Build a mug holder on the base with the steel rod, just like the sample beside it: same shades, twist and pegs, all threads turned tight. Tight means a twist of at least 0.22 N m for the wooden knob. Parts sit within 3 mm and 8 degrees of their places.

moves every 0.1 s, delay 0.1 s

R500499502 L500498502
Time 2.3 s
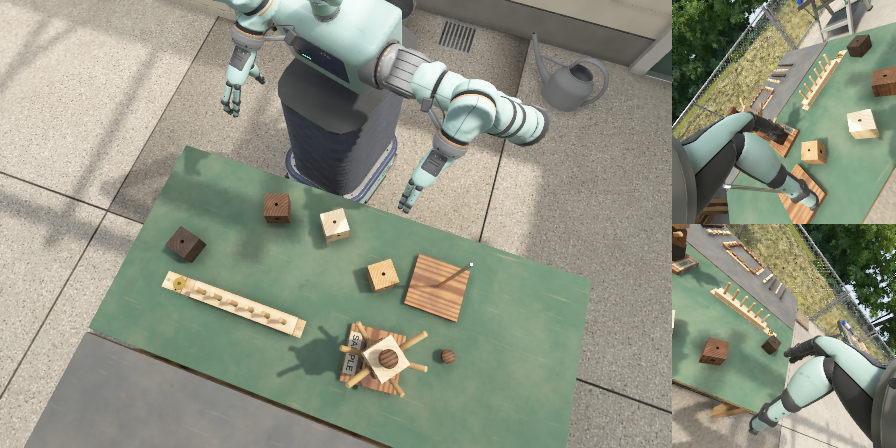C572 R450685383500600500444500417080t513490603i518589604m503590605e399644442 L540689331500600500556500583080t513510603i518411604m503410605e605692372

R500495502 L500495502
R501488503499500500500e504486507 L501488503499500500500e502488503
R501480504e507474511 L501480504e504478507
R502474505499500501500e508469512 L501473505499500501500e505470508
R501472504e508471511 L501471504e503468506
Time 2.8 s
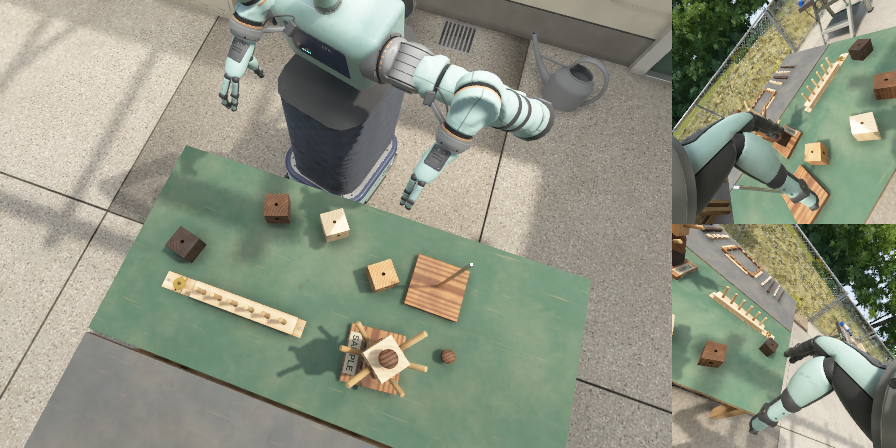C572 R451678383500600499444499417080t513490603i518589604m503590605e401637445 L540682331500600499556501583080t513510603i518411604m503410605e606687374

R499474501e507474509 L500474502e502470504
R498478499e505477507 L499478500e502472504
R498480499e505478506 L498479500e502473504
R499482501e505479505 L499481500e502475504
R500482502e504479505 L500481501500500500500e502476504
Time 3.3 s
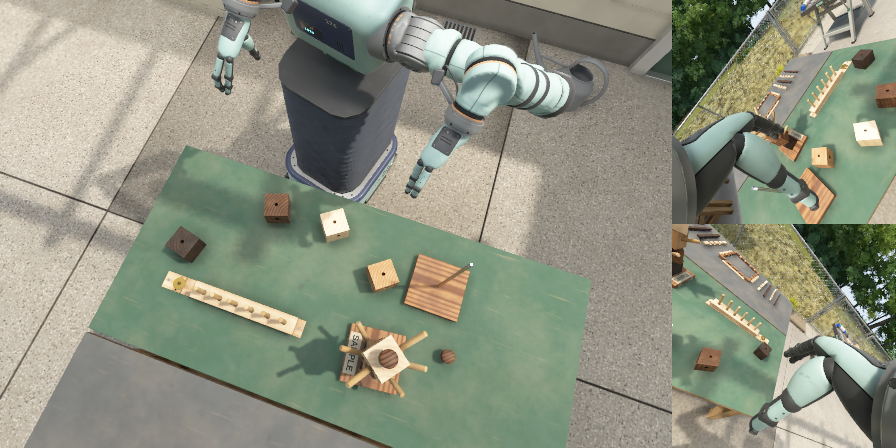C572 R451665383499600499444499417080t513490603i518589604m503590605e405622450 L540669332499600499556501583080t513510603i518411604m503410605e607671377

R499481501500500499500e504479504 L500480501e501475503
R499484500e504480503 L499483501500500499500e502475504
R498491499e503485501 L498491500e502482503
R498498500500500500500 L498498500e500494500
hold
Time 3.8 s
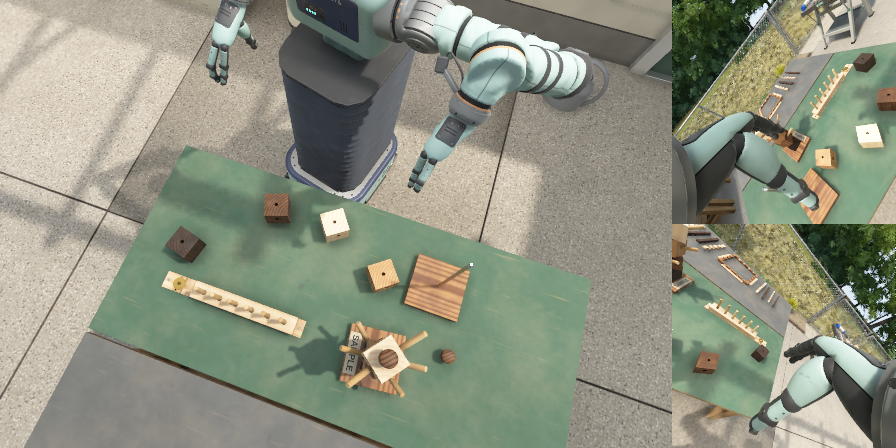C572 R450658383500600500444500417080t513490603i518589604m503590605e407611453 L540662331500600500556500583080t513510603i518411604m503410605e608658379

hold
R500497501500500500500
hold
R500497503 B501502501
B505509505
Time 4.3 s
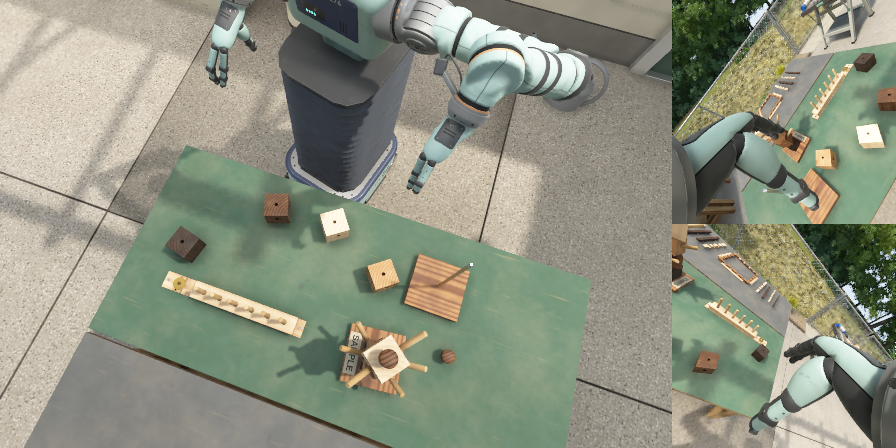C572 R450659383500600500444500417080t513490603i518589604m503590605e407611453 L540663331500600500556500583080t513510603i518411604m503410605e608658379

B510518511
B515528517
B520538521
L505501496501500501500 B524546526
B526551529
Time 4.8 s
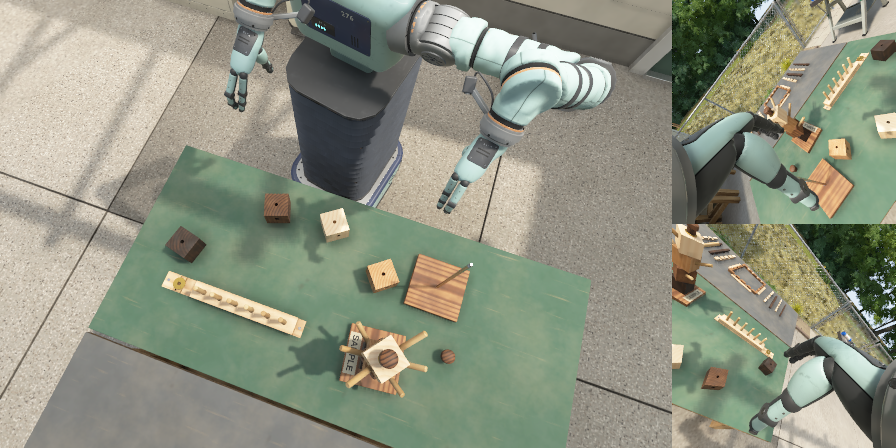C572 R462659365500600500449500414080t513490603i518589604m503590605e415611436 L555662319501600500551500586080t513510603i518411604m503410605e619658372

B528555531
B529557533
B528558533
B528555531
B526550529
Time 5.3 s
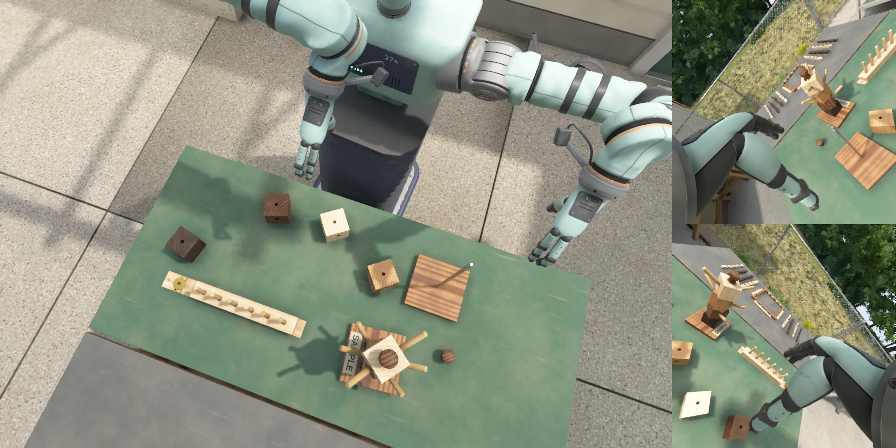C572 R494659331500600500460500408080t513490603i518589604m503590605e437611396 L591663297500600500540500592080t513510603i518411604m503410605e647658357

B523544526
B519536521
B515527516
B510518510
hold
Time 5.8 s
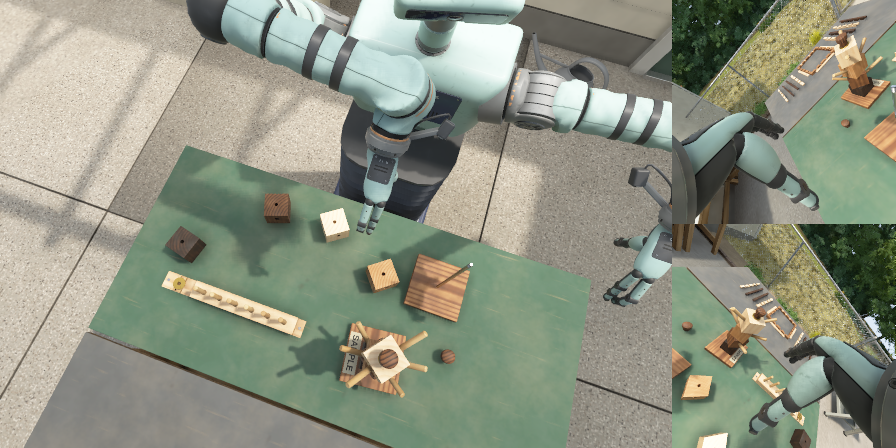C572 R517659310500600500467500405080t513490603i518589604m503590605e455611368 L617663284500600500532500595080t513510603i518411604m503410605e669658348

hold
hold
hold
hold
hold
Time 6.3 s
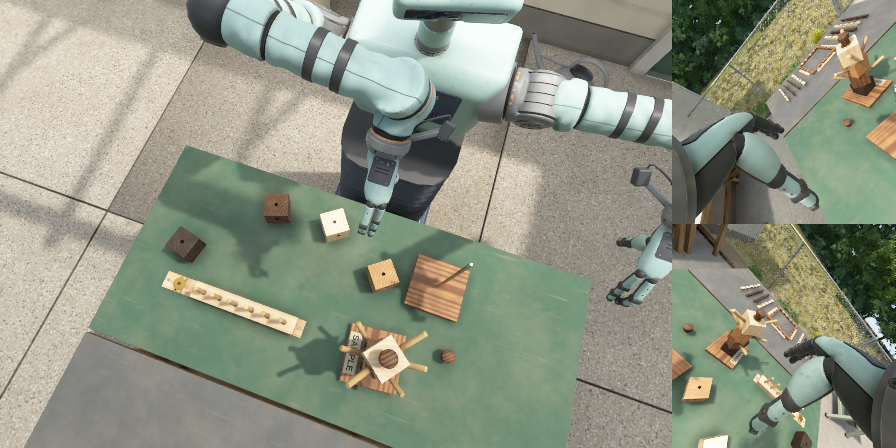C572 R516659310500600500468500405080t513490603i518589604m503590605e457611366 L616662284500600500532500595080t513510603i518411604m503410605e670658347

hold
hold
hold
hold
R498499502499504500500
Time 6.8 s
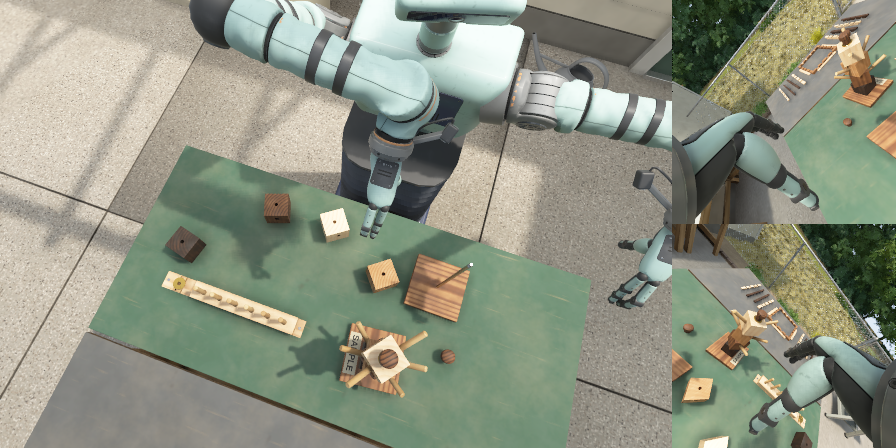C572 R517659309500600500468500405080t513490603i518589604m503590605e457611366 L617663283500600500532500595080t513510603i518411604m503410605e671658347

R497501501498508499500
R492504502498512499500
R485507504497515499500
R477512505496517499500
R470516505497518499500
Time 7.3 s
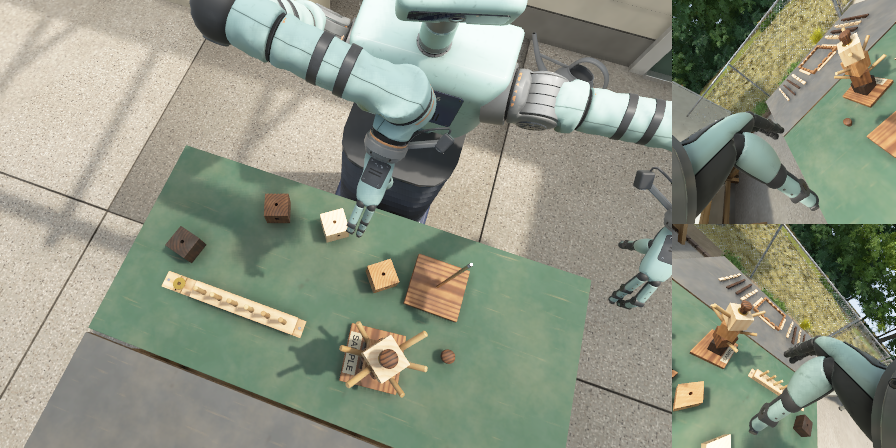C572 R512662310501600496449497414080t513490603i518589604m503590605e457611366 L617663283500600500532500595080t513510603i518411604m503410605e671658347

R465520506497518499500
R461523506497517499500
R457525507497517499500
R456526507497516499500
R456527507497515500500
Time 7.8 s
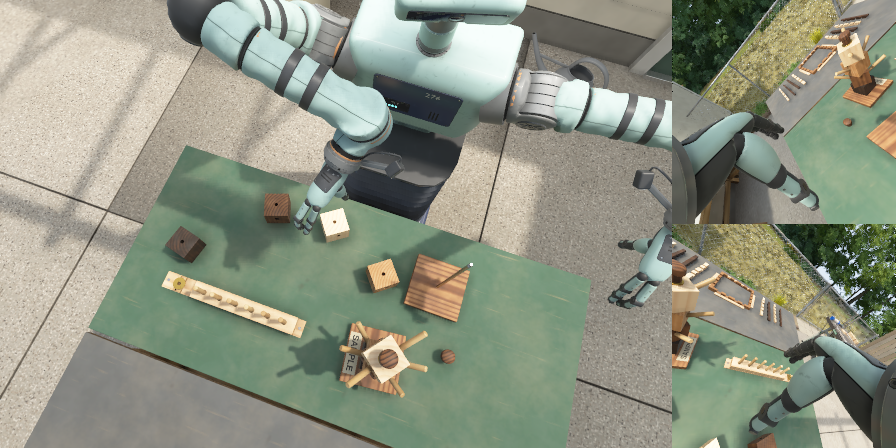C572 R491675312501599489423494436080t513490603i518589604m503590605e448615370 L617663283500600500532500595080t513510603i518411604m503410605e671658347

R456527507497515500500
R456526507497515499500
R456526507497514499500
R456527507498514500500
R456527506498514500500
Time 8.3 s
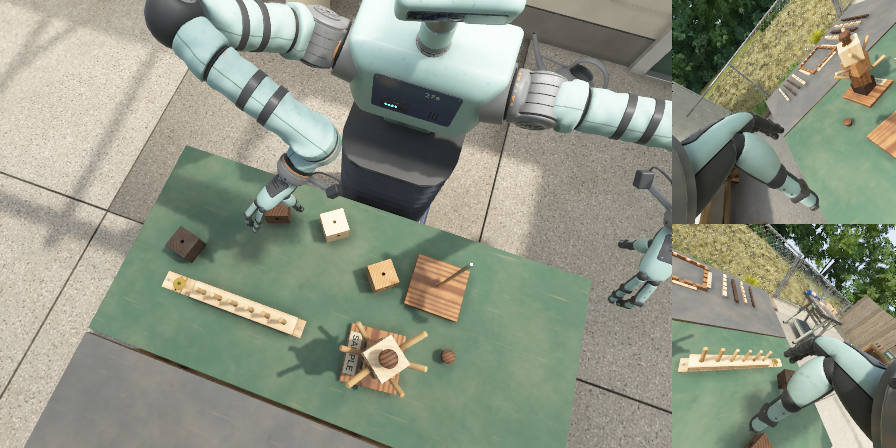C572 R467691315500599484409493460080t513490603i518589604m503590605e435624375 L617663283500600500532500595080t513510603i518411604m503410605e671659347

R457526506497514499500
R457527506497514499500
R457527506497514500500
R457527506497514500500
R457527506497514500500
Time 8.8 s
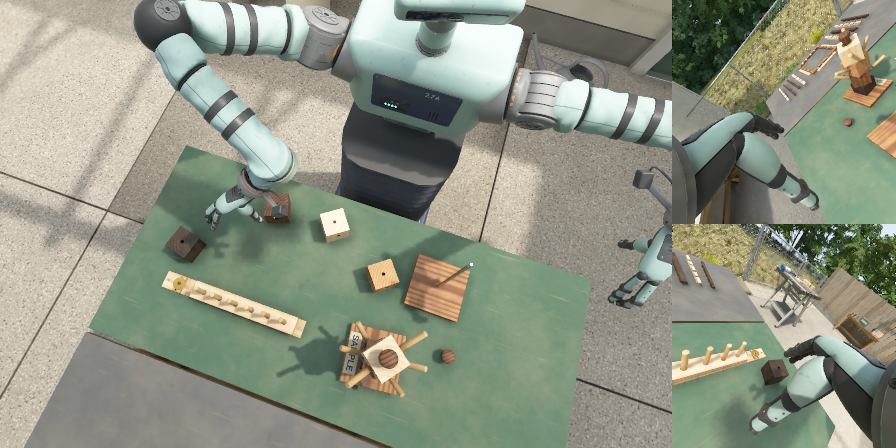C572 R443706317496598480401493486080t513490603i518589604m503590605e425634381 L617663283500600500532500595080t513510603i518411604m503410605e671659347

R457528506497514499500
R458528506497515499500
R458528506497516500500
R460528505497517500500
R463528505496517499500
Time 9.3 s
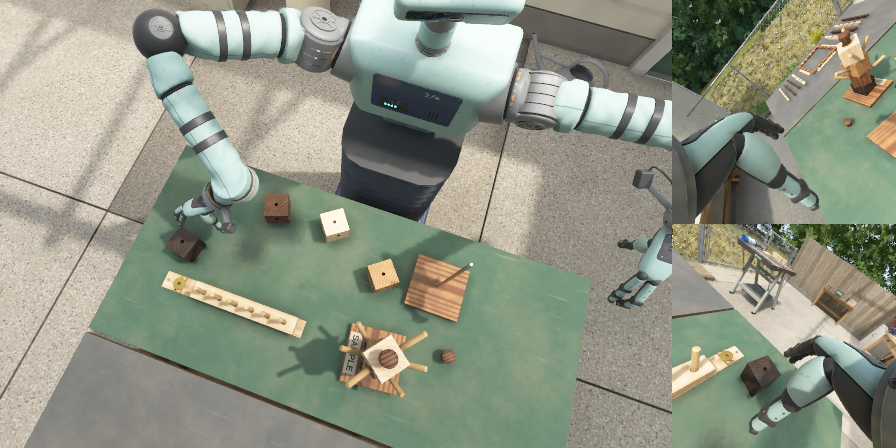C572 R421721319492597477401495512080t513490603i518589604m503590605e419644385 L617663283500600500532500595080t513510603i518411604m503410605e671659347

R468527504496517499500
R474524503496518499500
R482519502497516499500
R489515501497514500500
R494510500497510500500
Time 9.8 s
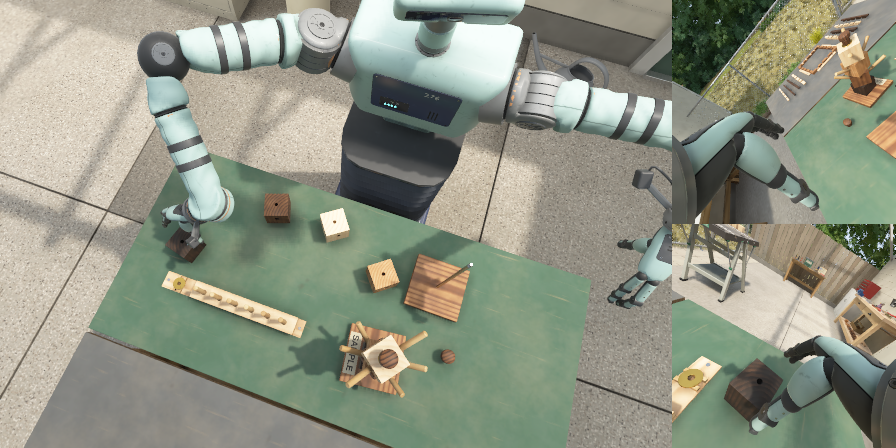C572 R404737321486596474411499546080t513490603i518589604m503590605e418653382 L617663283500600500532500595080t513510603i518411604m503410605e671659347

R498505500498507500500
R500501501
hold
hold
hold
hold
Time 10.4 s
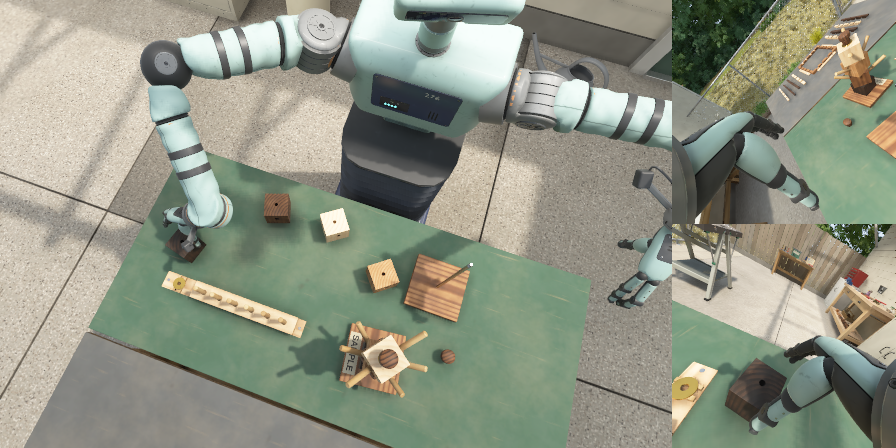C572 R403739321483595474416500554080t513490603i518589604m503590605e418656379 L617663283500600500532500595080t513510603i518411604m503410605e671659347

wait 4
R500497502
hold
hold
hold
R499510499
R498520498501501499500
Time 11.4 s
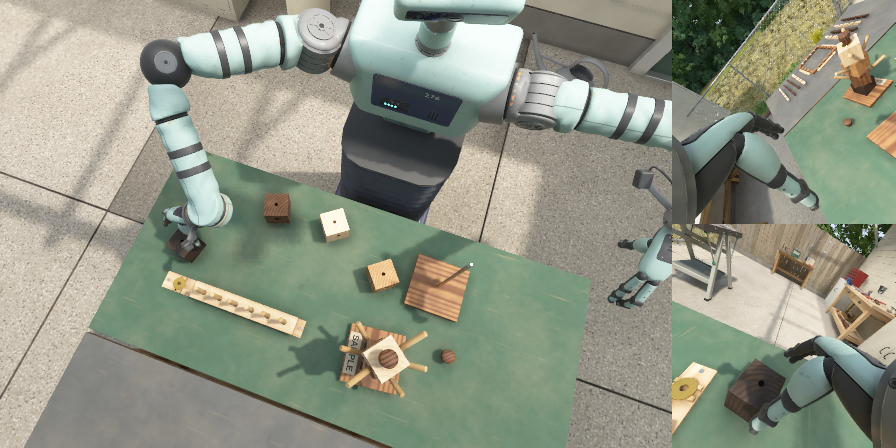C572 R403739321483595474416500554080t513490603i518589604m503590605e418656379 L617663283500600500532500595080t513510603i518411604m503410605e671659347

R498522498
R498518499
R499510500
hold
hold
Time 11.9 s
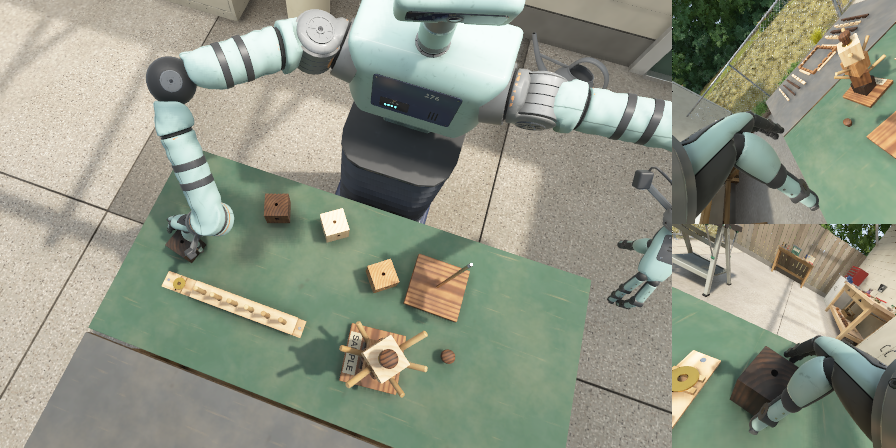C572 R402749320484595475416500555080t513490603i518589604m503590605e419662375 L617663283500600500532500595080t513510603i518411604m503410605e671659347

hold
R500499501
R500499501
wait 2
Rt500505501i500495501m500494500
Rt500511501i500489501m500489500
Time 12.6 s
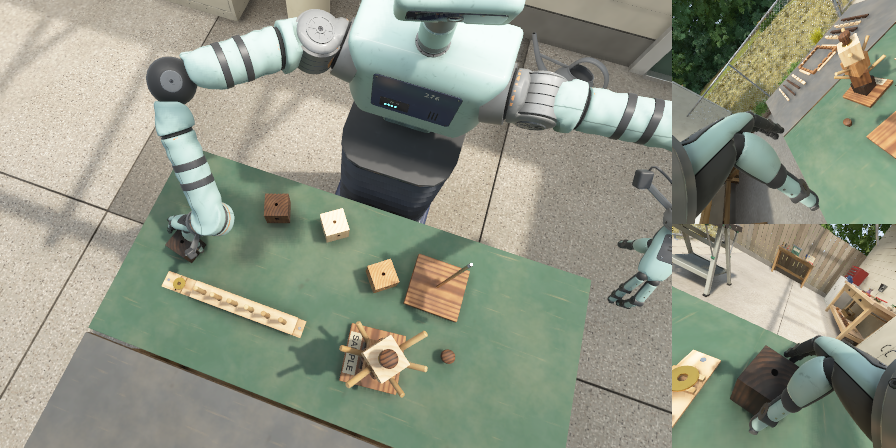C572 R402749320484595475416500555080t513490603i518589604m503590605e419662375 L617663283500600500532500595080t513510603i518411604m503410605e671659347

Ri500488501m500488500
Rt500513500i500488500m500488500
Rt500512500i500489500m500488500
Rt500503500i500499500m500499500
Rt501517500i500491500m500497499
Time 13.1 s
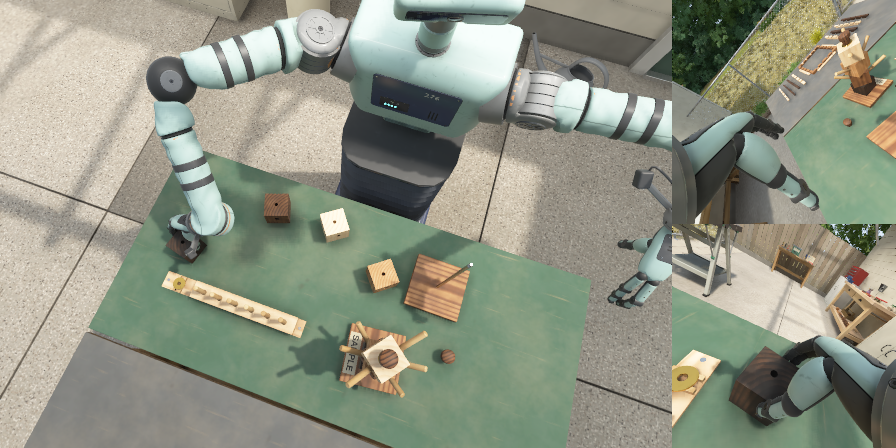C572 R402749320484595475416500555059t513503604i518574605m503574605e419662375 L617663283500600500532500595080t513510603i518411604m503410605e671659347

Rt502533496i499482499m500493499
Rt503540492i499476497m500488498
Rt502538492i499475497
R501492501500499500500t503539490i500472496m500484498
R502480501500498501500
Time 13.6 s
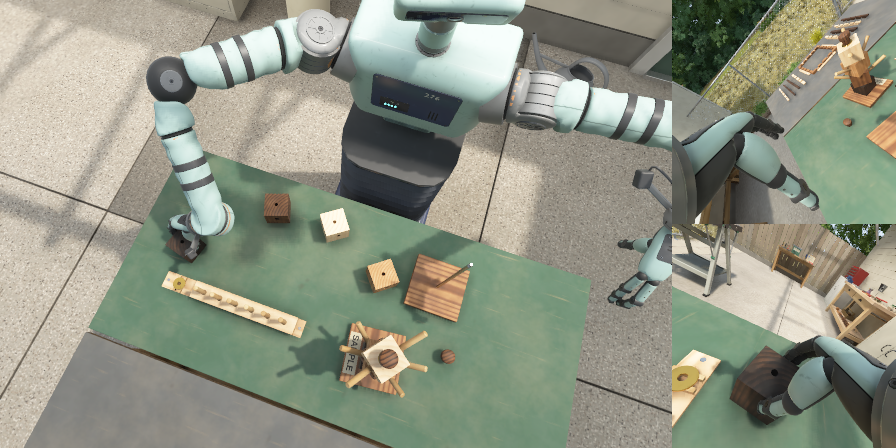C572 R402749320484595475416500554057t513506605i517575605m503575605e419662375 L617663283500600500532500595080t513510603i518411604m503410605e671659347

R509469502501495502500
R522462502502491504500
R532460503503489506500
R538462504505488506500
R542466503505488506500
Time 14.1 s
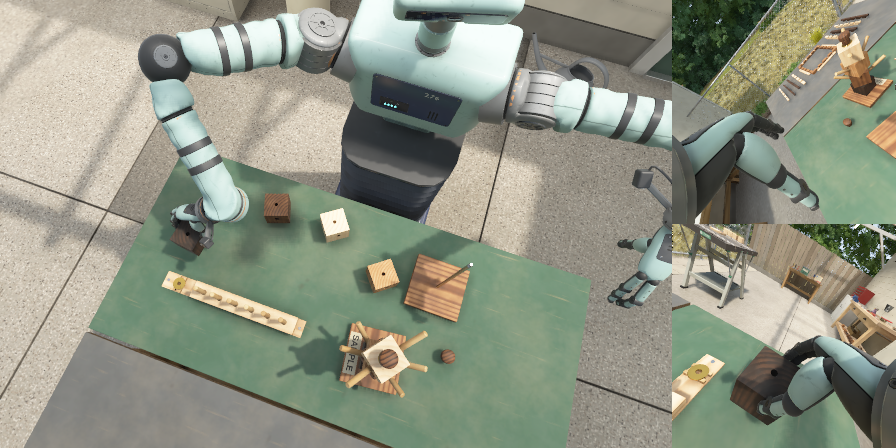C572 R413731321481595475409492541056t513506605i518575606m503575605e419652378 L617663283500600500532500595080t513510603i518411604m503410605e671659347

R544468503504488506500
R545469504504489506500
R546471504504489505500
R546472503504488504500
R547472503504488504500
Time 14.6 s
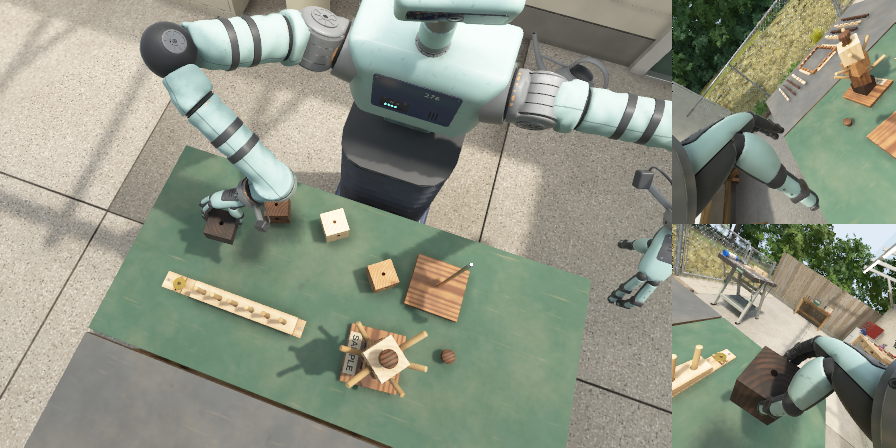C572 R437714322476594477404480519056t513506605i518574606m503575605e427638372 L617663283500600500532500595080t513510603i518411604m503410605e671659347

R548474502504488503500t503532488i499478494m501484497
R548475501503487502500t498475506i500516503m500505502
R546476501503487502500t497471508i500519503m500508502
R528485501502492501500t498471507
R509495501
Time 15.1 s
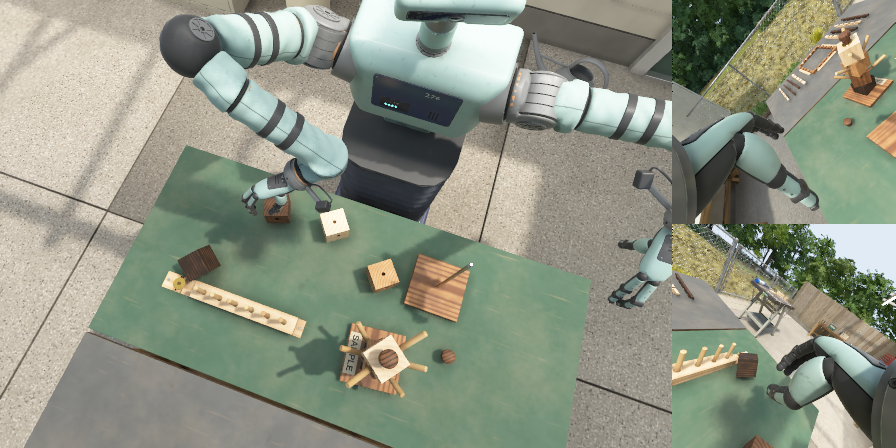C572 R462701323475594477404473495031t513520604i517563605m503565605e441626364 L617663283500600500532500595080t513510603i518411604m503410605e671659347

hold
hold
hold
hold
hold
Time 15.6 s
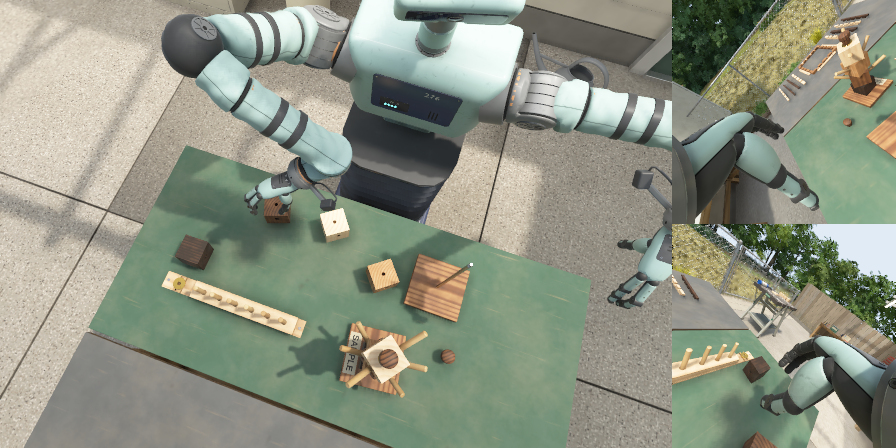C572 R463701323476594477404474495043t513511604i517568605m503567605e443625363 L617663283500600500532500595080t513510603i518411604m503410605e671658347

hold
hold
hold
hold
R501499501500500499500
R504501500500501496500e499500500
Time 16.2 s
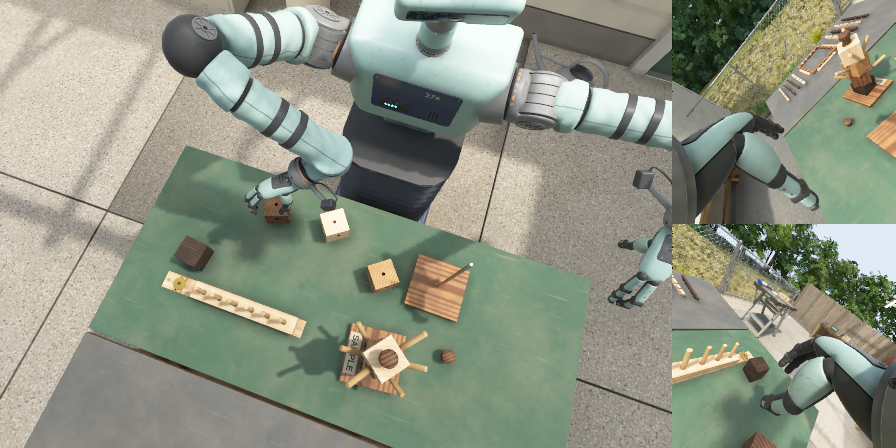C572 R463701323476594477404474495043t513511604i517568605m503567605e443625363 L617663283500600500532500595080t513510603i518411604m503410605e671659347

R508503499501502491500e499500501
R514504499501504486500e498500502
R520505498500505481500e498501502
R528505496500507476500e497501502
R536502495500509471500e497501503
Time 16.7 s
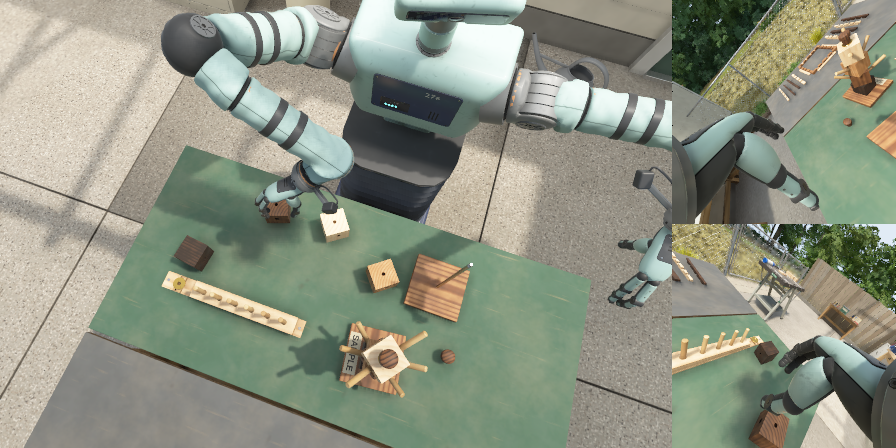C572 R470703322495598479400494500043t513511604i517568605m503567605e442625364 L617663283500600500532500595080t513510603i518411604m503410605e671658347

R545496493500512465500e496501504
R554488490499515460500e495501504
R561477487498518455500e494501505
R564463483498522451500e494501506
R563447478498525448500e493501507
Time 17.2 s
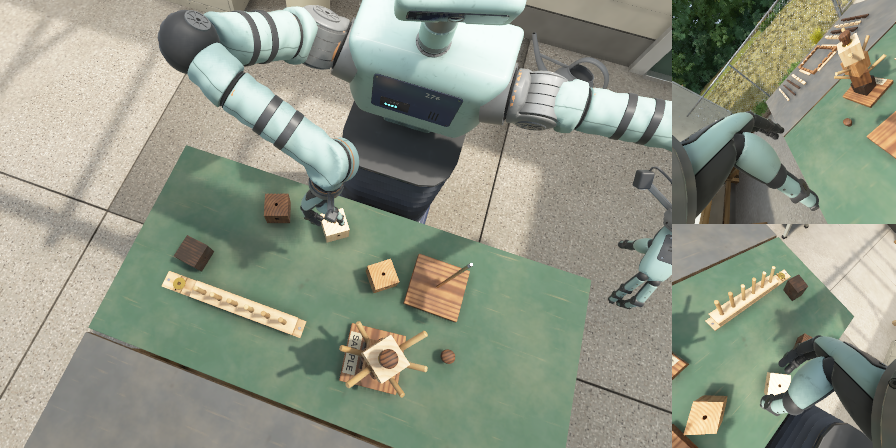C572 R499699316552581472422558523043t513511604i517568605m503567605e441625365 L617663283500600500532500595080t513510603i518411604m503410605e671658347

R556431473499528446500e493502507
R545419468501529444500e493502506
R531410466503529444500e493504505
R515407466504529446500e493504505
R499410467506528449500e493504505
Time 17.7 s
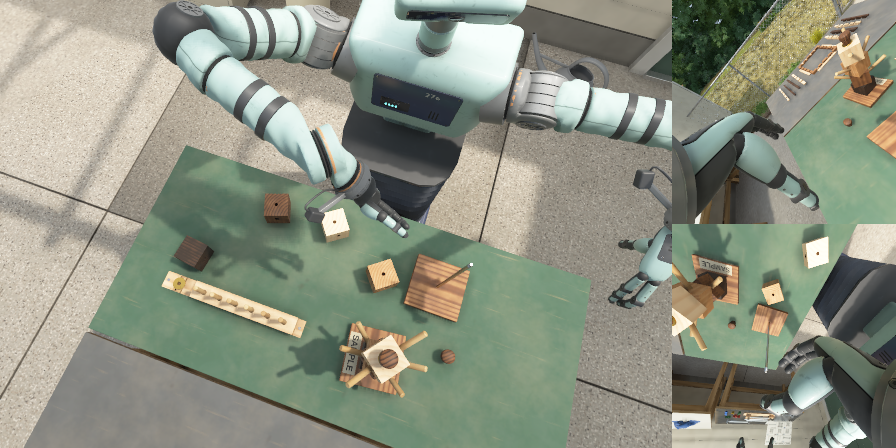C572 R528659299574511434523588541043t513511604i517568605m503567605e438625368 L617663283500600500532500595080t513510603i518411604m503410605e671658347

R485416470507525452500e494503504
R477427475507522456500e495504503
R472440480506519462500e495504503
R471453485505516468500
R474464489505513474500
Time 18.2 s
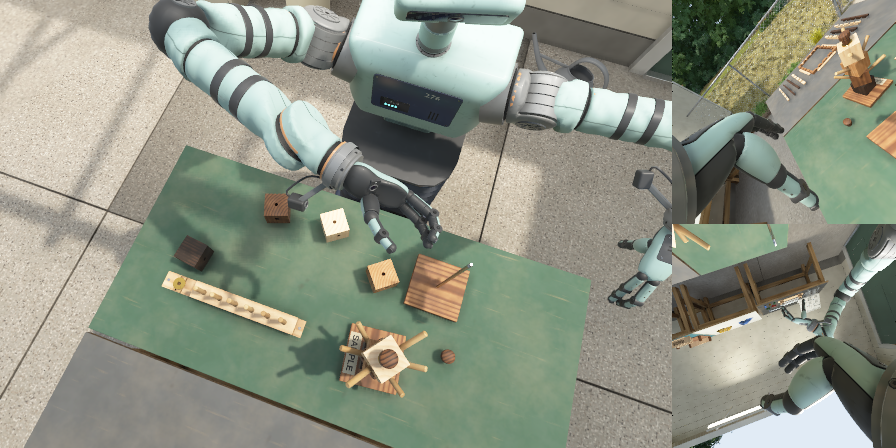C572 R519616282529477407593529522043t513511604i517568605m503567605e436625371 L617663283500600500532500595080t513510603i518411604m503410605e671659347

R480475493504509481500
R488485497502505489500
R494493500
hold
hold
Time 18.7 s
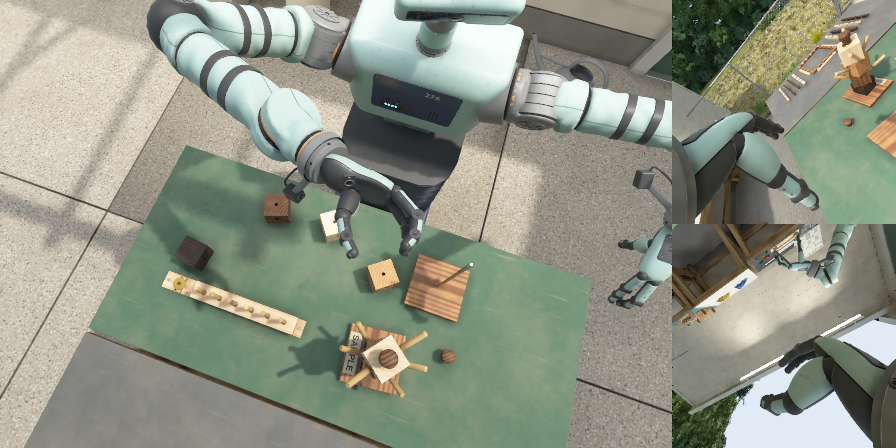C572 R510604277508478403600499508043t513511604i517568605m503567605e436625372 L617663283500600500532500595080t513510603i518411604m503410605e671659347

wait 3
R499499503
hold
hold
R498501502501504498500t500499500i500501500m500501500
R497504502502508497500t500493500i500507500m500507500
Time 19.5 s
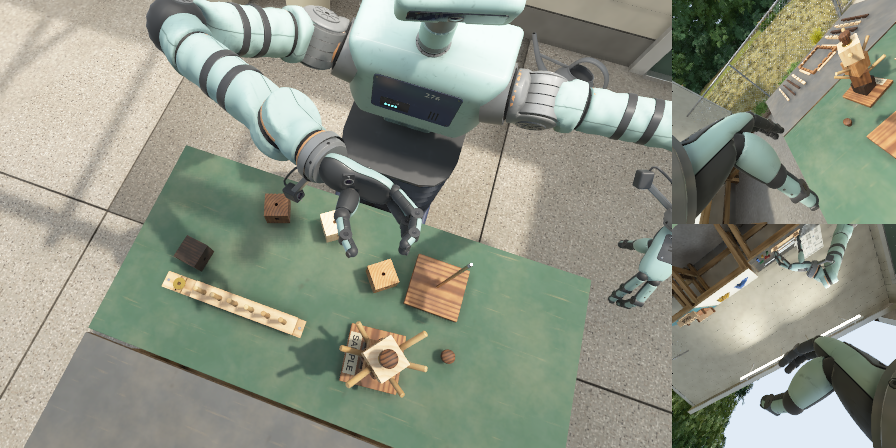C572 R510605277508478403600499508043t513511604i517568605m503567605e435625372 L617663283500600500532500595080t513510603i518411604m503410605e671659347

R493512502502512496500t500488500i500512500m500512500
R488521501502516494500t500483500i500516500m500517500
R482529501503517494500t500483499i500513500m500517500
R478534502503518495500
R475536503502518495500i500505499
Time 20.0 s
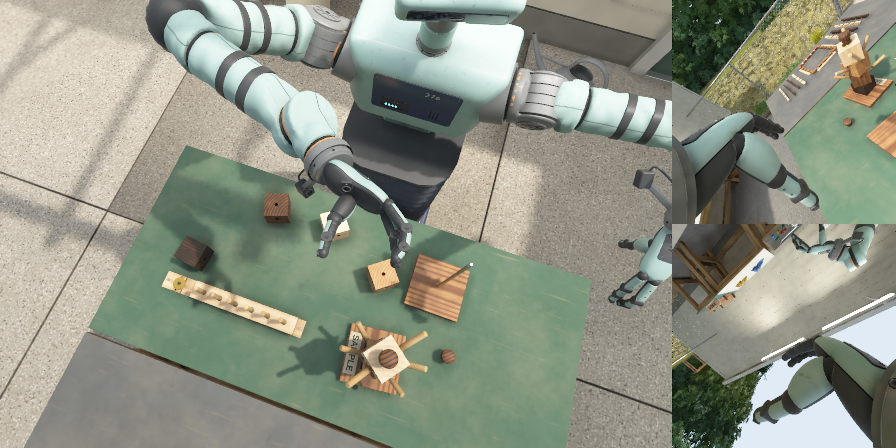C572 R504614277483483403598490484076t513495605i518584605m503584605e435625374 L617663283500600500532500595080t513510603i518411604m503410605e671659347

R473537504502518494500
R471538506502518494500
R470538507502518494500
R469537508503518494500e495514494
R467537508503518494500e497513494
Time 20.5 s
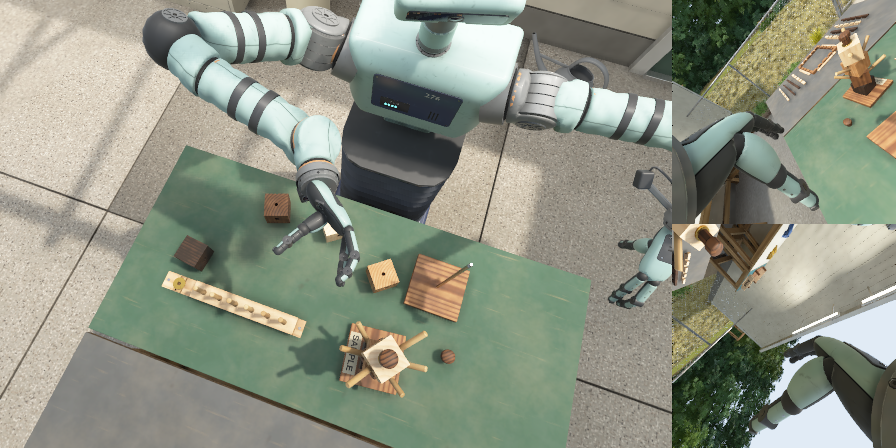C572 R488636279450490414586482452080t513490603i518589604m503590605e431633371 L617663283500600500532500595080t513510603i518411604m503410605e671659347

R466537509503518494500
R466536510503518494500
R466535510504518494500
R466536511504518493500
R465536512504518492500e495517497
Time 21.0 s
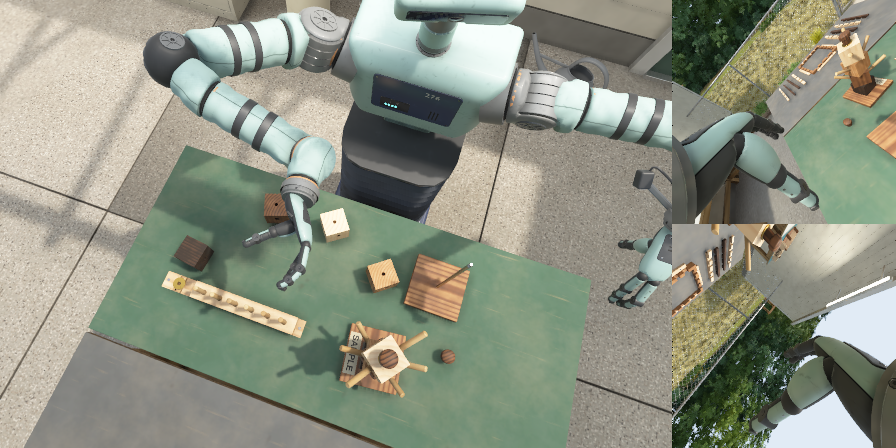C572 R469658284424502435563477426080t513489603i518589604m503590605e427642369 L617663283500600500532500595080t513510603i518411604m503410605e671659347

R465535513504517492500
R466535513504517493500
R466536513504517492500
R467537513504517492500e495519500
R468537513504517492500e496517500
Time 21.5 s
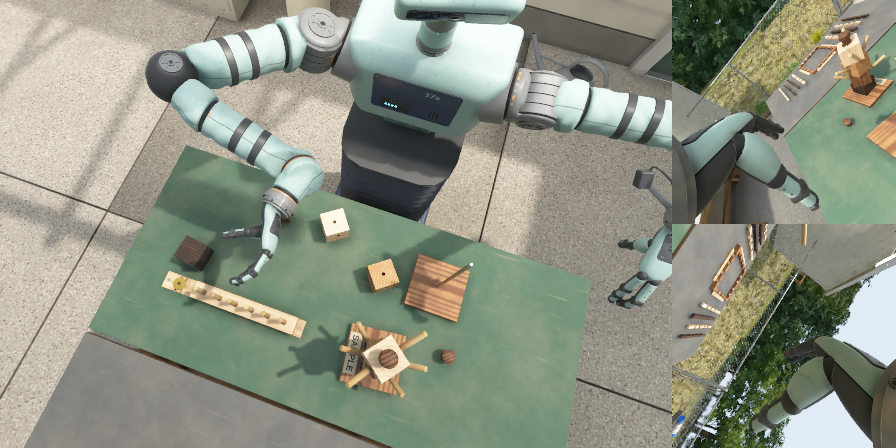C572 R450679292409519463533477408080t513489603i518589604m503590605e423653369 L617663283500600500532500595080t513510603i518411604m503410605e671659347

R469538513505516491500e496519501
R470539514505516491500e496518502
R471540513504516491500e497518501
R472541513504516491500e498517500
R473543513505516491500
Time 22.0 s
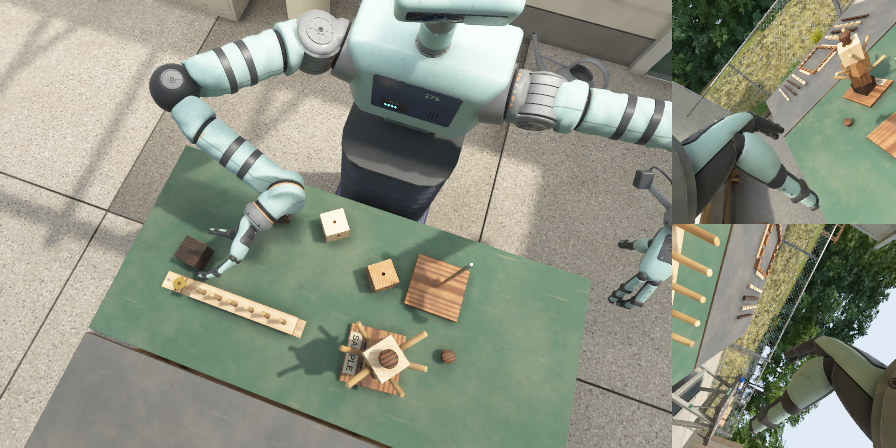C572 R433702299407536494499482402080t513489603i518589604m503590605e421662371 L617663283500600500532500595080t513510603i518411604m503410605e671659347

R475543511505515491500
R478545510504515492500
R480545510504515492500
R482543508504513493500e505518493
R485537507503511494500e506515492
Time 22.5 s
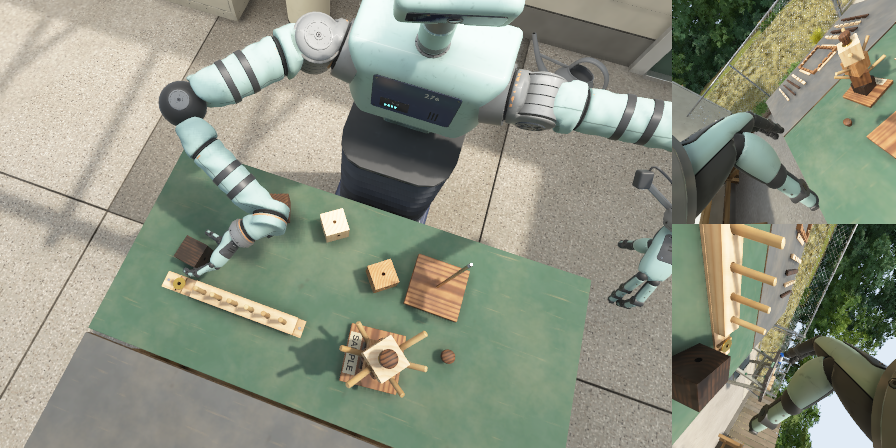C572 R419728306417549525468494405080t513489603i518589604m503590605e421674370 L617663283500600500532500595080t513510603i518411604m503410605e670659347

R490527505502509496500
R494517504501506497500
R497507502
hold
hold
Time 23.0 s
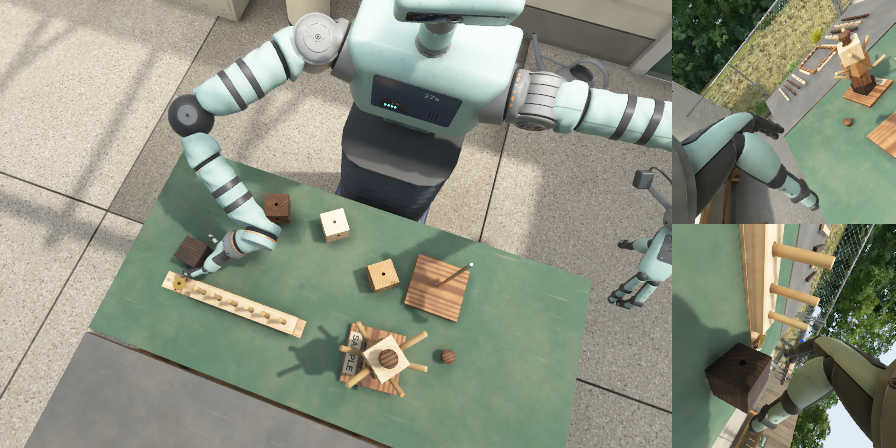C572 R414742308425553539454500411080t513489603i518589604m503590605e423680367 L617663283500600500532500595080t513510603i518411604m503410605e671659347

hold
hold
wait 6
R499505502501499500500
R497513503
R495516504500499501500
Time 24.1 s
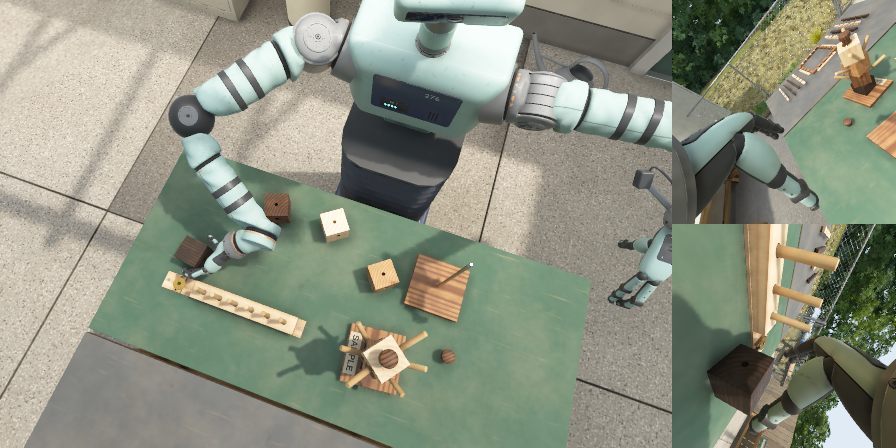C572 R414743308424553538455501411080t513489603i518589604m503590605e423681367 L617663283500600500532500595080t513510603i518411604m503410605e671659347

R495515504
R496512504
R497510504
R498506502
R499501501
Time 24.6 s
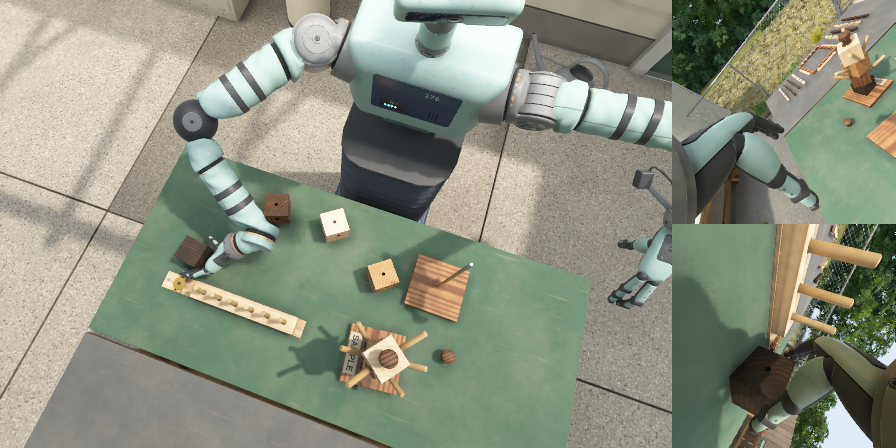C572 R412751310424552538456500410080t513489603i518589604m503590605e424685368 L617663283500600500532500595080t513510603i518411604m503410605e671659347

hold
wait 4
Rt500510501i500495501m500494500
Rt500516501i500489501m500489500
Rt500516501i500488501m500488500
Rt500513500i500488500m500488500
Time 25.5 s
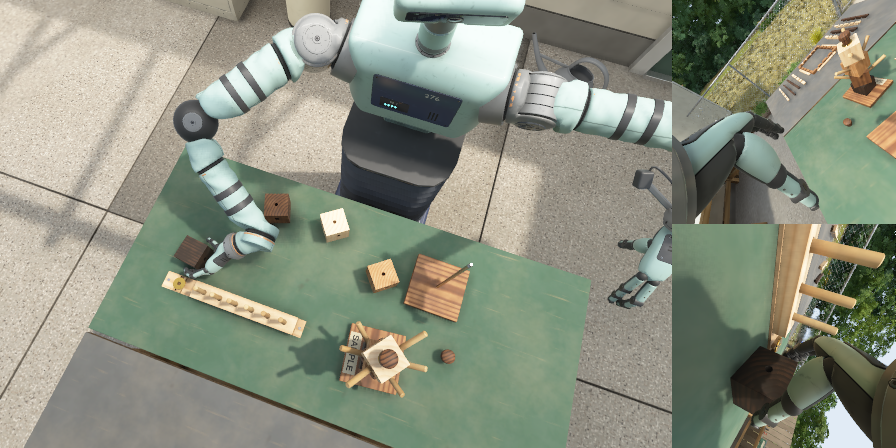C572 R412751310424552538456500410074t513497604i518584605m503585605e424685368 L617663283500600500532500595080t513510603i518411604m503410605e671659347

Rt500506500i500489500m500488500
Rt500508500i500497500m500499500
Rt501525497i500489500m500496499
Rt503540491i499480499m500492499
R501493501500500499500t503542489i499475498m500488499
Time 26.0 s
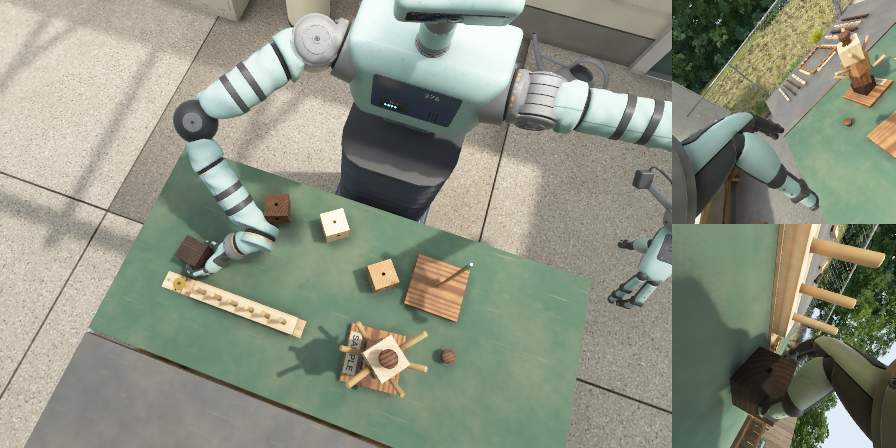C572 R412751310424552538456500410058t513505604i518576605m503577605e424685368 L617663283500600500532500595080t513510603i518411604m503410605e671659347

R503483501499500497500t503541488i499472496m500484498
R513475501497499494500i500470496e495482504
R530472501495498490500
R542471501494498489500i500471496
R548473500494499489500
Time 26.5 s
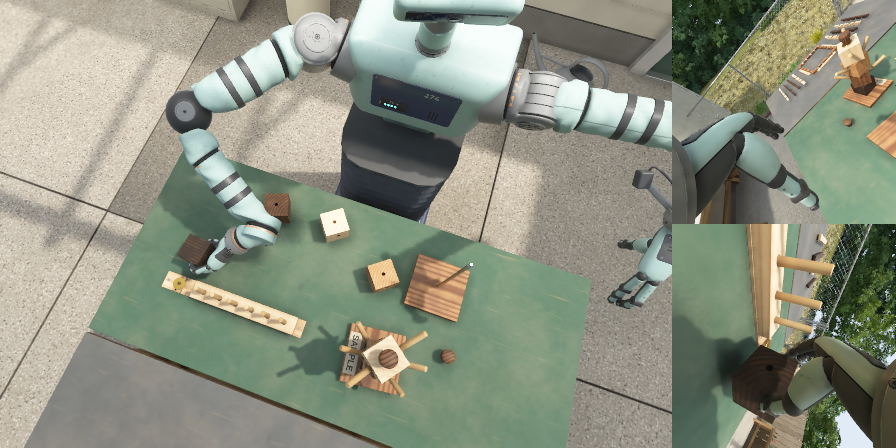C572 R416744309427559535457500410056t513508605i518577605m503577605e422679369 L617663283500600500532500595080t513510603i518411604m503410605e671659347

R549473499494499489500t503539489i499472497m500485498
R549473499495499489500t502537490i499474497e507487487
R548473498495499489500t502535491i499475497m500486498e510483483
R548472498495498489500t502534492i499476498e512484482
R548472498495498489500m500487498
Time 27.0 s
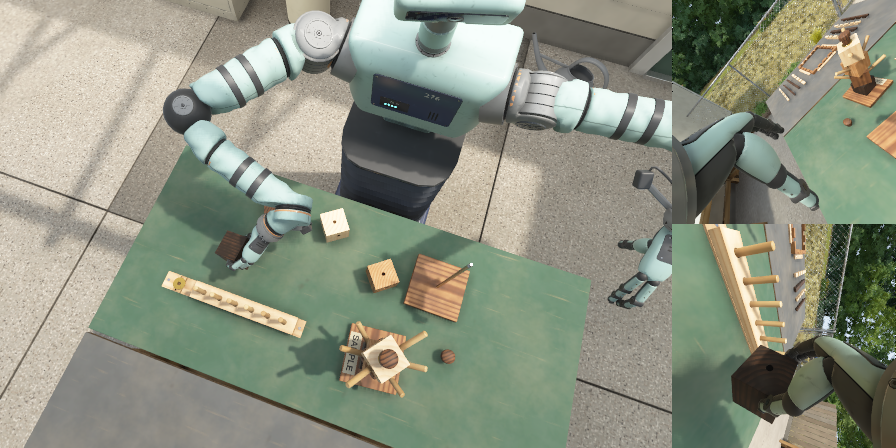C572 R443730309441576525460499408056t513508605i518576605m503577605e424672364 L617663283500600500532500595080t513510603i518411604m503410605e671659347

R548471497495499489500t502533492i499477498
R547470497495499489500t502533493
R546470497495499488500t502533492
R546469496495499488500t502535492i500476498
R545469496495499488500
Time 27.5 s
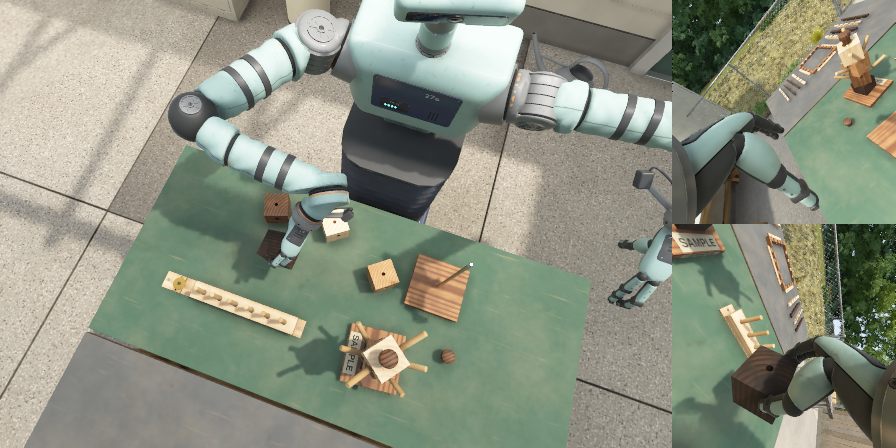C572 R472714306459590515463498407057t513507605i517576605m503577605e433661355 L617663283500600500532500595080t513510603i518411604m503410605e670659347

R545469496495499488500e520487485
R545469496495499487500e520489486
R544470495495499487500t502536491i499475498
R543470495495498487500
R543470495495498487500m501487499
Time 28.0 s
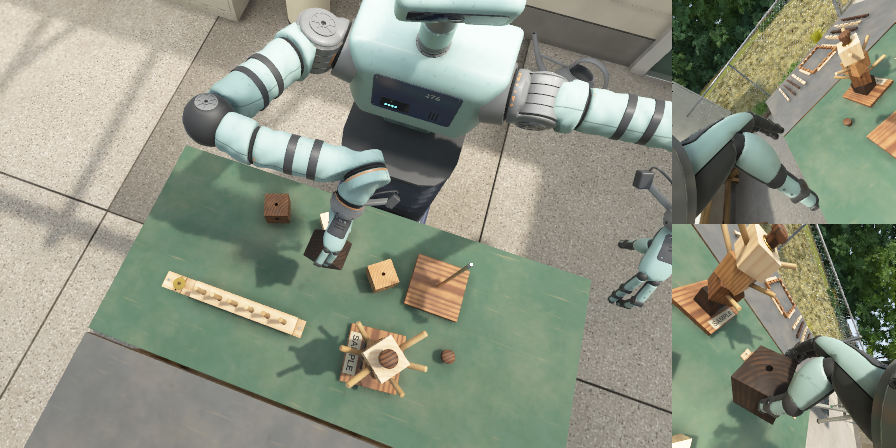C572 R498698303481598505464498407057t513507605i518576605m503577605e444651347 L617663283500600500532500595080t513510603i518411604m503410605e671659347

R544470495495499486500t502537491e523493488
R544471495494499486500e524496488
R544472495494499486500e524496489
R545472495495499486500e524498489
R546475495495499485500t502538490i500474497m500486498
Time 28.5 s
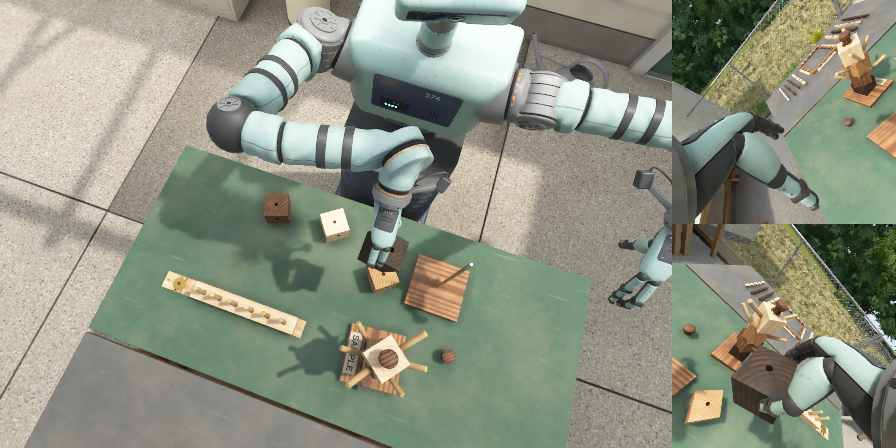C572 R524683299506600496466498406057t513507605i517576605m504577605e457646341 L617663283500600500532500595080t513510603i518411604m503410605e671658347

R546477494495499485500
R546479493494499484500
R547486494494499483500e525514489
R544495495494499483500e523521489
R534505497495499485500e516524491
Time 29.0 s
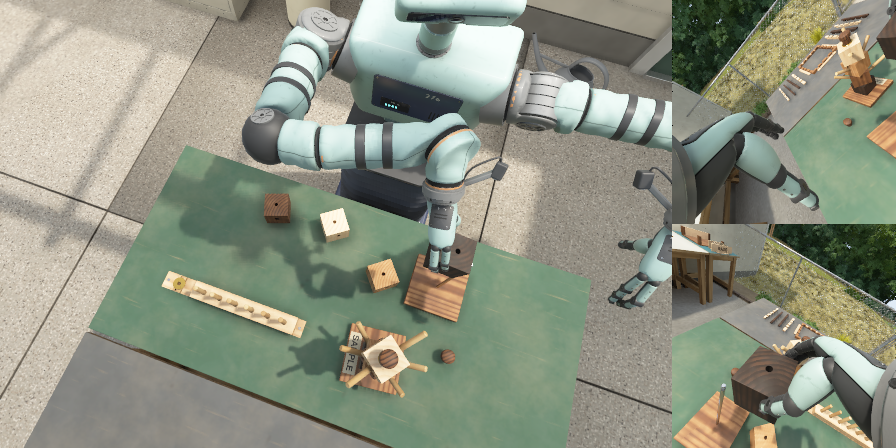C572 R551672295534593488467500406056t512507604i518576605m503577605e472647335 L617663283500600500532500595080t513510603i518411604m503410605e670658347

R519513499496499489500t504537490
R507512500497500493500
R501505501
hold
R500499502
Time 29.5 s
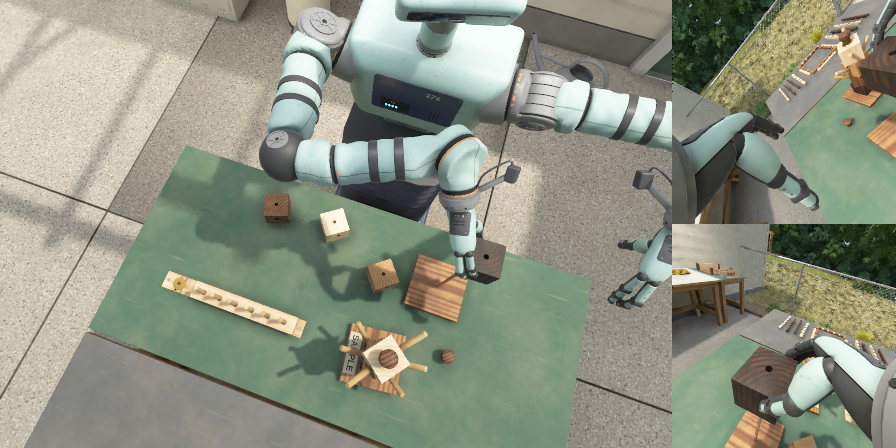C572 R562676293550585483468500405056t512507604i518576605m503577605e476656333 L617663283500600500532500595080t513510603i518411604m503410605e670658347

hold
hold
Rt504536491i499475497
hold
hold
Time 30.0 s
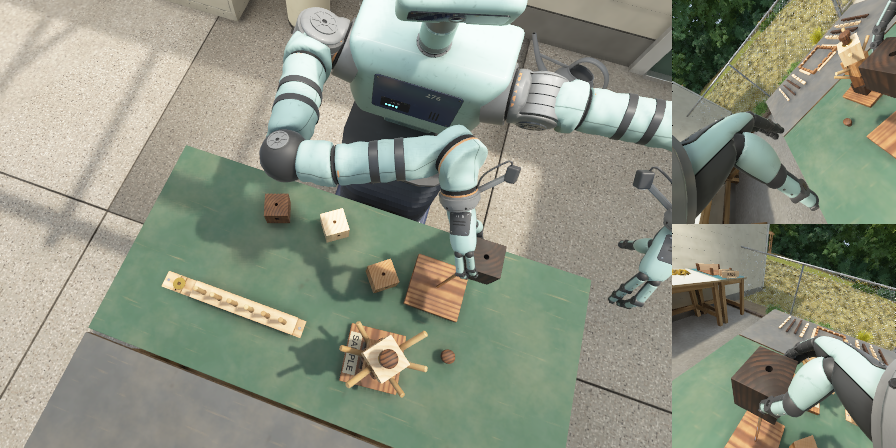C572 R563676293550585483468500405056t512507604i518576605m503577605e476656333 L617663283500600500532500595080t513510603i518411604m503410605e671658347

hold
R498499503500500499500
R497501504
R497502503500501499500
R498502502
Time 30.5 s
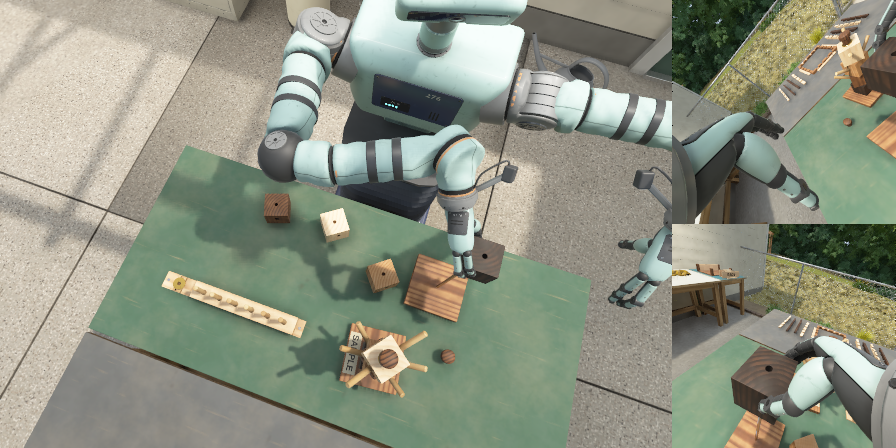C572 R562677294551584483468501405056t513507605i517576605m503577605e475657333 L617663283500600500532500595080t513510603i518411604m503410605e671658347

R499502502
R500503502
R500504501
R499504501
R499505502
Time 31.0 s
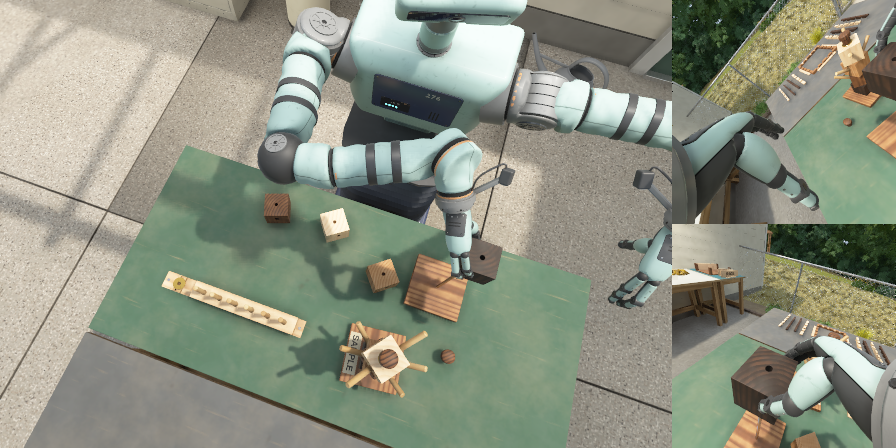C572 R562680294551584483467501406056t513507605i517576605m503577605e475658333 L617663283500600500532500595080t513510603i518411604m503410605e671658347

R499505502
R499505502
R499505502
hold
hold
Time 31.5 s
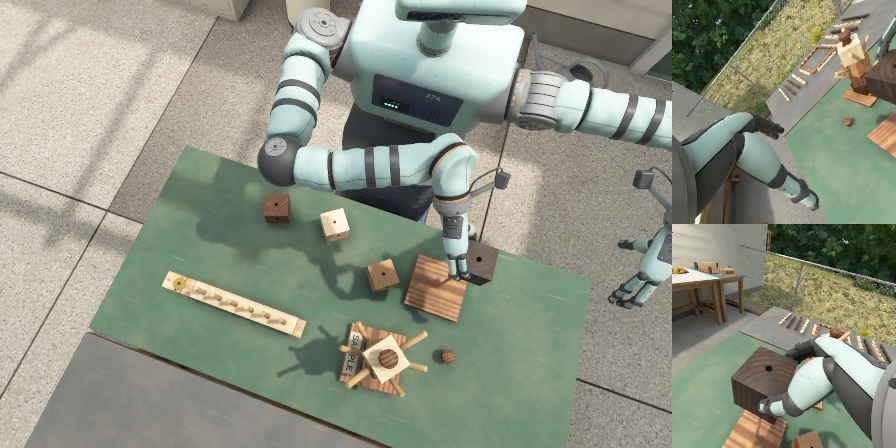C572 R562683294551584483467501406056t513507605i517576605m503577605e474661332 L617663283500600500532500595080t513510603i518411604m503410605e671658347

hold
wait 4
R499510501499499500500
R500524501
R500535501499499499500
R499540501
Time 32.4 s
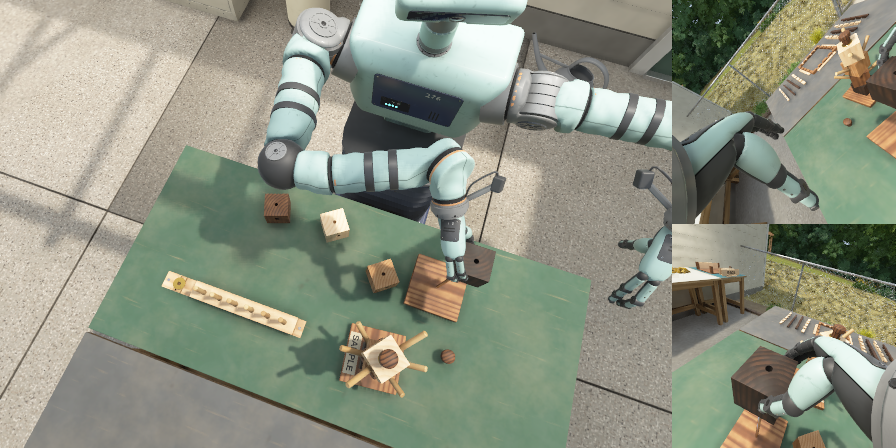C572 R562689294551584483468500405056t513507605i517576605m503577605e474665332 L617663283500600500532500595080t513510603i518411604m503410605e671658347

R499543502
R499544502
R499545501
R499545501
R499544502
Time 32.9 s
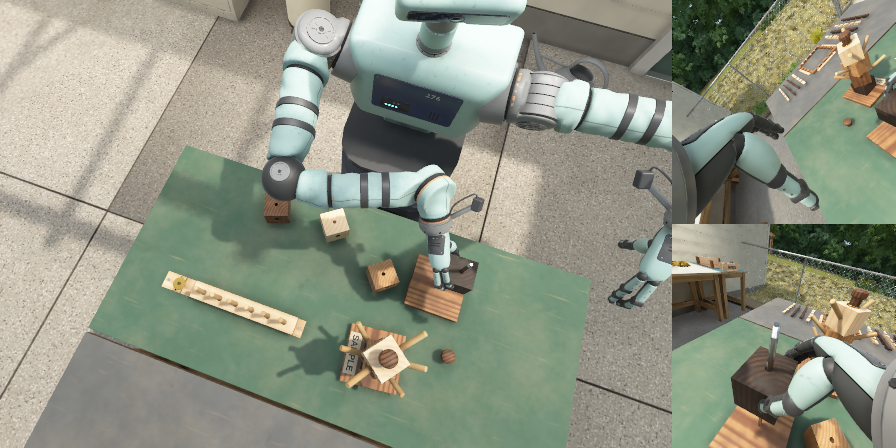C572 R562714294552584483469500405056t513507605i517576605m503577605e473682333 L617663283500600500532500595080t513510603i518411604m503410605e671658347

R500543502
R499542501e503523506
R499540501e503520506
R500532502500500500500e503517506
R499521502
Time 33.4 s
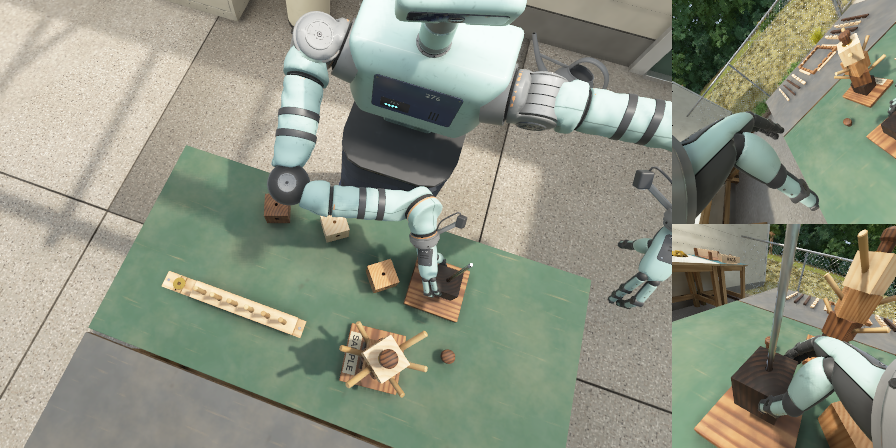C572 R562739294552584483469500405056t513507605i517576605m503577605e474697337 L617663283500600500532500595080t513510603i518411604m503410605e670659347

R499510501
hold
hold
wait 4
Rt501519498i500488500m500494500
Rt501500500i500499500m500499500
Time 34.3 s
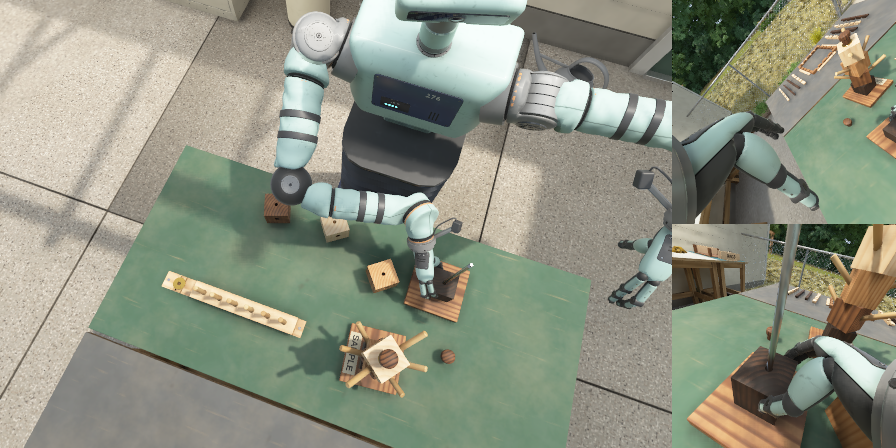C572 R562745294551584483468500405057t513507605i517576605m503577605e474700338 L617663283500600500532500595080t513510603i518411604m503410605e670658347

Rt500499500i500501500m500501500
Rt500499500i500502500m500502500
Rt500499500i500502500m500503500
Rt500499500i500503500m500503500
Rt500490499i500508500m500508500
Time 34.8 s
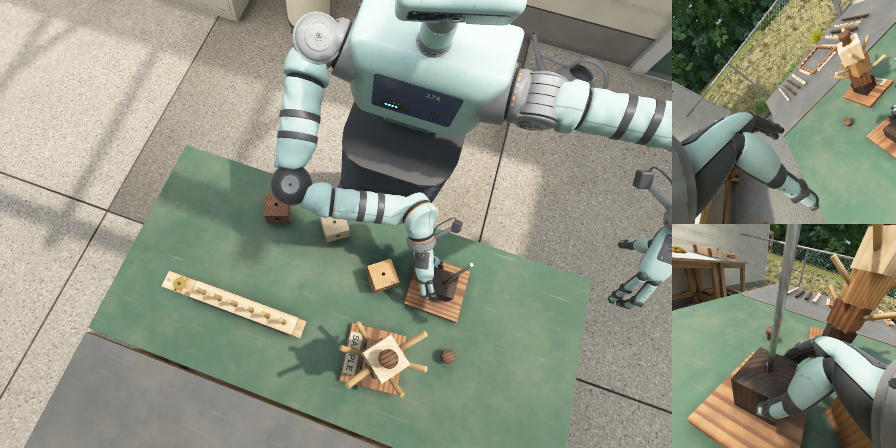C572 R562745294552584483468500405063t513504604i517579605m503579605e474700338 L617663283500600500532500595080t513510603i518411604m503410605e670658347

Rt500487499i500510499m500510500
Rt500486498
Rt500492499
hold
hold
Rt500501500
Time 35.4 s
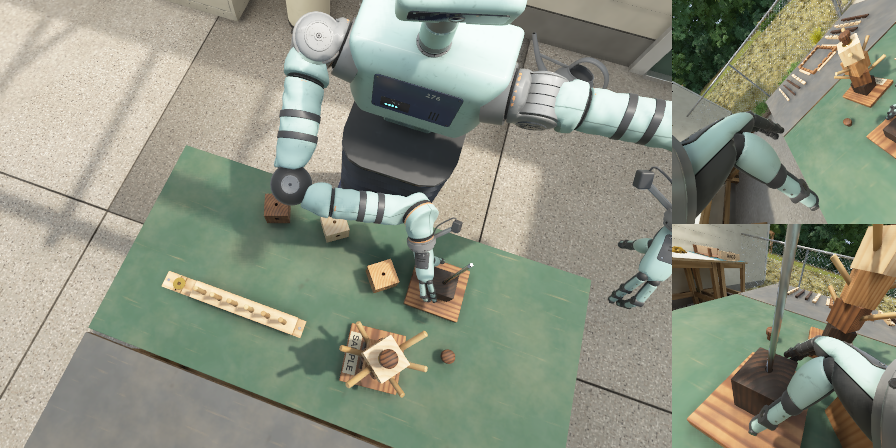C572 R562745294552584483468500405080t512488603i517589604m503589605e474700338 L617663283500600500532500595080t513510603i518411604m503410605e670658347

hold
R497494502
R492487504
R488481505
R487478506
R483479507e484487499
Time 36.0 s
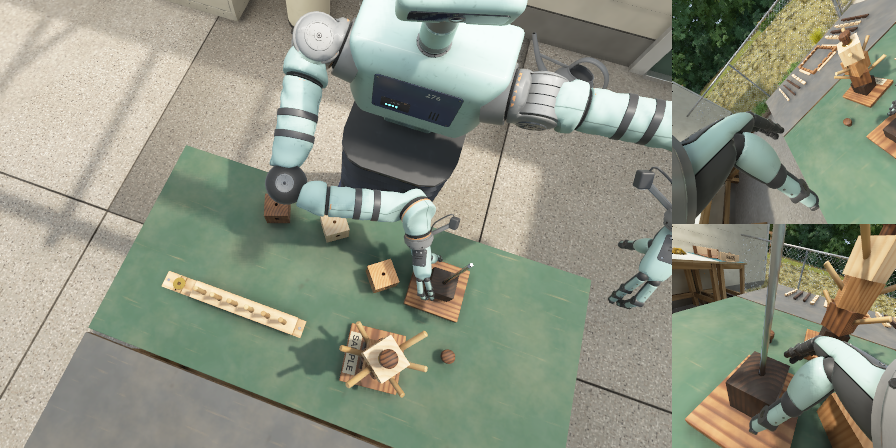C572 R559740295552584483468500405080t512490603i517589604m503590605e471698338 L617663283500600500532500595080t513510603i518411604m503410605e670658347

R477483508e478487502
R471489511e472492507
R465493514e467495512
R466496513e468496514
R472498510
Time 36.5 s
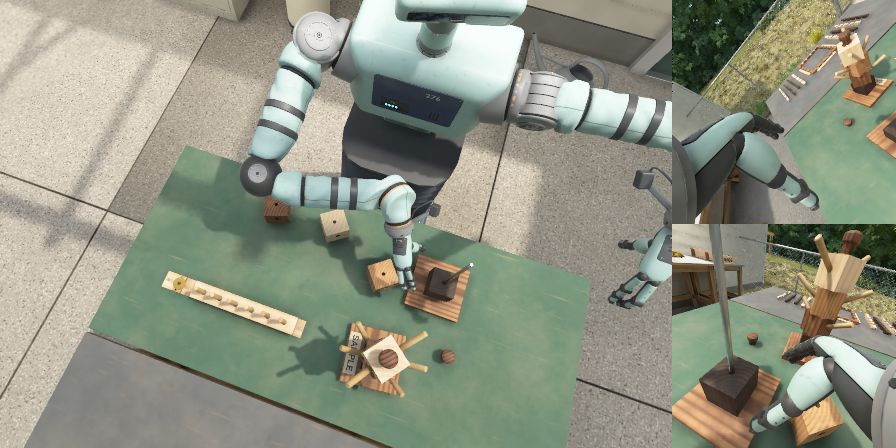C572 R545733300552584482468500405080t512490603i517589604m503590605e456693341 L617663283500600500532500595080t513510603i518411604m503410605e670659347

R482499507
hold
hold
R500498501
hold
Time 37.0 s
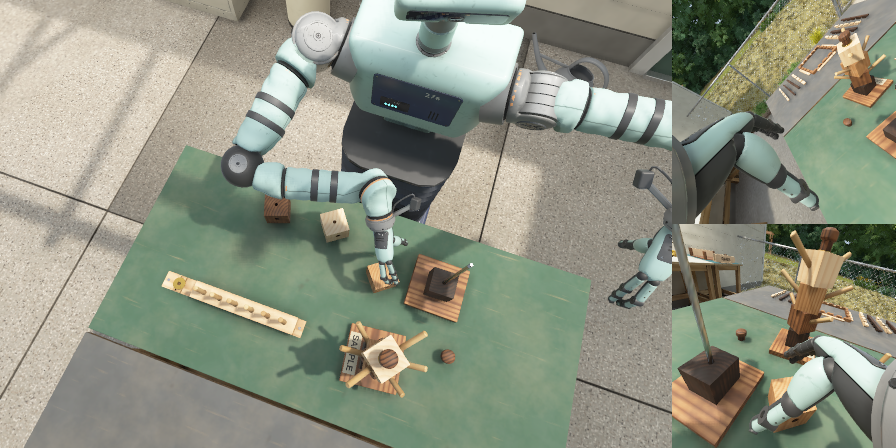C572 R537733302552584483468500405080t512490603i517589604m503590605e449693345 L617663283500600500532500595080t513510603i518411604m503410605e671659347

hold
hold
hold
hold
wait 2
L500499501500499500500
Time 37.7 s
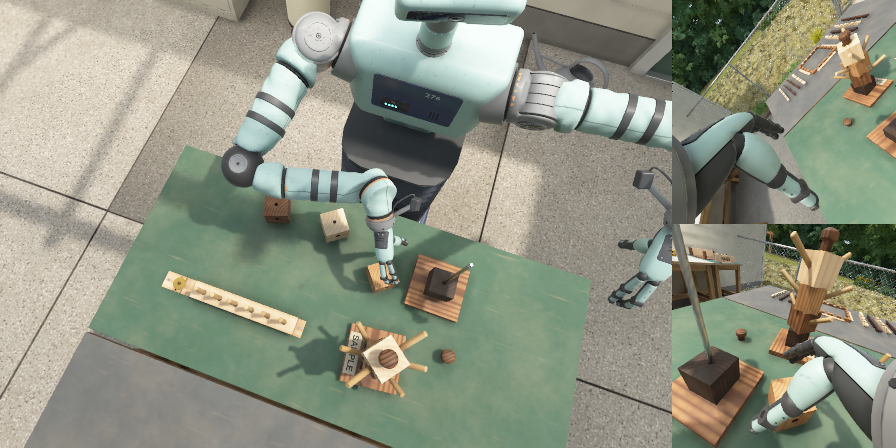C572 R537733302552584483468500405080t512490603i517589604m503590605e449693345 L617663283500600500532500595080t513510603i518411604m503410605e671658347

L504506499501496502500
L512518494504489504500e503515500
L519533489508482507500e504526499
L521549485510476509500e503535497
Re500500500 L517564484512472510500e500544495
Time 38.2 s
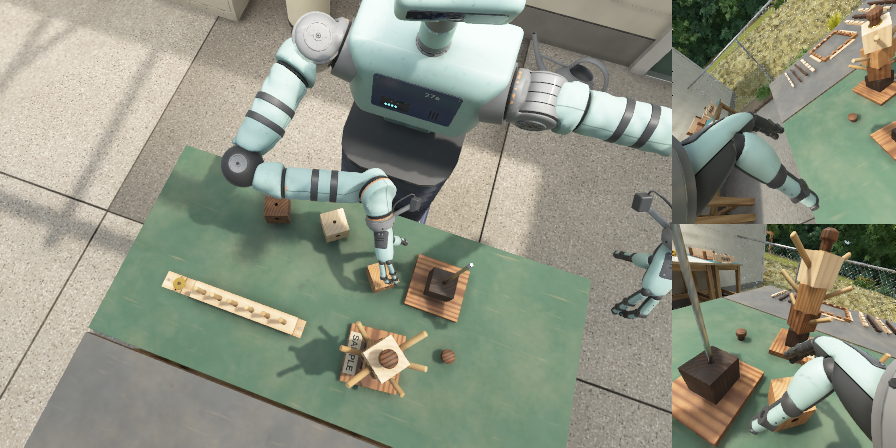C572 R537733302552584483468500405080t512490603i517589604m503590605e449693345 L623674279490599508512493599080t513510603i518411604m503410605e672665347

L506574485514472510500e496551492
L492579488514474509500e489554487
L477577491514477507500e483552483
L466569495512482505500e479547482
L462556499509487503500e478539484
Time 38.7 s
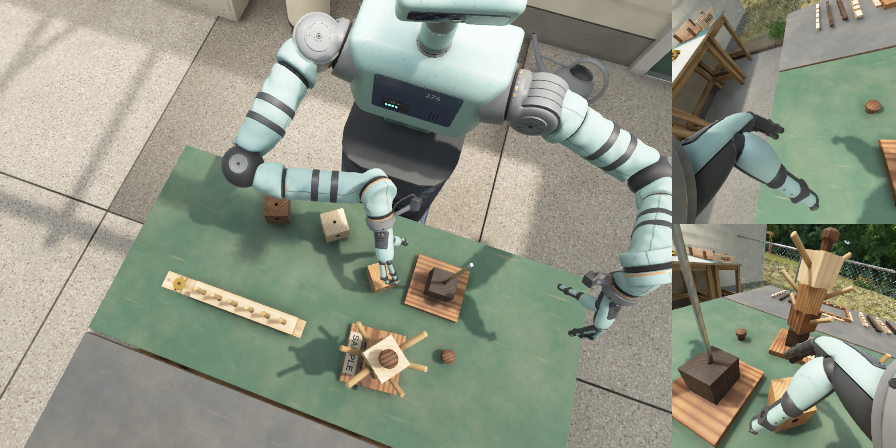C572 R537733302551584483468500405080t512490603i517589604m503590605e449693345 L620716272467591524469466589080t513510603i518411604m503410605e668692342

L465542502506491502500e480530487
L475525502503494501500e485520491
L487510502501497501500
L496502502
hold
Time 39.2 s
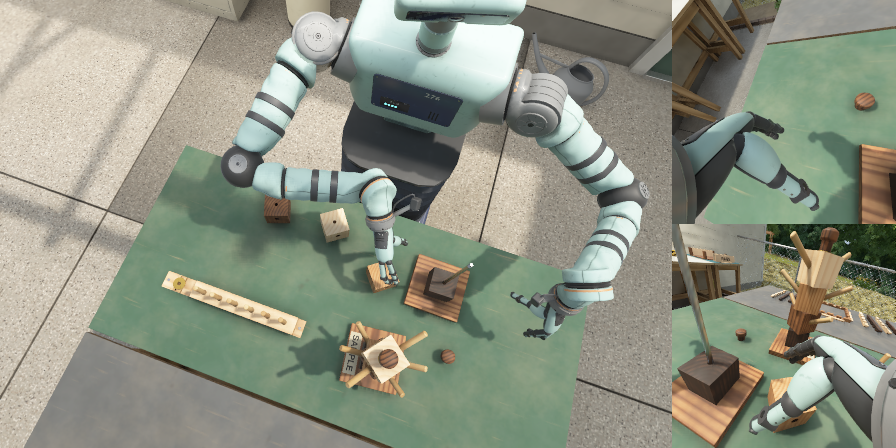C572 R537733302552584483468500405080t512490603i517589604m503590605e449693345 L606733272461588527459458581080t513510603i518411604m503410605e659705336

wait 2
R499499501
hold
L499496502
hold
L500497502
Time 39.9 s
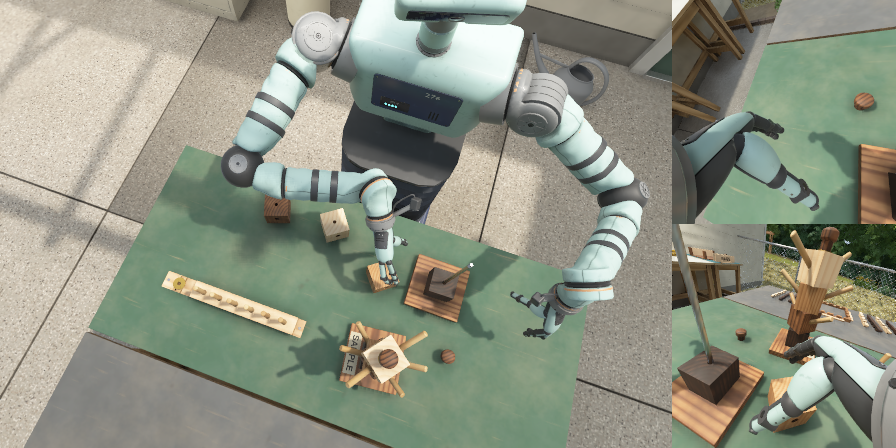C572 R537733302552584483468500405080t512490603i517589604m503590605e449693346 L606732272461588526459458581080t513510603i518411604m503410605e659705336

hold
hold
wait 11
R500497501 L499497501e501495498
R500492501e502514509 L499491501e510468498
R500483502499500500500e505524520 L499482502e516441498
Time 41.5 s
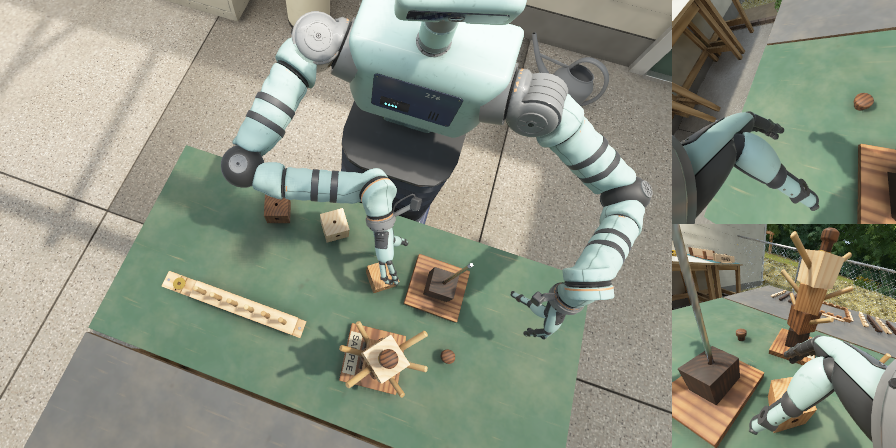C572 R537732302551584483469500405080t512490603i517589604m503590605e449693345 L606732272461588527459457581080t513510603i518411604m503410605e660704336

R499476503e508521524 L500475503499500500500e513432499
R499473503e512517524 L500471503e507435498
R499475502e514512521 L500473501e502447498
R499480500e513505518 L500479500e500463498
R500483500e514503518 L500483500e499471499
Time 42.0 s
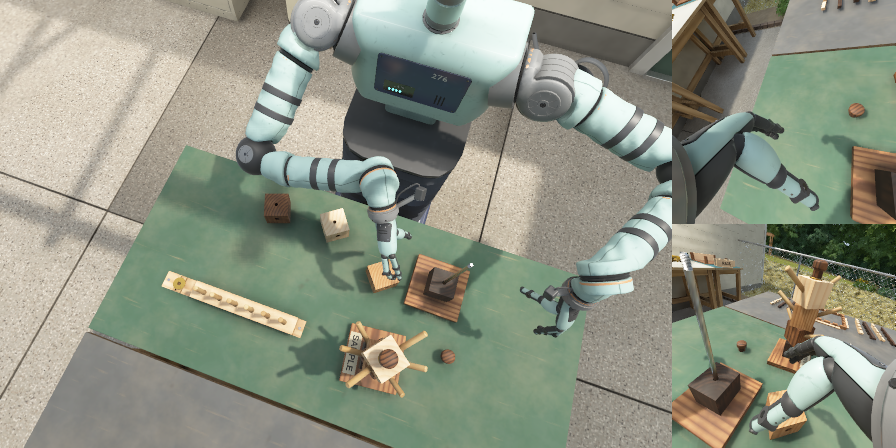C572 R537719303551584482469499405080t512490603i517589604m503590605e453702357 L606718273461588526459458581080t513510603i518411604m503410605e666670335

R500483500e518506521 L500483500e498471499
R500487501500500500500e521509524 L500487501500500500500e498474498
R499496502e520515520 Le498485497
R499500502e511512510
hold
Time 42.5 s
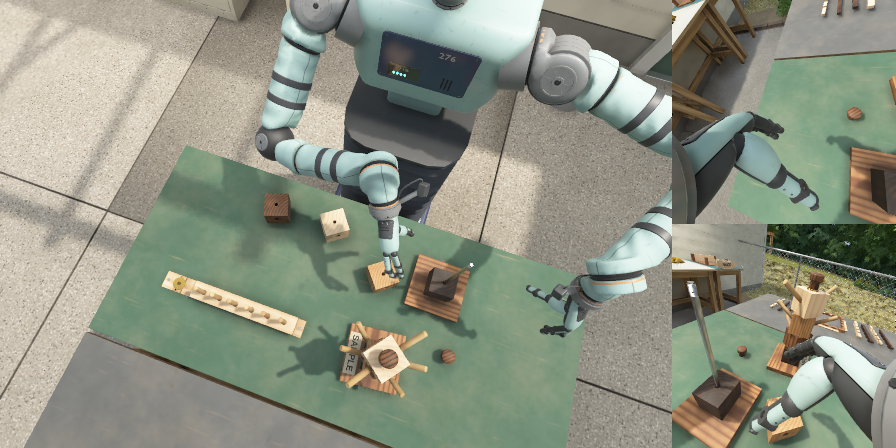C572 R537714303551584483469500405080t512490603i517589604m503590605e463706368 L606713273461588526459458581080t513510603i518411604m503410605e665656335

L499497500500500500500
hold
hold
B500501500
B502508499
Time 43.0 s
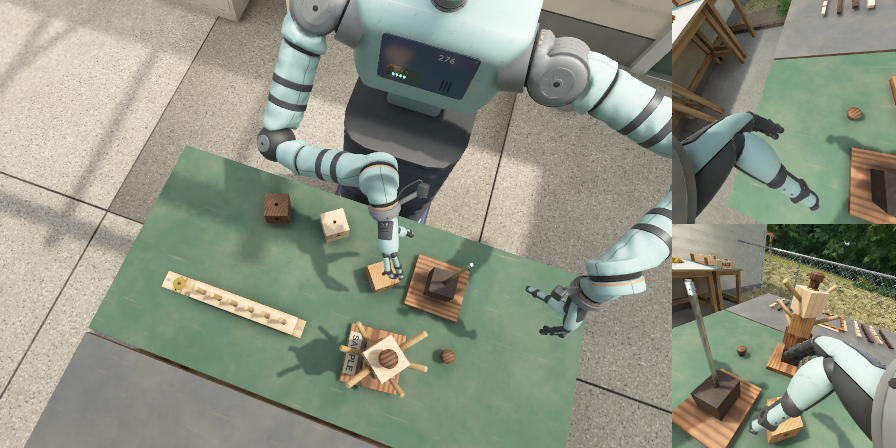C572 R537714302551584483469500405080t512490603i517589604m503590605e463708369 L606713273461588526459458581080t513510603i518411604m503410605e665656335

B504519498
L502500498 B505525498
B504520499
hold
hold
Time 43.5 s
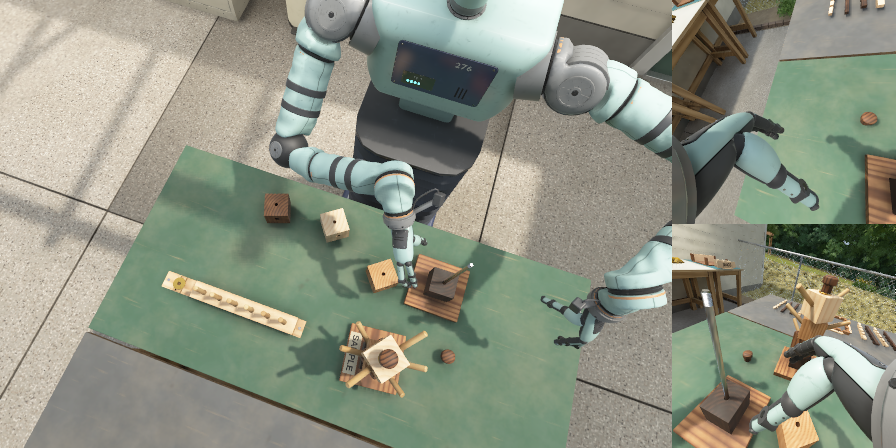C572 R544714297551584483468500405080t512490603i517589604m503590605e471708364 L613713267461588527460457581080t513510603i518411604m503410605e672656329

hold
hold
hold
hold
hold
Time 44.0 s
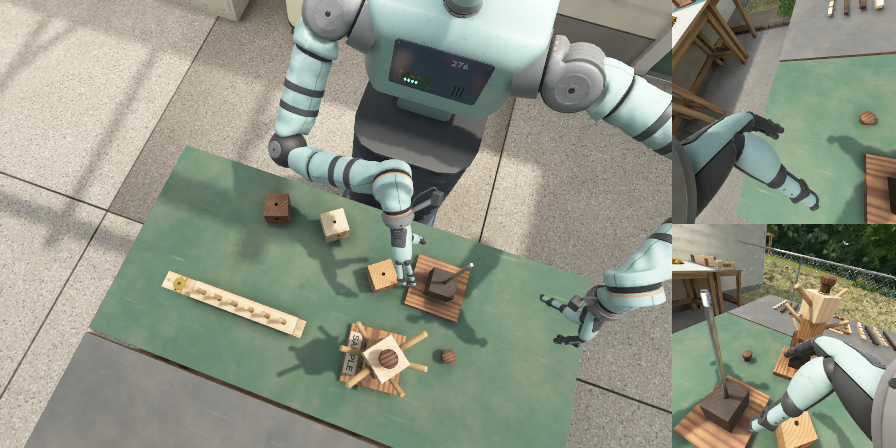C572 R544714298551584482468500405080t512490603i517589604m503590605e472708364 L613713268461588527460458581080t513510603i518411604m503410605e673656330

hold
hold
hold
hold
hold
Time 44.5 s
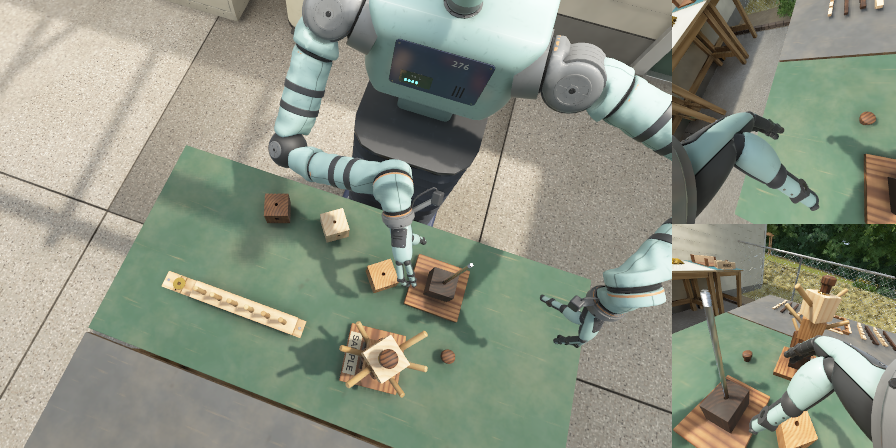C572 R544714298551584482468500405080t512490603i517589604m503590605e472708364 L613713268461588527460458581080t513510603i518411604m503410605e673656330

hold
hold
hold
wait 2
R501500501500496501500
R500500501499492501500
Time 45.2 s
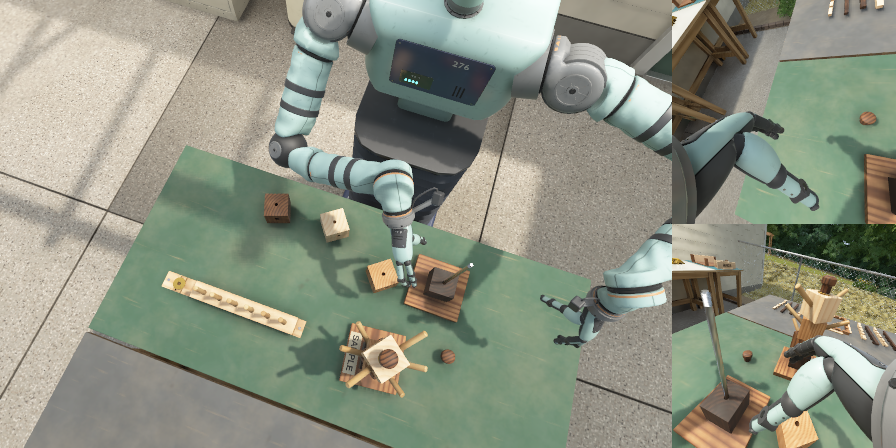C572 R544714298551584483469499405080t512490603i517589604m503590605e472708364 L613713268461588527460458581080t513510603i518411604m503410605e673656330

R496500502499488502500
R490501505498484502500
R485502507498482502500
R481503509499482502500
R477504512499482502500
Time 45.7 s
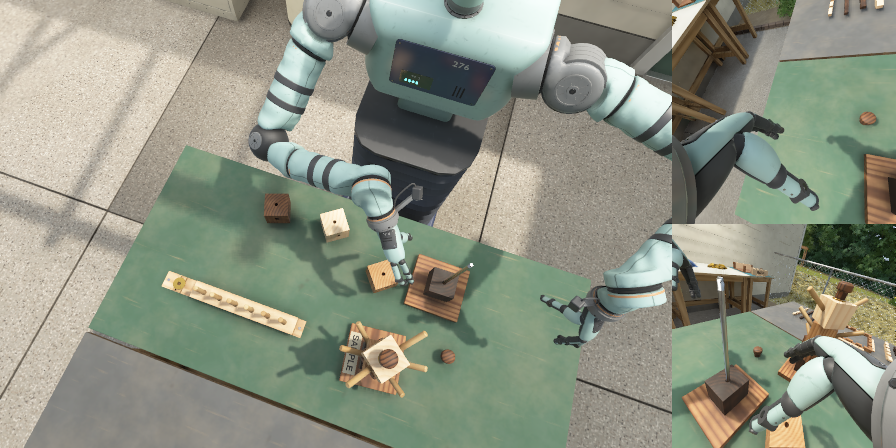C572 R538715301551586495496496400080t512490603i517589604m503590605e461703366 L613713268461588527460458581080t513510603i518411604m503410605e673656330

R474505514498482502500
R471506515498482503500
R468506517499481503500
R466506518499481503500
R464507518499482503500
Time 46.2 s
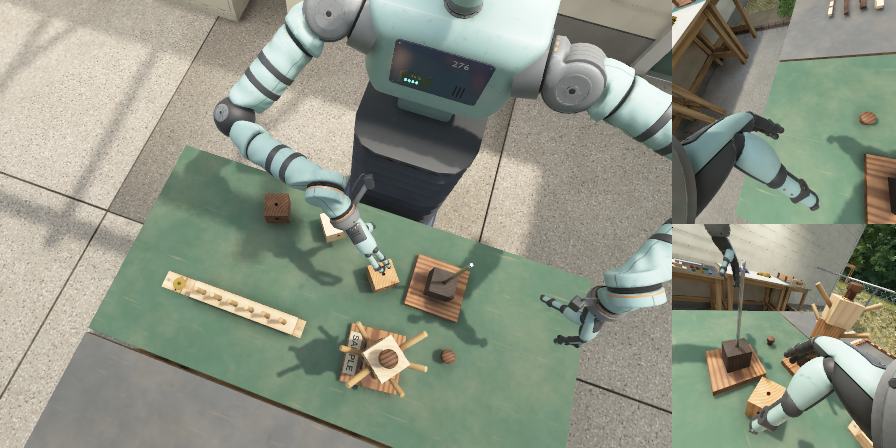C572 R522719309547588509531493405080t512490603i517589604m503590605e443693375 L613713268461588527460458581080t513510603i518411604m503410605e673656330

R463508519499482502500
R462508520499481502500
R461509520499482503500e486490525
R462509520498482503500
R462509521499481503500
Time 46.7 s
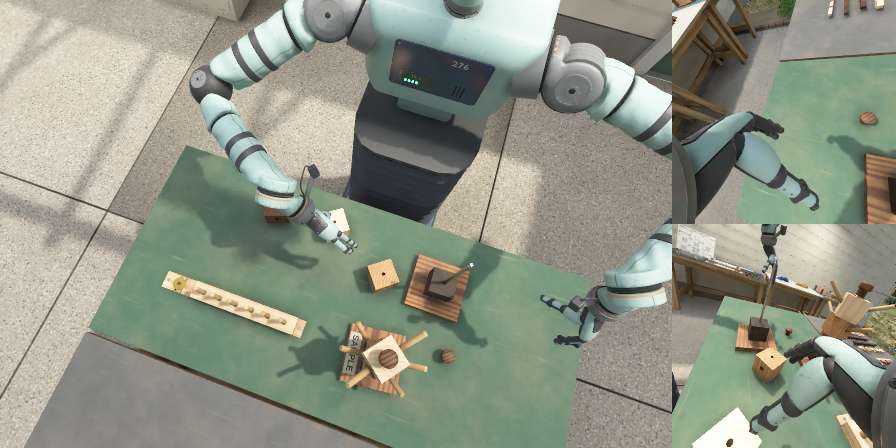C572 R499723320538590520561493421080t512490603i517589604m503590605e431684388 L613713268461588527460458581080t513510603i518411604m503410605e673656330

R463509521499481503500
R464510520499481503500
R465511520499481503500
R467510519499481503500
R469511518499481503500
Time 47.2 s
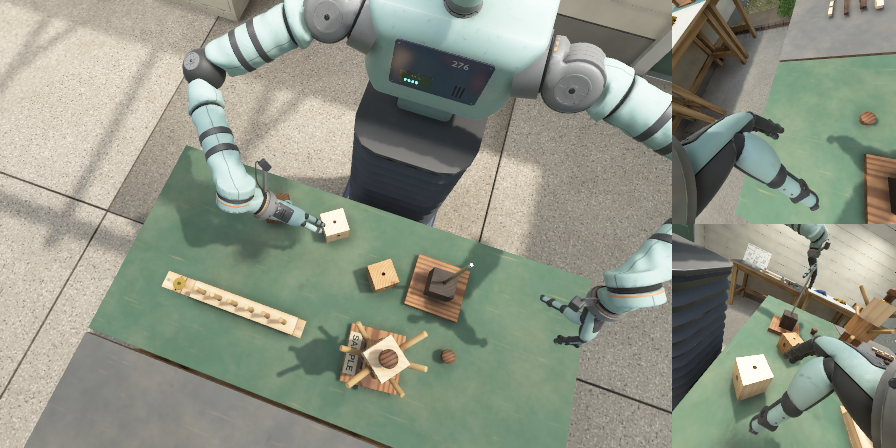C572 R480728330526593527583493444080t512490603i517589604m503590605e428681397 L613713268461588527460458581080t513510603i518411604m503410605e673656330

R472511516499481504500
R475511515499481504500
R479512514499481503500
R483512512499481503500
R489511509499482503500
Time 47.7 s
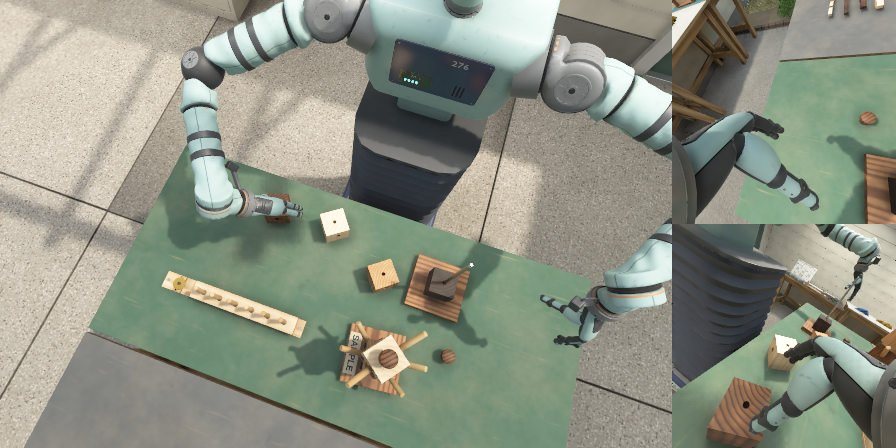C572 R463736339510595531598496480080t512490603i517589604m503590605e427680397 L613713268461588526460458581080t513510603i518411604m503410605e673656330

R494510506499485503500
R497508504500489503500
R500504502500493502500
R501501501
hold
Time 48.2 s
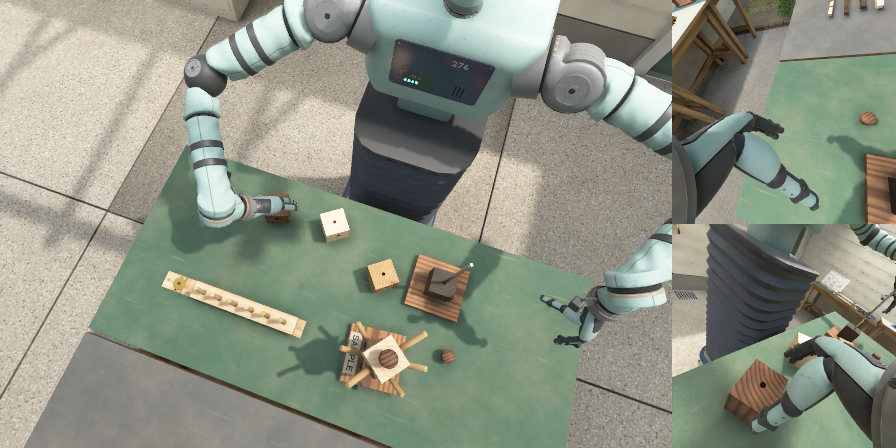C572 R460740341500595531600500501080t512490603i517589604m503590605e428681393 L613713268461588527460458581080t513510603i518411604m503410605e673656330

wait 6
R502499500
R503499500
hold
hold
hold
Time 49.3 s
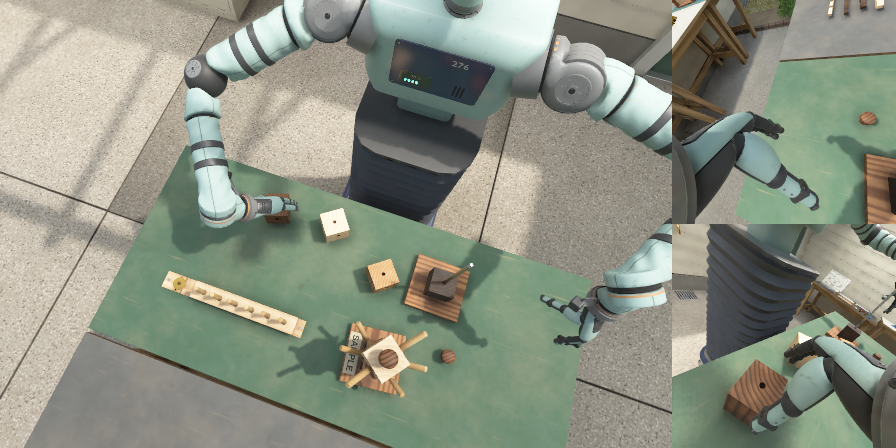C572 R460740341500595531600500501080t512490603i517589604m503590605e429681393 L613713268461588527460458581080t513510603i518411604m503410605e673656330

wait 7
R500510501
R498520502500499501500
R499521503
R501518503
R501510503
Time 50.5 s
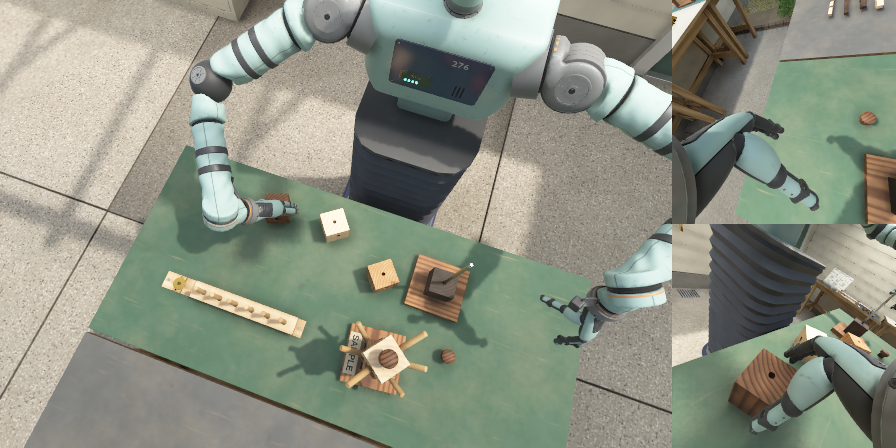C572 R459748341499595531600500502080t512490603i517589604m503590605e430685393 L613713268461588527460458581080t513510603i518411604m503410605e673656330

R501502501
hold
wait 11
Rt500504501i500499500m500499500
Rt500512502i500493501m500493500
Rt500517502i500488501m500488500
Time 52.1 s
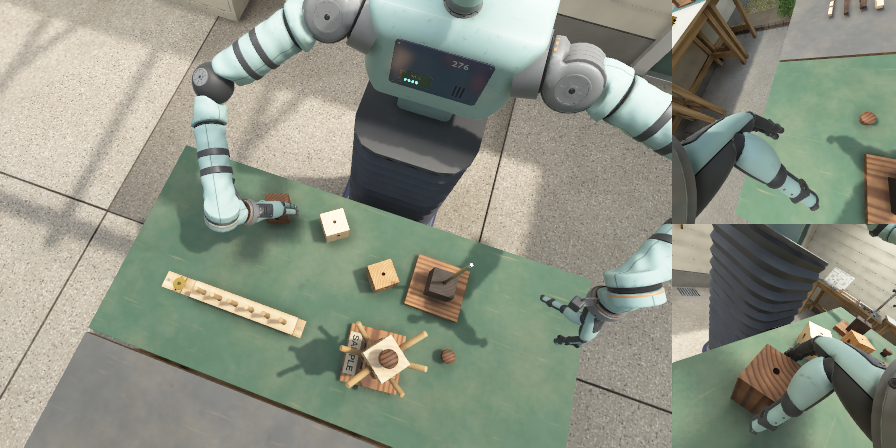C572 R459750342499595531600501502080t512490603i517588604m503589605e431687393 L613713268461588527460458581080t513510603i518411604m503410605e673656330

Rt500515501i500490500m500488500
Rt500511500i501506498m500488500
Rt500497500m500488500
Rt501509500i500496501m500498500
Rt501525497i499480501m501494499
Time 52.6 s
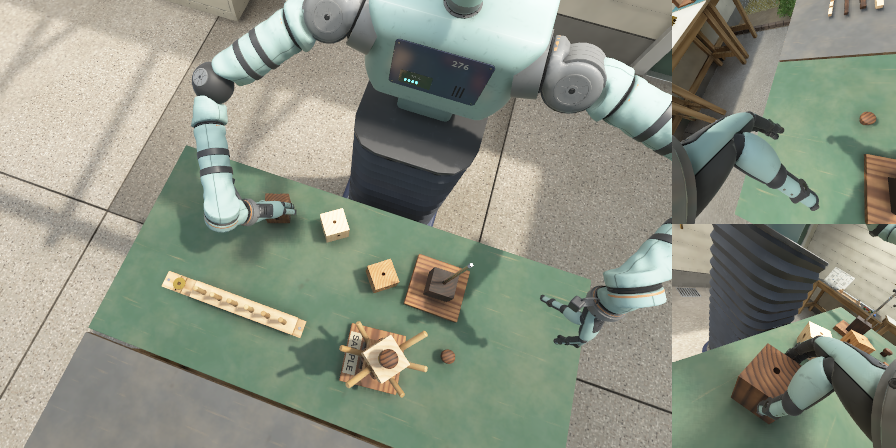C572 R459750342499595531600500502063t513504605i518584605m503576605e431687393 L613713268461588527460458581080t513510603i518411604m503410605e673656330

Rt503543491i499470500m501492499
R502492501500501500500i499476498m501487498
R503481500500503500500t503539489i500475497m500484497
R510472497500508501500 L502500501
R521465492500513501500m500484498
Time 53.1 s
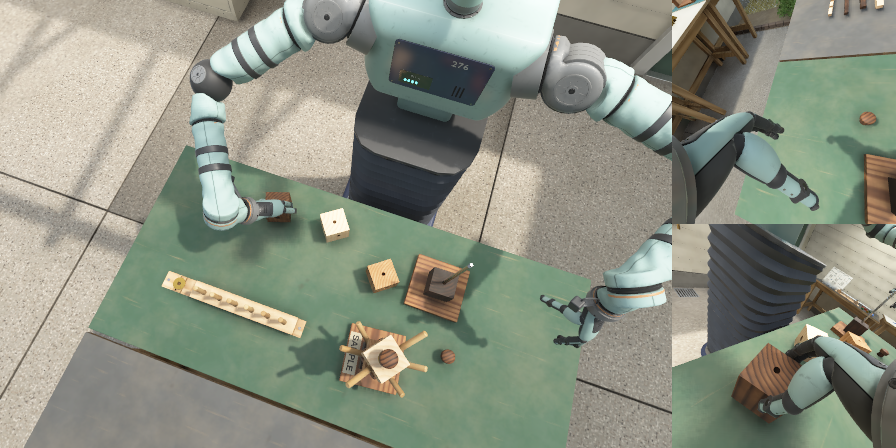C572 R460746342500595531600501500057t513507605i518577606m503577605e430685394 L613713268461588527460458581080t513510603i518411604m503410605e673656330

R530463488500515501500t502539489
R535463486501514501500
R537463484501513501500
R538464483501512501500
R539465483501511501500
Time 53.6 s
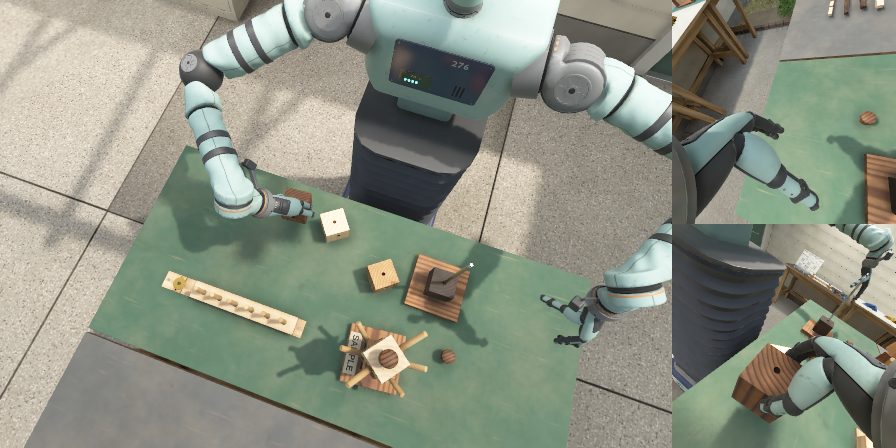C572 R475727335504595531597504475056t512507605i518576606m503577605e427677392 L613713268461588527460458581080t513510603i518411604m503410605e673656330

R539466482500510501500
R540466481500510501500
R540467481500510500500
R539467481500509500500
R539468481500509500500
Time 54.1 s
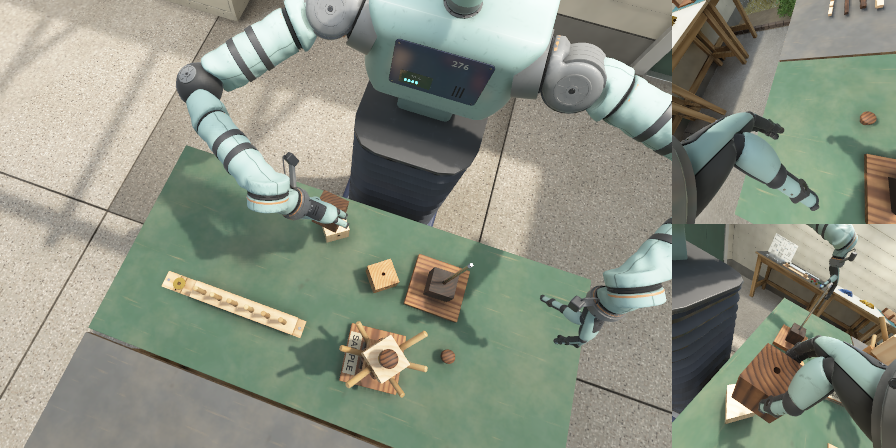C572 R496709325508595530590506457056t512507605i518576606m503577605e430671378 L613713268461588527460458581080t513510603i518411604m503410605e673656330

R540469481499510500500
R541469480499510500500
R541469480499509500500e520487470
R541471480499509500500
R542472479499509499500
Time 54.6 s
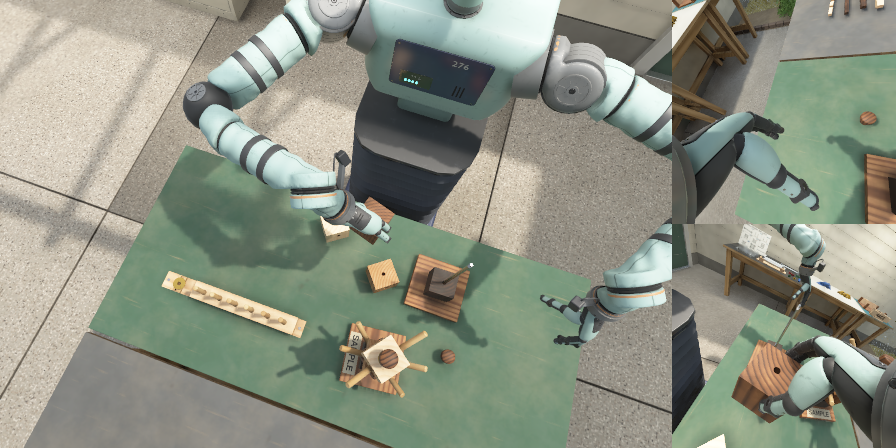C572 R518692313513595528581507441056t512507605i518576606m503577605e440663360 L613713268461588526460458581080t513510603i518411604m503410605e673656330

R542473479499510499500
R543474479499510499500
R544476479498510499500
R545479479498511498500
R545483479498512498500
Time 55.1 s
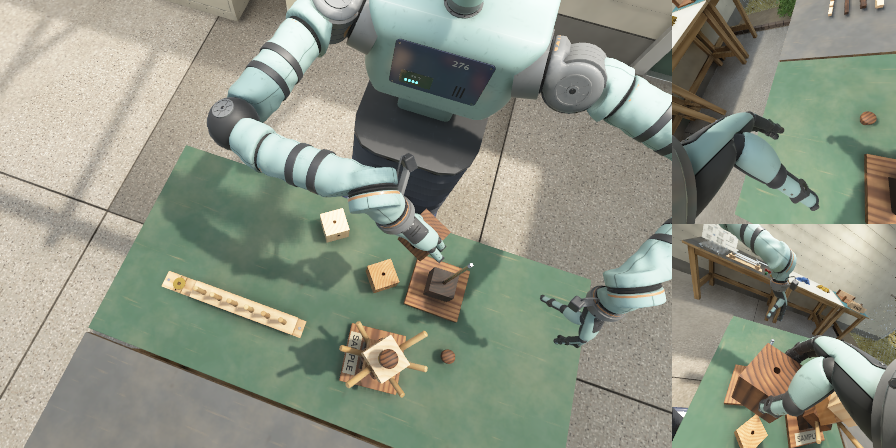C572 R542678302518595525569505428056t512507605i518576606m503577605e457651344 L613713268461588527460458581080t513510603i518411604m503410605e673656330

R543490480497514498500
R540499483497515498500
R528506489498513499500
R514510494498510499500
R505507498499506499500
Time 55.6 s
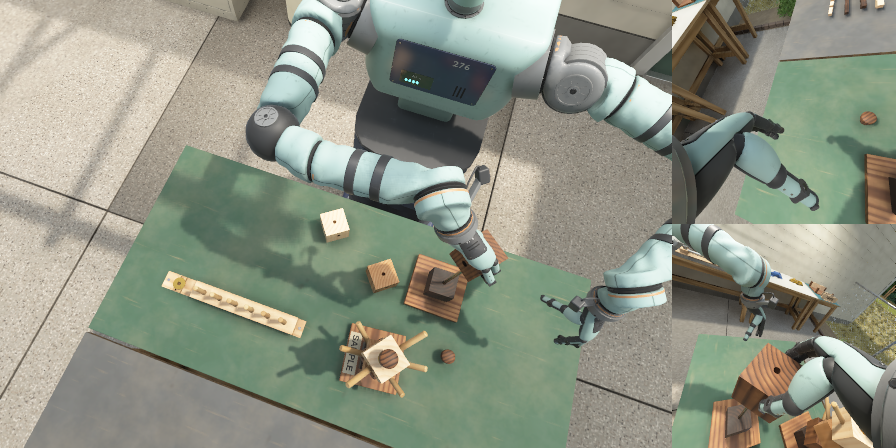C572 R563675292526595516549501413056t512507605i518576606m503577605e474645336 L613713268461588527460458581080t513510603i518411604m503410605e673656330

R501503500t504538489
hold
hold
hold
hold
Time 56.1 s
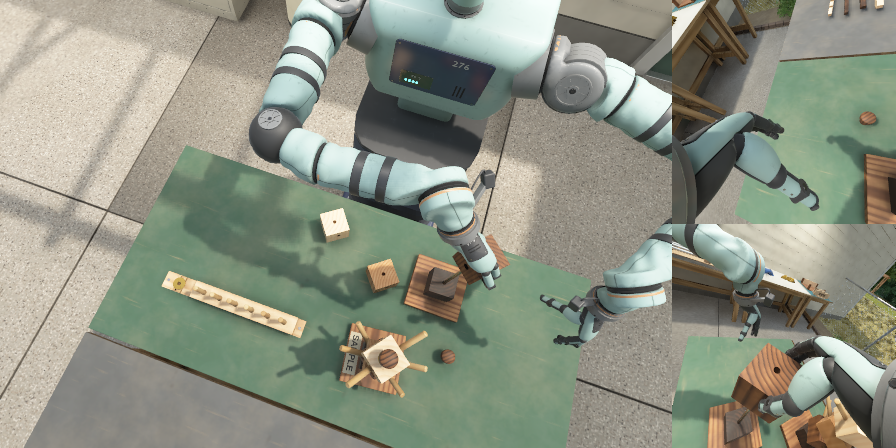C572 R564677291528595514544500410056t513507605i518576606m503577605e475645336 L613713268461588527460458581080t513510603i518411604m503410605e673656330

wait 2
R501500501t503537490i499476498
R500502501499500501500
R500502500
R501502500500500501500
R501503501
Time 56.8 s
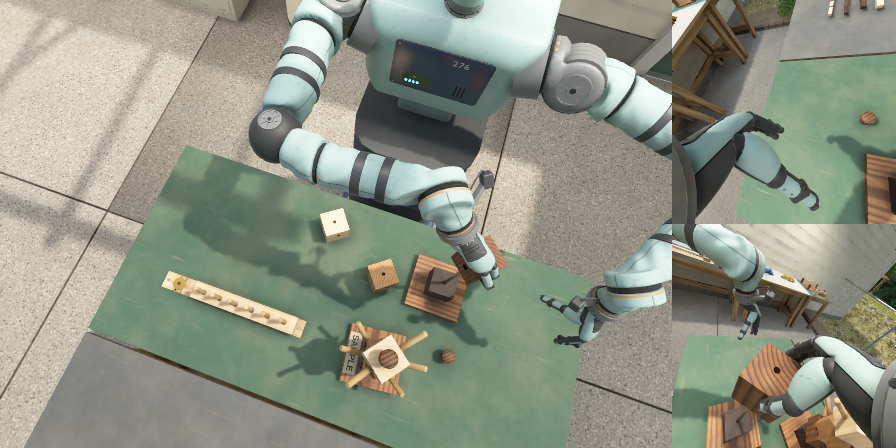C572 R564678291527595513544500410056t513507604i518576606m503577605e475646336 L613713268461588527460458581080t513510603i518411604m503410605e673656330

R502504501
R502505501
R501506501
R501506501
R502506500
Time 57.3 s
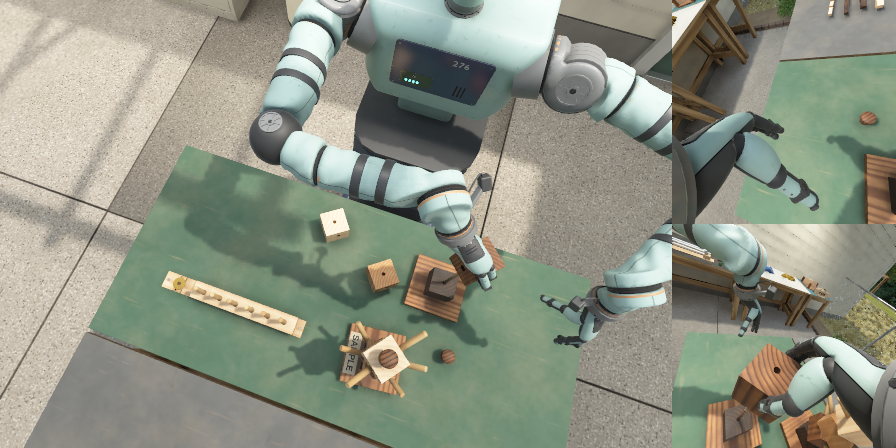C572 R563681291527595514544500410056t513507604i518576606m503577605e475647336 L613713268461588527460458581080t513510603i518411604m503410605e673656330

R502506500
R502505501
R501503501
R501501501
hold
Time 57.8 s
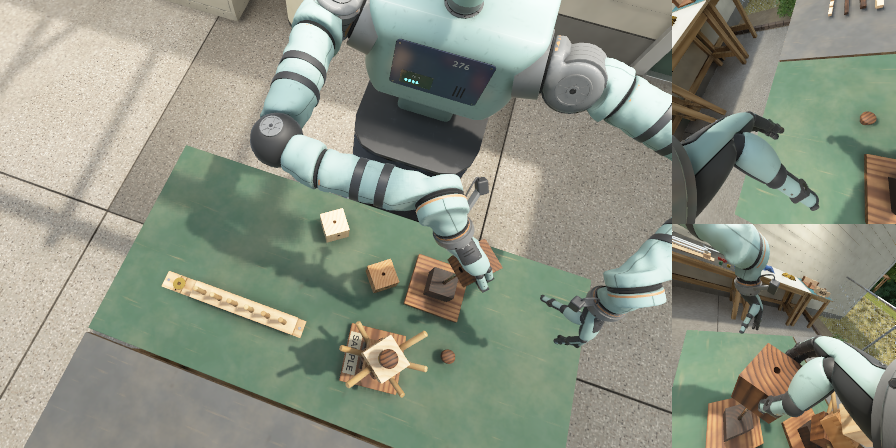C572 R563684291527595514544500410056t513507604i518576606m503576605e475650336 L613713268461588527460458581080t513510603i518411604m503410605e673656330

hold
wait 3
R502513500500499500500
R502528500
R502539500
R501546501500500500500
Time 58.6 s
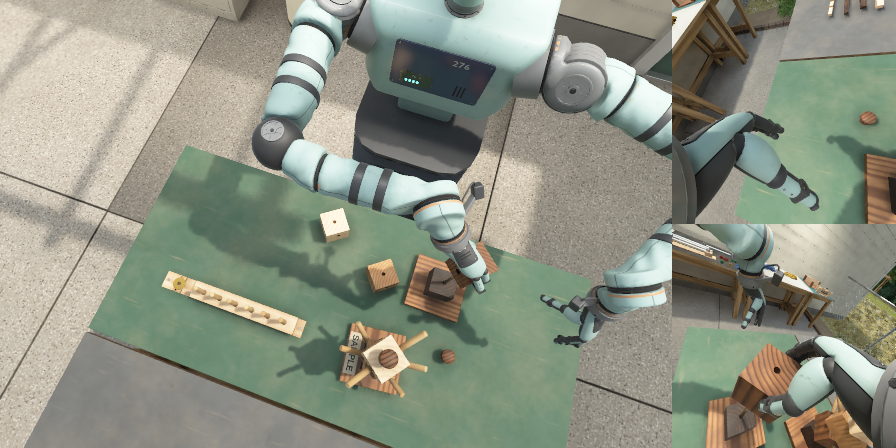C572 R564690291527595514545501411056t513507604i518576606m503576605e475654336 L613713268461588526460458581080t513510603i518411604m503410605e673656330

R501549501
R501549500
R501548500
R502546501
R502537501
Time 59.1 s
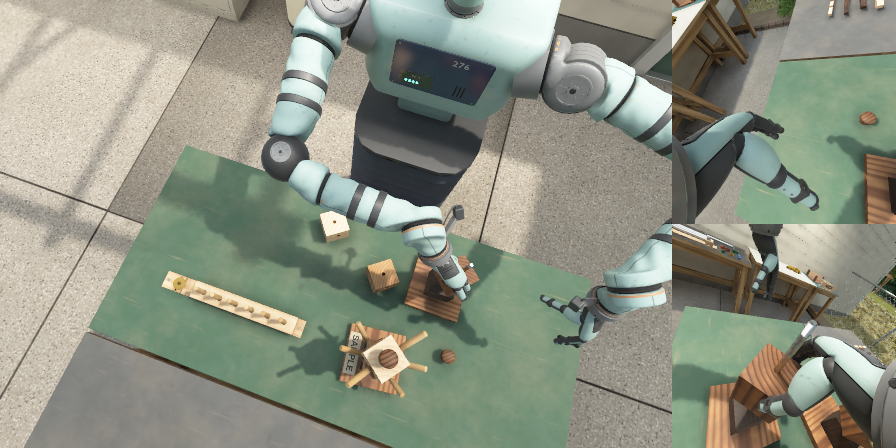C572 R564717291527595514545501411056t513507604i518576606m503576605e476672339 L613713268461588526460458581080t513510603i518411604m503410605e673656330

R501525501
R501513501
R501503501500500500500
hold
R501499500
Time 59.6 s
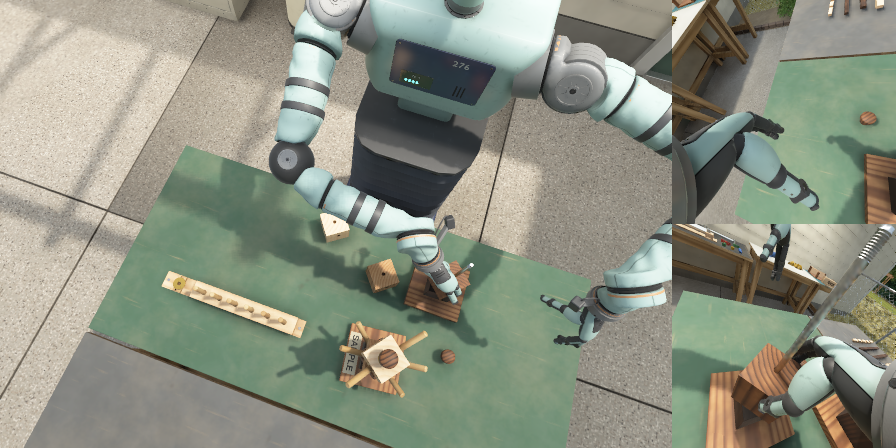C572 R564730291527595514545501411056t513507604i518576606m503576605e478679341 L613713268461588527460458581080t513510603i518411604m503410605e673656330

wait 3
Rt501520498i500488500m500492499
Rt501500500i500499500m500499500
Rt500499500i500501500m500501500
Rt500499500i500502500m500502500
Rt500499500i500502500m500503500
Rt500499500i500503500m500503500
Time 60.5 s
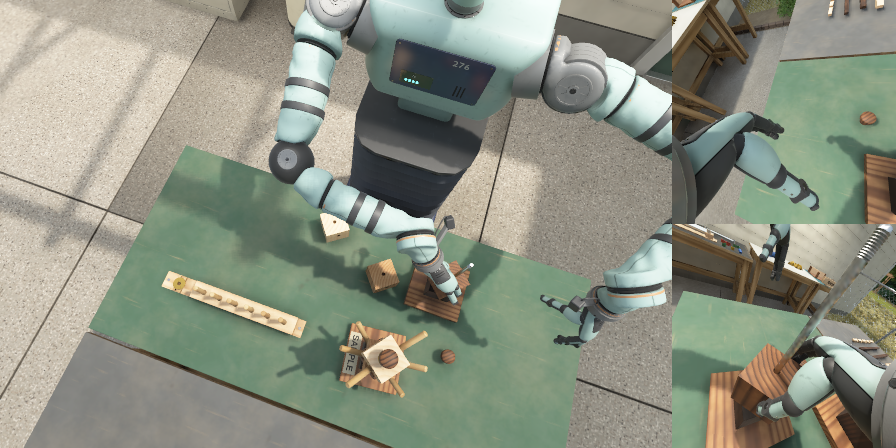C572 R564730291527595514545501411062t513504604i518578606m503578605e478679341 L613713268461588527460458581080t513510603i518411604m503410605e673656330

Rt500491499i500506500m500508500
Rt500486499i500508499m500510500
Rt500486498i500508498
Rt500492499i500505499
hold
hold
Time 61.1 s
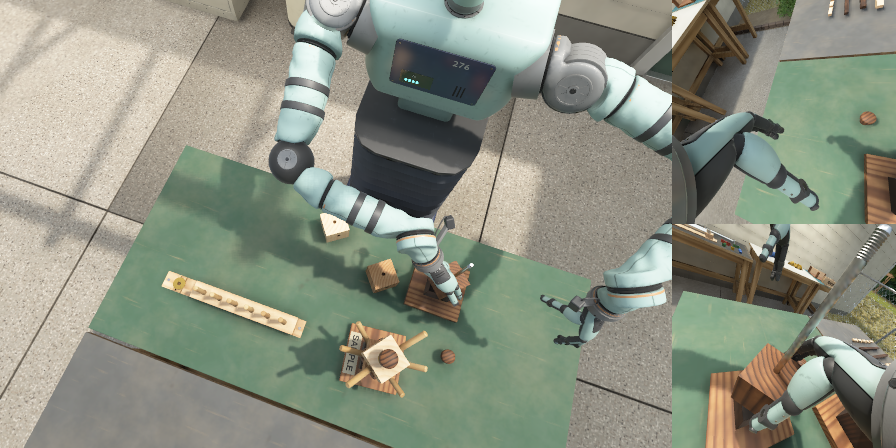C572 R564730291527595514545501411080t513489603i518590604m503589605e478679341 L613713268461588527460458581080t513510603i518411604m503410605e673656330

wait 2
R500494500
R497485498
R495478497
R494474497
R488480499500501500500
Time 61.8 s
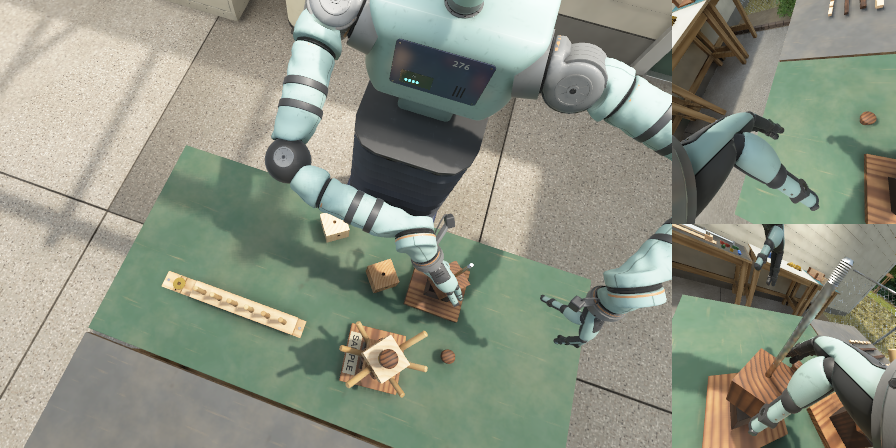C572 R562724290527595514545501411080t513489603i518589604m503589605e476676340 L613713268461588527460458581080t513510603i518411604m503410605e673656330

R476492502500503500500
R467505505500505500500
R462515507500504500500
R461521508500503500500
R462524509500503500500
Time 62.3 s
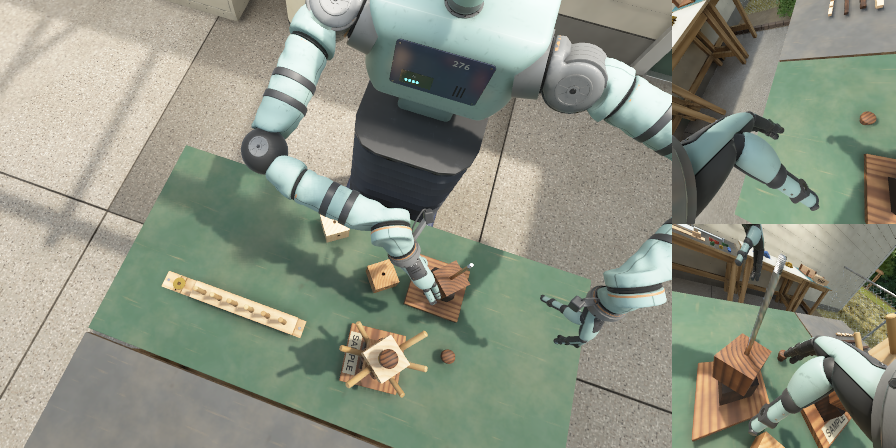C572 R547722292528595512540500408080t513489603i518589604m503589605e463675345 L613713268461588527460458581080t513510603i518411604m503410605e673656330

R464525509500504500500
R466526509500504500500
R472524508500504500500
R481521505500503501500
R491514503500502501500
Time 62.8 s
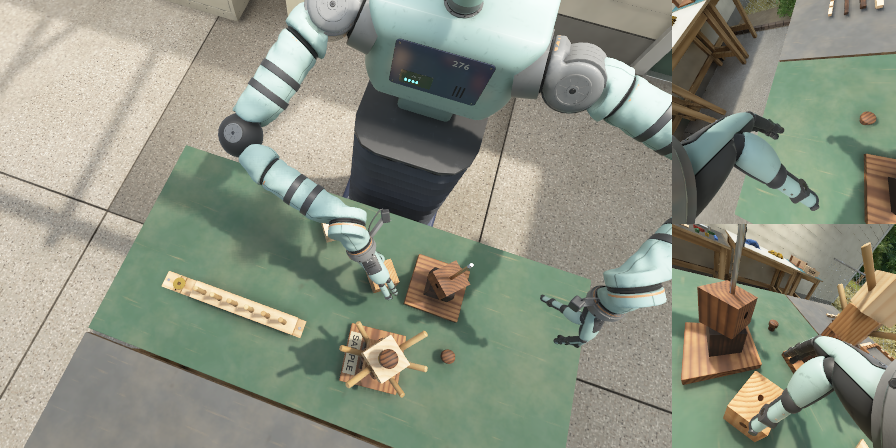C572 R527736296530595510534499406080t513489603i518589604m503589605e450682358 L613713268461588526460458581080t513510603i518411604m503410605e673656330

R497506501
hold
R502499501
hold
hold
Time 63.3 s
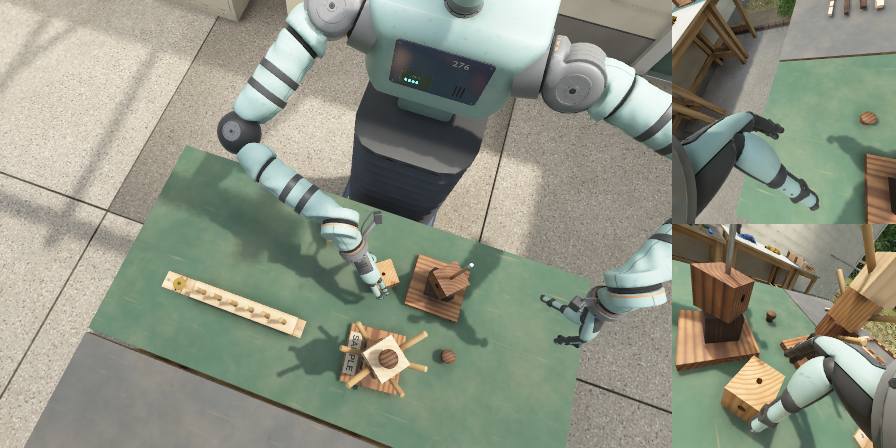C572 R525740296529595509532500405080t513489603i518589604m503589605e449684360 L613713268461588527460458581080t513510603i518411604m503410605e673656330

hold
hold
R502510501500501500500
R503520502501501500500
R503521502
R503518501
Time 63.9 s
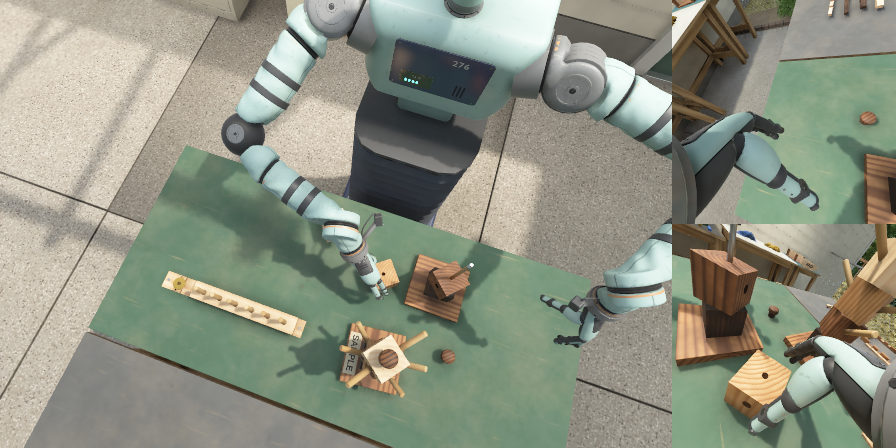C572 R525746297529595510531501405080t513489603i518589604m503589605e450687361 L613713268461588527460458581080t513510603i518411604m503410605e673656330

R502511500
R502503501
hold
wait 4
Rt500506501i500492501m500494500
Rt500511501i500486501m500488500
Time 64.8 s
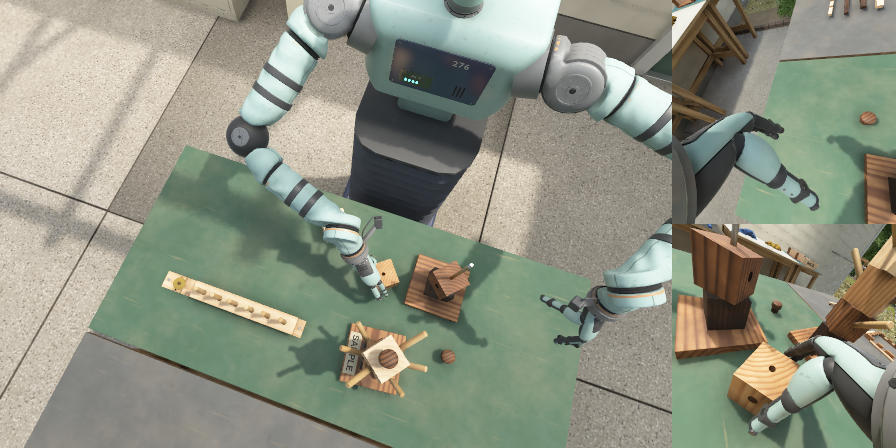C572 R526750297529595510531501405080t513489603i518589604m503589605e452690361 L613713268461588527460458581080t513510603i518411604m503410605e673656330

Rt500512501i500486501m500487500
Rt500513500i500488500m500488500
Rt500513500i500501500m500488500
Rt500508501i500496500m500499500
Rt501522500i500486500m501496500
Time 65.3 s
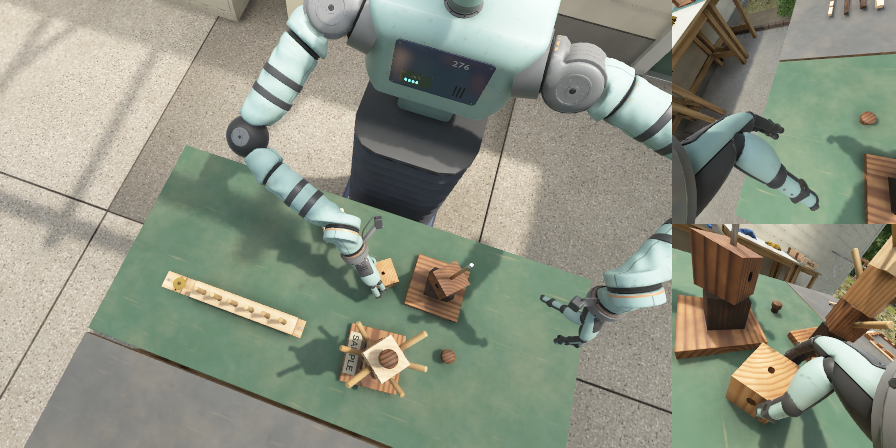C572 R526750297529595510531501405059t513502604i518575605m503574605e452690361 L613713268461588527460458581080t513510603i518411604m503410605e673656330

Rt502536494i499475497m501490498
R501493500500501500500t502539492i499474497m501487498
R502481500500503500500t503539491i499472496m500485498
R504467500500507500500m500485498
R508455501499511499500
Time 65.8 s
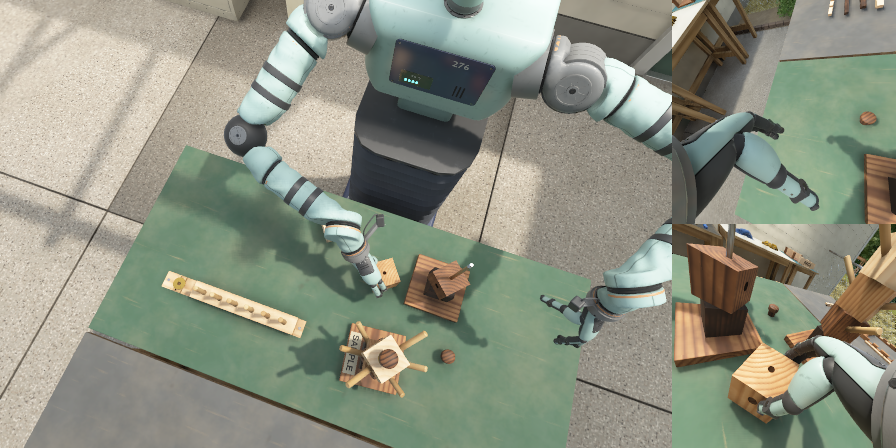C572 R526744297530595509528501404056t513505605i518574606m503575605e451689361 L613713268461588527460458581080t513510603i518411604m503410605e673656330

R512449500499514499500
R514447499500514499500
R515447498500512498500e503479484
R516447498500511498500e505475481
R516447498500510499500e508472480
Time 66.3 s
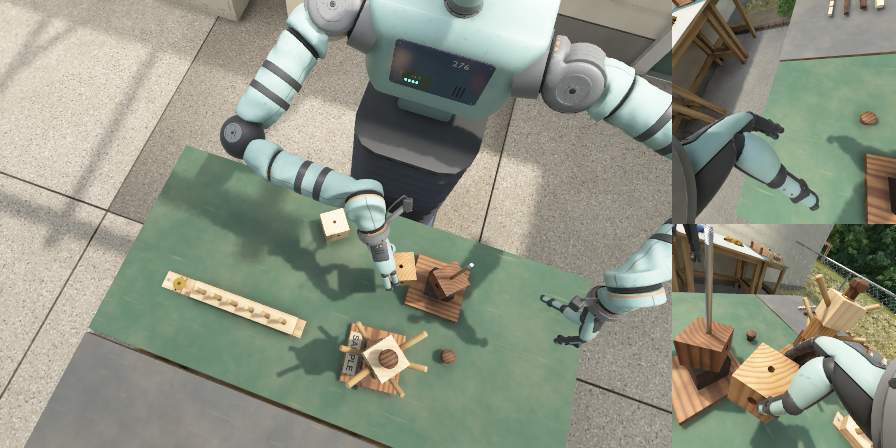C572 R532716296534594500504499400056t513505605i518574606m503575605e452681356 L613713268461588527460458581080t513510603i518411604m503410605e673656330

R516447497500510499500e510469480
R518448497500510499500
R520449497500509500500
R522450497500509500500
R527451498501509500500
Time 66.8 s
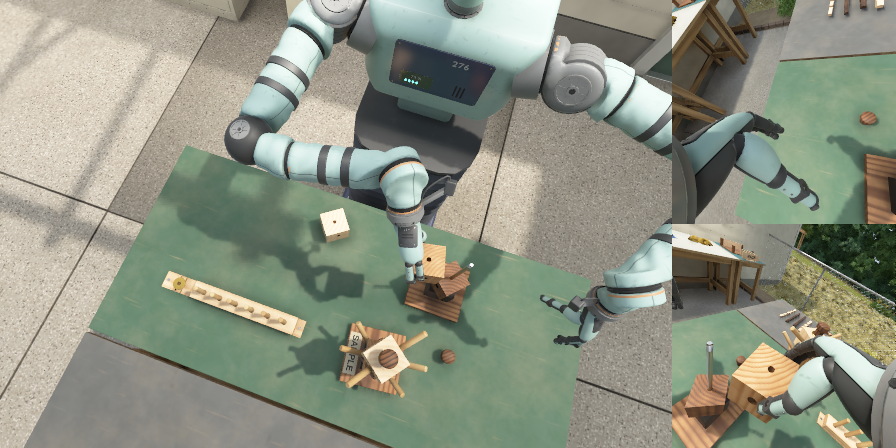C572 R541688294534594494485499401056t513505605i518574606m503575605e460663343 L613713268461588527460458581080t513510603i518411604m503410605e673656330

R534460498501508501500
R542473499501508502500
R540490501501508503500
R529505502500507502500
R517510501
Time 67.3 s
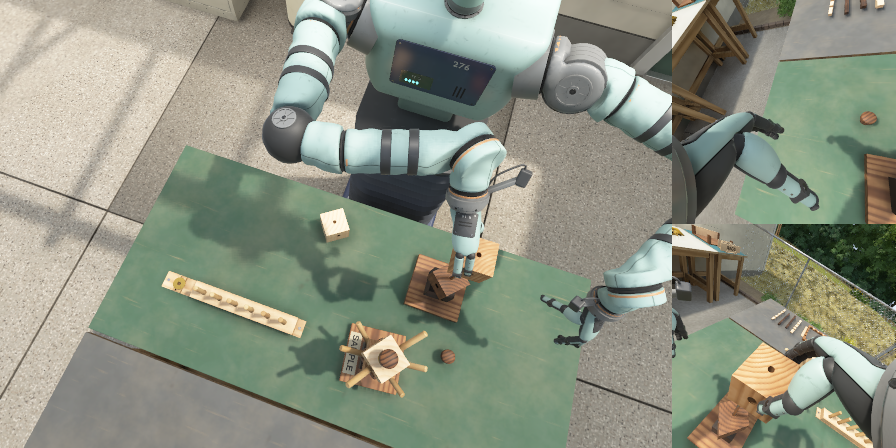C572 R560674293530595491469501405056t513505605i518574606m503575605e481643334 L613713268461588527460458581080t513510603i518411604m503410605e673656330

R506506501500502500500
R501501501500501500500
hold
hold
hold
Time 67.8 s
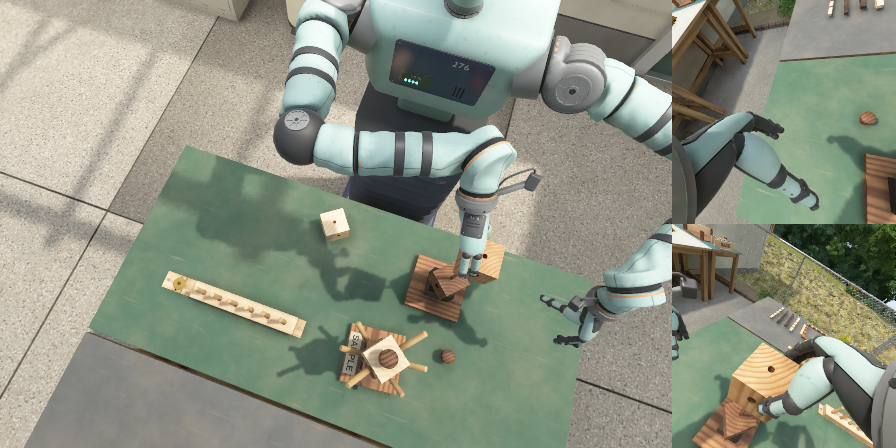C572 R562677293529595490466500406056t513505605i518574606m503575605e486643333 L613713268461588527460458581080t513510603i518411604m503410605e673656330

hold
hold
R501500501500499498500
R500502500499499496500
R500502500
R501502501
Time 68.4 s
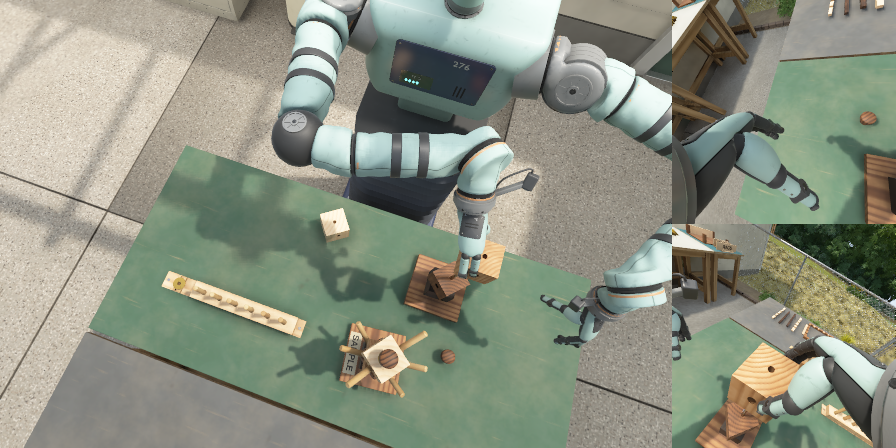C572 R562677293532594490467501406056t513505605i518574606m503575605e484645333 L613713268461588527460458581080t513510603i518411604m503410605e673656330

R502503501
R503504500
R502505500
R501506501
R501506501
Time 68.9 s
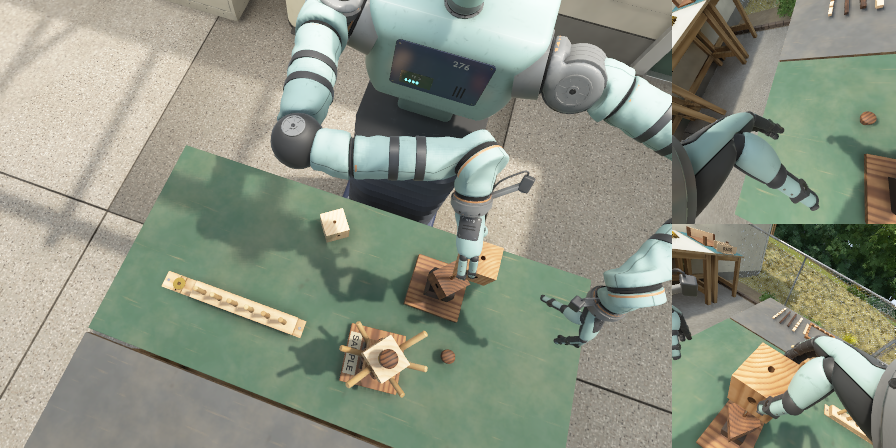C572 R562680293533594489467501405056t513505605i518574606m503575605e484646333 L613713268461588527460458581080t513510603i518411604m503410605e673656330

R501506501
R502506501
R502506500
hold
hold
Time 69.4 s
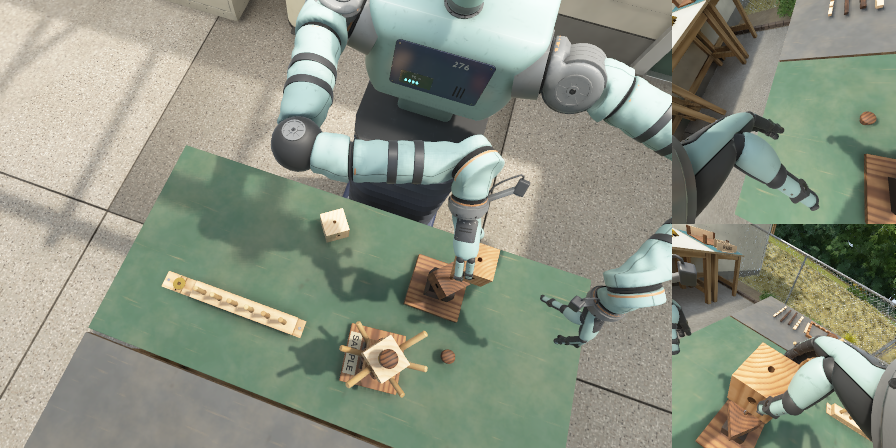C572 R562683293533594489467501405056t513505605i518574606m503575605e484649333 L613713268461588527460458581080t513510603i518411604m503410605e673656330

R501499501
hold
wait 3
R502511501
R502524501
R502534501
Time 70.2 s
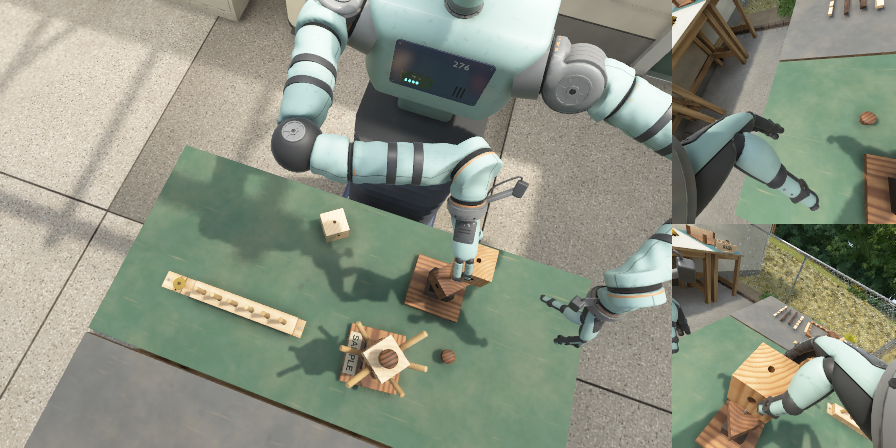C572 R562684293533594489467501405056t513505605i518574606m503575605e484650333 L613713268461588527460458581080t513510603i518411604m503410605e673656330

R502540501
R501542501
R501540501
R501532501
R501522501
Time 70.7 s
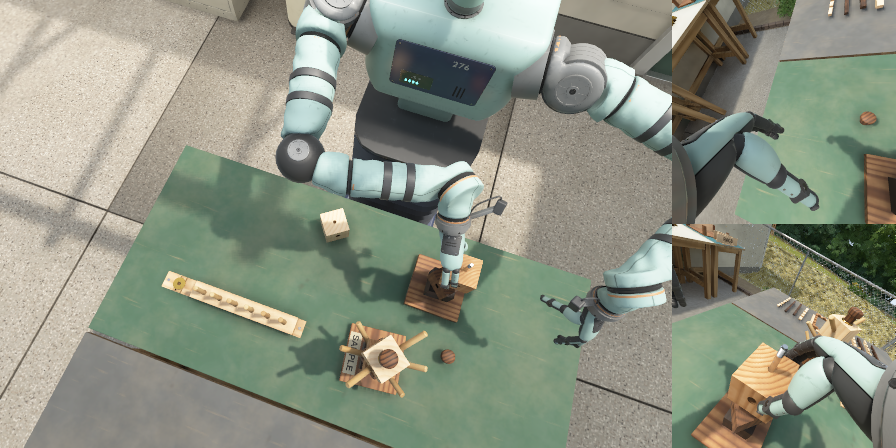C572 R562707293533594489467501405056t513505605i518574606m503575605e484665335 L613713268461588527460458581080t513510603i518411604m503410605e673656330

R501511500
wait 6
Rt501520498i500486499m500493499
Rt501500500i500499500m500499500
Rt500499500i500501500m500501500
Rt500499500i500502500m500502500
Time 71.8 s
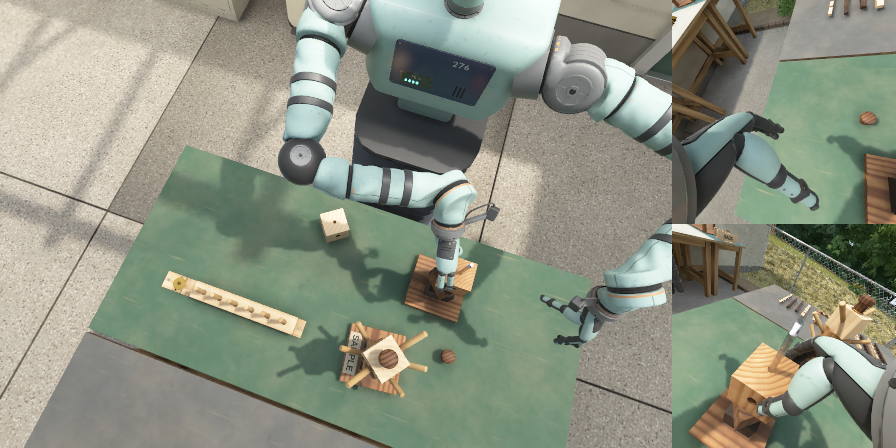C572 R562714293533594489467501405057t513504605i518574606m503575605e484668336 L613713268461588527460458581080t513510603i518411604m503410605e673656330

Rt500499500i500502500m500503500
Rt500499500i500503500m500503500
R502500501t500492500i500508500m500508500
Rt500488498i500512499m500512500
hold
hold
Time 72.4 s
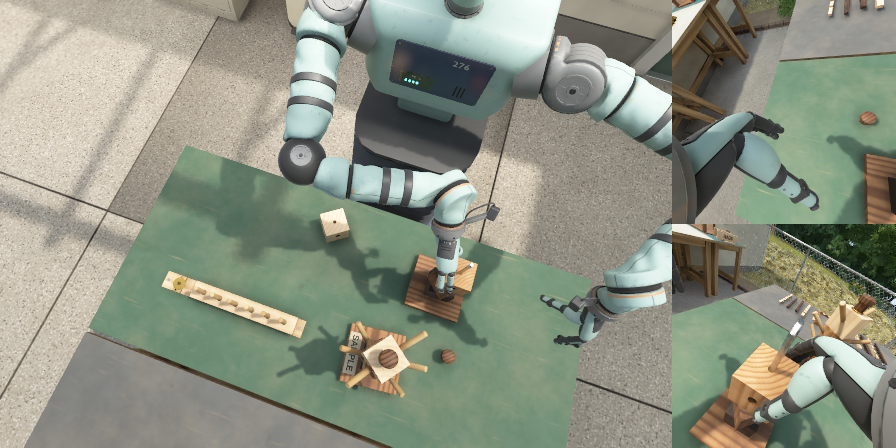C572 R562714293533594489467501405071t513497605i518582606m503581605e484669336 L613713268461588527460458581080t513510603i518411604m503410605e673656330

hold
hold
hold
hold
R499494501 L500499501500502500500
R496484502 L498497502499506501500
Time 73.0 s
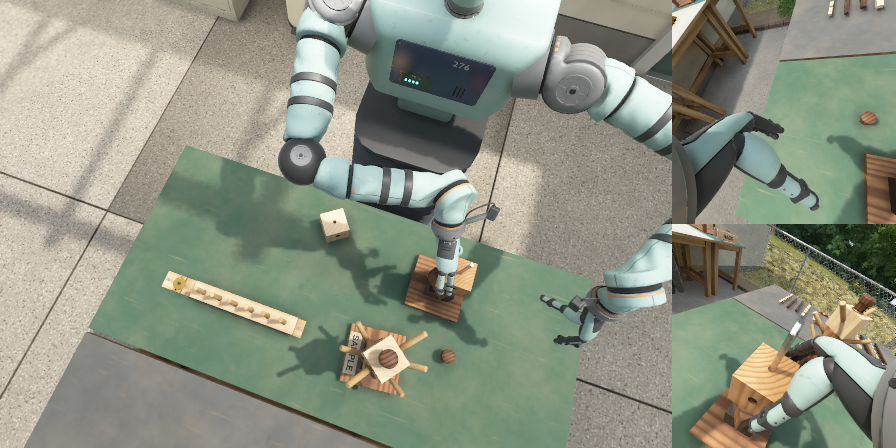C572 R562713293533594489467501405080t513489603i518589604m503589605e484669336 L613713268461588527460458581080t513510603i518411604m503410605e673656330

R493477503 L490492505498510502500
R492474503 L479485510497514501500
R486475503 L469480515497517501500
R475478502 L462479518498517501500
R465483501 L459479520498516501500
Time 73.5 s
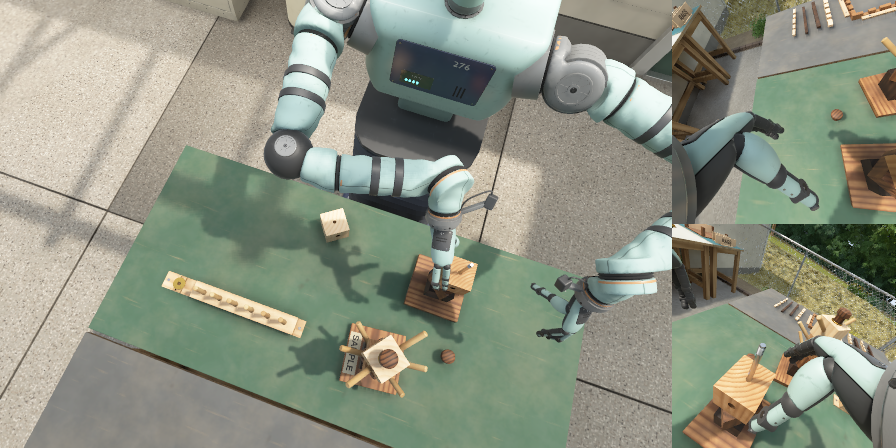C572 R556701295533594489467501405080t513489603i518589604m503589605e478662336 L601706273467589532482461590080t513510603i518411604m503410605e672656328

R457488499 L458480522498516502500
R454492499 L457483523498517502500
R453494499 L456485524498517502500
R453497498 L457489524498516502500e473513475
R453497498 L457492524498516502500e468515474
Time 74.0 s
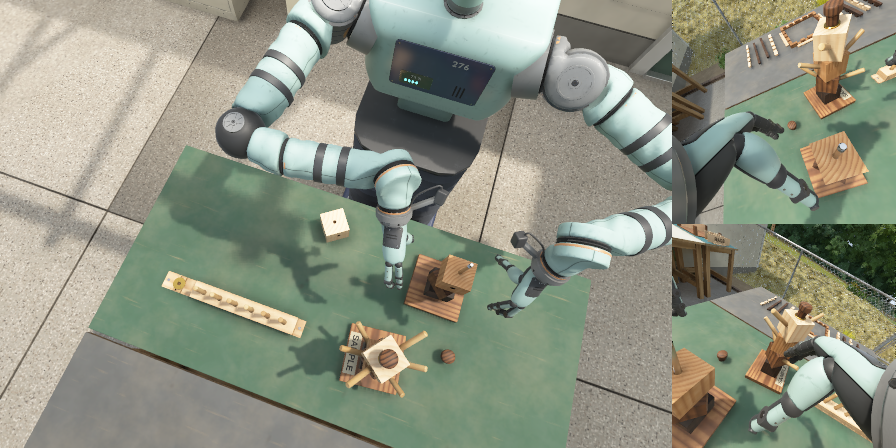C572 R530696294533594489468501405080t513489603i518589604m503589605e457659344 L577697285476590537512465593080t513510603i518411604m503410605e663659317

R453498498 L456496525497516502500e465515475
R453498498 L456500526497516503500e462516477
R454498498 L457503526497516504500e461518480
R455499498 L458508527497516504500e459521483
R460498498 L458511526497516504500e457523487
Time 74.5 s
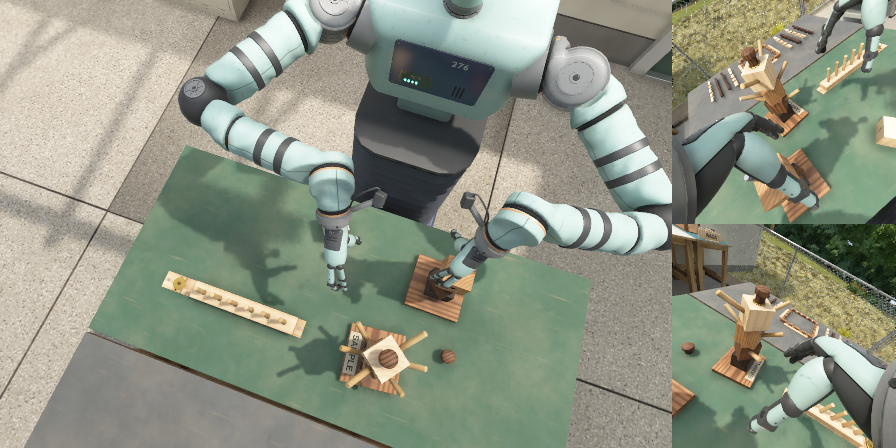C572 R504695292533594489468501405080t513489603i518589604m503589605e438659361 L552697299484591538541472587080t513510603i518411604m503410605e645668305

R468498499 L459515525497516504500e457526492
R480499499 L461519525497516504500e458529497
R493499500 L462523524497516505500
L463526523496515505500
L465528522496514505500
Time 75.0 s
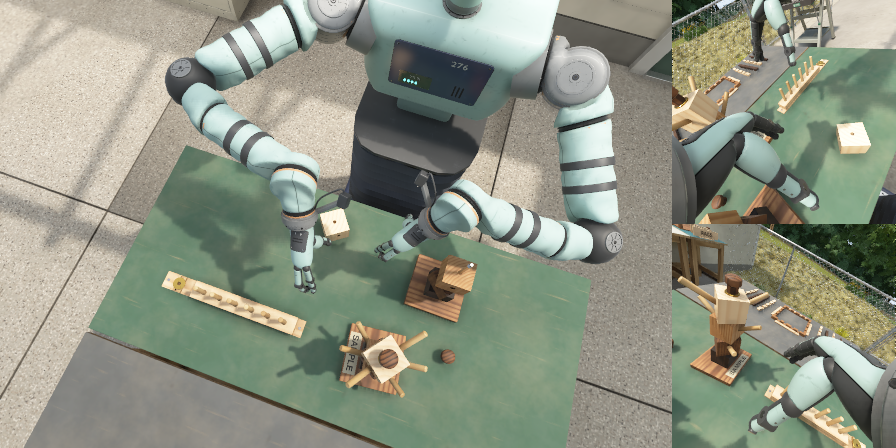C572 R491695292533594489467501405080t513489603i518589604m503589605e432657370 L528707312489593536568480571080t513510603i518411604m503410605e623682302

L466530521497514505500
L467533521497514506500
L468535519496515506500
L470537518496515505500
L474537516497514505500
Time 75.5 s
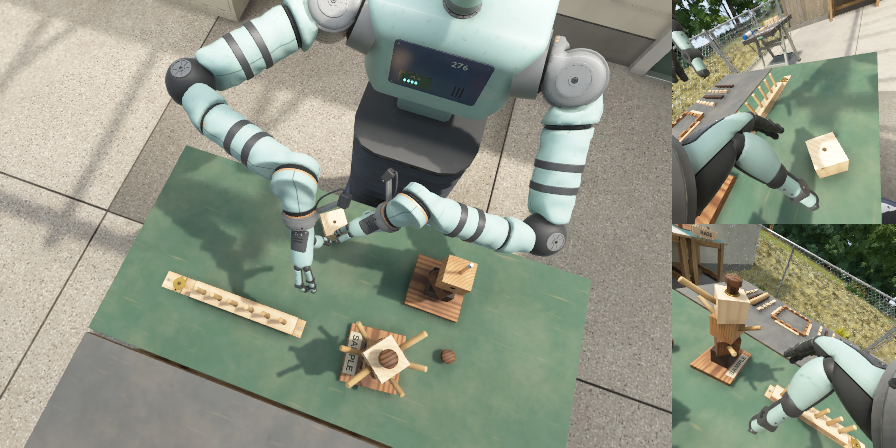C572 R491695292533594489467501405080t513489603i518589604m503589605e432657370 L509725324491594533587491549080t513510603i518411604m503410605e608698310

L478535514497514506500
L484528510497512505500
L493517505497509503500
L499509502498505502500
L501503500
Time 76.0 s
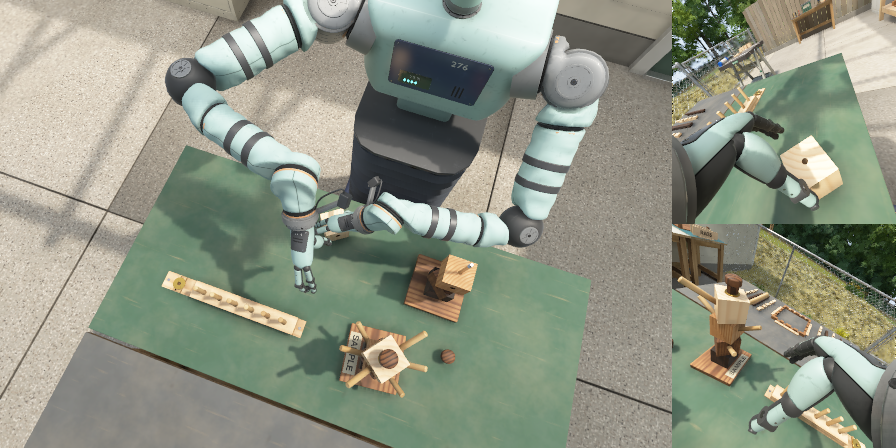C572 R491695291533594489467501405080t513489603i518589604m503589605e432657370 L499740329492595529596500529080t513510603i518411604m503410605e600705316

hold
L502499500500500500500
L501499500
hold
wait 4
L503500500
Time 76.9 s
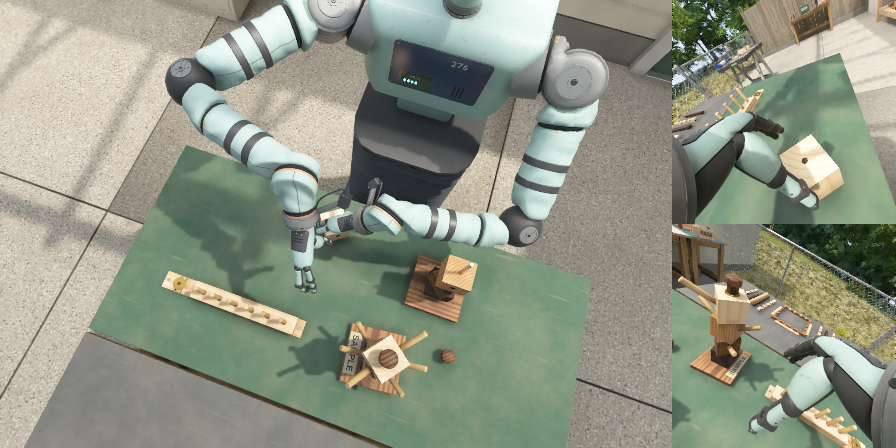C572 R491695291533594489467501405080t513489603i518589604m503589605e432657370 L499740329491595529596500528080t513510603i518411604m503410605e600705316

L504501500
hold
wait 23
Ri499500500m500492500
Ri497500500m500471494
Ri496500500m501453476
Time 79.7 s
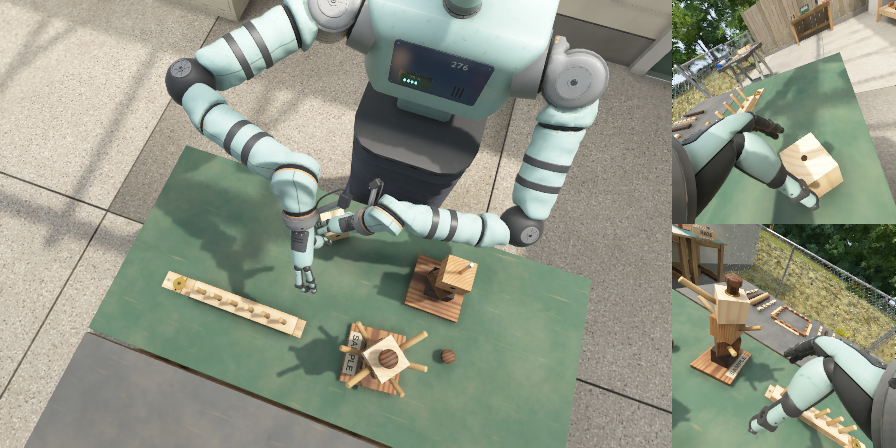C572 R491695291533594489467501405080t513489603i518589604m503588605e432657370 L500741329491595529596500528080t513510603i518411604m503410605e601705316

Ri496500500m502457464
Rm501474466
Rm500491478
Rm501498493
Rm501500495
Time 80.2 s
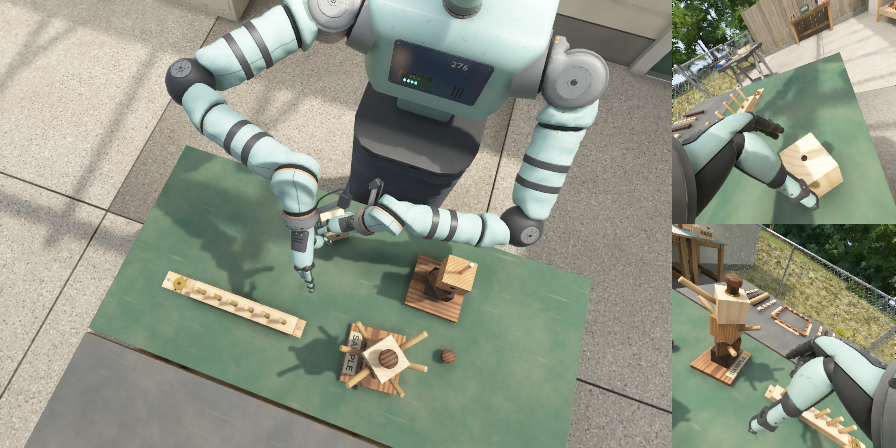C572 R491695291533594489467501405061t513489603i513589604m505537567e432657370 L500741329491595529596500528080t513510603i518411604m503410605e601705316

hold
R499500500500500501500t500507501i500492501 L501501501
R488505501500500503500t500511498i500487495m500500499 L500510502
R476510502500501506500t500516492i500485490 L500518503
R465514502500501507500t500515488i500488487 L500520504
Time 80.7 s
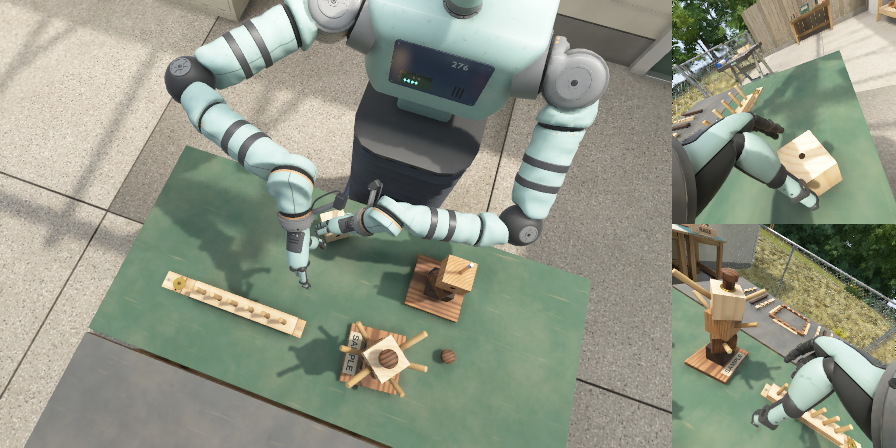C572 R487697291530595489467500406047t513497603i513578603m506537562e431658371 L500744329491595529596500528080t513510603i518411604m503410605e601706317

R458516502500501507500t500512489i500491491 L501517503500500500500
R455518503499501507500t500503499i500497499 L501509501
R455519503499501507500t500510499i501490498m500500498
R455519502500501506500t500502498i500499499m499500500
R455519502500500506500t500506498i501495498m500500499 L502499501
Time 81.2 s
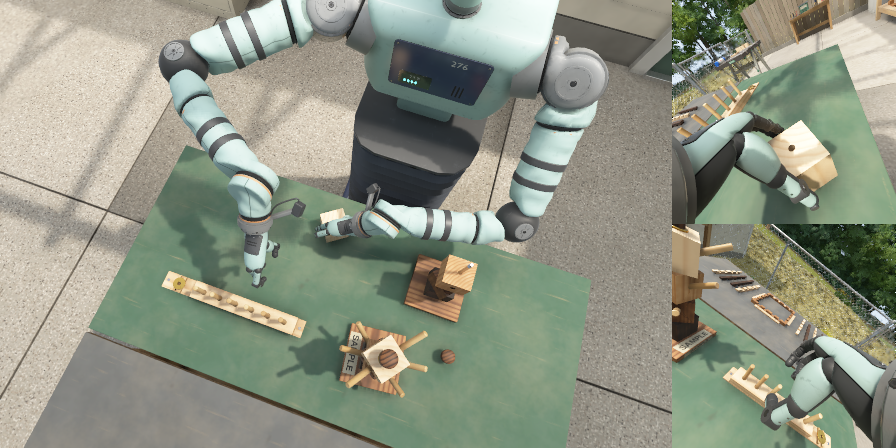C572 R465706292519598488466495406028t513511594i513567593m506537562e426659382 L499750330491595530596500528080t513510603i518411604m503410605e600708320

R456520502500500506500t501514494i502488495m500500498
R456521502501501505500t499498499i499503500m500500501
R456522502501501504500
R456522502501500504500
R457523501502500504500t500495500
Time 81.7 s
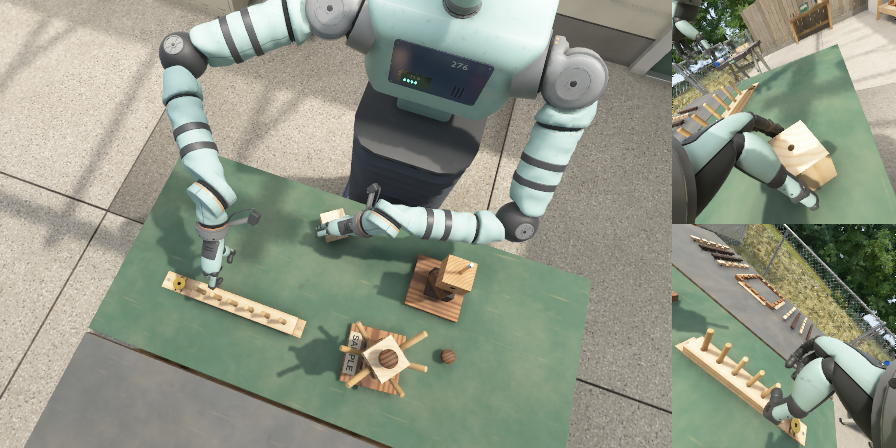C572 R436720293509599490466493406023t513515591i513565591m505537562e424662389 L499750330491595530596500528080t513510603i518411604m503410605e601709320

R458525501502500503500i500501500
R459527501502500502500
R460528500503500502500
R462530500503500503500
R465532500503500503500
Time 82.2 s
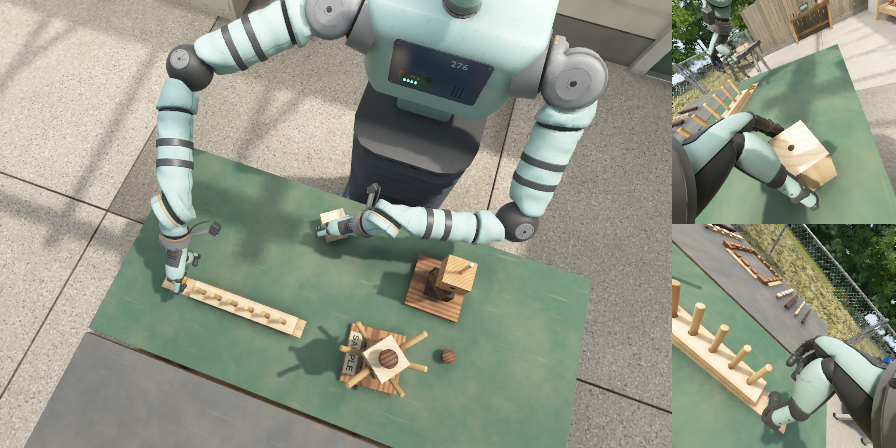C572 R412735293505600495467497406027t513512590i513567592m505537562e426667387 L499750330491595529596500528080t513510603i518411604m503410605e601709320

R470534500503500503500
R478534499503501503500
R488528500
R497519500501500502500
R501509501
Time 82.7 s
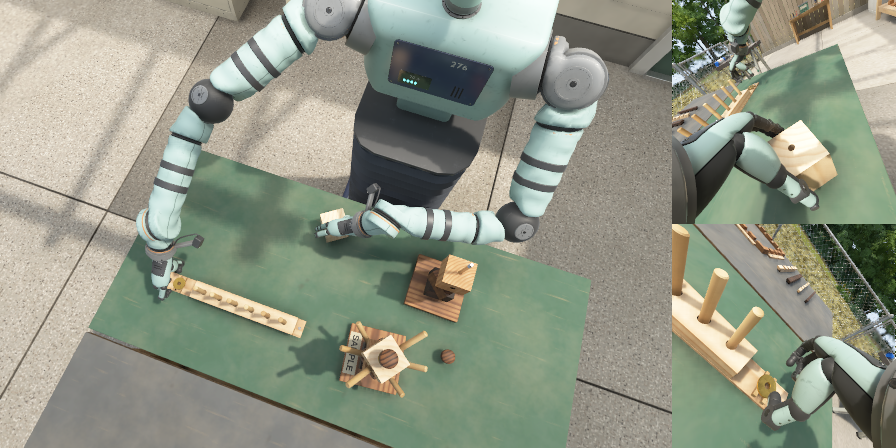C572 R398752293502600500467500406027t513512590i513567592m505537562e434680376 L499750330491595530596500528080t513510603i518411604m503410605e601709320

hold
hold
hold
hold
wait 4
R504497502
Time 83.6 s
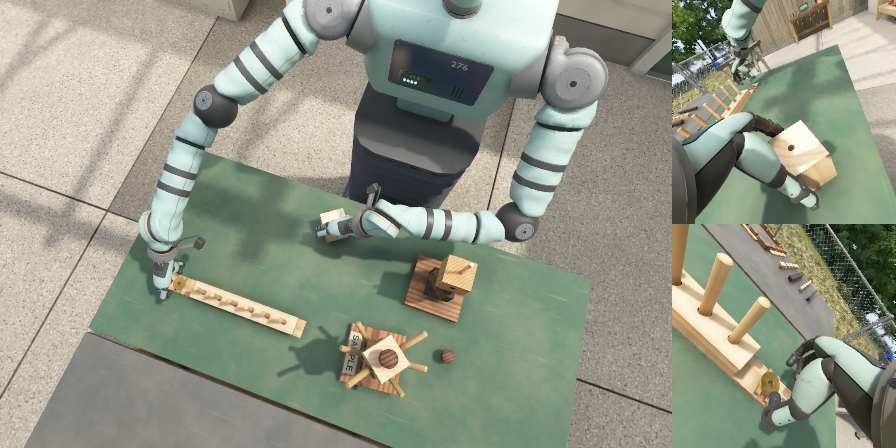C572 R398755293500600500467500406027t513512590i513567592m505537562e436682374 L499750330491595530596500528080t513510603i518411604m503410605e601709320

R504496502
hold
R503497502
hold
hold
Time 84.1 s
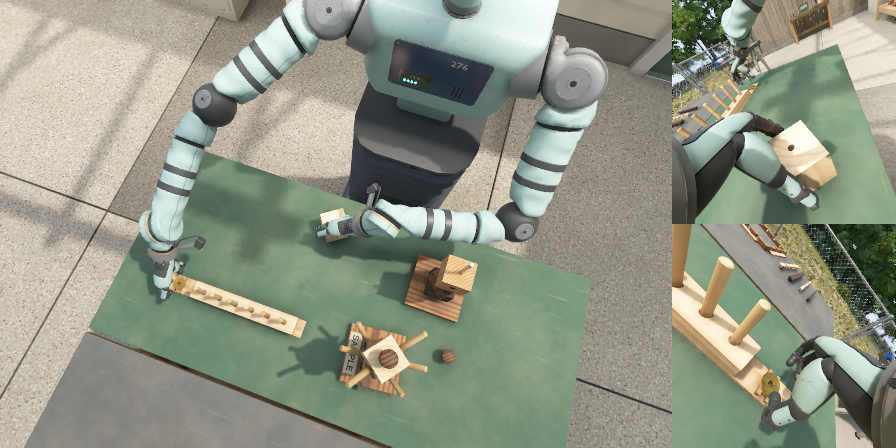C572 R398754293501600500467500406027t513512590i513567592m505537562e436681375 L499750330491595530596500528080t513510603i518411604m503410605e601709320

Lt500495501i500505501m500505500
Lt500490501i500510501m500511500
Lt500489501i500512501m500512500
Lt500487500i500512500m500512500
Lt500488500i500511500m500512500
Lt500497500i500501500m500501500
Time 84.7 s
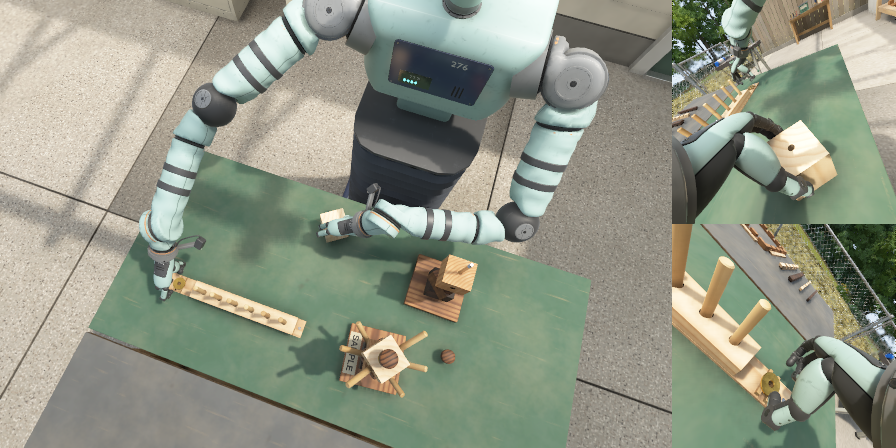C572 R398754293501600500467500406027t513512590i513567592m505537562e436681375 L499750330491595530596500528063t513499605i518423606m504422605e601709320

Lt500485500i500508500m500503499
Lt502469497i499517499m500507499
Lt503460492i499525497m500512498
Lt503462492
L502493500t503461490i500528496m500516498
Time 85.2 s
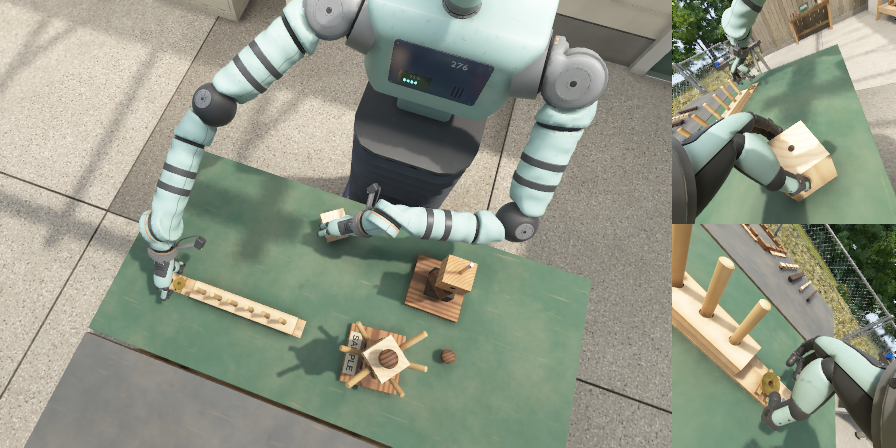C572 R398754293501600500467500406027t513512590i513567592m505537562e436681375 L499750330491595530596500528057t513495605i517425605m503425605e601709320

L503482500500499500500
L508470498500498500500
L518461494500497499500
L526456491500496498500e513485485
L529455489500496498500e515481483
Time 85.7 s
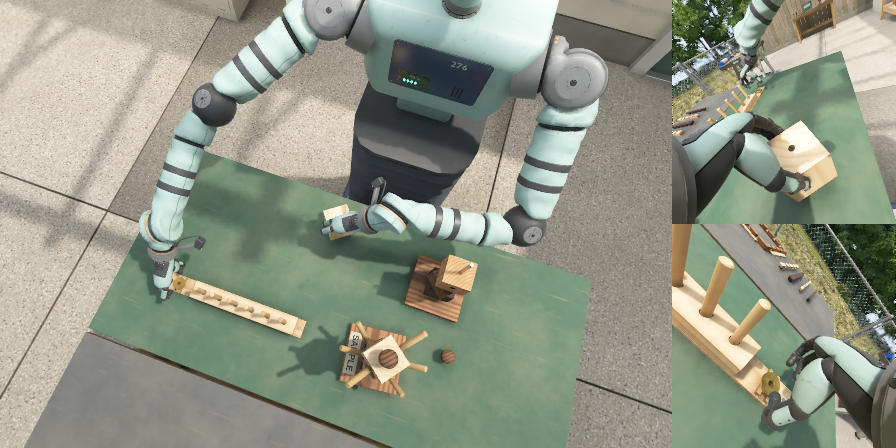C572 R398754293501600500467500406027t513512590i513567592m505537562e436681375 L503738329491595529595499531056t513494605i518425605m503425605e604705316

L530455487499497499500
L530456486499498499500
L531457486500498499500
L531457485500498499500
L531457483500498499500
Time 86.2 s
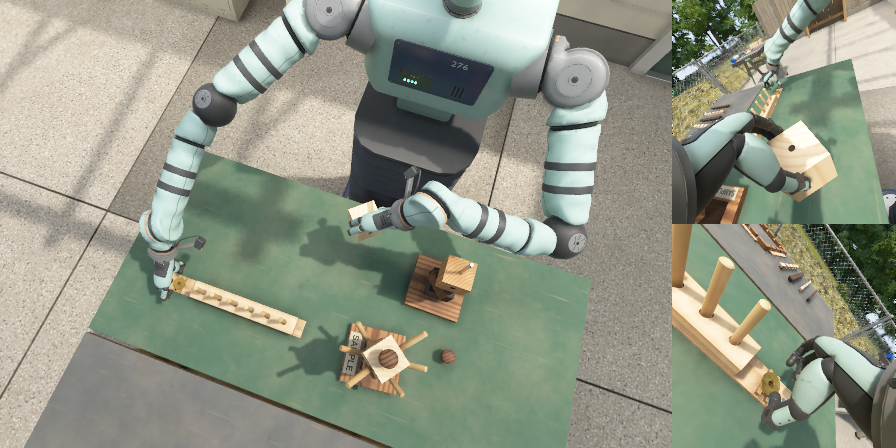C572 R398754293501600500467500406027t513512590i513567592m505537562e436681375 L519714322492596527593498537056t513495605i518426605m503425605e617692306

L531458482501498499500
L532459482e522468492
L533460481500499500500e523470496
L534460479500499500500e525469498
L535462478500499500500
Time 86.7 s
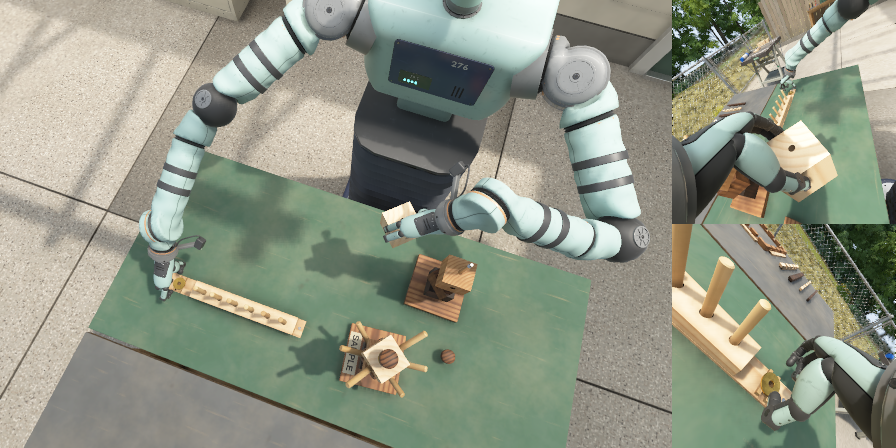C572 R398754293501600500467500406027t513512590i513567592m505537562e436681375 L536692312492596527592497540056t513495605i518426605m503425605e632674302

L536465476501499500500
L538468475501499501500
L540474473501500502500
L541484472501500502500e525494515
L537495475501499502500e519501514
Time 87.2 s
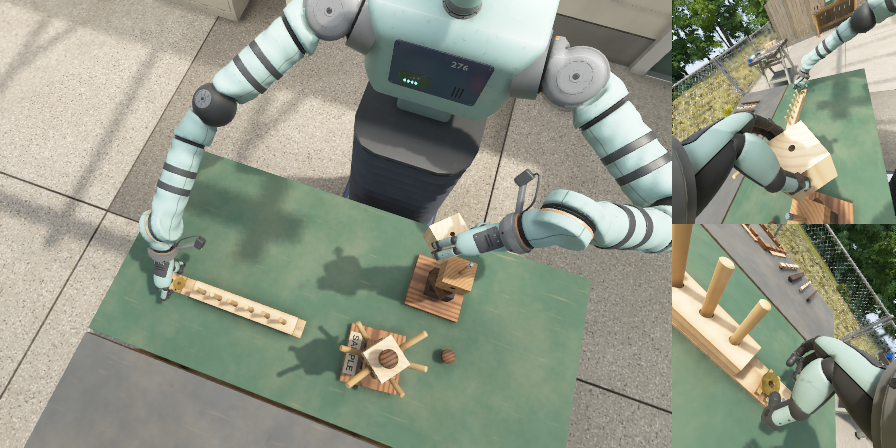C572 R398754293501600500467500406027t513512590i513567592m505537562e435681375 L555675299490596527591498541056t513495605i518426606m503425605e650661307

L527507482
L516511490500499501500
L507506496
hold
hold
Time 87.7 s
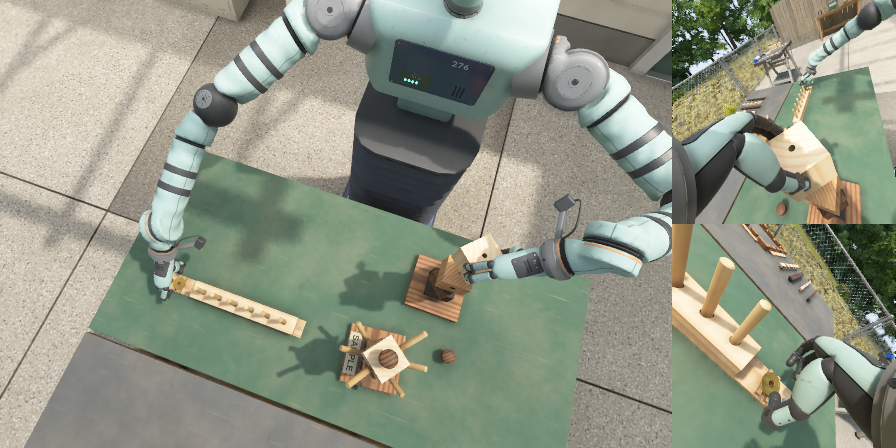C572 R398754293500600500467500406027t513512590i513567592m505537562e436681375 L567676290487595528591500542056t513495605i518426606m503425605e658663314

hold
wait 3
L502502501501500500500
L503504501
L503505501501500501500
L502505501
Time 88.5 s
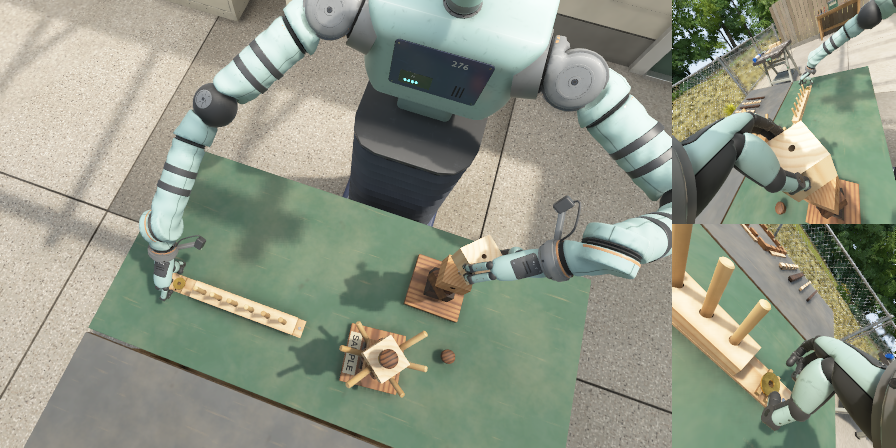C572 R398754293501600500467500406027t513512590i513567592m505537562e436681375 L567678290487595529591499542056t513495605i518426606m503425605e658664314

L501505500
L502506500
L502506501
L502506501
L502506501
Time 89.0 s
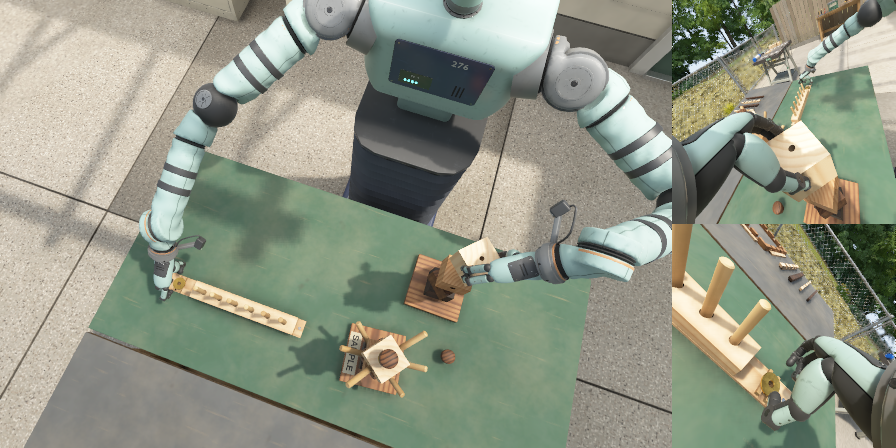C572 R398754293501600500467500406027t513512590i513567592m505537562e436681375 L567681290486595529591500542056t513495605i518426606m503425605e658666315

L501506501
hold
hold
hold
hold
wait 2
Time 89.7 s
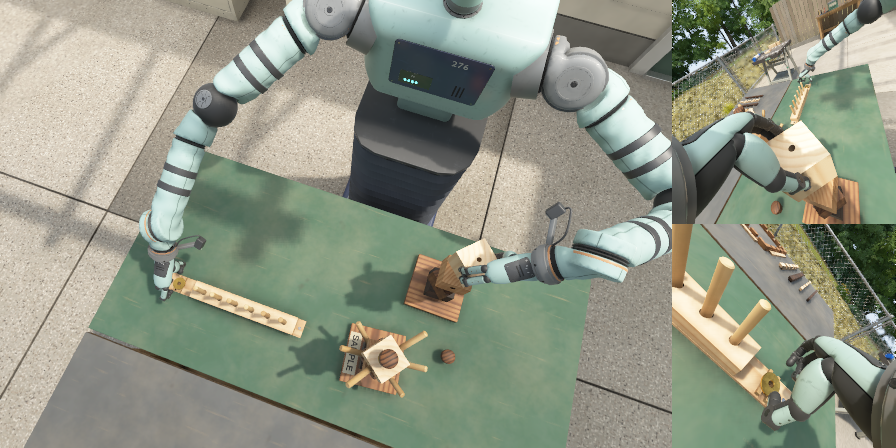C572 R398754293501600500467500406027t513512590i513567592m505537562e436681375 L567684290486595529591500542056t513495605i518426606m503425605e658667315

L502500501
hold
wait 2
R502504502500500501500 L502508500
R501510502 L502517500
R502511501 L502523500
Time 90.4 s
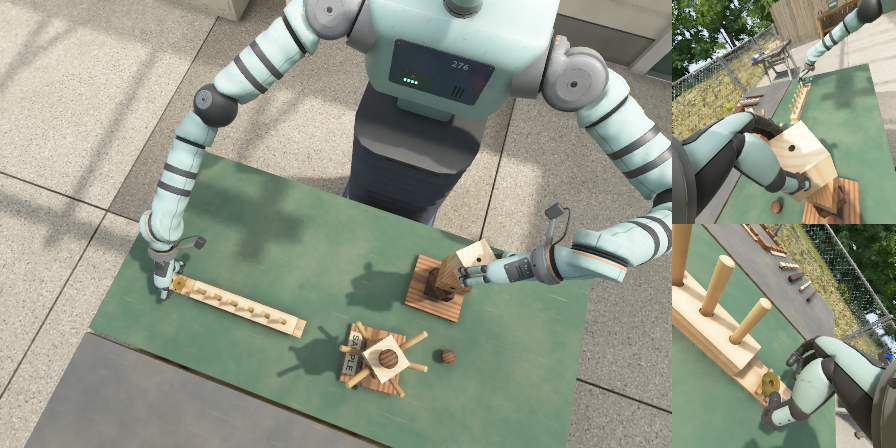C572 R398755293500600500467500406027t513512590i513567592m505537562e436682374 L567685290486595529591500542056t513495605i518426606m503425605e658668315

R502508501 L502525500
R502503502 L502522501
R503499502 L502516501e495513501
L502508501
hold
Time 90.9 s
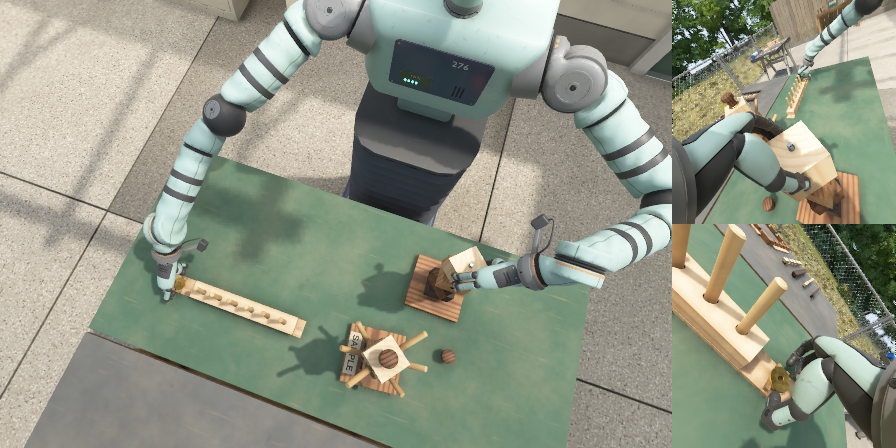C572 R398760293500600500467500406027t513512590i513567592m505537562e440685371 L567697290486595529591500542056t513495605i518426606m503425605e659676318

L502499501500500499500
hold
hold
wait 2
Rt501505500i501495500 L501500500t501479498i499514499m501508499
Lt501500500i500501500m500501500
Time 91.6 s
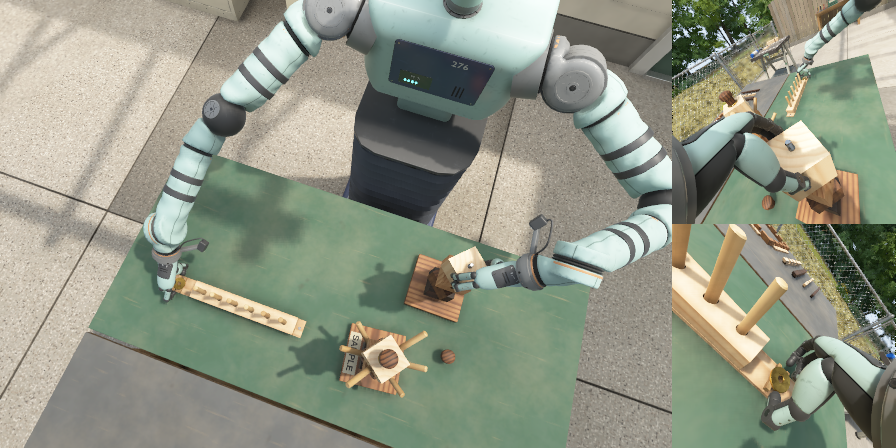C572 R398760293500600500467500406027t513512590i513567592m505537562e440685371 L567698290487595529591499542056t513495605i518426605m503425605e658676318

Ri500495500 Lt500501500i500499500m500499500
Rt500502500i500495500 Lt500501500i500498500m499498500
Ri501495500 Lt500501500i500498500m500497500
Rt500499500i501495500 L502499501t500501500i500497500m500497500
Rt500496500i501495500 Lt500509499i500492500m500492500
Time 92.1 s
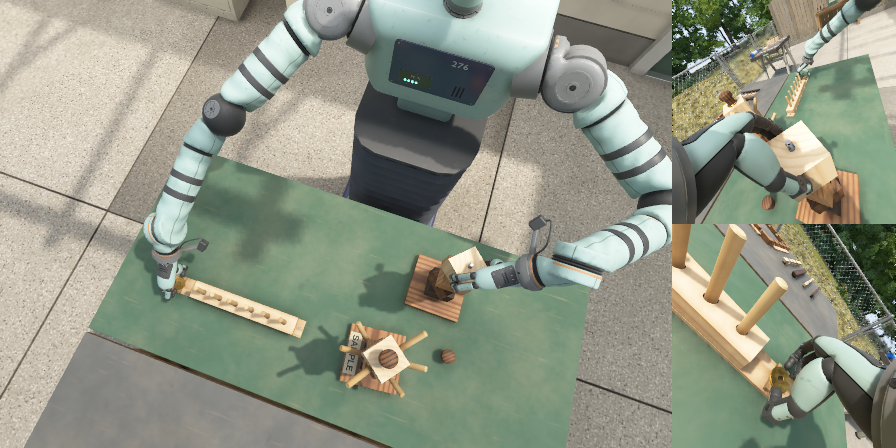C572 R398760293500600500467500406018t514517591i514559592m505537562e440685371 L567698290487595529591499542062t513498605i518423605m503423605e658676318

Rt499496500i500495500 Lt500512499i500489499m500488500
Ri500495500 Lt500512498i500491499
Ri500495500 Li500495499
Ri501495500 Lt500502500
Rt500501500i500499500
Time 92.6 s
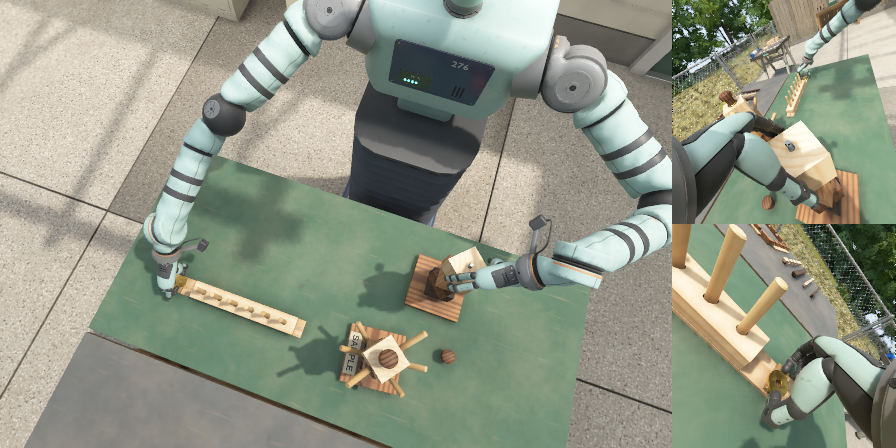C572 R398760293500600500467500406019t513513591i515553592m505537562e440685371 L567698290487595529591499542080t513510603i518411604m503411605e658676318

Rt500504499i500498498m500500499
Rt501505499i501497497m500500497
L502494499
Ri501494498m500500497 L504483496
Rt500503499m500500497 L505475492499500500500
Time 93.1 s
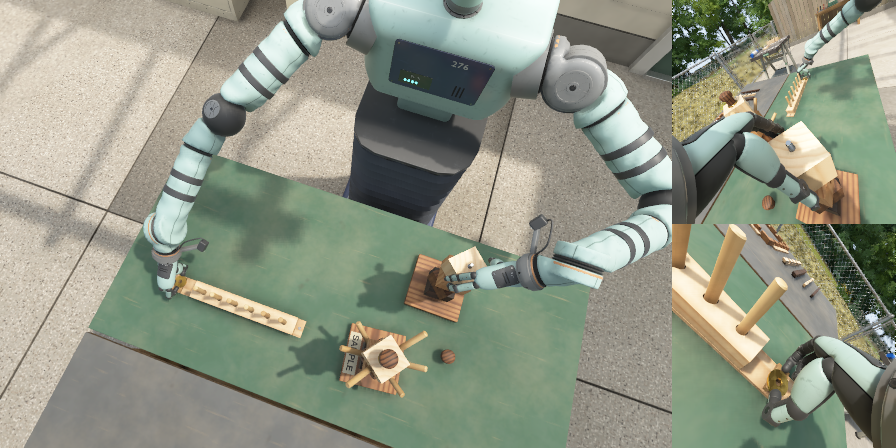C572 R398760293500600500467500406018t514515591i515554592m505537560e440685371 L567697290487595529591499542080t513511603i518411604m503410605e658676318

L506473491
L506484484497501498500
Ri501493497m500500497 L506504472494502495500
L505523465492503495500
Rt500504499i501495498 L504534465492502495500
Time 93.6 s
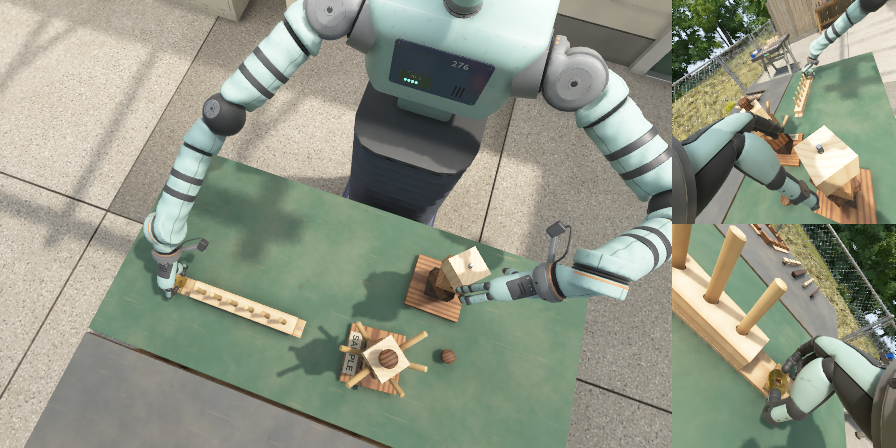C572 R398760293500600500467500406015t514517591i515552592m505537557e440685371 L570689281491597525591498541080t513511603i518411604m503410605e656670314

Ri500497499m500501499 L502540469493501495500e479525494
Rt500503500 L500544472494501497500
Rt500503500i500497500 L499546474494500498500
Rt501502501i500500502m500499508 L499541479495499498500
Rt501505500i500498502 L500523490497499499500
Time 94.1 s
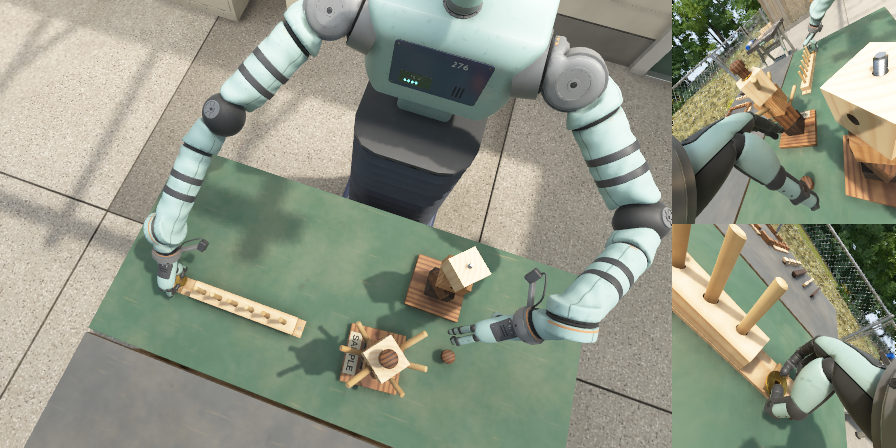C572 R398760293500600500467500406008t514521590i516546590m505538554e440685371 L570711263499599514592496539080t513511603i518411604m503410605e647682312

Ri500497501
Rt500505500
Rt500505500
Rt500505500
Rt500499500i499512500 Lt500491501i500505501m500505500
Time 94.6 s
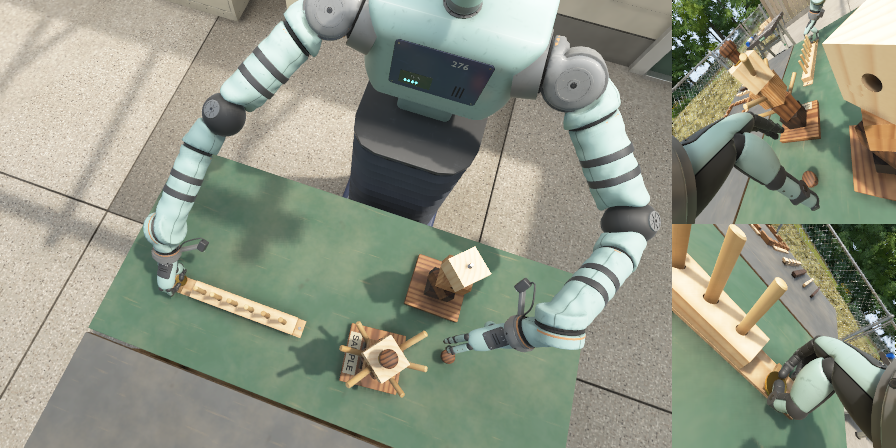C572 R398760293500600500467500406000t515527590i516543591m505536562e440685371 L570717260500599511592496540080t513511603i518411604m503410605e645685312

Rt500492500i498520499 Lt500485501i500510501m500511500
Rt499486501i497527498 Lt500485501i500512501m500512500
Rt499486501 Lt500495500i500511500m500512500
Rt498489501i499508500 Lt500496500i500504500m500505500
Rt498491500i500500501 Li500504500m500505500
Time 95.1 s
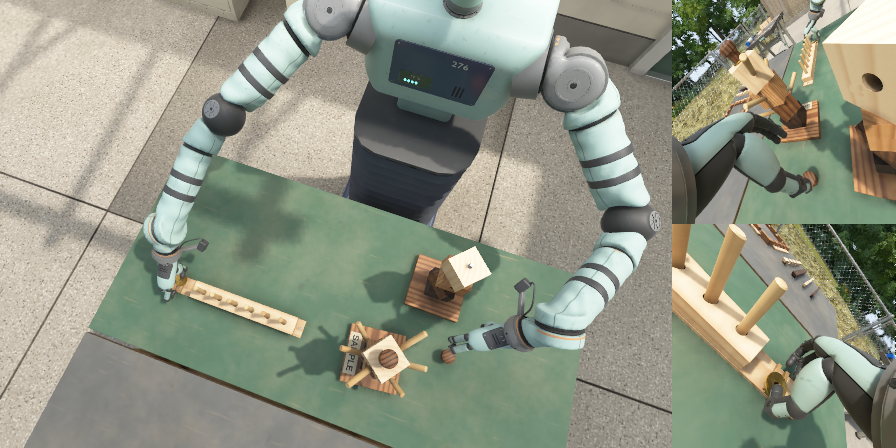C572 R398760293500600500467500406021t514518591i513567590m505537562e440685371 L570717260500599511592496540061t513496604i518423606m503422605e645685312

Rt498493499 Lt500491500i500503500m500501500
Ri500498501 Lt500499500i500501500m500502500
R503497503t500499499 L502503499t500495500i500502500m500502500
R504498505t501502500 L503511497500499501500t500503500i499500500m500501500
R505498506 L504517495499498501500i500501500
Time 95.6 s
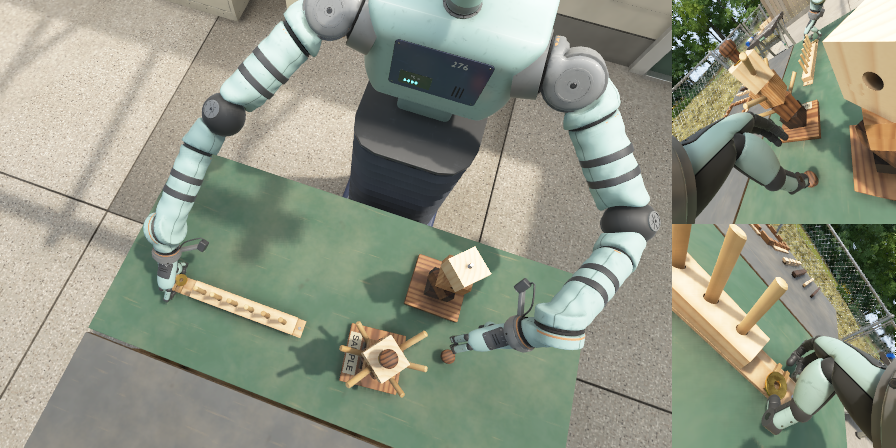C572 R398760293500600500467500406030t512509591i513567591m505537562e439685372 L570718260500599511592496540052t513492605i518427606m503427605e645686312

L504521492498498501500
R503498503t500501500 L502524489498498501500
L502526487498498500500
L501528487497499499500
L498528490496500499500
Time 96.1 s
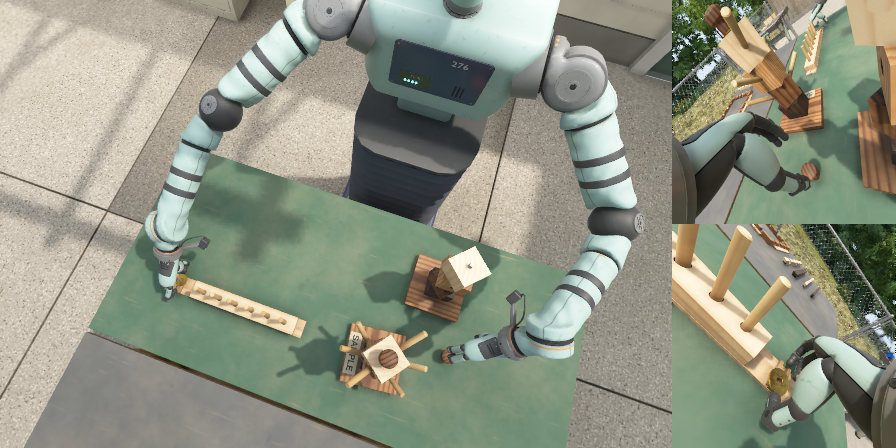C572 R398760294500600500467500406027t513512591i513567591m505537562e438685374 L571730255498600509590498543054t513494605i518428606m503427605e641691314

L497526492496500499500i500499500
L498524493496500499500
L499521495496500499500
L499518498496500500500
L499512499497500500500
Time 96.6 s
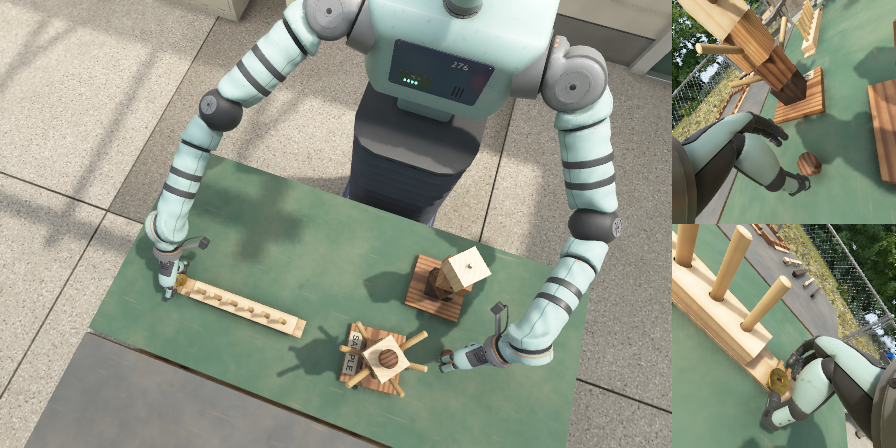C572 R398760294500600500467500406027t513512591i513567591m505537562e438685374 L569744250500600502590499543054t513494605i518427606m503427605e635697315

L500505500
hold
hold
hold
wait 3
R504497504
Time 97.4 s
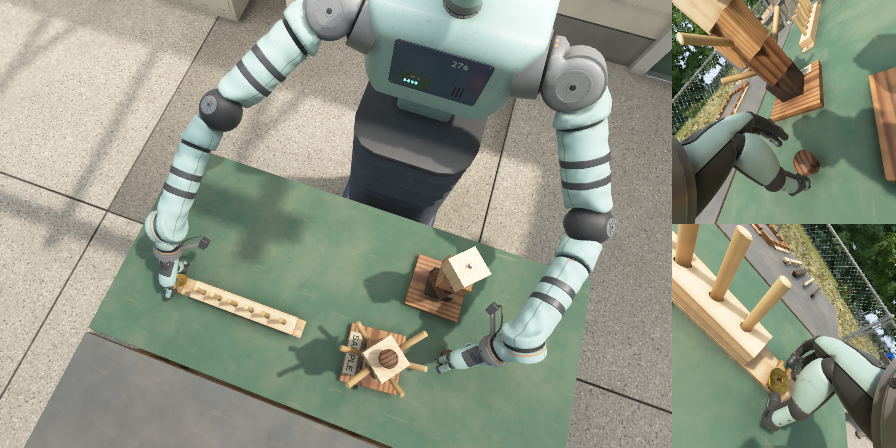C572 R398760294500600500467500406027t513512591i513567591m505537562e438685374 L569748249500600500590500543054t513494605i518427606m503427605e634699316

R505497505
R504498504
R503498503500501500500
R503497501
hold
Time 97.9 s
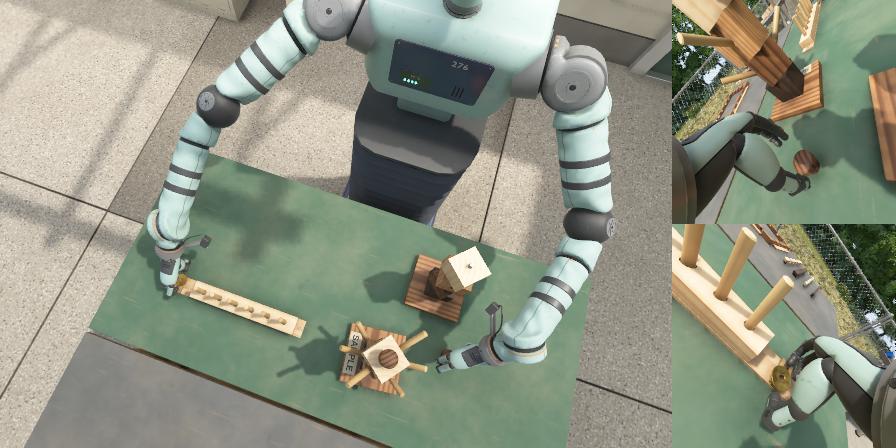C572 R399760295500600500466500406027t513512591i513567591m505537562e437684376 L569748249500600500590500543054t513494605i518427606m503427605e634699316

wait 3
Rt501505500i500495500
hold
Ri501495500
Ri501495500
Rt500501500i500495500
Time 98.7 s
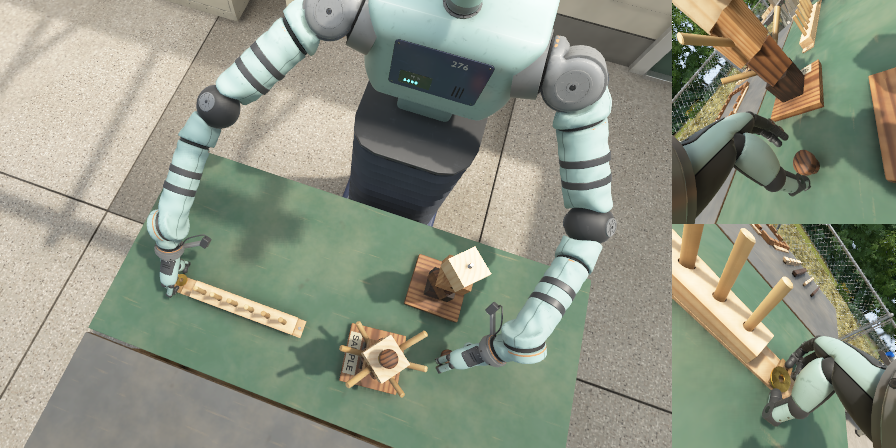C572 R399760295500600500466500406021t513516591i514562591m505537562e437684376 L569748249500600500590500543054t513494605i518427606m503427605e634699316

Ri500495500
Rt499496500i500495500
Ri501495500
Rt500496500i501495500
Ri501495500
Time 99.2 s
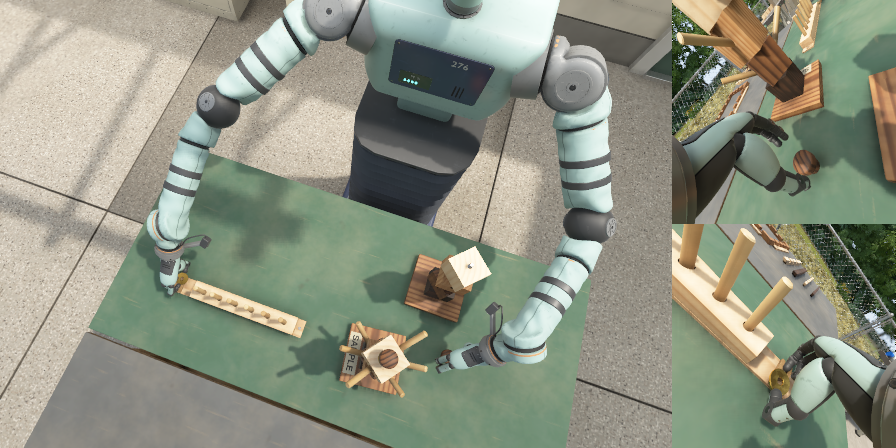C572 R399760295500600500466500406019t513514591i514555592m505537562e437684376 L569748249500600500590500543054t513494605i518427606m503427605e634699316

Ri500495500
Ri500495500
Rt500503499i500499499
Rt500506499i500498498m500500498
Rm500500497
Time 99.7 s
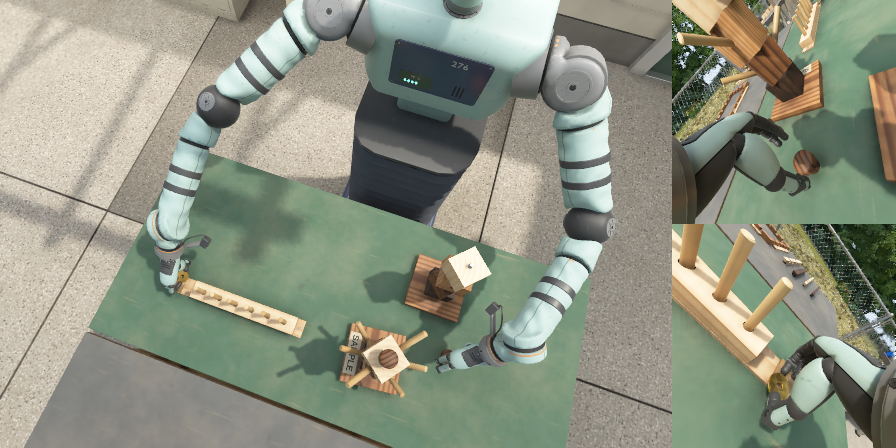C572 R399760295500600500466500406018t513512591i515550592m505537562e437684376 L569748249500600500590500543054t513494605i518427606m503427605e634699316

Ri501495498
Rm500500497
Rm500500497
hold
hold
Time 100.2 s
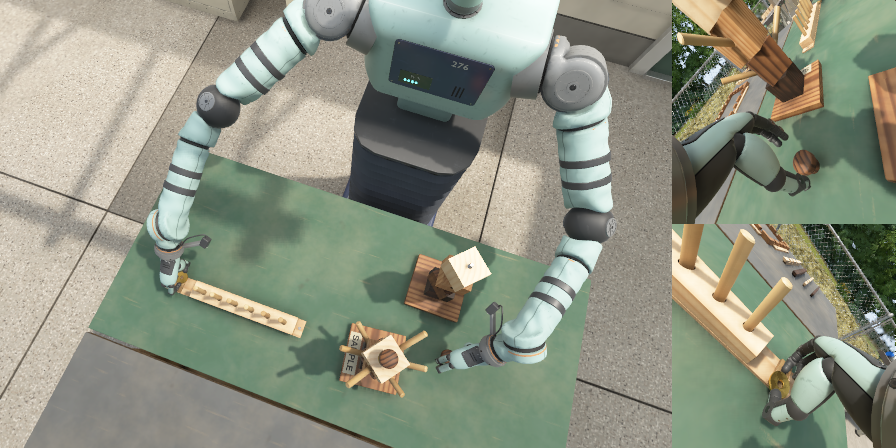C572 R399760295500600500466500406017t513515591i515553592m505537558e437684376 L569748249500600500590500543054t513494605i518427606m503427605e634699316

R502493502m500500497
R503486502500499500500
R507478503500496500500
R512472505500494500500
R523467508500492500500
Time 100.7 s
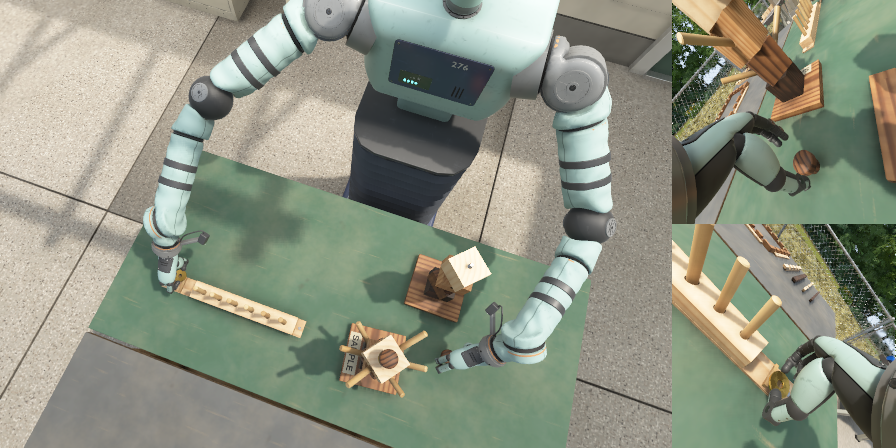C572 R400754296500600500470500405017t513516591i515553593m505537554e433681379 L569748249500600500590500543054t513494605i518427606m503427605e634699316

R534463511500490500500
R541462512500490500500
R545464512501491500500
R547467510501492500500
R548469508501493500500
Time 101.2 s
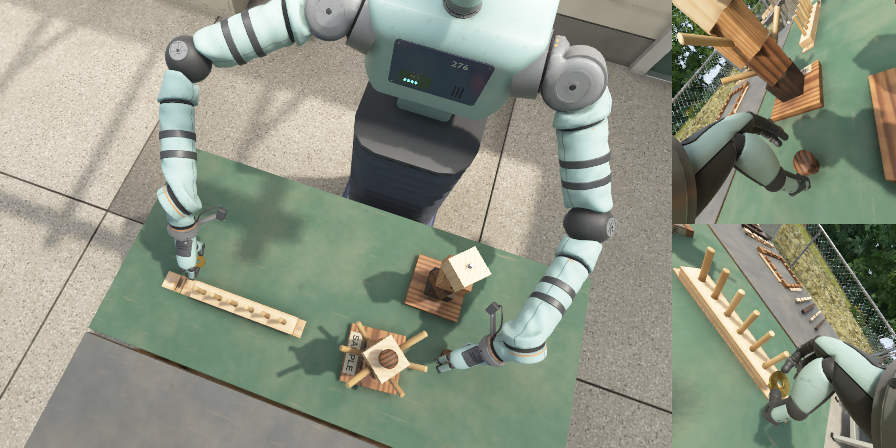C572 R419735301498600500486500401017t513516591i515553593m505537554e424668393 L569748249500600500590500543054t513494605i518427606m503427605e634699316

R549470507501493500500
R550472506501492500500
R551473504501492499500e499487497
R551474502501493499500
R552475501501493500500
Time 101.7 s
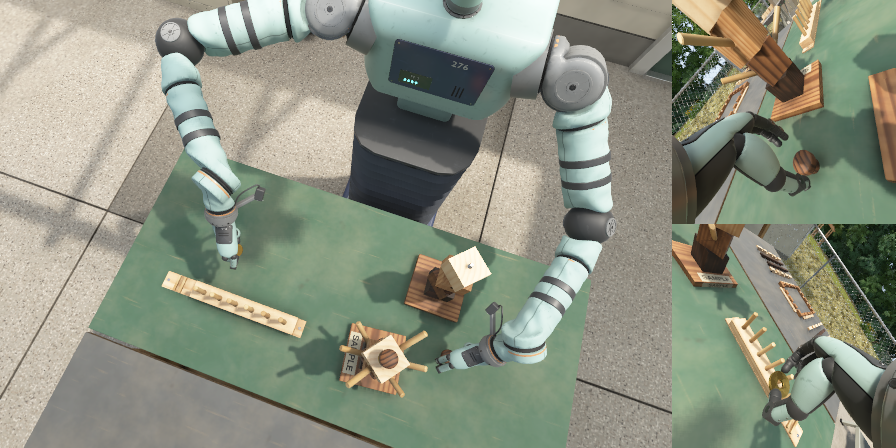C572 R445720304498600501500501400017t513516591i515553593m505537554e423659395 L569748249500600500590500543054t513494605i518427606m503427605e634699316

R553476500500493500500
R553477499500493500500
R552478498501493500500
R553479497501493499500
R553480496500493499500
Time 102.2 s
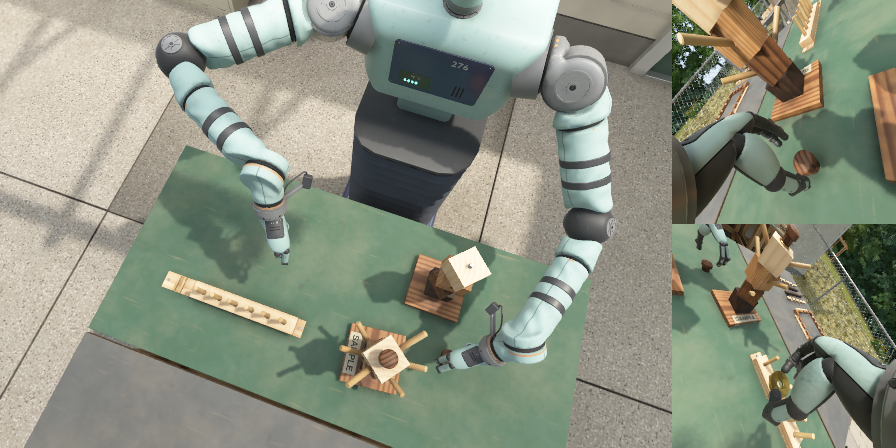C572 R474707304497600501513502401017t513516591i515553593m505537554e425657384 L569748249500600500590500543054t513494605i518427606m503427605e634699316

R553481496500493500500
R553482495500493500500
R553483494500493499500
R553484494500493499500
R554485493500493499500
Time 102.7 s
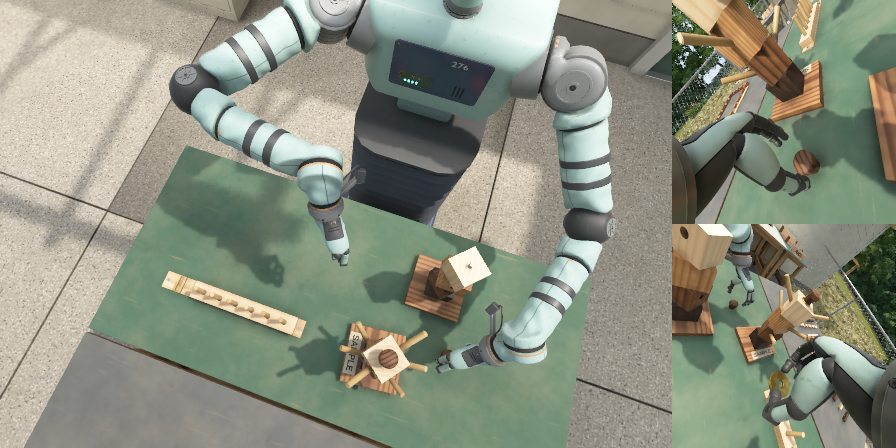C572 R502698301497600501526502403017t513516591i515553593m505537554e435656365 L569748249500600500590500543054t513494605i518427606m503427605e634699316

R554485493500492499500
R554486493499492500500
R554487493499492499500
R553488492500492499500
R554489492500492499500
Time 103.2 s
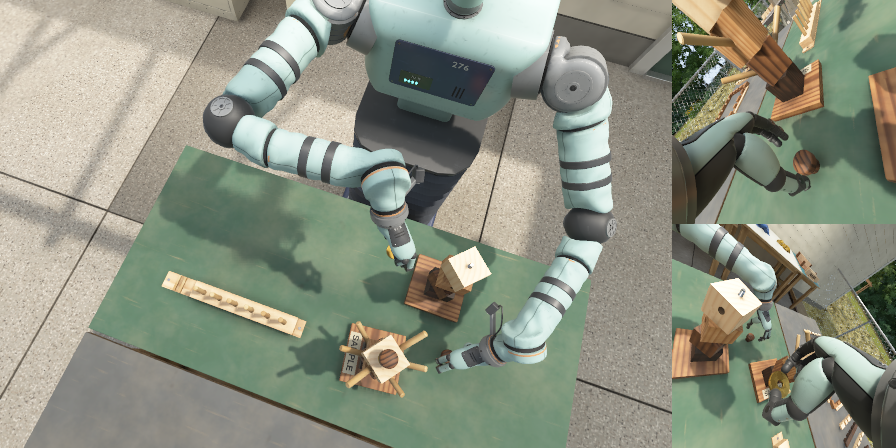C572 R532691297498600501540502408017t513516591i515553593m505537554e453652346 L569748249500600500590500543054t513494605i518427606m503427605e634699316

R555490493499491499500
R554492493499490499500
R552496493499489498500
R548500494499488498500
R533504497499489499500
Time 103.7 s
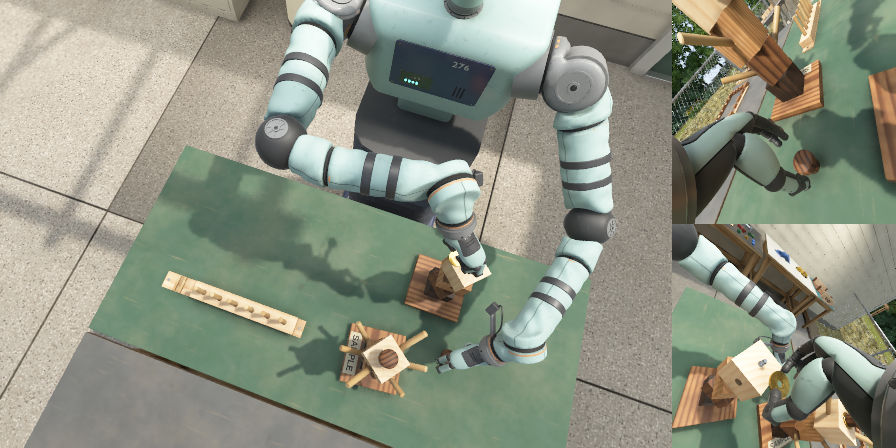C572 R561687293499600501556501417017t513516591i515553593m505537554e477650335 L569748249500600500590500543054t513494605i518427606m503427605e634699316

R517507499499491499500
R507505499
hold
hold
Rt499502499i501493497m500501500
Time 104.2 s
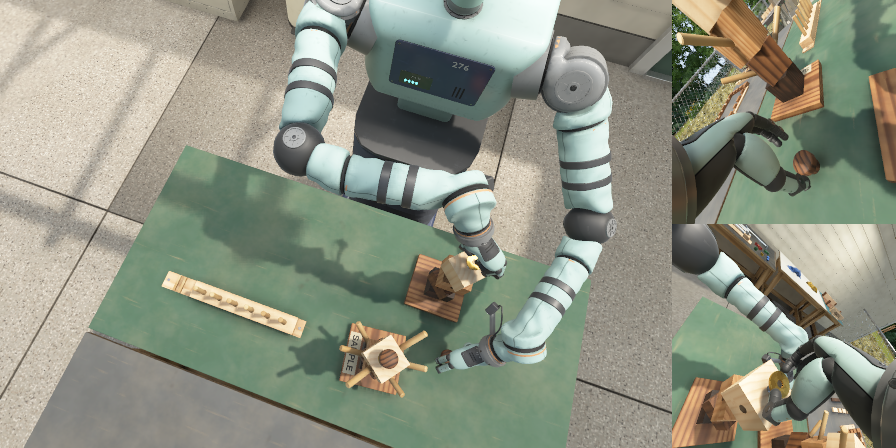C572 R568690292500600500565500424017t513516591i515553593m505537554e484653333 L569748249500600500590500543054t513494605i518427606m503427605e634699316

hold
hold
hold
hold
R501500501
R500501500
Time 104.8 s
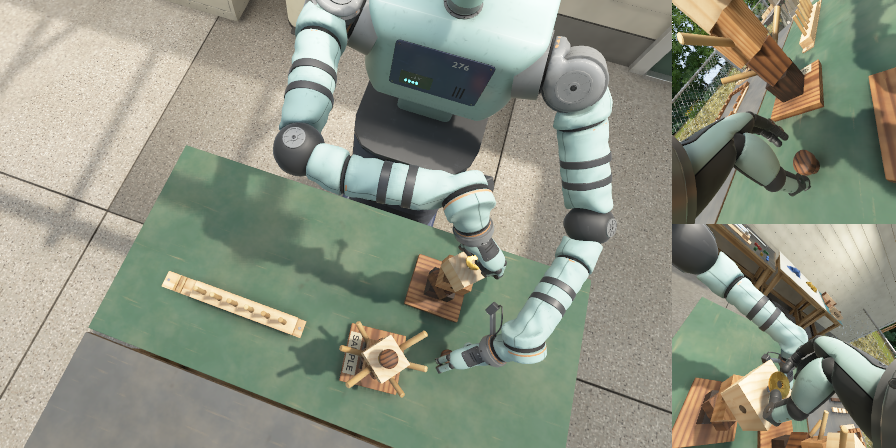C572 R568690292500600500565500424017t513515592i515553593m505538554e484653333 L569748249500600500590500543054t513494605i518427606m503427605e634699316

hold
R501500500
hold
hold
R502500500501500501500 L501508500
R502501499503500502500 L502516500
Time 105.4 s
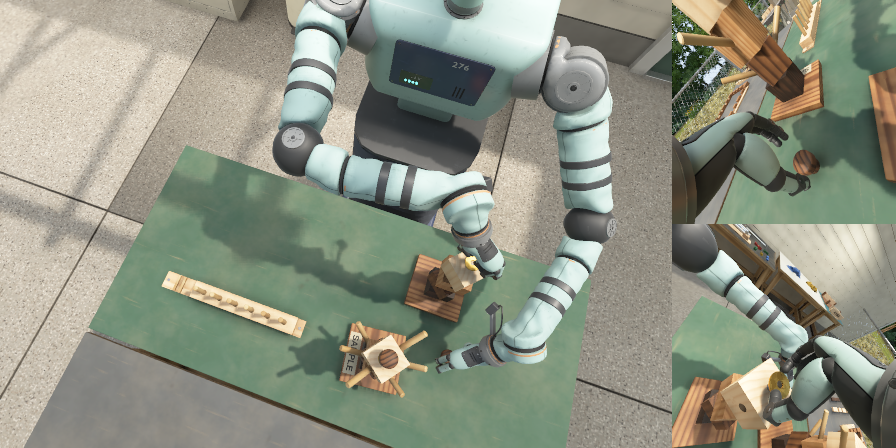C572 R567690292500600500565500424017t513515592i515553593m505538554e484654333 L569748249500600500590500543054t513494605i518427606m503427605e634699316

R502502499 L502517500
R502502500 L501514500
R501502501 L501508501
R501503501
R502503501
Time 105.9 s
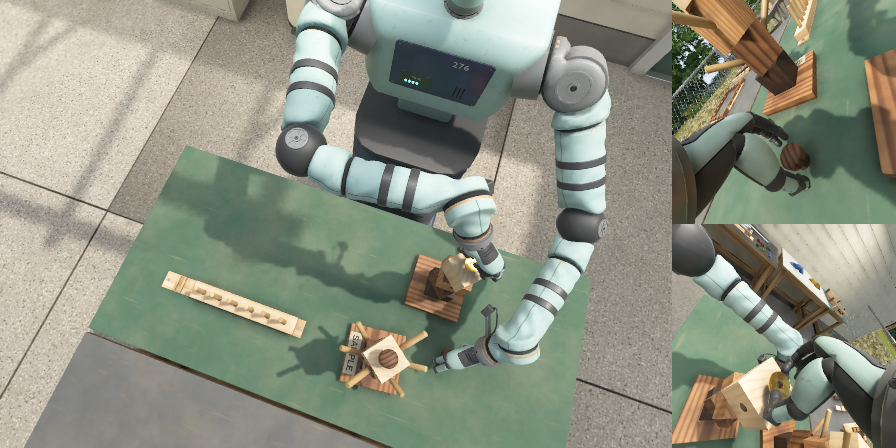C572 R567691291498600502565503424017t513515592i515553593m505538554e485654333 L569755249500600500590500543054t513494605i518427606m503427605e631701317

R502504500
R502506500
R501508501
R501505501
hold
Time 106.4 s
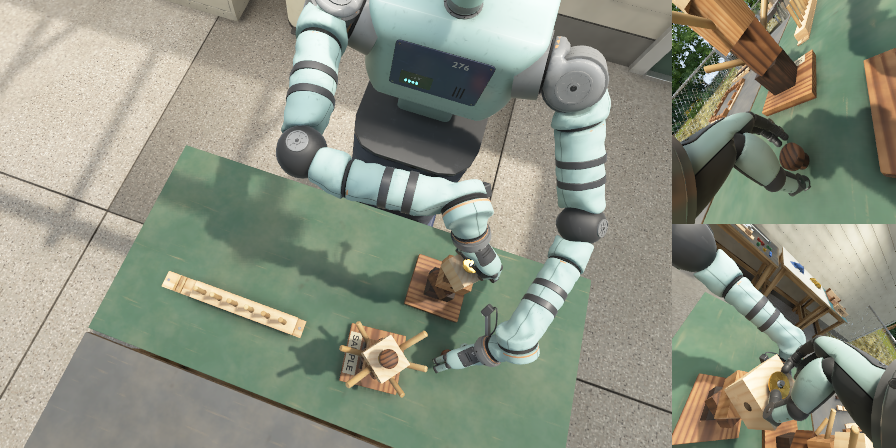C572 R567695291498600502565503424017t513515592i515553593m505538554e485656333 L569755249500600500590500543054t513494605i518427606m503427605e631701317

hold
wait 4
Rt500501499i501497499 Lt500495500i500505500m500506500
Rt500499500i500499500 Lt500489500i500510500m500511500
Ri500501500 Lt500488500i500511500m500512500
Rt500498500i500502500 Lt500489500i500512500m500512500
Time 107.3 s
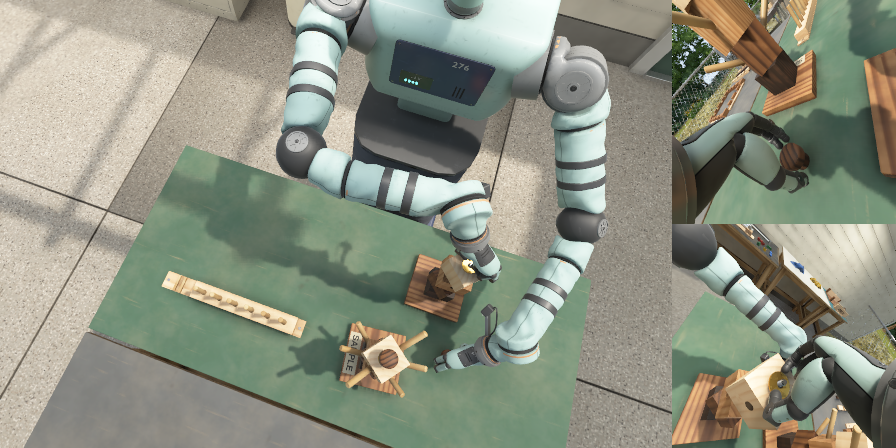C572 R567695291498600502565503424017t513515592i515553593m505538554e485656333 L569755249500600500590500543046t513491605i518431606m503432605e631701317

Rt500497500i500503500 Lt500490500i500511500
Rt499493500i498512499m500499504 Lt500492500i500506500m500505500
Rt500494501i498513499m500499506 Lt500495499i500505499m500502499
Rt499497499m500499506 Lt502481494i499513496m500507498
Rt501501498m500500504 Lt504468486i499522491m500511495
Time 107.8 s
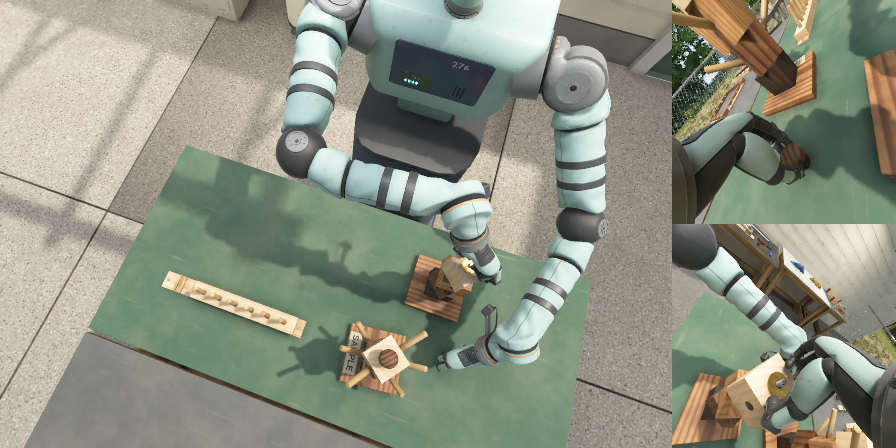C572 R567695292498600502565503424029t512508592i513564592m505536559e485656333 L569755249500600500590500543027t513482605i518442606m503442606e631701317

Rt501504498 Lt504464483i499524490m501513495
R502494500m500500502 L502493500500498500500t504463483i499527489m501515494
R502483501t500502500 L503481500501496500500
R497477499i500499500 L507469500502492499500
R489478495 L514458500504487498500t505465484i501525490m501513495
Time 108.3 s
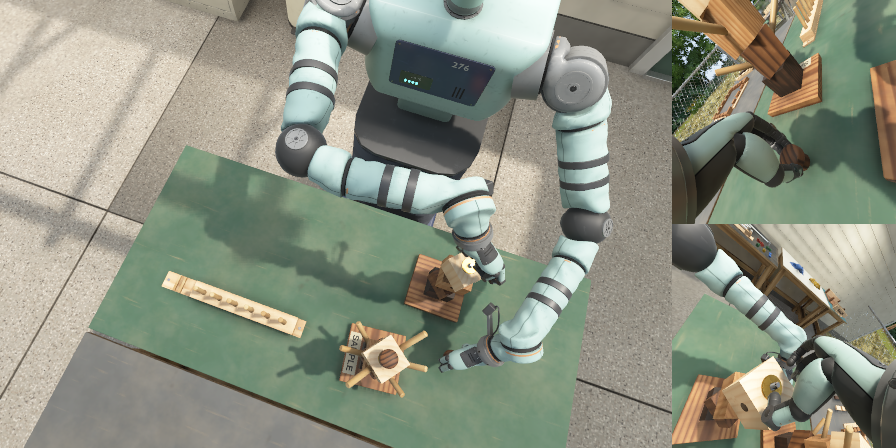C572 R567692291498600502565503424027t513512590i513567592m505536562e485654333 L569752249500600501589500546024t512480604i516442605m503443605e633700317

R477487490 L516452500505484498500t503466486i503524491
R465499484 L514449502505483498500t502468487i503522492m501511496
R457508481 L510447505505483498500t501470488e513477492
R455511480 L505447509504484499500t500471489i501520493m501510497
R456513481 L501448515502484499500t500472490
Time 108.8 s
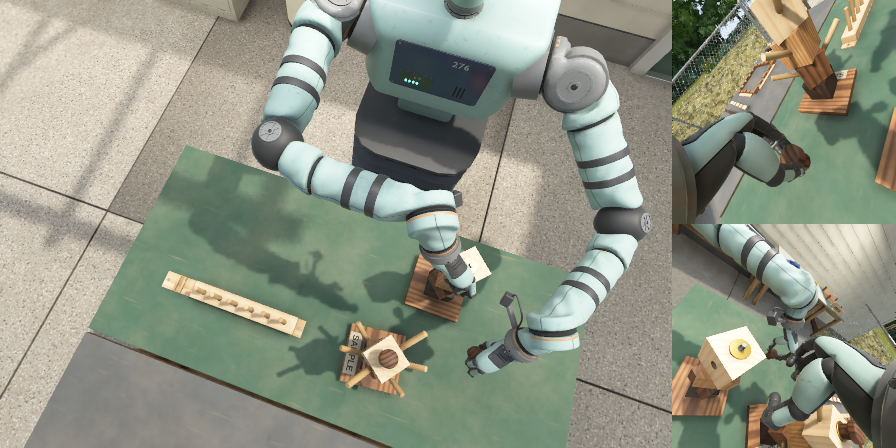C572 R549688283499600502565503424027t513512591i513566592m505536562e474653336 L576723251503600509570491571024t514480605i515443605m503444605e643689314

R458514482500500501500 L498450521501485499500t500473490i501519493
R463512483 L495452526500486500500t500474491i500519494
R471509487 L493455530499486500500t501475491i500518494m500509496
R482505492 L492459534498487500500
R493502497 L491462538498487500500
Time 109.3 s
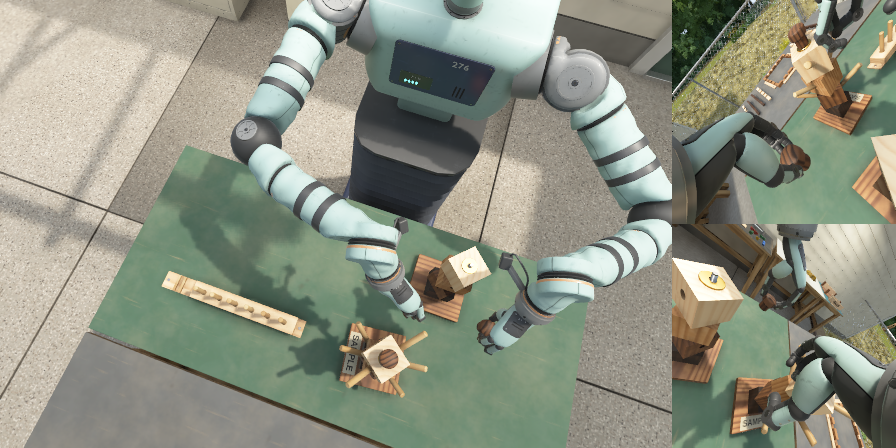C572 R529695274498600503565503424027t513512591i513566592m505536562e464659340 L573697264501600509547492588025t512480604i518443606m504443605e650674310

L490465542497486500500t502473491m500510497
L490469546496486500500
L492478544497485500500t503472490i498518493
L494488538498484500500
L497496526498487499500
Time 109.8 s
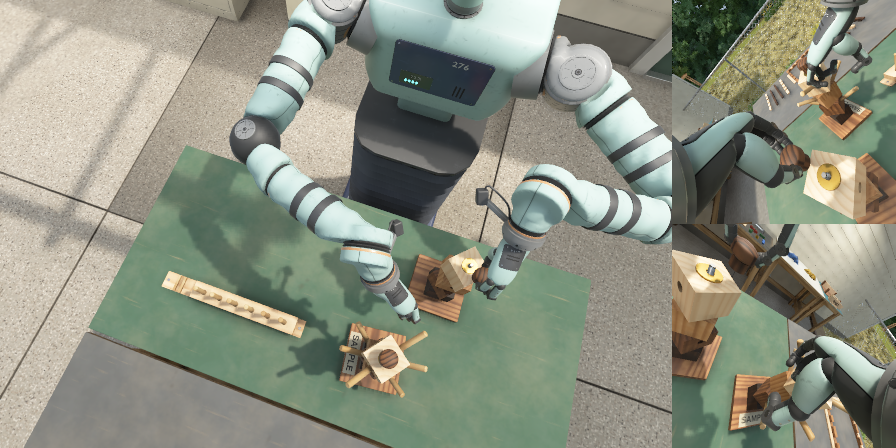C572 R528695274498600503565503424027t513512591i513566592m505536562e463660341 L567681287499600501521499598024t511480604i518443605m503443606e648655305

L499502513499491499500t504473491i500518494m501510496e483488491
L501504505500494500500
L502502502
hold
L501500501501500500500
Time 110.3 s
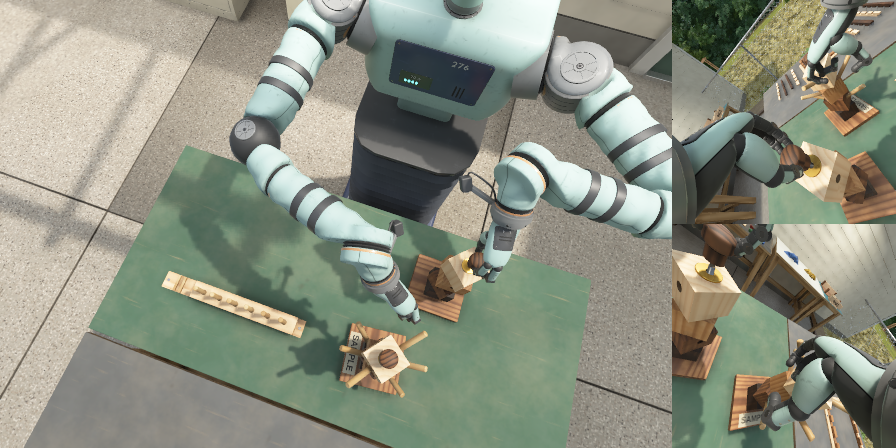C572 R528695274498600503565503424027t513512591i513566592m505536562e463660341 L566682292500600499508501600024t512481604i519444605m503444605e643648302

hold
L502499500
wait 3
Ri500501501
Rt501497506i500506507m500501509
Rt502489512i502514512m499508527
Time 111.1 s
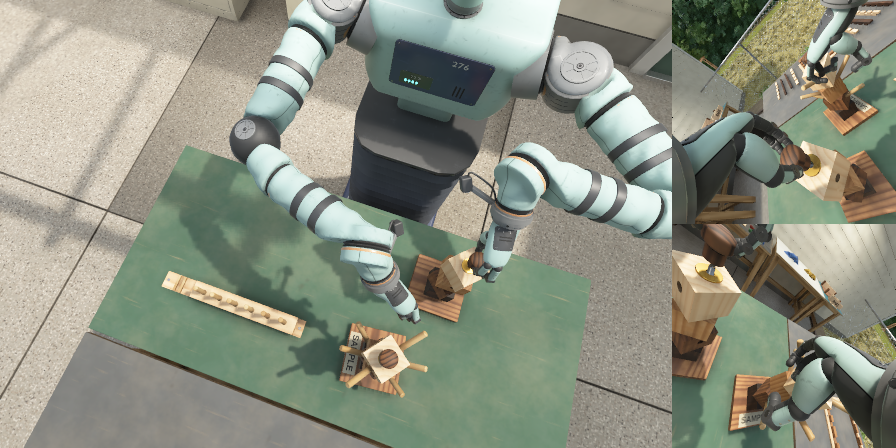C572 R528695274498600502565503424027t513512591i513567592m505536562e463660341 L566682292500600500508500600024t512481604i519444605m503444605e642648302

Rt501482512i502517511m498532540
Rt500482507i504513506m498551533
Rt500488502i504506502m499540518 Lt504472490
Rt499494500i503504500m500525503
Rt499497500m500512500
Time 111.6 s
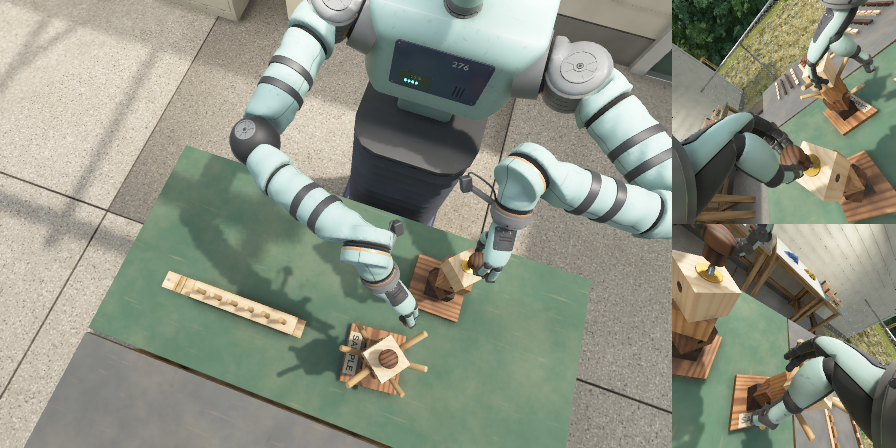C572 R528695274498600502565503424077t514493604i516586605m503578606e463660341 L566682292500600500508500600024t512481604i519444605m503444605e642648302

hold
hold
R501499501502500497500 L501500500499500498500
R501499501505501493500 L501501500498500497500
R502500503507503489500 L500501500
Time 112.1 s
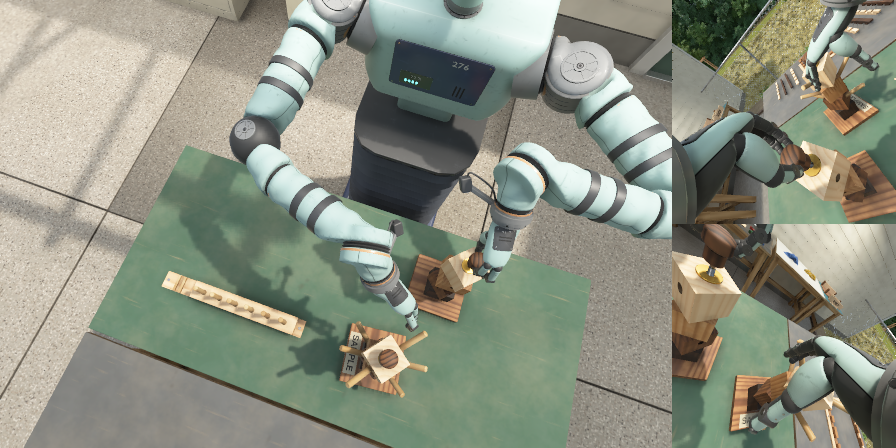C572 R528695274500600504565503424080t513490603i518589604m503590606e463660341 L566682292502600499508501600024t513481604i519443605m503444605e642647302

R504501507509503487500 L501502501
R507501509510503486500 L502502501
R509501510510503486500 L502503500
R510501510510503486500 L502504500
R511502510510503485500 L502504501
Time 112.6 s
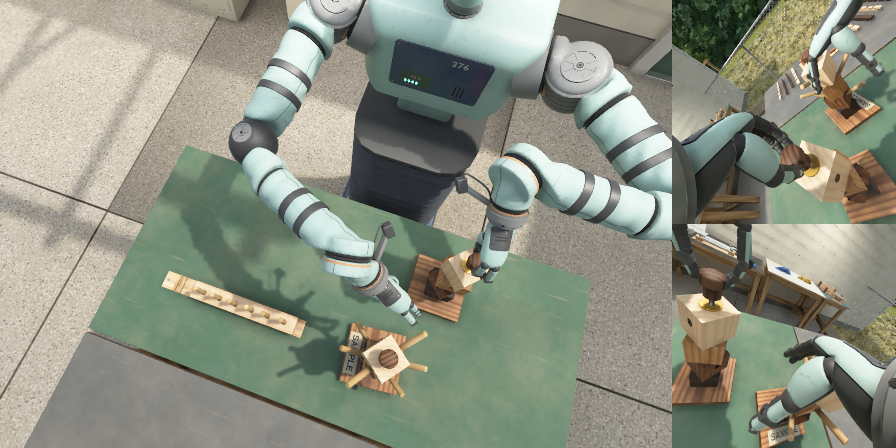C572 R531695278524595520561501421080t513490603i518589604m503590606e461665343 L566684292503600498508502600024t513481604i519443605m503444605e641648301

R512502509510503485500 L502503501
R513502507510503485500 L502503500
R514503506510503485500
R514503505509504485500 Lt505472490
R513503503509504485500
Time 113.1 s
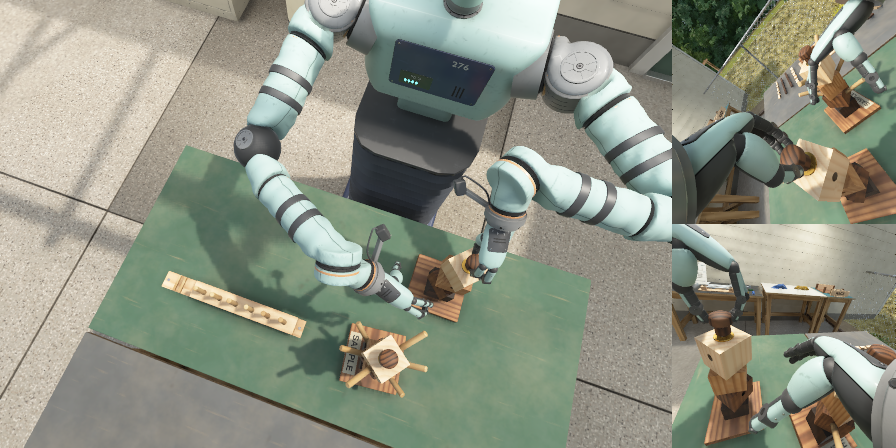C572 R538697282551579535556500417080t513490603i518589604m503590606e462674345 L566685292503600498508502600024t513481604i519444605m503444605e641649301

R512503502509504485500
R512504501508504485500
R512504500508504484500
R511504501508504484500
R510503501508504485500
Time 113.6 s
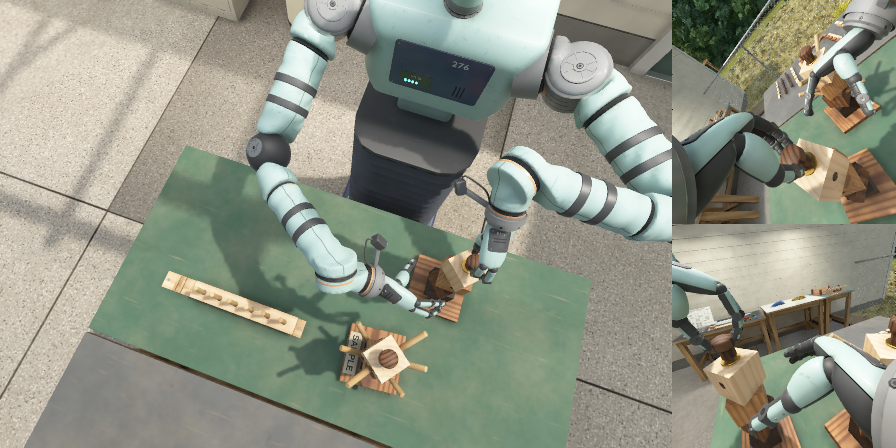C572 R545698283574554541550499413080t513490603i518589604m503590606e466685348 L566685292503600498508502600024t514481604i519444605m503444605e641649301

R508503501508504486500
R507503501507503487500
R505503501506502490500
R504501501504502494500
R503500501502501497500
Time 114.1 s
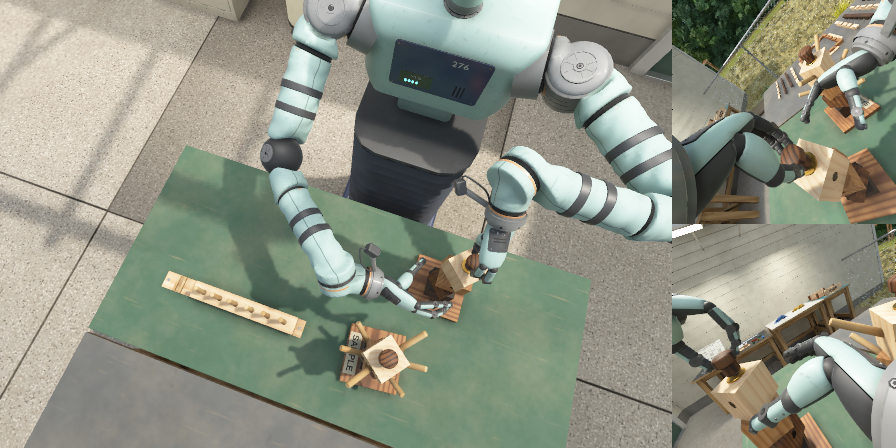C572 R549699284586527542544500410080t513490603i518589604m503590606e471694352 L566685292503600498508502600024t514481605i519444605m503444605e641649301

hold
hold
hold
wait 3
R510503505
R519506510
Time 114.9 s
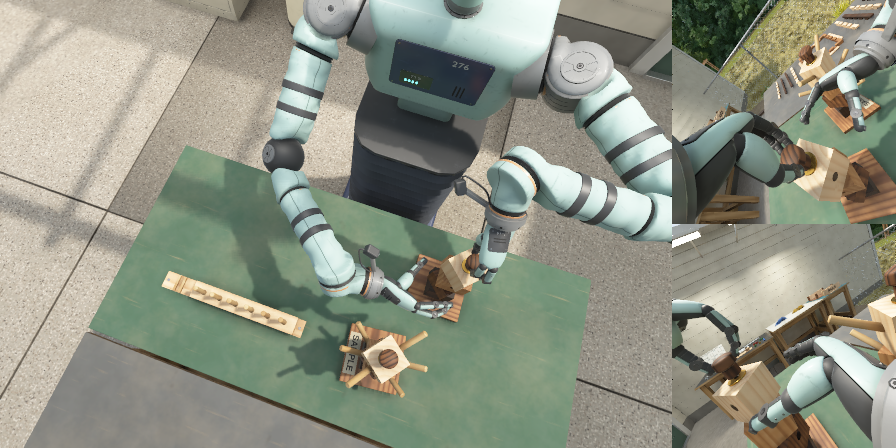C572 R549699284588524542543500410080t513490603i518589604m503590606e471695352 L566685292503600498508502600024t514481605i519444605m503444605e641649301

R523506512
R522505511
R520505509
R517504508
R510502505
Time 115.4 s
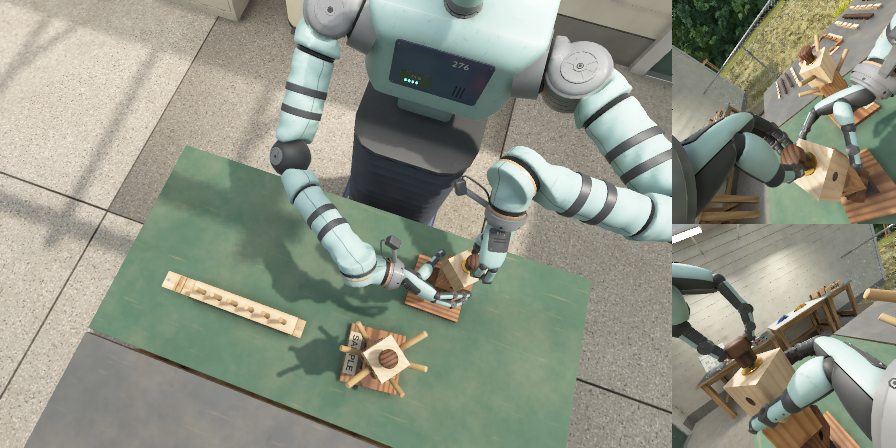C572 R560703289588524542543500410080t513490603i518589604m503590606e475699354 L566685292503600498508502600024t514481605i519444605m503444605e641649301

hold
R502499501
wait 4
Rt500509501i500495501m500494499
Rt500515501i500489501m500489499
Rt500515501i500488501m500489500
Rt500512500i500489500m500488500
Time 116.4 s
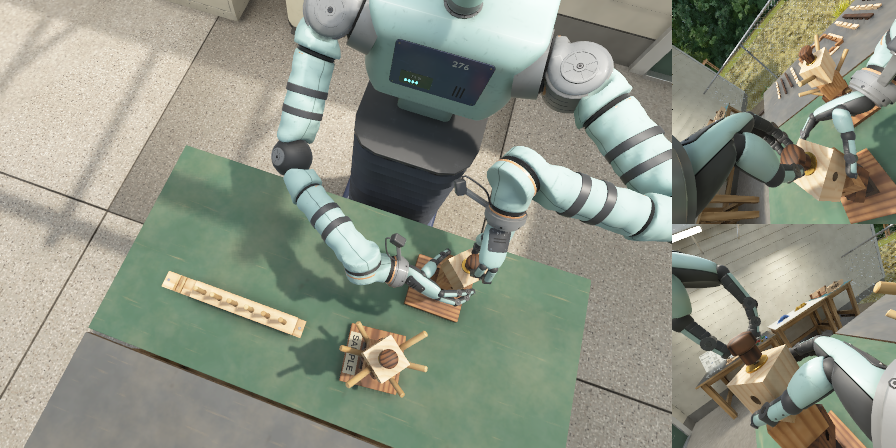C572 R562703290588524542543500410074t513497605i518583606m503585605e475699354 L566685292503600498508502600024t514481605i519444605m503444605e641649301

Rt500505500i500491500m500489501
Rt499500500i500502500m500495500
Rt500517499i500493500
Rt502533495i499483500m500493499 Lt503472490
Rt503544488i499474497m501488498
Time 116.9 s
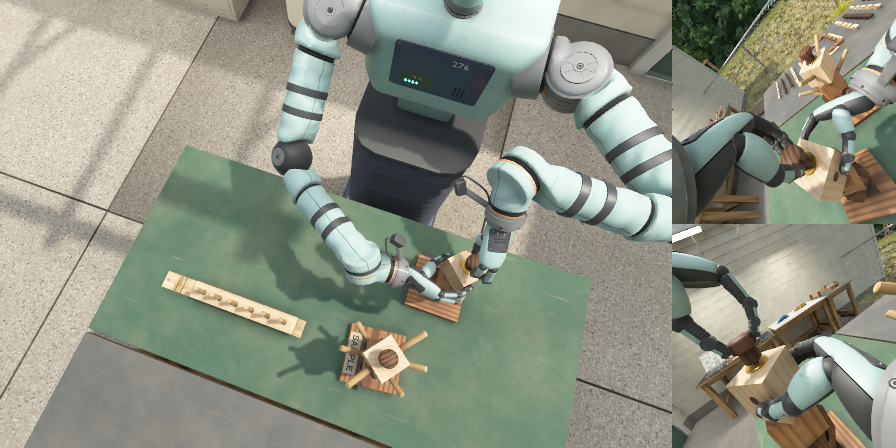C572 R562703290588524542543500410060t513504605i518576606m503576606e475699354 L566685292503600498508502600024t514481605i519444605m503444605e641649301

Rt503541489i499474497m501486498
R501501500t503541489i499473497m501485498
R501503500
R502504500t503540489m500485498 L501500501501512499500
Rt502536491i499476498m500487498 L501500501502534499500e519536511
Rt500532493i499479499m499489499 L502500501502550500500
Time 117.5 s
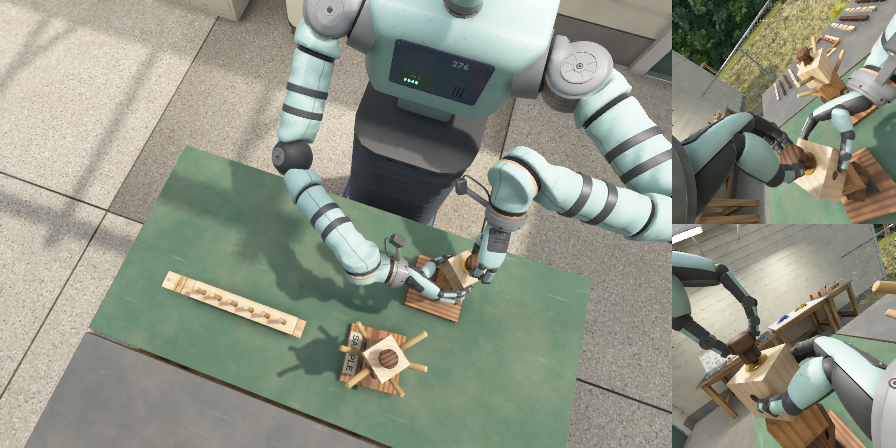C572 R562703290588524542543500410056t514507605i518576606m504576605e476700354 L566685292504600498515501599024t514481604i519443605m503444605e642651302

Rt500530494i499481499 L503500501501555500500
Rt499529495i499482499m499490499 L502500501501555499500e511536515
R501502501m500491499 L502500501502555499500
Rt499528495 L502500500502555500500e490522500
L502500500502554500500
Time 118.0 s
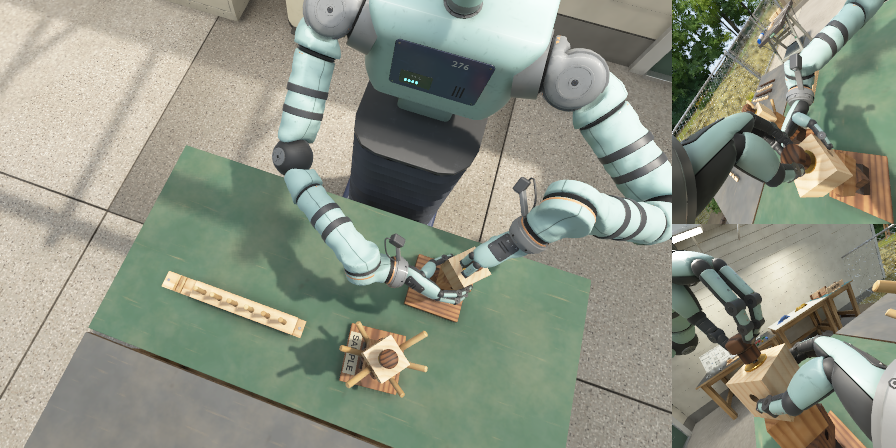C572 R562703290588524542543500410057t515506605i519576606m504576605e476700354 L566686292504600498591497541024t515481605i519443605m503444605e652672312

Rt499529495m499490499 L502500500502554499500t500472490e475504486
Rt499531494i498480499m499489499 L502500500501554498500
Rt499532493i498479498 L502499500501542499500
L502499500501520499500
hold
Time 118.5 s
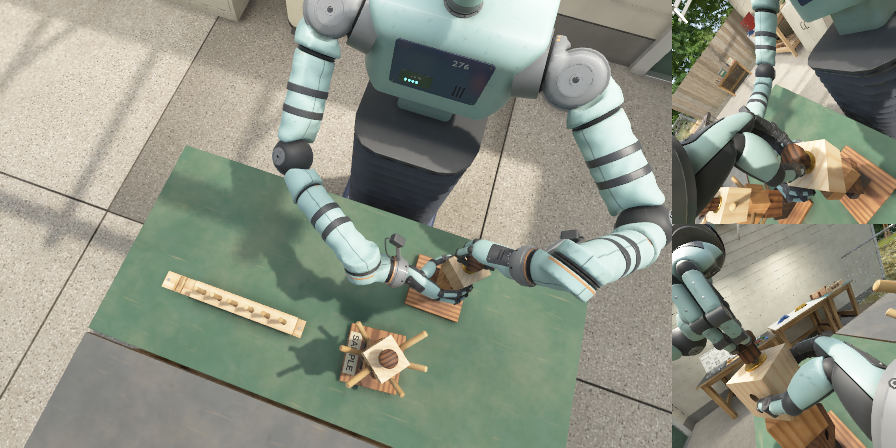C572 R562703290588524542543500410057t515507605i519576606m504577605e476700354 L566686292503600498586497449024t515481605i519443605m503444605e643674306

hold
Rt499530494i499480499 L502500500499495500500t500479494i498514496m501507498
R501502500500501501500 L501500500499488500500t500493499i499505499m500502500e501505502
L502500500499473500500t501500500i500499500m500499500
Rt499529495i499481499m500490499 L502500500499460500500t501501500i501499500e516503510
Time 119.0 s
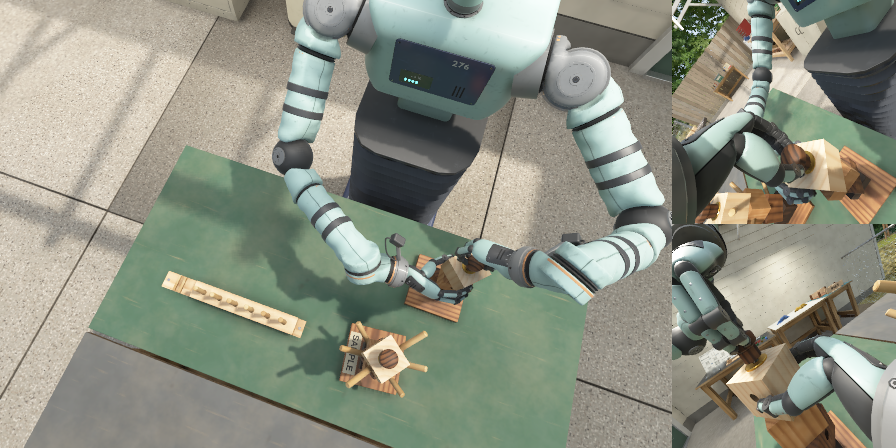C572 R562703290588524541543500409057t515507605i519576605m504577605e476700354 L566686292503600498588497452025t514481605i518443606m504444605e643675306

R501502501500501500500 L502500500498455500500t501501500i501498500m500498500
Rt499528495 L502500500498453501500t501502500i500498500m500498500e515494508
R501502501500501501500 L502500500498453501500t500505500i500495500m500494500
L502500501498454501500t499506499i499491499m500491499e505482498
R501502500t499529494 L501500501498454502500t499504500i499494500m500493500
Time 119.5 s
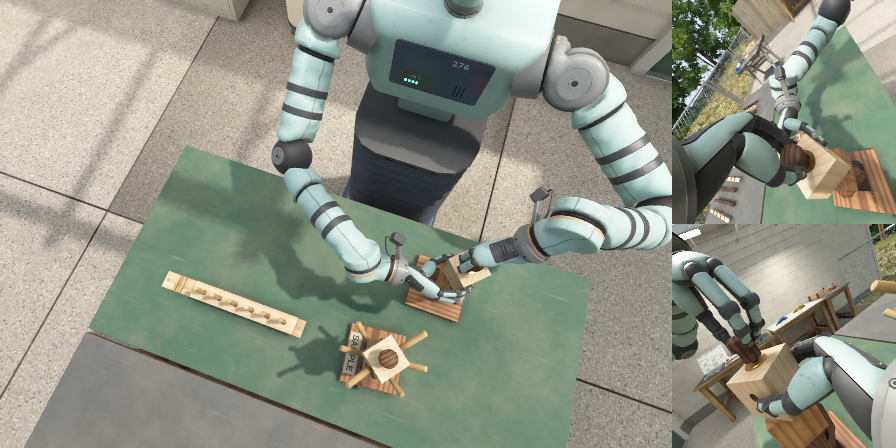C572 R562704290589524540541499409057t515507605i519576605m504577605e475700355 L566686292504600498594497533032t515484605i519439606m503440605e653672312

L501500500499453502500t499501500i499497500m500497500
L502499500499453502500t499500500e479469480
Rt499530494i498480499m500489499 L501499500499454502500
L501500500499453501500
L502499500498456501500t499500500
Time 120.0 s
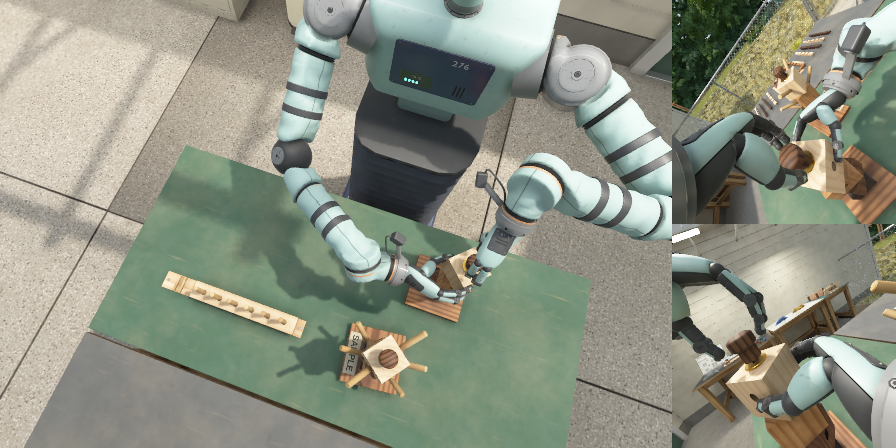C572 R562704290589524540541499409057t515507605i519576605m504577605e475700355 L566686292504600499534500594041t513488605i518433606m503434605e647657305

L502498499498473501500
hold
L502500500500498500500
L502500500
hold
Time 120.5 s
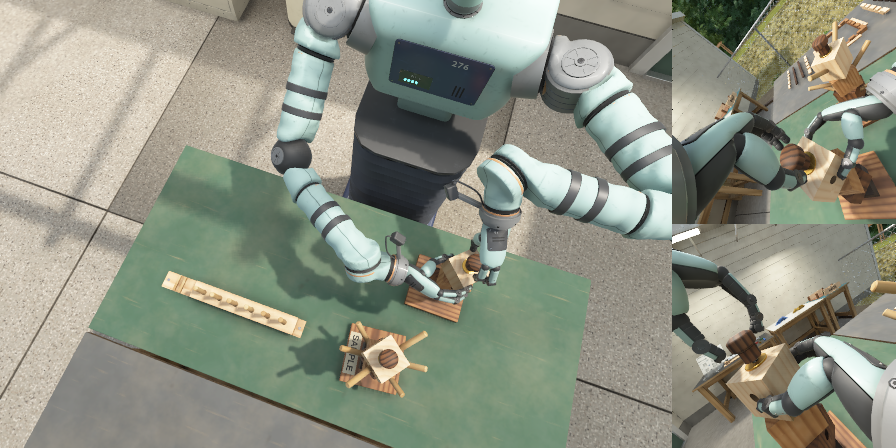C572 R562704290589524540541499409057t515507605i519576605m504577605e475700355 L566686292504600497492503600041t513488605i518433606m503434605e637643300

hold
hold
hold
Rt498529495 L501501500
hold
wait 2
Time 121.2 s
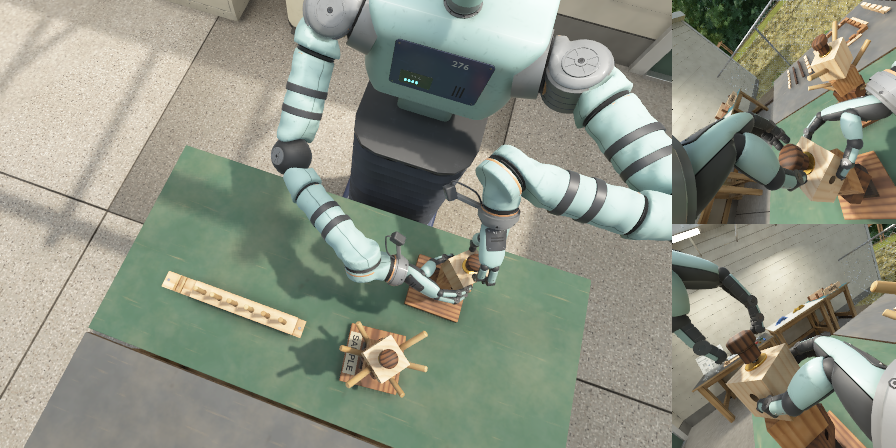C572 R562704290589524540541499409057t515507605i519576605m504577605e475700355 L566686292504600498492503600041t513488605i518433606m503434605e637643300

hold
Rt498530494 Lt500495500i500505500m500505500
hold
Lt500495500i500506500m500505500
Lt500496500i500506500m500505500
Lt500496500
Lt500499500i500502500m501500500
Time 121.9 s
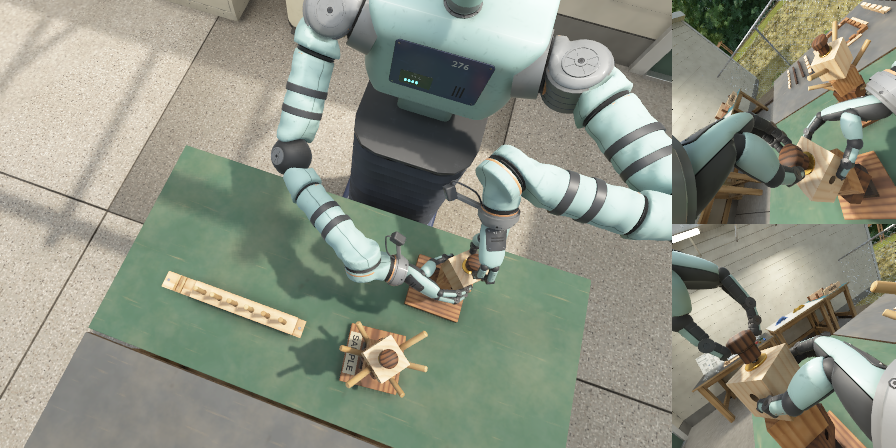C572 R562704290589524540541499409057t515507605i519576605m504576605e475700355 L566686292504600498492503600030t513483605i518440606m503440605e637643300

Lt501486497i500510498m500504499
Lt502474491i499517494m500508497
L502500501501512500500t503472490i499519493m500509496
L502500501503534500500t502475492i499518494m500509497e524543510
L503500500502548500500t502480494i499516496
L503500500501553500500t502482495i499514496m501508498
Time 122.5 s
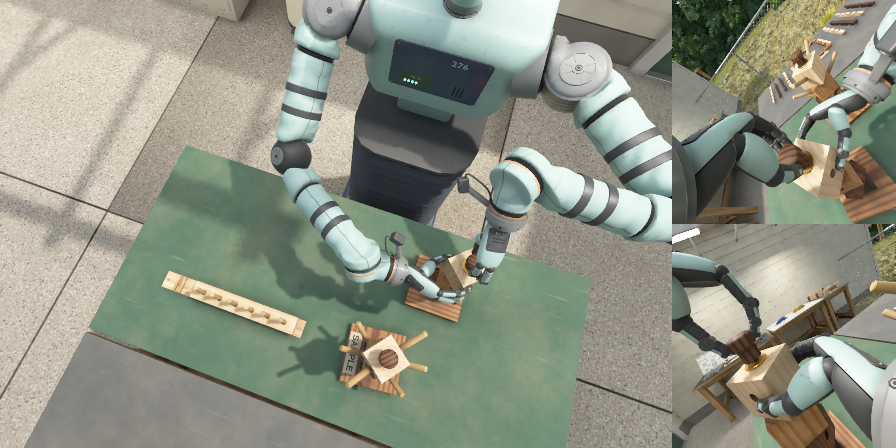C572 R562704290589524540541499409057t515506605i519576605m504576605e475700355 L566686292504600499525500597025t513480604i518442605m503442605e642652302

L502500500501554499500t501486496i499511497m501505499e520540520
L502500499502554499500t499490498i500509498m501503500
L502501499502553499500t498492499i500507499m500502500e500527507
L502501500501553500500t498494499i500505499m500501500
L502500500501553499500t497495499i500504499e482512491
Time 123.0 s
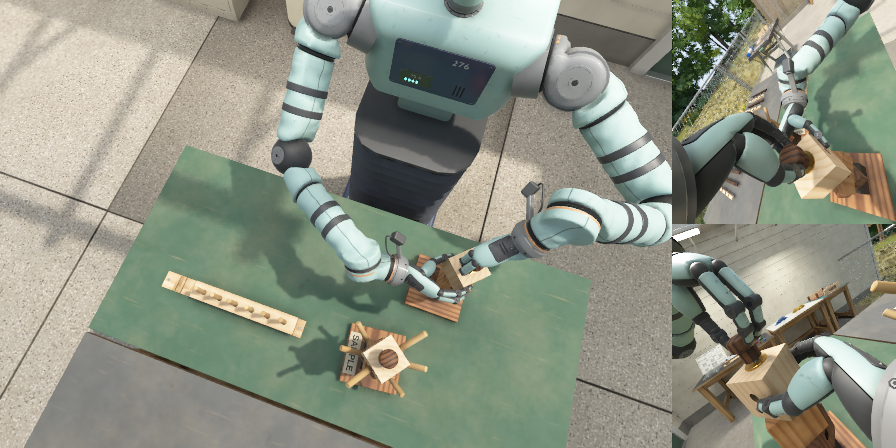C572 R562704291589524540541499409057t514507605i519576605m504576605e475700355 L566686292504600498596497529027t514481605i518442606m503442605e653673312

L503501499502553498500t497496499i500503499
L502501499502554498500t498497499m500501500e471496481
L502500500502554499500t498495499i500505499
L502500500501542499500t499491498i500508498m500503499
L501500500500520499500t500487497i500510498m501504499
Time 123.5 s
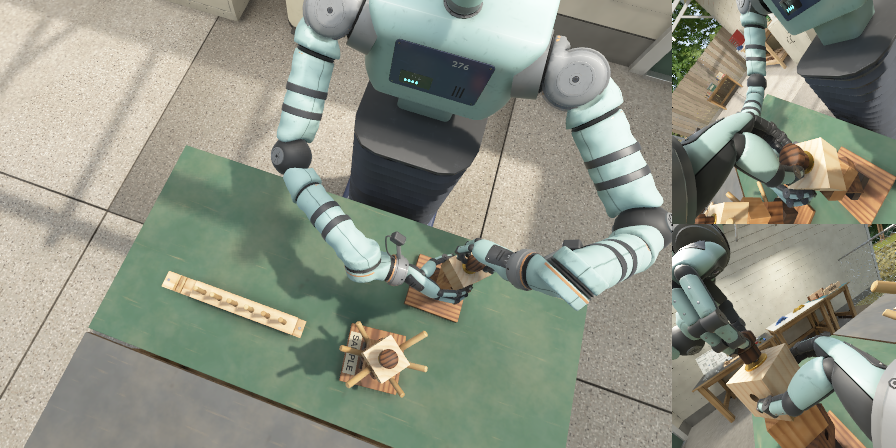C572 R562704290589524540541499409057t514507605i519576605m504576605e475700355 L566686292503600499582497442028t513482605i518441605m503442605e641674305

Lt500486497i500510498
L502500500i499510498
hold
Lt500488498i499509498
Lt500491498i500506498m500503499
L502500500500495500500t500497500i500502500m500501500
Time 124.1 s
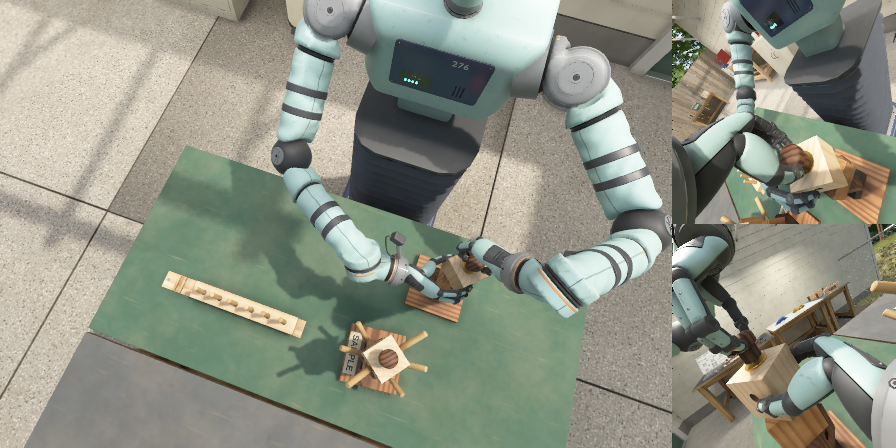C572 R562704290589524540541499409057t514507605i519576605m504576605e475700355 L566686292503600498570496429026t512481605i518442606m504442605e639672303

L502500500499488500500t500501500i500499500m500499500
R501502501500501500500 L502500500499472501500i500499500m500499500e511510509
L502500500499456501500t501502500i500498500m500498500
R501502500500501501500 L502500500498450501500t501502500i500498500m500498500e522507515
L502500500498449501500t501505500i500494500m500493500
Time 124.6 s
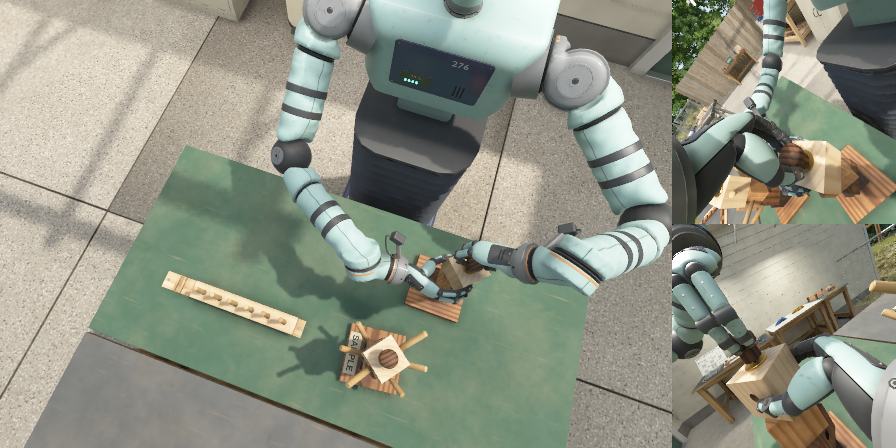C572 R562704290589524539540499408057t514507605i519576605m504576605e475701355 L566686292504600498596495473031t512483605i518439606m504440606e645675308

R501502501 L501500500498449502500i499493500e516492508
L501500500498450502500i499496500
L501500500498450501500e501479494
Rt497531494i499480499 L502499501498449501500
L502499500498448502500
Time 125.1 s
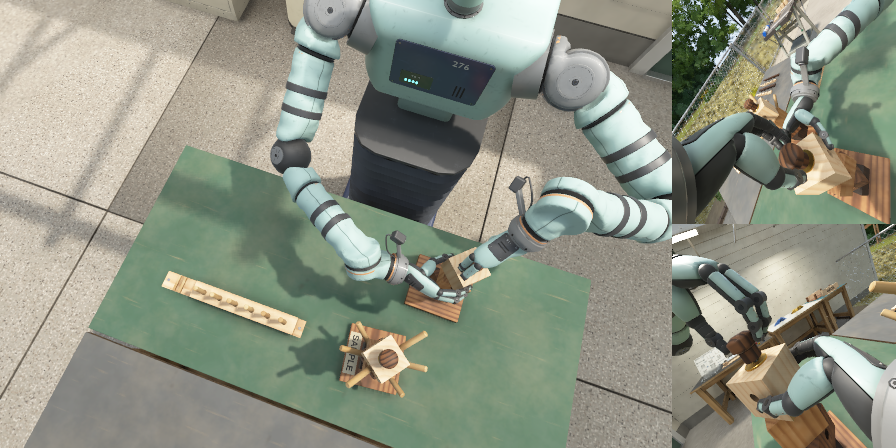C572 R562704291589524538540499408057t514507605i519576605m504577605e474701355 L566686292505600498577498564041t513487605i517433606m504433606e653669311

L501499500498448502500
R501502500 L501499500499449502500
L501499500499452502500
L502499499499470501500e469469488
L502499499499489500500
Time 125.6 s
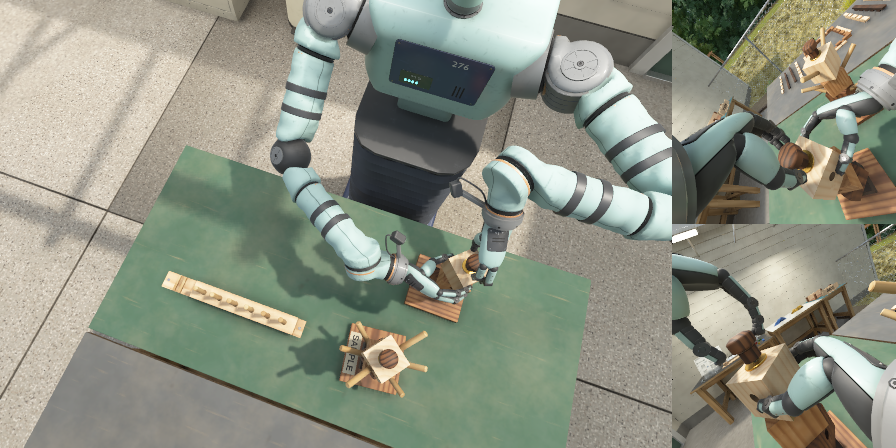C572 R562704290589524538540500408057t514507605i519576605m504577605e474701355 L566686292503600498496502600041t513488605i517434606m504433606e640646301

hold
hold
Lt500496500i500503500m500504500
Lt500494500i500505500m500506500
Lt500494500i500506500
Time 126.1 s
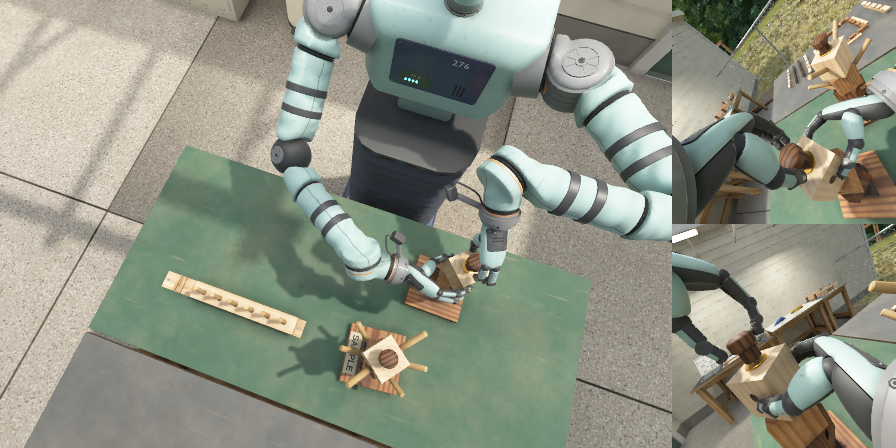C572 R562704290589524538540500408057t514507605i519576605m504577605e475700356 L566686292504600498492502600039t513486605i517435606m504435606e637644300

Lt500495500i500507500m500506500
Lt500496499i500504499m500502499
Lt501484496i500510497m500505498
L502500500500504500500t502474491i500517495m500508497
L501500501501523500500t503472490i500518494m500509497
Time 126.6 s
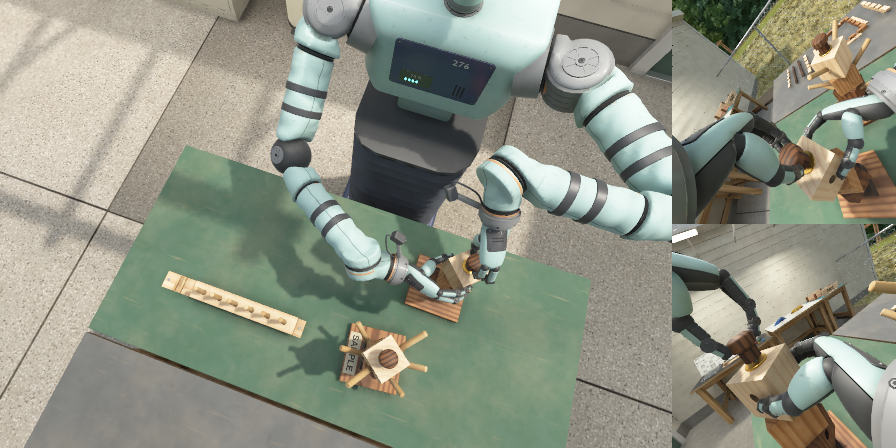C572 R562704290589524538540500408057t514507605i519576605m504577605e475700355 L566686292504600498493502600027t513480604i517441605m504441605e637644300

L502500500502543500500t502473490i499519494m500509497
L503500500502551500500t503475491i499518494e532552521
L503500500501553499500t502477492i499516495
L502500500501554499500t501481494i499514496m501507498e515536517
L502500499502554499500t500484496i499511498m501505499
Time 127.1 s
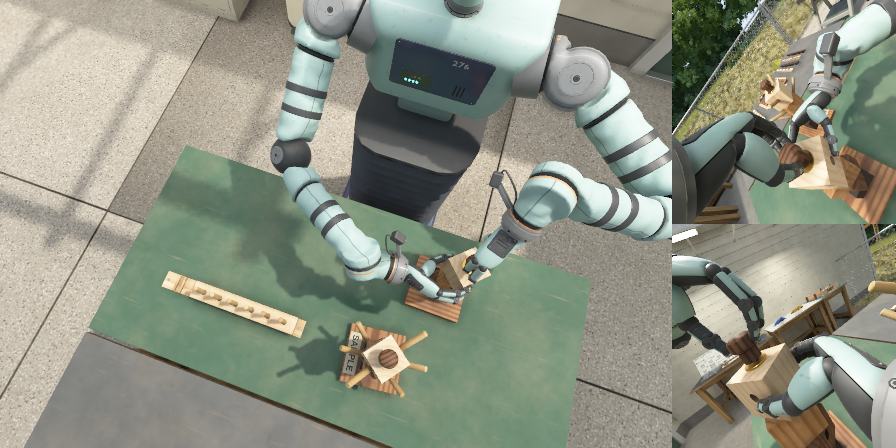C572 R562703290589524538540500408057t514507605i519576605m504577605e474700355 L566686292504600498569498572025t514479604i518441605m503442605e651664309

L502500499502553500500t499488497i499509498m501504499e493523502
L502500500502553500500t499490498i499507499m500503500
L502500500502553499500t498492498i499506499m500502500e477508488
L501500500502554499500t499493499i500505499
L501500500501554499500
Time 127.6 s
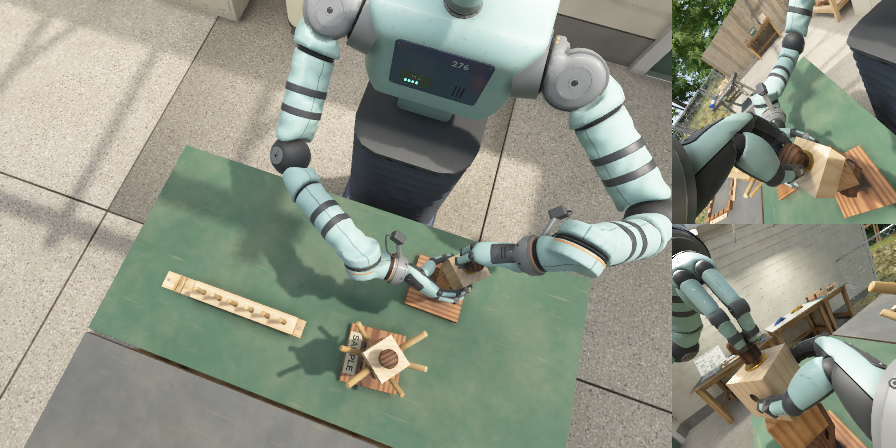C572 R562703290589524538540500408057t514507605i519576605m504577605e474701355 L566686292503600499598497479027t514480604i517441605m503441605e649676310

L501500500501550499500t499491498i500507499e469489480
L501500500501531499500t499489498
hold
L502500500t498490497
Lt498491498i499505499
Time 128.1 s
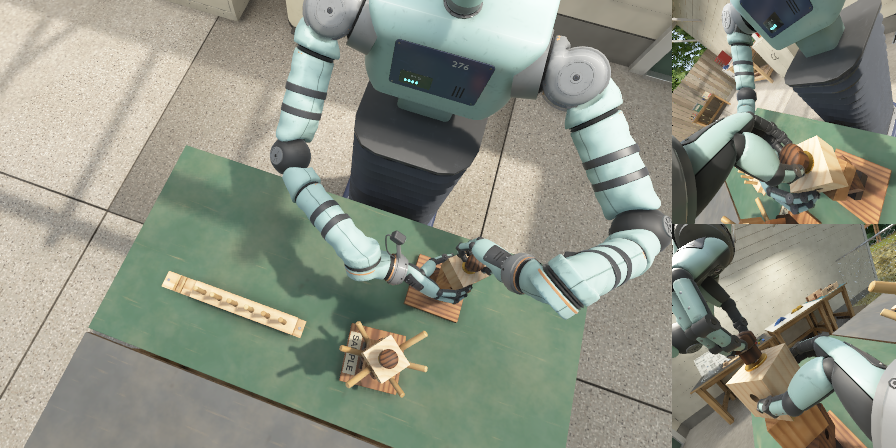C572 R562704290589524538540500408057t514507605i519576605m504576605e474701355 L566686292503600499570497429027t514481605i518441606m503442605e639672304

Lt498494499i499504499m501501500
Lt498495499i500503499
L501500500499498500500t499498500i500502500
L501500500499493500500t500499500i500501500m499500500
R501502501500501501500 L502500500499480500500t501500500i500499500m499499500
L502500500499463500500t501501500i500498500m499498500
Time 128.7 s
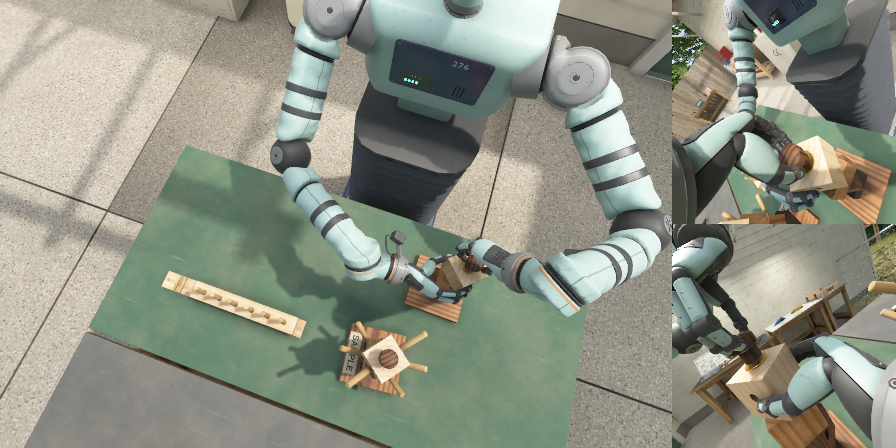C572 R562704290589524538540500408057t514507605i519576605m504577605e474701355 L566686292503600498574496432028t513482605i518440606m504441606e639672304

R502502500500501500500t499530494m499489499 L502500501499453501500t501502500i500498500m500497500e521509515
L502500501498450502500t500503500i500497500m500497500
R501502501 L502500500498449502500t500505500i500494500m500494500e519497511
L502500500498449501500i500495500
L501500500498449501500i500497500e506481498
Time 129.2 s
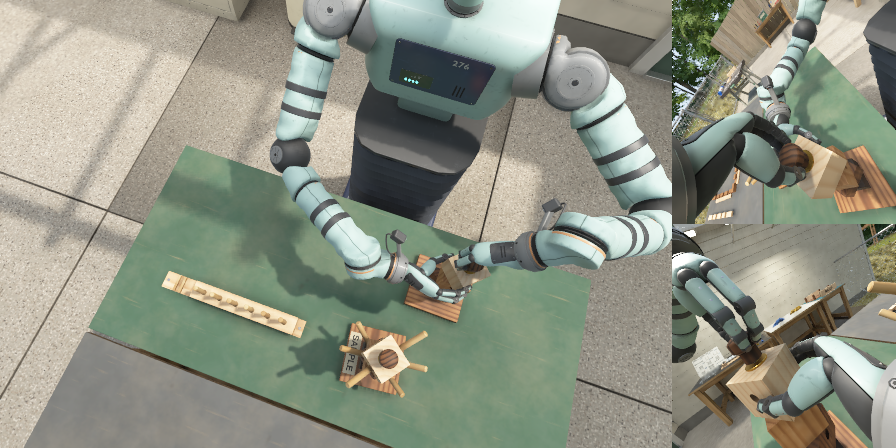C572 R562703291590524537538500408057t514507605i519576605m504577605e474701356 L566686292504600498599496511035t513485605i518436606m503437606e651674312

L501499500498449502500t500501500
L501499500498449502500e488472484
L502500500499449502500
L501499500499449502500
L501499500499448501500
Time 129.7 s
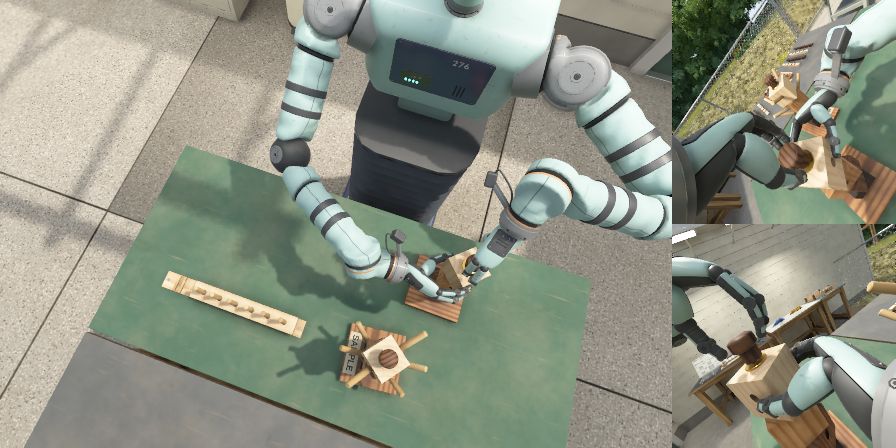C572 R562703291590524537538500408057t514507605i519576605m504577605e474701356 L566687292504600499547500588041t513487605i518433606m503434606e649660307

L501499499498460501500
L502499499498481501500
L503499500500495500500
hold
hold
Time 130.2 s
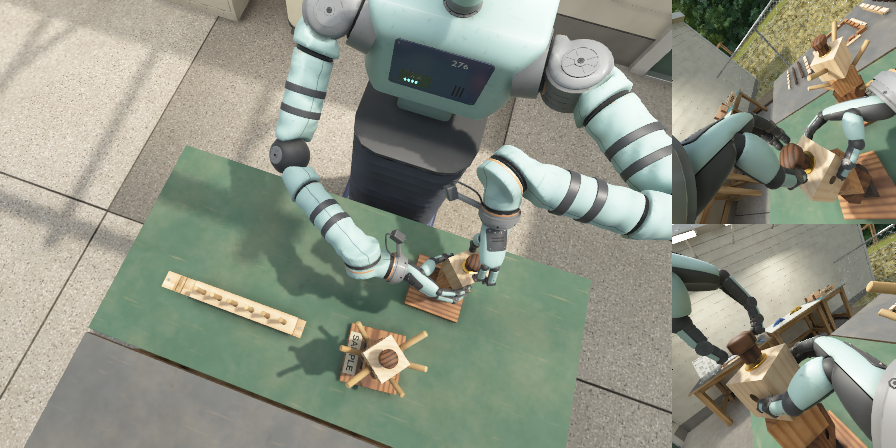C572 R562703291590524537538500408057t514507605i519576605m504577605e474701356 L566686292504600498492503600041t513487605i518433606m503434606e637643300

Lt500494500i500506500m501506500
hold
Li500506500m500506500
Lt499499499i500503499m500501499
Lt500489497i499509498m500504498
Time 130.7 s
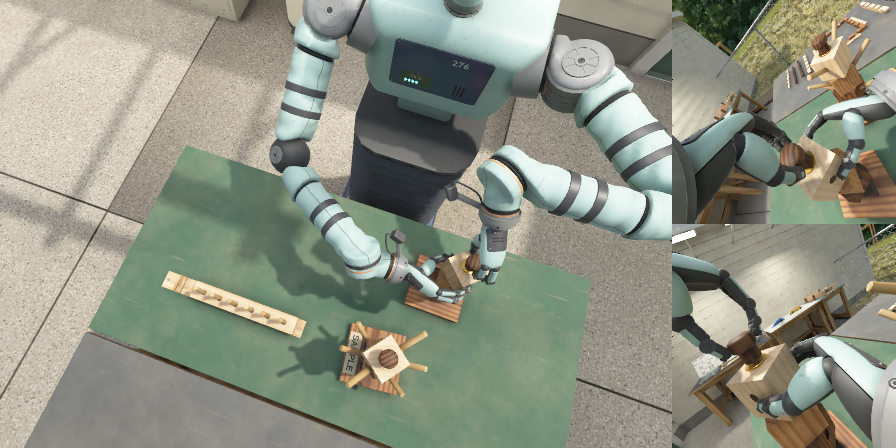C572 R562703291590524537538500408057t514507605i519576605m504577605e474701356 L566686292504600498492502600031t513483605i518439606m504439606e637643300

Lt502477493i499516495m500508497
Lt502474492i499518495m500509498
hold
L501500500501512500500t502477492e505516501
L501501501502534500500t502480494i499515496m501505498
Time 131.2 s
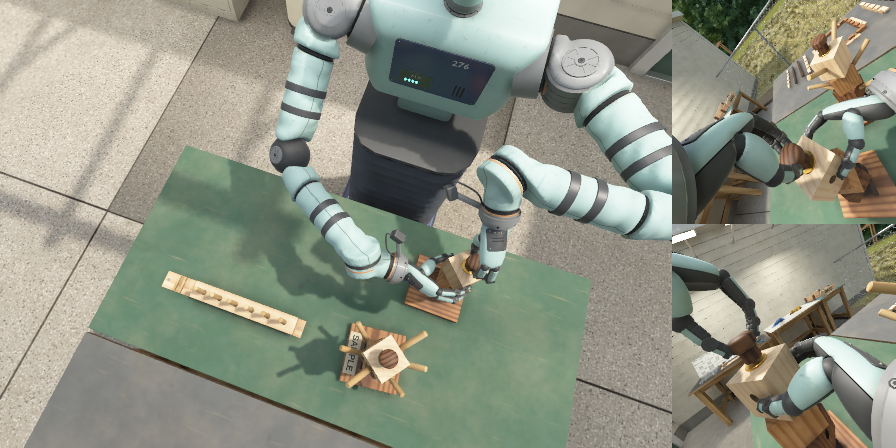C572 R562703291590524537538500408057t514507605i519576605m504577605e474701356 L566686292504600498495502600025t513479604i518441605m503442605e637643300

R502502500 L502501500502548500500t502482495i500513497e532553518
L503500500501552500500t502484496i500512497m501504499
L502500500501553499500t502485496i500511497e519540519
L501501500501554499500t501488497i499509498m500503499
L502501500502554500500t501491498i499507498m500502499
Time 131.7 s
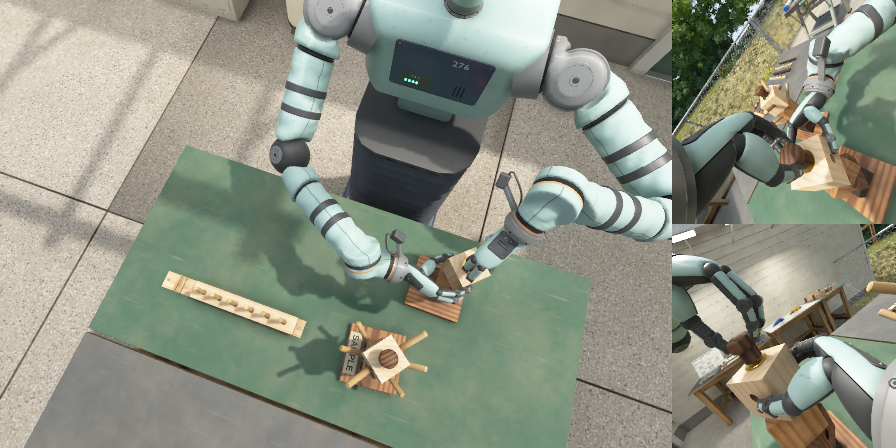C572 R562704291590524537538500408057t514507605i519576605m504576605e474701356 L566686292504600498576498565026t513480604i518441605m504442605e652666310

L502500500502554500500t501492499i500506499m500501500e489519499
L501500500502553499500t500491498i500508498
L501501500502553499500t500487497i500510498m500503500e475504485
L502500500502554499500t500486496m500504499
L502500500501553499500t500485496i500511497m500505498e468490480
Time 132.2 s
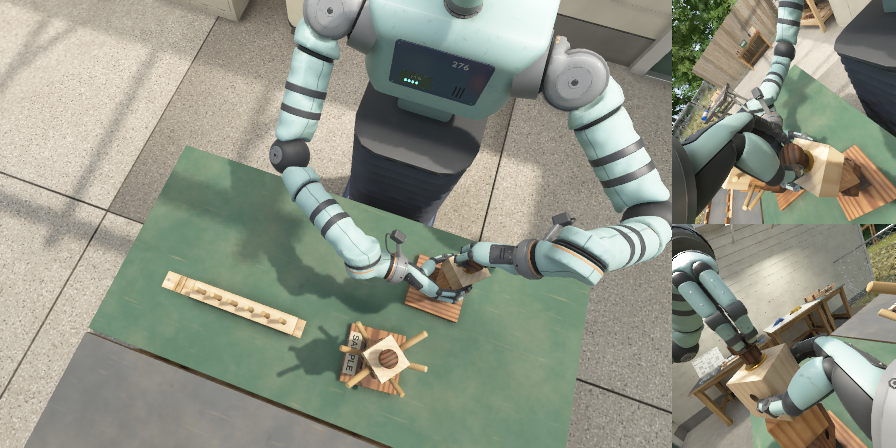C572 R562704291590524537538500408057t514507605i519576605m504576605e474701356 L566686292503600498595497469026t513480605i518441605m503442605e647675309

L501500500501541499500m500505499
L501500501500519499500
hold
L502500500500500500500
hold
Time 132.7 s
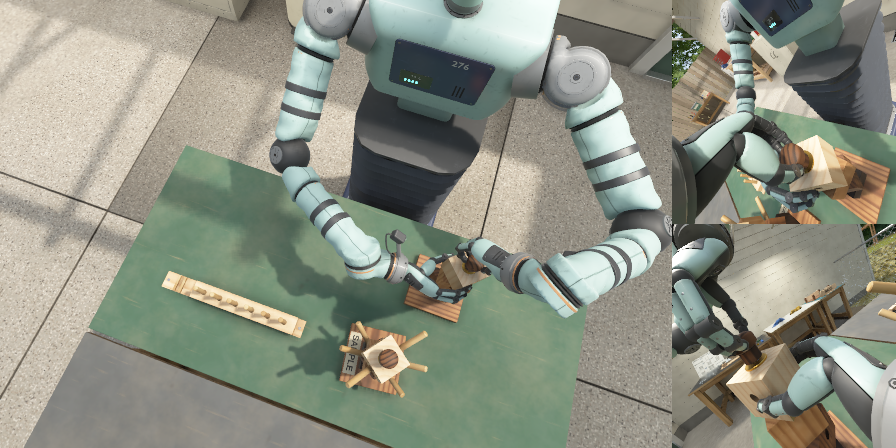C572 R562703291590524537538500408057t514507605i519576605m504576605e474701356 L566686292503600498570496429026t513480604i518442605m503442605e639672304

hold
L502500500500495500500t500493498i499505499m500502499
L502500500499488500500t500499500i499500500m500501500
L502500501499472500500t500501500i500499500m500499500
L502500500499456501500t501501500i500498500m500498500e519510513
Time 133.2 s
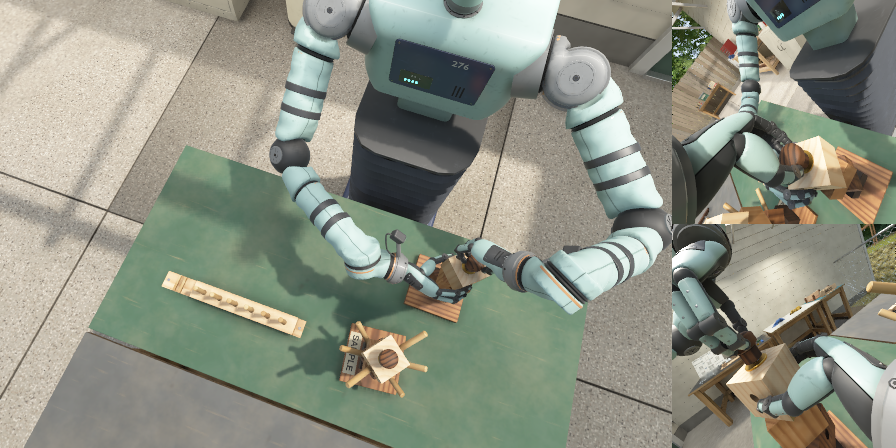C572 R562703291590524537538500408057t514507605i519576605m504576605e474701356 L566686292504600498580496440027t513481604i518441605m503442605e640673304

L502500500498450501500t501502500i500498500m500497500
R501502501500501501500 L502500500498449501500t501503500i500497500m500497500e520500512
L502500500498449502500t500505500i500494500m500494500
L501499500498449502500e510485503
L501499500498449501500i500497500m501496500
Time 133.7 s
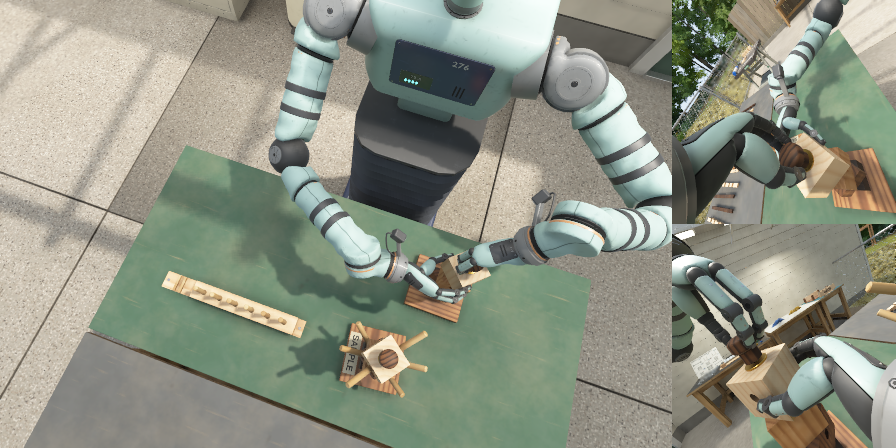C572 R562704291590524536538500407057t514507605i519576605m504577605e473701356 L566687292504600498595497530037t513485604i518435605m503437605e652673312

L501500500498449501500e493474487
L502500500498449502500
L501499500498448502500i499500500
R502502500 L501499500499448502500
L501499500499453502500
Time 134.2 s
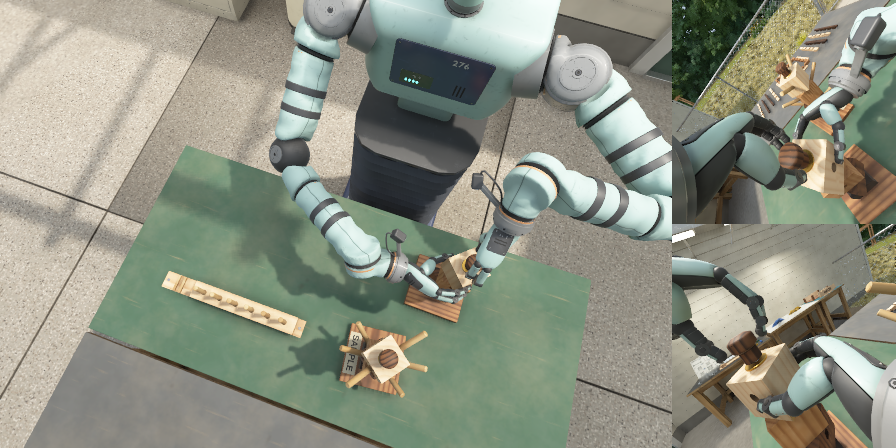C572 R562704291590524536538500407057t514507605i519576605m504576605e474701356 L566687292504600498528500596041t513487604i518434605m504434605e647657305

L502499500499471501500
L503499499499489500500
hold
L502500500
Lt500497500i500503500m500503500
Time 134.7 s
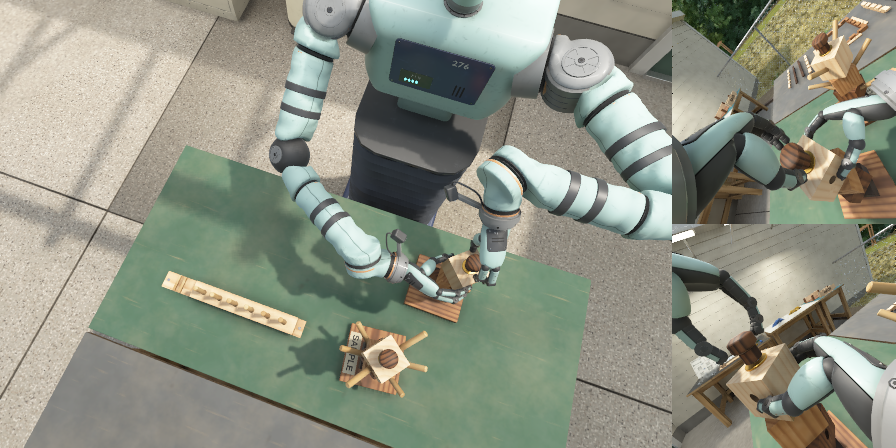C572 R562704290590524536538500407057t514507605i519576605m504576605e474701356 L566686292504600498492503600041t513487604i517433605m504434605e637643300

Lt500495500i500505500m500505500
hold
Lt499495500i500505500m500505500
Lt499496500i500505500m500504500
Lt500496500
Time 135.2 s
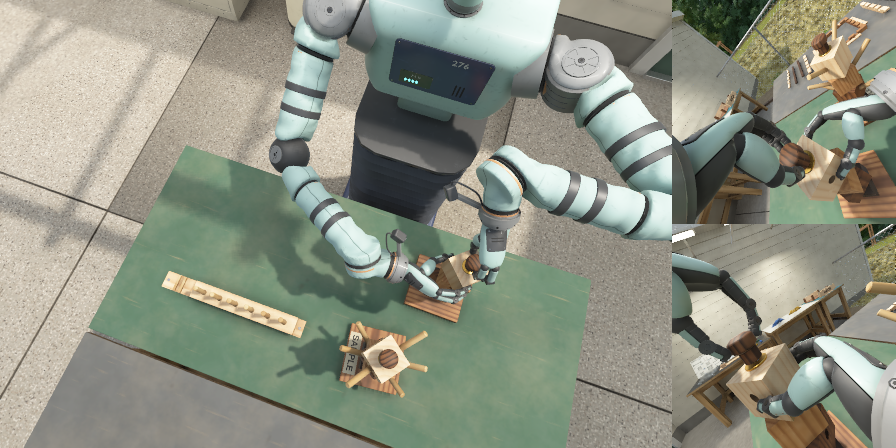C572 R562704290590524536538500407057t514507605i519576605m504576605e474701356 L566686292504600498492502600030t513482605i517439605m504440605e637643300

Lt501488497i500508498m500503499
Lt503474491i500516495m500508497
L502500500500504500500t503469488i500520493m500510496
L501500501501523500500t503473490i499518494m500508497e514530505
L501500500502542500500i499519494m500509497
L503500499502551499500t503477492i499516495
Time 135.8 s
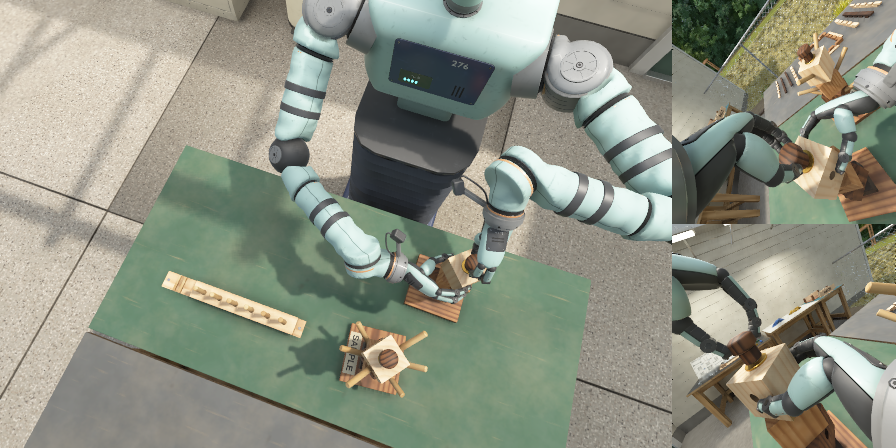C572 R562704290590524536538500407057t514507605i519576605m504576605e474701356 L566686292504600499516501599025t512479604i518441605m503442605e641649301

L502500500502554499500t502481494i499513496m501507498e525544521
L501500500502554500500t501486496i499510498m501504499
L502500500501553500500t500490498i499508499m501503500e506529512
L502500500501553499500t500492498i500506499m501502500e495523503
L501500500502554499500t500494499i500505499
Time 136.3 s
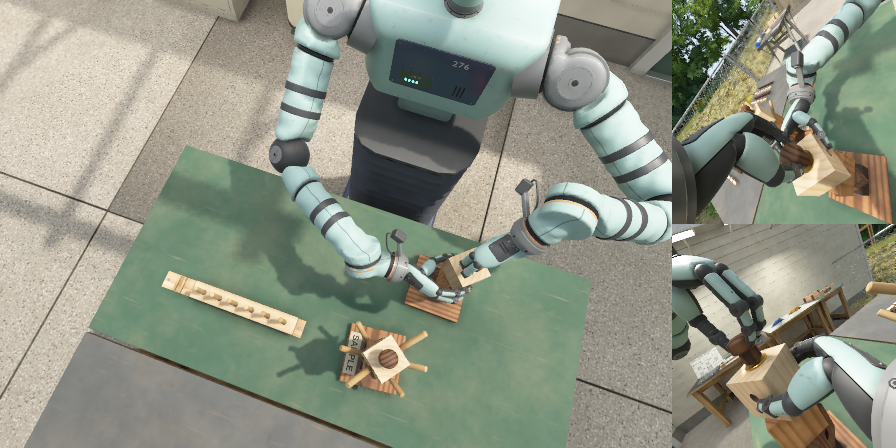C572 R562704290590524536537500407057t514507605i519576605m504576605e474701356 L566686292504600498592497539026t513480604i518441605m503442605e653671312

L501501500502554499500t500495499m500502499e478508488
L502501500501553499500t500492498i499506499m500502499
L502500501501553499500t500487497i499508498m500503499e470493480
L501500501501550499500t500484496i499510498m501504499
L501500500501531499500t500482495i500512497m501506499
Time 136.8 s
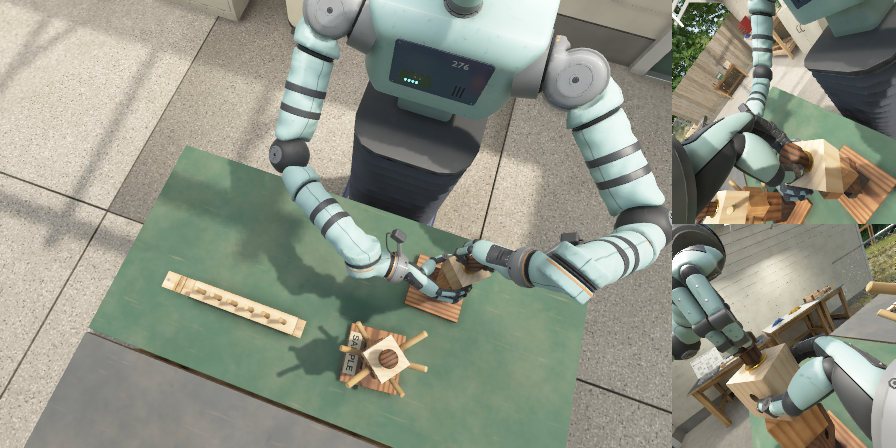C572 R562704291590524536537500407057t514507605i519576605m504576605e474701356 L566686292503600498582496442026t513480604i517441605m503442605e643674306

Lt500481495i500512497
L502500501500501500500i499513497
Lt500482495i499512497
L502500500t500484496i499510497m500505498
Rt498531494i498480499m501489498 Lt500489498i500507499m500503499
R501500501 L502500500499495500500t500496500i500502500m500501500
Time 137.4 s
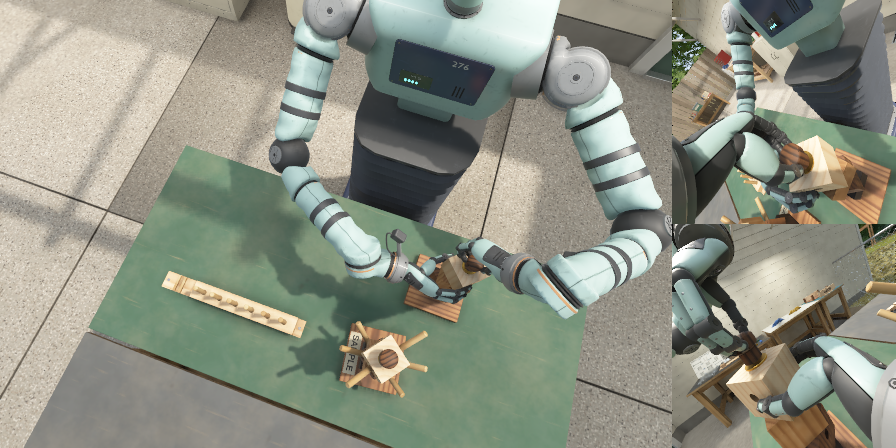C572 R562704291590524536537500407057t514507605i519576605m504576605e474701356 L566686292503600498570497429026t513480604i518441605m503443605e639672303

R501498501 L502500500499488500500t500501500i500499500m500499500
R502498500 L502500500499472500500t500501500m500499500e511509508
L502501500499456500500t501502500i500498500m500498500
R502499500500499500500 L502500501498450501500t501502500i500498500m500498500e522506515
L502499501498449502500t501506500i500495500m500493500
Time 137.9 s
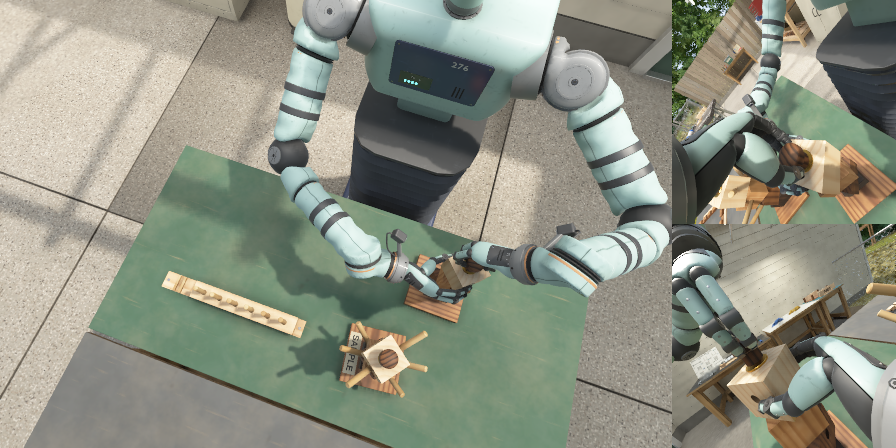C572 R562703290590524537538500407057t513507604i518576605m505577605e473701356 L566687292505600498596495473031t513483605i518439606m503440606e645675308

R501500501499499500500 L502500501498449502500t500505500i500495500e517492509
R501500500499499500500t501530495m500489499 L501500501498450501500
R501500500500499500500 L501500500498449501500e500479494
R501501500 L501499500498449502500
R501502500 L501499500498449502500
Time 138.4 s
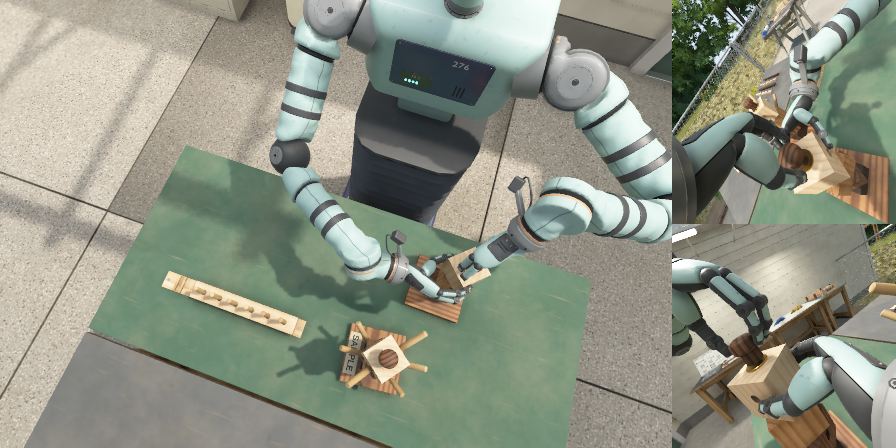C572 R562703290589524538540500408057t512507605i518576605m504577605e474700355 L566687292505600498577498564041t513488605i518434606m503433606e654669311

R501503501t501531494i499479499 L501499500498448502500
R501503501t501533493i499478499m500488499 L501499500499448502500
Rt500534492i498477498 L501499500499452502500
Ri498476498m500487498 L502499500498470501500
Rt500535492 L503499500499489500500
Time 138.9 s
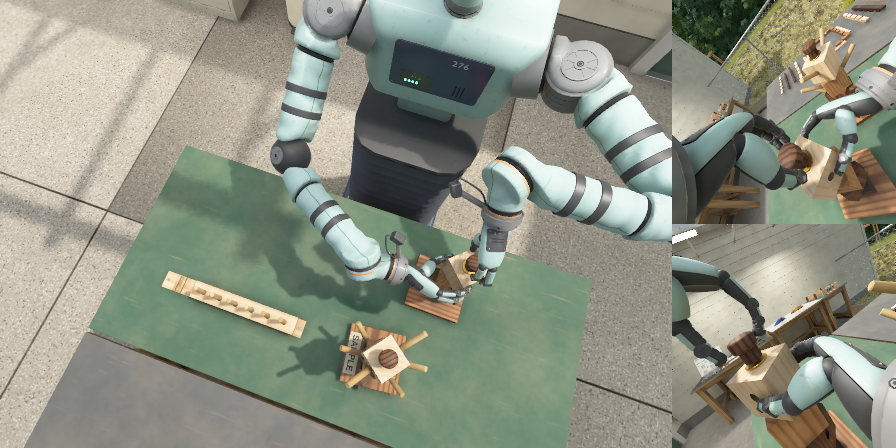C572 R562704290589524538540500408057t514507605i519576605m504577605e474701355 L566687292503600498496502600041t513488605i518434606m503433606e639647301

Rt500533492
hold
Rt499531494i498479499m499489499 Lt500495500i500503500m500503500
Rt499530494 Lt500493500i500505500m500505500
Rt499528495i499480499 Li500506500m500505500
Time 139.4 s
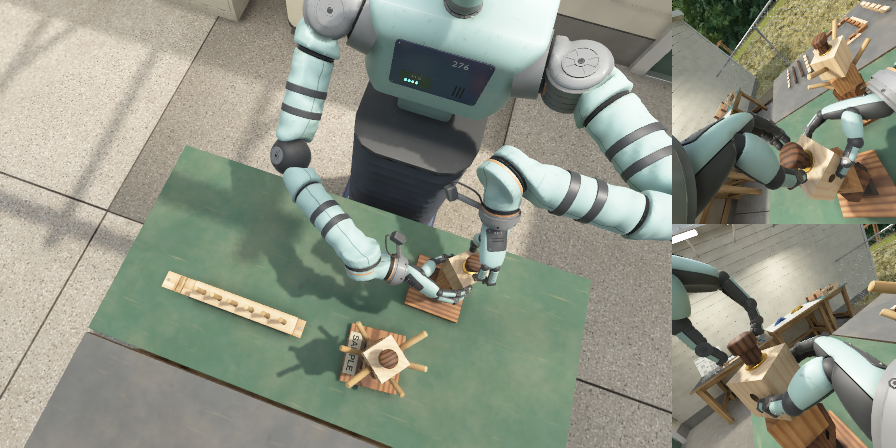C572 R562704290589524538540500408057t514507605i518576605m504577605e474701355 L566687292504600498492502600038t513486605i518435606m503435606e637643300

Ri499481499m500490499 Lt500495500i500506500m500506500
Rt499527495 Lt500497499i500503499m500502499
Lt501484495i499511497m500505498
Lt502475491i499516495m500507497
Lt502477493
L502499500500504500500t502477492i499517495m500507498e498507499
L501500500501523500500e514531505
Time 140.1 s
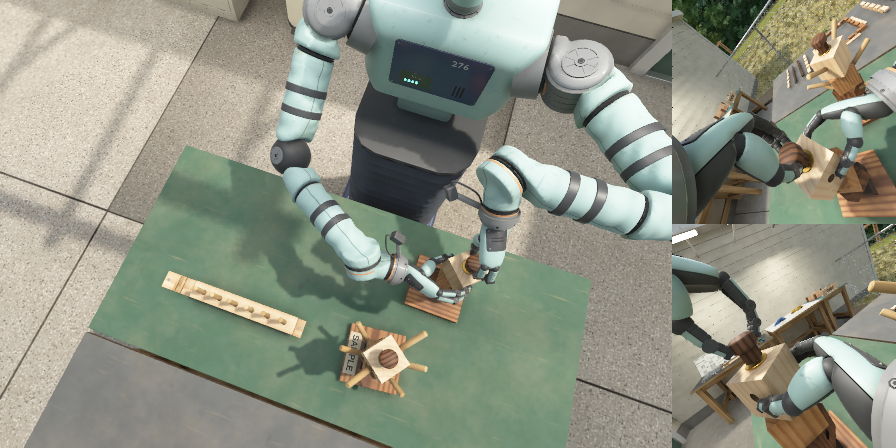C572 R562704290589524538540500408057t514507604i519576605m504577605e474701355 L566687292504600498492502600025t513478604i518440605m503441604e637643300

L501500500502543500500t502479493i499516496
L503500500502551499500
L502500500501553499500e524543521
L501500500501554500500t501480494i500514497m501505499
L502500500502554500500t500483495i500512497m501504499e505530512
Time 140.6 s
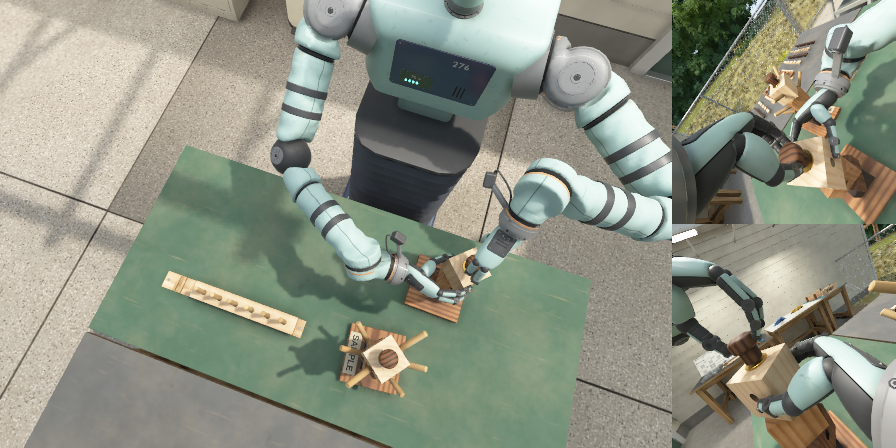C572 R562704290589524538539500408057t514507604i519576605m504577605e474701355 L566687292504600499561499579025t514479604i517440605m503441604e651665309

L502500500502553499500t500485496i500510497m501503499
L501500500501553499500t500488497i500509498m501503499e484515494
L501500500501554499500t500490498i500508499m501502500
L501500500502554499500t500489497e473500483
L501500501502553499500t500487496i500509498
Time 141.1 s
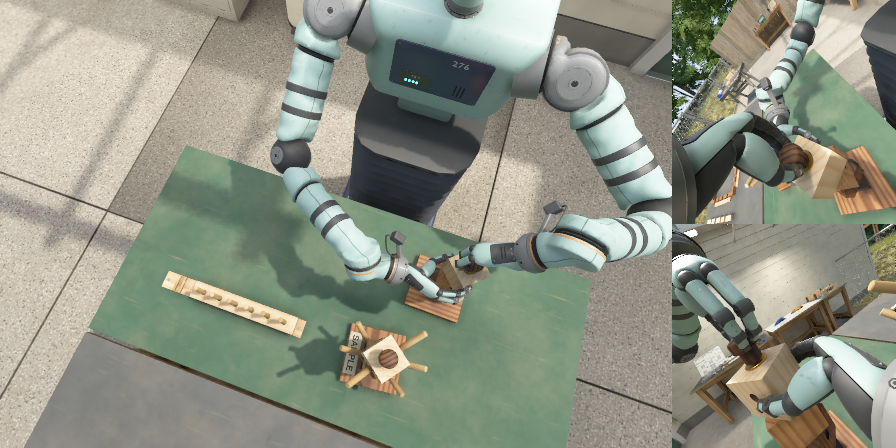C572 R562704290589524538539500408057t514507604i519576605m504577605e474701355 L566687292503600498599497489026t513480604i517440605m503441604e649675310

L501500501501549499500t500487497i500508498m500503499
L501500500500531499500
Lt501484496i500509498
Lt501482495i500510498m500503499
hold
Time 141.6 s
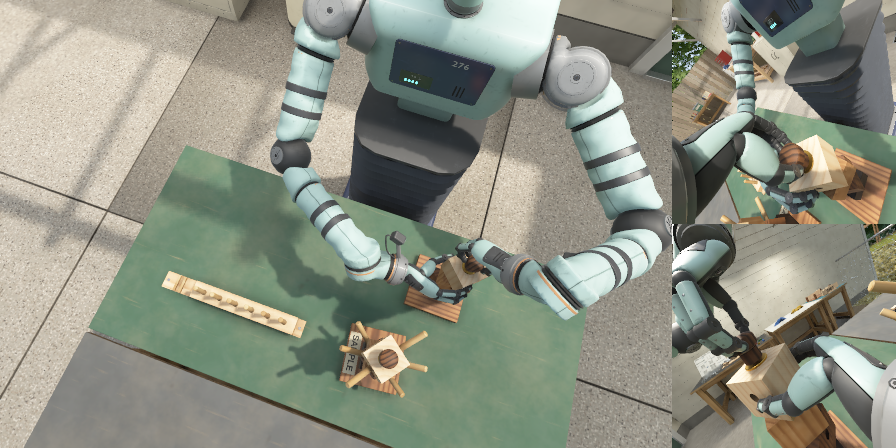C572 R562704290589524538540500408057t514507604i519576605m504577605e474701356 L566687292503600499570497429026t513480604i518441605m504442605e639672304

Lt500487496i500508498
L502499501499495500500t500496499i500503499m500501499
L502499501499488500500t500501500i500499500m500499500e502506503
R501502501500501501500 L502500501499472500500t500501500
L502500500499457501500t501502500i499498500m500498500
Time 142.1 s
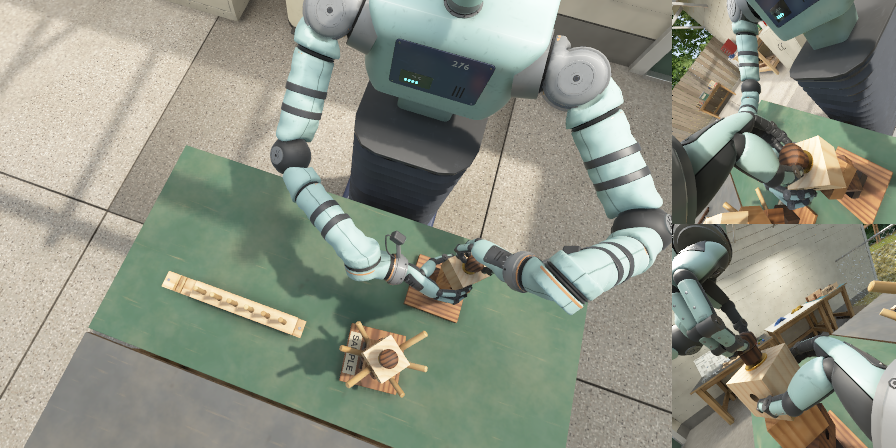C572 R562704290589524538539500408057t514507604i519576605m504577605e474701356 L566686292503600498580496440029t512482604i518440605m504441604e640673305

L502500500498450501500t501502500i499497500m500497500e522505514
L502500501498449501500t501506500i500494500m500494500
L501499500498449502500t500505500e516492508
L501499500498449502500i500497500
L501500500498449501500e501479494
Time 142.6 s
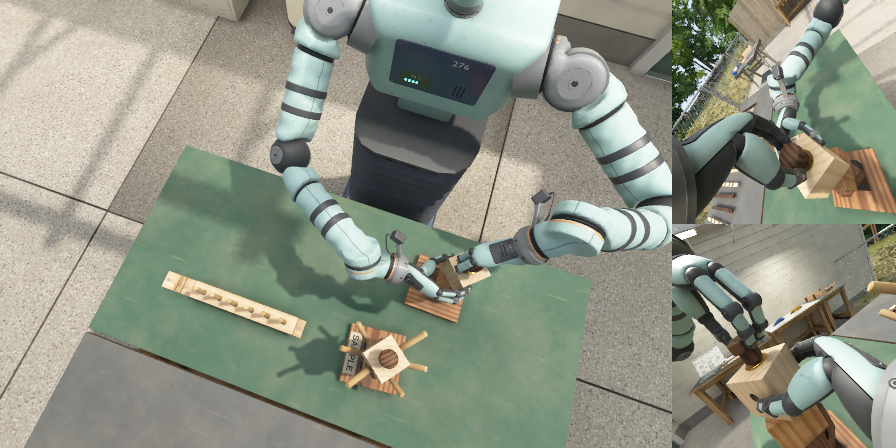C572 R562704290589524538539500408057t514507604i519576605m504577605e474701356 L566687292504600498595497531039t513487604i518434605m503435605e652673312

L502500500498449501500
L502499500498449502500
L501499500499449502500
L501499500499449502500
L501499500498452501500
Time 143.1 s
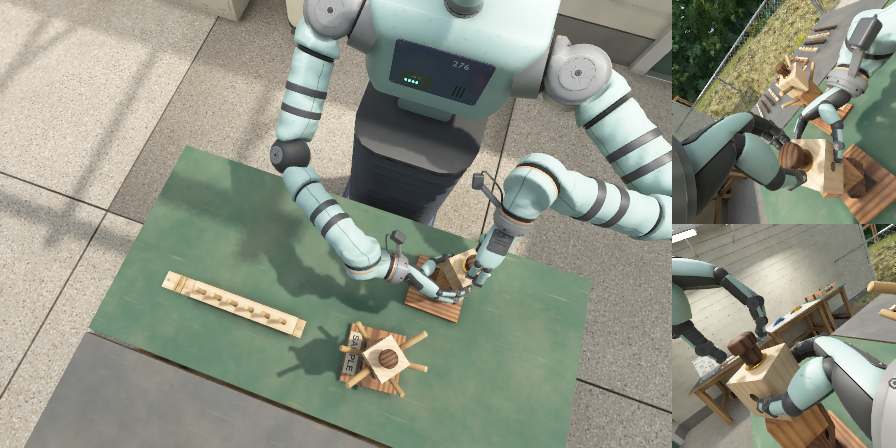C572 R562704290589524538539500408057t514507604i519576605m504577605e474701356 L566687292504600499529500596041t513487604i518434605m504434605e648657305

L501499500498470501500
L502498499499489501500
L503499500
Le494502498
hold
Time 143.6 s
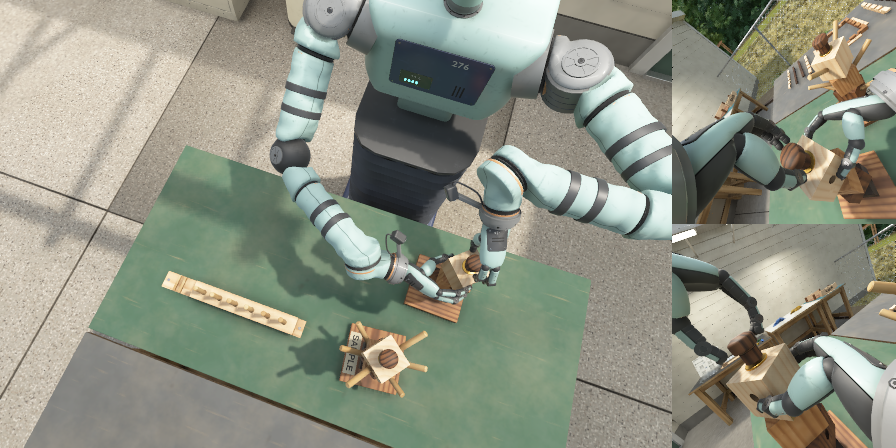C572 R562704290589524538539500408057t514507604i519576605m504577605e474701356 L566686292503600498492503600041t513487604i518434605m504434605e637643300

hold
Lt500496500i500503500m500502500
Lt500494500i500505500m500504500
Li500505500
Lt500495500i500505500m500504501
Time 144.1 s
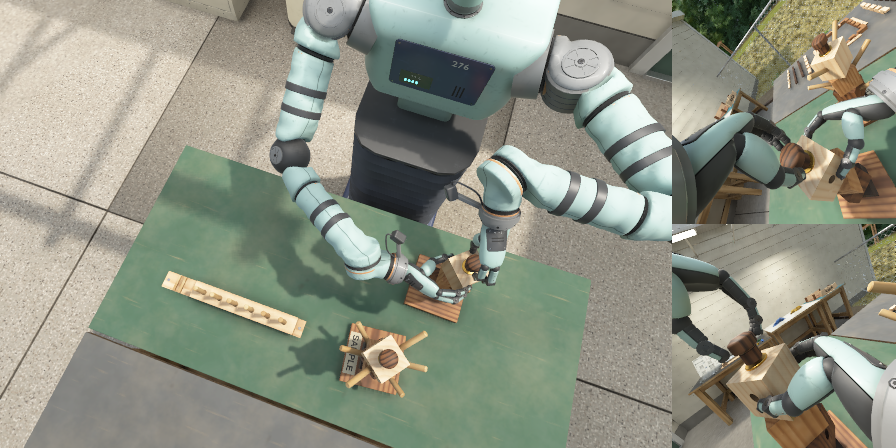C572 R562704290589524538539500408057t514507604i519576605m504577605e474701356 L566686292503600498492503600034t513484604i518437605m504436605e637644300

Lt500496500i500505500m500504501
Lt499500500m500504500
Lt501488497i500508498m500503499
Lt502474492i499517495m500506497
L502500500501504500500t503468488i499521493m500508497
L501500501502523500500t503472489i499519493m500507497
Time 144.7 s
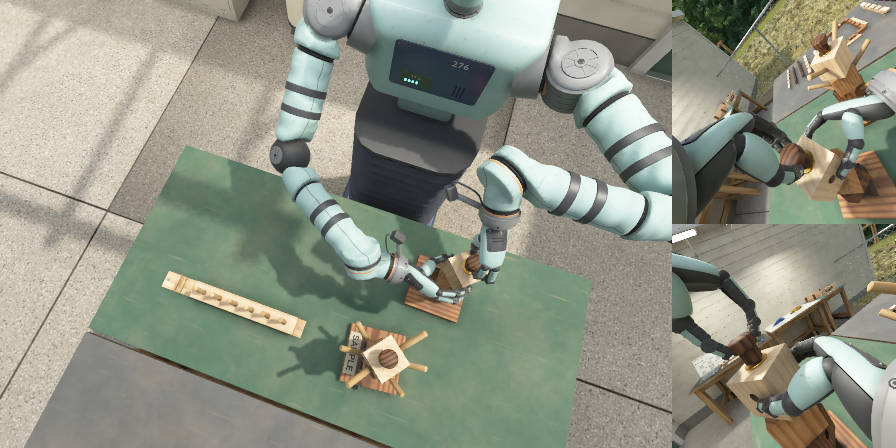C572 R562704290589524538539500408057t514507604i519576605m504577605e474701356 L566686292503600498492502600026t513480604i518441605m504441605e637644300

L501501500502543499500t503473490i500520494m500508498
L503501500501551499500t503477492i500517495m501507498e531551520
L502500500501553500500t502480494i500515496m501506499
L501501499502554500500t501485496i499512497m501504499e516537518
L502501500502554499500t501489497i499509498m500502499
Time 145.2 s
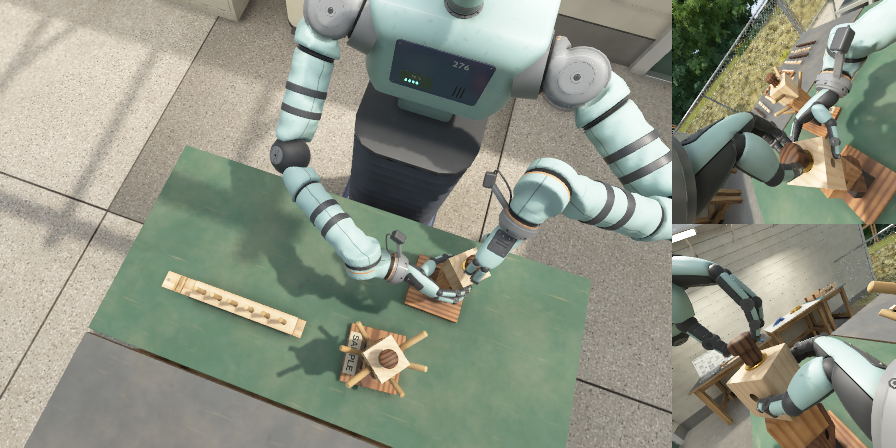C572 R562704290589524537539500408057t515507604i519576605m504577605e474701356 L566686292504600499561499579025t513479604i518441605m503442605e651664309

L502501500501553499500t501492498i500507499m500501500e494523503
L501501500502554500500t501494499i500506499
Rt498528495 L501500500502554499500t500492498i500507499m500501500e478509488
L501500500502553499500t501487497i499509498m500502499
L501500500502553499500t501485496i499511497m500503499
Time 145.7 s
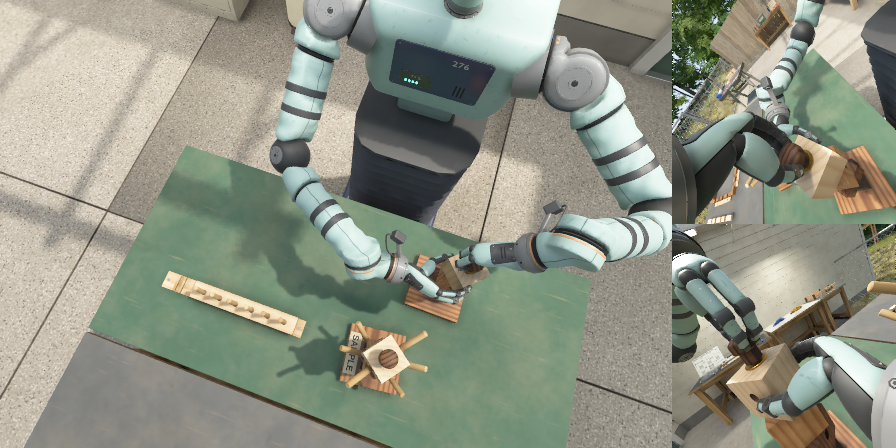C572 R562704290590524537539500408057t514507604i519576605m504577605e474701356 L566686292503600498599496489027t513480604i518440605m503441605e649675310

L501500501501550499500t501484496e469489481
L501500501501531499500t501483495i500512497m500503499
Lt501482495i500512497m501504499
L502500501
L502500500499500500500t500481495i500512497
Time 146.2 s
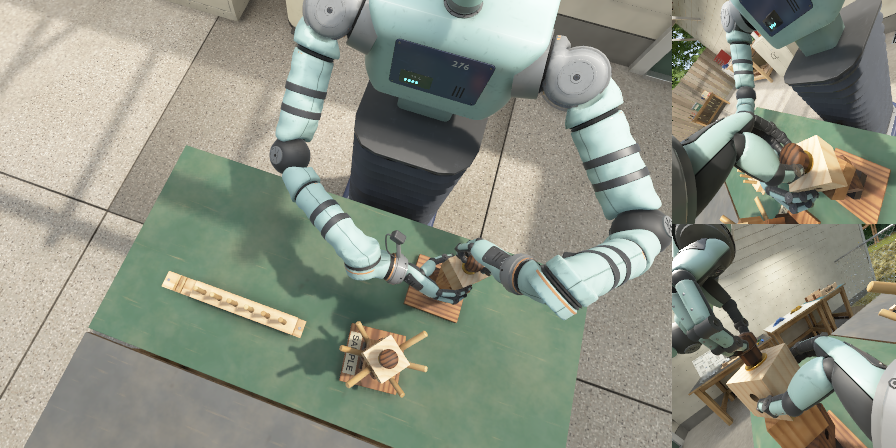C572 R562704290589524538539500408057t514507604i519576605m504577605e474701356 L566687292503600499570497429026t514480604i517441605m503442604e639672304

hold
Lt500485496i500511498m500502500
L502500501500499500500t500491498i500507499m500501500
L502500501500495500500t500497500i500502500m500501500
L501500501500488500500t501500500i500499500m500500499
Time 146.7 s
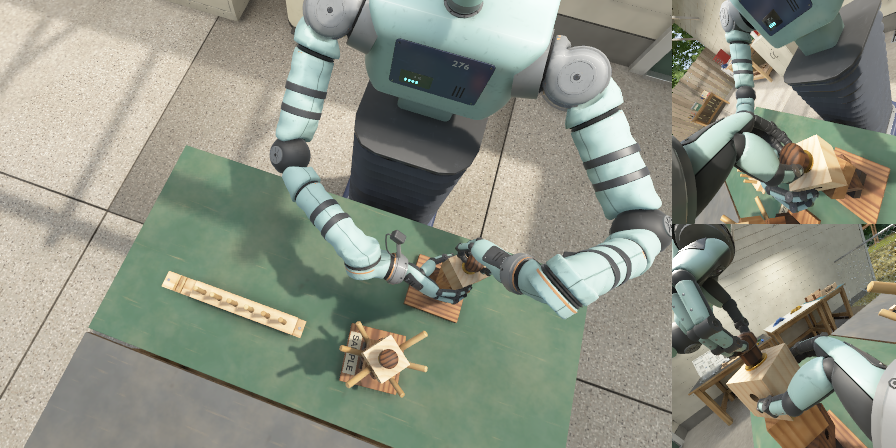C572 R562704290589524538539500408057t514507604i519576605m504577605e474701356 L566687292503600498570496429026t513480604i518441605m504442605e639672304

L502500501499472500500t501501500m500499500
L502500500498456501500t501501500i500498500m500498500e520510514
R502502501500501501500 L502500500498450502500t501502500i500497500m500497500
L502500500498449502500t500506500i499494500m500494500e520500512
L502500500498450501500t500505500
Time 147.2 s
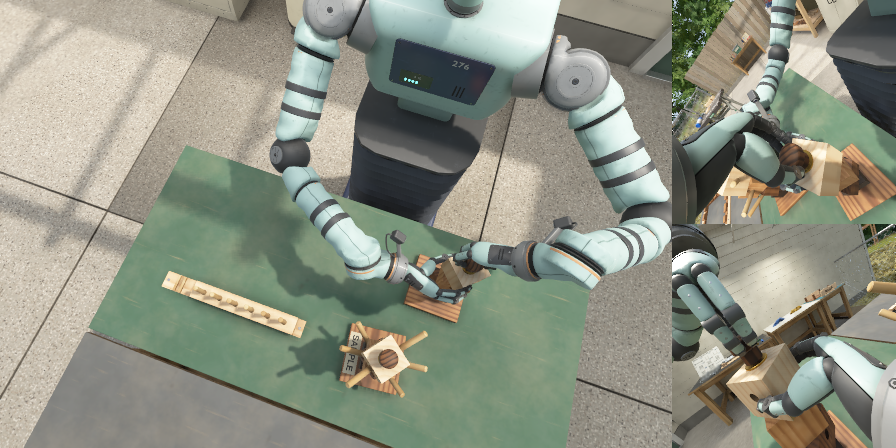C572 R562704290590524537538500408057t514507604i519576605m504577605e474700356 L566687292504600498598496482031t513483605i518438606m504439605e648675310

R501502500500500500500 L501500500498449501500i500497500e509485501
L501499500498449502500
L501499500498449502500
L502500500499448502500e481470481
L502500500499448502500
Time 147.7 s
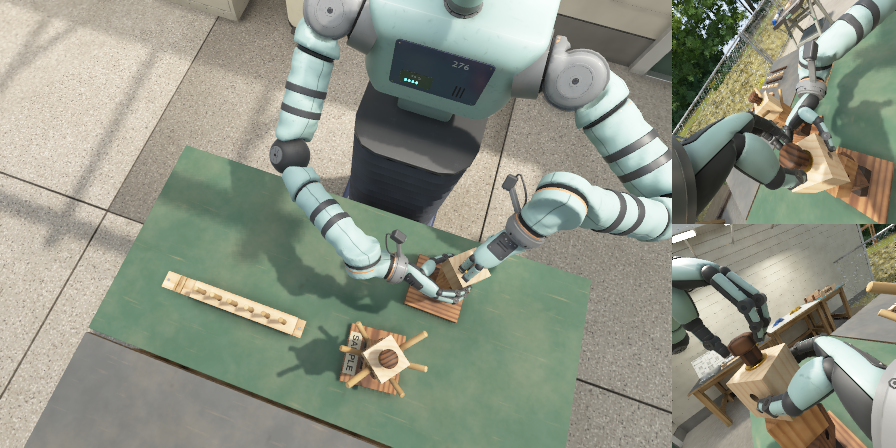C572 R562704290590524537538500408057t514507604i519576605m504577605e474701356 L566687292504600498570498571040t513487605i518434606m504434605e653665310

L501499500499449502500
R501502501 L501499500498453501500
L502499499498470501500
hold
hold
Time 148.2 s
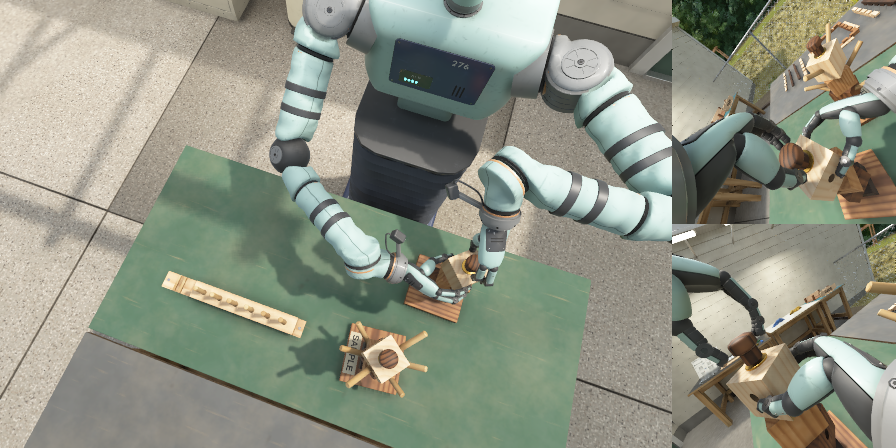C572 R562704290590524537538500408057t514507604i519576605m504577605e474701356 L566687292503600498494503600041t513487605i518434606m504434605e638645300

hold
hold
Lt500496500i500504500m500502501
Lt500494500i500506500m500504501
Lt500494500m500505501
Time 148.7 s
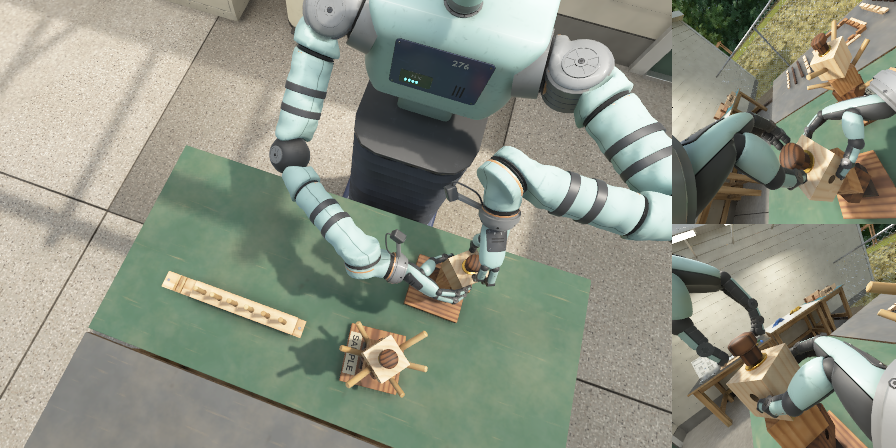C572 R562704290590524537538500408057t514507604i519576605m504577605e474701356 L566687292503600498493502600040t513487605i518434606m504434605e637644300

Lt500495500i500506500m500506500
Lt500496499i500504499m500502499
Lt501483496i499512497m500505498
L501500501500503500500t503471489i499520493m500508496
L501500501501522499500t503470489i499520493m500509497e514528504
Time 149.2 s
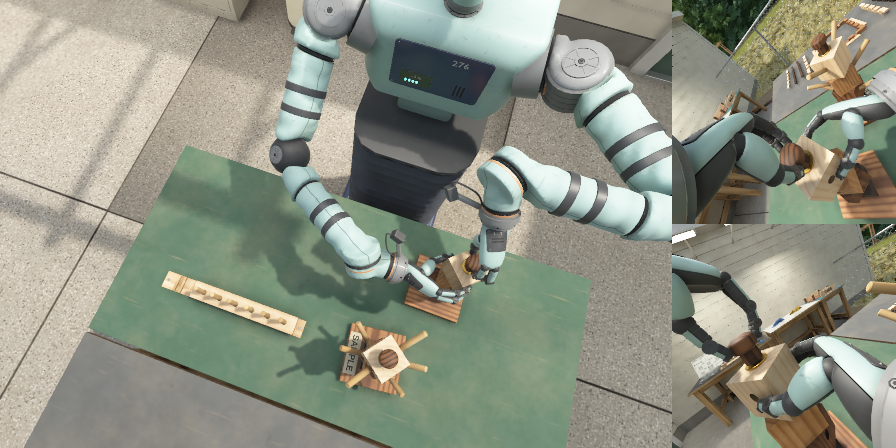C572 R562704290590524537538500408057t514507604i519576605m504577605e474701356 L566687292503600498493502600028t513481604i518441605m504440605e637644300

L502500500502543499500i499521493m500509497
L503500500502552499500t503475491i499519494m500508498
L502500500501553500500t503478493i499516495m501507498e525542522
L502500500502553500500t502483495i499513497m501505499
L502500500502554499500t501487497i499510498m501503500e505529511
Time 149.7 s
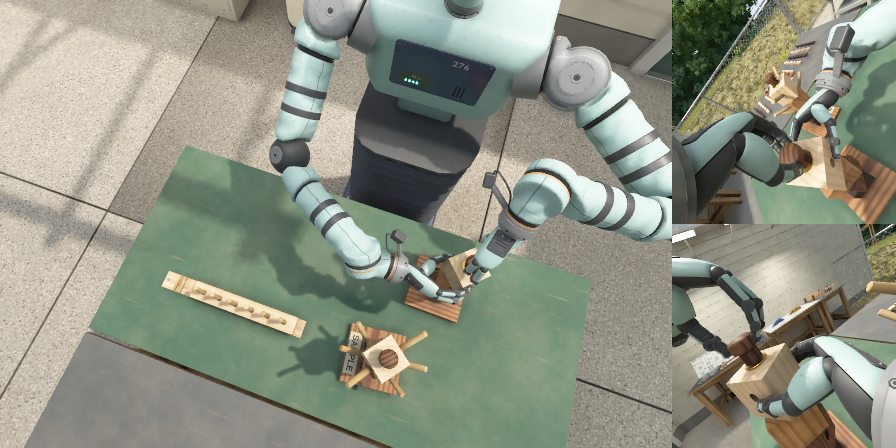C572 R562704290590524537538500407057t514507604i519576605m504577605e474701356 L566687292504600498561499579025t513479604i518441605m503442605e651665309

L501500500501554499500t500491498i499508499m500502500
L501500500501553499500t500494499i499506499m500501500e485515494
L502500500502553499500t500495499i500505499
L502500500502554499500t500496499i500504499m501500500e473501483
L502500500501554499500t499495499i500505499m500501500
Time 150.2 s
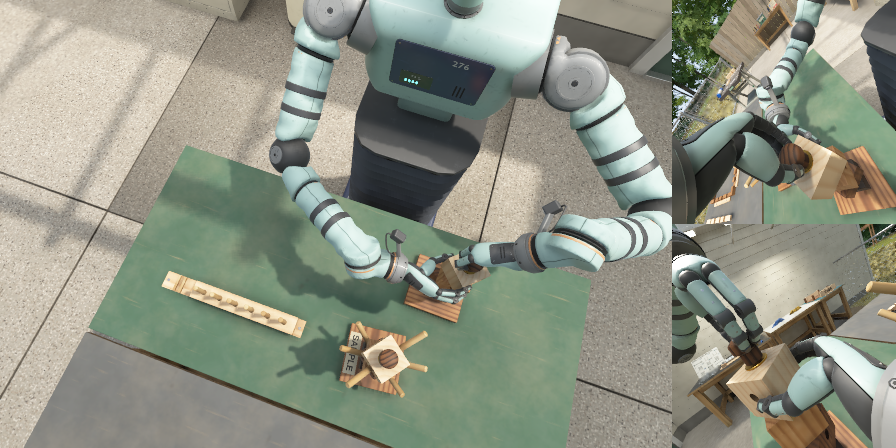C572 R562704291590524537538500407057t514507604i519576605m504577605e474701356 L566687292503600499599496489027t513481605i518441606m503441605e649675310

L502500500501550499500t499492498i500507498m500502499
L501500500501530499500t500487497i499510498m500504499
L501500500500510500500t500485496i499511497
Lt500483495i499512497m500505498
hold
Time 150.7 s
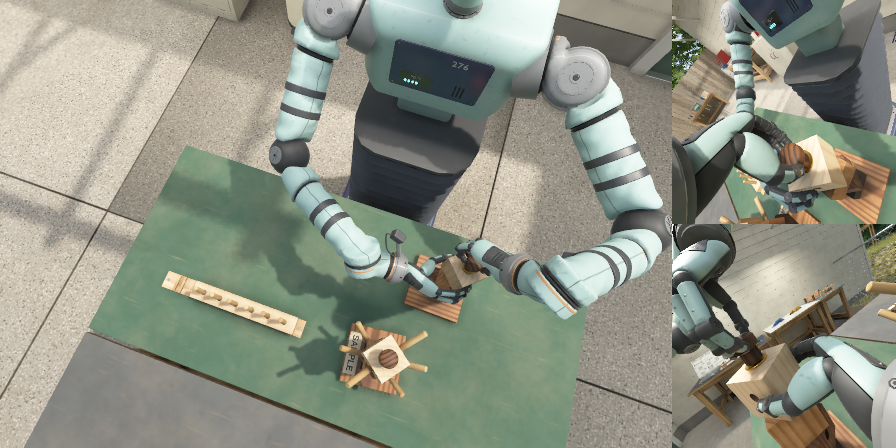C572 R562704291590524537538500407057t514507604i519576605m504577605e474701356 L566687292503600498570497428026t514480604i518441605m503442605e639671303

Lt500484496
Lm500504499
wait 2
L502500501500495500500t500492499i500506499m500502500
L502500501500487500500t500501500i500501500m500500499
L501500500499472500500i500499500m500499500e511510509
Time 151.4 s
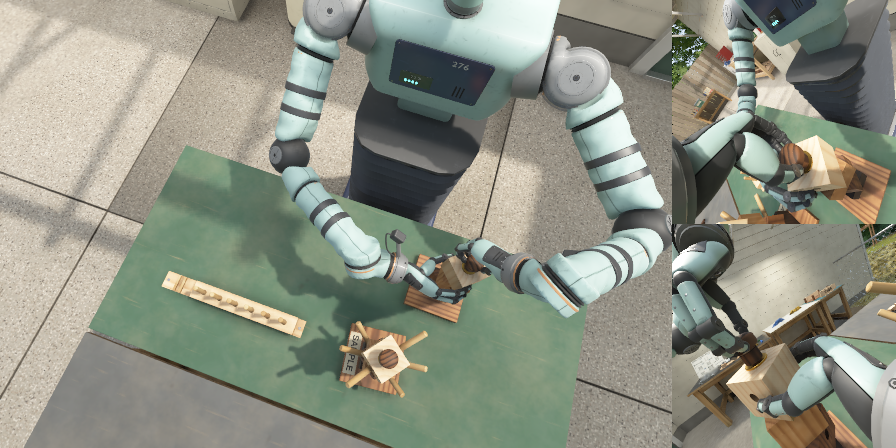C572 R562704290590524537538500407057t514507604i519576605m504577605e474701356 L566687292503600498574496433027t513480605i518441605m503441605e640672304

L501500500498457501500t501501500i500498500m500498500
L502500500498450501500t501501500i500497500m500498500e522506515
L502500501498449501500t501502500i500497500m500497500
L502500500498450502500t500505500i500495500m500495500e518492509
L502500500498449502500e511487503
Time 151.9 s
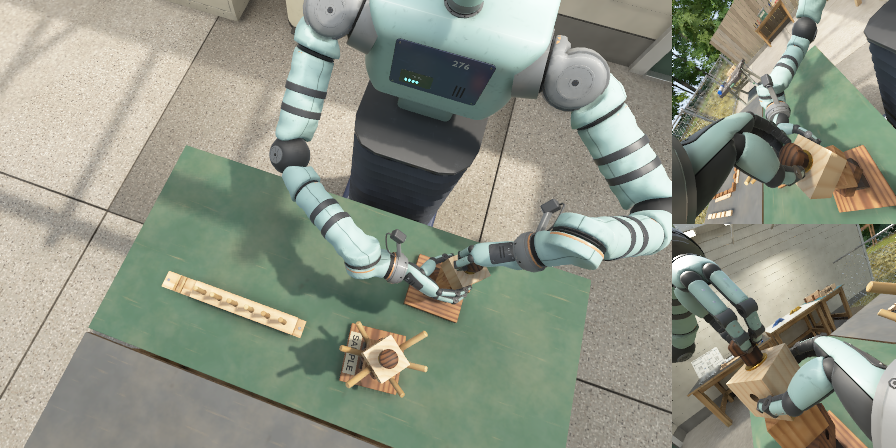C572 R562704291590524537538500407057t514507604i519576605m504577605e474701356 L566687292504600498599496511033t514483605i518437606m503439605e650674311

L501499500498449501500
Rt497528495 L501499500498449501500m500498500e491474486
L501499500498449502500
L501499500498449502500
L501499500499448502500
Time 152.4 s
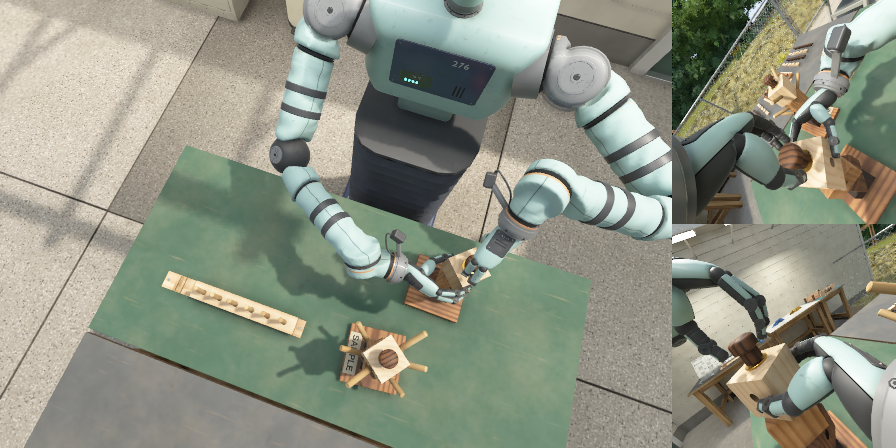C572 R562704291590524537538500407057t514507604i519576605m504577605e474701356 L566687292504600498547500588040t513487605i518434606m503434605e651662308

L501499500499452502500
L502499499499470501500
L503499499499489500500
hold
hold
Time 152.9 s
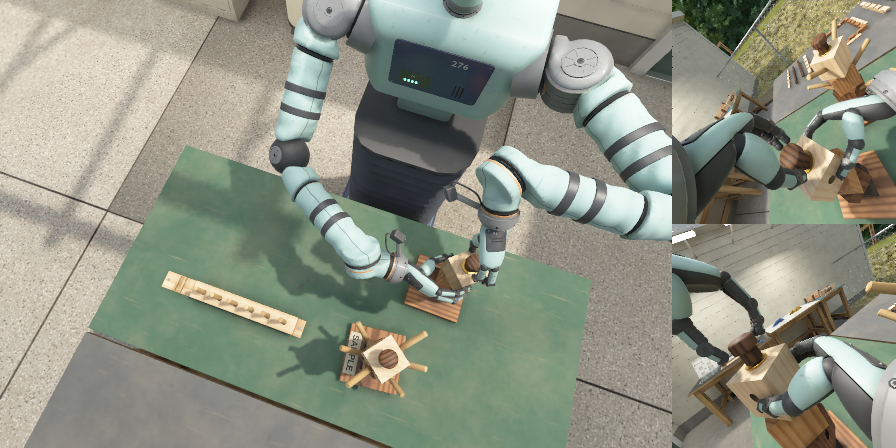C572 R562704291590524537538500408057t514507604i519576605m504577605e474701356 L566687292504600498492503600041t513487605i518434606m503434605e637644300

L501500500
Lt500497500i500503500m501502500
Lt500494500i500505500m501505500
Li500506500
Lt500495500i500506500m500504500
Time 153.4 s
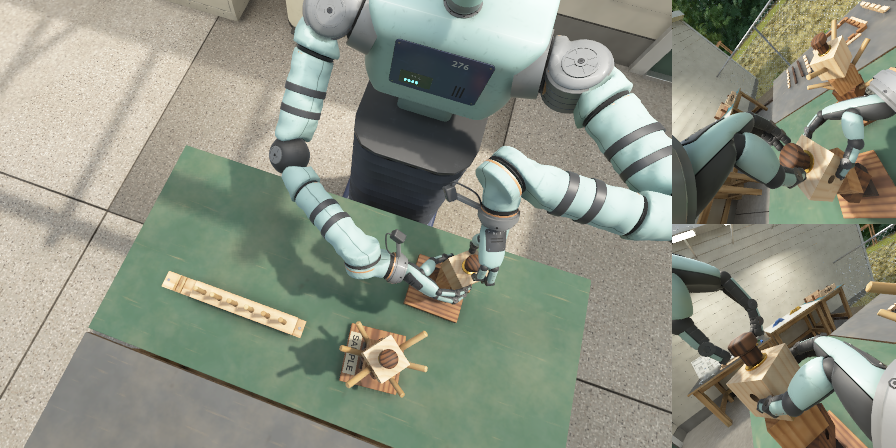C572 R562704290590524537538500407057t514507604i519576605m504577605e474701356 L566687292504600498492502600034t513484605i518437606m504437605e637644300

Lt500496500m500504500
Lt500493499i500505499m500502500
Lt501479494i499514496m500505498
Lt503468487i499522492m500509497
L502500500500504500500t503471489i499519493m500508497
L501500500501523500500t503473490i499519494m500508498e514530505
L501500500502542500500t503476492i499517495m500507498
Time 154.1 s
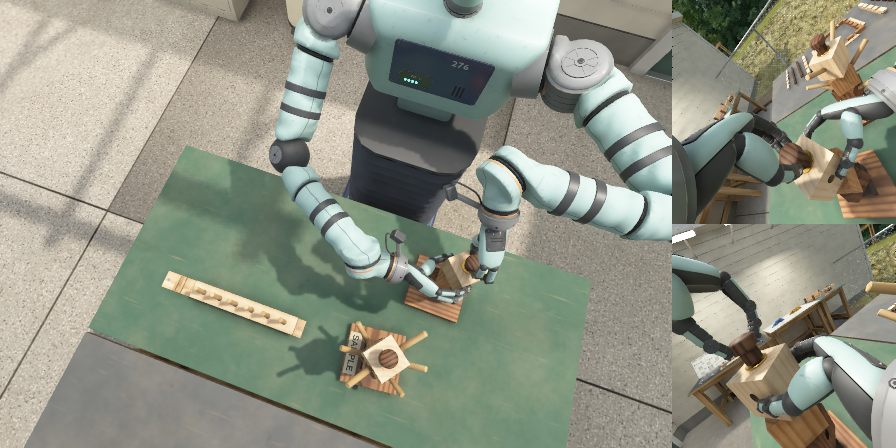C572 R562704291590524537538500407057t514507604i519576605m504577605e474701356 L566687292504600498493502600025t513479604i518441605m504442604e638645300

L503500500502551499500t503480494i499515496m500506499
L502500500502554499500t502485496i499511497m501504499e526543522
L501500500502554500500t501489497i499509498m501502499
L502500500501553500500t500492498i500507499m501501500e506530512
L502500500501553499500t500494498i500505499
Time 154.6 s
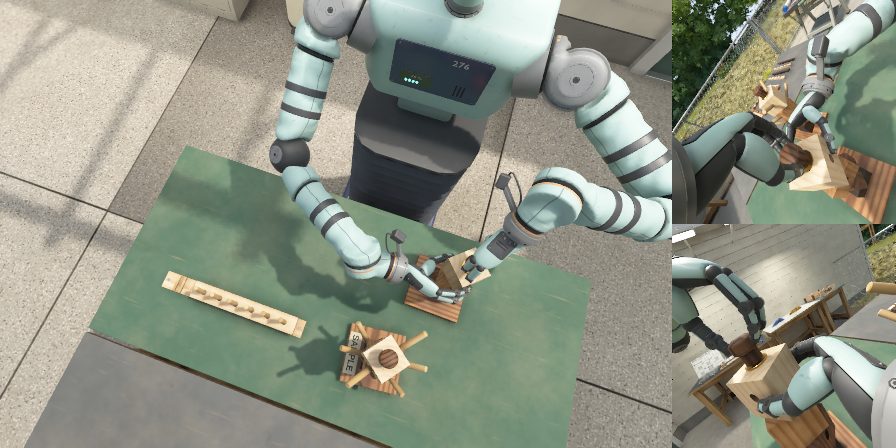C572 R562703290590524537538500407057t514507604i519576605m504577605e474701356 L566687292504600499576498564026t513480605i518441605m503442605e653668311

L501500500502554499500i500506499m500501500e485515494
L501501500502553499500t500490498i499508498m500503499
L501500500501553499500t500484496i499511497m500504499e473501483
L501500500501554499500t501479494i499514496m500506498
L501500499501550499500t501478493i500515496
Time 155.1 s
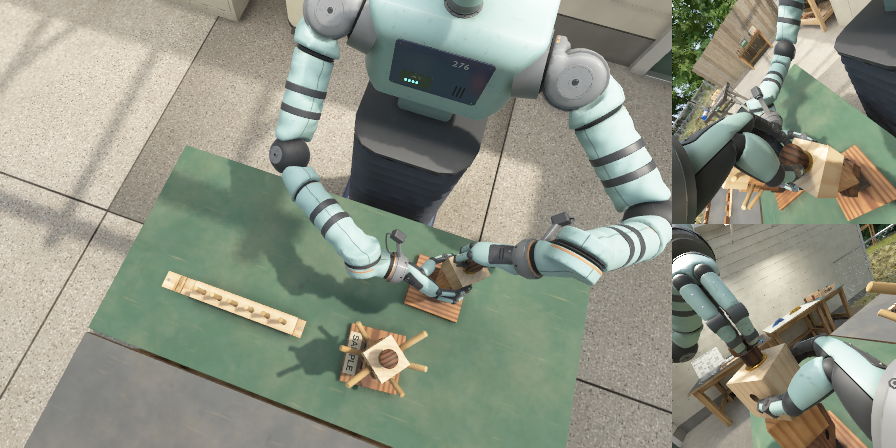C572 R562704291590524537538500407057t514507604i519576605m504577605e474701356 L566687292503600498598496479026t514480604i518441605m503441605e646675308

L501500499500531499500i500514496
Lt500479494
Lt499480494i499513496
L501500500500500499500t499481495i499512497m501504499
L501500500t498483495i499511497m501503499
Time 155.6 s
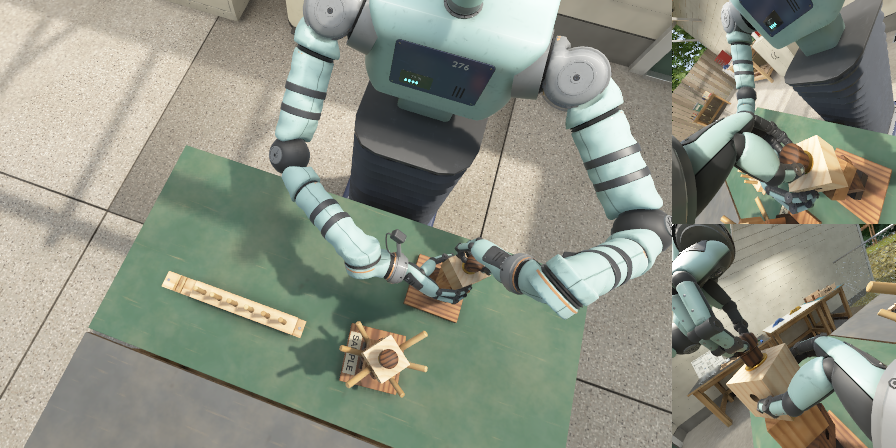C572 R562704290590524537538500407057t514507604i519576605m504577605e474701356 L566687292502600498570497429025t515480604i518442605m503442604e639672303

Lt498485496i499510497
Lt498486497i499509498m500502500
hold
Lt498486497
Lt498487497
L501500500499499500500t498491498i500506499
L501500500499495500500t499497500i500502500m500501500
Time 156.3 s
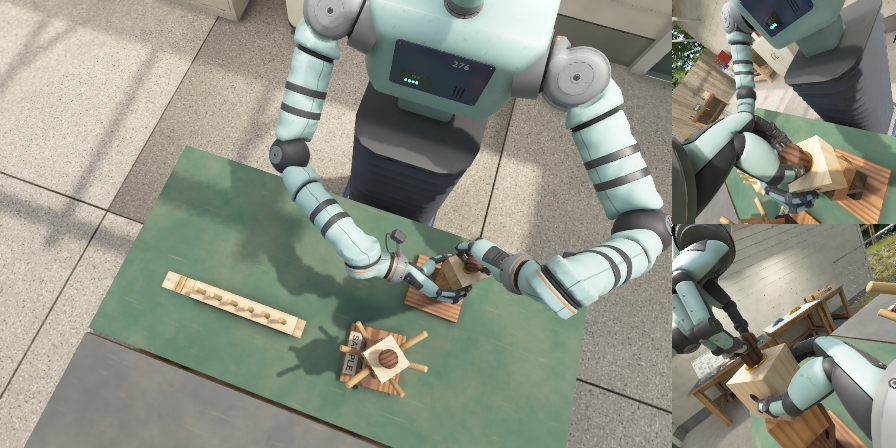C572 R562704290590524537538500407057t514507604i519576605m504577605e474701356 L566687292503600499570497429026t514481605i518442605m504442605e639671303

L501500500499488499500t500501500i500499500m500499500e502506503
L501501500499472499500t500501500i500499500m500498500
L502501500498456500500t501501500i500498500m500498500
L503500500498450501500t501501500i500497500m500497500e523506515
L502499500498449502500t501505500i500494500m500494500
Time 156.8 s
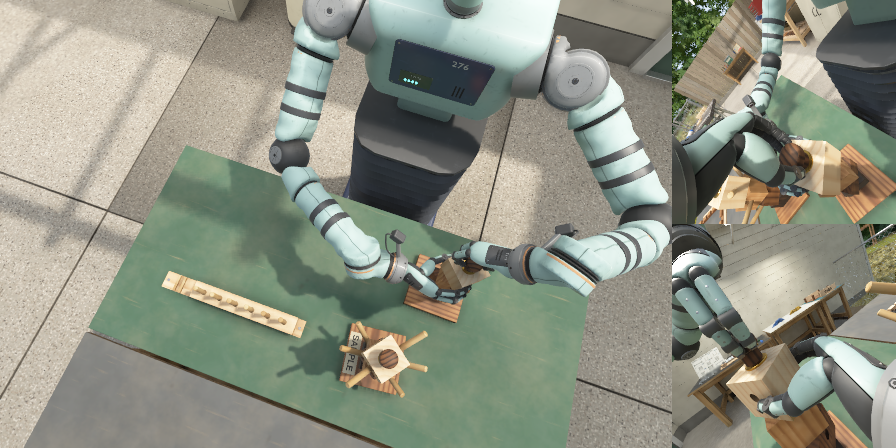C572 R562704290590524537538500407057t514507604i519576605m504577605e474701356 L566687292504600498596495473031t514483605i518439606m504440605e645674308

L501500500498449502500t500505500i500494500e516493508
L502500500498449501500t499504500i500496500
L502500500498449501500m500498500e502479495
L501500500498450502500
L501499500498449502500
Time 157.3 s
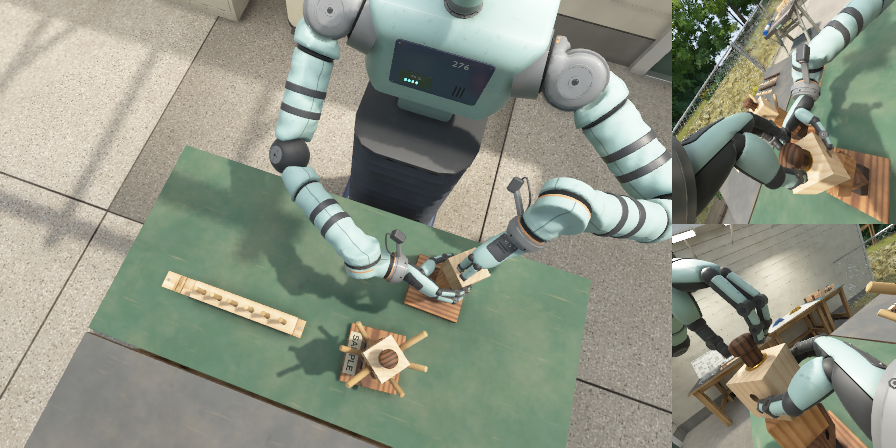C572 R562703290590524537538500407057t514507604i519576605m504577605e474701356 L566687292504600498577498564041t513488605i518434606m504434605e654669311

L502499500499448502500
L501499500499448502500
L501499500498453501500
L502499499498471500500
L502499499500489500500
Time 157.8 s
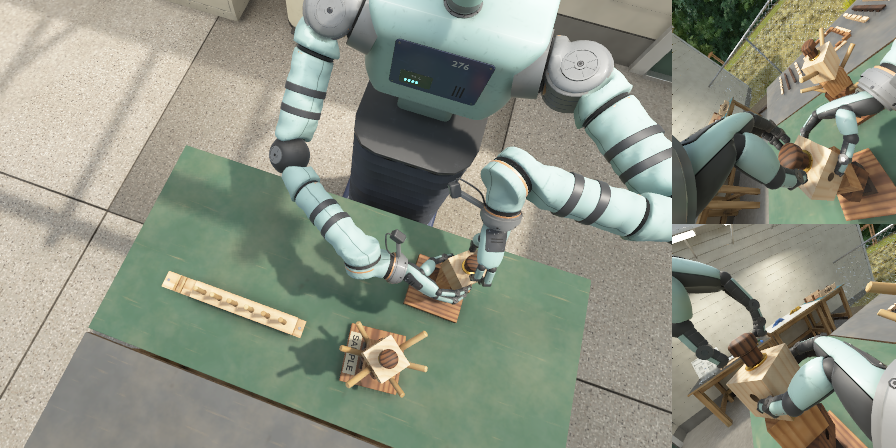C572 R562704290590524537538500408057t514507604i519576605m504577605e474701356 L566687292504600498497503600041t513488605i518434606m504434605e639647301

hold
hold
hold
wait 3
Lt500493500i500506500m500505500
L502500500500504500500t500488500i500512500m500511500e498507499
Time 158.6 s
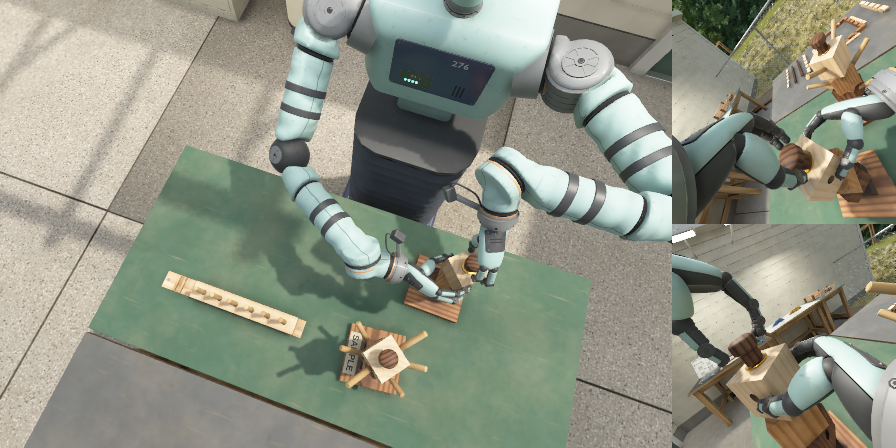C572 R562704290590524537538500407057t514507604i519576605m504577605e474701356 L566687292504600498492502600041t513488605i518434606m504434605e637644300

R502502500500499501500 L501500501501523500500t500487500i500513500m500512500e515531505
L502500501502542500500t500494499i499504499m500502500
R503502500500499500500 L504501500502551500500t501482494i499511496m500504497
R502502501500499500500 L503501500501554500500t502469486i499519492m500509495e526543522
L502500499501554500500t503464483i499524490m501512495
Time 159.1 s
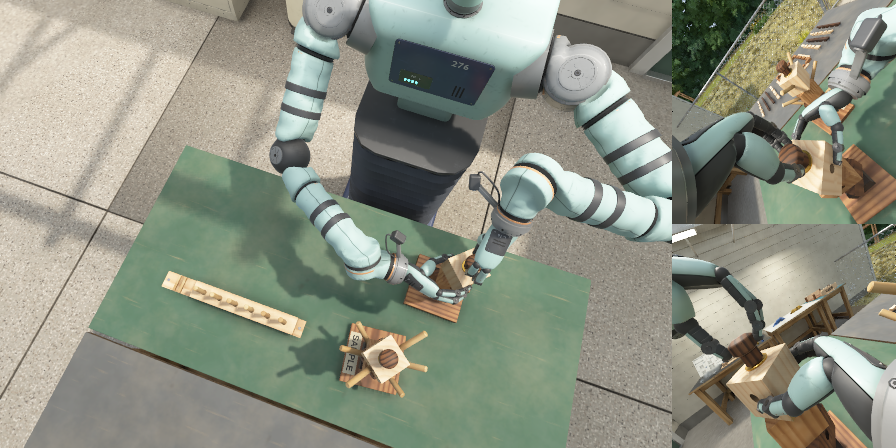C572 R562704290589524538539500408057t514506604i519576605m504577605e474701356 L566687292504600499544499590027t514480605i518440606m503440605e648660306

R501502500 L502500499501553500500m501511496e505528511
L502500499501553500500t502464483i499525490m501512496
L501500499502554499500e485517495
L501500499502554499500
Rt499529495m499490500 L501500499502554499500
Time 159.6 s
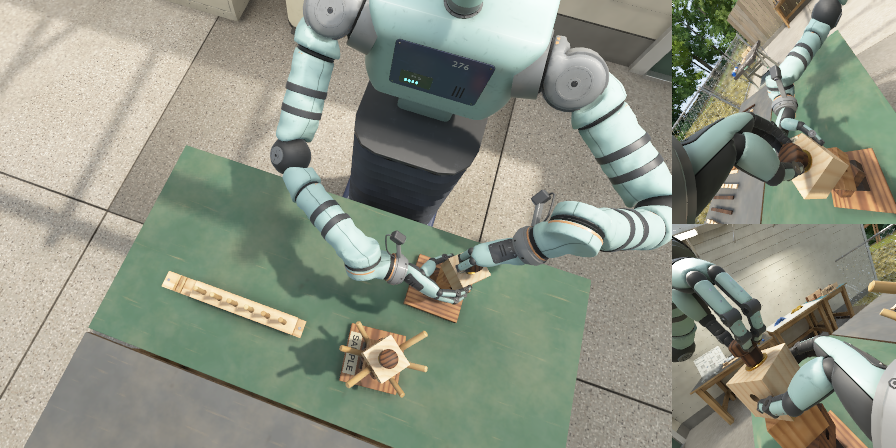C572 R562703290589524538539500408057t514507604i519576605m504577605e474701355 L566687292504600498599496510024t514479604i519442605m503442604e651675312

L501500499502554499500e469494480
L500500499502550499500
L500499499501531500500
L500499500500511500500
hold
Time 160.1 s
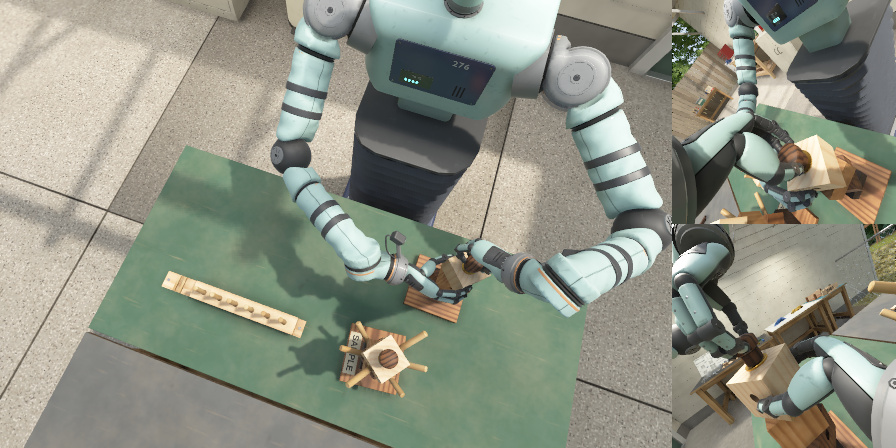C572 R562703290589524538539500408057t514507604i519576605m504577605e474701355 L566687292503600498572497430024t514479604i521443605m503442604e639672304

Rt499530494i499480499m500489499
hold
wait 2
L500500500500496500500t501480494i497512497m500506499
L500499500500488500500t500501500i500501500m500501500
L501499500499472500500i500499500m500499500e511508508
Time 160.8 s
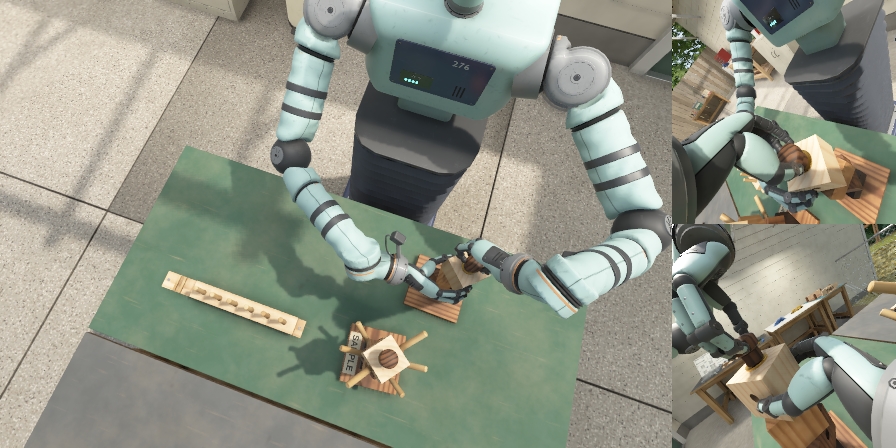C572 R562704290589524538539500408057t514507604i519576605m504577605e474701355 L566687292503600498572496431024t514479605i521443605m503441604e639672304

L501500500498456500500t500501500i501499500m500498500
L501500500498450501500t500501500i500498500m500498500e522505514
L502500500498449502500t500502500i500498500m500497500
L502500500498449502500t500508499i499492500m500493500e516492508
L501499500498449502500t500507499i499490500m500494500
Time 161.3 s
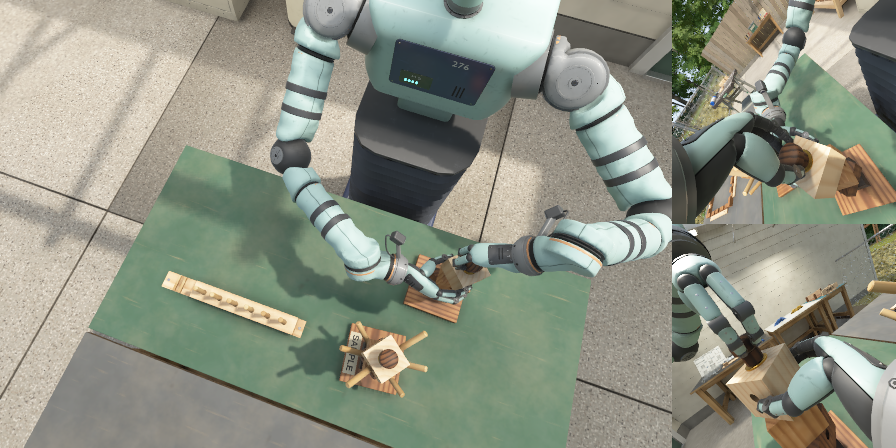C572 R562704290589524538540500408057t514507604i519576605m504577605e474701355 L566687292504600498600495491030t514482605i522440605m503439605e650674311

L501499500499449502500t499505500i497493500m500497500e501480495
L502499500499449502500t499501500i497499500
L501499500498449501500
L501500501498449501500t500499500
L501499500498448502500
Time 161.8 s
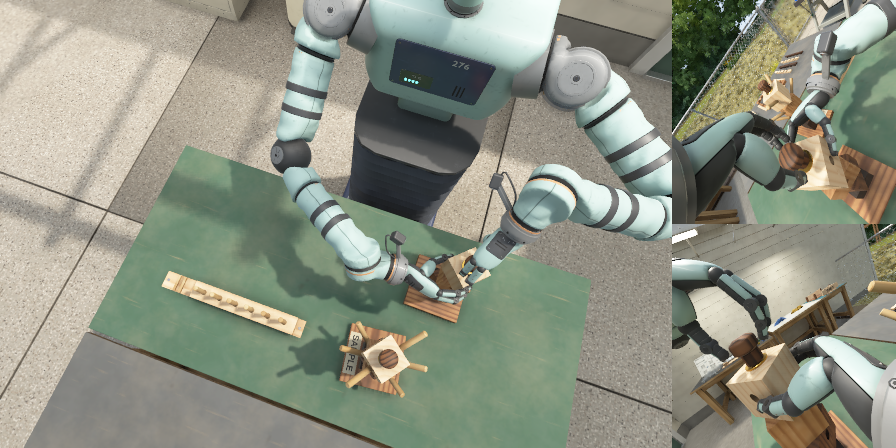C572 R562704290589524538540500408057t514507604i519576605m504577605e474701355 L566687292504600498555499583043t513488604i518433605m503434605e650662308

L501499500498452502500i500501500
L502499499499470501500
hold
L502499500
hold
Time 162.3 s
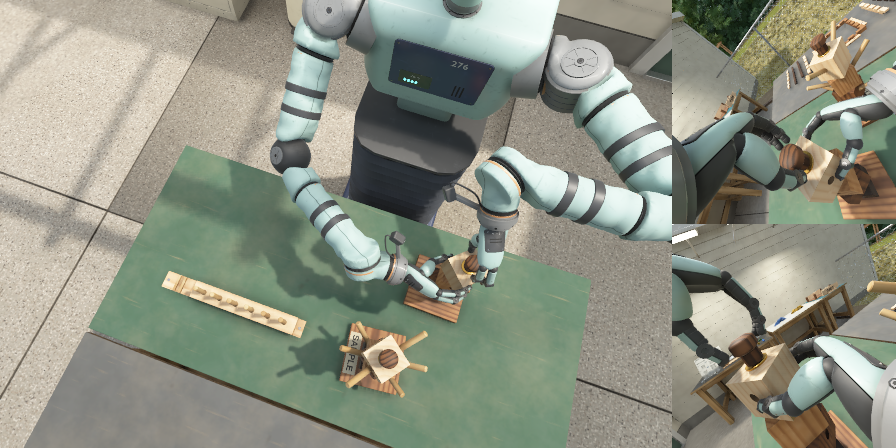C572 R562704290589524538540500408057t514507604i519576605m504577605e475701355 L566687292504600498492503600041t513488604i518434605m503434605e637644300

hold
hold
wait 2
Lt500494500i500506500m500505500
Lt500489500i500511500m500511500
Lt500488500i500512500m500511500
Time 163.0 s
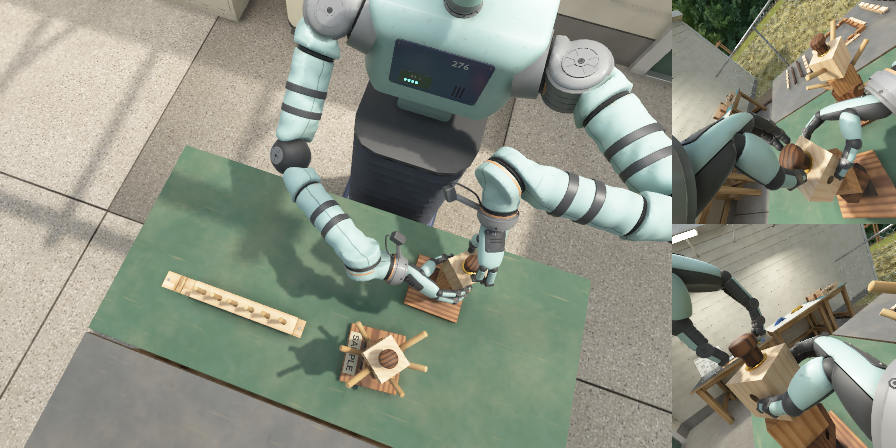C572 R562704290589524538540500408057t514507604i519576605m504577605e474701355 L566687292503600498493502600037t513486604i518436605m503436605e637644300

Lt500497500i500502500m500501500
Lt501486496i499509497m500502498
Lt503472490i499517494m501506497
Lt504465484i499523491m501511496
Li499523491
L502500500500510500500t504465484i498526490m500513496e503514501
L502500500501528500500
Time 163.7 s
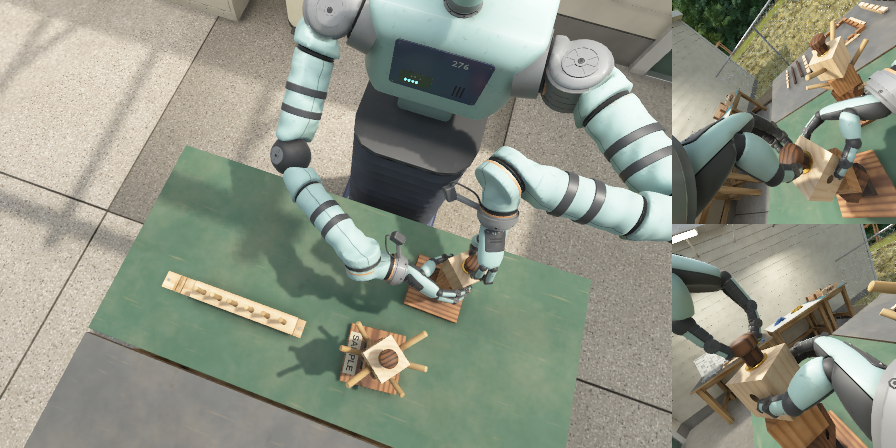C572 R562704290589524538540500408057t514507604i519576605m504577605e474701355 L566687292503600498493502600024t513478604i519442605m504441604e637644300

L502500500502540500500e527546514
L503500500501544499500
L503500500501545499500
L502501500501546500500e515531517
L502500499501535500500
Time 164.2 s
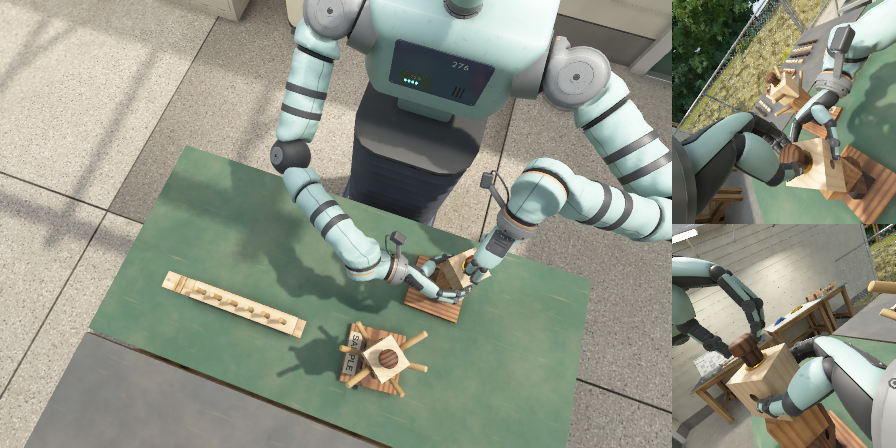C572 R562704290589524538540500408057t514507604i519576605m504577605e474701355 L566687292504600498559499581024t514479604i517442605m502442605e651664308

L502500499500517500500
hold
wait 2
Lt501464483
hold
hold
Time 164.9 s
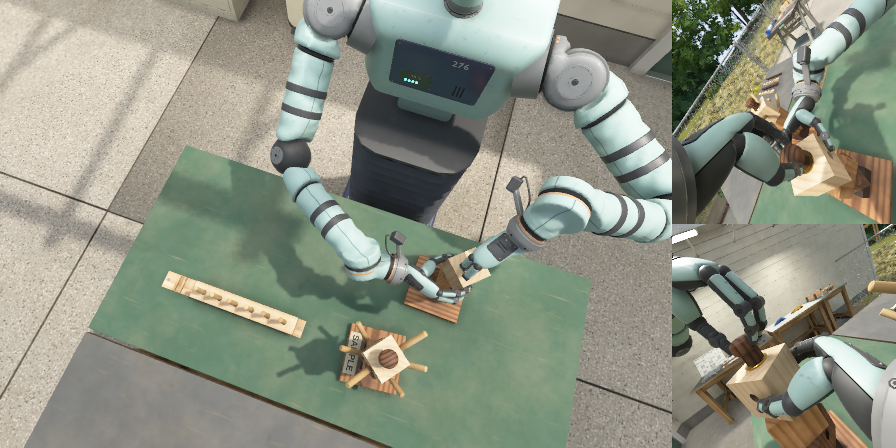C572 R562704290589524538540500408057t514507604i519576605m504577605e474701355 L566687292503600497581499558024t515479604i517442605m502443605e653669312

L502500500501515500500
L502500500502531499500e494514500
L502501500502536499500
L502501500501534500500
L501500500501521500500
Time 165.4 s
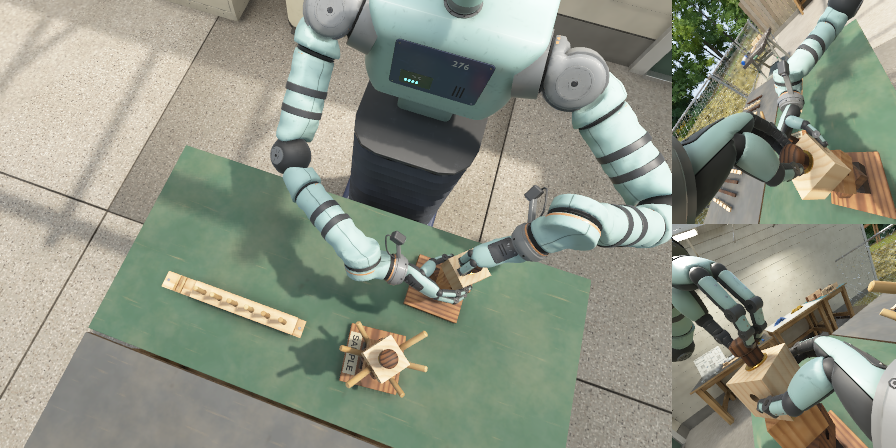C572 R562704290589524538539500408057t514507604i519576605m504577605e474701355 L566687292503600498597497525024t514479604i517442605m502443605e652674312

Lt501465483i500524490
L501500500500501499500
hold
Lt502465484i497522491m501510496
hold
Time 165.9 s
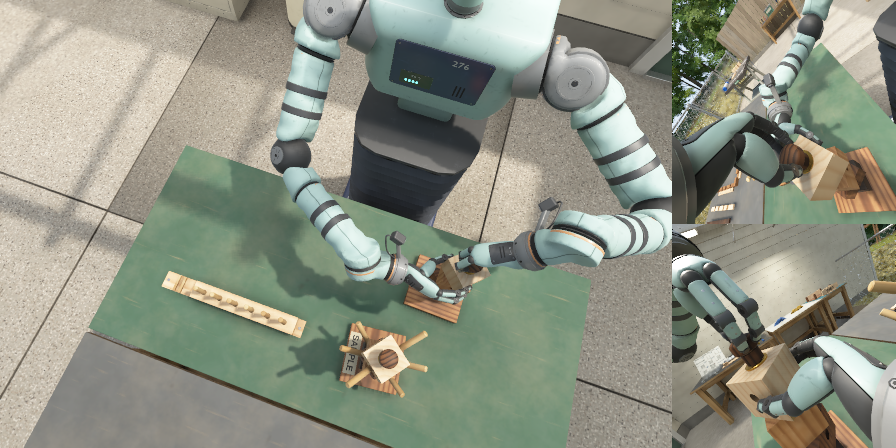C572 R562704290589524538540500408057t514507604i519576605m504577605e474701355 L566687292503600498600497506024t511480604i520444605m503443605e651675311

Lt504464483m501511496
hold
L502500499
hold
L502500499500502500500
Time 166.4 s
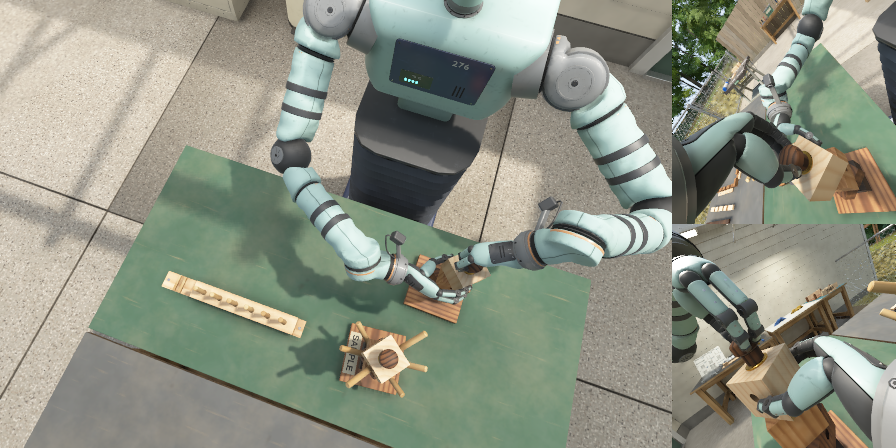C572 R562704290589524538539500408057t514507604i519576605m504577605e474701355 L566687292503600498600497506024t510480604i517443605m502443605e651675312

L502500499500515499500t506463483i500523491
L502500499501529499500e484502490
L501500499501535499500
L501500499501534499500
L501500499501521499500
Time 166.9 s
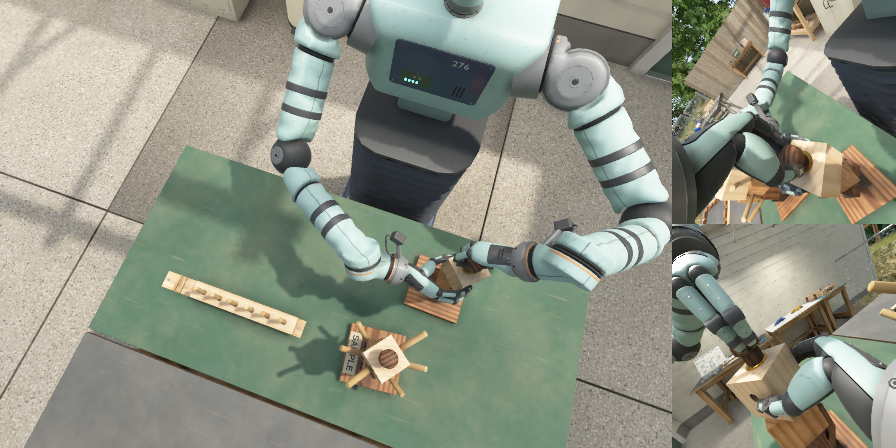C572 R562704290589524538539500408057t514507604i519576605m504577605e474701355 L566687292503600498593497464024t514480604i514443605m502443605e646675309

hold
Lt500463482
hold
hold
hold
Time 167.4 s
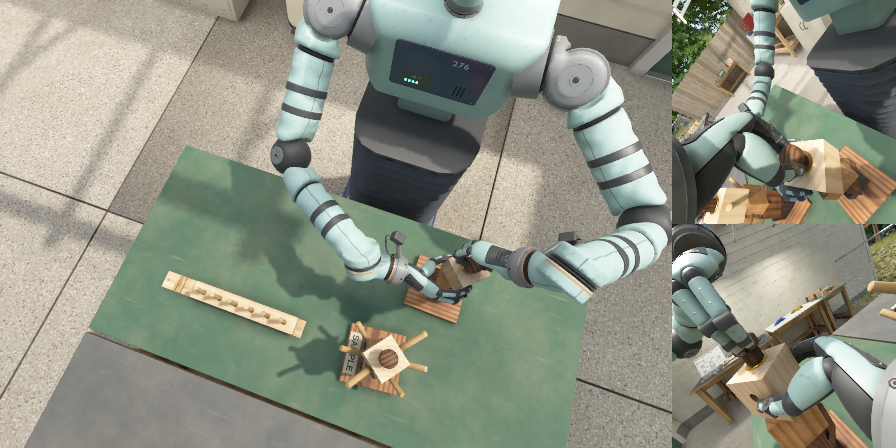C572 R562704290589524538539500408057t514507604i519576605m504577605e474701355 L566687292503600499588497453024t514480604i514443605m502443605e644674307

hold
L501500500499496500500t499480494i502513496m501505498
L501500500499488500500t501500500i500501500m500501500
L501500499499473500500t500501500i500499500m500499500e509504507
L502500499499460500500t501501500i499498500m500498500
L502500500499454501500t500501500i499498500m500497500e517497509
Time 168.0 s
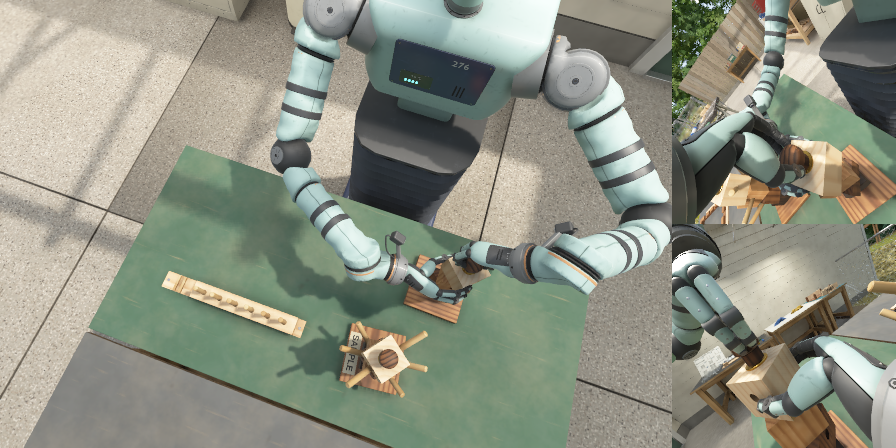C572 R562704290589524538539500408057t514507604i519576605m504577605e475701355 L566687292504600498596496473028t514483605i515441605m502443605e646675309

L502500501498453501500t500502500i499498500m500497500
L502500501498453501500t500508499i500492500m500492500e508485500
L502499500498453502500t499506500i501490500
L501500500498453502500t499503500i503492500m501495500e491477488
L501500500499453501500i503499500
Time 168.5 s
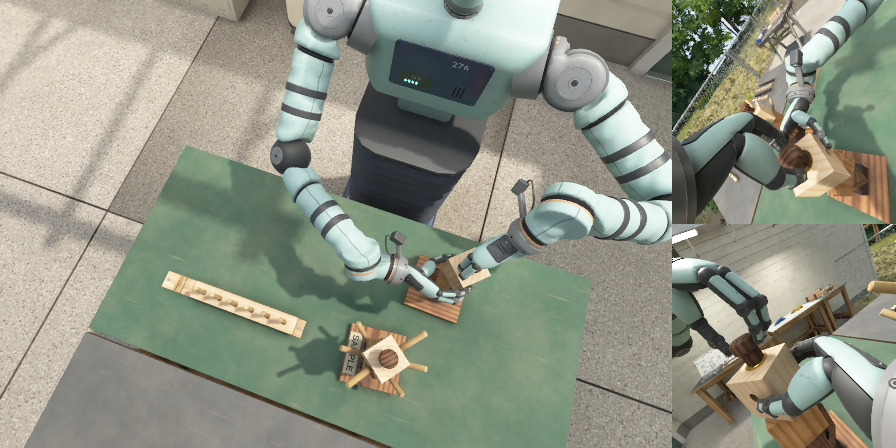C572 R562704290589524538540500408057t514507604i519576605m504577605e474701355 L566687292504600498581498558041t514488604i514434605m502435605e654668311

L501499500499452501500i502503500
L502499500498455502500
L502498500498472502500i501502500
Le487494494
hold
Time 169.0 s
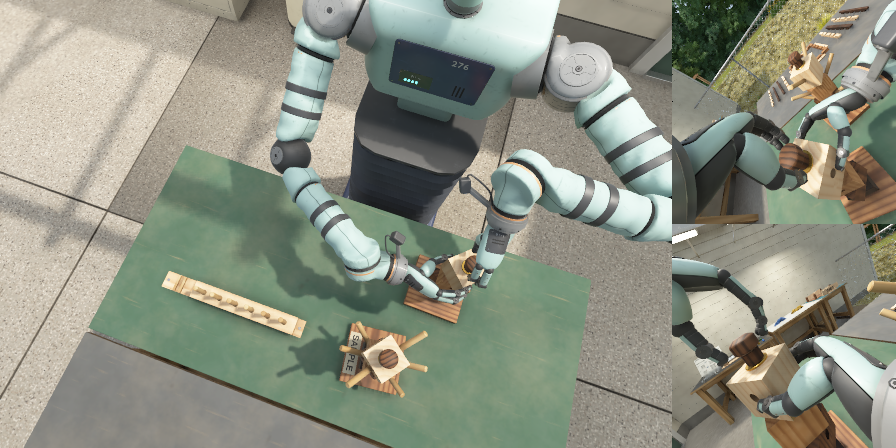C572 R562704290589524538540500408057t514507604i519576605m504577605e475701355 L566687292504600498520502598042t513488605i517433605m503434605e643652303

hold
L502500500500500500500
hold
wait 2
Lt500494500i500505500m500505500
Lt500489500i500511500m500511500
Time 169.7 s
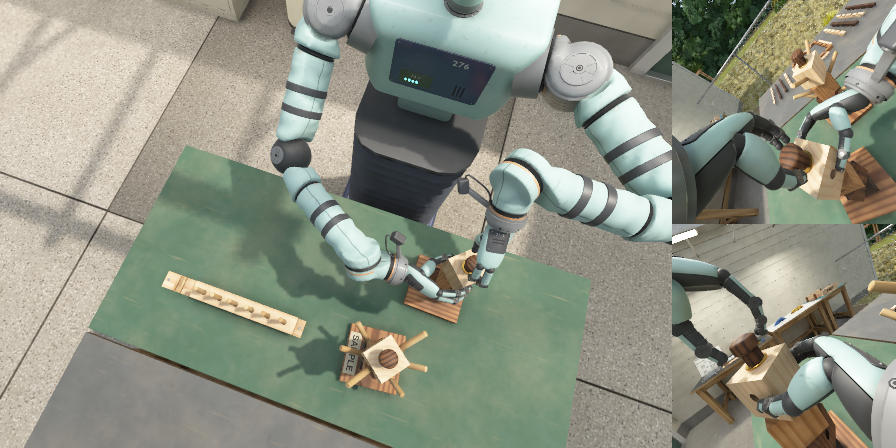C572 R562704290589524538540500408057t514507604i519576605m504577605e475700355 L566687292503600498516502599042t513488605i518434605m503434605e643653302

Lt500488500i500512500m500511500
Lt500497499i500502500m500501500
Lt501486496i499508498m500502499
Lt503472489i499517494m500507497
Lt504465484i499523491m501511495
hold
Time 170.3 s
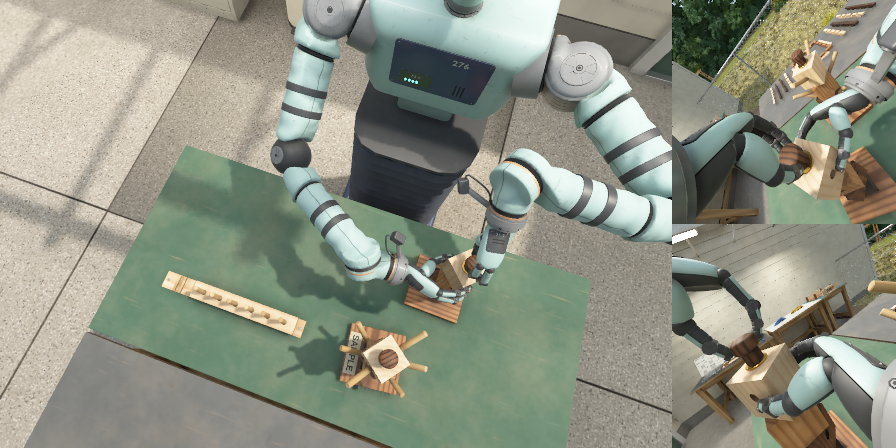C572 R562704290589524538540500408057t514507604i519576605m504577605e475700355 L566687292503600498516502599027t513480604i518441605m503441605e643653302

L501500499501508500500t504465484i499525490m501513495
L501500499501522500500
L502500499501531500500i497524491m500513496
L502500499501534499500i494520492e514526512
L502500499500526500500
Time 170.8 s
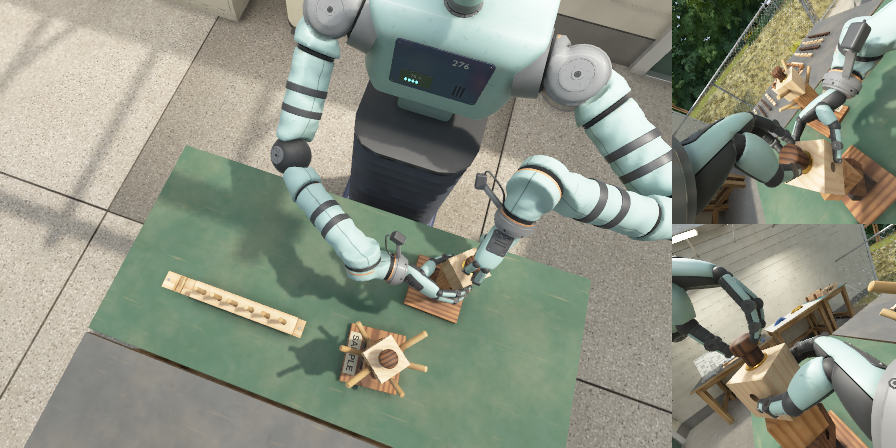C572 R562704290589524538539500408057t514507604i519576605m504577605e475700355 L566687292503600498549500587023t512479604i521444605m503442605e649660306

L502500499500513500500
Ri497480499m501489499 L502500499
hold
hold
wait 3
L502501499501521500500t504464483i496521492
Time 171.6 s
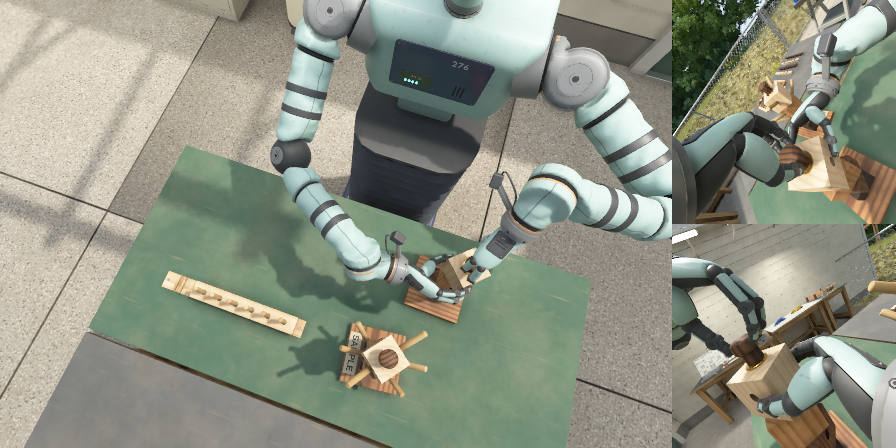C572 R562704290589524538539500408057t514507604i518576605m505577605e474701355 L566687292504600498563500577023t514479604i521444605m502443605e652665309

L502501499502539499500e503520508
L503500499501528500500
L502501499500510500500
L502501499500502500500
hold
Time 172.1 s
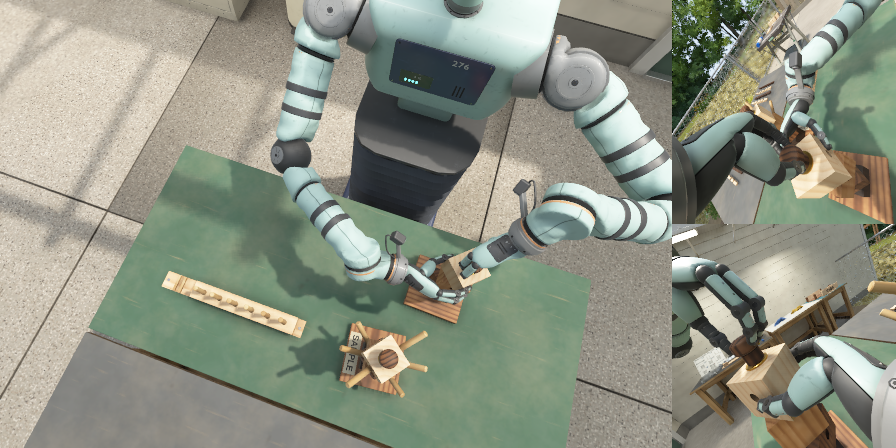C572 R562704290589524538539500408057t514507604i518576605m505577605e474701355 L566687292503600497588498548023t517479604i516443605m502443605e654670312

Lt499464483
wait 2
L502501499500495500500t498481494i501512497m501506498
L502501499500489500500t501500500i500501500m500501500
L502501499500478500500t501501500i500499500m500499500
L502501499500468500500t501501500i499498500m500498500
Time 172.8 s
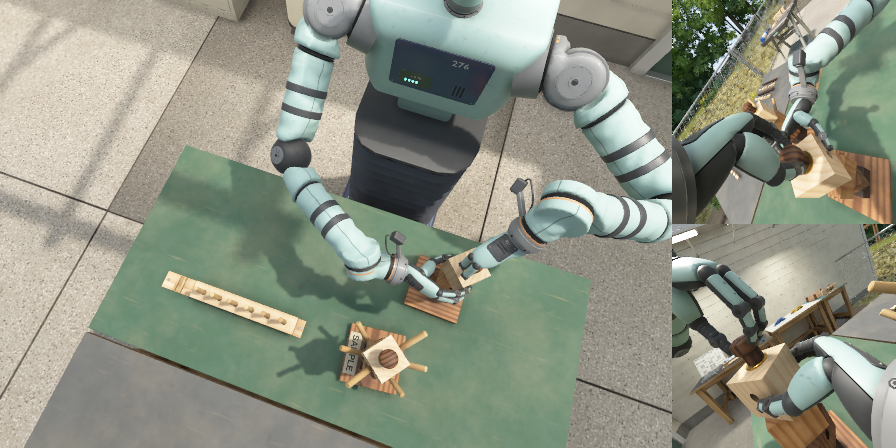C572 R562704290589524538539500408057t514507604i518576605m505577605e475701355 L566687292503600497585499553024t516479604i517443605m502443605e654669312

L503501500499464501500t500501500i499498500m500497500e484481485
L503500500498464501500t500501500i499498500m500497500
L501499500499464501500t498508500i500492500m500492500
L501499500499466501500t497506500i501491500m501494500
L502499500499479501500t496505500i501494500
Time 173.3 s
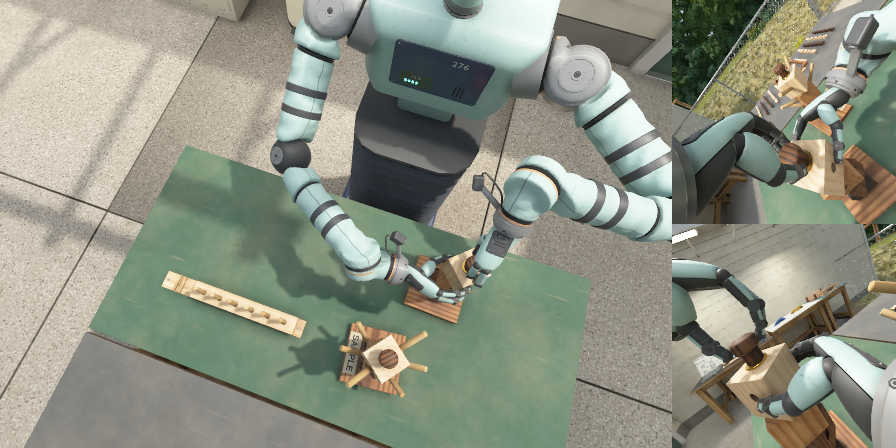C572 R562704290589524538540500408057t514507604i518576605m505577605e474701355 L566687292504600498533500594033t517484605i516438605m502438605e647657305

L502499500t497501500i501500500
hold
L502500500500499500500i501502500m501500500
hold
hold
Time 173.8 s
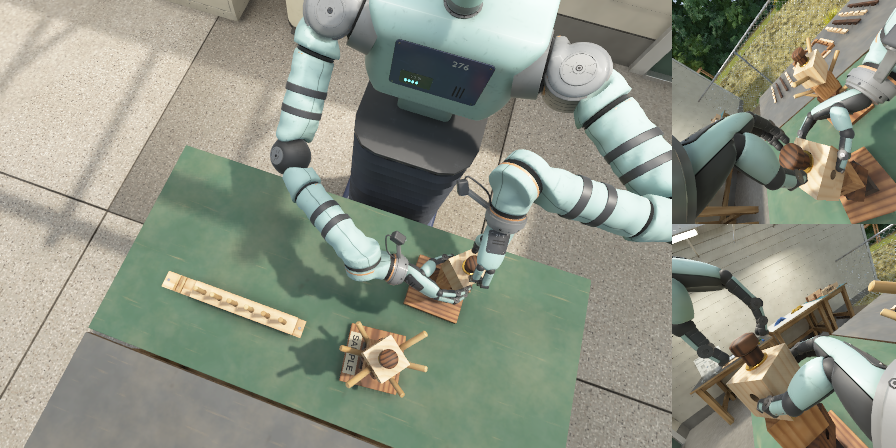C572 R562704290589524538540500408057t514507604i518576605m505577605e474701355 L566687292503600498515502599042t513488605i517433605m503434605e642652302

Rt498530494i500480499m499489499
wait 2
Lt500494500i500506500m500505500
Lt500489500i500511500m500511500
Lt500488500i500512500m500511500
Lt500496499i500502499m500501500
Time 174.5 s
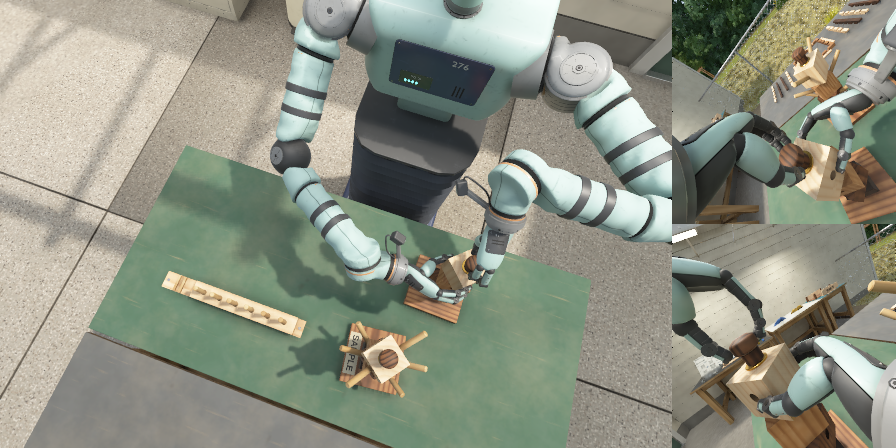C572 R562704290589524538540500408057t514507604i519576605m504577605e474701355 L566687291504600498514502599033t513484605i518438605m504438605e642652302

Lt501485496i499508498m500502499
Lt503471489i499517494m500506497
Lt504464484i499523492m500511496
Li499523491
L502499499500508500500t504464483i499525490m501513495
L502500499501522500500e512524508
L502500500501531500500
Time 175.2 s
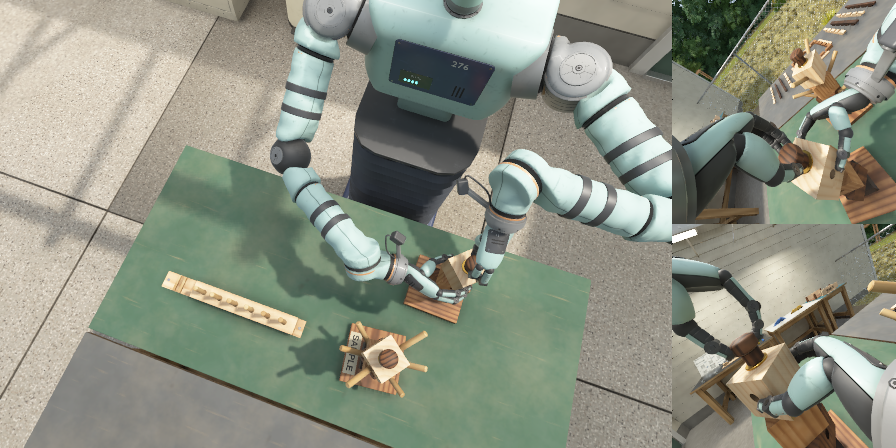C572 R562704290589524538539500408057t514507604i519576605m504577605e474701355 L566687292504600498519501598024t514479604i517441605m503442605e643653303

L502500500501534500500t503464483
L502500499501527500500
L502499499500513500500
hold
hold
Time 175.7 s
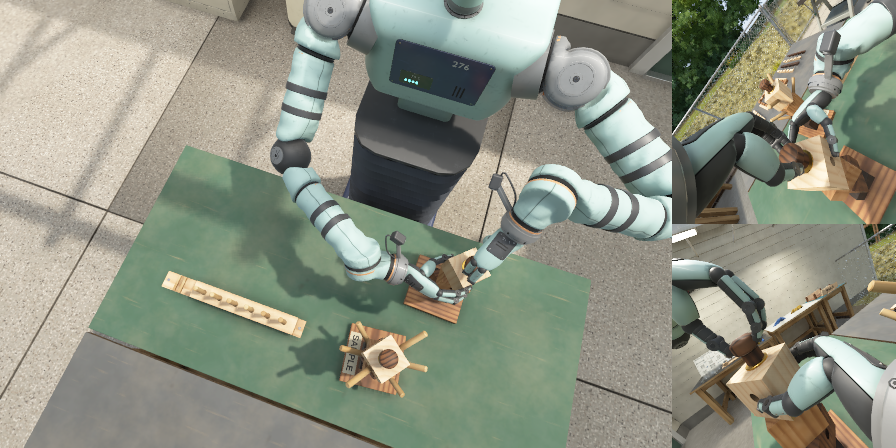C572 R562704290589524538539500408057t514507604i519576605m504577605e474701355 L566687292503600498562500578024t515479604i517441605m504442605e652664309

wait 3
Lt501464483m500512496
hold
hold
L502500500501521499500e501514504
L502500500502539499500
L502500500501528500500
L502500500500510500500
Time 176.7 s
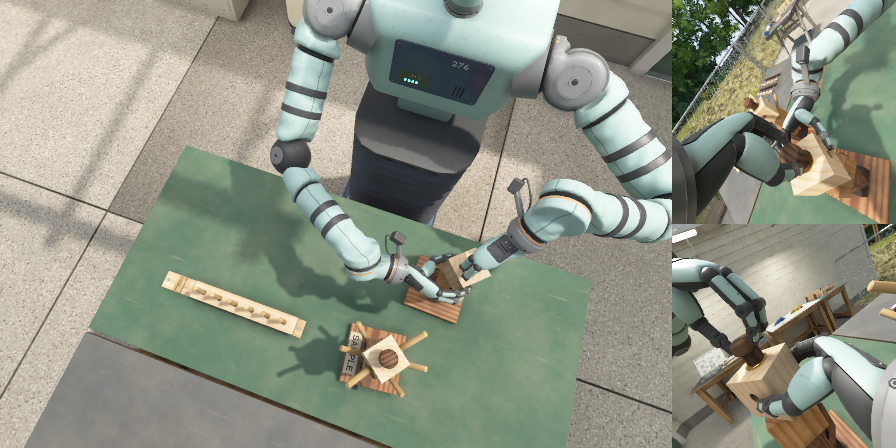C572 R562704290589524538539500408057t514507604i519576605m504577605e474701355 L566687292503600498585498553024t514479604i517442605m503443605e654669312

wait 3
Lt500464483
hold
hold
L502500500501522499500e493509498
L502500500501539499500
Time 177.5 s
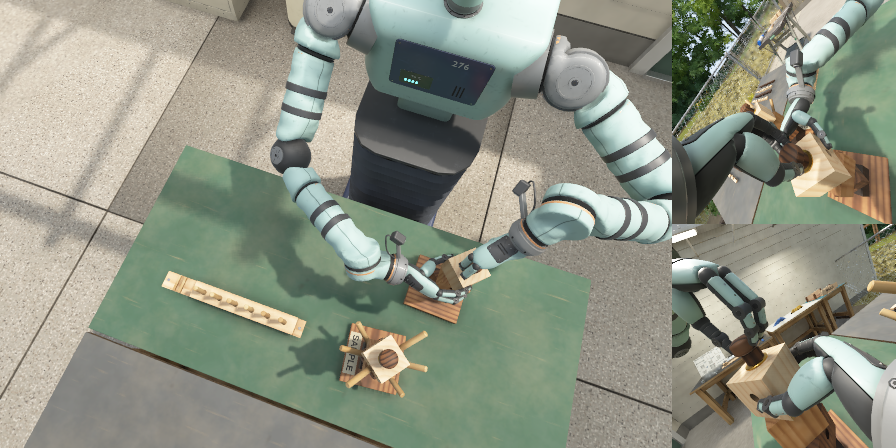C572 R562704290589524538539500408057t514507604i519576605m504577605e474701355 L566687292504600498589498545024t514479604i517441605m503443605e654670312

L501500500501528500500
L501500500501511500500
hold
Lt499464483
hold
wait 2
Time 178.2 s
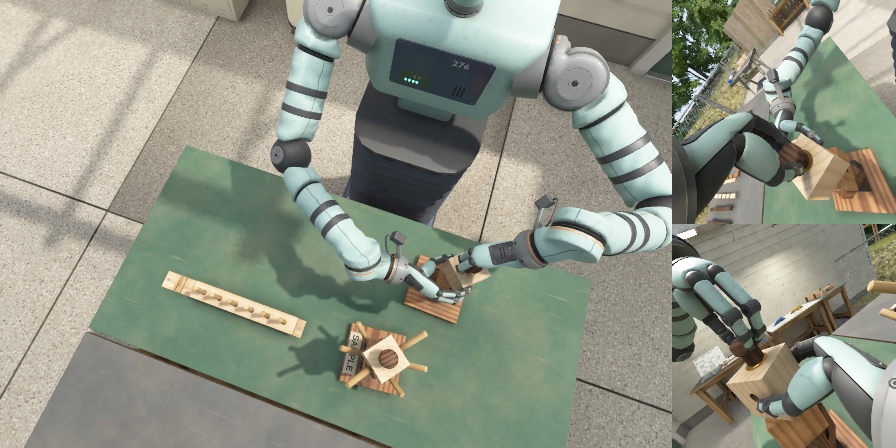C572 R562704290589524538539500408057t514507604i519576605m504577605e474700355 L566687292503600498599497514024t514479604i517442605m503443605e652673312

L502500500501522499500
L502500500501539499500e480505488
L501500500501529500500
L501500500
L501500500500502499500t498464483
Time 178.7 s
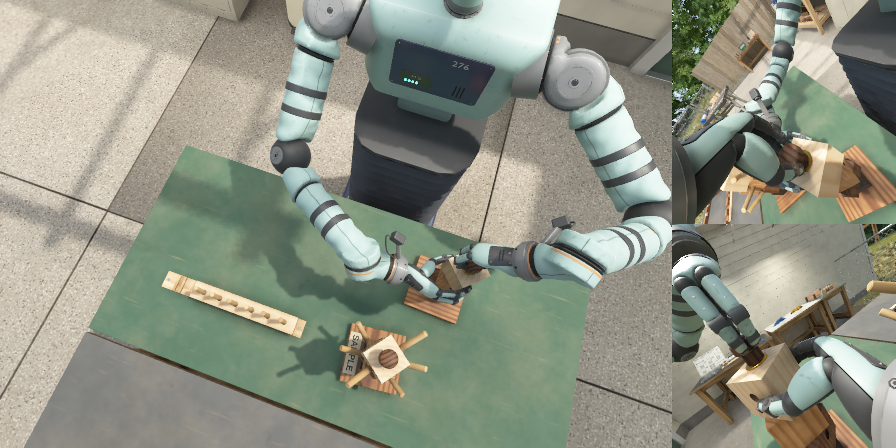C572 R562704290589524538539500408057t514507604i519576605m504577605e474701355 L566687292502600498597497476024t514479604i517442605m503443605e648675310

hold
hold
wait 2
L502500500500522499500
L501500500501539499500
L501500500501528499500
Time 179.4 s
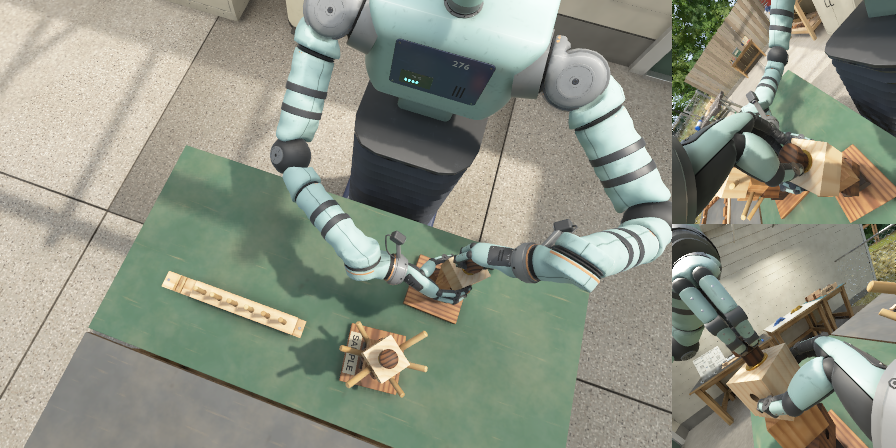C572 R562704290589524538539500408057t514507604i519576605m504577605e474701355 L566687292503600498593496463024t514479604i517442605m502443605e646674308

L501500500500511499500
Lt496464483
hold
hold
L501500500500501500500
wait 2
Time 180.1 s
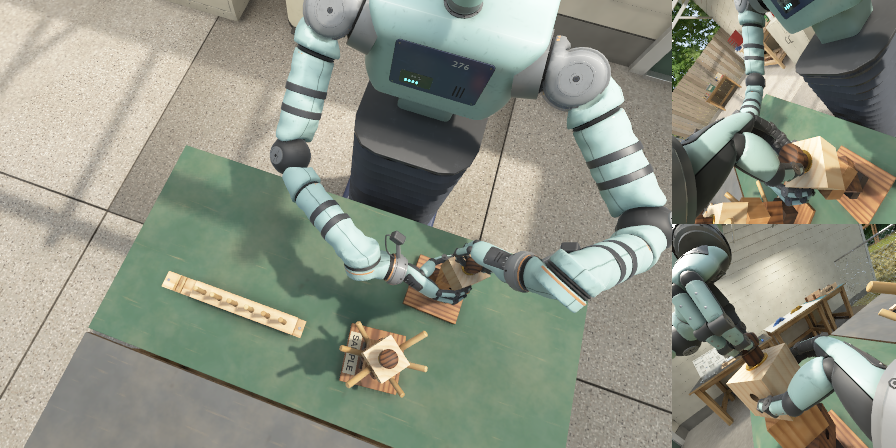C572 R562704290589524538539500408057t514507604i519576605m504577605e474701356 L566687292503600498581497441024t514479604i517442605m502443605e642672305

L501500500500496500500t496481494i500513497m501506498
L501500500499488500500t501500500i500501500m500501500
L502500500499473500500t500501500i500499500m500499500e509506507
L502500500499457500500t500501500i500498500m500498500
L502500500498450501500t501501500i500498500m500498500e519498512
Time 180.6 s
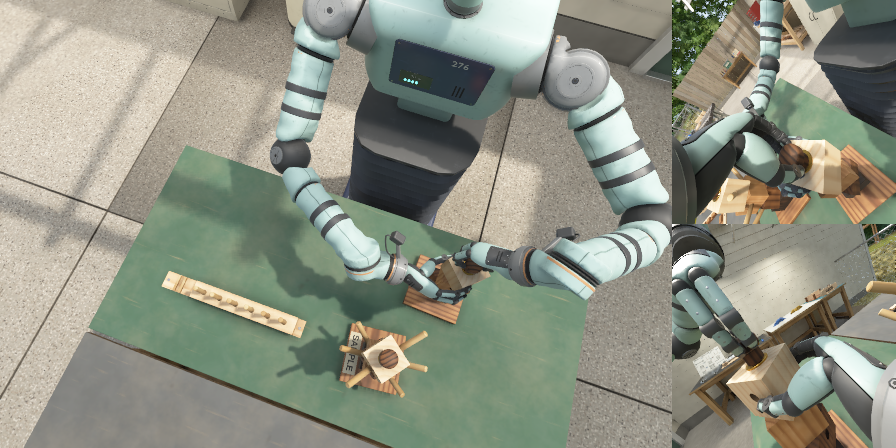C572 R562704290589524538539500408057t514507604i519576605m504577605e474701355 L566687291504600499595496469028t513482605i517440605m502442605e645674308

L502499501498449501500t501502500i499498500m500498500
L502499501498449501500t500508499i500492500m500492500e510486503
L502499501498450502500t499507500i500492500m501493500
L501499501498449502500t499504500i501494500m501495500
L501499500498449502500i501499500e481473481
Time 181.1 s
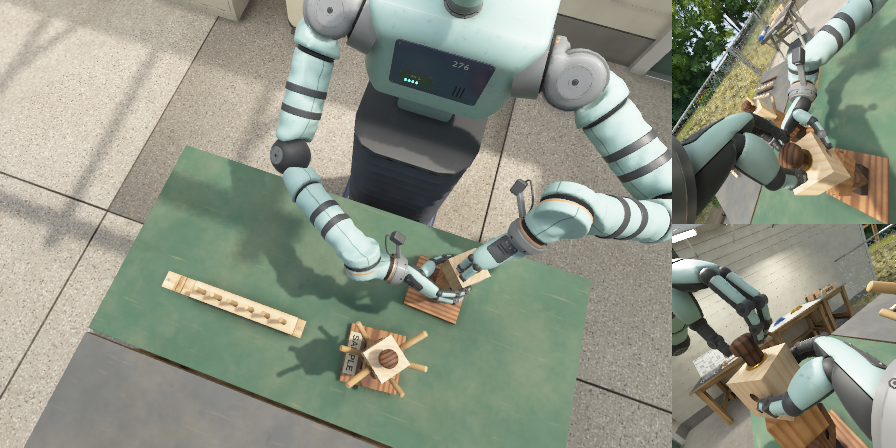C572 R562704290589524538539500408057t514507604i519576605m504577605e474701355 L566687292504600498579498561042t514488604i517432605m502434605e654668312

L501499500498449502500i500502500
L501499500498452502500t499499500i500503500
L502498500499470501500i500502500
hold
L503500500
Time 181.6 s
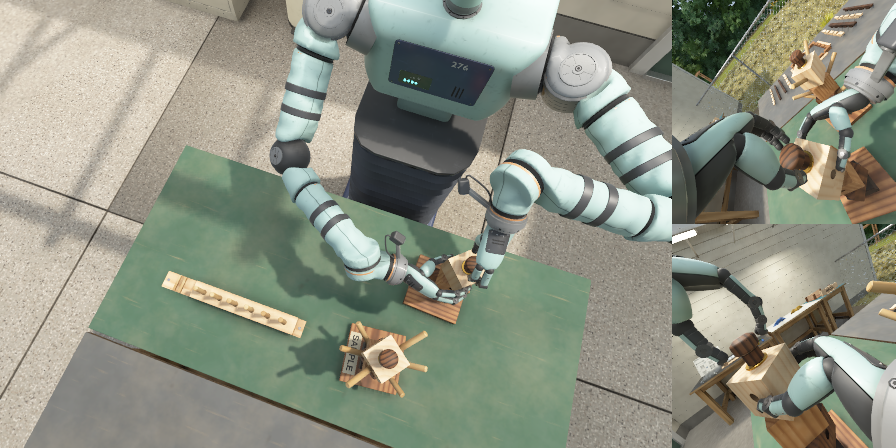C572 R562704290589524538539500408057t514507604i519576605m504577605e474701355 L566687292504600498518502598042t513488605i518434605m503434605e643652303

hold
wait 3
Lt500497500i500503500m500502500
Lt500492500i500508500m500508500
Lt500488500i500512500m500512500
Lt500491500i500508500m500509500
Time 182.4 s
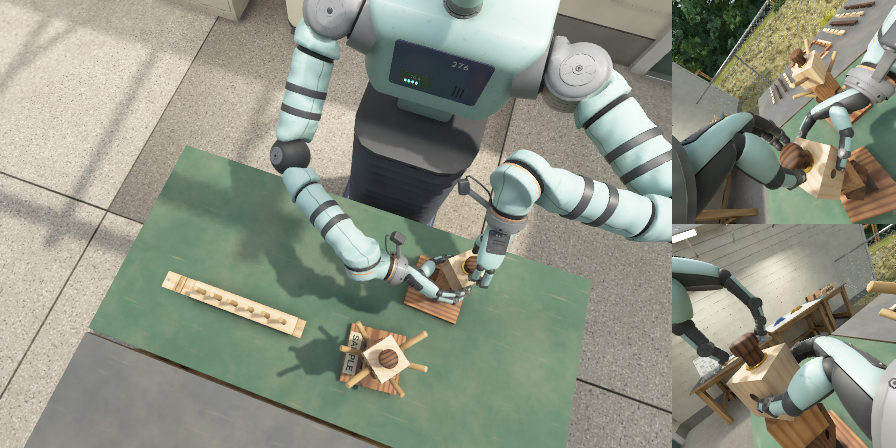C572 R562704290589524538539500408057t514507604i519576605m504577605e474701355 L566687291504600498517501599037t513485605i518436605m503436605e643652302

Lt501492498i500505499m501501499
Lt502479493i499513496m501503498
Lt504466485i499522491m501508496
Lt504466484i499523491m500510496
L501500500500502500500t504464484i499526490m500513496
L501500500500514500500
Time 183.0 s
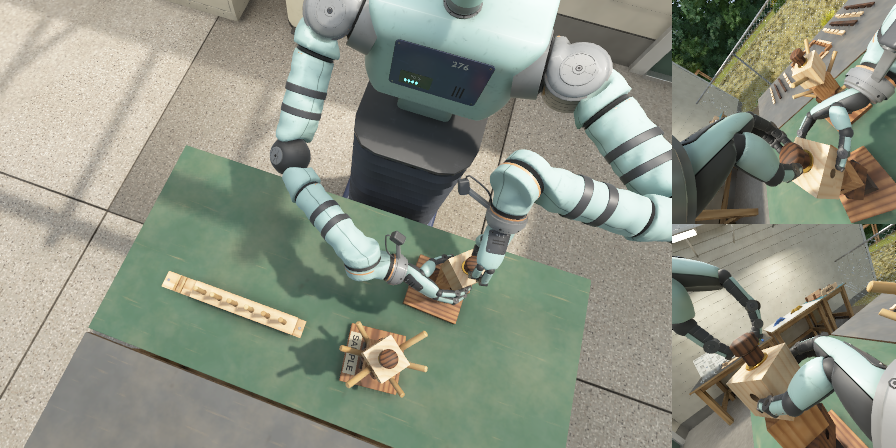C572 R562704290589524538539500408057t514507604i519576605m504577605e474701355 L566687292504600498517501599024t513478604i517441605m503442604e643652302

L502500500501527500500e515527510
L502500500501533500500t503464483i502526490
L501500500501532500500
L501500500500521500500
Lt495465484i505527490m502510496
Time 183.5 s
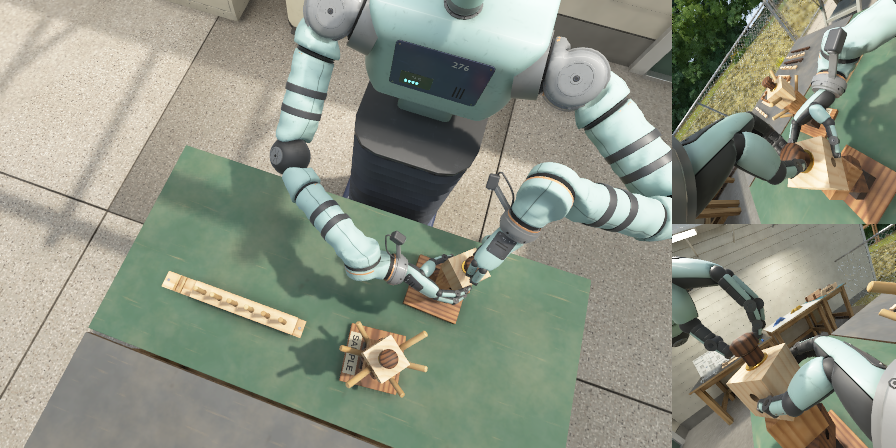C572 R562704290589524538539500408057t514507604i519576605m504577605e474701355 L566687291503600498561499579023t520478604i512441605m502444605e651662308

hold
Lt492466483i505527489
hold
Lt491465483
hold
Lt490465483i505528489
hold
Lt489465483
L501500500501504500500
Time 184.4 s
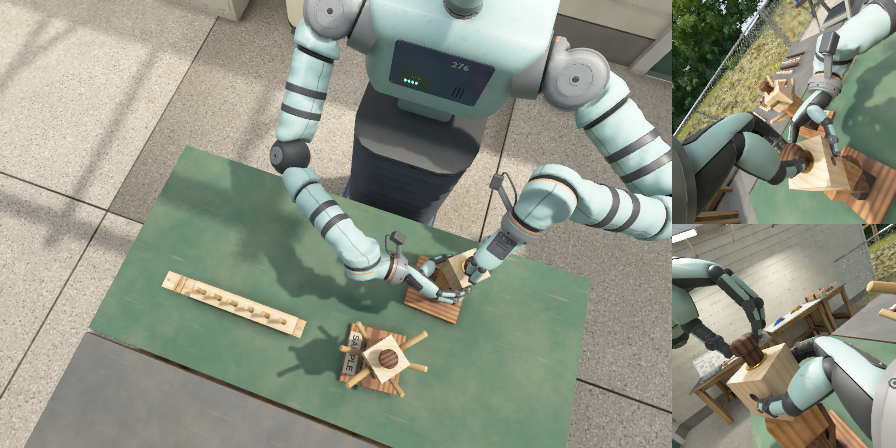C572 R562704290589524538539500408057t514507604i519576605m504577605e474701355 L566687291503600497563500578023t519478604i512441605m502444605e652663309

L501501500502522499500t488465482m502511495
L502501500502538499500e504520508
L503501499501528500500
Rt498528495 L504501497500511501500i503524490
Lt491467483i503521491
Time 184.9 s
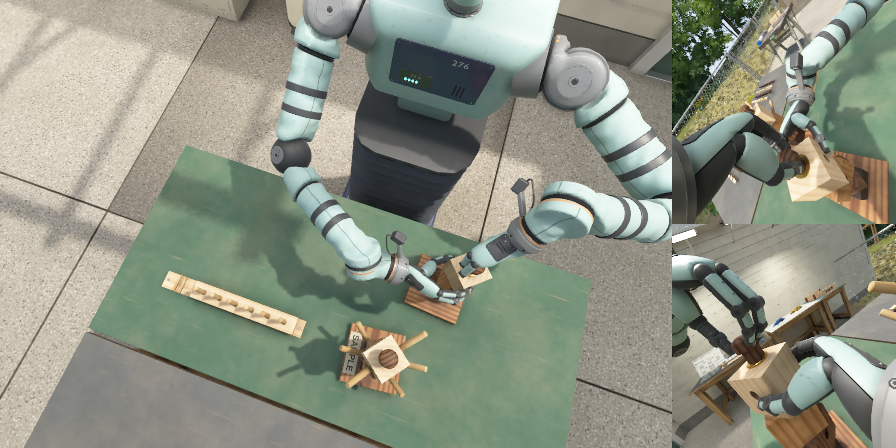C572 R562703290590524538539500408057t515509605i519579605m504579605e475700355 L565687292503600499587498549020t514477604i514447604m503442605e654669312

Rt497524496i499478500m499486499 Lt492469485i500514495m501513495
Lt493473487i498491504m501518493
Rt496521496i499478500 L504501496t506474488i498501500m501514496
Lt507475489i499501499
Ri499474500 Lt506477490
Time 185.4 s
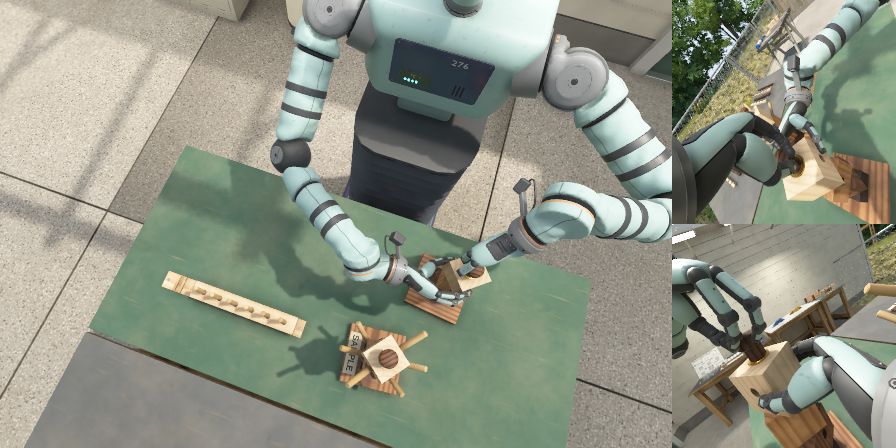C572 R561703290590524537538500408057t515511605i519581605m504580605e475700355 L565687293502600499588499548009t512470602i517459600m504438605e654669312

Rt496523495i499472499m500483499 Lt502479491i500504499m500517496
Rt496525494i499471498m500483498 L504501495499499499500t501481492i500503500
Lt500483493m500515496
Lt499485494i499500501m500514496
Ri499475499 Lt499491497i500499501m500510498
Rt496524495 Lt500497499m500503499
Lt501500500i500499500m500499500
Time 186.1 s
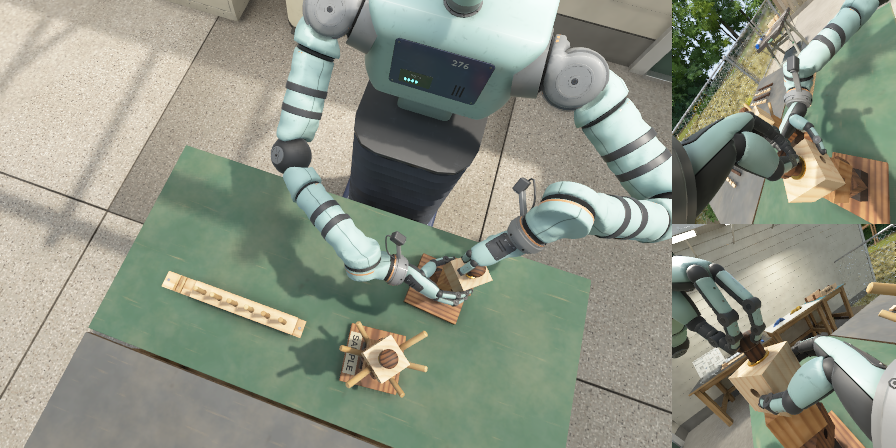C572 R562703290590524538539500408057t515511605i519580605m504580605e475700355 L565687293503600498588498548006t516469603i518461600m504440606e654669312

Rt496522495i499476500m500484499 Lt500501500i500498500m500498500
Ri499477500 Li500497501m500498500
Rt495521496m500485499 Lt500501500i500496501m500498500
Ri499475500 Lt499507500i501489503m500495500
Lt498517501i501476505m500490499
Lt497523501i501466505m499486499
Rt496522495i499474499m500484499 Lt497517501i500460503m499491499
Rt496525495 Li499464498m499497499
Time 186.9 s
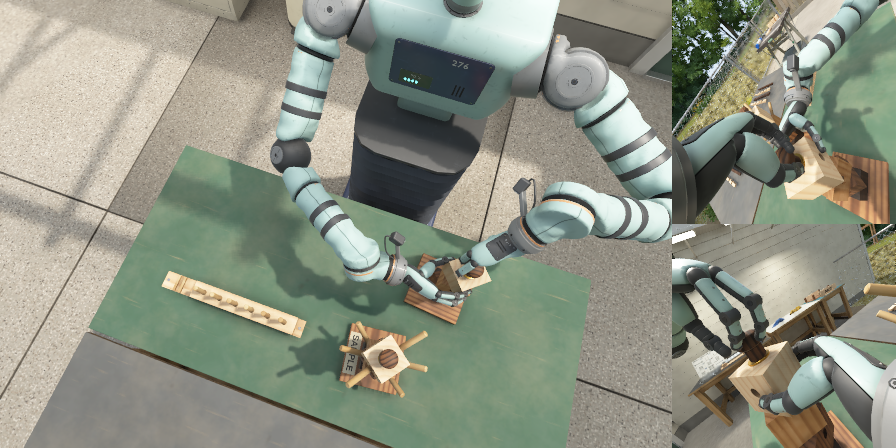C572 R561703290590524538539500408057t514510605i519580605m504580605e475700355 L565687292503600498588498548033t515483604i519447603m504429606e654669312

Rt499536491i499475498m499487499 Li498492500m500502500
Rt499538490m499487498 Li499506501m500503500
Li500512502
Rt499537491 L502498501i500508501
Rt499535492 L502489501
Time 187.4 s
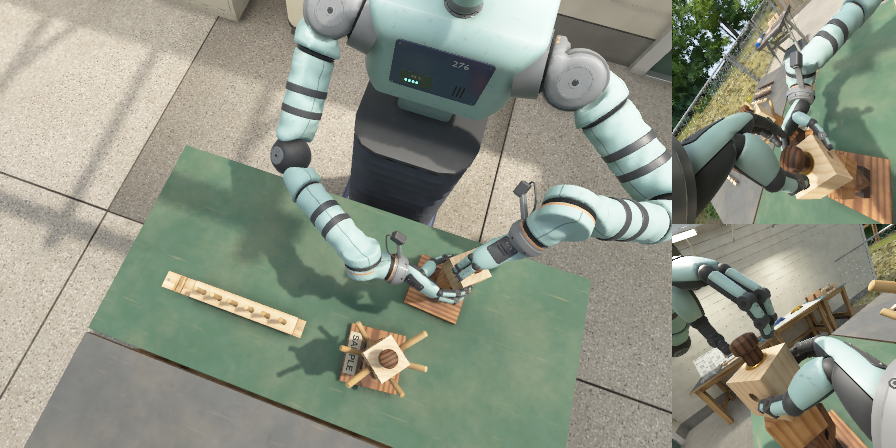C572 R562704290589524538539500408057t513507604i519576606m504577605e474701355 L566687291503600498588498548054t513493604i518425605m503428605e654669312

Rt499533493i499477498m500488499 L502479500
Rt499530494i499480499m500489499 L502476500
Rt499528495i499481499m500490499 L502479500
Rt498527495 L501488500
Rt498526495i499482499 L501496500
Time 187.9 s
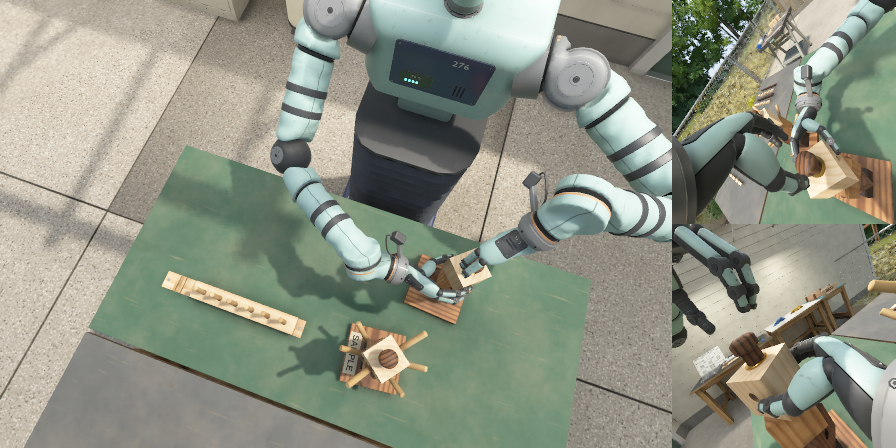C572 R562704290589524538539500408057t513507605i519576606m504577605e474701356 L566679292503600498588498548052t513493604i518428605m503428605e654662310

Rm499490499
hold
Rt499528495i498480499
Lt500502501i499498501m500505499
Lt500507501i498492501m500518491
Lt500513500i496487500m501530476
Lt500515498i496486498m502529464
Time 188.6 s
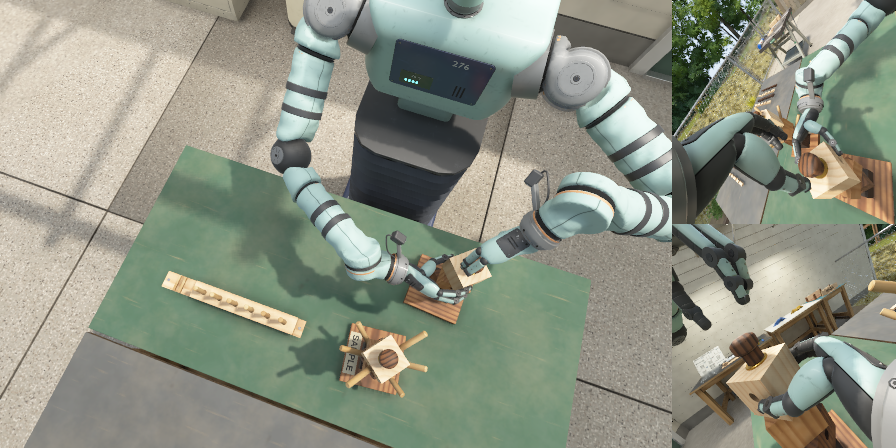C572 R562704290589524538539500408057t513507604i518576605m504577605e474701356 L566677291503600498588498548053t512497605i516423606m503439601e654661310

Lm502518470
hold
Lm500502494
Lm500501495
hold
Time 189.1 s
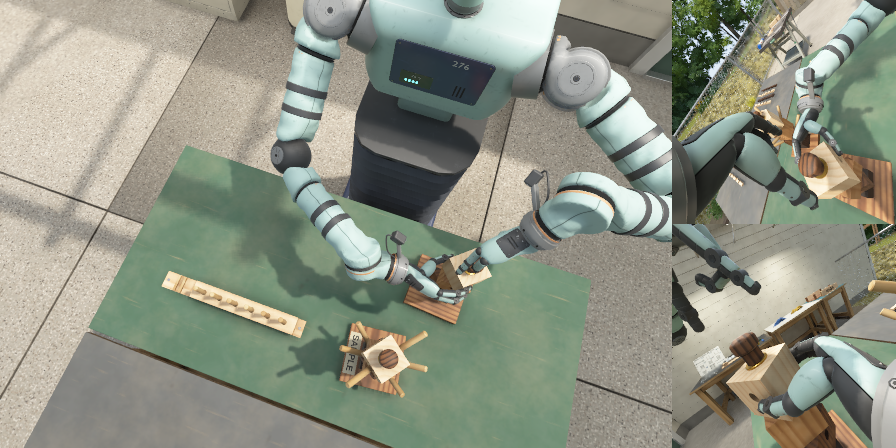C572 R562704290589524538539500408057t513507604i518576605m504577605e474701356 L566677291503600498588498548060t512510603i513411604m505463567e654661310

Rt500522497i499485500m500492499 Lt500493501i500502501
Rt500507500i500495500m500497500 Lt500487501i500508501
Rt500499500i500501500m500501500 Lt500484501i500511501m500500499
Rt500499500i500501500m500501500 Lt500487500i500511500
Rt499499500i500502500m500502500 Lt500487500i500512500
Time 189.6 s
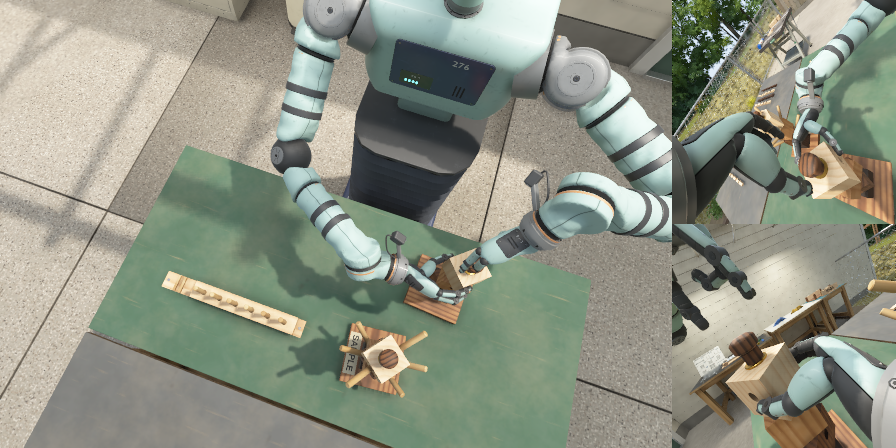C572 R562704290589524538539500408059t514505604i519577605m504578605e474701356 L566677291503600498588498548045t513499604i513419605m505464563e654661310

Rt499498500i500502500m500502500 L502499501t500486500i500513500
Rt499494499i500506500m500506500 Lt500492500i500513500
Rt500487499i499510499m500510500 Lt500496500i499511500
Rt500486499 Lt500498500i500505500
Rt500490499 Li500504500
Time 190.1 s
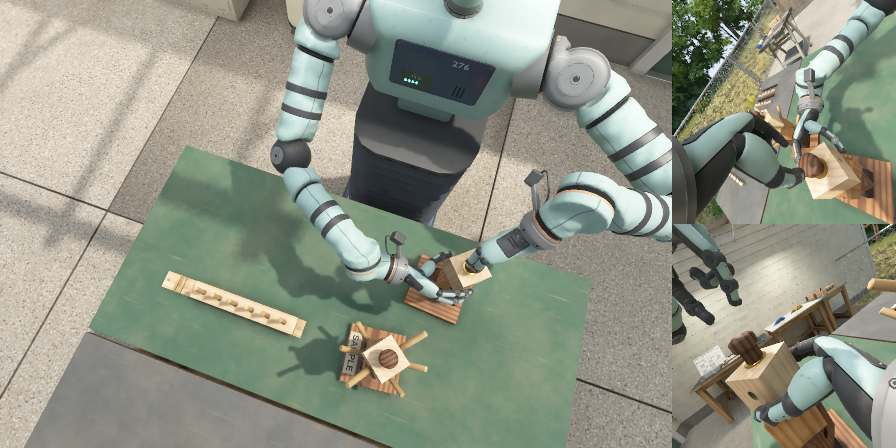C572 R562704290589524538540500408078t513496604i518587605m504586605e474701356 L566677291503600498588498548021t512484604i513438605m505464562e654661310

Lt500497500i500502500
Lt501493499i501509499m500500499
Lt500499500i500501500m500499500
Lt501492499i501508499m500500499
Lt500502500i500497500m500500501
hold
R500499500 Li499495501
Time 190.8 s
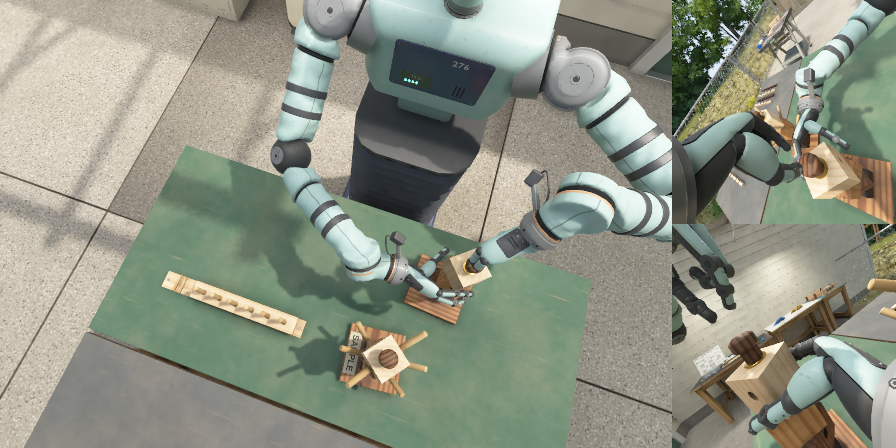C572 R562704290589524538540500408080t513489603i518589604m504589605e474701356 L566677291503600498588498548010t513477604i514445605m505464562e654661310

R491496496
R481492492
R476491490
R474491489
R477491491
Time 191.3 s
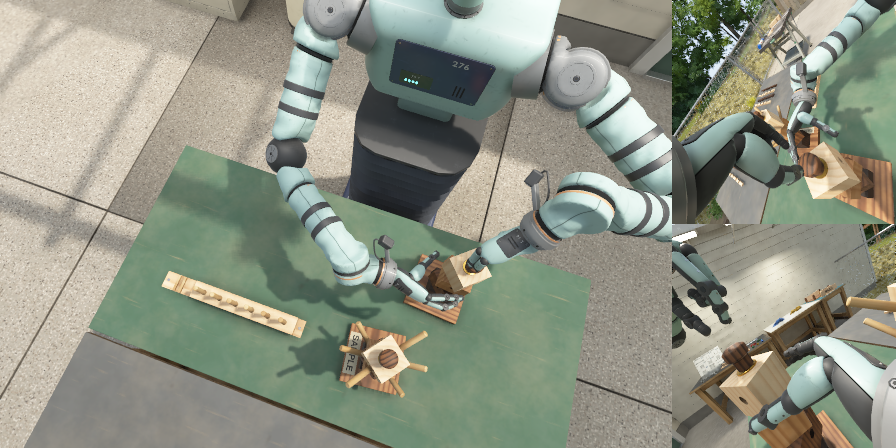C572 R554702287589524538540500408080t513489603i518589604m504589605e471699355 L566677291503600498588498548016t513481604i513440606m505464563e654661310

R482492492
R490496496
R498498499
hold
hold
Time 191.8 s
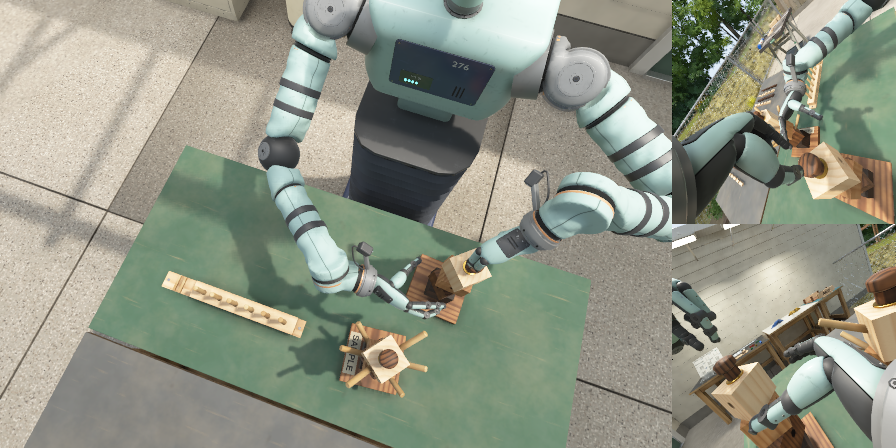C572 R546699283589524538540500408080t513489603i518589604m504589605e469696354 L566677291503600498588498548016t513481604i513440606m505464563e654661310

hold
Ri499500500m499495500
Ri498500500m499473496
Ri496500500m500453478
Ri496500500m502455463
Rm502473465
hold
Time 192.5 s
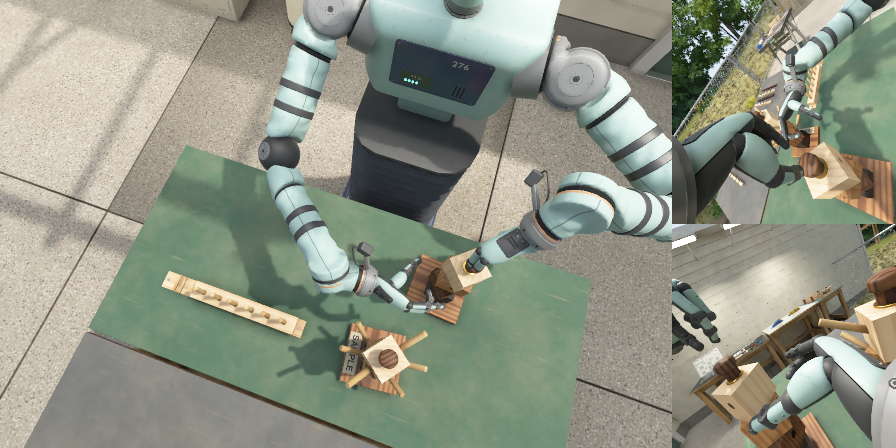C572 R546699283589524538540500408065t513489603i514589604m504545587e469696354 L566677291503600498588498548016t513481604i513440606m505464563e654661310

Rm500498492
Rm500499495
hold
R501499501500500501500t500507502i500498501
R499500501499500504500t500513501i500492501
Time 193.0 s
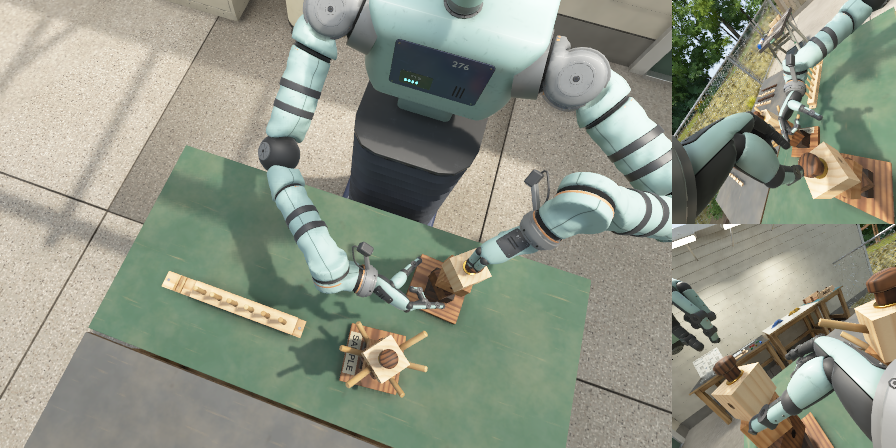C572 R546699283589524538540500408060t513489603i513588604m505536564e469696354 L566677291503600498588498548016t513481604i513440606m505464563e654661310

R496500501497501508500t500516501i500488501
R485501501495501512500t500512500i500488500
R472503501494501516500t500511500i500489500
R460505501495501517500t500512500i500488500
R453508501495501516500t500513500i500488500
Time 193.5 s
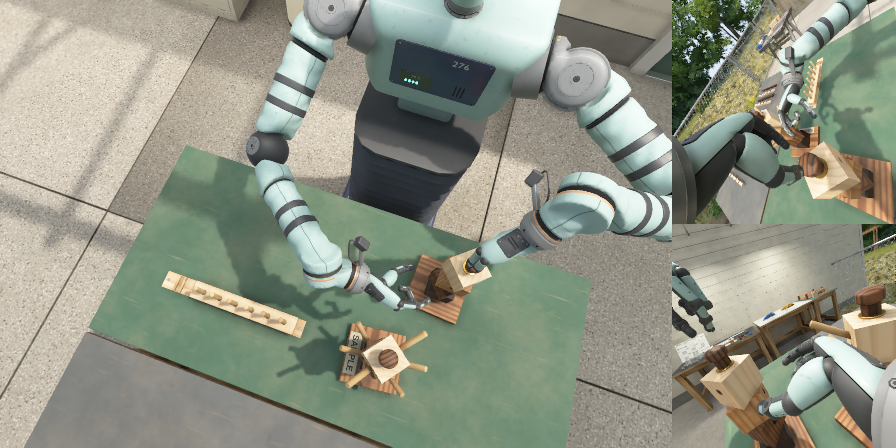C572 R538700283584542535538501407036t513506605i513574605m505536563e461691355 L566677291503600498588498548016t513481604i513440606m505464563e654661310

R450509501495501515500t500503500i500495500
R450509501495501513500t500508499i500492499m500500499
R450509501496501512500t500498500i500499500
R450509501496501512500t500503500i500496500
R450509501496501512500t501510498i501490498
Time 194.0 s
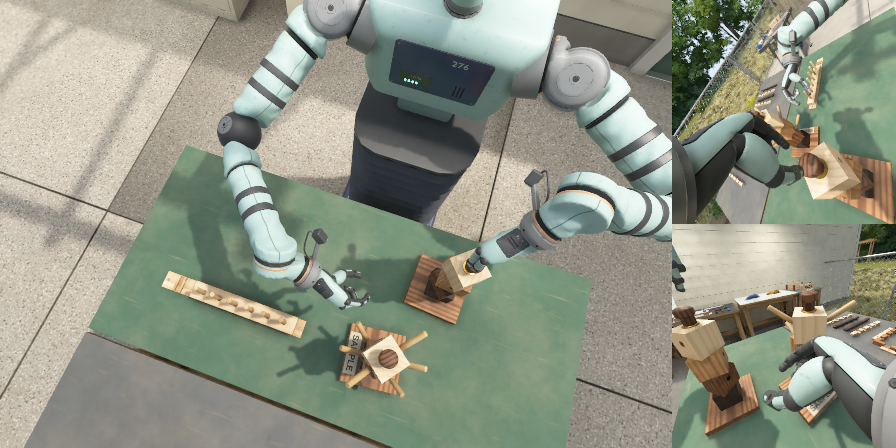C572 R510706283570566528535502406018t513518604i513561605m505536562e448685361 L566677291503600498588498548016t513481604i513440606m505464563e654661310

R450510501496501512500t500501500i500499500
R450510501496501512500t500507499i500493499
R450510501497501511500t499496501i499504501
R450510501497501511500
R451511501496501512500
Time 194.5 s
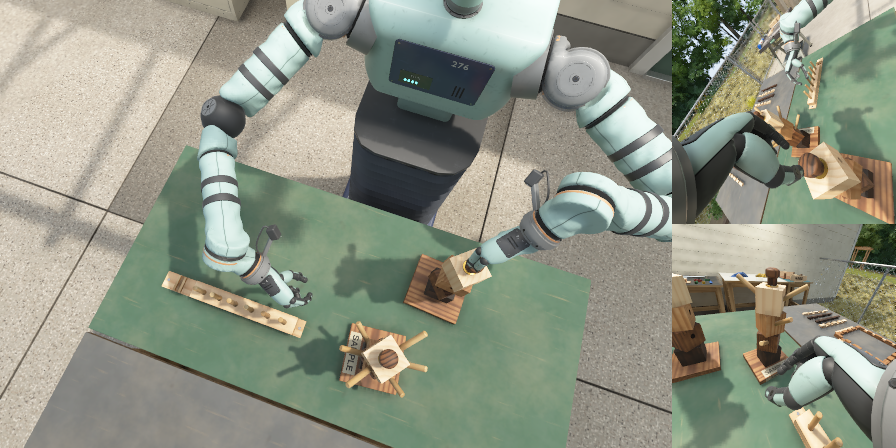C572 R480713283555581521533502406011t513522604i513556605m505536562e440681367 L566677291503600498588498548016t513481604i513440606m505464563e654661310

R451511501496501512500
R451512501496501512500
R451513501496501513500
R451513502495501514500
R453515502495501515500
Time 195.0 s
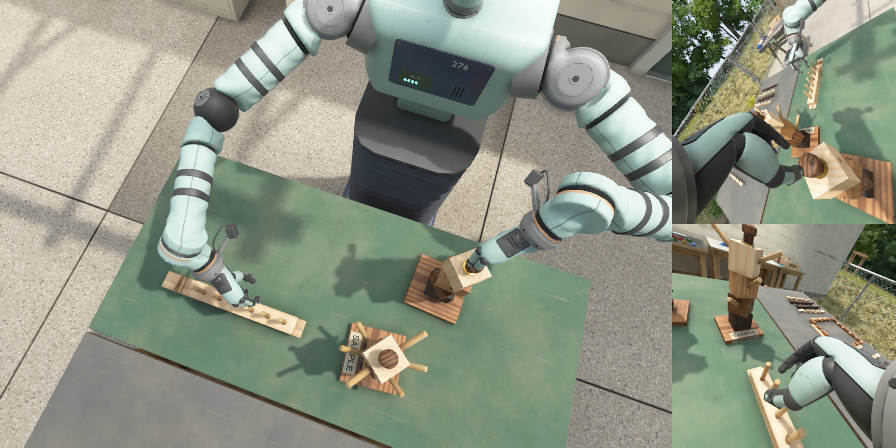C572 R451721283536592513531502405016t513519605i513559605m505536562e437679370 L566677291503600498588498548016t513481604i513440606m505464563e654661310

R455517501495502516500
R464517501494502516500
R474517501494502516500e496503508
R486513501496501513500
R496508501497501509500
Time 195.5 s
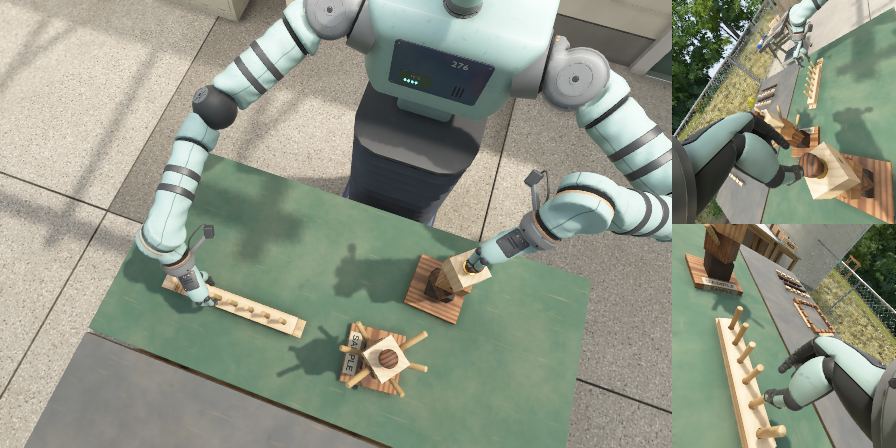C572 R428731283509600503528500404016t513519605i513559605m505536562e436679373 L566677291503600498588498548016t513481604i513440606m505464563e654661310

R501503501498501505500
R502500501
hold
hold
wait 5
R502498501
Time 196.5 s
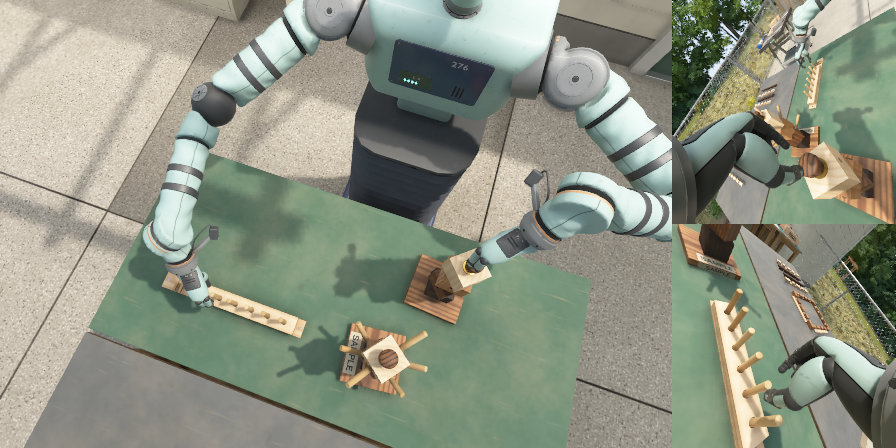C572 R426733283500600500527500404016t513519605i513559605m505536562e435680375 L566677291503600498588498548016t513481604i513440606m505464563e654661310

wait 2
R502508502
R502516502
R502518501
R501516501
R501509501
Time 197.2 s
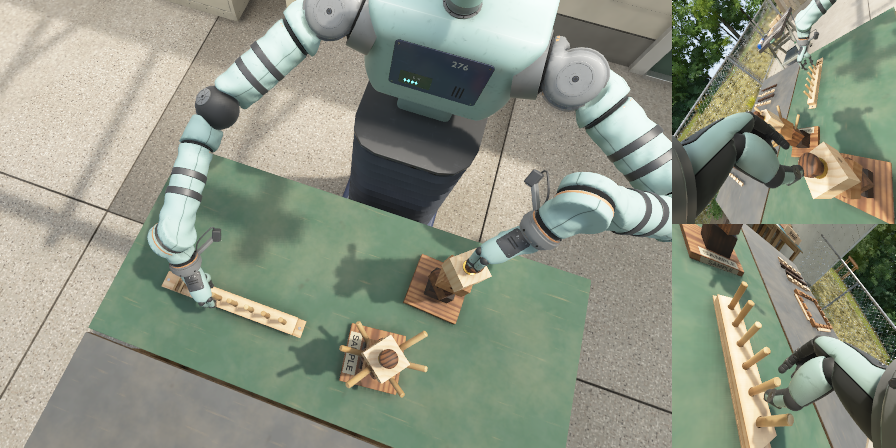C572 R426739283500600500527500404016t513519605i513559605m505536562e437683374 L566677291503600498588498548016t513481604i513440606m505464563e654661310

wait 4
R502498501
hold
hold
Rt500504500i500498500
Rt500506500i500495500
Rt500506500
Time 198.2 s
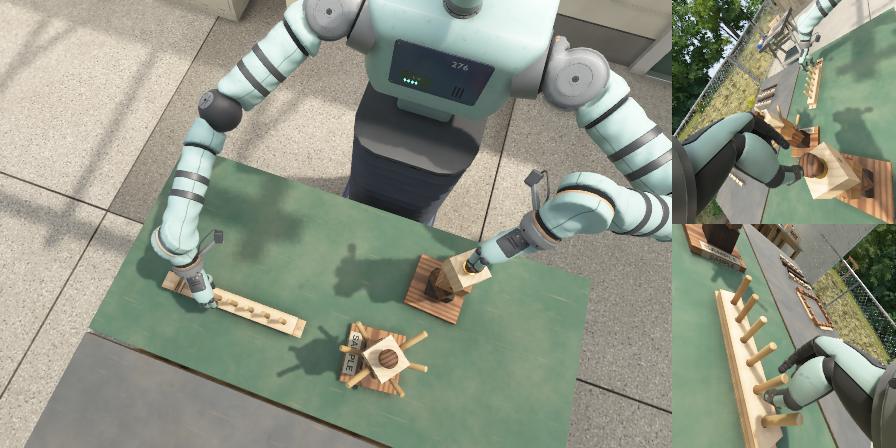C572 R426742283500600500527500404016t513519605i513559605m505536562e438684373 L566677291503600498588498548016t513481604i513440606m505464563e654661310

Rt500505500i500495500
Rt500505500i500495500
Rt500505500i500495500
Rt500505500i500495500
Rt500505500i500495500
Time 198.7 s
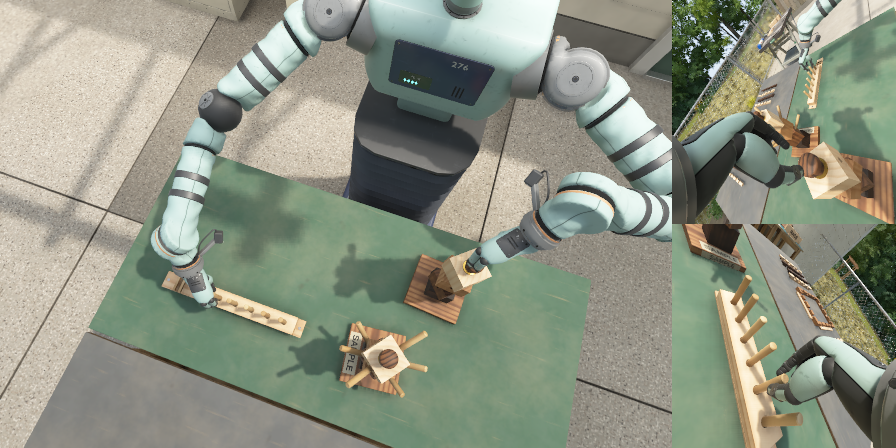C572 R426742283500600500527500404004t513527605i513552605m505536562e438684373 L566677291503600498588498548016t513481604i513440606m505464563e654661310

Rt500501500i500498500
Rt501505498i501495498
Rt501509496i502491496m500500498
Rt501511496i502490496m500500497
R502497501
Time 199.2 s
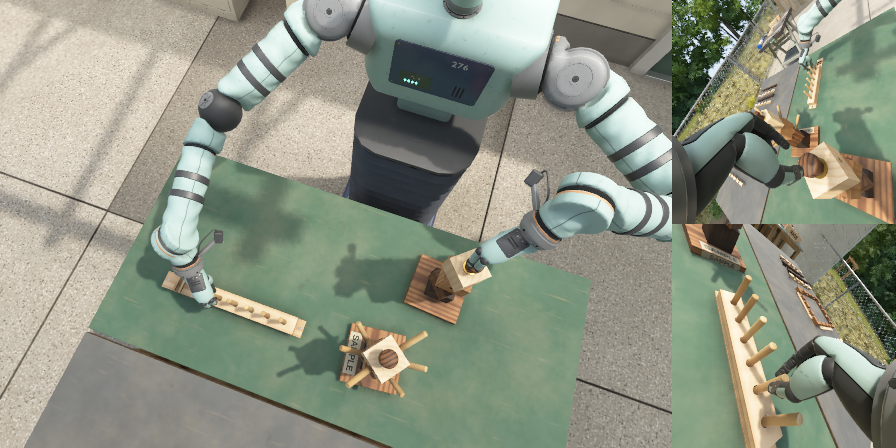C572 R426742283500600500527500404001t513530604i513549605m505536562e438684373 L566677291503600498588498548016t513481604i513440606m505464563e654661310

R502488501m500500497
R501479501t500507498i500494498m500500497
R501476502501500499500t500504499i500497499
R505476503502500497500m500500498
R516476510504500493500i500499500m500501499
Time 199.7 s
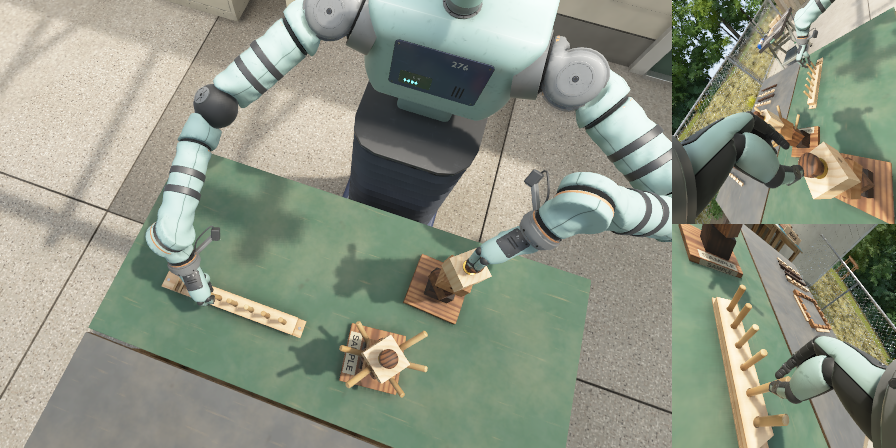C572 R426735283501600501527500404000t513533603i514546604m505536557e436681374 L566677291503600498588498548016t513481604i513440606m505464563e654661310

R529478516506500490500t500502500i500498500m500501499
R540483517507501489500t500501501i500500501m500500506
R548488514507501489500i500499501
R552491509507500489500t500502501i500498501
R554492504507500490500t500503500i500497500
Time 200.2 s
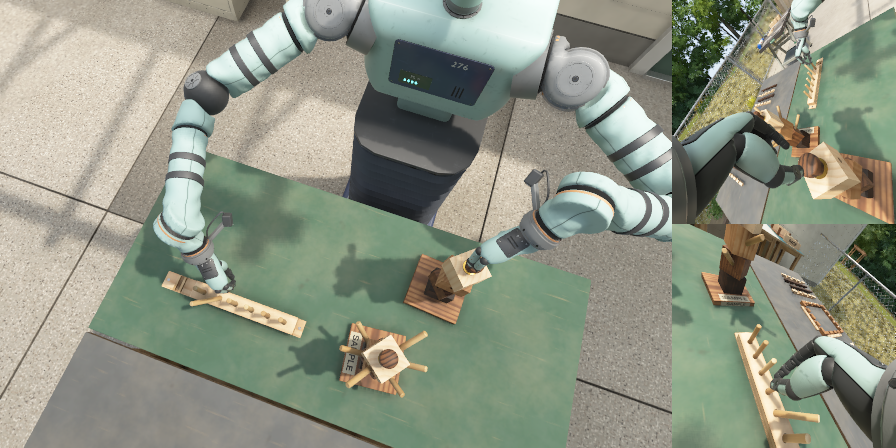C572 R443725290517598510526506404000t513534604i514546605m505536560e432678380 L566677292503600498588498548016t513481604i513440606m505464563e654661310

R544494500505500492500t500501500i500498500
R522497500t501506498i501494498m500500499
Rt501505498i501495498m500500497
Rt501506498i501494498
Rt500504499i500496499
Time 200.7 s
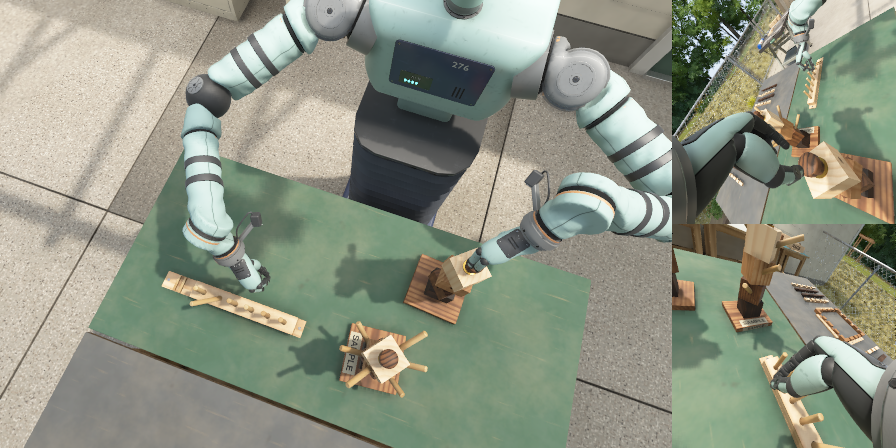C572 R460723291527595517527510404000t513535604i514544605m505537561e433678378 L566677291503600498588498548016t513481604i513440606m505464563e654661310

R500499501499503500500t500501499i500499499
R497499500499507499500t500493500i500506500m500500501
R487501500499510497500t500486500i499513500m500500503
R476503500498513497500t500485500i499515500
R466504499497515497500i499511500
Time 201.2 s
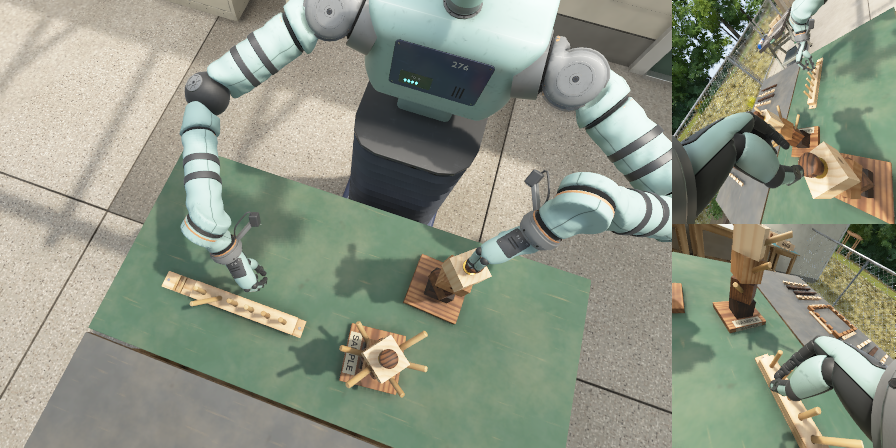C572 R458723291530594514520508402000t513533604i514546605m505537560e432678380 L566677291503600498588498548016t513481604i513440606m505464563e654661310

R459505498497516496500
R455506497497516497500
R454507497497515497500
R455507497497515497500
R457509498498516497500
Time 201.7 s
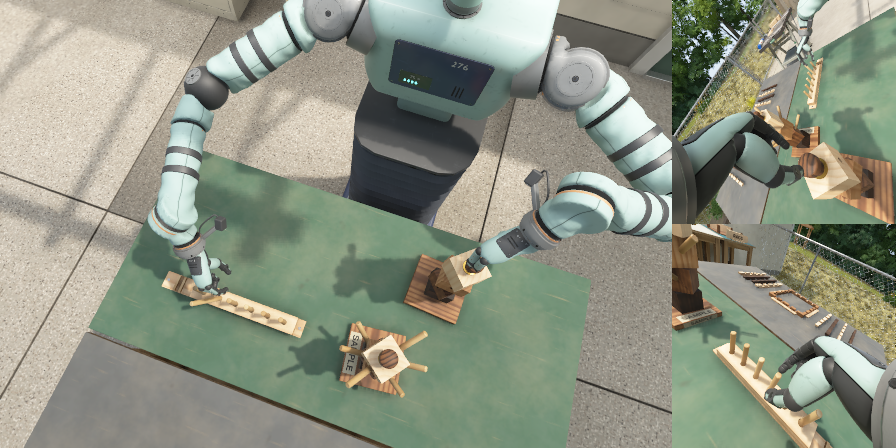C572 R434727289540592498490503401016t513519604i513559605m505537562e431680384 L566677291503600498588498548016t513481604i513440606m505464563e654661310

R464510498498516497500
R472510499497515497500
R483508500498512498500
R493506501498509499500
R499503500499505500500
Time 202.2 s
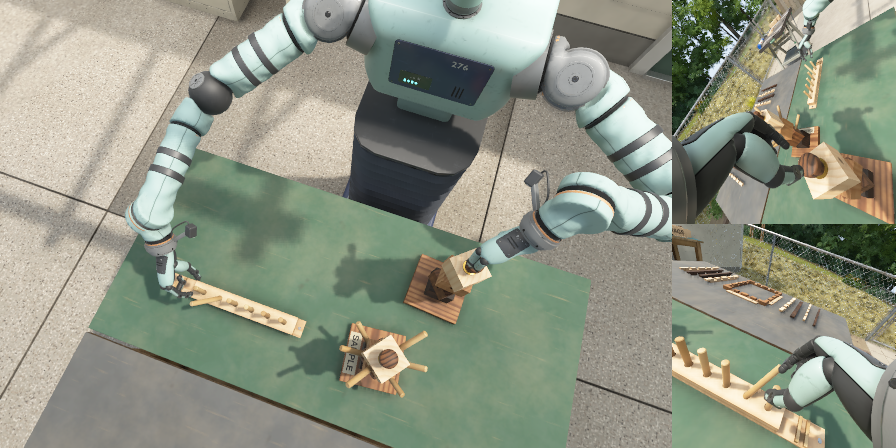C572 R416732287543589484463501407016t513519604i513559605m505537562e432683383 L566677291503600498588498548016t513481604i513440606m505464563e654661310

hold
hold
hold
hold
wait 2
R502507502
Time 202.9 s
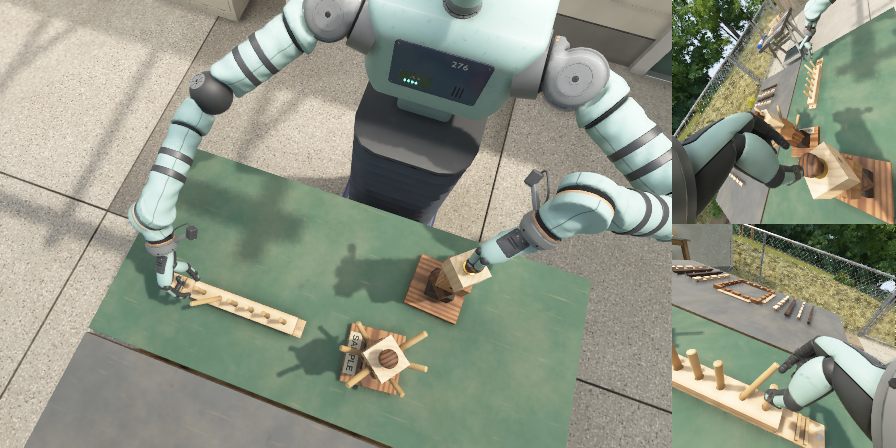C572 R415733287543588481459500409016t513519604i513559605m505537562e432683384 L566677291503600498588498548016t513481604i513440606m505464563e654661310

R502516502500501500500
R502517501
R502514501
R502507501
hold
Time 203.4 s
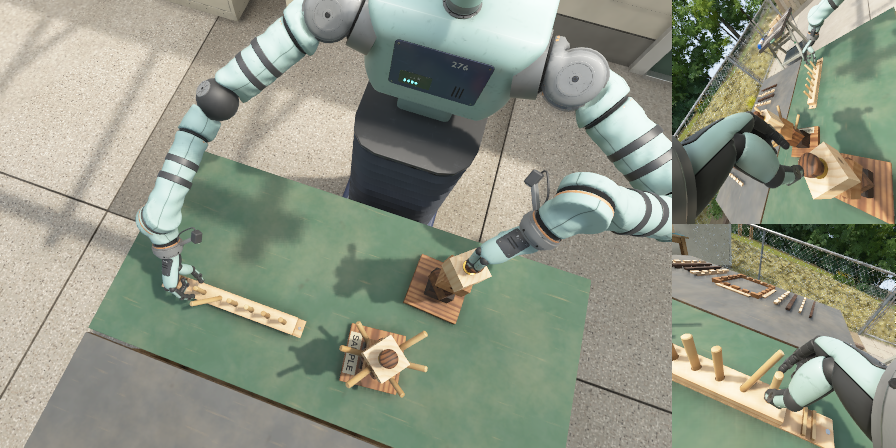C572 R415741287543588481458500409016t513519604i513559605m505537562e435687382 L566677291503600498588498548016t513481604i513440606m505464563e654661310

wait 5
R501498501t500501500i500499500
Rt501510498i501490498m500500499
R501498501t500502500i500498500m500500501
Rt501509498i501491498m500500499
Rt502519494i503482493m500500498
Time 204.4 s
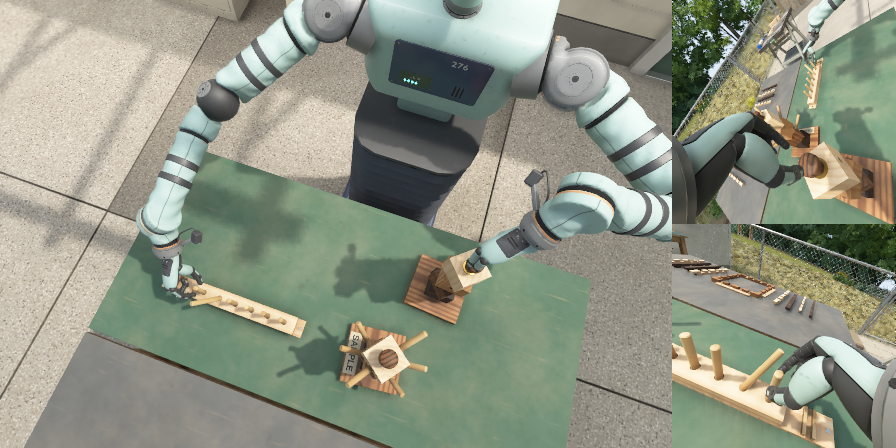C572 R415742287543588481458500409008t513524603i513554604m505537562e435687382 L566677291503600498588498548016t513481604i513440606m505464563e654661310

Rt500501500i500498500m500500501
Rt499494502i499506502m500500501
Rt499497501i498502501m500500501
Rt500504499i500495499m500500498
Rt501509498i501491498m500500497
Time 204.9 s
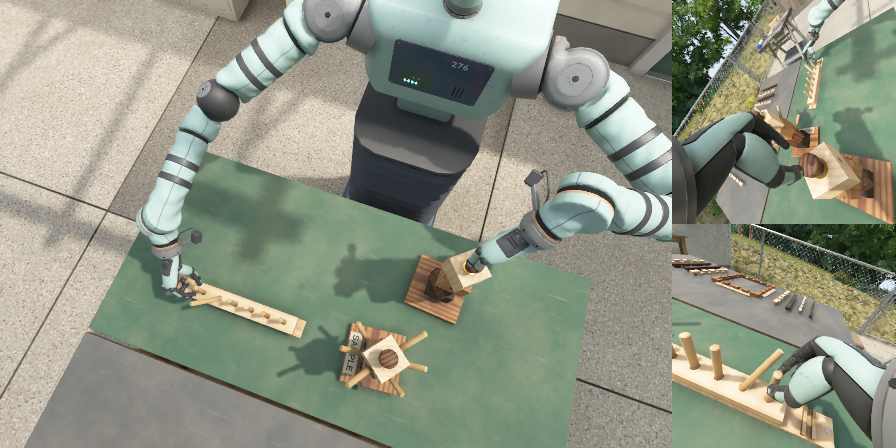C572 R415741287543588481458500409007t513525604i513553605m505536562e435687382 L566677291503600498588498548016t513481604i513440606m505464563e654661310

Rt500500501i500501501m500500501
Rt500498501i500502501m500500502
Rt500502499i500498499m500500501
Rt501509497i501491497m500500497
Rm500500497
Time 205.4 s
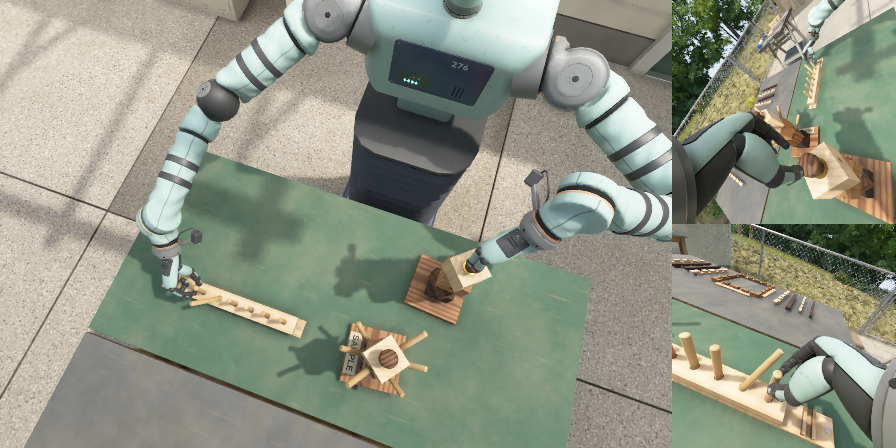C572 R415741287543588481458500409004t513527604i513551605m505536562e435687382 L566677291503600498588498548016t513481604i513440606m505464563e654661310

Rm500500497
R502497501m500500497
R502489501
R502480501m500500497
R502476501500500499500
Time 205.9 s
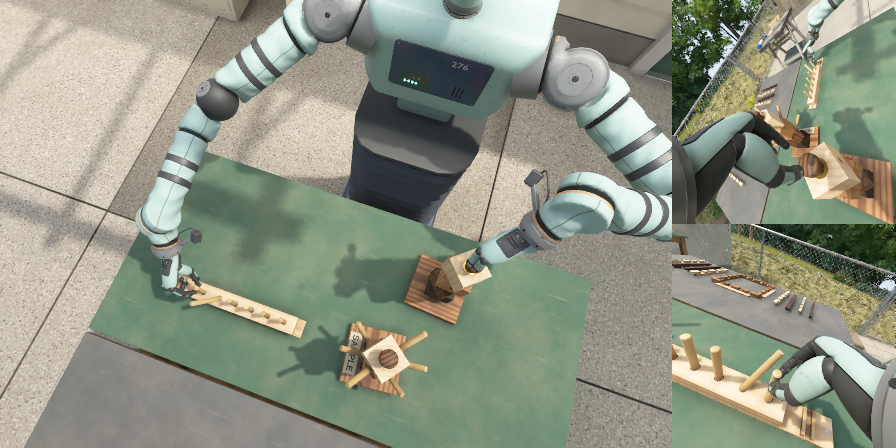C572 R415740287543588481458500409001t513529603i513549604m505537557e434686382 L566677291503600498588498548016t513481604i513440606m505464563e654661310

R505477503501500497500
R515481508503501492500t500507498m500500498
R528486512505501488500
R540490513506501487500e492493515
R549492512506502487500m500501498
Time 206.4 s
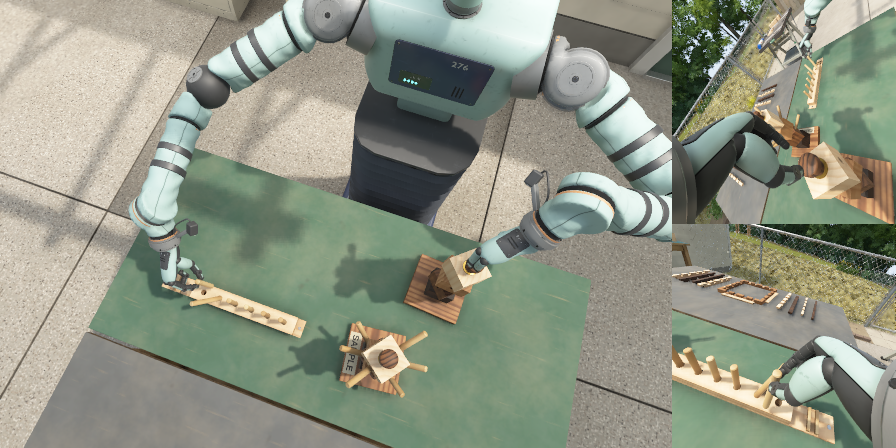C572 R419730289550585483457507410001t513529603i513549604m506537555e430682388 L566677291503600498588498548016t513481604i513440606m505464563e654661310

R553494509506502488500
R554495505506501488500
R554496501505500489500
R554496497504500490500
R554496495504501491500
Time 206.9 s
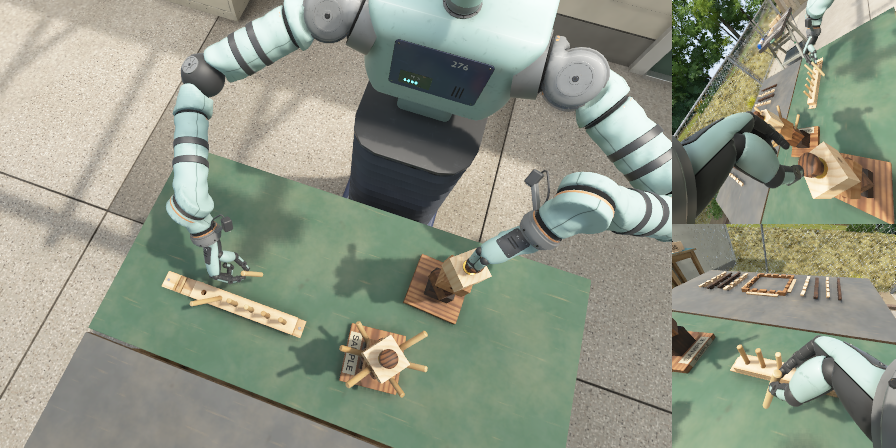C572 R449727294569572490459527413001t513529603i513549604m506538553e428679392 L566677291503600498588498548016t513481604i513440606m505464563e654661310

R554495493504501491500
R553494491503501491500
R552495490503500492500
R552494489503500492500
R552494489503500492500
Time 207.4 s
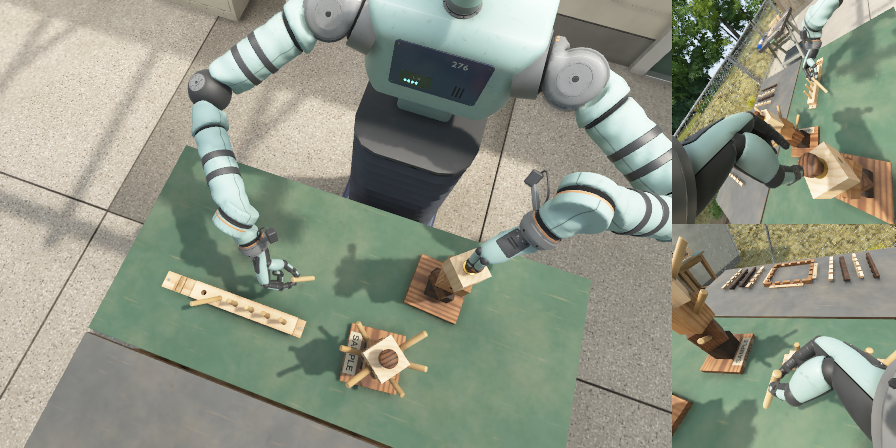C572 R478724289579560494463540416001t513529603i513549604m506538553e432682383 L566677291503600498588498548016t513481604i513440606m505464563e654661310

R552494489503500492500
R552493489503500492500
R552493490502500493500
R552493491502501493500
R553493492503501492500
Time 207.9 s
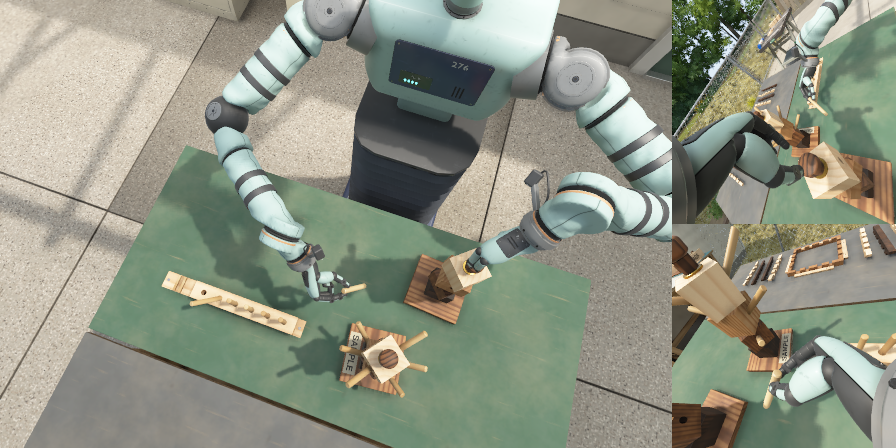C572 R507721283588548497470550419001t513529603i513549604m506538553e442687369 L566677291503600498588498548016t513481604i513440606m505464563e654661310

R552495494503500491500
R551497498503500490500
R547499501504500490500
R536502504503500491500
R523505505502501493500
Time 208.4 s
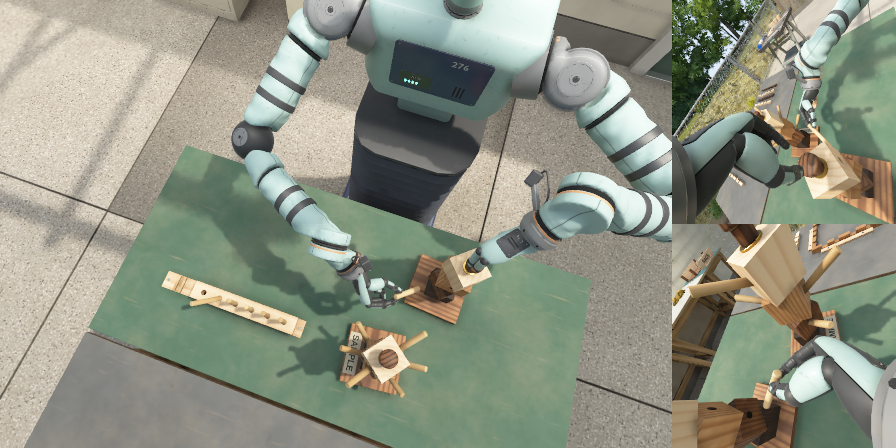C572 R535719281595532500479560423001t513529603i513549604m506538553e456692359 L566677291503600498588498548016t513481604i513440606m505464563e654661310

R512503503
R504500501500500499500
R501500501
hold
hold
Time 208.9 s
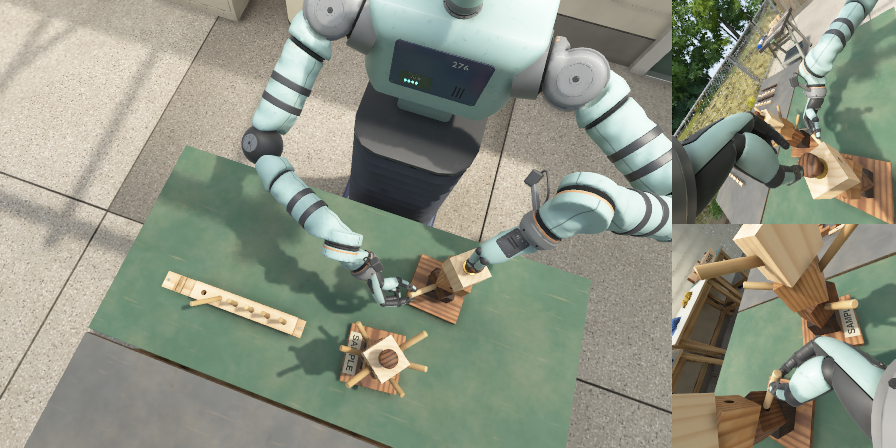C572 R541720282597526499483563424001t513529603i513549604m506538553e459695359 L566677291503600498588498548016t513481604i513440606m505464563e654661310

hold
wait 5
R501502501500501499500
R502505502500502498500
R503503502500501498500
R503501502
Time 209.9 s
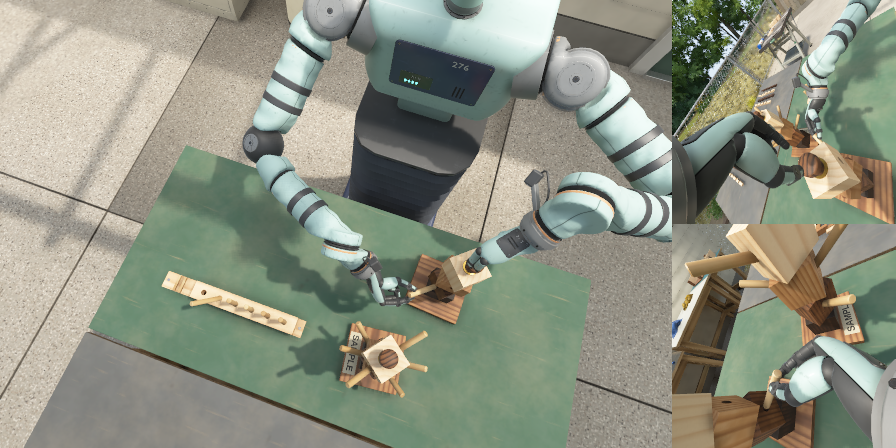C572 R541721282597524498483563424001t513529603i513549604m506538553e459697360 L566677291503600498588498548016t513481604i513440606m505464563e654661310

R503501502
R504502502
R505502502
R506502502
R507503503
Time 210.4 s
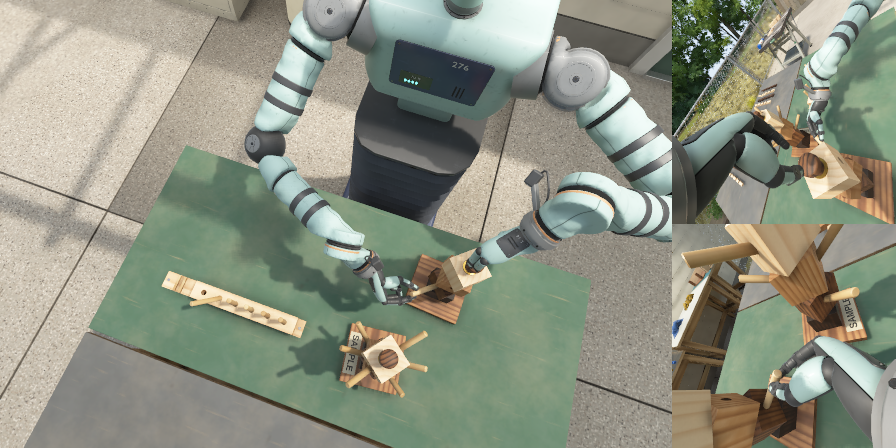C572 R543723283597523498483563424001t513529603i513549604m506538553e460698361 L566677291503600498588498548016t513481604i513440606m505464563e654661310

R507504503
R508505503
R509505503
R509505503
R508504503
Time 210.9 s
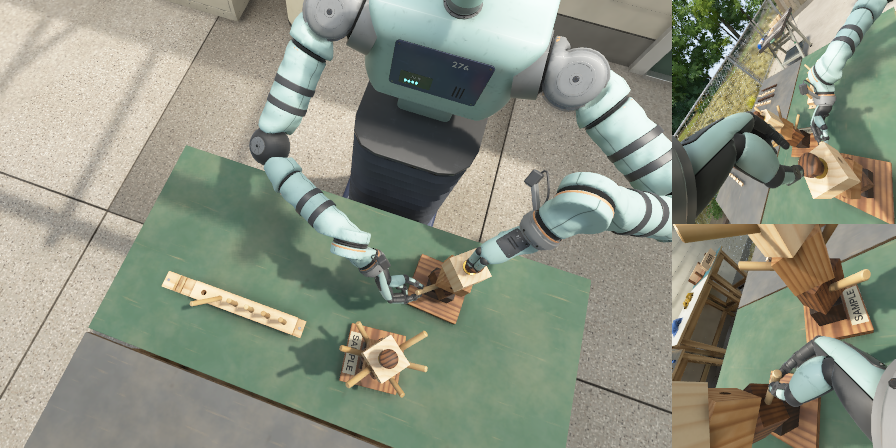C572 R546726284597523498483563424001t513529603i513549604m506538553e463700361 L566677291503600498588498548016t513481604i513440606m505464563e654661310

R505502503
hold
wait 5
Rt501504499i501497499
Rt501500500i500499500
Rt500499500i500501500
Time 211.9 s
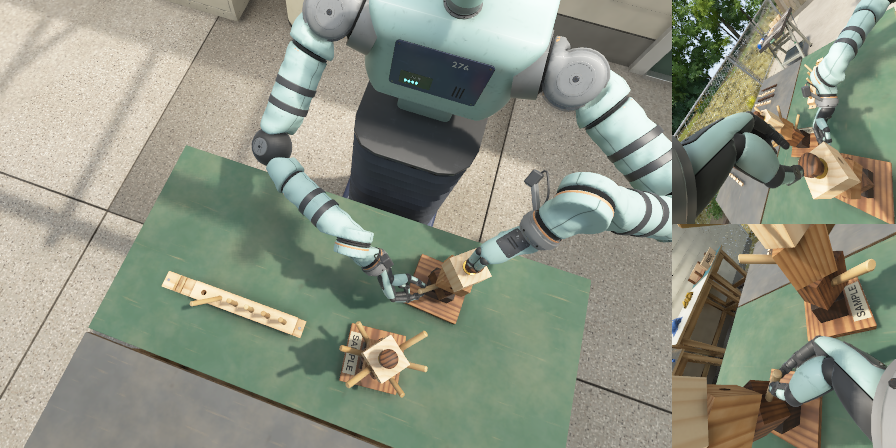C572 R548727285597523498483563424001t513529603i513549604m506538553e464701361 L566677291503600498588498548016t513481604i513440606m505464563e654661310

Rt500498500i500502500
Rt500498500i500502500
Rt500497500i500503500
Rt499494500i499506500m500499504
Rt499494501i499507501
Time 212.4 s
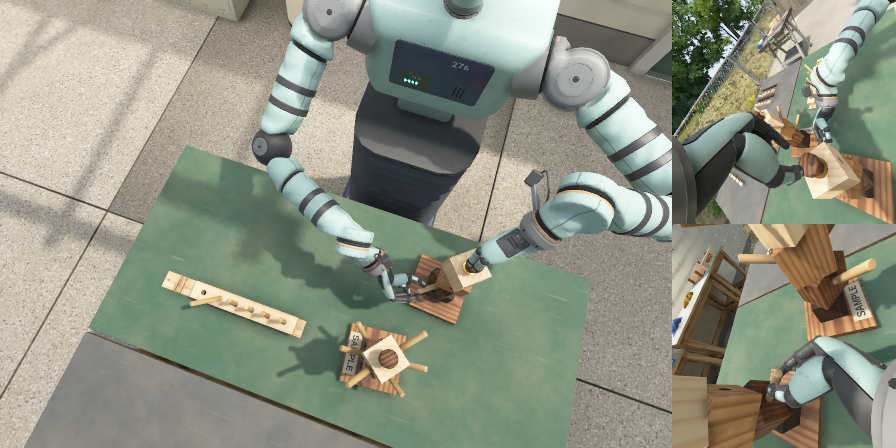C572 R548727285597523498483563424005t513526604i514552605m506538553e464701361 L566677291503600498588498548016t513481604i513440606m505464563e654661310

Rt500495501m500500505
Rt500497501i500504501m500500505
Rt500498500i500502500m500500502
Rm500500502
Rt500499500m500500502
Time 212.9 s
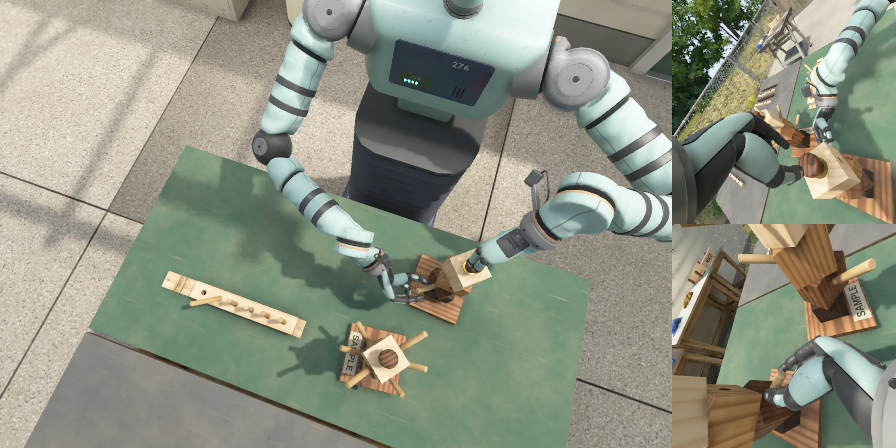C572 R548727285597523498483563424016t513520604i513559605m506537559e464701361 L566677291503600498588498548016t513481604i513440606m505464563e654661310

hold
R497496498
R488490495m500500502
R481485494499499502500
R478484494497497505500
R474487495495493508500
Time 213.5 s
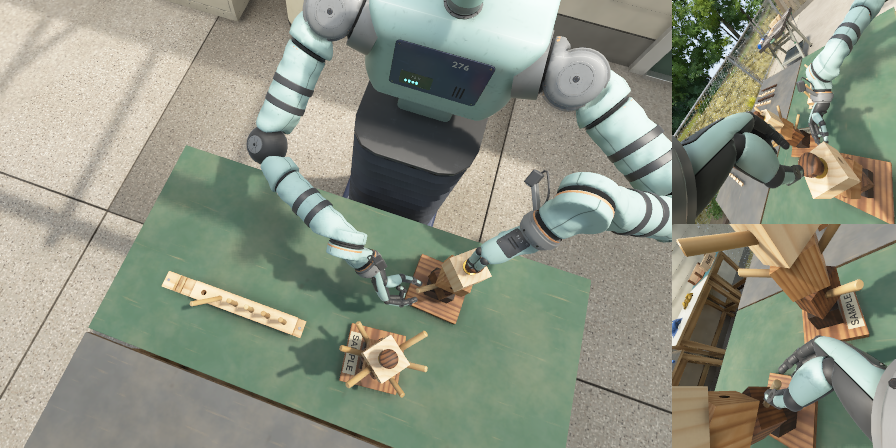C572 R544724283597524498483563424016t512519604i513560605m506537561e460698361 L566677291503600498588498548016t513481604i513440606m505464563e654661310

R467489497494490511500
R460492500493490512500
R457494502493489513500
R456495503493489513500
R456496504492489513500
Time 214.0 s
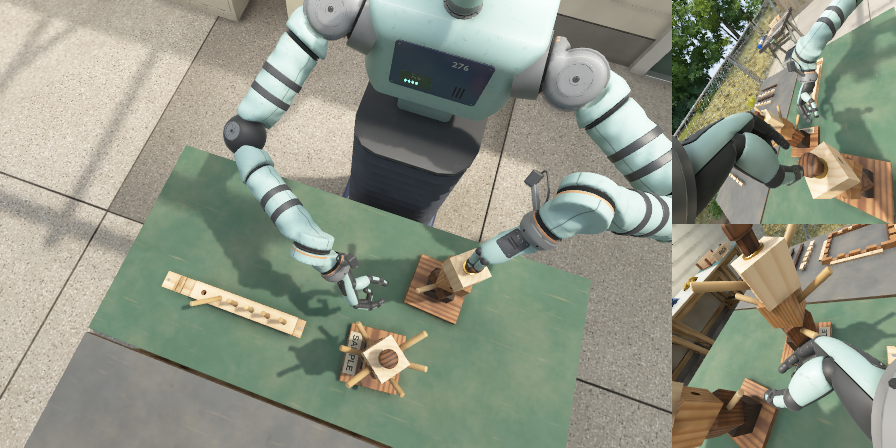C572 R522719282589544510486550414016t512519604i513560605m506537562e450688362 L566677291503600498588498548016t513481604i513440606m505464563e654661310

R456498505492489513500
R456499505493489513500
R457499505493489513500
R457500505493489513500
R457501504493490513500
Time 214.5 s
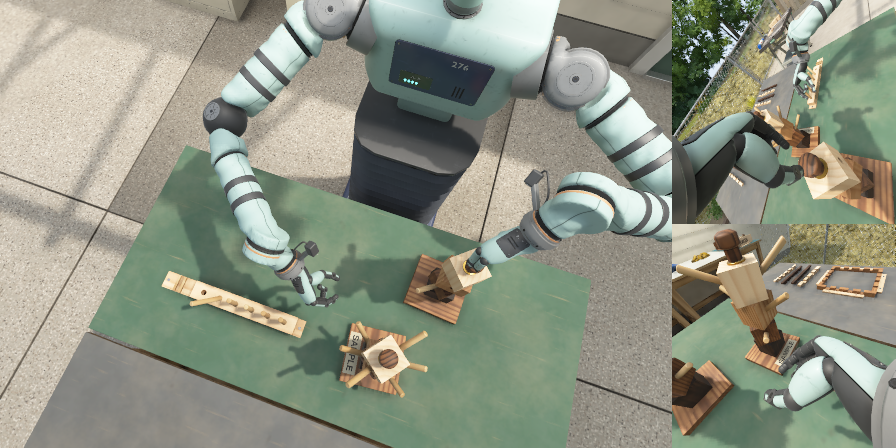C572 R496719284573566519494534406016t512519604i513560605m506537562e441682367 L566677291503600498588498548016t513481604i513440606m505464563e654661310

R456501503492490513500
R456501503492489513500
R455502503492489513500
R455503501492490514500
R454503499492490514500
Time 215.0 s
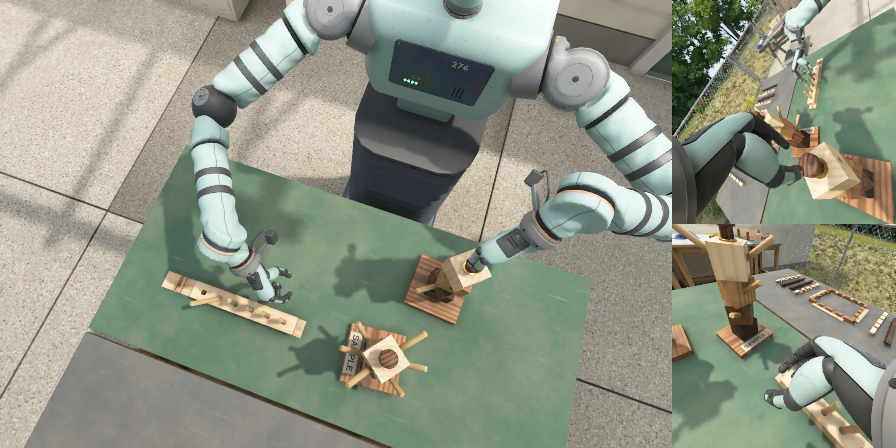C572 R473720286553582521506521402016t512519604i513560605m506537562e436679372 L566677291503600498588498548016t513481604i513440606m505464563e654661310

R454504498493490513500
R453504497492490513500
R453505495492490514500
R453506494492490514500
R453507492491490514500
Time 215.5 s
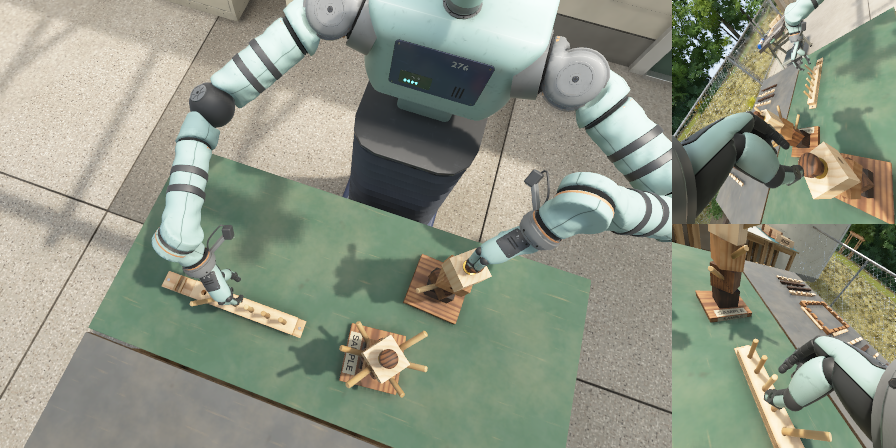C572 R442724284524596514523508403016t512519604i513560605m506537562e436677371 L566677291503600498588498548016t513481604i513440606m505464563e654661310

R454508490491491514500
R460509490492491514500
R469511492492491513500
R480511495493492511500
R492508498496495509500
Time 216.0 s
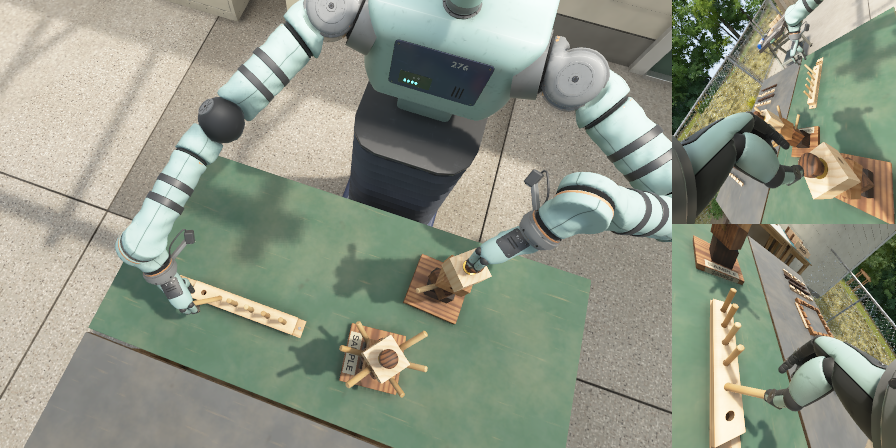C572 R417730278500600500540500408016t512519604i513560605m506537562e443674360 L566677291503600498588498548016t513481604i513440606m505464563e654661310

R500504500498497506500
hold
hold
hold
hold
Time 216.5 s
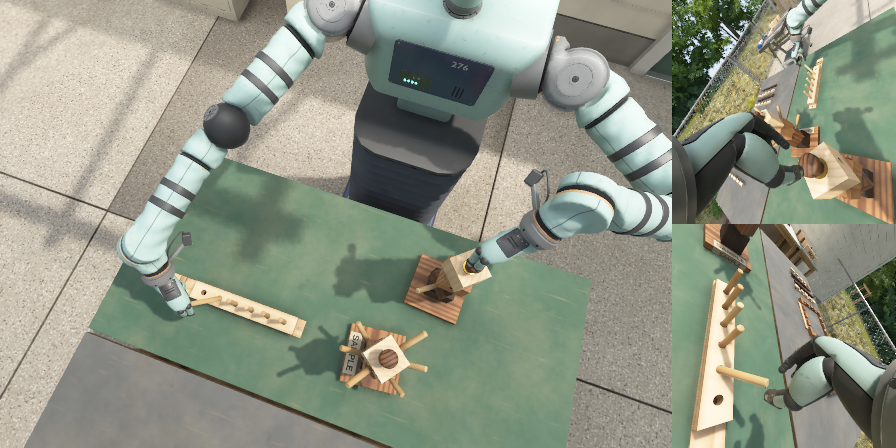C572 R414733277491600496545500411016t512519604i513560605m506537562e445674358 L566677291503600498588498548016t513481604i513440606m505464563e654661310

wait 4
R504506504
R507515506
R507516506
R506513504
R505507503
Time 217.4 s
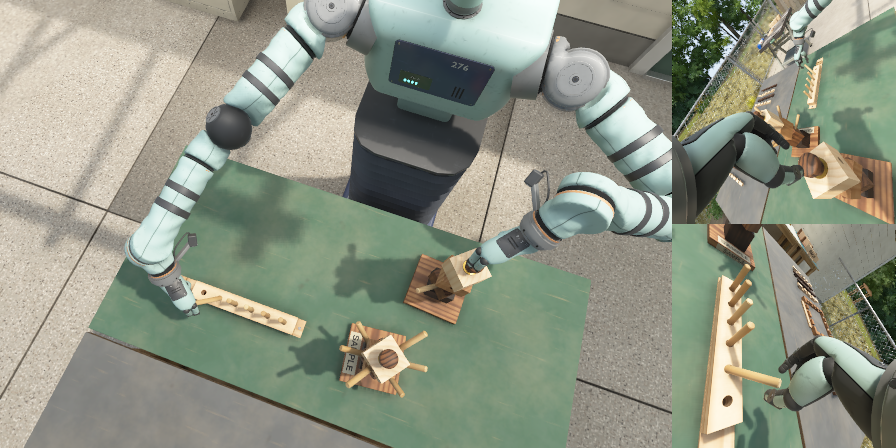C572 R416738278492600496545500411016t512519604i513560605m506537562e446678359 L566677291503600498588498548016t513481604i513440606m505464563e654661310

hold
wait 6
Rt500503500i500497500
Rt500505500i500495500
Rt500505500i500495500
Rt500505500i500495500
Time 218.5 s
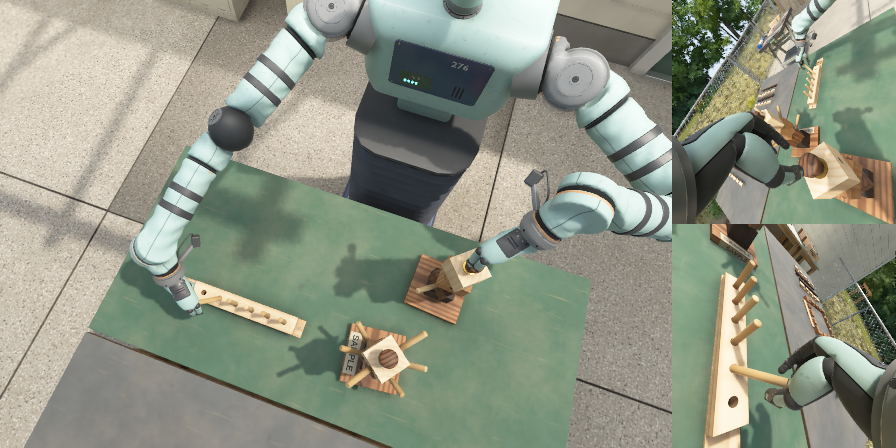C572 R416740278491600496545500411015t513520604i513559605m506537562e446678359 L566677291503600498588498548016t513481604i513440606m505464563e654661310

Rt500504500i500495500
Rt500504500i500495500
Rt500504500i501495500
Rt500504500i501494500
Rt500505500i501494500
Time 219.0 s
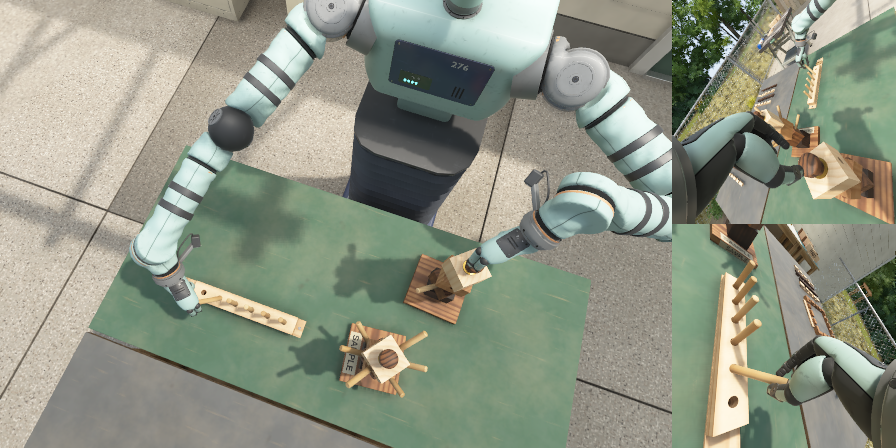C572 R416740278491600496545500411004t513527605i513551606m506537562e446678359 L566677291503600498588498548016t513481604i513440606m505464563e654661310

Rt500503499i500496499
Rt501507498i501493497m500500498
Rt501510496i502490495m500500497
R502496502
R502488502t501512496i502489496m500500497
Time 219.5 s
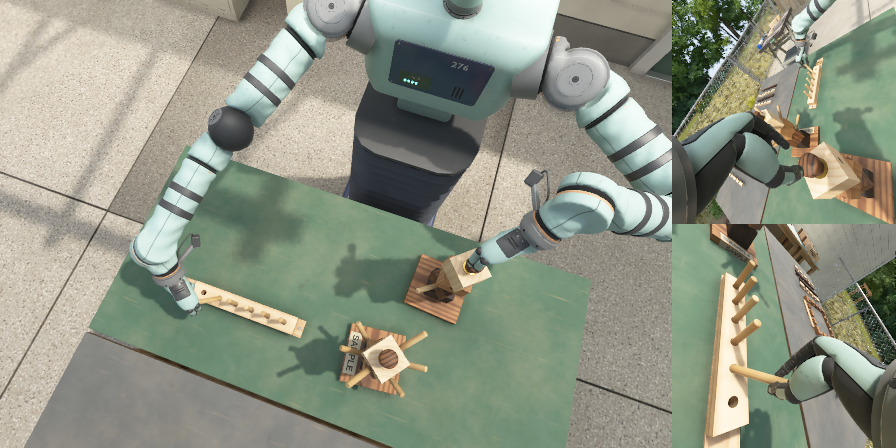C572 R416740278491600496545500411001t513528605i513548605m506537561e446678359 L566677291503600498588498548016t513481604i513440606m505464563e654661310

R503479502499500501500i501490497m500500497
R503476504499499501500
R504478505498497502500
R511483507496492505500t502511497i502489496m500500497
R520488511495487507500e484504527
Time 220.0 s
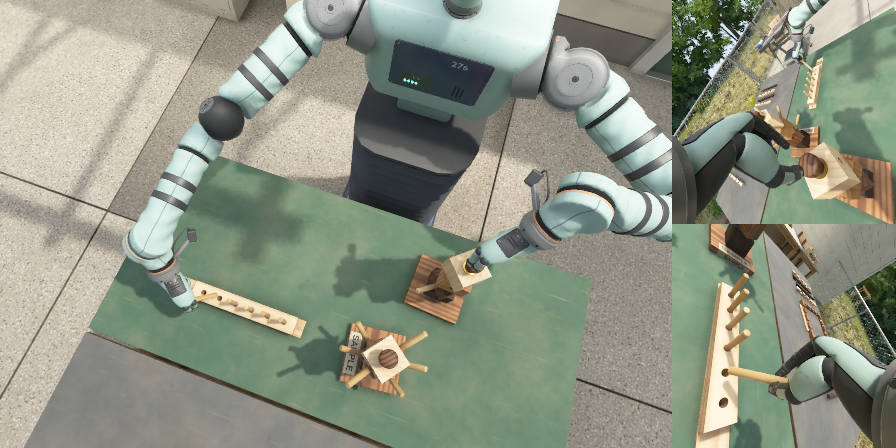C572 R417731279489599494547499412001t512529604i513548605m506537557e440678366 L566677292503600498588498548016t513481604i513440606m505464563e654661310

R530491517496484507500
R540492522496483507500m500500498
R546494524496483507500
R550496524497483507500
R552496523497483506500
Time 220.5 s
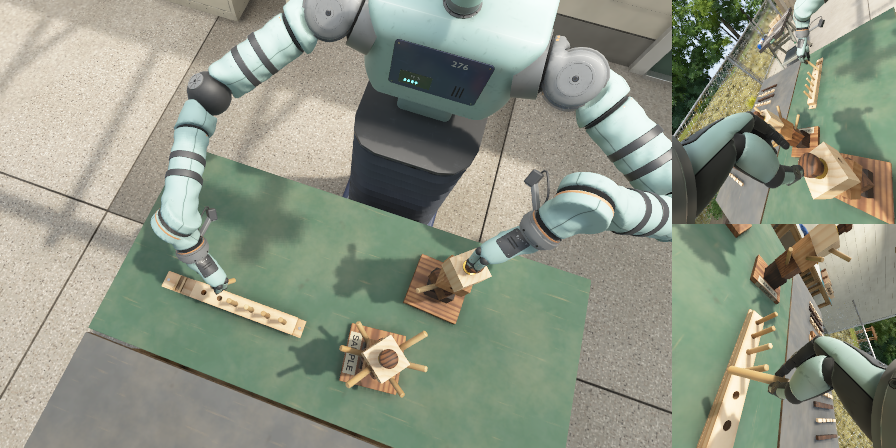C572 R434727288479596481570501428001t513529604i514548605m506537554e432681383 L566677292503600498588498548016t513481604i513440606m505464563e654661310

R553496522496483506500
R554496520496483507500
R554496518495484507500
R554495517494484507500
R555494516494484508500
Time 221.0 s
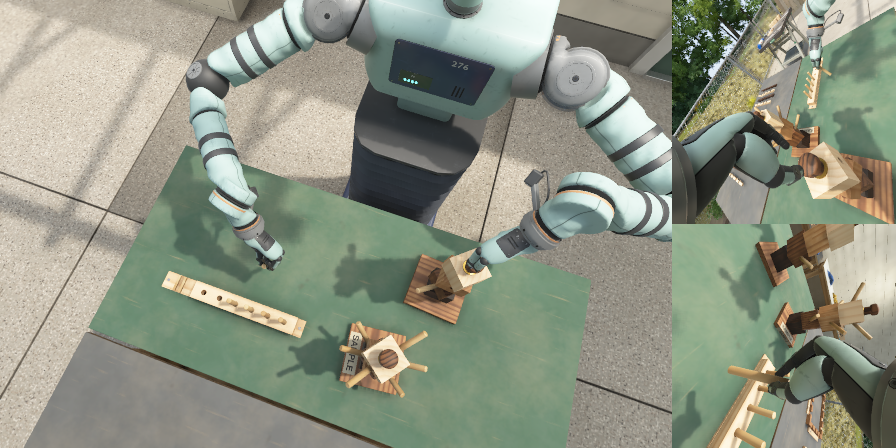C572 R462725299474590466588508453001t513529604i514548605m506537553e430683391 L566677291503600498588498548016t513481604i513440606m505464563e654661310

R555494514494485508500
R555493513493485508500
R555492512492485508500e511515489
R555492512491485508500e514517486
R554491511491486508500e517515483
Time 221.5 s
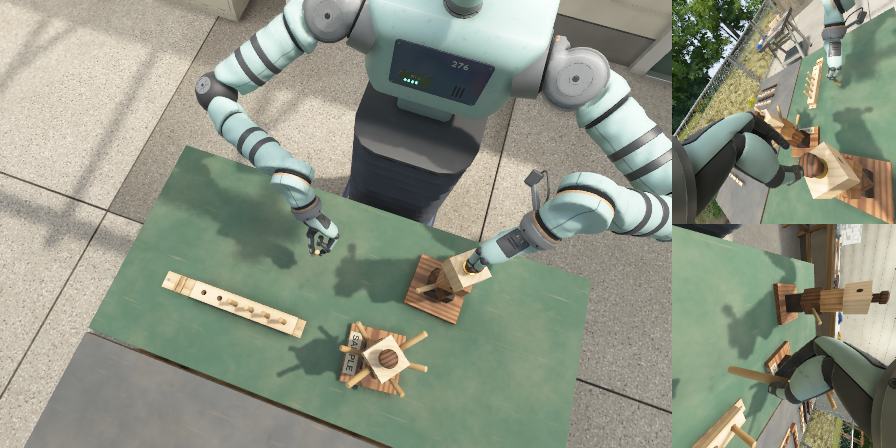C572 R492721306473580446596518478001t513529604i514548605m506537553e434689386 L566677291503600498588498548016t513481604i513440606m505464563e654661310

R554490510491486508500e519514480
R554490510490486508500
R554490510490486508500
R554489509490487508500
R554488509489487507500
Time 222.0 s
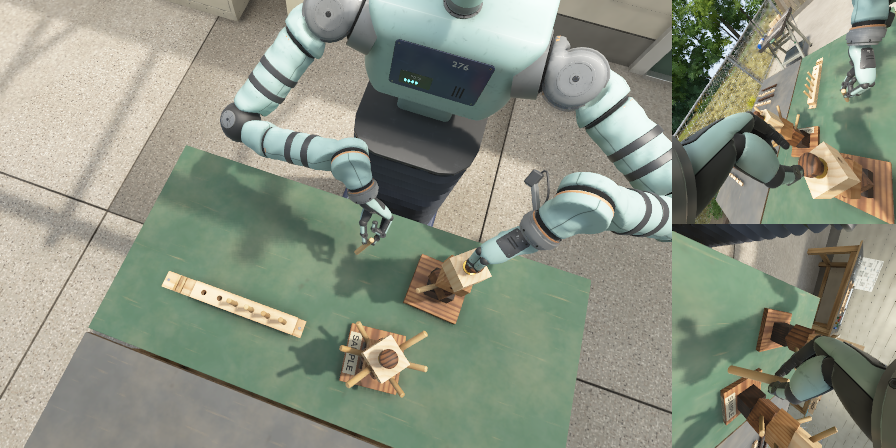C572 R521716311479563426595531499001t513529604i514548605m506537553e448697373 L566677291503600498588498548016t513481604i513440606m505464563e654661310

R552489509489487508500
R551489508489487508500
R550489507489487508500e535503479
R548490507489487508500
R546490506489486508500
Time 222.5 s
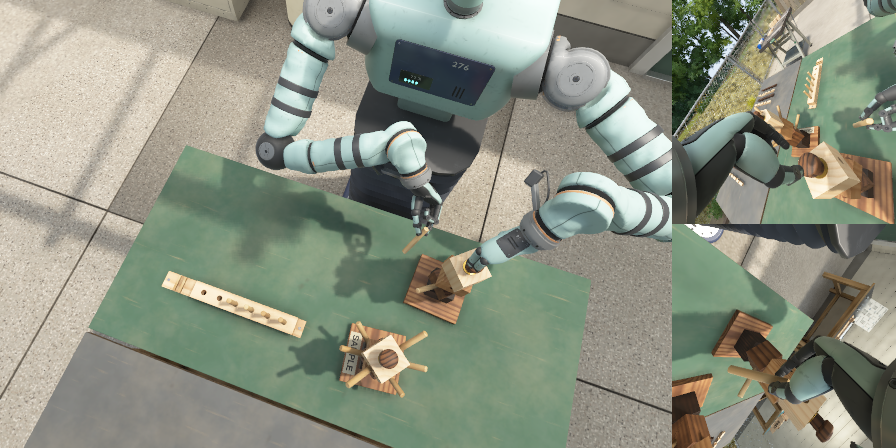C572 R550709315491543410587547514001t513529604i514548605m506537553e468700358 L566677291503600498588498548016t513481604i513440606m505464563e654661310

R544491505489486508500
R539493504489487508500
R534494503490487508500
R525496501492487507500
R516499499493489507500t503511497m500501499
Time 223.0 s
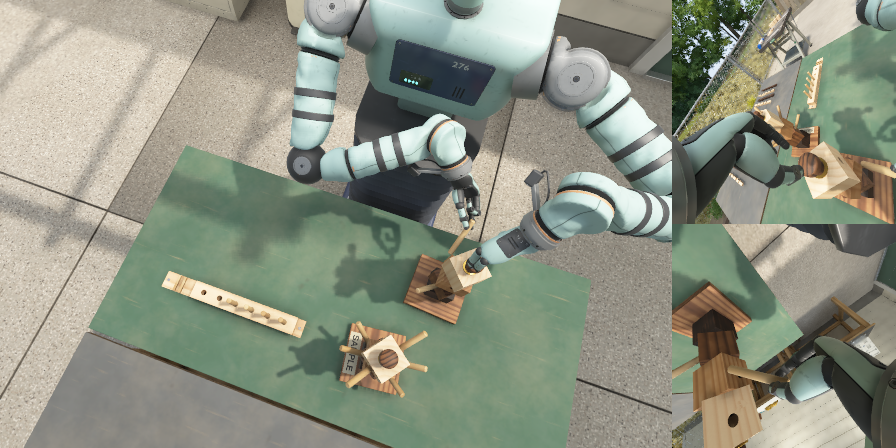C572 R573704317509523403574564522001t513529604i514548605m506537553e485695348 L566677291503600498588498548016t513481604i513440606m505464563e654661310

R508501498494492506500
R503501498497495503500
R501500499499497501500
hold
hold
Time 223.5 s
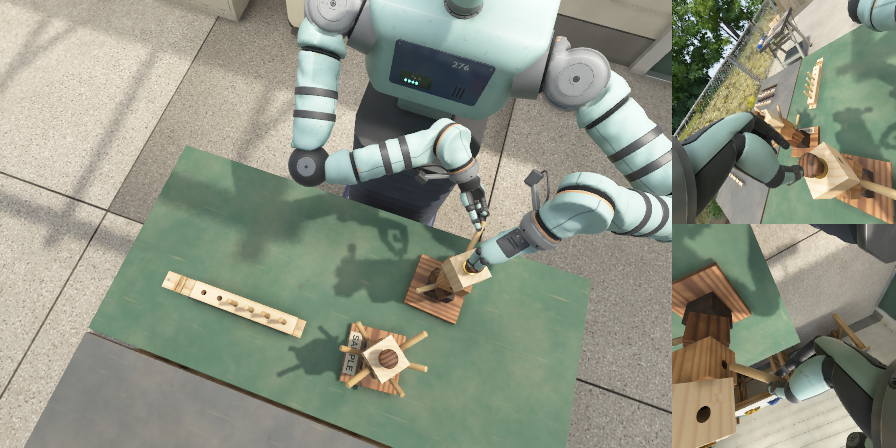C572 R577704316521516403565572526001t514529605i514548605m506538553e486690344 L566677291503600498588498548016t513481604i513440606m505464563e654661310

hold
hold
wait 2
R501502500498501502500
R501503499496501503500
R501502499497501502500
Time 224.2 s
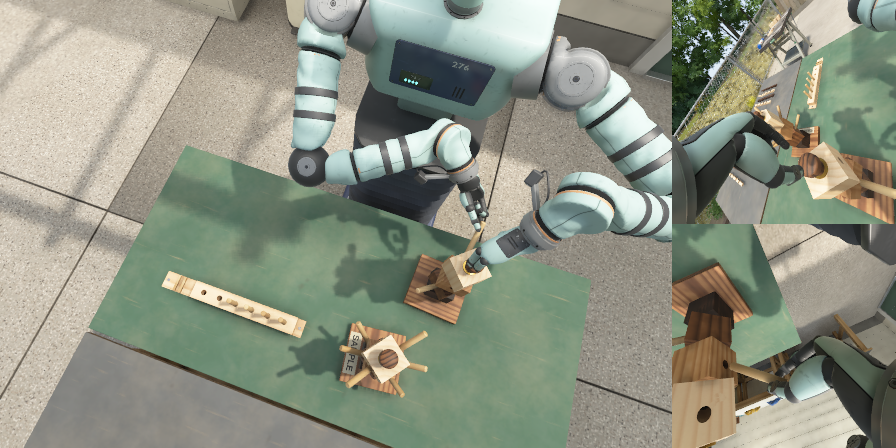C572 R577705316520515403564573524001t514529605i514548605m506538553e486690345 L566677291503600498588498548016t513481604i513440606m505464563e654661310

R501502499
R500502498
R499502497
R500502497
R500503497
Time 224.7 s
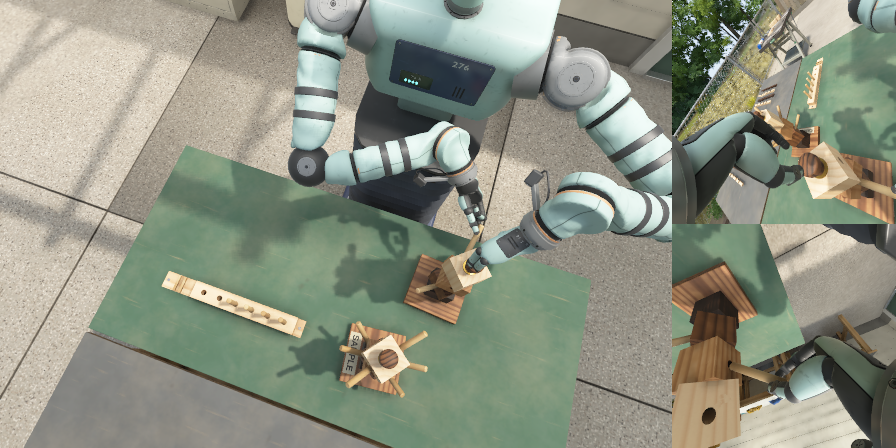C572 R576706315519513403563574522001t514529605i514548605m506538553e486691345 L566677291503600498588498548016t513481604i513440606m505464563e654661310

R499503496
R499504495
R498505494t500511496
R498505493
R498505493
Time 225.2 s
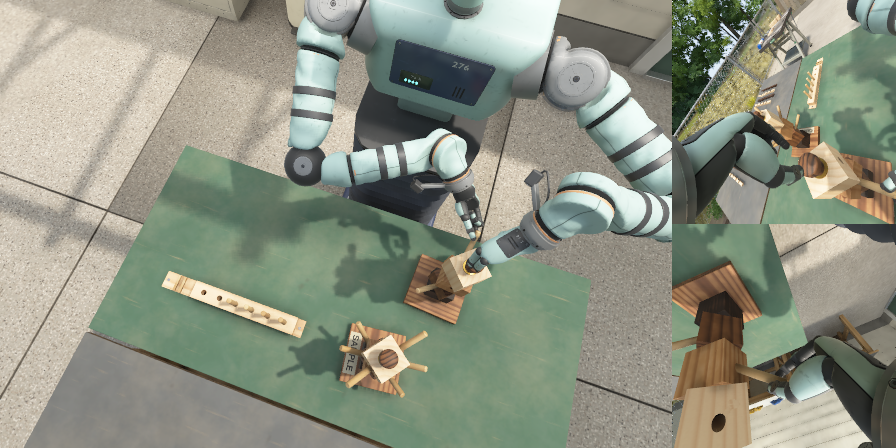C572 R575709312519513403563574522001t514529605i514548605m506538553e484690345 L566677291503600498588498548016t513481604i513440606m505464563e654661310

R498505494
R499503497
R501501499
hold
hold
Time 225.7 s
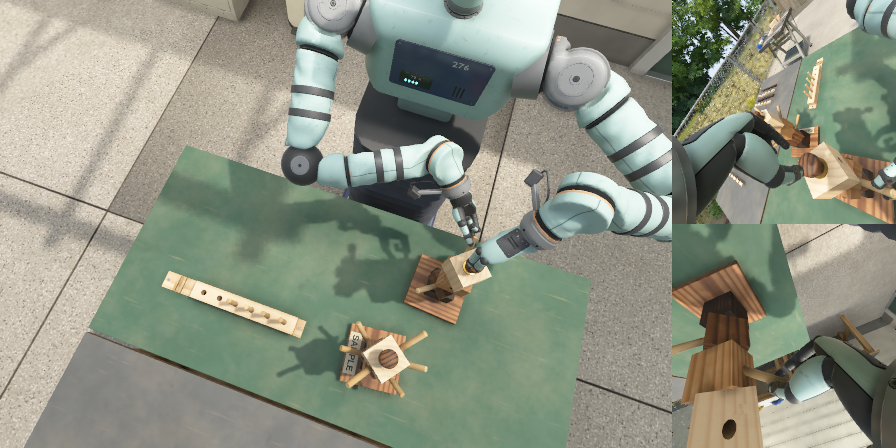C572 R574711309519513403563574522001t513529604i514548605m506538553e482690345 L566677291503600498588498548016t513481604i513440606m505464563e654661310

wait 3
Rt501506498i501495498
Rt499500500i500499500
Rt500499500i500501500
Rt500498500i500502500
Rt501498500i500502500
Rt501497500i500503500
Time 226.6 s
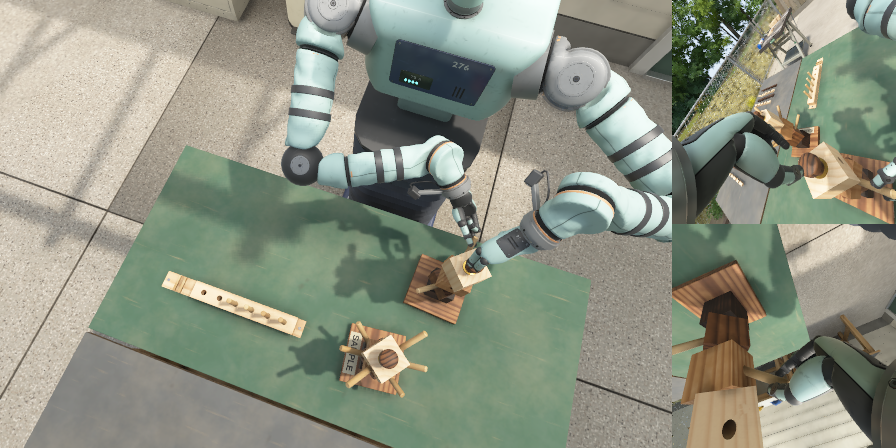C572 R574711309519513403563574522005t513527605i513550606m506538553e482690345 L566677291503600498588498548016t513481604i513440606m505464563e654661310

Rt500492500i499509500m500499504
Rm500499503
Rt499495500m500499507
Rm499499506
Rm499500505
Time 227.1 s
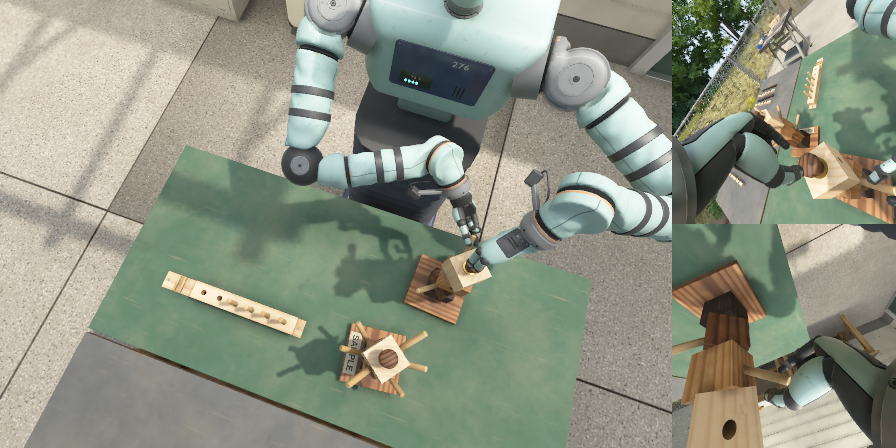C572 R574711309519513403563574522016t513519605i513559606m506537558e482690345 L566677291503600498588498548016t513481604i513440606m505464563e654661310

Rm500500503
R503496505 L502495501
R507490513 L502486501
R505489518501499500500m500500501 L502478501
R498494518502496499500 L502473501
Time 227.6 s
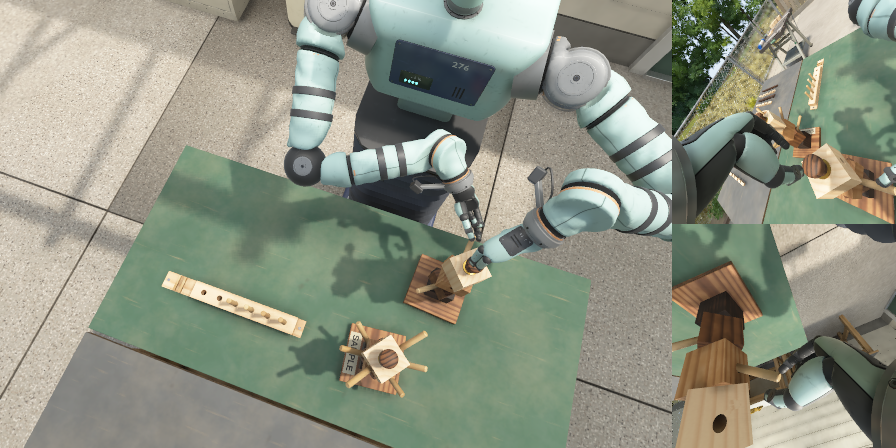C572 R575708313519513403563574523016t512519605i513560606m506536562e484690345 L566673291503600498588498548016t513481604i513440606m505464563e653659309

R485505512503492497500 L501473500
R471516503505488495500 L501478500
R461522494505486495500 L501486500
R458520486504488496500
R456515483
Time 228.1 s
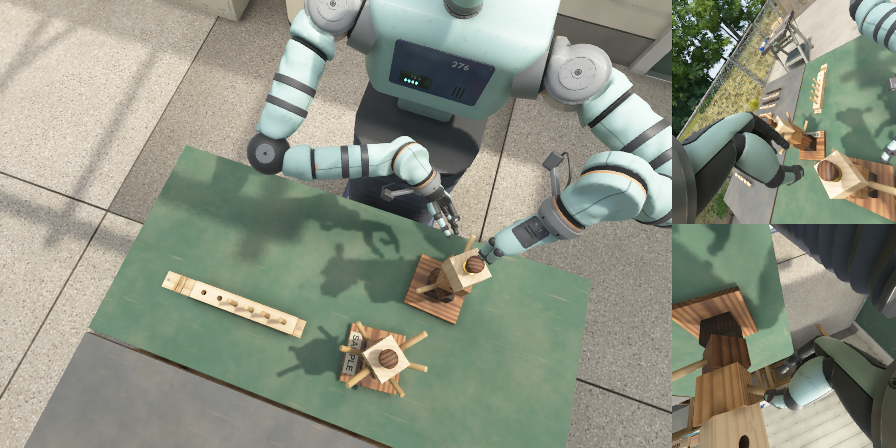C572 R562715315538518409562567540016t512519605i513560606m506536562e465686349 L565662291503600498588498548016t513481604i513440606m505464563e652650308

R455508483499502501500 L503500501
R455503489497508503500
R455500496495512505500
R459499502495513505500
R468500504496511504500
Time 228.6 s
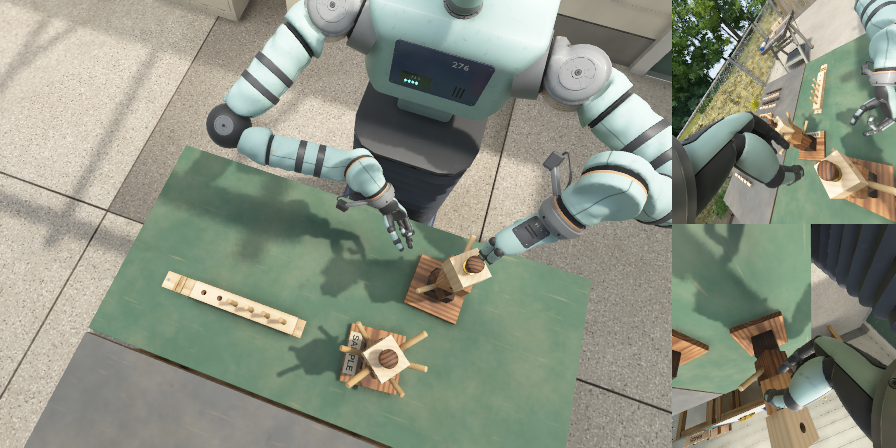C572 R536718309528516405563571531016t512519605i513560606m506536562e445679361 L566662291503600498588498548016t513481604i513440606m505464563e652650308

R480500504497508503500
R493500502
hold
hold
hold
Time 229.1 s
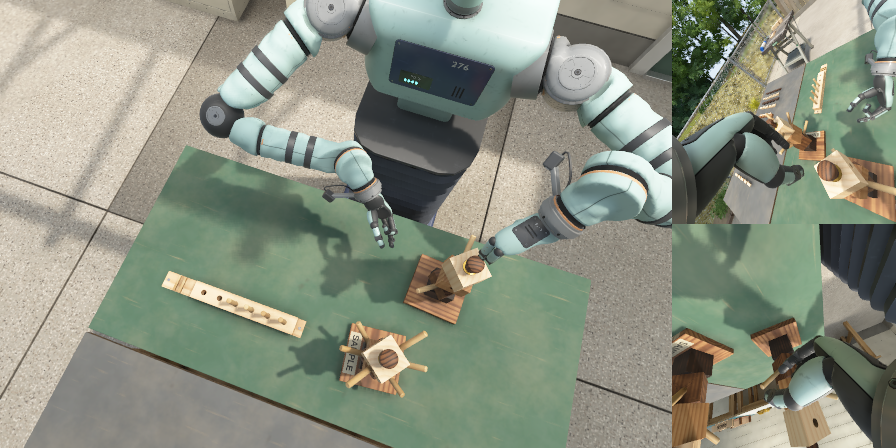C572 R528718310519513403563574523016t512519605i513560606m506536562e440681368 L566662291503600498588498548016t513481604i513440606m505464563e652650308

L502499501 B501497500
B504487500
B508473500
B511461501
B514451501
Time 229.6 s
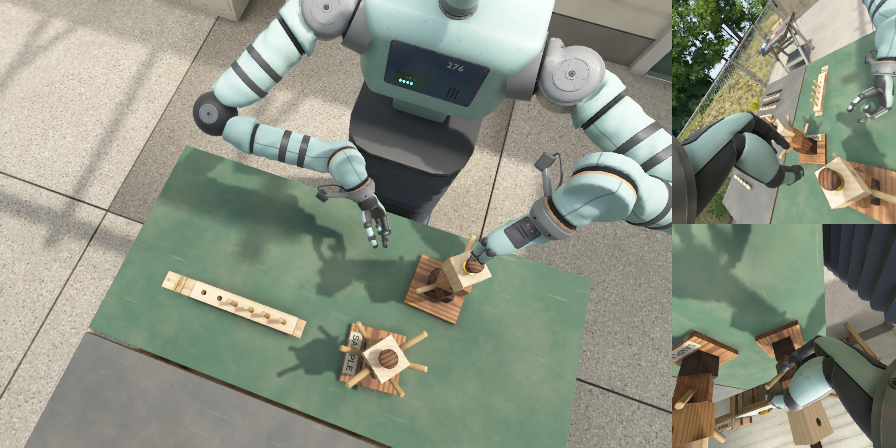C572 R522718310519514403562575523016t512519605i513560606m506536562e433681369 L560662291502600498588499548016t513481604i513440606m505464563e645650308

B516445501
B516444501
B515447500
B513455500
B510466501
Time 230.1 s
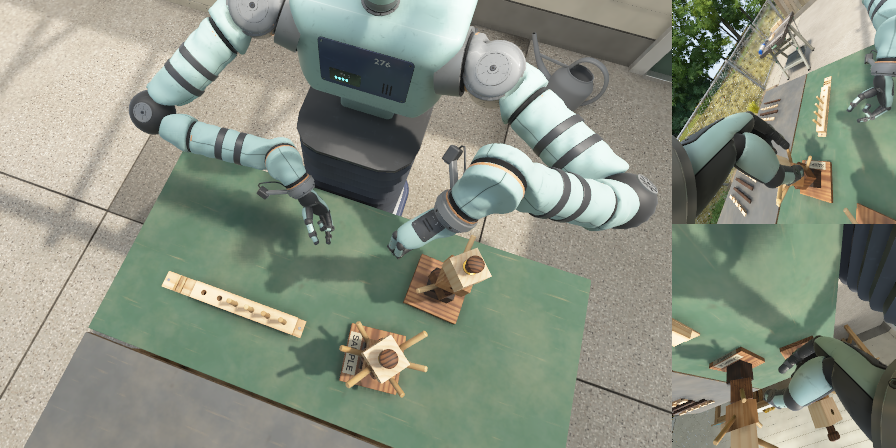C572 R488718312519513403563574523016t512519605i513560606m506536562e403681371 L526662294504600498587498548016t513481604i513440606m505464563e616649310

B506478501
hold
hold
R505498500
hold
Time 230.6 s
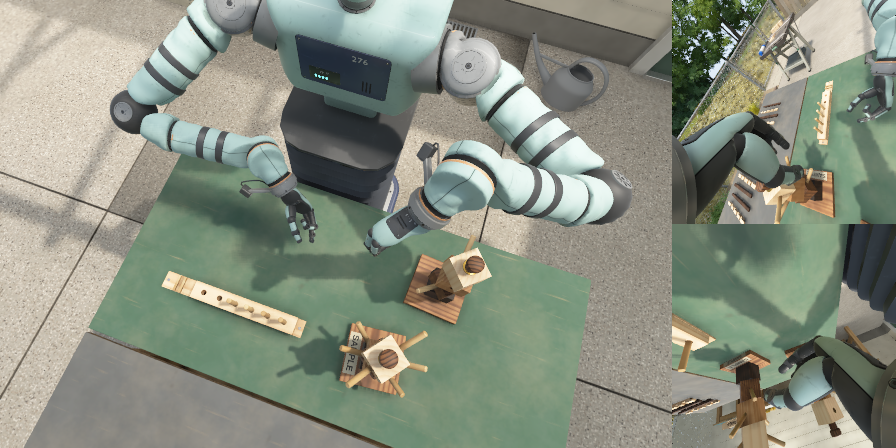C572 R482718312520513403563574523016t512519605i513560606m506536562e393682370 L520662294503600498587498549016t513481604i513440606m505464563e606649311

hold
hold
hold
hold
hold
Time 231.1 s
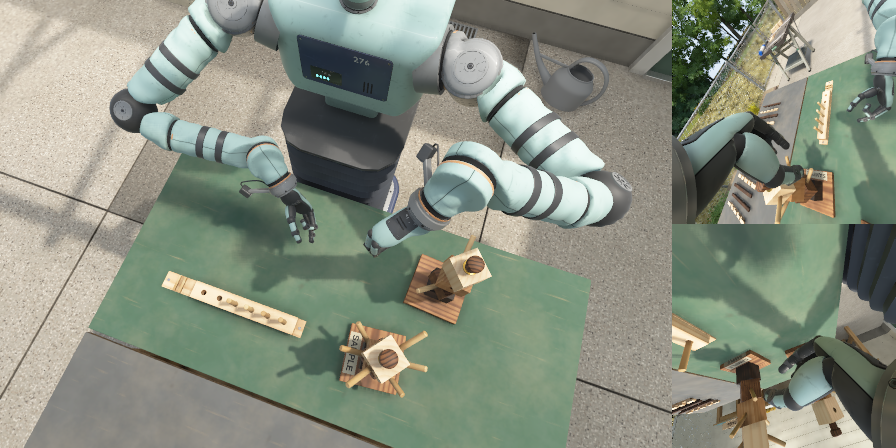C572 R481718312520513403563574523016t512519605i513560606m506536562e393681371 L519662294504600498587498549016t513481604i513440606m505464563e605649310

L495509497502502497500
L485520494504505493500
L475528491505506490500
L467532488506505490500
L463533486505505491500
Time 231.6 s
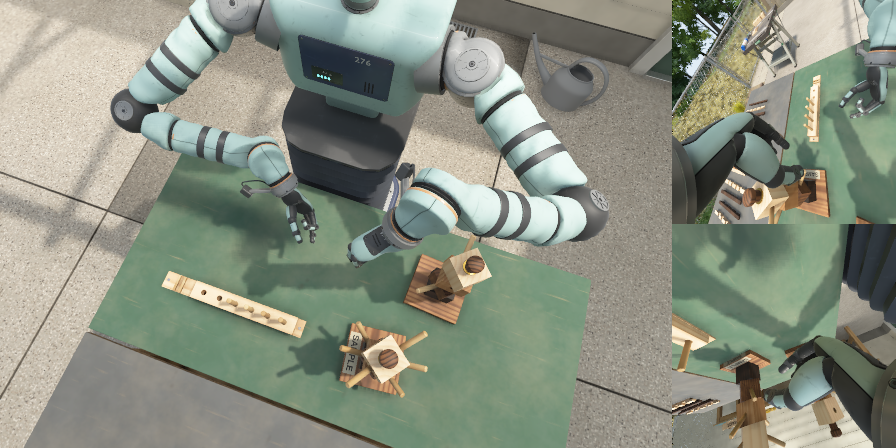C572 R482718312519513403563574523016t512519605i513560606m506536562e393681371 L512672291515599504590485542016t513481604i513440606m505464563e597652305

L463533486504505492500e450518485
L462531486504504493500e449518489
L461530486503504495500e451518494
L461528486502505497500
L461528486501505499500
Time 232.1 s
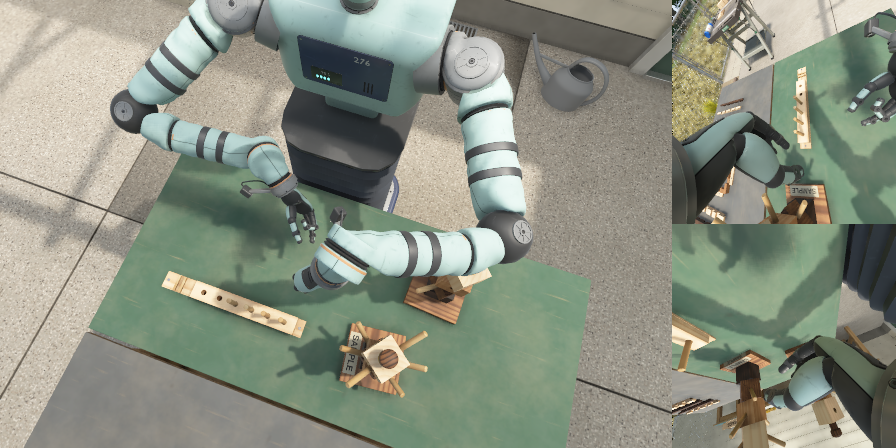C572 R482718312519513403563574523016t512519605i513560606m506536562e393681371 L490689282529595511589469532016t513481604i513440606m505464563e570661298

L460529486500505501500
L461529487500505502500
L463530488499505505500
L465532489497506508500
L468536491496506512500
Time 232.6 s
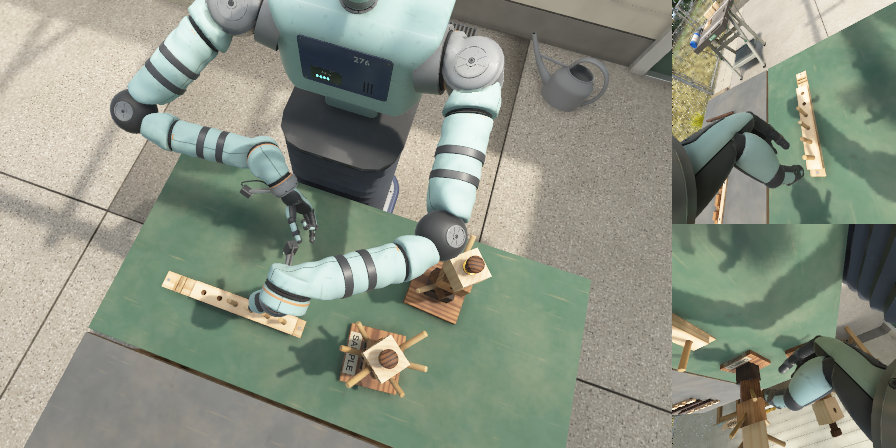C572 R482718312519513403563574523016t512519605i513560606m506536562e393681371 L468706275528596510593471522016t513481604i513440606m505464563e547670301

L474539493496506515500
L484541497496506516500
L493540500495506515500
L499533501496504511500
L502523501498502507500
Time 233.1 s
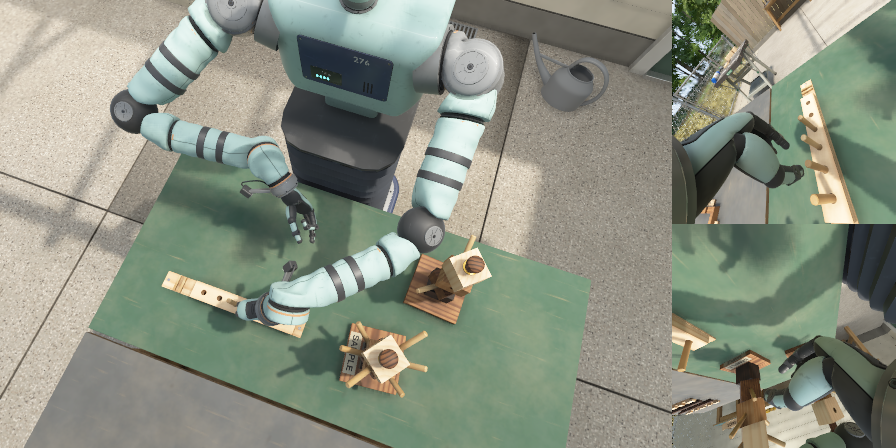C572 R482718312520513403563574523016t512519605i513560606m506536562e393681371 L457728272504600501599495511016t513481604i513440606m505464563e541685308

L502512501499501504500
hold
L501499501
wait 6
L501497501
hold
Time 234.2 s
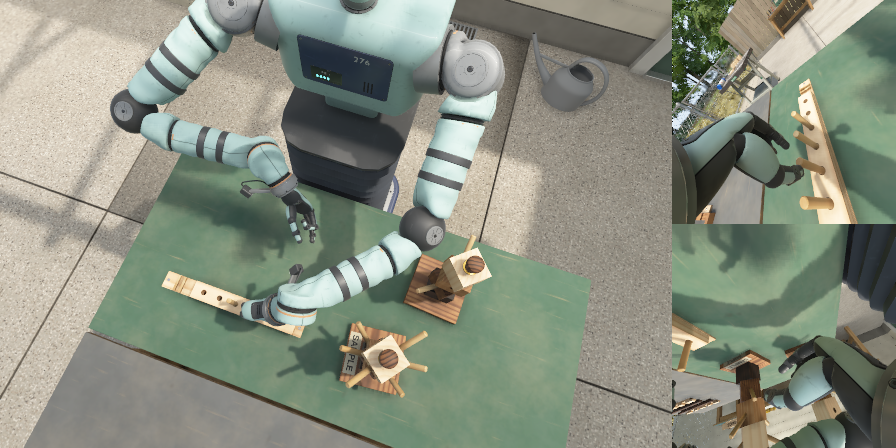C572 R482718312520513403563574523016t512519605i513560606m506536562e393681371 L456733273500600500599500510016t513481604i513440606m505464563e543690310

hold
hold
L503507500
L503516500500501500500
L502518500
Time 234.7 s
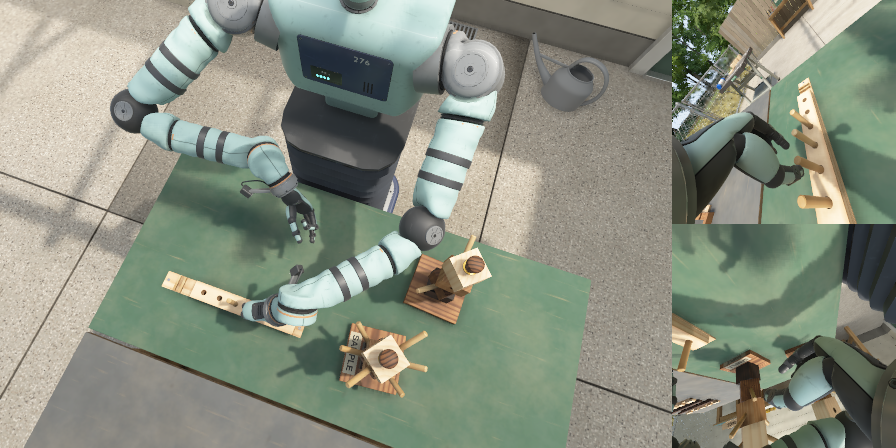C572 R482718312520513403563574523016t512519605i513560606m506536562e393681371 L457736272500600500599500510016t513481604i513440606m505464563e543690310

L502515501
L502508501
hold
hold
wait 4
Lt500496501i500507500
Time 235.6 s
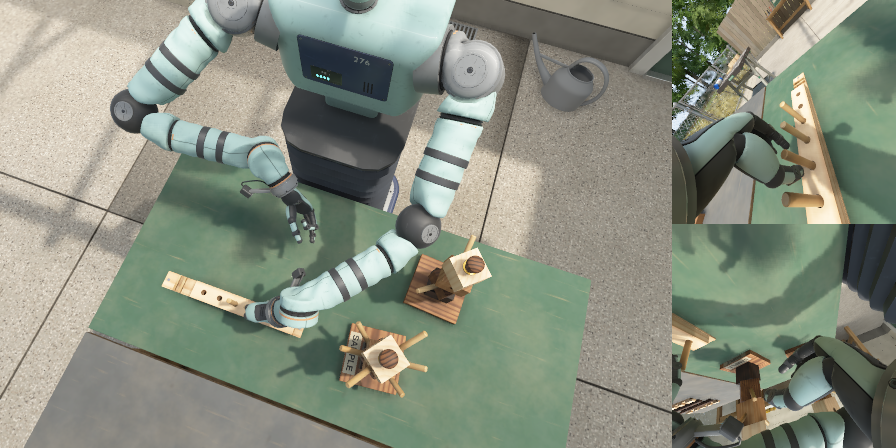C572 R482718312520513403563574523016t512519605i513560606m506536562e393681371 L457741272500600500600500509016t513481604i513440606m505464563e542692312

hold
Lt500496500i500507499
Lt500495500i501507500
Lt500495500i501506500
Li501505500
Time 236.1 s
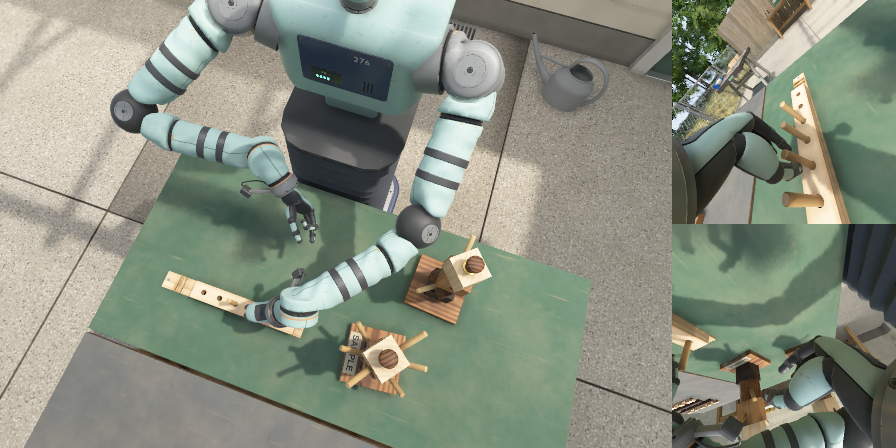C572 R482718312520513403563574523016t512519605i513560606m506536562e393681371 L457741272500600500600500509008t513477605i513448605m505464563e542692312

Lt500495500i501507500
Lt499498500i500505500
Lt500495499i501506498m500500499
Lt501491497i501509496m500500497
L501493501t501489497
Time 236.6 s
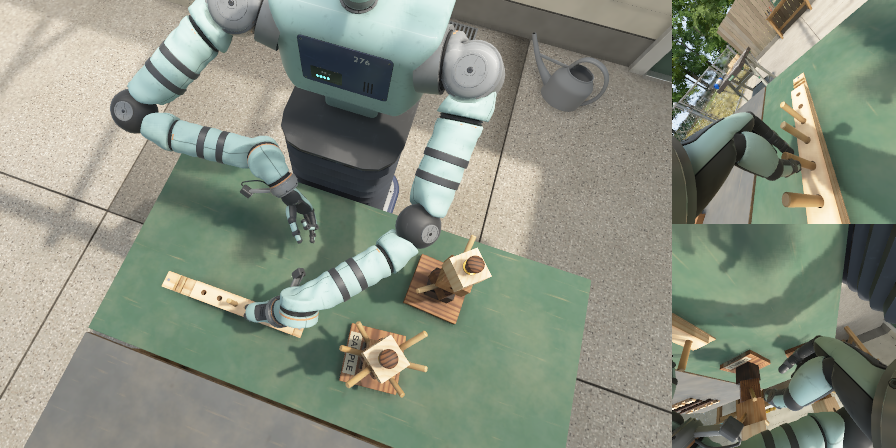C572 R482718312520513403563574523016t512519605i513560606m506536562e393681371 L457741272500600500600500509003t512474605i514453606m505464562e542692312

L501483501t501487496i501511496m500500497
L502474500i502512496m500500497
L502469500
L502461501501499500500m500500497
L502451501t502488497
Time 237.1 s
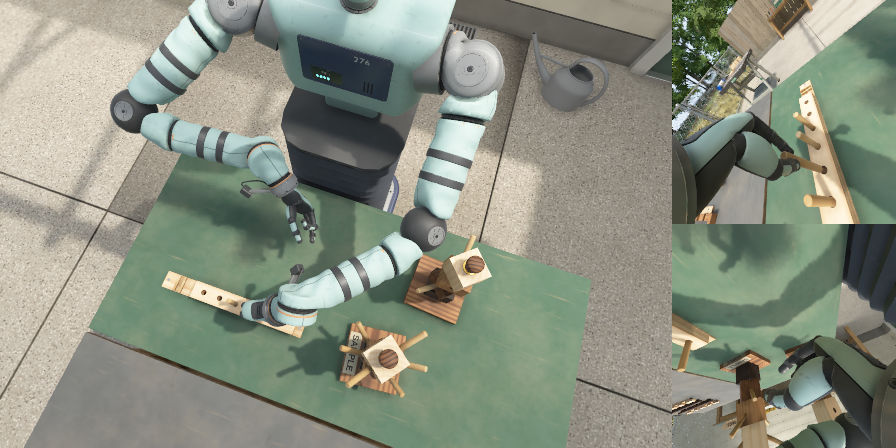C572 R482718312520513403563574523016t512519605i513560606m506536562e393681371 L457729272500600500600500510001t512472605i513453606m505464558e543689310

L502445502501499500500i502513495m500500497
L503444502501499501500
L504444502501498501500
L505444503501498501500t502488496m500499498
L507444503502498501500
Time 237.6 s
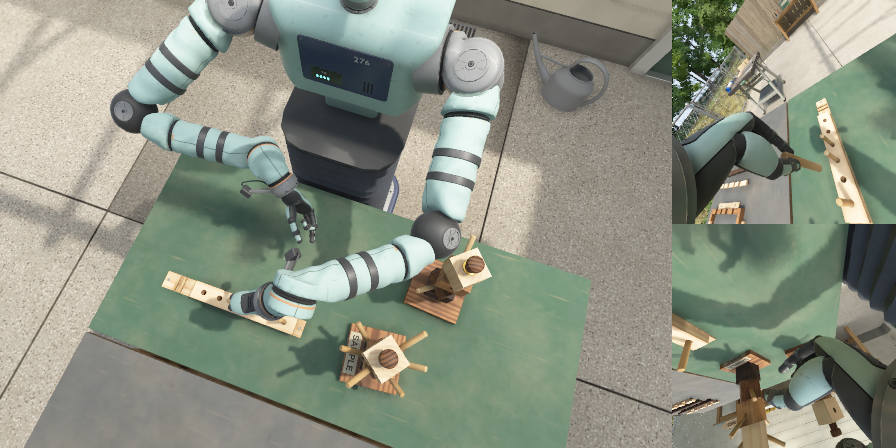C572 R482718312520513403563574523016t512519605i513560606m506536562e393681371 L458700273499600501599501513001t512472605i513453606m505463555e546677303

L508445504502497501500
L509445505502497501500
L511446505503497502500
L514446506503496502500
L517447507503495502500
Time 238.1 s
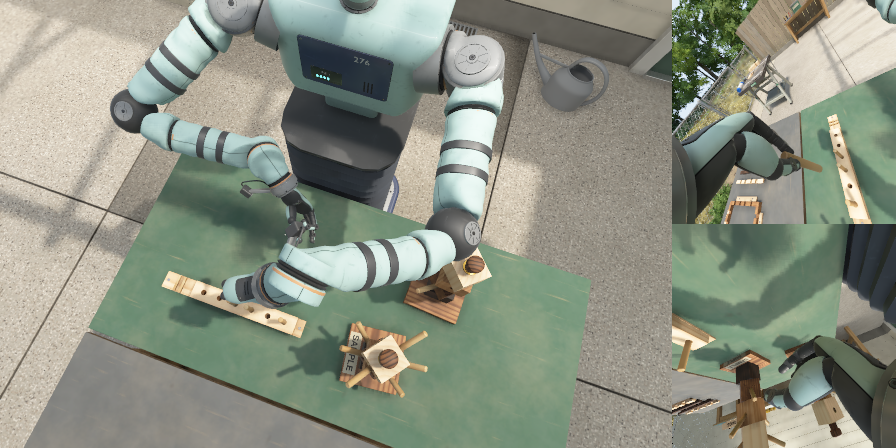C572 R482718312520513403563574523016t512519605i513560606m506536562e393681371 L462670275496600505598503518002t513472605i513453606m505462553e549661298

L520448509503494503500
L523450510504493503500
L527453511505492503500
L532456512505491504500
L538461514506490505500
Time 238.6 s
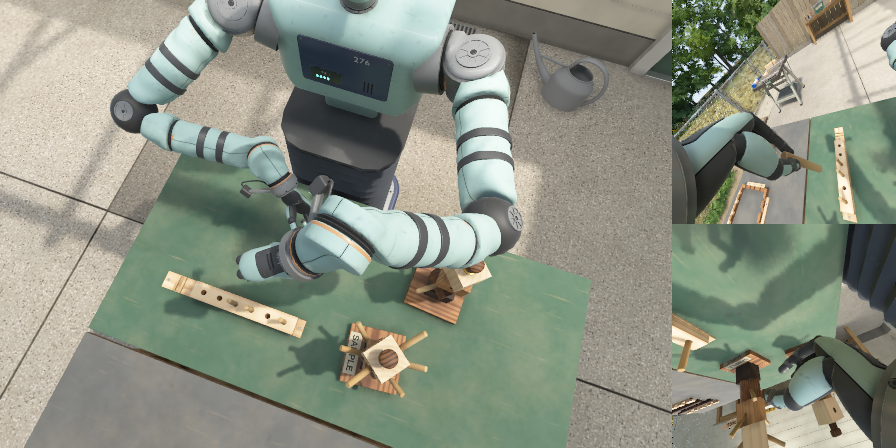C572 R482718312520513403563574523016t512519605i513560606m506536562e393681371 L474643280489599511594507532002t513472605i513453606m505462553e558644297

L543467515506489505500
L548473516507489505500e543490507
L551481516507488505500e546496510
L553489516507487505500
L554495515507487505500
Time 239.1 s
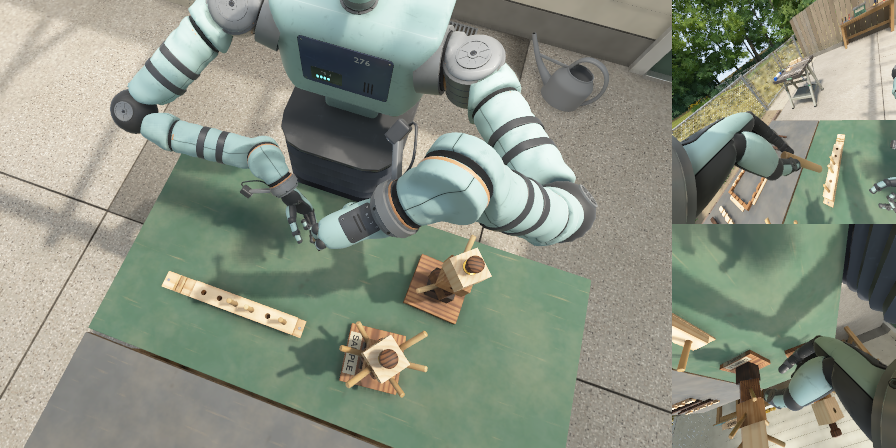C572 R482718312520513403563574523016t512519605i513560606m506536562e393681371 L495629288477596517585511551002t513472605i513453606m505462553e582637300

L555501515507486505500
L555507514507486505500
L553511513507487505500e555509541
L549513512506489505500
L545515511506489504500e543505550
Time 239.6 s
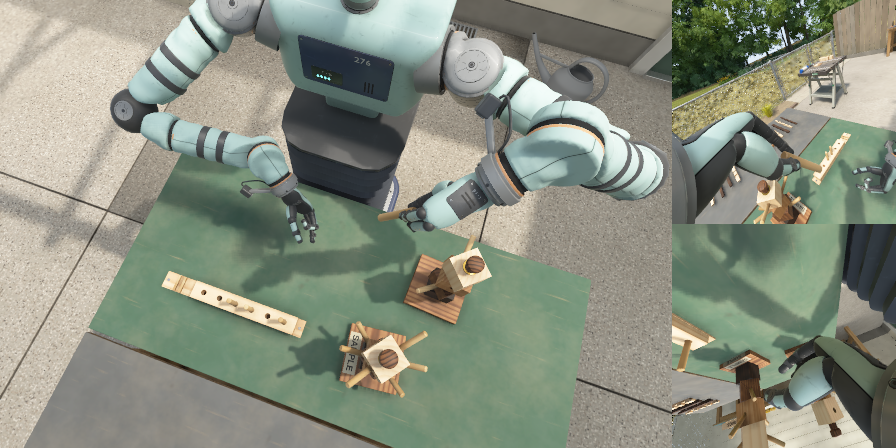C572 R482718312520513403563574523016t512519605i513560606m506536562e393681371 L526631297460589521566512575002t513472605i513453606m505462553e614639318

L541517510506490503500e531519538
L539518509505491503500e520536523
L542521508505489503500e517546523
L547526508505487504500e513550527
L549530509506486504500e510555531
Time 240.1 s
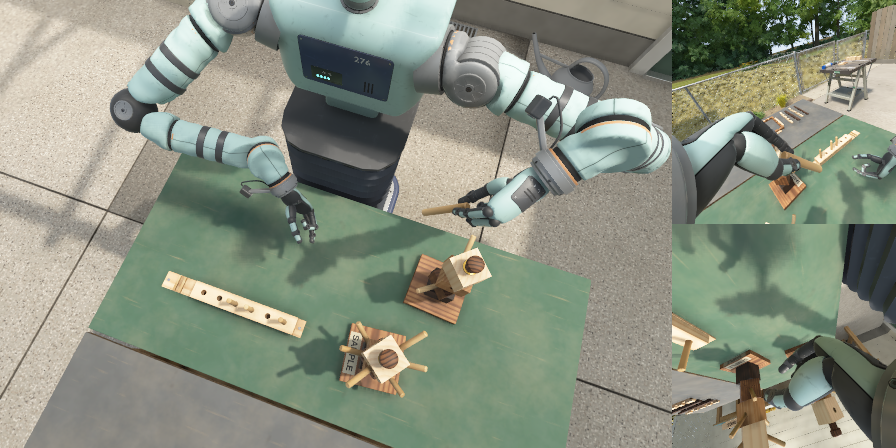C572 R482718312520513403563574523016t512519605i513560606m506536562e393681371 L548641302449584519548509587002t513472605i513453606m505462553e630654338

L549532508506486504500e506552535
L547534507506486504500
L545537507506486504500
L543539506506485504500
L542540505506485504500e489539543
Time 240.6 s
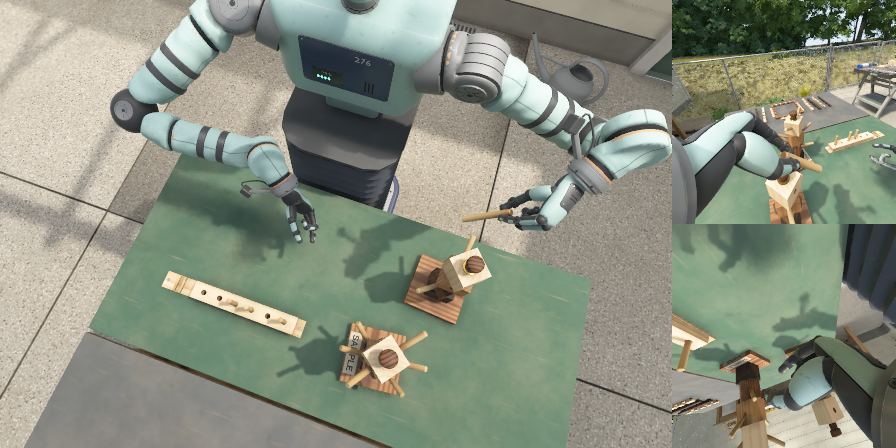C572 R482718312520513403563574523016t512519605i513560606m506536562e393681371 L570657306438577513525503597002t513472605i513453606m505462553e632683358

L539543504506485504500e483539540
L536545503506484504500e478536537
L533547502506483504500e474534533
L530547501507483504500e471532528
L524547500507483505500e468529522
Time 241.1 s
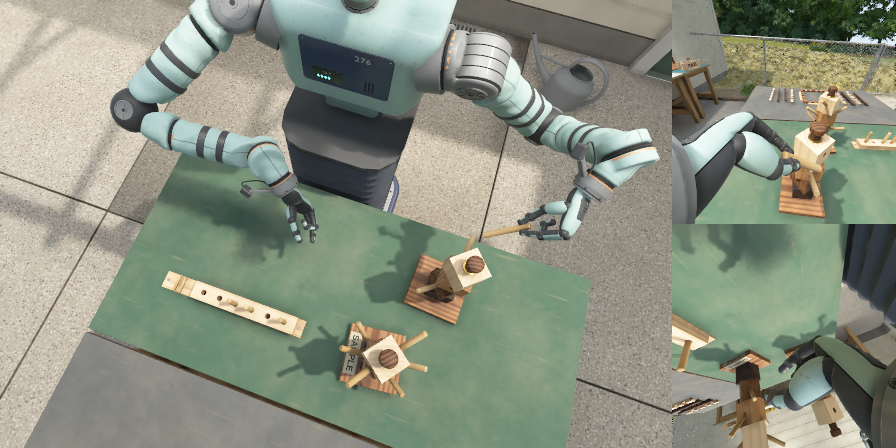C572 R482718312520513403563574523016t512519605i513560606m506536562e393681371 L590683308428569500492492599002t513472605i513453606m505462553e621704379

L518545499506483505500e466528517
L512534499505486503500e473520510
L506515499
L502503500
L501500501500500500500
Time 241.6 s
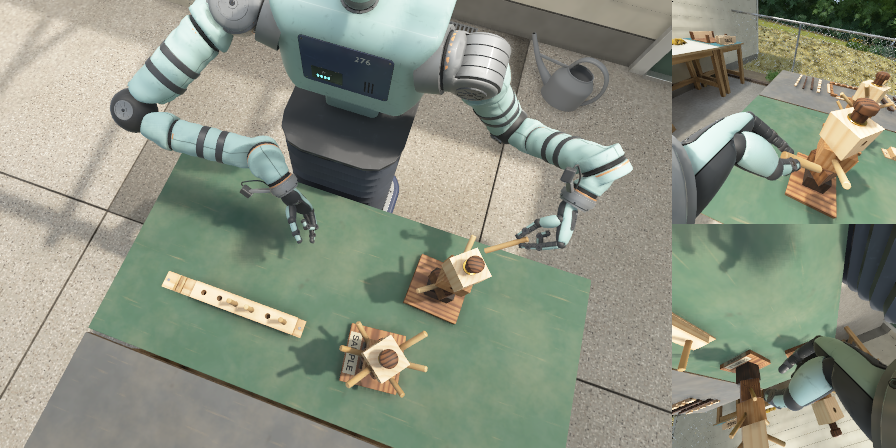C572 R482718312520513403563574523016t512519605i513560606m506536562e393681371 L597700306425565489472483594002t513472605i513453606m505462553e607716387

hold
L502508499502496502500
L502524497504489504500
L500533495505485505500e464520503
L495533494506484506500e462518502
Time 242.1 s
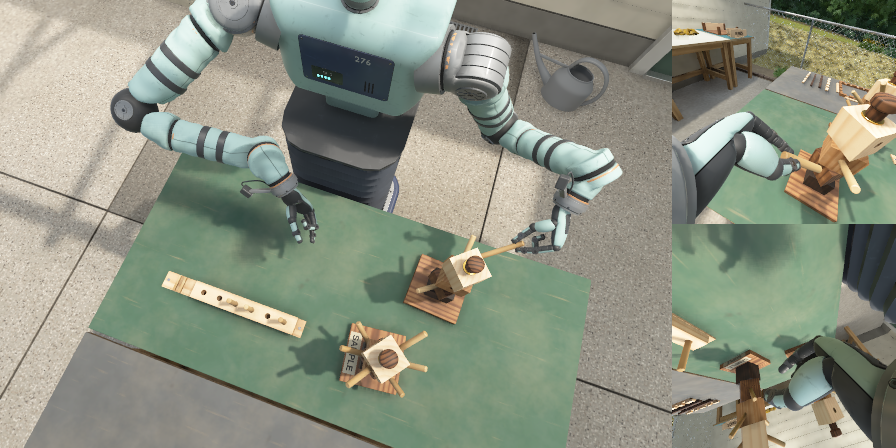C572 R482718312520513403563574523016t512519605i513560606m506536562e393681371 L597707305424562483462478590002t513472605i513453606m505462553e602719388

L491527494506485505500e472511507
L490520496505487504500e483505511
L492513497504491503500e491501510
L495507498502494502500e496500507
L497503499501496502500e498500505
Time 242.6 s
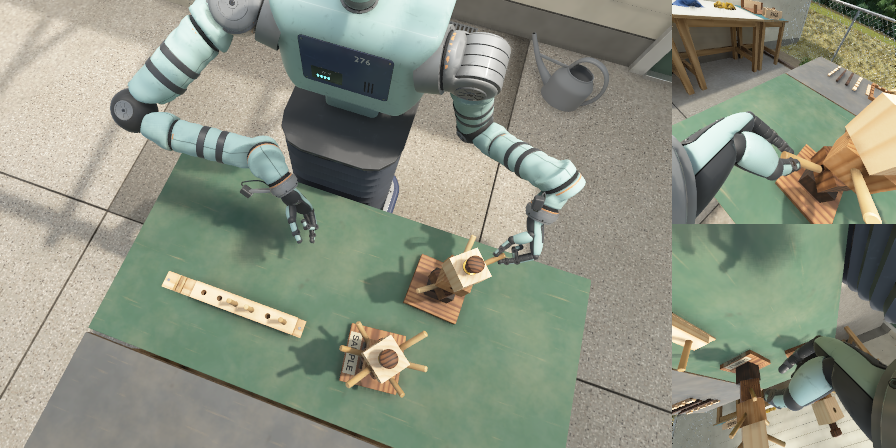C572 R482718312520513403563574523016t512519605i513560606m506536562e393681371 L592719302424558471445467577002t513472605i513453606m505462553e589724391

hold
hold
hold
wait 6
L501501500
hold
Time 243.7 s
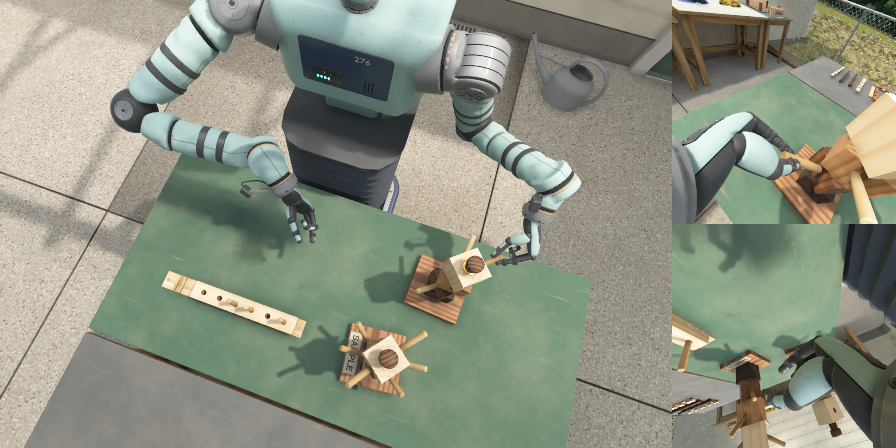C572 R482718312520513403563574523016t512519605i513560606m506536562e393681371 L591719302424557469444465575002t513472605i513453606m505462553e588724392

hold
hold
L502500499501501500500
L502502497e510496501
L501502498500501500500e510495504
L500501500e507496504
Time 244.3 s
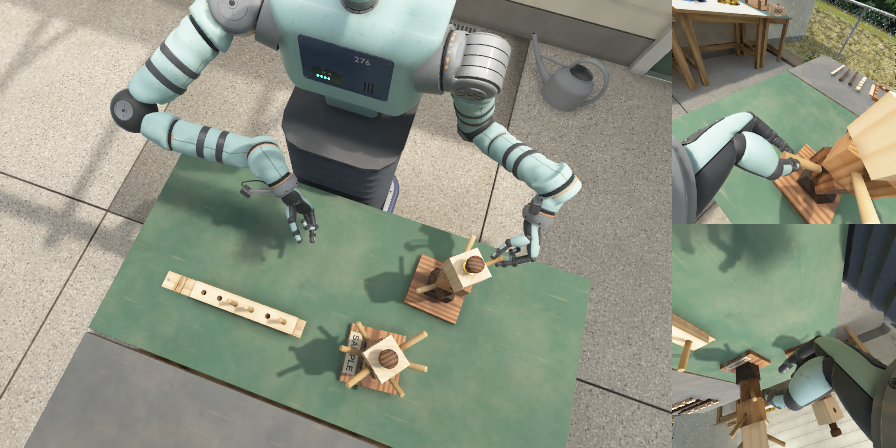C572 R482718312520513403563574523016t512519605i513560606m506536562e393681371 L591720301424558471445465575002t513472605i513453606m505462553e590724392

L499501500500500501500e505497504
L498502499e504497504
L498502499e503497503
L497502499e502498503
L496503499
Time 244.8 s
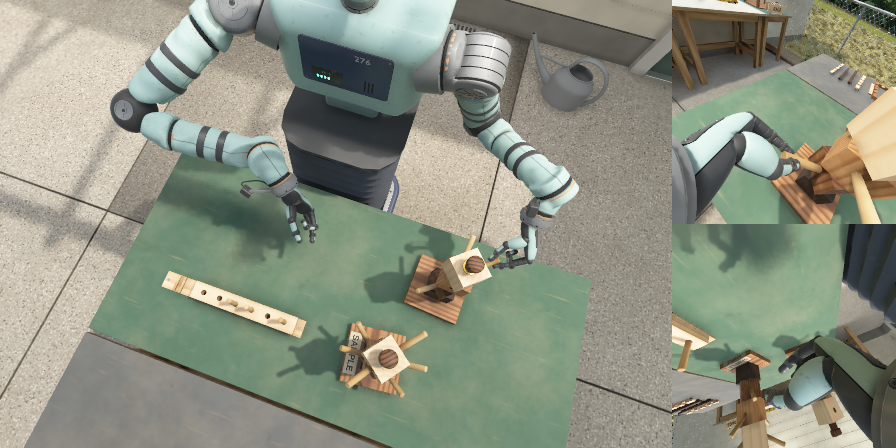C572 R482718312520513403563574523016t512519605i513560606m506536562e393681371 L590721300423557471445464576002t513472605i513453606m505462553e593722395

L496504498
L495505498e497502500
L494505498e500500502
L494505498e501499502
L494504498e500499502
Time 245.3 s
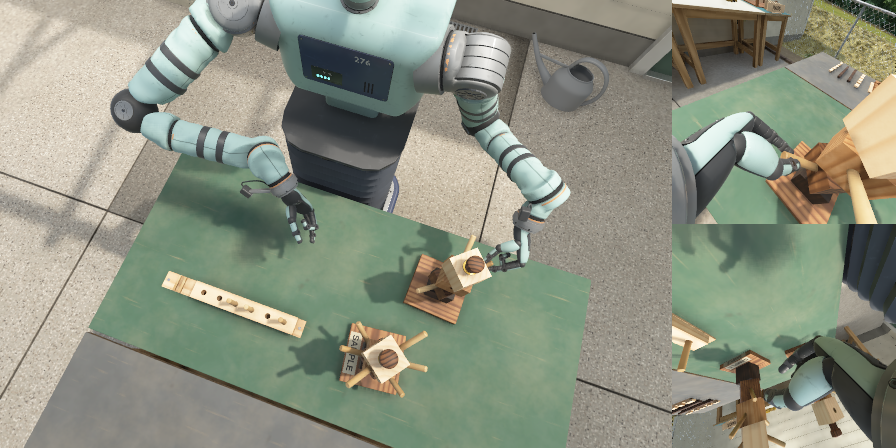C572 R482718312520513403563574523016t512519605i513560606m506536562e393681371 L587724299423557471445464576002t513472605i513453606m505462553e592722395

L497503499
hold
hold
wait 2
Lt503488497i502512496
hold
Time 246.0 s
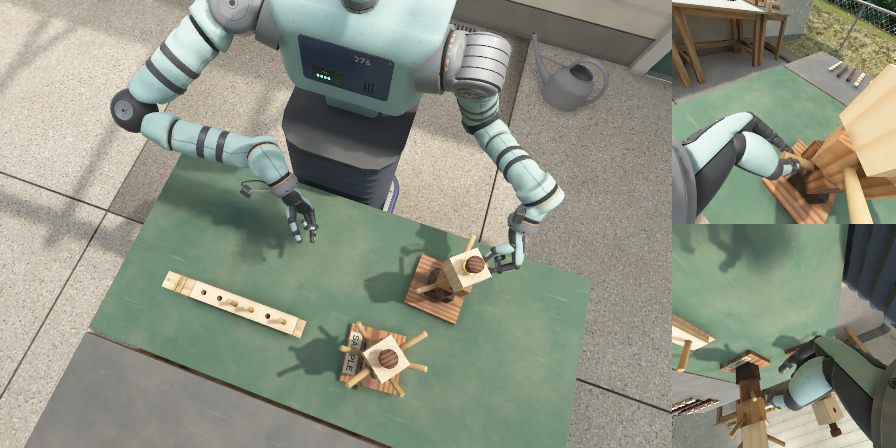C572 R482718312520513403563574523016t512519605i513560606m506536562e393681371 L585726298423557471445464576002t513472605i513453606m505462553e592722396

hold
Lt501494498i501506498
Lt499500500i500500499
Lt499501500i500499500
Lt499502500i500498500
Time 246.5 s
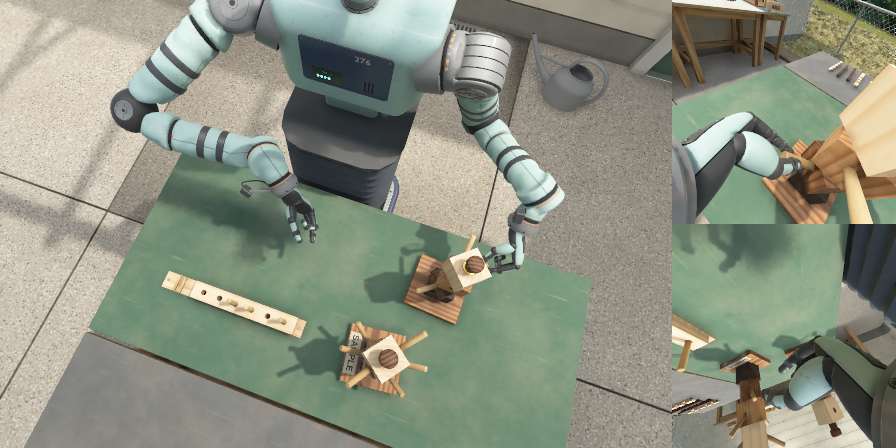C572 R482718312520513403563574523016t512519605i513560606m506536562e393681371 L585726298423557471445464576003t514473605i513453606m505462553e592722396

Lt500502500i500498500
Lt500503500i500498500
Lt500507499i499491499m500500502
Lt499508499i499489499m500501506
Lt500505499m500500505
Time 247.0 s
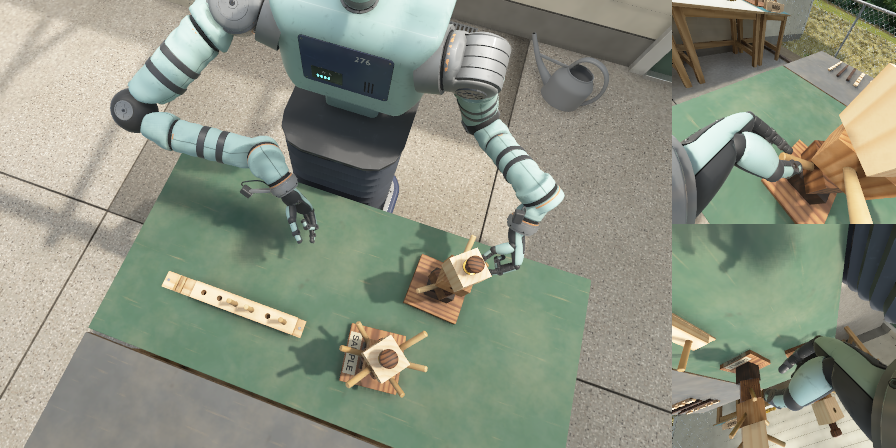C572 R482718312520513403563574523016t512519605i513560606m506536562e393681371 L585726298423557471445464576008t513477605i513449606m505462553e592722395

Lt500502500i500495500m500500502
Lm500501503
Lm500501503
R501499500501501499500 L506495502m500500504
R500499500503504497500 L514489506m500500502
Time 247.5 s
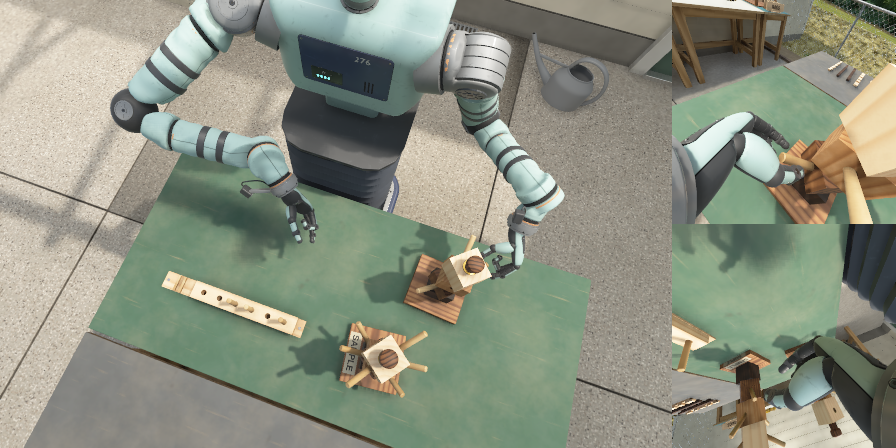C572 R482718312519514403563574523016t512519605i513560606m506536562e393681371 L585725298423557471445464576017t513482605i513440605m505464560e592722396

R498499498505507494500 L520485508498502498500m500500502
R494500495507509491500 L521483508496506496500m500500501
R489501491508510490500 L519481507494509494500
R484502488508510490500 L515480506491511493500
R480502485508511490500 L511478505490513493500e511493499
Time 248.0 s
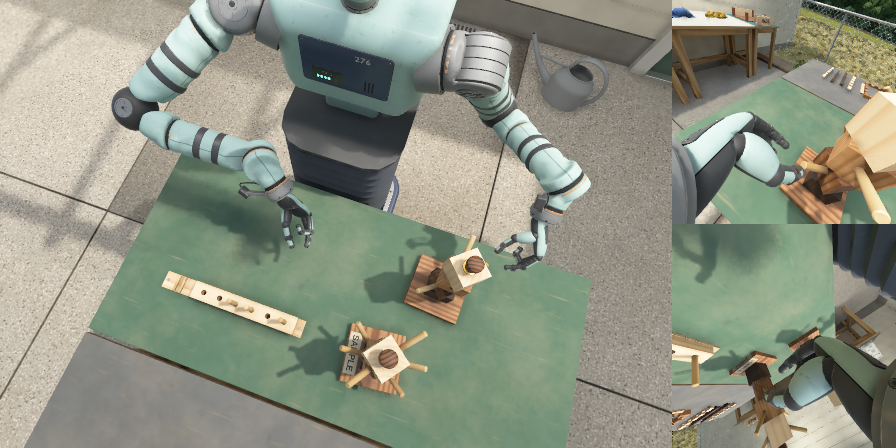C572 R477719309507524403577561521016t512519605i513560606m506536562e392683373 L595717302425561475451474583017t513482605i513440605m505464562e602717398

R478503483508511489500 L508476504490514493500
R475505482509511489500 L505475503489514493500
R473505480509511490500 L502475502489514494500
R472504479508511490500 L498475501489514495500
R472504479508511489500 L494475501489514495500e509496489
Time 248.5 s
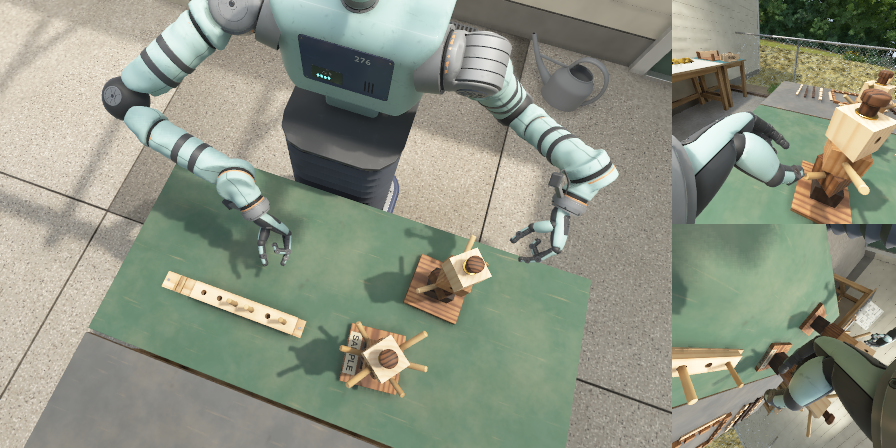C572 R463723299494540408591541512016t512519605i513560606m506536562e389679376 L597703304428567482473497596017t513481605i513440605m505464562e609712397

R472505479509511490500 L490475500489514495500e508497487
R472506479509511490500 L487476499489515495500e508497486
R473506480508511490500 L485476499489515495500e508497484
R475507481508510490500 L483478499489514496500e506498483
R478507483509510489500 L480480499489514496500e504499482
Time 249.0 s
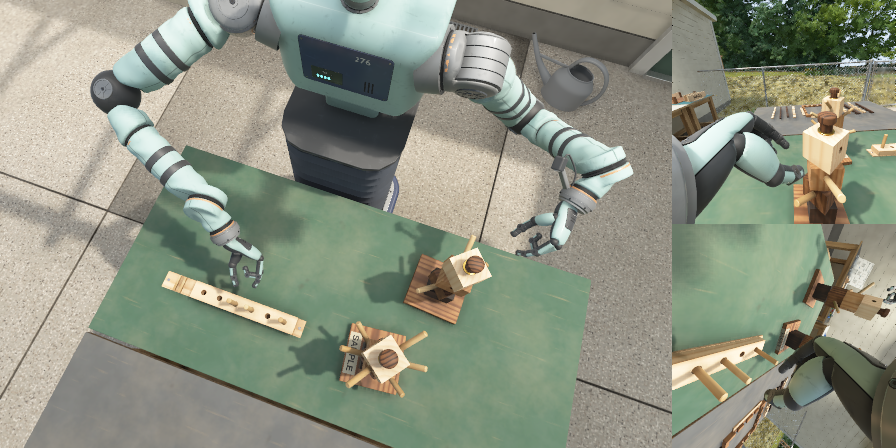C572 R447727287486556419598520497016t512519605i513560606m506536562e387673375 L589690303431571487502520598017t513481605i513440605m505464562e614710390

R481507485509511489500 L476482498489515495500e503499479
R485507488508511490500 L474484497490515495500e501501477
R489506492508510491500 L471486497489514496500e499502476
R493505495506508493500 L468489497489514496500e497503475
R498504498504506495500 L467492496489514495500e494504473
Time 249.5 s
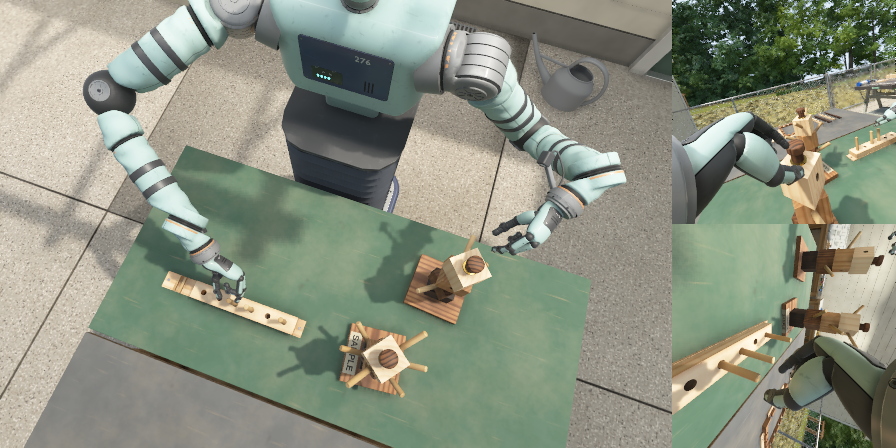C572 R437732280483571432598503479016t512519605i513560606m506536562e388666369 L574682302435575491530537588017t513481605i513440605m505464562e615710378

R501502500503503497500 L464494496489514494500e491505471
L462497496489513494500e487506471
L460501494488513493500e484507470
L459504493488513493500e480508470
R501499501 L457507493488512493500e476509472
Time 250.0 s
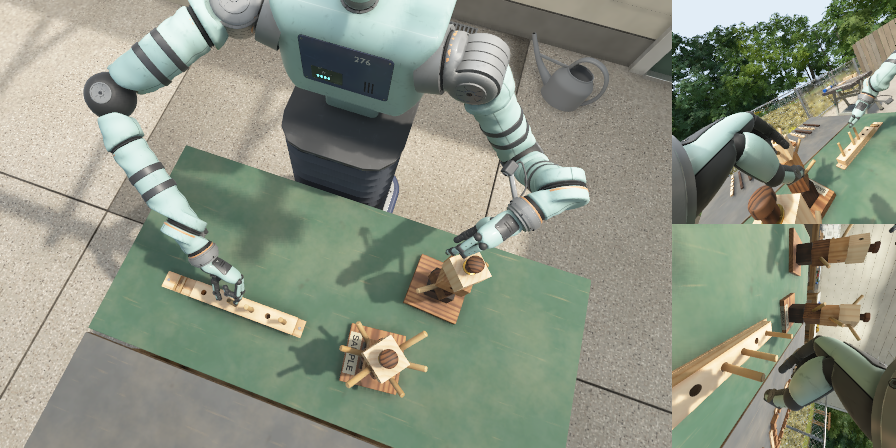C572 R437733280484574435597500476016t512519605i513560606m506536562e389666368 L553681298443581490557548566017t513481605i513440605m505464562e610713362

L455510493488511492500e472509474
L454514492488511492500e467510475
L454517491488511491500e464511478
L454519490488510491500e461510482
L454521489488509491500e459510487
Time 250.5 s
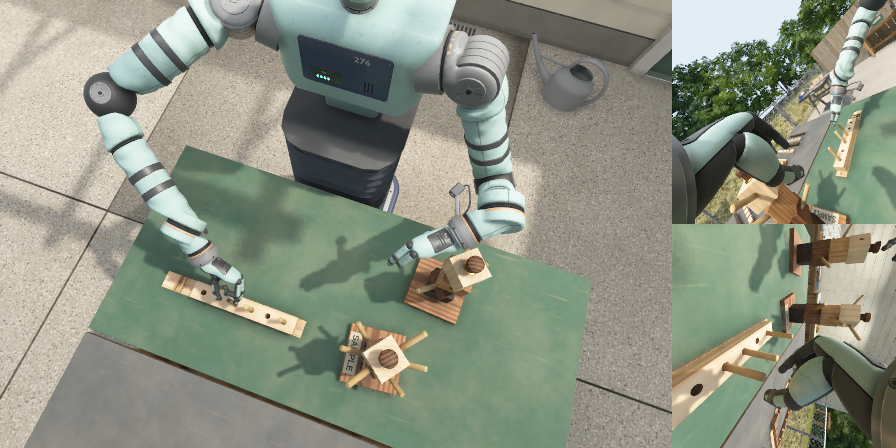C572 R436734280484574435597500476016t512519605i513560606m506536562e389666368 L527689293454587482577549540017t513481605i513440605m505464562e594718348

L454524489487509490500e458509491
L455526488487508490500e459507495
L456527487487508490500e461505497
L457528487487508490500e466503497
L457529487487507490500e479498492
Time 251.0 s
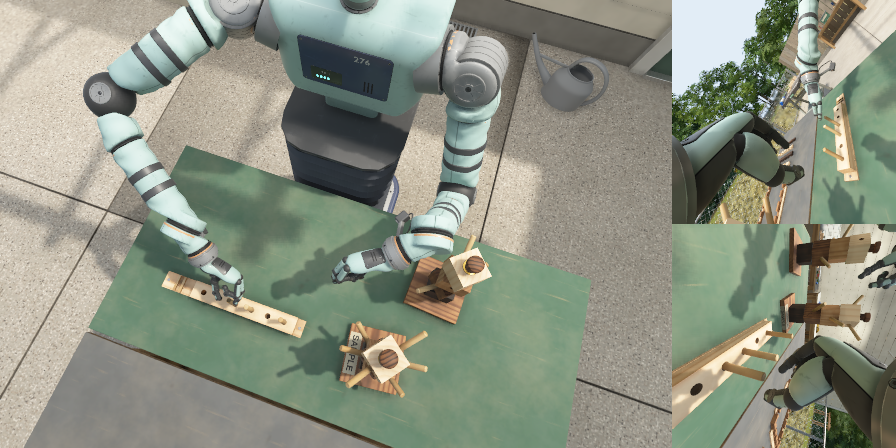C572 R436734280484574435597500476016t512519605i513560606m506536562e389666368 L502703285466588468590540515017t513481605i513440605m505464562e572722343

L458530485487507490500e485495488
L461531484487507490500e489492484
L463532484487507490500e486492485
L466532485486507489500
L468530486486508489500e484490485
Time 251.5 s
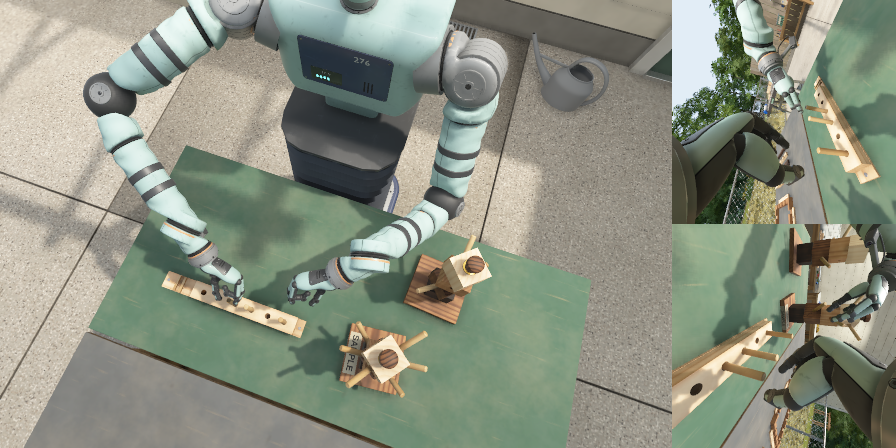C572 R436733280484574435597500476016t512519605i513560606m506536562e389666368 L481718277477585452597524496017t513481605i513440605m505464562e563719336

L474527488487508491500e491487481
L483524489489508492500
L491518493491507493500
L496510497494505495500
L499504500497503497500
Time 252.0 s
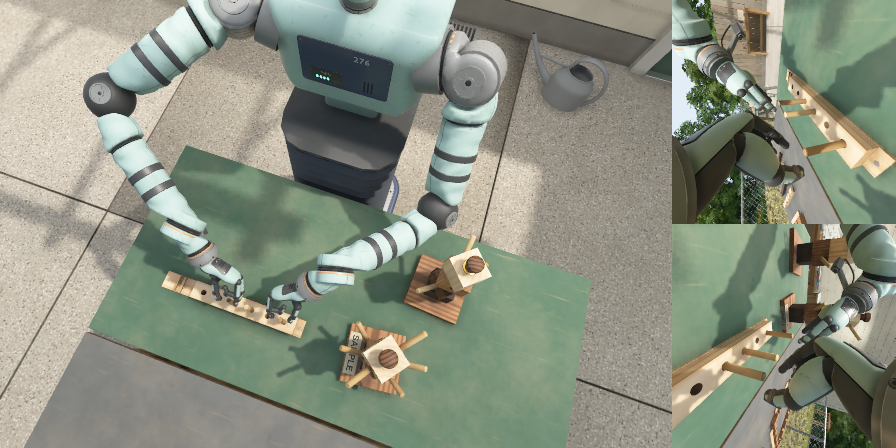C572 R436734280484574435597500476016t512519605i513560606m506536562e389666368 L468733270483575436597502477017t513481605i513440605m505464562e558714329

hold
hold
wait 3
R503498501
hold
R502498502
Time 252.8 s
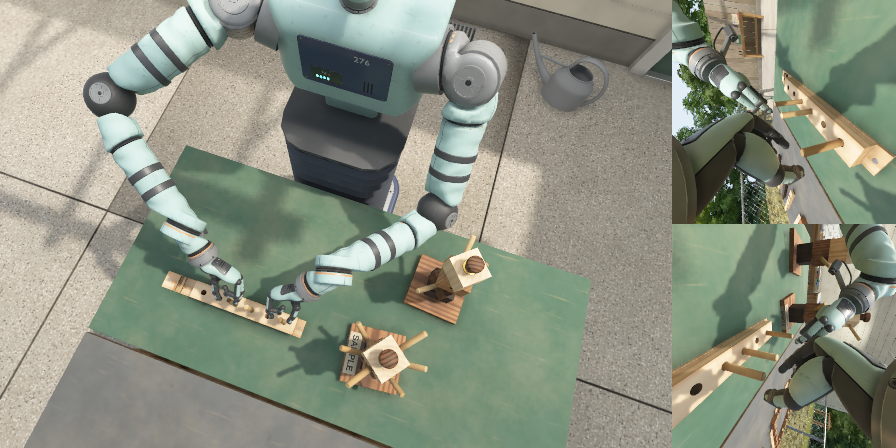C572 R437733280484574435597500476016t512519605i513560606m506536562e389666368 L468734270483574435597500475017t513481605i513440605m505464562e558713328

hold
hold
hold
L501498500
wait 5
L501508501
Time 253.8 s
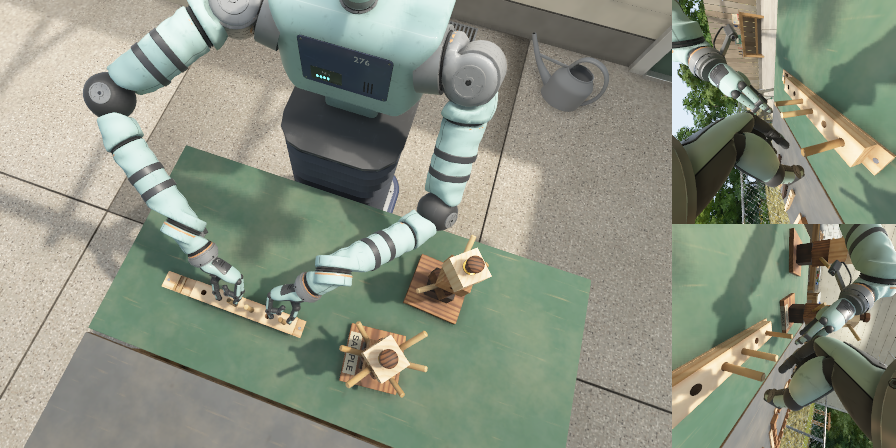C572 R437733280484574435597500476016t512519605i513560606m506536562e389666368 L468734270483574435597500475017t513481605i513440605m505464562e558713328

L501516502
L501517501
L501515501
L501509501
hold
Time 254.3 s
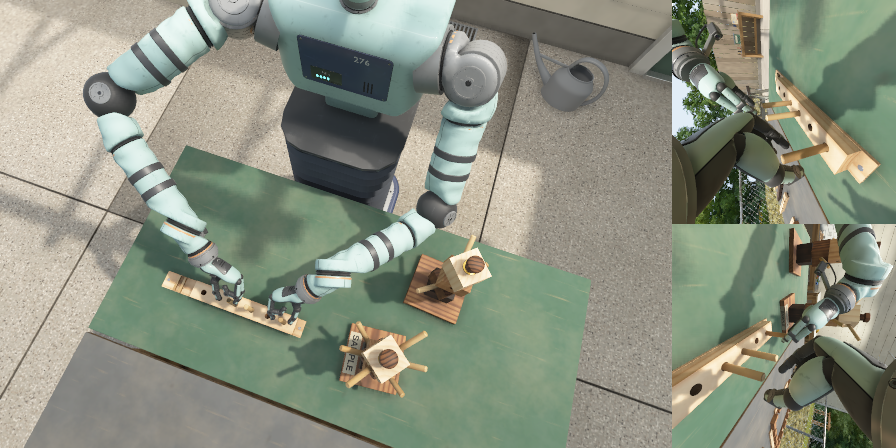C572 R437733280484574435597500476016t512519605i513560606m506536562e389666368 L468742270483574435597500475017t513481605i513440605m505464562e558715330

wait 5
Lt500495500i500505500
hold
Lt500495500i500505500
Lt500495500i500505500
Lt500496500i500505500
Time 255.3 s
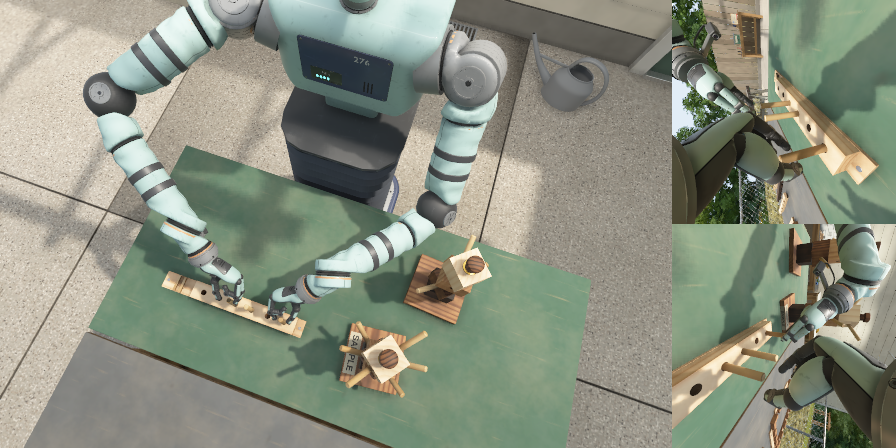C572 R437733280484574435597500476016t512519605i513560606m506536562e389666368 L468742270483574435597500475011t513477605i513444605m505464562e558715330

Lt500495500i500505500
Lt500495500i501506500
Lt500495500i501505500
Lt500498500
Lt500496498i500505498m500500499
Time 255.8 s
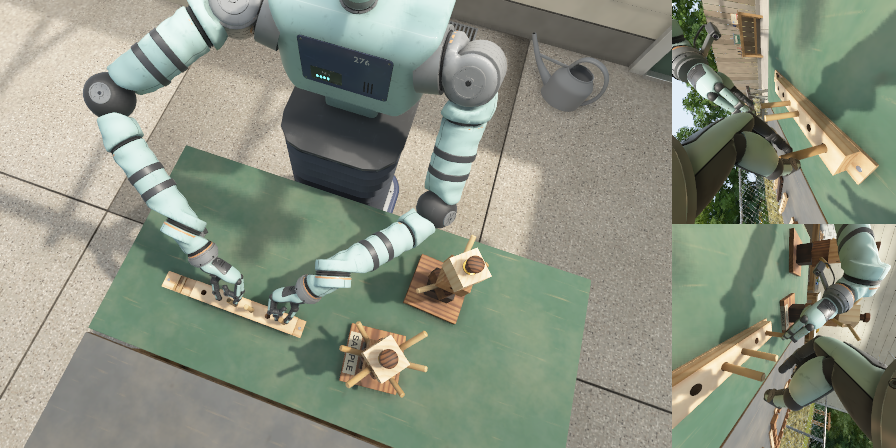C572 R437733280484574435597500476016t512519605i513560606m506536562e389666368 L468742270483574435597500475002t513472605i513450606m505464562e558715330

Lt501492497i501508497m500500498
Lt501489496i501510496m500500497
L501493501
L501483501t501489497m500500497
L502477502
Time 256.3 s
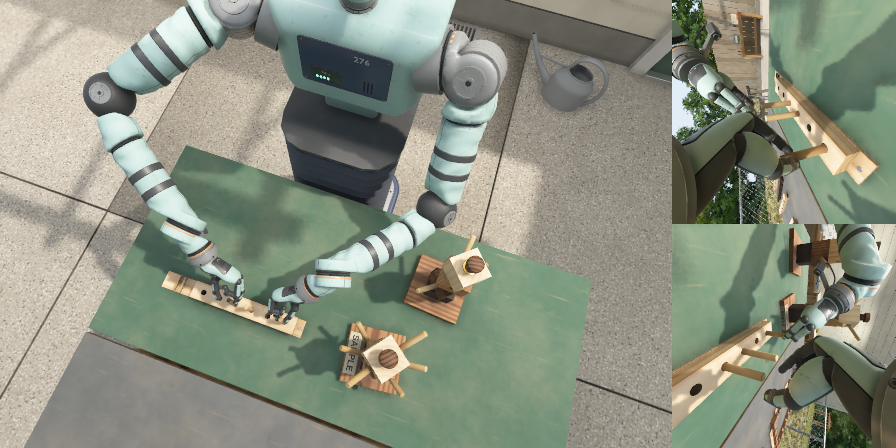C572 R437733280484574435597500476016t512519605i513560606m506536562e389666368 L467741270483574435597500475001t513471604i513452605m505463560e558715330

L504477505501500500500m500500497
L508481515501502499500
L516488532501504499500e515510512
L523493543500505500500m500500497e524515521
L527493547500506500500e529513522
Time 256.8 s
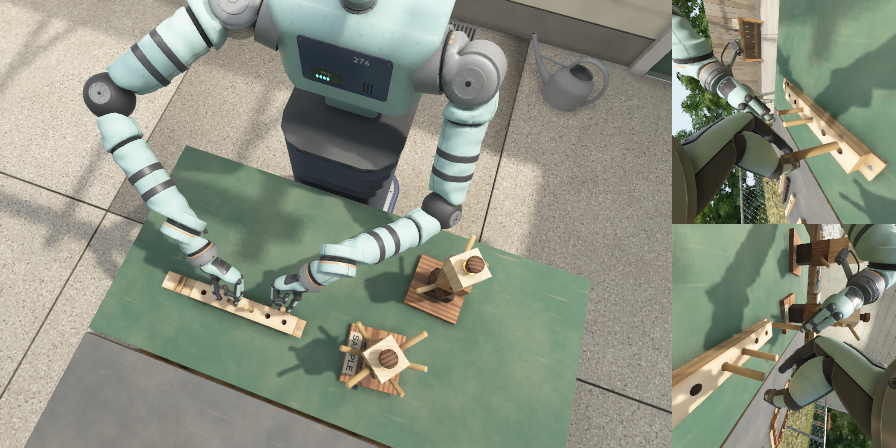C572 R436733280484574435597500476016t512519605i513560606m506536562e389666368 L471731277482575437596499472000t513470604i513451605m506463557e562716331

L530490546500507500500e532509519
L533486542500507500500e533504516
L537481535502505499500m500499498
L541476527504504497500
L544472516507502495500
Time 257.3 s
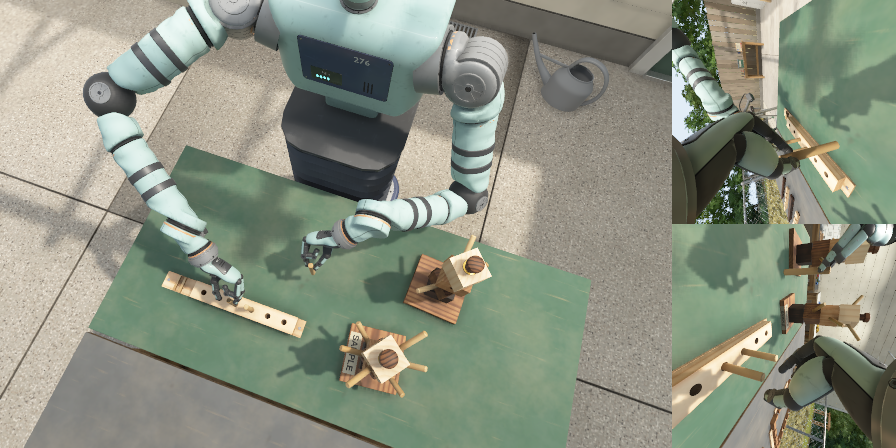C572 R437733280484574435597500476016t512519605i513560606m506536562e389666368 L487724301476575439592499462001t513470604i513451605m506463554e580719341

L545470503509500494500
L545471491510498493500e532467474
L545474481512496492500
L544476475513495492500
L543479470513494491500
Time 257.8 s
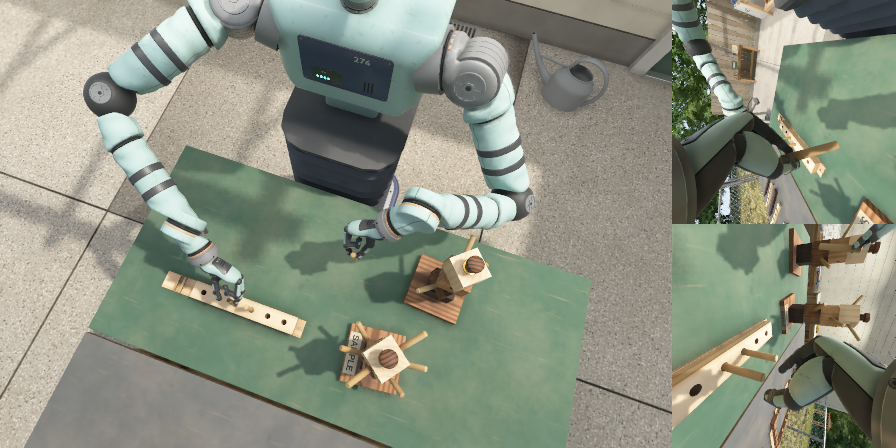C572 R437733280484574435597500476016t512519605i513560606m506536562e389666368 L512710301486587452593495462001t513470604i513451605m506462552e600704331

L543482466513493491500e519459483
L542485465514493491500e513464486
L540489465514493490500e508465485
L538493465514493489500e503468485
L536496467514493489500
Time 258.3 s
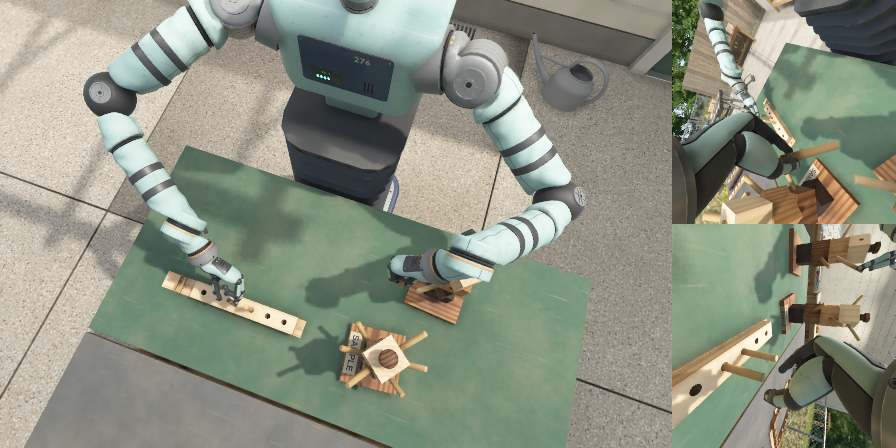C572 R437733280484574435597500476016t512519605i513560606m506536562e389666368 L535702284506597476595487472001t513470604i513451605m506462552e610682322

L534499470514493490500
L530502474513493490500
L525505480513494490500
L518505488511496492500
L510503496507497494500
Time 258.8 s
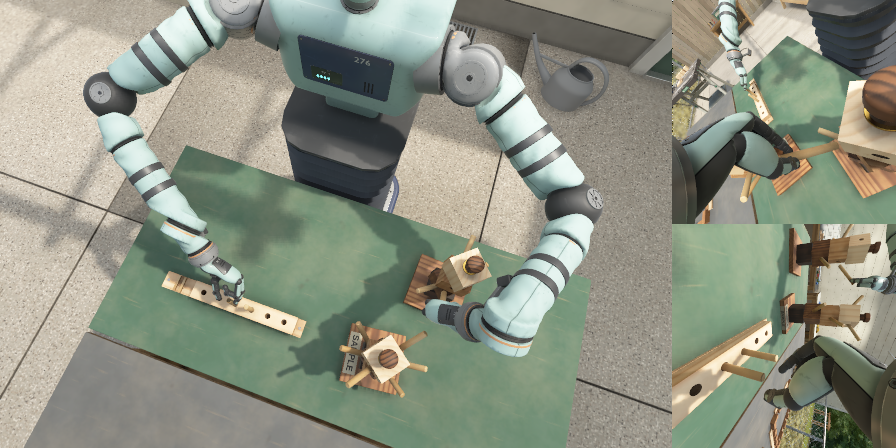C572 R437733280484574435597500476016t512519605i513560606m506536562e389666369 L553702269526596506595476479001t513470604i513451605m506462552e607669314

L505501500504498496500
L502500501
hold
hold
hold
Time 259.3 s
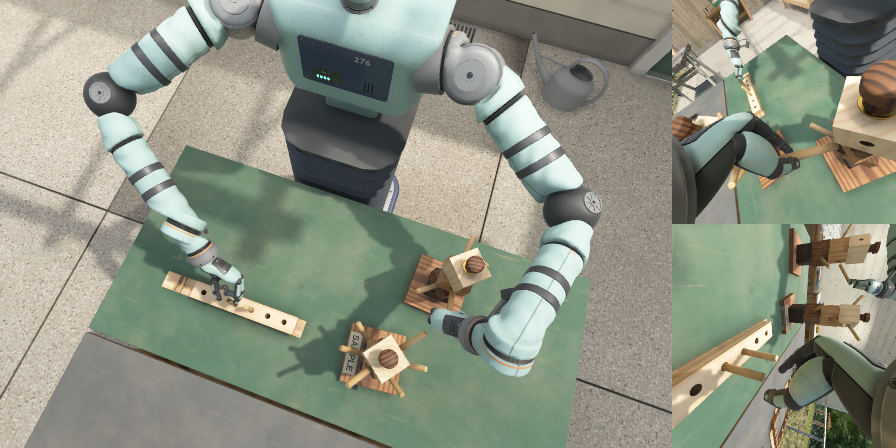C572 R437733280484574435597500476016t512519605i513560606m506536562e389666369 L555704268531594514594472479001t513470604i513451605m506462552e605667312

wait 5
L501500501
hold
hold
hold
R501508502500501500500 L502501503
R501517502 L503502504501499501500
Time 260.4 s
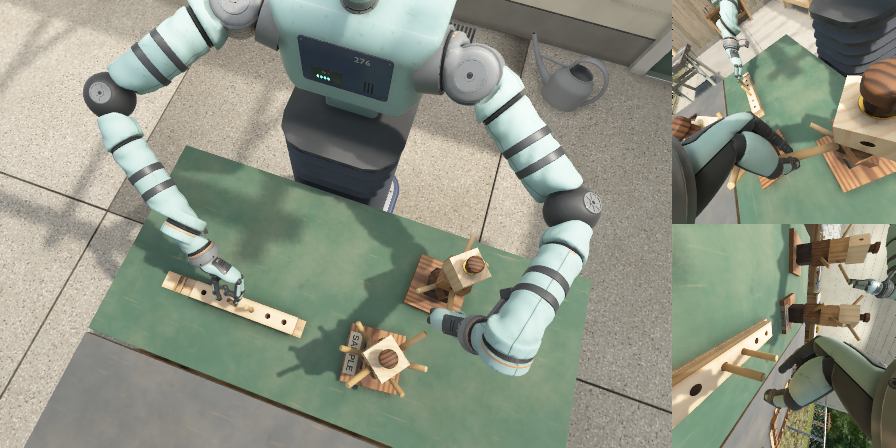C572 R437733280484574435597500476016t512519605i513560606m506536562e389666369 L555704268531594514594472479001t513470604i513451605m506462552e605667312

R501518502 L503502504
R501515502 L503502504
R501509501 L503502505
L504502505
L504503506
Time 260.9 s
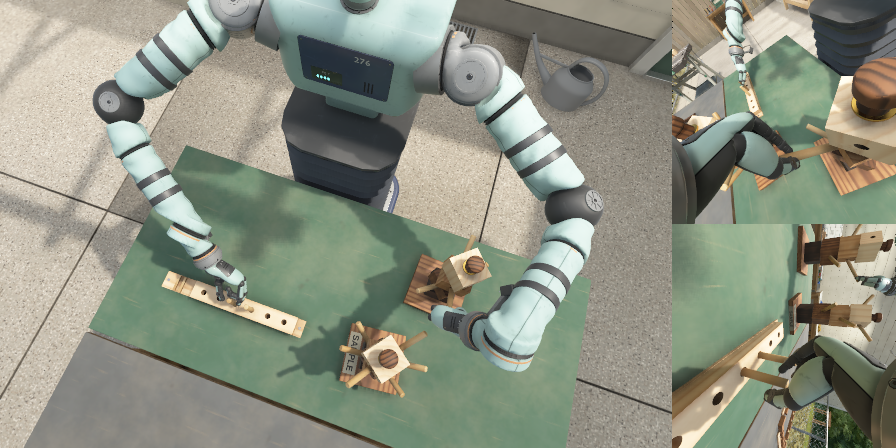C572 R436742280483574435597500475016t512519605i513560606m506536562e391671368 L556705270530594515594473480001t513470604i513451605m506462552e607668314

L504504507
L504504507
L504505507
L505505508
L505504507
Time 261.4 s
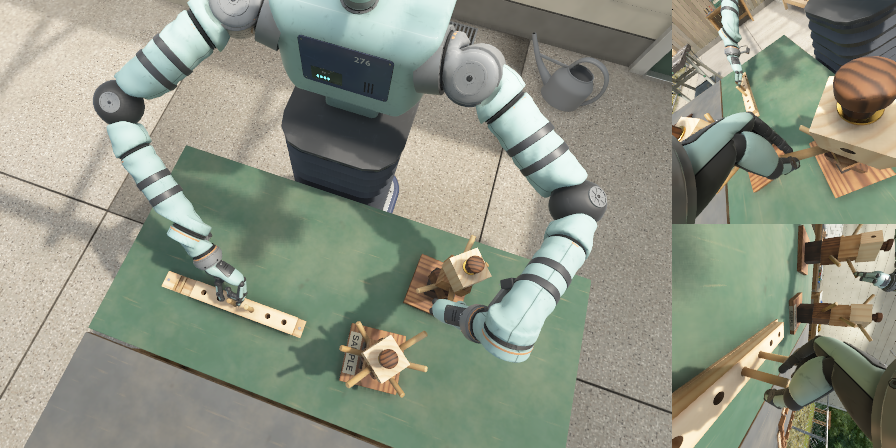C572 R436742280483574435597500475016t512519605i513560606m506536562e391671368 L558708273530594515594473480001t513470604i513451605m506462552e610670316

L503502505
hold
hold
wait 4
Rt500506500i500494500 Lt501495498i501505498
Lt499500500i500501500
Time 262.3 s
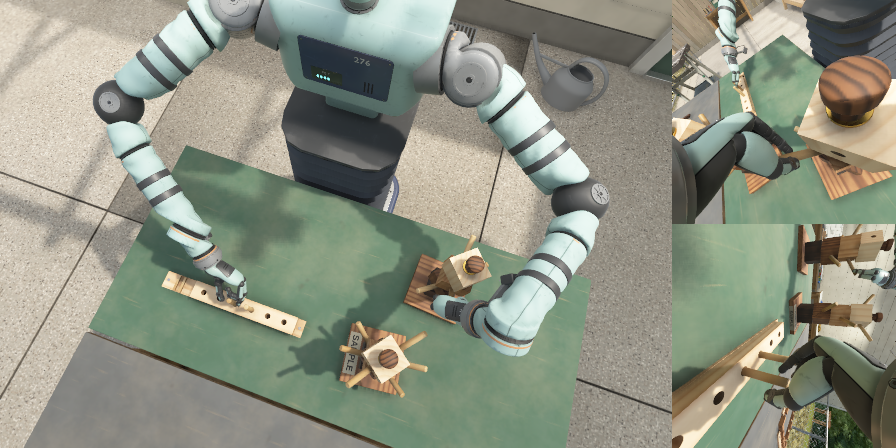C572 R436742280483574435597500475016t512519605i513560606m506536562e391671368 L558709275530594515594473480001t513470604i513451605m506462552e611670318

Ri500494500 Lt500501500i500499500
Rt500505500i500493500 Lt500502500i500498500
Rt500505500i501494500 Lt501502500i500498500
Rt500505500i501493500 Lt501503500i500497500
Rt500505500i501493500 Lt500508500i499492500m500501504
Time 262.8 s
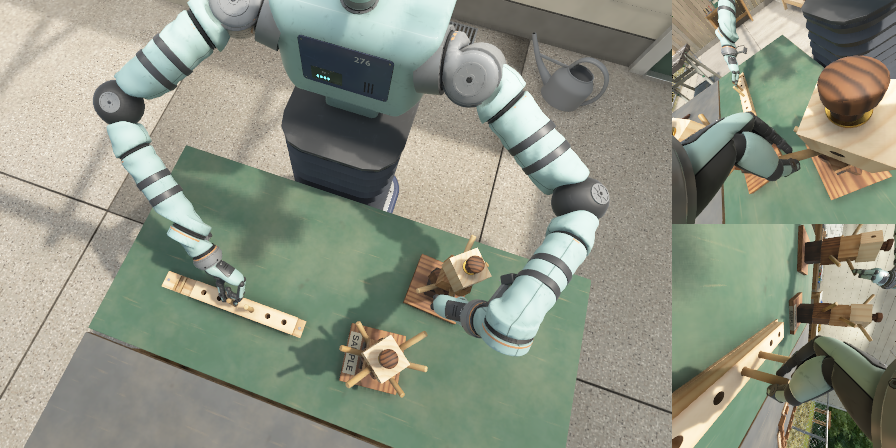C572 R436742280483574435597500475004t513526605i513551606m506536562e391671368 L559709275530594515594473480004t512473604i513449605m506462552e611670318

Rt500503499i500496499 Li500492500
Rt501507498i501492497m500500499 Lt500506500m500501507
Rt501511496i502488495m500500497 Li500497500m500501506
Ri502491495 Lm500500505
Ri501493496m500500497
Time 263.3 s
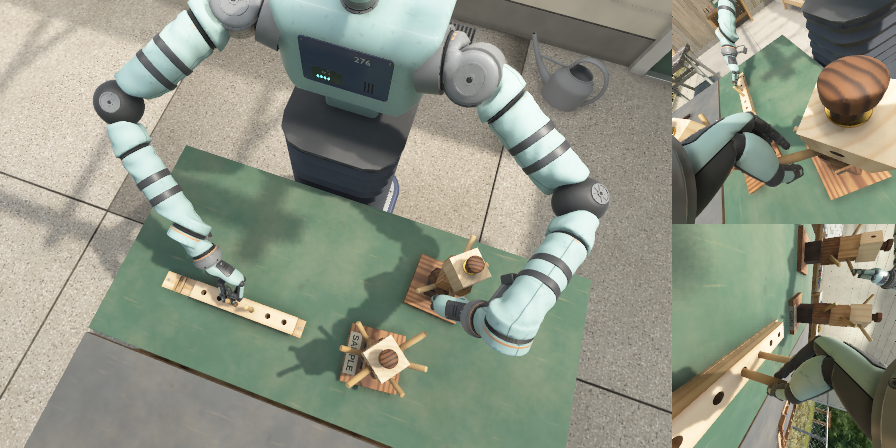C572 R436742280483574435597500475002t513527605i513546606m505536561e391671368 L559709275530594515594473480015t513480605i513441606m506464559e611670318

R502493501m500500497 L500497497m500499502
R502483501 L496491490
R502476502 L494486488499500499500
R503473502499499500500t502510497i502490496m500500497 L493484493498499498500
R510471509496496502500 L489482503496498497500
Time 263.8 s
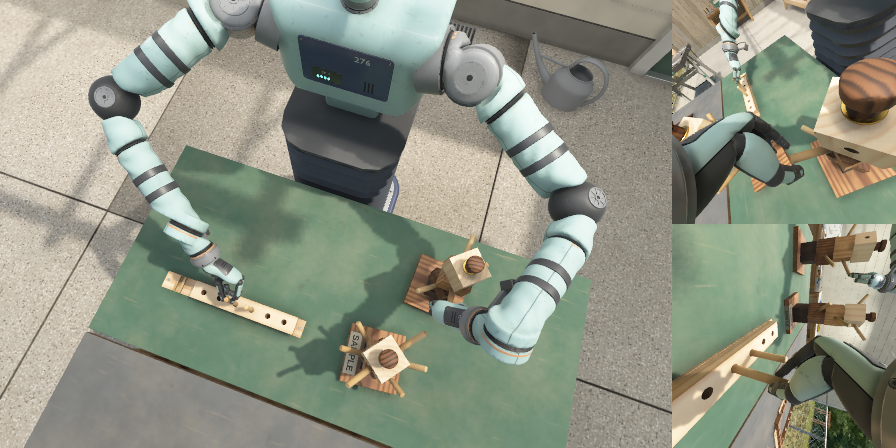C572 R436736280483574435597500475001t512528604i513548605m506536557e389668369 L557706272531594515594472480016t513481605i513440606m506463562e608668315

R522469519491493504500 L481479515494498496500e498494497
R532470525488491505500m500500498 L473483518e493497494
R539473526487490506500 L466492511500500501500
R544475524487490506500 L469503502504501503500
R546477521487490506500m500501499 L478511498506502504500
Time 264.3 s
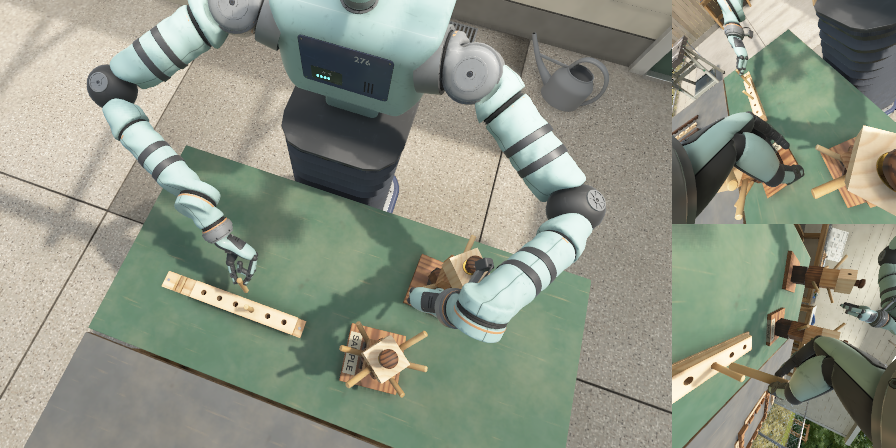C572 R449720290487561422599504487001t513528604i514548605m506537554e385673378 L544698276535593510593467484016t513481605i513440606m506463562e604666311

R548479518487489505500 L489511498504502504500
R550479517488489504500 L497505500
R550480516488490504500 L501501501
R550481513488490503500
R550482511489489502500
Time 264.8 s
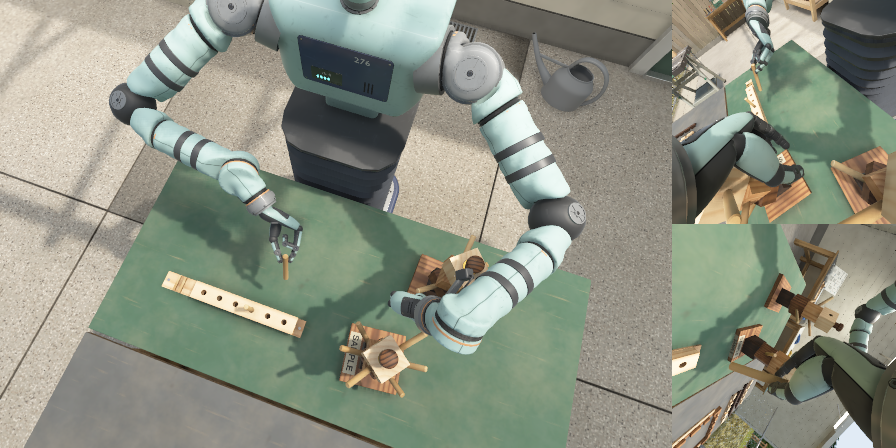C572 R475708299499540408599513505002t513528604i514548605m506537553e392684375 L537702276531594515594472480016t513481605i513440606m506463562e599669309

R551482511490489502500
R552483511490489502500
R551484510490489501500
R551484510491489500500
R551485511492489500500
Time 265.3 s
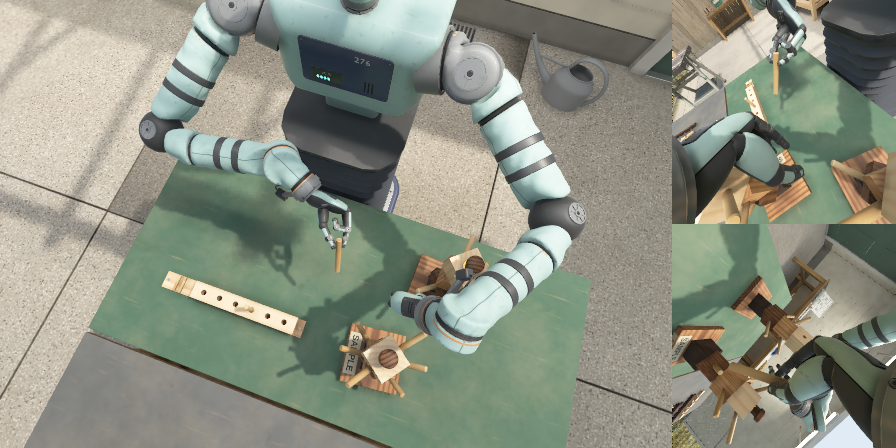C572 R503698305517521404596519521002t513528604i514548605m506537553e406691363 L537702275531594514594472480016t513481605i513440606m506463562e599669309

R551486512492489500500
R552487513492489499500
R552488514492489499500
R552489515492489499500
R551491515493488498500
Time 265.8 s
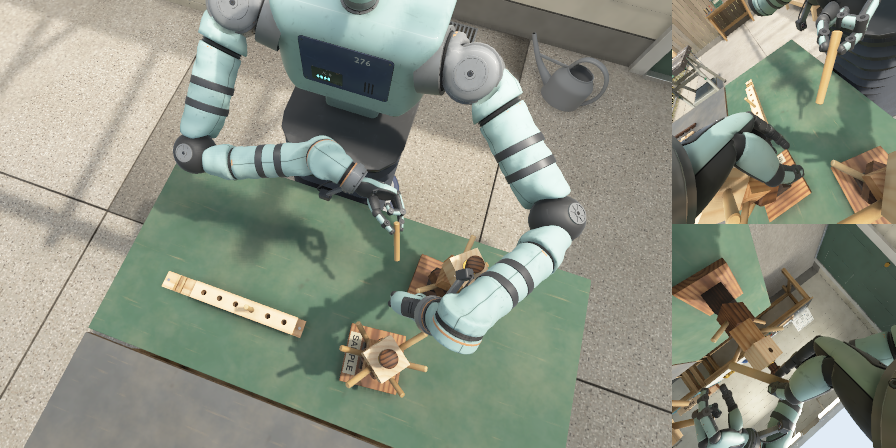C572 R532691311537506407590523537002t513528604i514548605m506537553e425693352 L537702275531594514594472480016t513481605i513440606m506463562e599669309

R550494514492488498500
R541498509492489499500
R527503503494491500500
R513504499496494500500
R505501499
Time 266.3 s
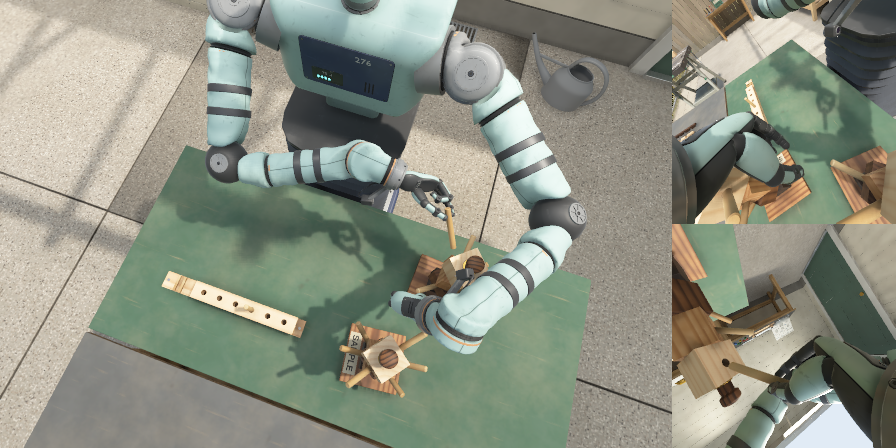C572 R556688317554493416582527551002t513528604i514548605m506537553e442691347 L537702276531594514594472480016t513481605i513440606m506463562e599669309

hold
hold
R501500500
hold
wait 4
R501500500t503511497i501491497
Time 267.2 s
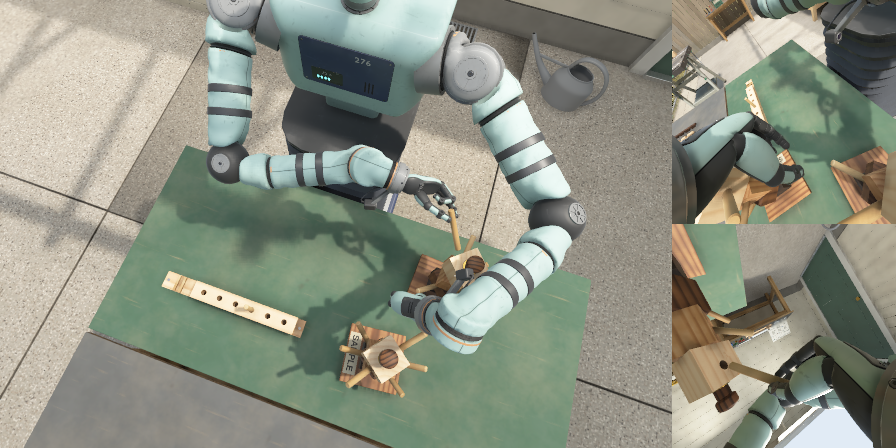C572 R557689317556491418581527552002t513528604i514548605m506537553e442690346 L537702276531594514594472480016t513481605i513440606m506463562e599669309

hold
hold
R501499501
hold
Rt500509497
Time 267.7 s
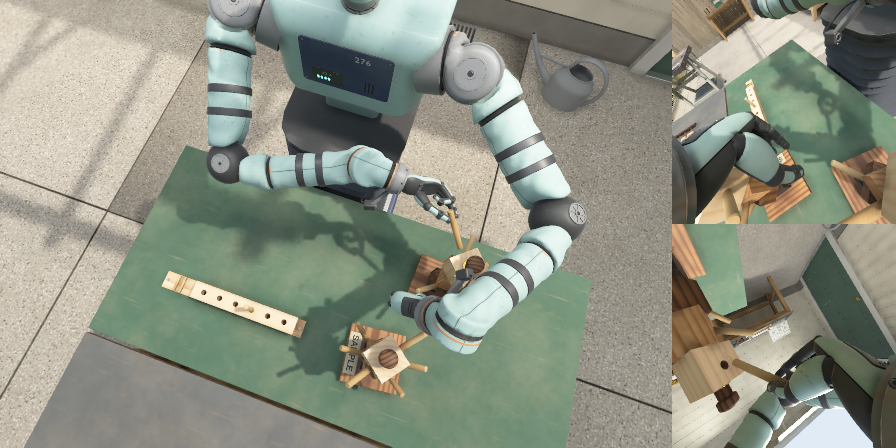C572 R557689317556491418581527552001t515529604i513549606m506537553e442690346 L537702275531594514594472480016t513481605i513440606m506463562e599669309

R501500501497502500500
R501501501495503501500
R502501501496503501500
R502501501497502500500
R502501500498501500500
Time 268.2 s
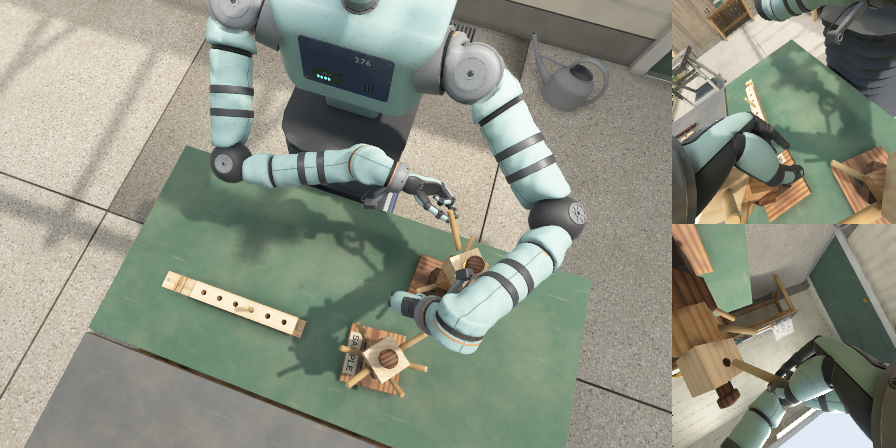C572 R557689317554488416582531548001t514529604i513549606m506537553e443693348 L537702276531594514594472480016t513481605i513440606m506463562e599669309

R502501499
R502502498
R503502498
R503502497
R503502496
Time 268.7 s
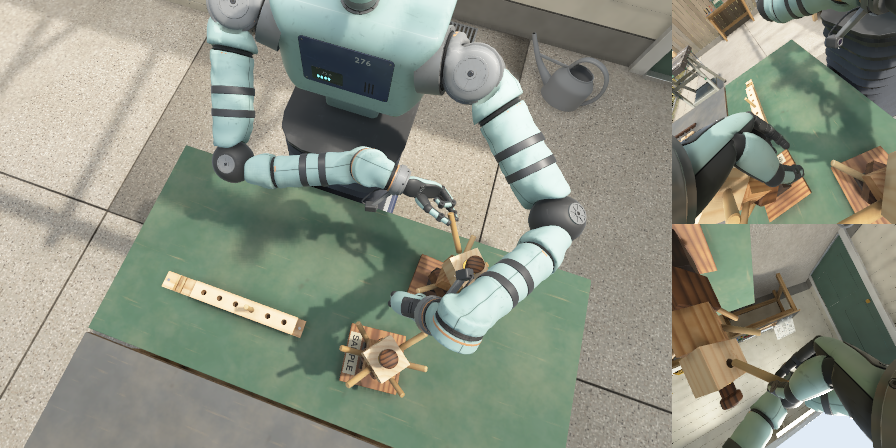C572 R557691315553486416583531547001t514529604i513549606m506537553e444694349 L537702275531594514594472480016t513481605i513440606m506463562e599669309

R503503496
R503504495
R503505494
R504505494
R504505493
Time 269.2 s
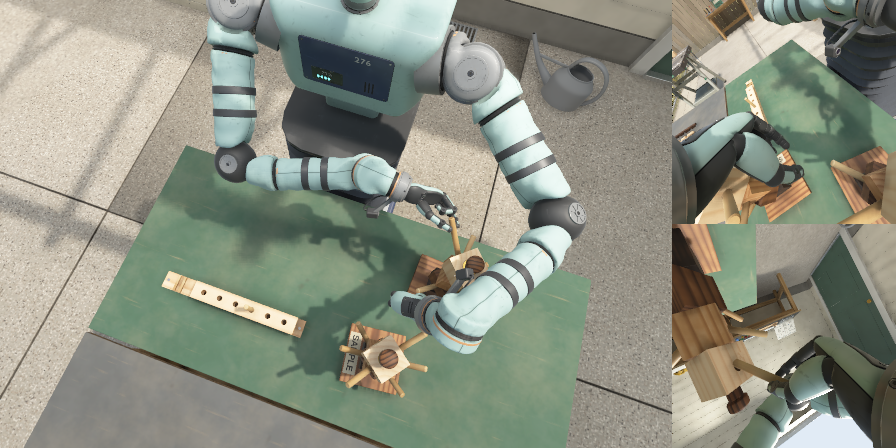C572 R558693312553486416583531547001t514529604i513549605m506537553e445695349 L537702276531594514594472480016t513481605i513440606m506463562e599669309

R504505493t499509497
R503503495
hold
hold
hold
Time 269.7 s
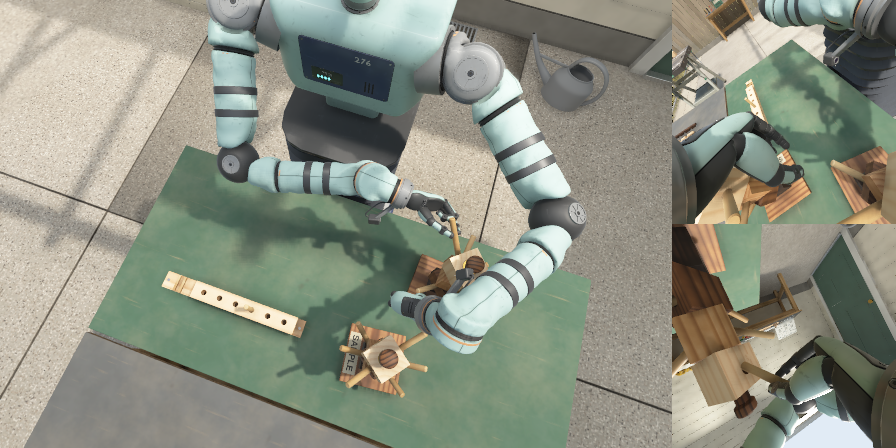C572 R559695310553486416583531547001t512529604i513549606m506537553e446695349 L537702276531594514594472480016t513481605i513440606m506463562e599669309

hold
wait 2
R500496505
R498492510
R497490513
R496490513
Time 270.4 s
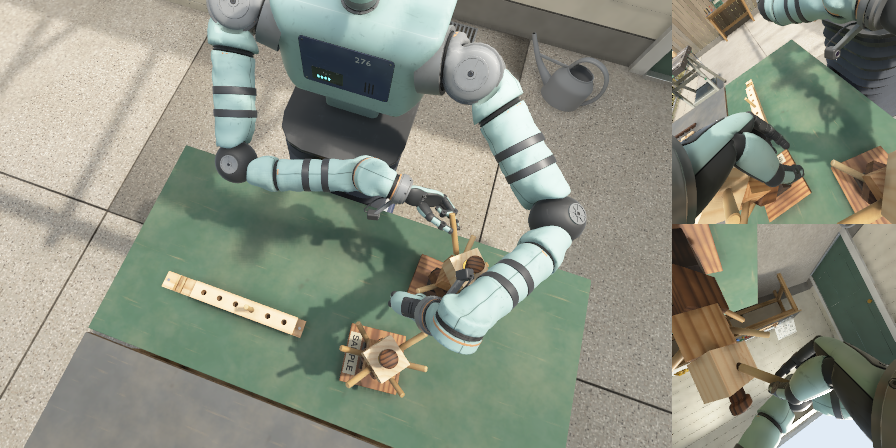C572 R558693312553486416583531547001t512529604i513549605m506537553e445695349 L537702275531594514594472480016t513481605i513440606m506463562e599669309

R496491511
R497492509
R500495506
hold
hold
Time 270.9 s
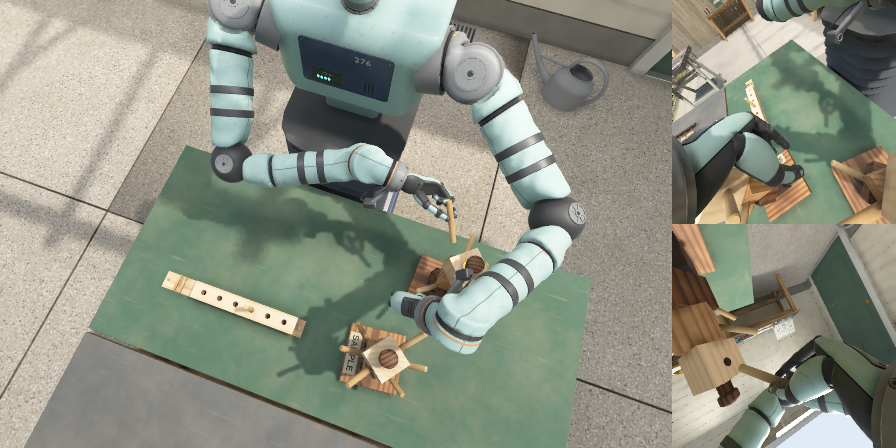C572 R556690317553486416583531547001t512529604i513549605m506537553e443694349 L537702276531594514594472480016t513481605i513440606m506463562e599669309

R501499501
hold
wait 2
R502500499499498498500t502509497i502490496
R502501498498496496500
R502501498498496496500
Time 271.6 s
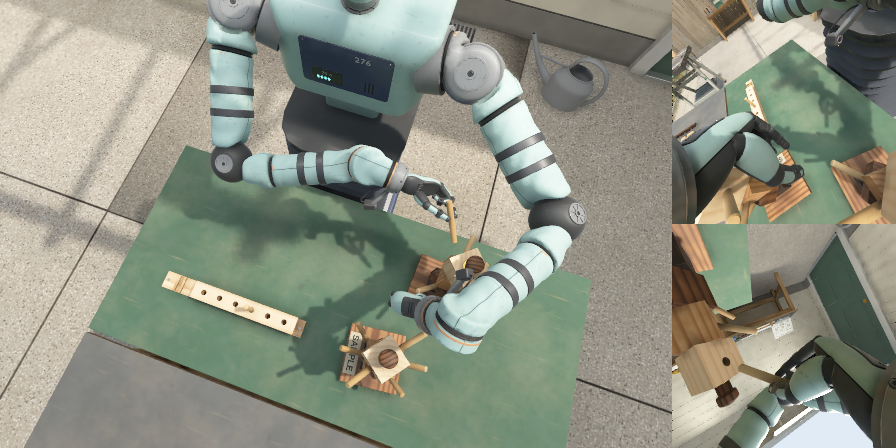C572 R556690317554484417582530548001t512529604i514548605m506537553e443695349 L537702276531594514594472480016t513481605i513440606m506463562e599669309

R502501499498497497500
R502501499
R502500499
R502501498
R502502498
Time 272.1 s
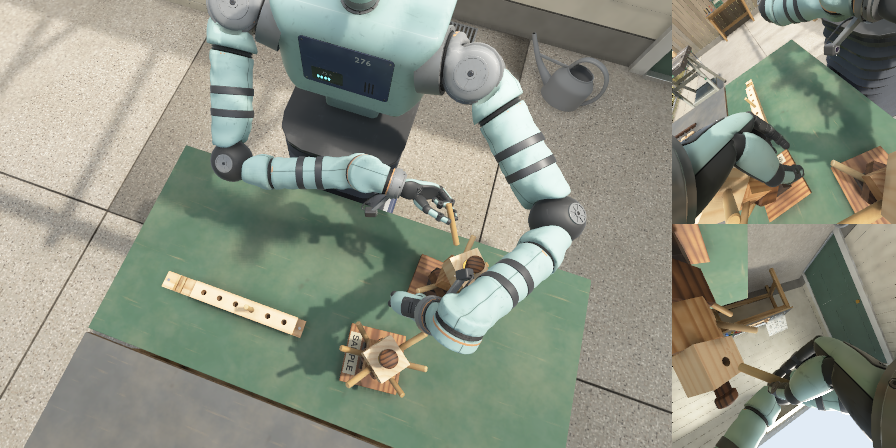C572 R557690316556481420582528551001t513529604i514548605m506537553e442696350 L537702276531594514594472480016t513481605i513440606m506463562e599669309

R503502497
R503502496
R503503496
R503504495
R504504494
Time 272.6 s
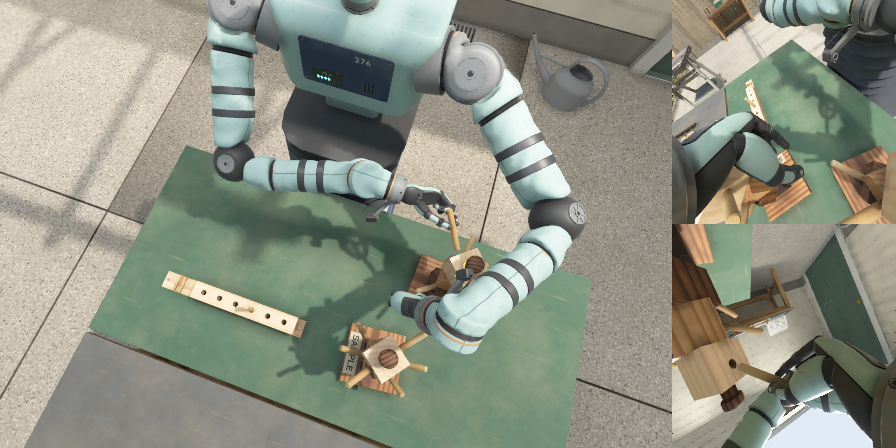C572 R558692313556480420582528551001t513529604i514548605m506537553e443697350 L537702275531594514594472480016t513481605i513440606m506463562e599669309

R504505494
R504505494
R504505493
hold
hold
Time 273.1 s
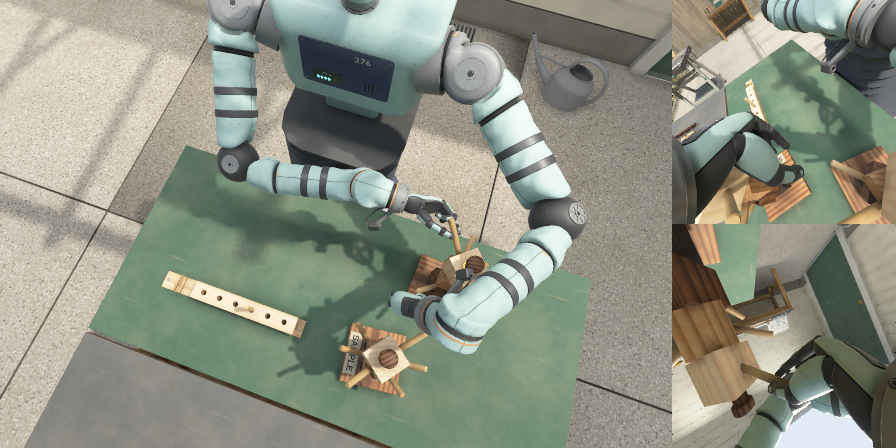C572 R559695309556480420582528551001t513529604i514548605m506537553e445697350 L537702275531594514594472480016t513481605i513440606m506463562e599669309

hold
R501500501
hold
hold
hold
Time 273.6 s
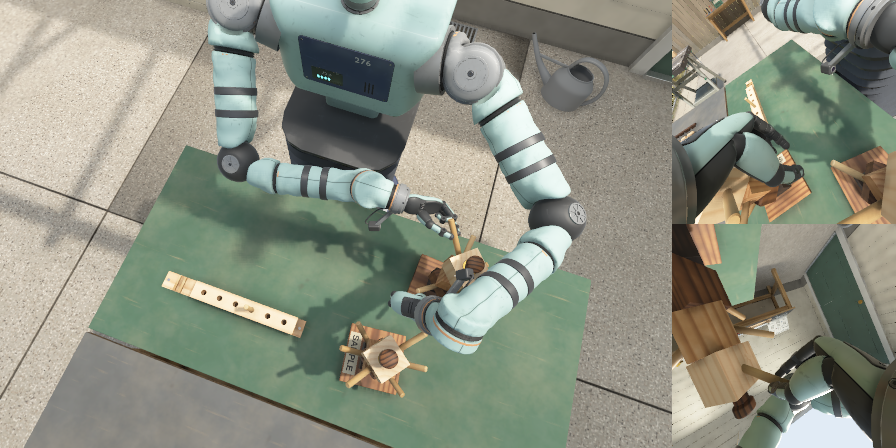C572 R559695309556481420582528551001t513529604i514548605m506537553e446697350 L537702275531594514594472480016t513481605i513440606m506463562e599669309

Rt501505499i500495499
Rt501500500i500499500
Rt500499500i500501500
Rt500498500i500501500
Rt500498500i500502500
Rt500497500i500503500
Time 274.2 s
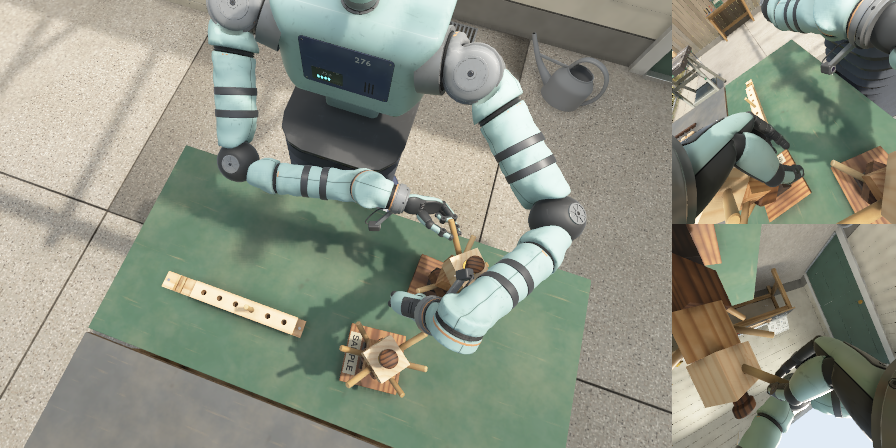C572 R559695309556481420582528551004t513527605i514550606m506537553e446697350 L537702275531594514594472480016t513481605i513440606m506463562e599669309

Rt500492500i500509500m500500502
Rt500494500m500499506
Rt500495500i499506500m500500505
Ri499503500m500500505
Rm500500504
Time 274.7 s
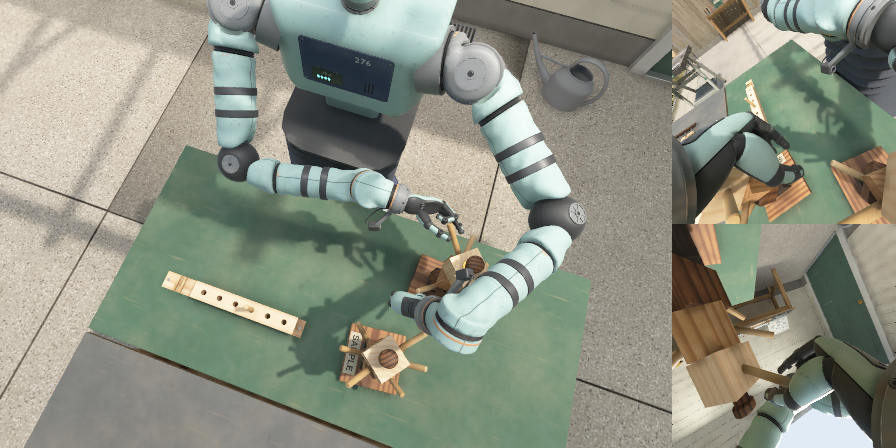C572 R559695309556481420582528551015t513520605i513558606m506537557e446697350 L537702275531594514594472480016t513481605i513440606m506463562e599669309

Rm500499503
Rm500500503
hold
R500496505 L499498500499499500500
R497490513 L495497500496496500500
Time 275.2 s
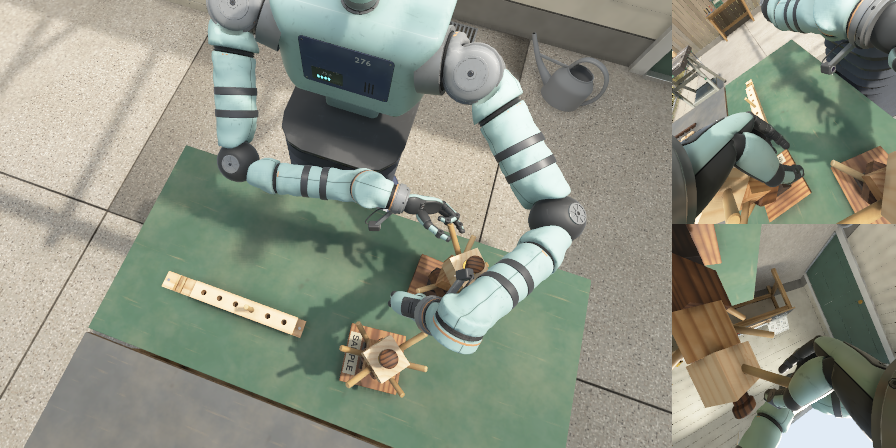C572 R559695310556481420582528551016t513519605i513560606m506537562e446697350 L537702275531594514594472480016t513481605i513440606m506463562e599669309

R494484518 L485494499493492499500
R492480519 L473490497491489497500
R489473517 L461488496491487496500
R486464513e485482491 L454488497492485496500
R484458509e484475488 L451489499492485496500e460494485
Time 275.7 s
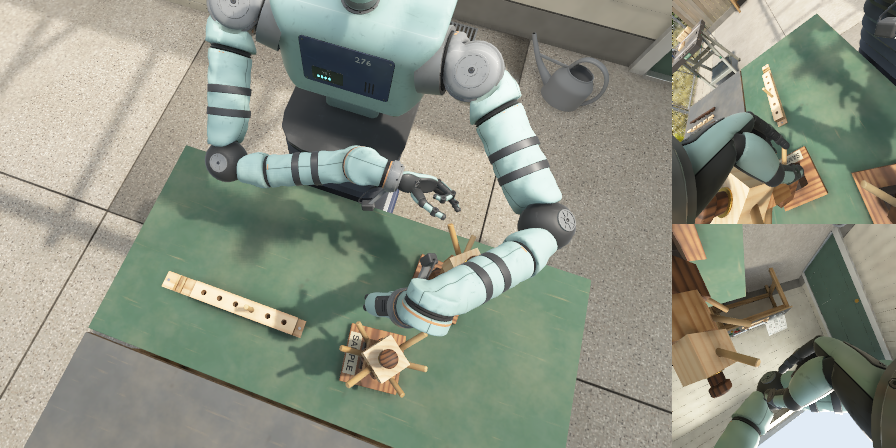C572 R554684319556481420582528551016t513519605i513560606m506537562e440694349 L522698273534594508594466502016t513481605i513440606m506463562e592667305

R484455506e484469486 L450492500491486496500
R485454505 L449496502490487497500
R485454504 L449501504489488498500
R484455504 L450506506488491499500
R485456503 L452512508486494501500
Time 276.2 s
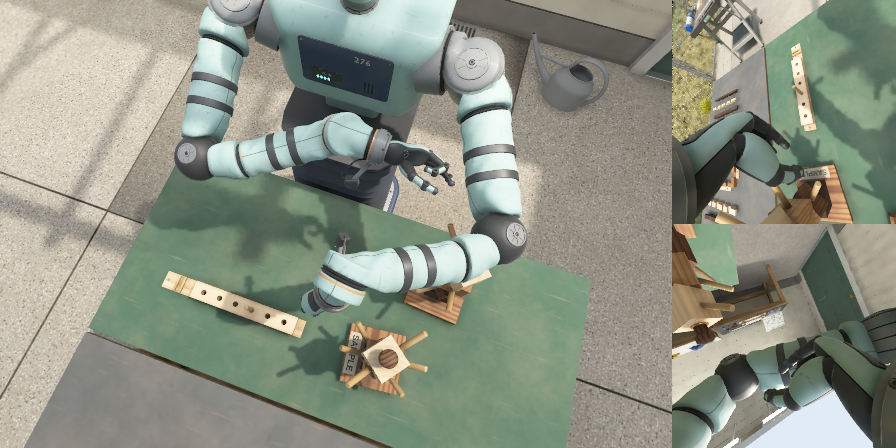C572 R544660321556481420582528551016t513519605i513560606m506537562e432676341 L494697273539592500587463532016t513481605i513440606m506463562e569664298

R487461503 L454518508485496502500
R491469502 L455522508484499502500
R495479502 L457526508483501503500
L459529508483502504500
L462532506483504504500
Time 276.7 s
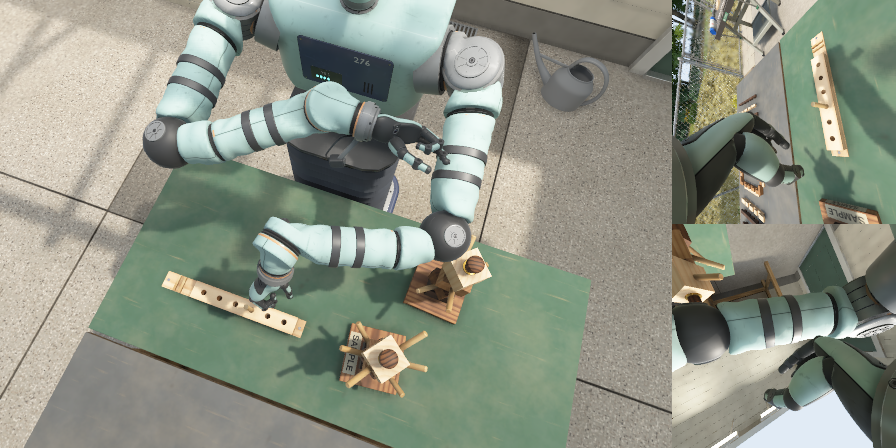C572 R538643322556481420582528551016t513519605i513560606m506537562e425658339 L468709276537589475586476544016t513481605i513440606m506463562e548669300

R502499500 L464535505482505504500
L467536504482504503500
L471537503483504503500
L478533502486503503500
L488525501489501502500
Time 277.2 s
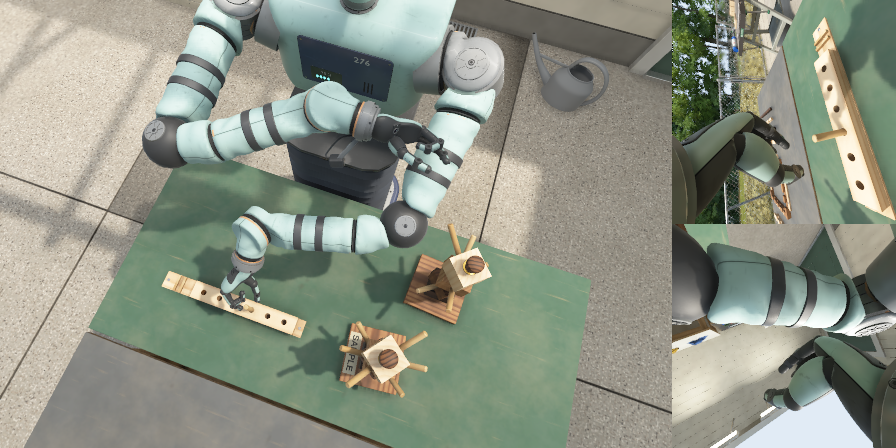C572 R538643322556481420582528551016t513519605i513560606m506537562e425658339 L449728277530579446590495543016t513481605i513440606m506463562e532680309

L496515501493500502500
L500507501
hold
hold
hold
hold
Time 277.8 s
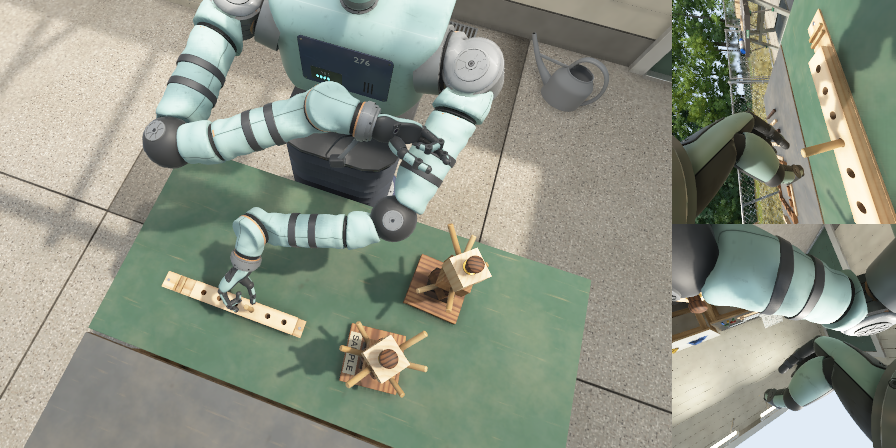C572 R538643322556481420582528551016t513519605i513560606m506537562e425658339 L446734277528575440590500543016t513481605i513440606m506463562e528684313

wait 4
L502498500
hold
hold
hold
L501507501499499500500
L501515502
L500517502
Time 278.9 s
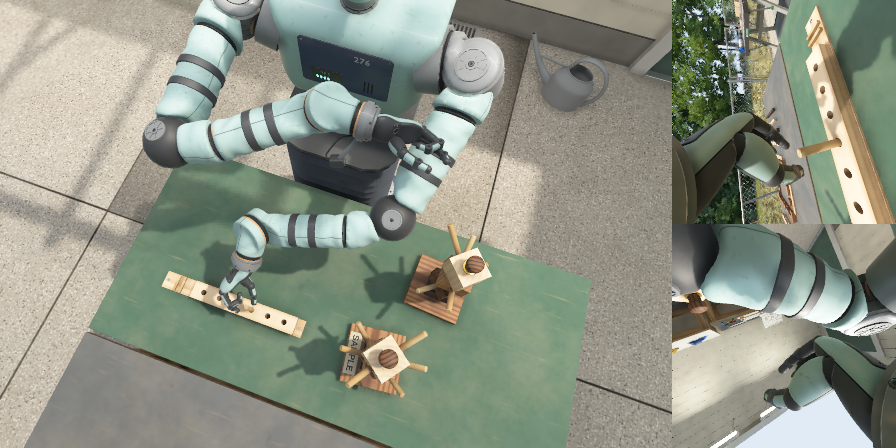C572 R538643322556481420582528551016t513519605i513560606m506537562e425658339 L447736277529574440590500544016t513481605i513440606m506463562e527685314

L501515501
L502508501
hold
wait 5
Lt500495500i500506500
hold
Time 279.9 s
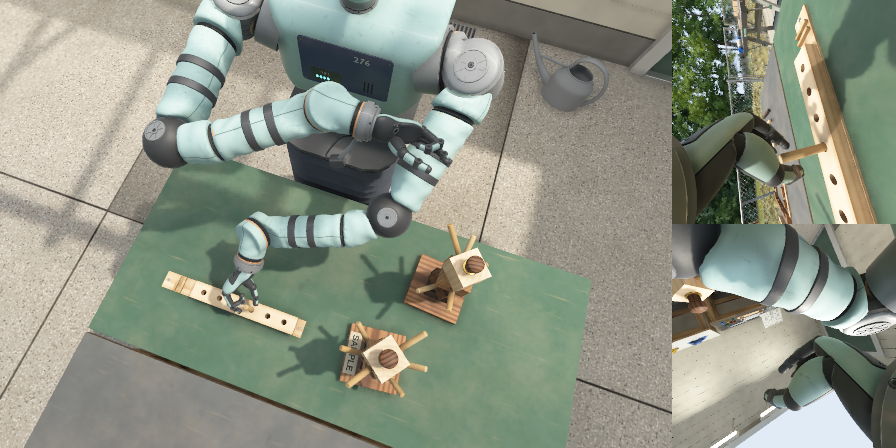C572 R538643322556481420582528551016t513519605i513560606m506537562e425658339 L446742277529574440590500544016t513481605i513440606m506463562e526687316

Lt500495500i500506500
Lt500495500i500506500
Lt500496500i501506500
Lt500496500i501506500
Lt500495500i501507500
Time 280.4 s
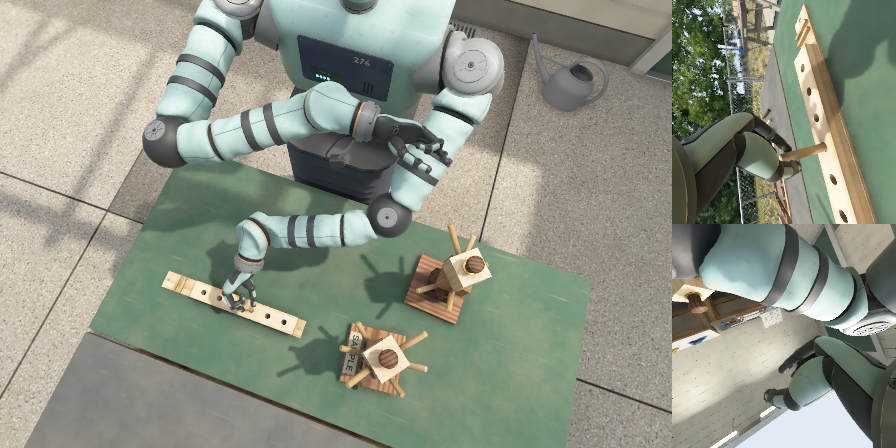C572 R538643322556481420582528551016t513519605i513560606m506537562e425658339 L446742277529574440590500544006t513474605i513449606m506463562e526687316

Lt500499500i500505500
Lt500496499i500506498m500500499
Lt501492497i502509496m500500497
L501499500500500499500t501488496i502510495
Li502509496m500500497
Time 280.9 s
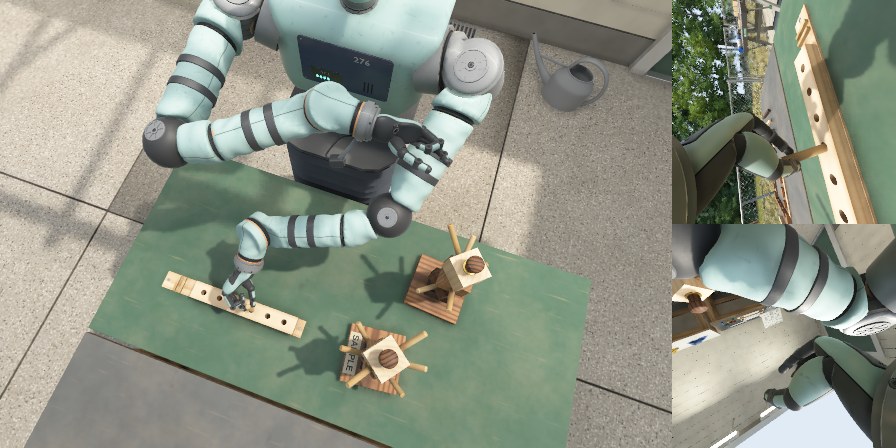C572 R538643322556481420582528551016t513519605i513560606m506537562e425658339 L446742277529574440590500544003t513473605i513453606m506463561e526687316

L501493501t501488496i501511496m500500497
L502483501
L502476501m500500497e503490492
L502473500502499501500e502488492
L507468497505498501500e506487490
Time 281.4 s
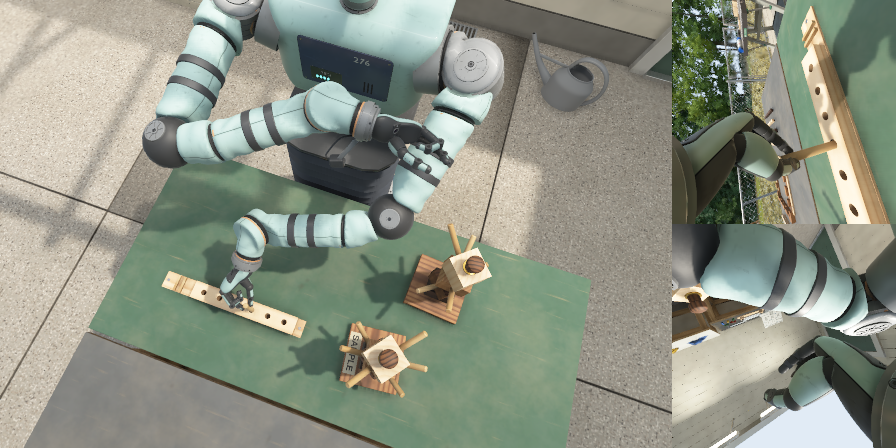C572 R538643322556481420582528551016t513519605i513560606m506537562e425658339 L446737277530574440590499543001t513472604i513452606m506463557e527685314

L515461493509496501500t501489497i502512496m500500498e512484486
L523457490512494500500e517483483
L529456487513494500500e520483483
L534458485512494500500m500500498e523483484
L537460485512494500500e525482485
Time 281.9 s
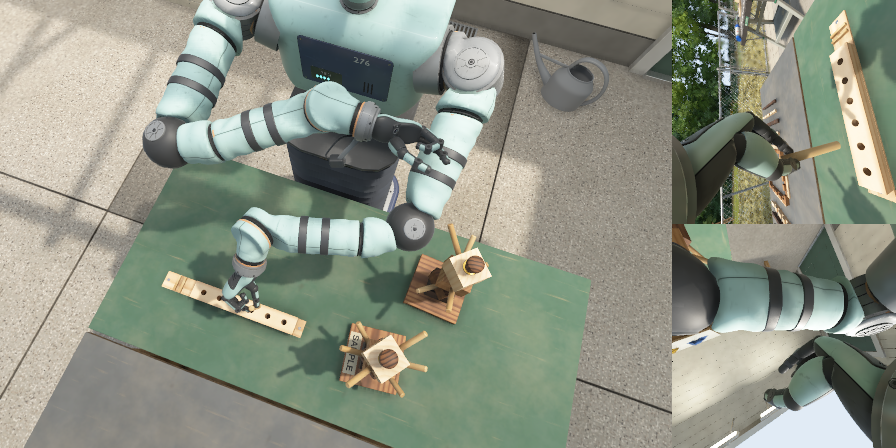C572 R538643322556481420582528551016t513519605i513560606m506537562e425658339 L455716273532584456587493550001t513472604i513453606m506463555e536677306

L540462485511494499500
L541464485511495499500
L543466485511495500500
L545469486510495500500
L547471488510495499500
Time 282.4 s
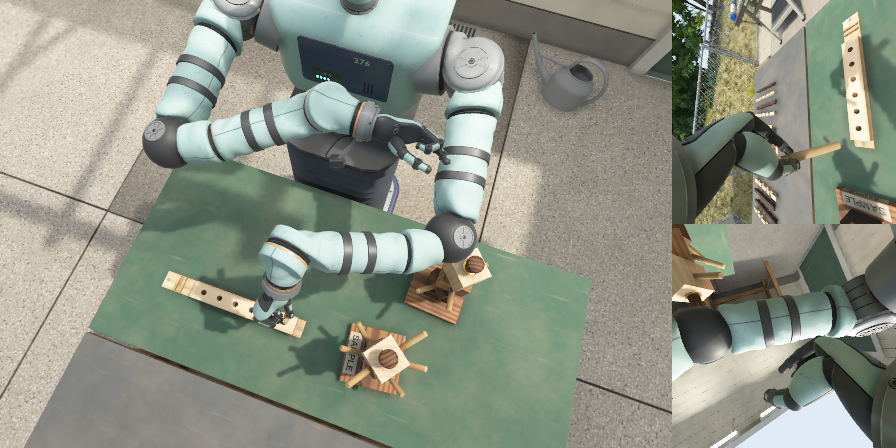C572 R538643322556481420582528551016t513519605i513560606m506537562e425658339 L477696265535591478582482555001t513472604i513453606m506463553e552667299

L548473488510495499500
L549475489509495500500
L550477491509496500500
L552481492509496500500
L554484493508496501500
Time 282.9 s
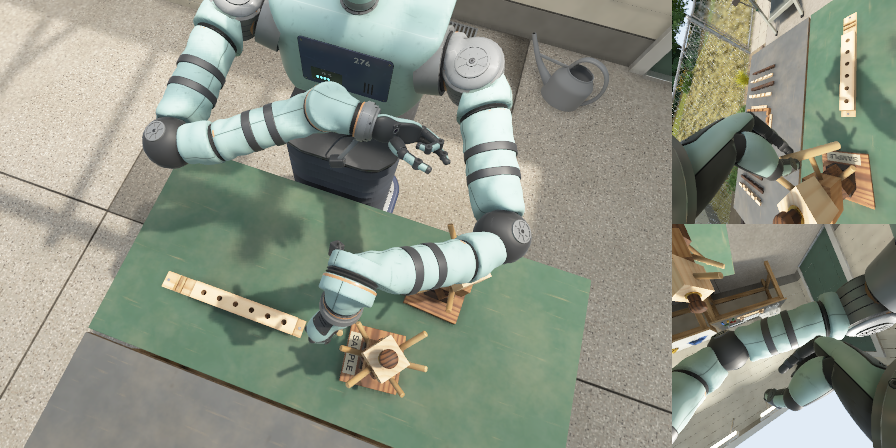C572 R538643322556481420582528551016t513519605i513560606m506537562e425658339 L502682260536593496577472557001t513472604i513453606m506463553e570658297

L554487496507496501500
L555490498507496501500e535495510
L556494499507496501500
L556498500507497502500
L555502503506497502500
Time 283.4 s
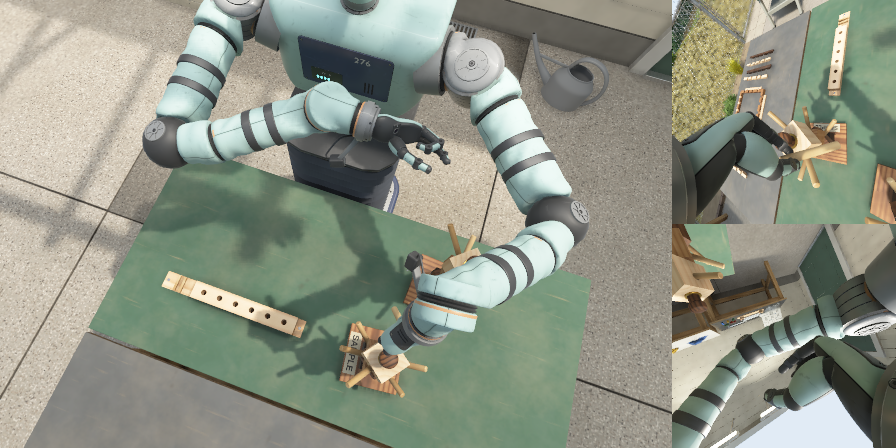C572 R538643322556481420582528551016t513519605i513560606m506537562e425658339 L532676258533594512574466558001t513472604i513453606m506463553e592654303

L555505505506497502500
L554509507506497502500
L552512508505497503500e531504524
L550515510506497503500e529505526
L546518512508496503500e525502525
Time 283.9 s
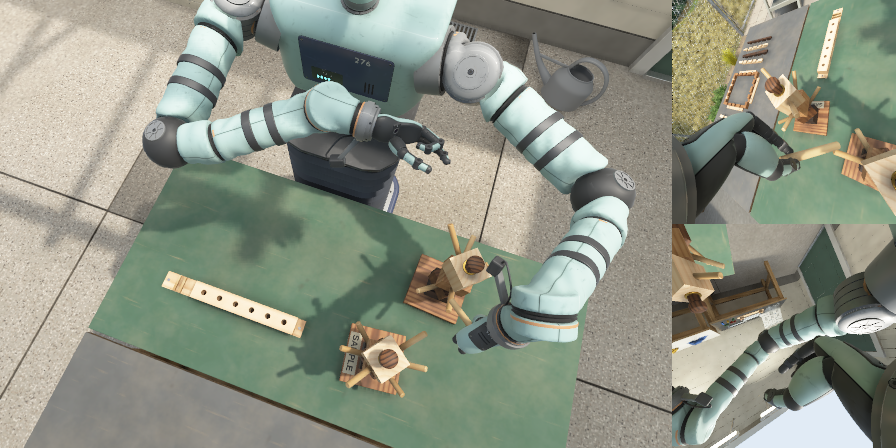C572 R538643322556481420582528551016t513519605i513560606m506537562e425658339 L561680261528593523573464559001t513472604i513453606m506463553e612654316

L535517511508496503500e517500518
L519512509508496502500e507502508
L508506505506497501500e501501501
hold
hold
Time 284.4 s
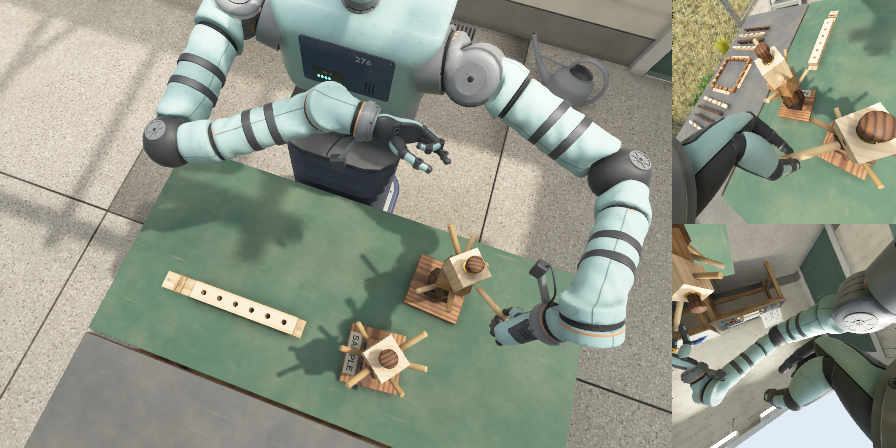C572 R538643322556481420582528551016t513519605i513560606m506537562e425658339 L576688267521591537571460558001t513472604i513453606m506463553e620655324

hold
L501499502
hold
hold
hold
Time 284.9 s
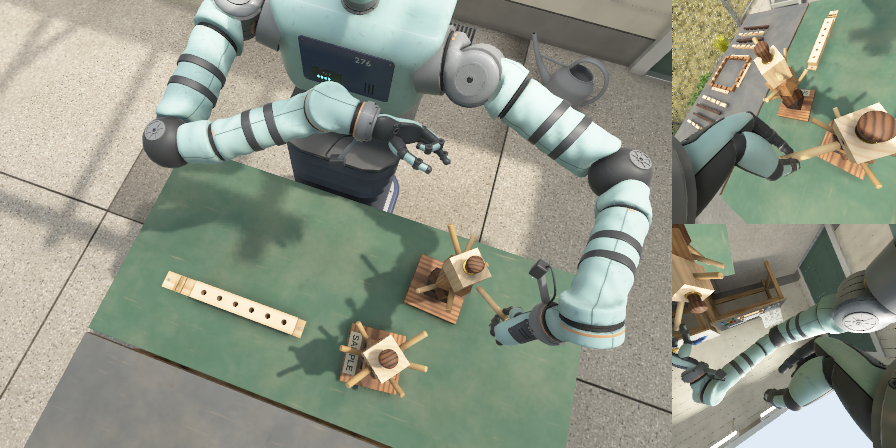C572 R538643322556481420582528551016t513519605i513560606m506537562e425658339 L576688267521590538570460558001t513472604i513453606m506463553e620654324

hold
hold
L501500501
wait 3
L499501501t503489497m500499500
L498502502
L499501502
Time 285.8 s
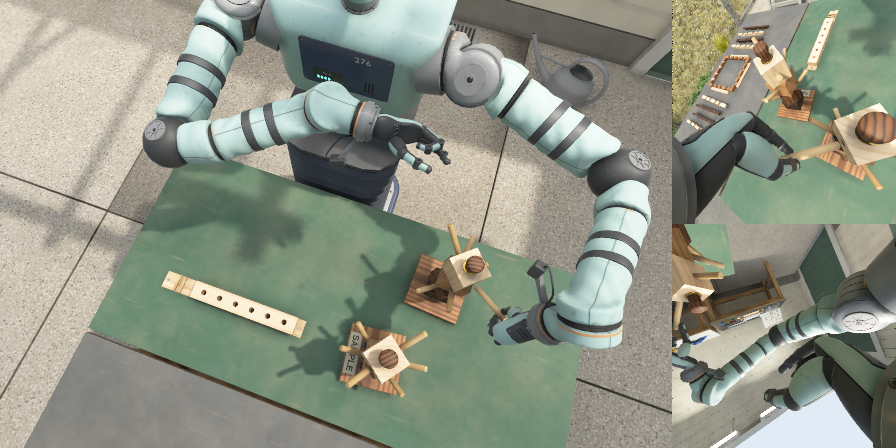C572 R538643322556481420582528551016t513519605i513560606m506537562e425658339 L575689267521590538571460558002t513472605i513453606m506462553e620655324

L500500502499500499500
L500501503
L500501504500500500500
L500502505t500488497
L500503505
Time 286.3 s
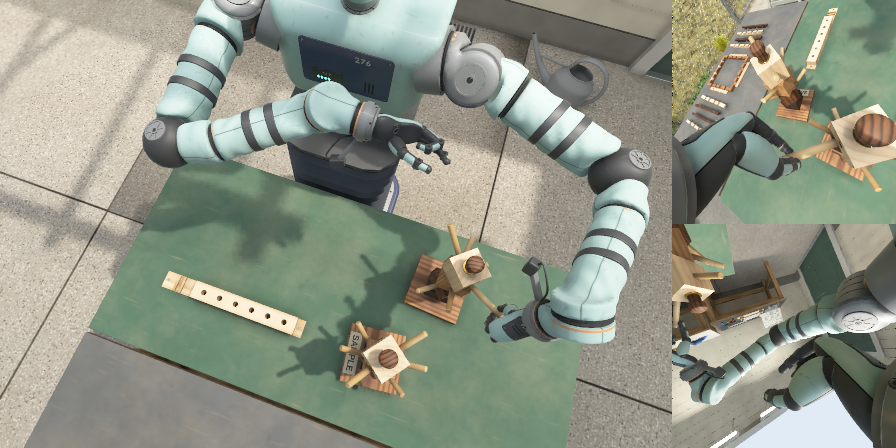C572 R538643322556481420582528551016t513519605i513560606m506537562e425658339 L574689268522590537570459558002t514472605i513453606m506462553e621655324

L499503506
L499503507
L499504508
L498506508
L498505508i501507497
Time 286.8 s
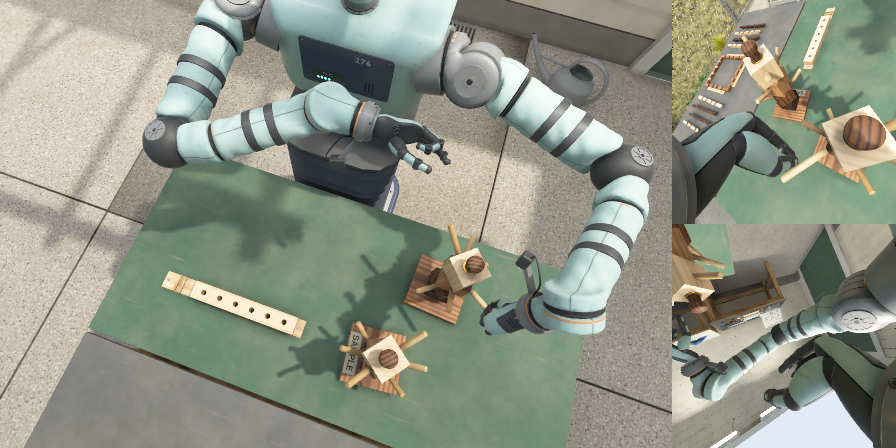C572 R538643322556481420582528551016t513519605i513560606m506537562e425658339 L573692272522590537570459558000t513467604i514458604m506462553e622655326

L499504508t500500501i500498501m499502509
L500502506t500497501i500500501
hold
L501500501t500497499i500502499
Lt500491497i501509497m500499499
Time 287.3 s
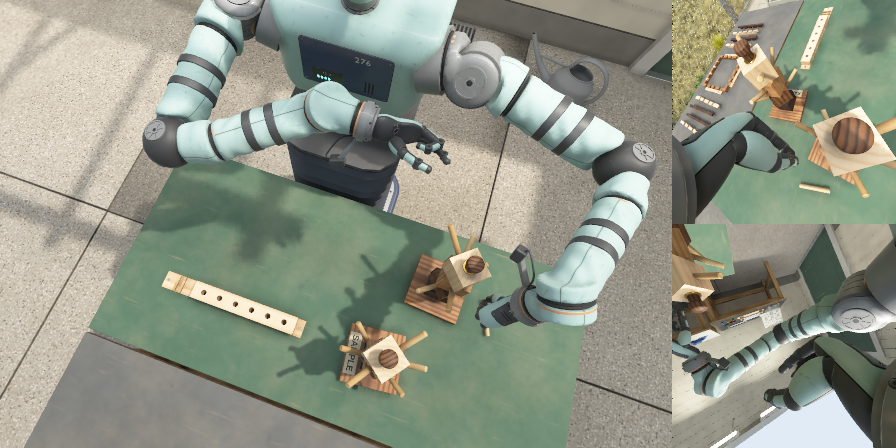C572 R538643322556481420582528551016t513519605i513560606m506537562e425658339 L572694274522590537570459558000t513466605i514456606m505464562e623655328

Lt500494498i501506498m500500498
Lm500500497
hold
Lt501496499i501502500
Lt501497499i500499500m500500501
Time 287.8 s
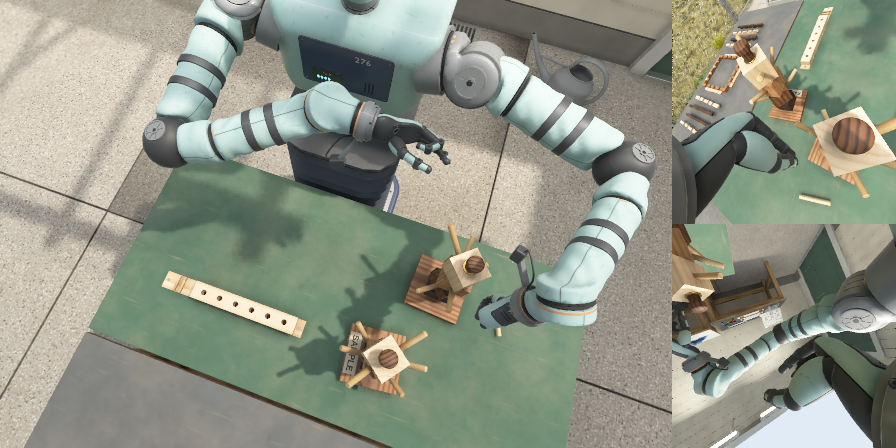C572 R538643322556481420582528551016t513519605i513560606m506537562e425658339 L572694274522590537570459558000t512466605i514458605m505464559e623655328

Lt500495499i500501500
Lt501493498i501505498
Lm500500499
Li501505498
Lm500500498
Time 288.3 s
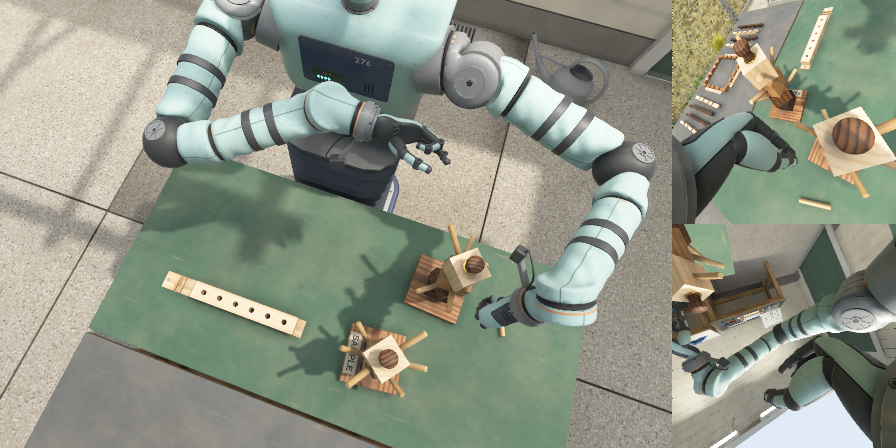C572 R538643322556481420582528551016t513519605i513560606m506537562e425658339 L572694274522590537570459558000t512465605i515457605m505464559e623655328

Lt500495498
Lt500501500i499497501
Lt500517502i498480503m500500501
Lt499529502i498465501m500500503
Lt500541499i499464498m500500504
Lt501532497i500470495m500500502
Lt501523496m500500502
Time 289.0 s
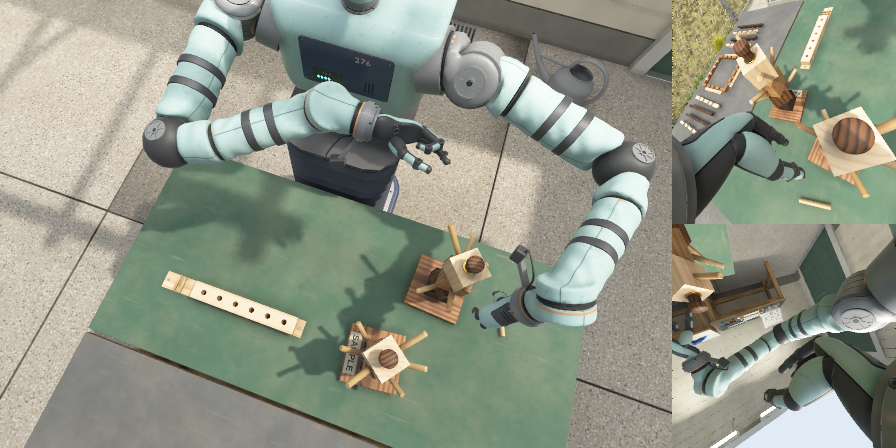C572 R538643322556481420582528551016t513519605i513560606m506537562e425658339 L572694274522590537570459558031t512489607i513427608m505464560e623655328

Lt501511497i500490497
hold
hold
L502501501498503501500t500493501i500503501
L504503501495506502500t500489499i500509501
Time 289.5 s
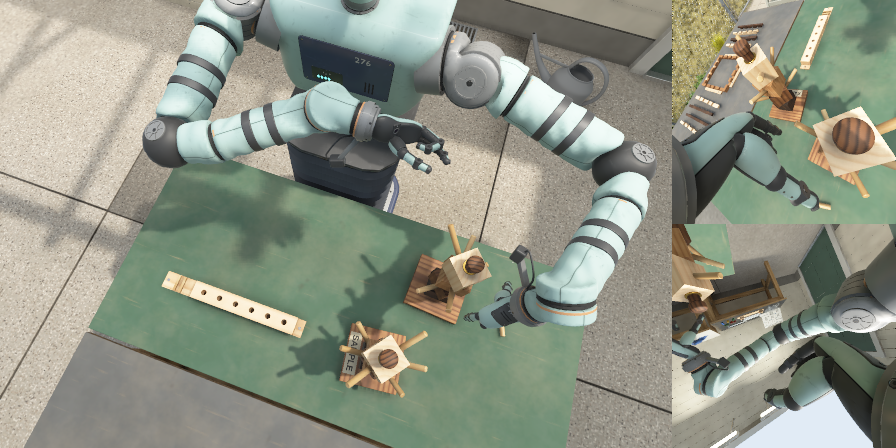C572 R538643322556481420582528551016t513519605i513560606m506537562e425658339 L572694274522590537570459558061t513511603i513411604m505464562e623655328

L508509502493508503500t500486494i500512497
L512516502492510503500t500486488i500511493
L516523501491512503500t500489488i500511487
L519529501490512504500t500489492i500510490
L522534501490511504500t501489496i501510493
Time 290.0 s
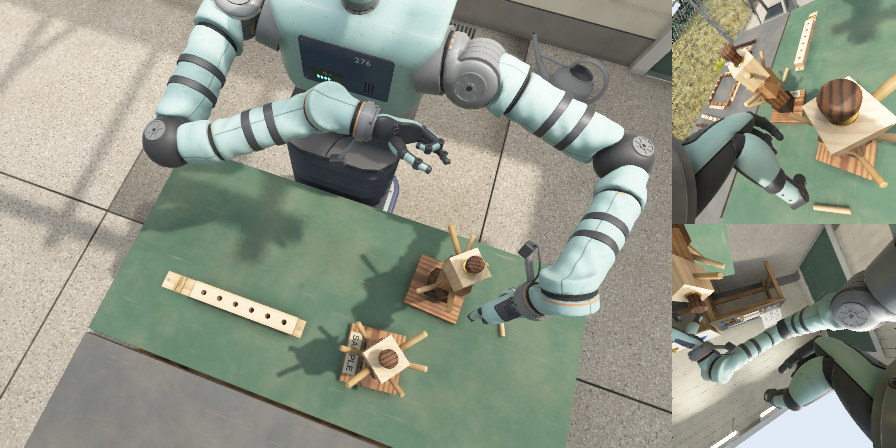C572 R538643322556481420582528551016t513519605i513560606m506537562e425658339 L577701274522595521581470550034t513492594i513427598m505464562e628660335

L524536501491511503500i501510498e505532520
L524538500491511503500t500496499i501506498m500500499
L524539500491511503500t500501500i500502500m500499500
L524539500491511502500t500501500i500502500
L524539501491511502500t500499500
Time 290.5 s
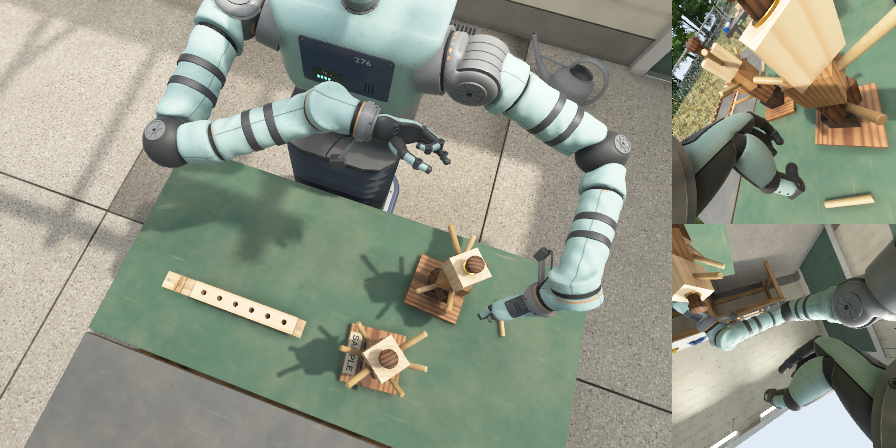C572 R538643322556481420582528551016t513519605i513560606m506537562e425658339 L589722273517599500592484536019t514483590i514439591m505464562e630677347

L523538501491511503500i500503499
L522538500491511503500t501490497i502510496m500500498
L521537500491512502500t500499500i500499500m500501500
L519534501490512502500i499498501
L515529501491511503500i499495502m500500501
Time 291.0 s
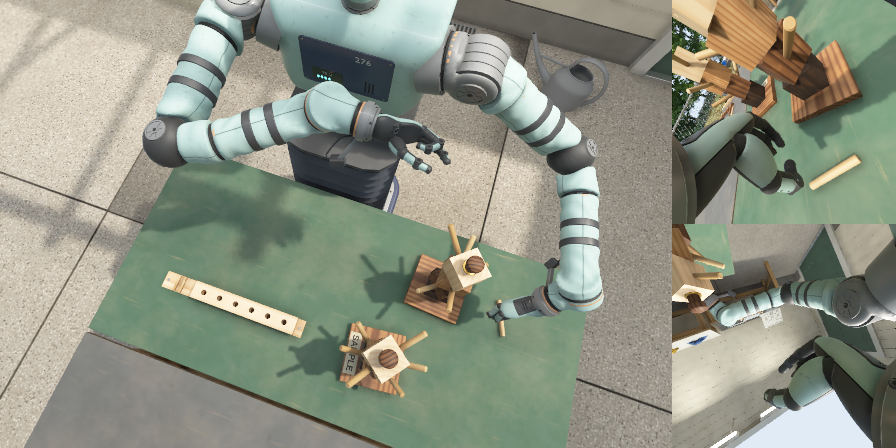C572 R538643322556481420582528551016t513519605i513560606m506537562e425658339 L600742272510598482598494519012t514479590i515445590m505463561e625693354

L511524501492510503500
L506516501493508501500
L503509501495505500500
L501504501
hold
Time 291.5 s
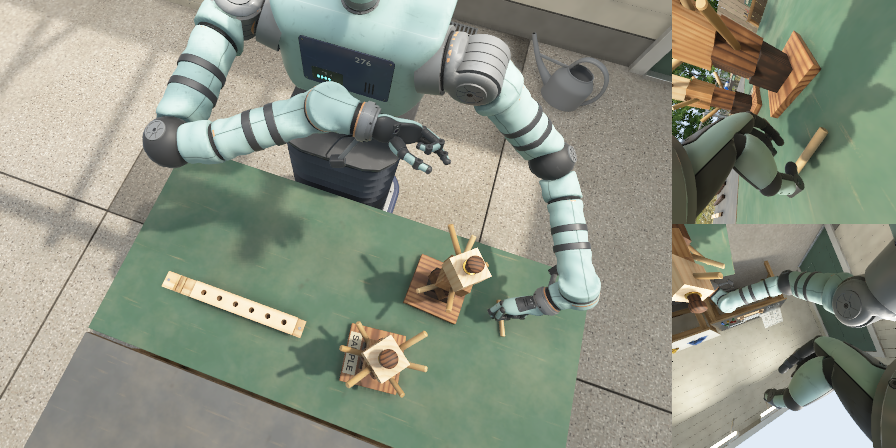C572 R538643322556481420582528551016t513519605i513560606m506537562e425658339 L605756272500594466600500501016t514481590i514440591m505463562e620701355

L501499500500500500500
hold
hold
hold
hold
L501508501
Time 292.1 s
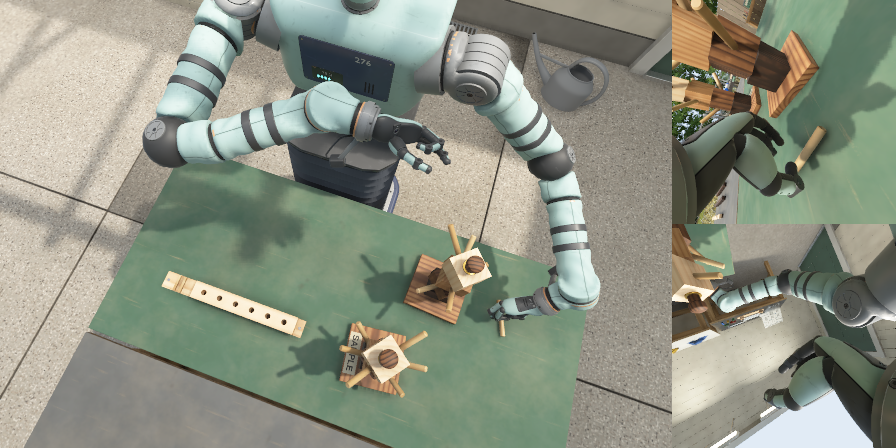C572 R538643322556481420582528551016t513519605i513560606m506537562e425658339 L605756272500594466600500500016t514481590i514440591m505463562e620701355

L502517502499501500500
L502518501
L501515501
L500508501
L501502500
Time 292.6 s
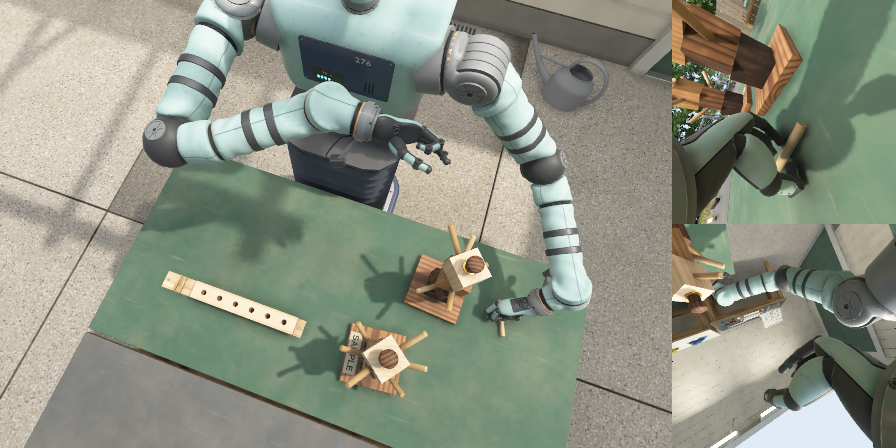C572 R538643322556481420582528551016t513519605i513560606m506537562e425658339 L606764272500594465600500499016t514481590i514441591m505463562e617704353

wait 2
Li500499501
hold
Lt501500500
hold
Li500499502
hold
Lt501497500i500502501
Lt500495501i500504501
Lt500495500i500505500
hold
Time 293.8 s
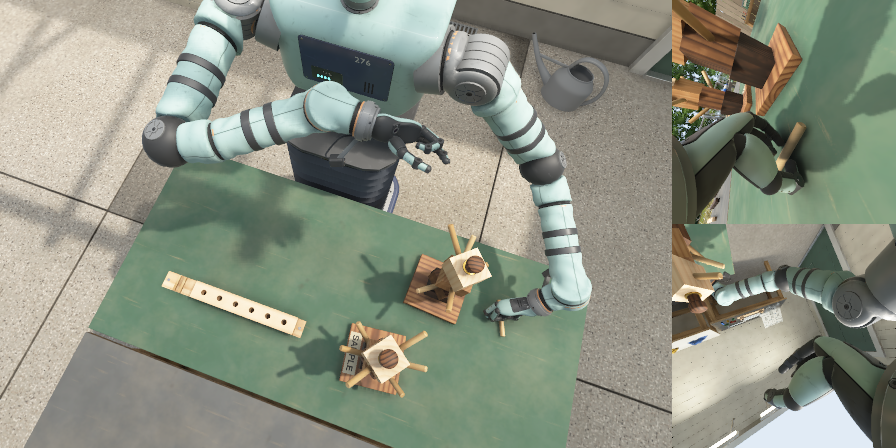C572 R538643322556480420582528551016t513519605i513560606m506537562e425658339 L606764272500594465600500499014t515479590i514442591m505463562e616704353

Li500505500
Lt500499500
Lt500498500i500504501
Lt500498500i500504501
Lt500497500i500504501
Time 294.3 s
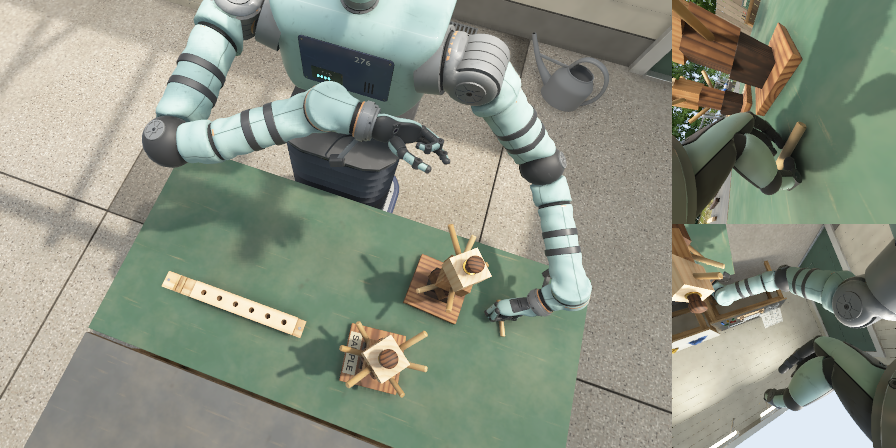C572 R538643322556481420582528551016t513519605i513560606m506537562e425658339 L606764272500594465600500499007t514475590i515447591m505463562e616704353

L502501501t500497500i500504500
Lt500497500i500505500
hold
Lt500501500i500501500
Lt501499499i501502499m500500498
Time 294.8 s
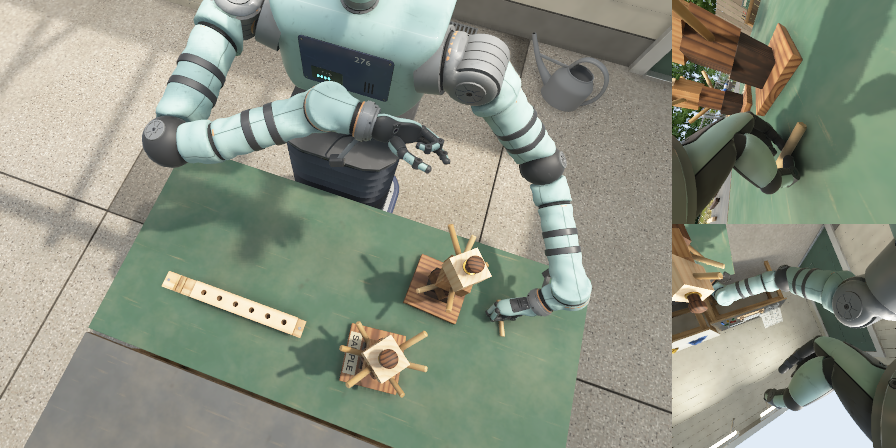C572 R538643322556481420582528551016t513519605i513560606m506537562e425658339 L606764272500594465600500499002t514472591i515451591m505463562e617704353

Lt501498498m500500497
Lt501497499i501504499
Lm500500497
hold
Lt500497499m500500497
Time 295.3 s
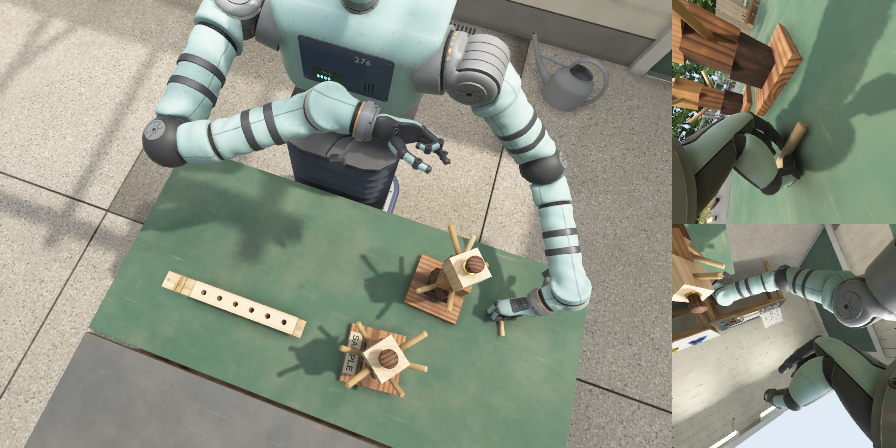C572 R538643322556481420582528551016t513519605i513560606m506537562e425658339 L606764272500594465600500499002t515472590i516451591m505463559e617704353

hold
Lm500500497
Rt500503500i500496500
Rt500505500i500494500 L502497501
Rt500505500i500494500 L502493501
Rt500505500i501493500 L501491500i500503499
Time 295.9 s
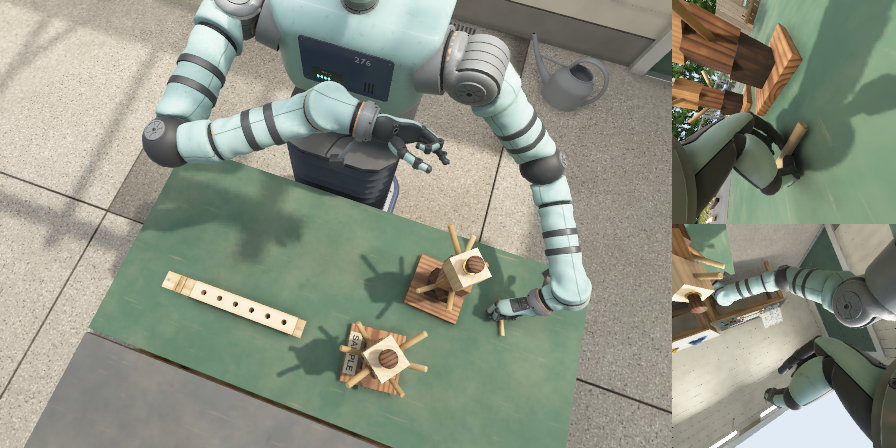C572 R538643322556481420582528551013t513521605i513557606m506537562e425658339 L606763272500594465600500499002t515472590i516452591m505463555e617704353

Rt500504500i501493500 L501491501t501498499i500502499
Rt500504500i501493500 L501490501m500500501
Rt500504500i501493500 L501490500500499501500m500500502
Rt500505500i501493499 L500491500503496503500
Rt500505500 L500492500506492504500
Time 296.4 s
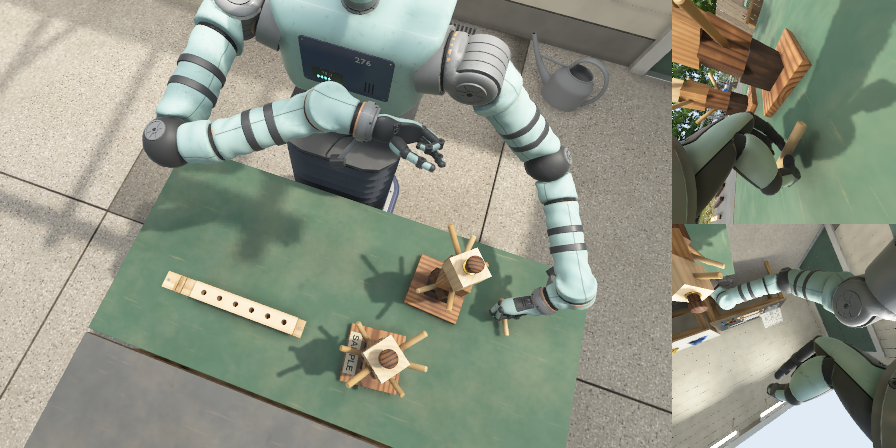C572 R538643322556481420582528551003t513527605i514548606m506537562e425658339 L606759272500594465600500500002t515472590i516452591m505463555e619702354

Rt500505500 L500491499508489505500
Rt500505500 L499489499509487506500
Rt500505500 L498487499509486506500
Rt500503499i500498500 L498486499509486506500
Rt500507497i501493498m500500498 L497486499510486507500
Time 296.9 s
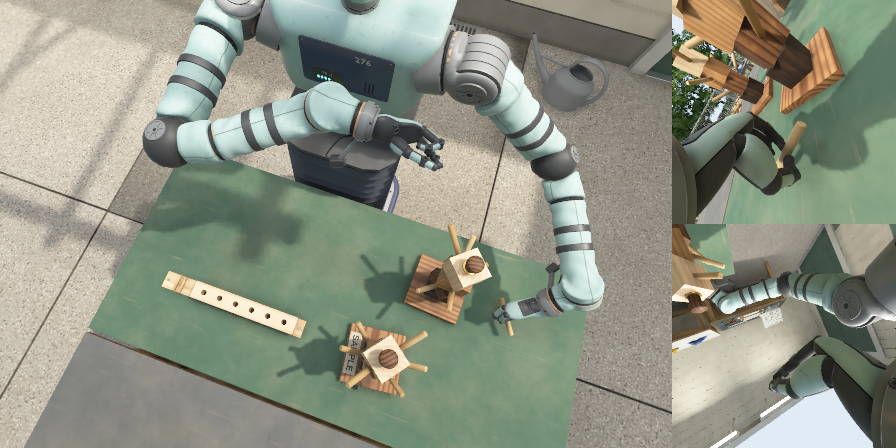C572 R538643322556481420582528551000t513533605i514543605m506537562e425658339 L605753272497598479597508522002t515472590i516452591m505463556e621699354

Rt500505498i500494498m500500497 L496486499510486507500
L496485499510486506500
Rm500500497 L496484499510486506500
Rt500505499i500498499 L494484499509486507500
Ri500499500m499500500 L494483498509485507500
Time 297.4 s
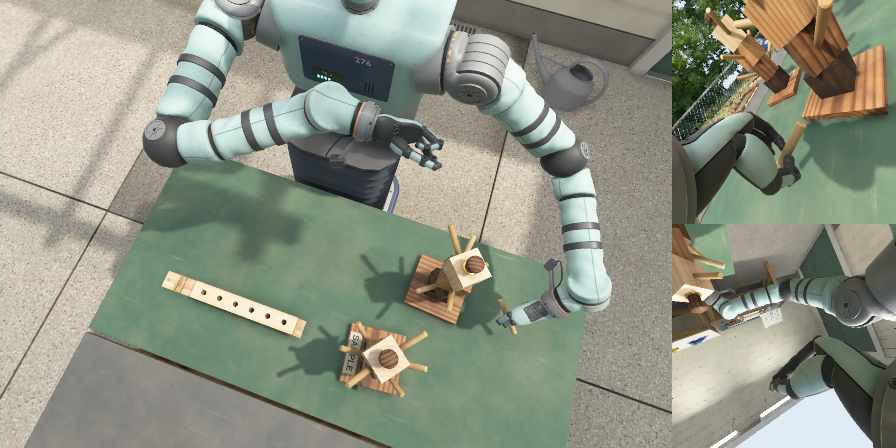C572 R538643322556481420582528551000t512533605i514541605m506537559e425658339 L602745272488599496586512549002t515472590i516452591m505463556e624694354

Rt500504499i500501500m500500502 L494482498510485507500t499497499i500503499
L494482499510486506500t500496499m500500499
Rt501506498i501498499 L493482499509486506500i501504499
Rt501504499i501499500 L493482499509486507500i501504498m500499498
L493482499510486507500
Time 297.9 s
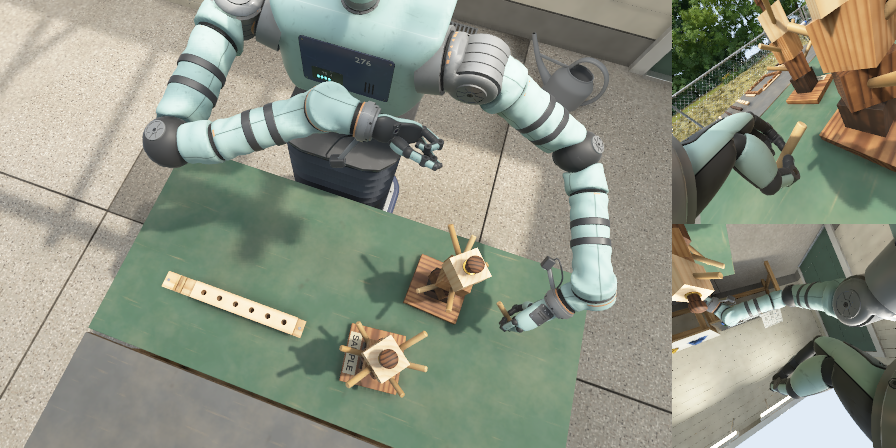C572 R538643322556481420582528551000t512533605i514542605m506537560e425658339 L598736271476597509567510573002t515472590i515452592m505463556e628688354

R501500501m500500501 L492482499510486507500
R503503501503501500500t500506498i500497499m499500500 L492481499510486506500e504491500
R505508501505502499500i500496498m500500498 L493481499510486506500e505488500
R507513501506503499500 L492482499509486507500
R508518501507503500500m500500497 L492482499509486507500
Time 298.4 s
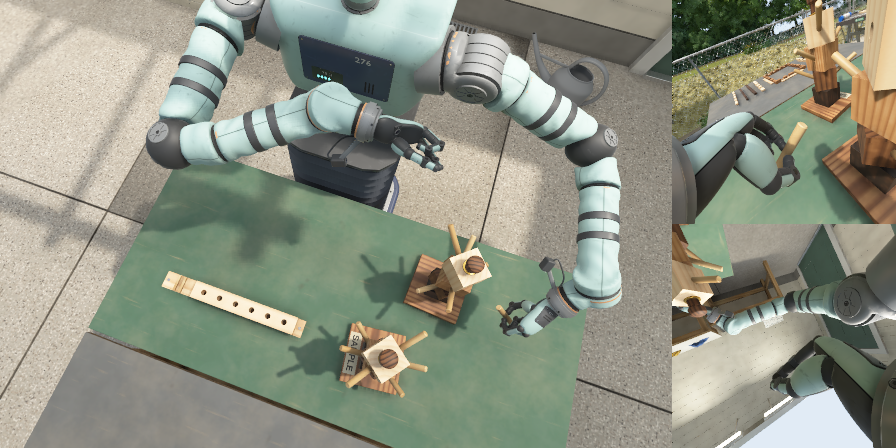C572 R539645322555483418583525550000t512534605i515543606m505537560e426661339 L593726270460590519544501590002t515472590i516452591m505462554e631681354

R510523501507503500500 L492481500510486506500
R512527500507503499500i501496499 L492481500510485506500
R512529500507503499500 L492482500509485507500
R512530500507503499500 L492482500509486507500
R513530499506503500500 L492482500510486507500
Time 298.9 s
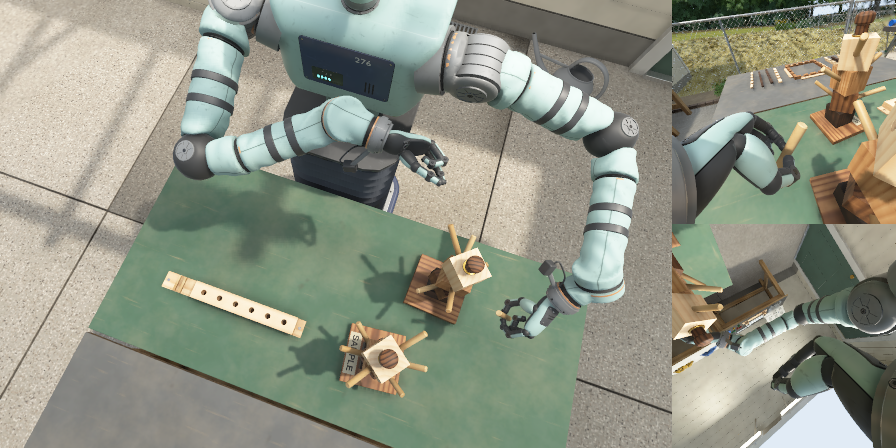C572 R544659322550494414586517549000t512535604i515544606m505537557e433674340 L587716270444580521518487598002t515472590i516452591m505462554e635671354

R513530500506502500500 L492483501510486507500
R512530500506502499500 L492484501510486507500
R512529499506502499500t501504498 L492484501510486506500
R512528498507503500500i500496498 L493485501510486506500
R512527497507503500500 L493486501509486507500t500497499i500503499
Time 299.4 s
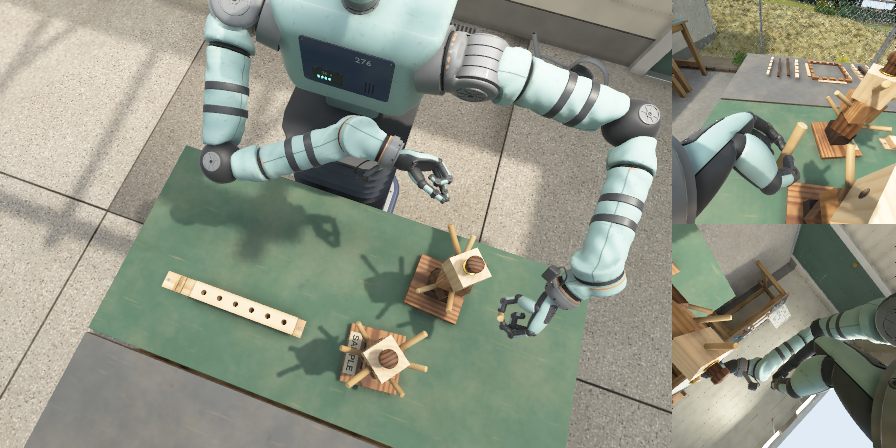C572 R549675321546502411588511546000t512535604i515543606m505537557e440689345 L582707269431570518496471596002t515472590i516452591m505462554e636659353

R510523496506503499500t500503499i500497499 L493486502509486507500t500498499i500502499m500501501
R509518496506502499500 L494487503510486506500m500501502
R507513496506502500500 L493488503510486506500
R505509496505502500500 L494489503510486506500
R503504498 L494490503510486506500
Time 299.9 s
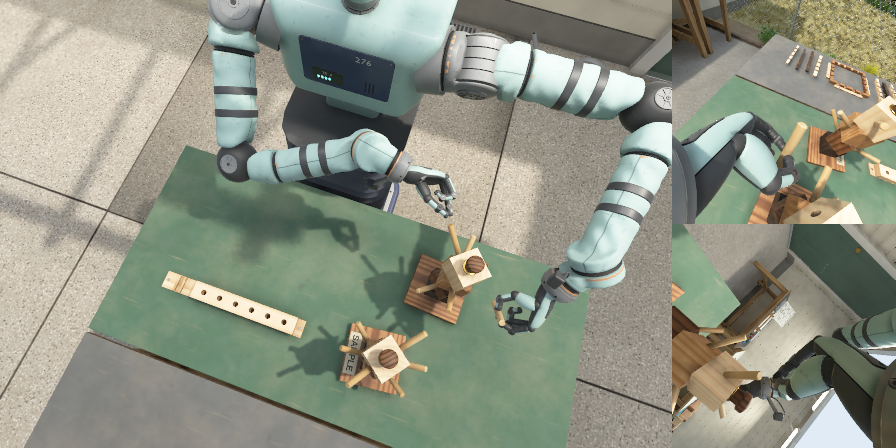C572 R555689318541514410591504542000t512535604i515544606m505537557e446696349 L577699270418557508474451583002t515472590i515452592m505463556e636647353

L495491504510486506500
L495492504509486507500
L496494505509486507500
R501499501 L496496506510486506500
L497498505509487505500
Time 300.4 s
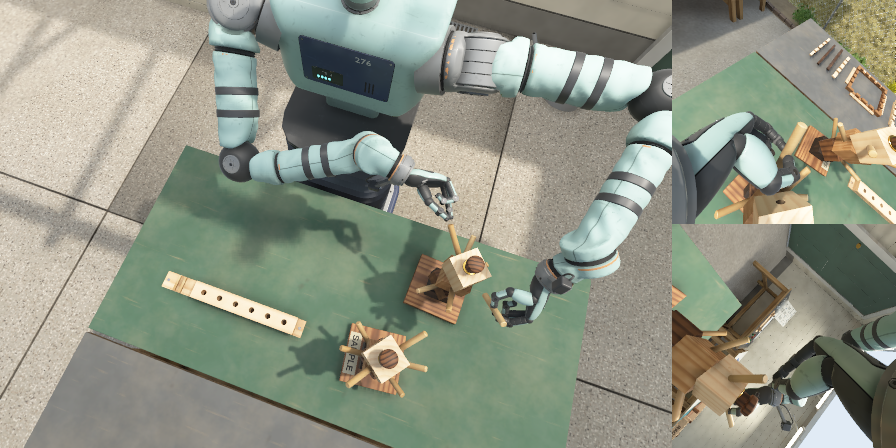C572 R556690317541516410591503542000t512534604i515543605m505537557e447697350 L573695271411546495461433563002t515472590i515452592m505463556e635641353

L498499503506492504500
hold
hold
L501499503502496501500
L500500504504493503500
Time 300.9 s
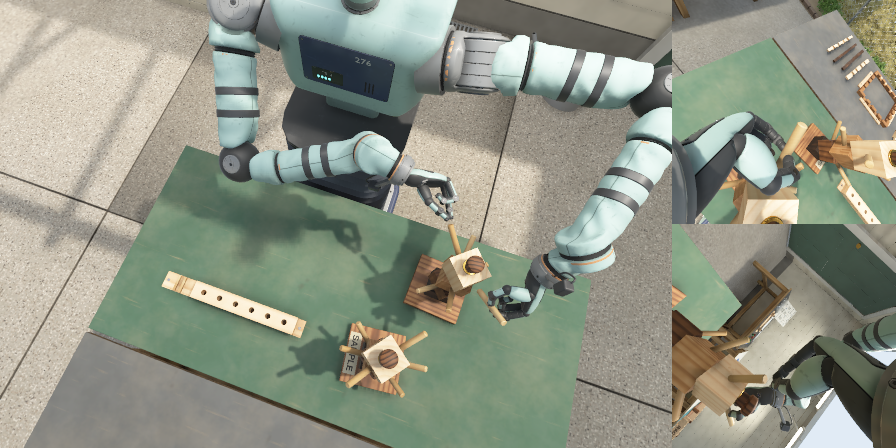C572 R556690317541516410591503542000t512534604i515543605m505537557e447697350 L572694272410542487458425551002t515472590i515452592m505463556e635640354

L500500504504494503500
L500500502503496502500
hold
hold
L501499501500499500500
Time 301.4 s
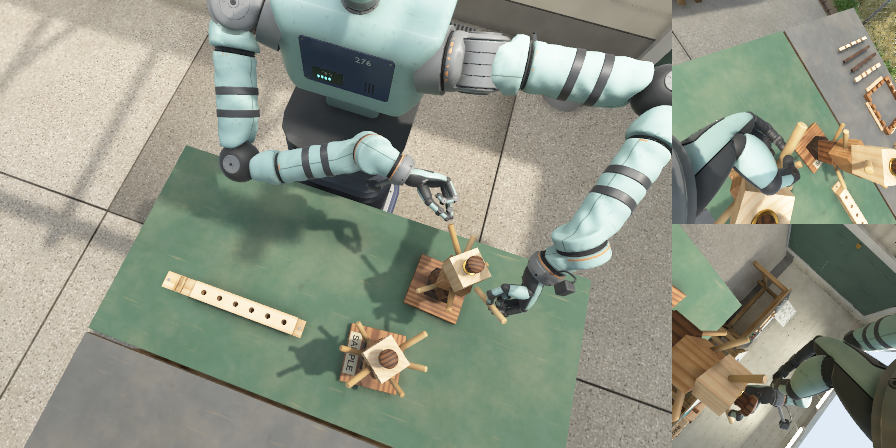C572 R556690317541516410591503542000t512534604i515543605m505537557e447697350 L572695273410539482457421543002t515472590i515452592m505463556e635640354

hold
hold
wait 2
R501502499
R502505497
R502505496
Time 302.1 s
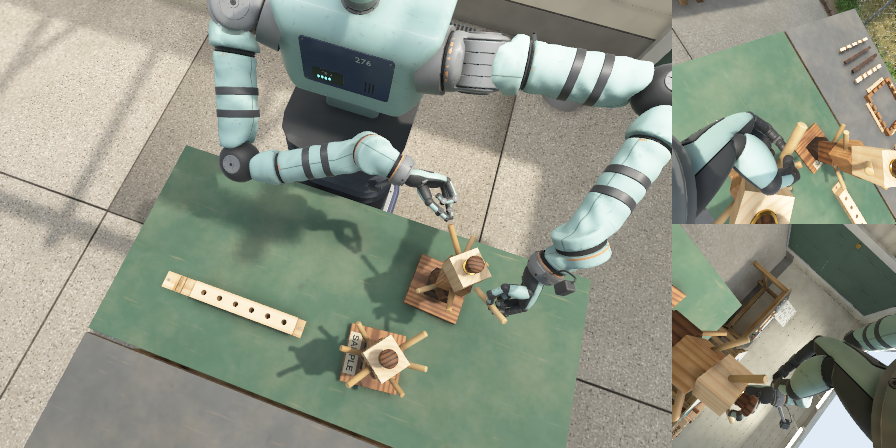C572 R556691317541516410591503542000t512534604i515543605m505537557e447697350 L572695273410539481456421543002t515472590i515452592m505463556e635639354

R502503496i501497499
R502501497
R502501498
R502501498i501495498
R502501498 L501499501
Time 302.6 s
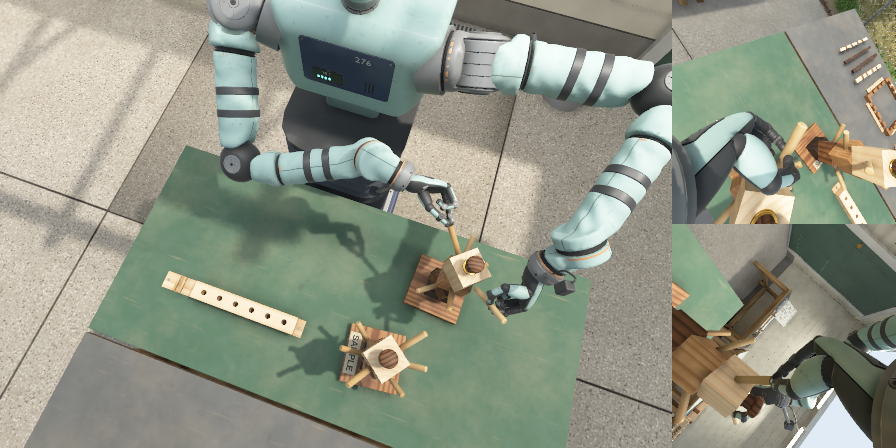C572 R556692315541516410591503542000t512535604i515543605m505537557e447697350 L572695273410539481456421543002t515472590i515452592m505463556e635639354

R502501498i500496498
hold
R501499501i500498499 L501500502
R500497504t501506498i500496499 L502500504
R498495508t501507498i500494498m500500499
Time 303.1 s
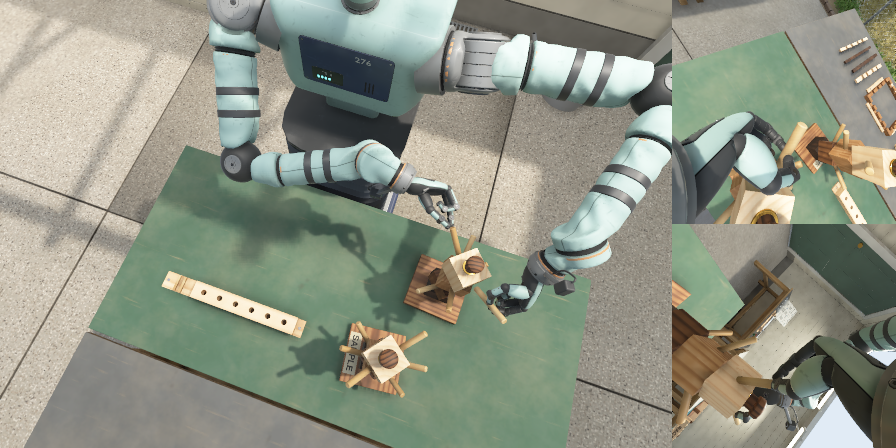C572 R557693314541516410591503542000t512534604i515543605m505537557e447697350 L572695273410540481456421542002t515472590i515452592m505463556e635640355

R497493510t501507498i500493498m500500498
R497494508
R499496505t502507498i501493497m500500498
R500498503i501492497
hold
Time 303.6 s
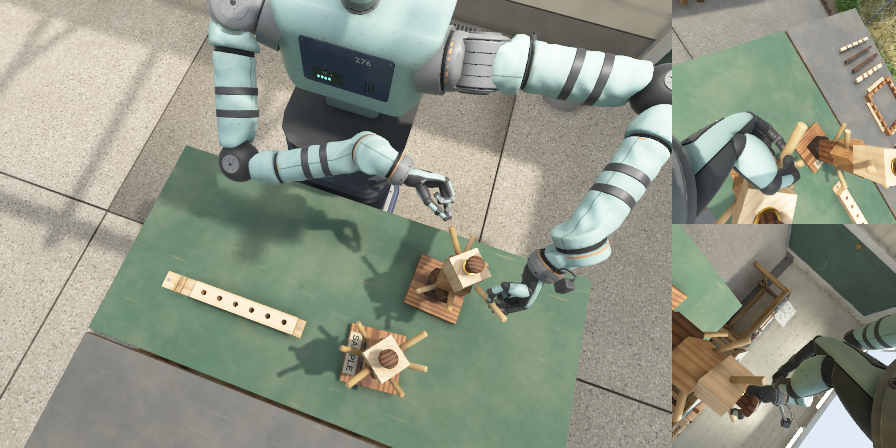C572 R555691318541516410591503542000t511535604i515543605m505537555e446697350 L572695274410539481456421542002t515472590i515452592m505463556e636640355

Rt502504499i500496499
Rm500500501
Rt501504499
Rm500500502
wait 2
Ri501497498 L500501502501500501500
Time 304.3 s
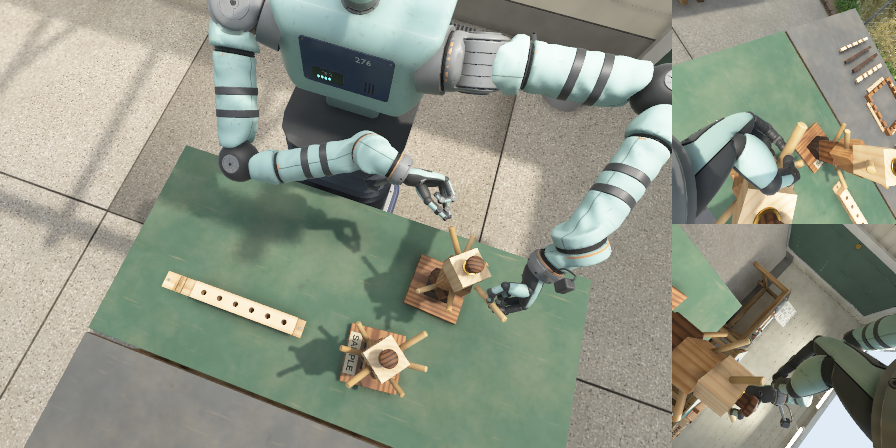C572 R555691318541516410591503542000t511535604i515543605m505537557e446697350 L572695274410539481456421543002t515472590i515452592m505463556e636640355

L499502502
Rt501504498 L499501503
Rt501501499i500501500m500500501 L500501504
Rt501501499i499502500m500500503 L500501504
Rt501502499i500501500 L500501503
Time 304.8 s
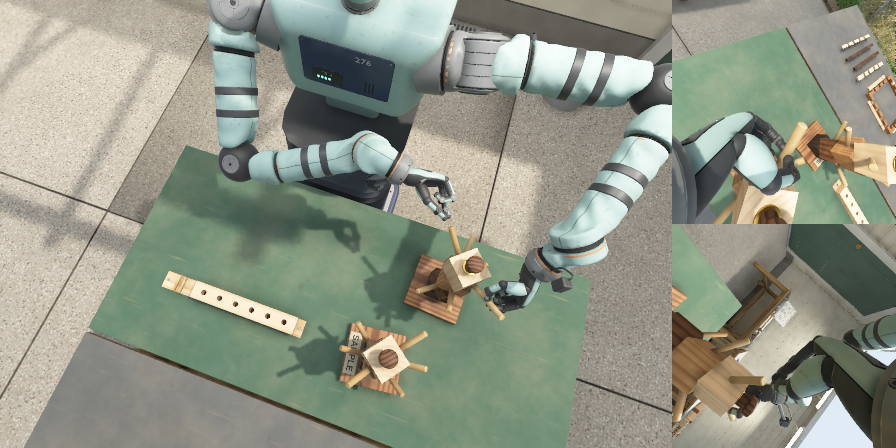C572 R555691318541516410591503542000t511533604i515541605m505537557e446697350 L571696275410539481457420542002t515472590i515452592m505463556e636640355

Rt501504499m500500503 L500501503
Ri500500499m500500501 L500501503
hold
L501499502
Rt501503499i500501500
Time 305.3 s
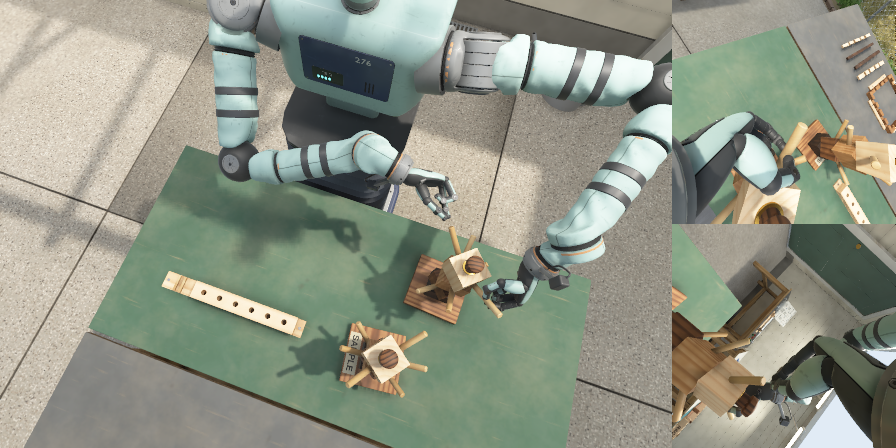C572 R555691318541516410591503542000t511533604i515541605m505537560e446697350 L571697276410539481457420542002t515472590i515452592m505463556e636641356

hold
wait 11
L501500501
L500501502501500500500
Ri500502500 L500502504502500500500
L499503506
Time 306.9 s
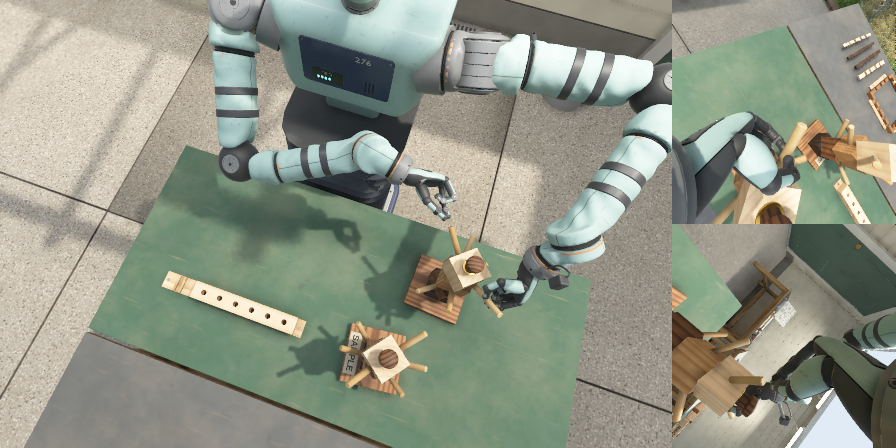C572 R555691318541516410591503542000t511533604i515541605m505537560e446697350 L571697276410539481457420541002t514472590i515452592m505463556e636641356

L499503506
L499503506
L499503506
Rm500500499 L499502505
L500502504
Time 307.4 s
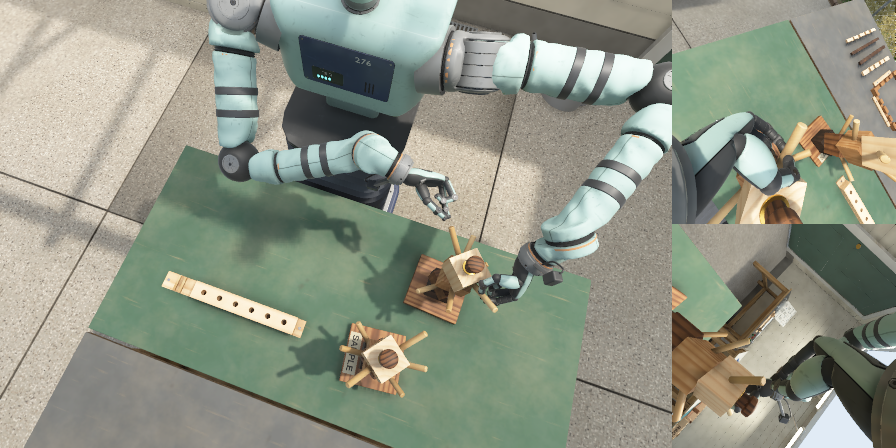C572 R555691318541516410591503542000t511533604i515541605m505537560e446697350 L570699279410539482457419540002t514472590i515452592m505463556e636641357

L500502504
L500501503
L500500502
hold
hold
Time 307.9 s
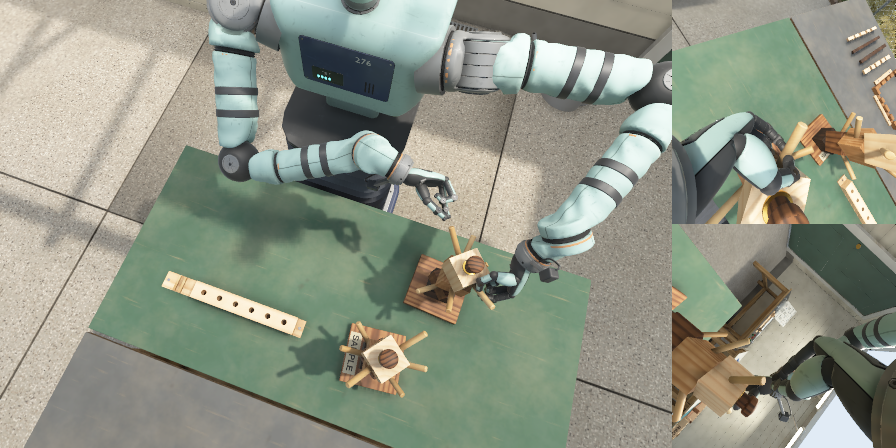C572 R555691318541516410591503542000t511533604i515541605m505537559e446697350 L569700280410539482457419540002t515472590i515452592m505463556e636642357

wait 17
Ri501501500
hold
hold
hold
Ri500502500
hold
hold
Rt501503499
hold
Ri500501500
hold
hold
hold
hold
hold
hold
hold
hold
Rt501502499i500502500 Lt500499500i500502499
Rt501495500i499508502m500500501 Lt500499500i500501500
Rt500487500i498517502m500500503 Lt500501500i500499500
Rt500484500i498520501 Lt500502500i500498500
Rt500488500i498516500 Lt500503500i500497500
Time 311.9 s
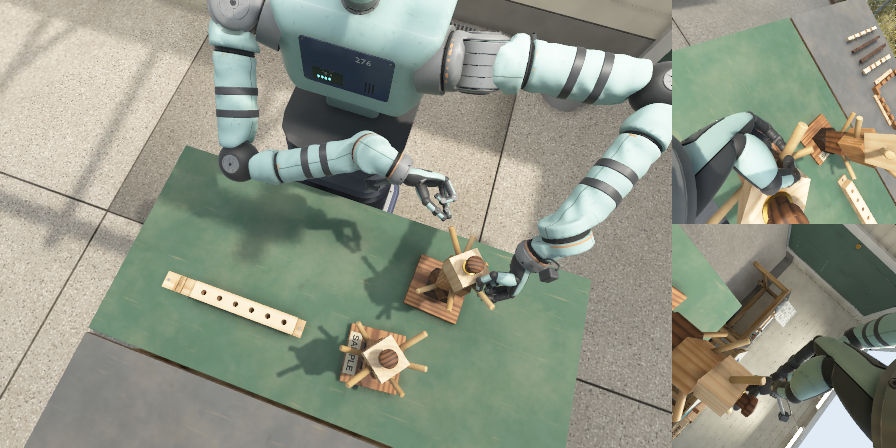C572 R555691318541516410591503542000t512529604i516546606m505537560e446697350 L569701280410539482457419540003t515473591i515451592m505463556e636641357

Lt500503500i500497500
Rt501499500i499503499 Lt500507500i499491500m500500502
Ri499500499 Lm500500504
Li499493500m500500505
Rt500501500 Lt499502500
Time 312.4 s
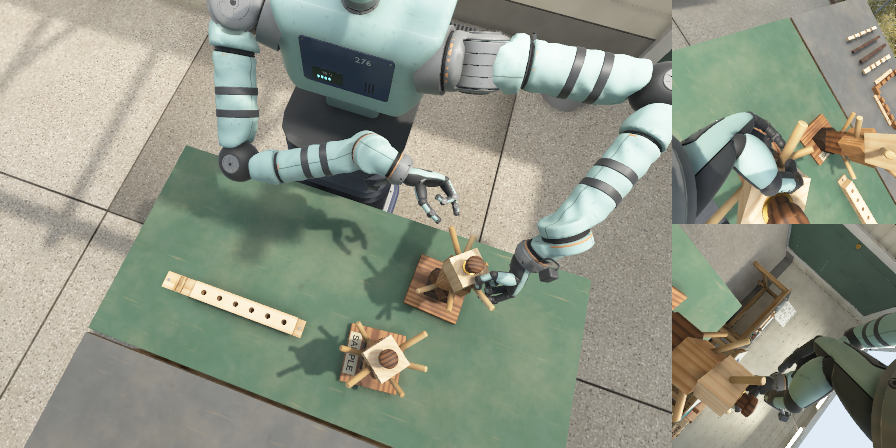C572 R555691318541516410591503542018t512518604i513560606m505537562e446697350 L569701280410539482457419540013t515479590i515443592m505463558e636641357

R496496501 L506497502
R487490502 L516492504m500500501
R479486503t500501500 L525487504m500500501
R474484503 L530483501
R472482503 L534478496
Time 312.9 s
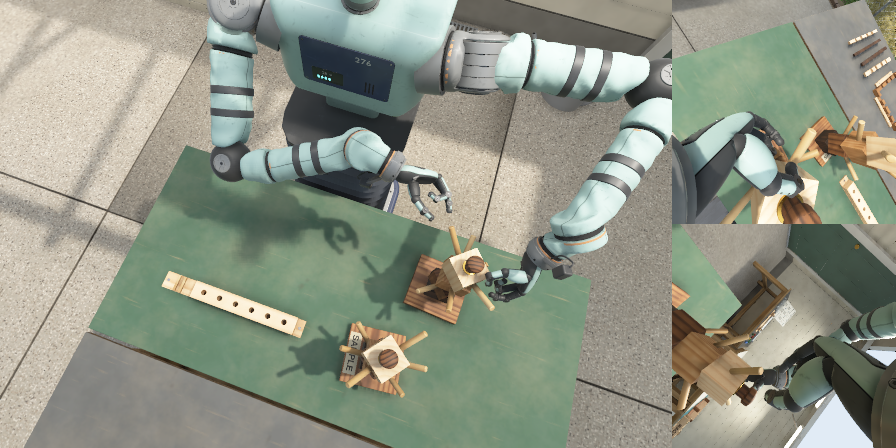C572 R549687318541516410591503542017t512519604i513560606m505537562e441695349 L575698281410539482457419540017t514481590i514440592m505463562e639646363

R471482503 L537472490
R473484503 L535471487
R478486502 L529475489
R486490501 L520483492
R494494501 L509492497
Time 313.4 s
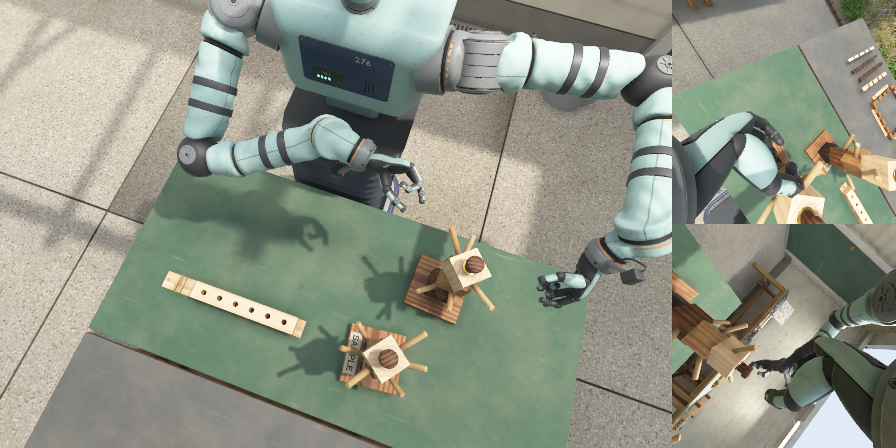C572 R534679320541516410591503542016t512519604i513560606m505537562e426688349 L594684276410539482457419540017t514481590i514440592m505463562e640648367

hold
hold
hold
hold
hold
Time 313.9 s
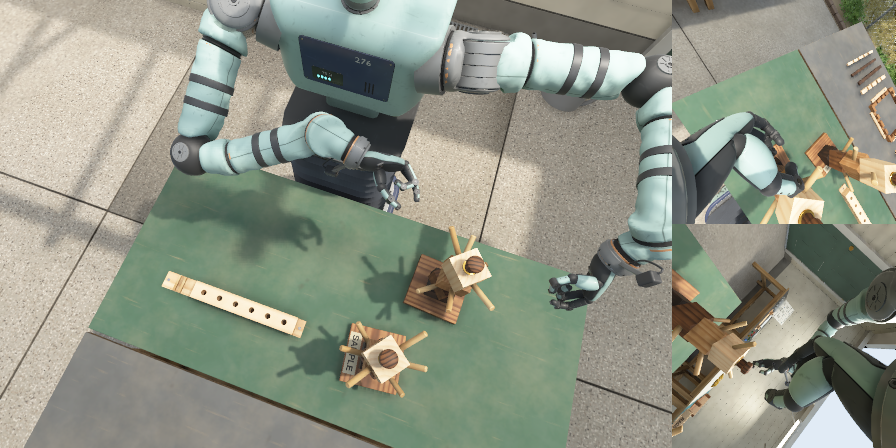C572 R532677320541516410591503542016t512519604i513560606m505537562e424687349 L596682275410539482457419540017t514481590i514440592m505463562e639648366

hold
hold
hold
hold
hold
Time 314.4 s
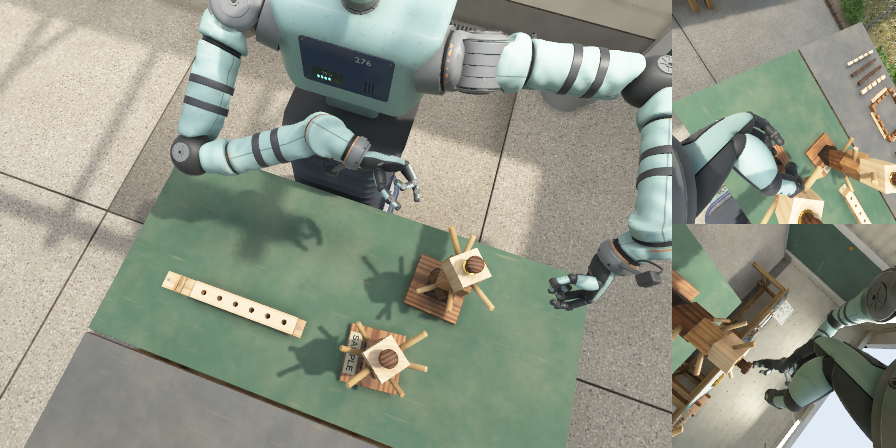C572 R532677320541516410591503542016t512519604i513560606m505537562e424687349 L596682275410539482457419540017t514481590i514440592m505463562e639648366

done
